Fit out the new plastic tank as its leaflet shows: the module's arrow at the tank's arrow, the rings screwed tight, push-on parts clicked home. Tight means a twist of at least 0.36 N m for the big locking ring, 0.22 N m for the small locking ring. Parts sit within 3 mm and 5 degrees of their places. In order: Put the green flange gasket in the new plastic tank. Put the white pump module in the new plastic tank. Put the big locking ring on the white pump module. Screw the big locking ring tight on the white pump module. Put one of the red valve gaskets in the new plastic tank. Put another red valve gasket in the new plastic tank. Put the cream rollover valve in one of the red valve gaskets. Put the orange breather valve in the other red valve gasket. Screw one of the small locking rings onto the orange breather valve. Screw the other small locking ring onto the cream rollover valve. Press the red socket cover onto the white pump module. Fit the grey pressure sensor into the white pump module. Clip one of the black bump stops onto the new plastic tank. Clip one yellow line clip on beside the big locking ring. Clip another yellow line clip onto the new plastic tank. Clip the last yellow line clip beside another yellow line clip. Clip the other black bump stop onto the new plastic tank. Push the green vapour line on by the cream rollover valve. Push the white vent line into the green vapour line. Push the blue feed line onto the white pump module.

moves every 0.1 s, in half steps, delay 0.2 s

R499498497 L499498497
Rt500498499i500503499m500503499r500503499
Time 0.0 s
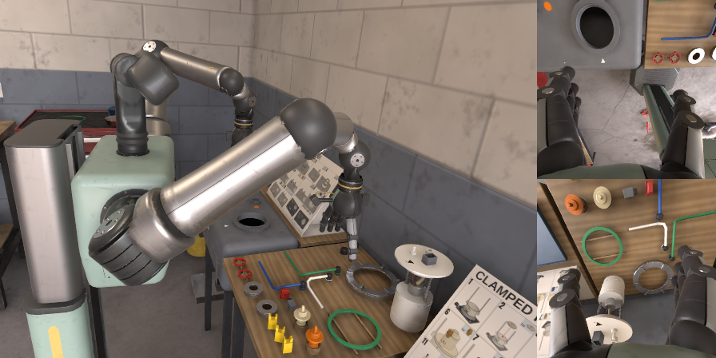C522 R560623456499600500479500598126t500425645i523574647m500574647r477574647e521535392 L491607535500600499521499402126t500576645i523426647m500426647r477426647e417524555

Rt500490494i500510495m500510495r500510495
Rt500480487i500520489m500520489r500520489
Rt500476482i500524484m500524484r500524484
Rt500480484i500520486m500520486r500520486
hold
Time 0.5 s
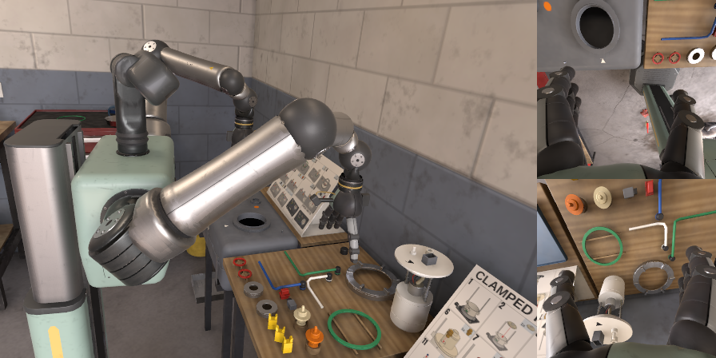C522 R560623456499600500479500598126t500410636i523590638m500590638r477590638e521535392 L491607535500600499521499402126t500576645i523426647m500426647r477426647e417524555

hold
hold
R498500495500498500500t500501500
R503502488500484500500t500504504i500496502m500496502r500496502
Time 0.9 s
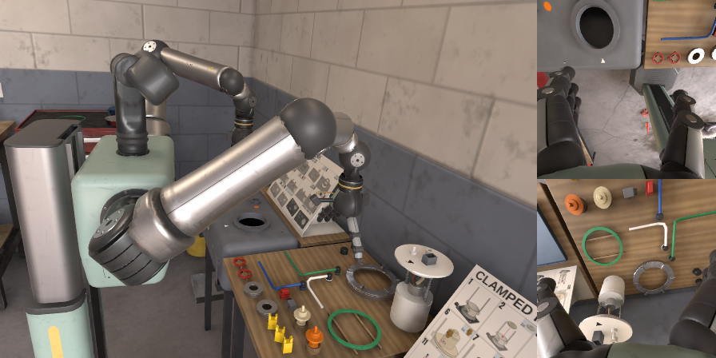C522 R560623456499600500479500598126t500399626i523601629m500601629r477601629e521535392 L491607535500600499521499402126t500576645i523426647m500426647r477426647e417524555

R511502481503468499500t500505504i500495503m500495503r500495503
R513502475503462499500t500504504i500495503m500495503r500495503
R514502473500462500500t500502502
R513502475500464500500t500505504i500497502m500497502r500497502
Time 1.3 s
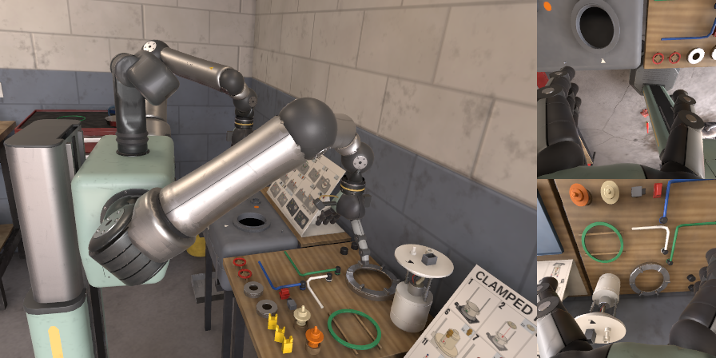C522 R562624452499600500460499592126t500402629i523597632m500597632r477597632e521534389 L491607535500600499521499402126t500576645i523426647m500426647r477426647e417524555

R514504478500462500500t500501501i500498501m500498501r500498501
R514504478500462500500t500502502i500499501m500499501r500499501
R513502475500464500500t500508506i500495503m500495503r500495503
R513502475502464501500t500501501i500499501m500499501r500499501e506506487
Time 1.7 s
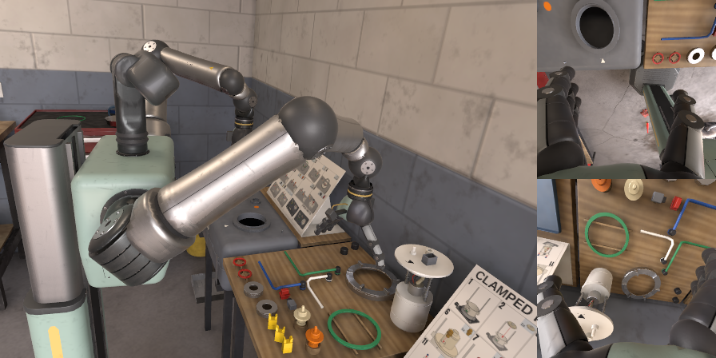C522 R566625448499600500435499576126t500404631i523595633m500595633r477595633e520533388 L491607535500600499521499402126t500576645i523426647m500426647r477426647e417524555

R513504475502462501500t500504503i500498501m500498501r500498501e508508486 L497498497
R513504475500462500500t500497498i500501499m500501499r500501499e509512489
R512504477500462500500t500498498e508512491
R512506477500462500500e512516488
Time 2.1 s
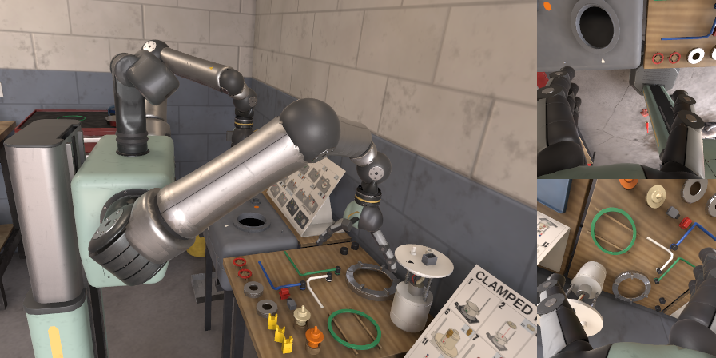C522 R569626443498600501418498557126t500408634i523593635m500593635r477593635e521534385 L491607535500600499521499402126t500576645i523426647m500426647r477426647e417524555

R513508475500464500500e511514490
R512522477500466500500
R511538479500468500500e517526492
R507564488502480501500e528544490
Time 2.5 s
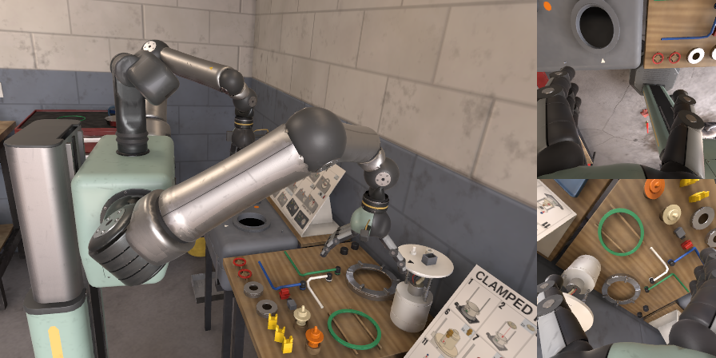C522 R572629438498600500404498529126t500406632i523593634m500593634r477593634e523537382 L491607535500600499521499402126t500576645i523426647m500426647r477426647e417524555

R503592493500492500500e535556495
R502606496e538570497
R499606497e537576496
R499596497
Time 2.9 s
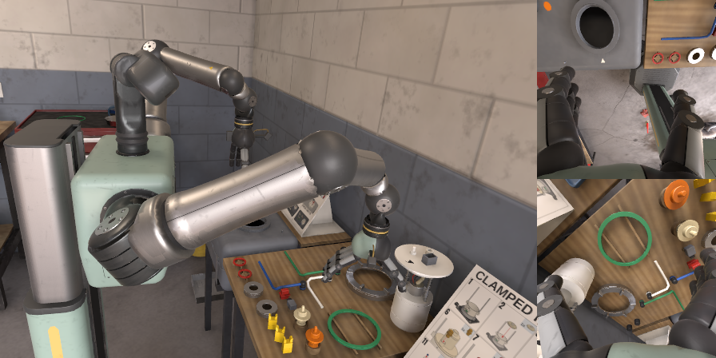C522 R573648436497600500402497519126t500406632i523594634m500594634r477594634e530549380 L491607535500600499521499402126t500576645i523426647m500426647r477426647e417523555

R498580499
R498544499
R496514498
hold
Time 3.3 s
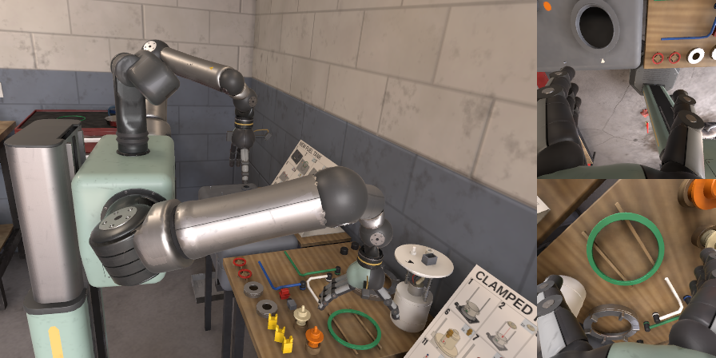C522 R573665436497600500402497520126t500406632i523594634m500594634r477594634e534559380 L491607535500600499521499402126t500576645i523426647m500426647r477426647e417524555

hold
hold
hold
R499498497
R500496496
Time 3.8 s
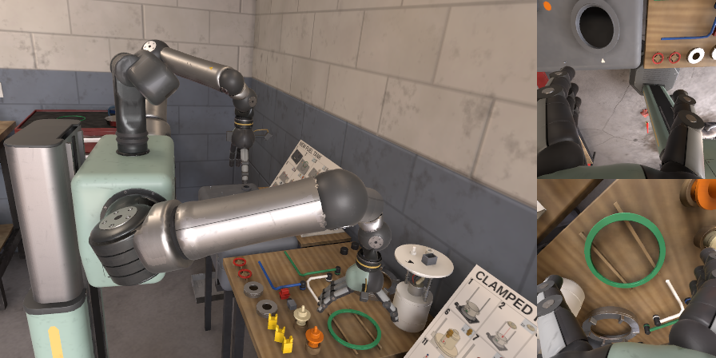C522 R573665436497600500402497520126t500406632i523594634m500594634r477594634e535560380 L491607535500600499521499402126t500576645i523426647m500426647r477426647e417524555

hold
hold
hold
R496518498t500502501i500496502m500496502r500496502
R496538498t500503503i500495504m500495504r500495504
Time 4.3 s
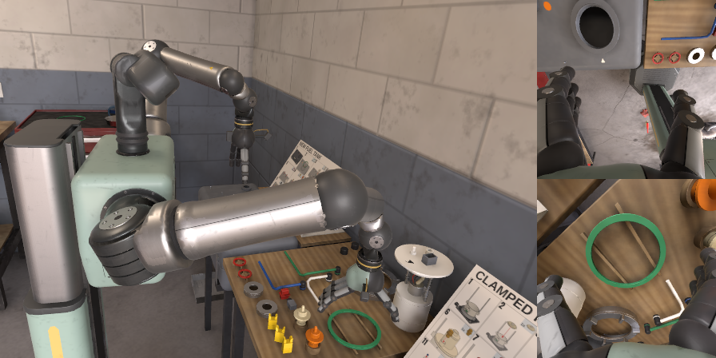C522 R573665436497600500402497520126t500406632i523594634m500594634r477594634e535559380 L491607535500600499521499402126t500576645i523426647m500426647r477426647e417523555

R496542498i500495504m500495504r500495504
R496538498i500495504m500495504r500495504
R498528499t500505503i500494504m500494504r500494504e507530499
R499518497t500505504i500494504m500494504r500494504e506528496
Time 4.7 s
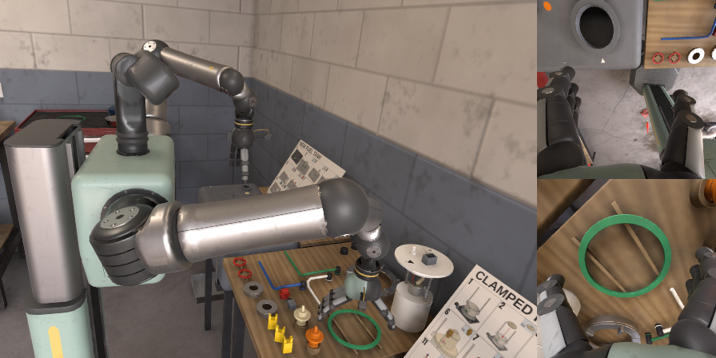C522 R573672436497600500402497520126t500408634i523589637m500589637r477589637e536564381 L491607535500600499521499402126t500576645i523426647m500426647r477426647e417523555

Rt500505504i500494504m500494504r500494504e503516497
Ri500495503m500495503r500495503
R498498499t500506504i500495503m500495503r500495503
Rt500507504i500495503m500495503r500495503
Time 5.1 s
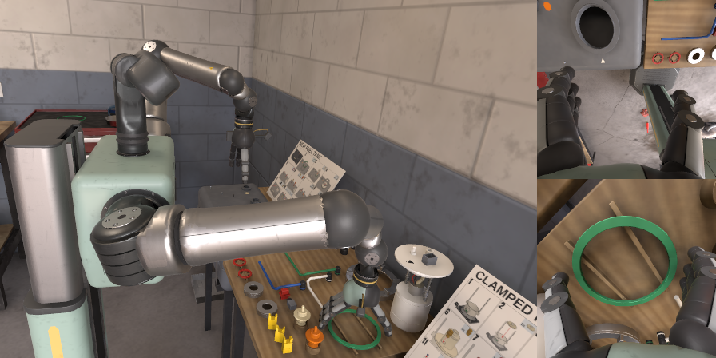C522 R573676436497600500402497520126t500413638i523582642m500582642r477582642e537568380 L491607535500600499521499402126t500576645i523426647m500426647r477426647e417524555

Rt500507504i500495503m500495503r500495503
Ri500495503m500495503r500495503
Rt500504502i500495502m500495502r500495502
Rt500504502i500495501m500495501r500495501
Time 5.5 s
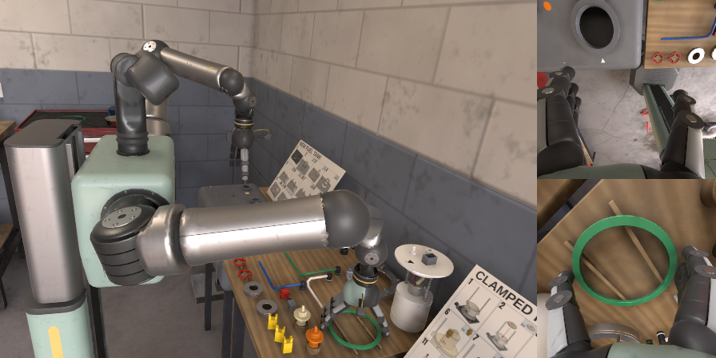C522 R573676436497600500402497520126t500419642i523577645m500577645r477577645e537568380 L491607535500600499521499402126t500576645i523426647m500426647r477426647e417524555

Rt500499500i500495501m500499501r500495501
Ri500495500m500501499r500495500
Ri500495500m500501500r500500501
Ri500495500m500501499r500501500
Rt500507503i500500501m500500501r500498500
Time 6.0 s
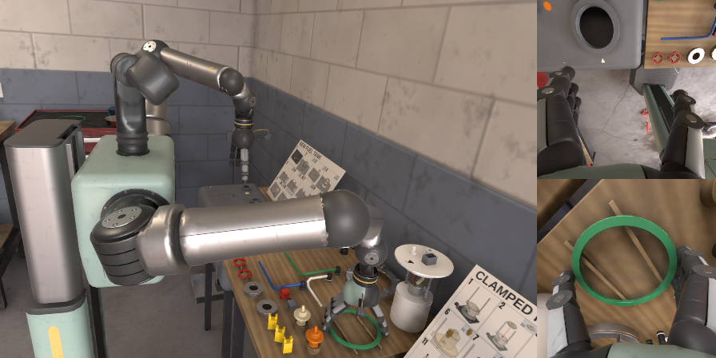C522 R573676436498600500402497520126t500418642i523570647m500575646r477571646e537568380 L491607535500600499521499402126t500576645i523426647m500426647r477426647e417524555

Rt500513505i500498501m500497501r500494501
Rt500518507i500494502m500494502r500492502
Rt500517507i500490503m500493503r500490503
Rt500517507i500488503m500492503r500488503
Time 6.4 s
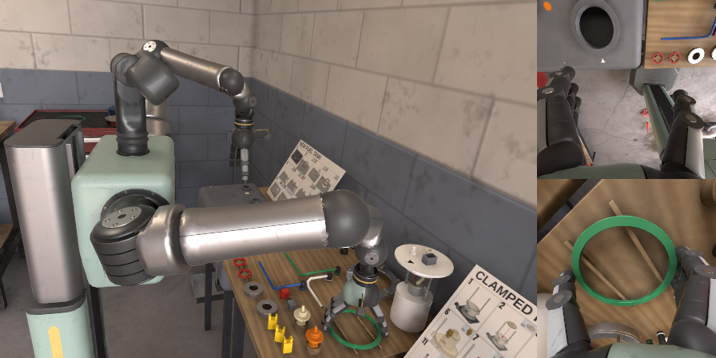C522 R573676436498600500402498520126t500421643i523570646m500575646r477571646e537568380 L491607535500600499521499402126t500576645i523426647m500426647r477426647e417524555

hold
Ri500489502
Rt500517506i500490502m500494502
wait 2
R499494497 L499492497
R499484497e501488503 L499482497e504484500
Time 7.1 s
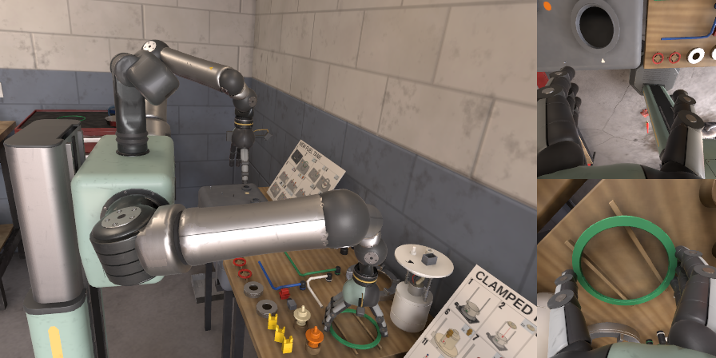C522 R573676436498600500402498520126t500421643i523568647m500574646r477570646e537568380 L491607535500600499521499402126t500576645i523426647m500426647r477426647e417524555

R499472497e501474503 L497470497e504470500
R498462499e501464503 L496462498e504460500
R498454499e499460502 L496454498e503456497
R498448499e499456502 L499448497e504454495
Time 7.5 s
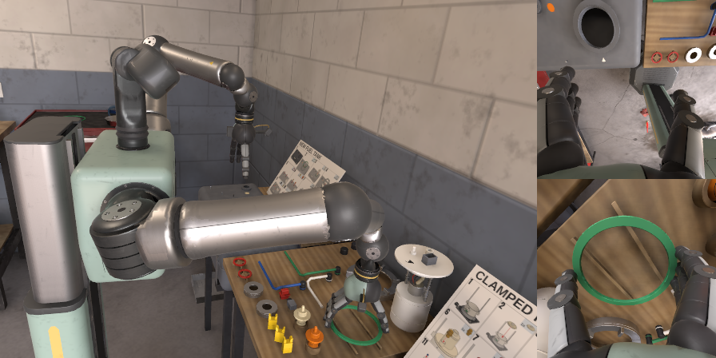C522 R573670436498600500402497520126t500421643i523568647m500574646r477570646e537563380 L491601535500600499521499402126t500576645i523426647m500426647r477426647e417518555

R499448497e499454502 L499448497e504454495
R497456497e499460502 L497454497e505458498
R499462497t500516506e501464503 L496460498e506460501
R499460497e501464503 L498462499e506460501
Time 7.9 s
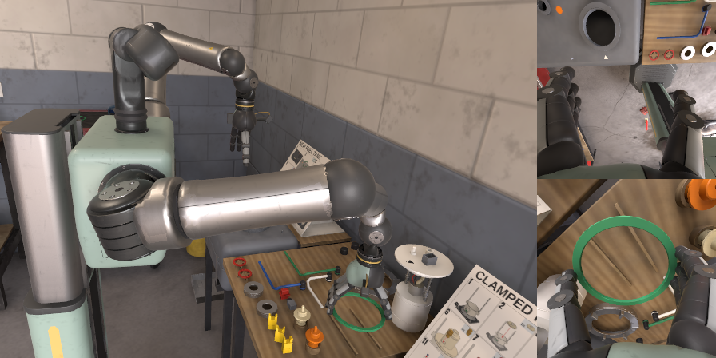C522 R573660436498600500402497520126t500421643i523568647m500574646r477570646e537553380 L491590535500600499521499402126t500576645i523426647m500426647r477426647e416508554

R498460499e501462503 L499462497e506460501
R498460499e501464503 L497460497e506460501
R499458497e501462503 L497456497e504458500
R499456497e501460503 L499456497e505456498
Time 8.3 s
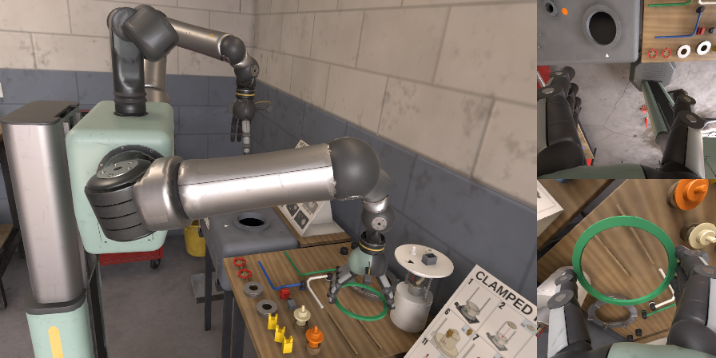C522 R573651436497600500402497520126t500421643i523568647m500574646r477570646e537544380 L491582535500600499521499402126t500576645i523426647m500426647r477426647e416500554

R497460497e501462503 L499460497e506458501
R497458497e501460503 L498458499e506458501
R499458497t500515506i500490503r500488503e501460503 L496458498e504458500
R498456499e501460503 L497456497e505456498
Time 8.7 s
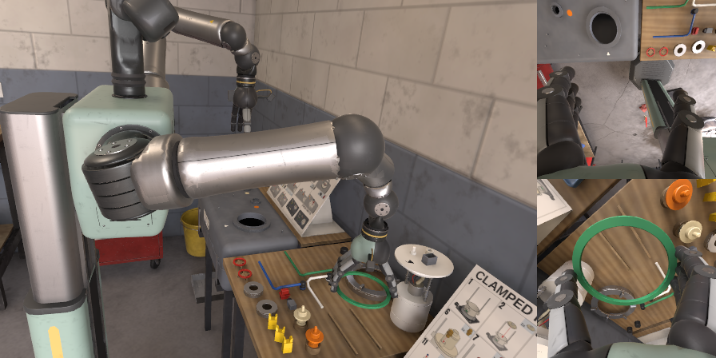C522 R573643436497600500402497520126t500421643i523568647m500574646r477570646e537537380 L491574535500600499521499402126t500576645i523426647m500426647r477426647e416493554

R496458498e501462503 L497458497e507458499
R499458497e501462503 L499458497e506458501
R499460497e500462504 L499460497e506458501
R498466499e502464505 L499464497e507460503
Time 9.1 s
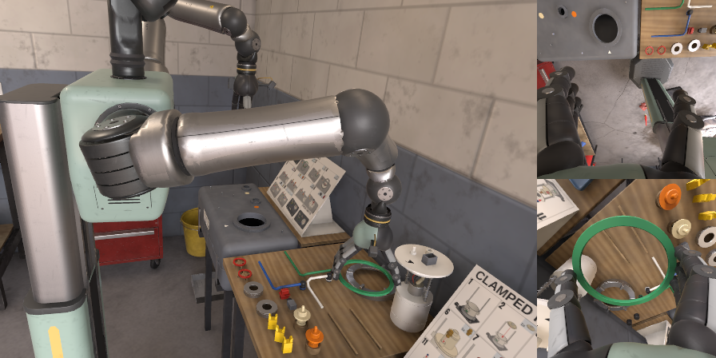C522 R573633436498600500402497520126t500420643i523568647m500573647r477570647e537526380 L491564535500600499521499402126t500576645i523426647m500426647r477426647e416482554

R498474499e502472505 L496474498e508466506
R499486497e501486503 L496486498
hold
hold
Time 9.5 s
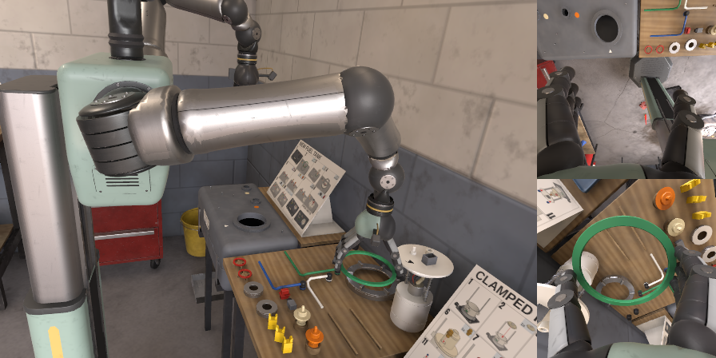C522 R573627436497600500402497520126t500420643i523568647m500573647r477569647e537520380 L491558536500600499521499402126t500576645i523426647m500426647r477426647e417475555

hold
hold
Rt500514506m500496502
R485498494
R462498486
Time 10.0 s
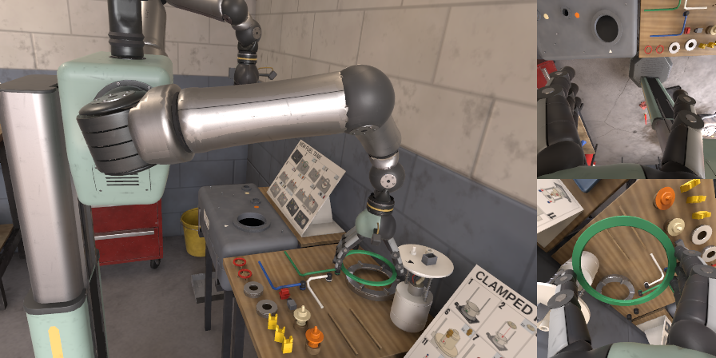C522 R573627436497600500402497520126t500420643i523568647m500573647r477569647e537520380 L491558536500600499521499402126t500576645i523426647m500426647r477426647e417475555

R447498482
R443498480502498501500
R457498484
R480498491
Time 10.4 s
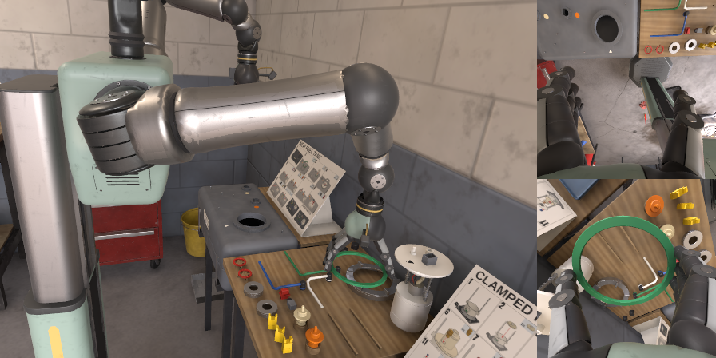C522 R563627433497600501402497519126t500420643i523567647m500573647r477569647e536518373 L491558536500600499521499402126t500576645i523426647m500426647r477426647e417475555

hold
hold
hold
L497498497 B500501503
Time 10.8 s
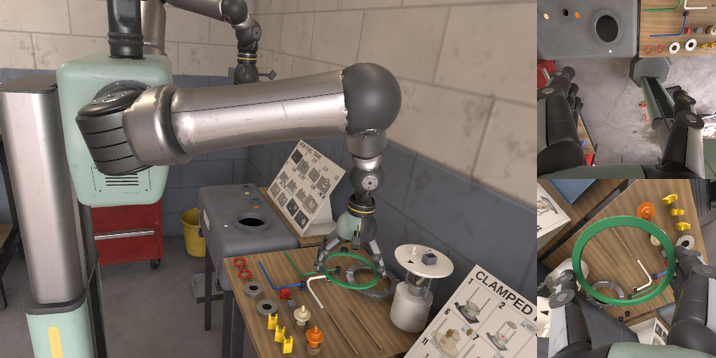C522 R561627432497600501402497519126t500420643i523567647m500573647r477569647e536518371 L491558536500600499521499402126t500576645i523426647m500426647r477426647e417475555

B500505512
B500510524
B500516537
B500521549
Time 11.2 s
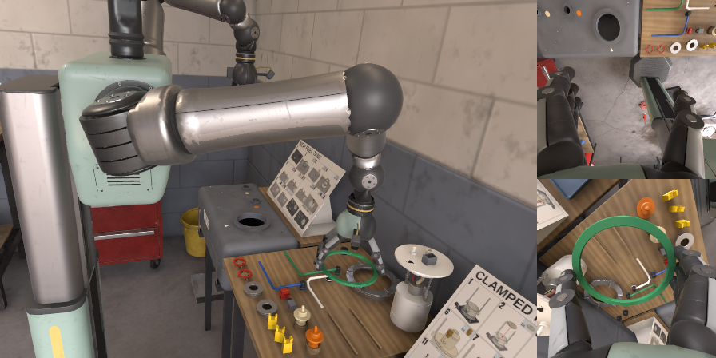C522 R561627438497600501401497515126t500420643i523567647m500573647r477569647e538518377 L487558539500600500525500403126t500576645i523426647m500426647r477426647e412475557

B499525559
B499527566
B499529571
B499531574
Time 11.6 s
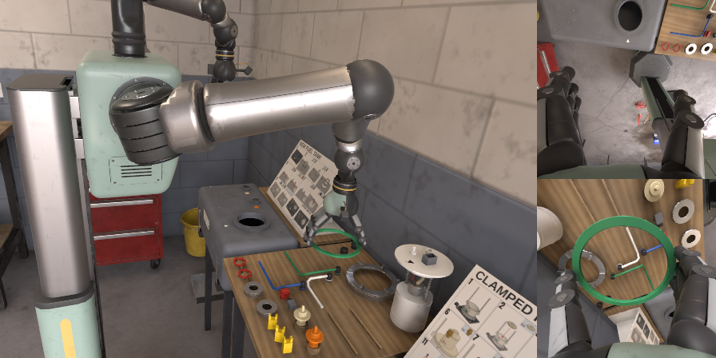C522 R555627473497600500400497498126t500420643i523567647m500573647r477569647e543518408 L465558560500600499541499409126t500576645i523426647m500426647r477426647e388475563

B499531573
Rt500514505m500497501r500488503 B499530572
B498528568
B499527564
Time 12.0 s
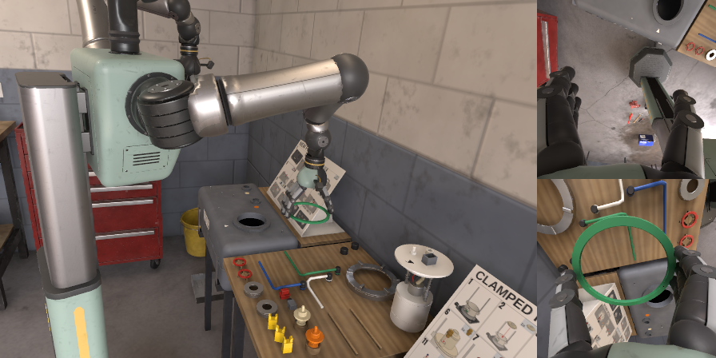C522 R539627515497600499403497476126t500420643i523567647m500573647r477569647e542518449 L432558579501600499560499420126t500576645i523426647m500426647r477426647e357475565

B500522553
B500518544
B499513533
B500508520
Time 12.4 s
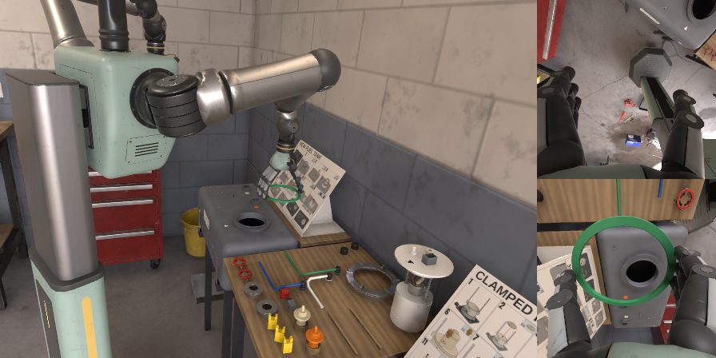C522 R522627541497600499408497461126t500420643i523567647m500573647r477569647e537518473 L406558588501600499572499431126t500576645i523426647m500426647r477426647e337475563

hold
hold
hold
hold
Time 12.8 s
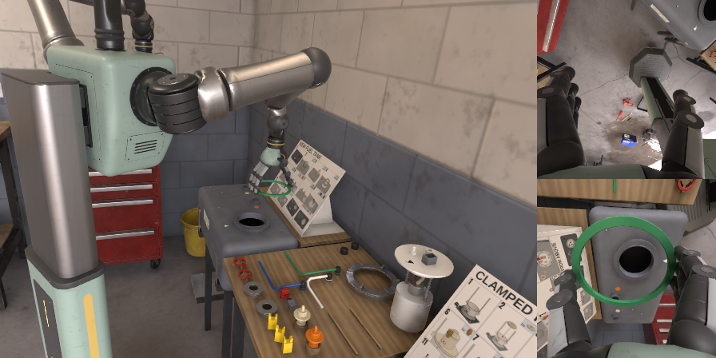C522 R517627549497600499410497456126t500420643i523567647m500573647r477569647e533518485 L399558589501600500576499435126t500576645i523426647m500426647r477426647e328475561

hold
R496500500500502500500
R492510503500516500500
R488524508500530500500
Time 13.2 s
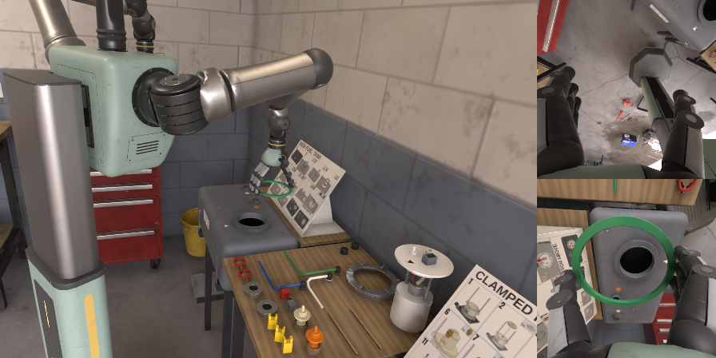C522 R517627549497600499410497457126t500420643i523567647m500573647r477569647e533519485 L399558589501600500576499435126t500576645i523426647m500426647r477426647e328475561

R487530510500536500500
R486528512502538501500
R486526512503536499500
R485528509501536498500
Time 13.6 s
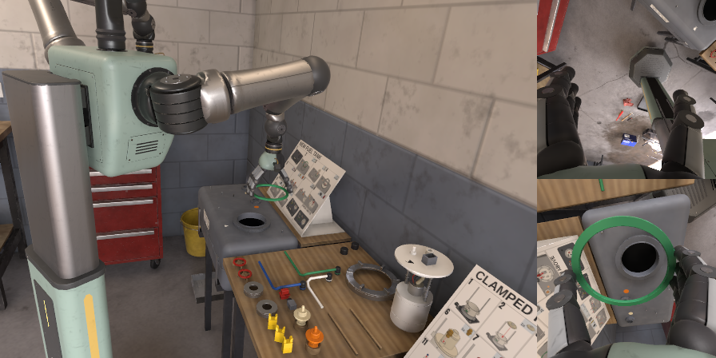C522 R514633551497600499403497478126t500420643i523567647m500573647r477569647e533523487 L399558589501600500576499435126t500576645i523426647m500426647r477426647e328475561

R483528510500538500500
R484528513500538500500
R486528512502536501500
R486528512502536501500m500498500r500487503
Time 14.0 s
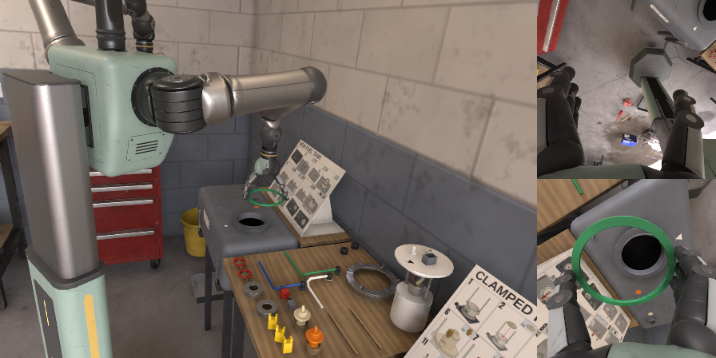C522 R511639554497600500400497507126t500420643i523567647m500573647r477569647e532530490 L399558589501600500576499435126t500576645i523426647m500426647r477426647e328475561

R484528511500536500500e489526519
R484528511500536500500e487524520
R484528511503538499500
R484528511503538499500
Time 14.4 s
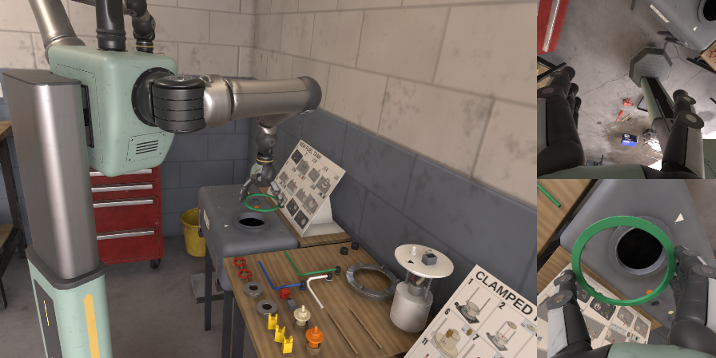C522 R508646557497600501406497534126t500420643i523567647m500573646r477569647e530536494 L399558589501600500576499435126t500576645i523426647m500426647r477426647e328475561

R486528512500536500500
R484528511500536500500
R484528511500536500500
R484528511502536501500
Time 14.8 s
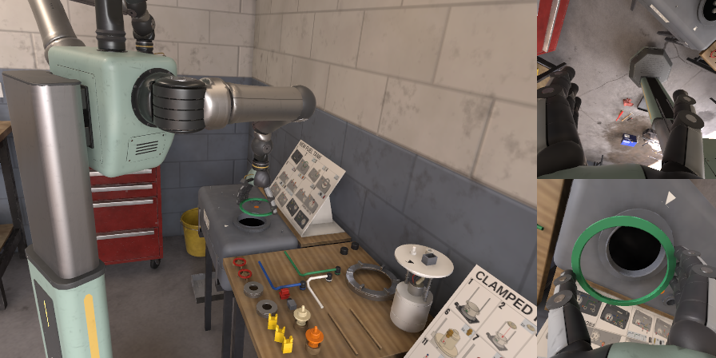C522 R504653560498600501420498559126t500420643i523567647m500573646r477569647e528543497 L399558589501600500576499435126t500576645i523426647m500426647r477426647e328475561

R485530509502538501500
R487528510500534500500
R493516506500520500500
hold
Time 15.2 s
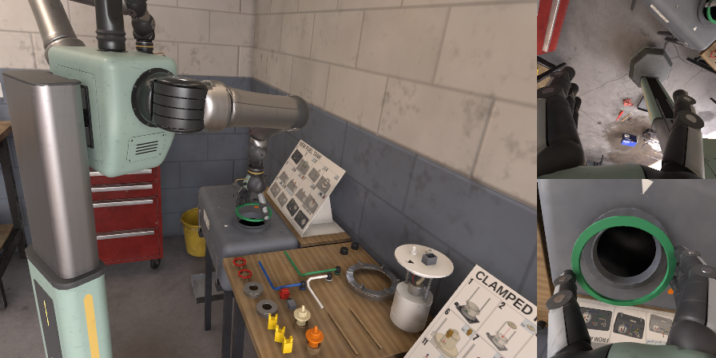C522 R501659563498600502440497580126t500420643i523567647m500573646r477569647e524550500 L399558589501600500576499435126t500576645i523426647m500426647r477426647e328475561

hold
R500498496
R500498496500500500500
R499498497
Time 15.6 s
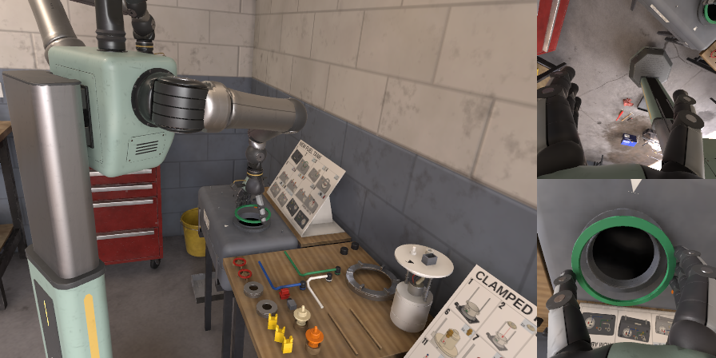C522 R500661564499600502444497583126t500420643i523567647m500573646r477569647e523553501 L399558589501600500576499435126t500576645i523426647m500426647r477426647e328475561

R499506497
R497520497496500500500
R498526495
R499522497
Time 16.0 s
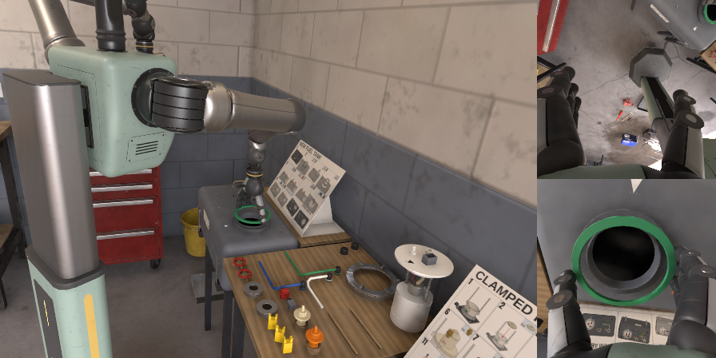C522 R500663564498600501444499583126t500420643i523567647m500573646r477569647e522554502 L399558589501600500576499435126t500576645i523426647m500426647r477426647e328475561

R499514497500500500500
R500506496
hold
hold
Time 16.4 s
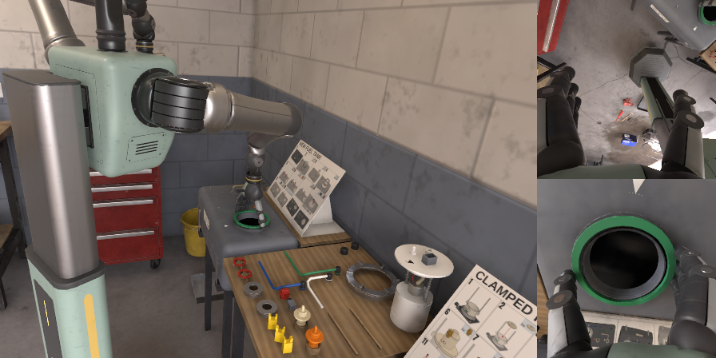C522 R500666564498600500444499583126t500420643i523567647m500573646r477569647e520556503 L399558589501600500576499435126t500576645i523426647m500426647r477426647e328475561

R501500498
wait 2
R502500496498502499500t500507503i500495501m500499501r500494502
Rt500501500i500500501m500500501r500500501
Rt500499500i500501500m500501500r500501500
R501500498t500499500
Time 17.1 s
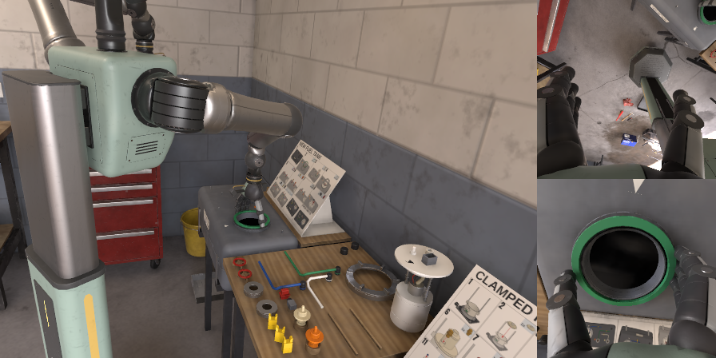C522 R500667563498600499445499583126t500419643i523568647m500574646r477569647e520556503 L399558589501600500576499435126t500576645i523426647m500426647r477426647e328475561

Rt500499499i500501500m500501499r500500501
R499496497t500499499r500501500
R499484497t500496497i500506499m500505497r500505499e498484504
R499470497t500494496i500512495m500508496r500512495
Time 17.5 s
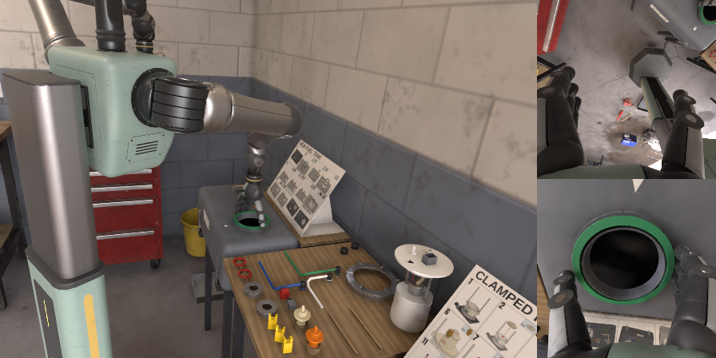C522 R500667564498600499445500583126t500418642i523569647m500575646r477571647e520556503 L399558589501600500576499434126t500576645i523426647m500426647r477426647e328475561

R499460497t500493495i500514493m500510494r500514493
R500458496t500493494i500513492m500510493r500512492
R501472498t500496496m500507495
Rt500498499
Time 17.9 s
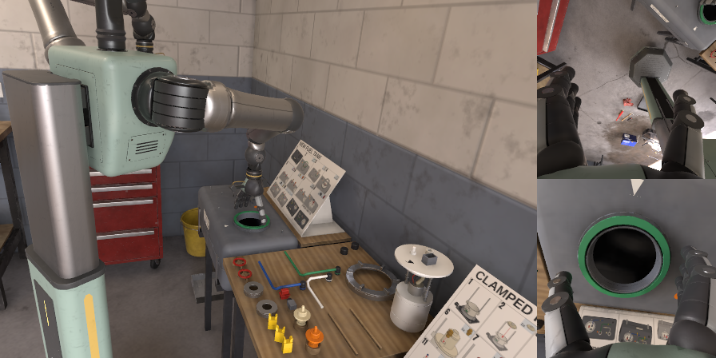C522 R500661563499600499445500583126t500414639i523579644m500581643r477581643e521552503 L399558589501600500576499435126t500576645i523426647m500426647r477426647e328475561

hold
hold
R523488473t500502502i500496503m500496503r500497503
R548478449500502500500t500506504i500492505m500493505r500494505
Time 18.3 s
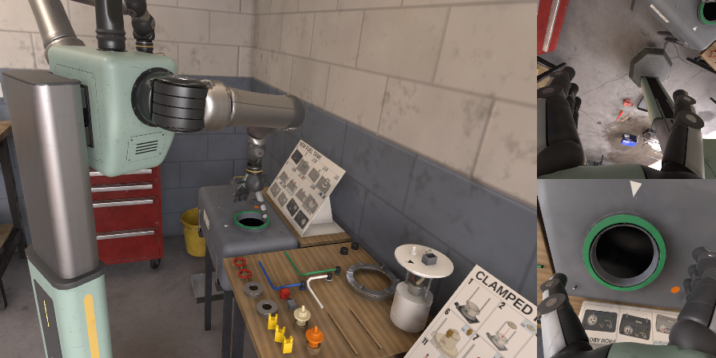C522 R500658564498600499445500583126t500409636i523587638m500588638r477587638e522550502 L399558589501600500576499434126t500576645i523426647m500426647r477426647e328475561

R565472434500504500500t500509506i500489507m500490507r500490507
R571472426498506499500t500511507i500488507m500488507r500488507e551470433
R574470425498506499500t500512506i500489504m500488505r500491504
R573470427496504498500t500508504i500495502m500493502r500493502
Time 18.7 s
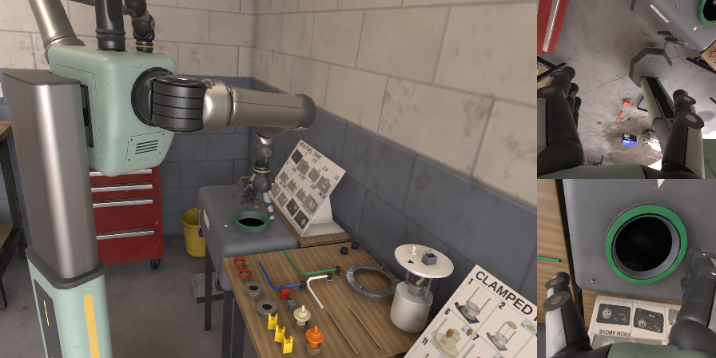C522 R511653553499600499447500584126t500415640i523580643m500581643r477581643e533545489 L399558589501600500576499435126t500576645i523426647m500426647r477426647e328475561

R575468426496504498500t500506502i500496501m500496501r500495501
R574470425498506499500t500501501m500498500
R574470425498506499500t500501500m500499500
R574470423496504498500t500502500e524474430
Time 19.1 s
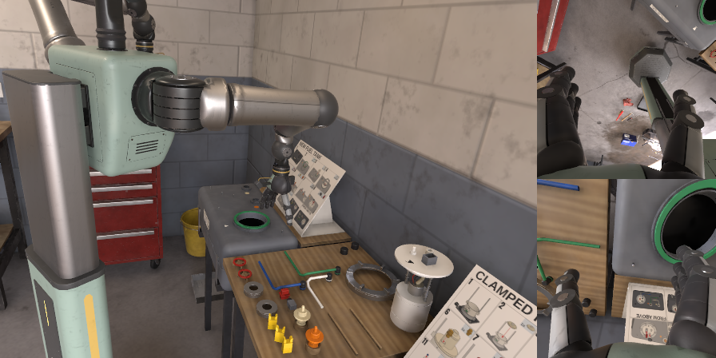C522 R525648539500600497449502586126t500424644i523572646m500572646r477572646e540541476 L399558589501600500576499435126t500576645i523426647m500426647r477426647e328475561

R574468425497504497500t500502501i500498501m500499501r500498501e519472430
R574468425499506497500t500506503i500496501m500496501r500495501e514480428
R571470426498506499500t500501500i500501500m500499500r500499500e510482432
R571472426496504498500t500505501i500499500m500498500r500498500e506482441
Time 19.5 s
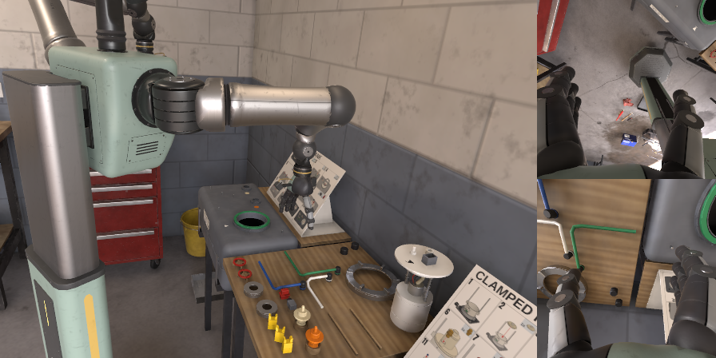C522 R542641522501600496453504588126t500426645i523571647m500571647r477571647e546536459 L399558589501600500576499434126t500576645i523426647m500426647r477426647e328475561

R573470427496504498500t500507502i500498501m500498501r500498501
R573470427498506499500t500499499i500501500m500502500r500502500
R573468427498506499500i500502499
R573468427496506498500i500502499m500503499
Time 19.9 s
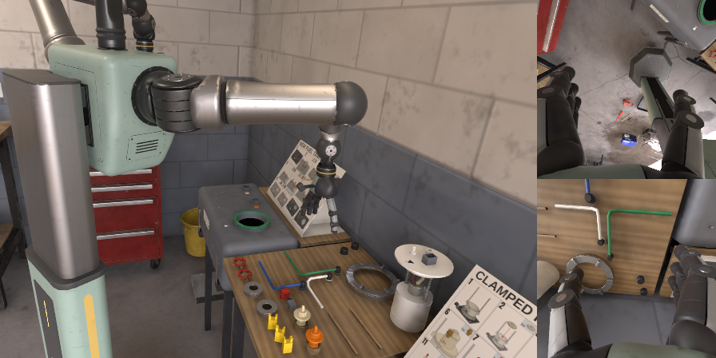C522 R558635506502600494456506590120t500430646i523569647m500568647r477568647e547532444 L399558589501600500576499435126t500576645i523426647m500426647r477426647e328475561

R573470427
R571470426497504497500
R574468425497506497500e495488472
R573470427498506499500e495488481
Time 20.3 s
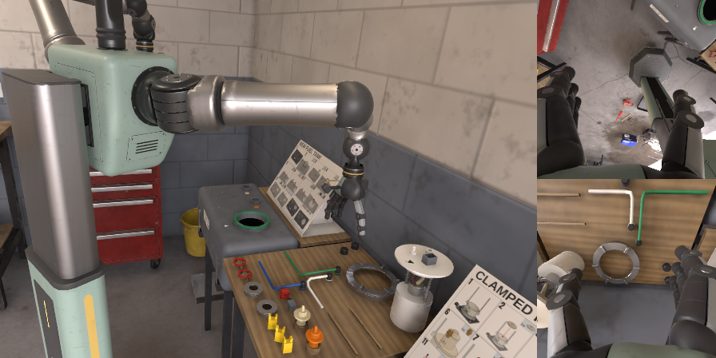C522 R577627488502600493460508591125t500428645i523570647m500571647r477570647e546530429 L399558589501600500576499435126t500576645i523426647m500426647r477426647e328475561

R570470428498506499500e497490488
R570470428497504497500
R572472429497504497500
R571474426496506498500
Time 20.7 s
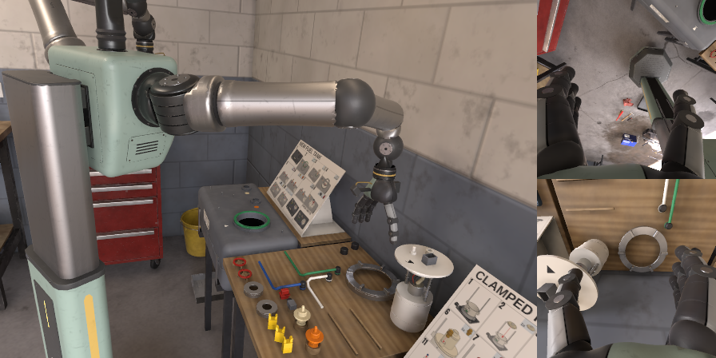C522 R592622473502600492464509593125t500428645i523571647m500571647r477570647e545528426 L399558589501600500576499434126t500576645i523426647m500426647r477426647e328475561

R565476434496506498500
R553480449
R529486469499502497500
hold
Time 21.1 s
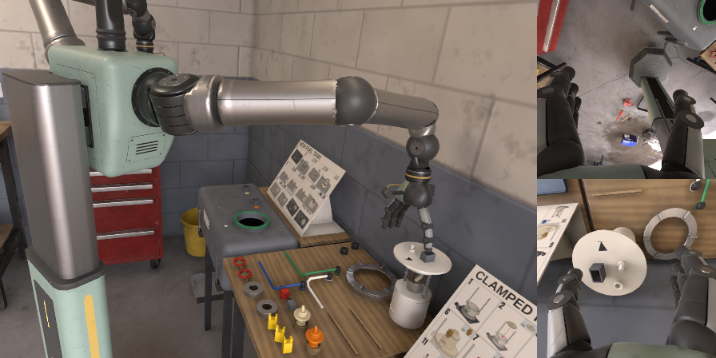C522 R609616457503599490467511594125t500428645i523571647m500571647r477570647e546528429 L399558589501600500576499435126t500576645i523426647m500426647r477426647e328475561

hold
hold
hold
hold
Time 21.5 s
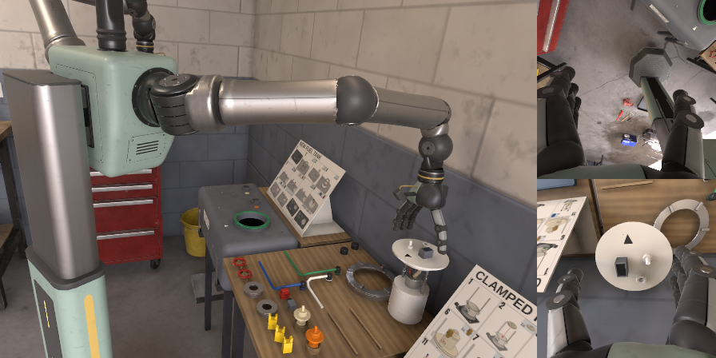C522 R612615454504599489468511594125t500428645i523571647m500571647r477570647e545528428 L399558589501600500576499434126t500576645i523426647m500426647r477426647e328475561

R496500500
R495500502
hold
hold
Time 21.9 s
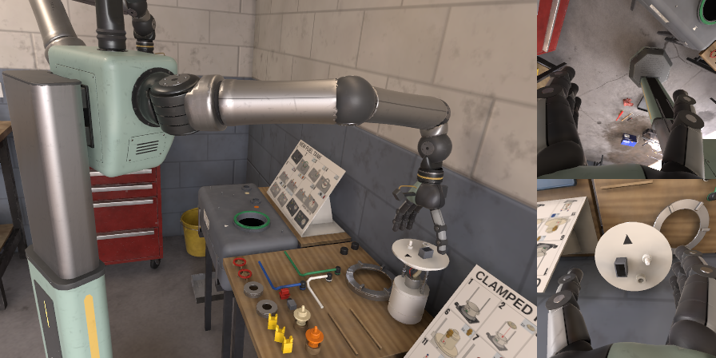C522 R612615454504599489468511594125t500428645i523571647m500571647r477570647e545528428 L399558589501600500576499434126t500576645i523426647m500426647r477426647e328475561

hold
R499496513500498500500
R502496527500496500500
R503496534
R502498531500498500500
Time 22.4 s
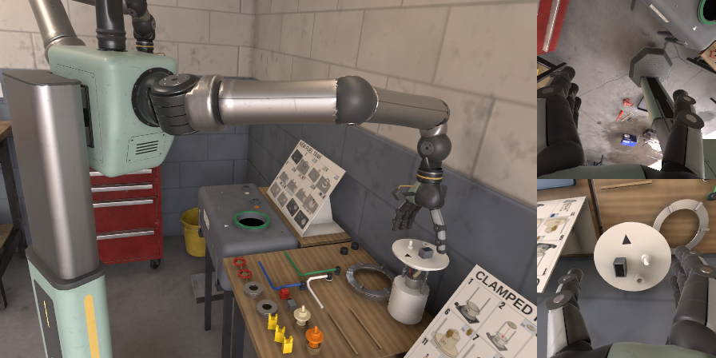C522 R612615456504599489467511594125t500428645i523571647m500571647r477570647e546528431 L399558589501600500576499435126t500576645i523426647m500426647r477426647e328475561

R500498520
hold
hold
hold
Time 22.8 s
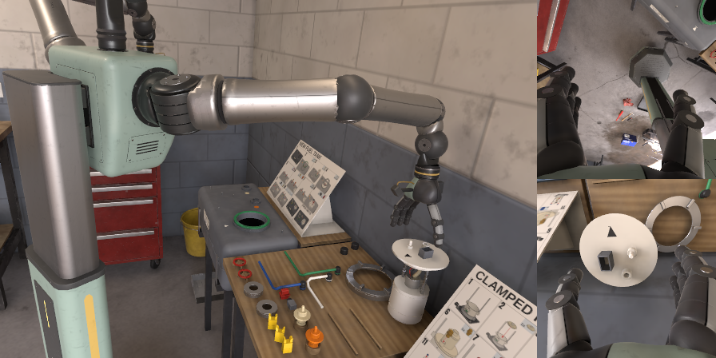C522 R613615462504599489466512593125t500428645i523571647m500571647r477570647e546528436 L399558589501600500576499434126t500576645i523426647m500426647r477426647e328475561

hold
hold
R498516499t500503500i500497500m500497500r500498500
R499536497t500505500i500496500m500495500r500496500
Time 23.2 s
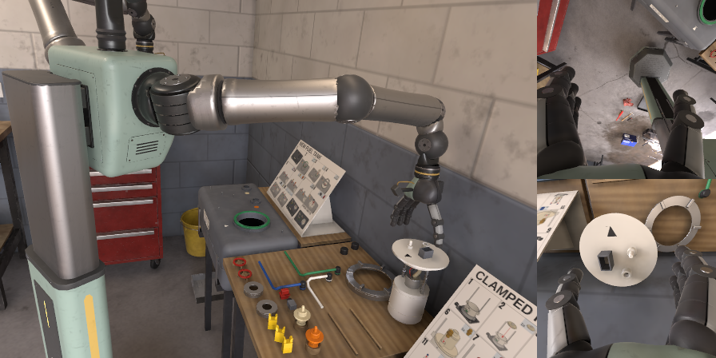C522 R613615461504599489466511593125t500428645i523571647m500571647r477570647e546528436 L399558589501600500576499435126t500576645i523426647m500426647r477426647e328475561

R499542497i500496500m500495500
R498538499t500503500i500496500m500496500r500497500
R498526499t500503500i500496500m500496500r500497500
R496516498i500496500m500496500r500497500
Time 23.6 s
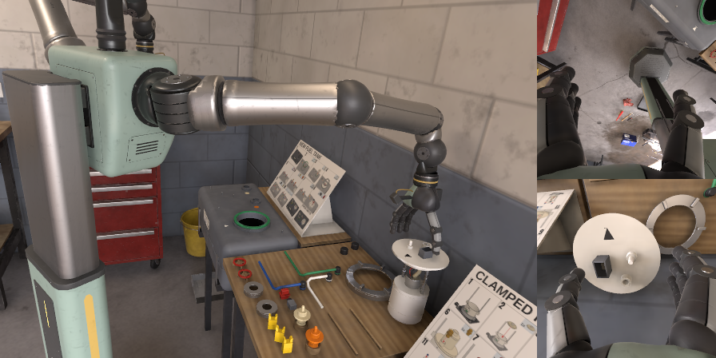C522 R613623461504599489466511593115t500432645i523566647m500566647r477566647e547532437 L399558589501600500576499435126t500576645i523426647m500426647r477426647e328475561

R496506500i500496500m500496500r500497500
Rt500503499i500497499m500496499r500497499
Ri500496499m500496499r500497499
Rt500503500i500496500m500495500r500497500
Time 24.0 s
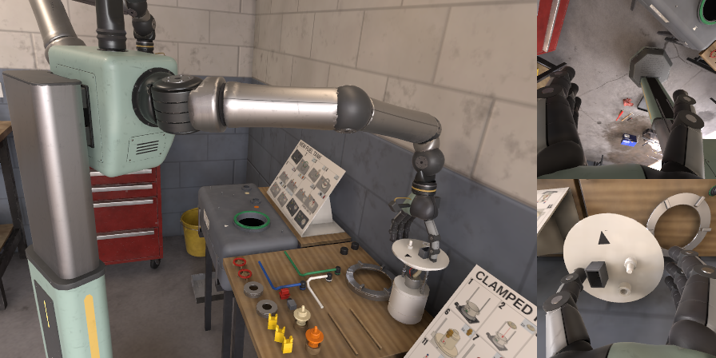C522 R613626461504599489466511593107t500435645i523561647m500560647r477562647e547533437 L399558589501600500576499435126t500576645i523426647m500426647r477426647e328475561

Rt500503500i500495500m500494500r500495500
Rt500504500i500494500m500494500r500495500
Rt500504500m500499500
Rt500504500i500495500r500495500
Rt500499500i500495500r500495500
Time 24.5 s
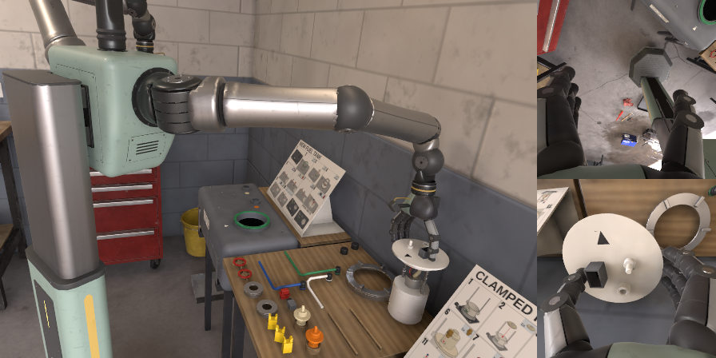C522 R613626461504599489466511593099t500439645i523555647m500556646r477557647e547533437 L399558589501600500576499435126t500576645i523426647m500426647r477426647e328475561

Rt500498500i500499500r500495500
Rt500501500m500498500r500499500
Rt500516501i500493501m500491501r500495501
Rt500530500i500486501m500485502r500488501
Rt500538497i500480500m500479501r500482500
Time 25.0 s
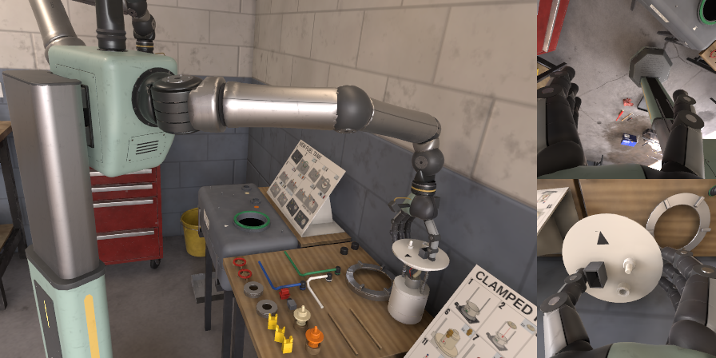C522 R613626461504599489466511593100t500439645i523553646m500557646r477553646e547533437 L399558589501600500576499435126t500576645i523426647m500426647r477426647e328475561

Rr500481500
Ri500479499m500477500r500480500
R496484500
R496458500e498476499
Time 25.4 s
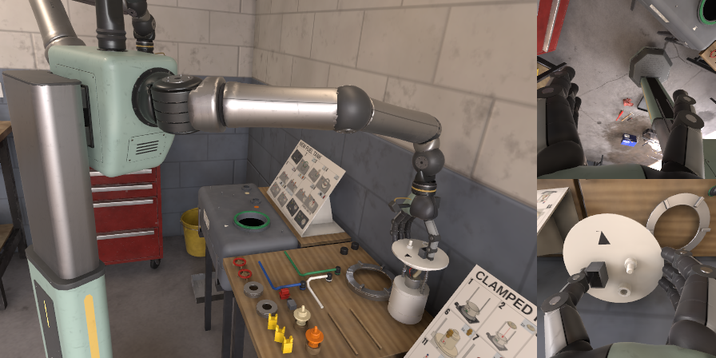C522 R613626461504599490466511593094t500444645i523552647m500556646r477553647e547533437 L399558589501600500576499434126t500576645i523426647m500426647r477426647e328475561

R484438513e496462494
R462432532
R441446551
R427468564498500499500e496478494
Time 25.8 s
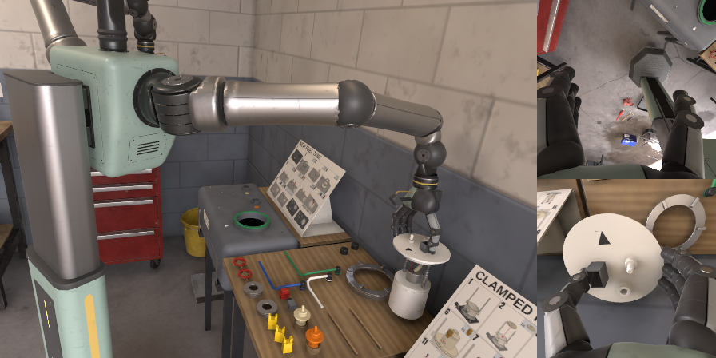C522 R612620462504599490466511593094t500444645i523552647m500556647r477553647e546529435 L400558589500600500576499434126t500576645i523426647m500426647r477426647e328475561

R422486569e498482506
R421490573e497476516
R419492572e498474525
R417490571e499482528
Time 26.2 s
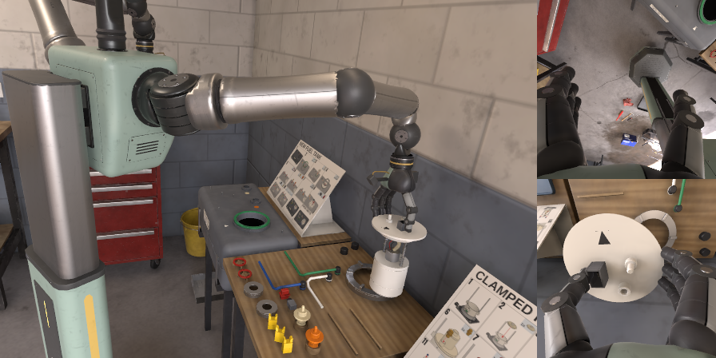C522 R596613477504599489466512593094t500444645i523552647m500556647r477553647e545523433 L399558589501600500576499435126t500576645i523426647m500426647r477426647e328475561

R416490573e499482539
R419490572e496476544
R419490572e496478550
R422490571500502500500e497488553
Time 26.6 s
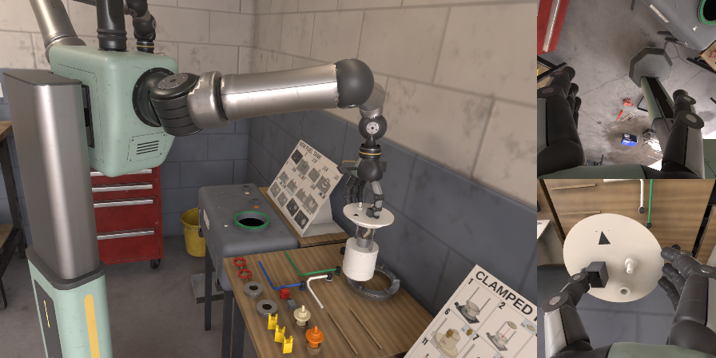C522 R579613493504599489466512593094t500444645i523552647m500556647r477553647e545518439 L399558589501600500576499434126t500576645i523426647m500426647r477426647e328475561

R422490571e493482562
R419490572e488476569
R420488570e485480570
R420490570e484490572
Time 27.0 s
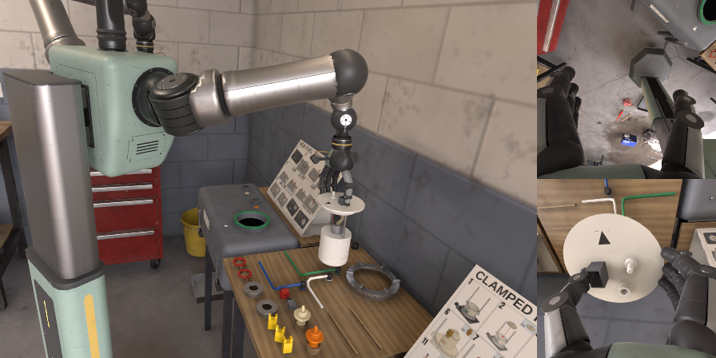C522 R562612510504599489467512594094t500444645i523552647m500556647r477553647e543514451 L399558589501600500576499435126t500576645i523426647m500426647r477426647e328475561

R420490570e481490575
R420492570e472480581
R420492570e467482582
R420490570e465490581
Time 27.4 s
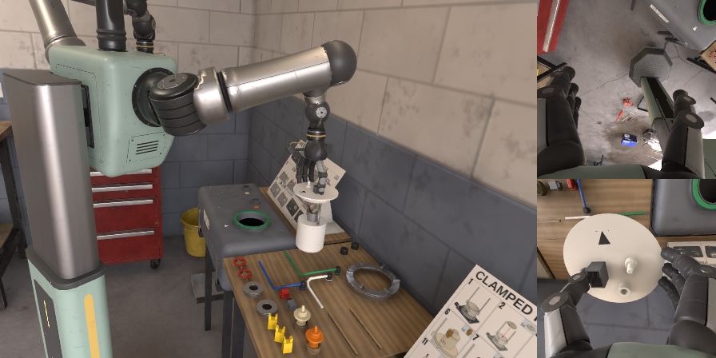C522 R544612525504599489467512594094t500444645i523552647m500556647r477553647e539511466 L399558589501600500576499435126t500576645i523426647m500426647r477426647e328475561

R422490569500502500500e464498578
R422490569e460502578
R420492570e448494580
R423490567e440486579
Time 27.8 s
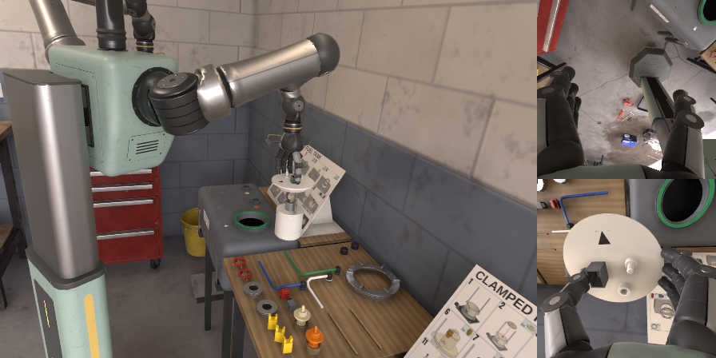C522 R527611542504599489468512594094t500444645i523552647m500556647r477553647e531510483 L399558589501600500576499435126t500576645i523426647m500426647r477426647e328475561

R422488569e436492577
R422490569e438506573
R427494564e438512567
R437492556e440510559
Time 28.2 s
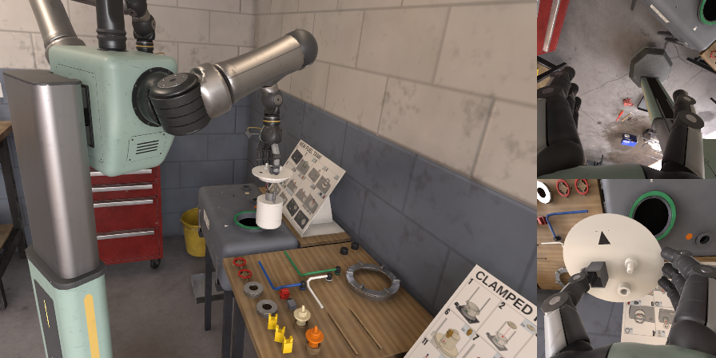C522 R510610558504599489468512594094t500444645i523552647m500556647r477553647e519509499 L399558589501600500576499435126t500576645i523426647m500426647r477426647e328475561

R456492536e454508541
R479494513e476504520
Re491498507
hold
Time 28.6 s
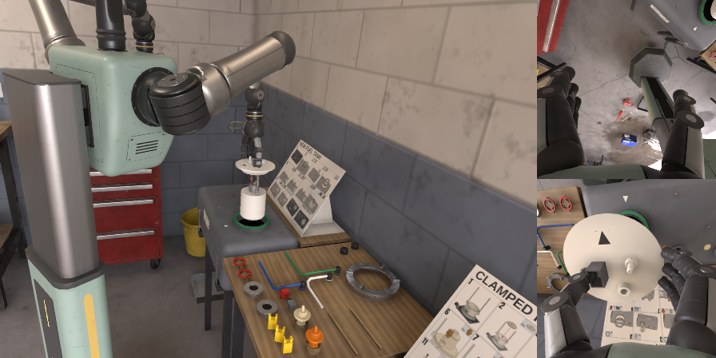C522 R498610569504599489468512594094t500444645i523552647m500556647r477553647e510510508 L399558590501600500576499434126t500576645i523426647m500426647r477426647e328475561

hold
R505510493503500499500
R508528492503498499500
R506550492503498499500
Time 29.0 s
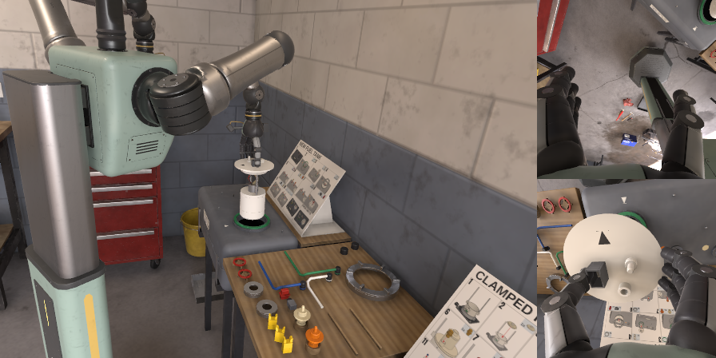C522 R498610569504599490468511594094t500444645i523552647m500556647r477553647e511511507 L399558589501600500576499434126t500576645i523426647m500426647r477426647e328475561

R502566494
R502572496
R501572498
R499574497e489550519
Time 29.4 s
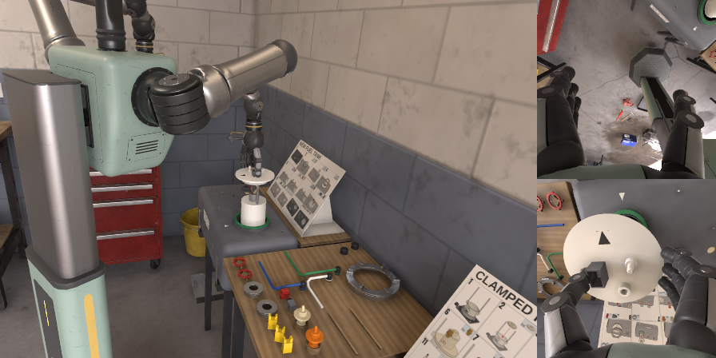C522 R499621568504600492467509594094t500444645i523552647m500556647r477553647e513517508 L399558589501600500576499435126t500576645i523426647m500426647r477426647e328475561

R500572496e488550519
R500572496e489550515
R500570496e487550514
R502570496e485552515
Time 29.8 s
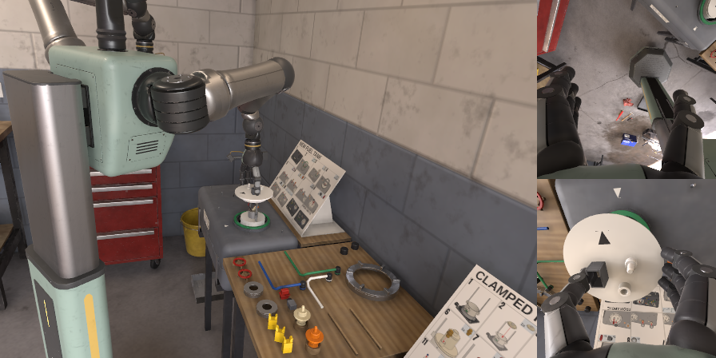C522 R499639568504600491467510594094t500444645i523552647m500556647r477553647e512528511 L399558590501600500576499435126t500576645i523426647m500426647r477426647e328475561

R501568498e484560511
R499556497e488558508
R500538496e490540502
R502524496
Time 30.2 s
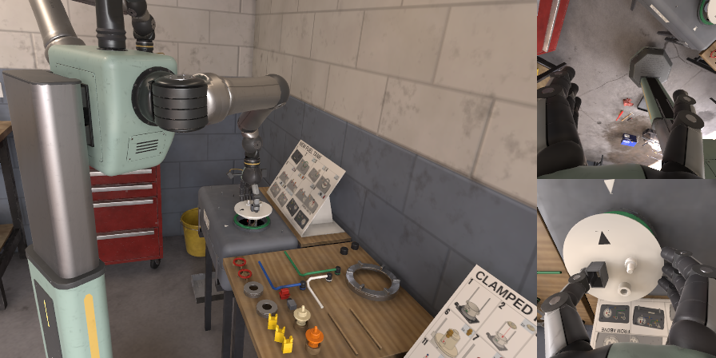C522 R499658568504600492467509594094t500444645i523552647m500556647r477553647e509544514 L399558589501600500576499434126t500576645i523426647m500426647r477426647e328475561

R500516496
R500506496
hold
hold
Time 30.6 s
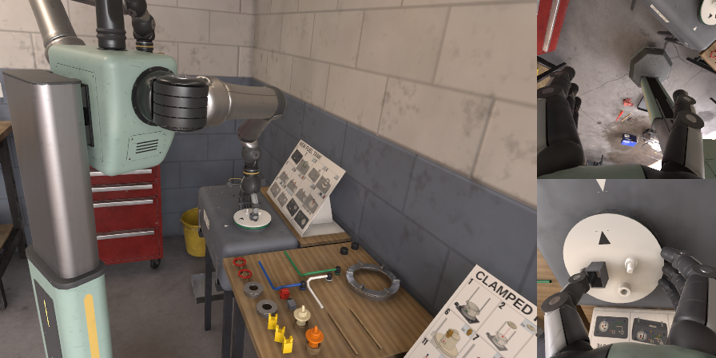C522 R499664568504600492467509594094t500444645i523552647m500556646r477553647e508548514 L399558589501600500576499435126t500576645i523426647m500426647r477426647e328475561

R502500496t500526499i500484500m500483501r500485500
Rt500509500i500494500m500494500r500495500
R502498496500500500500t500499500i500501500m500501500r500501500
hold
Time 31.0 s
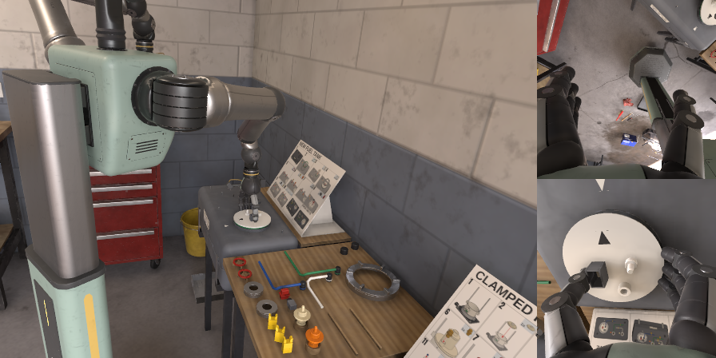C522 R499664568504600492467509594095t500444645i523552647m500556647r477553647e508548514 L399558589501600500576499435126t500576645i523426647m500426647r477426647e328475561

Ri500501500m500501500r500501500
Rt500500501
Rt500498500i500502500m500502500r500503500
R500496496t500493500i500508500m500506500r500507500
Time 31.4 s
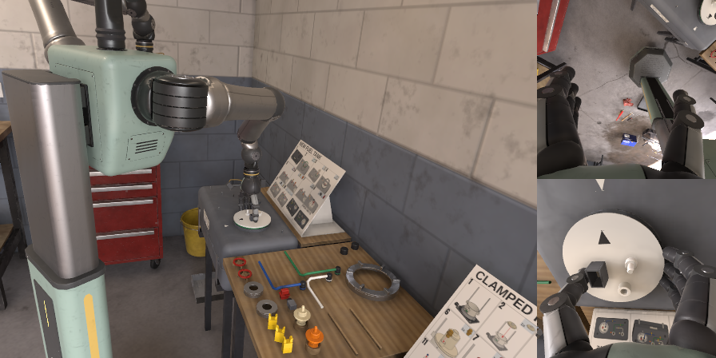C522 R499664568504600491467509594099t500442645i523555646m500559646r477555647e508548514 L399558589501600500576499435126t500576645i523426647m500426647r477426647e328475561

R499482497t500490500i500512500m500511500r500510500
R499468497i500511500m500508500
R499460497t500495500i500505500m500503500
R499460497t500499500m500498500
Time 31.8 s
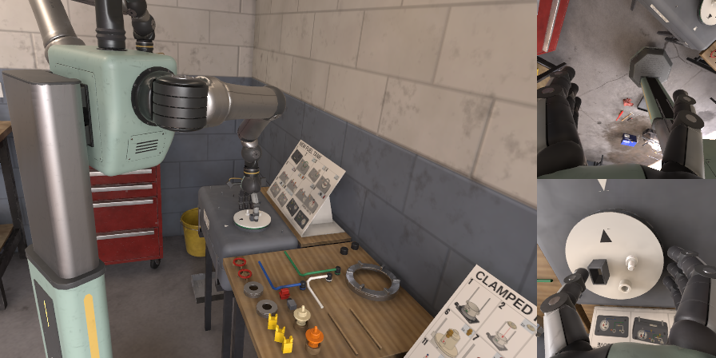C522 R499662568504600492467509594114t500435645i523564647m500567646r477563647e508547514 L399558589501600500576499434126t500576645i523426647m500426647r477426647e328475561

R499474497
hold
hold
hold
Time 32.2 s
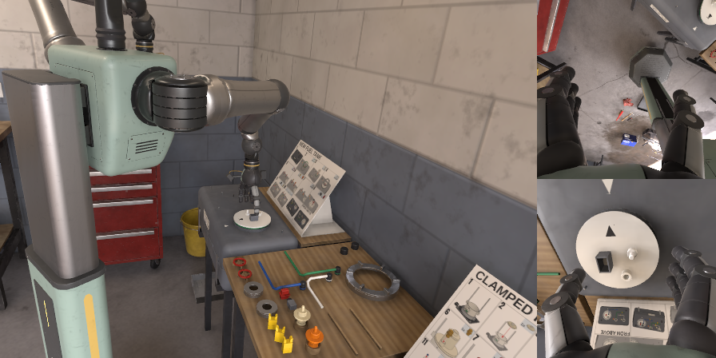C522 R499656568504600491467509594116t500432645i523567647m500566646r477565647e510542513 L399558589501600500576499435126t500576645i523426647m500426647r477426647e328475561

R500498496
R503496493500498500500t500502500i500498500m500498500r500499500
R522488475500488500500t500506500i500494500m500494500r500495500
R541480455500478500500t500509500i500491500m500491500r500492500
R557482439500470500500t500511500i500490500m500489500r500490500e550462459
R562490431500466500500i500489500m500489500r500489500e551468452
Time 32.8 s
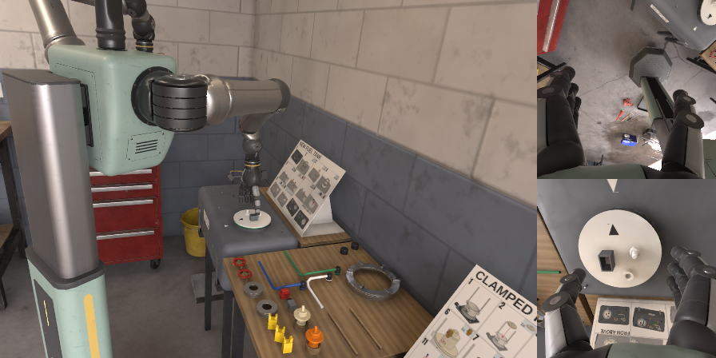C522 R502654565505600491461510592109t500436645i523563647m500563646r477563647e516539509 L399558590501600500576499435126t500576645i523426647m500426647r477426647e328475561

R564494432498466499500t500506500i500489500m500488500r500489500e557490444
R564498432498466499500t500505500i500488500m500488500r500489500e554496440
R563506429498464499500t500506500i500488500m500488500r500489500e552508435
R564506432500464500500t500507500i500488500m500488500r500488500e549506432
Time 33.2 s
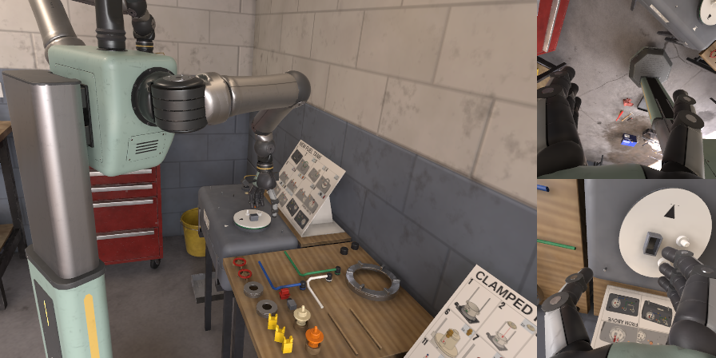C522 R516652551507599493439510579087t500444645i523550647m500549646r477550647e528534497 L399558589501600500576499434126t500576645i523426647m500426647r477426647e328475561

R564510432500466500500t500509500i500488500m500488500r500488500e547518427
R567510431498466499500t500510500i500495500m500495500r500490500e543524425
R566512428498464499500t500510500i500495500m500495500r500495500e538526421
R564510432500464500500t500510500i500496500r500497500e532518420
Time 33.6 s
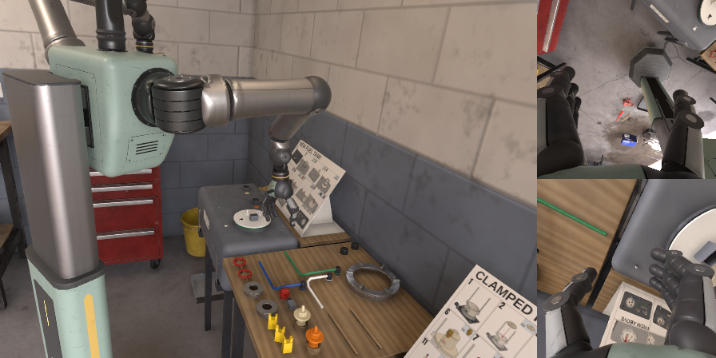C522 R530654536509599495420510560066t500451645i523537647m500536646r477537647e539537480 L399558589501600500576499435126t500576645i523426647m500426647r477426647e328475561

R565512430498464499500t500510500e526516420
R564510432498466499500t500503500i500498500m500498500r500497500e521516426
R562510431498466499500t500512498i500492499m500492499r500492499e516510426
R562510433501464498500t500502500i500499500m500499500r500499500e513510425
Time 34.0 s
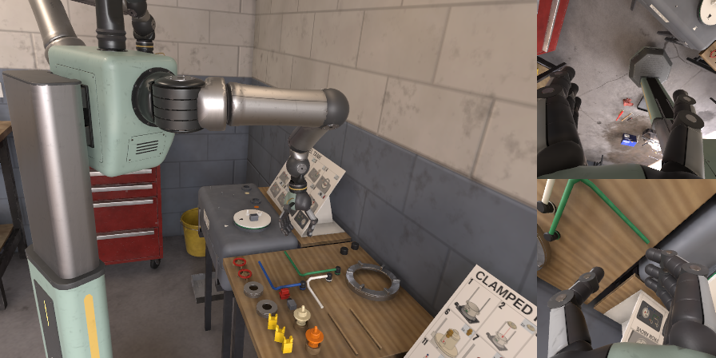C522 R543657523510599496408511539054t500461645i523533647m500533646r477533647e544540466 L399558589501600500576499435126t500576645i523426647m500426647r477426647e328475561

R564510432501464498500t500504499i500499500m500499500r500499499e509508428
R564512432501466498500t500499500i500503500m500503500r500503500e505514433
R563510434501466498500i500502500m500502500e501512431
R565510430498464499500
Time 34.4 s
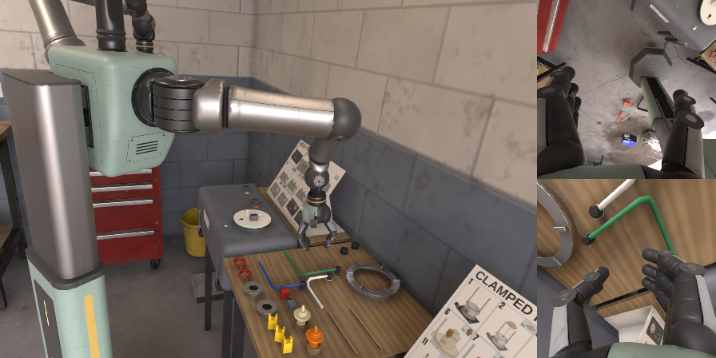C522 R559660506511599499401511510045t500467645i523530646m500530646r477530646e547543445 L399558589501600500576499434126t500576645i523426647m500426647r477426647e328475561

R564510432498464499500
R562510433501464498500r500501500e495512446
R557508438501468498500
R547506446501472498500
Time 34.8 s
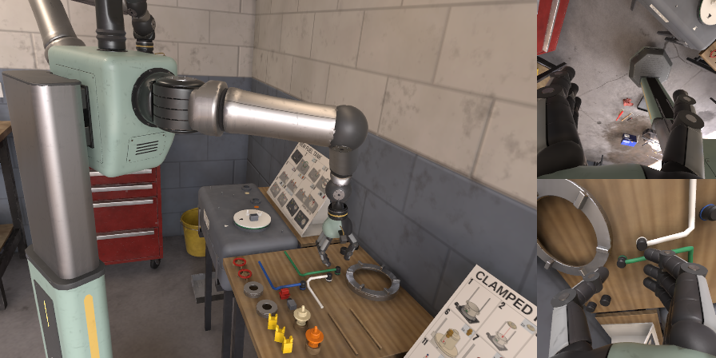C522 R574662491512599502402512483047t500466645i523532646m500531646r477531646e546545432 L399558589501600500576499435126t500576645i523426647m500426647r477426647e328475561

R528502471501484498500
R507500490
hold
hold
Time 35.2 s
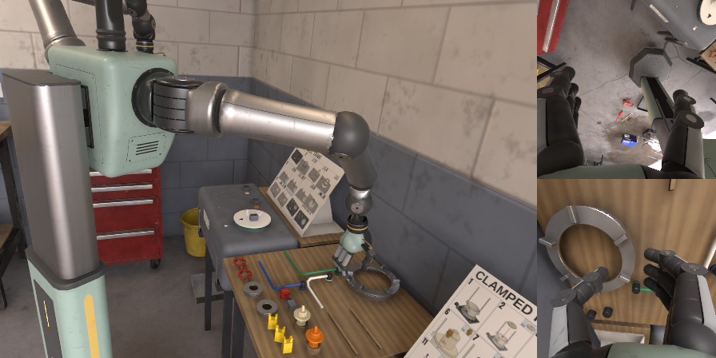C522 R583664482512599505406513467047t500466645i523532646m500531646r477532646e546545427 L399558589501600500576499435126t500576645i523426647m500426647r477426647e328475561

R499518497t500501500i500499500m500499500r500499500
R500538496500498500500t500504500i500495500m500496500r500495500
R497544497
R499538497t500505500m500496500r500495500
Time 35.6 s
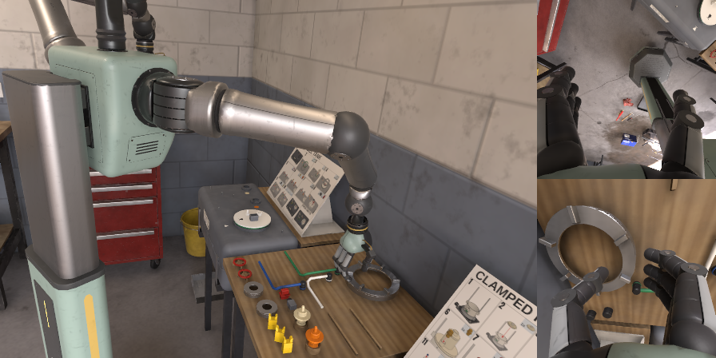C522 R582665482512599504406513468047t500466645i523532646m500531646r477532646e546546428 L399558589501600500576499435126t500576645i523426647m500426647r477426647e328475561

R498528499t500504500i500495500m500496500r500495500
R498518499t500504500m500496500r500495500
Rt500504500i500496500m500496500r500496500
R498500499t500504500i500496500m500496500r500496500
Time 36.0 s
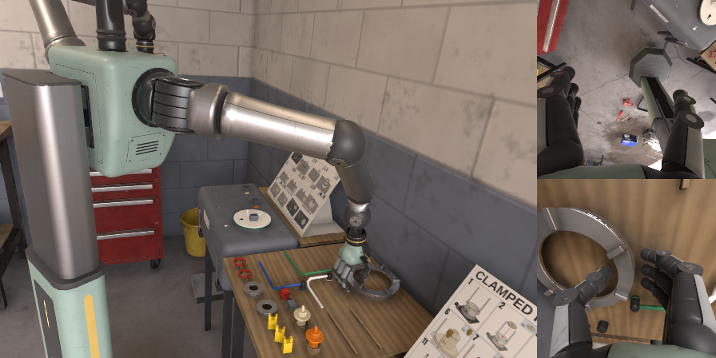C522 R582675481512599504407512467038t500471645i523526646m500526646r477526646e546551431 L399558589501600500576499434126t500576645i523426647m500426647r477426647e328475561

Rt500504500i500496500m500496500r500496500
Rt500504500i500496500m500496500r500496500
Rt500504500i500496500m500496500r500496500
Rt500504500i500496500m500496500r500496500
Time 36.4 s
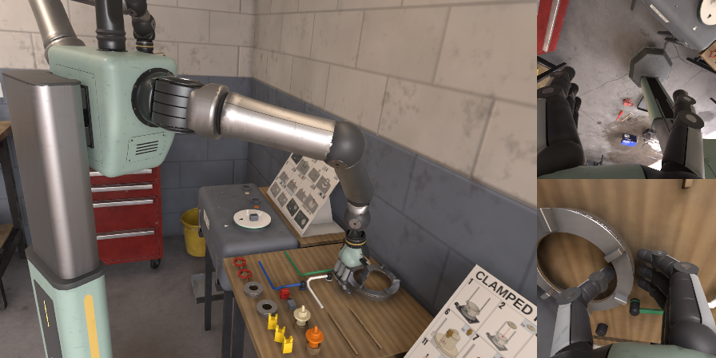C522 R582676481512599504407513467030t500475645i523522646m500522646r477521646e546551432 L399558589501600500576499434126t500576645i523426647m500426647r477426647e328475561

Rt500504500i500496500m500496500r500496500
Rt500504500i500496500m500496500r500496500
Rt500499500i500496500m500496500r500496500
Ri500496500m500501500r500496500
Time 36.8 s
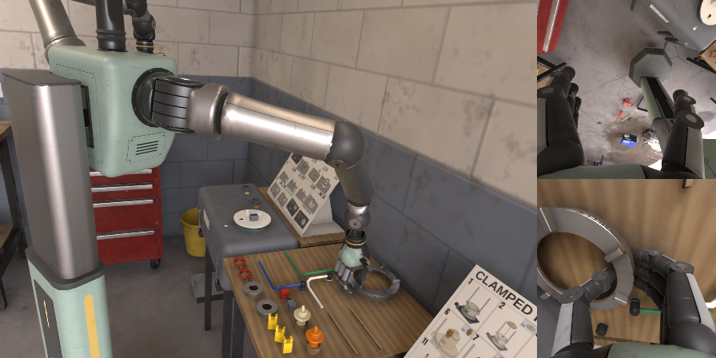C522 R582676481512599504407513467021t500479645i523517646m500518646r477516646e546551432 L399558589501600500576499435126t500576645i523426647m500426647r477426647e328475561

Ri500496500r500501500
R498498499i500496500r500501500
Ri500501500m500499500r500499500
Rt500512496i500495498m500494498r500493498
Rt500519493i500491496m500490497r500489496
Rt500517494i500491497
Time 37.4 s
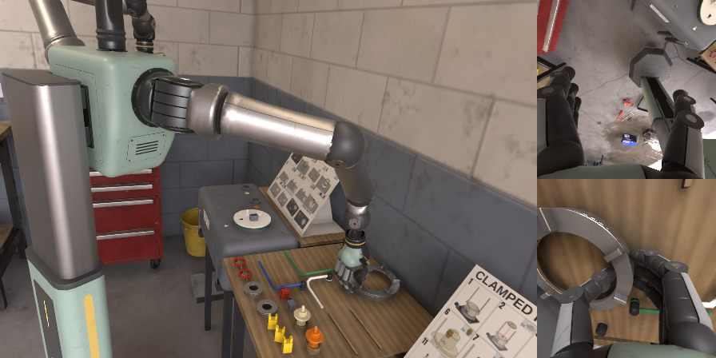C522 R582676481512599504407513467023t500477645i523513647m500518646r477515647e546551432 L399558589501600500576499434126t500576645i523426647m500426647r477426647e328475561

Rt500518493i500490496m500491497r500489496
Rt500521490i500489495m500489496r500488495
Rt500524489i500487495m500488496r500486495
Rt500527487i500486494m500486495r500485494
Rt500529485i500484493m500485494r500483493
R498496499
Rm500485494
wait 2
R498480499
R498466499
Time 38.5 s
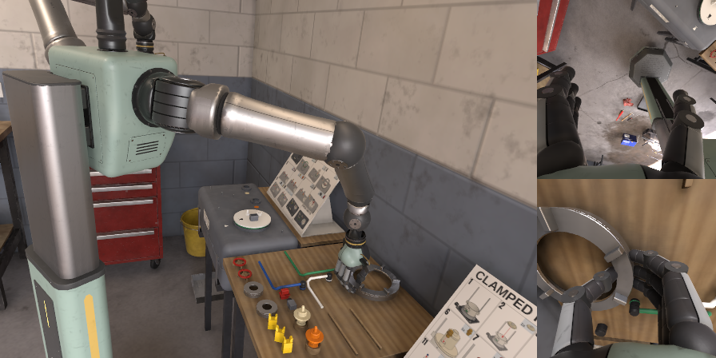C522 R582676481511599504407512466017t500481644i523512646m500515646r477513646e546551432 L399558589501600500576499435126t500576645i523426647m500426647r477426647e328475561

R498460499
R498464499
R498474499
hold
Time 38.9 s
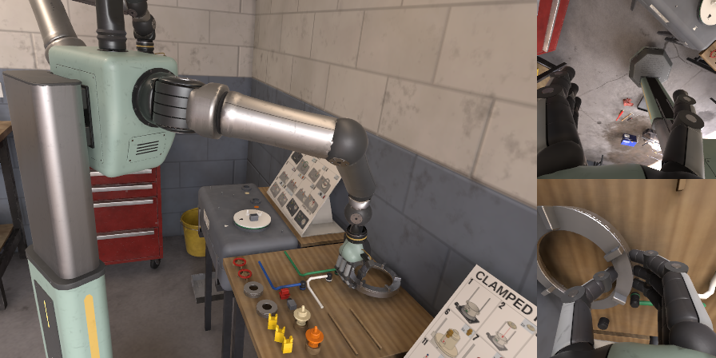C522 R582670481511599504406512467017t500480644i523512646m500515646r477512646e546548428 L399558589501600500576499434126t500576645i523426647m500426647r477426647e328475561

R498494499
hold
R495492502
R484474511
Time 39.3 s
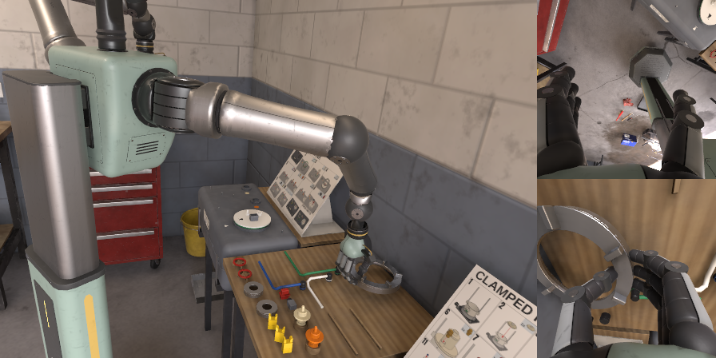C522 R582668481511599504406512467017t500481644i523512646m500515646r477512646e546547428 L399558589501600500576499434126t500576645i523426647m500426647r477426647e328475561

R469456522e502478496
R447460538e503480508
R425474553
R417484562
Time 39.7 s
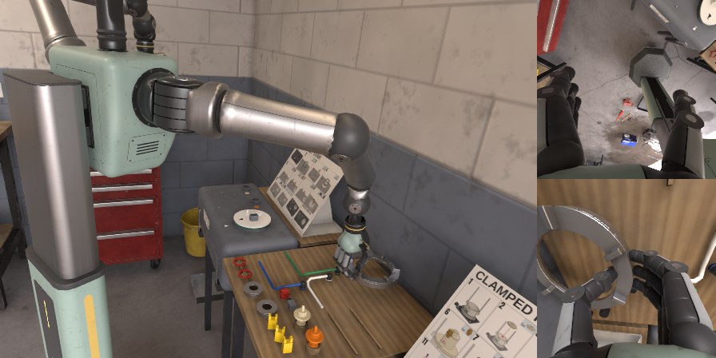C522 R579663484511599504406512467017t500480644i523512646m500515646r477512646e546545427 L399558589501600500576499435126t500576645i523426647m500426647r477426647e328475561

R419486561
R417486560
R417486560e503500560
R416486560e501496568
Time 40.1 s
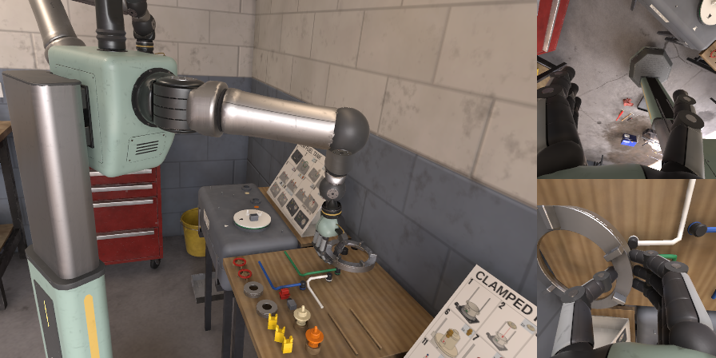C522 R563660496511599504406512467017t500480644i523512646m500515646r477512646e547544433 L399558589501600500576499435126t500576645i523426647m500426647r477426647e328475561

R417484560e498504566
R417486560501502498500e494510569
R417486560e491506577
R416488560501500498500e487508581
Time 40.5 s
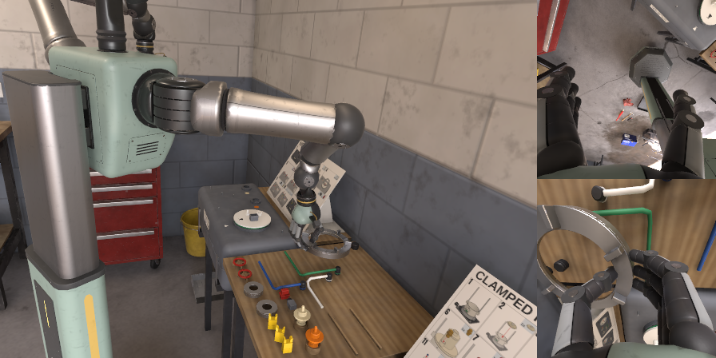C522 R545657510511599504406512467017t500480644i523512646m500515646r477512646e547544446 L399558589501600500576499434126t500576645i523426647m500426647r477426647e328475561

R417484560e482506583
R417486560e476506586
R417488560e472506586
R418488558e468504584
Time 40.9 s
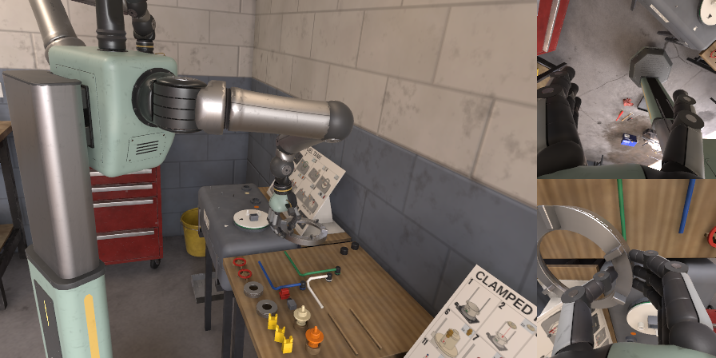C522 R525655525512599504406512467017t500480644i523512646m500515646r477512646e543546467 L399558589501600500576499435126t500576645i523426647m500426647r477426647e328475561

R420488559
R420492559
R418496558
R417500560
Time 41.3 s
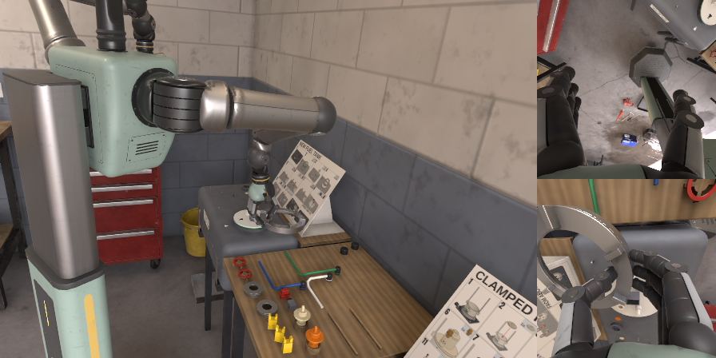C522 R506653539511599504406512467017t500480644i523512646m500515646r477512646e535548485 L399558589501600500576499434126t500576645i523426647m500426647r477426647e328475561

R418504558e437500580
R428506552e435492575
R443506541e445494557
R467504521
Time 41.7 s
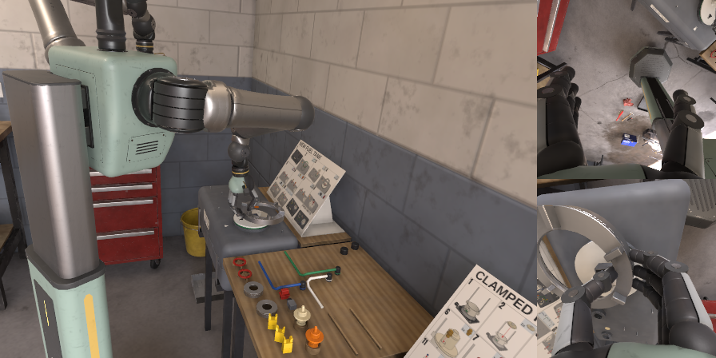C522 R489654553511599504406512467017t500480644i523512646m500515646r477512646e522549503 L399558589501600500576499435126t500576645i523426647m500426647r477426647e328475561

R491498505
hold
hold
hold
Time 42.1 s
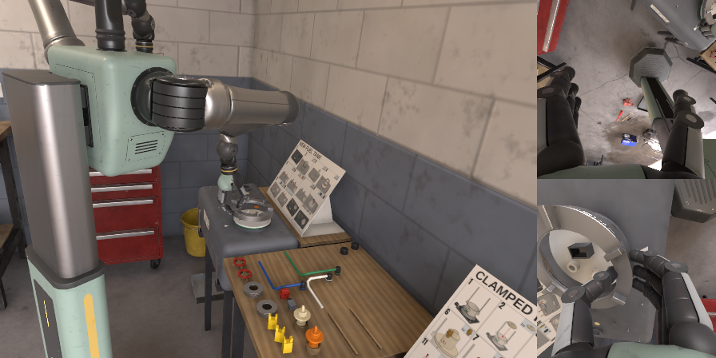C522 R483655557511599504406512467017t500480644i523512646m500515646r477512646e518549506 L399558589501600500576499435126t500576645i523426647m500426647r477426647e328475561

hold
hold
hold
R502498496
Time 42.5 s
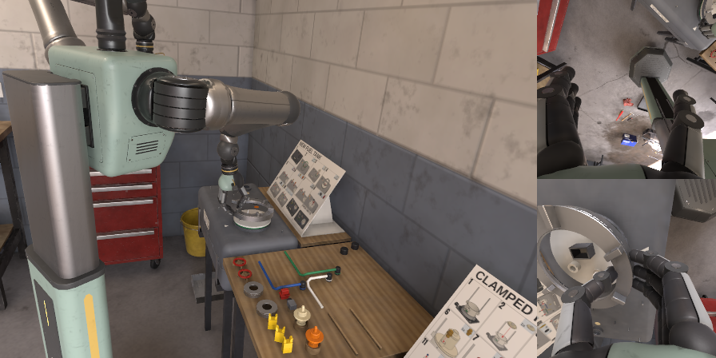C522 R483655557511599504406512467017t500480644i523512646m500515646r477512646e518549506 L399558589501600500576499434126t500576645i523426647m500426647r477426647e328475561

hold
R502496496501502498500
hold
R501504498502498496500
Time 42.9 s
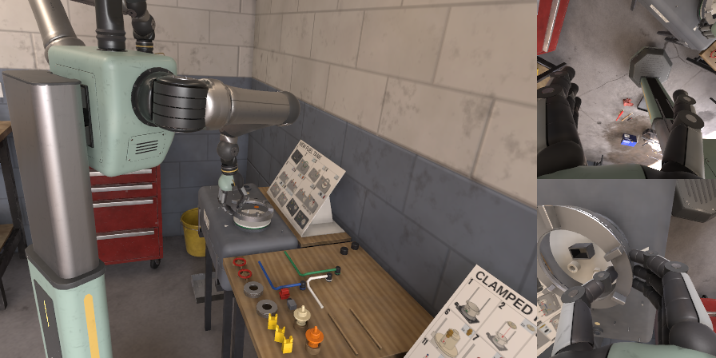C522 R483656557511599504406512467017t500480644i523512646m500515646r477512646e518549506 L399558589501600500576499435126t500576645i523426647m500426647r477426647e328475561

R504516495505494493500
R505524493506494492500
R504524495
R501522498
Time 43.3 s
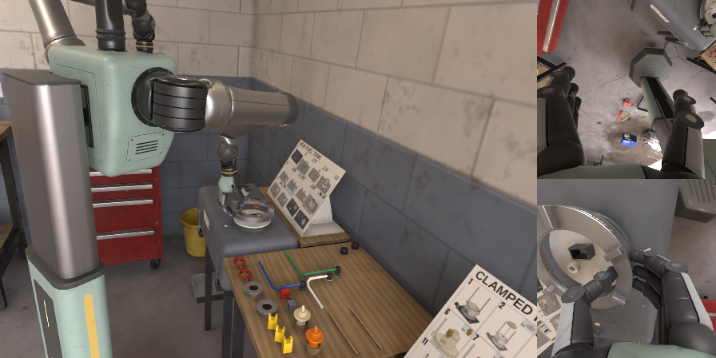C522 R484658557514599506407515466017t500480644i523512646m500515646r477512646e518551506 L399558589501600500576499435126t500576645i523426647m500426647r477426647e328475561

R499522497
R500516496
R501504498503500499500
hold
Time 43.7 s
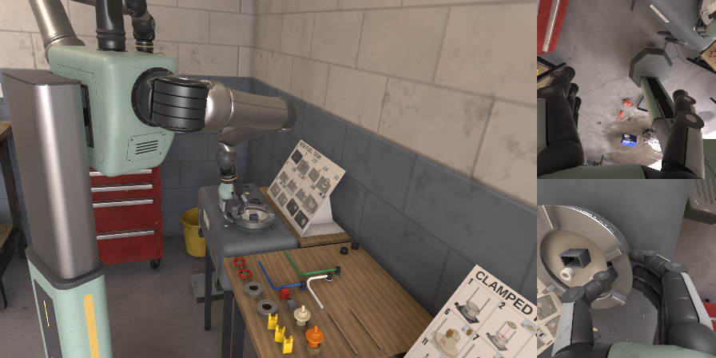C522 R484664557515599506408516465017t500480644i523512646m500515646r477512646e517553507 L399558589501600500576499434126t500576645i523426647m500426647r477426647e328475561

hold
hold
R501502498500500500500t500516494i500492497m500492498r500492497
Rt500499500i500499500m500499500r500499500
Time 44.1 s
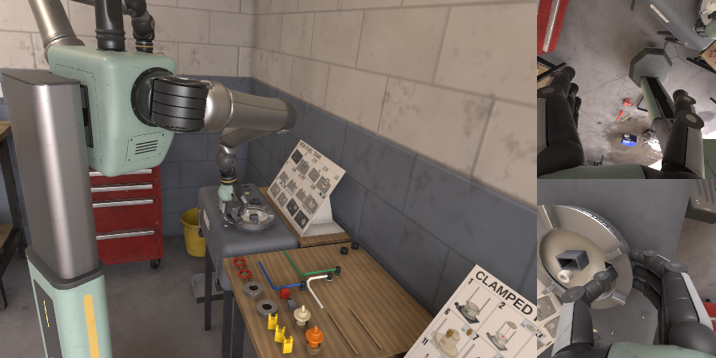C522 R484664557515599507408516466017t500480644i523512646m500515646r477512646e517554506 L399558589501600500576499435126t500576645i523426647m500426647r477426647e328475561

Ri500501500m500501500r500501500
hold
R502502496t500500499i500501500m500501500r500501500
Rt500499500m500501500r500501500
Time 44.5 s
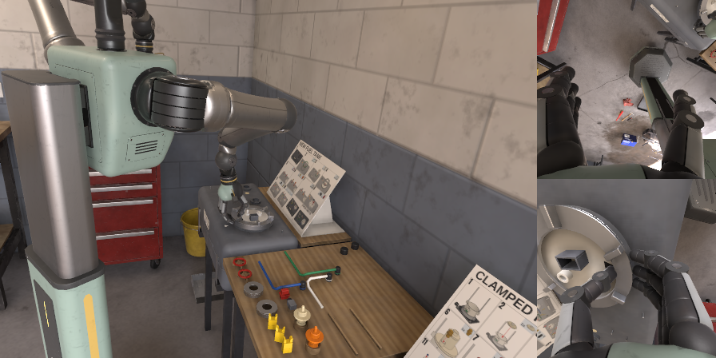C522 R484664557515599507408516465020t500478645i523513646m500516646r477513646e517554506 L399558589501600500576499435126t500576645i523426647m500426647r477426647e328475561

Rt500495500i500505500m500505500r500505500
Rt500491501i500512500m500509500r500512500
Rt500489501i500513500m500508500
R501494498t500490501i500509500r500508500
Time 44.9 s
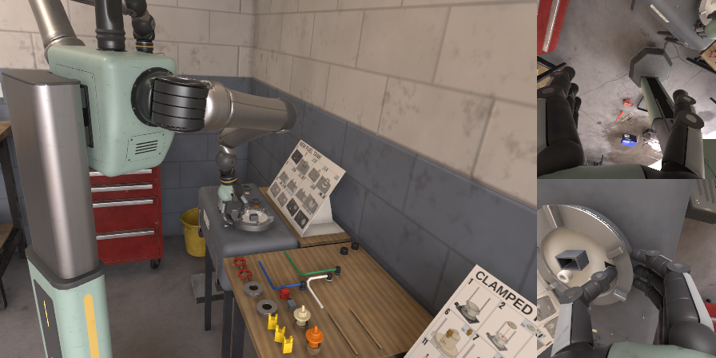C522 R484664557515599507408517465023t500478644i523515647m500518646r477515647e517554506 L399558589501600500576499435126t500576645i523426647m500426647r477426647e328475561

R503470499499496502500t500492501i500503500r500503500
R504448500499492502500t500499500
R513452501497482503500t500503500
R521464502494472504500t500506500
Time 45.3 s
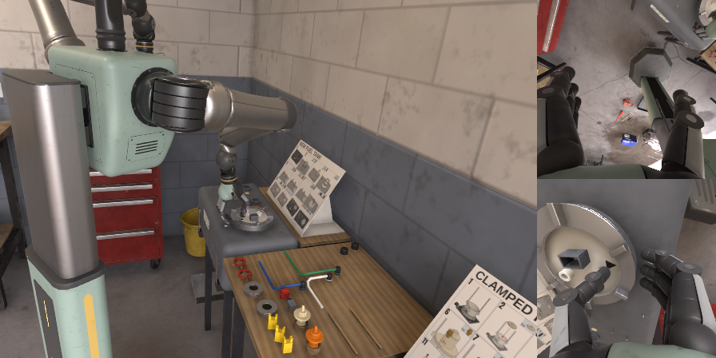C522 R484660557514599507408516464042t500467645i523527647m500526646r477526647e519550506 L399558589501600500576499434126t500576645i523426647m500426647r477426647e328475561

R524478506494468504500
R524488506496468505500
R524492506496468505500
R524492506496468505500e506480496
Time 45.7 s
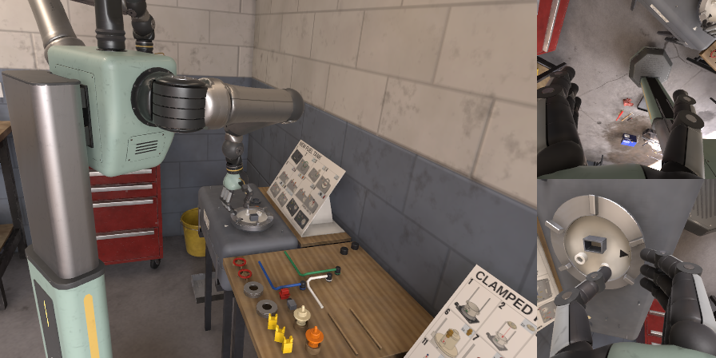C522 R488654558511599506416512447038t500471645i523526647m500526646r477526647e521546504 L399558589501600500576499435126t500576645i523426647m500426647r477426647e328475561

R524492506494468504500
R524492506494468504500
R524492506496468505500
R525494507496468505500
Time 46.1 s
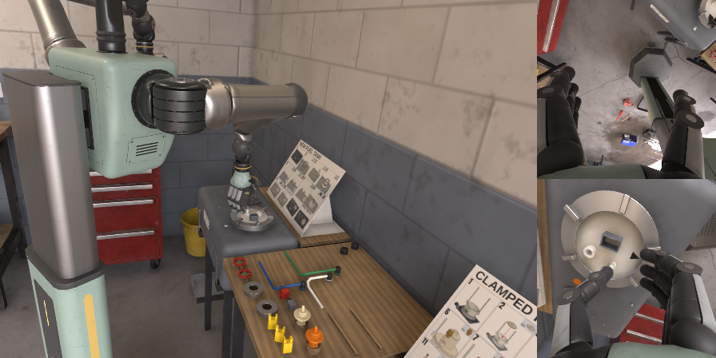C522 R493653560506600504431507428036t500472645i523526647m500526646r477526647e523542503 L399558589501600500576499434126t500576645i523426647m500426647r477426647e328476560

R525494507494470504500
R522494505494472504500
R513496501497482503500
hold
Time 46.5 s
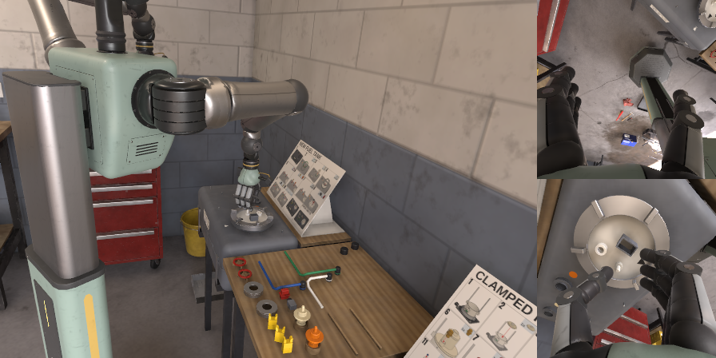C522 R498651562502600501450502413036t500472645i523526647m500526646r477526647e523540503 L399558589501600500576499435126t500576645i523426647m500426647r477426647e328476560

hold
Rm500500501
Rt500493502i500510502m500506502r500510502
Rt500478504i500531503m500522504r500531503
Rt500462502i500562492m500537502r500562492
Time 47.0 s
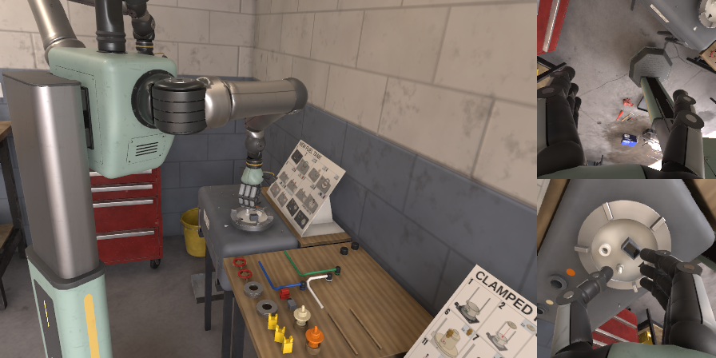C522 R500651563500600500457500410036t500472645i523526647m500526646r477526647e522539503 L399558589501600500576499435126t500576645i523426647m500426647r477426647e328476560

Rt500461499i500559487m500541498r500559487
Rt500468496i500546480m500529496r500546480
Ri500522486
Rt500489497i500510492r500510492
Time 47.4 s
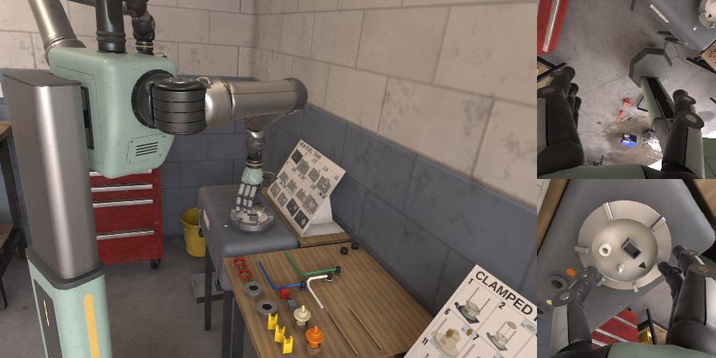C522 R500651563500600500457500410098t500443649i523579645m500559650r477578645e522539503 L399558589501600500576499434126t500576645i523426647m500426647r477426647e328476560

Rt500495498i500506495r500507494
R501502498t500498499i500506494
R503522497i500503497
R504542495500504500500i500502498
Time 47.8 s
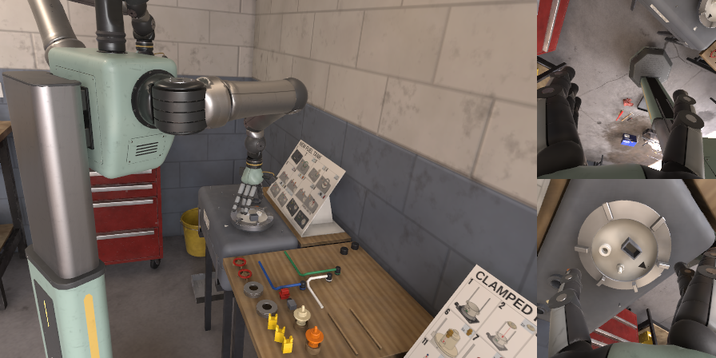C522 R500651563500600500457500410126t500425645i523600631m500573647r477600632e522539503 L399558589501600500576499434126t500576645i523426647m500426647r477426647e328476560

R502546494i500504497
R504536495502504501500
R502520496502520501500i500503498
R501504498501540498500r500502498
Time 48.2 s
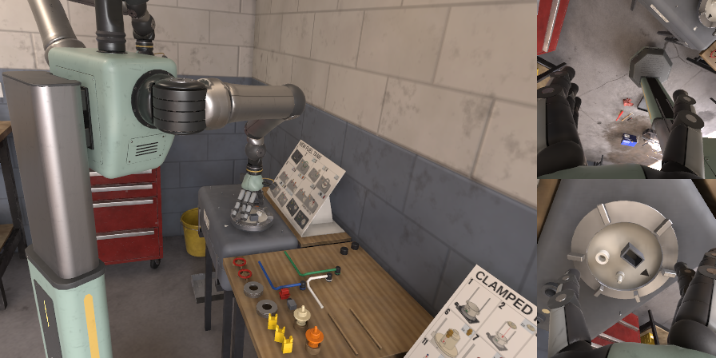C522 R501660562500600499455499411126t500425645i523601630m500573647r477601631e521546504 L399558589501600500576499435126t500576645i523426647m500426647r477426647e328476560

R499500497500564500500
R500500496502582501500
R502500496502594501500r500503497
R501500498500602500500r500503497
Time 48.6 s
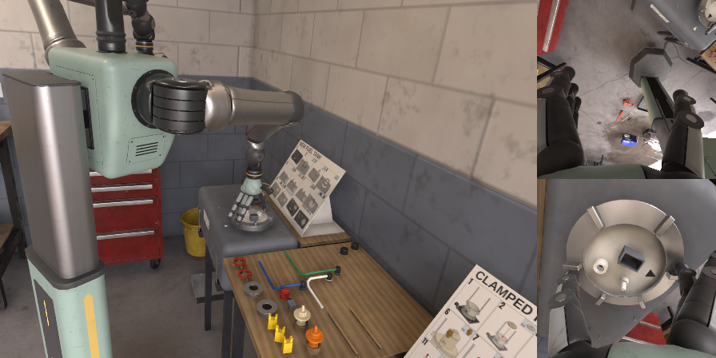C522 R501661563500600500431500427126t500424645i523603629m500574646r477601631e521549503 L399558589501600500576499435126t500576645i523426647m500426647r477426647e328476560

R502500496500604500500e500524496
R499500497503606499500
R501500498501606498500
R501500498500604500500
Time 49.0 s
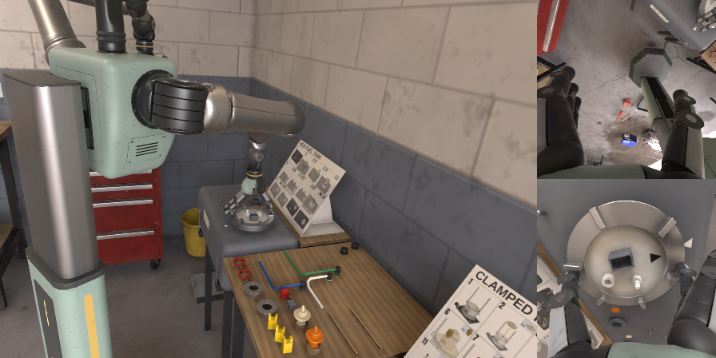C522 R501662563500600500400500505126t500424645i523602630m500574646r477601631e523556500 L399558589501600500576499435126t500576645i523426647m500426647r477426647e328476560

R499500497502604501500
R499500497502604501500
R502500496502604501500e497504501
R502500496502604501500
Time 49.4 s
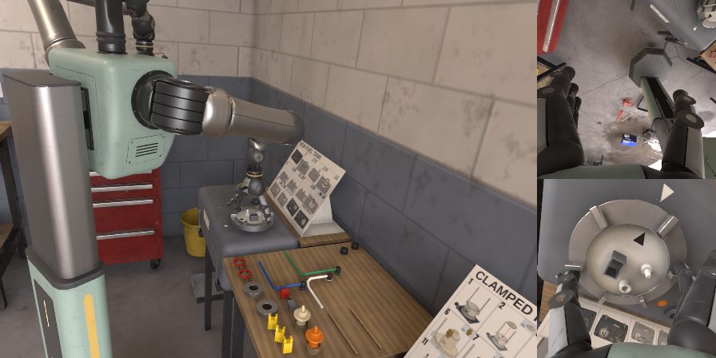C522 R501662563500600500434500575126t500424645i523602630m500574646r477600631e523563498 L399558589501600500576499434126t500576645i523426647m500426647r477426647e328476560

R501498498502606501500t500500501e498496504
R501502498500604500500
R501500498500598500500e496500505
R500500496502592501500t500501500
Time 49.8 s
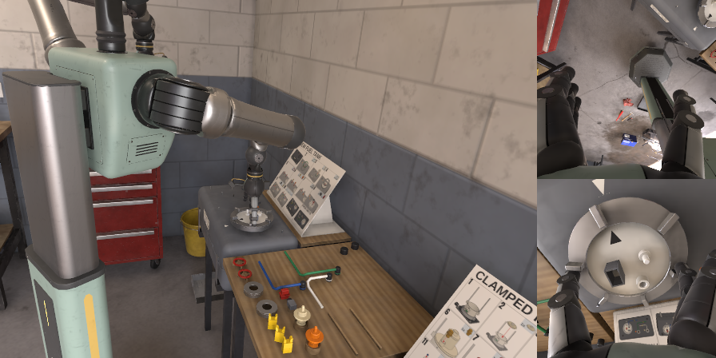C522 R501662563500600500508500600126t500424645i523602630m500574646r477600631e522563498 L399558589501600500576499434126t500576645i523426647m500426647r477426647e328476560

R502498496503576499500
R502500496500560500500
R502500496500542500500
R502500496501530498500
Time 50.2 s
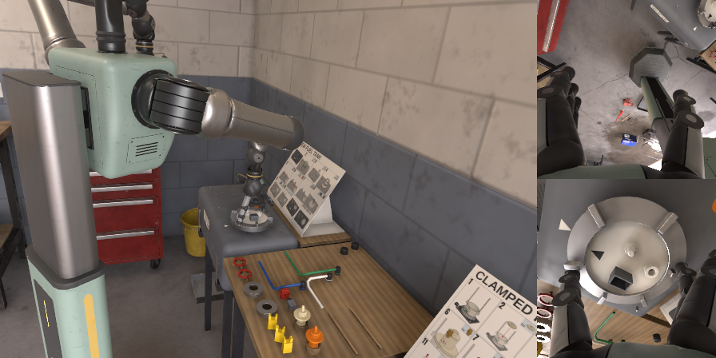C522 R501662563500600500562500578126t500424645i523602630m500574646r477600631e522565498 L399558589501600500576499435126t500576645i523426647m500426647r477426647e328476560

R502500494501518498500
Rt500501500
Rm500500501
hold
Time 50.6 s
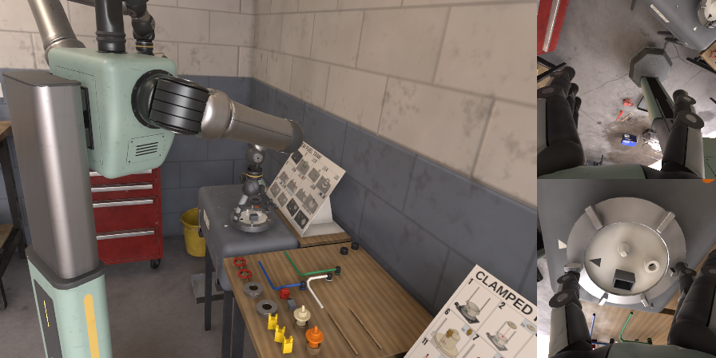C522 R501662563500600500578500563126t500424645i523602630m500574646r477600631e522566497 L399558589501600500576499435126t500576645i523426647m500426647r477426647e328476560

Rt500502500m500497501r500502498
R504500495500502500500t500506500m500494500
R504496495500500500500t500509500m500490499
R502484494500498500500t500512500m500488500e504484502
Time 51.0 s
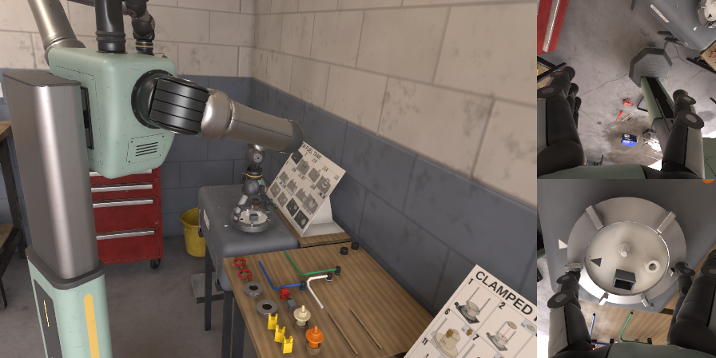C522 R501662563500600500577500564126t500425645i523602630m500574647r477600632e522566497 L399558589501600500576499434126t500576645i523426647m500426647r477426647e328476560

R500468496t500512500m500487500e507470503
R502450496t500510500m500487501e511456505
R498442495500500500500t500507500m500488500e512452503
R498442490500494500500t500506500m500488500e514456497
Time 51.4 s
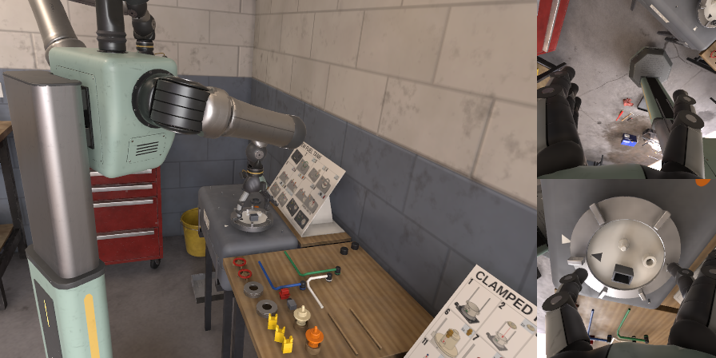C522 R501656563500600500576500565104t500439645i523602630m500560646r477600632e524560497 L399558589501600500576499434126t500576645i523426647m500426647r477426647e328476560

R497448481500488500500t500505500m500488500e517466490
R499470467500478500500t500506500m500488500e522478479
R499492456500468500500t500507500m500494500e523492473
R499506452500464500500t500508500m500495500
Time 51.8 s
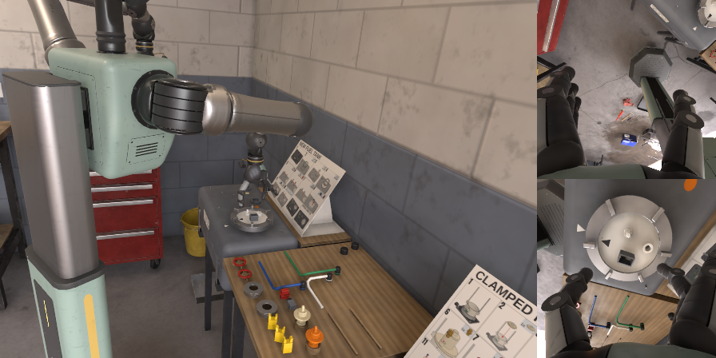C522 R501646559501600500569499572084t500444645i523602630m500546646r477600632e528553495 L399558589501600499576499434126t500576645i523426647m500426647r477426647e328476560

R497510451500464500500t500509500m500496500
R497512451500464500500t500509500
R497512451500464500500t500498500i500501499m500498500
R497512451500464500500t500511500i500499501m500478497r500501499
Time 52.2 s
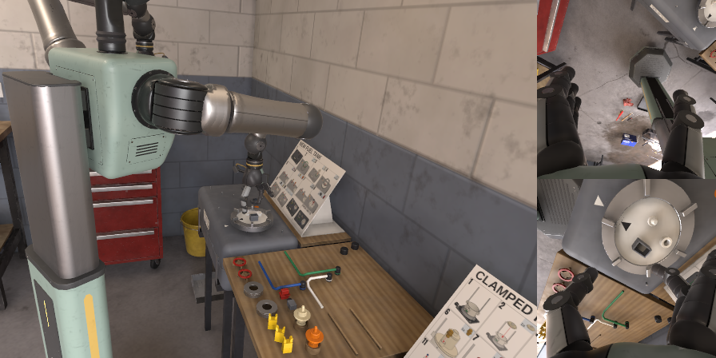C522 R500648549501600501547499588070t500453645i523602630m500541646r477600632e533553487 L399558589501600500576499434126t500576645i523426647m500426647r477426647e328476560

R499510452500466500500t500498499i500501499m500499500r500503497
R498512449500466500500t500503499
R497512451500466500500t500502499
R496510453500466500500t500504500r500503498
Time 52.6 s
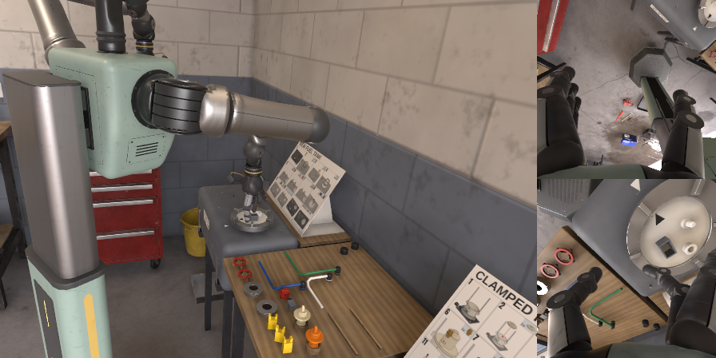C522 R500651538501600501521499598061t500455645i523601630m500534646r477599632e537554480 L399558589501600500576499435126t500576645i523426647m500426647r477426647e328476560

R499512452500464500500i500502498e513498471
R499512452500464500500r500504496e513494471
R497510451500464500500t500501500r500502498
R497512451500464500500
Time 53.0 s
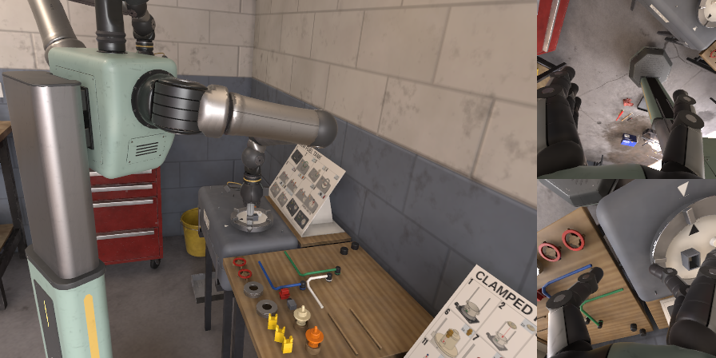C522 R499653529500600502497498600062t500459645i523601631m500539646r477601631e540554475 L399558589501600500576499434126t500576645i523426647m500426647r477426647e328476560

R497512451500464500500
R499512452500466500500
R498512454500466500500
R497512451500464500500
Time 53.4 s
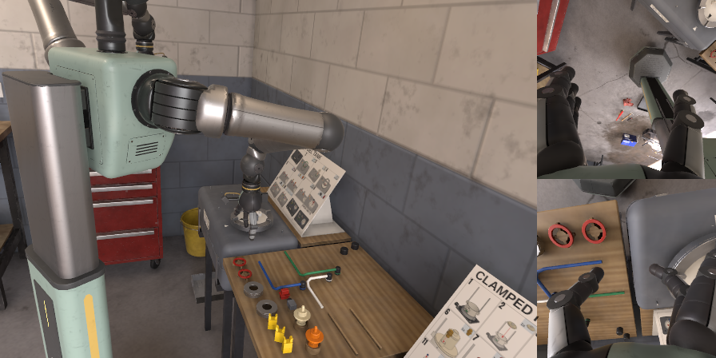C522 R499656519500600502470498595062t500459645i523601631m500539646r477602629e542554467 L399558589501600500576499434126t500576645i523426647m500426647r477426647e328476560

R496510453500464500500
R497512451500464500500
R497512451500466500500
R497512451499466502500e506498466
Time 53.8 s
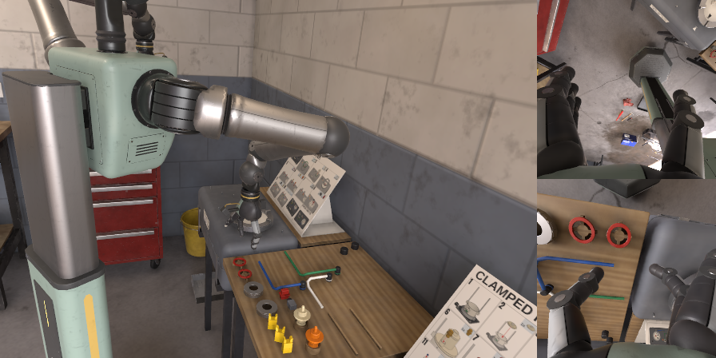C522 R498659507499600502442498581062t500459645i523601631m500539646r477602629e544555457 L399558589501600500576499435126t500576645i523426647m500426647r477426647e328476560

R496512453499464502500e507498464
R498510454500464500500e505500463
R496510453500466500500e502502464
R497512451500466500500e501502463
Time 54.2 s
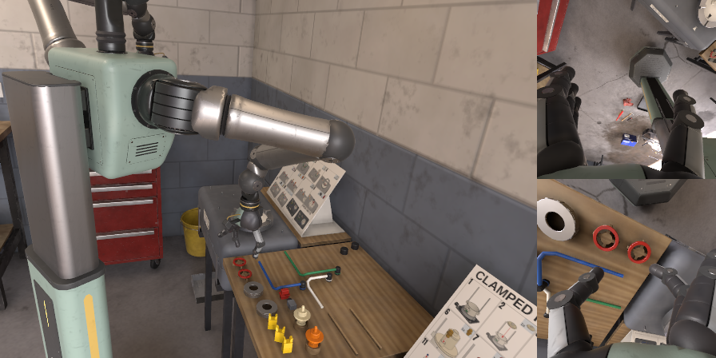C522 R498662497498600502422497563062t500459645i523601631m500539646r477602629e545555449 L399558589501600500576499435126t500576645i523426647m500426647r477426647e328476560

R497510455502468501500e498500464
R499506471500478500500
R499502491
hold
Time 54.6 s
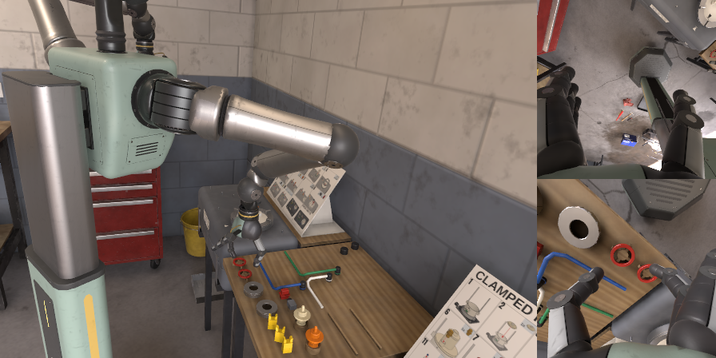C522 R497664489497600502411497545062t500459645i523601631m500539646r477602629e546555443 L399558589501600500576499434126t500576645i523426647m500426647r477426647e328476560

hold
R499518497t500502500i500502498m500498500
R502538496t500505500m500495500
R502544496t500508500m500491500
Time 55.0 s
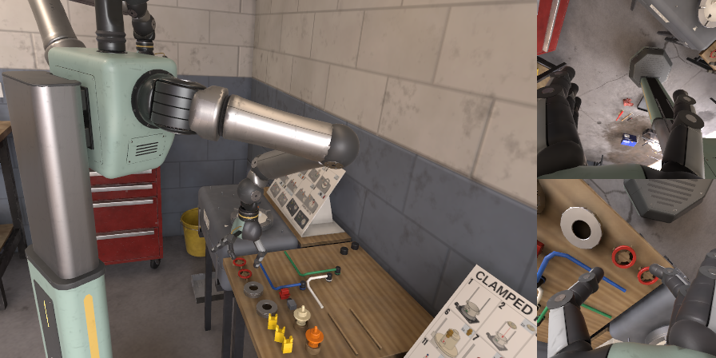C522 R497666488497600501410497544062t500459645i523601631m500539646r477602629e546556442 L399558589501600500576499435126t500576645i523426647m500426647r477426647e328476560

R501538498t500511500m500489500
R501528498t500508500m500493500
R498518499t500504499i500501499m500495499r500499501
R498508499t500501500i500502498m500499500r500501500
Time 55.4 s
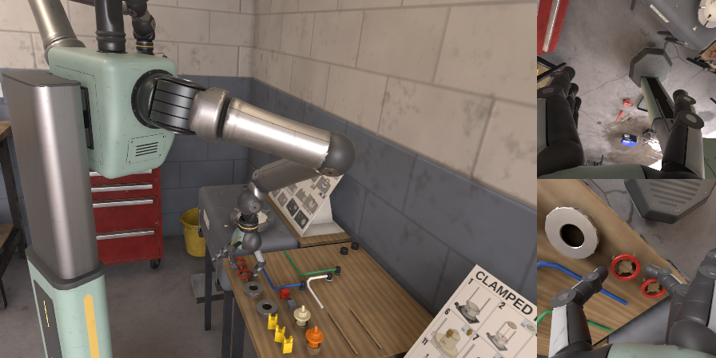C522 R498674488497600501410497544043t500468645i523600631m500529646r477602629e544561443 L399558589501600500576499434126t500576645i523426647m500426647r477426647e328476560

Rt500503500m500497500
Rt500502500r500499500
Rt500505499i500501499m500492498r500497502
Rt500508498i500497502m500488497r500495504
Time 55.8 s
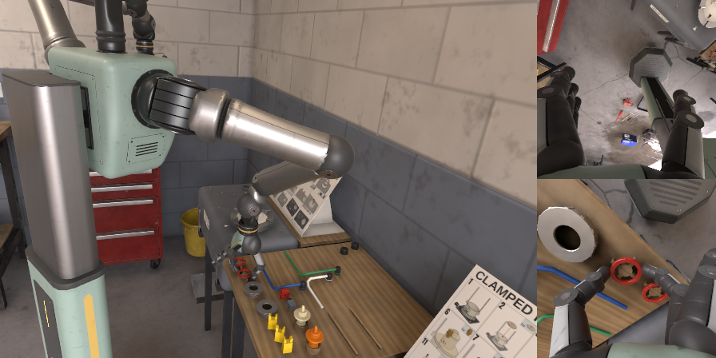C522 R498676488497600501410497544040t500470645i523600632m500528646r477602630e544562443 L399558589501600500576499435126t500576645i523426647m500426647r477426647e328476560

Ri500494505m500488497r500494505
Rt500509498i500494505m500488497r500495504
Ri500496503m500488497r500496503
Ri500496502r500496502
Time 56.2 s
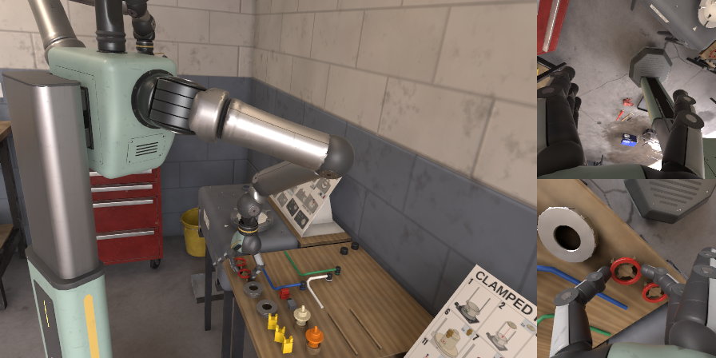C522 R498676488497600501410497544038t500471644i523591639m500526646r477591639e544562443 L399558589501600500576499435126t500576645i523426647m500426647r477426647e328476560

Ri500497502r500497502
R499494497
R496474498i500495503r500495503
R491452496i500496502r500496502
R472438488e507472505
R453434482i500497502r500497501e505476518
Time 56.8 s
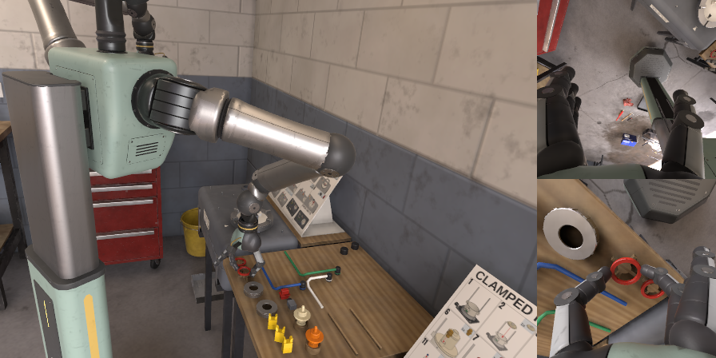C522 R497670488497600501410497544038t500471644i523586641m500526646r477586641e545559442 L399558589501600500576499435126t500576645i523426647m500426647r477426647e328476560

R449442482500500500500i500496502r500496502e502484525
R454456485r500495502e501490529
R473476491i500498501r500495502
R491492496i500498501r500496502
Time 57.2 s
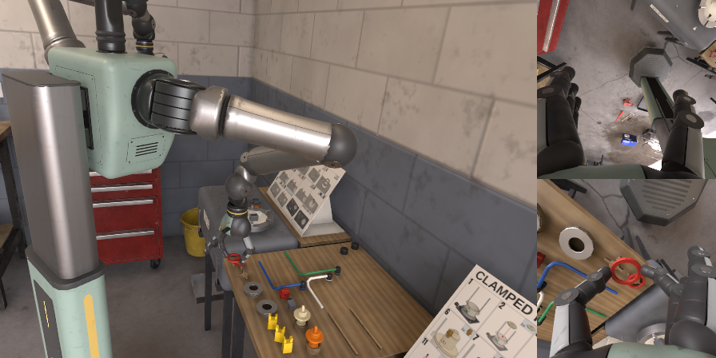C522 R487658484497600502410497544037t500471644i523582644m500526646r477582643e546555446 L399558589501600500576499435126t500576645i523426647m500426647r477426647e328475560

hold
hold
hold
hold
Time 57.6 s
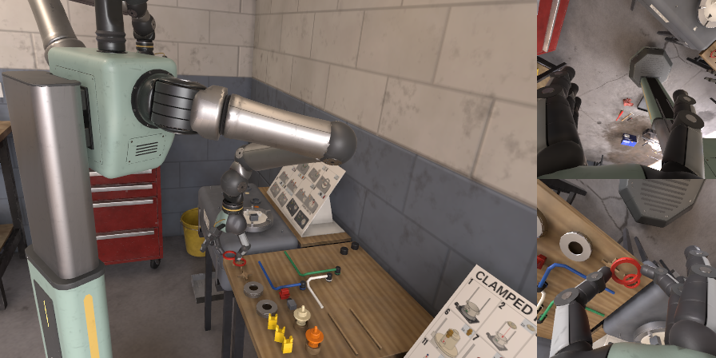C522 R486657484497600502410497544037t500471644i523581644m500526646r477579645e546555447 L399558589501600500576499435126t500576645i523426647m500426647r477426647e328476561

B502503503
B507510510
B514521519
B521533528
B526543536
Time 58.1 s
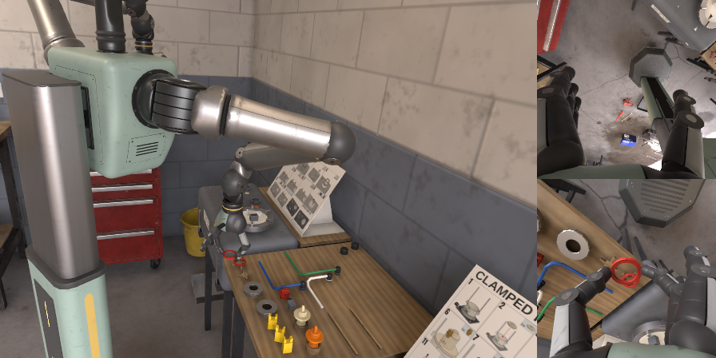C522 R485657486497600502410496543037t500471644i523580644m500526646r477578645e545555451 L397557590501600500576500436126t500576645i523426647m500426647r477426647e326475562

B529548541
B532551545
B532551545
B529548543
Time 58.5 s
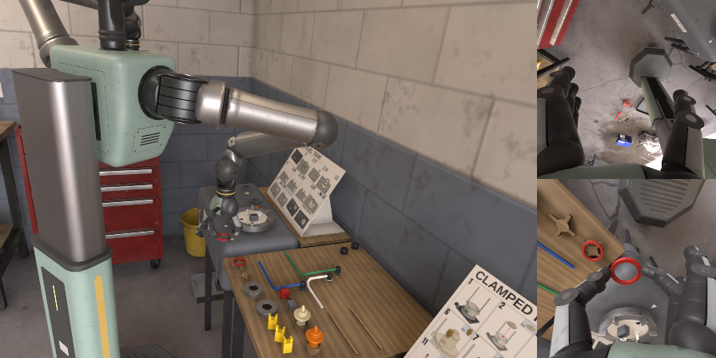C522 R476657516497600501406497533037t500471644i523580644m500526646r477578645e540555486 L378558610501600500583499444126t500576645i523426647m500426647r477426647e311476573

B527544539
B522536532
B516526524
B510515514
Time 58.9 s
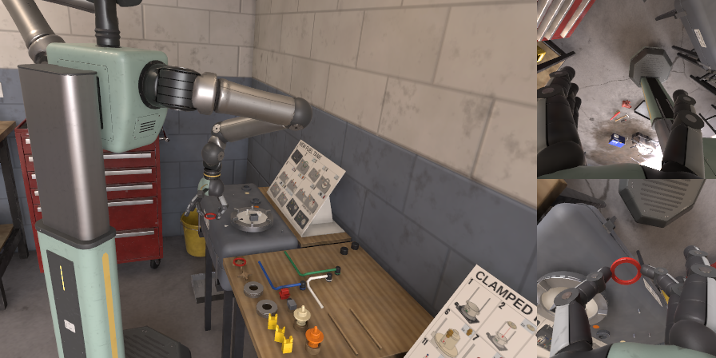C522 R461657548497600501402497521037t500471644i523580644m500526646r477578645e528555527 L351558629501600500589499455126t500576645i523426647m500426647r477426647e289476583

hold
hold
hold
hold
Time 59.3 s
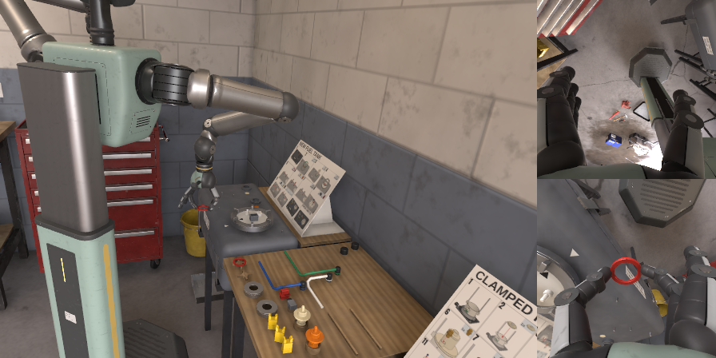C522 R454657560497600500401497516037t500471644i523580644m500526646r477578645e523555541 L340558635501600500591499460126t500576645i523426647m500426647r477426647e281475586

hold
hold
hold
hold
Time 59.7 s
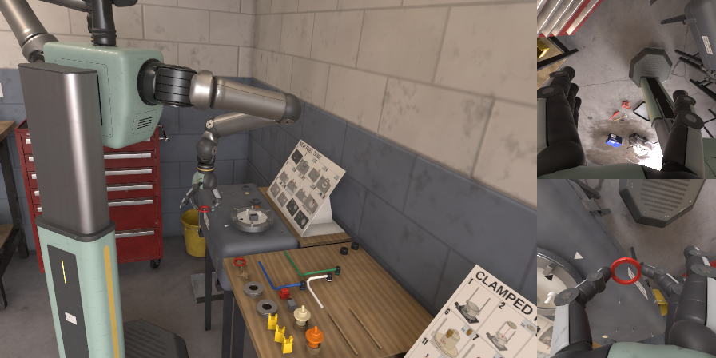C522 R455657559497600501401497516037t500471644i523580644m500526646r477578645e523555541 L342558634501600500591499459126t500576645i523426647m500426647r477426647e282476586

hold
R523498518500504500500
R542498544500508500500
R555498559500510500500
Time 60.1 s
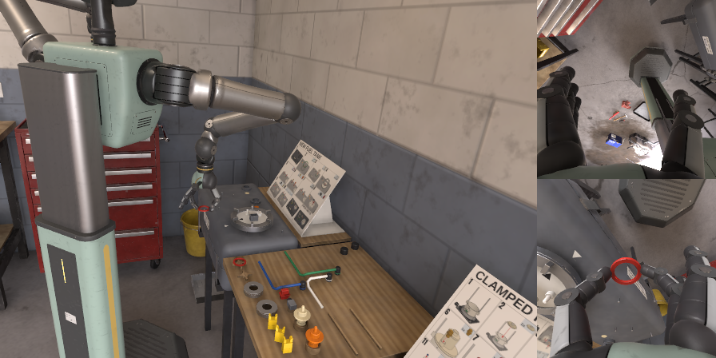C522 R456657559497600500401497516037t500471644i523580644m500526646r477578645e524554540 L341558634501600500591499459126t500576645i523426647m500426647r477426647e282476586

R563498566500512500500
R567500568500512500500
R568502569502512501500e503480497
R567504568502512501500e500486504
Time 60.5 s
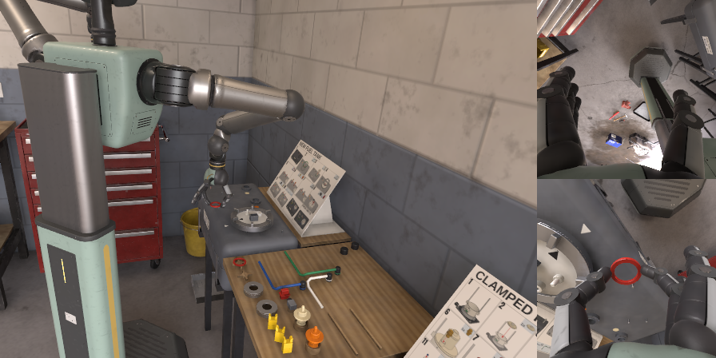C522 R469657573497600500403497524037t500471644i523580644m500526646r477578645e526551536 L341558634501600500591499459126t500576645i523426647m500426647r477426647e282476586

R568506569500512500500e497494512
R568506569500512500500e493496521
R568506570503512499500
R565506567503512499500
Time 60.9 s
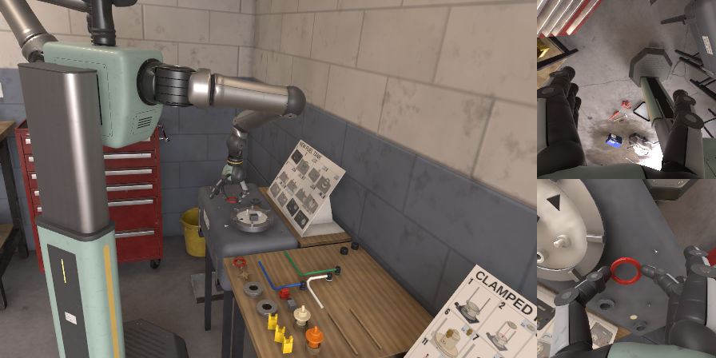C522 R482658587496600501405496532037t500471644i523580644m500526646r477578645e525549537 L341558634501600500591499459126t500576645i523426647m500426647r477426647e282476586

R565508567500512500500
R557506559500510500500
R547504548501508498500
R526500526
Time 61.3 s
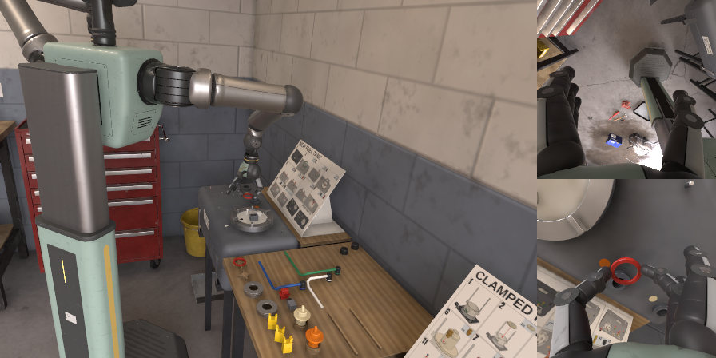C522 R499661604496600501409496541037t500471644i523580644m500526646r477578645e523549545 L341558634501600500591499459126t500576645i523426647m500426647r477426647e282476586

R508498506503502499500
hold
hold
R498500499500500500500
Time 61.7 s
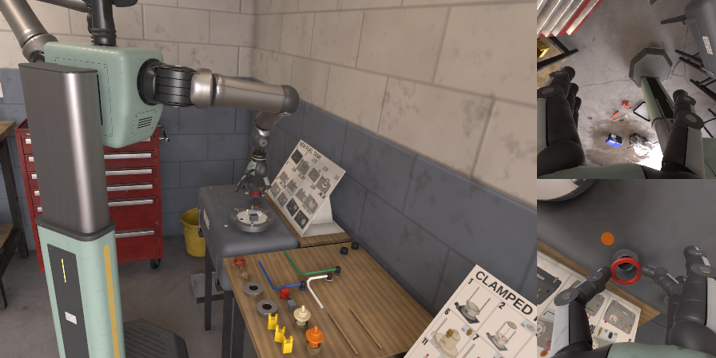C522 R504661609497600502410496544037t500471644i523580644m500526646r477578645e522550546 L341558634501600500591499459126t500576645i523426647m500426647r477426647e282476586

R498500499
R498508499
R497524501501500498500
R497534501
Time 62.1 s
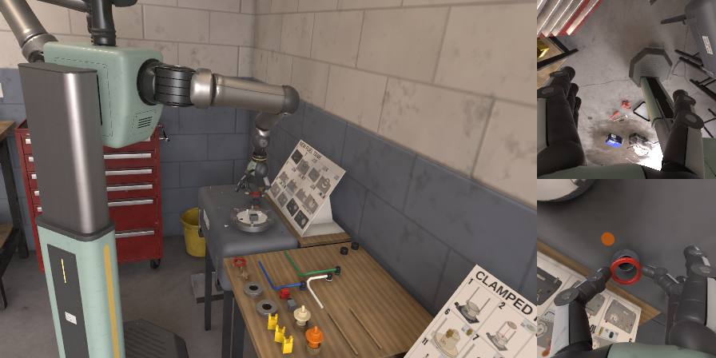C522 R503661609497600502410496544037t500471644i523580644m500526646r477578645e522550546 L341558634501600500591499459126t500576645i523426647m500426647r477426647e282476586

R498530499501500498500
R500518500
hold
R499502497
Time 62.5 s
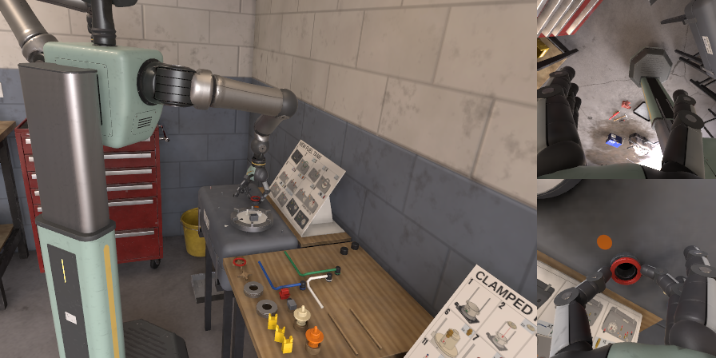C522 R503667610498600502410497544037t500471644i523580644m500526646r477578645e520553548 L341558634501600500591499459126t500576645i523426647m500426647r477426647e282476586

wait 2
Rt500504499m500494499
Rt500500501m500499500
Rt500499500m500501500
hold
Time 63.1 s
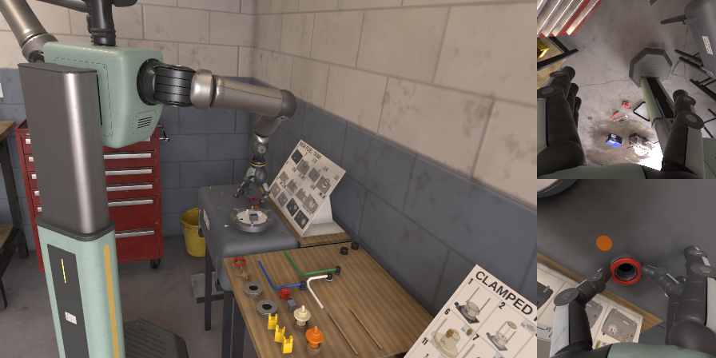C522 R503668610498600502410498544038t500471644i523580644m500526646r477578645e520554548 L341558634501600500591499459126t500576645i523426647m500426647r477426647e282476586

Rt500499500m500501500
R498496499m500501500
R498484499t500495500i500501499m500506500r500502499e500486504
R499470497t500492500i500511493m500509500r500513493
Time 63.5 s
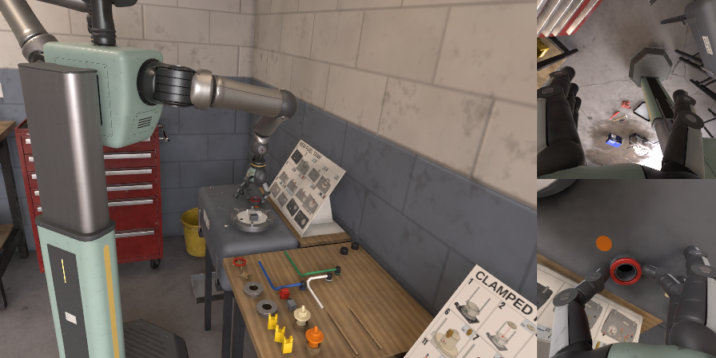C522 R503668610498600502410497544042t500468645i523580644m500528646r477578645e520554548 L341558634501600500591499459126t500576645i523426647m500426647r477426647e282476586

R499460497i500514492m500507500r500518489
R499458497t500496500i500515490r500518488
R499472497i500513491r500512491
Ri500506495r500508493
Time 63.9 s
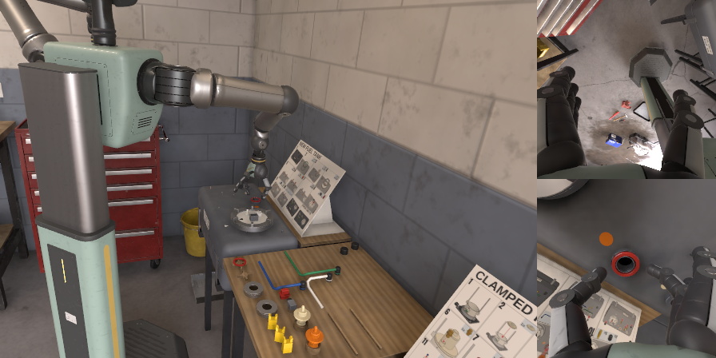C522 R503662610498600503410497544055t500462645i523591638m500535646r477591638e521550547 L341558634501600500591499459126t500576645i523426647m500426647r477426647e282476586

Ri500508493r500505496
Ri500504497
Ri500504496
Ri500503497r500501499
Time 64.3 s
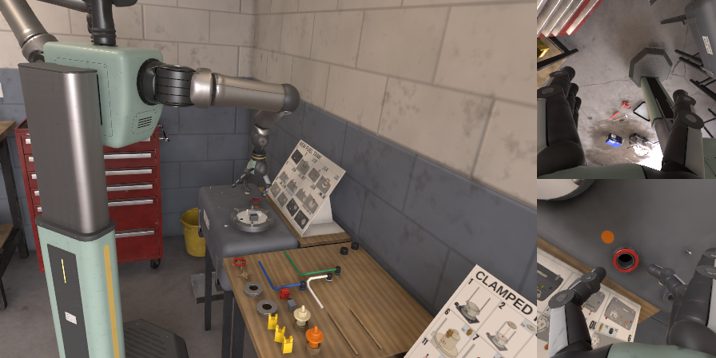C522 R503660610498600502410497544056t500462645i523599633m500536646r477601630e522548547 L341558634501600500591499459126t500576645i523426647m500426647r477426647e282476586

R497496481t500497500m500504500
R495492452500496500500
R492490423500494500500
R491490405500494500500
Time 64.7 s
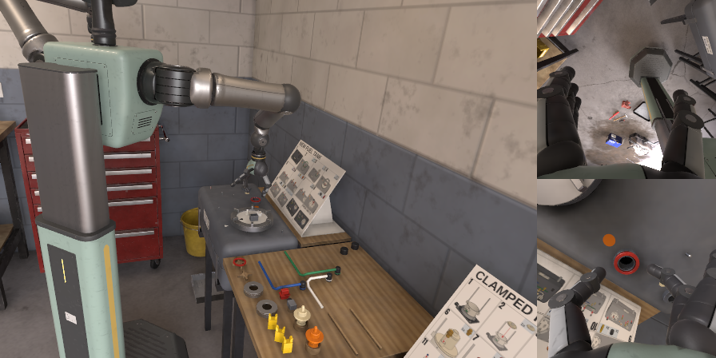C522 R503659607498600502410497544058t500461645i523602629m500537646r477602629e522548545 L341558634501600500591499459126t500576645i523426647m500426647r477426647e282476586

R490488396500494500500
R490488396500492500500e519486415
R490488398499492502500
R489488399499492502500
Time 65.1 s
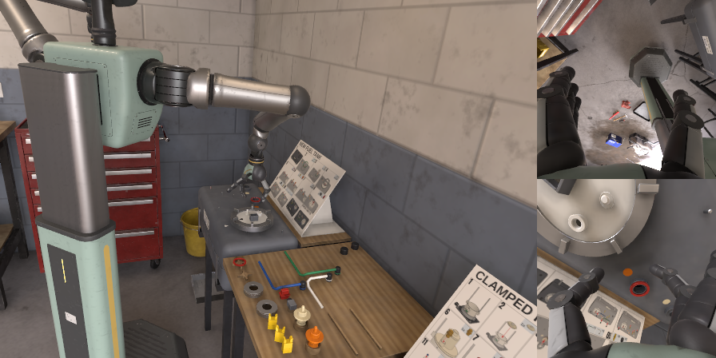C522 R501657583498600503408497538062t500460645i523602629m500539646r477603629e529546524 L341558634501600500591499459126t500576645i523426647m500426647r477426647e282476586

R490492398498492499500
R490496398498494499500
R488502397499494502500
R490510398499492502500
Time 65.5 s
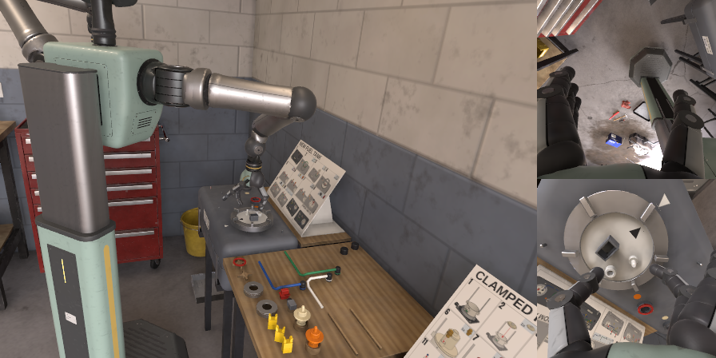C522 R498655561498600502406497533062t500459645i523602629m500539646r477603629e529545502 L341558634501600500591499459126t500576645i523426647m500426647r477426647e282476586

R490514398500492500500
R490516398500494500500
R488518401500494500500
R487520399500492500500
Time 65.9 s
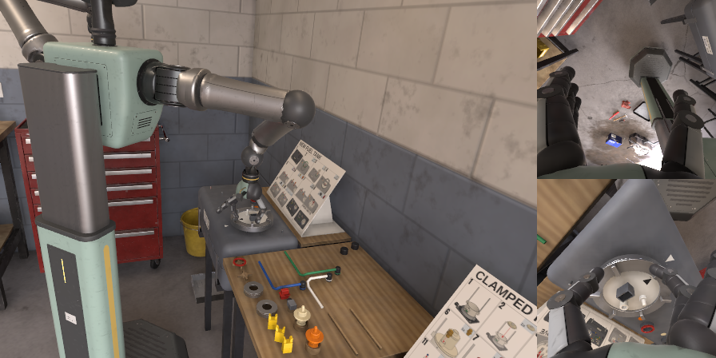C522 R496658538497600502404497528062t500459645i523602629m500539646r477603629e524544480 L341558634501600500591499459126t500576645i523426647m500426647r477426647e282476586

R489520399500492500500
R491518400500494500500
R490518407500494500500
R490516417500494500500
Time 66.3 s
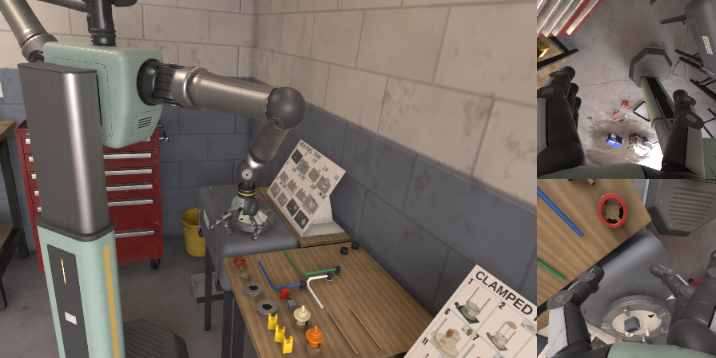C522 R494662516497600501403497523062t500459645i523602629m500539646r477603629e514539462 L341558634501600500591499459126t500576645i523426647m500426647r477426647e282476586

R493510440e480478476
R497504472500498500500
hold
hold
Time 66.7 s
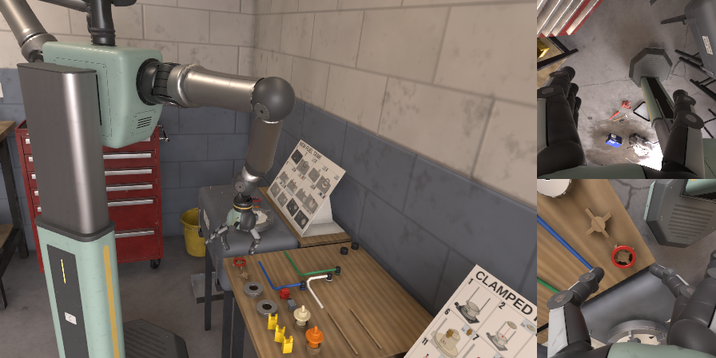C522 R493665503497600501402497520062t500459645i523602629m500539646r477603629e509534455 L341558634501600500591499459126t500576645i523426647m500426647r477426647e282475587

hold
hold
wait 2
R496500498
hold
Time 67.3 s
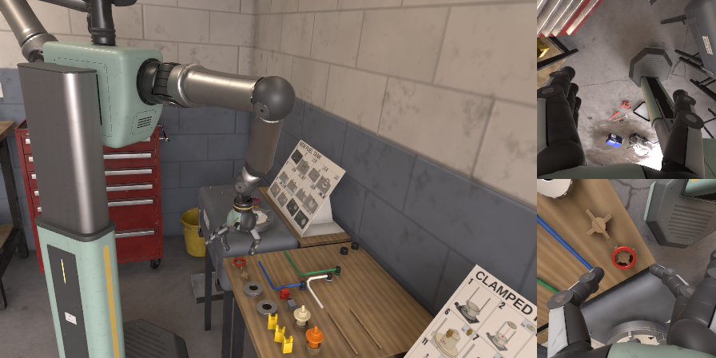C522 R493665503497600501402497519062t500459645i523602629m500539646r477603629e509534455 L341558634501600500591499459126t500576645i523426647m500426647r477426647e282475587

hold
R498498499
R498502499t500502500m500498500
R501518498t500505500m500495500e518506523
R503534499t500509500m500491500e532510542
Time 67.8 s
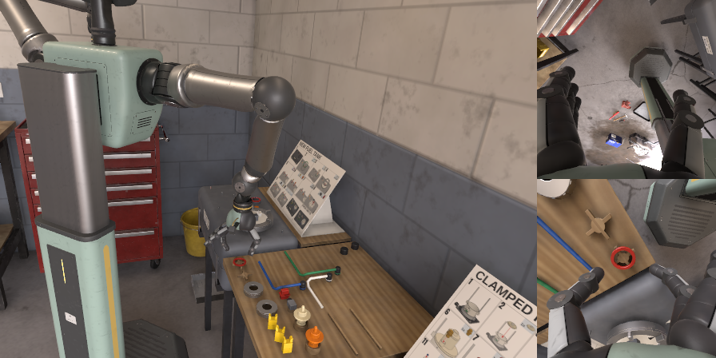C522 R492665503497600501402497519062t500460645i523602629m500539646r477603629e510534456 L341558634501600500591499459126t500576645i523426647m500426647r477426647e282475587

R503538499t500511500m500489500e533518545
R503536499500500500500t500505500m500496500e526518540
R501526498t500504499i500498502m500494499r500498502e520514530
R498516499t500501500i500501500m500499500r500500501e513512521
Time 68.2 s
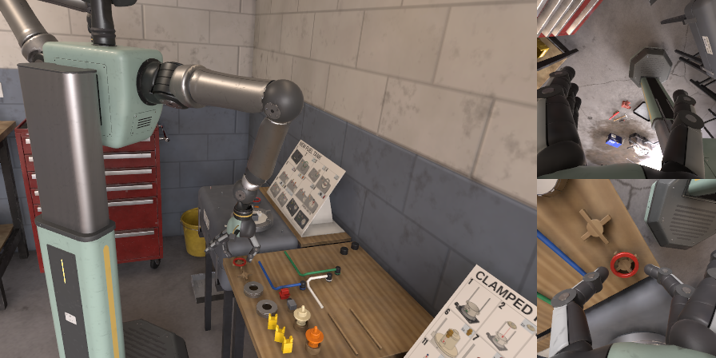C522 R493673503496600501402496520044t500468645i523602629m500530646r477603629e516537465 L342558634501600500591499459126t500576645i523426647m500426647r477426647e282475586

R498506499t500504500m500496500e506504511
Rt500501500m500499500e504502506
Rt500504499i500498502m500494499r500498502
Rt500507498i500496504m500489497r500496503 L498500499
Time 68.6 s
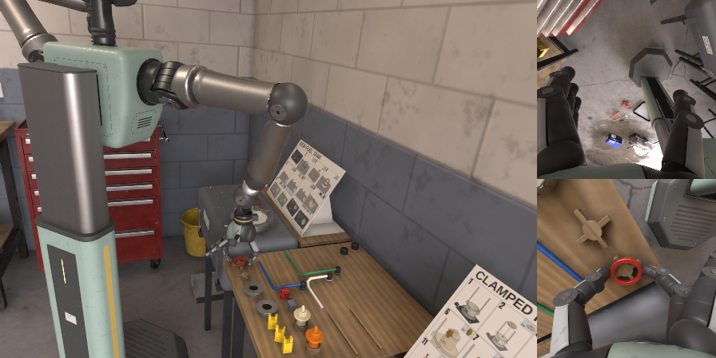C522 R493675503497600501402496520041t500470645i523602630m500529646r477602630e518538468 L341558634501600500591499459126t500576645i523426647m500426647r477426647e282475586

Rt500508498i500493506m500488497r500493506
Rt500508498i500492506m500487497r500493506
Ri500493505r500494505
Rt500508499i500494505r500494504
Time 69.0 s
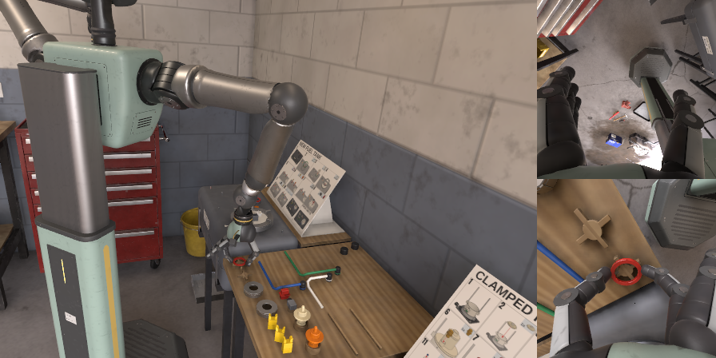C522 R493675503497600501402496520038t500471644i523596635m500527646r477596635e518538468 L342558634501600500591499459126t500576645i523426647m500426647r477426647e282475587

Ri500493504r500495503
Ri500493504
R497494501
R499470508i500494503r500503498
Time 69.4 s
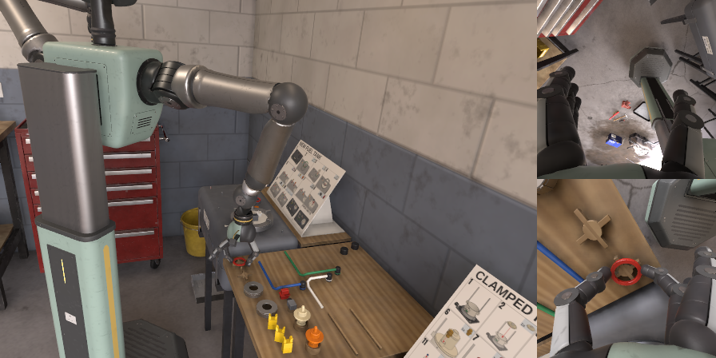C522 R493675503497600501402496520038t500471645i523589640m500527646r477587641e518538468 L341558634501600500591499459126t500576645i523426647m500426647r477426647e282475587

R499446523i500493503
R496444555
R497456584i500495502
R499464600
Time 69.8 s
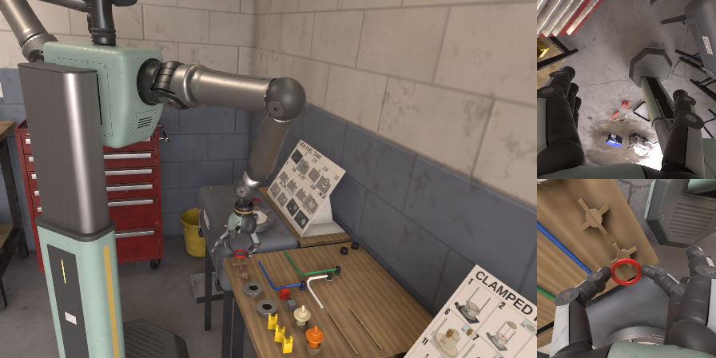C522 R493666510497600501402496520038t500471645i523580644m500527646r477585642e516535465 L341558634501600500591499459126t500576645i523426647m500426647r477426647e282475587

R500466602
R498466601
R495468602m500490498
R495474602t500505499m500494499
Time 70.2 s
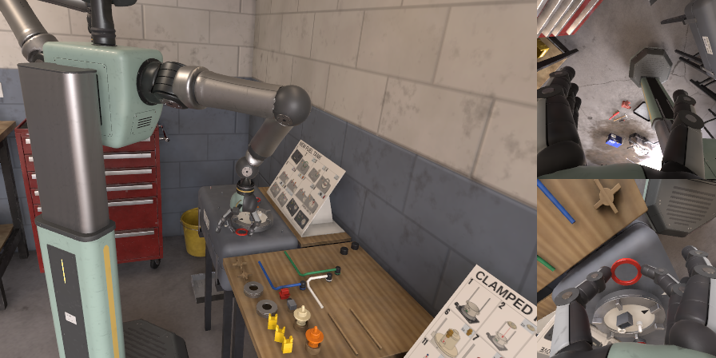C522 R493659532496600501402496520038t500471645i523578645m500527646r477586642e523542477 L342558634501600500591499459126t500576645i523426647m500426647r477426647e282475587

R497480603t500504499i500502499m500495499r500505497
R497486608t500503499i500506498m500495499r500506496
R498492610i500507497r500507495e514522608
R498500606t500504499i500506497m500493499
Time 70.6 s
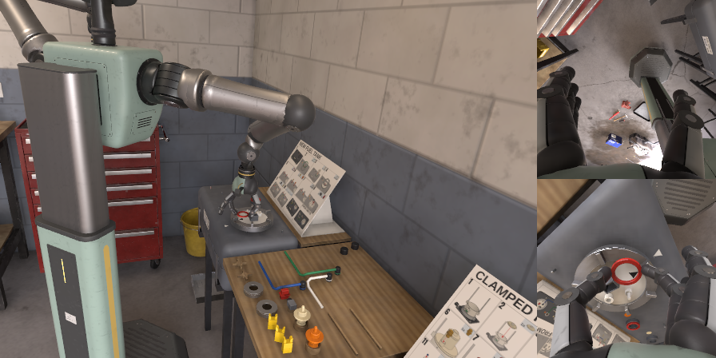C522 R493655556496600501402496520039t500471645i523580644m500528646r477588641e528550497 L341558634501600500591499459126t500576645i523426647m500426647r477426647e282475586

R497502608t500505499i500501499m500492498r500503498
R496504605t500506499i500498501m500491498r500502499
R499504604t500507498i500496502m500489497r500501499
R497506603t500508498i500495502m500488497r500499500
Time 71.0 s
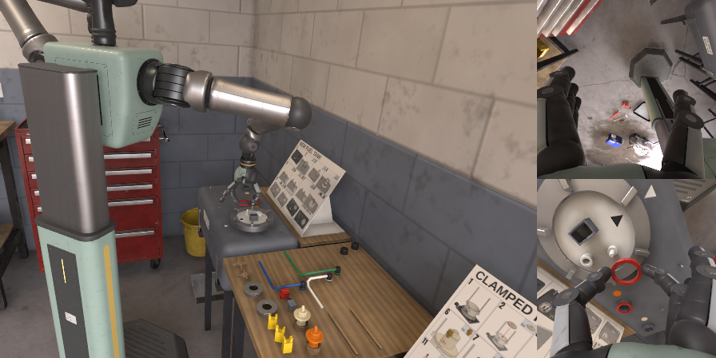C522 R493655580496600501402496520039t500470645i523584642m500527646r477590639e528554520 L341558634501600500591499459126t500576645i523426647m500426647r477426647e282476586

R496508605i500496502r500498501
R498508606t500509498i500497502m500487497r500495503e468508595
R498508606r500494504e462506595
R498506606e456506592
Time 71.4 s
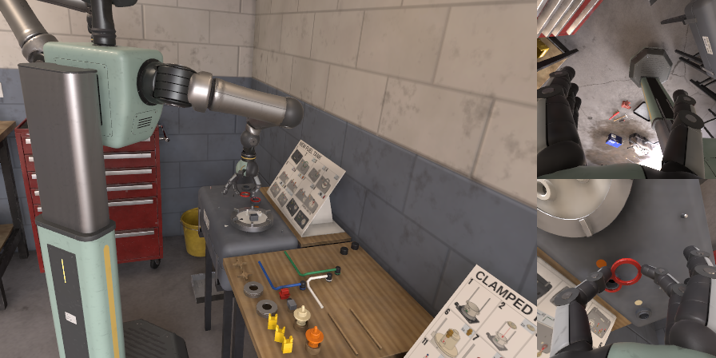C522 R492657600496600500402496519038t500471645i523580644m500527646r477589640e524557536 L341558634501600500591499459126t500576645i523426647m500426647r477426647e282476586

R497508603t500508498i500499500m500489497
R499506604t500507499i500499500m500490498r500499500
R497506603t500506499m500491498r500501499
R498506591t500507499m500490498r500501499
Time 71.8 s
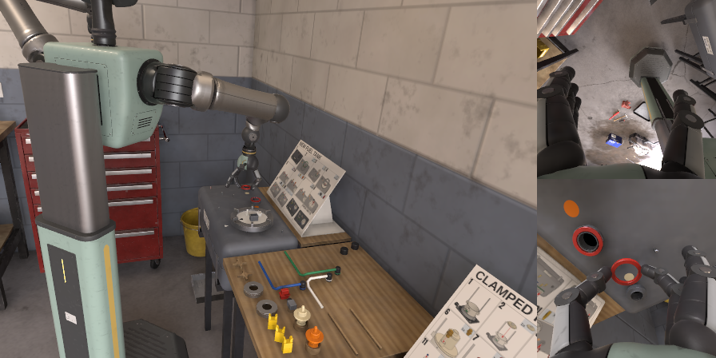C522 R492660628496600500402496519038t500471645i523578645m500527646r477583643e511559561 L341558634501600500591499459126t500576645i523426647m500426647r477426647e282476586

R500506576t500508498m500488497r500498501
R502502542t500509498m500487497
Rt500507498m500489497
R502498496t500506499m500490498r500498501
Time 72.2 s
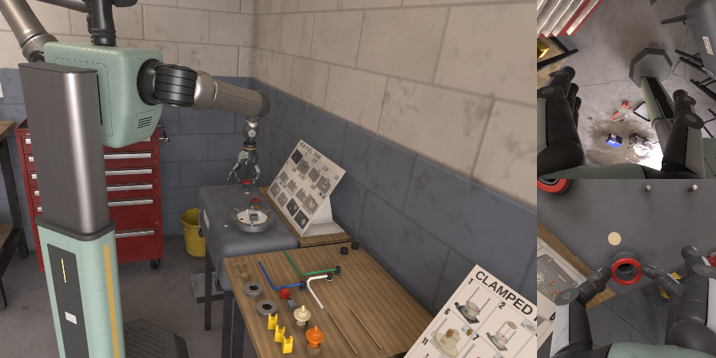C522 R491661644496600500402496519038t500471645i523578645m500527646r477583643e498560576 L341558635501600500591499459126t500576645i523426647m500426647r477426647e282476586

Rt500503499i500503499m500495499r500500499
R502502496i500506497r500502498
R502516496i500507496r500504497
R502528494503500499500t500504499i500507497r500505497
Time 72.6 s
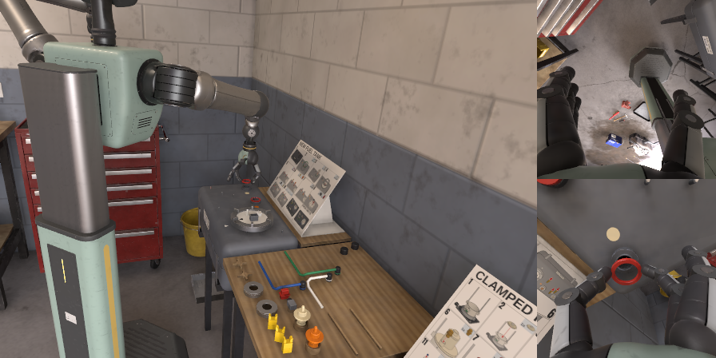C522 R492661644497600501402496519039t500471645i523579645m500527646r477581644e498560576 L341558634501600500591499459126t500576645i523426647m500426647r477426647e282476586

R502530494
R502522494t500505499i500502499m500493498
R499510497t500506499m500491498r500500501
Rt500507499m500490498r500497502
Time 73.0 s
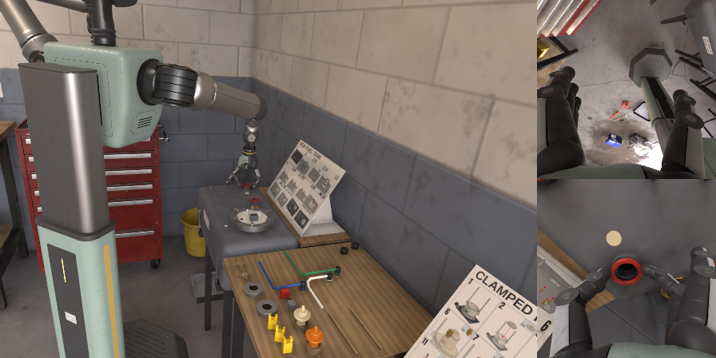C522 R492668644497600502402497519039t500470645i523587641m500527646r477586641e497563575 L341558634501600500591499459126t500576645i523426647m500426647r477426647e282476586

R502500496t500508498i500496502m500489497r500495503
Rt500505499i500495502m500493499
Rt500503499i500497501m500496499r500499500
Rt500501500i500502499m500498500r500502499
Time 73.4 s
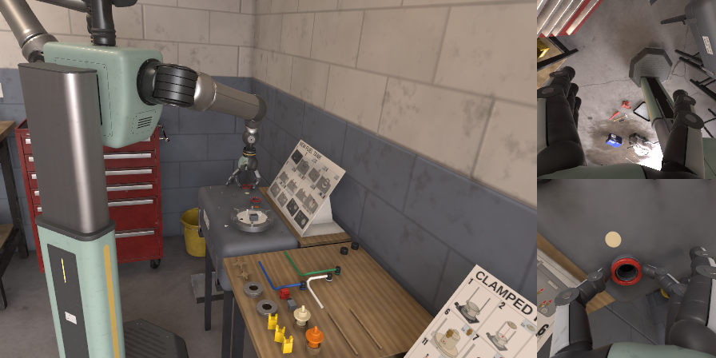C522 R492668644497600502402497519038t500471645i523585642m500527646r477583643e497564575 L341558634501600500591499459126t500576645i523426647m500426647r477426647e282476586

Rt500499500i500504498m500499500
Rm500500499
Rt500499500m500501500
Rt500498500
R499496497t500496500m500503500
R499482497t500493500i500506497m500507500r500506496
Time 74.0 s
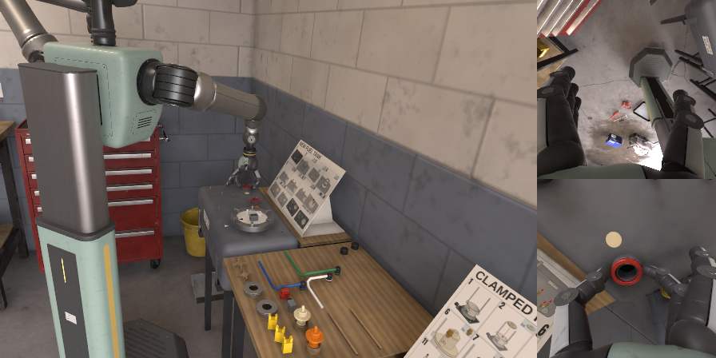C522 R492668644497600502402497519042t500470645i523586641m500529646r477584642e497564575 L341558634501600500591499459126t500576645i523426647m500426647r477426647e282476586

R499468497i500510493m500508500r500512492
R501460498t500495500i500512492m500505500r500513491
R499458497i500511492r500511493
R500472496i500508494r500508494
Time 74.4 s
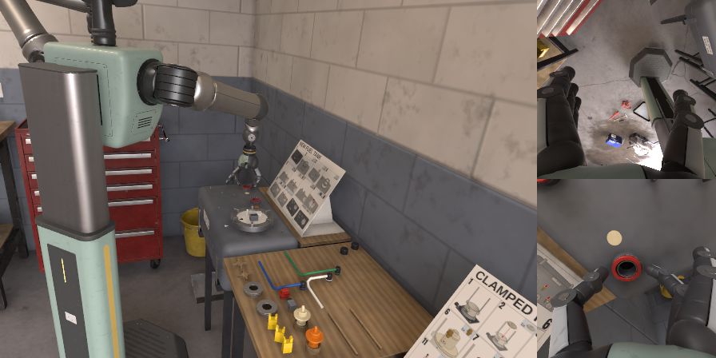C522 R492664643497600502402497519053t500464645i523592637m500535646r477591638e499561574 L341558634501600500591499459126t500576645i523426647m500426647r477426647e282476586

Ri500504496r500505496
Rr500503497
Ri500501499
R501498494t500502500m500498500
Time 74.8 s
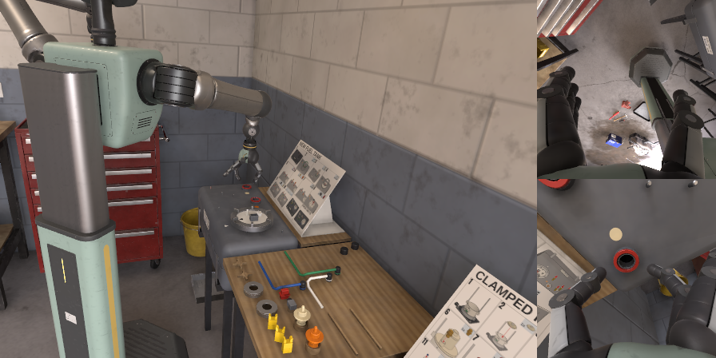C522 R492659643497600502402497519056t500462645i523602630m500536646r477601631e500559574 L341558634501600500591499459126t500576645i523426647m500426647r477426647e282476586

R507496464t500501500m500499500
R515494430t500508499i500502498m500489498r500498502e556490446
R521494407t500501500i500502498m500499500r500501500e567490424
R524492393t500503500m500496500
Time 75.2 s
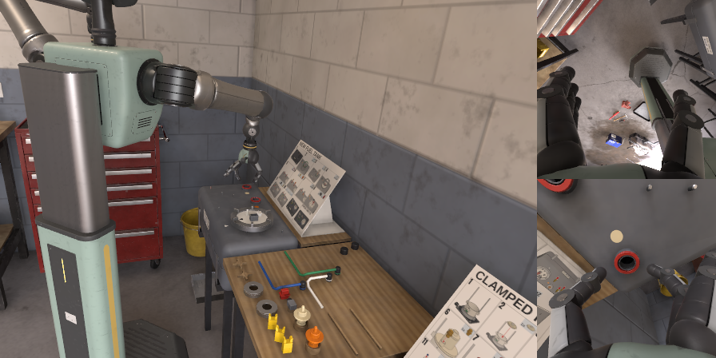C522 R493659638497600502402497519054t500463645i523600631m500535646r477602629e507558567 L341558635501600500591499459126t500576645i523426647m500426647r477426647e282476586

R525494391t500500501i500504496m500502501
R525494391
R522494392
R522494392i500503498
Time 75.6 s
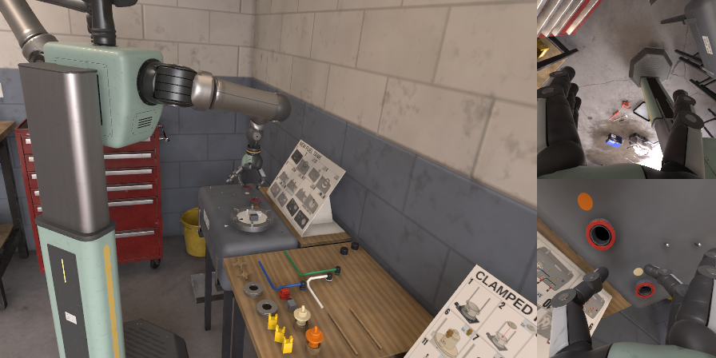C522 R498658619497600502402497519047t500466645i523600632m500531646r477603629e518557552 L341558634501600500591499459126t500576645i523426647m500426647r477426647e282476586

R522494392
R522494392499500502500i500503497
R523494390
R522492392i500501499
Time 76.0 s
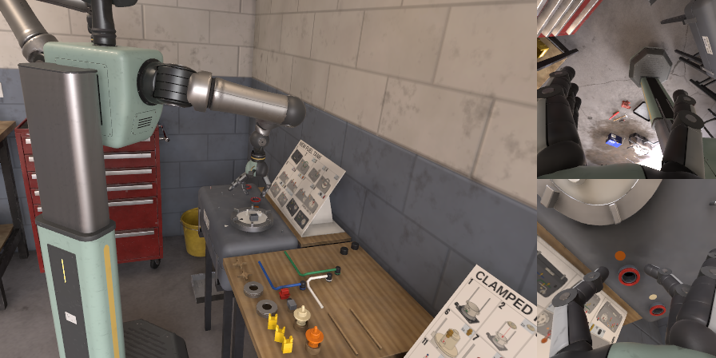C522 R503656592497600502402497519048t500466645i523601630m500532646r477603629e528554524 L341558634501600500591499459126t500576645i523426647m500426647r477426647e282476586

R522494392
R522494394
R522496392
R522498394
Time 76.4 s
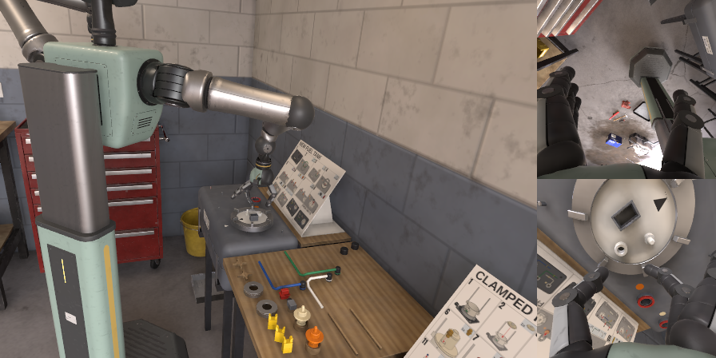C522 R509655569497600502402496520048t500466645i523603629m500532646r477603629e529549500 L341558634501600500591499459126t500576645i523426647m500426647r477426647e282476586

R522500392499500502500
R522500392
R522498392
R522498394e462464416
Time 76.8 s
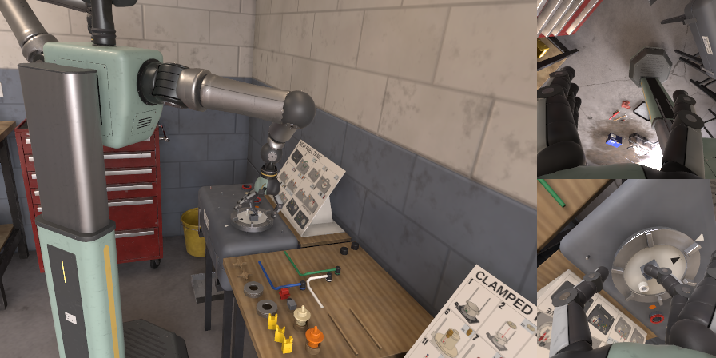C522 R514655545496600502402496519048t500466645i523603629m500532646r477603629e523542479 L341558634501600500591499459126t500576645i523426647m500426647r477426647e282476586

R522500394e457468423
R521500396e453468427
R522500394
R522498392
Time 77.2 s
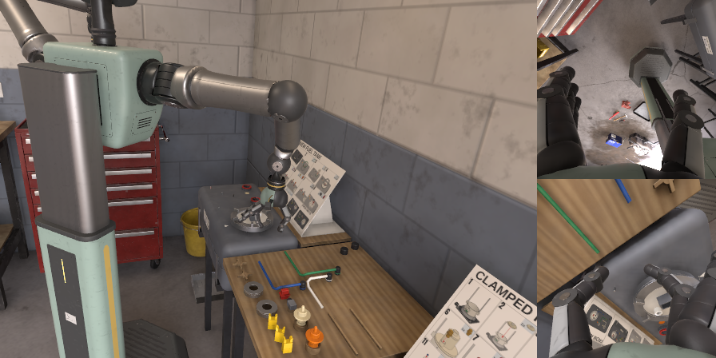C522 R519655521496600502402496519048t500466645i523603629m500532646r477603629e514534461 L341558634501600500591499459126t500576645i523426647m500426647r477426647e282476586

R522498394
R521500391e456470460
R522498394500500500500e457474462
R522498392e461478468
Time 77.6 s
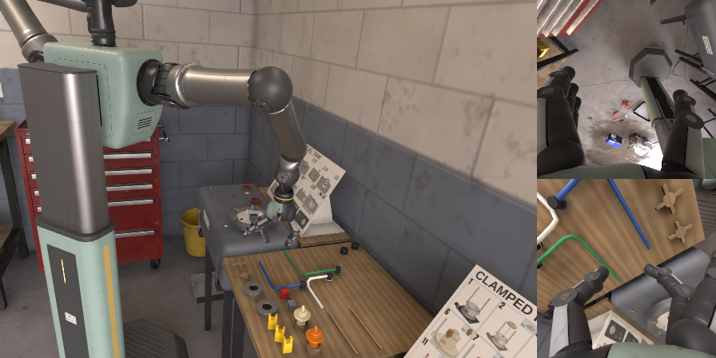C522 R524655500496600502402495519048t500466645i523603629m500532646r477603629e506528453 L342558634501600500591499459126t500576645i523426647m500426647r477426647e282476586

R521500396e470482478
R520500393e473484482
R522498394e480488487
R523498390e483494488
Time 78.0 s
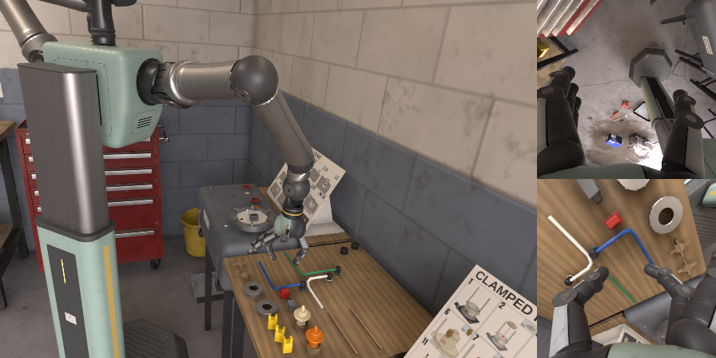C522 R529655477496600502402495519048t500466645i523603629m500532646r477603629e498523446 L341558634501600500591499459126t500576645i523426647m500426647r477426647e282475587

R522500394499500502500
R520500398
R519498406
R515498424
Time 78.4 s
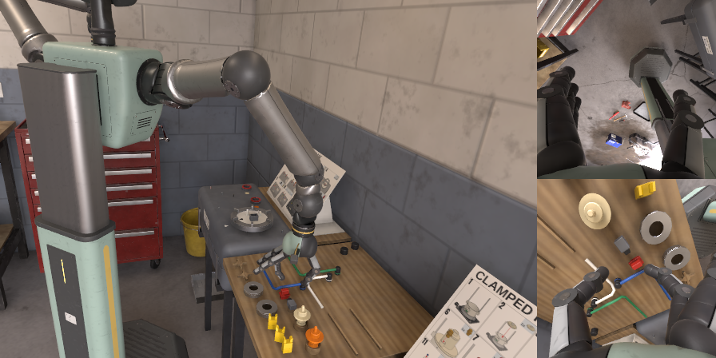C522 R535655450494600502402494519048t500466645i523603629m500532646r477603629e494521443 L341558634501600500591499459126t500576645i523426647m500426647r477426647e282475586

R510498452
hold
hold
hold
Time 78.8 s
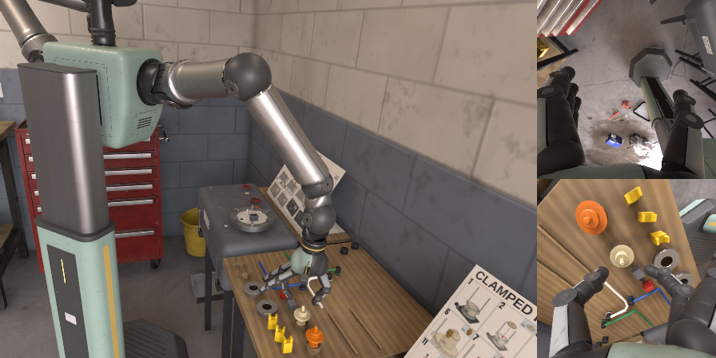C522 R538655436494600502402494519048t500466645i523603629m500532646r477603629e495522444 L342558634501600500591499459126t500576645i523426647m500426647r477426647e282475586

hold
hold
R500518500t500504499m500497500
R501536498t500506499m500495500
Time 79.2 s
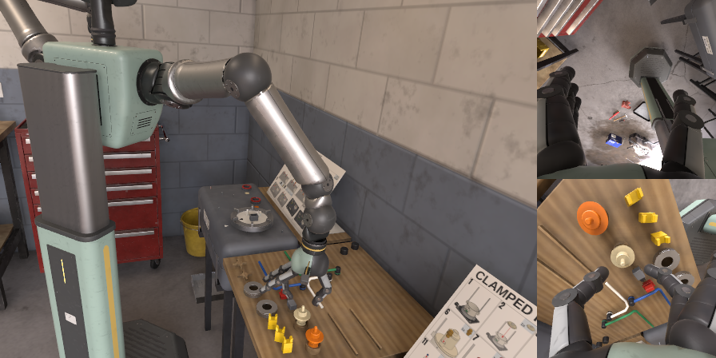C522 R538655437495600501402494519048t500466645i523603629m500532646r477603629e495522444 L342558634501600500591499459126t500576645i523426647m500426647r477426647e282475586

R502538501t500506500
R502534501t500505500m500495500e508530501
R500524500t500504500m500495500
R497516501t500505500
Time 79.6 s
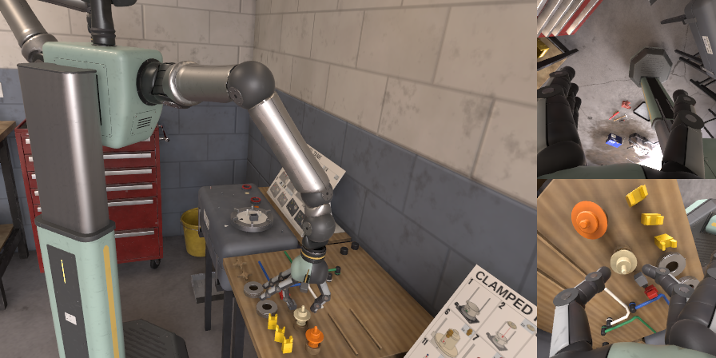C522 R538661436494600501402494519040t500470645i523603629m500528646r477603629e497527445 L342558634501600500591499459126t500576645i523426647m500426647r477426647e282475586

Rt500505500m500495500
Rt500505500m500496500
R496502500t500505500m500495500
Rt500505500m500495500
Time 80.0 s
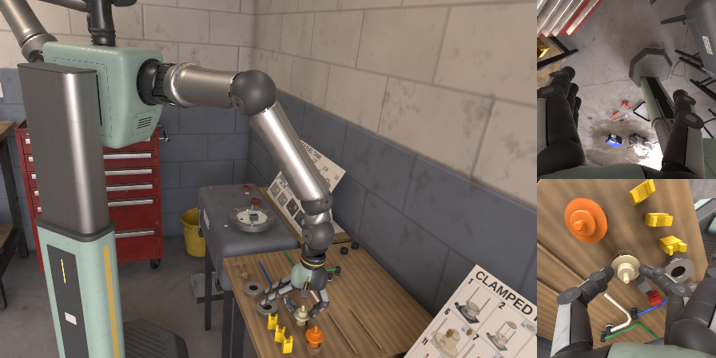C522 R539665437495600501402495519030t500475645i523603629m500523646r477603629e498530445 L341558634501600500591499459126t500576645i523426647m500426647r477426647e282475586

Rt500505500m500500501
Rt500506500m500500499
Rm500500499
Rt500507499
Rt500507499
Rt500507499m500499500
Rt500507499m500499500
Rm500499500
Rt500507499
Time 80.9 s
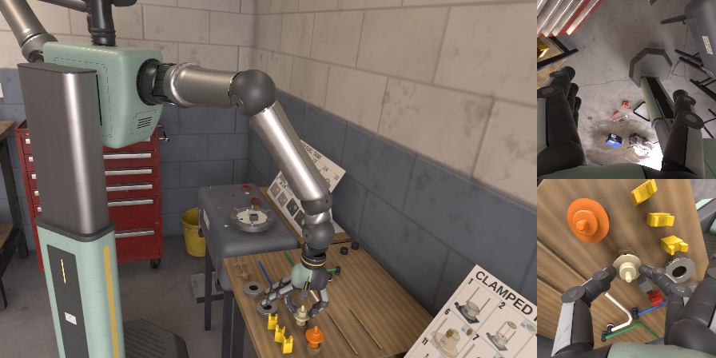C522 R539665436496600501402496519028t500479646i523603629m500525647r477603629e498530445 L342558634501600500591499459126t500576645i523426647m500426647r477426647e282475586

hold
Rt500508499m500499500
hold
hold
Rt500508499
Rt500509499
hold
Rt500509498
Rt500510498
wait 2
Rt500510498
R488504502
Rt500510498m500498499
hold
Rt500511498
Rm500499500
hold
Rt500505498m500498500
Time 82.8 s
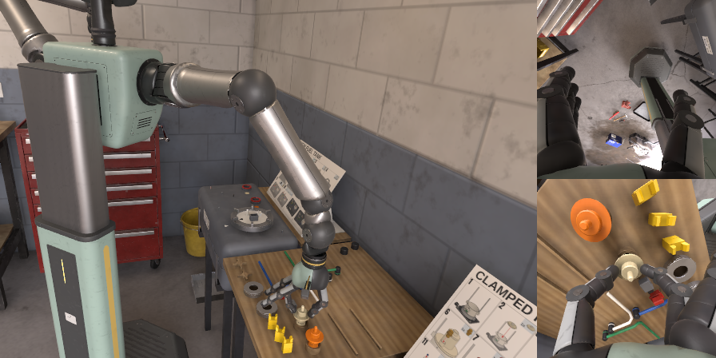C522 R540664436496600501402496519027t500482647i523603629m500526647r477603629e498530444 L342558634501600500591499459126t500576645i523426647m500426647r477426647e282475586

Rt500508496i500498502m500493498r500498502
Rt500512495i500494505m500487496r500495505
Rt500515494m500484495r500494505
R490500502i500494505r500493505
R490478502i500494505r500494505
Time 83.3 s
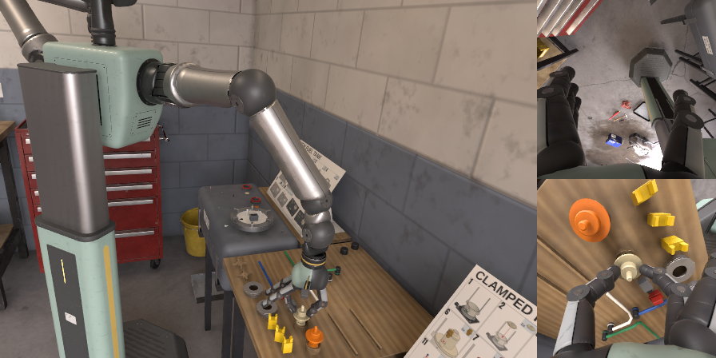C522 R539665436496600501402496519020t500484646i523599632m500522646r477599632e498530444 L341558634501600500591499459126t500576645i523426647m500426647r477426647e282475586

R490452502i500494505r500493505
R489436510i500493505r500493504
R486438527t500513495i500493504r500493504
R484458558500500500500i500496503r500493504
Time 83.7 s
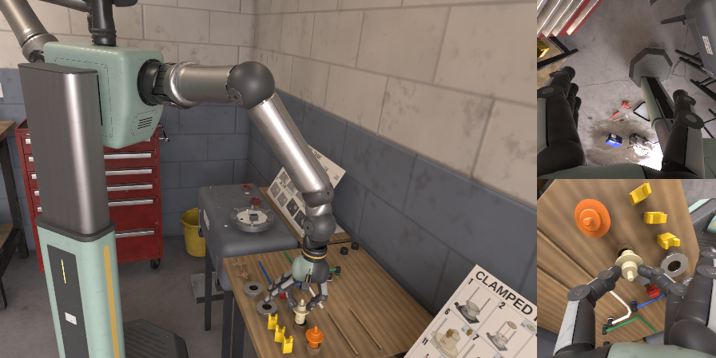C522 R538656438495600501402495519019t500486646i523592638m500523646r477591638e495523444 L342558634501600500591499459126t500576645i523426647m500426647r477426647e282475586

R480478587i500495503r500493504e490482498
R477488603i500495503r500493504e494494498
R477490603i500498501r500493503
R475492604i500498501r500495502
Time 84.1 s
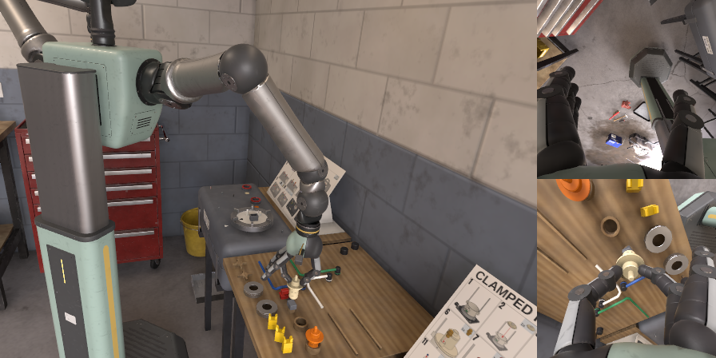C522 R534650455495600501402495520019t500486646i523586642m500523646r477583643e492518443 L341558634501600500591499459126t500576645i523426647m500426647r477426647e282475586

R475490604
R476490601
R475492604i500498501e526518516
R474492602e529524519
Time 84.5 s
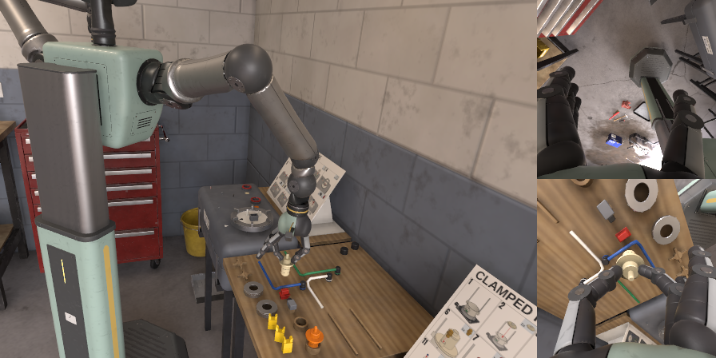C522 R529648478495600501402495519019t500486646i523584643m500523646r477578645e496518446 L341558634501600500591499459126t500576645i523426647m500426647r477426647e282475586

R475490604e534524523
R475490604e539528530
R476490601i500498501
R475492604
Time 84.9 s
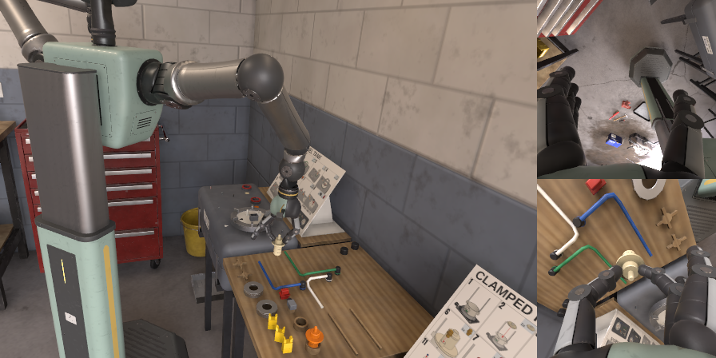C522 R525647498495600501402495520019t500486646i523583643m500523646r477578645e501522449 L342558634501600500591499459126t500576645i523426647m500426647r477426647e282476586

R475492604
R474490602
R474490602
R474490600
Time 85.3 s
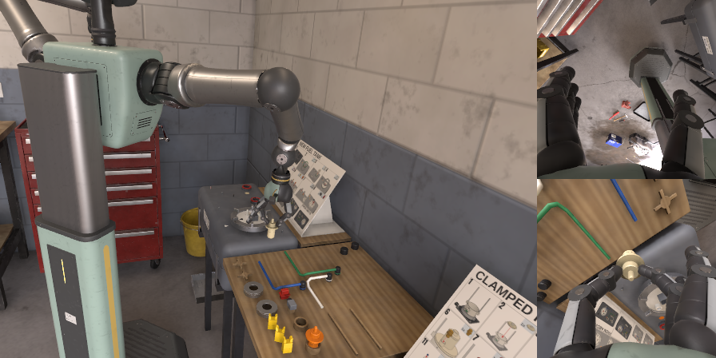C522 R519646521495600501402495520019t500486646i523581644m500523646r477578645e512529459 L342558634501600500591499459126t500576645i523426647m500426647r477426647e282475586

R475490603
R476490601
R475492603
R475494604
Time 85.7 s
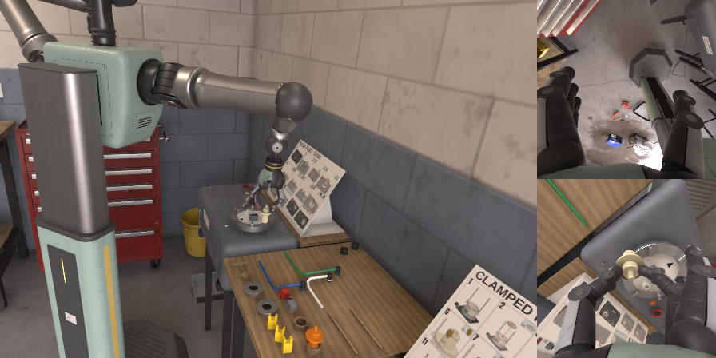C522 R514644544495600501402494520019t500486646i523581644m500523646r477578645e522538475 L342558634501600500591499459126t500576645i523426647m500426647r477426647e282475586

R474496600
R473498604e514530608
R474502602e507522610
R475504604e501512614
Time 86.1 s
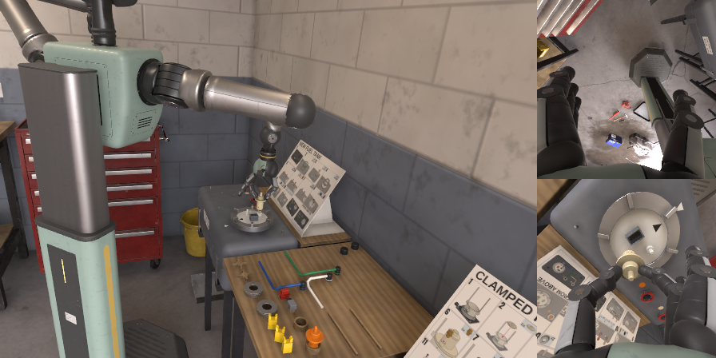C522 R508643570494600501402494520019t500486646i523581644m500523646r477578645e529549502 L342558634501600500591499459126t500576645i523426647m500426647r477426647e282475586

R474506602e495498613
R474506602e488492610
R475508603e480488613
R476508601
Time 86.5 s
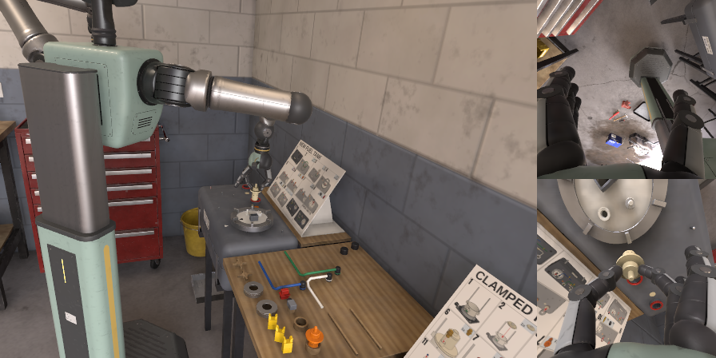C522 R503645593495600501402494520019t500486646i523581644m500523646r477578645e528550527 L341558634501600500591499459126t500576645i523426647m500426647r477426647e282475586

R475506603
R474508600
R474508600
R477508599
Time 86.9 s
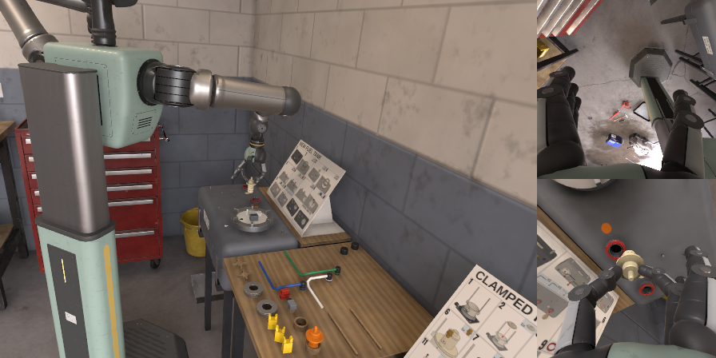C522 R499647614495600501402494520019t500486646i523581644m500523646r477578645e523550544 L341558634501600500591499459126t500576645i523426647m500426647r477426647e282476586

R476510596e435498592
R478514586e431492586
R484514574
R492510540
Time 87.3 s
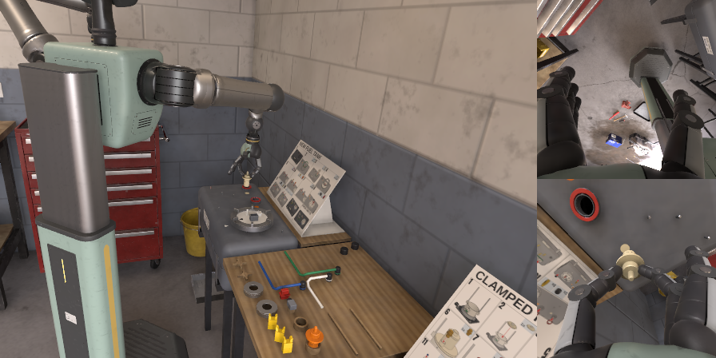C522 R493650638494600501402494519019t500486646i523581644m500523646r477578645e506551570 L341558634501600500591499459126t500576645i523426647m500426647r477426647e282476586

R496502509
hold
hold
hold
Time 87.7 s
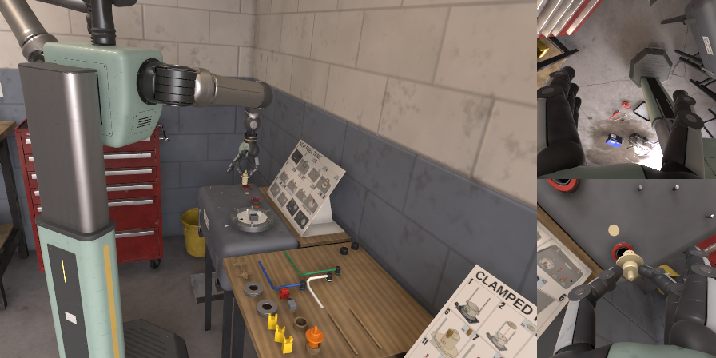C522 R491652644495600501402495519019t500486646i523581644m500523646r477578645e501551575 L341558635501600500591499459126t500576645i523426647m500426647r477426647e282476586

hold
R501500498
R502500496
hold
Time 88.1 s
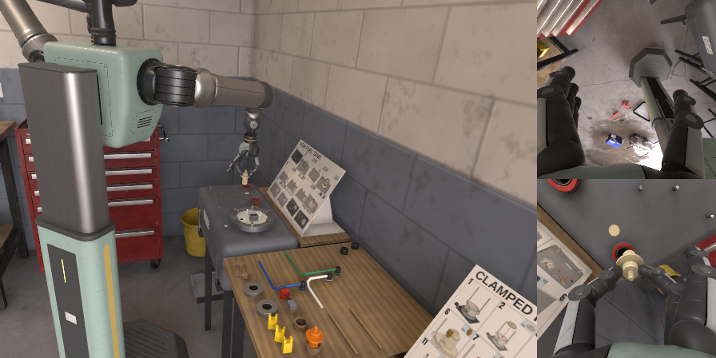C522 R492652644495600501402495519019t500486646i523581644m500523646r477578645e501551575 L341558634501600500591499459126t500576645i523426647m500426647r477426647e282476586

R502498496
hold
hold
R506508501499500497500
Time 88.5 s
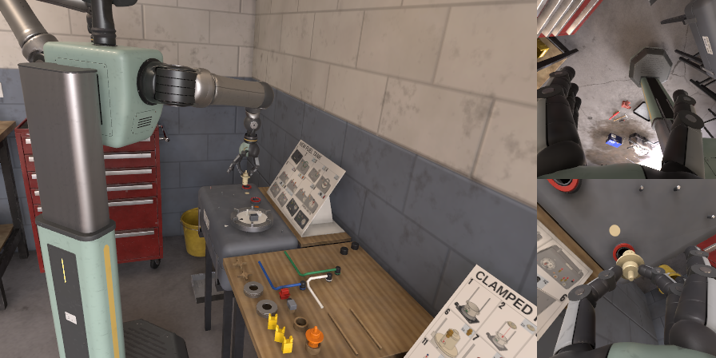C522 R492652644495600501402495519019t500486646i523581644m500523646r477578645e502552574 L341558634501600500591499459126t500576645i523426647m500426647r477426647e282476586

R513520501499500493500
R509526499498500495500
R503526497
R499526497
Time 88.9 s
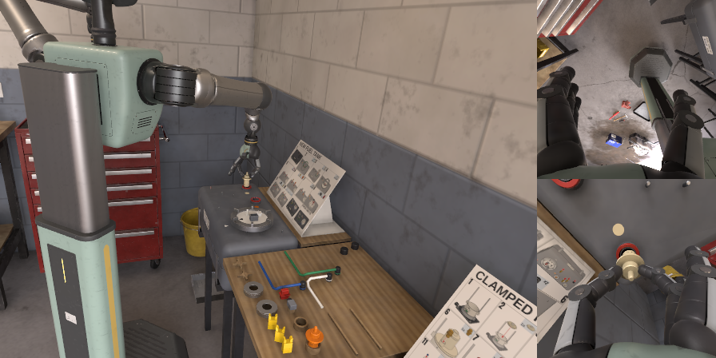C522 R494656644498600500402498520019t500486646i523581644m500523646r477578645e499553576 L341558634501600500591499459126t500576645i523426647m500426647r477426647e282476586

R500528496
R501526498
R501524498
R499514497
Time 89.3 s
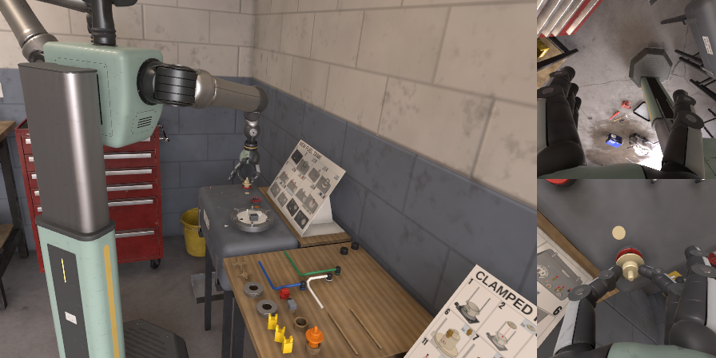C522 R494662644498600500402498520019t500486646i523581644m500523646r477578645e497557578 L341558634501600500591499459126t500576645i523426647m500426647r477426647e282476586

hold
hold
hold
hold
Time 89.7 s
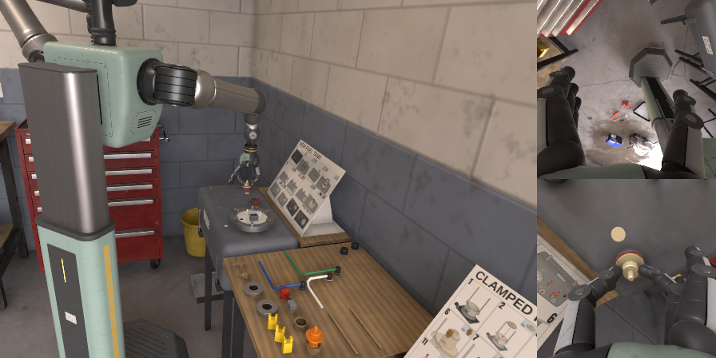C522 R494664644498600500402498519019t500486646i523581644m500523646r477578645e496558578 L341558634501600500591499459126t500576645i523426647m500426647r477426647e282476586

Rt500508497i500499500m500489497
Rt500503499m500496499
Rt500499500i500501500m500501500
Ri500501500
Rt500499500m500501500
R502494496t500499500
R503472488t500496500m500503500
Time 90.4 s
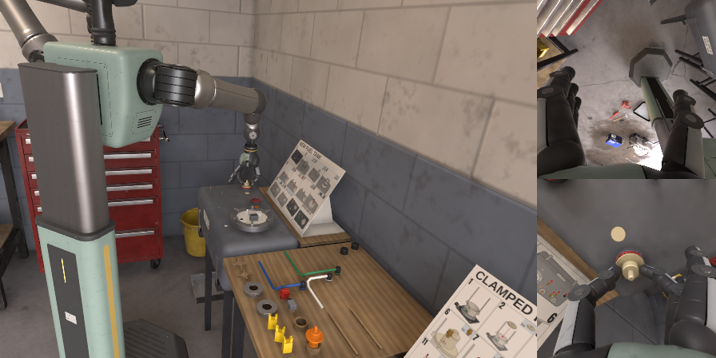C522 R494664644498600500402498519022t500485646i523582644m500525646r477578645e496558578 L341558634501600500591499459126t500576645i523426647m500426647r477426647e282476586

R506452472t500492499i500507496m500507500r500508496
R513458440t500486499i500511493m500510500r500513493
R521480407t500484499i500512493m500512500r500514492
R524492393i500511492m500508500r500513491e573484416
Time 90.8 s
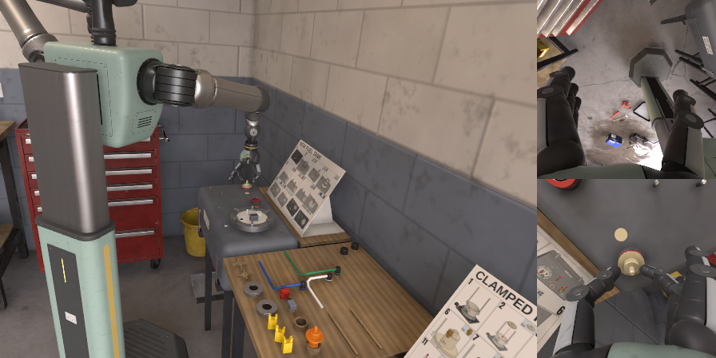C522 R495658640498600500402498520030t500481646i523584643m500529646r477581643e505554571 L341558635501600500591499459126t500576645i523426647m500426647r477426647e282476586

R524498388i500510492m500504500r500511492e564488412
R522498392i500509493m500500501r500508494
R522498392m500498500
R523498390i500504497m500497500r500504497
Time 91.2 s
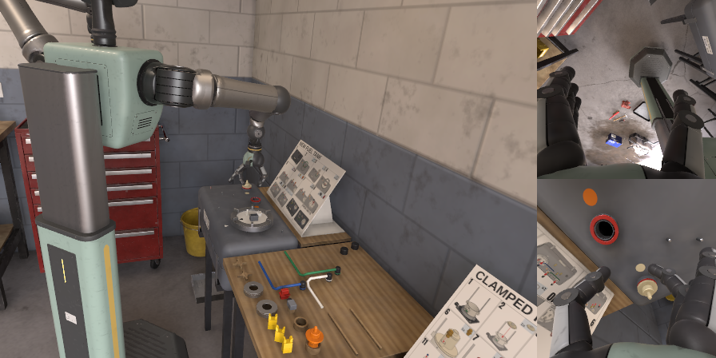C522 R500656617498600500402498520052t500467645i523597633m500538646r477597633e520551550 L341558634501600500591499459126t500576645i523426647m500426647r477426647e282476586

R523496390m500497500
R523496390501500503500m500497500r500503498
R522496392m500497500
R522498392
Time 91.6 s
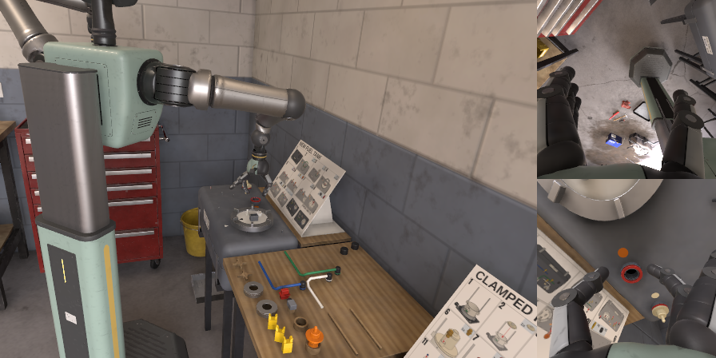C522 R505655593498600500402498520051t500466645i523603629m500535647r477602630e528550527 L341558634501600500591499459126t500576645i523426647m500426647r477426647e282476586

R524498393
R522496392
R522496392
R523498390
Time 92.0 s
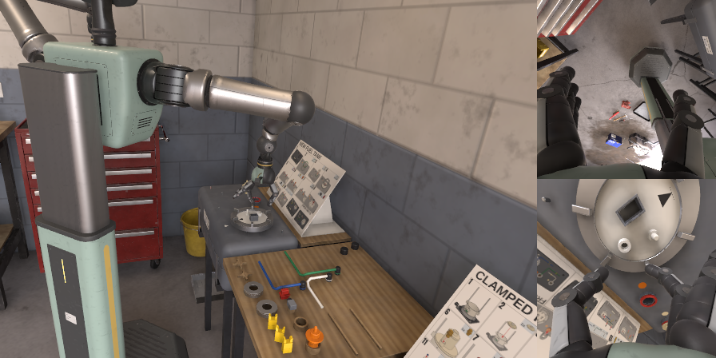C522 R510655570497600501402497520049t500466645i523602629m500533647r477603629e529547503 L341558634501600500591499459126t500576645i523426647m500426647r477426647e282476586

R522500392
R523500390
R522500392
R522500392499500502500e457480408 Le502498501
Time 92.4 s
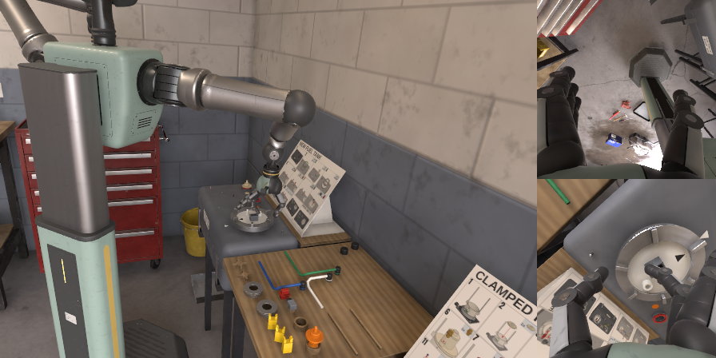C522 R516655546497600501402497520049t500466645i523602629m500533647r477603629e524543480 L341558634501600500591499459126t500576645i523426647m500426647r477426647e282476586

R522498392
R522498394
R521500389500500500500
R522500392e444478432
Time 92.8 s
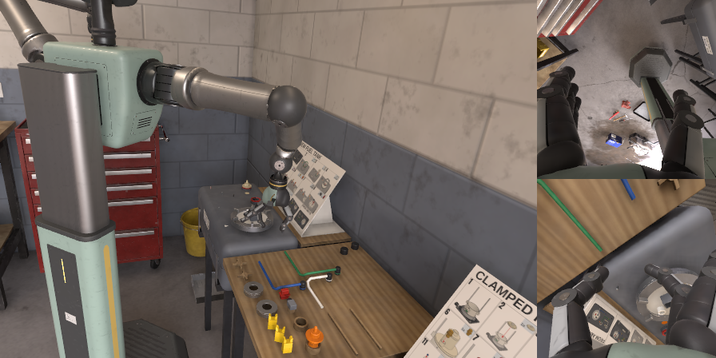C522 R520654525496600501402496520049t500466645i523602629m500533647r477603629e516539465 L341558634501600500591499459126t500576645i523426647m500426647r477426647e282475586

R522498392
R522498394
R522500392500500500500
R522500392e458480467
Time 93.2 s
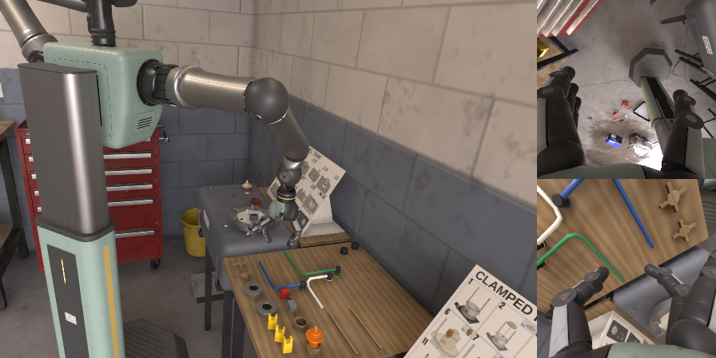C522 R526655501496600501402496520049t500466645i523602629m500533647r477603629e504534450 L341558634501600500591499459126t500576645i523426647m500426647r477426647e282476586

R521500389e461482470
R522498394e468486478
R522498394500500500500e473490482
R522500392
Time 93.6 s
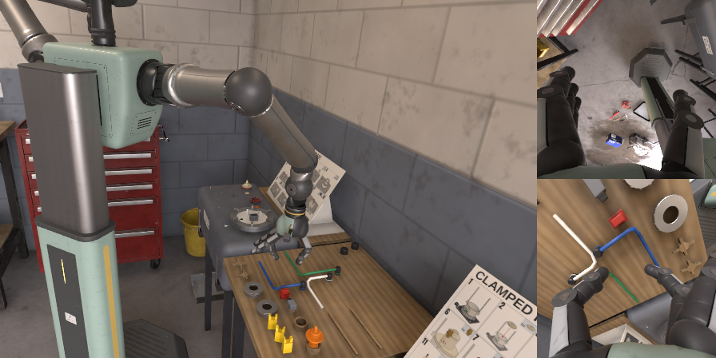C522 R532655474496600501402496519049t500466645i523602629m500533647r477603629e493528441 L341558634501600500591499459126t500576645i523426647m500426647r477426647e282475586

R522500392
R522498392500500500500
R522498394
R522500394e503514499
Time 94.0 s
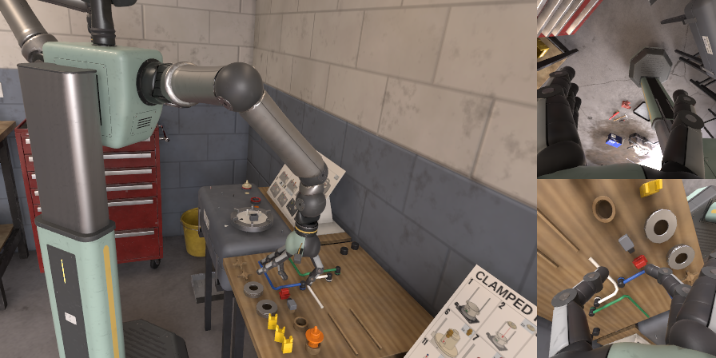C522 R537655450495600501402495519049t500466645i523602629m500533647r477603629e490526440 L341558634501600500591499459126t500576645i523426647m500426647r477426647e282475586

R522500394
R521500407500500500500
R516498422
R510498456
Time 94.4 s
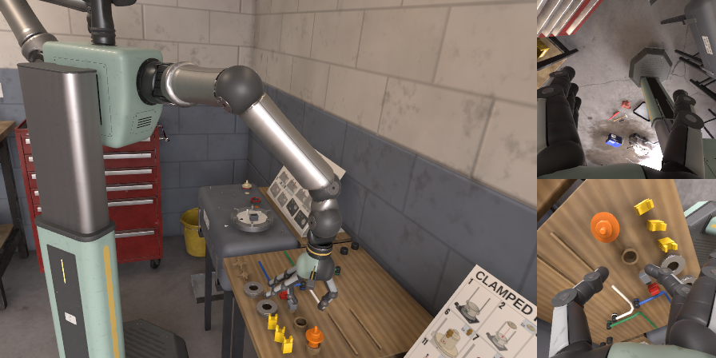C522 R541655430495600502402495519049t500466645i523602629m500533647r477603629e491529440 L341558634501600500591499459126t500576645i523426647m500426647r477426647e282475587

hold
hold
R496496500
R496500498t500502500m500498500
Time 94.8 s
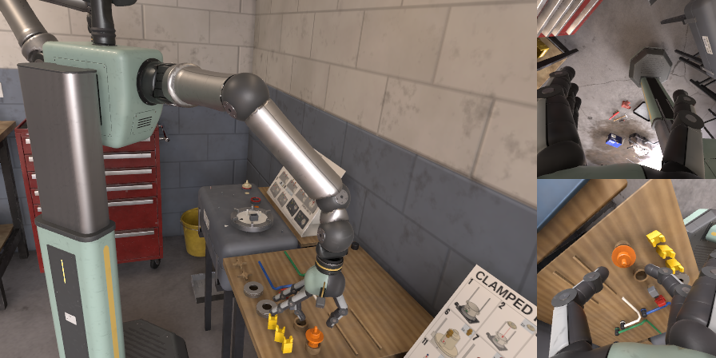C522 R544655419495600502402495519049t500466645i523602629m500533647r477603629e494532441 L342558634501600500591499459126t500576645i523426647m500426647r477426647e282475587

R500518500t500505500m500495500
R501534503
R501540503t500505500m500495500
R500534500t500505500m500495500
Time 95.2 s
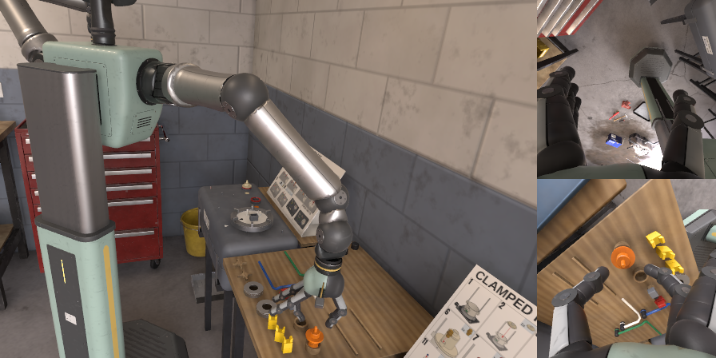C522 R544657419495600501402495519044t500468645i523602629m500530647r477603629e495535442 L341558634501600500591499459126t500576645i523426647m500426647r477426647e282475587

R498524499t500505500m500495500
R497516501t500505500m500495500
Rt500505500m500495500
R496502500t500505500m500495500
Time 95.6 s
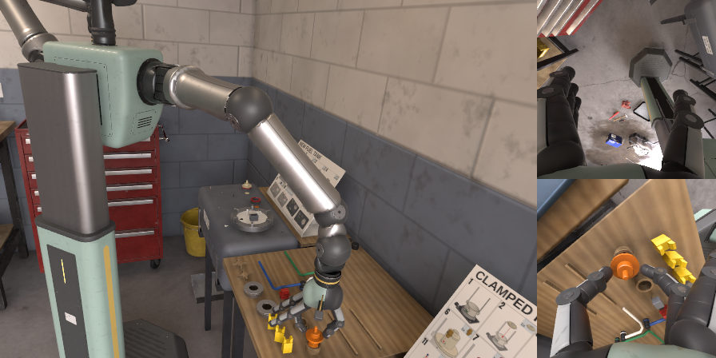C522 R544665419495600501402495519033t500473645i523602629m500525647r477603629e497540443 L342558634501600500591499459126t500576645i523426647m500426647r477426647e282475587

Rt500505500m500495500
Rt500506500m500494500
hold
Rt500507499m500499499
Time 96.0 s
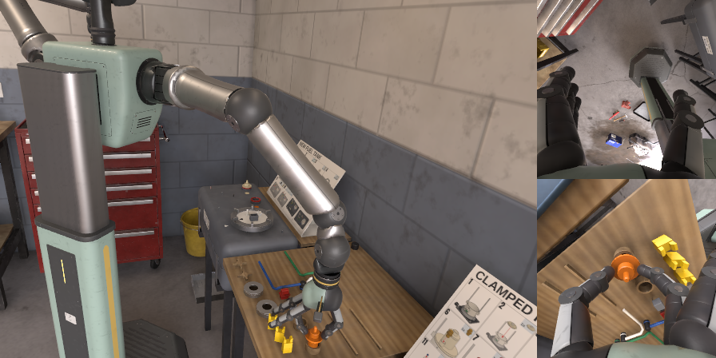C522 R544664419496600501402496519028t500476646i523602629m500522647r477603629e497540443 L341558634501600500591499459126t500576645i523426647m500426647r477426647e282475587

Rt500507499m500499499
hold
Rt500507499m500499500
Rt500507499
Rm500499500
Rt500507499
hold
Rt500507499
Rt500508499
hold
R493504501
Rt500508499
hold
Rt500509498
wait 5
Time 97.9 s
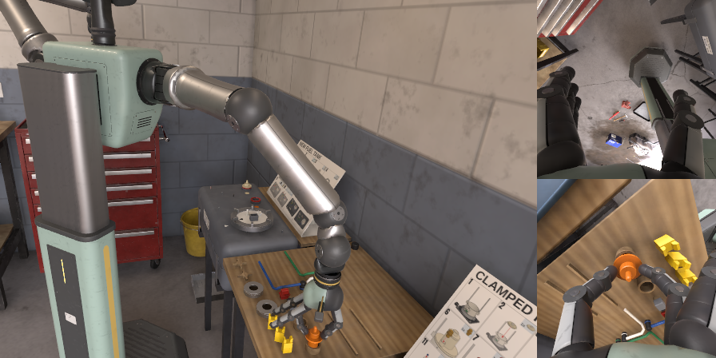C522 R545664419496600501402496519027t500479646i523602629m500524647r477603629e496539443 L341558634501600500591499459126t500576645i523426647m500426647r477426647e282475587

R493478501t500503499m500496499
R492450503t500507498i500499501m500490497r500498502
R492436514t500510496i500495504m500485495r500495505
R490438533t500510496i500492507m500485495r500492506e477452488
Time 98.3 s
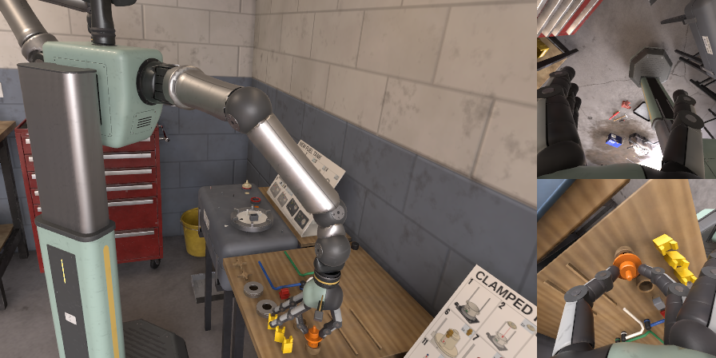C522 R545663419496600501402496519022t500483645i523602629m500523647r477603629e496538442 L342558634501600500591499459126t500576645i523426647m500426647r477426647e282475587

R486458564t500499501i500502498m500503502r500501499
R480480592t500499502m500505503
R477490605t500499503m500502504r500506495
R476492607t500502501m500498501
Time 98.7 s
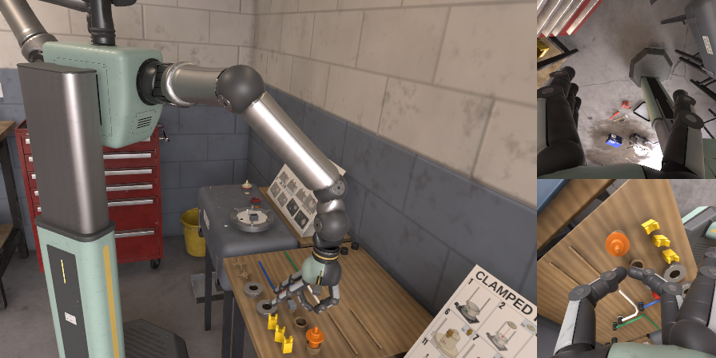C522 R542651427495600501402495519000t500491642i523597634m500509643r477597634e491527440 L341558634501600500591499459126t500576645i523426647m500426647r477426647e282475586

R475492609t500504501m500496501
R475492609t500505500m500495500e500502500
R477492605m500495500
R477492605m500494500
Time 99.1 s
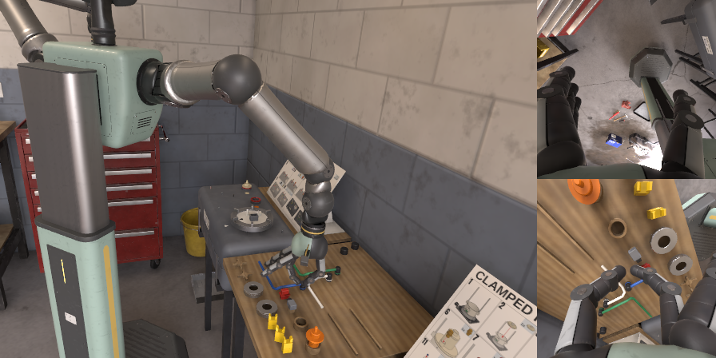C522 R538650450495600501402495519004t500491645i523603629m500512647r477602629e490523440 L342558634501600500591499459126t500576645i523426647m500426647r477426647e282475586

R474492606t500501500m500497500
R475492609t500505498i500498502m500493497r500498501e526516516
R476492607t500505498i500494505r500494505
R476492607t500504498r500494505
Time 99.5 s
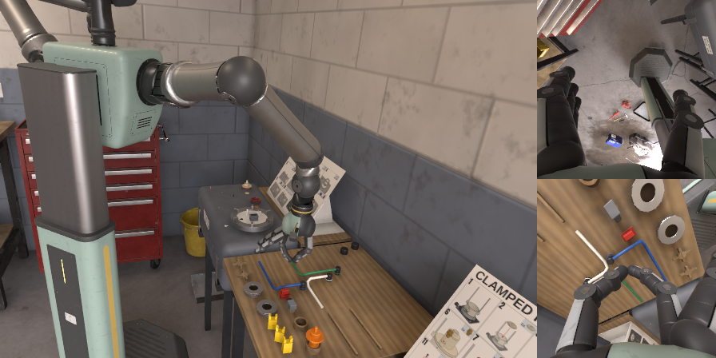C522 R532648474495600501402495519000t500493645i523603629m500508648r477603629e493524442 L341558634501600500591499459126t500576645i523426647m500426647r477426647e282475586

R475492604i500495504r500495504
R476492607i500494504r500494504e548528540
R476492607i500494504r500494504e551532548
R476492607i500495504m500495498e552532555
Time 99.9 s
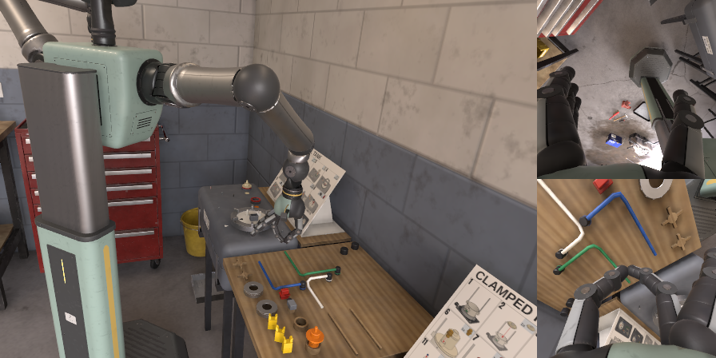C522 R527647501495600501402495519000t500494645i523597634m500508647r477596634e504530450 L341558634501600500591499459126t500576645i523426647m500426647r477426647e282475586

R474492606i500497502
R476492607t500503499
R477492605r500499501
R475492604
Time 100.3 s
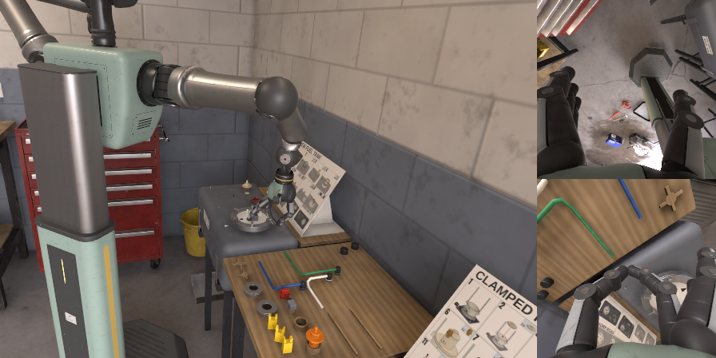C522 R522646522495600501402495519000t500494645i523592637m500508647r477592637e513535460 L342558634501600500591499459126t500576645i523426647m500426647r477426647e282476586

R475492604t500502498m500496498
R475492604
R477494605e533522606
R477496605
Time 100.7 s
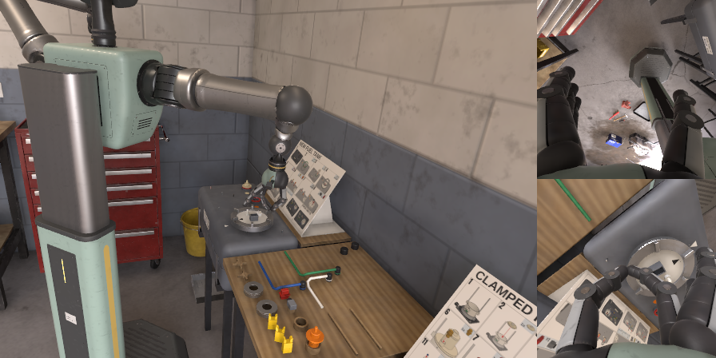C522 R517644546495600501402495519000t500494645i523591638m500508647r477591638e523541478 L342558634501600500591499459126t500576645i523426647m500426647r477426647e282476586

R476502607
R475508604
R475512604
R475514604
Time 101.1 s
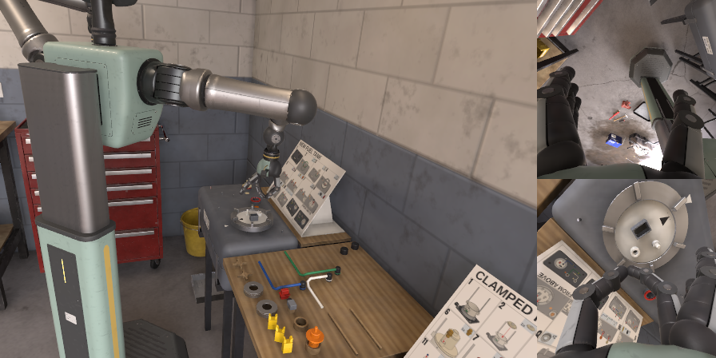C522 R512645573495600501402495519000t500493644i523591638m500508646r477591638e529548508 L341558634501600500591499459126t500576645i523426647m500426647r477426647e282475586

R476514601e486514609
R477514599
R478518593
R481522575
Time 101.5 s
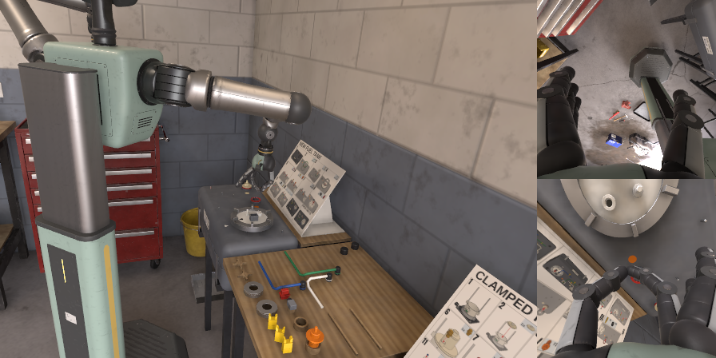C522 R507648596495600501402494519000t500493644i523591638m500508646r477591638e527551531 L341558634501600500591499459126t500576645i523426647m500426647r477426647e282475586

R490514544
Rt500502499
hold
R500498496
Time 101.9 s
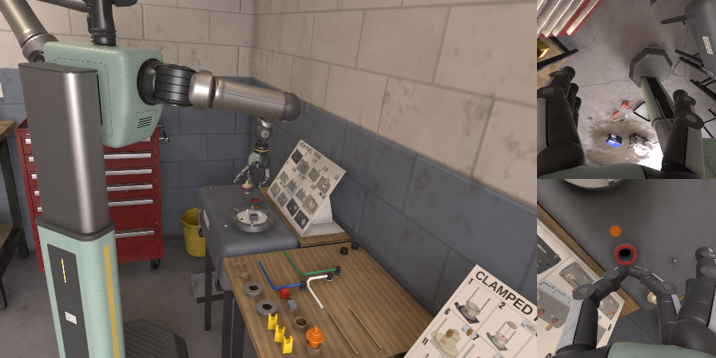C522 R504652610495600501402495519000t500493644i523591638m500508646r477591638e523554542 L341558635501600500591499459126t500576645i523426647m500426647r477426647e282475586

R501498492m500497498
R506500466t500494500i500503498m500504500r500503498
R513500434t500481501i500508495m500517501r500508494
R519500410t500474501i500511492m500525501r500511492
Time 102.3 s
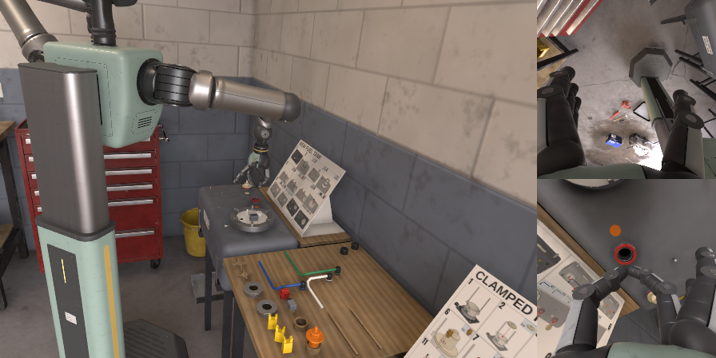C522 R504652608495600501402495519000t500493644i523591638m500508646r477591638e524554539 L341558634501600500591499459126t500576645i523426647m500426647r477426647e282475586

R522500394t500475500i500509493m500523500r500509493
R523500390t500484500m500514500
R521500396
R521502396t500497500m500501500r500502498
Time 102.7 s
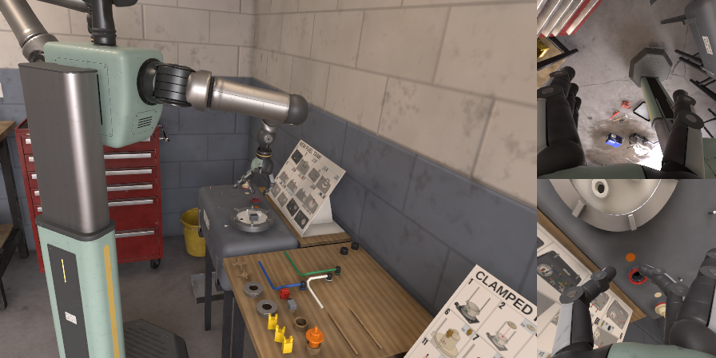C522 R508652588495600502402495519042t500470645i523601630m500530647r477602630e529552518 L341558634501600500591499459126t500576645i523426647m500426647r477426647e282475586

R521500396
R519500395
R521500396t500501500m500499500
R522500394
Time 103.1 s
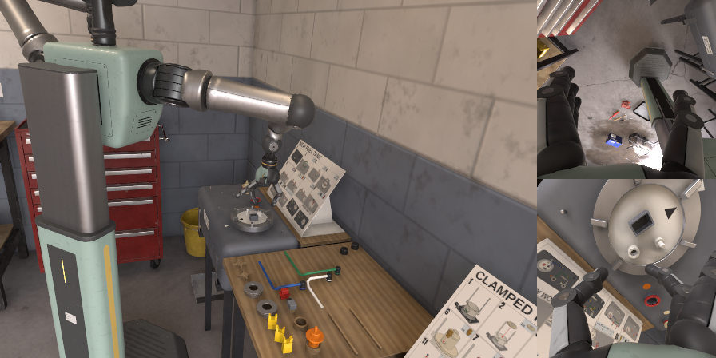C522 R513652568495600501402495519050t500465645i523603629m500533647r477601631e529549501 L341558634501600500591499459126t500576645i523426647m500426647r477426647e282475586

R519500395
R520500398
R522500394e464468417
R520500393e459472419
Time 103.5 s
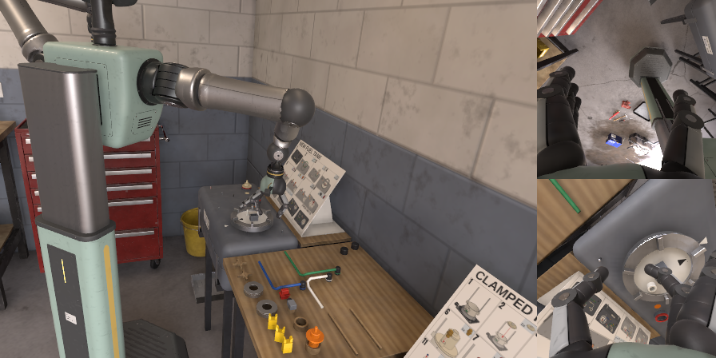C522 R518653542495600502402495519049t500466645i523603629m500532647r477601631e522540476 L341558634501600500591499459126t500576645i523426647m500426647r477426647e282475586

R519500395
R521500396
R521502391
R520500398
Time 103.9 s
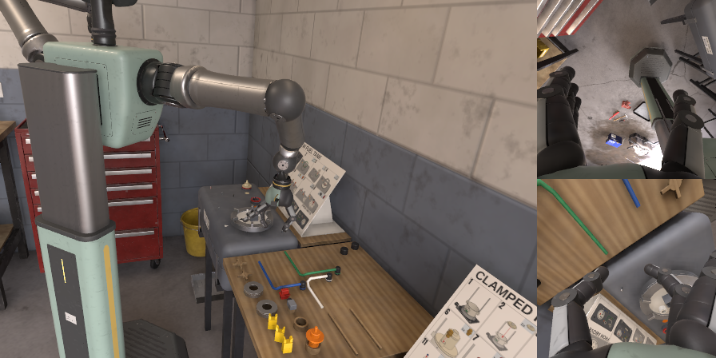C522 R523653518495600502402495519048t500466645i523603629m500532647r477601631e512533459 L341558634501600500591499459126t500576645i523426647m500426647r477426647e282475586

R521500396e457474458
R521500396e455478457
R522500394
R520500393
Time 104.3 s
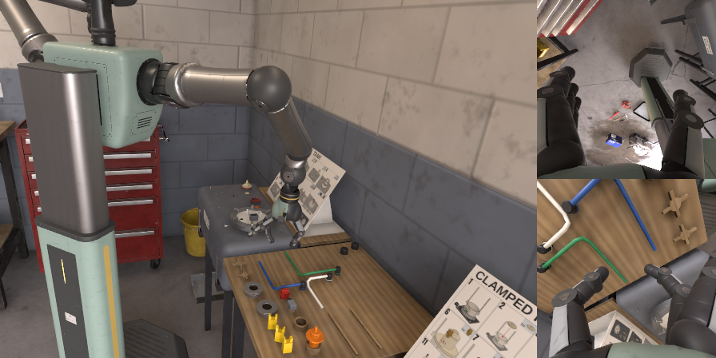C522 R528653495495600501402495519048t500466645i523603629m500532647r477601631e503527449 L342558634501600500591499459126t500576645i523426647m500426647r477426647e282475586

R519500395
R520500398
R521500396e481492488
R521500396e480498485
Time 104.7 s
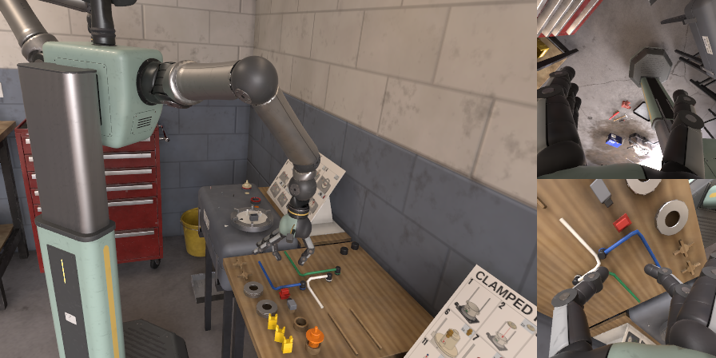C522 R533653472495600502402495519048t500466645i523603629m500532647r477601631e497522445 L341558634501600500591499459126t500576645i523426647m500426647r477426647e282475586

R521500396
R522500394
R522500394
R519500395
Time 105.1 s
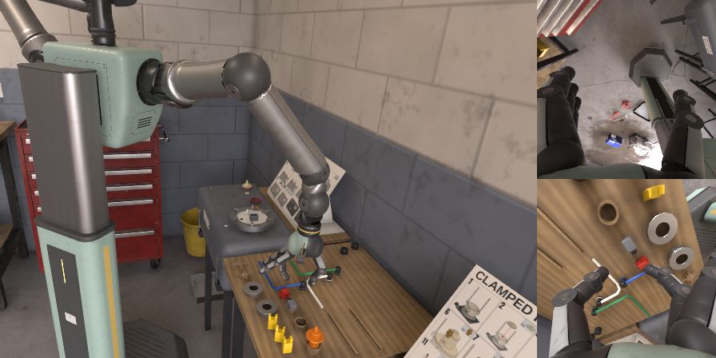C522 R537654452495600502402495519048t500466645i523603629m500532647r477601631e494522443 L341558634501600500591499459126t500576645i523426647m500426647r477426647e282475586

R520500398
R518500408
R514500421
R508498456
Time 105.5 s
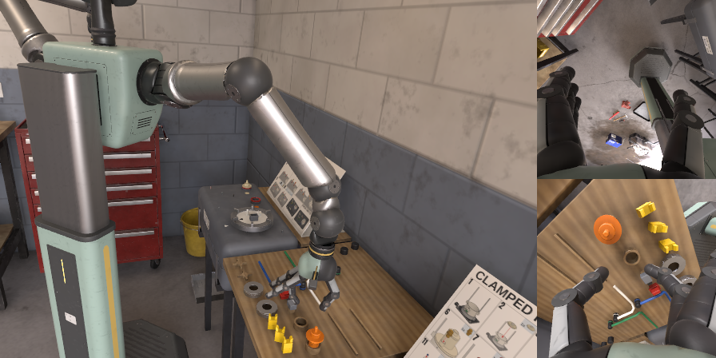C522 R543654426495600502402495519048t500466645i523603629m500532647r477601631e496526444 L342558634501600500591499459126t500576645i523426647m500426647r477426647e282475586

hold
hold
hold
hold
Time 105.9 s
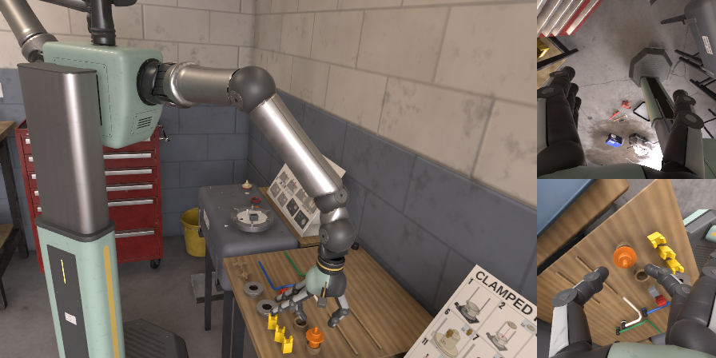C522 R545654418495600502402495519048t500466645i523603629m500532647r477601631e497528444 L342558634501600500591499459126t500576645i523426647m500426647r477426647e282475586

hold
hold
R497500501
hold
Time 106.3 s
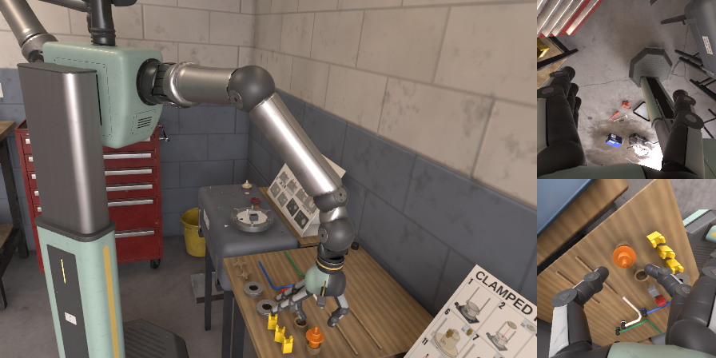C522 R544654418495600501402495519048t500466645i523603629m500532647r477601631e497528444 L342558634501600500591499459126t500576645i523426647m500426647r477426647e282475586

hold
hold
R497516501t500504500m500496500r500502498
R498534504t500505500m500494500
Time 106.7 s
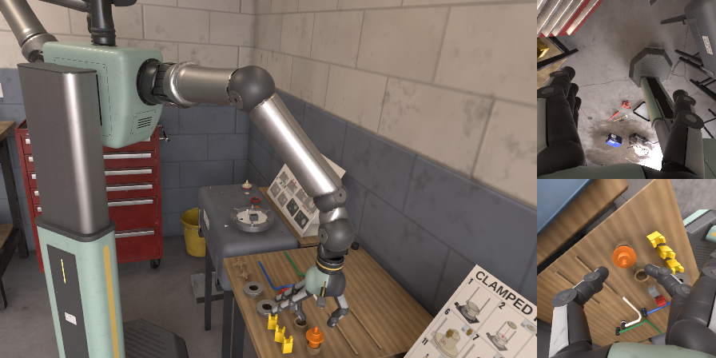C522 R544654418495600501402495519048t500466645i523603629m500532647r477601631e497528444 L342558634501600500591499459126t500576645i523426647m500426647r477426647e282475586

R500538504t500505500
R499534502t500505500m500494500e503532499
R497524501t500505500m500494500
R497516501t500506500m500494500
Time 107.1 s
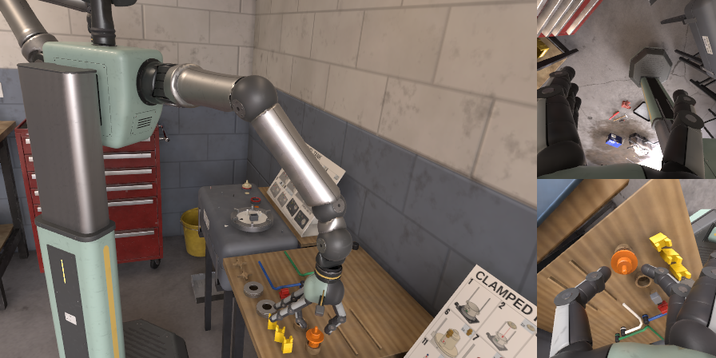C522 R544661419495600501402495519039t500470645i523603629m500527647r477600631e499533445 L342558634501600500591499459126t500576645i523426647m500426647r477426647e282475586

Rt500506500m500494500
R498500499t500505500m500494500
Rt500505500m500494500
Rt500506500m500500499
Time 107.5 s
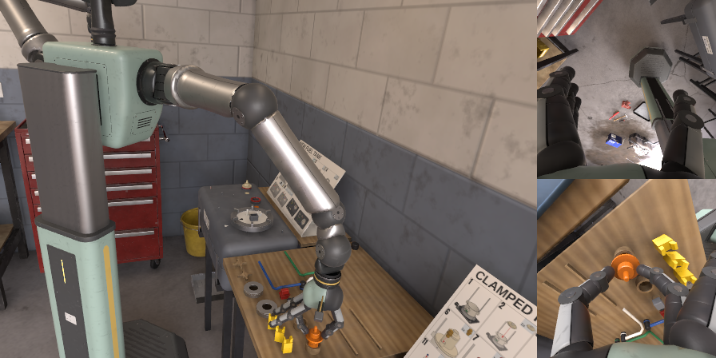C522 R545664419495600501402495519028t500476645i523603629m500521647r477600631e499537445 L341558634501600500591499459126t500576645i523426647m500426647r477426647e282475586

Rt500502499m500496498
Rt500505498i500499501m500490496r500501499
Rt500507497i500495504m500483495r500497502
Rt500509497i500492506m500482494r500494505
Ri500493506r500493505
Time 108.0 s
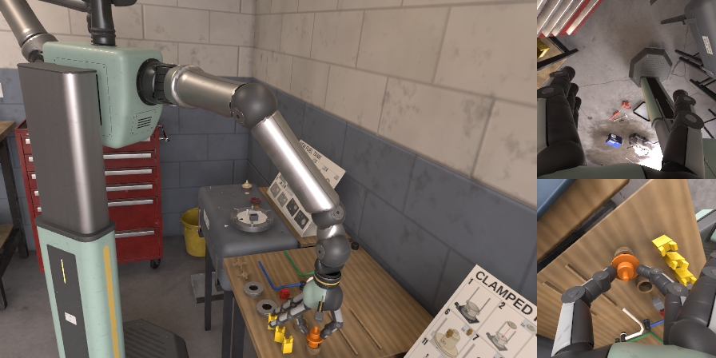C522 R545664419495600501402495519024t500479645i523603629m500521647r477600631e499537445 L342558634501600500591499459126t500576645i523426647m500426647r477426647e282475586

Ri500494505r500495504
Ri500493505r500496503
hold
hold
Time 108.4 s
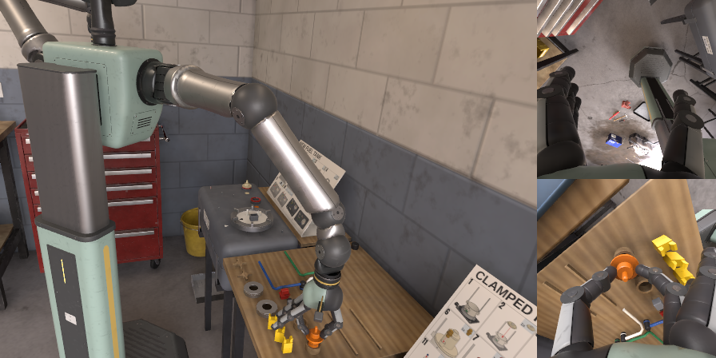C522 R544664419495600501402495519024t500478645i523595636m500520647r477590639e499537445 L342558634501600500591499459126t500576645i523426647m500426647r477426647e282475586

Ri500495503r500499500
R497496501i500494503
hold
Ri500495502r500496502
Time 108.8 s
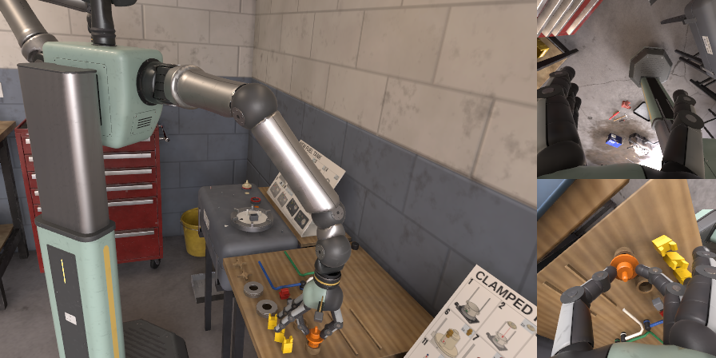C522 R544664419495600501402495519024t500478645i523586641m500520647r477588640e499537445 L342558634501600500591499459126t500576645i523426647m500426647r477426647e282475586

Ri500495502r500494503
Ri500495502r500494504
Ri500496502r500495503
hold
Rr500499500
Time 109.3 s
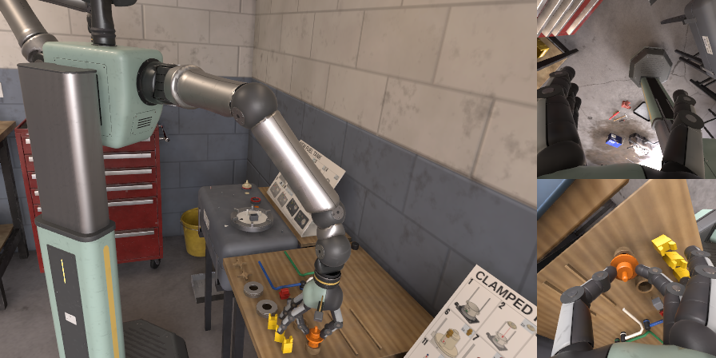C522 R544664419495600501402495519023t500478645i523579644m500520647r477583643e499537445 L342558634501600500591499459126t500576645i523426647m500426647r477426647e282475586

R497496501
hold
R498496499r500498501
hold
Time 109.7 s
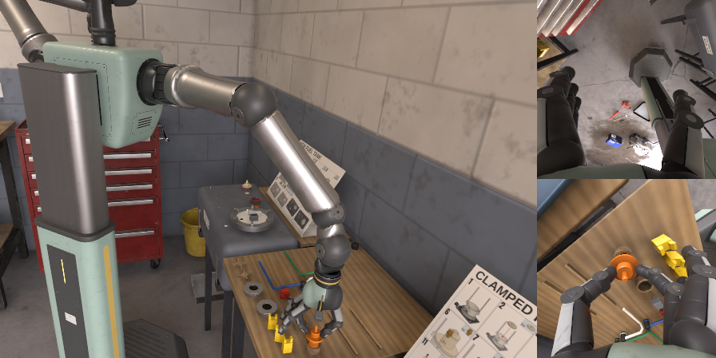C522 R544664419495600501402495519023t500478645i523578645m500520647r477581644e499536445 L342558634501600500591499459126t500576645i523426647m500426647r477426647e282475586

hold
hold
R497496501
hold
R498496499
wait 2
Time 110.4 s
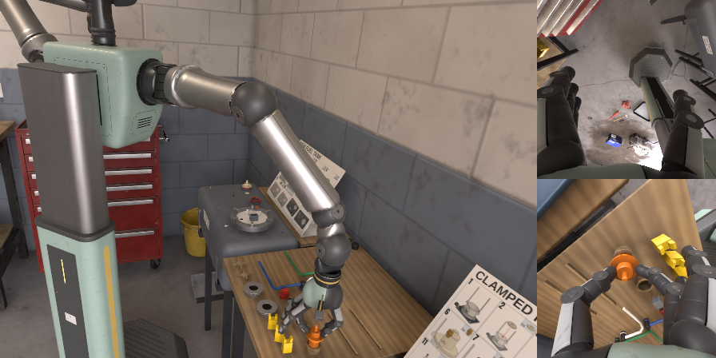C522 R544663419495600501402495519023t500478645i523578645m500519647r477579645e499536445 L342558634501600500591499459126t500576645i523426647m500426647r477426647e282475586

R497470501
R497442503
R494434513
R490440533
R485460565
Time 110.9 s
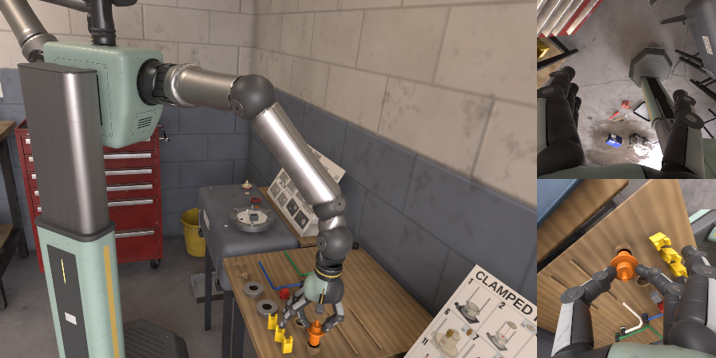C522 R544656419495600501402495519023t500478645i523577645m500520647r477579645e497527444 L342558634501600500591499459126t500576645i523426647m500426647r477426647e282475586

R479482593
R478492608e486478496
R477492605e489488495
R476492607
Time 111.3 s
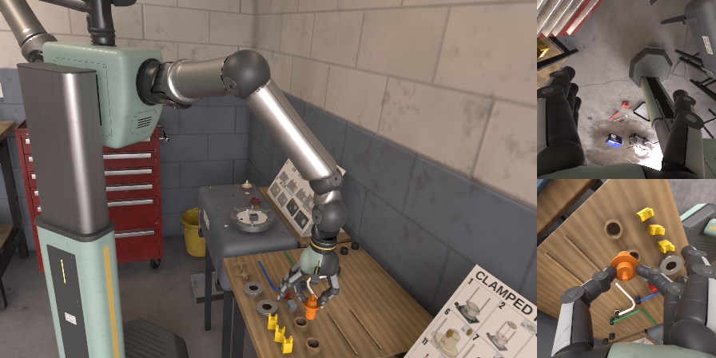C522 R541649436495600501402495519024t500478645i523577645m500520647r477579645e493519443 L341558634501600500591499459126t500576645i523426647m500426647r477426647e282475586

R473492608
R473494608
R476494607e512506507
R475492609e516510509
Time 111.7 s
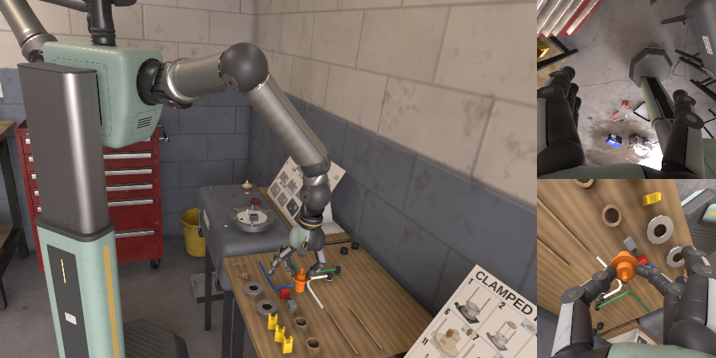C522 R536648456495600501402495519024t500478645i523577645m500520647r477579645e493517443 L342558634501600500591499459126t500576645i523426647m500426647r477426647e282475586

R475492609e524516515
R475494609e531520520
R476494607e536522527
R475492604e539526530
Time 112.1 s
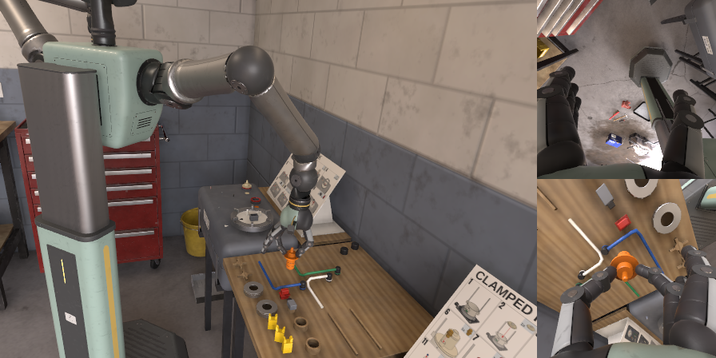C522 R531647483495600501402495519024t500478645i523577645m500520647r477579645e498520447 L341558634501600500591499459126t500576645i523426647m500426647r477426647e282475586

R475492604e543530536
R476494607e548534545
R475494604e550536552
R475492604e549540558
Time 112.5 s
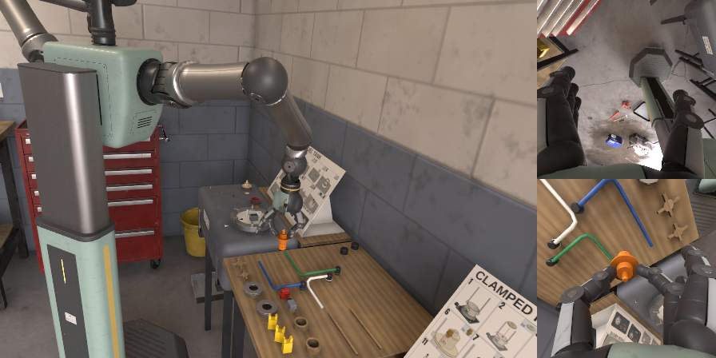C522 R526645507495600501402495519024t500478645i523577645m500520647r477579645e508527455 L342558634501600500591499459126t500576645i523426647m500426647r477426647e282475586

R477492605
R475492609
R474494606
R474494606
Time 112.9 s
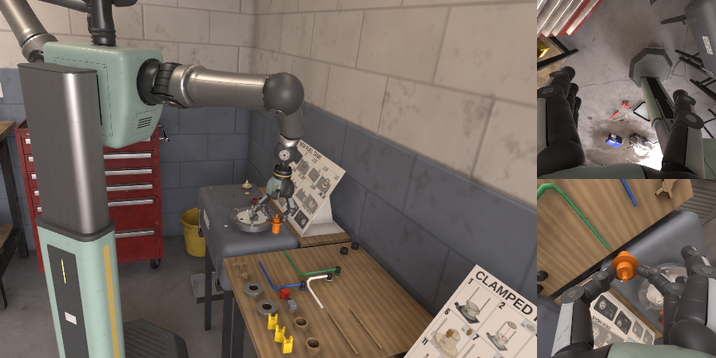C522 R521644528495600501402495519024t500478645i523577645m500520647r477579645e516533465 L342558634501600500591499459126t500576645i523426647m500426647r477426647e282475586

R475494604
R477494605
R476496607
R474500606
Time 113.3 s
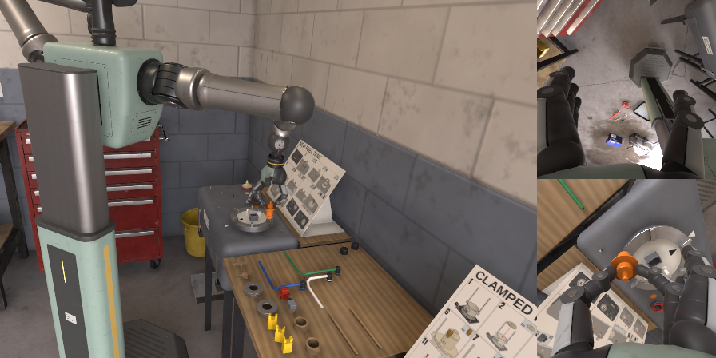C522 R515644555495600501402494519024t500478645i523577645m500520647r477579645e527545489 L342558634501600500591499459126t500576645i523426647m500426647r477426647e282475586

R473504608e508530612
R474510606e501520614
R475514604e495508613
R475516604e488498614
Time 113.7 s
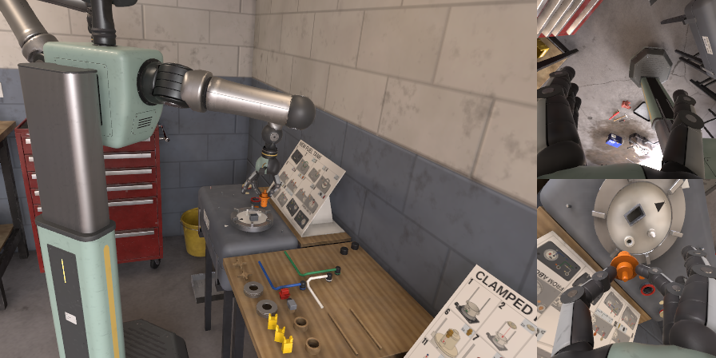C522 R510645579494600501402494519024t500478645i523577645m500520647r477579645e529551513 L342558634501600500591499459126t500576645i523426647m500426647r477426647e282475586

R479514600e480502607
R479518589
R481524575
R489516541
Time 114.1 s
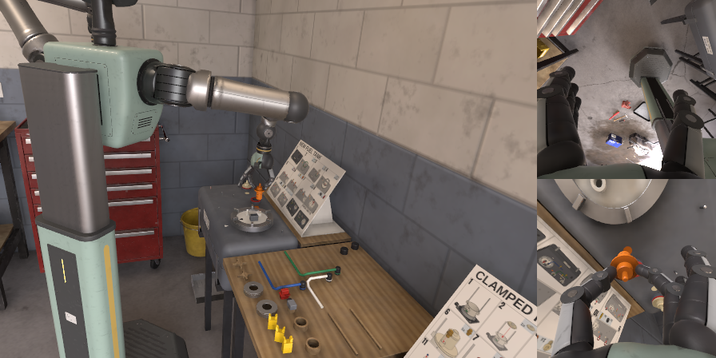C522 R506648599495600501402495519024t500478645i523577645m500520647r477579645e527552532 L341558634501600500591499459126t500576645i523426647m500426647r477426647e282475586

hold
R501498498
hold
R499500497
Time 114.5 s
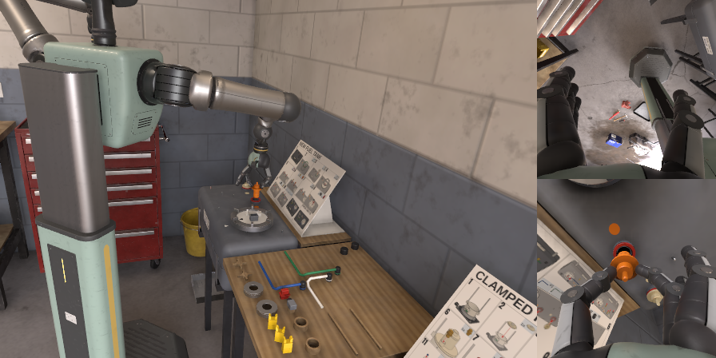C522 R504652610495600501402495519024t500478645i523577645m500520647r477579645e523554542 L341558634501600500591499459126t500576645i523426647m500426647r477426647e282476586

R497512497500500496500
R495522496
R495526496500500496500
R497526497501500498500
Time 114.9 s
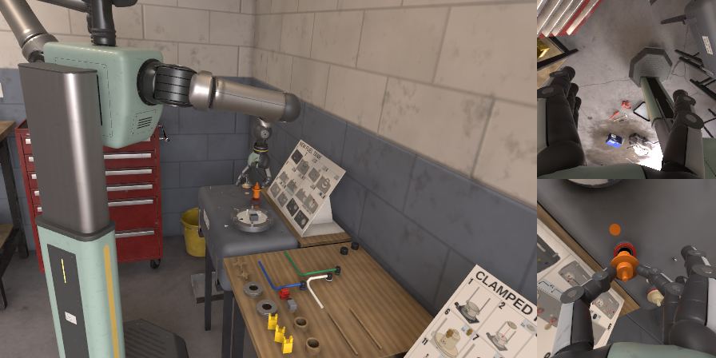C522 R504653610496600501402496519024t500478645i523577645m500520647r477579645e523555542 L341558634501600500591499459126t500576645i523426647m500426647r477426647e282476586

R499526497
R501524498
R499524497
R499524497
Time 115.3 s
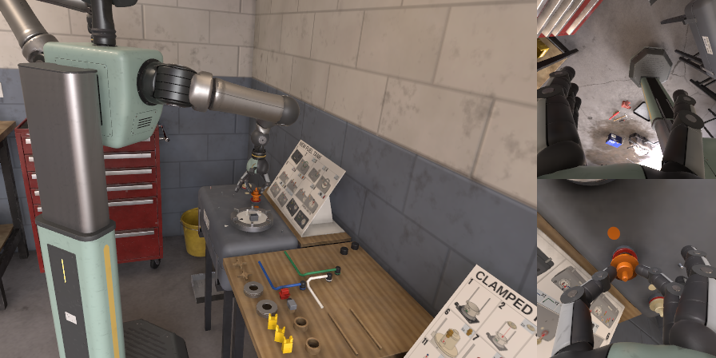C522 R503660609497600501402497519024t500478645i523577645m500520647r477579645e522558543 L341558634501600500591499459126t500576645i523426647m500426647r477426647e282476586

R501514498
R499504497
hold
R499498497
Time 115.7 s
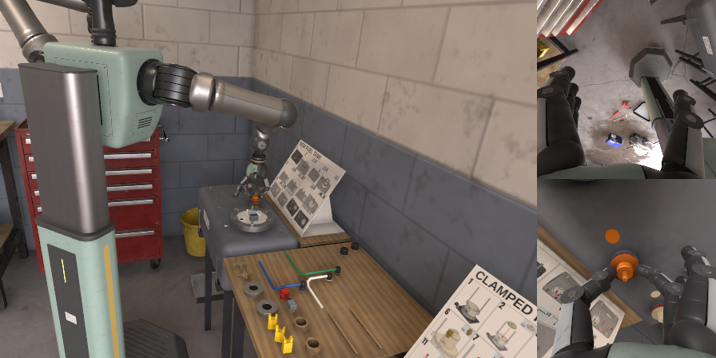C522 R503664609497600501402497519024t500478645i523577645m500520647r477579645e521560544 L341558634501600500591499459126t500576645i523426647m500426647r477426647e282476586

hold
hold
R500498496
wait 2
R500502496
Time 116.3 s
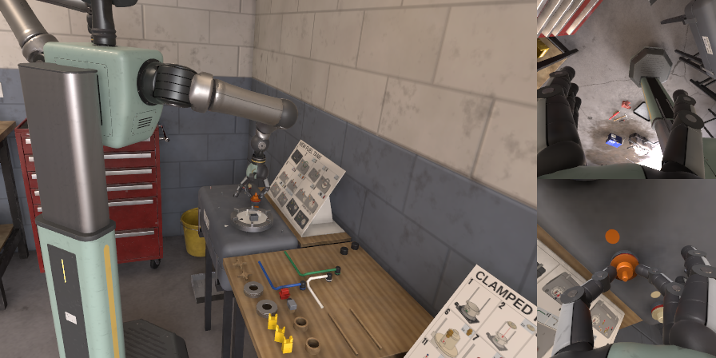C522 R503664609497600501402497519024t500478645i523577645m500520647r477579645e521560544 L341558634501600500591499459126t500576645i523426647m500426647r477426647e282476586

R500504496
hold
R500502496
hold
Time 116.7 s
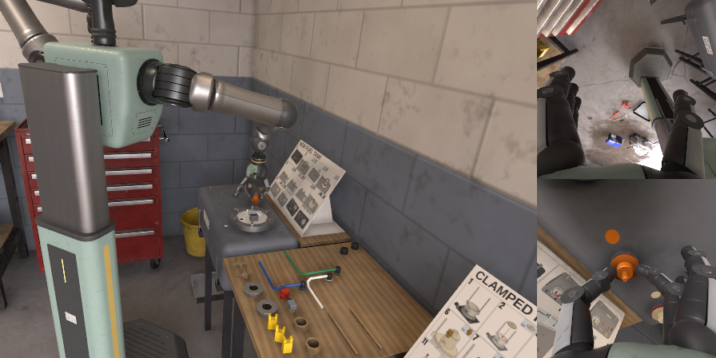C522 R503664609497600502402497519024t500478645i523577645m500520647r477579645e521560543 L341558634501600500591499459126t500576645i523426647m500426647r477426647e282476586

hold
Rt500508497i500503499m500485494r500502499
Rt500503499i500512494m500493497r500511494
Rt500496500i500520488m500503499r500515491
Rt500494500i500518488m500506499r500519487
Rt500493500i500515489m500507500r500516488
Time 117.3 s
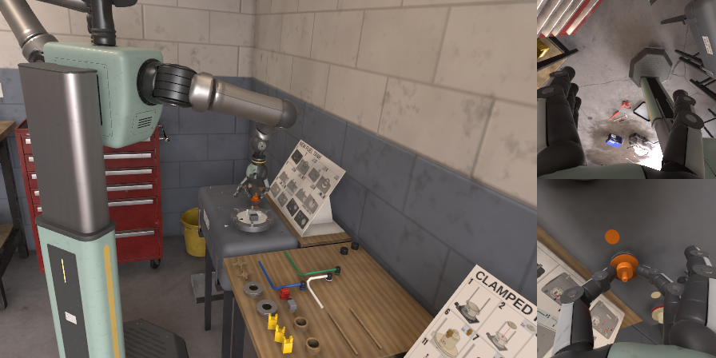C522 R503664609497600502402497519024t500478645i523584642m500520647r477584642e521560543 L341558634501600500591499459126t500576645i523426647m500426647r477426647e282476586

R501496498t500493500
R501482498i500505496m500502500
R500464500t500498500
R498454499t500501500
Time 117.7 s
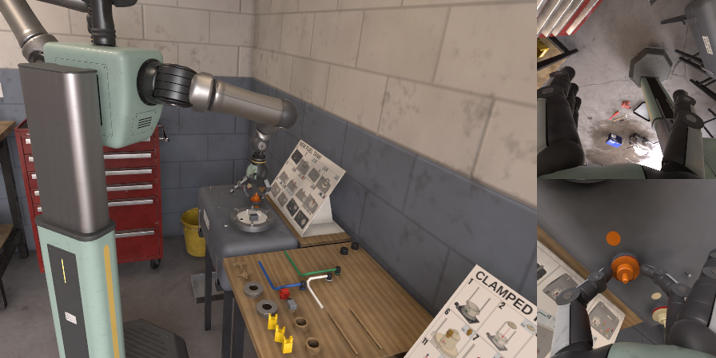C522 R503663609498600501402497519037t500471645i523602629m500526647r477602629e521560543 L341558634501600500591499459126t500576645i523426647m500426647r477426647e282476586

R499452497
R499470497
hold
hold
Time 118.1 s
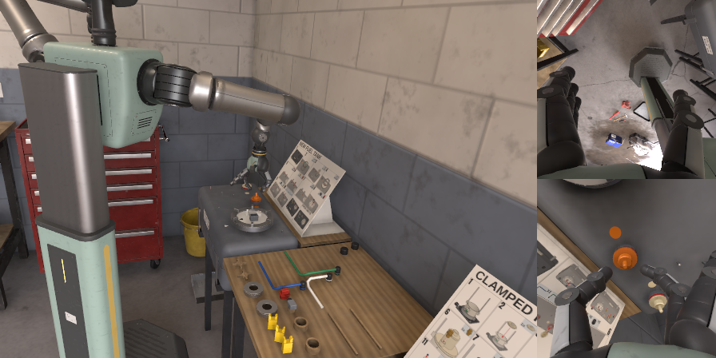C522 R503655609498600501402497519036t500472645i523603629m500526646r477603629e523556542 L341558634501600500591499459126t500576645i523426647m500426647r477426647e282476586

hold
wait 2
Rt500493502i500496503m500507502r500496503
Rt500478505i500487510m500519504r500487510
Rt500462503i500481513m500536503r500478515
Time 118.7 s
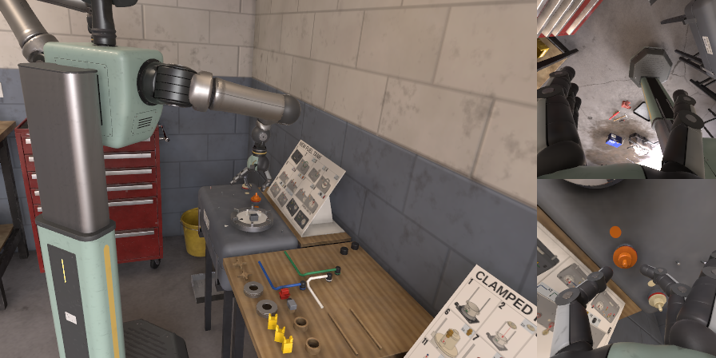C522 R503655609497600501402497519036t500472645i523603629m500526646r477603629e523556542 L341558634501600500591499459126t500576645i523426647m500426647r477426647e282476586

Rt500461500i500476514m500537499r500476514
Rt500469496m500527497r500482509
Rt500481495m500518496
Ri500495502m500509498
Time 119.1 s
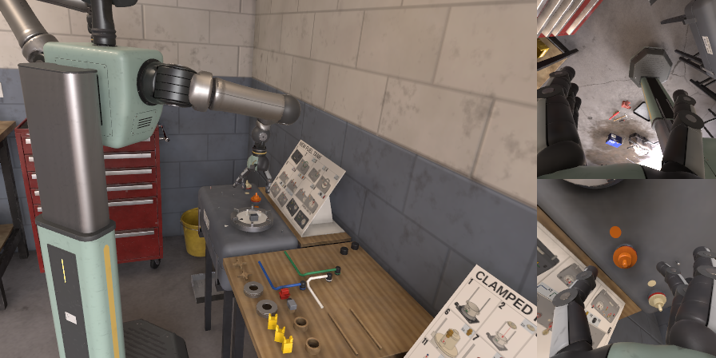C522 R503655609497600501402497519096t500443649i523585641m500556650r477584642e523556542 L341558634501600500591499459126t500576645i523426647m500426647r477426647e282476586

hold
R499498493t500499499i500497500m500499499r500497500
R501498463500494500500t500504500i500494500m500494500r500493501
R503498432500488500500t500508500i500492500m500491500r500491501e520486448
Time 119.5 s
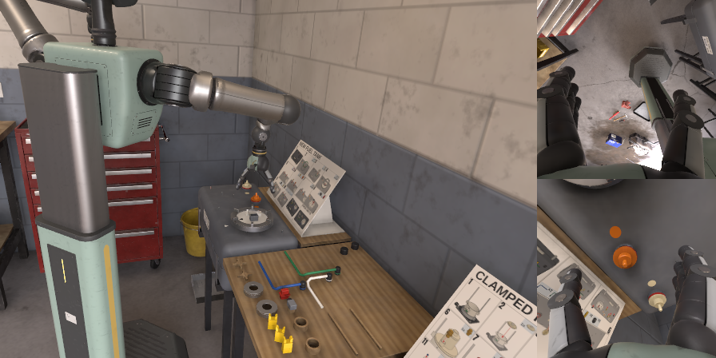C522 R503655609497600501402497519126t500425645i523574647m500574647r477575646e523556542 L341558634501600500591499459126t500576645i523426647m500426647r477426647e282476586

R507500407500484500500t500510500i500490500m500490500r500490500
R508498395500480500500t500510500i500490500m500490500r500489500
R508500390500478500500t500508500i500489500m500489500r500489500
R508500395500480500500t500507500i500489500m500489500r500489500
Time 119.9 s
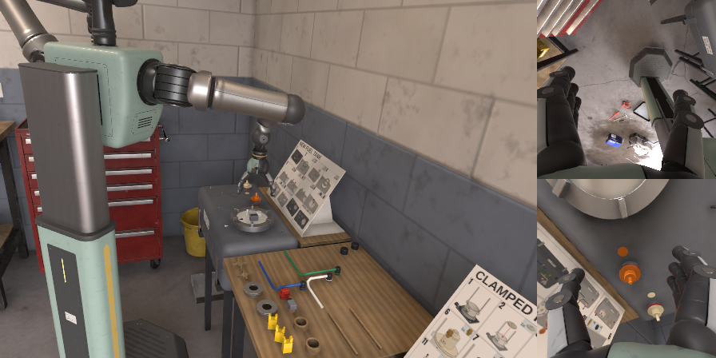C522 R504655593498600501400498510111t500434645i523564647m500563647r477564647e528553525 L341558634501600500591499459126t500576645i523426647m500426647r477426647e282476586

R507500392499480502500t500506500i500489500m500489500r500489500
R506498394499480502500t500506500i500490500m500496500r500491500
R507500392498480499500t500507500i500496500m500496500r500496500
R506502394498480499500t500508499i500497500m500497500r500497500
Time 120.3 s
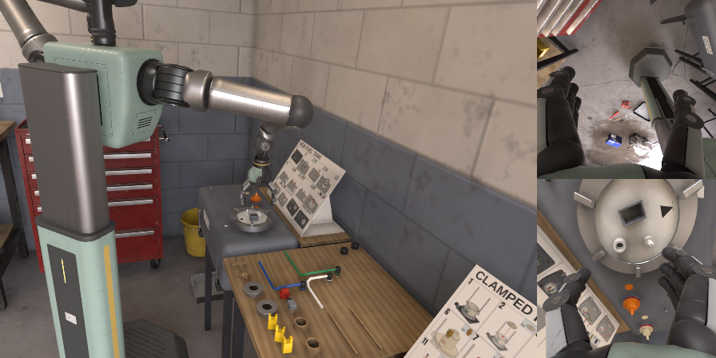C522 R506654570497600501400497493091t500442646i523551647m500550647r477551647e529550503 L341558634501600500591499459126t500576645i523426647m500426647r477426647e282476586

R507504392500480500500t500502500m500499500
R507506392500480500500t500511500i500491500m500492500r500491500
R507508392500480500500t500500499i500499500m500498500r500499500
R507510392500480500500t500503500
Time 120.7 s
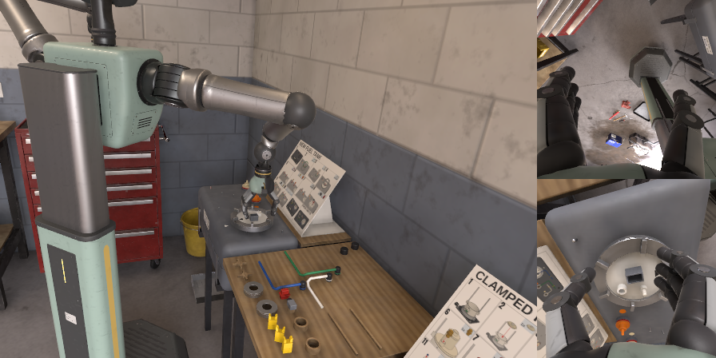C522 R508655546497600500402498478083t500447645i523547647m500548647r477547647e525544482 L341558634501600500591499459126t500576645i523426647m500426647r477426647e282475586

R506508396500480500500t500501500e462464421
R507508392499480502500t500502500e455464422
R507508397500480500500
R507510392500480500500
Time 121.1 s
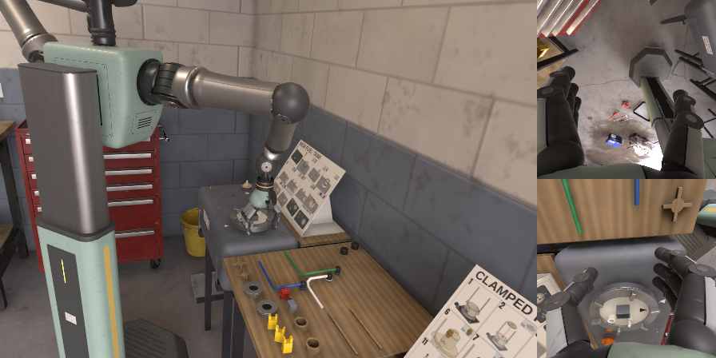C522 R510657525497600499406497465077t500450645i523545647m500545647r477545647e518537468 L341558634501600500591499459126t500576645i523426647m500426647r477426647e282475586

R504510395500480500500
R505510393500480500500e456464455
R507508392500480500500e456468460
R507508397500480500500e463470469
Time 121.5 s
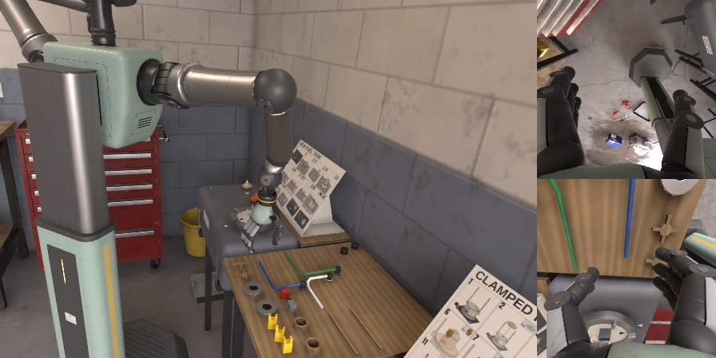C522 R511659502497600499413497451076t500452645i523546647m500546647r477546647e509529456 L341558634501600500591499459126t500576645i523426647m500426647r477426647e282475586

R507510392500480500500e467472475
R507510392500480500500e470476478
R506508396501480498500
R506508396501480498500
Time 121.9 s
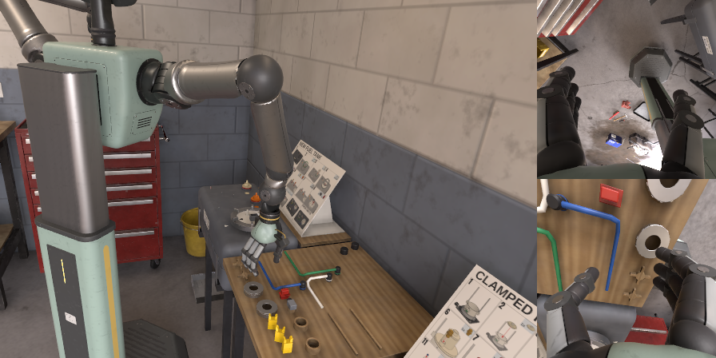C522 R513662478497600498421497438076t500452645i523546647m500546647r477546647e500522448 L341558634501600500591499459126t500576645i523426647m500426647r477426647e282475586

R506508405498482499500
R505508422498486499500e495500496
R503504453500492500500e492504492
Re495502496
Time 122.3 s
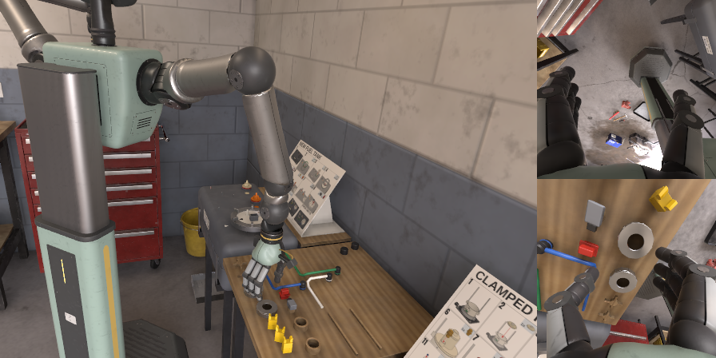C522 R515664454498600498432497426076t500452645i523546647m500546647r477546647e496519446 L341558634501600500591499459126t500576645i523426647m500426647r477426647e282475586

hold
R497498501
hold
hold
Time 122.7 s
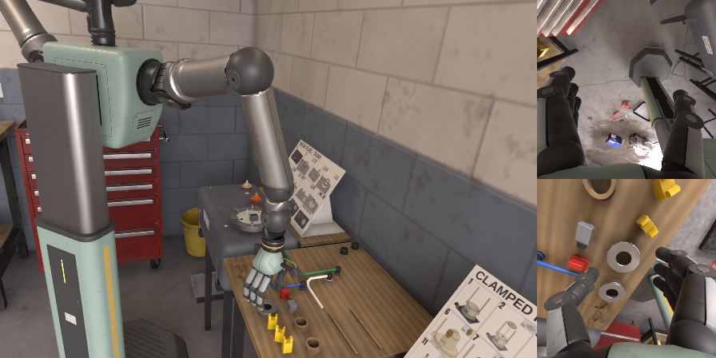C522 R515664450498600498434497425076t500452645i523546647m500546647r477546647e496519445 L341558634501600500591499459126t500576645i523426647m500426647r477426647e282475586

R499500502
R498500504
hold
hold
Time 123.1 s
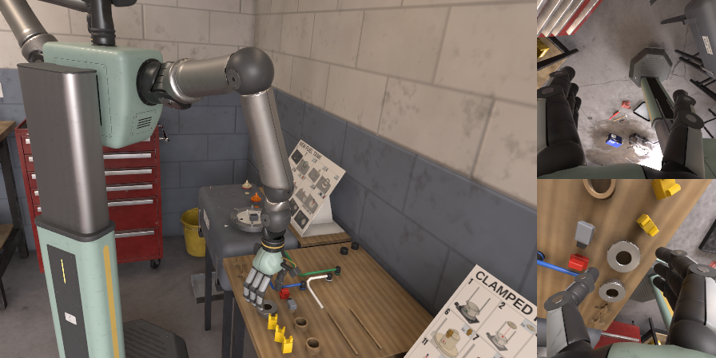C522 R515665450498600498434497425076t500452645i523546647m500546647r477546647e496519445 L341558634501600500591499459126t500576645i523426647m500426647r477426647e282475586

hold
R500518496t500503500i500497500m500497500r500497500
R502536494t500505500i500495500m500496500r500495500
R503540497m500495500
R502536496i500495500m500495500r500495500
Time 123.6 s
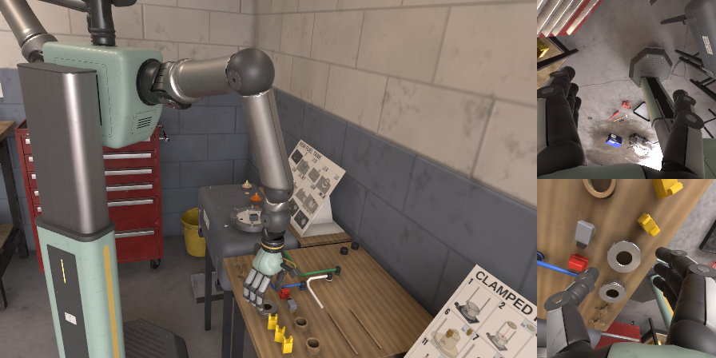C522 R515667450498600498434497425074t500453645i523545647m500545647r477545647e498523446 L341558634501600500591499459126t500576645i523426647m500426647r477426647e282475586

R499526497t500504500i500495500m500495500r500495500
R498516499t500504500i500495500m500495500r500495500
Rt500504500i500495500m500495500r500495500
R498500499t500505500i500495500m500495500r500495500
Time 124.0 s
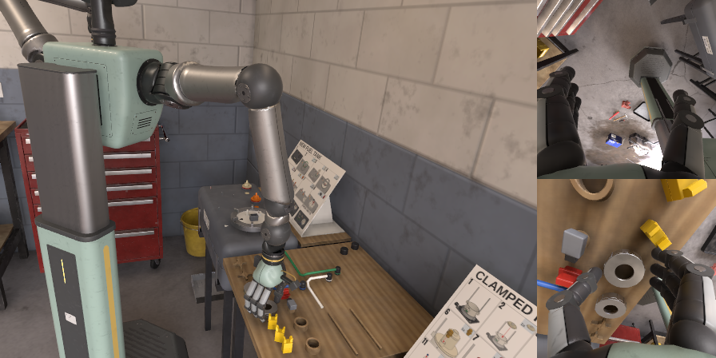C522 R516675449498600498434497425064t500457645i523539647m500539647r477539647e502528448 L342558634501600500591499459126t500576645i523426647m500426647r477426647e282475586

Rt500505500i500495500m500495500r500495500
Rt500500499i500495500m500495500r500495500
Rt500499500i500495500m500494500r500495500
Ri500494500m500499500r500495500
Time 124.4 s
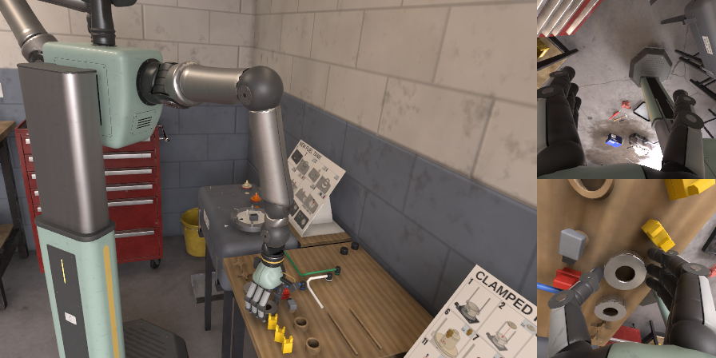C522 R516675450498600498434497425056t500460645i523535647m500534647r477534647e502528448 L341558634501600500591499459126t500576645i523426647m500426647r477426647e282475586

Ri500494500r500494500
Ri500494500r500494500
Ri500494500r500494500
Ri500494500r500494500
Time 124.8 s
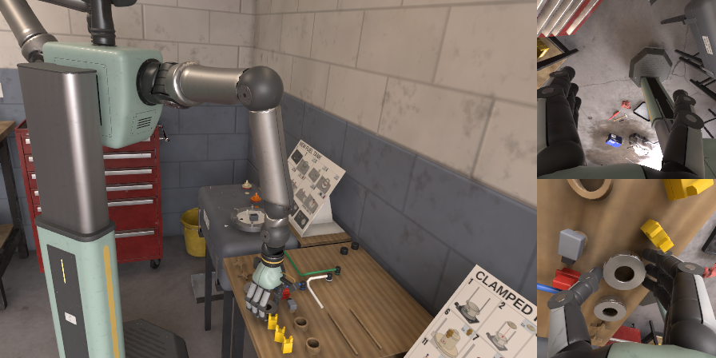C522 R516675449498600498434497425056t500459645i523528647m500533647r477528647e502528448 L341558634501600500591499459126t500576645i523426647m500426647r477426647e282475586

Ri500494500r500499500
Ri500494500
Ri500499499m500499499r500498499
Rt500508499i500497498m500495499r500494498
Rt500515497i500494497m500492498r500491497
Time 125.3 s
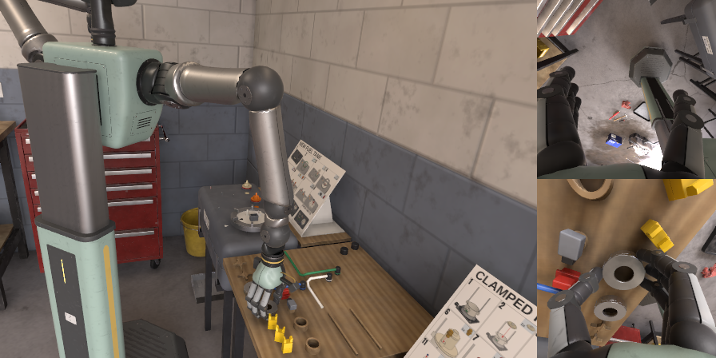C522 R516675449498600498434497425056t500459645i523521647m500533647r477525647e502528448 L341558634501600500591499459126t500576645i523426647m500426647r477426647e282475586

Rt500520496i500491497m500491498r500489497
R498494499
R497466501i500491498m500491499e481474488
R496440509500498500500e469452482
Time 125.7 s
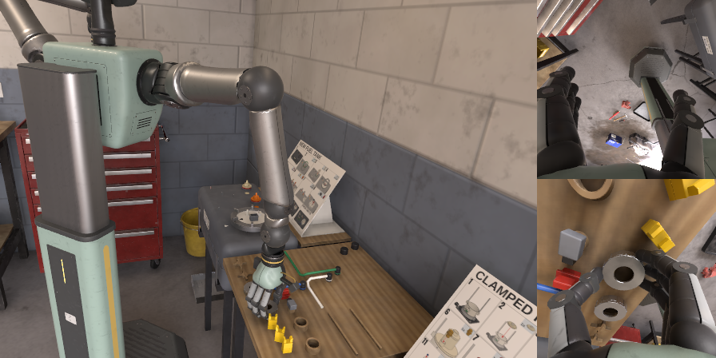C522 R516675449498600498434497425052t500461645i523521646m500531646r477523646e502528448 L342558634501600500591499459126t500576645i523426647m500426647r477426647e282475586

R494442539500494500500
R491458572500490500500m500491498
R492474595500486500500
R493484603500484500500e516504513
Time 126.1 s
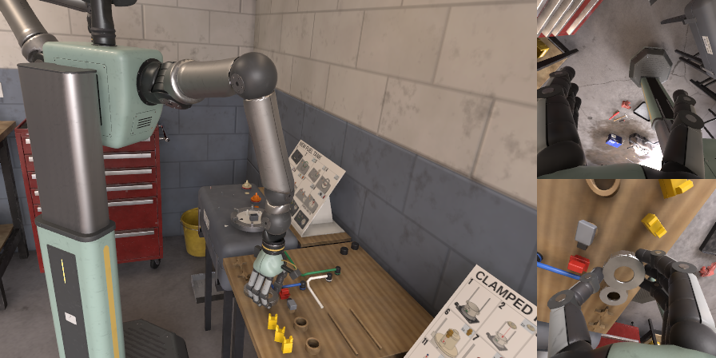C522 R515665455498600498436497423052t500461645i523520646m500531647r477523646e498519447 L341558634501600500591499459126t500576645i523426647m500426647r477426647e282475586

R492488605500486500500
R491486607500486500500
R489486606500484500500
R488486604500484500500e535530530
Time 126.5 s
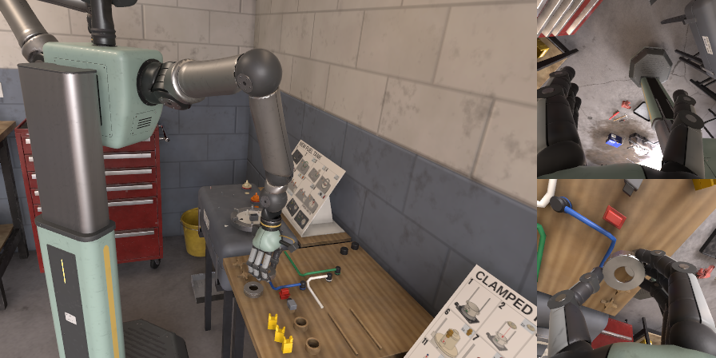C522 R514662475498600497444497417052t500461645i523520646m500531647r477523646e501520449 L342558634501600500591499459126t500576645i523426647m500426647r477426647e282475586

R490486605500486500500e535536530
R491486607500486500500e540540539
R490488605500486500500
R490488605500484500500
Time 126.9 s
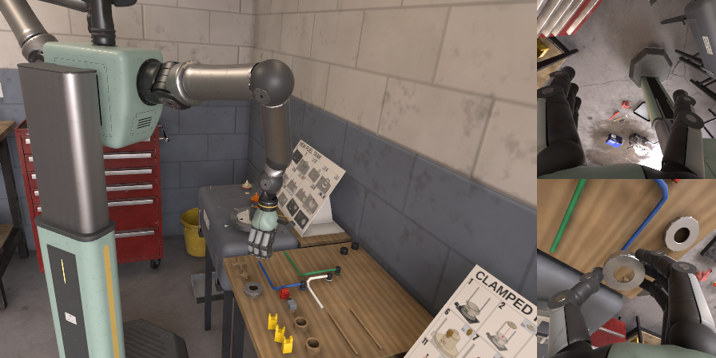C522 R512659502498600497455497411052t500461645i523520646m500531647r477523646e511528459 L341558634501600500591499459126t500576645i523426647m500426647r477426647e282475586

R490486605500484500500
R489486606501486498500
R489486606501486498500
R490486605500484500500
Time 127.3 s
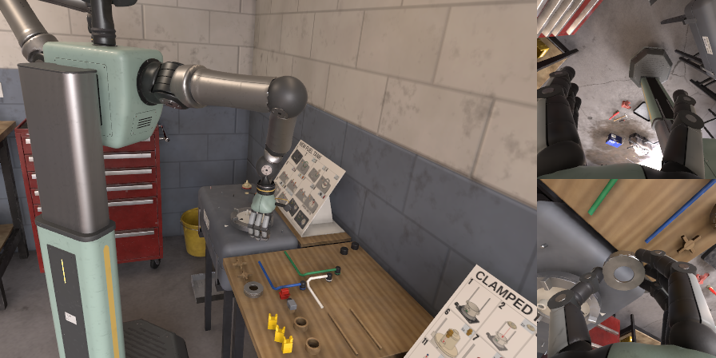C522 R510657522498600497465496406052t500461645i523520646m500531647r477523646e518536468 L342558634501600500591499459126t500576645i523426647m500426647r477426647e282475586

R490488605500484500500
R491492603500486500500
R489494606500486500500
R489496606500484500500e513528608
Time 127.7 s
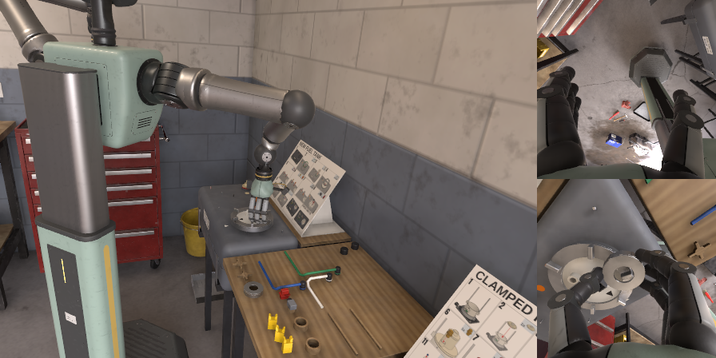C522 R508654549499600497477497403052t500461645i523520646m500531647r477523646e527548491 L342558634501600500591499459126t500576645i523426647m500426647r477426647e282475586

R489496606501484498500e506522607
R490496605501486498500
R489498602500486500500e493514603
R490498605500484500500e487502606
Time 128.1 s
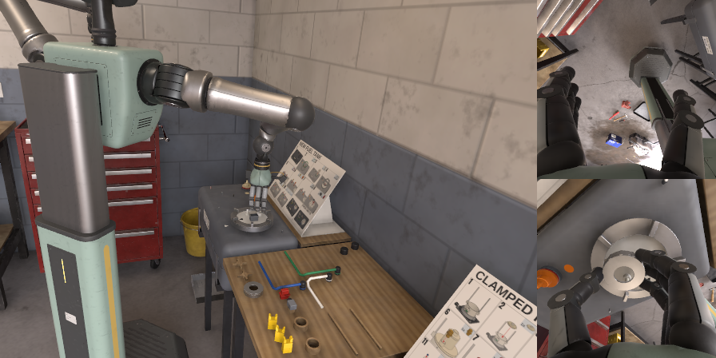C522 R507654573500600497489497401052t500461645i523520646m500531647r477523646e529554514 L342558634501600500591499459126t500576645i523426647m500426647r477426647e282476586

R490498605501484498500e481496605
R490500600501486498500e475490603
R490504594501488498500
R493506577501490498500
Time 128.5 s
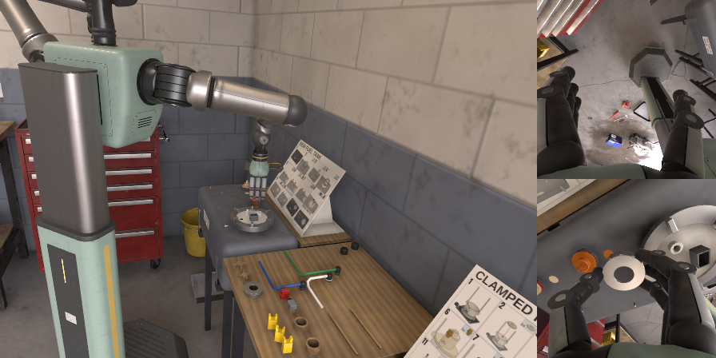C522 R505654596500600496500496400052t500461645i523520646m500531647r477523646e525553537 L341558634501600500591499459126t500576645i523426647m500426647r477426647e282475586

R495504541502494501500
R500500511502498501500
hold
R500498496
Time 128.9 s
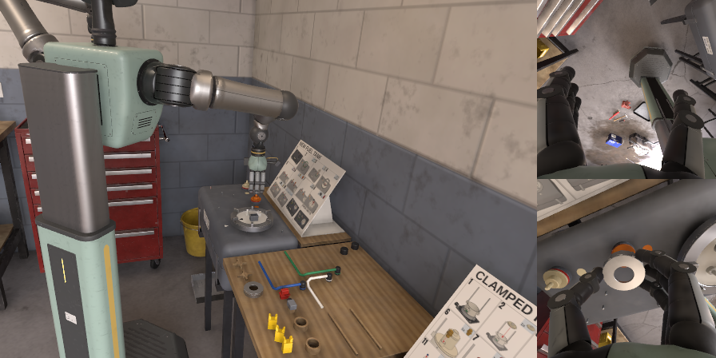C522 R503656610500600496506496400052t500461645i523520646m500531647r477523646e521554547 L341558635501600500591499459126t500576645i523426647m500426647r477426647e282476586

hold
hold
R503518499t500526494i500488497m500487497r500487497
R506538496t500527493i500487496m500486496r500486496
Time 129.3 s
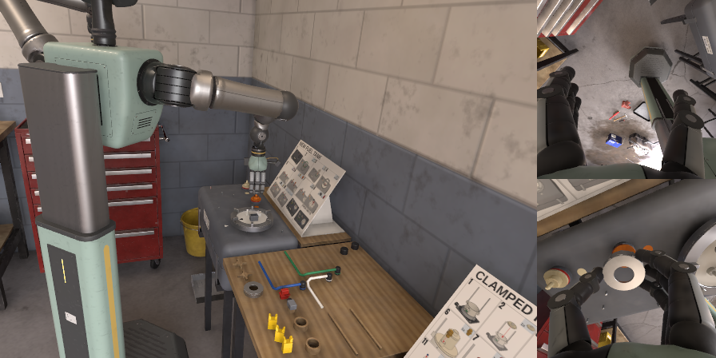C522 R503656609500600497506497400052t500461645i523520646m500531647r477523646e521554547 L341558634501600500591499459126t500576645i523426647m500426647r477426647e282476586

R504548495t500528493m500485496r500485496
R501546498i500487496
R499526497
R501506498
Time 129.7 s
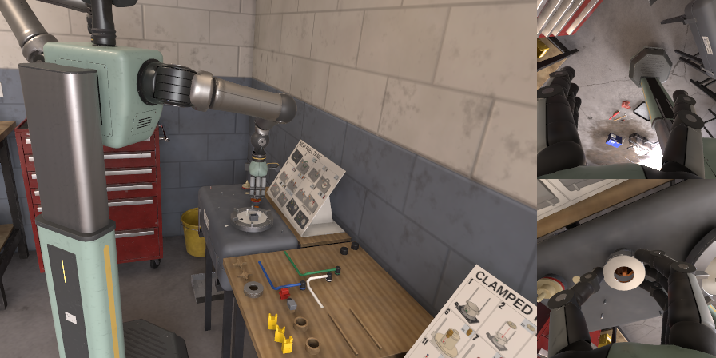C522 R504663609500600497506497400051t500461645i523520647m500530646r477523646e520557548 L341558634501600500591499459126t500576645i523426647m500426647r477426647e282476586

hold
R501498498501500498500
hold
hold
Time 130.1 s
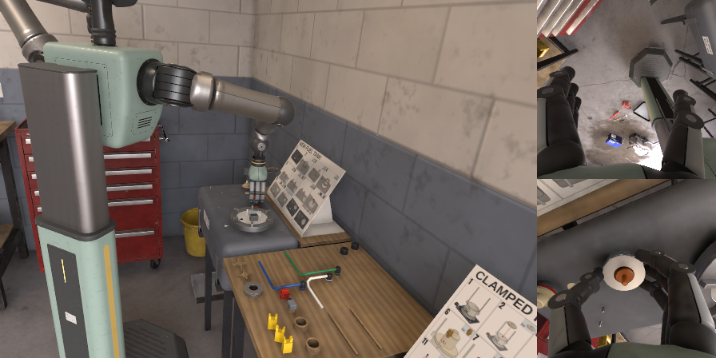C522 R504666609500600497506497400051t500461645i523520647m500530646r477523647e519559548 L341558634501600500591499459126t500576645i523426647m500426647r477426647e282476586

R501498498500526500500
R501498498502556501500
R501498498502582501500
R501500498500600500500
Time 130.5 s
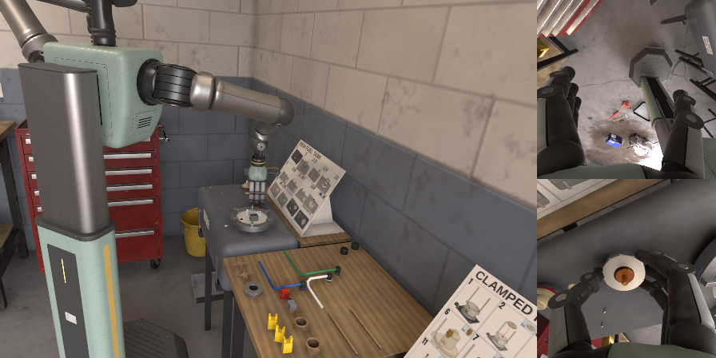C522 R504666609500600497493497400051t500462645i523520647m500530646r477523647e519560547 L341558634501600500591499459126t500576645i523426647m500426647r477426647e282476586

R501500498500606500500
R503498499502606501500
R503500499502606501500e499512491
R503500499500608500500
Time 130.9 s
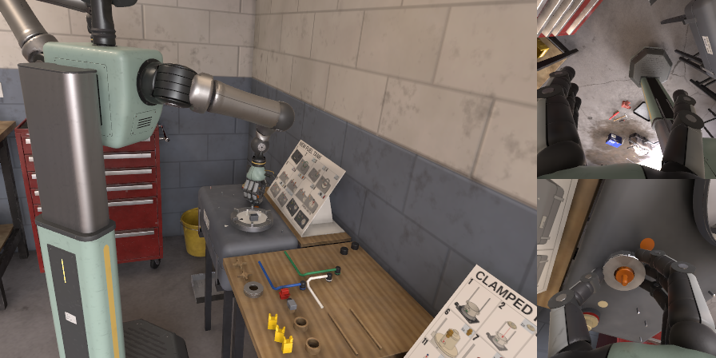C522 R503667609498600498428497430051t500462645i523520647m500531646r477523647e519565545 L341558634501600500591499459126t500576645i523426647m500426647r477426647e282476586

R504500500500608500500
R505500498500606500500
R505500498500606500500
R505500498500608500500i500486495m500483495r500483495
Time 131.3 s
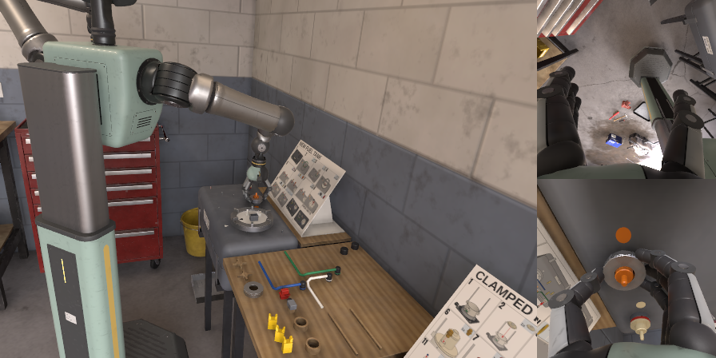C522 R503667610497600500400497494051t500462645i523520647m500531646r477523647e519567543 L341558634501600500591499459126t500576645i523426647m500426647r477426647e282475586

R505500498500610500500
R506500496500608500500e499512493
R506500496500608500500e503496499
R507500494500606500500
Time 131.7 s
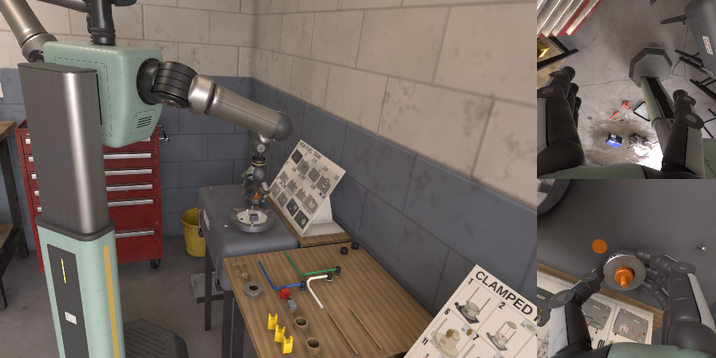C522 R503667610497600502433497574051t500462644i523520647m500531646r477523647e518571541 L341558634501600500591499459126t500576645i523426647m500426647r477426647e282475586

R507500494502602501500
R507500494502598501500e498506499
R507498494500584500500e501492507
R505498493500566500500e500496504
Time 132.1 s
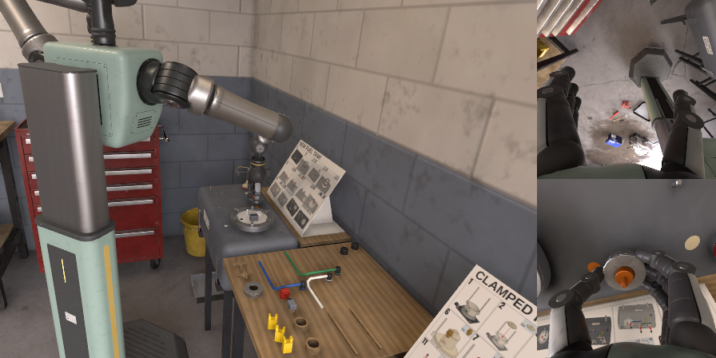C522 R503667611499600504505496600051t500462644i523521647m500531646r477523647e518572540 L341558635501600500591499459126t500576645i523426647m500426647r477426647e282475586

R505498493500550500500
R508500492501536498500
R509500489501520498500i500492497r500480494
R511498490500510500500
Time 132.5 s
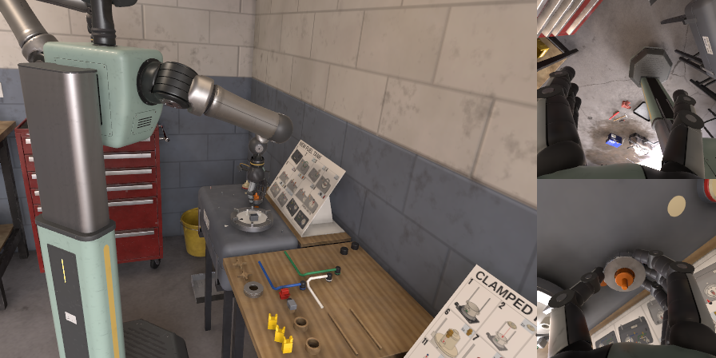C522 R503667611501600503546497589050t500462644i523516646m500531646r477525647e518572541 L341558635501600500591499459126t500576645i523426647m500426647r477426647e282475586

hold
hold
R505498493
R502498496e500492511
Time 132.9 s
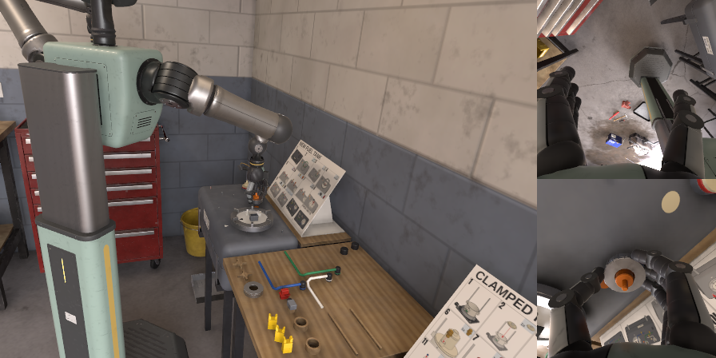C522 R503667611501600503549496587050t500463644i523516646m500531646r477526647e518572541 L341558635501600500591499459126t500576645i523426647m500426647r477426647e282476586

R501498498
Ri500495498m500484496r500478493
hold
hold
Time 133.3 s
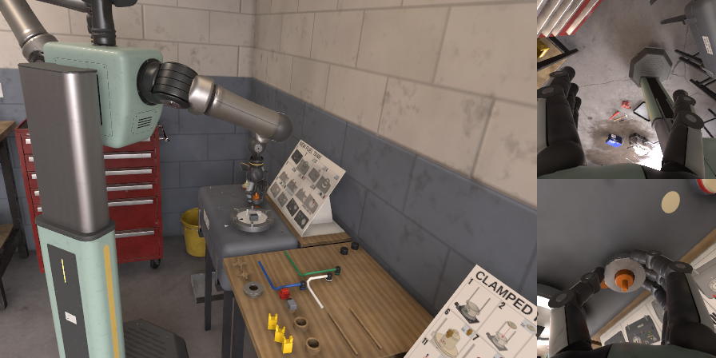C522 R503667611502600503550497587050t500462644i523515646m500531646r477526647e518571542 L341558634501600500591499459126t500576645i523426647m500426647r477426647e282476586

Rt500514497i500497499m500492498r500489497
Rt500501500i500499500m500499500r500499500
Rt500499500i500501500m500501500r500501500
hold
Rt500499500i500502500m500501500r500501500
Ri500502500m500501500
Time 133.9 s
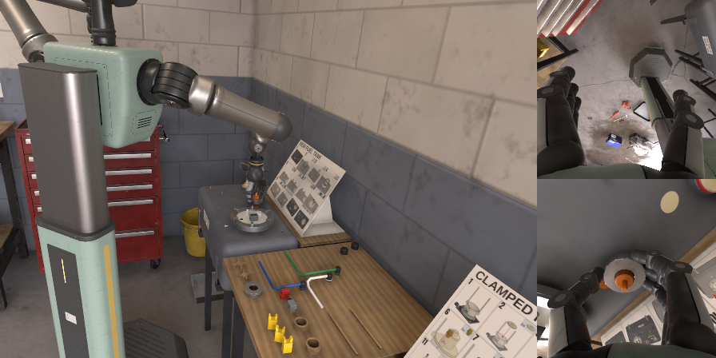C522 R503667611501600503551496586054t500460645i523516646m500532646r477528648e518571542 L341558634501600500591499459126t500576645i523426647m500426647r477426647e282476586

Rt500496500i500507500m500505500r500505500
R502494496t500491500i500516500m500509500r500510499
R500470489500498500500t500488500i500523500m500511500r500515499e510478498
R500446480500494500500t500489500i500527499m500511500r500515499
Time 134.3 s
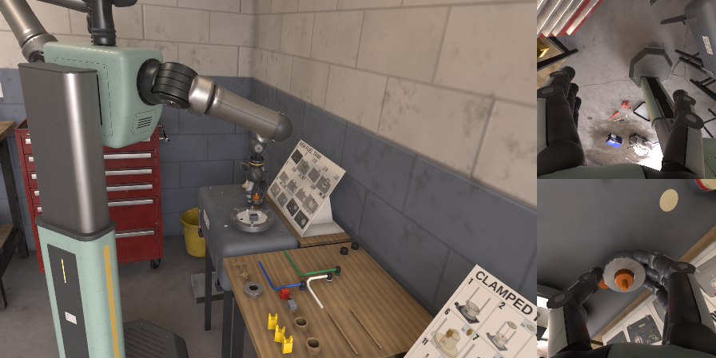C522 R503667611502600503552497586058t500458645i523520646m500535646r477530648e518571542 L341558634501600500591499459126t500576645i523426647m500426647r477426647e282476586

R499444452500482500500t500494500i500518500m500507500r500510499
R500456424500472500500t500498500i500509500m500503500
R503472408500466500500t500501500
R502484405498464499500t500502500
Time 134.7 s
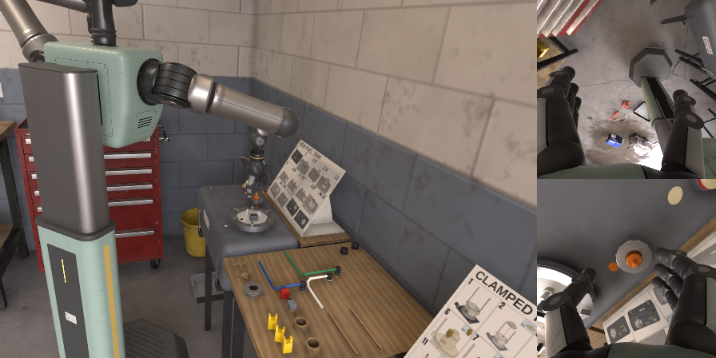C522 R503656602502600504540496591080t500448645i523547646m500546646r477546646e524564532 L341558635501600500591499459126t500576645i523426647m500426647r477426647e282476586

R501492407497464501500t500503500
R500496409499464502500t500503500
R501498407500464500500t500503500
R502500405498464499500
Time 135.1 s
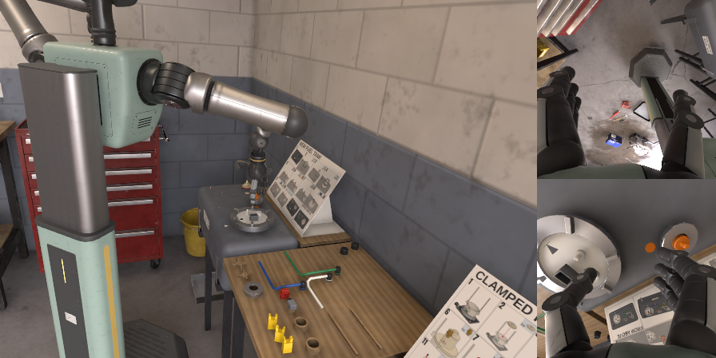C522 R504654581500600504514496599078t500450645i523547646m500546646r477546646e528559514 L341558634501600500591499459126t500576645i523426647m500426647r477426647e282475586

R501500407498466499500
R501500407500464500500
R501502407499464502500
R501502407499466502500
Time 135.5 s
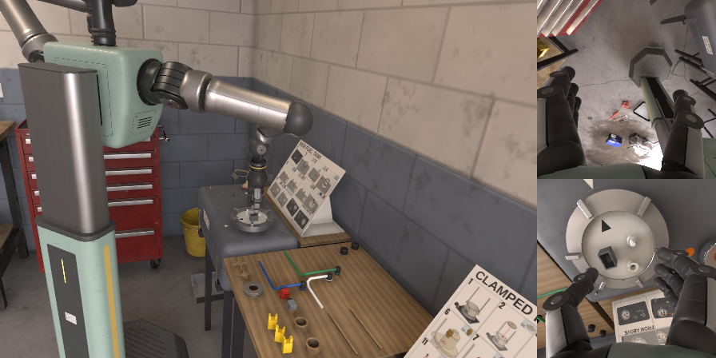C522 R504654561500600504486496599076t500452645i523547646m500546646r477546646e527552495 L341558634501600500591499459126t500576645i523426647m500426647r477426647e282475586

R500504409500464500500
R501506407500464500500
R501506407500464500500
R501508407500464500500
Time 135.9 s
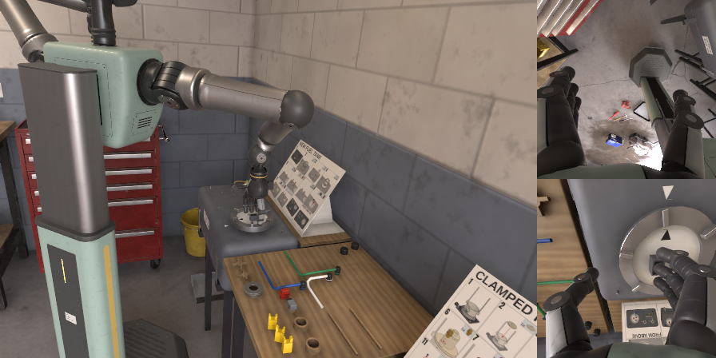C522 R504655540499600503460497592076t500452645i523547646m500546646r477546646e524541479 L341558634501600500591499459126t500576645i523426647m500426647r477426647e282475586

R501510407500464500500e471454446
R501510407500464500500
R500510409500464500500
R501512407500464500500
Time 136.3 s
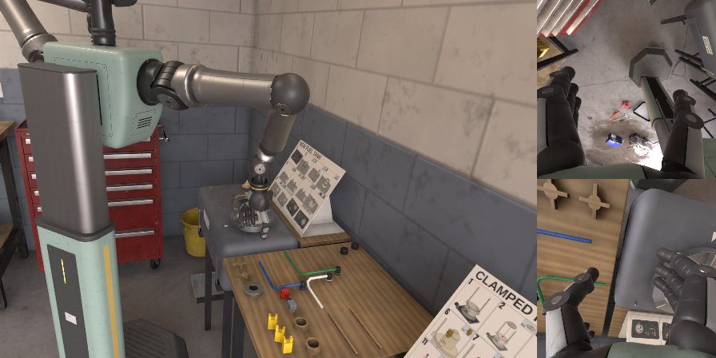C522 R505657522498600503439497579076t500452645i523547646m500546646r477546646e519533470 L341558634501600500591499459126t500576645i523426647m500426647r477426647e282475586

R502512409500464500500
R500512409500464500500
R501512407500464500500
R501512407500464500500e481476483
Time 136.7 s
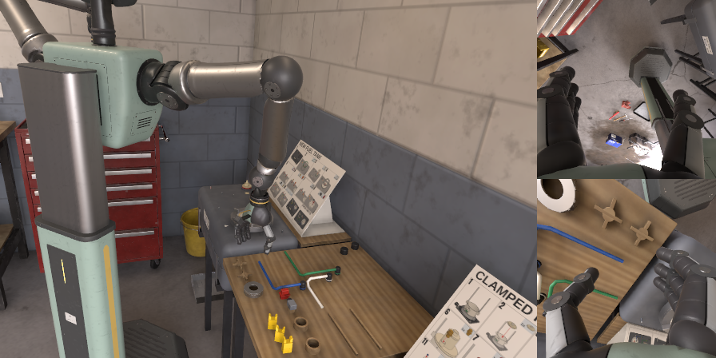C522 R505660499497600502418497557076t500452645i523547646m500546646r477546646e512521462 L341558634501600500591499459126t500576645i523426647m500426647r477426647e282475586

R501512407501464498500
R501512411501466498500
R500510415500468500500
R500508428500472500500
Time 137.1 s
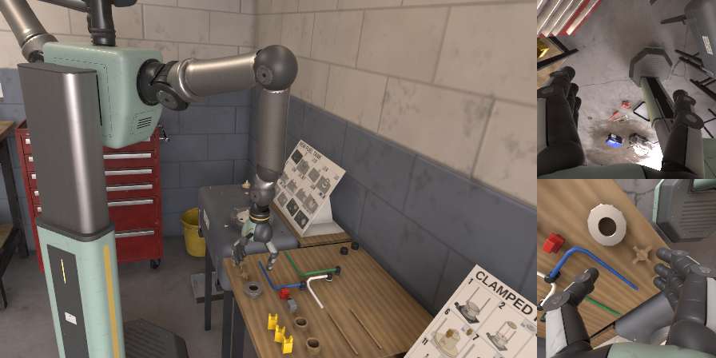C522 R506663479497600501406497533076t500452645i523547646m500546646r477546646e509517460 L341558634501600500591499459126t500576645i523426647m500426647r477426647e282475586

R499504456500484500500
R499500487500494500500
hold
hold
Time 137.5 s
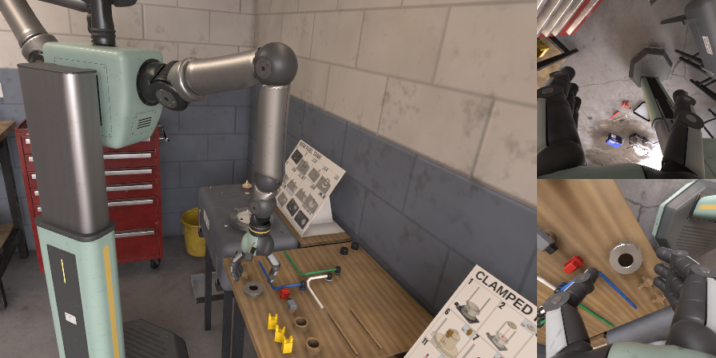C522 R506664469496600501402496519076t500452645i523547646m500546646r477546646e509516460 L342558634501600500591499459126t500576645i523426647m500426647r477426647e282475586

R497518503t500501500i500498500m500498500r500498500
R494538504t500504500i500494500m500495500r500495500
R496542505
R497538501t500504500i500494500m500495500r500495500
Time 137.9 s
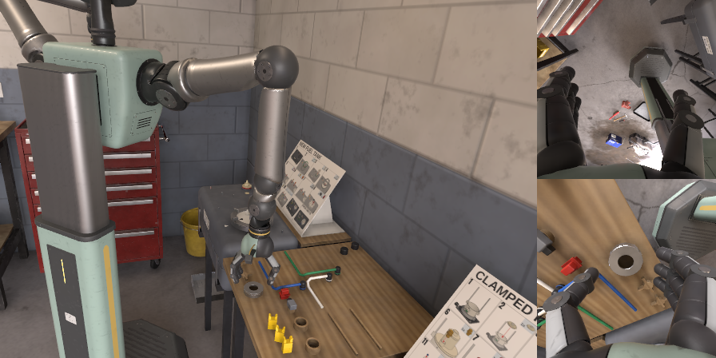C522 R505669470496600501402496519074t500452645i523545646m500545646r477545646e511520461 L341558634501600500591499459126t500576645i523426647m500426647r477426647e282475586

R497528501t500504500i500495500m500495500r500495500
R498518499t500505500i500495500m500495500r500495500
Rt500505500i500495500m500495500r500495500
Rt500505500i500495500m500495500r500495500
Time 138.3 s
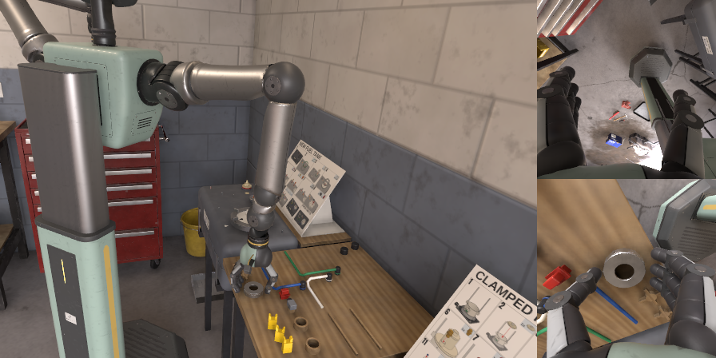C522 R506675470497600501402496519064t500457645i523539646m500539646r477539646e515527464 L342558634501600500591499459126t500576645i523426647m500426647r477426647e282475586

Rt500505500i500495500m500495500r500495500
Rt500505500i500495500m500495500r500495500
Rt500505500i500495500m500495500r500495500
Rt500500501i500495500m500501500r500495500
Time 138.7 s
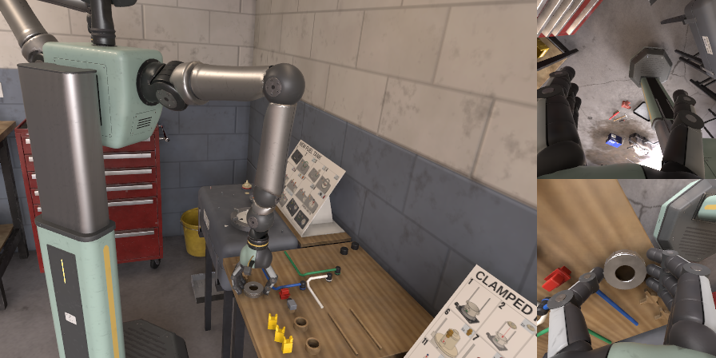C522 R506675470497600501402497519056t500461645i523533646m500534646r477534646e515527464 L341558634501600500591499459126t500576645i523426647m500426647r477426647e282475586

Ri500495500m500501500r500495500
Rt500499500i500495500r500495500
Ri500496500r500495500
R498502499i500496500r500495500
Ri500496500r500495500
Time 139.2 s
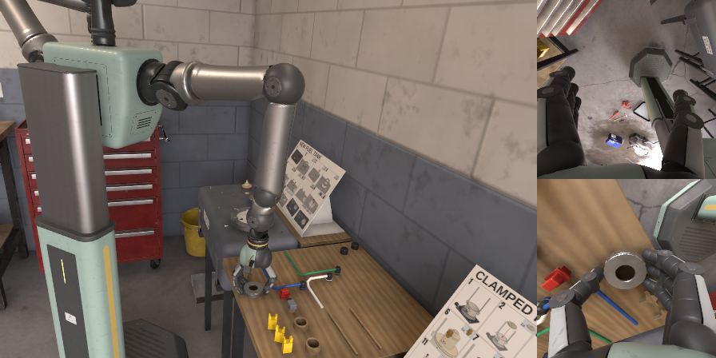C522 R505675470497600501402497519057t500460645i523527646m500535647r477528646e515527464 L341558634501600500591499459126t500576645i523426647m500426647r477426647e282475586

Ri500496500r500501500
Ri500496500r500501500
Rt500503500i500499500m500498500r500498500
Rt500511499i500497499m500495500r500494499
Rt500517497i500493498m500492499r500491498
Rt500519496i500492497m500492498r500491497
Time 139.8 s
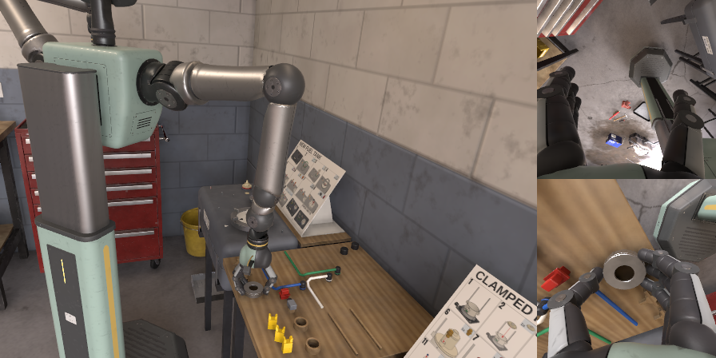C522 R505675470497600501402497519056t500460645i523524647m500534647r477525647e515527464 L341558634501600500591499459126t500576645i523426647m500426647r477426647e282475586

R498500499t500519496i500490497m500491498r500490497
hold
Rr500490498
hold
hold
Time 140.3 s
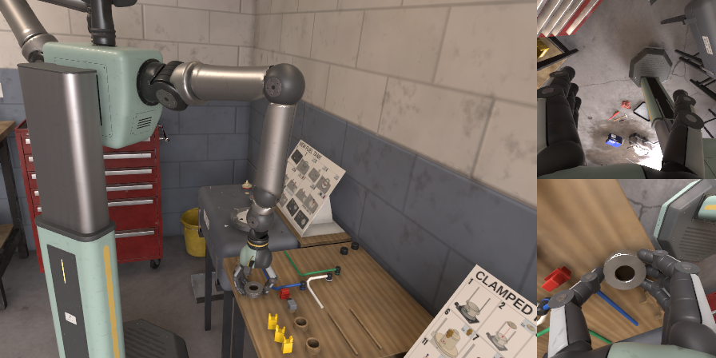C522 R505675470497600501402497519052t500462644i523523646m500532646r477524646e515527464 L342558634501600500591499459126t500576645i523426647m500426647r477426647e282475586

R497476516500496500500
R495454537500490500500e478462480
R494454565500480500500e483468484
R490466589500472500500e495490496
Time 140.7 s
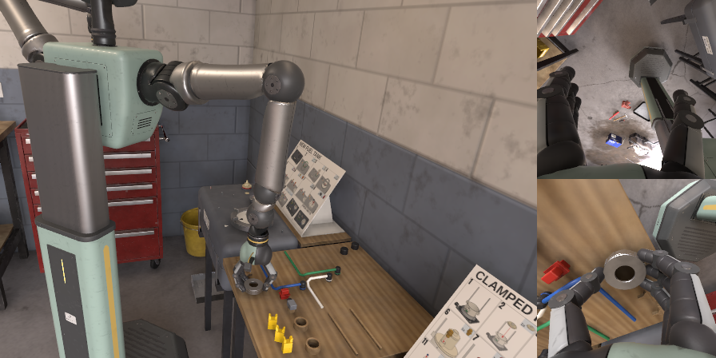C522 R505672472497600501402497517052t500462644i523523646m500532646r477524647e514526463 L342558634501600500591499459126t500576645i523426647m500426647r477426647e282475586

R490474600500468500500
R493476603500468500500
R493476603500470500500
R489476602500470500500
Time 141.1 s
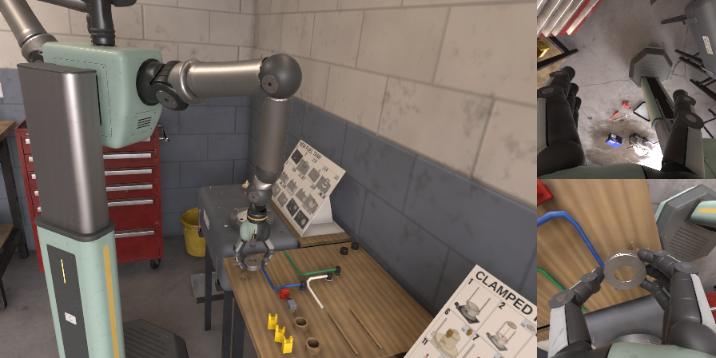C522 R503664495497600500400497493052t500462644i523523646m500532646r477524647e513523463 L341558634501600500591499459126t500576645i523426647m500426647r477426647e282475586

R489476602500468500500
R490476598499470497500
R490476600501470498500
R491476603500468500500
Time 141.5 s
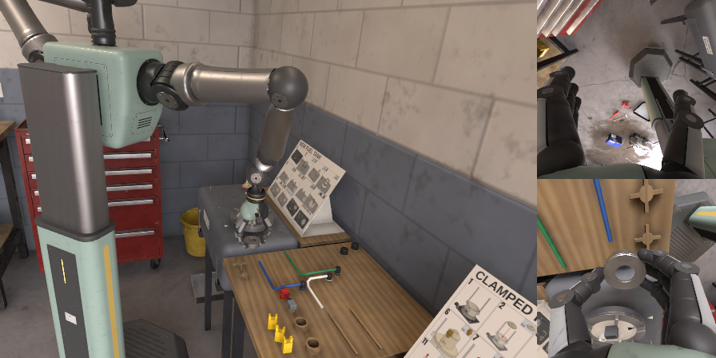C522 R502660518497600499405497470052t500462644i523523646m500532646r477524647e519531469 L342558634501600500591499459126t500576645i523426647m500426647r477426647e282475586

R491478603500468500500
R491480603500470500500
R490484605498470499500
R488488604498468499500
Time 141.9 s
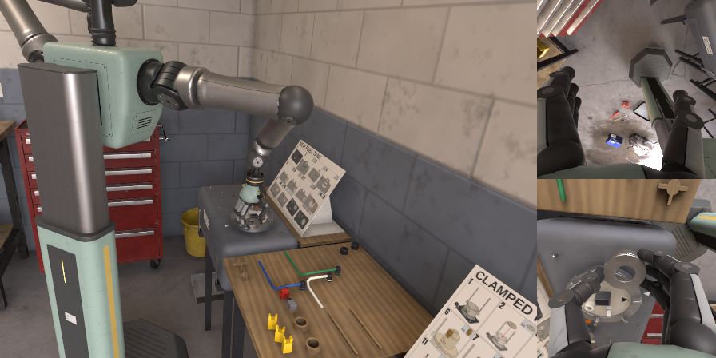C522 R500656538497600499413497450052t500462644i523523646m500532646r477524647e523541478 L342558634501600500591499459126t500576645i523426647m500426647r477426647e282475586

R489494602500468500500e513550597
R491496603501468498500
R491496603501468498500e501534603
R488498604500470500500e498514610
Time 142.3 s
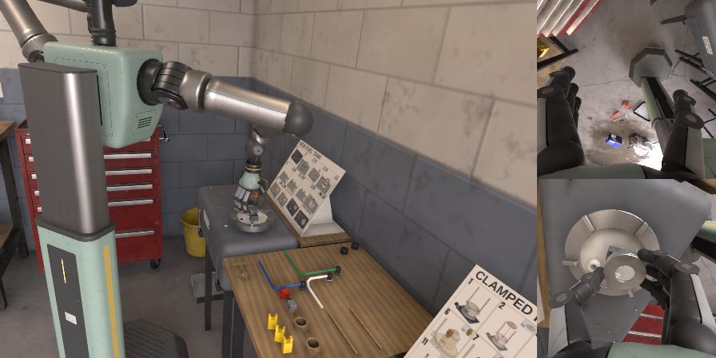C522 R498654564498600498430497429052t500462644i523523646m500532646r477524647e528556503 L342558634501600500591499459126t500576645i523426647m500426647r477426647e282475586

R489498602500470500500e494492615
R490496605501468498500e489484613
R490498605501468498500e482474612
R490498600500470500500e475476604
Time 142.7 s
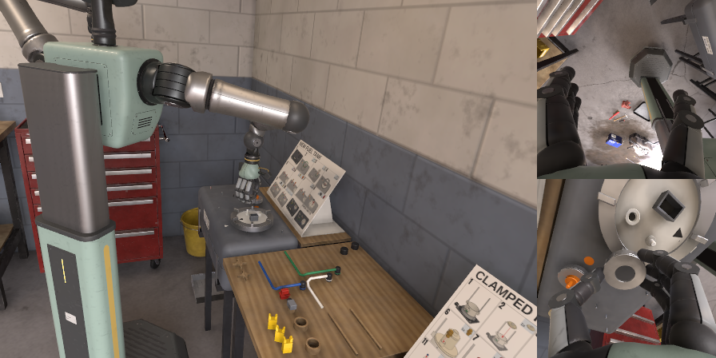C522 R497654584498600497447496415052t500462644i523523646m500532646r477524647e527557521 L341558634501600500591499459126t500576645i523426647m500426647r477426647e282475586

R492496601501468498500e466488599
R491496603501468498500e459494596
R492498601500470500500
R491496603502470501500
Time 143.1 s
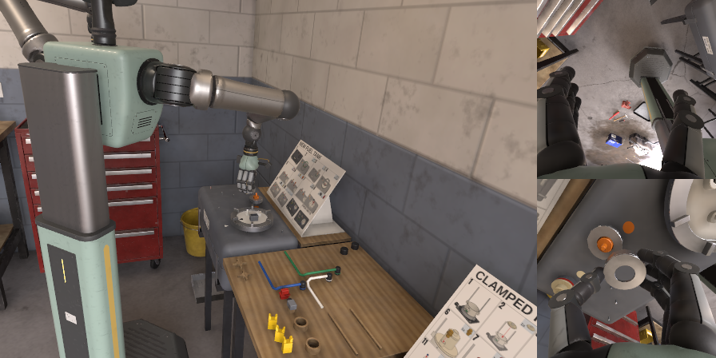C522 R495654610499600496472496404052t500462644i523523646m500532646r477524647e519553550 L341558634501600500591499459126t500576645i523426647m500426647r477426647e282475586

R490498605503468499500
R490500600501468498500e426490592
R491504587501472498500e422486586
R494504574503478499500e427496569
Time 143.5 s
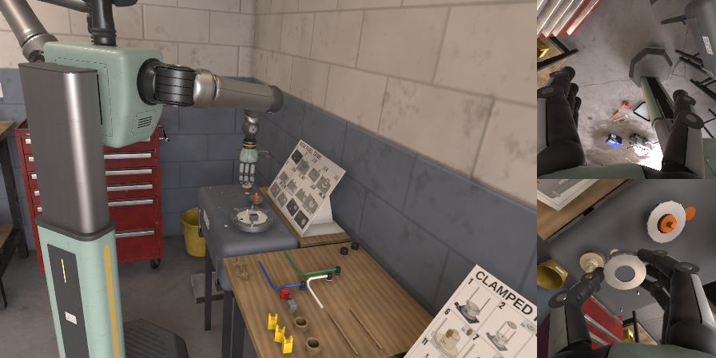C522 R493654633500600496496496400052t500462644i523523646m500532646r477524647e506552570 L341558634501600500591499459126t500576645i523426647m500426647r477426647e282476586

R498504540502488501500i500491498r500489497
hold
R502498496
hold
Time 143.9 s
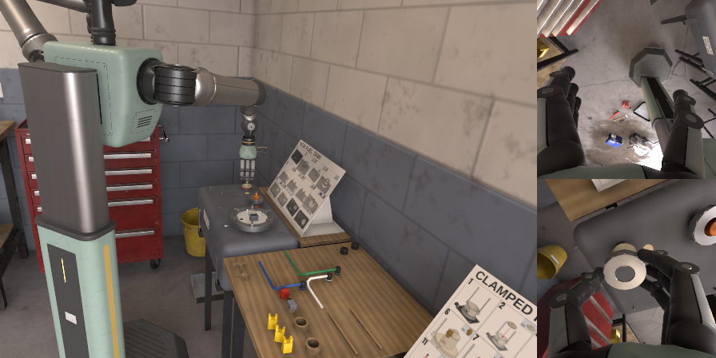C522 R492656644500600496506496400052t500462644i523523646m500532646r477524647e496551579 L341558635501600500591499459126t500576645i523426647m500426647r477426647e282475586

R502498496501500498500
R499498497
R501510498500500500500t500526494i500487497m500487498r500485496
R505528498499500502500t500527493i500486496m500486497r500484495
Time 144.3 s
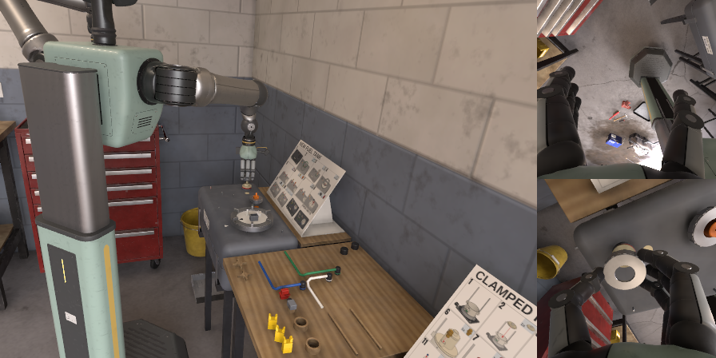C522 R492655644501600497506497400052t500462644i523523646m500532646r477524647e496551579 L341558634501600500591499459126t500576645i523426647m500426647r477426647e282475586

R508544497498500504500t500528493
R505548498499500502500m500486497
R502538496
hold
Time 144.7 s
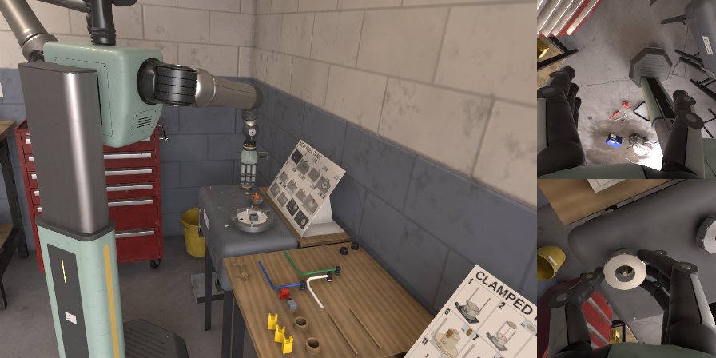C522 R493664644499600495506496400051t500463645i523522646m500532646r477524647e491557581 L341558634501600500591499459126t500576645i523426647m500426647r477426647e282475586

R499500497
hold
hold
R505498498500528500500
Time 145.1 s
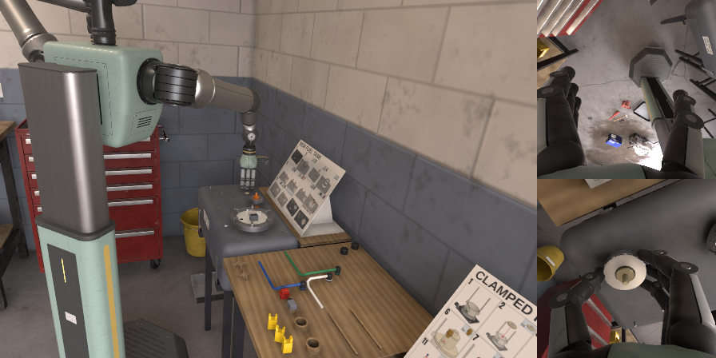C522 R492666644499600496507496400051t500463645i523522646m500532646r477524647e490558582 L341558634501600500591499459126t500576645i523426647m500426647r477426647e282475586

R505498498500558500500
R505498498502580501500
R505500498502598501500
R508500497500604500500
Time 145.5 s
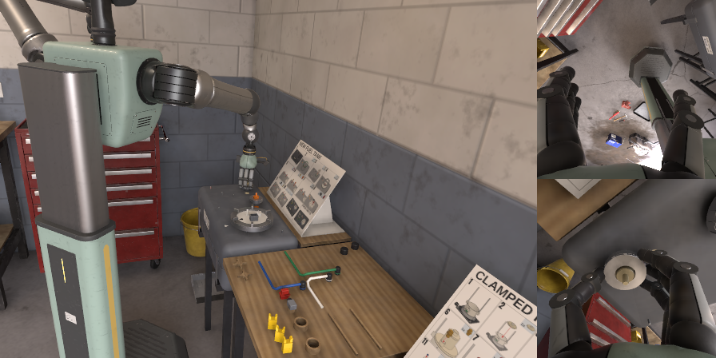C522 R492667644497600496470495405051t500463645i523522646m500532646r477524647e491561581 L341558634501600500591499459126t500576645i523426647m500426647r477426647e282475586

R508500497500606500500
R508500497501608498500
R509500495503608499500i500485495m500484497r500482494
R509500495502606501500
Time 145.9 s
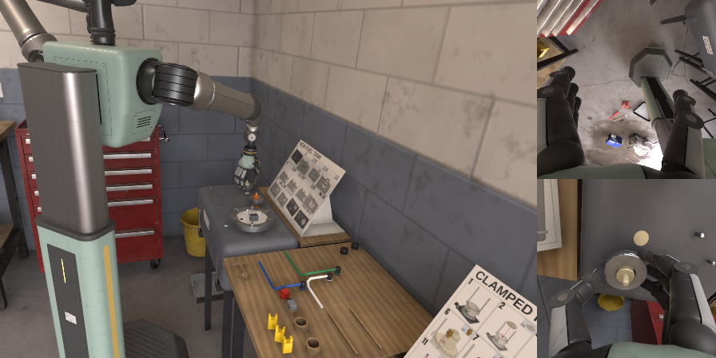C522 R492667644495600498416495446051t500464645i523523646m500533646r477525647e492564579 L341558634501600500591499459126t500576645i523426647m500426647r477426647e282475586

R509500495500608500500
R509500495500608500500
R509500493503606499500
R509500493501606498500
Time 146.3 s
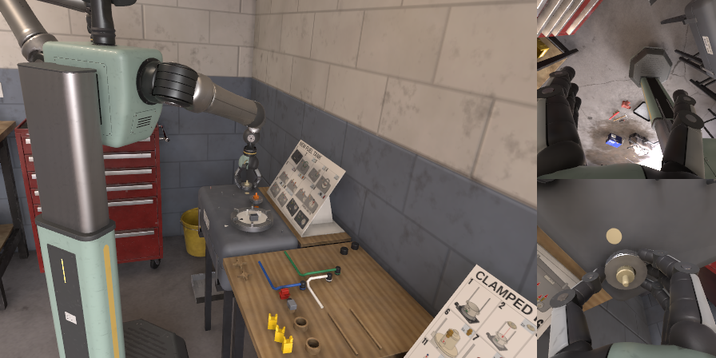C522 R492667644496600503406495533051t500464645i523523647m500533647r477525647e496570573 L341558634501600500591499459126t500576645i523426647m500426647r477426647e282475586

R509500493500608500500
R509500493502606501500
R509500493502606501500
R510500491500604500500
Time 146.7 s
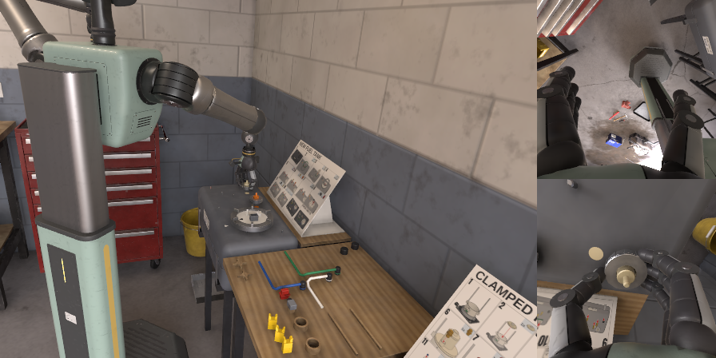C522 R492667644499600505458495591051t500464645i523524647m500534647r477525647e496575570 L341558635501600500591499459126t500576645i523426647m500426647r477426647e282475586

R510498491500598500500e494508504
R508498491500582500500
R508498491500564500500
R508498491501550498500
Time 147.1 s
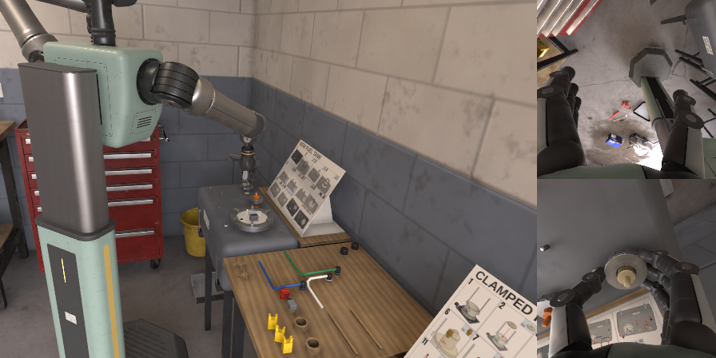C522 R492667644502600504526495596051t500464645i523523646m500533647r477525647e495577570 L341558635501600500591499459126t500576645i523426647m500426647r477426647e282476586

R510498491501536498500
R510498491500522500500
R511498490
hold
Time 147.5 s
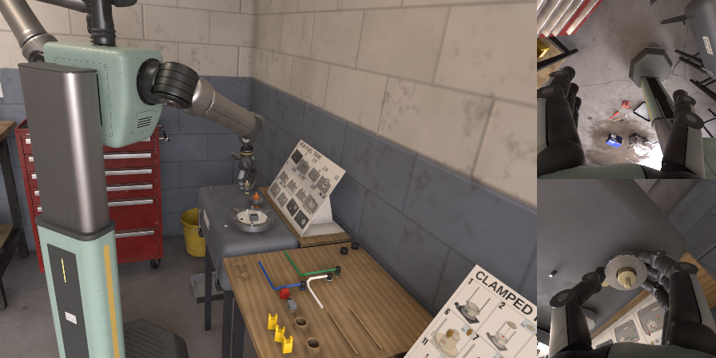C522 R492667645503600504548495587051t500464645i523521646m500533647r477526647e494578570 L341558635501600500591499459126t500576645i523426647m500426647r477426647e282476586

hold
R507498494t500520495i500491497m500487497r500485495
R503498497t500507499i500497499m500496499r500495499
R502498496t500499500i500501500m500501500r500501500
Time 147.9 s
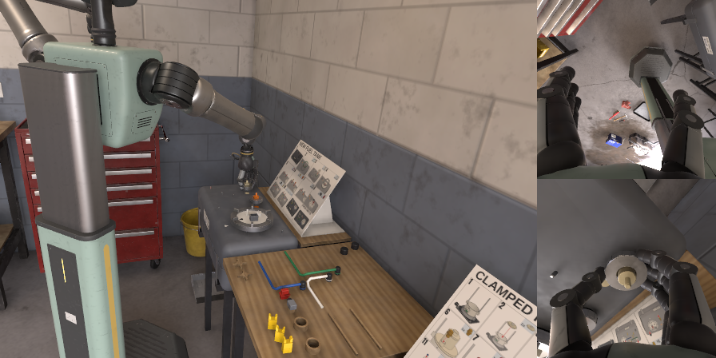C522 R492667645503600504549495587051t500464645i523521646m500533647r477526647e494578571 L341558635501600500591499459126t500576645i523426647m500426647r477426647e282476586

hold
Ri500501500m500501500
Rt500499500i500501500r500500499
Rt500498500i500503500m500503500r500502500
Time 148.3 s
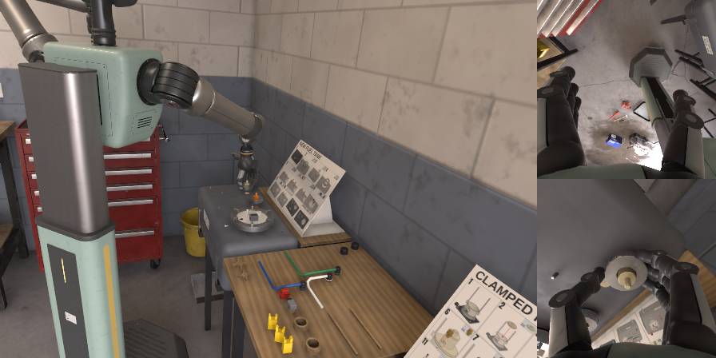C522 R491667645503600504551495586055t500462645i523522646m500535647r477528647e493578571 L341558634501600500591499459126t500576645i523426647m500426647r477426647e282476586

R504496495t500493500i500510500m500506500r500508500
R504480495t500489500i500519500m500509500r500515500
R502464496t500491500i500524499r500513500
R499452497t500496500i500515500m500504500e510476507
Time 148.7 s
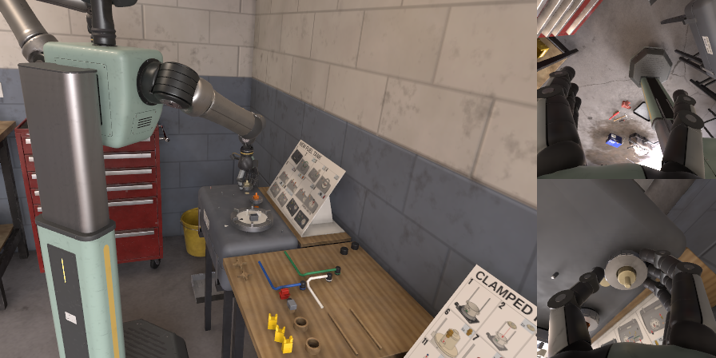C522 R492666644503600504551495586065t500457645i523531646m500540647r477535647e494578571 L341558634501600500591499459126t500576645i523426647m500426647r477426647e282476586

R496452498i500505500m500501500r500503500e512470507
R499470497t500502500m500499500
Rt500503500
Ri500498500
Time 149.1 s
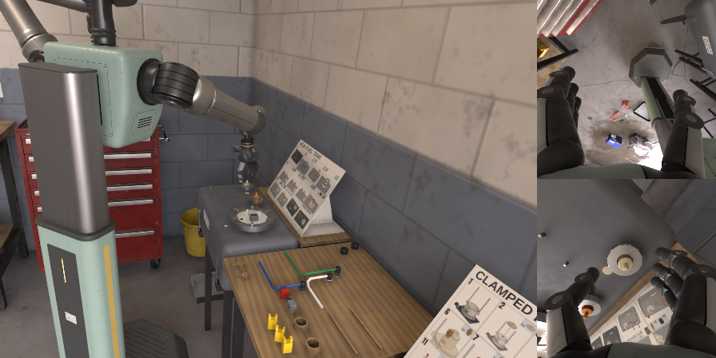C522 R492657645504600504551495586073t500453645i523545646m500544647r477543647e497573571 L341558634501600500591499459126t500576645i523426647m500426647r477426647e282476586

hold
Rt500501500
hold
R500496496
hold
R500498496
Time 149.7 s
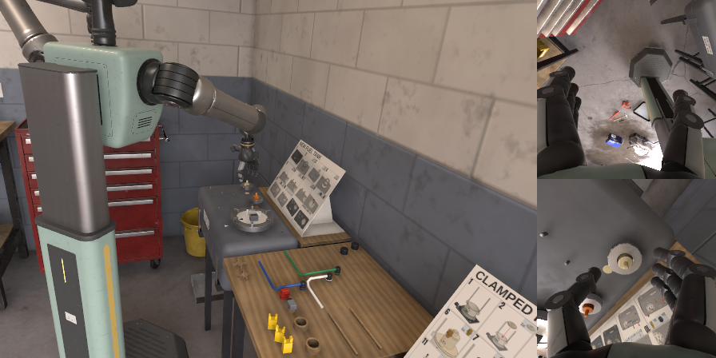C522 R492657645503600504551495586070t500455645i523543646m500543647r477543647e497573571 L341558634501600500591499459126t500576645i523426647m500426647r477426647e282476586

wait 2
Ri500501500
Rt500496502i500508501m500505501r500509501
Rt500485503i500526500m500515502r500523499
Rt500476502i500543494m500525501r500543492
Rt500473499i500547485m500526499r500549484
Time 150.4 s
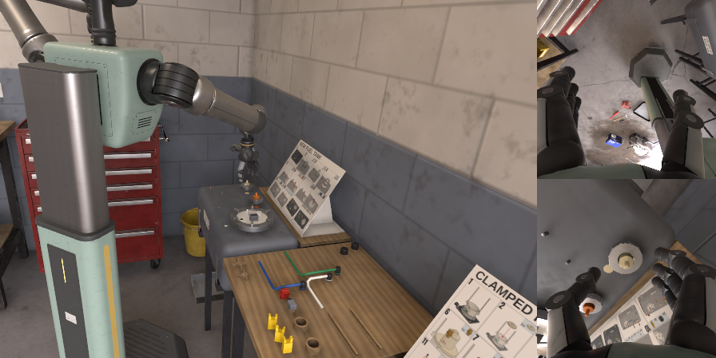C522 R492657644503600504551495586074t500454646i523547647m500545647r477547648e497573571 L341558634501600500591499459126t500576645i523426647m500426647r477426647e282476586

Ri500529488r500532488
Rt500488497i500516489r500517490
Rt500495498i500510492m500503499r500509493
Rt500498499
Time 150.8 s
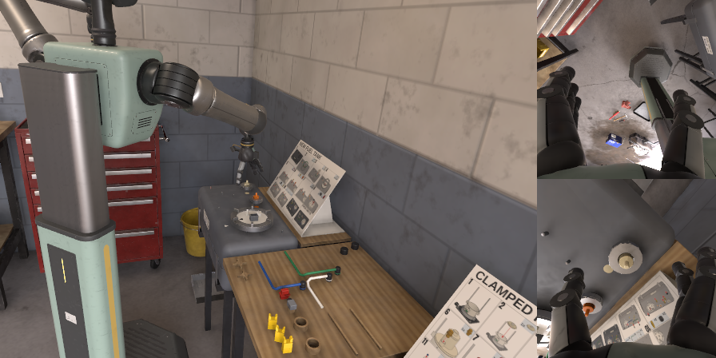C522 R492657644503600504551495586126t500426646i523595635m500573647r477596635e497573571 L341558634501600500591499459126t500576645i523426647m500426647r477426647e282476586

R501496492t500501499m500499499
R509490465500488500500t500505500m500495500e534484476
R515486435501476498500t500508500i500501499m500492500e564474447
R521488411501468498500t500510500m500490500e575472428
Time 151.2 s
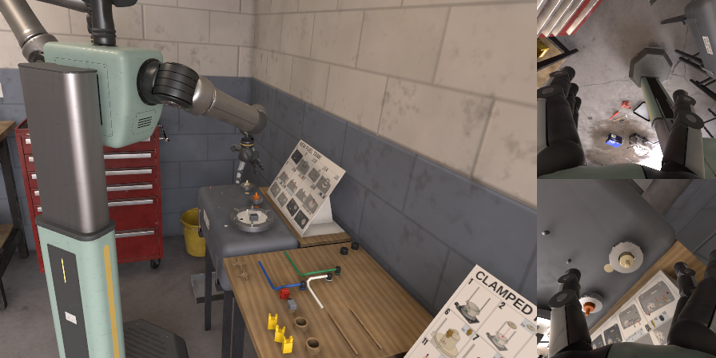C522 R492656642503600504548495587126t500427645i523602630m500572647r477602629e500572568 L341558635501600500591499459126t500576645i523426647m500426647r477426647e282476586

R519494399499464502500t500510500m500489500e573466422
R520496398499462502500t500509499m500489499e566456422
R519496399499462502500t500507499m500489499e555458422
R519498399499462502500t500506500m500489500e546470419
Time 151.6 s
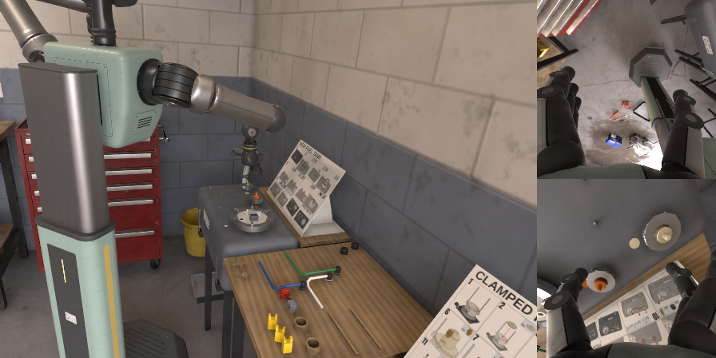C522 R496655624503600505527494596106t500437646i523602629m500560647r477602629e513567555 L341558634501600500591499459126t500576645i523426647m500426647r477426647e282476586

R520498398500462500500t500506500m500489500e539482410
R521496400500462500500t500507500m500489500
R520498402499462502500t500508500m500488500
R520500402499464502500t500509500m500488500
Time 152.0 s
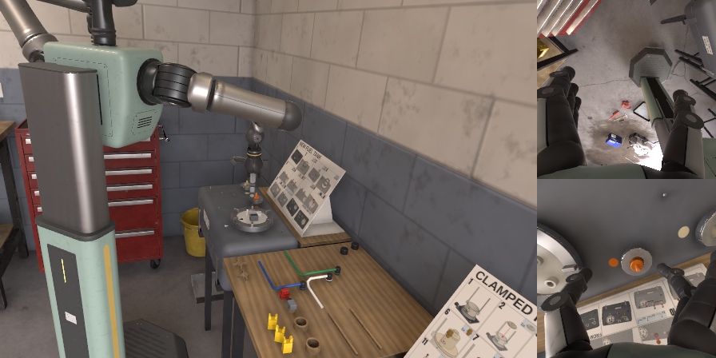C522 R501654599501600506494494600084t500444645i523602629m500546646r477602629e525559530 L341558634501600500591499459126t500576645i523426647m500426647r477426647e282475586

R521500400498462499500t500509500m500488500
R519500399500462500500t500509500m500489500
R518500401500462500500t500509500m500495500
R518500401500464500500t500509500m500496500
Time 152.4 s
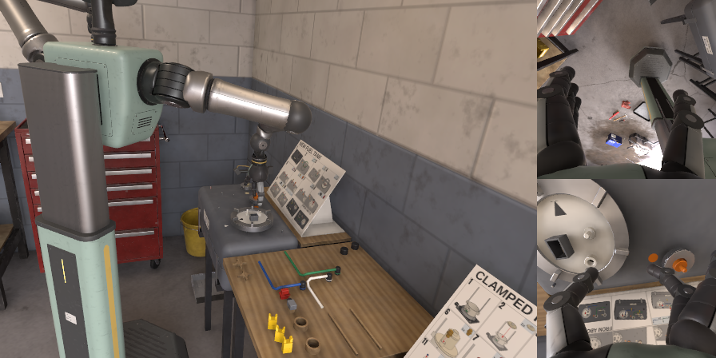C522 R505654580499600506469494595064t500452645i523602629m500534647r477602629e528556515 L341558634501600500591499459126t500576645i523426647m500426647r477426647e282475586

R519500399499462502500t500509500
R518500401499462502500t500510500
R518502401500462500500t500501500m500498500
R520504402500462500500t500508498i500498502m500486496r500499501
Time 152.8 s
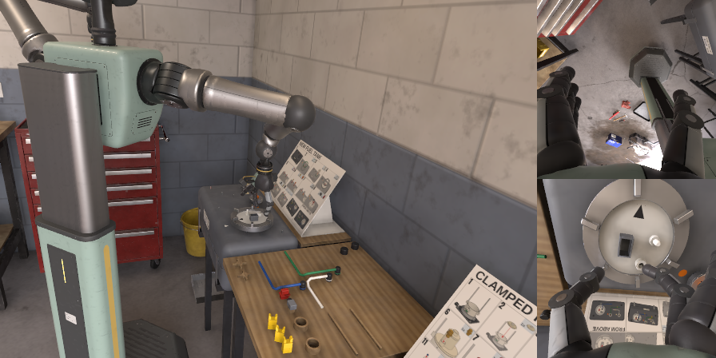C522 R510655556497600506441494580048t500463645i523602629m500529647r477602629e526547489 L341558634501600500591499459126t500576645i523426647m500426647r477426647e282475586

R518506401500462500500t500502499i500501500m500499500r500500499
R518506403500464500500t500505500m500502501
R518506403500464500500t500503501m500507502e470464439
R518506403500462500500r500504497e467466445
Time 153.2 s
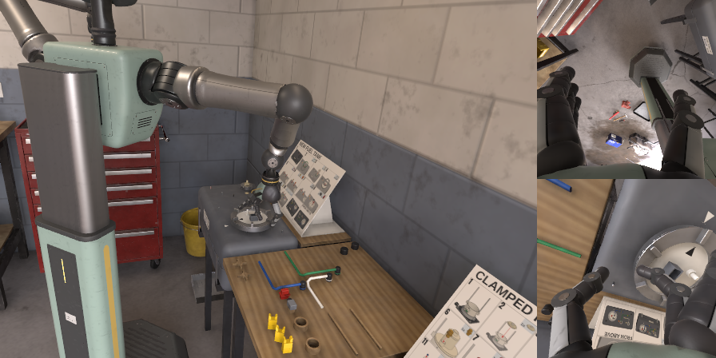C522 R514656534495600505420493560040t500467644i523603629m500524646r477600631e521537473 L341558634501600500591499459126t500576645i523426647m500426647r477426647e282475586

R519506406500462500500t500502500r500504496e470466454
R517508399500462500500
R518508401500462500500r500501499
R518508403500462500500
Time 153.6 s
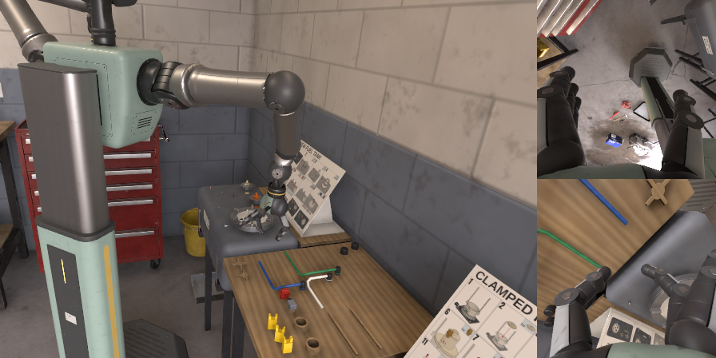C522 R518657515494600503408493538041t500469645i523602630m500528647r477602630e515531464 L341558634501600500591499459126t500576645i523426647m500426647r477426647e282475586

R520506402500462500500
R518506401500462500500
R518506401500462500500e482480486
R518506403500462500500e484484487
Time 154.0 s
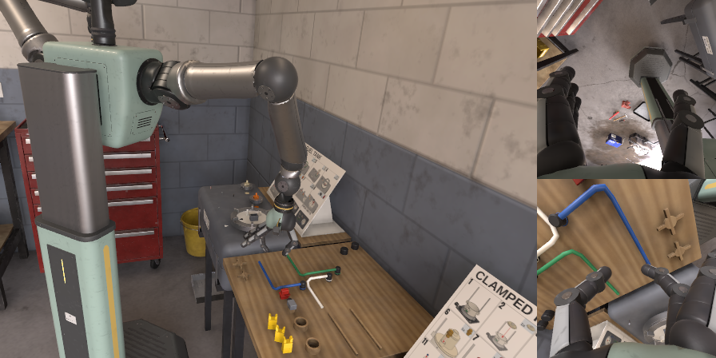C522 R522659494493600501401493510040t500470645i523602630m500528647r477603629e510524458 L342558634501600500591499459126t500576645i523426647m500426647r477426647e282475586

R517506405498464499500
R516506411498466499500
R513506423500470500500
R506502455500482500500
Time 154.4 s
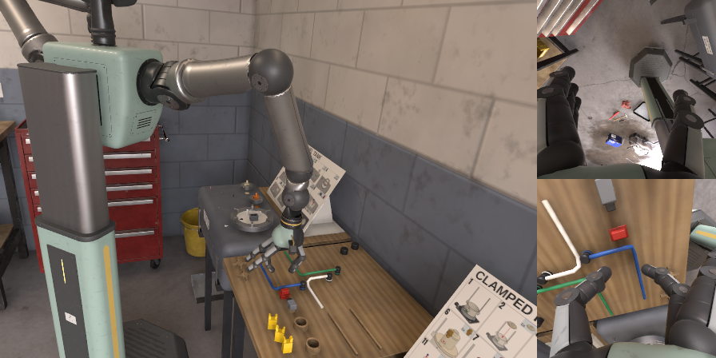C522 R527661473492600499402492482040t500470645i523601630m500528647r477603629e507520456 L341558634501600500591499459126t500576645i523426647m500426647r477426647e282475586

R502500486
hold
R497498501
hold
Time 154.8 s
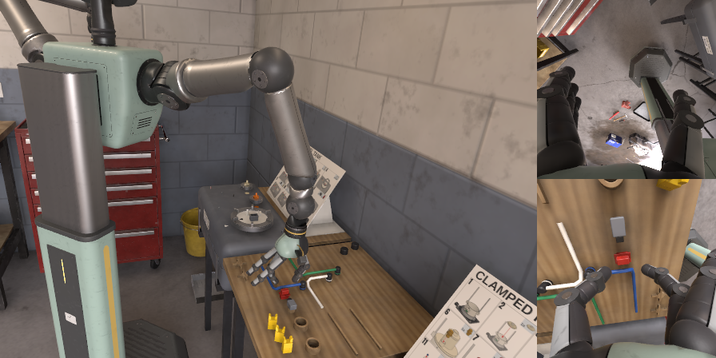C522 R528662464492600498405492471040t500470645i523601630m500528647r477603629e507519456 L342558634501600500591499459126t500576645i523426647m500426647r477426647e282475586

hold
R497498501
R497498503
hold
hold
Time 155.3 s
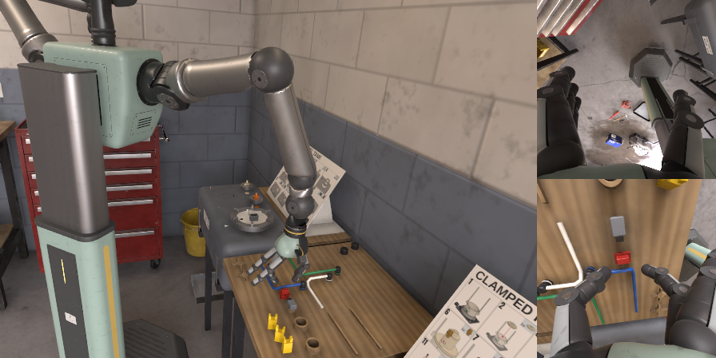C522 R528662465492600498405492471040t500470645i523601630m500528647r477603629e507519456 L342558634501600500591499459126t500576645i523426647m500426647r477426647e282475586

hold
R498518499500496500500t500504500i500501499m500496500
R500536500501494498500t500505500m500495500
R500540500501494498500t500505500m500495500
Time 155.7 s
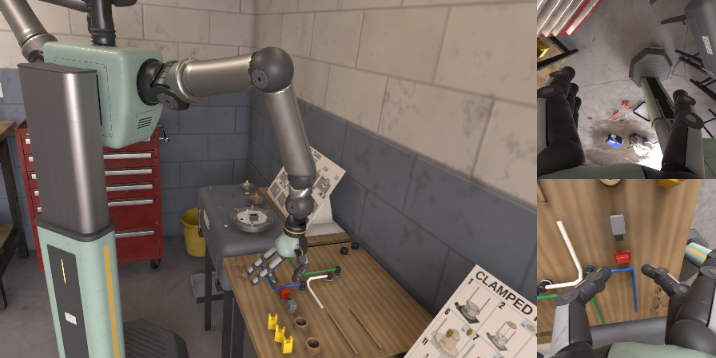C522 R528663465492600498405492470040t500470645i523601630m500528647r477603629e508520457 L341558634501600500591499459126t500576645i523426647m500426647r477426647e282475586

R500536500t500505500m500495500
R500528500t500505500m500495500
R498516499500500500500t500505500m500495500
R497506501t500505500m500495500
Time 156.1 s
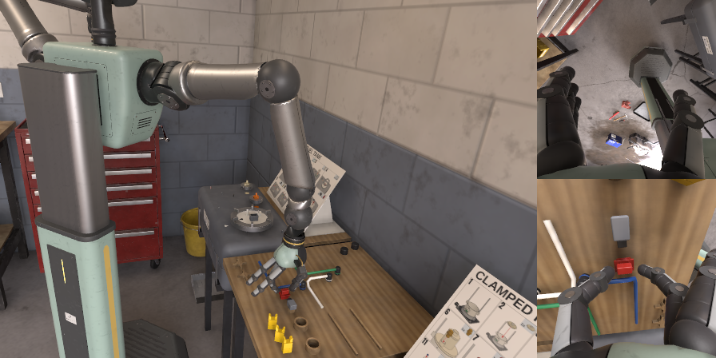C522 R529672465493600498406493467028t500476645i523601631m500522647r477603629e512526460 L342558634501600500591499459126t500576645i523426647m500426647r477426647e282475586

Rt500502500m500495500
Rt500499500m500495500
Rt500505498i500501499m500491497r500498502
Rt500506498i500499500r500496503
Rt500508498
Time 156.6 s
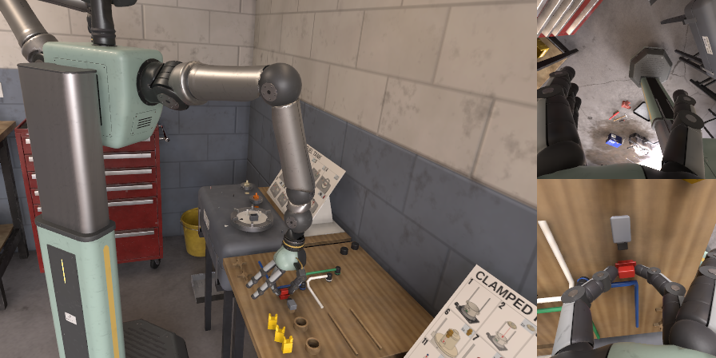C522 R528672465493600498406493467021t500478645i523601631m500517647r477603629e513527461 L341558634501600500591499459126t500576645i523426647m500426647r477426647e282475586

hold
R499500497t500507498i500501499m500492497r500497502
Rt500507498m500490496r500497503
Rt500508498m500488496
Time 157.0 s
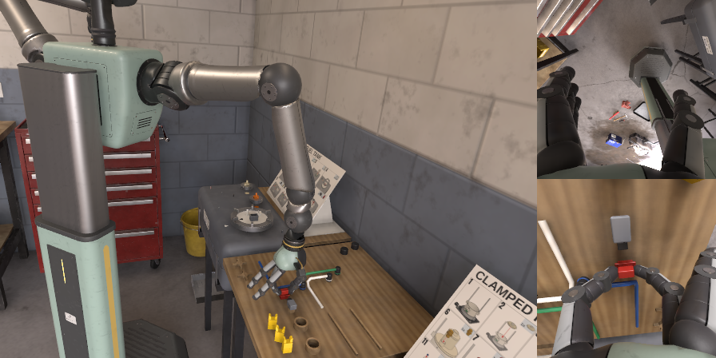C522 R529672465493600498406493467018t500481644i523596635m500516646r477598632e513527461 L342558634501600500591499459126t500576645i523426647m500426647r477426647e282475586

R497496501i500502498m500487495r500497502
R494470513t500509497m500486495e485480485
R489446530t500510496i500502498m500484494e473464476
R480446561t500511496i500503498m500483493r500498501e479470482
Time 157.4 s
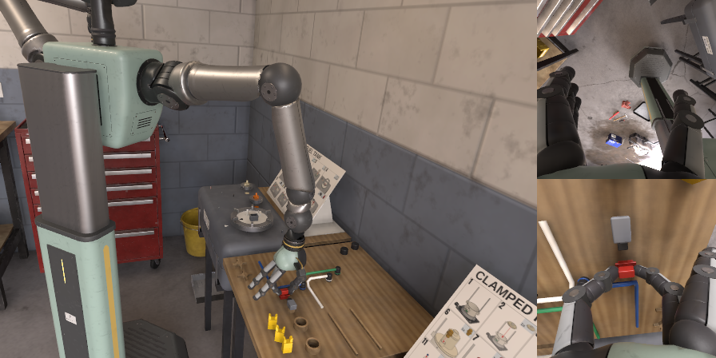C522 R528672465493600498406492467017t500481645i523595636m500516646r477595636e511525459 L342558634501600500591499459126t500576645i523426647m500426647r477426647e282475586

R471460588t500512496m500482493e492486494
R469474602t500513495m500481491r500498502
R470480605t500514495i500502499m500479491r500498502
R470482605m500478490r500498502
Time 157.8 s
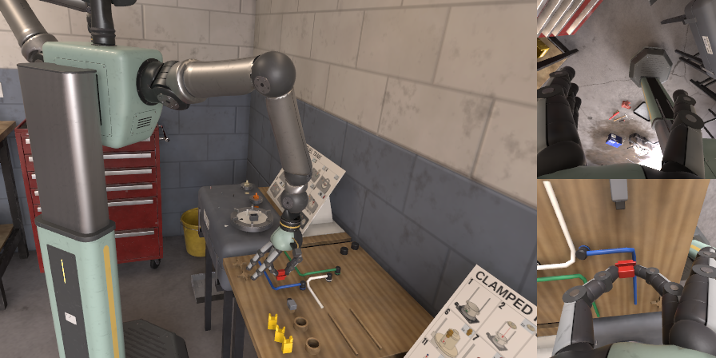C522 R524662480493600498406493467016t500482644i523595636m500516646r477593636e509521458 L341558634501600500591499459126t500576645i523426647m500426647r477426647e282475586

R470482605t500515494i500499500m500477489r500498502
R470480605t500516494i500499501m500476489r500498501
R469480602t500517493i500497502m500474488
R468482604i500495503m500473487r500500499
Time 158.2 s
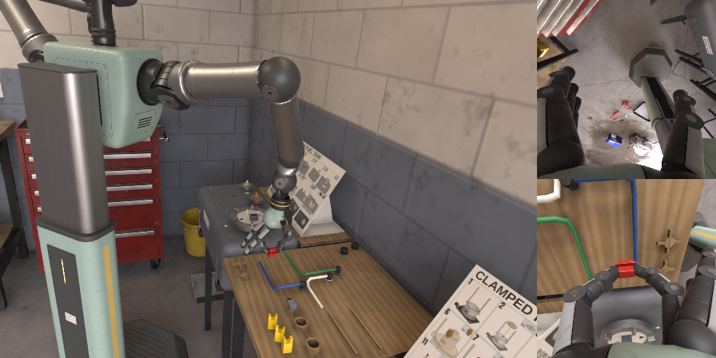C522 R519658501493600498406493467016t500482644i523595635m500516646r477591638e512524461 L342558634501600500591499459126t500576645i523426647m500426647r477426647e282475586

R468482604t500518492i500498502m500472486r500498501
R469482602i500497502m500471485
R470482600t500519491i500496502m500470484r500497502
R470480605t500520491i500498501m500469483
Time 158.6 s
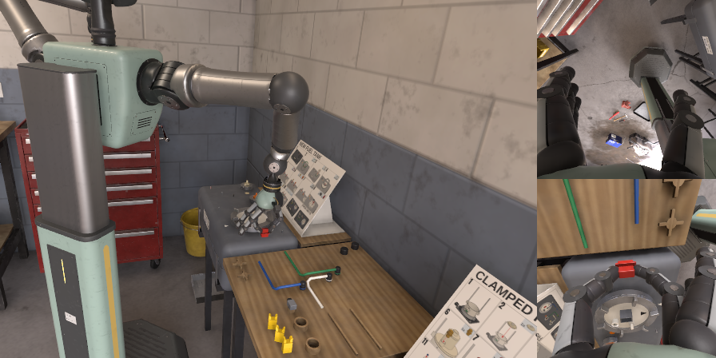C522 R512654527493600498406493468016t500482644i523592638m500516646r477589639e521536473 L342558634501600500591499459126t500576645i523426647m500426647r477426647e282475586

R470482600t500521491i500497501m500468483r500498501
R473482593t500521490i500497502m500466481r500498501
R477486575
R486492542t500523489i500497502m500464479r500498501
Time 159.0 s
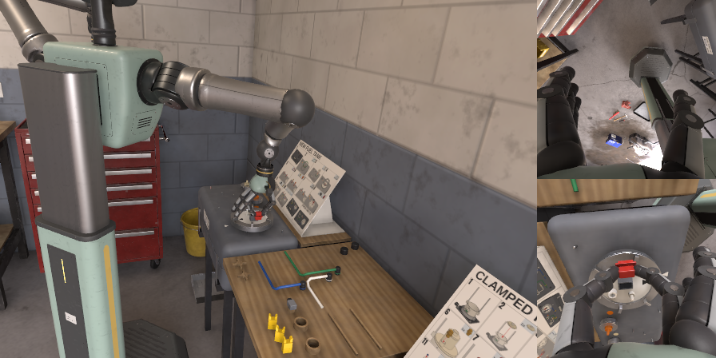C522 R506651547493600498406492468016t500482644i523589639m500516646r477587640e526545485 L342558634501600500591499459126t500576645i523426647m500426647r477426647e282475586

hold
Rt500524488i500497501m500463477r500498501
R498498495t500525488m500462477r500498501
R499498497498498499500t500525487i500498501m500461475r500498501e502498512
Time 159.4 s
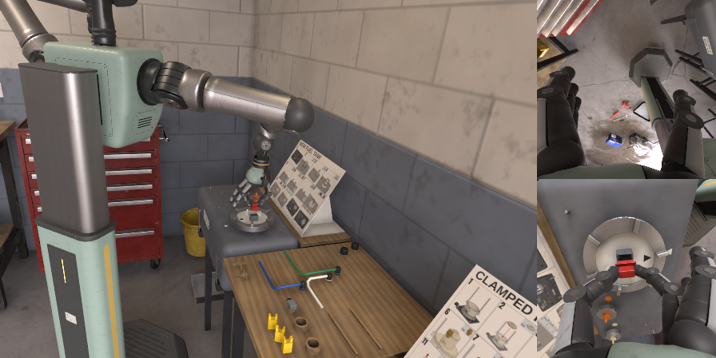C522 R503649558493600498406492468015t500483644i523585642m500516646r477585641e527550494 L341558634501600500591499459126t500576645i523426647m500426647r477426647e282475586

R498500499487498494500t500526487i500498501m500460475r500498502e505508544
R499502502475500492500t500527486m500459473r500498502
R497504501473500491500e507506586
R496502498475500492500t500528485i500498501m500457471e506474592
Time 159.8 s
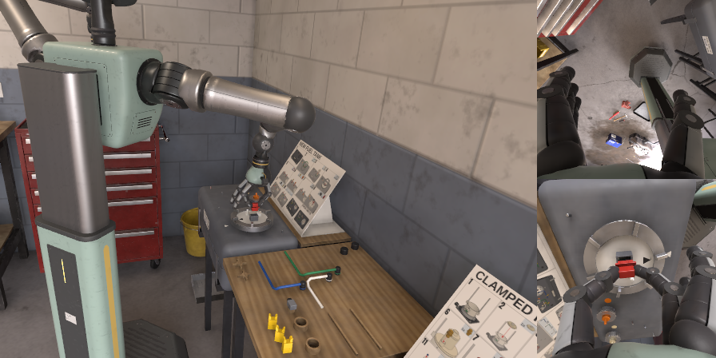C522 R503649558495599491406492467015t500483644i523582643m500516646r477583643e528552503 L341558634501600500591499459126t500576645i523426647m500426647r477426647e282475586

R500498496473500491500e502462597
R501500494472500490500t500529484i500498501m500455469e494464604
R502502496470500489500e485468616
R503502497468500488500i500498501e476474612
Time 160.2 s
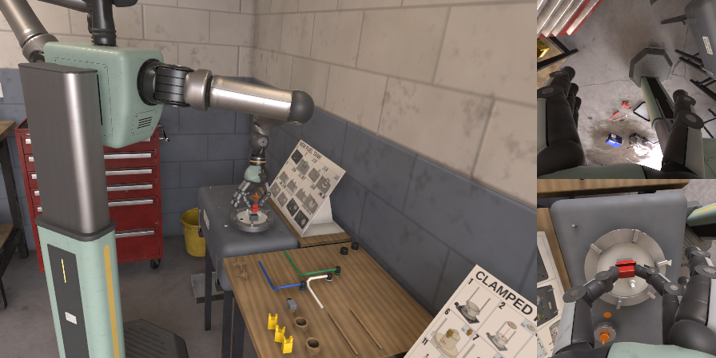C522 R503650557502596471405492469015t500483644i523581644m500516646r477582644e529546523 L341558634501600500591499459126t500576645i523426647m500426647r477426647e282475586

R502502496468500488500e467480612
R500502496468500488500e460488609
R502502496476500490500e464496583
hold
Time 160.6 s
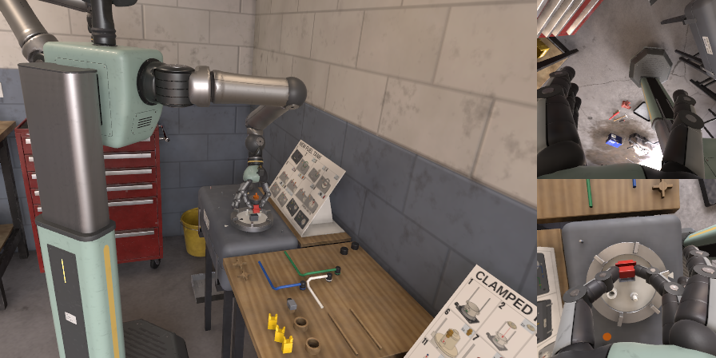C522 R504650556509586449405493470015t500483644i523579644m500516646r477582644e522541547 L341558634501600500591499459126t500576645i523426647m500426647r477426647e282475586

R499498497
hold
hold
hold
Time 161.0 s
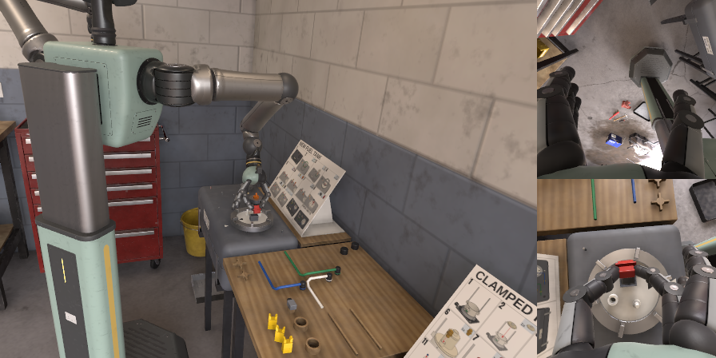C522 R505650556512581443405494471015t500483644i523579645m500516646r477582644e520541551 L341558634501600500591499459126t500576645i523426647m500426647r477426647e282475586

R493510512e488498528
R488520523e477500543
R491522520e481508535
R493520510e486508522
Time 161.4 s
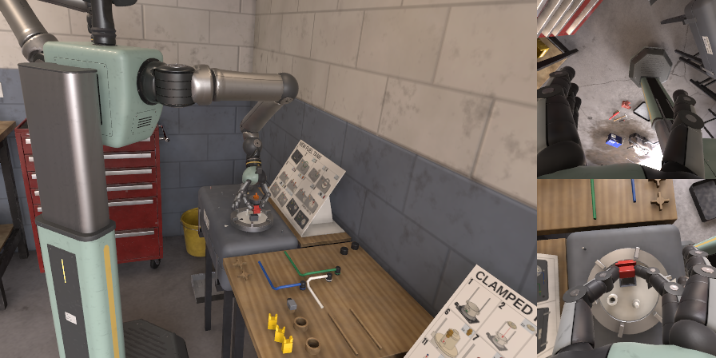C522 R504652558512581443405494471015t500483644i523579645m500516646r477582644e518541556 L341558634501600500591499459126t500576645i523426647m500426647r477426647e282475586

R497518503e493514512
R498518499e495512507
R500518496e498514504
Re500512500
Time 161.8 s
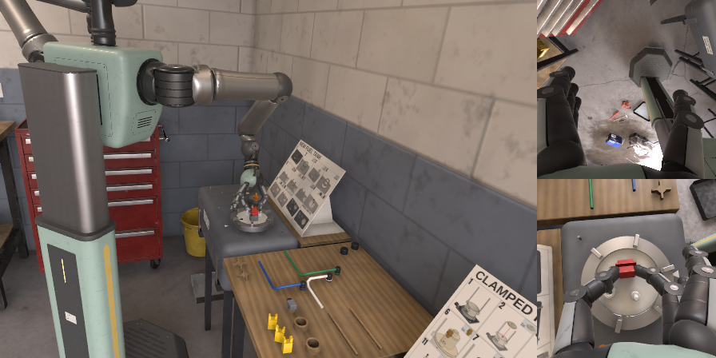C522 R503655560512581442405494471015t500483644i523579645m500516646r477582644e516542559 L341558634501600500591499459126t500576645i523426647m500426647r477426647e282475586

hold
R501516492
R501514492
R502504490
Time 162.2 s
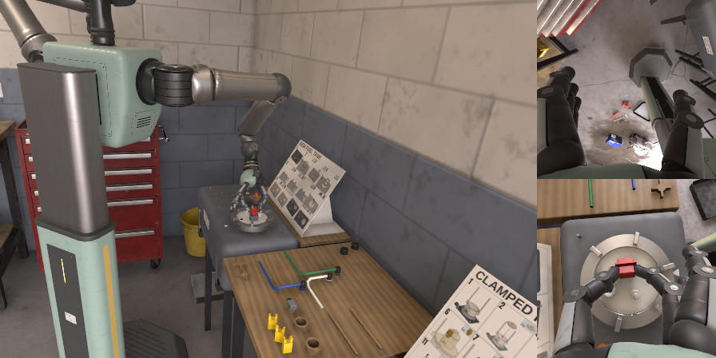C522 R502655561512581442405494471015t500483644i523579645m500516646r477582644e516542559 L341558635501600500591499459126t500576645i523426647m500426647r477426647e282475586

R502492490
R501482492e506482496
R500476496502500501500e502476496
R499482497e500482500
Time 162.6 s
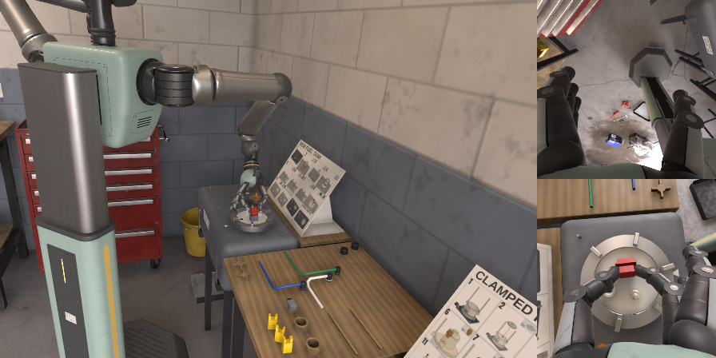C522 R503654560512581443405493471015t500483644i523579645m500516646r477582644e516540558 L341558634501600500591499459126t500576645i523426647m500426647r477426647e282476586

Re499494502
hold
hold
hold
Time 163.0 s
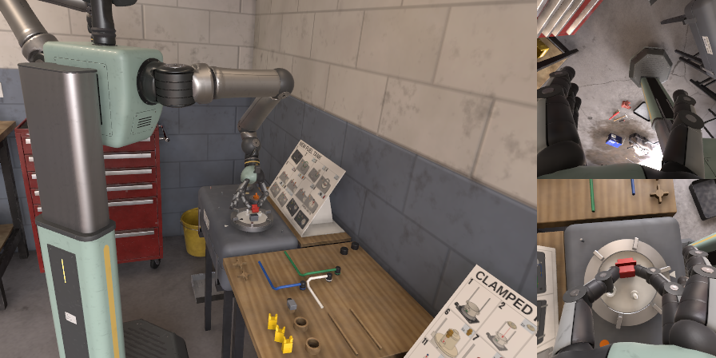C522 R503652560512581443405493471015t500483644i523579645m500516646r477582644e517538557 L341558634501600500591499459126t500576645i523426647m500426647r477426647e282475586

hold
hold
hold
hold
R502510496
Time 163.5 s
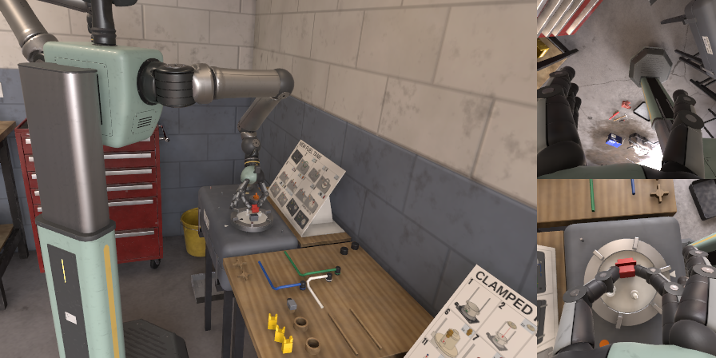C522 R503652560512581443405493471015t500483644i523579645m500516646r477582644e517538557 L341558634501600500591499459126t500576645i523426647m500426647r477426647e282475586

R502522496503498499500
R499524497
R499518497
R499510497
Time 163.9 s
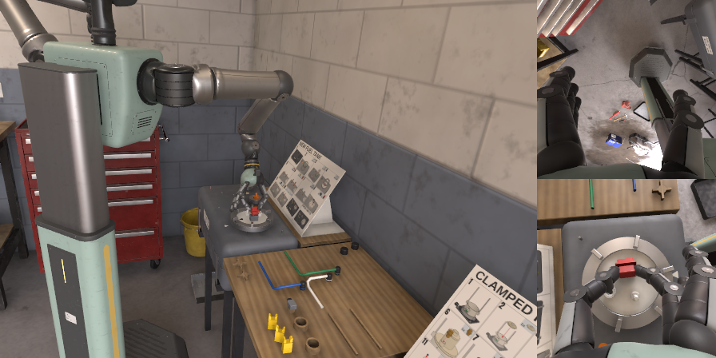C522 R503655560513582444405494470015t500483644i523579645m500516646r477582644e516540558 L341558634501600500591499459126t500576645i523426647m500426647r477426647e282475586

hold
R502510496
hold
R500508496
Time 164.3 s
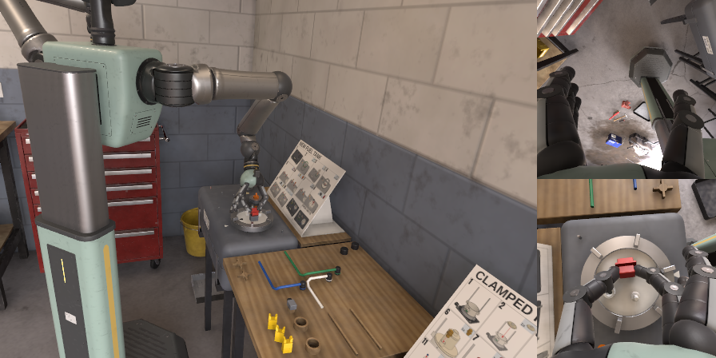C522 R503655560513582443405494470015t500483644i523579645m500516646r477582644e516541559 L341558634501600500591499459126t500576645i523426647m500426647r477426647e282475586

R500498496
R500488496
R500478496
R499474497
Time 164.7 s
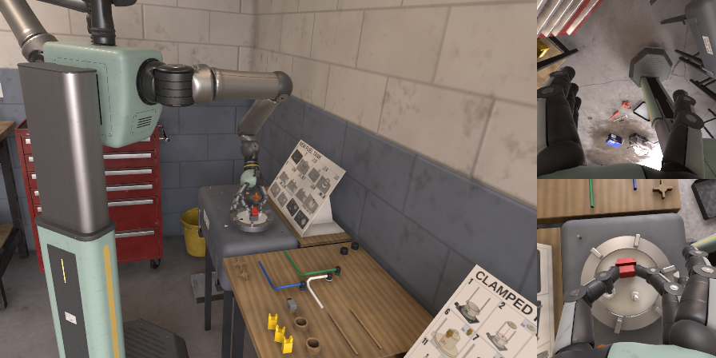C522 R503655560513582444405494470015t500483644i523579645m500516646r477582644e516541558 L341558634501600500591499459126t500576645i523426647m500426647r477426647e282475586

R499482497
hold
hold
hold
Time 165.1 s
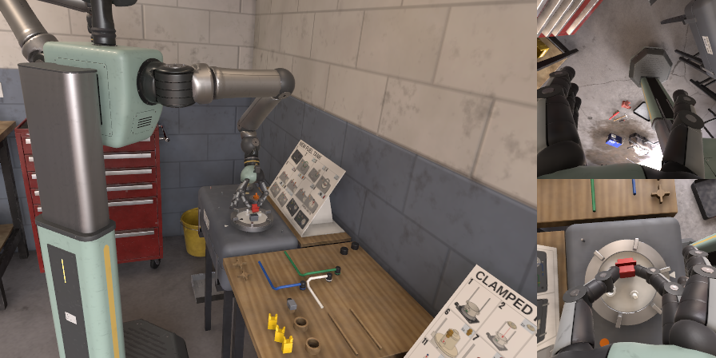C522 R503651560513582444405494470015t500483644i523579645m500516646r477582644e517538556 L341558634501600500591499459126t500576645i523426647m500426647r477426647e282475586

R502498496511500505500
R500496496525500508500
R501494494532500512500
R501494492532500512500
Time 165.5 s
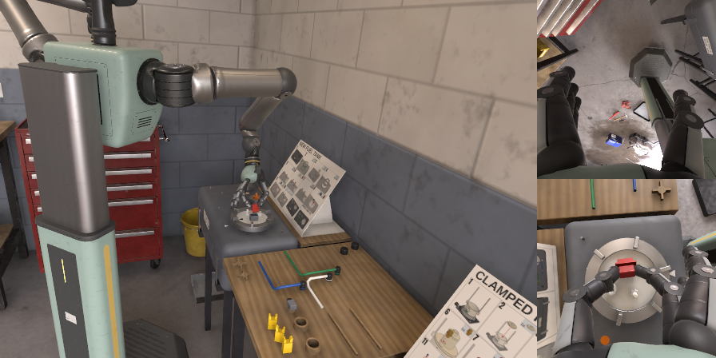C522 R503651560510587451405494469015t500483644i523579645m500516646r477582644e521536549 L341558635501600500591499459126t500576645i523426647m500426647r477426647e282475586

R501496494530500511500
R500498496530502511500e529510393
R500496496532502512500e521528381
R499496493532500512500
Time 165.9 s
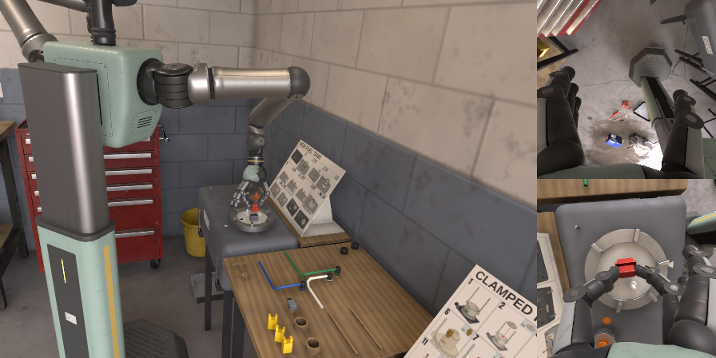C522 R503650559502596473405493468015t500483644i523579645m500516646r477582644e528535528 L341558634501600500591499459126t500576645i523426647m500426647r477426647e282475586

R499496493530500511500e502524388 Le504498502
R501496494530500511500
R501498492530500511500
R502498496528500510500
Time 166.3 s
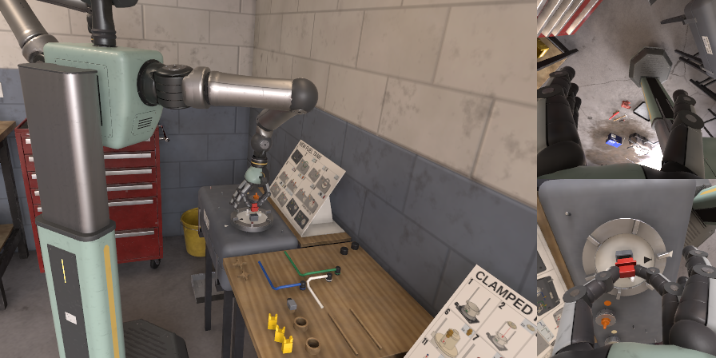C522 R503650559494600496406493467015t500483644i523579645m500516646r477582644e529540502 L341558634501600500591499459126t500576645i523426647m500426647r477426647e282476586

R499498497519500506500
hold
hold
hold
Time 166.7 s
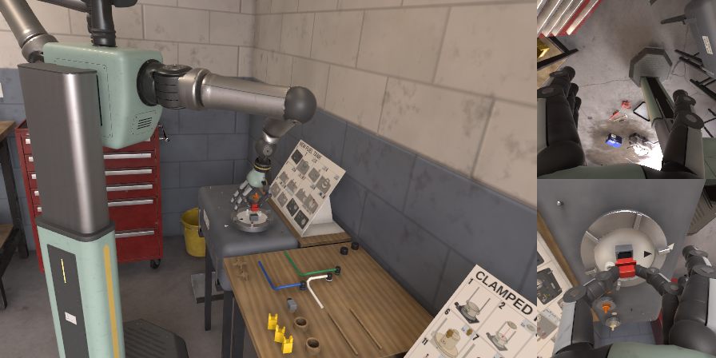C522 R503650558489599511406493466015t500483644i523579645m500516646r477582644e527542488 L341558634501600500591499459126t500576645i523426647m500426647r477426647e282476586

hold
R499498497
R500504496502502501500
R501518494504504502500
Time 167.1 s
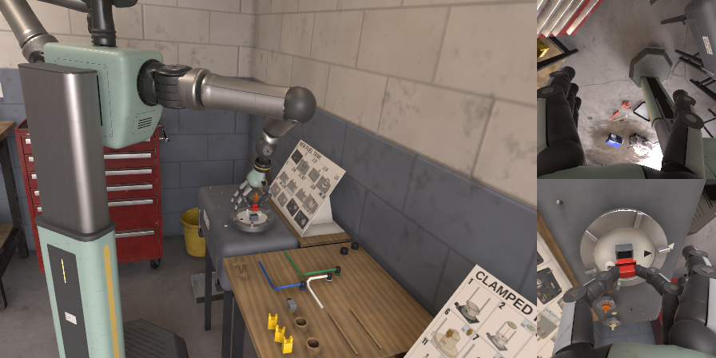C522 R503650559489599510406493466015t500483644i523579645m500516646r477582644e526543487 L341558634501600500591499459126t500576645i523426647m500426647r477426647e282476586

R501526494506502502500
R501524498
R500514500
R499504497
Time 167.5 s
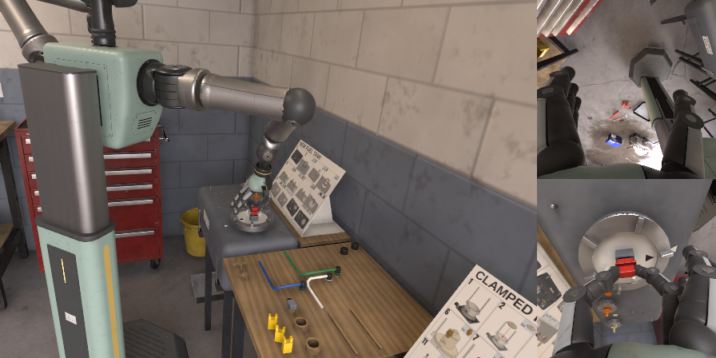C522 R504654558488598513406493467015t500483644i523579645m500516646r477582644e526543487 L341558634501600500591499459126t500576645i523426647m500426647r477426647e282476586

R499500497
hold
hold
R499506497
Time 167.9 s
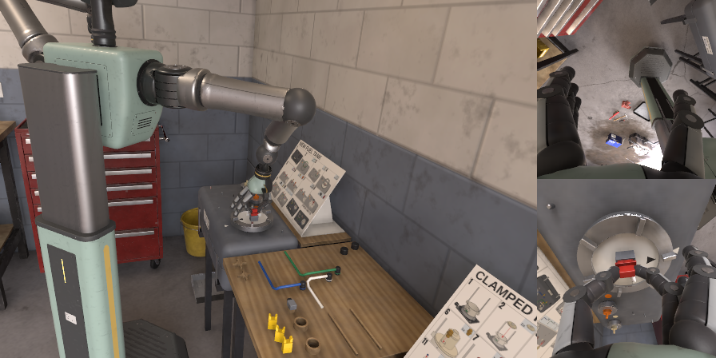C522 R504655558488598514406493467015t500483644i523579645m500516646r477582644e526543487 L341558634501600500591499459126t500576645i523426647m500426647r477426647e282476586

R499514497
R498516499
R498516499
R498520499
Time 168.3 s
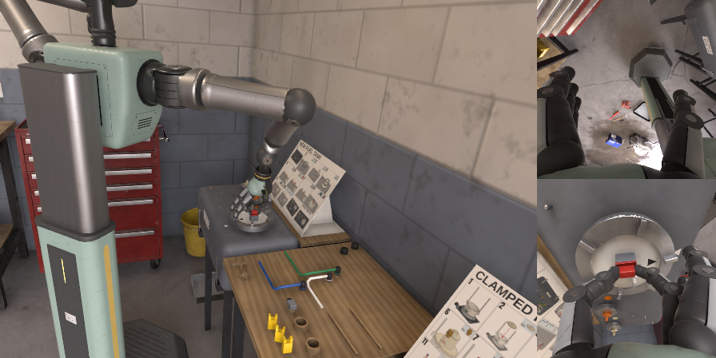C522 R504657558488598514406493467015t500484643i523579645m500516646r477582644e527544488 L341558634501600500591499459126t500576645i523426647m500426647r477426647e282476586

R498524499
hold
R499524497
hold
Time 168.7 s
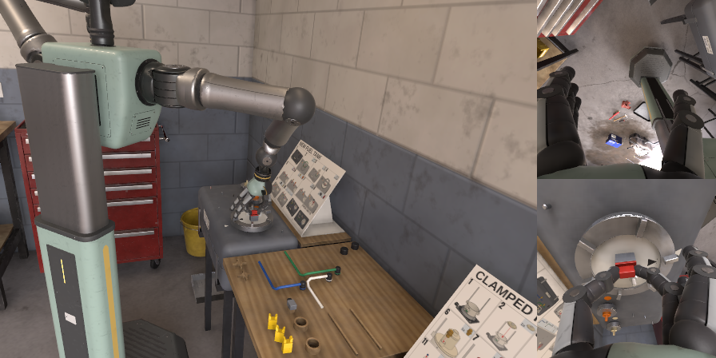C522 R504657558487598514406493467015t500483643i523579645m500516646r477582644e527544489 L341558634501600500591499459126t500576645i523426647m500426647r477426647e282476586

hold
R499514497
R500502496
R500496496
R499492497
R499490497
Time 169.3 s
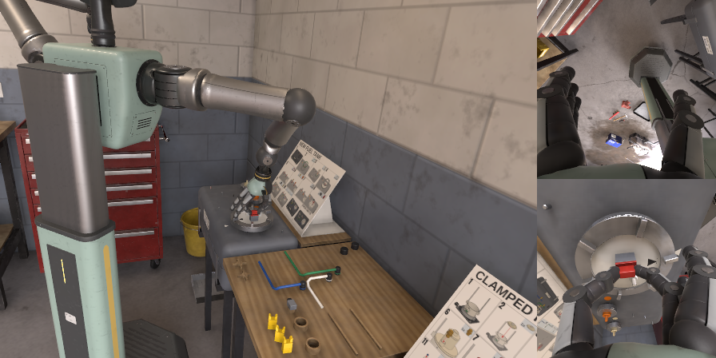C522 R504657558487598513406492467015t500484643i523579645m500516646r477582644e527544488 L341558635501600500591499459126t500576645i523426647m500426647r477426647e282476586

hold
hold
hold
Rt500523489m500464479
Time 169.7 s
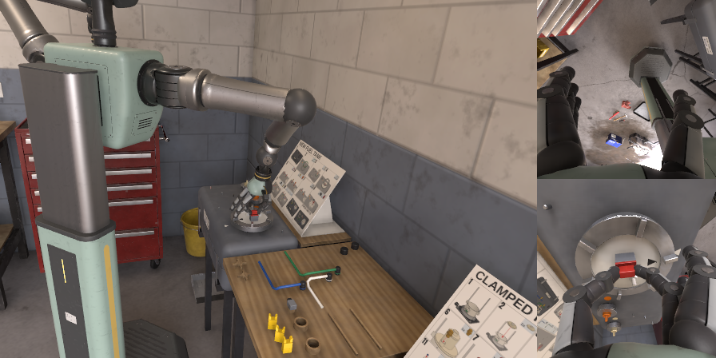C522 R504657558487598513406492467015t500483643i523579645m500516646r477582644e527544488 L342558634501600500591499459126t500576645i523426647m500426647r477426647e282476586

R499490497501502498500t500508497m500486495
Rt500499500m500500501
Rm500501500
Rt500500499
Rt500500499m500500499
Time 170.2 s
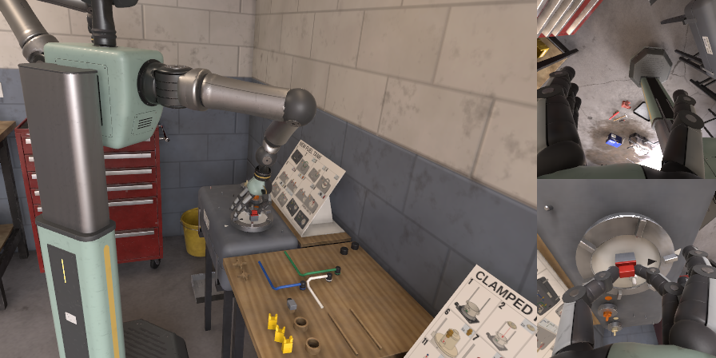C522 R504656558488598513406493468019t500481644i523579645m500518648r477582644e526544487 L342558634501600500591499459126t500576645i523426647m500426647r477426647e282476586

Rt500498499m500502499
Rt500492500i500508496m500508499r500507496
Rt500487501i500514492m500511499r500512493
R499494497t500490501i500514492m500509500r500512492
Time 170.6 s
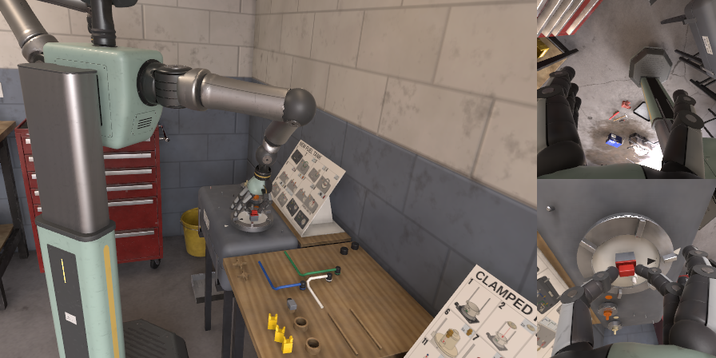C522 R504656558488598514405493468023t500479643i523580644m500520647r477582644e526544487 L342558634501600500591499459126t500576645i523426647m500426647r477426647e282476586

R501474487500504500500t500495501i500513491m500505500r500510493
R505456474500510500500i500511492
R511468448500522500500i500509493r500506495e474498428
R517492425500532500500i500506495r500505496e462498412
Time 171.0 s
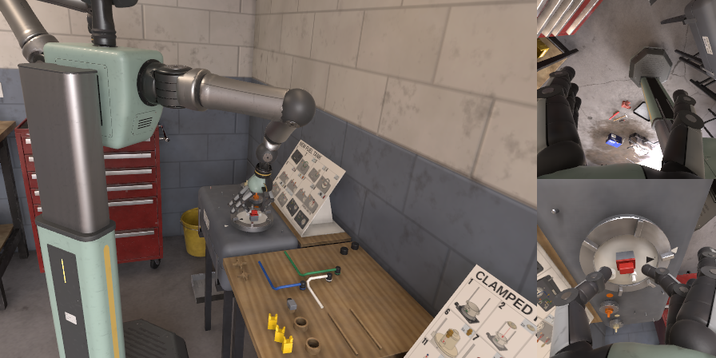C522 R505651555489598514404493472041t500470644i523596634m500529646r477593637e524544481 L342558634501600500591499459126t500576645i523426647m500426647r477426647e282476586

R520506413500536500500
R522510414500536500500
R522510414500538500500i500501499r500504497
R522512414501538498500r500504497
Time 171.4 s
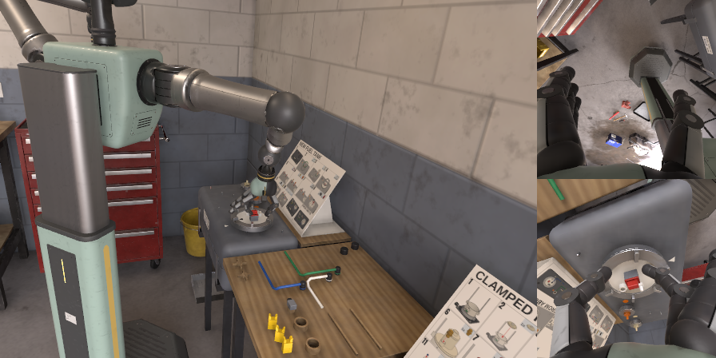C522 R508650540492598516400493494041t500470645i523602630m500529646r477596635e517543466 L341558634501600500591499459126t500576645i523426647m500426647r477426647e282475586

R521510415501538498500r500504497e433498428
R519510415500538500500r500504496
R521510415500538500500
R521510415500536500500
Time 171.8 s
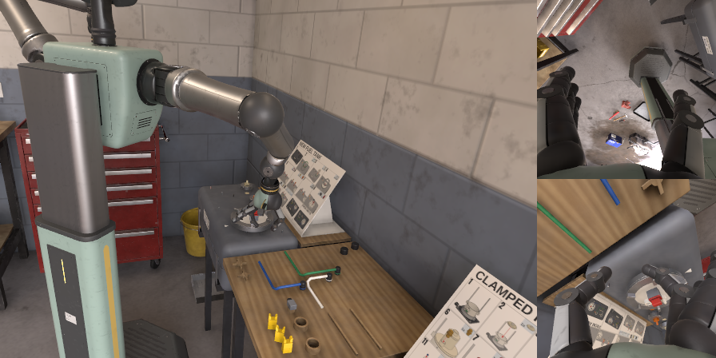C522 R514653521497598518403493523041t500470645i523602629m500529646r477600632e503542449 L341558634501600500591499459126t500576645i523426647m500426647r477426647e282475586

R520510413500538500500e435496455
R519510415501538498500e433500458
R522512414501538498500e441498466
R520510417500536500500e454494476
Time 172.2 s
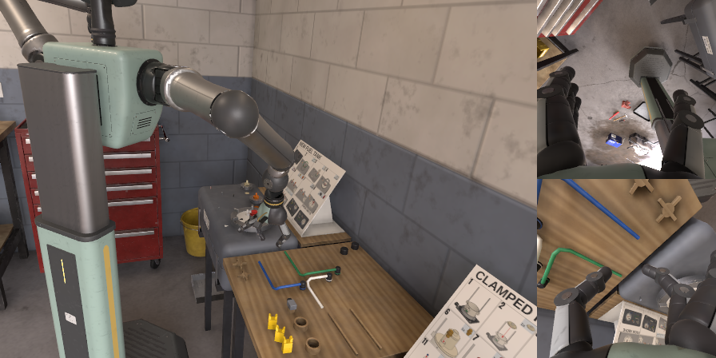C522 R519655502503598518414493550041t500470645i523602629m500529646r477602629e489540438 L342558634501600500591499459126t500576645i523426647m500426647r477426647e282475586

R520510413500538500500e468478484
R523510416500538500500e487460494
R523512416498536499500e491466496
R521512415498536499500e494474499
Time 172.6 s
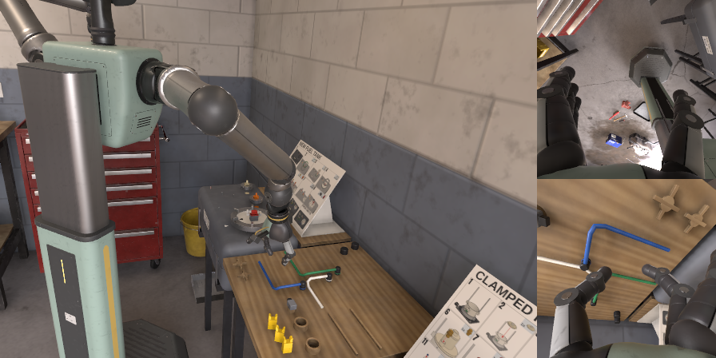C522 R524658483508598517431493572041t500470645i523602629m500529646r477602629e479538432 L341558634501600500591499459126t500576645i523426647m500426647r477426647e282475586

R520510417501538498500e496478500
R522508418501538498500e485494494
R520508419500534500500e489500495
R517510431500530500500e502494501
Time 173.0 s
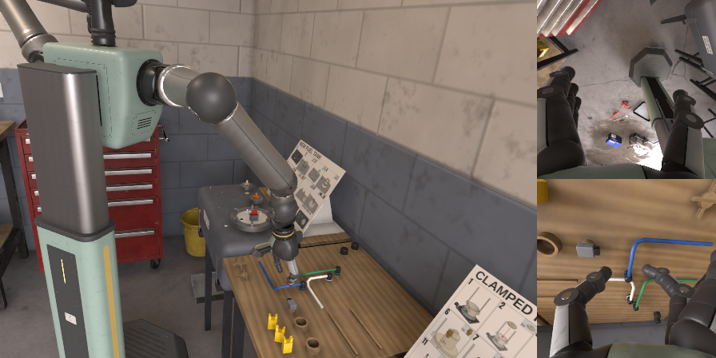C522 R529660465513598513455494589041t500470645i523602629m500529646r477602629e478532432 L341558634501600500591499459126t500576645i523426647m500426647r477426647e282476586

R511504459498518499500e506492502
R503500488498506499500e502496501
Re502500501
hold
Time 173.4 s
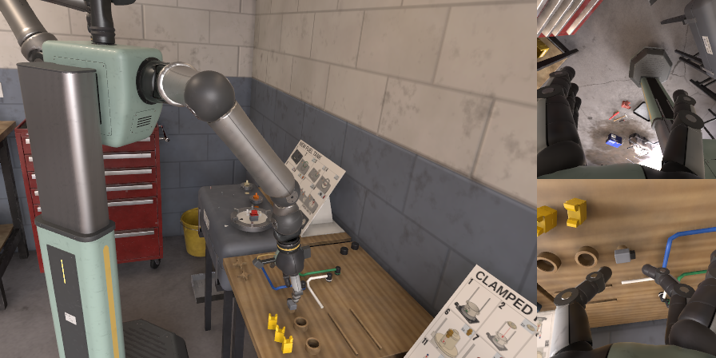C522 R532662453515598510472494596041t500470645i523602629m500529646r477602629e477531432 L341558634501600500591499459126t500576645i523426647m500426647r477426647e282475587

R498500499
R500516500500498500500
R503534503500496500500
R504538506500496500500
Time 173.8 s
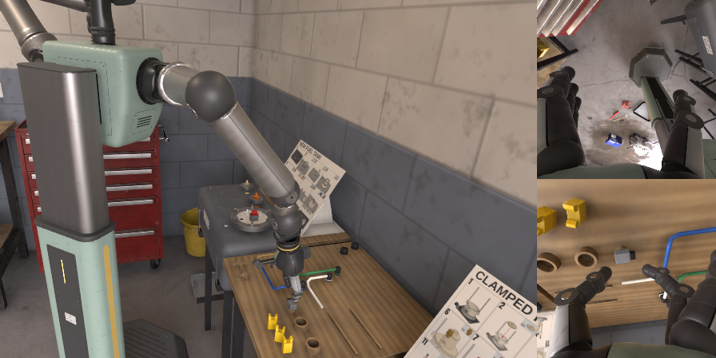C522 R532663453515598510471494596041t500470645i523602629m500529646r477602629e477531432 L341558634501600500591499459126t500576645i523426647m500426647r477426647e282475587

R503536503
R500526500
R497516501
hold
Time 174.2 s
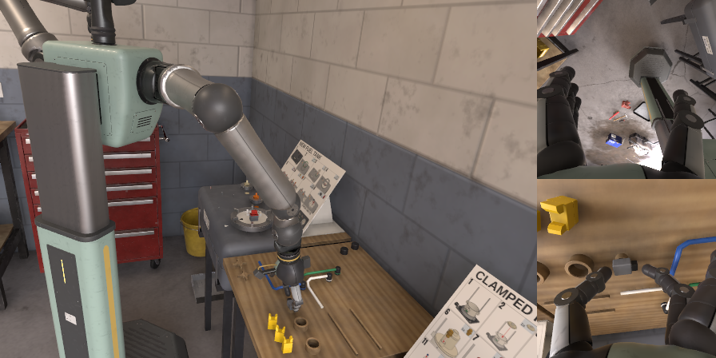C522 R533672453515598511469494595041t500470645i523602629m500529646r477602629e481538433 L342558634501600500591499459126t500576645i523426647m500426647r477426647e282475587

hold
hold
R498500499
Rt500501500m500499500
Rt500504500m500495500
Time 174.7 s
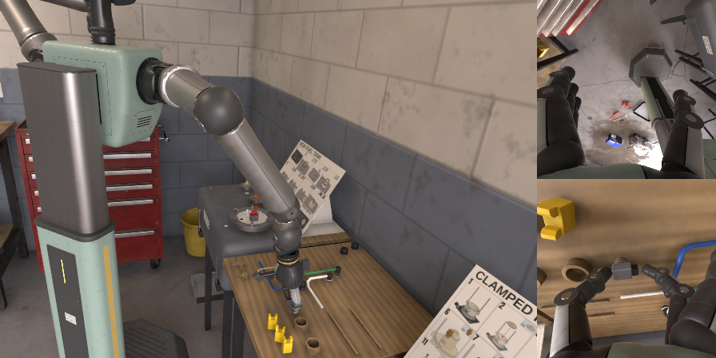C522 R533673453515598511469494595041t500470645i523602629m500529646r477602629e481539433 L341558634501600500591499459126t500576645i523426647m500426647r477426647e282475587

hold
Rt500504500
Rt500504500m500496500
Rt500499500m500495500
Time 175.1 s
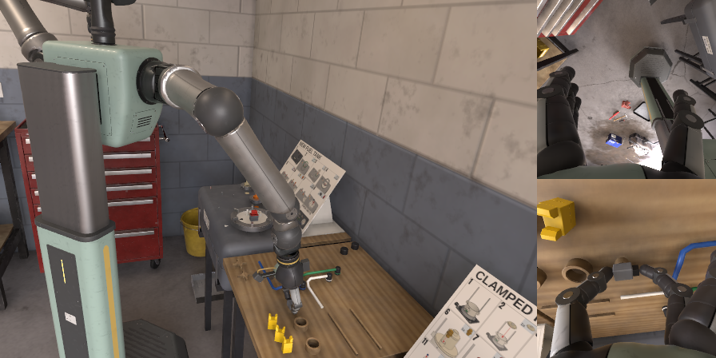C522 R533673453515598511469494595034t500473645i523602629m500525646r477602629e481539433 L341558634501600500591499459126t500576645i523426647m500426647r477426647e282475587

Rt500505499i500500501m500492498
Rt500517494i500497503m500474490r500496503
Rt500530487i500494505m500460478r500494505
Rt500533484i500494505m500456473r500494505
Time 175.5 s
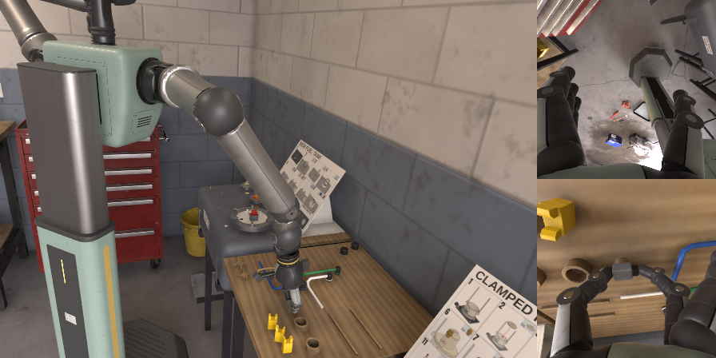C522 R533673453515598511469494595031t500474645i523603629m500523646r477602629e481539433 L341558634501600500591499459126t500576645i523426647m500426647r477426647e282475587

Rt500533484i500494505m500456473r500494505
Rt500532485i500494505r500494505
Ri500493505m500455473r500493505
Ri500493505r500493504
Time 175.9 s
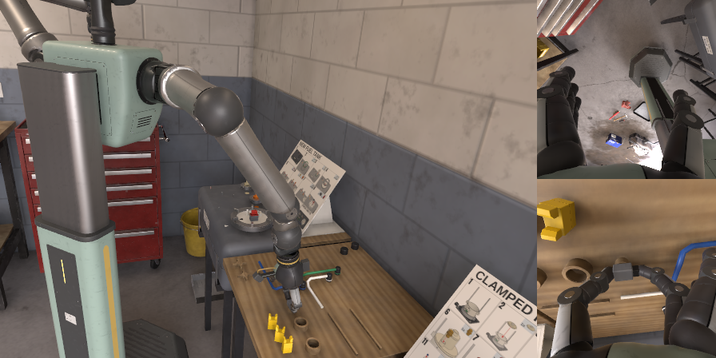C522 R533673453515598511469494595028t500476644i523596635m500522646r477595635e481539433 L341558634501600500591499459126t500576645i523426647m500426647r477426647e282475587

Ri500493504r500493504
Ri500493504r500493504
Rr500493504
Ri500494503r500493504
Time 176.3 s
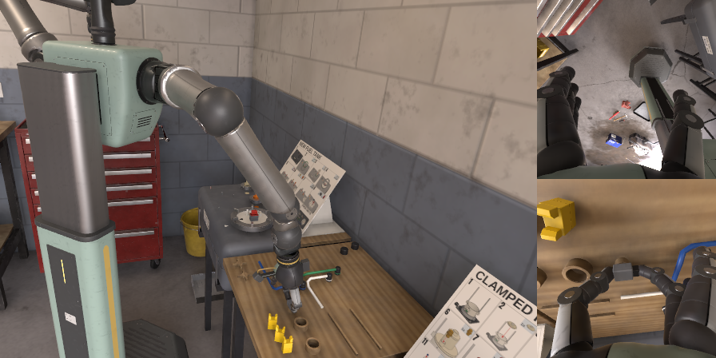C522 R533673453515598511469494595028t500476644i523587641m500522646r477586640e481539433 L341558634501600500591499459126t500576645i523426647m500426647r477426647e282475587

Ri500495503r500493503
hold
Ri500496502
R499498502i500499500
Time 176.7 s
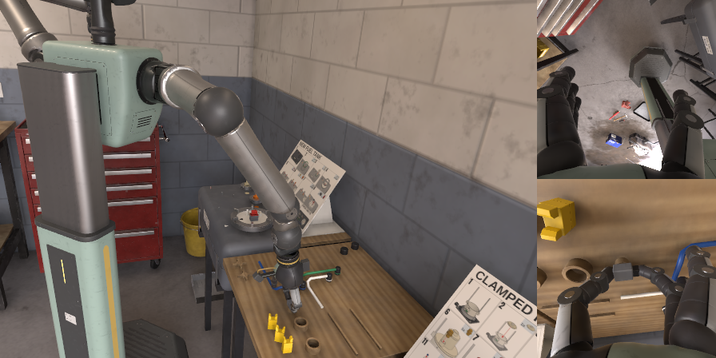C522 R533673453515598511469494595028t500476644i523581644m500522646r477578645e481539433 L341558634501600500591499459126t500576645i523426647m500426647r477426647e282475587

R498498504
Ri500499500
hold
hold
R496470509
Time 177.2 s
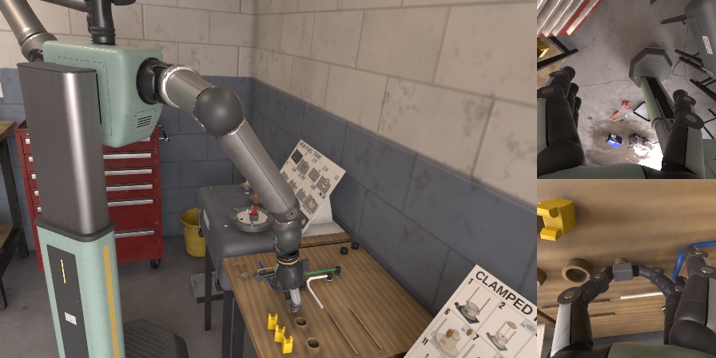C522 R533673453515598510469495595028t500476644i523579645m500522646r477578645e481539433 L342558634501600500591499459126t500576645i523426647m500426647r477426647e282475587

R493444521
R485446555500498500500e490466498
R479462585500498500500e499484502
R475472603e512496507
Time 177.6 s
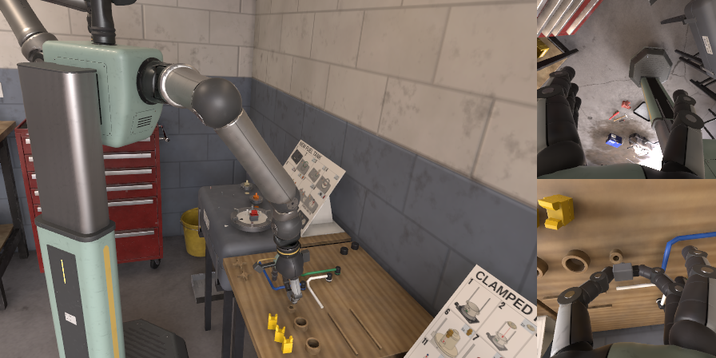C522 R532665457515598510469495595028t500476644i523578645m500522646r477578645e480534433 L342558634501600500591499459126t500576645i523426647m500426647r477426647e282475587

R477478603e520498509
R477482605e530510515
R476482607500498500500e539512521
R474480606e545512526
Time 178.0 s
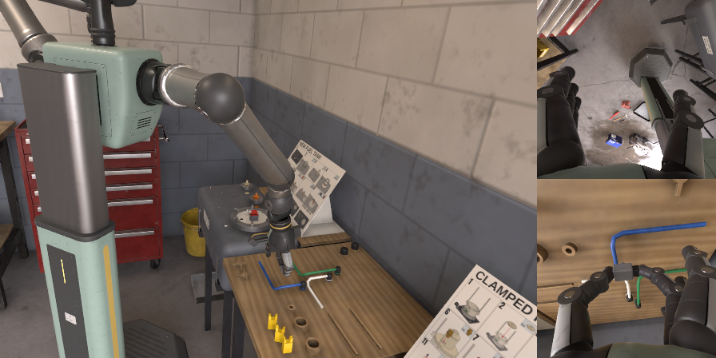C522 R527660479515598511469495595028t500476644i523578645m500522646r477578645e482532434 L341558634501600500591499459126t500576645i523426647m500426647r477426647e282475586

R475478604e552518531
R476480607
R474480606
R474480606
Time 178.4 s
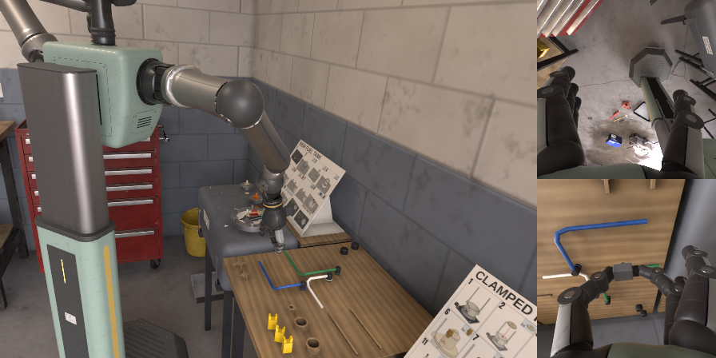C522 R521656506515598511468495595028t500476644i523578645m500522646r477577645e495536442 L341558634501600500591499459126t500576645i523426647m500426647r477426647e282475587

R477480605500498500500e575522574
R476480607e576524587
R474480606e574520601
R475484604
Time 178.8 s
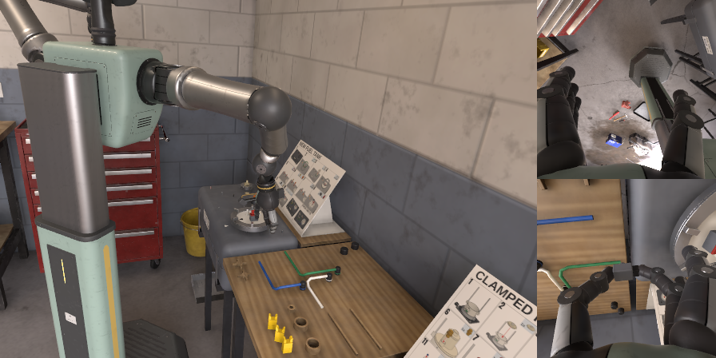C522 R516652530515598511467495594028t500476644i523578645m500522646r477577645e512541458 L342558634501600500591499459126t500576645i523426647m500426647r477426647e282475586

R474486606
R473490608
R475498604
R478510593e529504621
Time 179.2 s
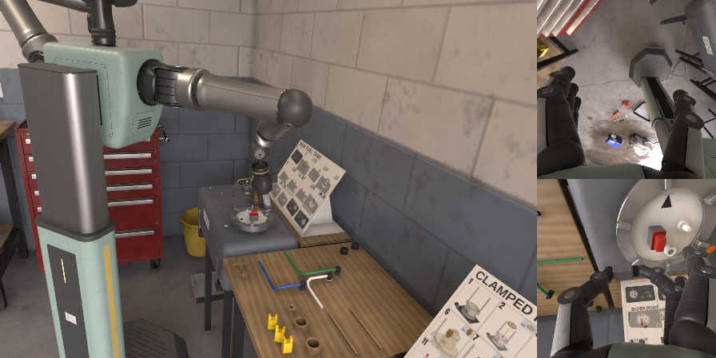C522 R511649551515598511467495594028t500476644i523578645m500522646r477577645e523543478 L342558634501600500591499459126t500576645i523426647m500426647r477426647e282475586

R481518575500498500500
R488512543
hold
R499498497
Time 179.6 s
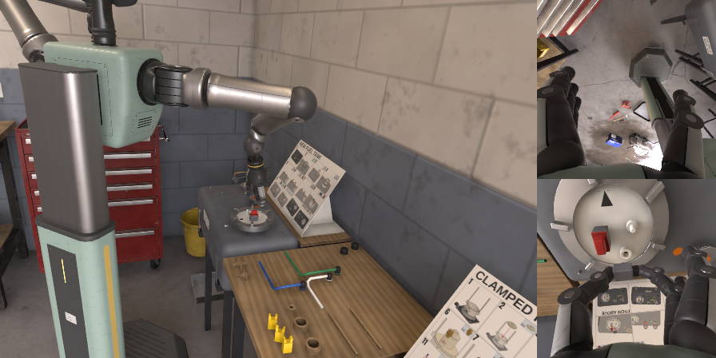C522 R507652570515598510466495594028t500476644i523578645m500522646r477578645e529544504 L341558635501600500591499459126t500576645i523426647m500426647r477426647e282475586

hold
hold
hold
hold
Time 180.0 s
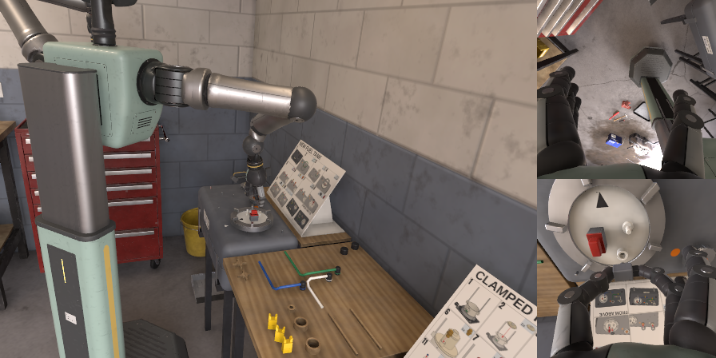C522 R507652570515598511466495594028t500476644i523578645m500522646r477577645e530545506 L341558634501600500591499459126t500576645i523426647m500426647r477426647e282475586

R501498498
hold
R499498497
hold
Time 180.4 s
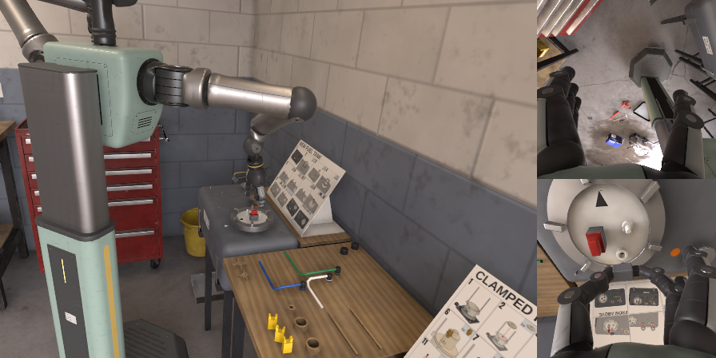C522 R507652570515598511466495594028t500476644i523578645m500522646r477577645e530545506 L341558634501600500591499459126t500576645i523426647m500426647r477426647e282475586

hold
R498516499499502508500
R500532500496504515500
R500532500495502511500
R498524499
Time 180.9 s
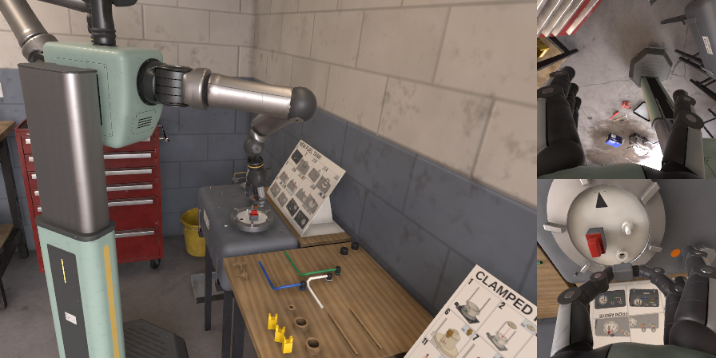C522 R507655570511599510468494594028t500476644i523578645m500522646r477577645e529546506 L341558634501600500591499459126t500576645i523426647m500426647r477426647e282475586

R499510497
R497502497
hold
hold
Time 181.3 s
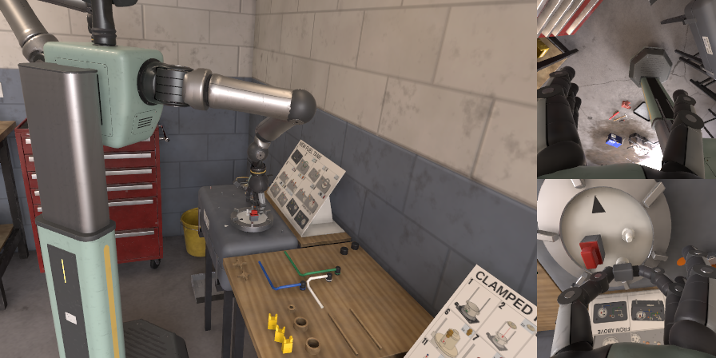C522 R507659570507599508468495595028t500476644i523578645m500522646r477577645e529547508 L342558634501600500591499459126t500576645i523426647m500426647r477426647e282475586

R499506497
R499512497
R498514499
R498518499
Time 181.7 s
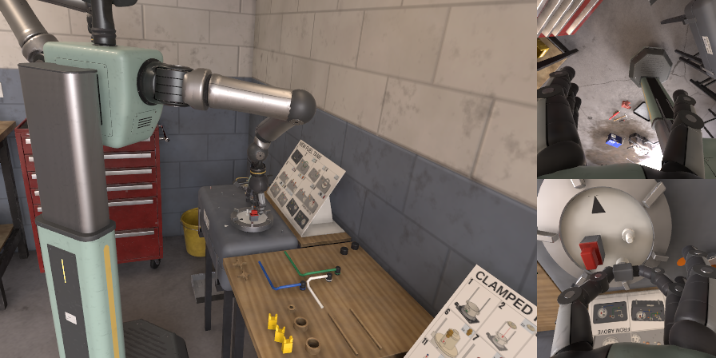C522 R507660570507599508468495595028t500476644i523578645m500522646r477577645e529547508 L341558634501600500591499459126t500576645i523426647m500426647r477426647e282475586

R498522499
R498524499
R498526499
hold
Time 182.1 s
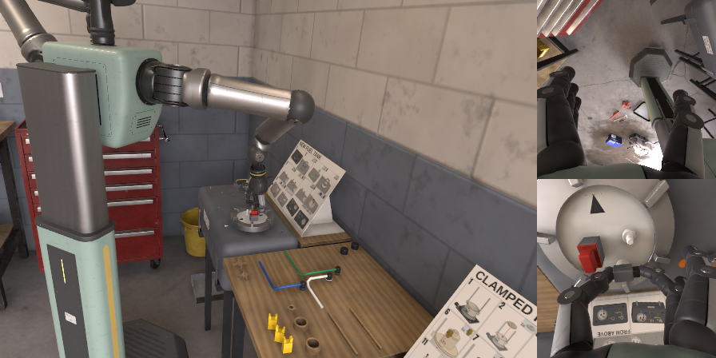C522 R507661570508599508468495595027t500477643i523578645m500522645r477577645e529548509 L341558634501600500591499459126t500576645i523426647m500426647r477426647e282475586

hold
R497514497
R497504497
R497498497
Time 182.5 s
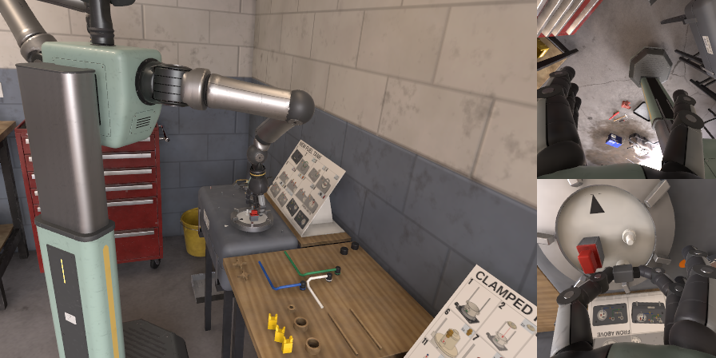C522 R507661570508599508468495595027t500477643i523578645m500522645r477577645e529548509 L341558634501600500591499459126t500576645i523426647m500426647r477426647e282475586

R497494497
hold
hold
hold
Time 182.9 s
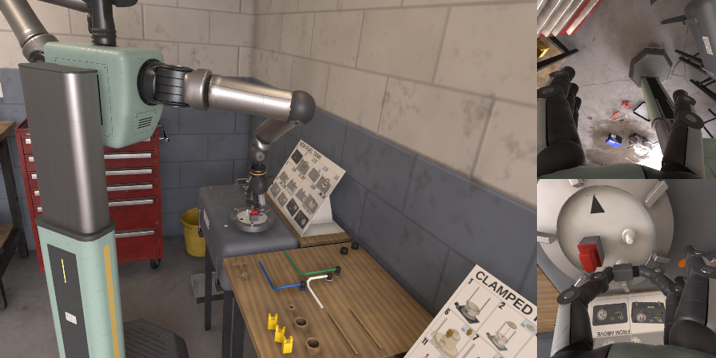C522 R507661570507599508468495595028t500476644i523578645m500522646r477577645e529548508 L342558635501600500591499459126t500576645i523426647m500426647r477426647e282475586

R496496498
Rt500524490m500464482
Rt500509498m500487496
Rt500499500m500500501
Rm500501500
Rt500499500
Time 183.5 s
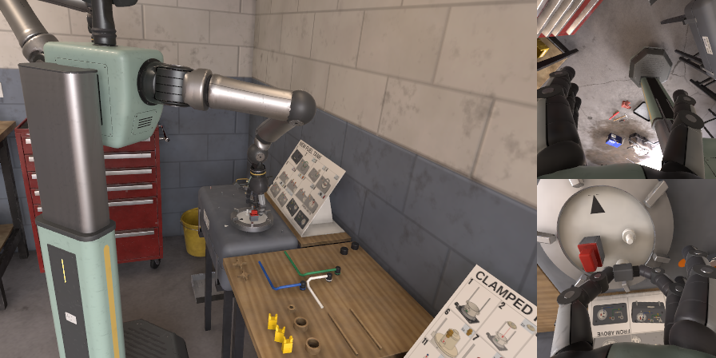C522 R507660570507599508468495595029t500476644i523578645m500523646r477577645e529548508 L342558634501600500591499459126t500576645i523426647m500426647r477426647e282475586

Rm500500499
Rt500497499i500502499m500502499r500502499
Rt500492500i500509495m500507500r500509496
Rt500486500i500516491m500512500r500516491
Rt500489501i500516490
R501492498t500494501i500515490m500506500r500513491
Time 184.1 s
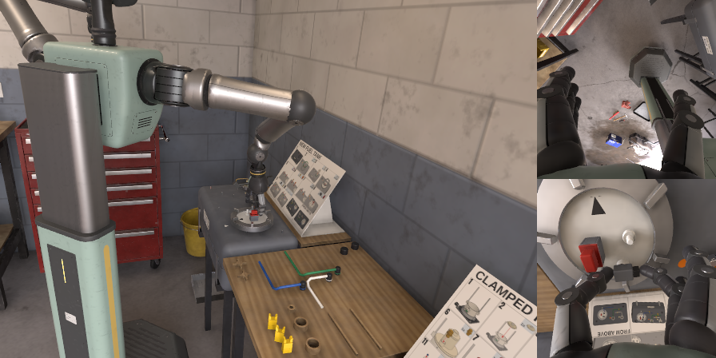C522 R507660570507599508468495595037t500472644i523580644m500527646r477580644e529548508 L341558634501600500591499459126t500576645i523426647m500426647r477426647e282475586

R502470494500496500500i500510492r500509493
R507448490499490502500i500507495r500507495
R518456479498478504500r500505497
R528476471498468504500i500502498r500503498
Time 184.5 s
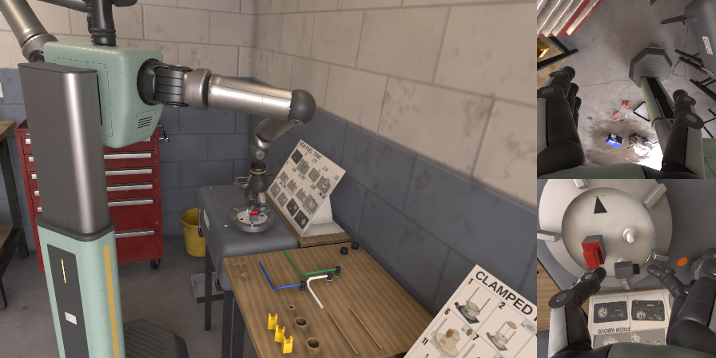C522 R508656569507599508466495594056t500462645i523600632m500536646r477597633e529546504 L341558634501600500591499459126t500576645i523426647m500426647r477426647e282475586

R533492469498464506500r500503498
R533498469496462505500
R534498471496462505500r500503497
R534498471496464505500r500502498
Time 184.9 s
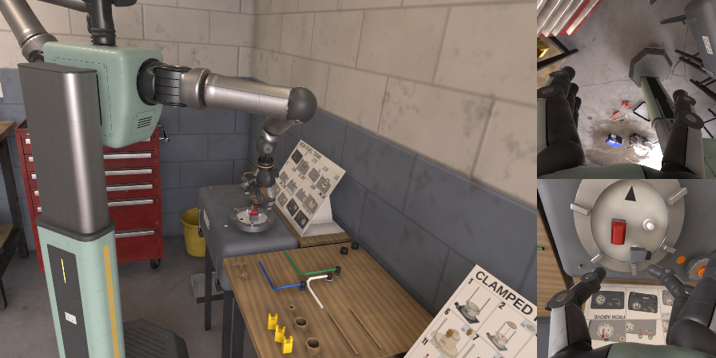C522 R514651563501600507445494583056t500462645i523602630m500536646r477600631e528544494 L341558634501600500591499459126t500576645i523426647m500426647r477426647e282475586

R532498470497464503500
R532498470497462503500r500502498
R534500471495462502500r500503497
R535500474495462502500
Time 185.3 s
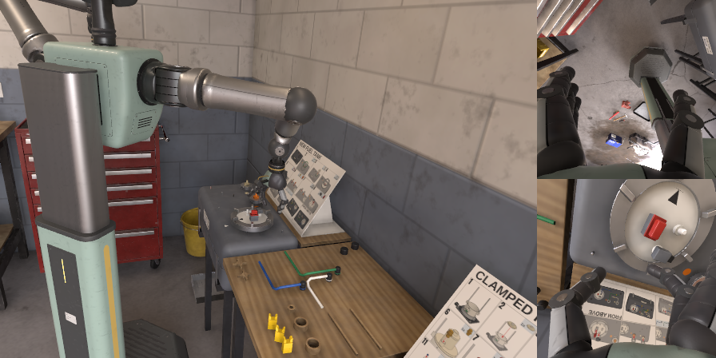C522 R521651557496600504424494564056t500462645i523602629m500536646r477601631e527543489 L341558634501600500591499459126t500576645i523426647m500426647r477426647e282475586

R534502476495464502500
R534502476495464502500
R536502476493462501500
R534504476493462501500
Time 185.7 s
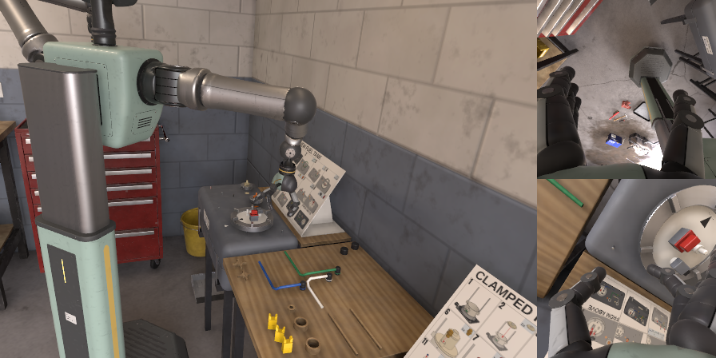C522 R529652551493600499409494540056t500462645i523602629m500536646r477601631e527543488 L342558634501600500591499459126t500576645i523426647m500426647r477426647e282475586

R536504476494464499500
R535504478494464499500
R535504480496464500500e506496516
R535504480494464499500
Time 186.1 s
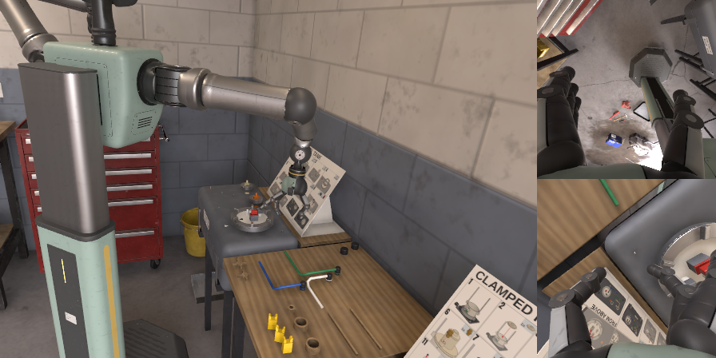C522 R538653546493600493401494513056t500462645i523602629m500536646r477601631e527543491 L342558634501600500591499459126t500576645i523426647m500426647r477426647e282475586

R538504482494462498500
R537504479494462498500
R537504481494464498500
R538504482494462498500
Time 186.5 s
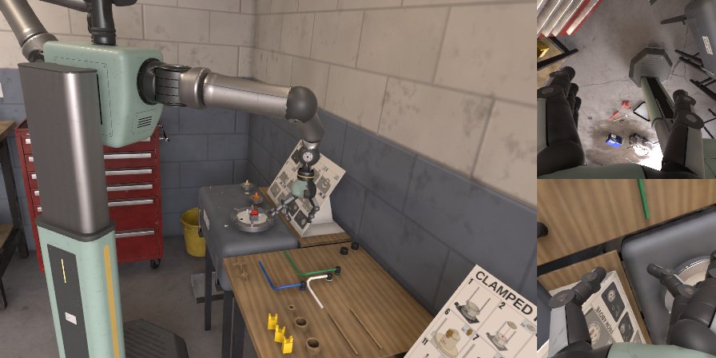C522 R546654542496599487401494484056t500462645i523602629m500536646r477601631e528543493 L342558634501600500591499459126t500576645i523426647m500426647r477426647e282475586

R538506482494462498500
R538506483493464495500
R539508484493464495500
R539508486495462496500
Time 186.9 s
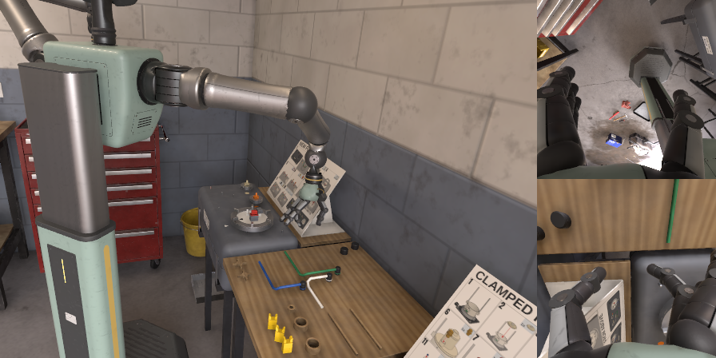C522 R555656538502598483410494457056t500462645i523602629m500536646r477601631e528544496 L342558634501600500591499459126t500576645i523426647m500426647r477426647e282475586

R539510486495462496500
R539510486495464496500
R539510486496464494500
R539508486496464494500
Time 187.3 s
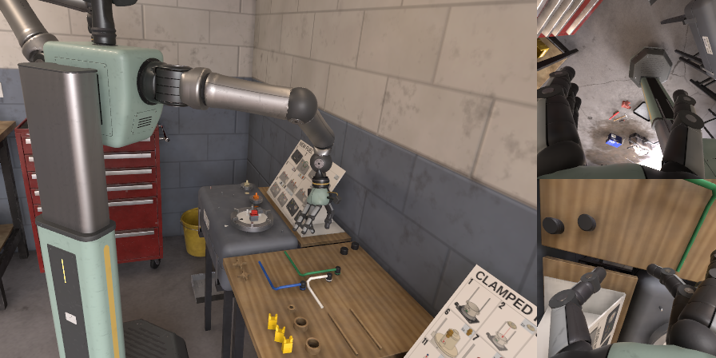C522 R565658535510598480426494433056t500462645i523602629m500536646r477601631e529544497 L342558634501600500591499459126t500576645i523426647m500426647r477426647e282475586

R540508489498464495500
R539510491498462495500
R540510489497462492500
R542510490499462493500
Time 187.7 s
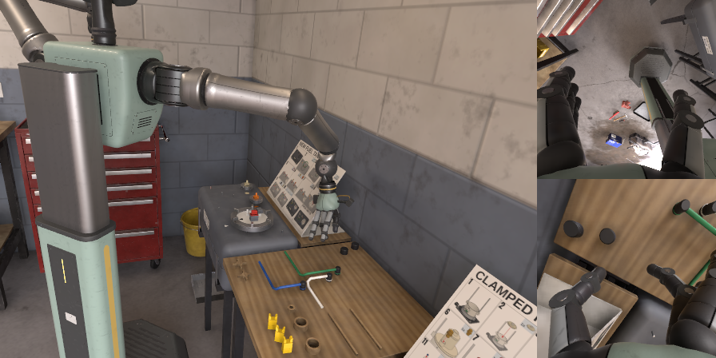C522 R573661533517597481444494417056t500462645i523602629m500536646r477601631e528545497 L342558634501600500591499459126t500576645i523426647m500426647r477426647e282475586

R539510491498464495500
R536508492498466495500
R522502494500480496500
hold
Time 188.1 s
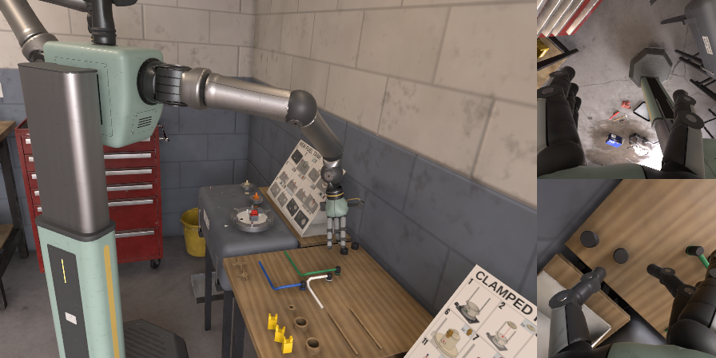C522 R583664531526595485470494405056t500462645i523602629m500536646r477601631e528546496 L342558634501600500591499459126t500576645i523426647m500426647r477426647e282475586

R498498499501498498500
hold
hold
hold
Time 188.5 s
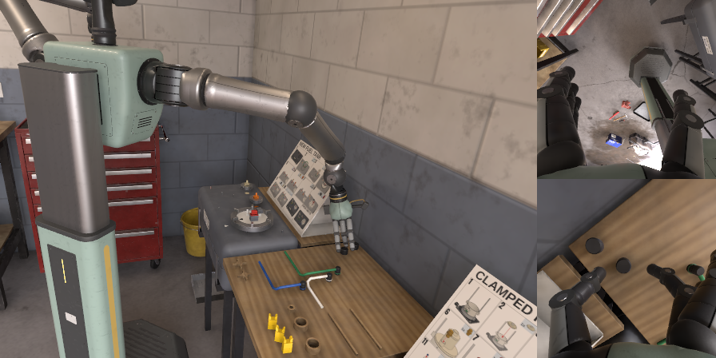C522 R586664530529595488479494402056t500462645i523602629m500536646r477601631e528546496 L342558634501600500591499459126t500576645i523426647m500426647r477426647e282475586

hold
R496496498
R494496498
hold
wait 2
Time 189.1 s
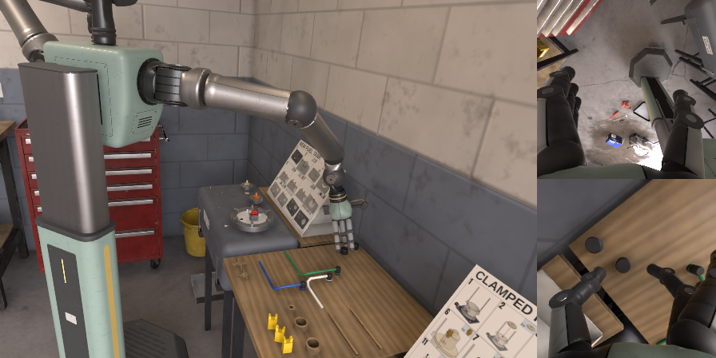C522 R586664530529595488479494402056t500462645i523602629m500536646r477601631e528546495 L342558634501600500591499459126t500576645i523426647m500426647r477426647e282475586

R499516502t500503500m500497500r500502498
R501534503t500505500m500495500
R502538501
R500536500t500505500m500495500
R497526501t500505500m500495500
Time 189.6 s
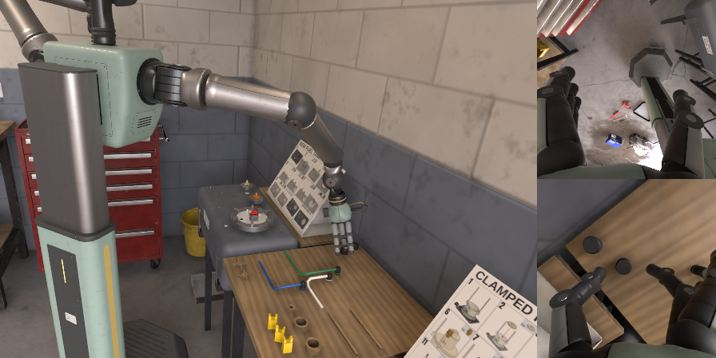C522 R586668530529595488479494402052t500464645i523602629m500534646r477600631e528548498 L342558634501600500591499459126t500576645i523426647m500426647r477426647e282475586

R496516498t500505500
R498504499t500505500m500495500
Rt500505500m500496500
R498498499t500505500m500496500
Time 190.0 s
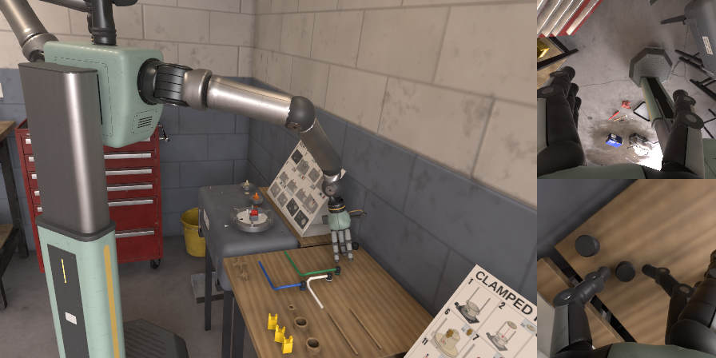C522 R586675530529595488479494402041t500470645i523602629m500528646r477600632e529551502 L342558634501600500591499459126t500576645i523426647m500426647r477426647e282475586

Rt500505500m500496500
Rt500505500m500496500
Rt500505500m500496500
Rt500505500m500496500
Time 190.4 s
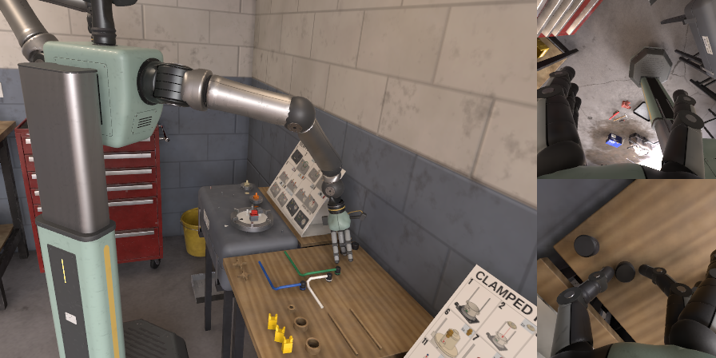C522 R586675531529595488479494402032t500474645i523602629m500524646r477600632e529551503 L342558634501600500591499459126t500576645i523426647m500426647r477426647e282475586

Rt500505500m500496500
Rt500502499m500497499
Rt500505498i500498502m500491497r500501499
Rt500509496i500495504m500485494r500497502
Rt500511496i500494505m500483494r500494505
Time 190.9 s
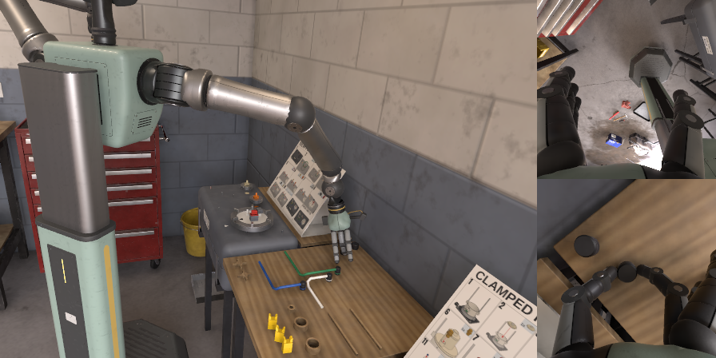C522 R586675531529595488479494402024t500479645i523602629m500521647r477600632e529551503 L342558634501600500591499459126t500576645i523426647m500426647r477426647e282475586

Rt500511496i500494505m500483494r500493505
Rt500511496i500494505m500483494r500495503
R496492498i500493505m500483494r500496502
R491466501t500512496i500493504m500482494r500494504
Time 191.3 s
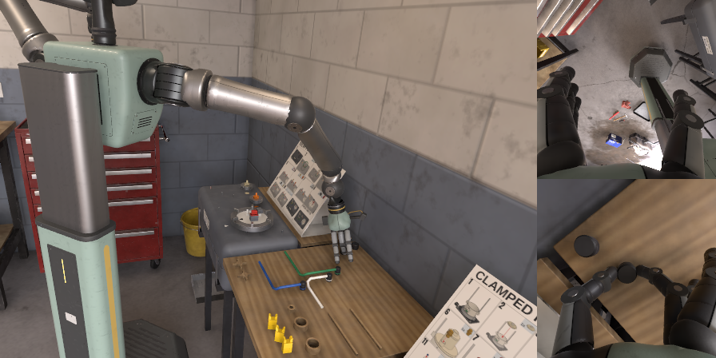C522 R586675531529595488479494402022t500480644i523597634m500519646r477593637e529551503 L342558634501600500591499459126t500576645i523426647m500426647r477426647e282475586

R481438503i500493504r500493504
R466424507i500493504m500482493r500493504
R451416512i500493504r500496502
R444414515i500494503r500496502
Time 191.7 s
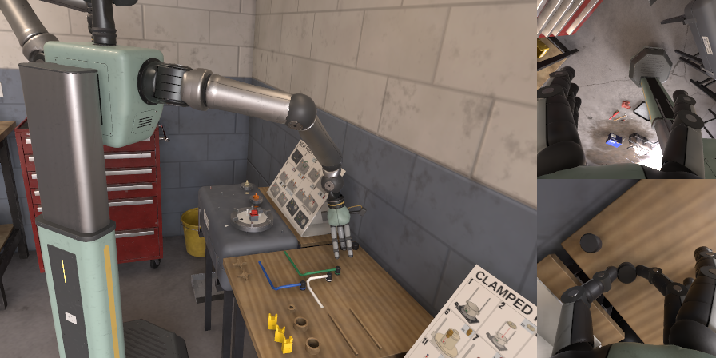C522 R584669531529595488479494402022t500480644i523589639m500519646r477587641e528548497 L342558634501600500591499459126t500576645i523426647m500426647r477426647e282475586

R441420516i500494503r500496502
R434444517i500495503
R423472521
R413500526
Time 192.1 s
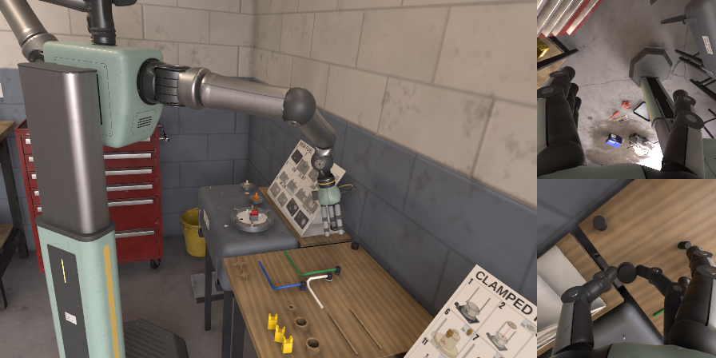C522 R572649534530595489479495402021t500480644i523581643m500519646r477581644e525542484 L341558634501600500591499459126t500576645i523426647m500426647r477426647e282475586

R408518526
R405524524
R404526526
R406528527
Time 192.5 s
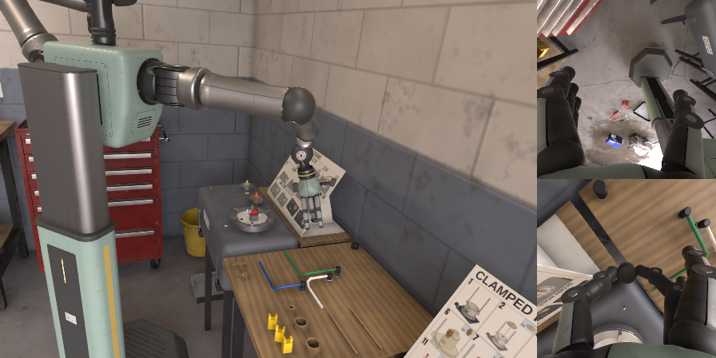C522 R553650540530595488479494402021t500480644i523578645m500519646r477580645e526543487 L342558634501600500591499459126t500576645i523426647m500426647r477426647e282475586

R408526526
R419522522e510510559
R429518518
R461508509
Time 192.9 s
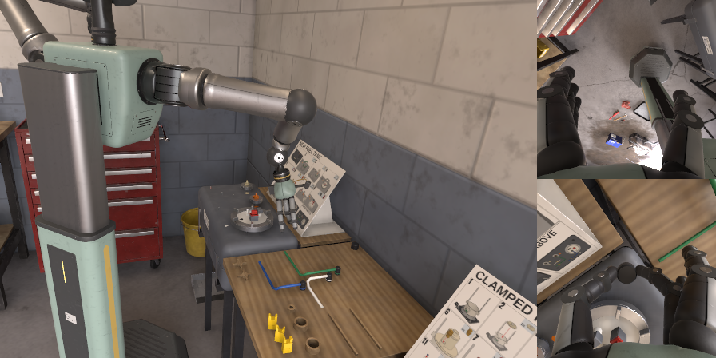C522 R532656546529595488479494402021t500480644i523578645m500519646r477580645e529546498 L341558634501600500591499459126t500576645i523426647m500426647r477426647e282475586

hold
hold
hold
hold
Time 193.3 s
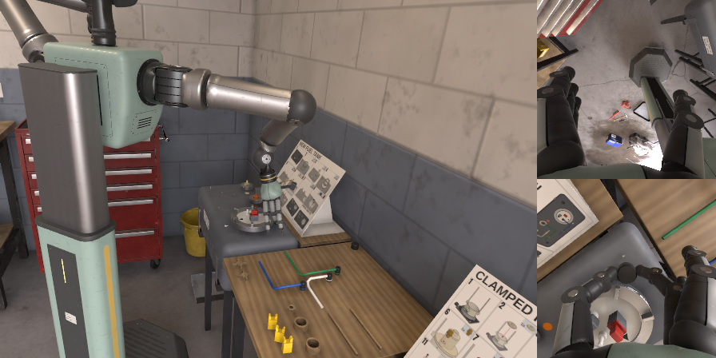C522 R525658548529595488479494402021t500480644i523578645m500519646r477580645e529546502 L341558634501600500591499459126t500576645i523426647m500426647r477426647e282476586

hold
R499498502
hold
hold
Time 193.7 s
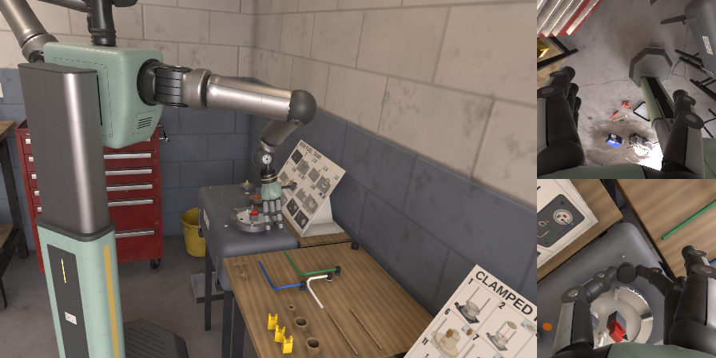C522 R526658548529595488479494402021t500480644i523578645m500519646r477580645e529546502 L341558634501600500591499459126t500576645i523426647m500426647r477426647e282476586

hold
R514514497
R528528497
R524530495
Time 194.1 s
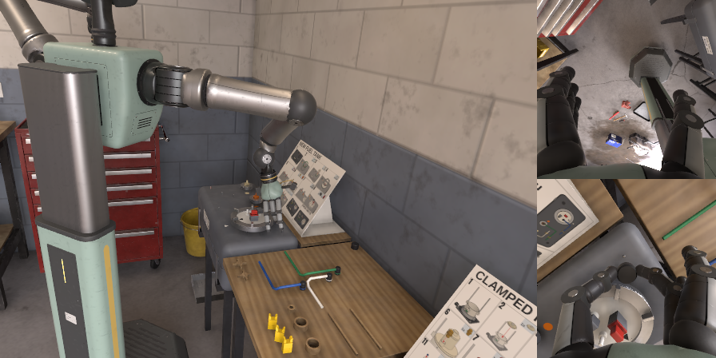C522 R527659548529595488479494402021t500480644i523578645m500519646r477580645e529547502 L341558634501600500591499459126t500576645i523426647m500426647r477426647e282475586

R514526497
R505522498
R498518499
R498510499
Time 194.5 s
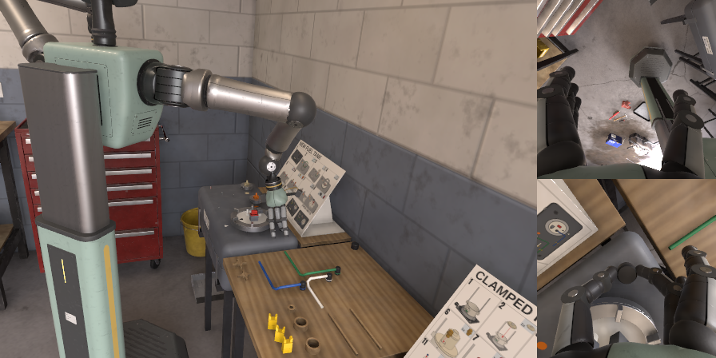C522 R531666548529595488479494402021t500480644i523578645m500519646r477580645e529548503 L342558634501600500591499459126t500576645i523426647m500426647r477426647e282476586

R498502499
hold
hold
Rt500509497m500486495r500499500
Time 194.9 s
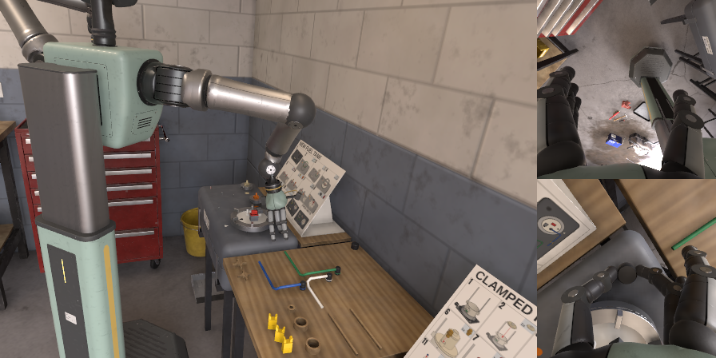C522 R531667548529595488479494402021t500480644i523578645m500519646r477580645e529549504 L341558634501600500591499459126t500576645i523426647m500426647r477426647e282476586

Rt500503499m500495499
Rt500499500m500501500r500501500
Rr500501500
R497492497t500499500
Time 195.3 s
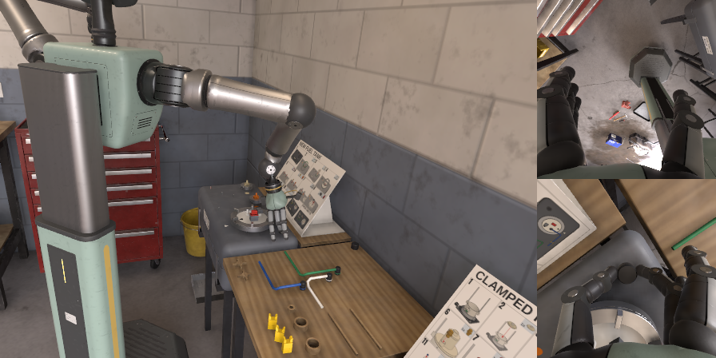C522 R531667548529595488479494402023t500479644i523578645m500521646r477579645e529549504 L341558634501600500591499459126t500576645i523426647m500426647r477426647e282476586

R495484496t500499500m500500499
R496480494t500497500m500502500
R496480494t500496500m500503500
R497486497
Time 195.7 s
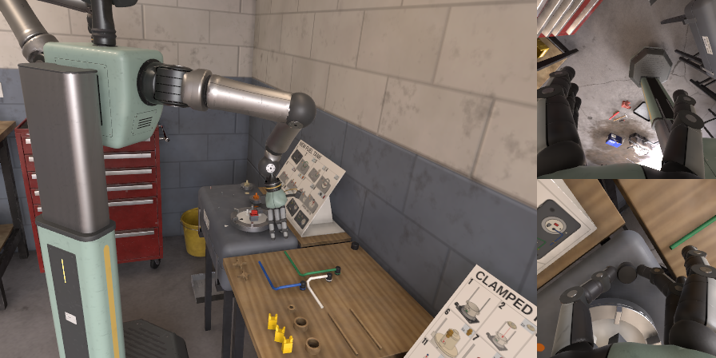C522 R530665547529595488479494402026t500478645i523578645m500522646r477580645e529548502 L341558634501600500591499459126t500576645i523426647m500426647r477426647e282476586

Ri500510495r500509495
Rt500498500i500514492r500516490
Ri500514492r500517489
Rt500501500i500517487m500499500r500516488
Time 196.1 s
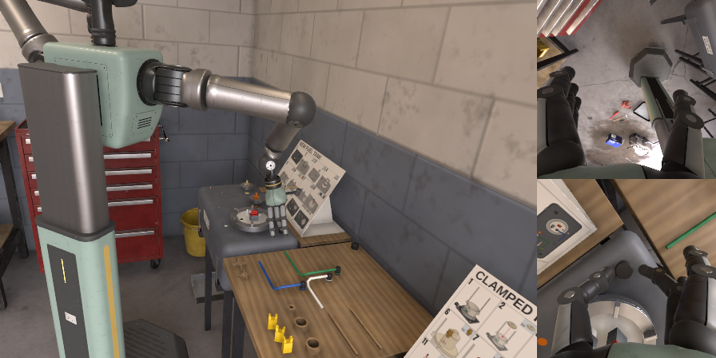C522 R530663547529595488479494402032t500475645i523582643m500524646r477583643e529548501 L341558634501600500591499459126t500576645i523426647m500426647r477426647e282476586

Rt500505500i500513490m500496500
Rt500509500m500492500
Rt500502500m500499500
Rt500508498i500499501m500487496r500499501
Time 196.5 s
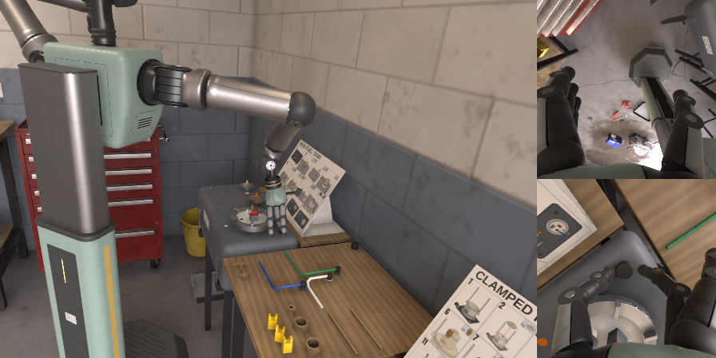C522 R530663547529595488479494402029t500476645i523600631m500522646r477601631e529548501 L341558634501600500591499459126t500576645i523426647m500426647r477426647e282475586

R498502499t500501500i500500499m500499500r500501499
R498506499t500504501m500497501
R499510497i500501499m500500502r500501499
R499516497t500510496i500499501m500484494r500498502
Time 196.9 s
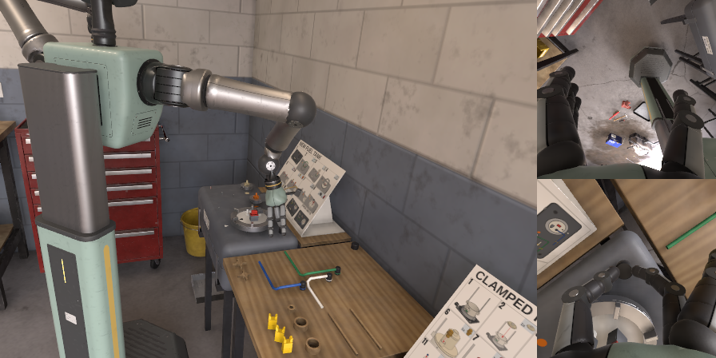C522 R530664547529595488479494402016t500482644i523601630m500516646r477602629e529548502 L341558634501600500591499459126t500576645i523426647m500426647r477426647e282476586

R500522496t500521490i500497503m500468482r500494505
R501524492i500494505m500470484
R501524492t500512496i500494505m500478490r500494505
Rt500513495i500494505m500475488r500494505
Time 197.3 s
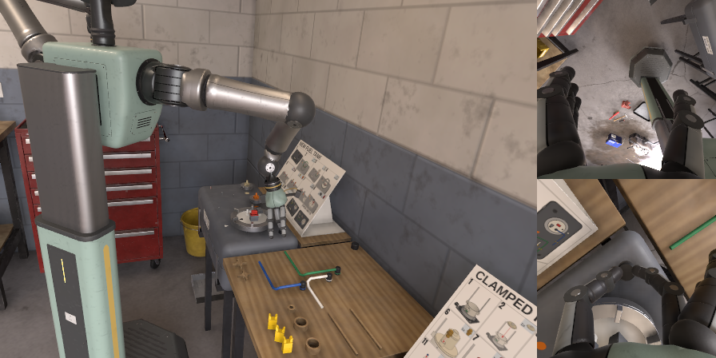C522 R530665547530595489479495402011t500486642i523600631m500515646r477598633e529548502 L341558634501600500591499459126t500576645i523426647m500426647r477426647e282475586

Ri500494505m500474488r500493505
Ri500493505r500493505
Ri500493504r500494504
R499526491i500493504r500494503
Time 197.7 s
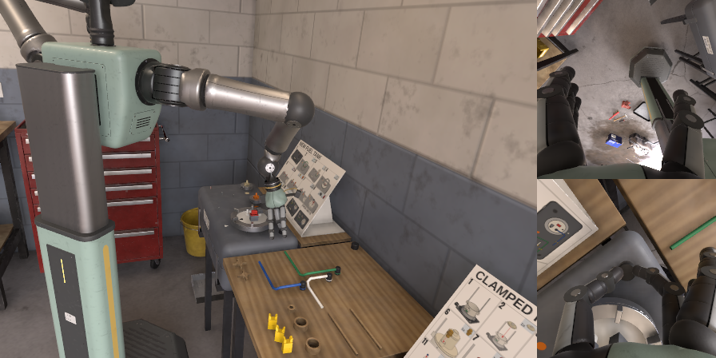C522 R530665548530595489479495402011t500487642i523594636m500515646r477592638e529549502 L341558634501600500591499459126t500576645i523426647m500426647r477426647e282475586

R499528491i500493504r500496502
Ri500494504r500497502
Rr500496502
hold
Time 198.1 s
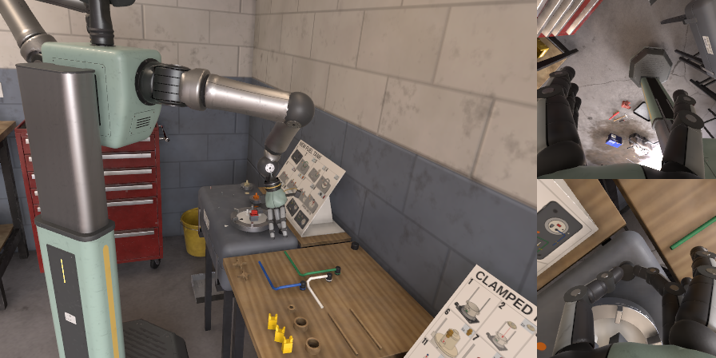C522 R530665548530595489479495402011t500487642i523585641m500516646r477586641e529549503 L340558634501600500591499459126t500576645i523426647m500426647r477426647e282475586

Ri500499500r500498501
R500524489i500501499m500474488
R498512490t500506499i500506496m500482493r500506497
R497498492t500494502i500514492m500498499r500513492
R496492494t500486503i500516489m500510501r500513491
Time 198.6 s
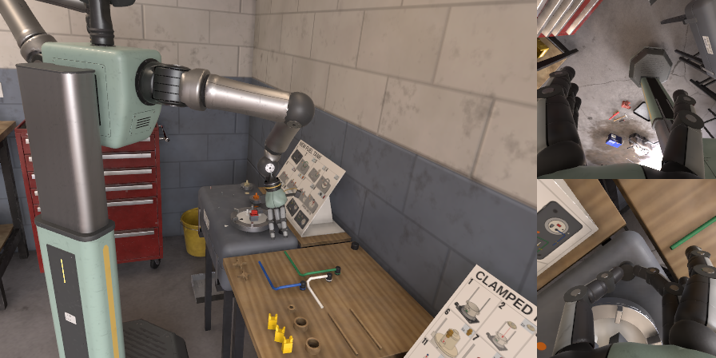C522 R530665548530595489479495402011t500487642i523582643m500515646r477583643e529549502 L341558634501600500591499459126t500576645i523426647m500426647r477426647e282475586

R496490494t500485502i500513491m500514501r500512491
Rt500484502i500508493r500510492
Rt500492501i500507493m500507501
R498500499t500497500i500504496m500502500
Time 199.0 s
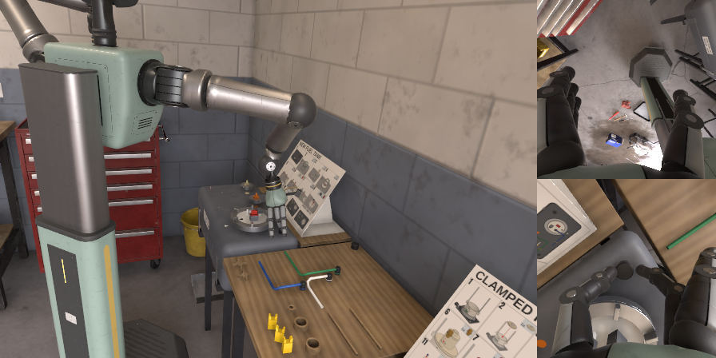C522 R530664547529595488479494402030t500476645i523597634m500523646r477597634e529548501 L342558634501600500591499459126t500576645i523426647m500426647r477426647e282476586

R500504500t500501500i500504496
R498512499
R498518499i500504496
R498516499
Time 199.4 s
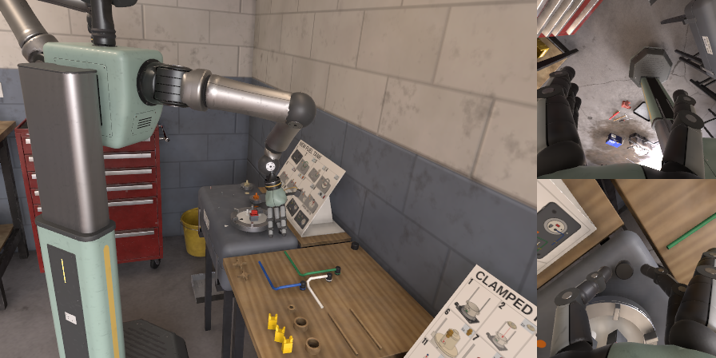C522 R530665547529595488479494402038t500471645i523599632m500527647r477603629e529548502 L341558634501600500591499459126t500576645i523426647m500426647r477426647e282475586

R498512499
hold
hold
R499500497i500504496
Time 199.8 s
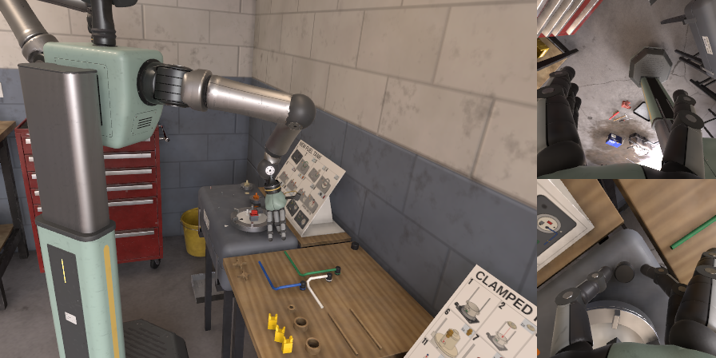C522 R530668547529595488479494402037t500472645i523598633m500527647r477603629e529550503 L341558634501600500591499459126t500576645i523426647m500426647r477426647e282475586

hold
Rt500502500m500498500
Rt500505500m500495500
hold
Rt500505500m500495500
Rt500505500m500495500
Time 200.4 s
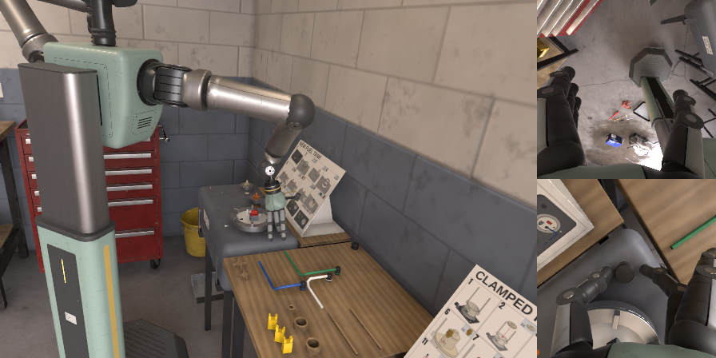C522 R530668547529595488479494402031t500474645i523598633m500524647r477603629e529550503 L341558634501600500591499459126t500576645i523426647m500426647r477426647e282475586

Rt500499500m500495500
Rt500499500m500495500
Rm500495500
Rm500495500
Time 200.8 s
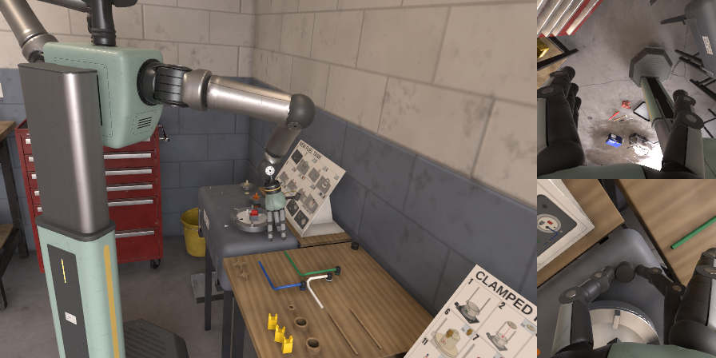C522 R530668547529595488479494402025t500475645i523598633m500518647r477603629e529550503 L341558634501600500591499459126t500576645i523426647m500426647r477426647e282475586

R498498499t500504499i500504496m500496498
R500494500t500511497i500502498m500487495r500497502
Rt500517494i500499501m500479490r500494505
R498496499t500517494i500496503m500478490r500494505
Rt500517494i500495504m500476489r500494505
Ri500494504r500494505
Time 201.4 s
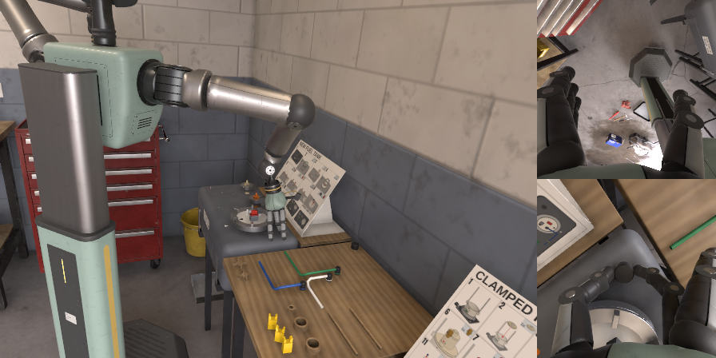C522 R530668547529595488479494402022t500476645i523596635m500516646r477599632e529549503 L342558634501600500591499459126t500576645i523426647m500426647r477426647e282476586

Rt500513496i500497502m500482492r500496503
Rt500504499i500501499m500494498r500501499
Rt500499500i500504497m500501500r500504497
Rr500505496
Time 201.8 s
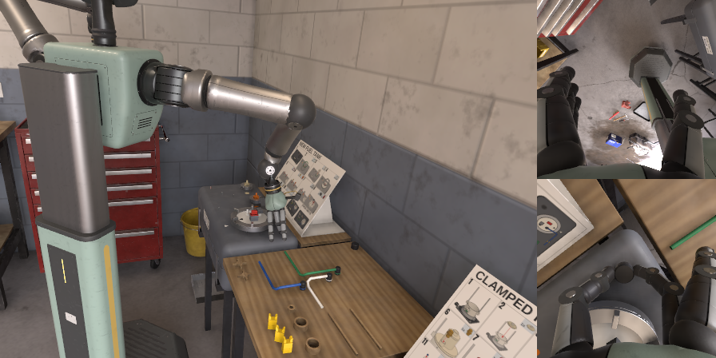C522 R530668547529595488479494402022t500476645i523591639m500516646r477594636e529549503 L342558634501600500591499459126t500576645i523426647m500426647r477426647e282476586

Rt500499500m500501500
hold
R499492497t500497500m500503500
R498472490500504500500t500493500i500503498m500508500r500502498
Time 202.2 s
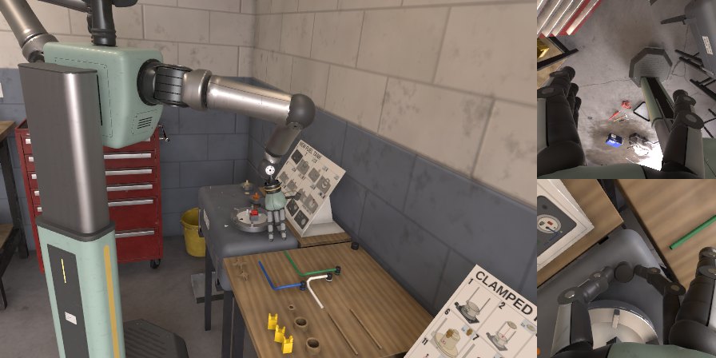C522 R530667547529595488479494402026t500474645i523594636m500518647r477596635e529549503 L341558634501600500591499459126t500576645i523426647m500426647r477426647e282476586

R496454474501510503500t500491500i500505496m500510500r500504497
R494464443502520505500t500494500i500506495r500505496
R491484414502530505500t500498500i500504496
R491496400501534507500t500502500r500502498
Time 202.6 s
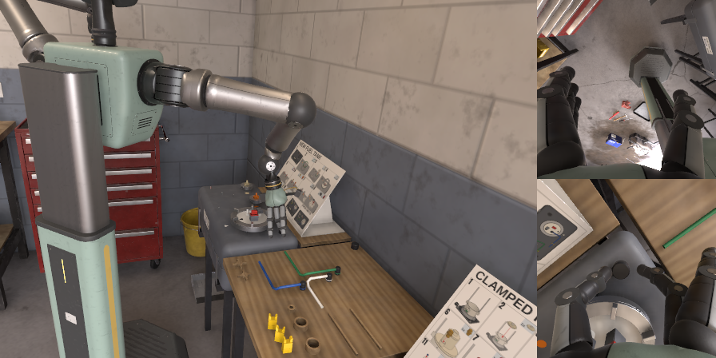C522 R530661543527595487474494404039t500468645i523598633m500525647r477599632e528546494 L342558634501600500591499459126t500576645i523426647m500426647r477426647e282476586

R491500398503536508500t500503500i500504496
R491502400505536509500i500502498
R490502398503536508500i500505496r500502498e456484409
R490500398503536508500r500503497
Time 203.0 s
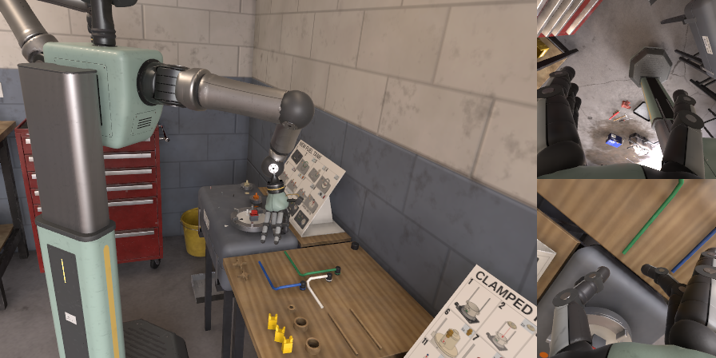C522 R528660521518597483449494414042t500468645i523598634m500528647r477601631e521543474 L342558634501600500591499459126t500576645i523426647m500426647r477426647e282476586

R490500402506536507500
R490502396506536507500
R490502396507536505500i500502498r500504497e434486420
R490500398507536505500
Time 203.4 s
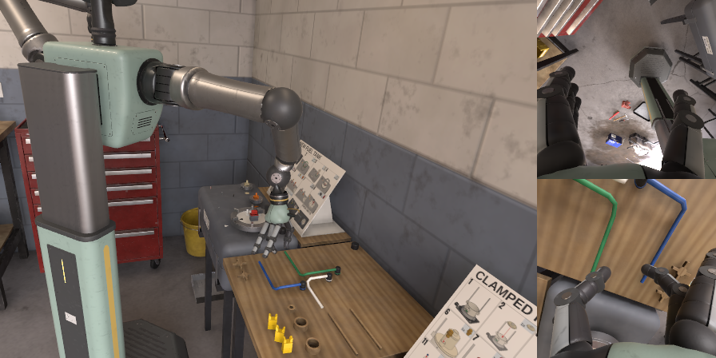C522 R526661499508598483428494431041t500469645i523601631m500528647r477600631e509538455 L342558634501600500591499459126t500576645i523426647m500426647r477426647e282475586

R490500398507538505500r500503498
R491500400507536505500i500502498e437484449
R489502399507536503500e435490453
R490502398507536503500i500503497r500499501e436490457
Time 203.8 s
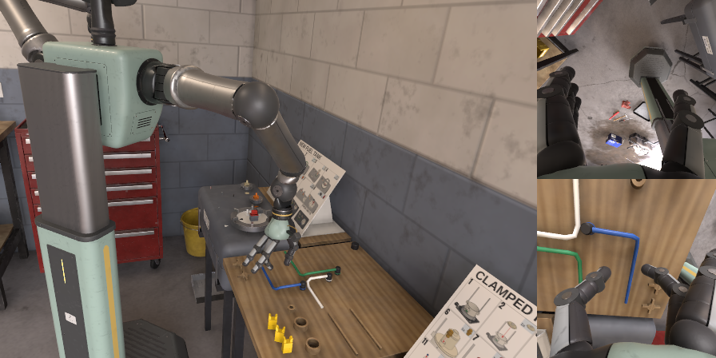C522 R524661476499599486412493453041t500469645i523601631m500528647r477604628e495535442 L341558634501600500591499459126t500576645i523426647m500426647r477426647e282475586

R490500398509536504500e443492467
R490500398510536502500e444494469
R489500399508534501500e448500473
R489502408506532501500e459504480
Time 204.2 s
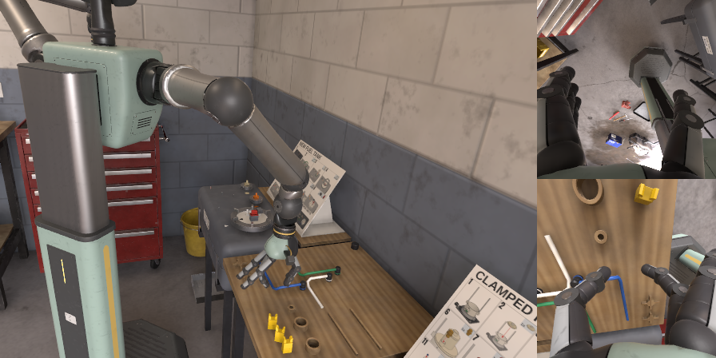C522 R521662454494600494402493479041t500469645i523601631m500528647r477602629e481533433 L341558634501600500591499459126t500576645i523426647m500426647r477426647e282476586

R492502423506528501500e471508487
R496500455504516502500e487504494
R497498486500506500500e494500498
Re498498499
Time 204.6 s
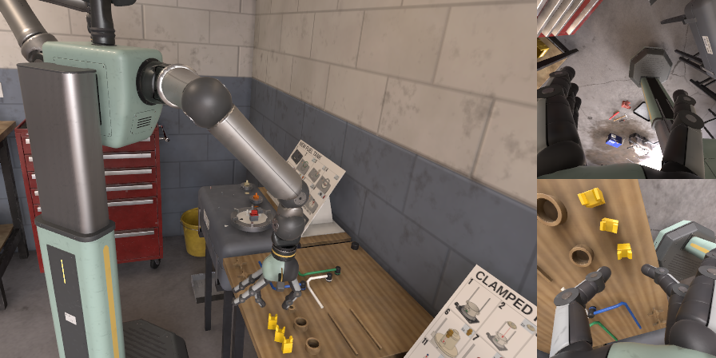C522 R520662436493600500400493500041t500469645i523601631m500528647r477603629e475534431 L341558634501600500591499459126t500576645i523426647m500426647r477426647e282475586

hold
hold
hold
R499518502500494500500t500504500i500502498m500496500
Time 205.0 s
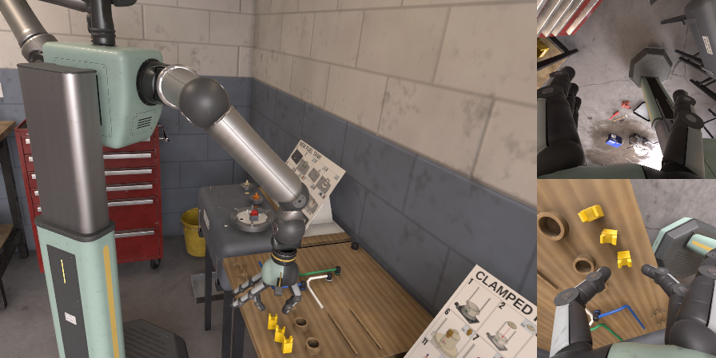C522 R520662435493600500400493503041t500469645i523601631m500528647r477603629e474534430 L341558634501600500591499459126t500576645i523426647m500426647r477426647e282475586

R499536502500488500500t500506500m500495500
R499540502500488500500m500495500
R499534502500492500500t500506500m500495500
R498524499t500506500m500495500
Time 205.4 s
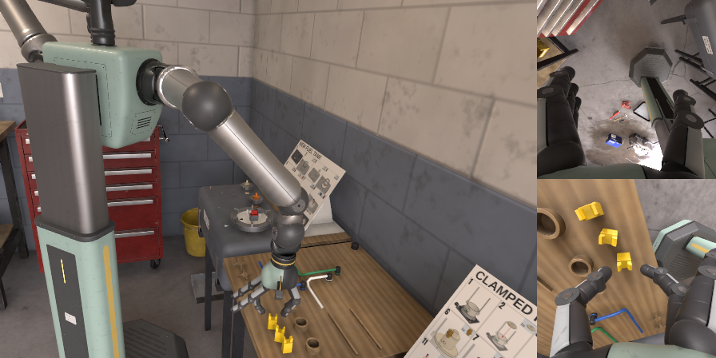C522 R520666435493600500400493498036t500472645i523600632m500526647r477603629e476537431 L341558634501600500591499459126t500576645i523426647m500426647r477426647e282475586

R497516501t500506500m500495500
Rt500506500m500495500
Rt500506500m500495500
Rt500506500m500495500
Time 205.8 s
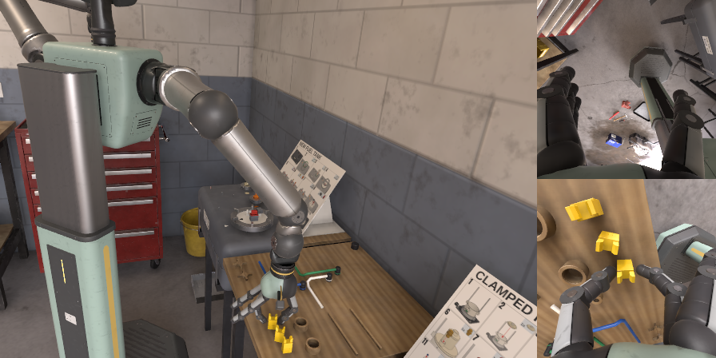C522 R519672435492600500400492495023t500479645i523600632m500519647r477603629e479541432 L341558634501600500591499459126t500576645i523426647m500426647r477426647e282475586

Rt500506498m500490497
R498500499t500517492i500500499m500472486r500497502
Rt500528484i500497503m500458472r500494505
Rt500531482i500494505m500455469r500493505
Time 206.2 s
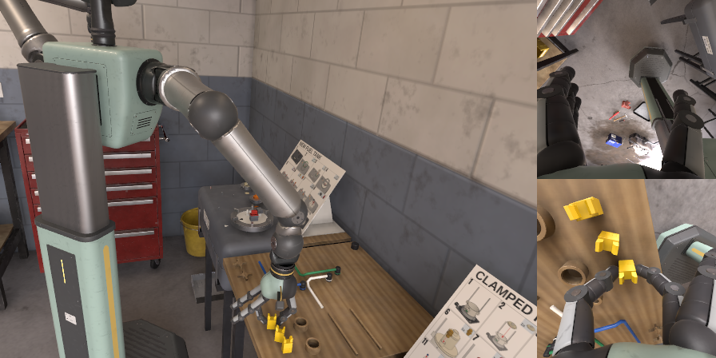C522 R519672435493600500400493495018t500482645i523600632m500517647r477602629e479541432 L341558634501600500591499459126t500576645i523426647m500426647r477426647e282475586

Rt500531482i500494504m500455469r500494505
Rt500530483i500494504r500494505
Rr500493504
R498494504i500493504r500493505
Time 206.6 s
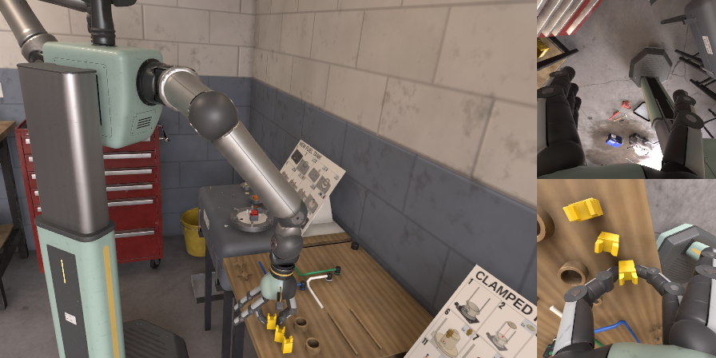C522 R519672435493600500400493495015t500484644i523594636m500516646r477596635e479541432 L341558634501600500591499459126t500576645i523426647m500426647r477426647e282475586

R497476518e492486494
R493458536500498500500i500493504r500493504e485474494
R486462564500496500500i500494503r500495503e493476497 Le498500499
R482476588500496500500e502486501
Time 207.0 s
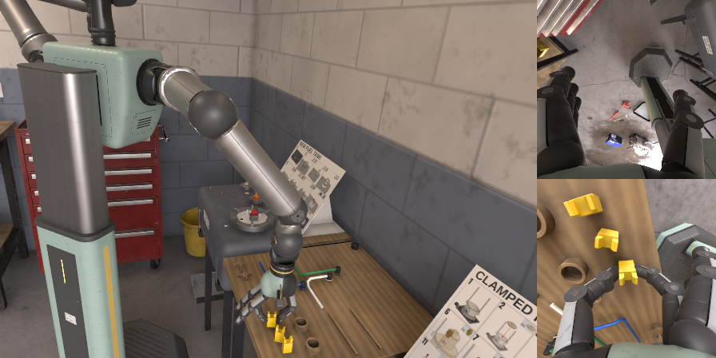C522 R519670436493600500400493495015t500484644i523587641m500516646r477589640e478540432 L342558634501600500591499459126t500576645i523426647m500426647r477426647e282475586

R480484602500494500500i500495502r500496502e509496504
R479486604500494500500e515502506
R476486601500496500500e520508509
R476486601500496500500e529508514 Le499500502
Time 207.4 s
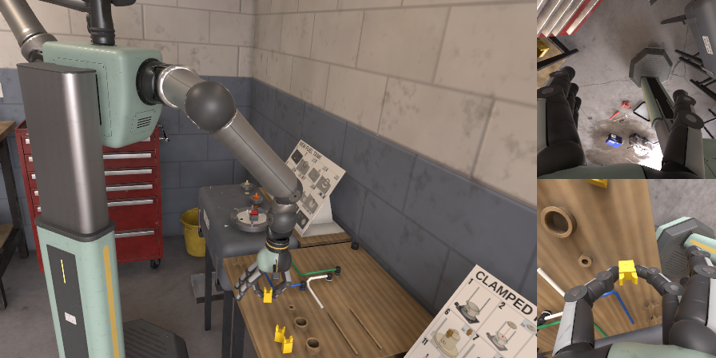C522 R515664457493600500401493491015t500484644i523580644m500516646r477583643e479536432 L341558634501600500591499459126t500576645i523426647m500426647r477426647e282475586

R474488600500494500500i500498501r500498501e538514518
R474486602502494501500e543514523
R473484599502496501500e546514529
R471486598500494500500e555518534
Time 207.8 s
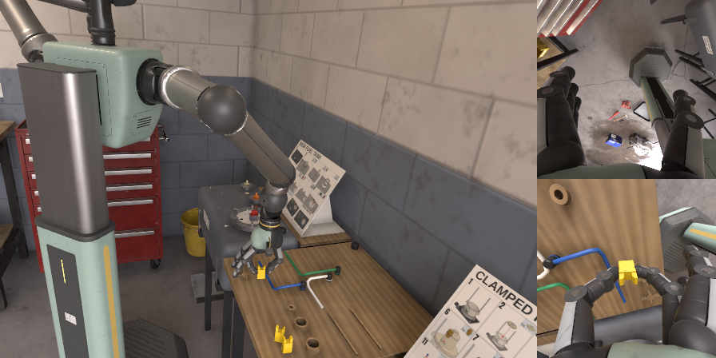C522 R510661479493600499401493487015t500484644i523578645m500516646r477581644e486539436 L341558634501600500591499459126t500576645i523426647m500426647r477426647e282475586

R470486596500494500500e560518543
R467486597499496502500e568520553
R467486597499496502500e578512571
R467486597500494500500e586498589
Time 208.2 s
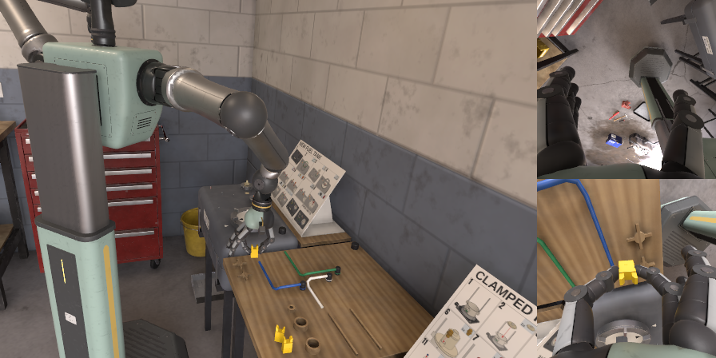C522 R505659499493600499402493484015t500484644i523577645m500516646r477580645e496542442 L341558634501600500591499459126t500576645i523426647m500426647r477426647e282475586

R465486596502494501500e586486604
R461486596502494501500e574498612
R457486595
R461484596500496500500
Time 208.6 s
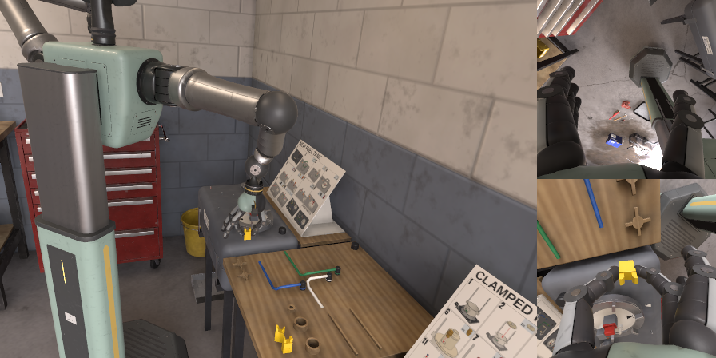C522 R498656520493600499402493480015t500484644i523577645m500516646r477580645e514542461 L342558634501600500591499459126t500576645i523426647m500426647r477426647e282475587

R460486594500494500500
R458488593500494500500
R456492592500494500500
R456496592
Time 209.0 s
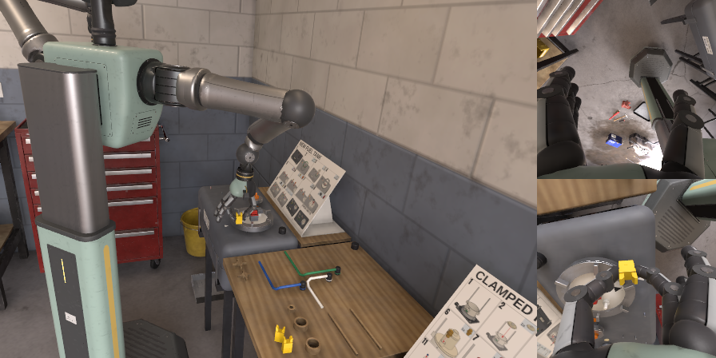C522 R489653542493600498403492476015t500484644i523577645m500516646r477580645e526544487 L341558634501600500591499459126t500576645i523426647m500426647r477426647e282475586

R453502593502496501500e500504633
R452506591502494501500
R452508591500494500500
R452508586500496500500
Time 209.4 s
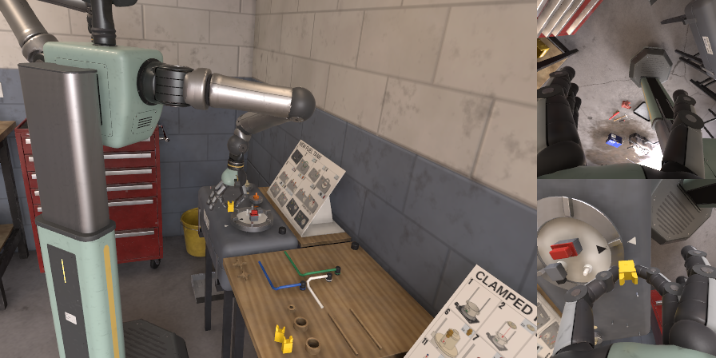C522 R478653565492600498404492472015t500484644i523577645m500516646r477580645e529546524 L341558634501600500591499459126t500576645i523426647m500426647r477426647e282476586

R456506577500496500500
R462504564502496501500
R478502536
hold
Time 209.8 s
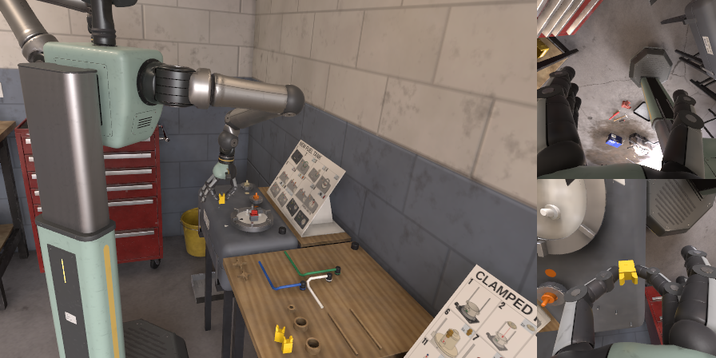C522 R469655582493600497405492469015t500484644i523577645m500516646r477580645e524549542 L341558634501600500591499459126t500576645i523426647m500426647r477426647e282476586

hold
hold
hold
hold
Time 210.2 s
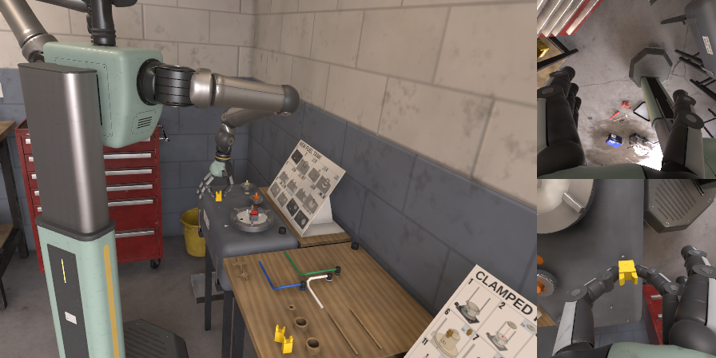C522 R466656587492600498406492468015t500484644i523577645m500516646r477580645e522549546 L341558634501600500591499459126t500576645i523426647m500426647r477426647e282476586

hold
R502500496501500498500
hold
hold
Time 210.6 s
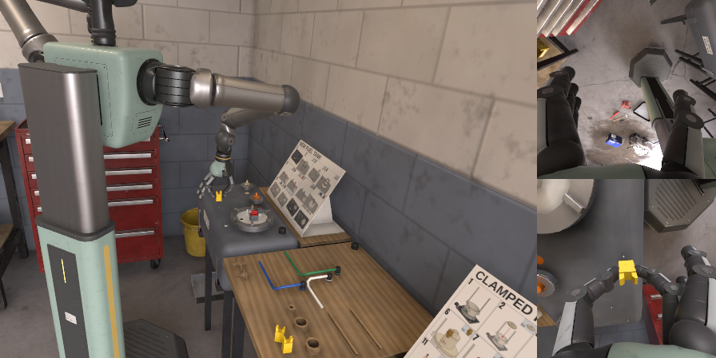C522 R466656587492600498406492468015t500484644i523577645m500516646r477580645e522549546 L341558634501600500591499459126t500576645i523426647m500426647r477426647e282476586

hold
hold
R500514500504500502500
R501530503508500501500
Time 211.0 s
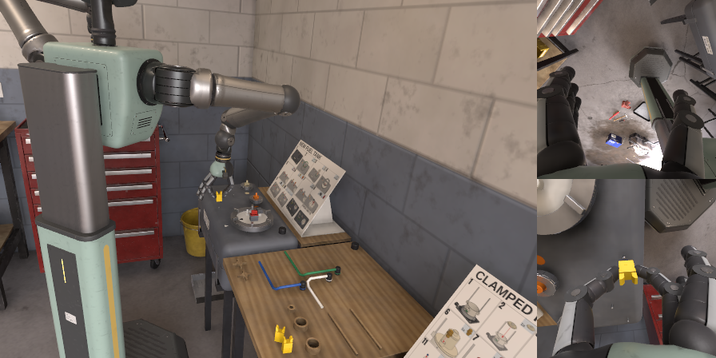C522 R467656587493600498405493468015t500484644i523577645m500516646r477580645e522549546 L341558634501600500591499459126t500576645i523426647m500426647r477426647e282476586

R503532499506500501500
R503526499504500502500
R500520500e499504502
R500516500
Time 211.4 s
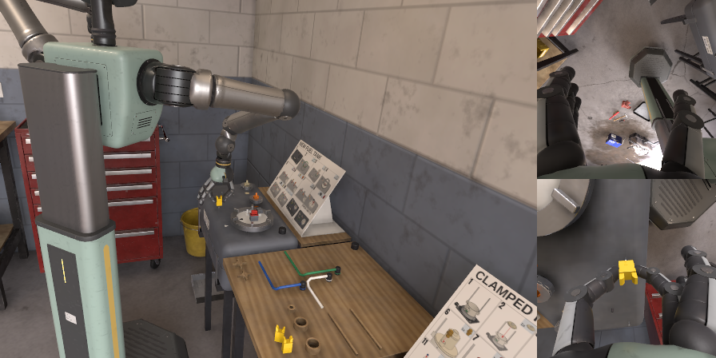C522 R467662587492600502406493468015t500484644i523577645m500516646r477580645e522553544 L341558634501600500591499459126t500576645i523426647m500426647r477426647e282476586

R500508500
R499502497
hold
hold
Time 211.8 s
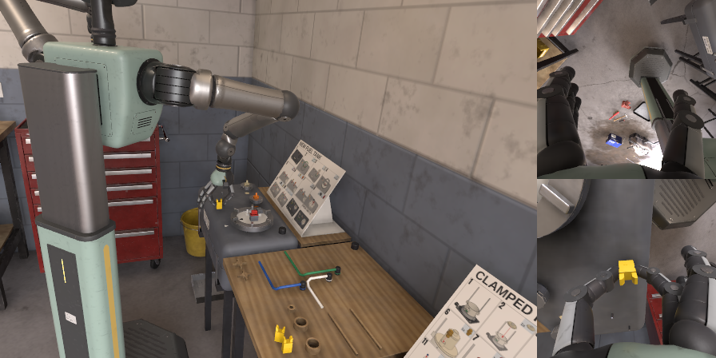C522 R467665587492600502406493468015t500484644i523577645m500516646r477580645e522554545 L341558634501600500591499459126t500576645i523426647m500426647r477426647e282476586

hold
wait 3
R499506497
R499512497
R498516499
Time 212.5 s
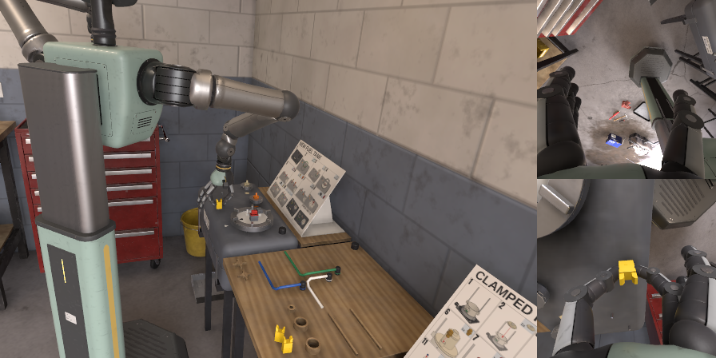C522 R467665587492600503406493468015t500484644i523577645m500516646r477580645e522554545 L341558634501600500591499459126t500576645i523426647m500426647r477426647e282476586

R499518497
R499522497
R499526497
hold
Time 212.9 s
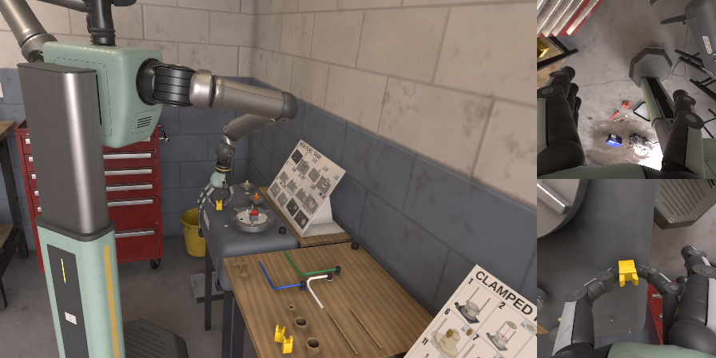C522 R467666588492600503406493468014t500484644i523577645m500516646r477580645e522555545 L341558634501600500591499459126t500576645i523426647m500426647r477426647e282475586

hold
hold
R499512497
R500502496
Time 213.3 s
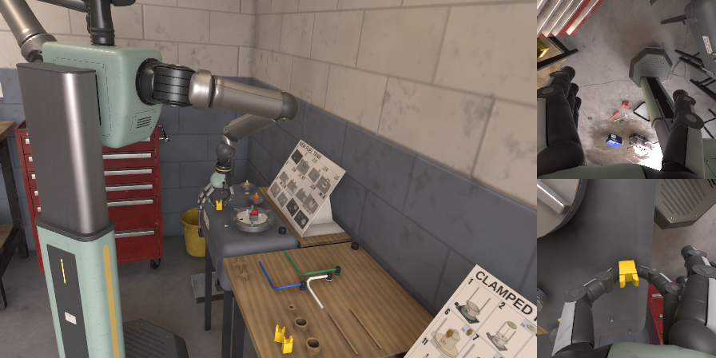C522 R467667588492600503406493468014t500485643i523577645m500517645r477580645e521555545 L341558634501600500591499459126t500576645i523426647m500426647r477426647e282475587

R499498497
R499494497
R499492497
hold
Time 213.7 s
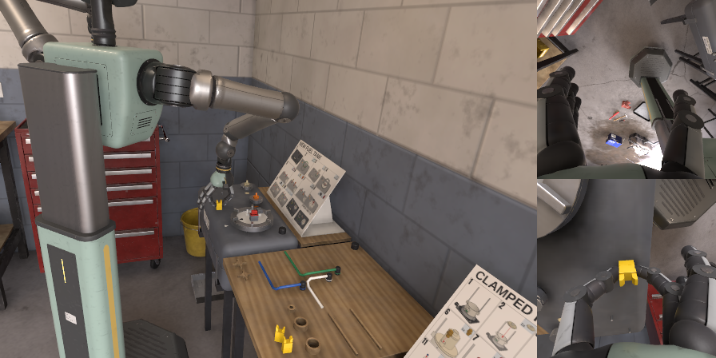C522 R467666587492600502406493468015t500484644i523577645m500516646r477580645e522555545 L341558635501600500591499459126t500576645i523426647m500426647r477426647e282476586

hold
Rt500524488m500464480
Rt500509497m500487495
Rt500499500m500500501
Rm500501500
hold
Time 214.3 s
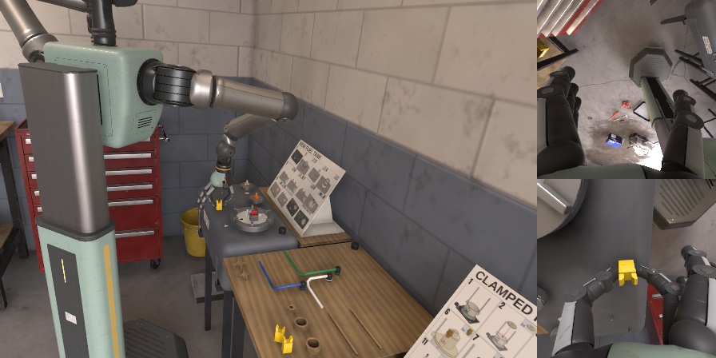C522 R467666587492600502406493468016t500483644i523577645m500517646r477580645e522555545 L341558634501600500591499459126t500576645i523426647m500426647r477426647e282476586

R499498497t500500499m500500499
Rt500498499m500502499
Rt500493500i500508496m500506500r500508496
Rt500488500i500516491m500510500r500513492
R499494497t500490501i500517491r500517489
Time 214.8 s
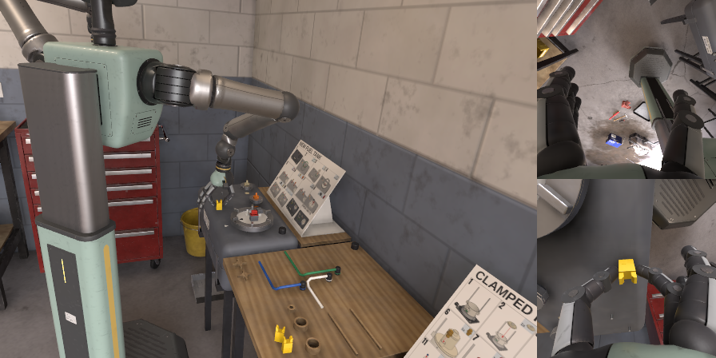C522 R467665587492600503406493468023t500479644i523578645m500520646r477581644e522554545 L341558634501600500591499459126t500576645i523426647m500426647r477426647e282476586

R503472493t500494501i500516490m500505500r500514490
R508450482500502500500i500511492r500511492
R524454454498506499500i500507494r500507494
R539470425494508498500
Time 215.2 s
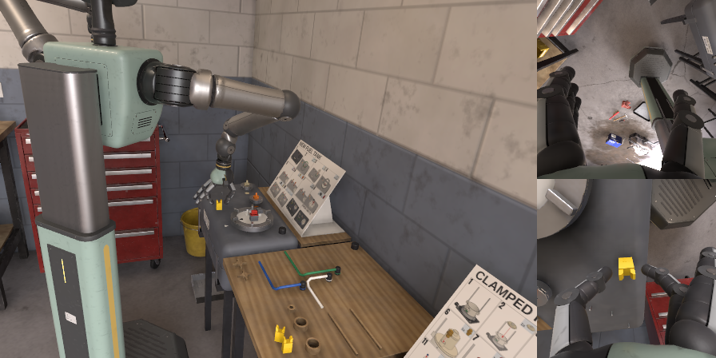C522 R467661587492600503406493468040t500471645i523597634m500528646r477597634e522553544 L341558634501600500591499459126t500576645i523426647m500426647r477426647e282476586

R548484409494510498500e522480418
R549492406494512498500i500503497
R548496403494512499500
R546500402492510499500
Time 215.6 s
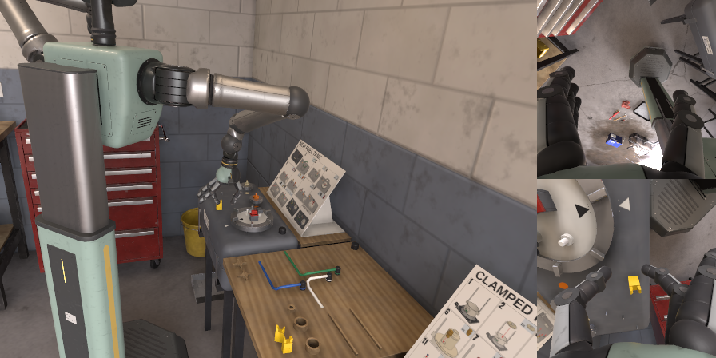C522 R477655568493600500403493476040t500470645i523600632m500528646r477602629e529547523 L341558634501600500591499459126t500576645i523426647m500426647r477426647e282476586

R543502405492510499500i500504496
R541502404494512499500
R541502404494512498500i500503497
R541504400492510499500
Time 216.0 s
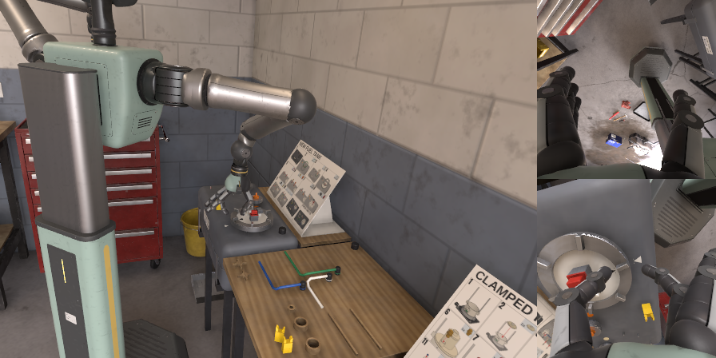C522 R487655547493600495401493484040t500470645i523600632m500528646r477602629e529546498 L341558634501600500591499459126t500576645i523426647m500426647r477426647e282476586

R539504404494510499500
R540504402494512499500i500503498
R537504403494512499500
R534506399492510499500i500504497e449492411
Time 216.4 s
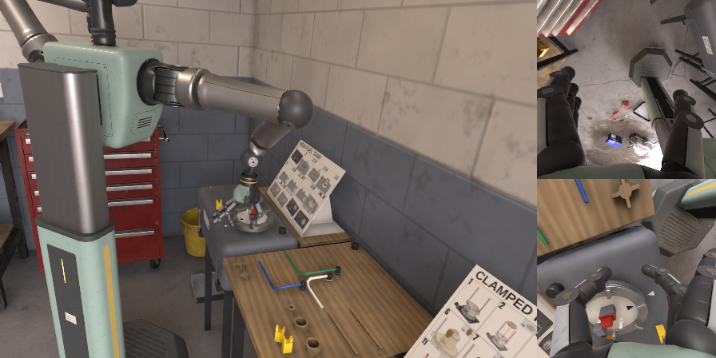C522 R495656528493599491401493492040t500470645i523599632m500528646r477602629e524544479 L341558634501600500591499459126t500576645i523426647m500426647r477426647e282476586

R534506401492510499500i500502498e448492419
R534504401494512499500
R532504400494510499500
R532504400494510499500i500502498
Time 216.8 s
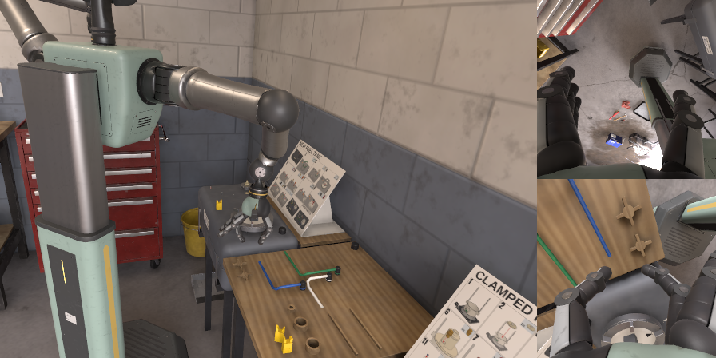C522 R504658503492599486400493502040t500470645i523602630m500528646r477602629e509540455 L341558634501600500591499459126t500576645i523426647m500426647r477426647e282475587

R530504400494512499500
R529506397494512499500e457484462
R527504401494510499500e461488468
R527504396494510499500e462486471
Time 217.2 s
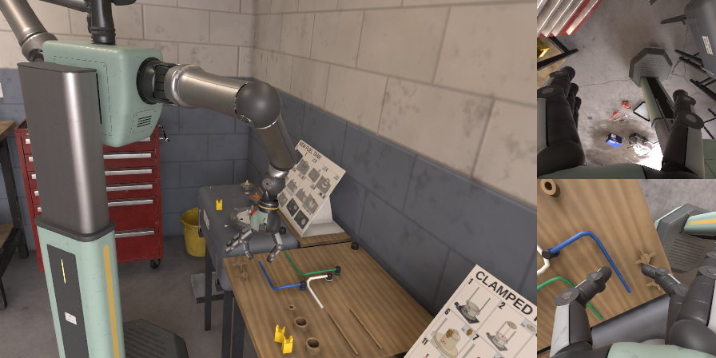C522 R511659480491598482401493511040t500470645i523601631m500528646r477602629e499536445 L341558634501600500591499459126t500576645i523426647m500426647r477426647e282475587

R525504397493510501500e472488479
R525504397493512501500e477492483
R524504399493512501500e481490488
R522506398493510501500e490494493
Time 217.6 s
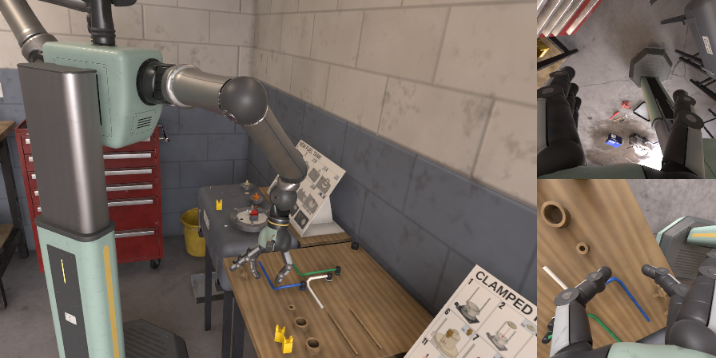C522 R517660458488597478402492519040t500470645i523601631m500528646r477602629e492533440 L341558634501600500591499459126t500576645i523426647m500426647r477426647e282475587

R521506396493510501500e492500494
R518504397494512499500
R517504409494510499500
R513502425496508500500
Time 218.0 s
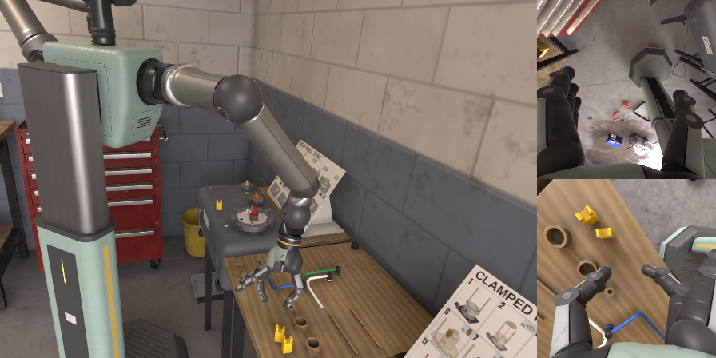C522 R522661438486596475404492527040t500470645i523601631m500528646r477602629e491533439 L342558634501600500591499459126t500576645i523426647m500426647r477426647e282475587

R506500457497504501500
hold
R500498500498500499500
hold
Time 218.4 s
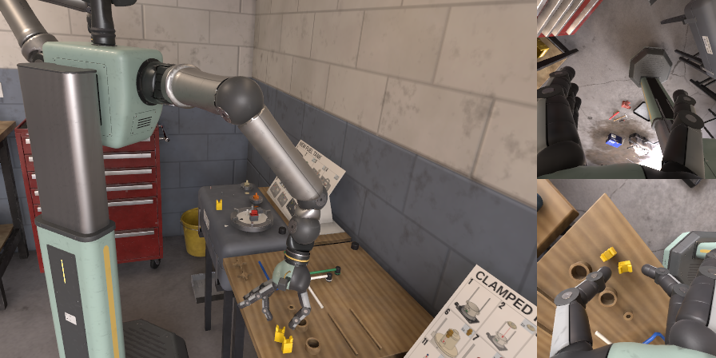C522 R524662424484595474405492531040t500470645i523601631m500528646r477602629e491533439 L342558634501600500591499459126t500576645i523426647m500426647r477426647e282475587

R497502501t500502500i500502498m500499500
R497516501500498500500t500505500m500496500
R498532504500494500500t500505500
R498538504t500505500m500496500e509528504
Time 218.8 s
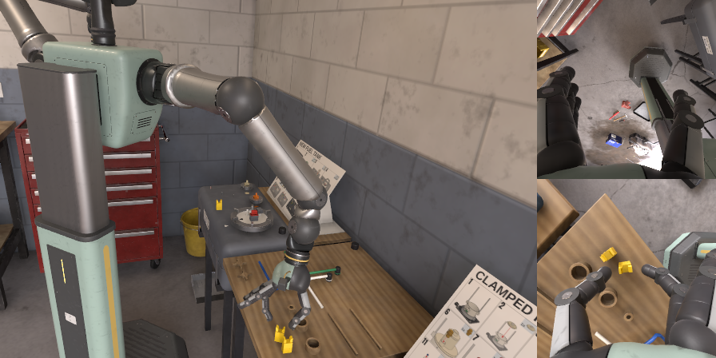C522 R524662424484595473405493531040t500471645i523601631m500528646r477602629e492534439 L341558634501600500591499459126t500576645i523426647m500426647r477426647e282475587

R498534504t500505500m500496500
R497526501500498500500t500505500m500496500
R497516501t500505500m500496500
R498506499t500505500m500496500
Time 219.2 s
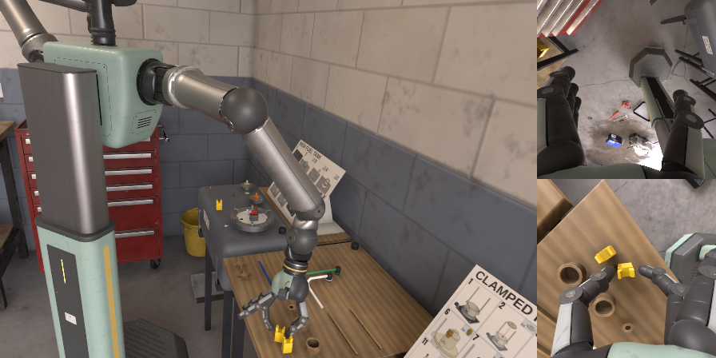C522 R524671425484595472404493528028t500477645i523600631m500523646r477602629e494540441 L342558634501600500591499459126t500576645i523426647m500426647r477426647e282475587

Rt500505500m500496500
Rt500505500m500496500
Rt500505500m500496500
Rt500511496i500501499m500483494r500498502
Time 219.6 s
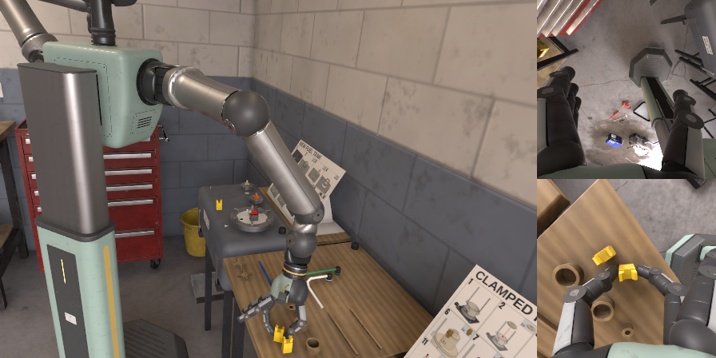C522 R524672425485595472404493528019t500482645i523600631m500519647r477602629e495541442 L341558634501600500591499459126t500576645i523426647m500426647r477426647e282475587

Rt500522489i500498502m500466482r500495505
Rt500530481i500495504m500455469r500494505
Rt500530482i500493505m500456470r500494505
Rt500530483i500493505m500455470r500494505
Ri500493505r500493505
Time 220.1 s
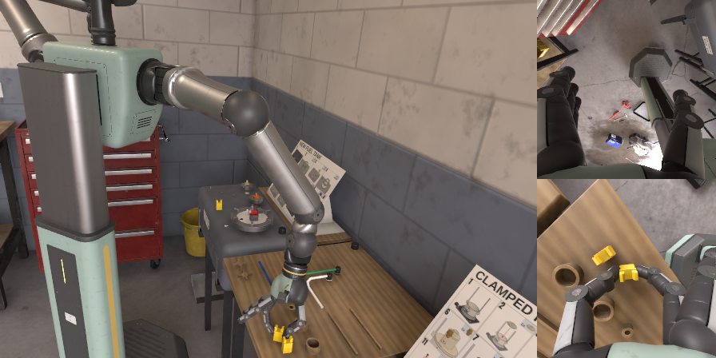C522 R524672425485595472404493528015t500485644i523595635m500518646r477597634e495541442 L342558634501600500591499459126t500576645i523426647m500426647r477426647e282475587

Ri500493504
Ri500493504r500494504
R497498501i500495503r500494504
Ri500494503r500494504
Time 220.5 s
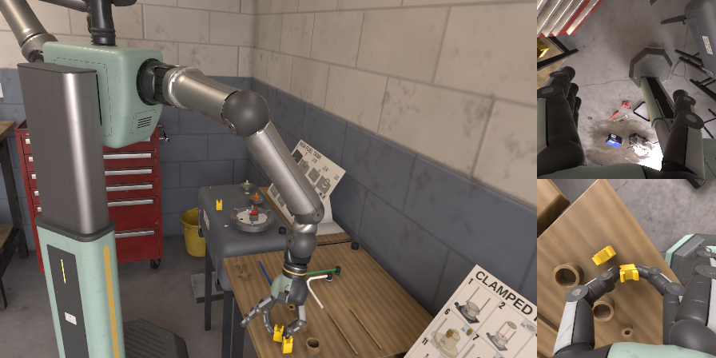C522 R524672425485595472404493528015t500485644i523587641m500518646r477590639e495541442 L342558634501600500591499459126t500576645i523426647m500426647r477426647e282475587

R497498501
Rr500499501
Ri500496502
hold
R496486509i500497501r500503498
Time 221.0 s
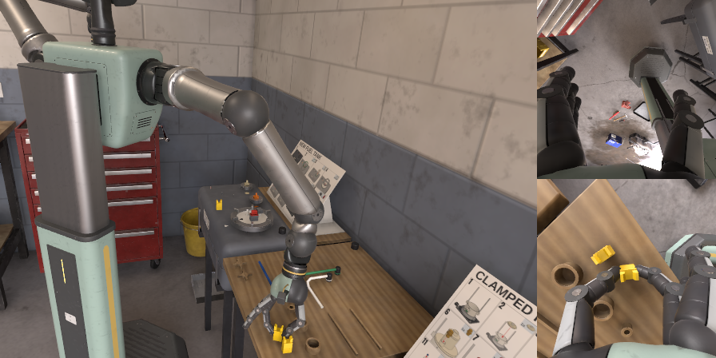C522 R524672425485595472404493528015t500485644i523581644m500518646r477586642e495541442 L342558634501600500591499459126t500576645i523426647m500426647r477426647e282475587

R493462525500498500500
R488456549501496498500
R479466580500492500500e494478498
R474478600500492500500e505492504
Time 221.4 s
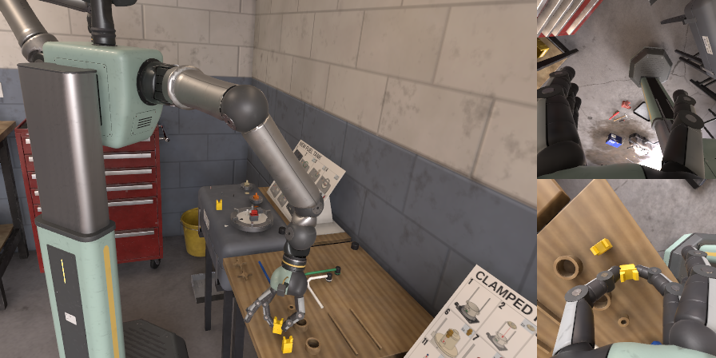C522 R523666431485595472404493527015t500485644i523578645m500518646r477586642e493535440 L342558634501600500591499459126t500576645i523426647m500426647r477426647e282475587

R474484606500492500500e515500511
R474486602500490500500e522504516
R474486606500490500500e526508520
R475484604500492500500e534510528
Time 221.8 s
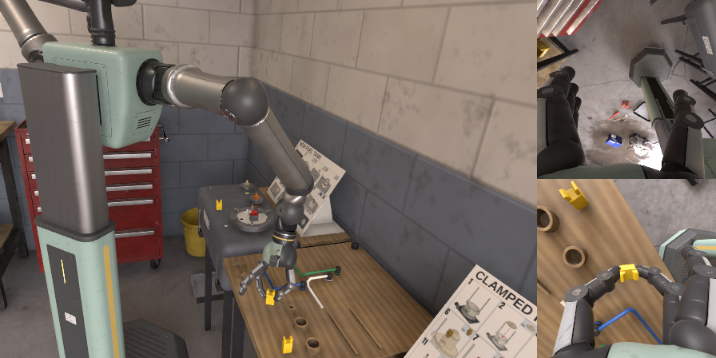C522 R518663450487595471402493521015t500485644i523578645m500518646r477586642e494534441 L341558634501600500591499459126t500576645i523426647m500426647r477426647e282475586

R475484603500492500500e541516535
R473484604500490500500e547520542
R475484604500490500500e557512559
R474484602499492502500e562506573 Le499502502
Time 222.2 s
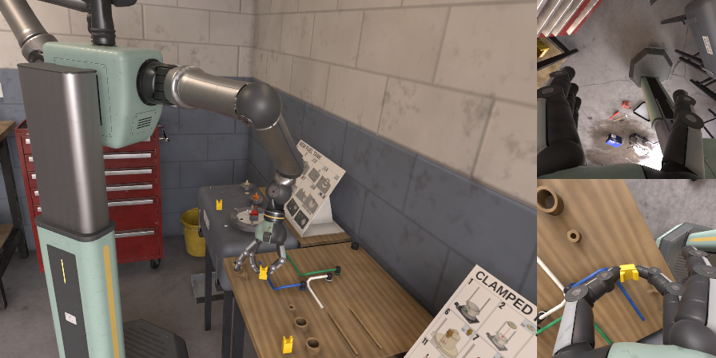C522 R512659477490595470401494513015t500485644i523578645m500518646r477586642e504538449 L341558634501600500591499459126t500576645i523426647m500426647r477426647e282475586

R473484604499492502500
R473486604500492500500
R473486604502492501500
R474484602502492501500
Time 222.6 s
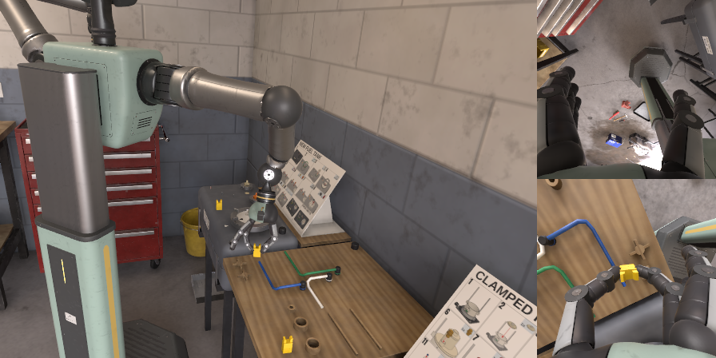C522 R507656500492595469400493506015t500485644i523578645m500518646r477586642e517541467 L342558634501600500591499459126t500576645i523426647m500426647r477426647e282476587

R474484602500490500500
R473484604500490500500
R473484604500492500500e529510615
R473484604500492500500t500529484m500454469e521504618
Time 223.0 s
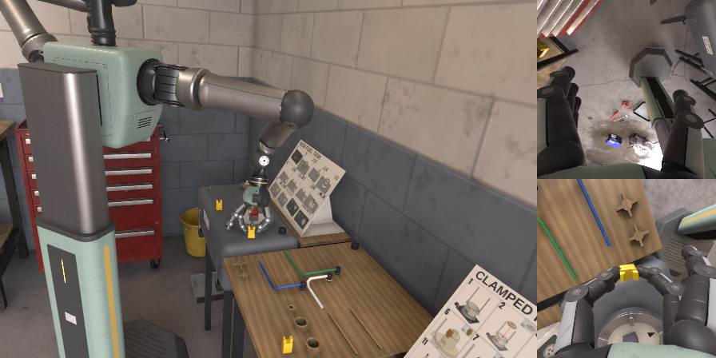C522 R501653523494595469400493499015t500485644i523578645m500518646r477586642e527545488 L342558634501600500591499459126t500576645i523426647m500426647r477426647e282476587

R474484602500492500500e512498618
R473486604500490500500e504486628
R475486604500490500500e495480624
R474492602502492501500e485478620
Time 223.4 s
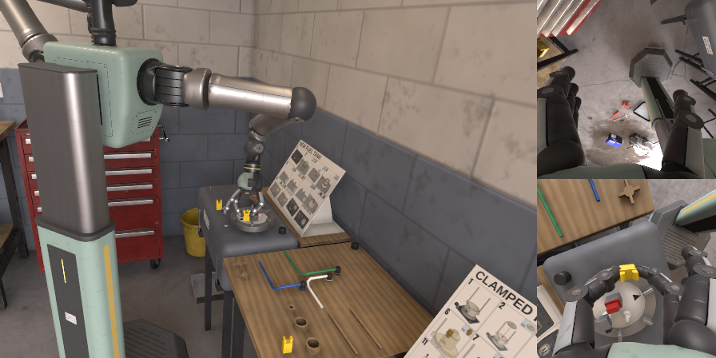C522 R496650546496595469401493492015t500485644i523578645m500518646r477586642e530544515 L341558634501600500591499459126t500576645i523426647m500426647r477426647e282476586

R474500602502492501500e477482619
R476506601500490500500e467494612
R474508602500490500500e458492613
R473508604502492501500e452490606
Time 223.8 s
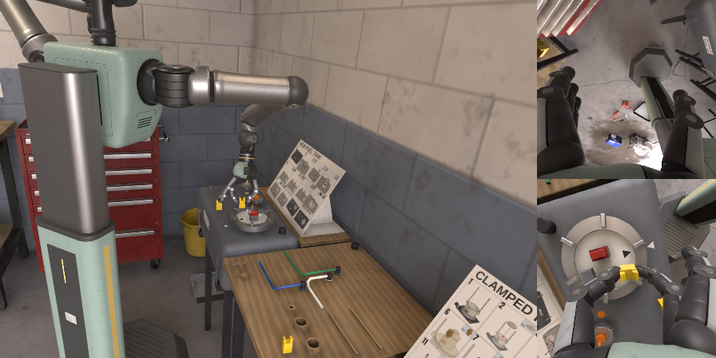C522 R490650569498595468401493486015t500485644i523578645m500518646r477586642e525541541 L341558634501600500591499459126t500576645i523426647m500426647r477426647e282476586

R475508603502492501500e448500595
R474510600500492500500e442510588 Le504500500
R474510602501490498500e433514589
R476508601503490499500e431512579
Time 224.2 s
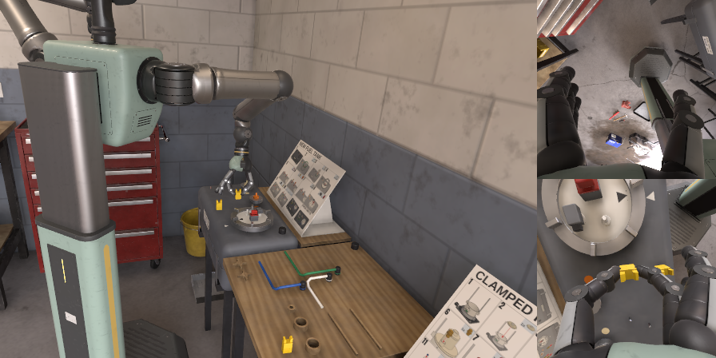C522 R485653593499595468402492479015t500485644i523578645m500518646r477586642e513540563 L341558634501600500591499459126t500576645i523426647m500426647r477426647e282475586

R475508603502490501500
R478508593500492500500
R479506585503494499500
R486504557503494499500
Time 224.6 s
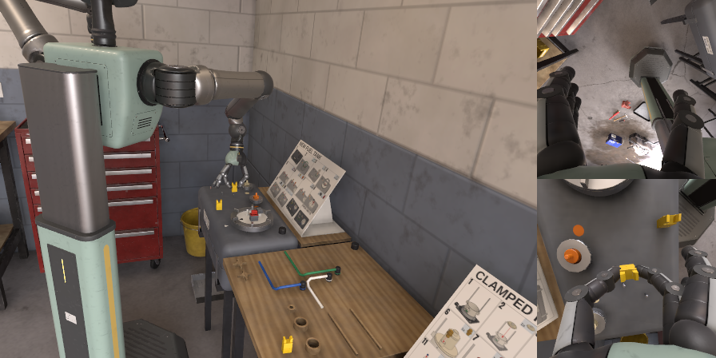C522 R480655613502595468404492473015t500485644i523578645m500518646r477586642e501543577 L341558634501600500591499459126t500576645i523426647m500426647r477426647e282476586

R493502525
hold
hold
hold
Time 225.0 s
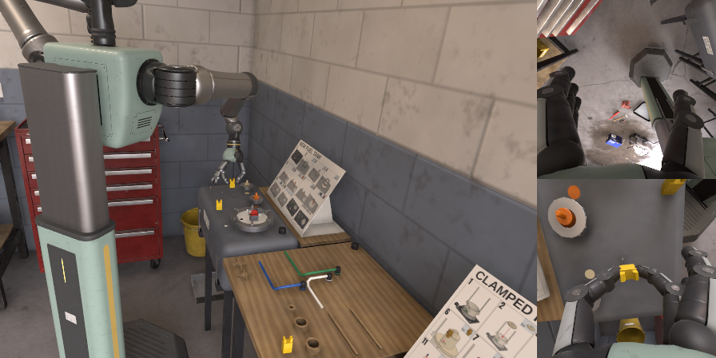C522 R477656624503595468405493470015t500485644i523578645m500518646r477586642e488546586 L341558635501600500591499459126t500576645i523426647m500426647r477426647e282476586

hold
hold
R502498494
hold
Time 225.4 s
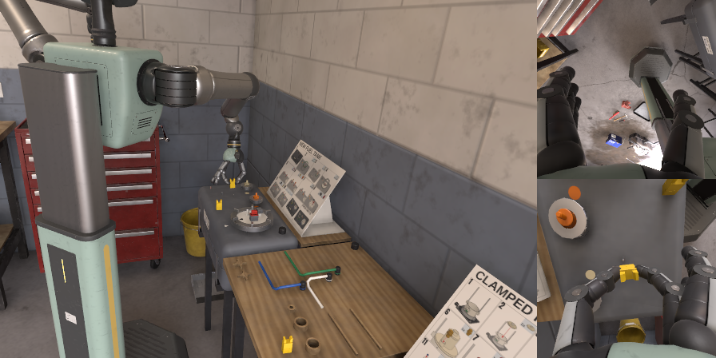C522 R477656624503595469405493470015t500485644i523578645m500518646r477586642e488546585 L341558634501600500591499459126t500576645i523426647m500426647r477426647e282476586

hold
hold
hold
R506514492503500503500
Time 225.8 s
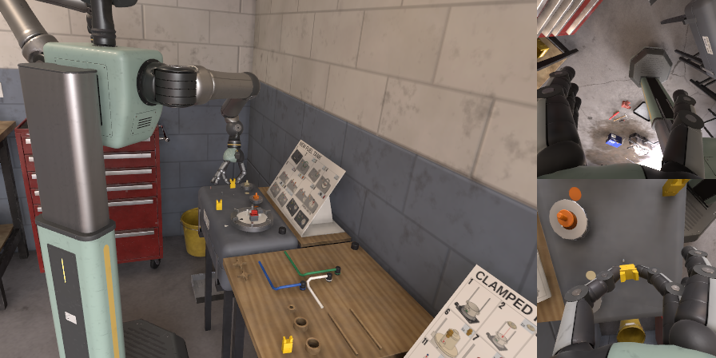C522 R478656623503595469405493470015t500485644i523578645m500518646r477586642e489546585 L341558634501600500591499459126t500576645i523426647m500426647r477426647e282476586

R513530486505502504500
R512532488505502504500
R508526492503500503500
R502520496
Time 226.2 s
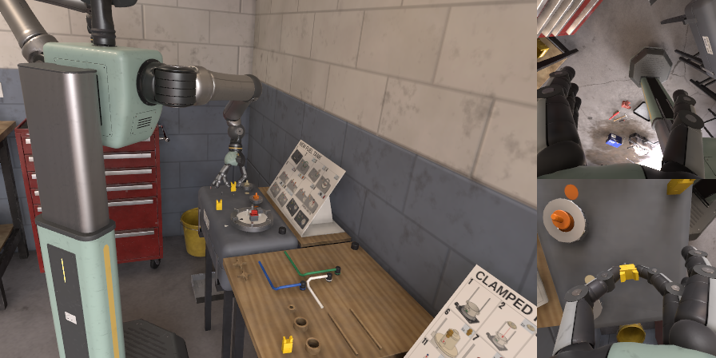C522 R479661622500596471405491471015t500485644i523578645m500518646r477586642e492548583 L341558634501600500591499459126t500576645i523426647m500426647r477426647e282476586

R499516497
R499508497
R501502498
Rt500528485m500454468
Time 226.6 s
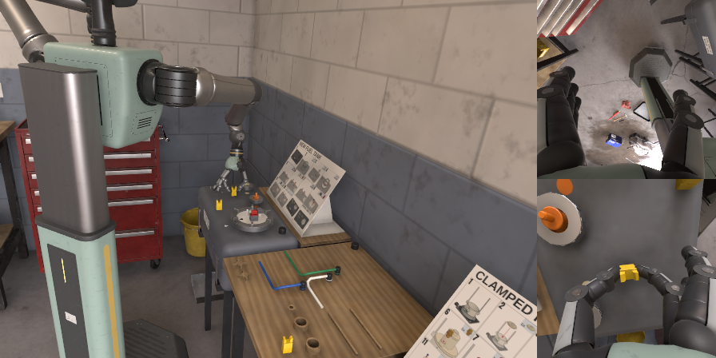C522 R479665621500596471405491470015t500485644i523578645m500518646r477586642e491551583 L341558634501600500591499459126t500576645i523426647m500426647r477426647e282476586

hold
hold
R501506498
R502512496
R500516496
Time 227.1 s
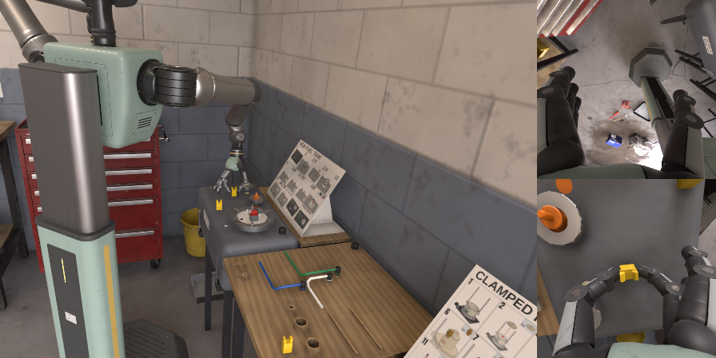C522 R480665622500596471405491470015t500485644i523578645m500517646r477586642e491551583 L341558634501600500591499459126t500576645i523426647m500426647r477426647e282476586

R501520494
R501524494
R502526494t500530483m500455471
R501526494
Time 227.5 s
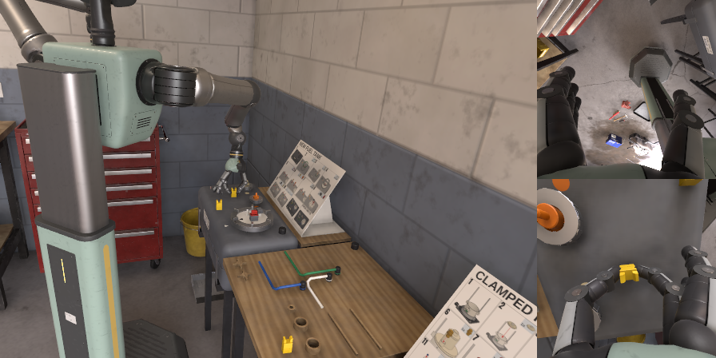C522 R480666622500596472405491470014t500485644i523578645m500517645r477586642e490553583 L341558634501600500591499459126t500576645i523426647m500426647r477426647e282476586

hold
hold
R501514494
R500504496
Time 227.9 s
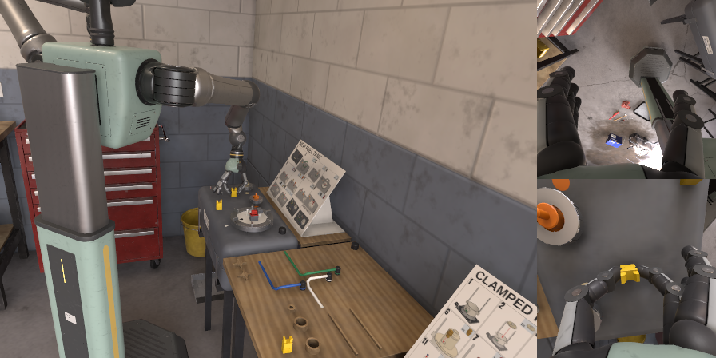C522 R480667622500596472405491470014t500486643i523578645m500518645r477586642e490553583 L341558634501600500591499459126t500576645i523426647m500426647r477426647e282476586

R500498496
R500494496
R500494496
hold
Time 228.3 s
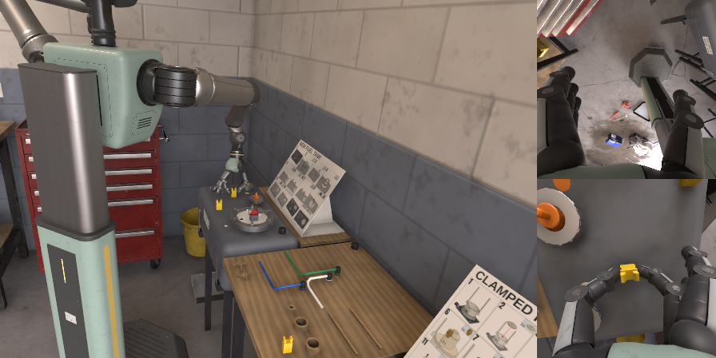C522 R480666622500596471405491470015t500486643i523578645m500518646r477586642e491552583 L341558635501600500591499459126t500576645i523426647m500426647r477426647e282476586

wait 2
Rt500523488m500464480r500502499
Rt500508497m500486496r500501500
Rt500499500m500500501
Rm500501500
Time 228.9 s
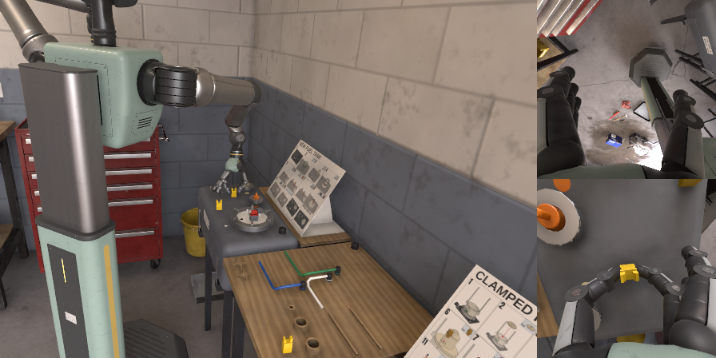C522 R480666622500596471405491470015t500485644i523578645m500518646r477587641e491552583 L341558635501600500591499459126t500576645i523426647m500426647r477426647e282476586

Rt500500499
Rt500500499m500500499
Rt500497499i500502499m500502499
R501498498t500492500i500509495m500505499r500507495
Rt500491501i500517491m500506500r500506496
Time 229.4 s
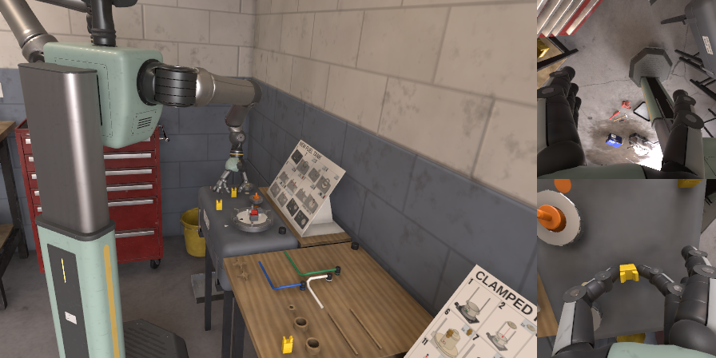C522 R480666621500596471405491470020t500483644i523578645m500521646r477586642e491552583 L341558634501600500591499459126t500576645i523426647m500426647r477426647e282476586

R502494496t500493501m500504500r500511492
R501470492t500497501i500512492m500500501r500509494
R503448482502496501500i500509493r500512490
R511452448502490501500i500508494e552456466
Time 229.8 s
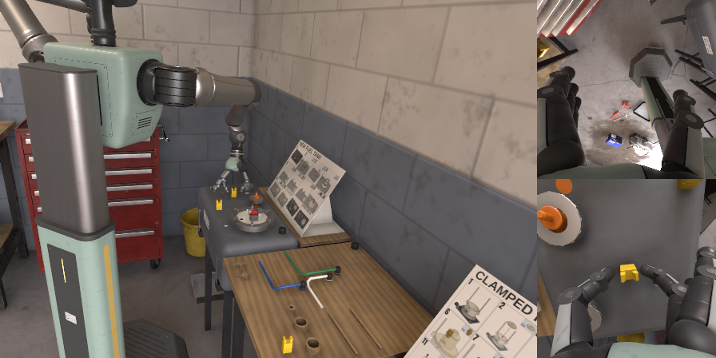C522 R480663621500596471405491470033t500475645i523594636m500526646r477593637e493550582 L341558635501600500591499459126t500576645i523426647m500426647r477426647e282476586

R519468415504484502500e571460446
R524482399504480502500i500502498e571470435
R527486392504480502500i500502498e568476427 Le505498504
R523488395503480503500
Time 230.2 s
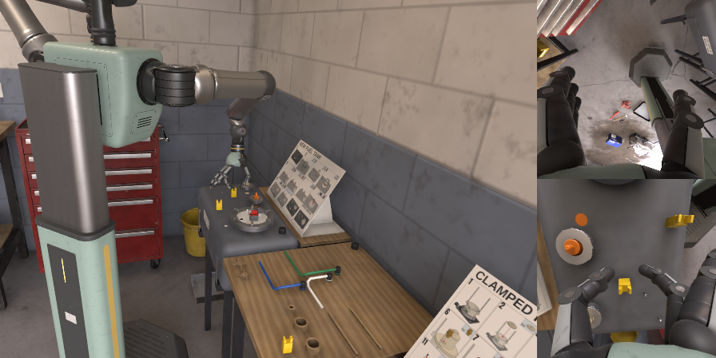C522 R483655608502596474408491461032t500474645i523601631m500524647r477601630e503542574 L341558634501600500591499459126t500576645i523426647m500426647r477426647e282476586

R523488395501478503500
R523490395501478503500
R523488397504480502500
R523488395504480502500e538484412
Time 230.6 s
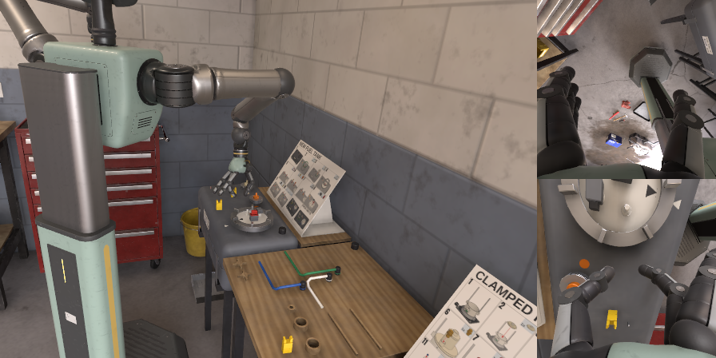C522 R488653585504597477416491447032t500475645i523601631m500524647r477602629e517538557 L341558634501600500591499459126t500576645i523426647m500426647r477426647e282476586

R524488393501480503500e538498397
R524490393501478503500e533516382
R526494394501478503500
R523500395501480503500
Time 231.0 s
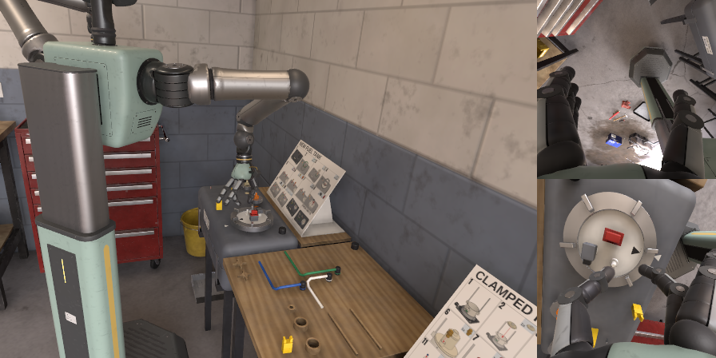C522 R494650559506598480427491432032t500475645i523601631m500524647r477602629e528537527 L341558634501600500591499459126t500576645i523426647m500426647r477426647e282475586

R522504392501480503500e501528355
R522508394503480503500e485534343
R524508393501478503500
R524508393502478501500e455510350
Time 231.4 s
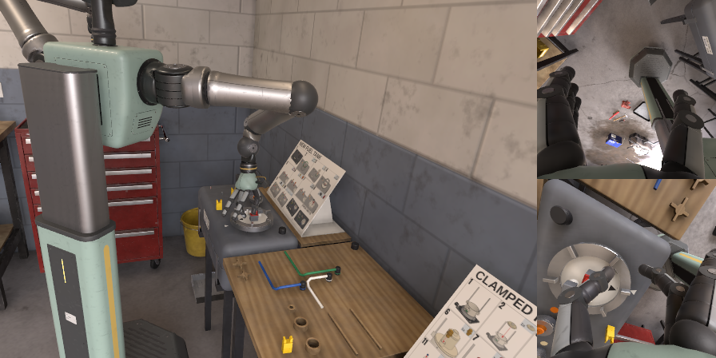C522 R500651536506598483439490421032t500475645i523601631m500524647r477602629e528542495 L341558634501600500591499459126t500576645i523426647m500426647r477426647e282476586

R523508397502480501500e444494361
R523508395501480503500e431482366
R524508393501478503500e419476374
R523508395503478503500e411470388
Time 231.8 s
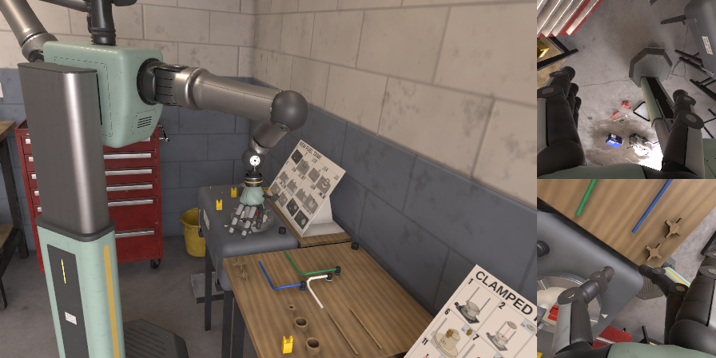C522 R505653513507599486453490413032t500475645i523601631m500524647r477602629e515542463 L341558634501600500591499459126t500576645i523426647m500426647r477426647e282475586

R523508397501478503500e411474407
R523508397501478503500e411474423
R523508395503478503500e413474434
R523508395501478503500e424474450
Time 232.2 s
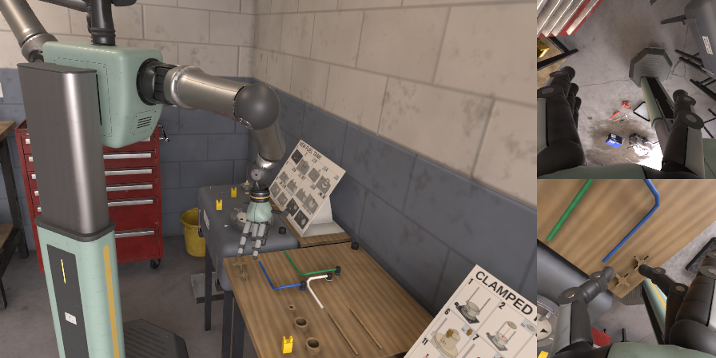C522 R510655493506599487466490406032t500475645i523601631m500524647r477602629e501537446 L341558634501600500591499459126t500576645i523426647m500426647r477426647e282475586

R523508397501478503500e442474468
R523510397500478504500e457472479
R525508397500480504500e477462492
R523506395501480503500e489466500
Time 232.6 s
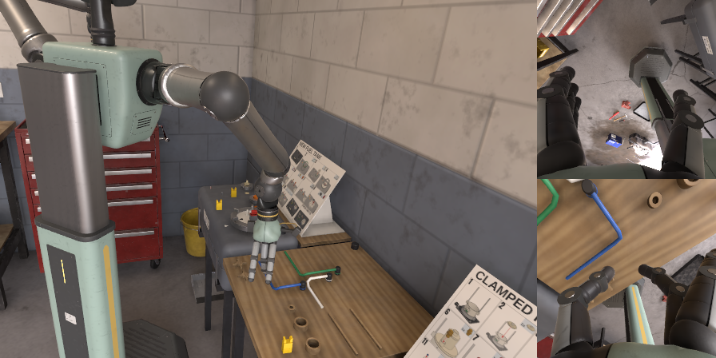C522 R515657469505599489482490402032t500475645i523601631m500524647r477602629e484531435 L341558634501600500591499459126t500576645i523426647m500426647r477426647e282475586

R523508397501478503500e503468508
R525508397499478502500e516474513
R525508397498480504500e525482517
R523508395498480504500e531490520
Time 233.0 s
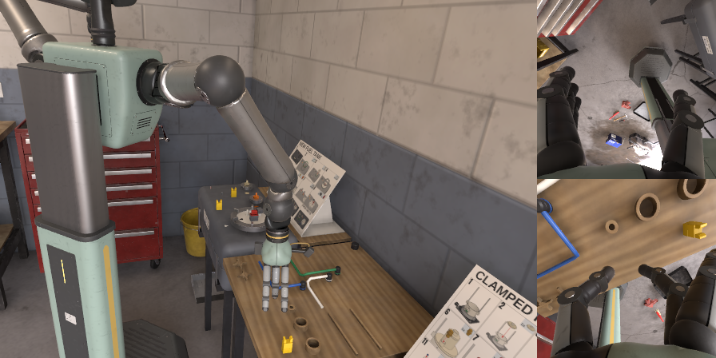C522 R522659443504599491501491400032t500475645i523601631m500524647r477602629e483523436 L341558634501600500591499459126t500576645i523426647m500426647r477426647e282475586

R522508398499480502500
R521508407499480502500
R518506423499484502500
R509502458499492502500
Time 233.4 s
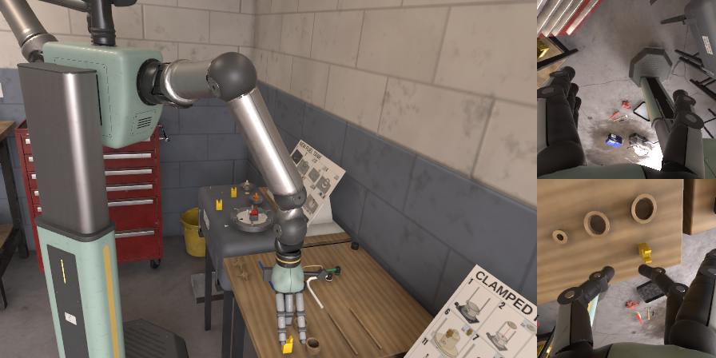C522 R526661423502600491514491402032t500475645i523601631m500524647r477602629e487522438 L342558634501600500591499459126t500576645i523426647m500426647r477426647e282475586

R501498487
hold
hold
R498498499
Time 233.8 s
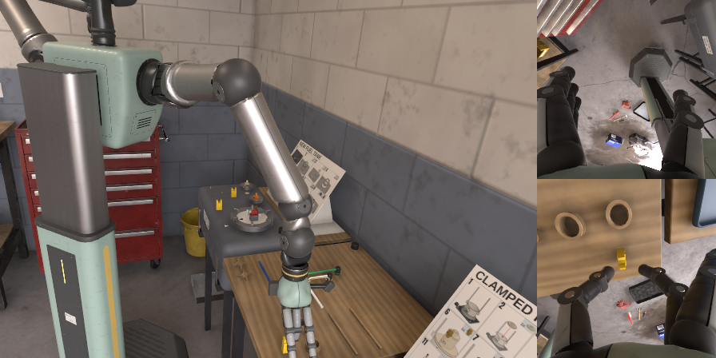C522 R528661415502600491520491403032t500475645i523601631m500524647r477602629e490525439 L342558634501600500591499459126t500576645i523426647m500426647r477426647e282475586

hold
R497510501t500503500i500502498m500496500
R499528502500498500500t500505500m500495500
R499536502m500495500e505534498
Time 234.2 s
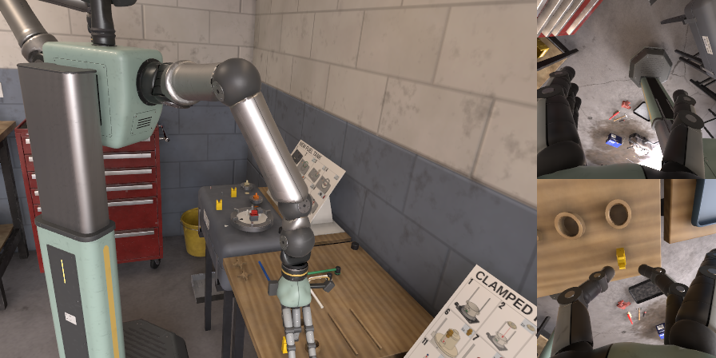C522 R528661415502600491520490402032t500475645i523601631m500524647r477602629e489525439 L341558634501600500591499459126t500576645i523426647m500426647r477426647e282475586

R499538502t500505500m500495500e493540491
R497532501t500505500m500495500e482538486
R497520501t500505500m500495500e478532484
R497510501t500505500m500495500e483518488
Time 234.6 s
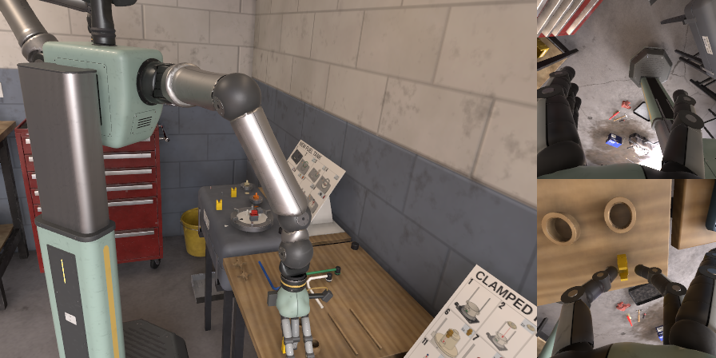C522 R529670416502600491521491403019t500480645i523600631m500518647r477602629e489534438 L342558634501600500591499459126t500576645i523426647m500426647r477426647e282476586

Rt500505500m500494500
R499502502t500505500m500494500
Rt500501500m500498499
Rt500512494i500501499m500481490r500498502
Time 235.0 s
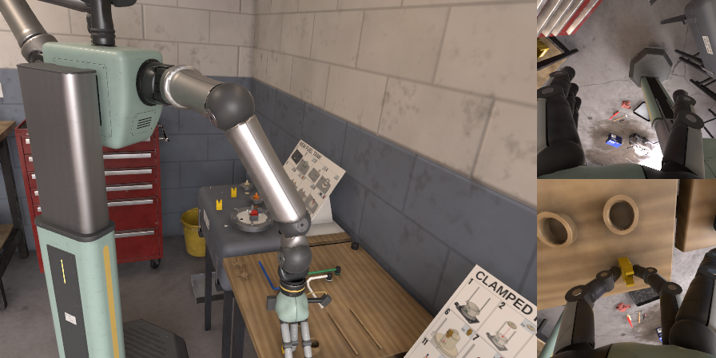C522 R528672416502600491521490403012t500484645i523600631m500514647r477602629e487537436 L341558634501600500591499459126t500576645i523426647m500426647r477426647e282475586

Rt500523487i500498502m500465477r500495504
Rt500531481i500495504m500456468r500494505
Ri500493505m500458469r500494505
Ri500493505r500494505
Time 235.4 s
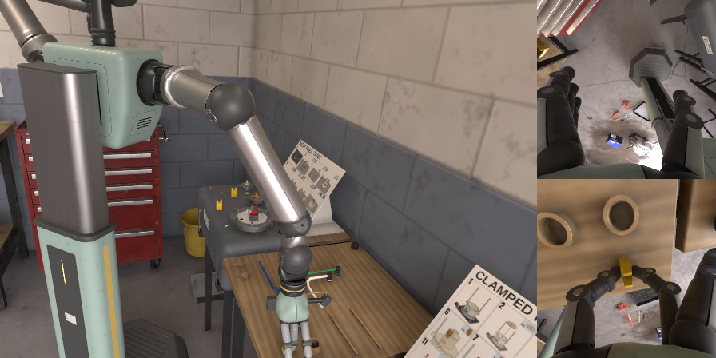C522 R528672416502600491521490403007t500486644i523599633m500511646r477599632e487537436 L341558634501600500591499459126t500576645i523426647m500426647r477426647e282475586

Rt500529483i500493505r500493505
Ri500493504r500493505
Ri500493504r500493504
Ri500495503r500493504
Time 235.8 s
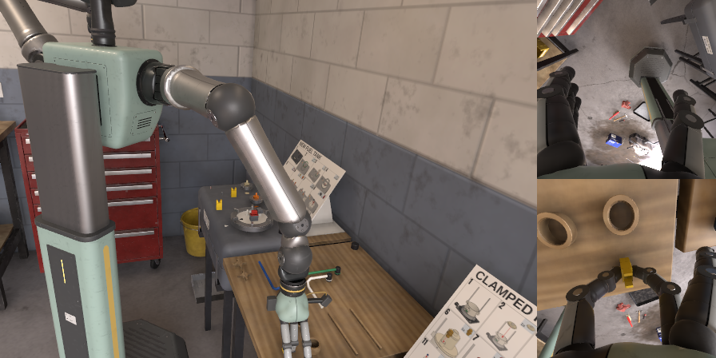C522 R529672416502600491521490403007t500487644i523591639m500511646r477592637e487537436 L341558634501600500591499459126t500576645i523426647m500426647r477426647e282475586

R497498503i500494503r500493504
Rr500493504
hold
Ri500496502r500496502
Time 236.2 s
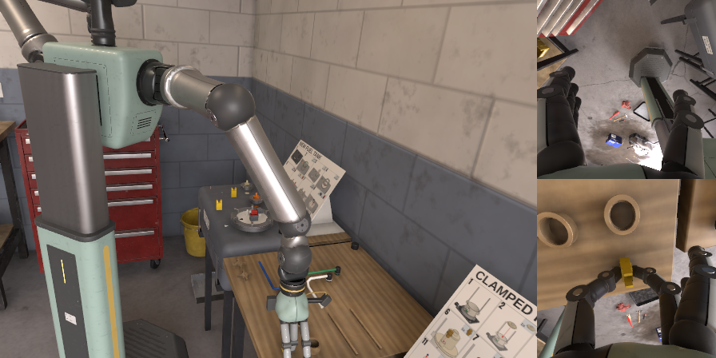C522 R528672416502600491521490403007t500487644i523582643m500511646r477583643e487537436 L341558634501600500591499459126t500576645i523426647m500426647r477426647e282475586

hold
R497494503
R493474517
R488456538i500499500r500498501
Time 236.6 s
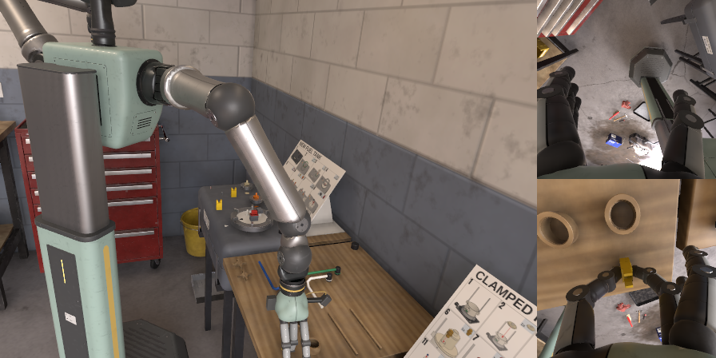C522 R528672416502600491521490403007t500487644i523579645m500511646r477580645e487537436 L341558634501600500591499459126t500576645i523426647m500426647r477426647e282475586

R480462567501498498500e501444507
R469478593
R466486605500498500500
R467488601
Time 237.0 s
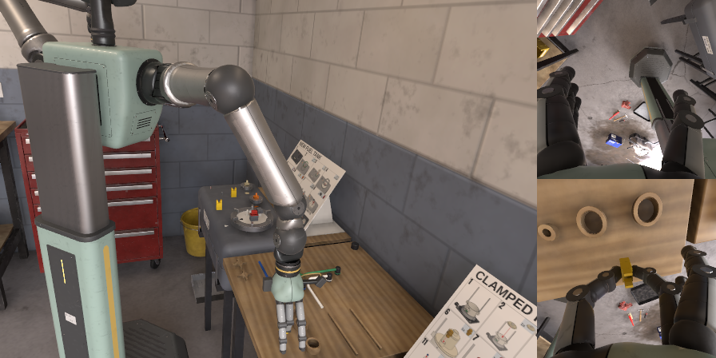C522 R524665430503600491522491403007t500487644i523577645m500511646r477578645e487526437 L341558634501600500591499459126t500576645i523426647m500426647r477426647e282475586

R468488604500498500500e503492503
R467488603500498500500
R467488603
R467488601500498500500e524506515
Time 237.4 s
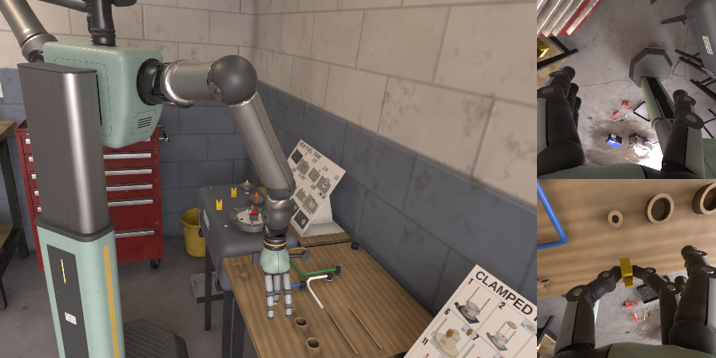C522 R517663453503599490523490403007t500487644i523578645m500511646r477578645e488523439 L341558634501600500591499459126t500576645i523426647m500426647r477426647e282475586

R469488602e528514516
R467488603502498501500e534518521
R467488603e542526529
R467488601500498500500e550530537
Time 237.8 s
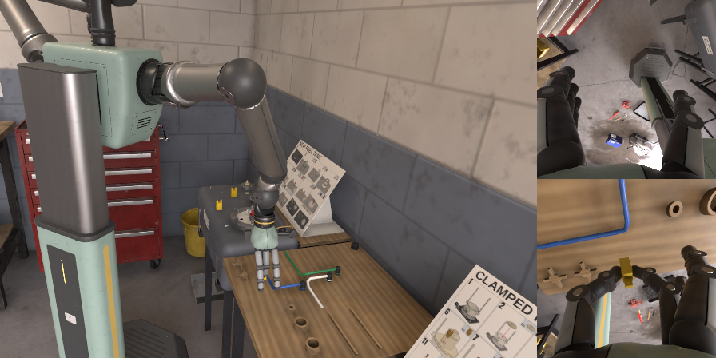C522 R510660476503600491524490403007t500487644i523578645m500511646r477578645e494526443 L341558634501600500591499459126t500576645i523426647m500426647r477426647e282475586

R467488603e556536546
R467488601500498500500
R467488603
R467488603500498500500
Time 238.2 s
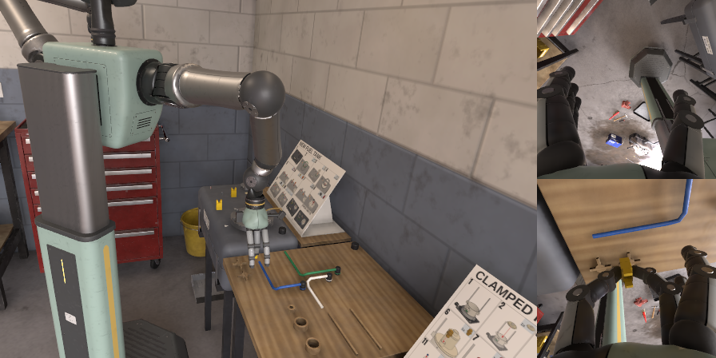C522 R503658499503600491525490404007t500487644i523578645m500511646r477578645e507533452 L341558634501600500591499459126t500576645i523426647m500426647r477426647e282476586

R468488600
R467488603500498500500
R467488601
R468488600
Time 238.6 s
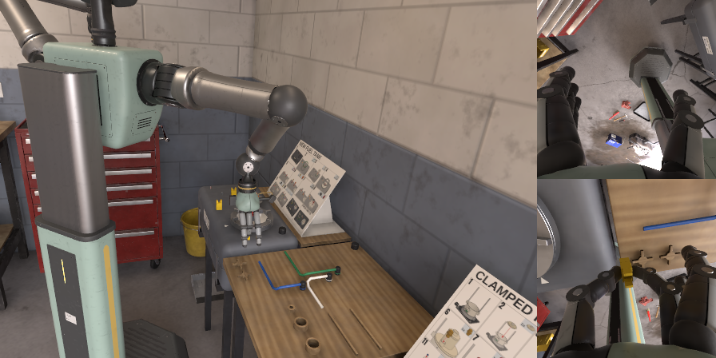C522 R497656519503600491526490404007t500487644i523578645m500511646r477578645e518540468 L342558634501600500591499459126t500576645i523426647m500426647r477426647e282475586

R467488603500498500500e535526632
R465488602e525516635
R467490601500498500500e511512631
R468492600e498512626
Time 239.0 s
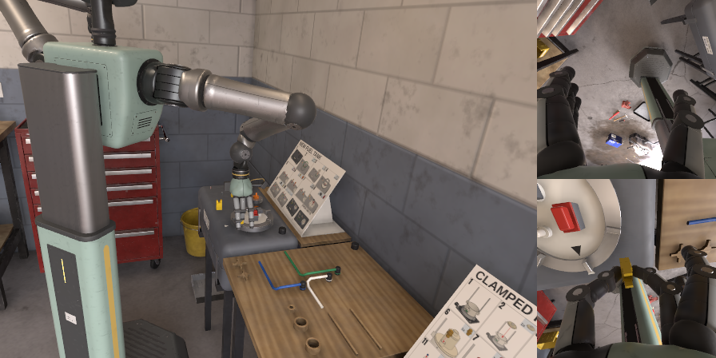C522 R490653542503600491528490404007t500487644i523578645m500511646r477578645e528547495 L342558634501600500591499459126t500576645i523426647m500426647r477426647e282475586

R465494602502498501500e490502624
R465498602e480488628
R467500601500498500500e475484620
R467500601e467494608
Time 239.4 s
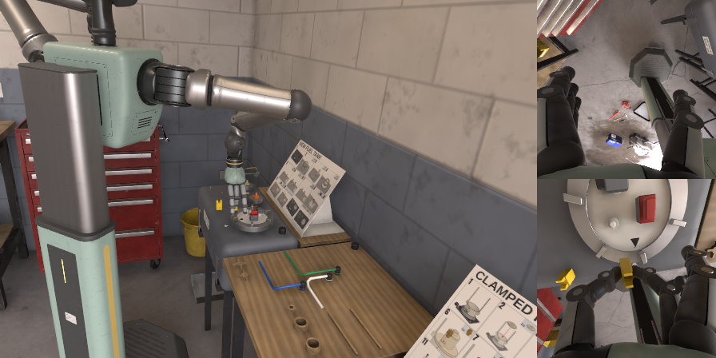C522 R482652565503600491529490405007t500487644i523578645m500511646r477578645e529549523 L341558634501600500591499459126t500576645i523426647m500426647r477426647e282475586

R467502601500498500500
R467504601
R466506599502498501500e450490592
R466506599e444484589
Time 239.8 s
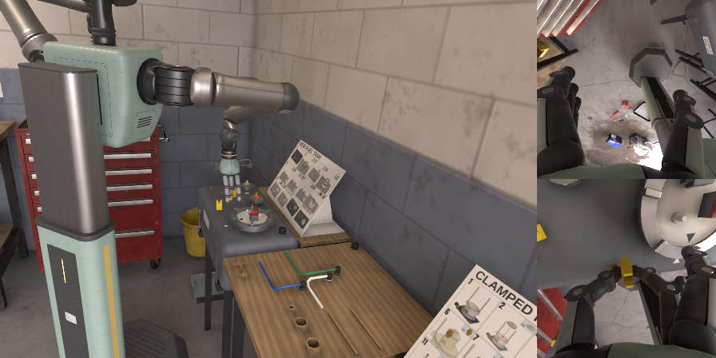C522 R476653588503599490530490405007t500487644i523578645m500511646r477578645e521548548 L341558634501600500591499459126t500576645i523426647m500426647r477426647e282475586

R469502602
R471504598500498500500
R472504590
R476504572503498499500
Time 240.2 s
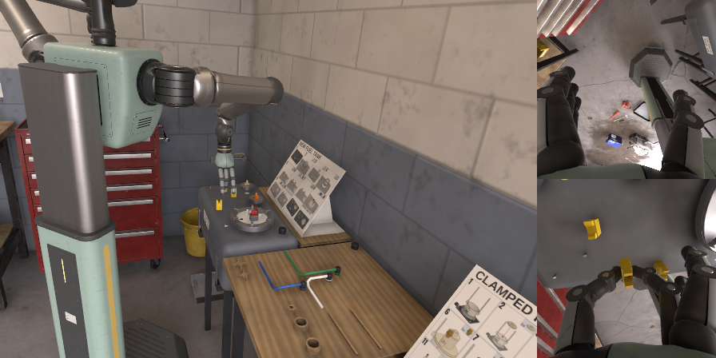C522 R468655611503599490531490405007t500487644i523578645m500511646r477578645e510546567 L341558634501600500591499459126t500576645i523426647m500426647r477426647e282476586

R487500540
hold
R502498496
hold
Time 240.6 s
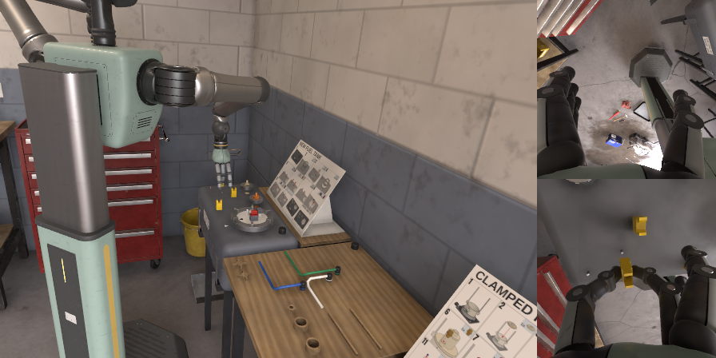C522 R464656624504599491532490406007t500487644i523578645m500511646r477578645e499548578 L341558635501600500591499459126t500576645i523426647m500426647r477426647e282476586

hold
hold
R501500498
R502500496
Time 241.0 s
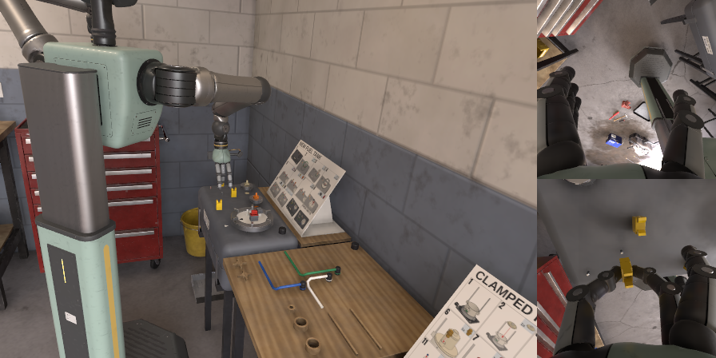C522 R464656624504600491532490406007t500487644i523578645m500511646r477578645e499548578 L341558634501600500591499459126t500576645i523426647m500426647r477426647e282476586

hold
hold
R502498496
hold
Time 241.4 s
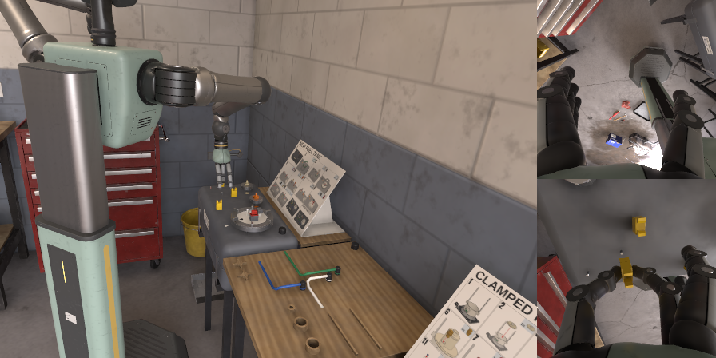C522 R464656624504600491532490406007t500487644i523578645m500511646r477578645e499548577 L341558634501600500591499459126t500576645i523426647m500426647r477426647e282476586

R504506502499500502500
R508522506496502505500
R510530507495502507500
R507526505
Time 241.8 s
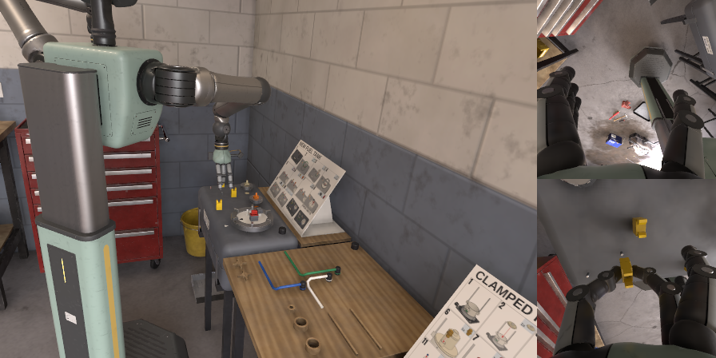C522 R465657624503599490532490406007t500487644i523578645m500511646r477578645e499548577 L341558634501600500591499459126t500576645i523426647m500426647r477426647e282476586

R503520499
R501518498
R501512498
hold
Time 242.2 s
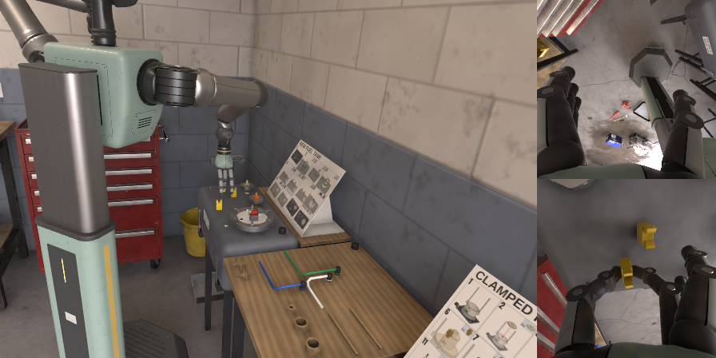C522 R466664625500599488532489406007t500487644i523578645m500511645r477578645e497553578 L341558634501600500591499459126t500576645i523426647m500426647r477426647e282476586

hold
hold
R501506498
R501514498
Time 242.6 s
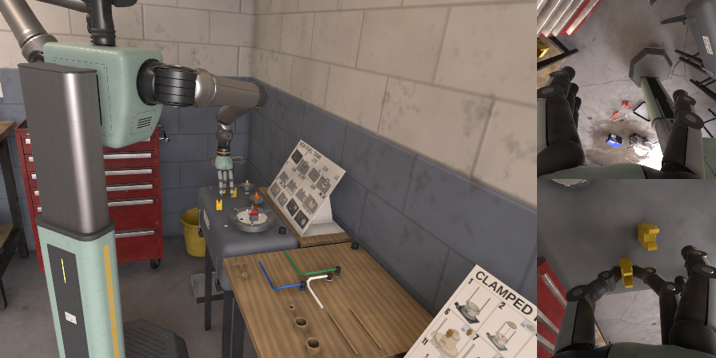C522 R466664625500599488532489406007t500487644i523578645m500511645r477578645e497553579 L341558634501600500591499459126t500576645i523426647m500426647r477426647e282476586

R502516496
R503514497
R503518497
R503520497m500458471
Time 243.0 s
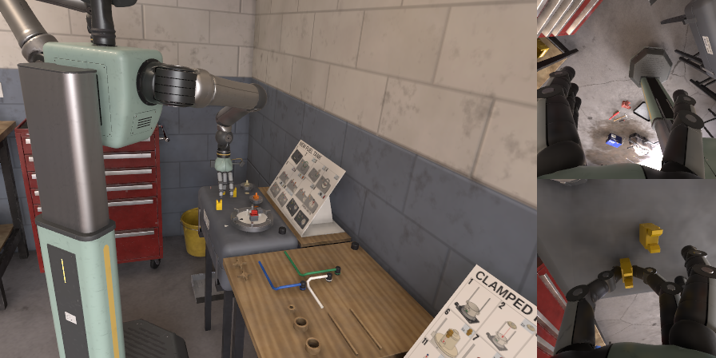C522 R466666625500599489532489406007t500487643i523578645m500511645r477578645e496555579 L341558634501600500591499459126t500576645i523426647m500426647r477426647e282476586

R503520497m500457470
hold
hold
R504522495
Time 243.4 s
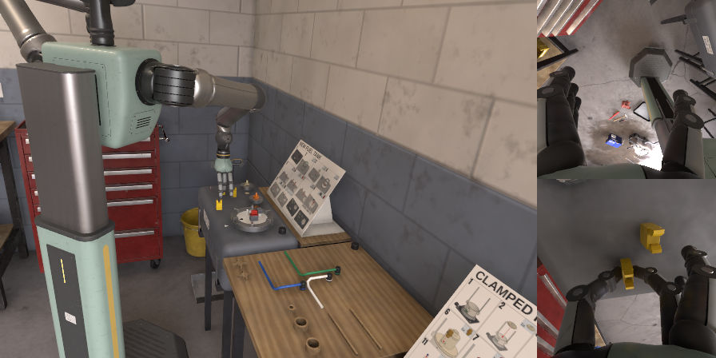C522 R466667625500599489531489406006t500488643i523578645m500512645r477578645e495555579 L341558634501600500591499459126t500576645i523426647m500426647r477426647e282475586

R504524495
hold
hold
hold
R504514495
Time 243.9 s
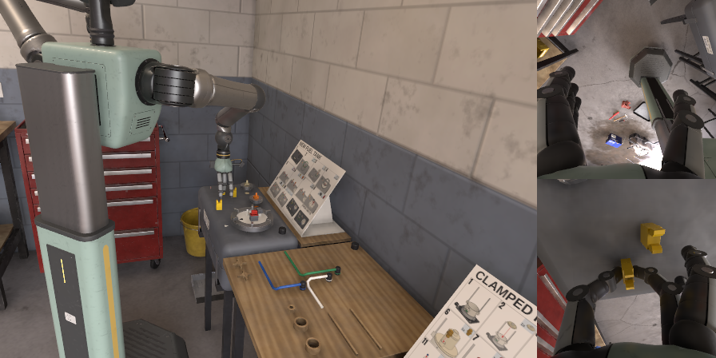C522 R466667625500599489531489406006t500488643i523578645m500512645r477578645e495555579 L341558634501600500591499459126t500576645i523426647m500426647r477426647e282475586

R505504498
R505498498
R503494497
R503492497
hold
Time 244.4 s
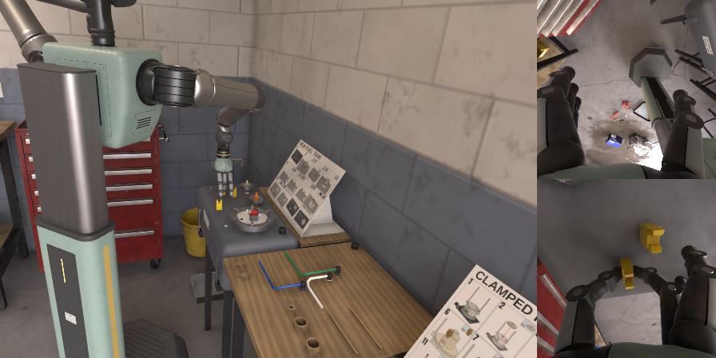C522 R466667625500599488532489406007t500487643i523578645m500512645r477578645e496555579 L341558635501600500591499459126t500576645i523426647m500426647r477426647e282476586

hold
Rt500522488m500466479
Rt500508497m500487495
Rt500499500m500500501
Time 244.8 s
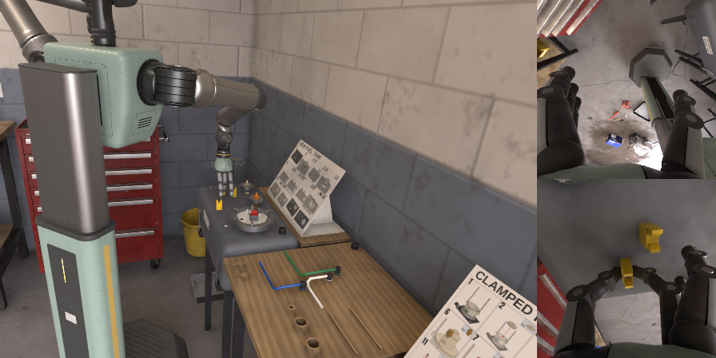C522 R466666625500599488532489406007t500487644i523578645m500512645r477578645e496555579 L341558634501600500591499459126t500576645i523426647m500426647r477426647e282476586

Rm500501500
Rt500500499
R503498499t500500499m500500499
Rt500498499m500502499
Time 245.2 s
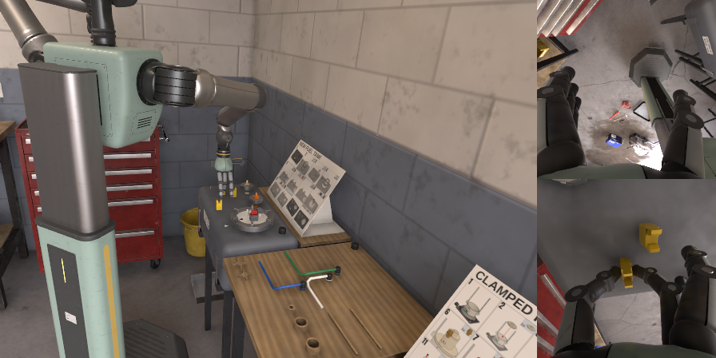C522 R466666625500599489532489406012t500484644i523578645m500514646r477578645e496554579 L341558634501600500591499459126t500576645i523426647m500426647r477426647e282476586

Rt500493500i500508496m500507499r500508496
Rt500487501i500516491m500513500r500514492
R502492496t500486501i500517491m500514501r500514492
R504470491t500486501i500516490m500513501r500513491
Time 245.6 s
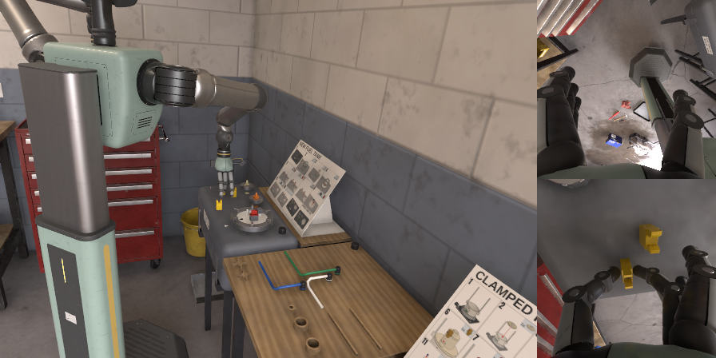C522 R466666625500599488531489406022t500479644i523584642m500520645r477584643e496554579 L341558634501600500591499459126t500576645i523426647m500426647r477426647e282476586

R510448482t500487501i500511492m500512501r500512491
R527450457502500496500i500507494r500510492
R545464430502500494500t500494500
R553478416503500493500r500504497e558474440
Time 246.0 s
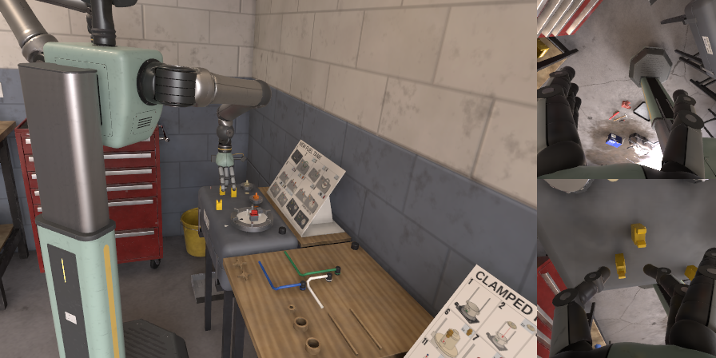C522 R469657621502599489531489406051t500465645i523600632m500534647r477599632e503549574 L341558635501600500591499459126t500576645i523426647m500426647r477426647e282476586

R559486412503500493500i500503497
R561492413503498493500
R561494413503500493500
R562490418503500493500
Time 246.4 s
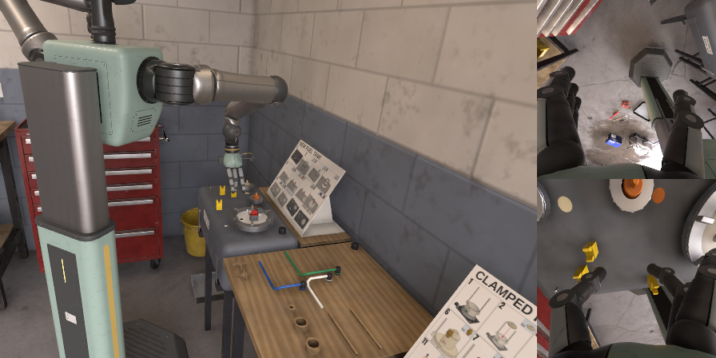C522 R482654602507599492531490406056t500462645i523600631m500536647r477603629e516544558 L341558634501600500591499459126t500576645i523426647m500426647r477426647e282475587

R565492415503500493500
R567492415504500491500
R568492418502500490500
R570494419501500492500
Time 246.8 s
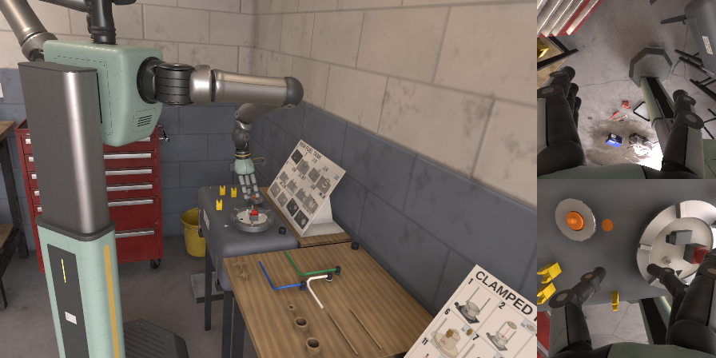C522 R496652584513599495531491405056t500462645i523600631m500536647r477603629e526542538 L341558634501600500591499459126t500576645i523426647m500426647r477426647e282475587

R568496423503500493500
R572496424504500491500
R575496426504500491500
R577498427503500493500
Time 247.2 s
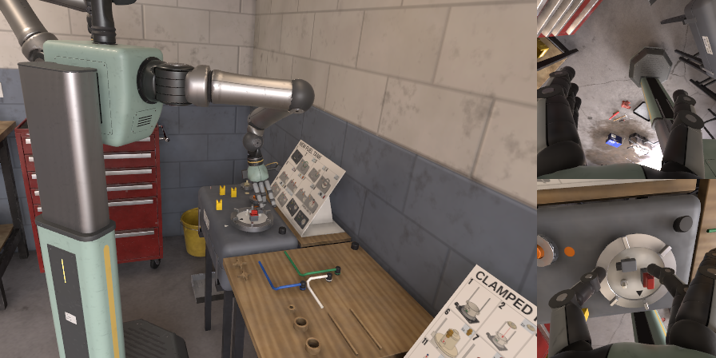C522 R512651567519598498530492405056t500462645i523600631m500536647r477603629e530541514 L341558634501600500591499459126t500576645i523426647m500426647r477426647e282475587

R580498430504500491500
R584496436504500491500
R584496440504500491500e477508407
R587496444504500491500e475510417
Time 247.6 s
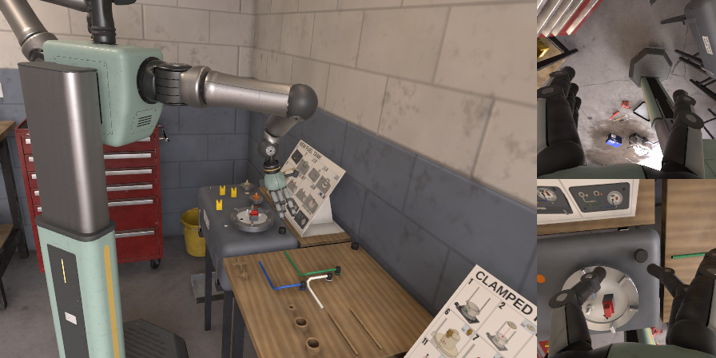C522 R531651552525597500530492405056t500462645i523600631m500536647r477603629e527542490 L341558634501600500591499459126t500576645i523426647m500426647r477426647e282475587

R590496447504500491500e475506431
R593496455504500491500e478500449
R594496460504500491500e482502462
R595498471504500491500e491502481
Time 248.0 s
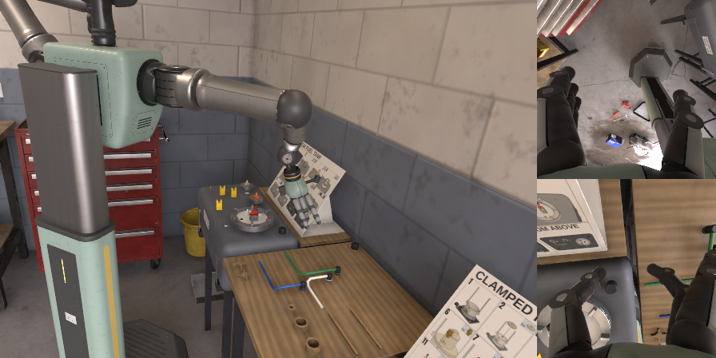C522 R551650541531595503530493405056t500462645i523600631m500536647r477603629e522543475 L342558634501600500591499459126t500576645i523426647m500426647r477426647e282475586

R599502477504500491500e497502497
R597512487504498491500
R596524495504500491500
R594538503504500491500
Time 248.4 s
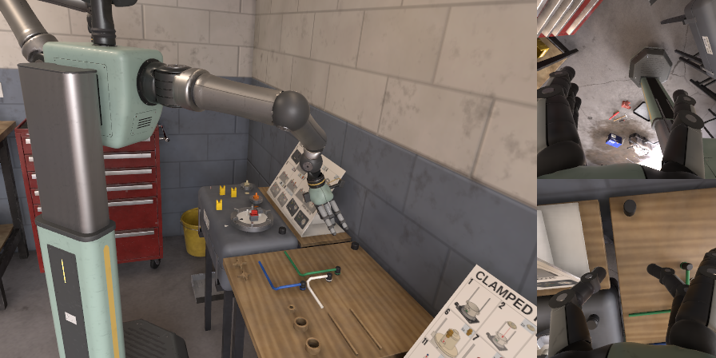C522 R573651536537593506530494405056t500462645i523600631m500536647r477603629e521543474 L342558634501600500591499459126t500576645i523426647m500426647r477426647e282475586

R587544511503500493500
R576544515503500493500
R560536517503500493500
R530520511
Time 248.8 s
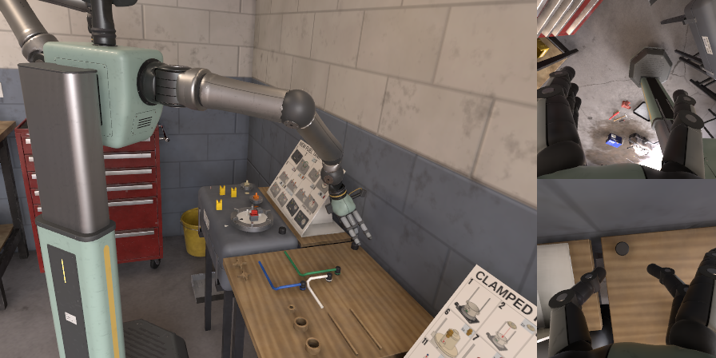C522 R592660537541591507530494405056t500462645i523600631m500536647r477603629e525544484 L342558634501600500591499459126t500576645i523426647m500426647r477426647e282475586

hold
R496498498
hold
R497502501t500502500i500502498m500498500
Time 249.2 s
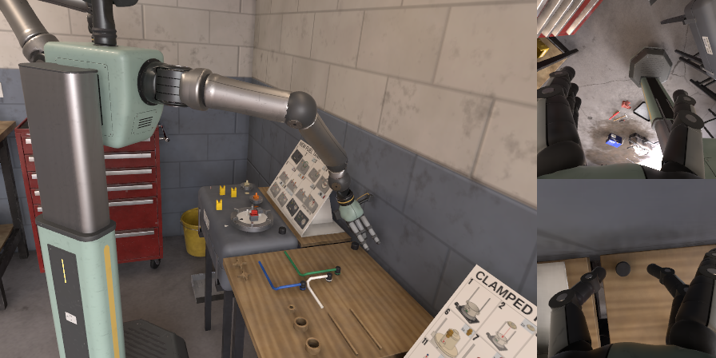C522 R598664539543590508530495405056t500462645i523600631m500536647r477603629e528546493 L342558634501600500591499459126t500576645i523426647m500426647r477426647e282475586

R497518503t500505500m500495500
R498534504e501522522
R499538502t500505500i500503497m500495500e502530525
R498534499t500505500m500494500e501528522
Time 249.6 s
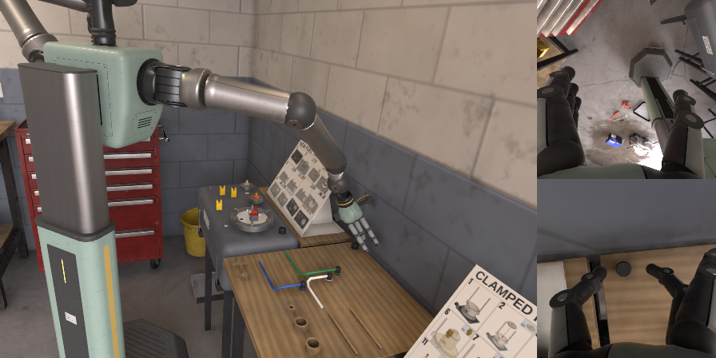C522 R598668540543590509530495405050t500465645i523599632m500533647r477603629e528549496 L342558634501600500591499459126t500576645i523426647m500426647r477426647e282475586

R498524499t500505500m500494500
R496516498t500505500m500494500
Rt500505500m500494500
R498500499t500505500m500494500
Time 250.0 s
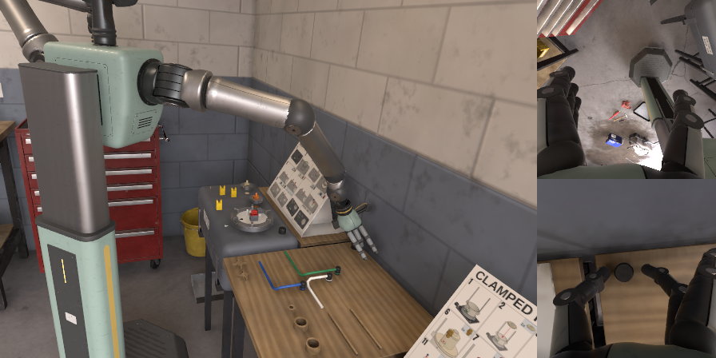C522 R598675540543590509530495405039t500470645i523599632m500527647r477603629e528553500 L342558634501600500591499459126t500576645i523426647m500426647r477426647e282475586

Rt500505500m500494500
Rt500505500m500494500
Rt500505500m500494500
Rt500505500m500494500
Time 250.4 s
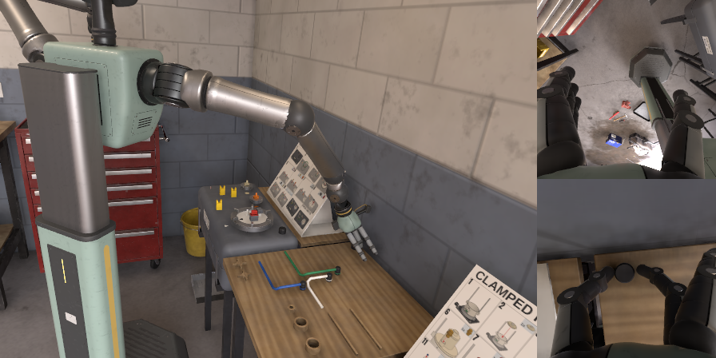C522 R598675540543590509529495405028t500474645i523599632m500521647r477603629e528553500 L342558634501600500591499459126t500576645i523426647m500426647r477426647e282475586

Rt500502499m500496498
Rt500507497i500501499m500488495r500498502
Rt500511496i500498502m500482492r500494505
Rt500513496i500495504m500481492r500492506
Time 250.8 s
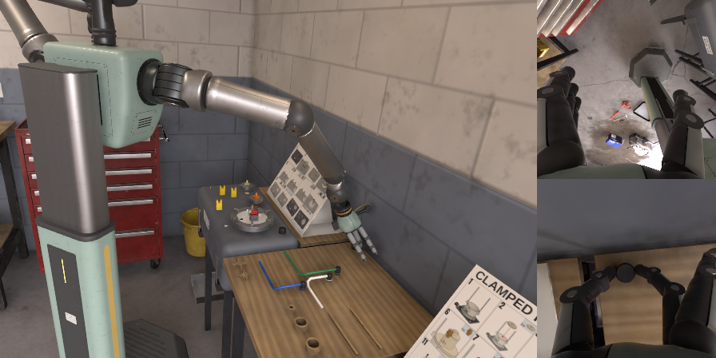C522 R598675540543590509530495405024t500477645i523599632m500518647r477603629e528553500 L342558634501600500591499459126t500576645i523426647m500426647r477426647e282475586

Rt500513496i500494505m500481492r500493506
Ri500494504r500494505
Ri500495504r500493505
hold
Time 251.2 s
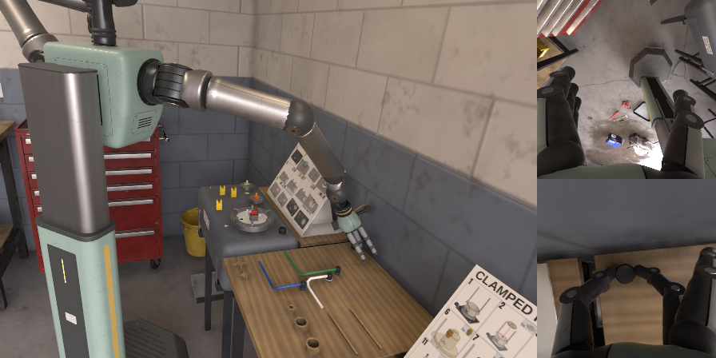C522 R598675540543590509530495405021t500478645i523593637m500517646r477595636e528553500 L342558634501600500591499459126t500576645i523426647m500426647r477426647e282475586

hold
Rr500496502
R496496500r500495503
R496494500
Ri500499501r500495503
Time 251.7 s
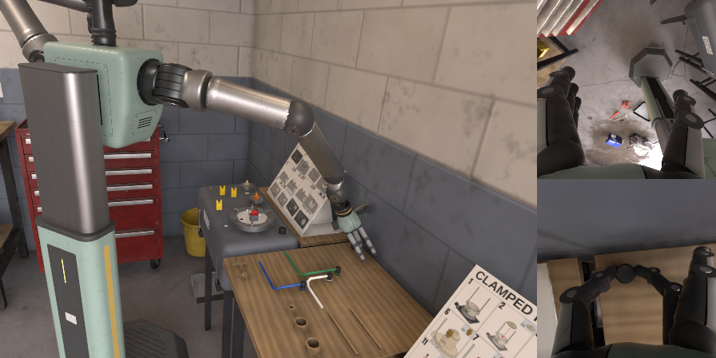C522 R598675540543590509530495405021t500478645i523589640m500517646r477588640e528553500 L342558634501600500591499459126t500576645i523426647m500426647r477426647e282475586

hold
hold
R488464497500504500500
R476430494500510500500
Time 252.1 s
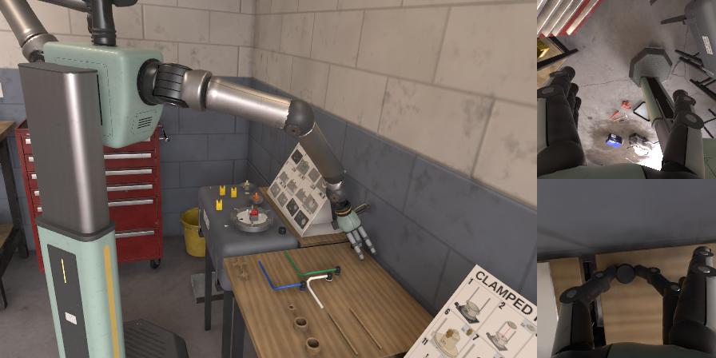C522 R598675540543590509530495405021t500478645i523588640m500517646r477582644e528553500 L342558634501600500591499459126t500576645i523426647m500426647r477426647e282475586

R461412490500520500500
R446410490500528500500
R440408492500532500500
R439410495500532500500
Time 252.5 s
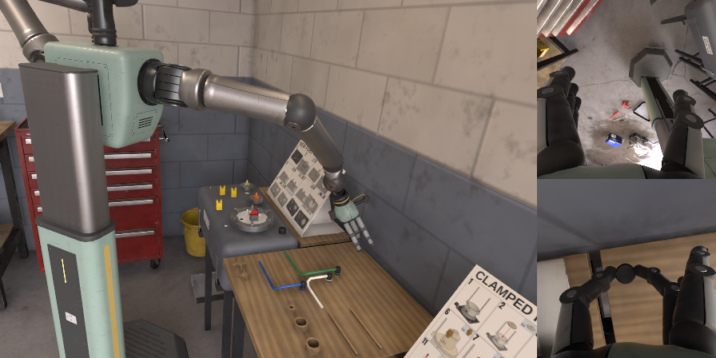C522 R592660538544590504519495402021t500478645i523587641m500517646r477582644e526545487 L342558634501600500591499459126t500576645i523426647m500426647r477426647e282475586

R435422500499534502500
R432444501499536502500
R430470505500538500500
R429490509498538499500
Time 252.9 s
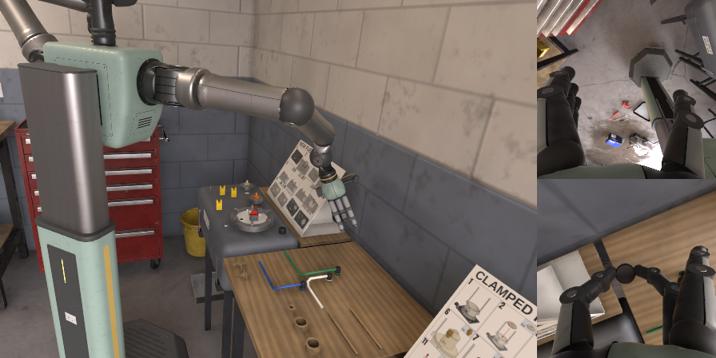C522 R580644538544590495498495400021t500478645i523587641m500517646r477582644e524542481 L341558634501600500591499459126t500576645i523426647m500426647r477426647e282475586

R432502512497538501500
R433506515499538502500
R438506517499534502500
R445506518499530502500e513498560
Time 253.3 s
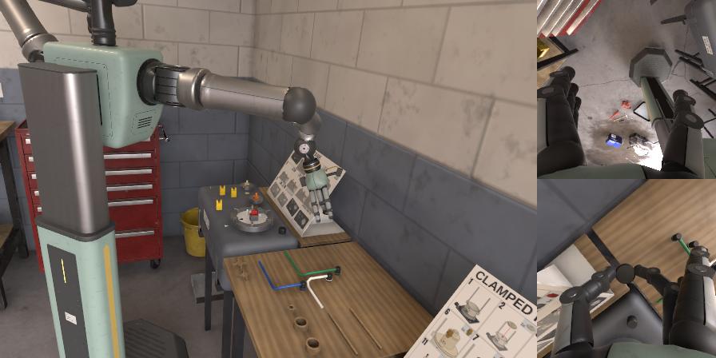C522 R563641540540590481466495406021t500478645i523587641m500517646r477582644e527543490 L342558634501600500591499459126t500576645i523426647m500426647r477426647e282475586

R445506522499530502500e514482569
R441504525500534500500e511470581 Le501500503
R438504528500536500500e507470586 Le502502501
R439502530500538500500e500480585
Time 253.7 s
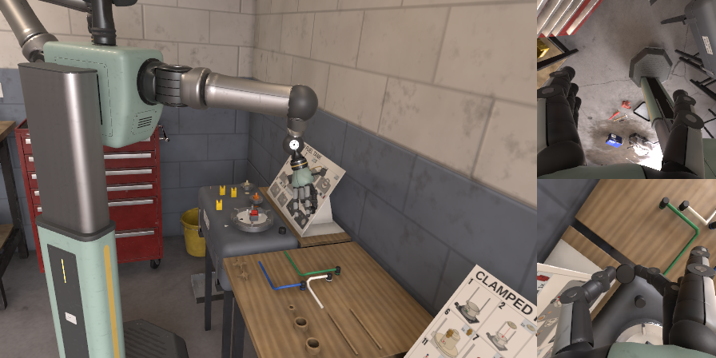C522 R553642543535590473448495415021t500478645i523587641m500517646r477582644e529542500 L342558634501600500591499459126t500576645i523426647m500426647r477426647e282475586

R439504530499538502500e497486579
R438506532499538502500e494492576
R440504538500536500500e490494574
R442504538500536500500e486498572
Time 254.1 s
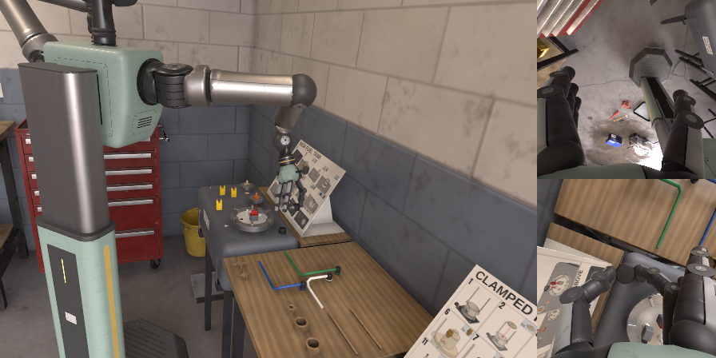C522 R538644551525590464424495435021t500478645i523587641m500517646r477582644e529536521 L341558634501600500591499459126t500576645i523426647m500426647r477426647e282476586

R444506539501538503500e484494567
R443506541501538503500e484494563
R447504542500538500500e484498558
R447506542500538500500e478498560
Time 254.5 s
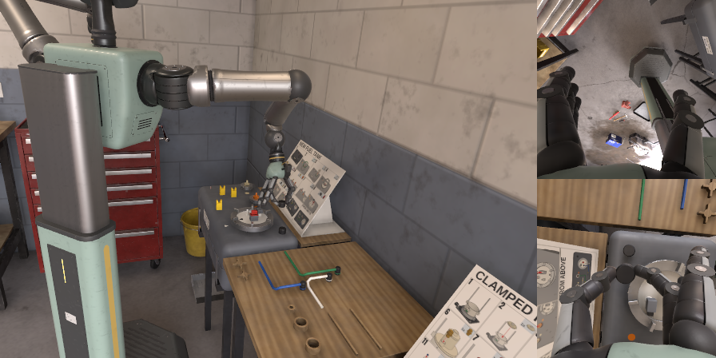C522 R525645560514590458409495459021t500478645i523587641m500517646r477582644e526535536 L341558634501600500591499459126t500576645i523426647m500426647r477426647e282476586

R449506543502536501500e481500549
R451504544502536501500e482506542
R450506546501536503500e483514539
R452506547501536503500
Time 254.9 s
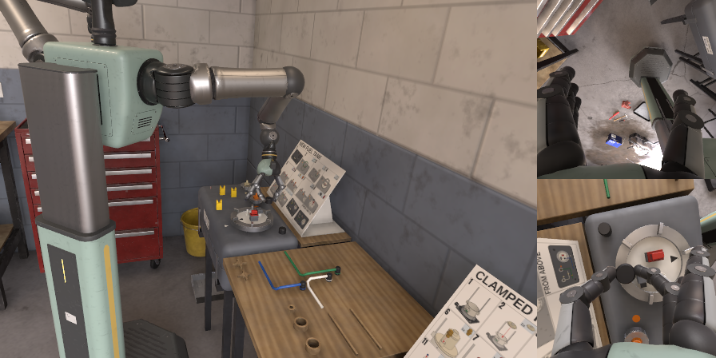C522 R513647570502590456401495487021t500478645i523587641m500517646r477582644e522535547 L341558634501600500591499459126t500576645i523426647m500426647r477426647e282475586

R452506545500536500500
R453504547500538500500e482510536
R453504547502538501500e484502532
R455506548502536501500e484510528
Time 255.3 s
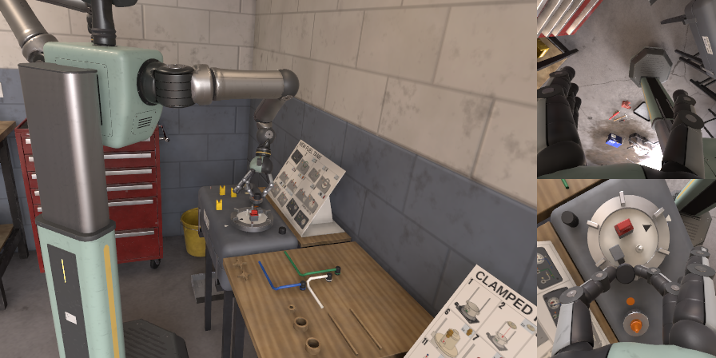C522 R504648579491590457401495511021t500478645i523587641m500517646r477582644e520538552 L341558634501600500591499459126t500576645i523426647m500426647r477426647e282476586

R455506548502536501500e486518522
R455504548502536501500
R457504549502536501500
R457506549500536500500
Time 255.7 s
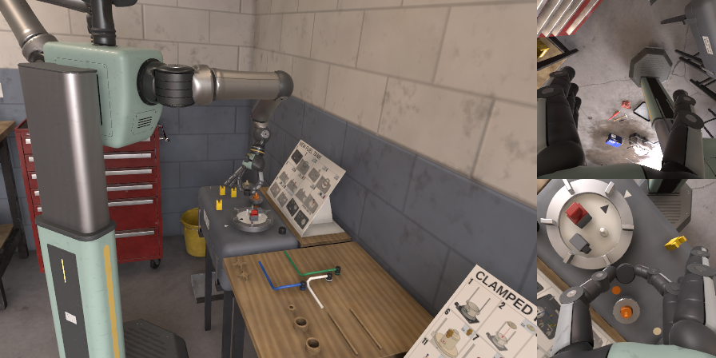C522 R493650590479590462408495539021t500478645i523587641m500517646r477582644e516540558 L341558634501600500591499459126t500576645i523426647m500426647r477426647e282476586

R457506549500538500500
R459506550502538501500
R458506552502538501500
R459504550502536501500
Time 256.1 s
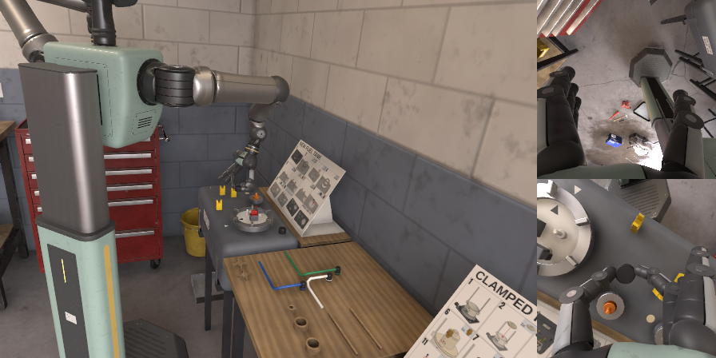C522 R484651602469590469422495563021t500478645i523587641m500517646r477582644e514545562 L341558634501600500591499459126t500576645i523426647m500426647r477426647e282476586

R461504551502536501500
R461504551502536501500m500482493
R460506552502536501500
R459506554502536501500
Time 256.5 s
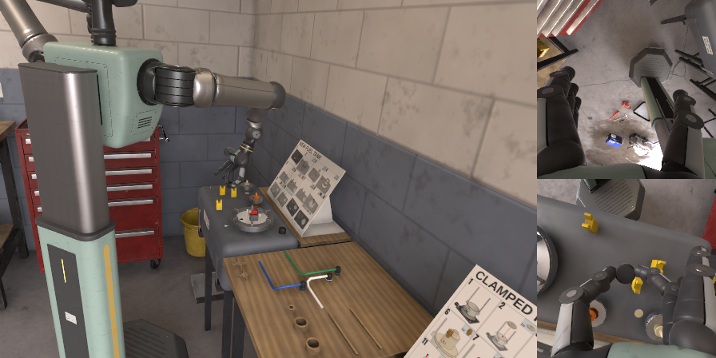C522 R473653616461590481446495584021t500478645i523587641m500517646r477582644e511552565 L341558634501600500591499459126t500576645i523426647m500426647r477426647e282476586

R462506553502536501500
R462510553502538501500
R462514553500538500500
R463516550502536501500
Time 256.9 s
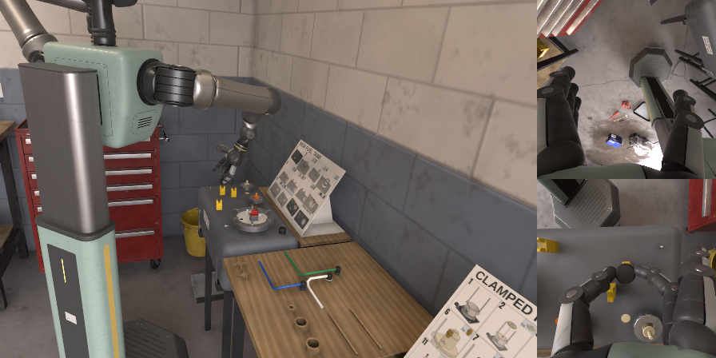C522 R466654627457590491468494595021t500478645i523587641m500517646r477582644e508556567 L341558634501600500591499459126t500576645i523426647m500426647r477426647e282476586

R469514541502530501500
R485506520
hold
hold
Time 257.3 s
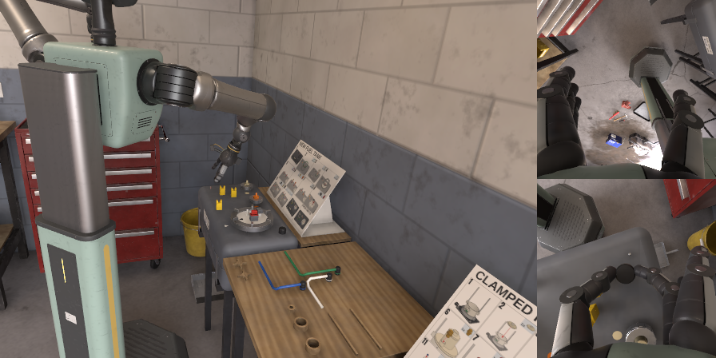C522 R457658639456590503496495600021t500478645i523587641m500517646r477582644e503562570 L341558634501600500591499459126t500576645i523426647m500426647r477426647e282476586

hold
hold
hold
R502500496
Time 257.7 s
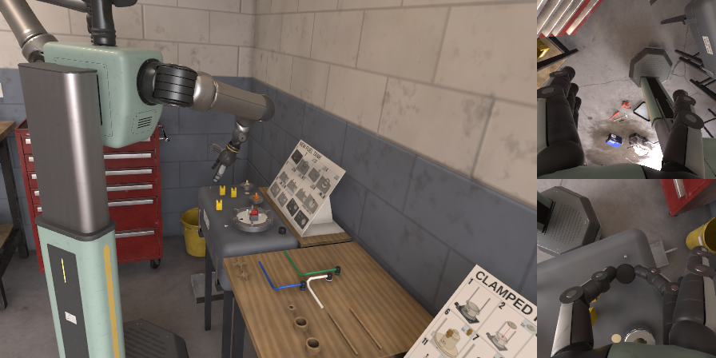C522 R457658639456590503496494600021t500478645i523587641m500517646r477582644e504562569 L341558634501600500591499459126t500576645i523426647m500426647r477426647e282476586

hold
hold
R487508499
R474518500
R470520498
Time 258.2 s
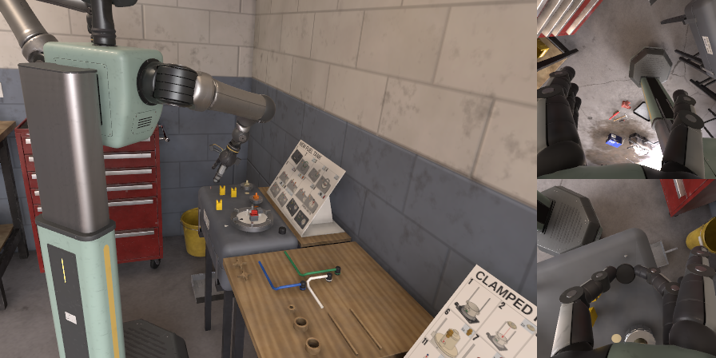C522 R457659639456590503496494600021t500478645i523587641m500517646r477582644e503563570 L341558634501600500591499459126t500576645i523426647m500426647r477426647e282476586

R474520500
R485518500
R497518497
R502516496
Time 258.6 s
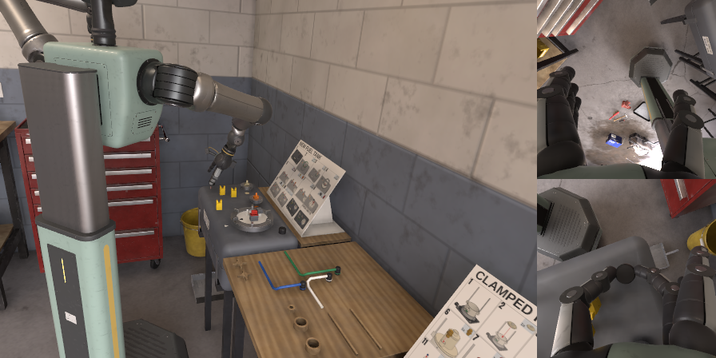C522 R451663639456590503496494600021t500478645i523587641m500517646r477582644e500566571 L341558634501600500591499459126t500576645i523426647m500426647r477426647e282476586

R501514498
R501508498
hold
hold
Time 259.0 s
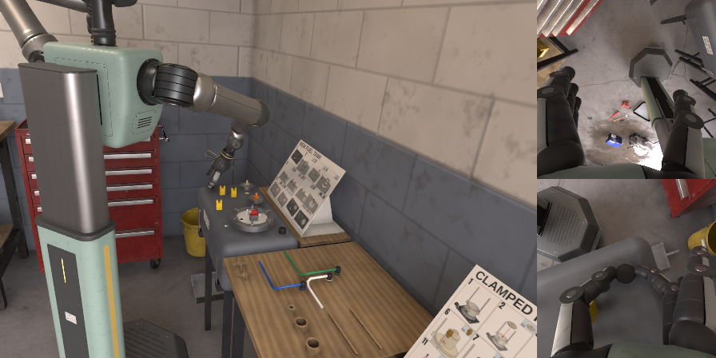C522 R451667639456590503495494600021t500478645i523587641m500517646r477582644e499568572 L341558634501600500591499459126t500576645i523426647m500426647r477426647e282476586

Rt500510497m500486496
R501498498498502499500t500503499i500501500m500495499
Rt500499500m500500499
R501496498500500500500m500500499
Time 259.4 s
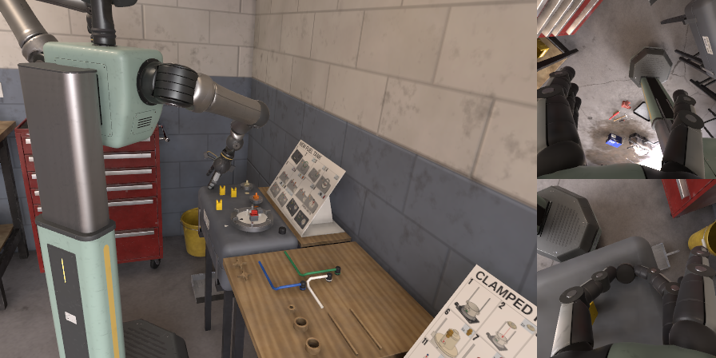C522 R451667639456590503496495600022t500478645i523587641m500518647r477582644e499568572 L341558634501600500591499459126t500576645i523426647m500426647r477426647e282476586

R502492496t500499500m500500499
R502484496t500499500i500499501m500501500
R503480497t500497500i500500501m500502500
R502480496t500495500i500499501m500504500
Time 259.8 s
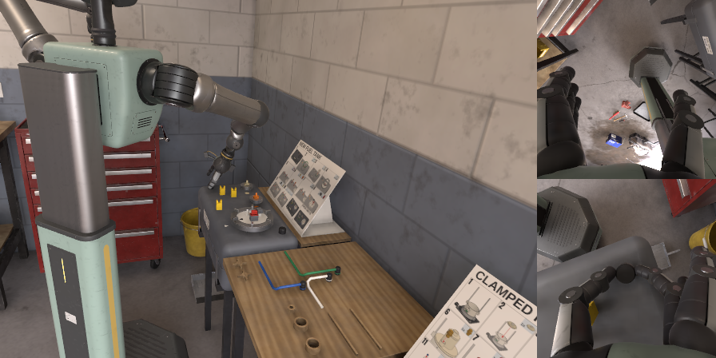C522 R451666639456590503496495600025t500476645i523588641m500519646r477582644e499567572 L341558634501600500591499459126t500576645i523426647m500426647r477426647e282476586

R500488496t500496500m500503500
Rt500498500i500507495m500504500r500510494
R501498498t500501500i500509493r500515490
Ri500507495r500515490
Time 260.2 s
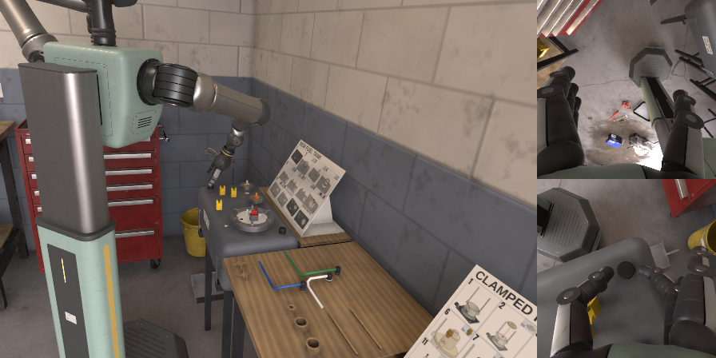C522 R452663639456590503496495600033t500472645i523587641m500523647r477582644e500566571 L341558634501600500591499459126t500576645i523426647m500426647r477426647e282476586

Ri500512490m500498500r500514489
Rt500504500m500494500
Rt500507500m500491500
Rt500510500i500507494m500495500
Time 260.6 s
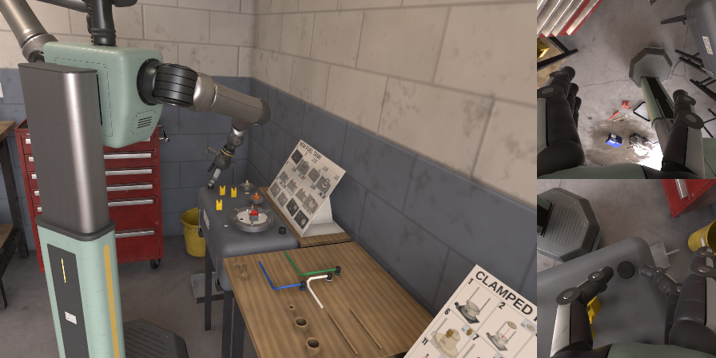C522 R452663639456590503496495600033t500473645i523593638m500524647r477597634e500566571 L341558634501600500591499459126t500576645i523426647m500426647r477426647e282476586

Rt500505500m500495500
Rt500505500m500497500
Rt500502499m500496499
R501502498t500509497i500499500m500486495r500496503
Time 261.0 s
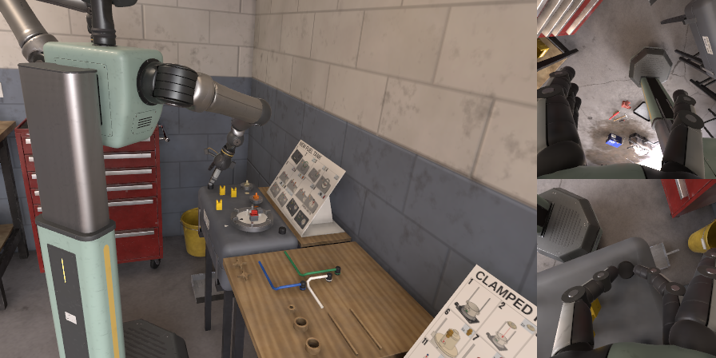C522 R452663639456590503496495600018t500481645i523600631m500517647r477602629e500566571 L341558634501600500591499459126t500576645i523426647m500426647r477426647e282476586

R499506497t500502500i500502498m500499500r500501500
R499512497t500504499i500501499m500494498r500499501
R499516497t500498502m500506503r500502498
R497522497i500504496m500508504r500501499
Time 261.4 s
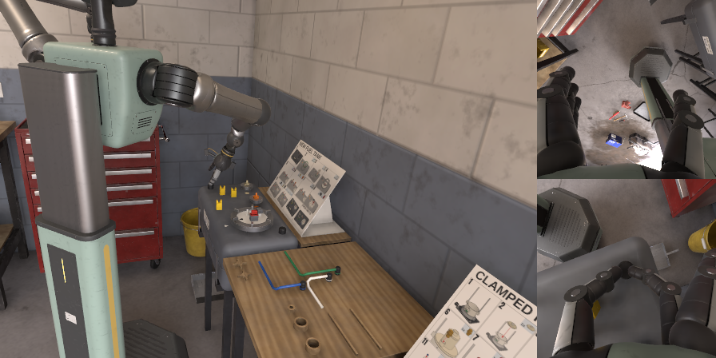C522 R452664639456590503496495600005t500486644i523599632m500508644r477601630e500566571 L341558634501600500591499459126t500576645i523426647m500426647r477426647e282476586

R497528497m500510505
R495528496m500511505
Rt500498502i500503498m500512506
Rm500514506
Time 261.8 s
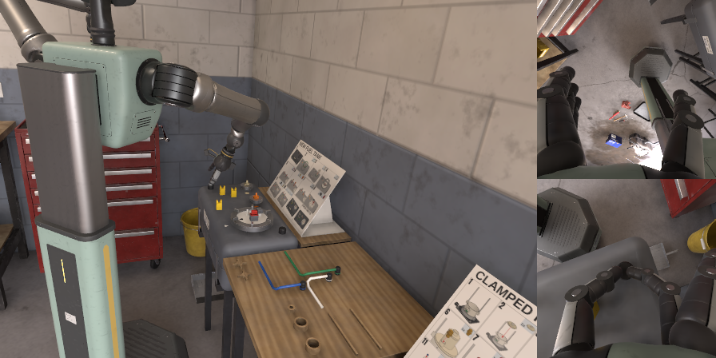C522 R452665639456590503496494600005t500485644i523600632m500508643r477602629e499567572 L341558634501600500591499459126t500576645i523426647m500426647r477426647e282475586

Ri500504497m500515506
R495526496t500495503i500502498m500519507
R498516495t500490502m500525506e499498502
R500504496t500485502m500532506e503496497
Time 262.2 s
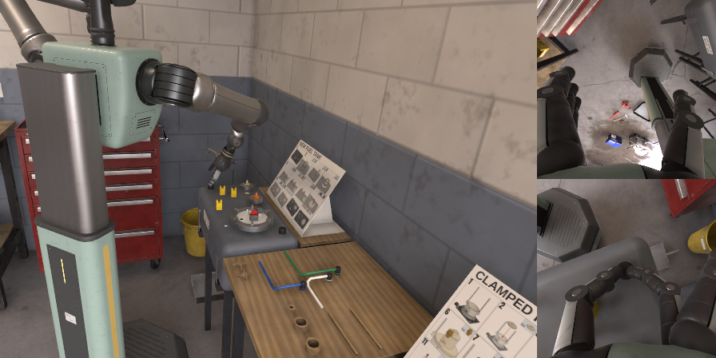C522 R452665639456590503496495600005t500485644i523603629m500508643r477602629e499567572 L341558634501600500591499459126t500576645i523426647m500426647r477426647e282475586

R500498496t500479502i500502498m500538505e504498495
R499496497t500488500m500533503
R499490497t500496499m500501498
Rt500502499m500487498
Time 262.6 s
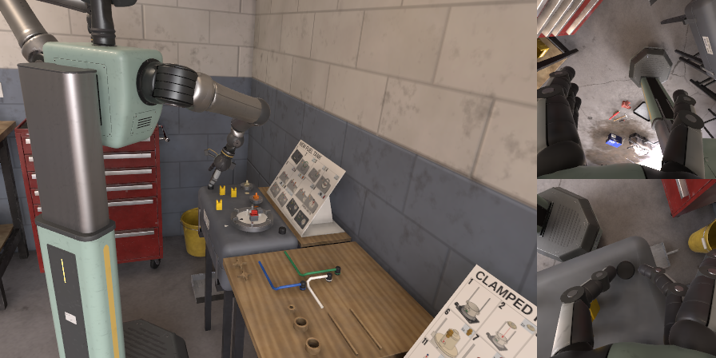C522 R452665639456590502496495600048t500471646i523601631m500537649r477602629e500565572 L341558635501600500591499459126t500576645i523426647m500426647r477426647e282476586

hold
R501502498m500491499
R501512498
R501518498m500498500
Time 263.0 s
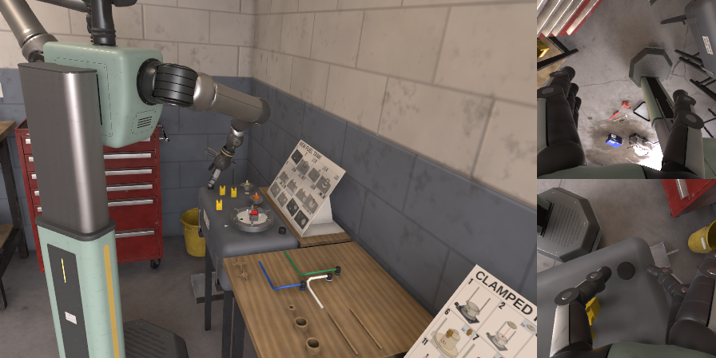C522 R452664639456590503496495600042t500470645i523601631m500530647r477602629e500565572 L341558634501600500591499459126t500576645i523426647m500426647r477426647e282476586

R501518498
R499512497m500499500
R501506498
hold
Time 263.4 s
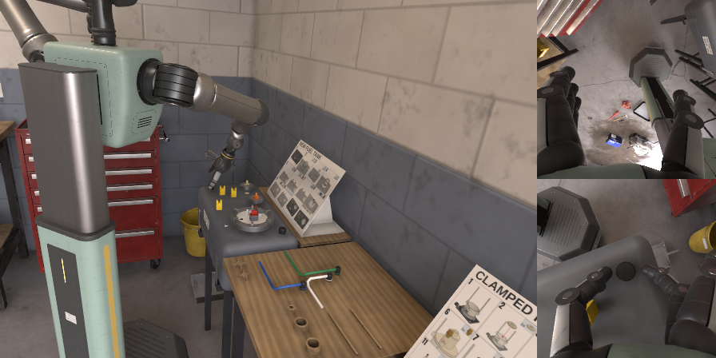C522 R452668639456590502496495600039t500471645i523601631m500527647r477602629e499567572 L341558635501600500591499459126t500576645i523426647m500426647r477426647e282475586

hold
Rt500502500i500502498m500498500
Rt500505500m500495500
Rm500495500
Rt500505500i500502498m500495500
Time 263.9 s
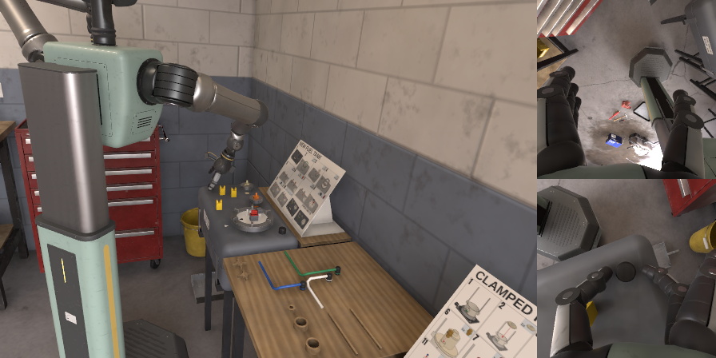C522 R452668639456590503496495600036t500472645i523601631m500526647r477602629e498567572 L341558634501600500591499459126t500576645i523426647m500426647r477426647e282475586

Rt500505500m500495500
Rt500505500m500495500
Rt500501500m500495500
Rt500501500m500499500
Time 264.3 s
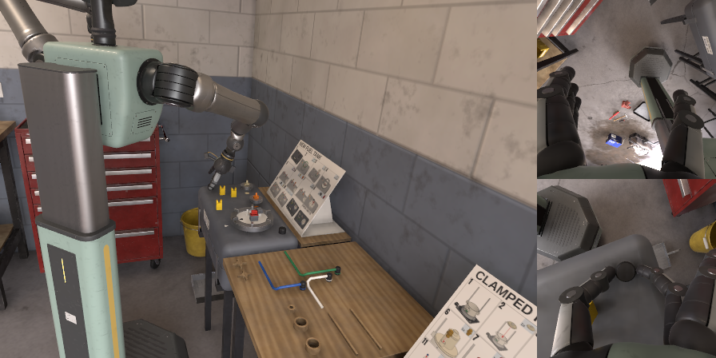C522 R452668639456590503496495600025t500477645i523600631m500520647r477602629e498567572 L341558634501600500591499459126t500576645i523426647m500426647r477426647e282475586

R499496497t500507497i500501499m500490496r500498502
R499494497t500514495i500498502m500481492r500496504
Rt500516494i500495504m500478490r500494505
Rt500517494i500493505m500476490r500494505
Ri500493505m500476489r500494505
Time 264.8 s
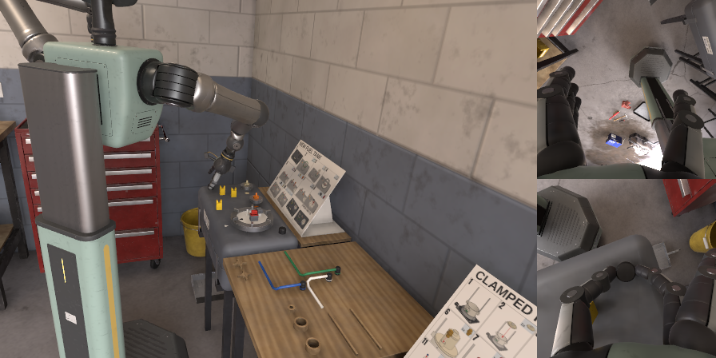C522 R452668639456590503496495600022t500478645i523598633m500518646r477599632e499567572 L341558635501600500591499459126t500576645i523426647m500426647r477426647e282476586

Ri500493505r500494505
Rt500513495i500496503m500481492r500496503
R501494498t500504499i500501500m500493498r500500499
Rt500499500i500504497m500501500
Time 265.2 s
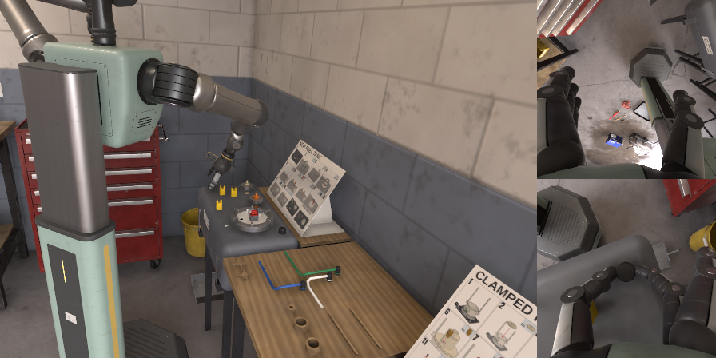C522 R452668639456590503496495600022t500479645i523590639m500518646r477593637e499567572 L341558634501600500591499459126t500576645i523426647m500426647r477426647e282476586

Rr500505496
Rt500499500m500501500
hold
R502494496t500498500m500503500r500505496
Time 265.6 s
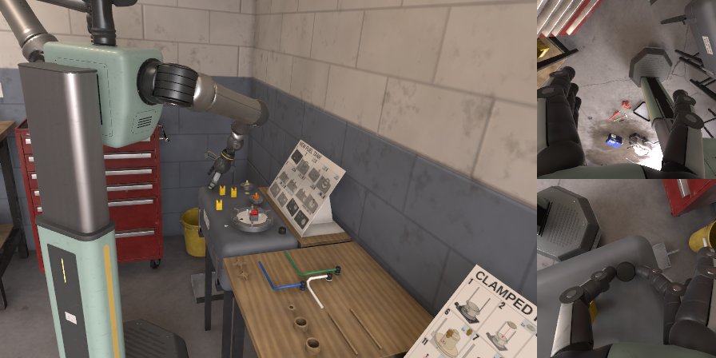C522 R452667639456590503496495600026t500476645i523593637m500520647r477591638e499567572 L341558634501600500591499459126t500576645i523426647m500426647r477426647e282475586

R507472490501498498500t500493500i500503498m500508500r500506495
R515448480t500490500i500506496m500511500
R533448458502494496500t500493500i500506495m500508500
R553466433501490494500i500505496
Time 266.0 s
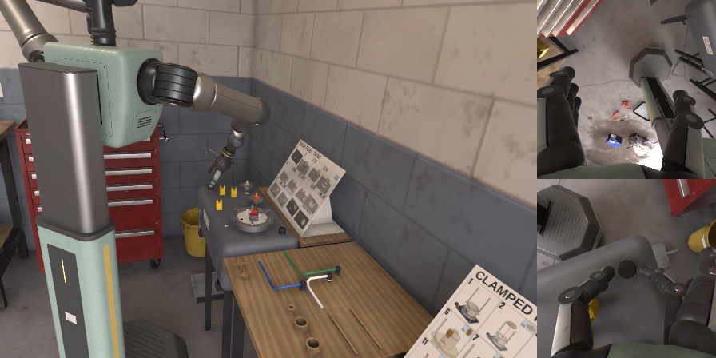C522 R453661638457590503495495600037t500472645i523597634m500526647r477593637e503564570 L341558635501600500591499459126t500576645i523426647m500426647r477426647e282475586

R566478422501488494500e554470445
R570486419501488494500m500501500
R570490419501488494500i500504497
R569492416501486494500
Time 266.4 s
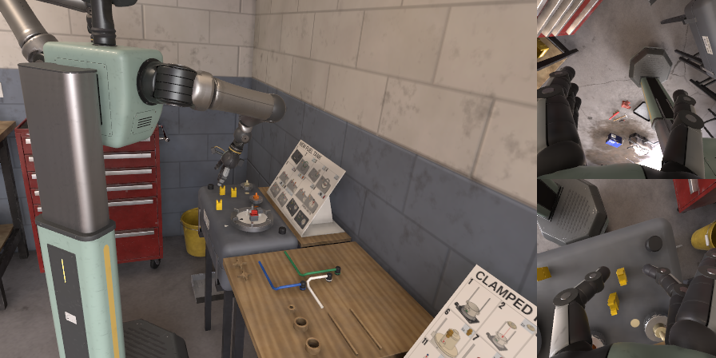C522 R467656622461592501487494599045t500468645i523600631m500530647r477593637e515558557 L341558634501600500591499459126t500576645i523426647m500426647r477426647e282476586

R568492418501486494500
R570492419501488492500i500501499
R570492419501488492500
R569492416501488494500e526472430
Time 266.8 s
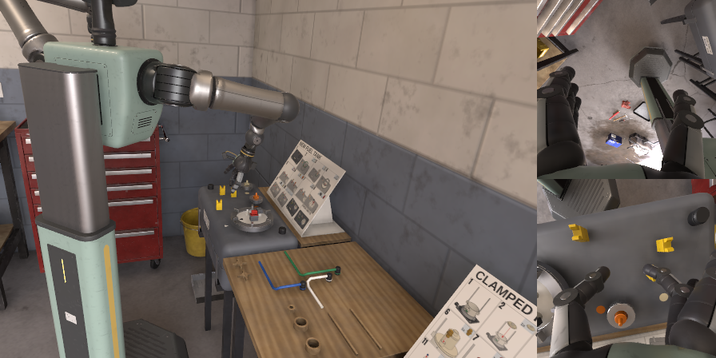C522 R480655607466594499478493597045t500468645i523602629m500531647r477593637e522555545 L341558634501600500591499459126t500576645i523426647m500426647r477426647e282476586

R568492418502488494500
R570492419503488493500
R567494420501488492500
R567496420501488492500
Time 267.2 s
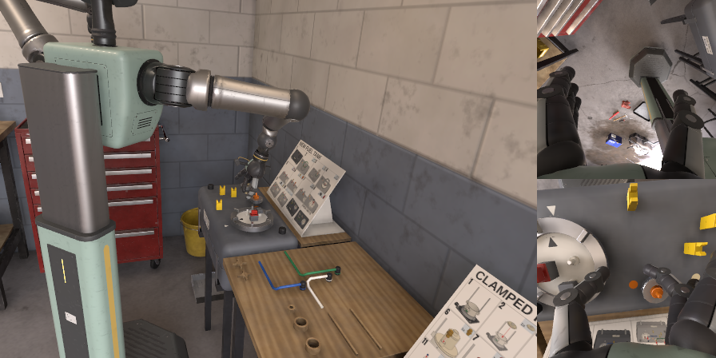C522 R498653586472596498468493594045t500468645i523603629m500531647r477593637e529549523 L341558634501600500591499459126t500576645i523426647m500426647r477426647e282476586

R568500418503488493500
R567504420502488494500
R568508418502486494500
R567508420503488493500
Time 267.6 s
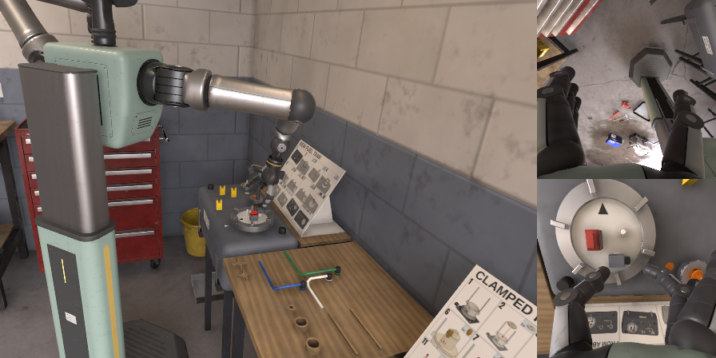C522 R513653569477597497459493591045t500468645i523603629m500531647r477593637e529547506 L341558634501600500591499459126t500576645i523426647m500426647r477426647e282476586

R566508422503488493500
R568508418503488493500
R568510418505488493500
R567510420505488493500
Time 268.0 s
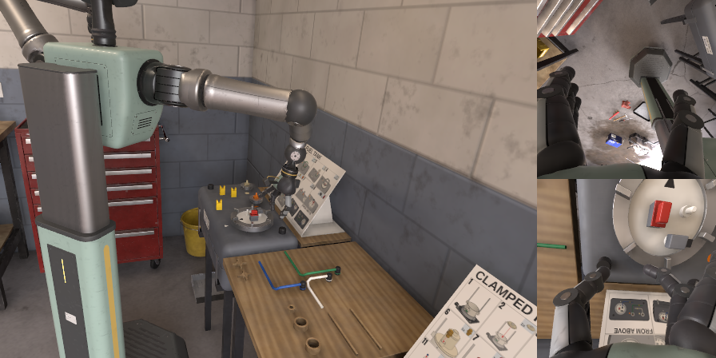C522 R527655553481598498451492587045t500468645i523603629m500531647r477593637e528545495 L341558634501600500591499459126t500576645i523426647m500426647r477426647e282476586

R566508422503488493500
R566508422503488493500
R568508418505488493500
R566508417505488493500
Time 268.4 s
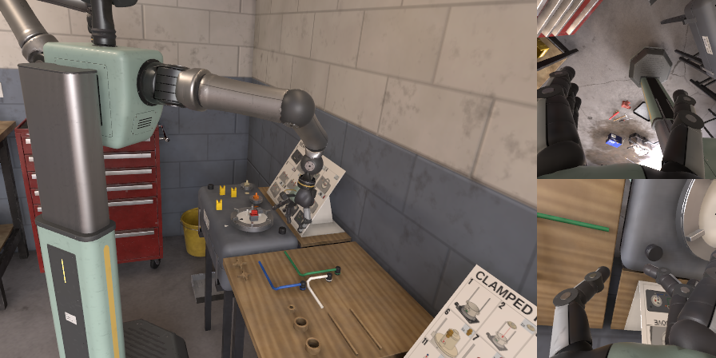C522 R544658534486599500441492581045t500468645i523603629m500531647r477593637e524543481 L342558634501600500591499459126t500576645i523426647m500426647r477426647e282476586

R568508418505488493500
R566508422505488493500
R567508420505488493500
R565508424507490494500
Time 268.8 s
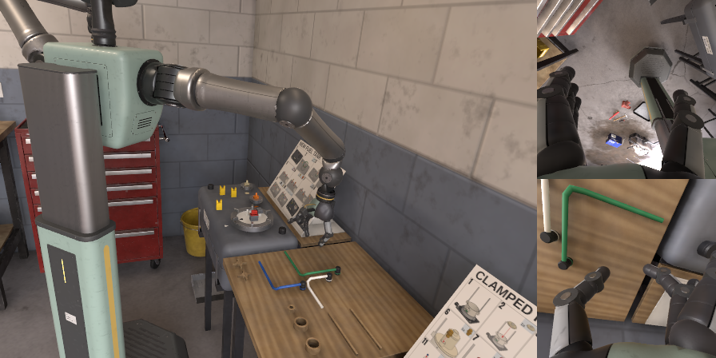C522 R560660515490599503434491574045t500468645i523603629m500531647r477593637e522542475 L342558634501600500591499459126t500576645i523426647m500426647r477426647e282476586

R559506428504490495500
R548504440504490495500
R528502466
hold
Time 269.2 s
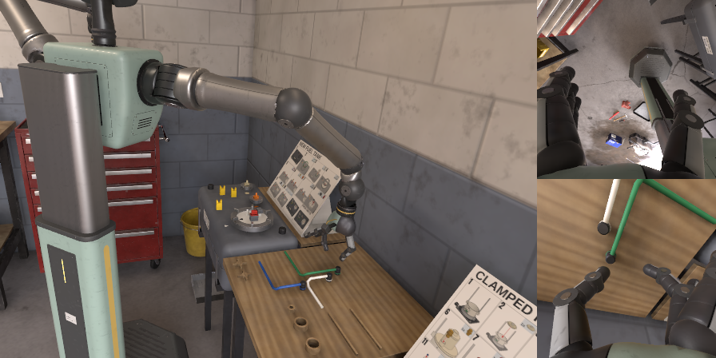C522 R573662500493600506428490568045t500468645i523603629m500531647r477593637e522542475 L342558634501600500591499459126t500576645i523426647m500426647r477426647e282476586

hold
hold
hold
hold
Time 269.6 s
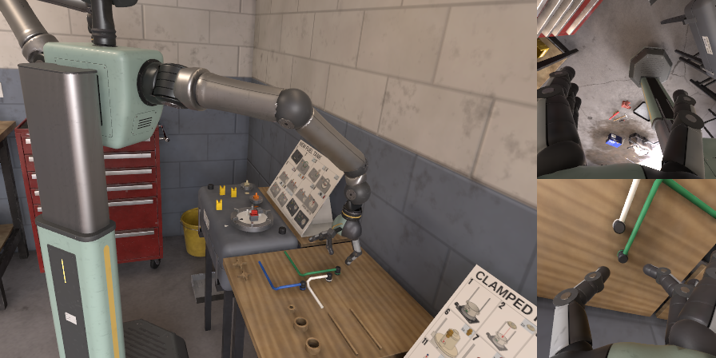C522 R574662499493600506427491568045t500468645i523603629m500531647r477593637e522542475 L342558634501600500591499459126t500576645i523426647m500426647r477426647e282476586

hold
R496496500
R495496502
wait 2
R498498499
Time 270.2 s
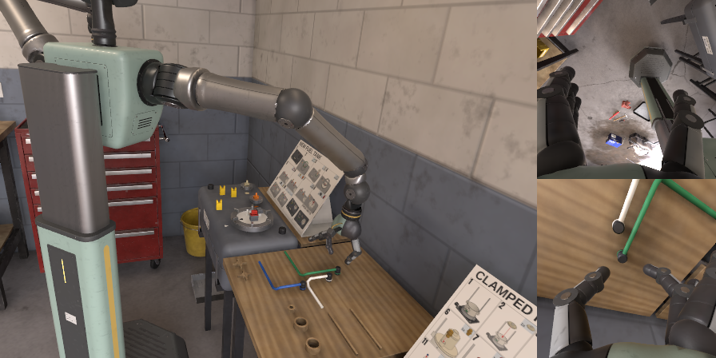C522 R574662499494600506427491568045t500468645i523603629m500531647r477593637e522542475 L342558634501600500591499459126t500576645i523426647m500426647r477426647e282476586

R499508497t500504500m500496500r500510492
R500526496t500506500m500495500
R502538496m500495500
R501540498t500506500m500495500
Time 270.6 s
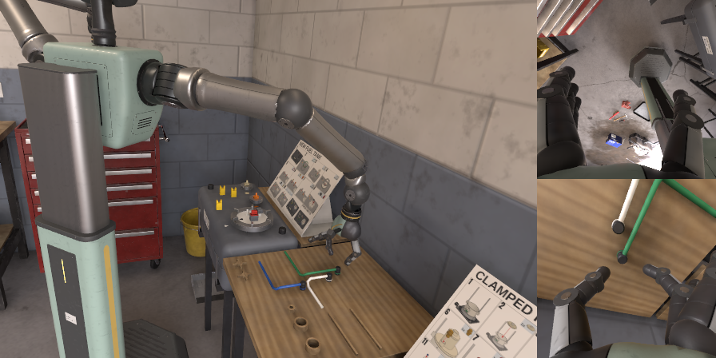C522 R574664499493600506427491568043t500469645i523603629m500529647r477596635e522542476 L342558634501600500591499459126t500576645i523426647m500426647r477426647e282476586

R499530497t500506500m500495500
R497520497t500506500m500495500
R498510499t500506500m500495500
R498504499t500506500m500495500
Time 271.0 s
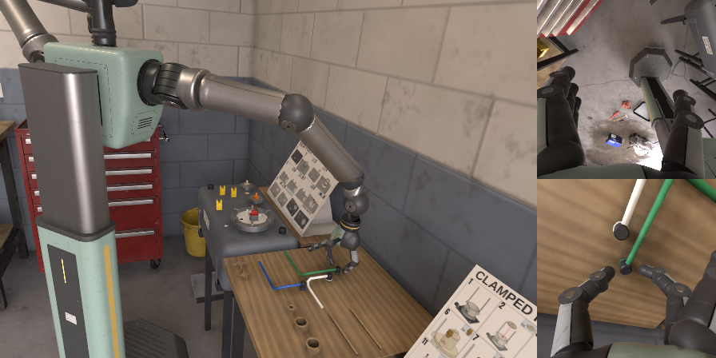C522 R574672499493600506427491568030t500476645i523603629m500523647r477602630e524546481 L342558634501600500591499459126t500576645i523426647m500426647r477426647e282476586

Rt500506500m500495500
Rt500506500m500495500
Rt500506500m500495500
Rt500506500m500495500
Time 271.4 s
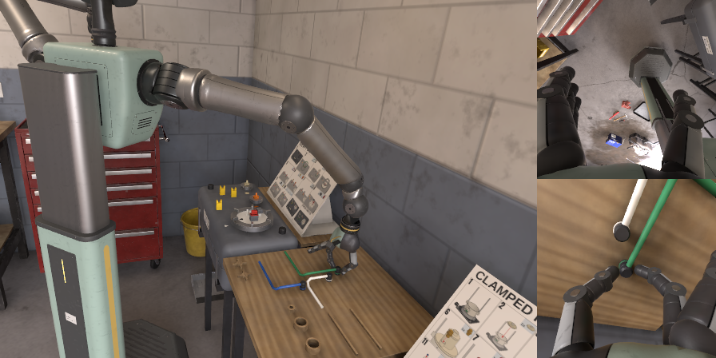C522 R574673498493600506427491568017t500483645i523603629m500517647r477602630e524547482 L342558634501600500591499459126t500576645i523426647m500426647r477426647e282476586

Rt500507497i500499501m500490496
Rt500518491i500495504m500472485r500497502
Rt500528483i500494505m500458471r500494505
Rt500530481i500494505m500456468r500492507
Rt500530482i500494505m500455469r500494505
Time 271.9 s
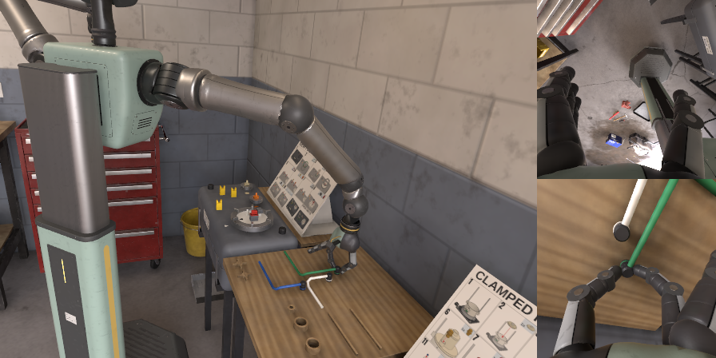C522 R574673499493600506427491568012t500485645i523602630m500515647r477602630e524547482 L342558634501600500591499459126t500576645i523426647m500426647r477426647e282476586

Ri500494505r500495503
Ri500493505r500496503
Ri500493505r500497502
hold
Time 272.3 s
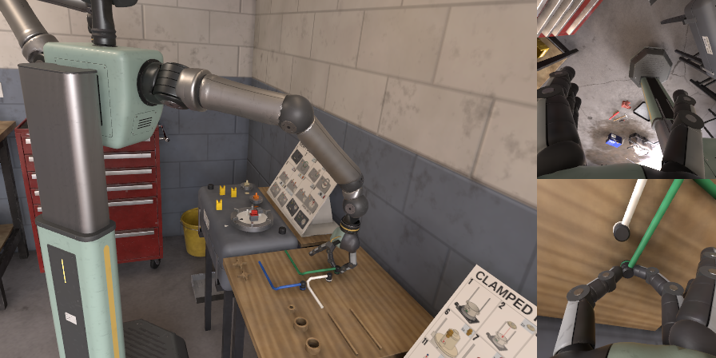C522 R574673499493600506427491568010t500487644i523594637m500515646r477590639e524547482 L342558634501600500591499459126t500576645i523426647m500426647r477426647e282476586

R493482506i500496503
R485452520
R472436540i500499500r500499501
R455440564i500501499r500498501
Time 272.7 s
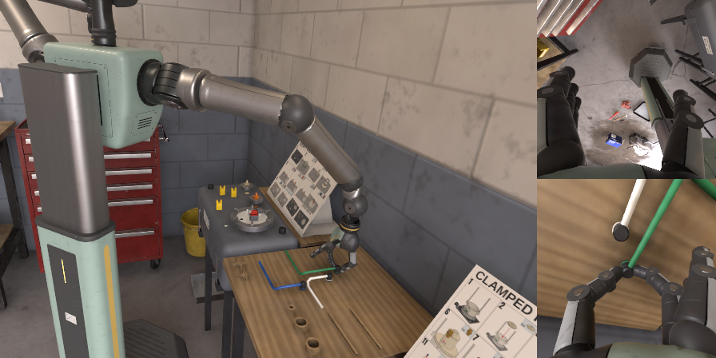C522 R574671500494600506427491568010t500487644i523588641m500515646r477589640e523544479 L342558634501600500591499459126t500576645i523426647m500426647r477426647e282476586

R445448577
R446450581r500500499
R445454583
R443458587
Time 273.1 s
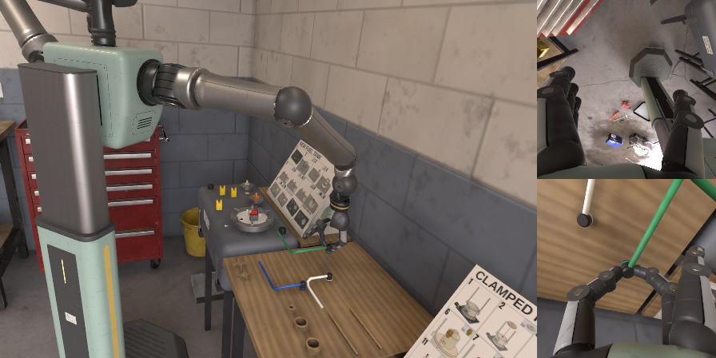C522 R566659512494600507427491568010t500487644i523584643m500515646r477585642e521541473 L341558634501600500591499459126t500576645i523426647m500426647r477426647e282476586

R441464586
R440466589
R441474586
R440484589
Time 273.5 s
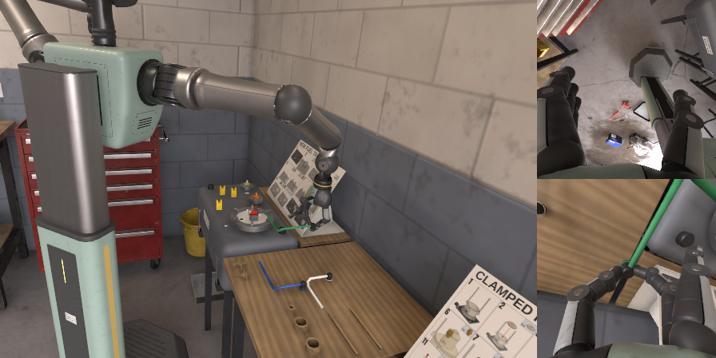C522 R552650534494600506427491568010t500487644i523584643m500515646r477584643e522540476 L342558634501600500591499459126t500576645i523426647m500426647r477426647e282476586

R441490592
R439494591
R438496593
R439500591e518514580
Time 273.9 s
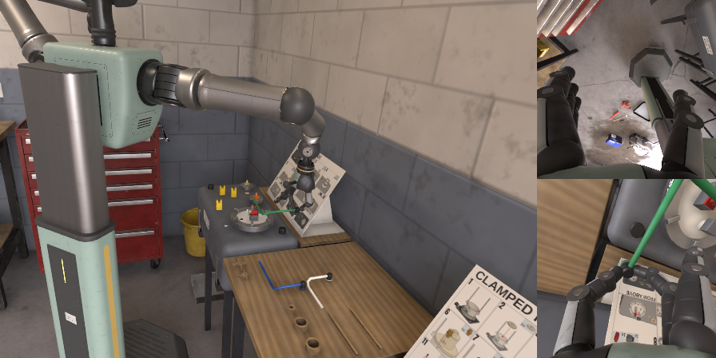C522 R539647554494600506427491568010t500487644i523584643m500515646r477584643e526544487 L342558634501600500591499459126t500576645i523426647m500426647r477426647e282476586

R438500593e514512584
R441502592e510512589
R437506591
R439504591
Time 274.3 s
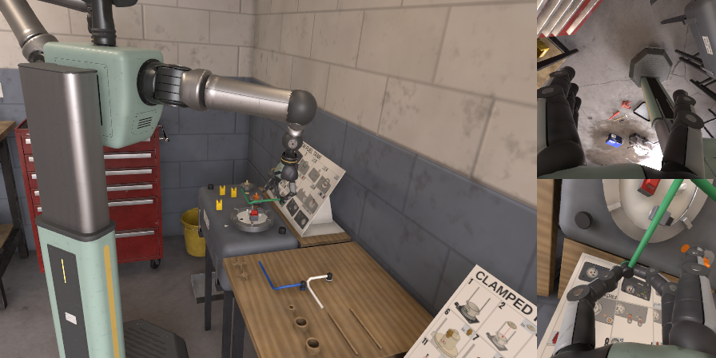C522 R526647575494600506427491568010t500487644i523584643m500515646r477584643e529547505 L342558634501600500591499459126t500576645i523426647m500426647r477426647e282476586

R439504591
R439504591
R444504585
R448504576
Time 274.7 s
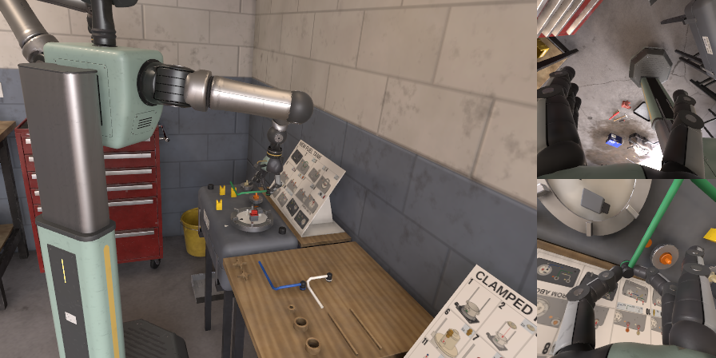C522 R515648593493600506427491568010t500487644i523584643m500515646r477584643e529550521 L341558634501600500591499459126t500576645i523426647m500426647r477426647e282476586

R462502553
R484500522
R497498501
hold
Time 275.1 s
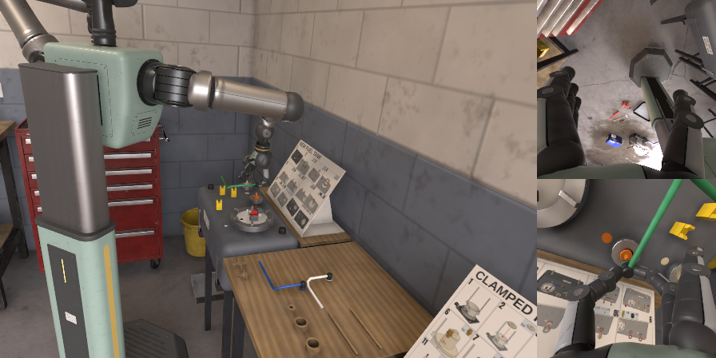C522 R504650610493600506427491568010t500487644i523584643m500515646r477584643e525553538 L341558635501600500591499459126t500576645i523426647m500426647r477426647e282476586

hold
hold
hold
R500500500
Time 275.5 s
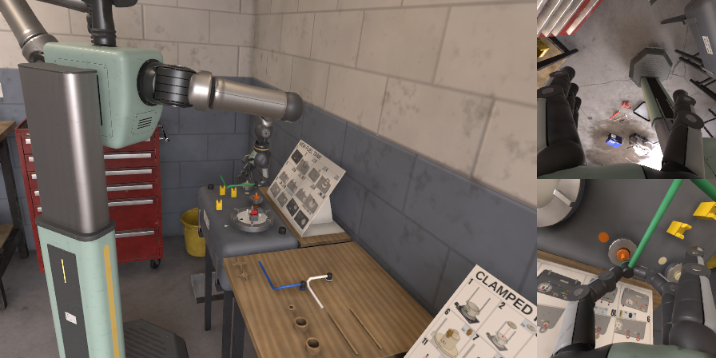C522 R504650610493600506427491568010t500487644i523584643m500515646r477584643e525553538 L341558634501600500591499459126t500576645i523426647m500426647r477426647e282476586

R501500498
hold
hold
hold
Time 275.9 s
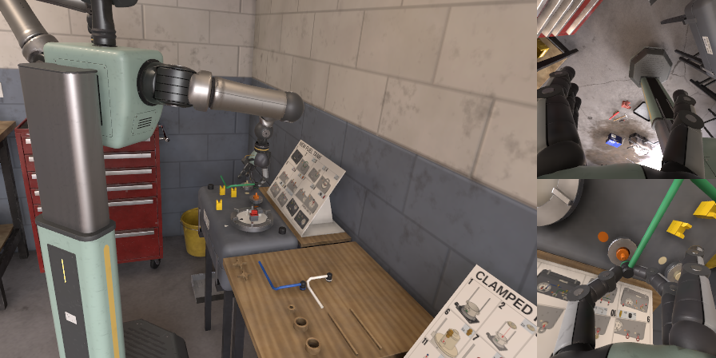C522 R504650610493600506427491568010t500487644i523584643m500515646r477584643e525553538 L341558634501600500591499459126t500576645i523426647m500426647r477426647e282476586

R501514498497494501500m500455468r500505497
R502528496496490505500
R502528496
R501520498
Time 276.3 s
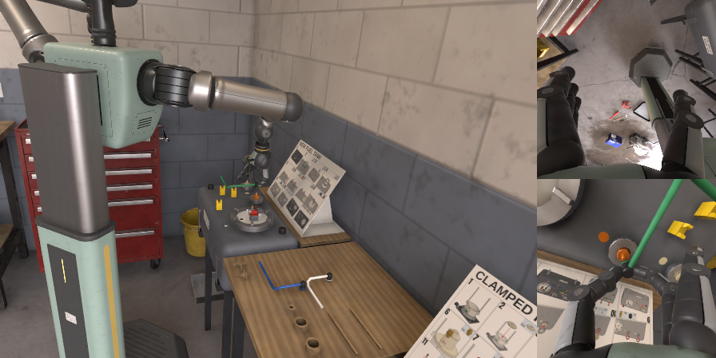C522 R504652610492600505426491566010t500487644i523584643m500515646r477585643e524555539 L341558634501600500591499459126t500576645i523426647m500426647r477426647e282476586

R499518497500498500500
R499516497
R498508499
R498502499
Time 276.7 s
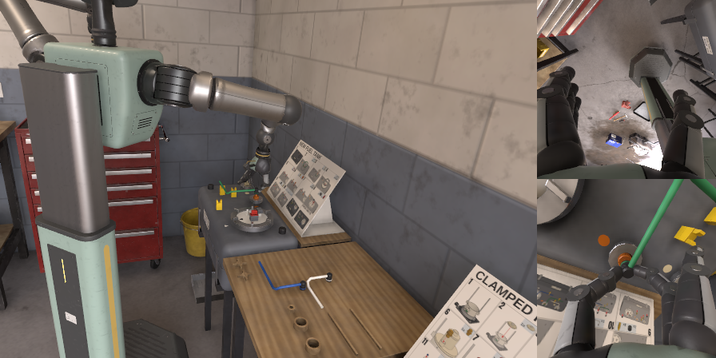C522 R504657609491600504424491565010t500487644i523584643m500515646r477588641e523557540 L341558634501600500591499459126t500576645i523426647m500426647r477426647e282476586

hold
hold
R499502497500502500500
R499504497500504500500
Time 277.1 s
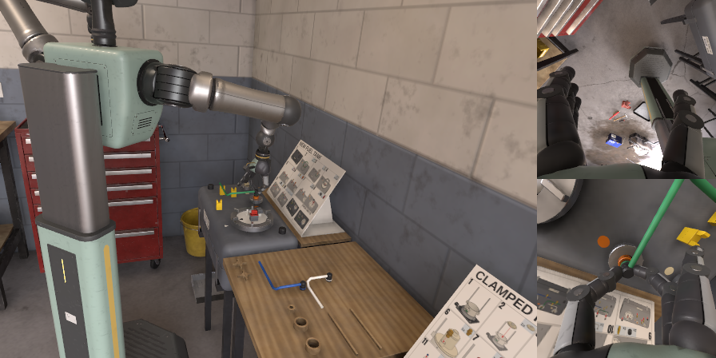C522 R504658610491600504424491564010t500487644i523584643m500515646r477588641e523557540 L341558634501600500591499459126t500576645i523426647m500426647r477426647e282476586

R499504497500498500500
R499504497500494500500
hold
R499508497500502500500
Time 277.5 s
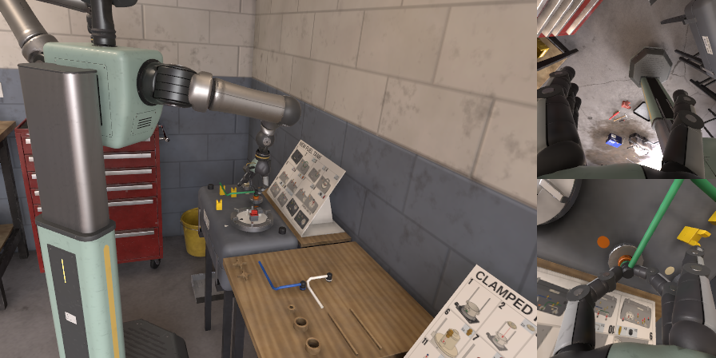C522 R504659610491600504424491564010t500487644i523584643m500515646r477588641e523557540 L341558634501600500591499459126t500576645i523426647m500426647r477426647e282476586

R498514499
R498518499
R498522499e495502511
R499524497m500456470e496504509
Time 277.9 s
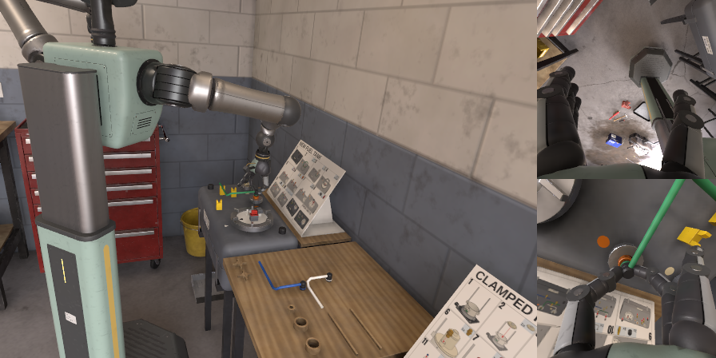C522 R504659610491600504424490565010t500487644i523584643m500515646r477588641e523557540 L341558634501600500591499459126t500576645i523426647m500426647r477426647e282476586

R499524497
hold
hold
R499512497
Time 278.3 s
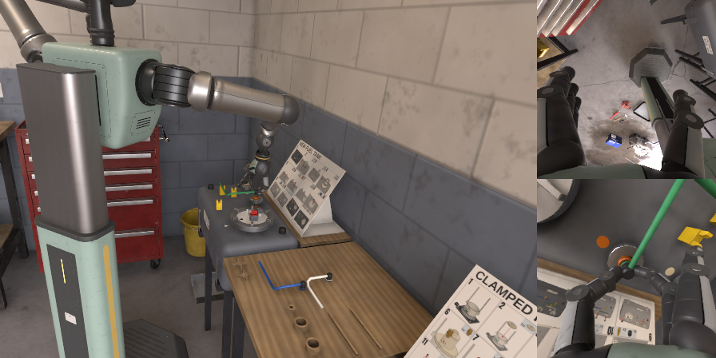C522 R504659610491600505424490564010t500487643i523584643m500515645r477588641e523557541 L341558634501600500591499459126t500576645i523426647m500426647r477426647e282476586

R499502497
R499498497
R499492497
hold
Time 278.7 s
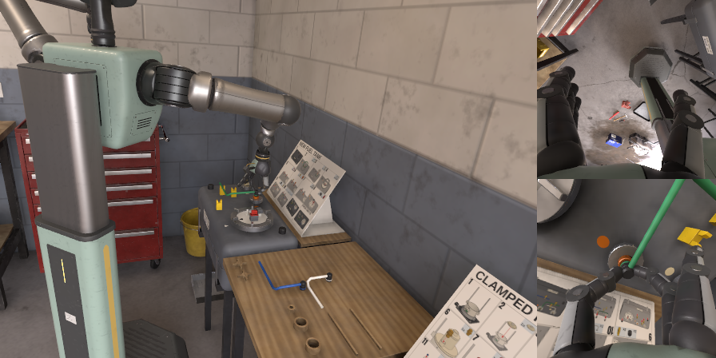C522 R504659610491600504424490564010t500487643i523584643m500515646r477588641e523557541 L341558634501600500591499459126t500576645i523426647m500426647r477426647e282476586

hold
Rt500523488i500504498m500464480
Rt500508497i500501499m500487495
Rt500499500i500499500m500499500
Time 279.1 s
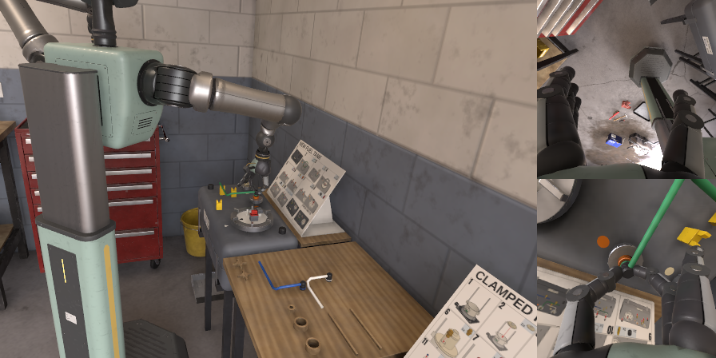C522 R504659610491600504424491564010t500487644i523584643m500515646r477588641e523556541 L341558634501600500591499459126t500576645i523426647m500426647r477426647e282476586

Ri500499501m500500499
Rt500500499i500497502m500500499
Rt500500499m500500499
Rt500496500i500503498m500502500r500503498
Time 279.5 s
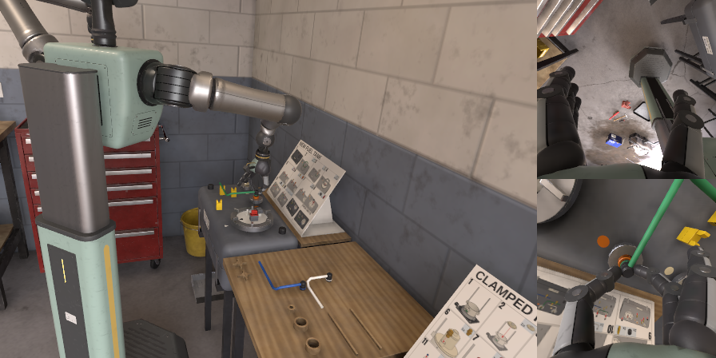C522 R504658610491600504424491564015t500484644i523584643m500517646r477588641e523556540 L341558634501600500591499459126t500576645i523426647m500426647r477426647e282476586

Rt500491500i500509494m500506500r500507495
Rt500487501m500511500r500506496
R499494497t500487501i500513491m500512500r500505496
R502472490500502500500t500490500i500510493m500508500r500505496
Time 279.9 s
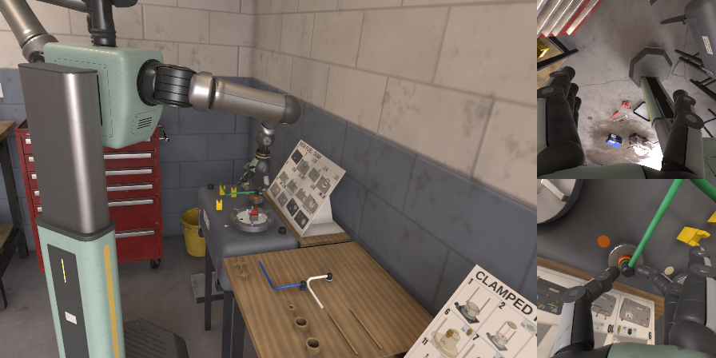C522 R504658610491600504424491564027t500478644i523589640m500522646r477592638e523556540 L341558634501600500591499459126t500576645i523426647m500426647r477426647e282476586

R509456480500504500500i500509493r500506495
R522466453500512500500t500496500i500506495r500508493
R537488424500518500500
R544504408500522500500i500503497r500504496
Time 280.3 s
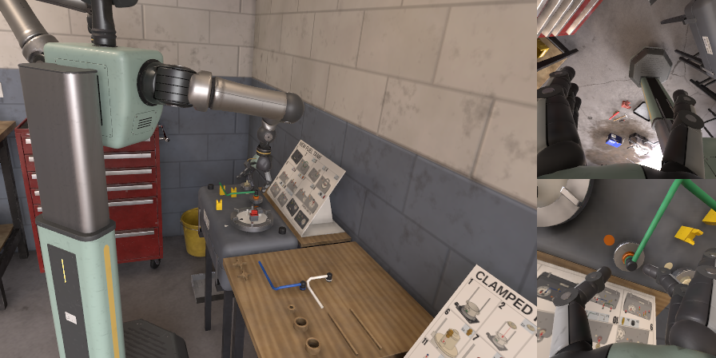C522 R506652607491600504426491566043t500469645i523599633m500530646r477597634e525554537 L341558634501600500591499459126t500576645i523426647m500426647r477426647e282476586

R547506407502522501500
R547508407500522500500
R543508410501522498500i500503497
R545510406501522498500
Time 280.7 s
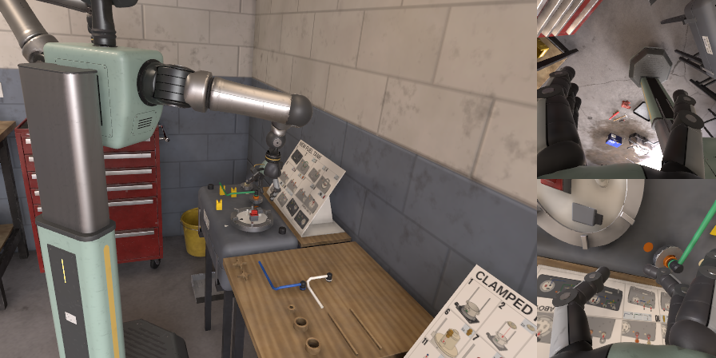C522 R517653585492600506439490579045t500468645i523600632m500530646r477602629e529551513 L342558634501600500591499459126t500576645i523426647m500426647r477426647e282476586

R544508408500522500500
R544506408500522500500
R543508410500522500500
R545508410500522500500
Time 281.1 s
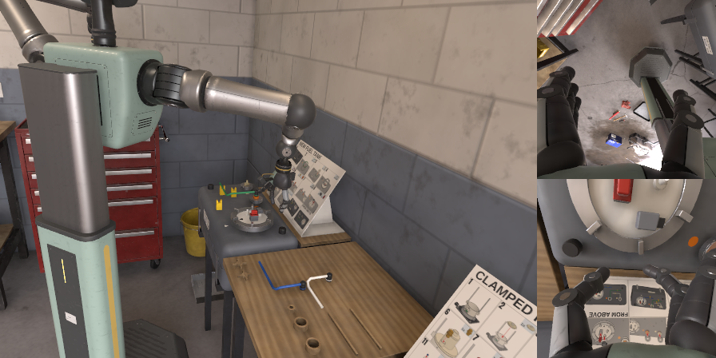C522 R527655564494600507454491588045t500468645i523600631m500530646r477602629e528547494 L341558634501600500591499459126t500576645i523426647m500426647r477426647e282476586

R546508409500522500500
R547506407501524498500
R544506408501524498500
R543508405500522500500
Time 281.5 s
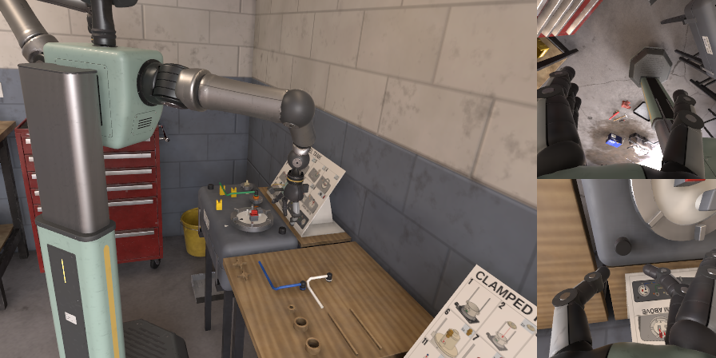C522 R536657547496600508468491594045t500468645i523600631m500530646r477602629e525544482 L342558634501600500591499459126t500576645i523426647m500426647r477426647e282476586

R544508408500522500500
R545508410501522498500e481488459
R546508409501522498500
R543506410501522498500
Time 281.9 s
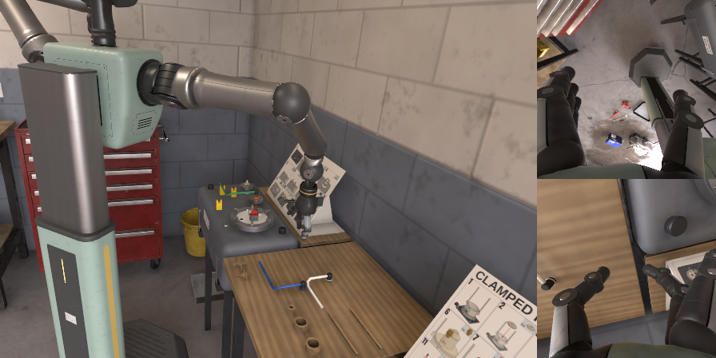C522 R547659526498600509485491598045t500468645i523600631m500530646r477602629e520538472 L342558634501600500591499459126t500576645i523426647m500426647r477426647e282476586

R542506407500522500500
R544508408500524500500
R546508409501524498500
R538506421501520498500
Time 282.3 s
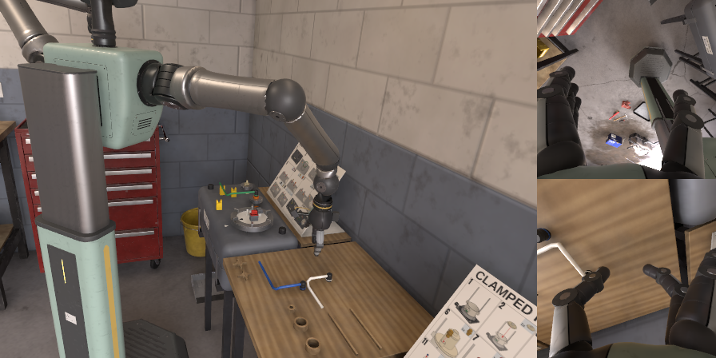C522 R558661503500600509504491599045t500468645i523600631m500530646r477602629e516535464 L342558634501600500591499459126t500576645i523426647m500426647r477426647e282476586

R530504435498514499500
R517500460498508499500
R505498489
hold
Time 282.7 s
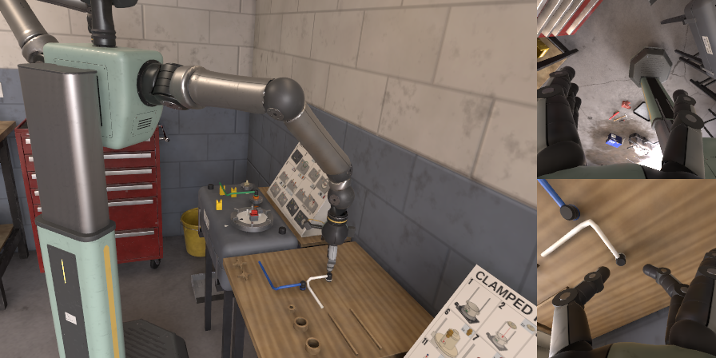C522 R565662490501600509515491598045t500468645i523600631m500530646r477602629e515535463 L342558634501600500591499459126t500576645i523426647m500426647r477426647e282476586

hold
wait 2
R496498500
hold
hold
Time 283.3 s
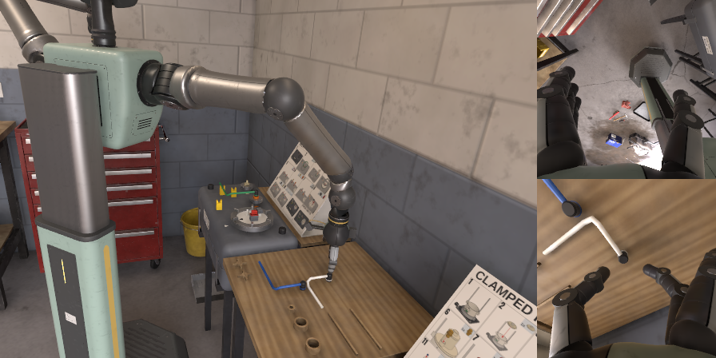C522 R566662489501600509515491598045t500468645i523600631m500530646r477602629e515535463 L342558634501600500591499459126t500576645i523426647m500426647r477426647e282476586

hold
R499514497t500503500i500502498m500497500e511500516 Le498492506
R501534498500502500500t500505500m500495500
R503540499
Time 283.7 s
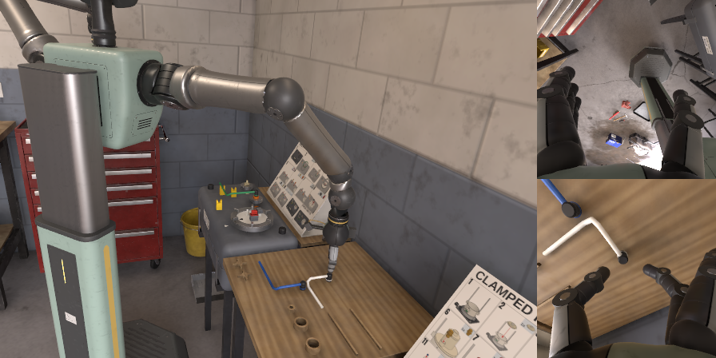C522 R565664489501600509515491598044t500468645i523600631m500530646r477602629e516535464 L342558634501600500591499459126t500576645i523426647m500426647r477426647e282475586

R500536500t500505500m500495500
R498524499t500505500m500495500
R497514497501500498500t500505500m500495500
R497506497t500505500m500495500
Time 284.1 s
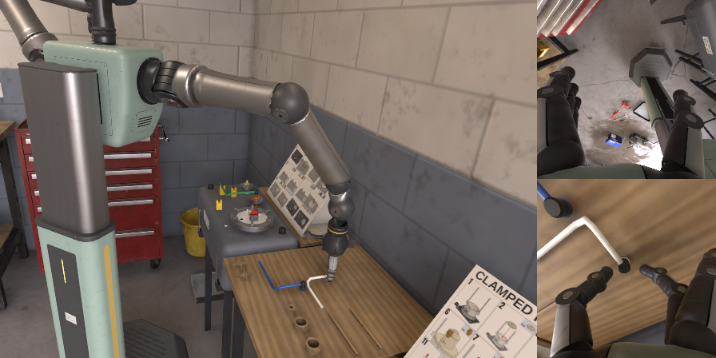C522 R566671490501600509516491598035t500473645i523600632m500525646r477602629e519538469 L342558634501600500591499459126t500576645i523426647m500426647r477426647e282475587

Rt500505500m500495500
Rt500505500m500495500
Rt500505500m500495500
Rt500505500m500495500
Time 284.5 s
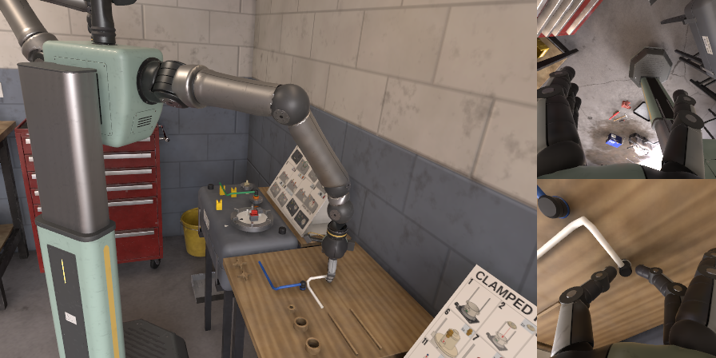C522 R566673489502600509516491598022t500479645i523600632m500519646r477602629e520539470 L342558634501600500591499459126t500576645i523426647m500426647r477426647e282475587

Rt500505500m500495500
Rt500505500m500495500
Rt500505498m500491496r500500501
Rt500517492i500500499m500473486r500498502
Rt500527484i500497502m500459472r500495505
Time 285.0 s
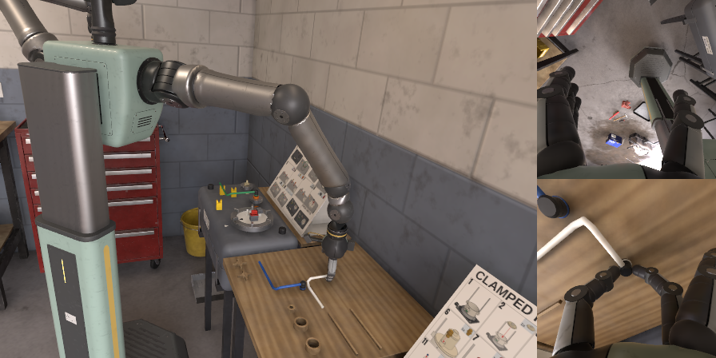C522 R566673489502600509516491598014t500483645i523600632m500515647r477602629e520539470 L342558634501600500591499459126t500576645i523426647m500426647r477426647e282475587

Rt500530482i500494504m500457469r500494505
Rt500530483i500495504m500457469r500494505
Ri500497502r500494505
Ri500499501r500494505
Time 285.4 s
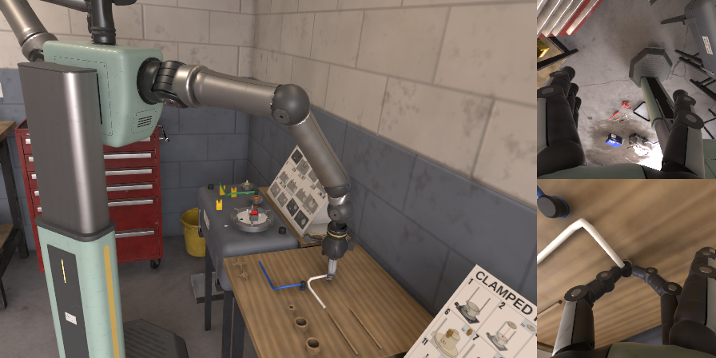C522 R566673489502600509516491598010t500485644i523592638m500513646r477598633e520539470 L342558634501600500591499459126t500576645i523426647m500426647r477426647e282475587

R496492500r500493505
R494468504i500498501
R491442511
R477444538r500497502
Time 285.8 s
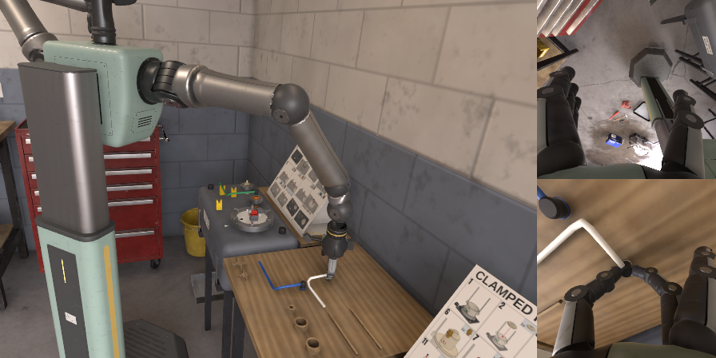C522 R566670490502600509516491598010t500485644i523590640m500513646r477590639e519537468 L342558634501600500591499459126t500576645i523426647m500426647r477426647e282475587

R464458569i500497502r500496502
R458470587i500496502
R457476590
R453478593i500498501r500497502
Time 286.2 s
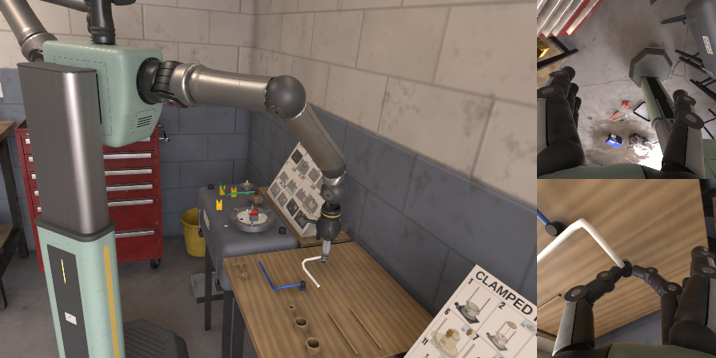C522 R560661501502600509516491598010t500485644i523587641m500513646r477586642e516534465 L341558634501600500591499459126t500576645i523426647m500426647r477426647e282475587

R452478592i500497501r500496502
R452480592
R451480594i500497501r500499500
R452480592t500528484i500496502r500499500
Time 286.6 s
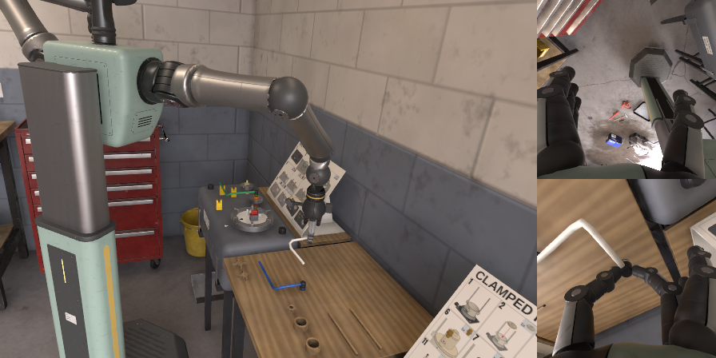C522 R551657521502600509516491598010t500485644i523583643m500513646r477582644e518535467 L342558634501600500591499459126t500576645i523426647m500426647r477426647e282475587

R453482593r500498501
R453482595
R453482593r500497501
R453482595
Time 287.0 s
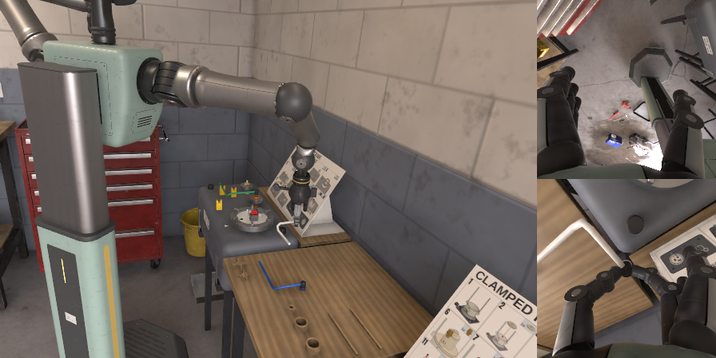C522 R539653545502600509516491598010t500485644i523578645m500513646r477580644e523540478 L342558634501600500591499459126t500576645i523426647m500426647r477426647e282475587

R452482592
R452482592e520518580
R453482595
R454484596
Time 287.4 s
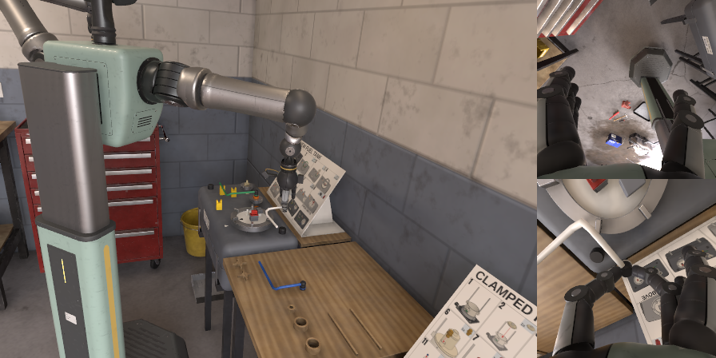C522 R530650563501600509516491598010t500485644i523578645m500513646r477578645e527544488 L342558634501600500591499459126t500576645i523426647m500426647r477426647e282475587

R452490592
R453492593
R453496593
R451498594
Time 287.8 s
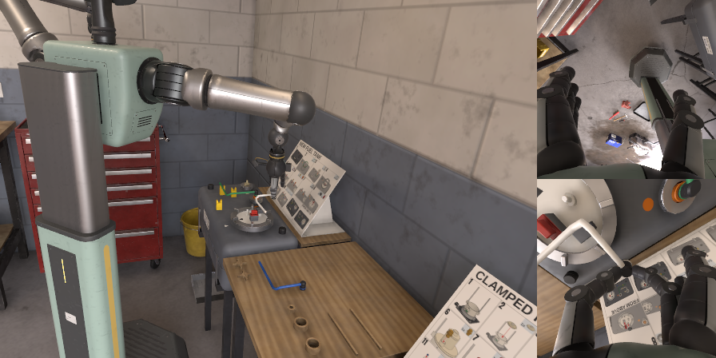C522 R520647584501600509516491598010t500485644i523578645m500513646r477578645e529548508 L341558634501600500591499459126t500576645i523426647m500426647r477426647e282475587

R451500594
R453502593e476512596
R453502593e469508598
R453502593e463506597
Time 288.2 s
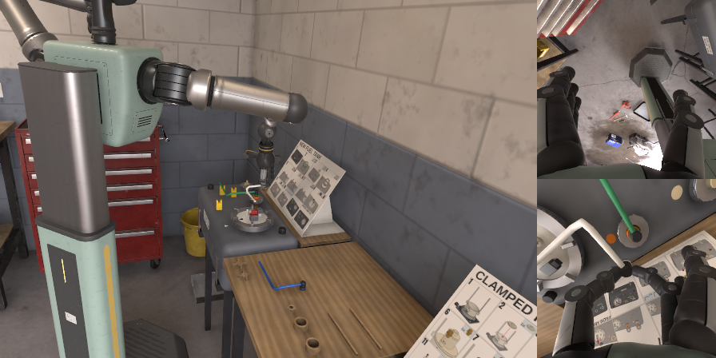C522 R510648606501600509516491598010t500485644i523578645m500513646r477578645e527552529 L341558634501600500591499459126t500576645i523426647m500426647r477426647e282475586

R451504594
R454502591
R454500591
R459502580
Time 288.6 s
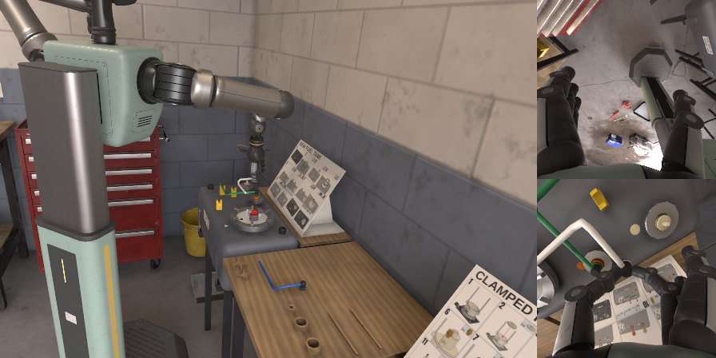C522 R499649630501600508516492598010t500485644i523578645m500513646r477578645e516554556 L341558634501600500591499459126t500576645i523426647m500426647r477426647e282475586

R464504567503498499500
R480502537
hold
hold
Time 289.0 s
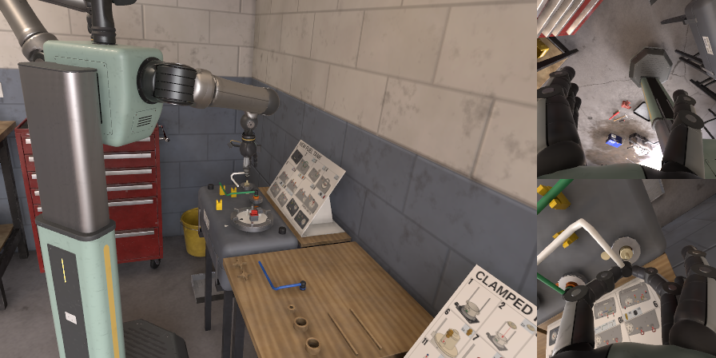C522 R491650644502600509515491598010t500485644i523578645m500513646r477578645e505556569 L341558635501600500591499459126t500576645i523426647m500426647r477426647e282475586

hold
hold
hold
R501500498
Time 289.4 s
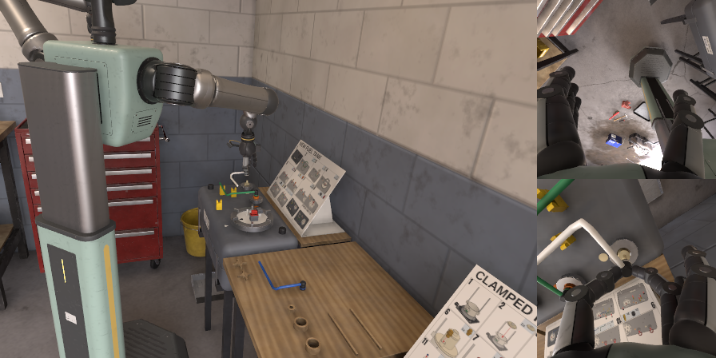C522 R492650644502600509515490598010t500485644i523578645m500513646r477578645e506556569 L341558634501600500591499459126t500576645i523426647m500426647r477426647e281475586

R503500497
hold
hold
hold
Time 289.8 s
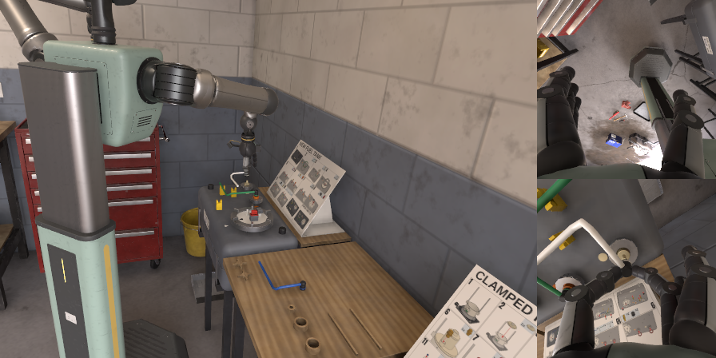C522 R492650644502600509515491598010t500485644i523578645m500513646r477578645e506556569 L341558634501600500591499459126t500576645i523426647m500426647r477426647e282475586

hold
R502514496500506504500
R503528497501510507500
R502528496500508504500
R501520498
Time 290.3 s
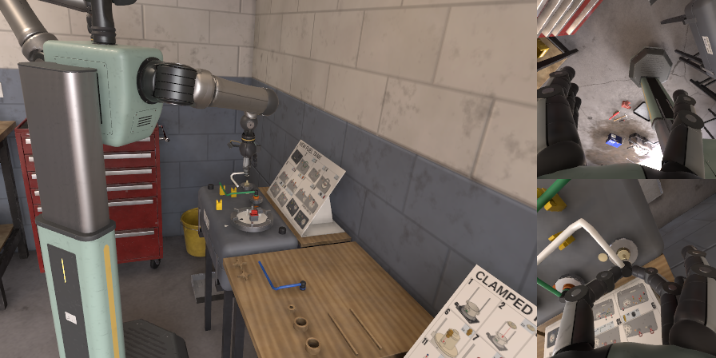C522 R492651644501600509517491598010t500485644i523578645m500513646r477578645e506556569 L341558634501600500591499459126t500576645i523426647m500426647r477426647e282475586

R499518497
R499514497
R499508497
hold
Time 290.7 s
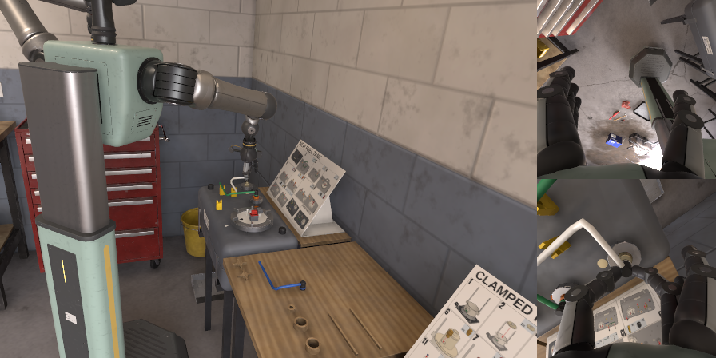C522 R492657644499600509521491597010t500485644i523578645m500513646r477578645e505560569 L341558634501600500591499459126t500576645i523426647m500426647r477426647e282475586

hold
hold
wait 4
R498500495500502500500
R498504495
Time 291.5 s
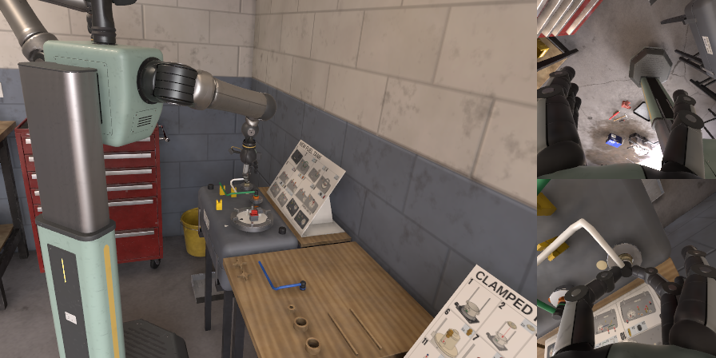C522 R492658644499600509521491597010t500485644i523578645m500513646r477578645e504560569 L341558634501600500591499459126t500576645i523426647m500426647r477426647e282475586

R500504496500498500500
R499502497500494500500t500528485m500456468
R497504497
R497506497500502500500
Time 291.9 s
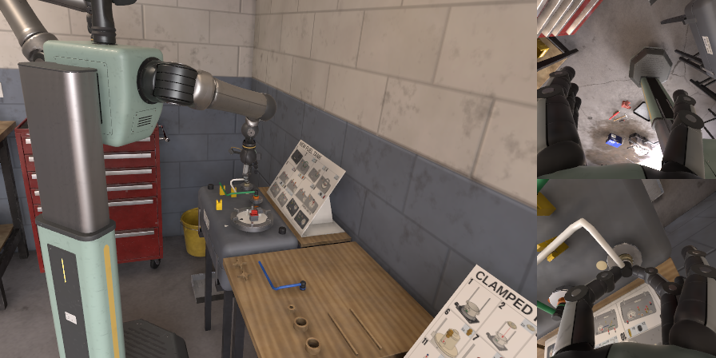C522 R492658644499600510520491597010t500485643i523578645m500513646r477578645e504560569 L341558634501600500591499459126t500576645i523426647m500426647r477426647e282475586

R499512497
R499516497
R499520497
R499524497
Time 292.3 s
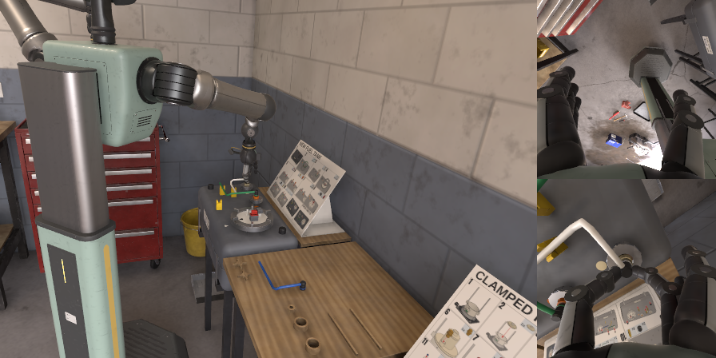C522 R492659644500600510521490597010t500485643i523578645m500513645r477578645e504561569 L341558634501600500591499459126t500576645i523426647m500426647r477426647e282475586

R500524496t500529484m500457470
R500524496
hold
hold
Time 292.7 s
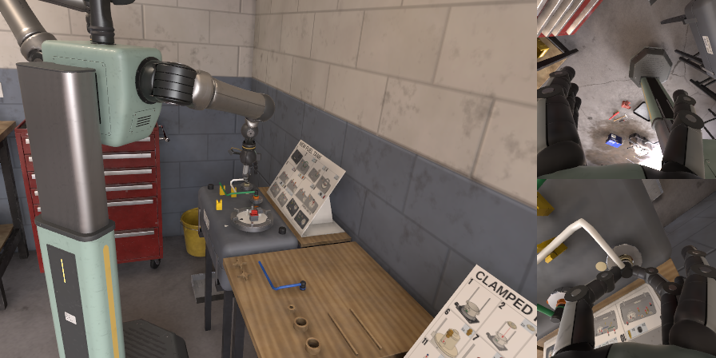C522 R492659644500599510521490597010t500485643i523578645m500513645r477578645e504561569 L341558634501600500591499459126t500576645i523426647m500426647r477426647e282475587

R500512496
R500502496
R500496496
R500492496
R498492495
hold
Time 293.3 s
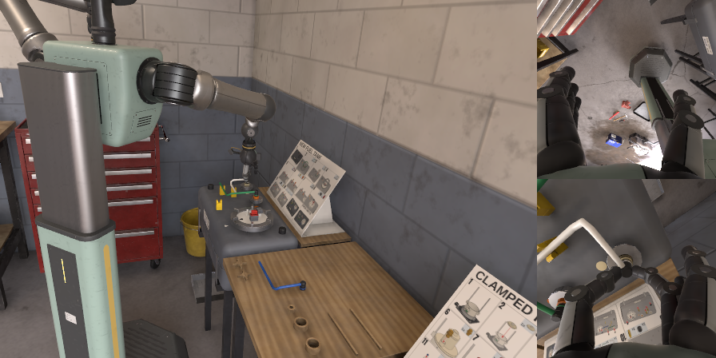C522 R492659644499600510521491597010t500485643i523578645m500513645r477578645e504561569 L341558635501600500591499459126t500576645i523426647m500426647r477426647e282475587

hold
hold
Rt500522489m500465479
Rt500508497m500487495
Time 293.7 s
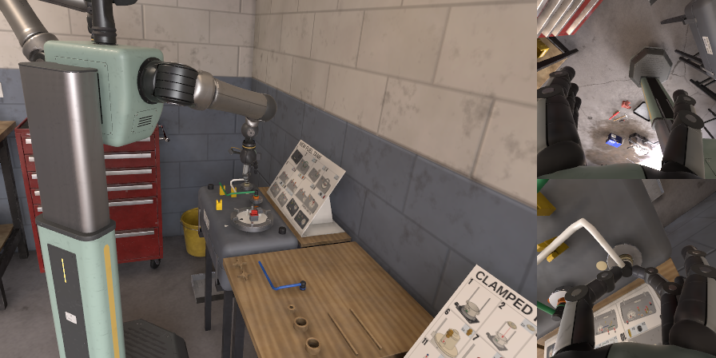C522 R492659644499600510521491597010t500485644i523578645m500514646r477578645e505561569 L341558635501600500591499459126t500576645i523426647m500426647r477426647e281475586

Rt500499500m500499500
Rm500500499
Rt500499500m500500499
Rt500499500m500499499
Rt500497500m500500499
R501498498t500493500i500508496m500505499r500508496
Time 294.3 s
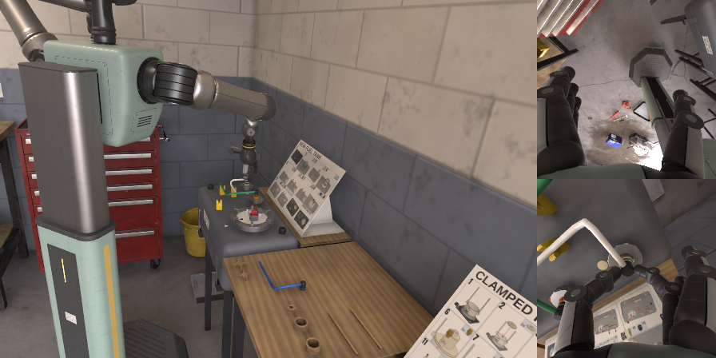C522 R492658644499600510521491597016t500484644i523578645m500518647r477578645e505561569 L341558634501600500591499459126t500576645i523426647m500426647r477426647e281475586

Rt500489501i500514492m500511500r500514492
R502494496t500486501i500519488m500514500r500514492e499492502
R503472488i500516489m500510501r500513491e511480496
R506454476i500512491m500505500r500510493
R517464446r500508494
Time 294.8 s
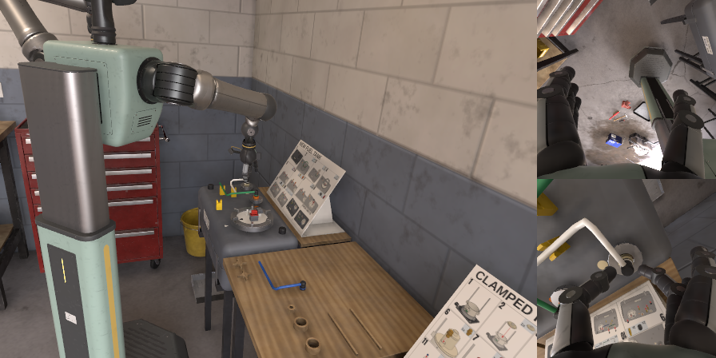C522 R492657643499600509521491597037t500473645i523592637m500528646r477590638e506558568 L341558634501600500591499459126t500576645i523426647m500426647r477426647e281475586

R526486415i500504497
R530498400500498500500i500502498r500504497
R531500398r500503498
R531502398r500503498
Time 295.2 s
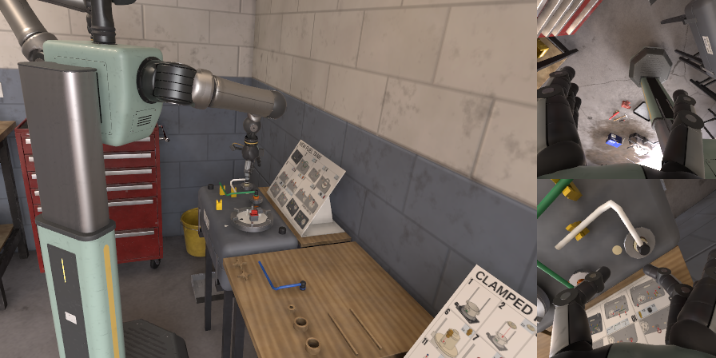C522 R496651633500600510521491597045t500468645i523601630m500531646r477598632e514556558 L341558635501600500591499459126t500576645i523426647m500426647r477426647e281475586

R531502398i500503497
R531502398i500504496e532486411
R531502398i500504496
R530502395498498499500i500504496
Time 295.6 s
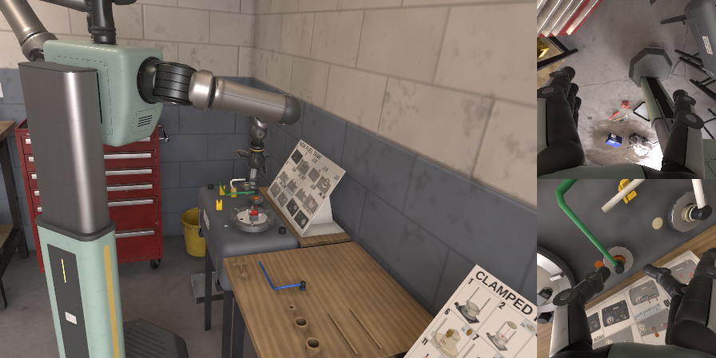C522 R503651608500599510520490598045t500468645i523599632m500531646r477602629e526555532 L341558634501600500591499459126t500576645i523426647m500426647r477426647e282475586

R530502395
R529504397i500504496
R530504400
R530506400
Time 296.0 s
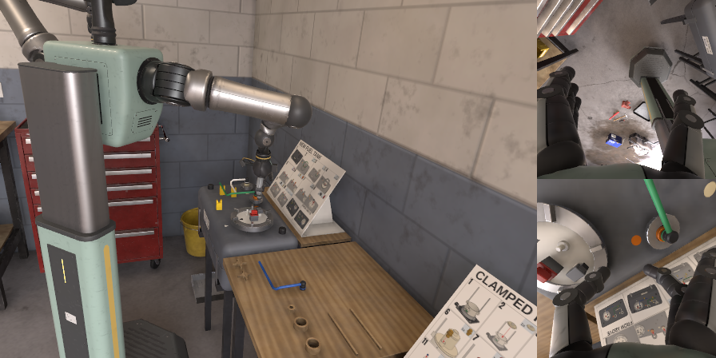C522 R510652585500600510519491598045t500468645i523599632m500531646r477602629e529551510 L341558634501600500591499459126t500576645i523426647m500426647r477426647e282475586

R531508398500498500500
R529508397i500504496
R529508397
R528510399
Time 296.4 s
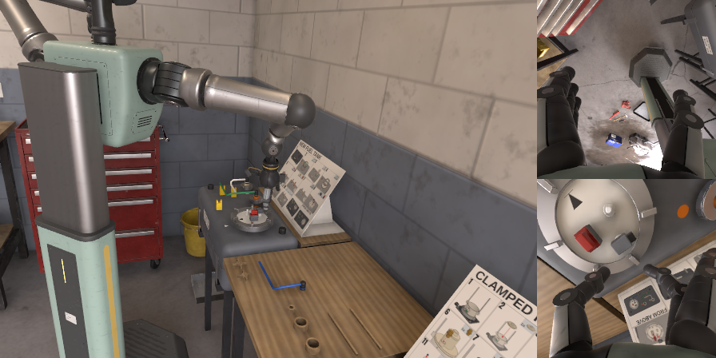C522 R517654562500600509518491598045t500468645i523599633m500531646r477602629e527545489 L341558634501600500591499459126t500576645i523426647m500426647r477426647e282475586

R529510397i500504496
R531510398
R530508400501498498500
R528508399i500504496e466470442
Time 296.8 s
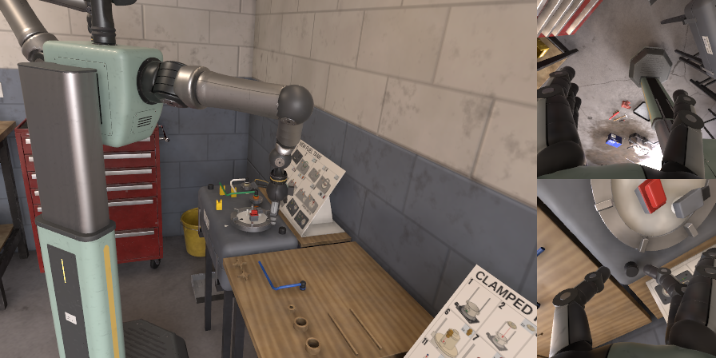C522 R523656543500600509518491598045t500468645i523598633m500531646r477602629e522539476 L341558634501600500591499459126t500576645i523426647m500426647r477426647e282475587

R529508397
R530510400
R529510397498500499500
R529508397i500504496
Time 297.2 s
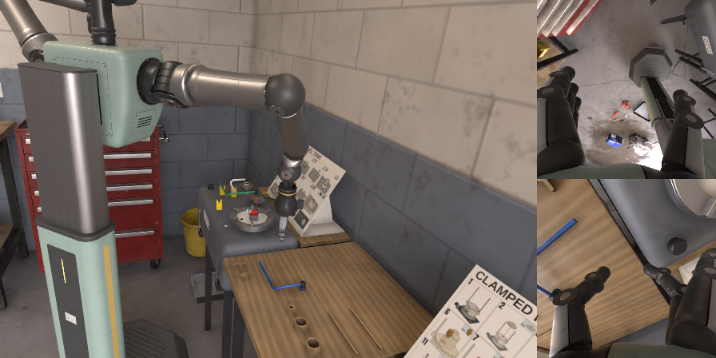C522 R530658521501600510517490598045t500468645i523598633m500531646r477602629e515532463 L341558634501600500591499459126t500576645i523426647m500426647r477426647e282475587

R528508399e474482469
R528510399e478486475
R530510400501498498500
R527508407i500504496
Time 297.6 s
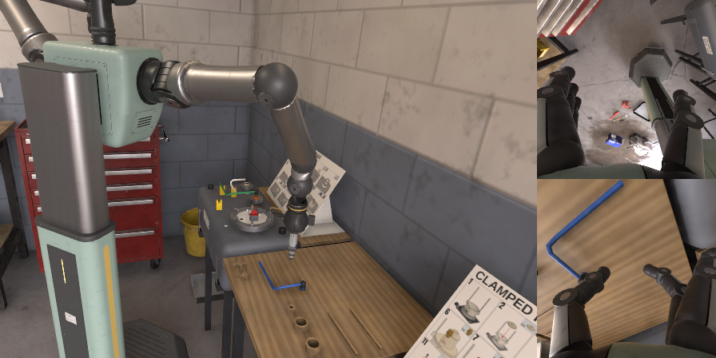C522 R537660496501600509517491598045t500468645i523598633m500531646r477602629e508526455 L342558634501600500591499459126t500576645i523426647m500426647r477426647e282475587

R521504426
R510502456
R501500487
Ri500504496
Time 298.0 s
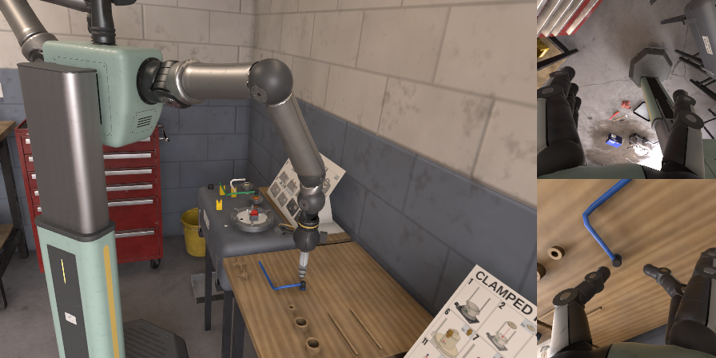C522 R543662477501600509516491598045t500468645i523598634m500531646r477602629e507524454 L342558634501600500591499459126t500576645i523426647m500426647r477426647e282475587

hold
hold
R498498499
hold
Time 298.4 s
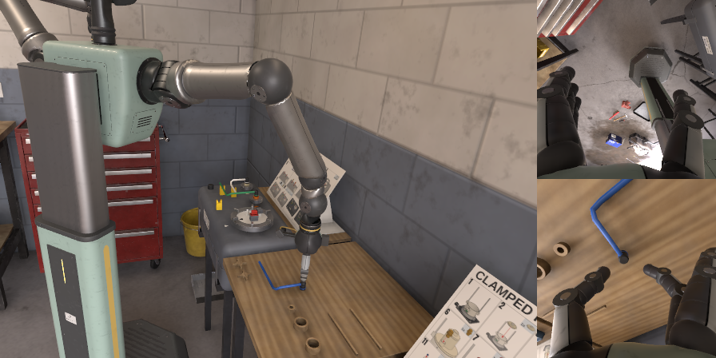C522 R543662477502600509516491598045t500468645i523597634m500531646r477602629e507524454 L342558634501600500591499459126t500576645i523426647m500426647r477426647e282475587

R497498501i500504497
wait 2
Ri500504496
hold
R498508499t500503500m500497500
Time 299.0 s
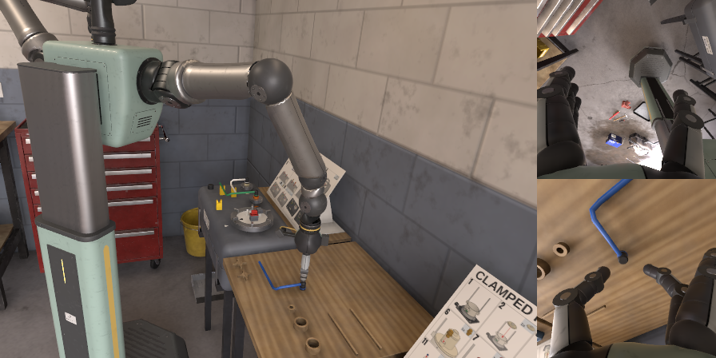C522 R543662477502600509516491598045t500468645i523600632m500531646r477602629e507524454 L342558634501600500591499459126t500576645i523426647m500426647r477426647e282475587

R501526498t500505500m500495500
R501536498
R501538498t500505500m500496500
R500530500t500505500m500496500
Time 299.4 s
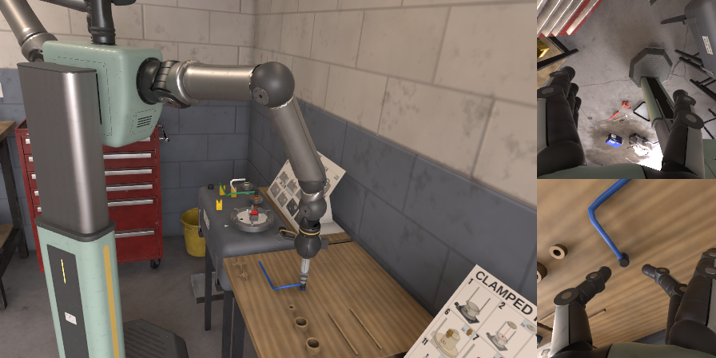C522 R543667477501600509516491598038t500471645i523598633m500527646r477602629e509528456 L341558634501600500591499459126t500576645i523426647m500426647r477426647e282475587

R498520499t500505500m500496500
R496510498t500505500m500496500
R496502498t500505500m500496500
Rt500505500m500496500
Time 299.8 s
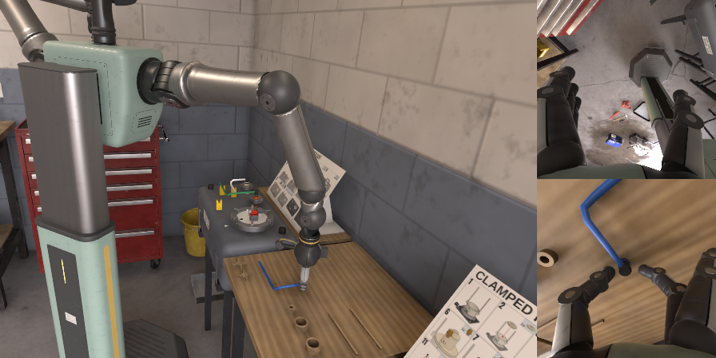C522 R544673477501600509516491598030t500476645i523598633m500523646r477602629e512531459 L342558634501600500591499459126t500576645i523426647m500426647r477426647e282475587

R498498499t500505500m500496500
Rt500505500m500496500
Rt500505500m500496500
Rt500505500m500496500
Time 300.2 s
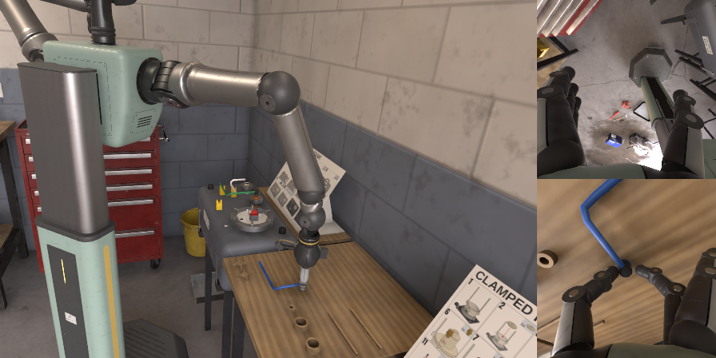C522 R544673477502600509516491598020t500481645i523598633m500519646r477602629e512531459 L342558634501600500591499459126t500576645i523426647m500426647r477426647e282475587

Rt500505500m500496500
Rt500506498m500491497
Rt500517492i500501499m500473487r500496504
Rt500527484i500498501m500459473r500494505
Rt500530482i500495504m500456470r500494505
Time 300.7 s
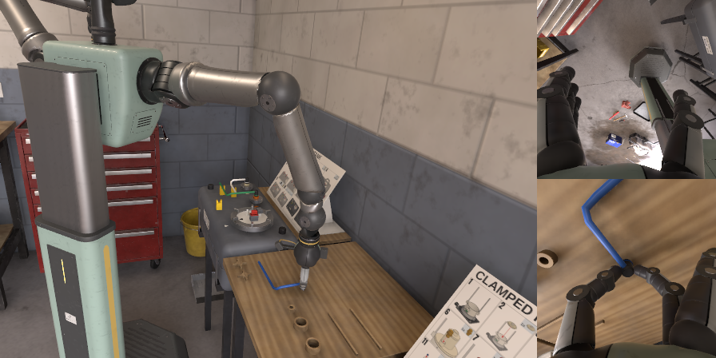C522 R544673477502600509516491598014t500485645i523598633m500516647r477602629e512531459 L342558634501600500591499459126t500576645i523426647m500426647r477426647e282475587

Rt500530482i500495504m500456470r500494505
Ri500497502r500494505
Ri500498502r500493505
R494484508i500498501
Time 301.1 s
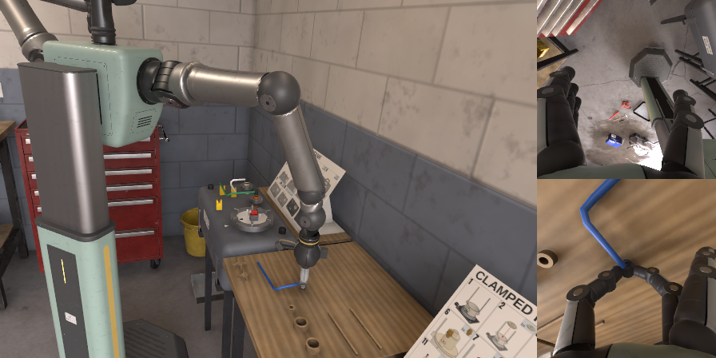C522 R544673477502600509516491598010t500487644i523592638m500515646r477596635e512531459 L342558634501600500591499459126t500576645i523426647m500426647r477426647e282475587

R487460520
R476448542t500529483r500496502
R461454566r500495503e482482481
R453462584e490492489
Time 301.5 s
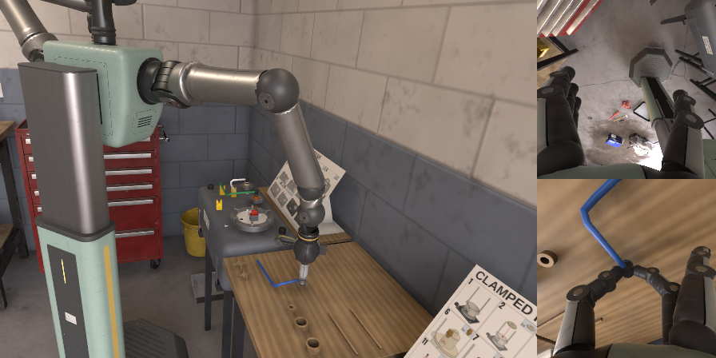C522 R542668480502600509516491598010t500487644i523586642m500515646r477589640e509527456 L342558634501600500591499459126t500576645i523426647m500426647r477426647e282475587

R454466587i500504498r500495503e497498497
R453466589
R454466587
R453468589
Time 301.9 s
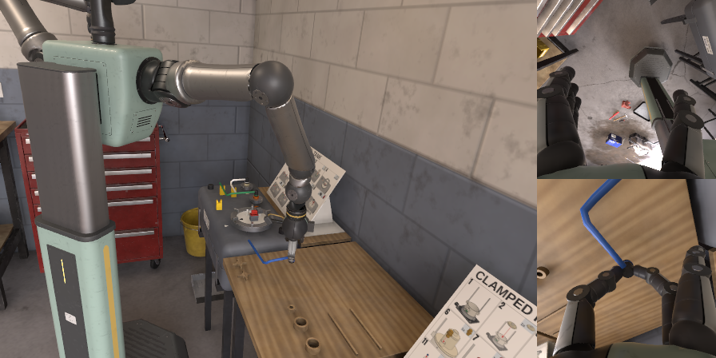C522 R532659499502600509516491598010t500487644i523586642m500515646r477584643e508526455 L341558634501600500591499459126t500576645i523426647m500426647r477426647e282475587

R453470589
R451474588i500499500
R451480588
R452482591i500498501
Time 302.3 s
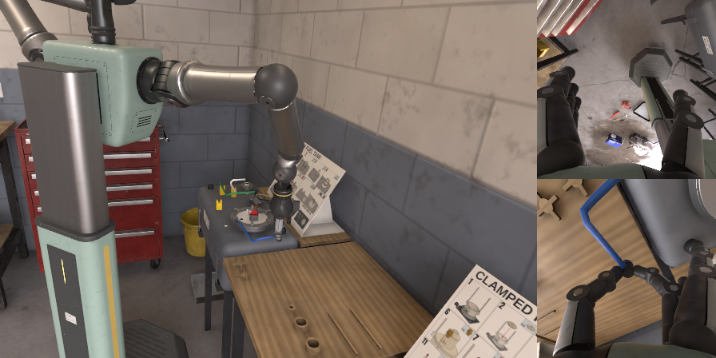C522 R524654516502600509516491598010t500487644i523589640m500515646r477582644e511528458 L342558634501600500591499459126t500576645i523426647m500426647r477426647e282475587

R452484591i500495502
R452486592
R450486592i500495503
R449488593i500495503
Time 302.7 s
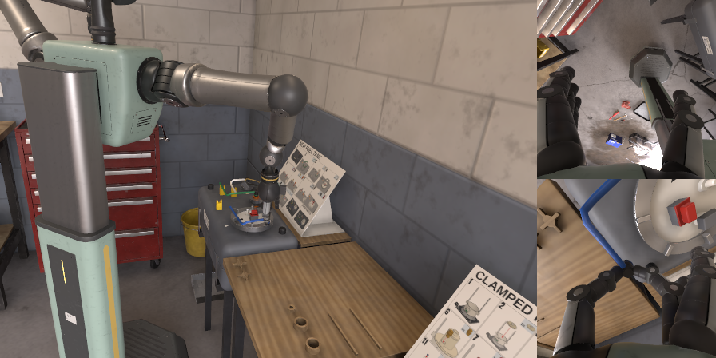C522 R512649539502600509516491598010t500487644i523584642m500515646r477582644e521537473 L342558634501600500591499459126t500576645i523426647m500426647r477426647e282475587

R452492592
R454502587i500498501
R460512572e514536593
R471512553e508522573
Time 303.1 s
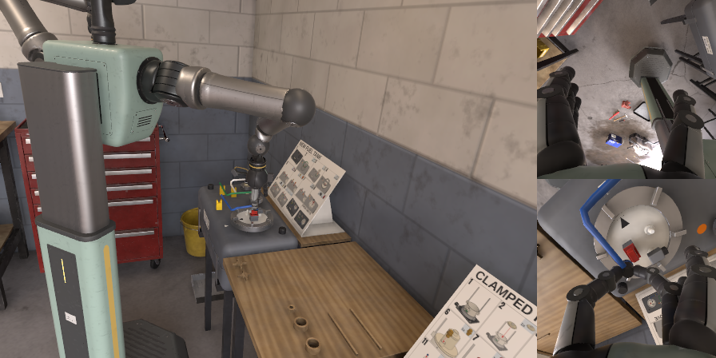C522 R502648559501600509516491598010t500487644i523579645m500515646r477582644e527547493 L341558634501600500591499459126t500576645i523426647m500426647r477426647e282475587

R489504521
hold
hold
hold
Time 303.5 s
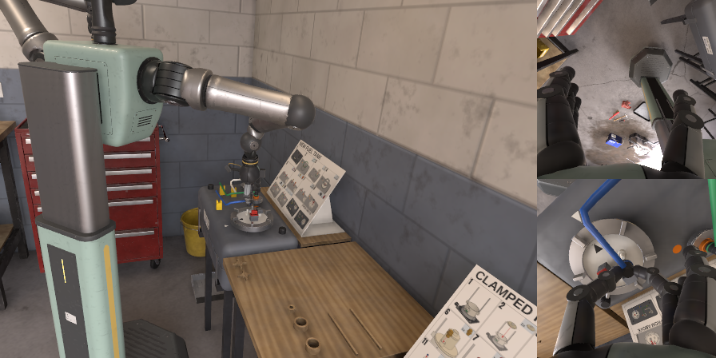C522 R497650569502600509516491598010t500487644i523580645m500515646r477582644e529550502 L341558635501600500591499459126t500576645i523426647m500426647r477426647e282475587

R498500499
hold
hold
R498500499
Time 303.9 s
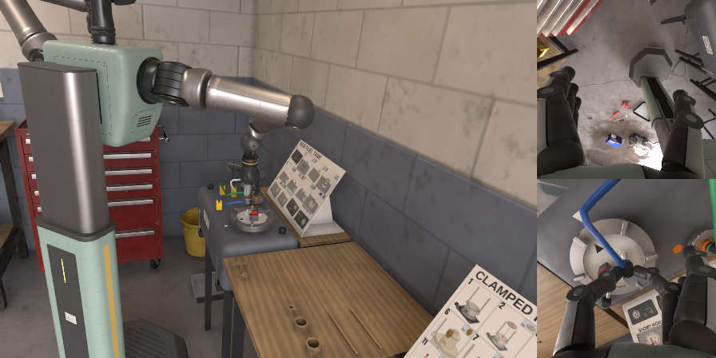C522 R497650569501600509516491598010t500487644i523580645m500515646r477582644e529550502 L341558634501600500591499459126t500576645i523426647m500426647r477426647e282475587

hold
hold
hold
R500512496501504503500
R499526493502506505500
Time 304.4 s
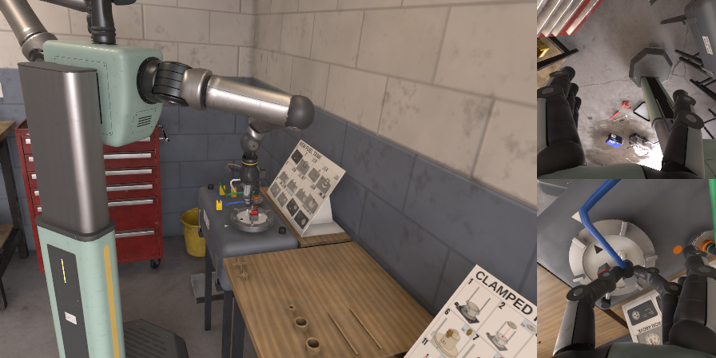C522 R497650569501600509516491598010t500487644i523580645m500515646r477582644e529550503 L341558634501600500591499459126t500576645i523426647m500426647r477426647e282475587

R496526494502504505500
R497518497
R499516497
R498516499
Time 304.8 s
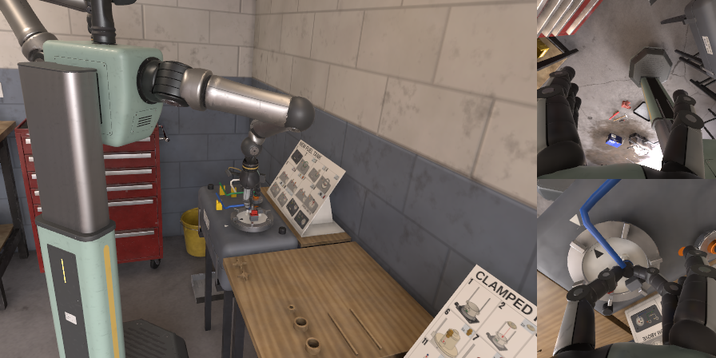C522 R496655568499600510519490598010t500487644i523580645m500515646r477582644e528551501 L341558634501600500591499459126t500576645i523426647m500426647r477426647e282475587

R498510499
hold
hold
R498502499500502500500
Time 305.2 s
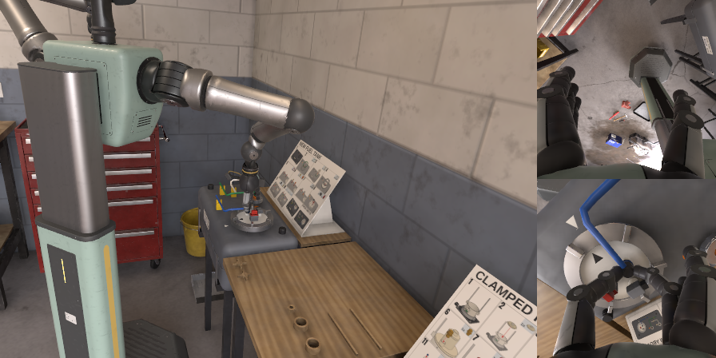C522 R496658568499599510519490598010t500487644i523580645m500515646r477582644e528552502 L341558634501600500591499459126t500576645i523426647m500426647r477426647e282475587

R498504499500504500500
R501504498500500500500
R501504498500494500500
R501506498
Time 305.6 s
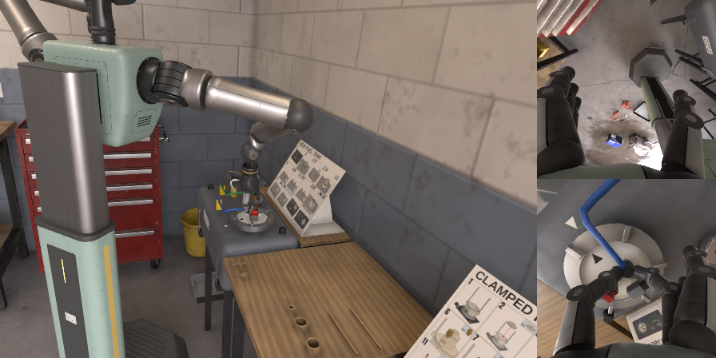C522 R496658568499599510520490597010t500487644i523580645m500515646r477582644e528552502 L341558634501600500591499459126t500576645i523426647m500426647r477426647e282475587

R500508500500502500500
R500514500
R500518500
R500522500
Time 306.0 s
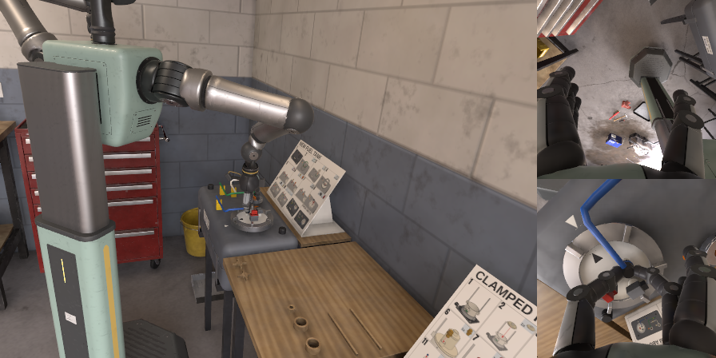C522 R496659568499599510519490598010t500487644i523580645m500515646r477582644e528553502 L341558634501600500591499459126t500576645i523426647m500426647r477426647e282475587

R500524500
R500524500
hold
hold
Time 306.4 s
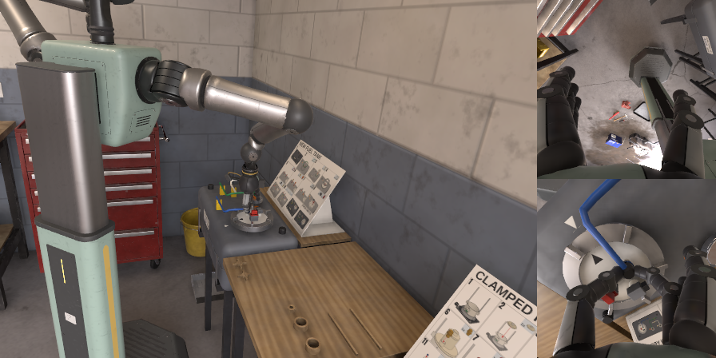C522 R496659568499599511519490598010t500488643i523580645m500516645r477582644e528553502 L341558634501600500591499459126t500576645i523426647m500426647r477426647e282475587

hold
R500524500
hold
hold
hold
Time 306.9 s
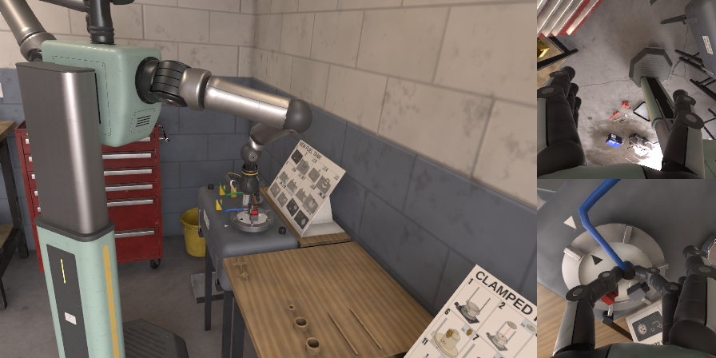C522 R496660568499599511519490598010t500488643i523580645m500516645r477582644e528553502 L341558634501600500591499459126t500576645i523426647m500426647r477426647e282475587

hold
hold
R500506500
R500498500
R500498500
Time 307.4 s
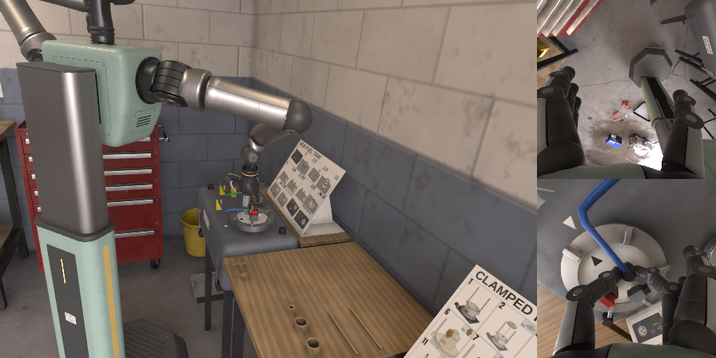C522 R496660568499599510519490598009t500488643i523580645m500515645r477582644e528553502 L341558634501600500591499459126t500576645i523426647m500426647r477426647e282475587

hold
hold
hold
Rt500522489m500465480
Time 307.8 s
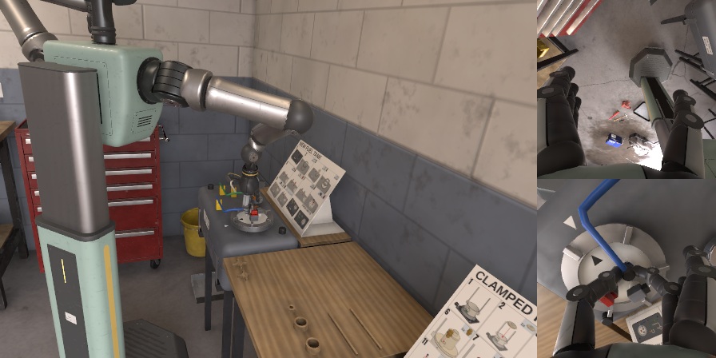C522 R496660568499599510519490598009t500488643i523580645m500515646r477582644e528553502 L341558634501600500591499459126t500576645i523426647m500426647r477426647e282475587

Rt500508497m500487495
Rt500499500m500500501
Rm500501500
hold
Rt500500499m500500499
Rt500498499m500502499
Rt500493500i500508496m500505499r500507496
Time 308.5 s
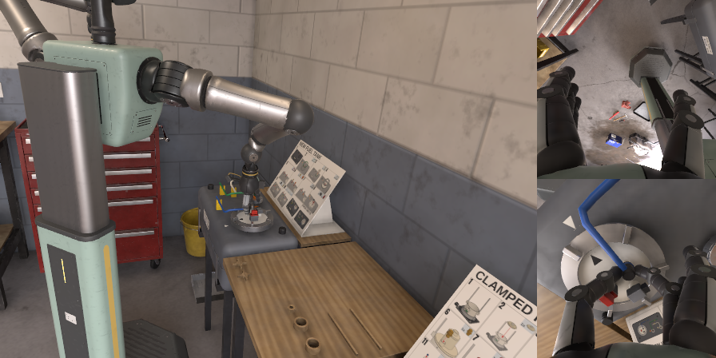C522 R496660568499599510519490598015t500485643i523580645m500518646r477582644e528553502 L341558634501600500591499459126t500576645i523426647m500426647r477426647e282475587

Rt500490501i500513492m500506500r500512493
Rt500491502i500513492m500504501r500512492
R499496497t500495501i500511492m500501501r500510493
R499486497t500498501i500512491r500508494
R498474499r500508493
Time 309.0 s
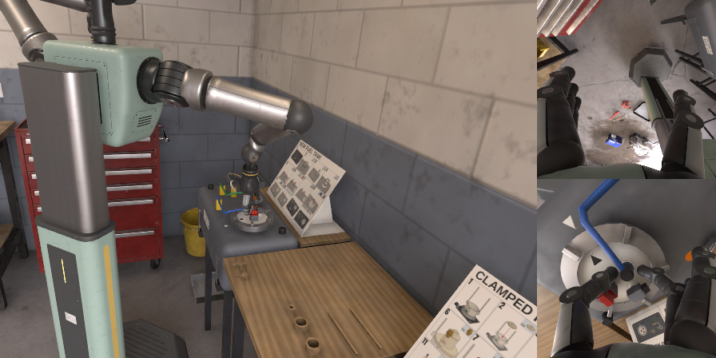C522 R496660568499599510519490598028t500477644i523591638m500523646r477593637e528553502 L341558634501600500591499459126t500576645i523426647m500426647r477426647e282475587

R498468499
R498468499i500503498
R500478500r500502498
hold
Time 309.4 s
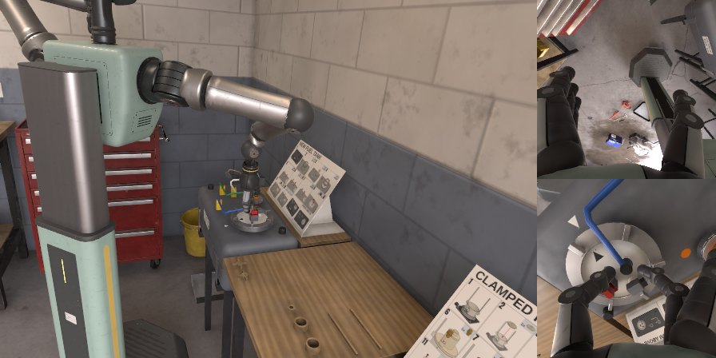C522 R496655568499599510519490598029t500476645i523601630m500522646r477598633e528551501 L341558634501600500591499459126t500576645i523426647m500426647r477426647e282475587

Ri500501499r500502498
R499500497i500502498
hold
hold
R497498497
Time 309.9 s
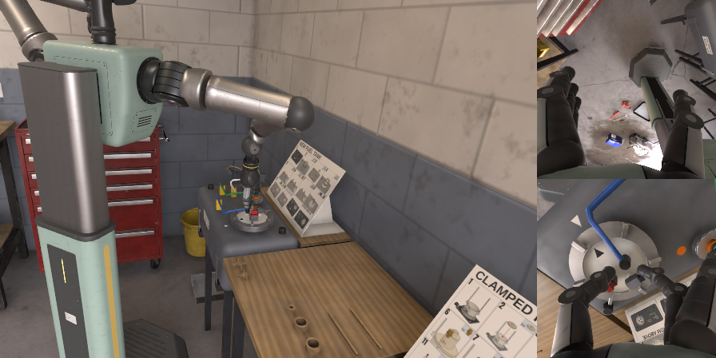C522 R497653568499599510519490598029t500476645i523601631m500522646r477596635e528551500 L341558634501600500591499459126t500576645i523426647m500426647r477426647e282475587

hold
R499498497
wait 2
Rt500501500i500502498m500499500r500507494
Rt500505500m500495500
hold
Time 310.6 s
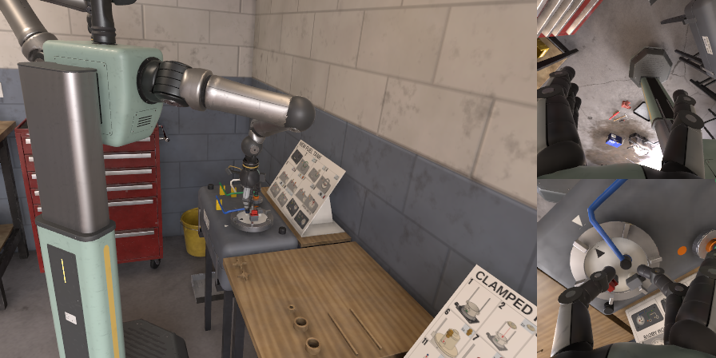C522 R496653568499599510519490598029t500476645i523601631m500522646r477596635e528551500 L341558634501600500591499459126t500576645i523426647m500426647r477426647e282475587

Rm500495500
Rt500505500m500495500
Rt500505500m500495500r500501499
Rm500495500
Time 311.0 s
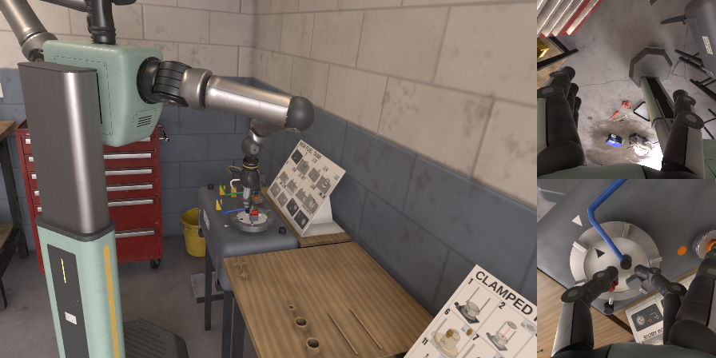C522 R496653568499599510519490598020t500480645i523600631m500518646r477601630e528551500 L341558634501600500591499459126t500576645i523426647m500426647r477426647e282475587

Rt500505500m500495500
Rt500505500m500495500
Rm500495500
Rt500505500m500495500
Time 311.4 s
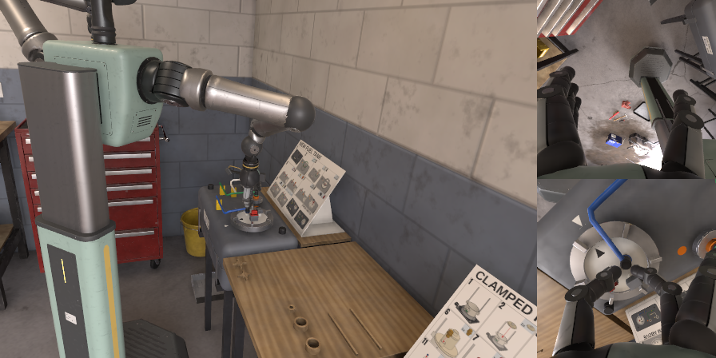C522 R496653568499599510519490598010t500484645i523600631m500513647r477601631e528551500 L341558634501600500591499459126t500576645i523426647m500426647r477426647e282475587

Rt500505500m500495500
R498500499498500499500m500496500
R499502502494500498500t500505500m500497500
R499506506492500494500t500504498i500502498m500493497
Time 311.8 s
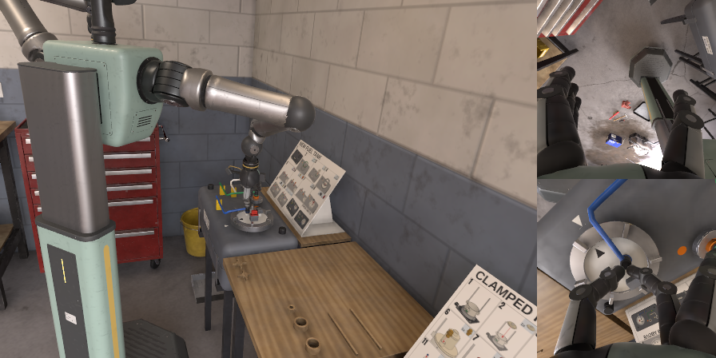C522 R496653568499599510519490598000t500490645i523600631m500507647r477601631e528551500 L341558634501600500591499459126t500576645i523426647m500426647r477426647e282475587

R499512506t500514493i500499500m500478488r500499501
R499518502t500509495i500492506m500484492r500492507
R500522496t500506498i500495504m500490496r500494505
R500528496i500500499r500497502
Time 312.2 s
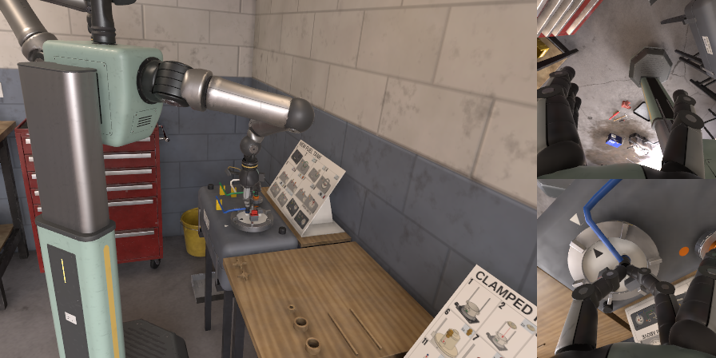C522 R497654569501600506519494598000t500492645i523598633m500506647r477600631e528553505 L341558634501600500591499459126t500576645i523426647m500426647r477426647e282475587

R499528497i500505496r500502499
R499528497i500507495
Rr500500499
hold
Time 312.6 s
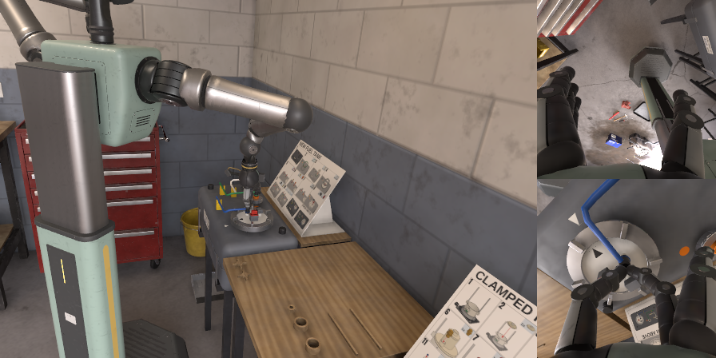C522 R497655569502600506519493598000t500492644i523592638m500507647r477595635e528553506 L341558634501600500591499459126t500576645i523426647m500426647r477426647e282475587

R499526497t500505498i500504497r500499500
R499516497t500500499i500504497m500496498r500502499
R499506497t500491500i500504497m500508499r500505496
R499494497t500484501i500504496m500516500r500507495
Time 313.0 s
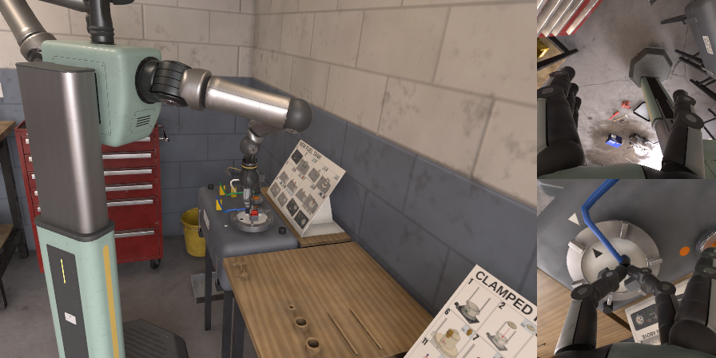C522 R497655569502600506519494598000t500491644i523597634m500507647r477595635e528553506 L341558634501600500591499459126t500576645i523426647m500426647r477426647e282475587

R498484495t500483501i500504496m500518500
R498484495i500503497m500512501
Rt500494500
R498508499t500498500
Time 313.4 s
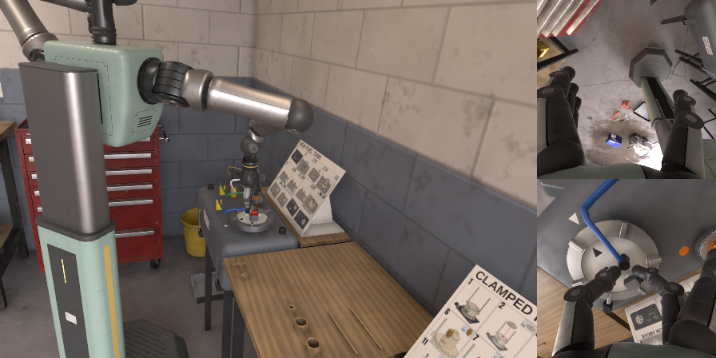C522 R497653569501600506519494598024t500478645i523601630m500521646r477603629e529552505 L342558635501600500591499459126t500576645i523426647m500426647r477426647e282475587

R498520499
R498524499
R499522497
R499514497
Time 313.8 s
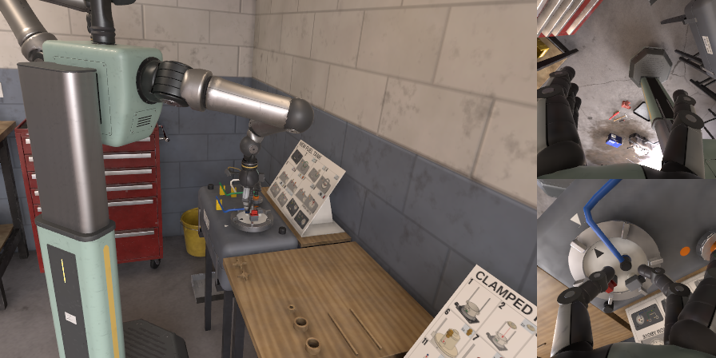C522 R496656568501600506519494598031t500475645i523602629m500523647r477603629e528554506 L341558634501600500591499459126t500576645i523426647m500426647r477426647e282475587

hold
hold
hold
Rt500502500m500498500
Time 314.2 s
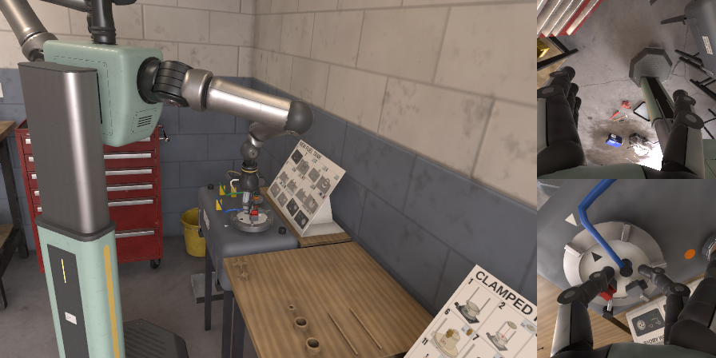C522 R497658568501600506519494598031t500475645i523602629m500523647r477603629e528554506 L341558634501600500591499459126t500576645i523426647m500426647r477426647e282475587

Rt500505500m500495500
hold
Rt500505500m500494500
Rt500505500m500494500
Rt500505500m500494500
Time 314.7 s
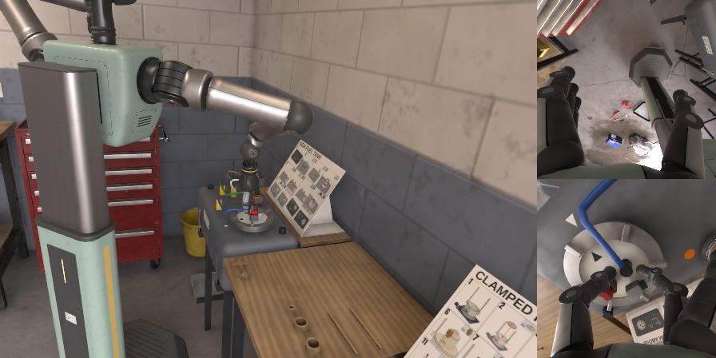C522 R497658568501600506519494598023t500478645i523602629m500519647r477603629e528554506 L341558634501600500591499459126t500576645i523426647m500426647r477426647e282475587

Rt500505500m500494500
Rt500505500m500499499
Rt500502499m500494498
Rt500508497i500496504m500486494r500497502
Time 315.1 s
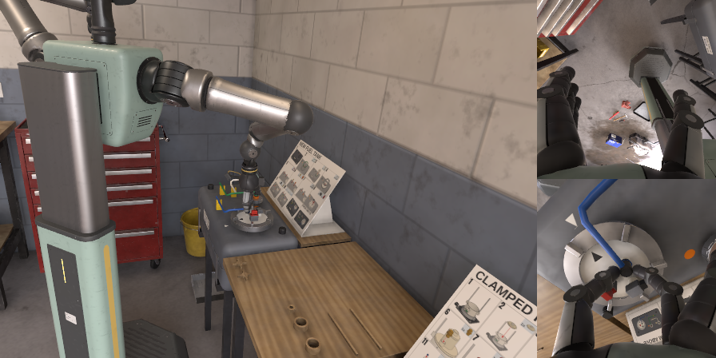C522 R497658568501600506519494598015t500483645i523602629m500515647r477603629e528554506 L341558634501600500591499459126t500576645i523426647m500426647r477426647e282475587

Rt500512494i500494505m500477490r500494505
Rt500514494m500476489r500494505
Rt500514494i500494505r500494505
Ri500494505r500494505
Ri500493505r500493505
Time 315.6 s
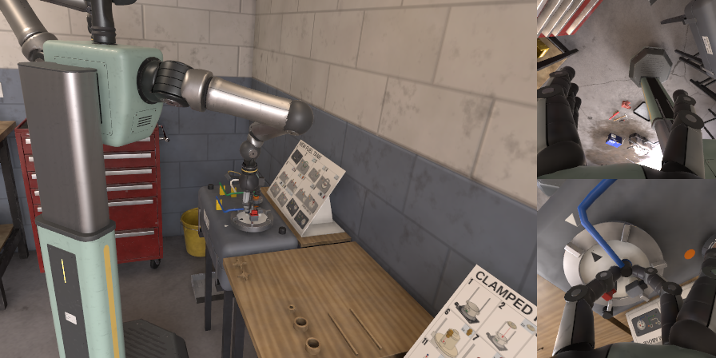C522 R497658568501600506519494598012t500484644i523597634m500513647r477598633e528554506 L341558634501600500591499459126t500576645i523426647m500426647r477426647e282475587

Rr500493505
hold
Ri500495503r500495503
R499496497i500494503
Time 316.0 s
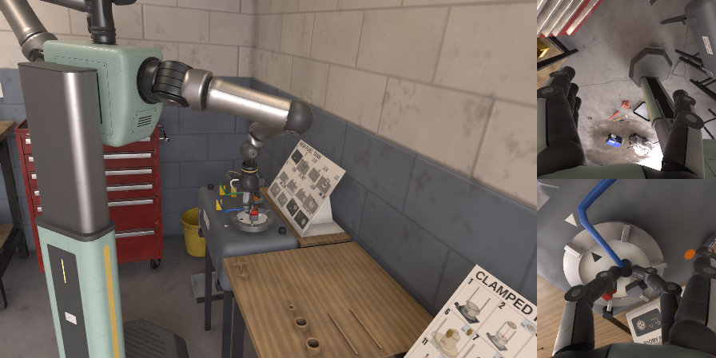C522 R497658568501600506519494598012t500484644i523590639m500513647r477590639e528554506 L341558634501600500591499459126t500576645i523426647m500426647r477426647e282475587

R499494497
Ri500495503r500497502
Ri500495502r500497502
hold
Rr500499500
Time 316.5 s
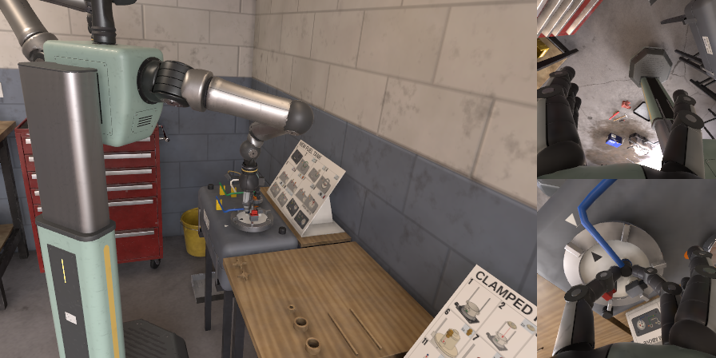C522 R497658568501600506519494598012t500484644i523583643m500513647r477586642e528554506 L342558634501600500591499459126t500576645i523426647m500426647r477426647e282475587

Rt500511496i500499501m500482493r500501499
Rt500504499i500501500m500494498r500501499
Rt500499500m500501500r500501500
hold
R498496499m500500499
Rt500499499m500500499
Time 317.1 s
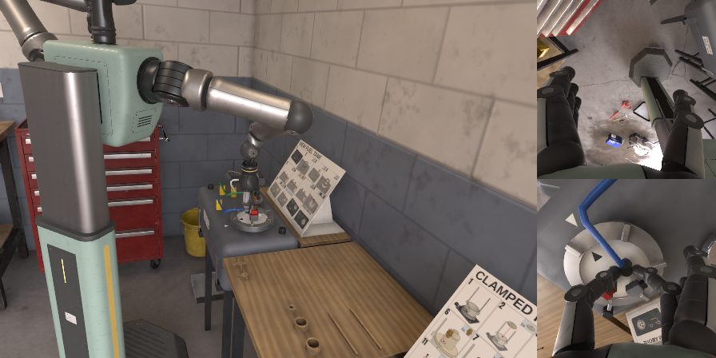C522 R497658568501600506519494598015t500483645i523580644m500515647r477585642e528554506 L341558634501600500591499459126t500576645i523426647m500426647r477426647e282475587

Rt500497499m500502499
Rt500492500i500508496m500508500r500506496
Rt500489501i500514492m500511500
Rt500488501i500514492m500512500r500513491
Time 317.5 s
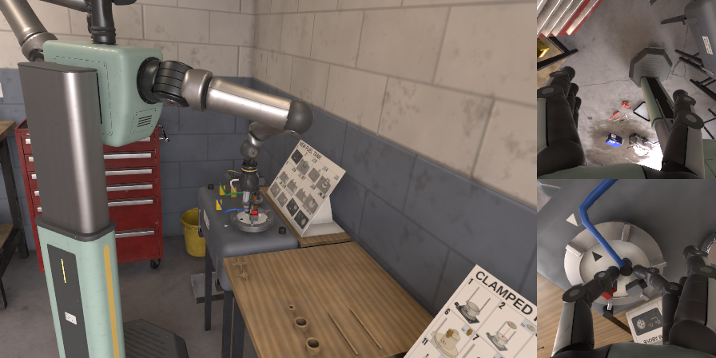C522 R497658568501600506519494598018t500481644i523580644m500517647r477584643e528554506 L341558634501600500591499459126t500576645i523426647m500426647r477426647e282475587

R499494497t500487501i500512492m500511500r500509493
R499472497t500491500i500509493r500508494
R498448499t500495500r500504496
R494432498i500504496r500505496
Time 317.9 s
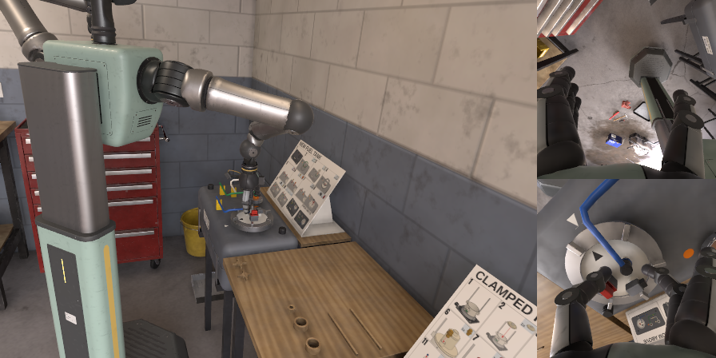C522 R497655568501600506519494598046t500467645i523597634m500531647r477595636e528553505 L341558634501600500591499459126t500576645i523426647m500426647r477426647e282475587

R488424493i500504496e503468497
R478416491
R472412490i500502498r500504496
R472422488r500504497e502470510
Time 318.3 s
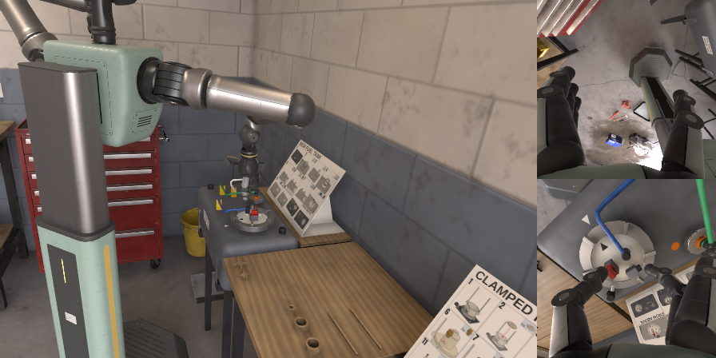C522 R494638568501600506519493598049t500465645i523597634m500532647r477599632e529547503 L341558634501600500591499459126t500576645i523426647m500426647r477426647e282475587

R476436490e503464512
R485462494r500504496
Rr500502498
hold
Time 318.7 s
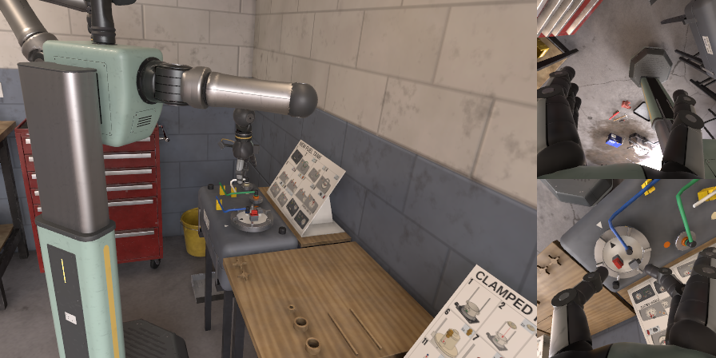C522 R489625566502600506519494598049t500465645i523596635m500532647r477602630e529541504 L341558634501600500591499459126t500576645i523426647m500426647r477426647e282475587

hold
hold
hold
hold
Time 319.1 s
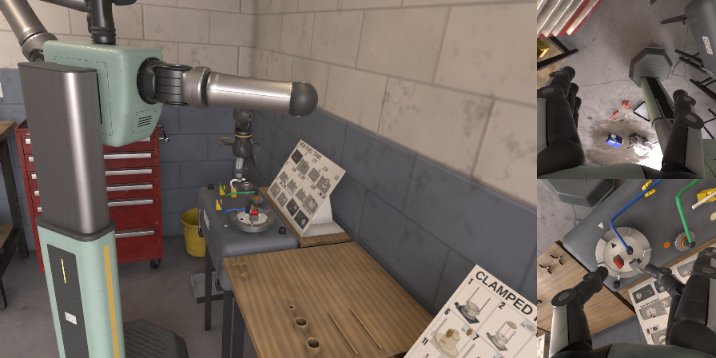C522 R489625566501600506519494598049t500465645i523596635m500532647r477603629e530541504 L341558634501600500591499459126t500576645i523426647m500426647r477426647e282475587

hold
hold
hold
hold
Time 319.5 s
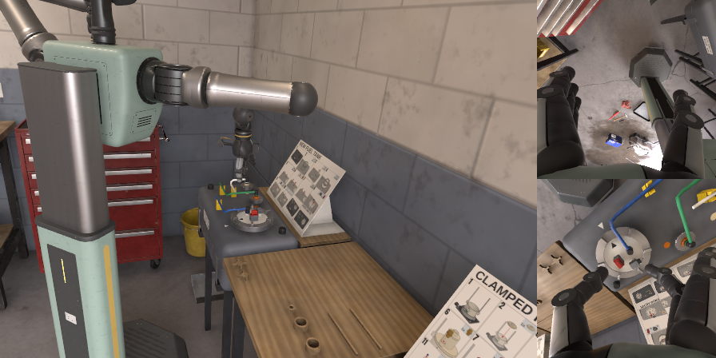C522 R489625566501600506519494598049t500465645i523596635m500532647r477603629e530541504 L341558634501600500591499459126t500576645i523426647m500426647r477426647e282475587

hold
hold
hold
hold
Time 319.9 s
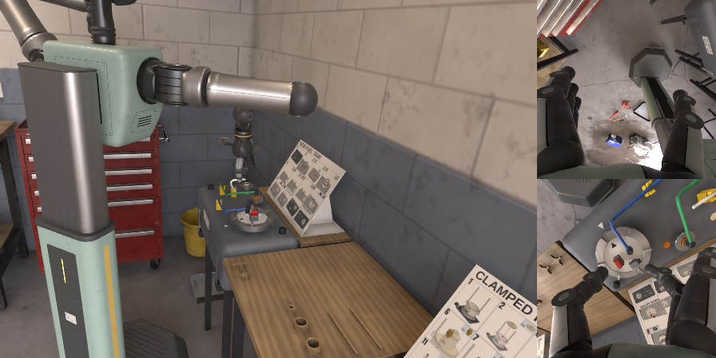C522 R489625566501600506519494598049t500465645i523596635m500532647r477603629e530541504 L341558634501600500591499459126t500576645i523426647m500426647r477426647e282475587

done
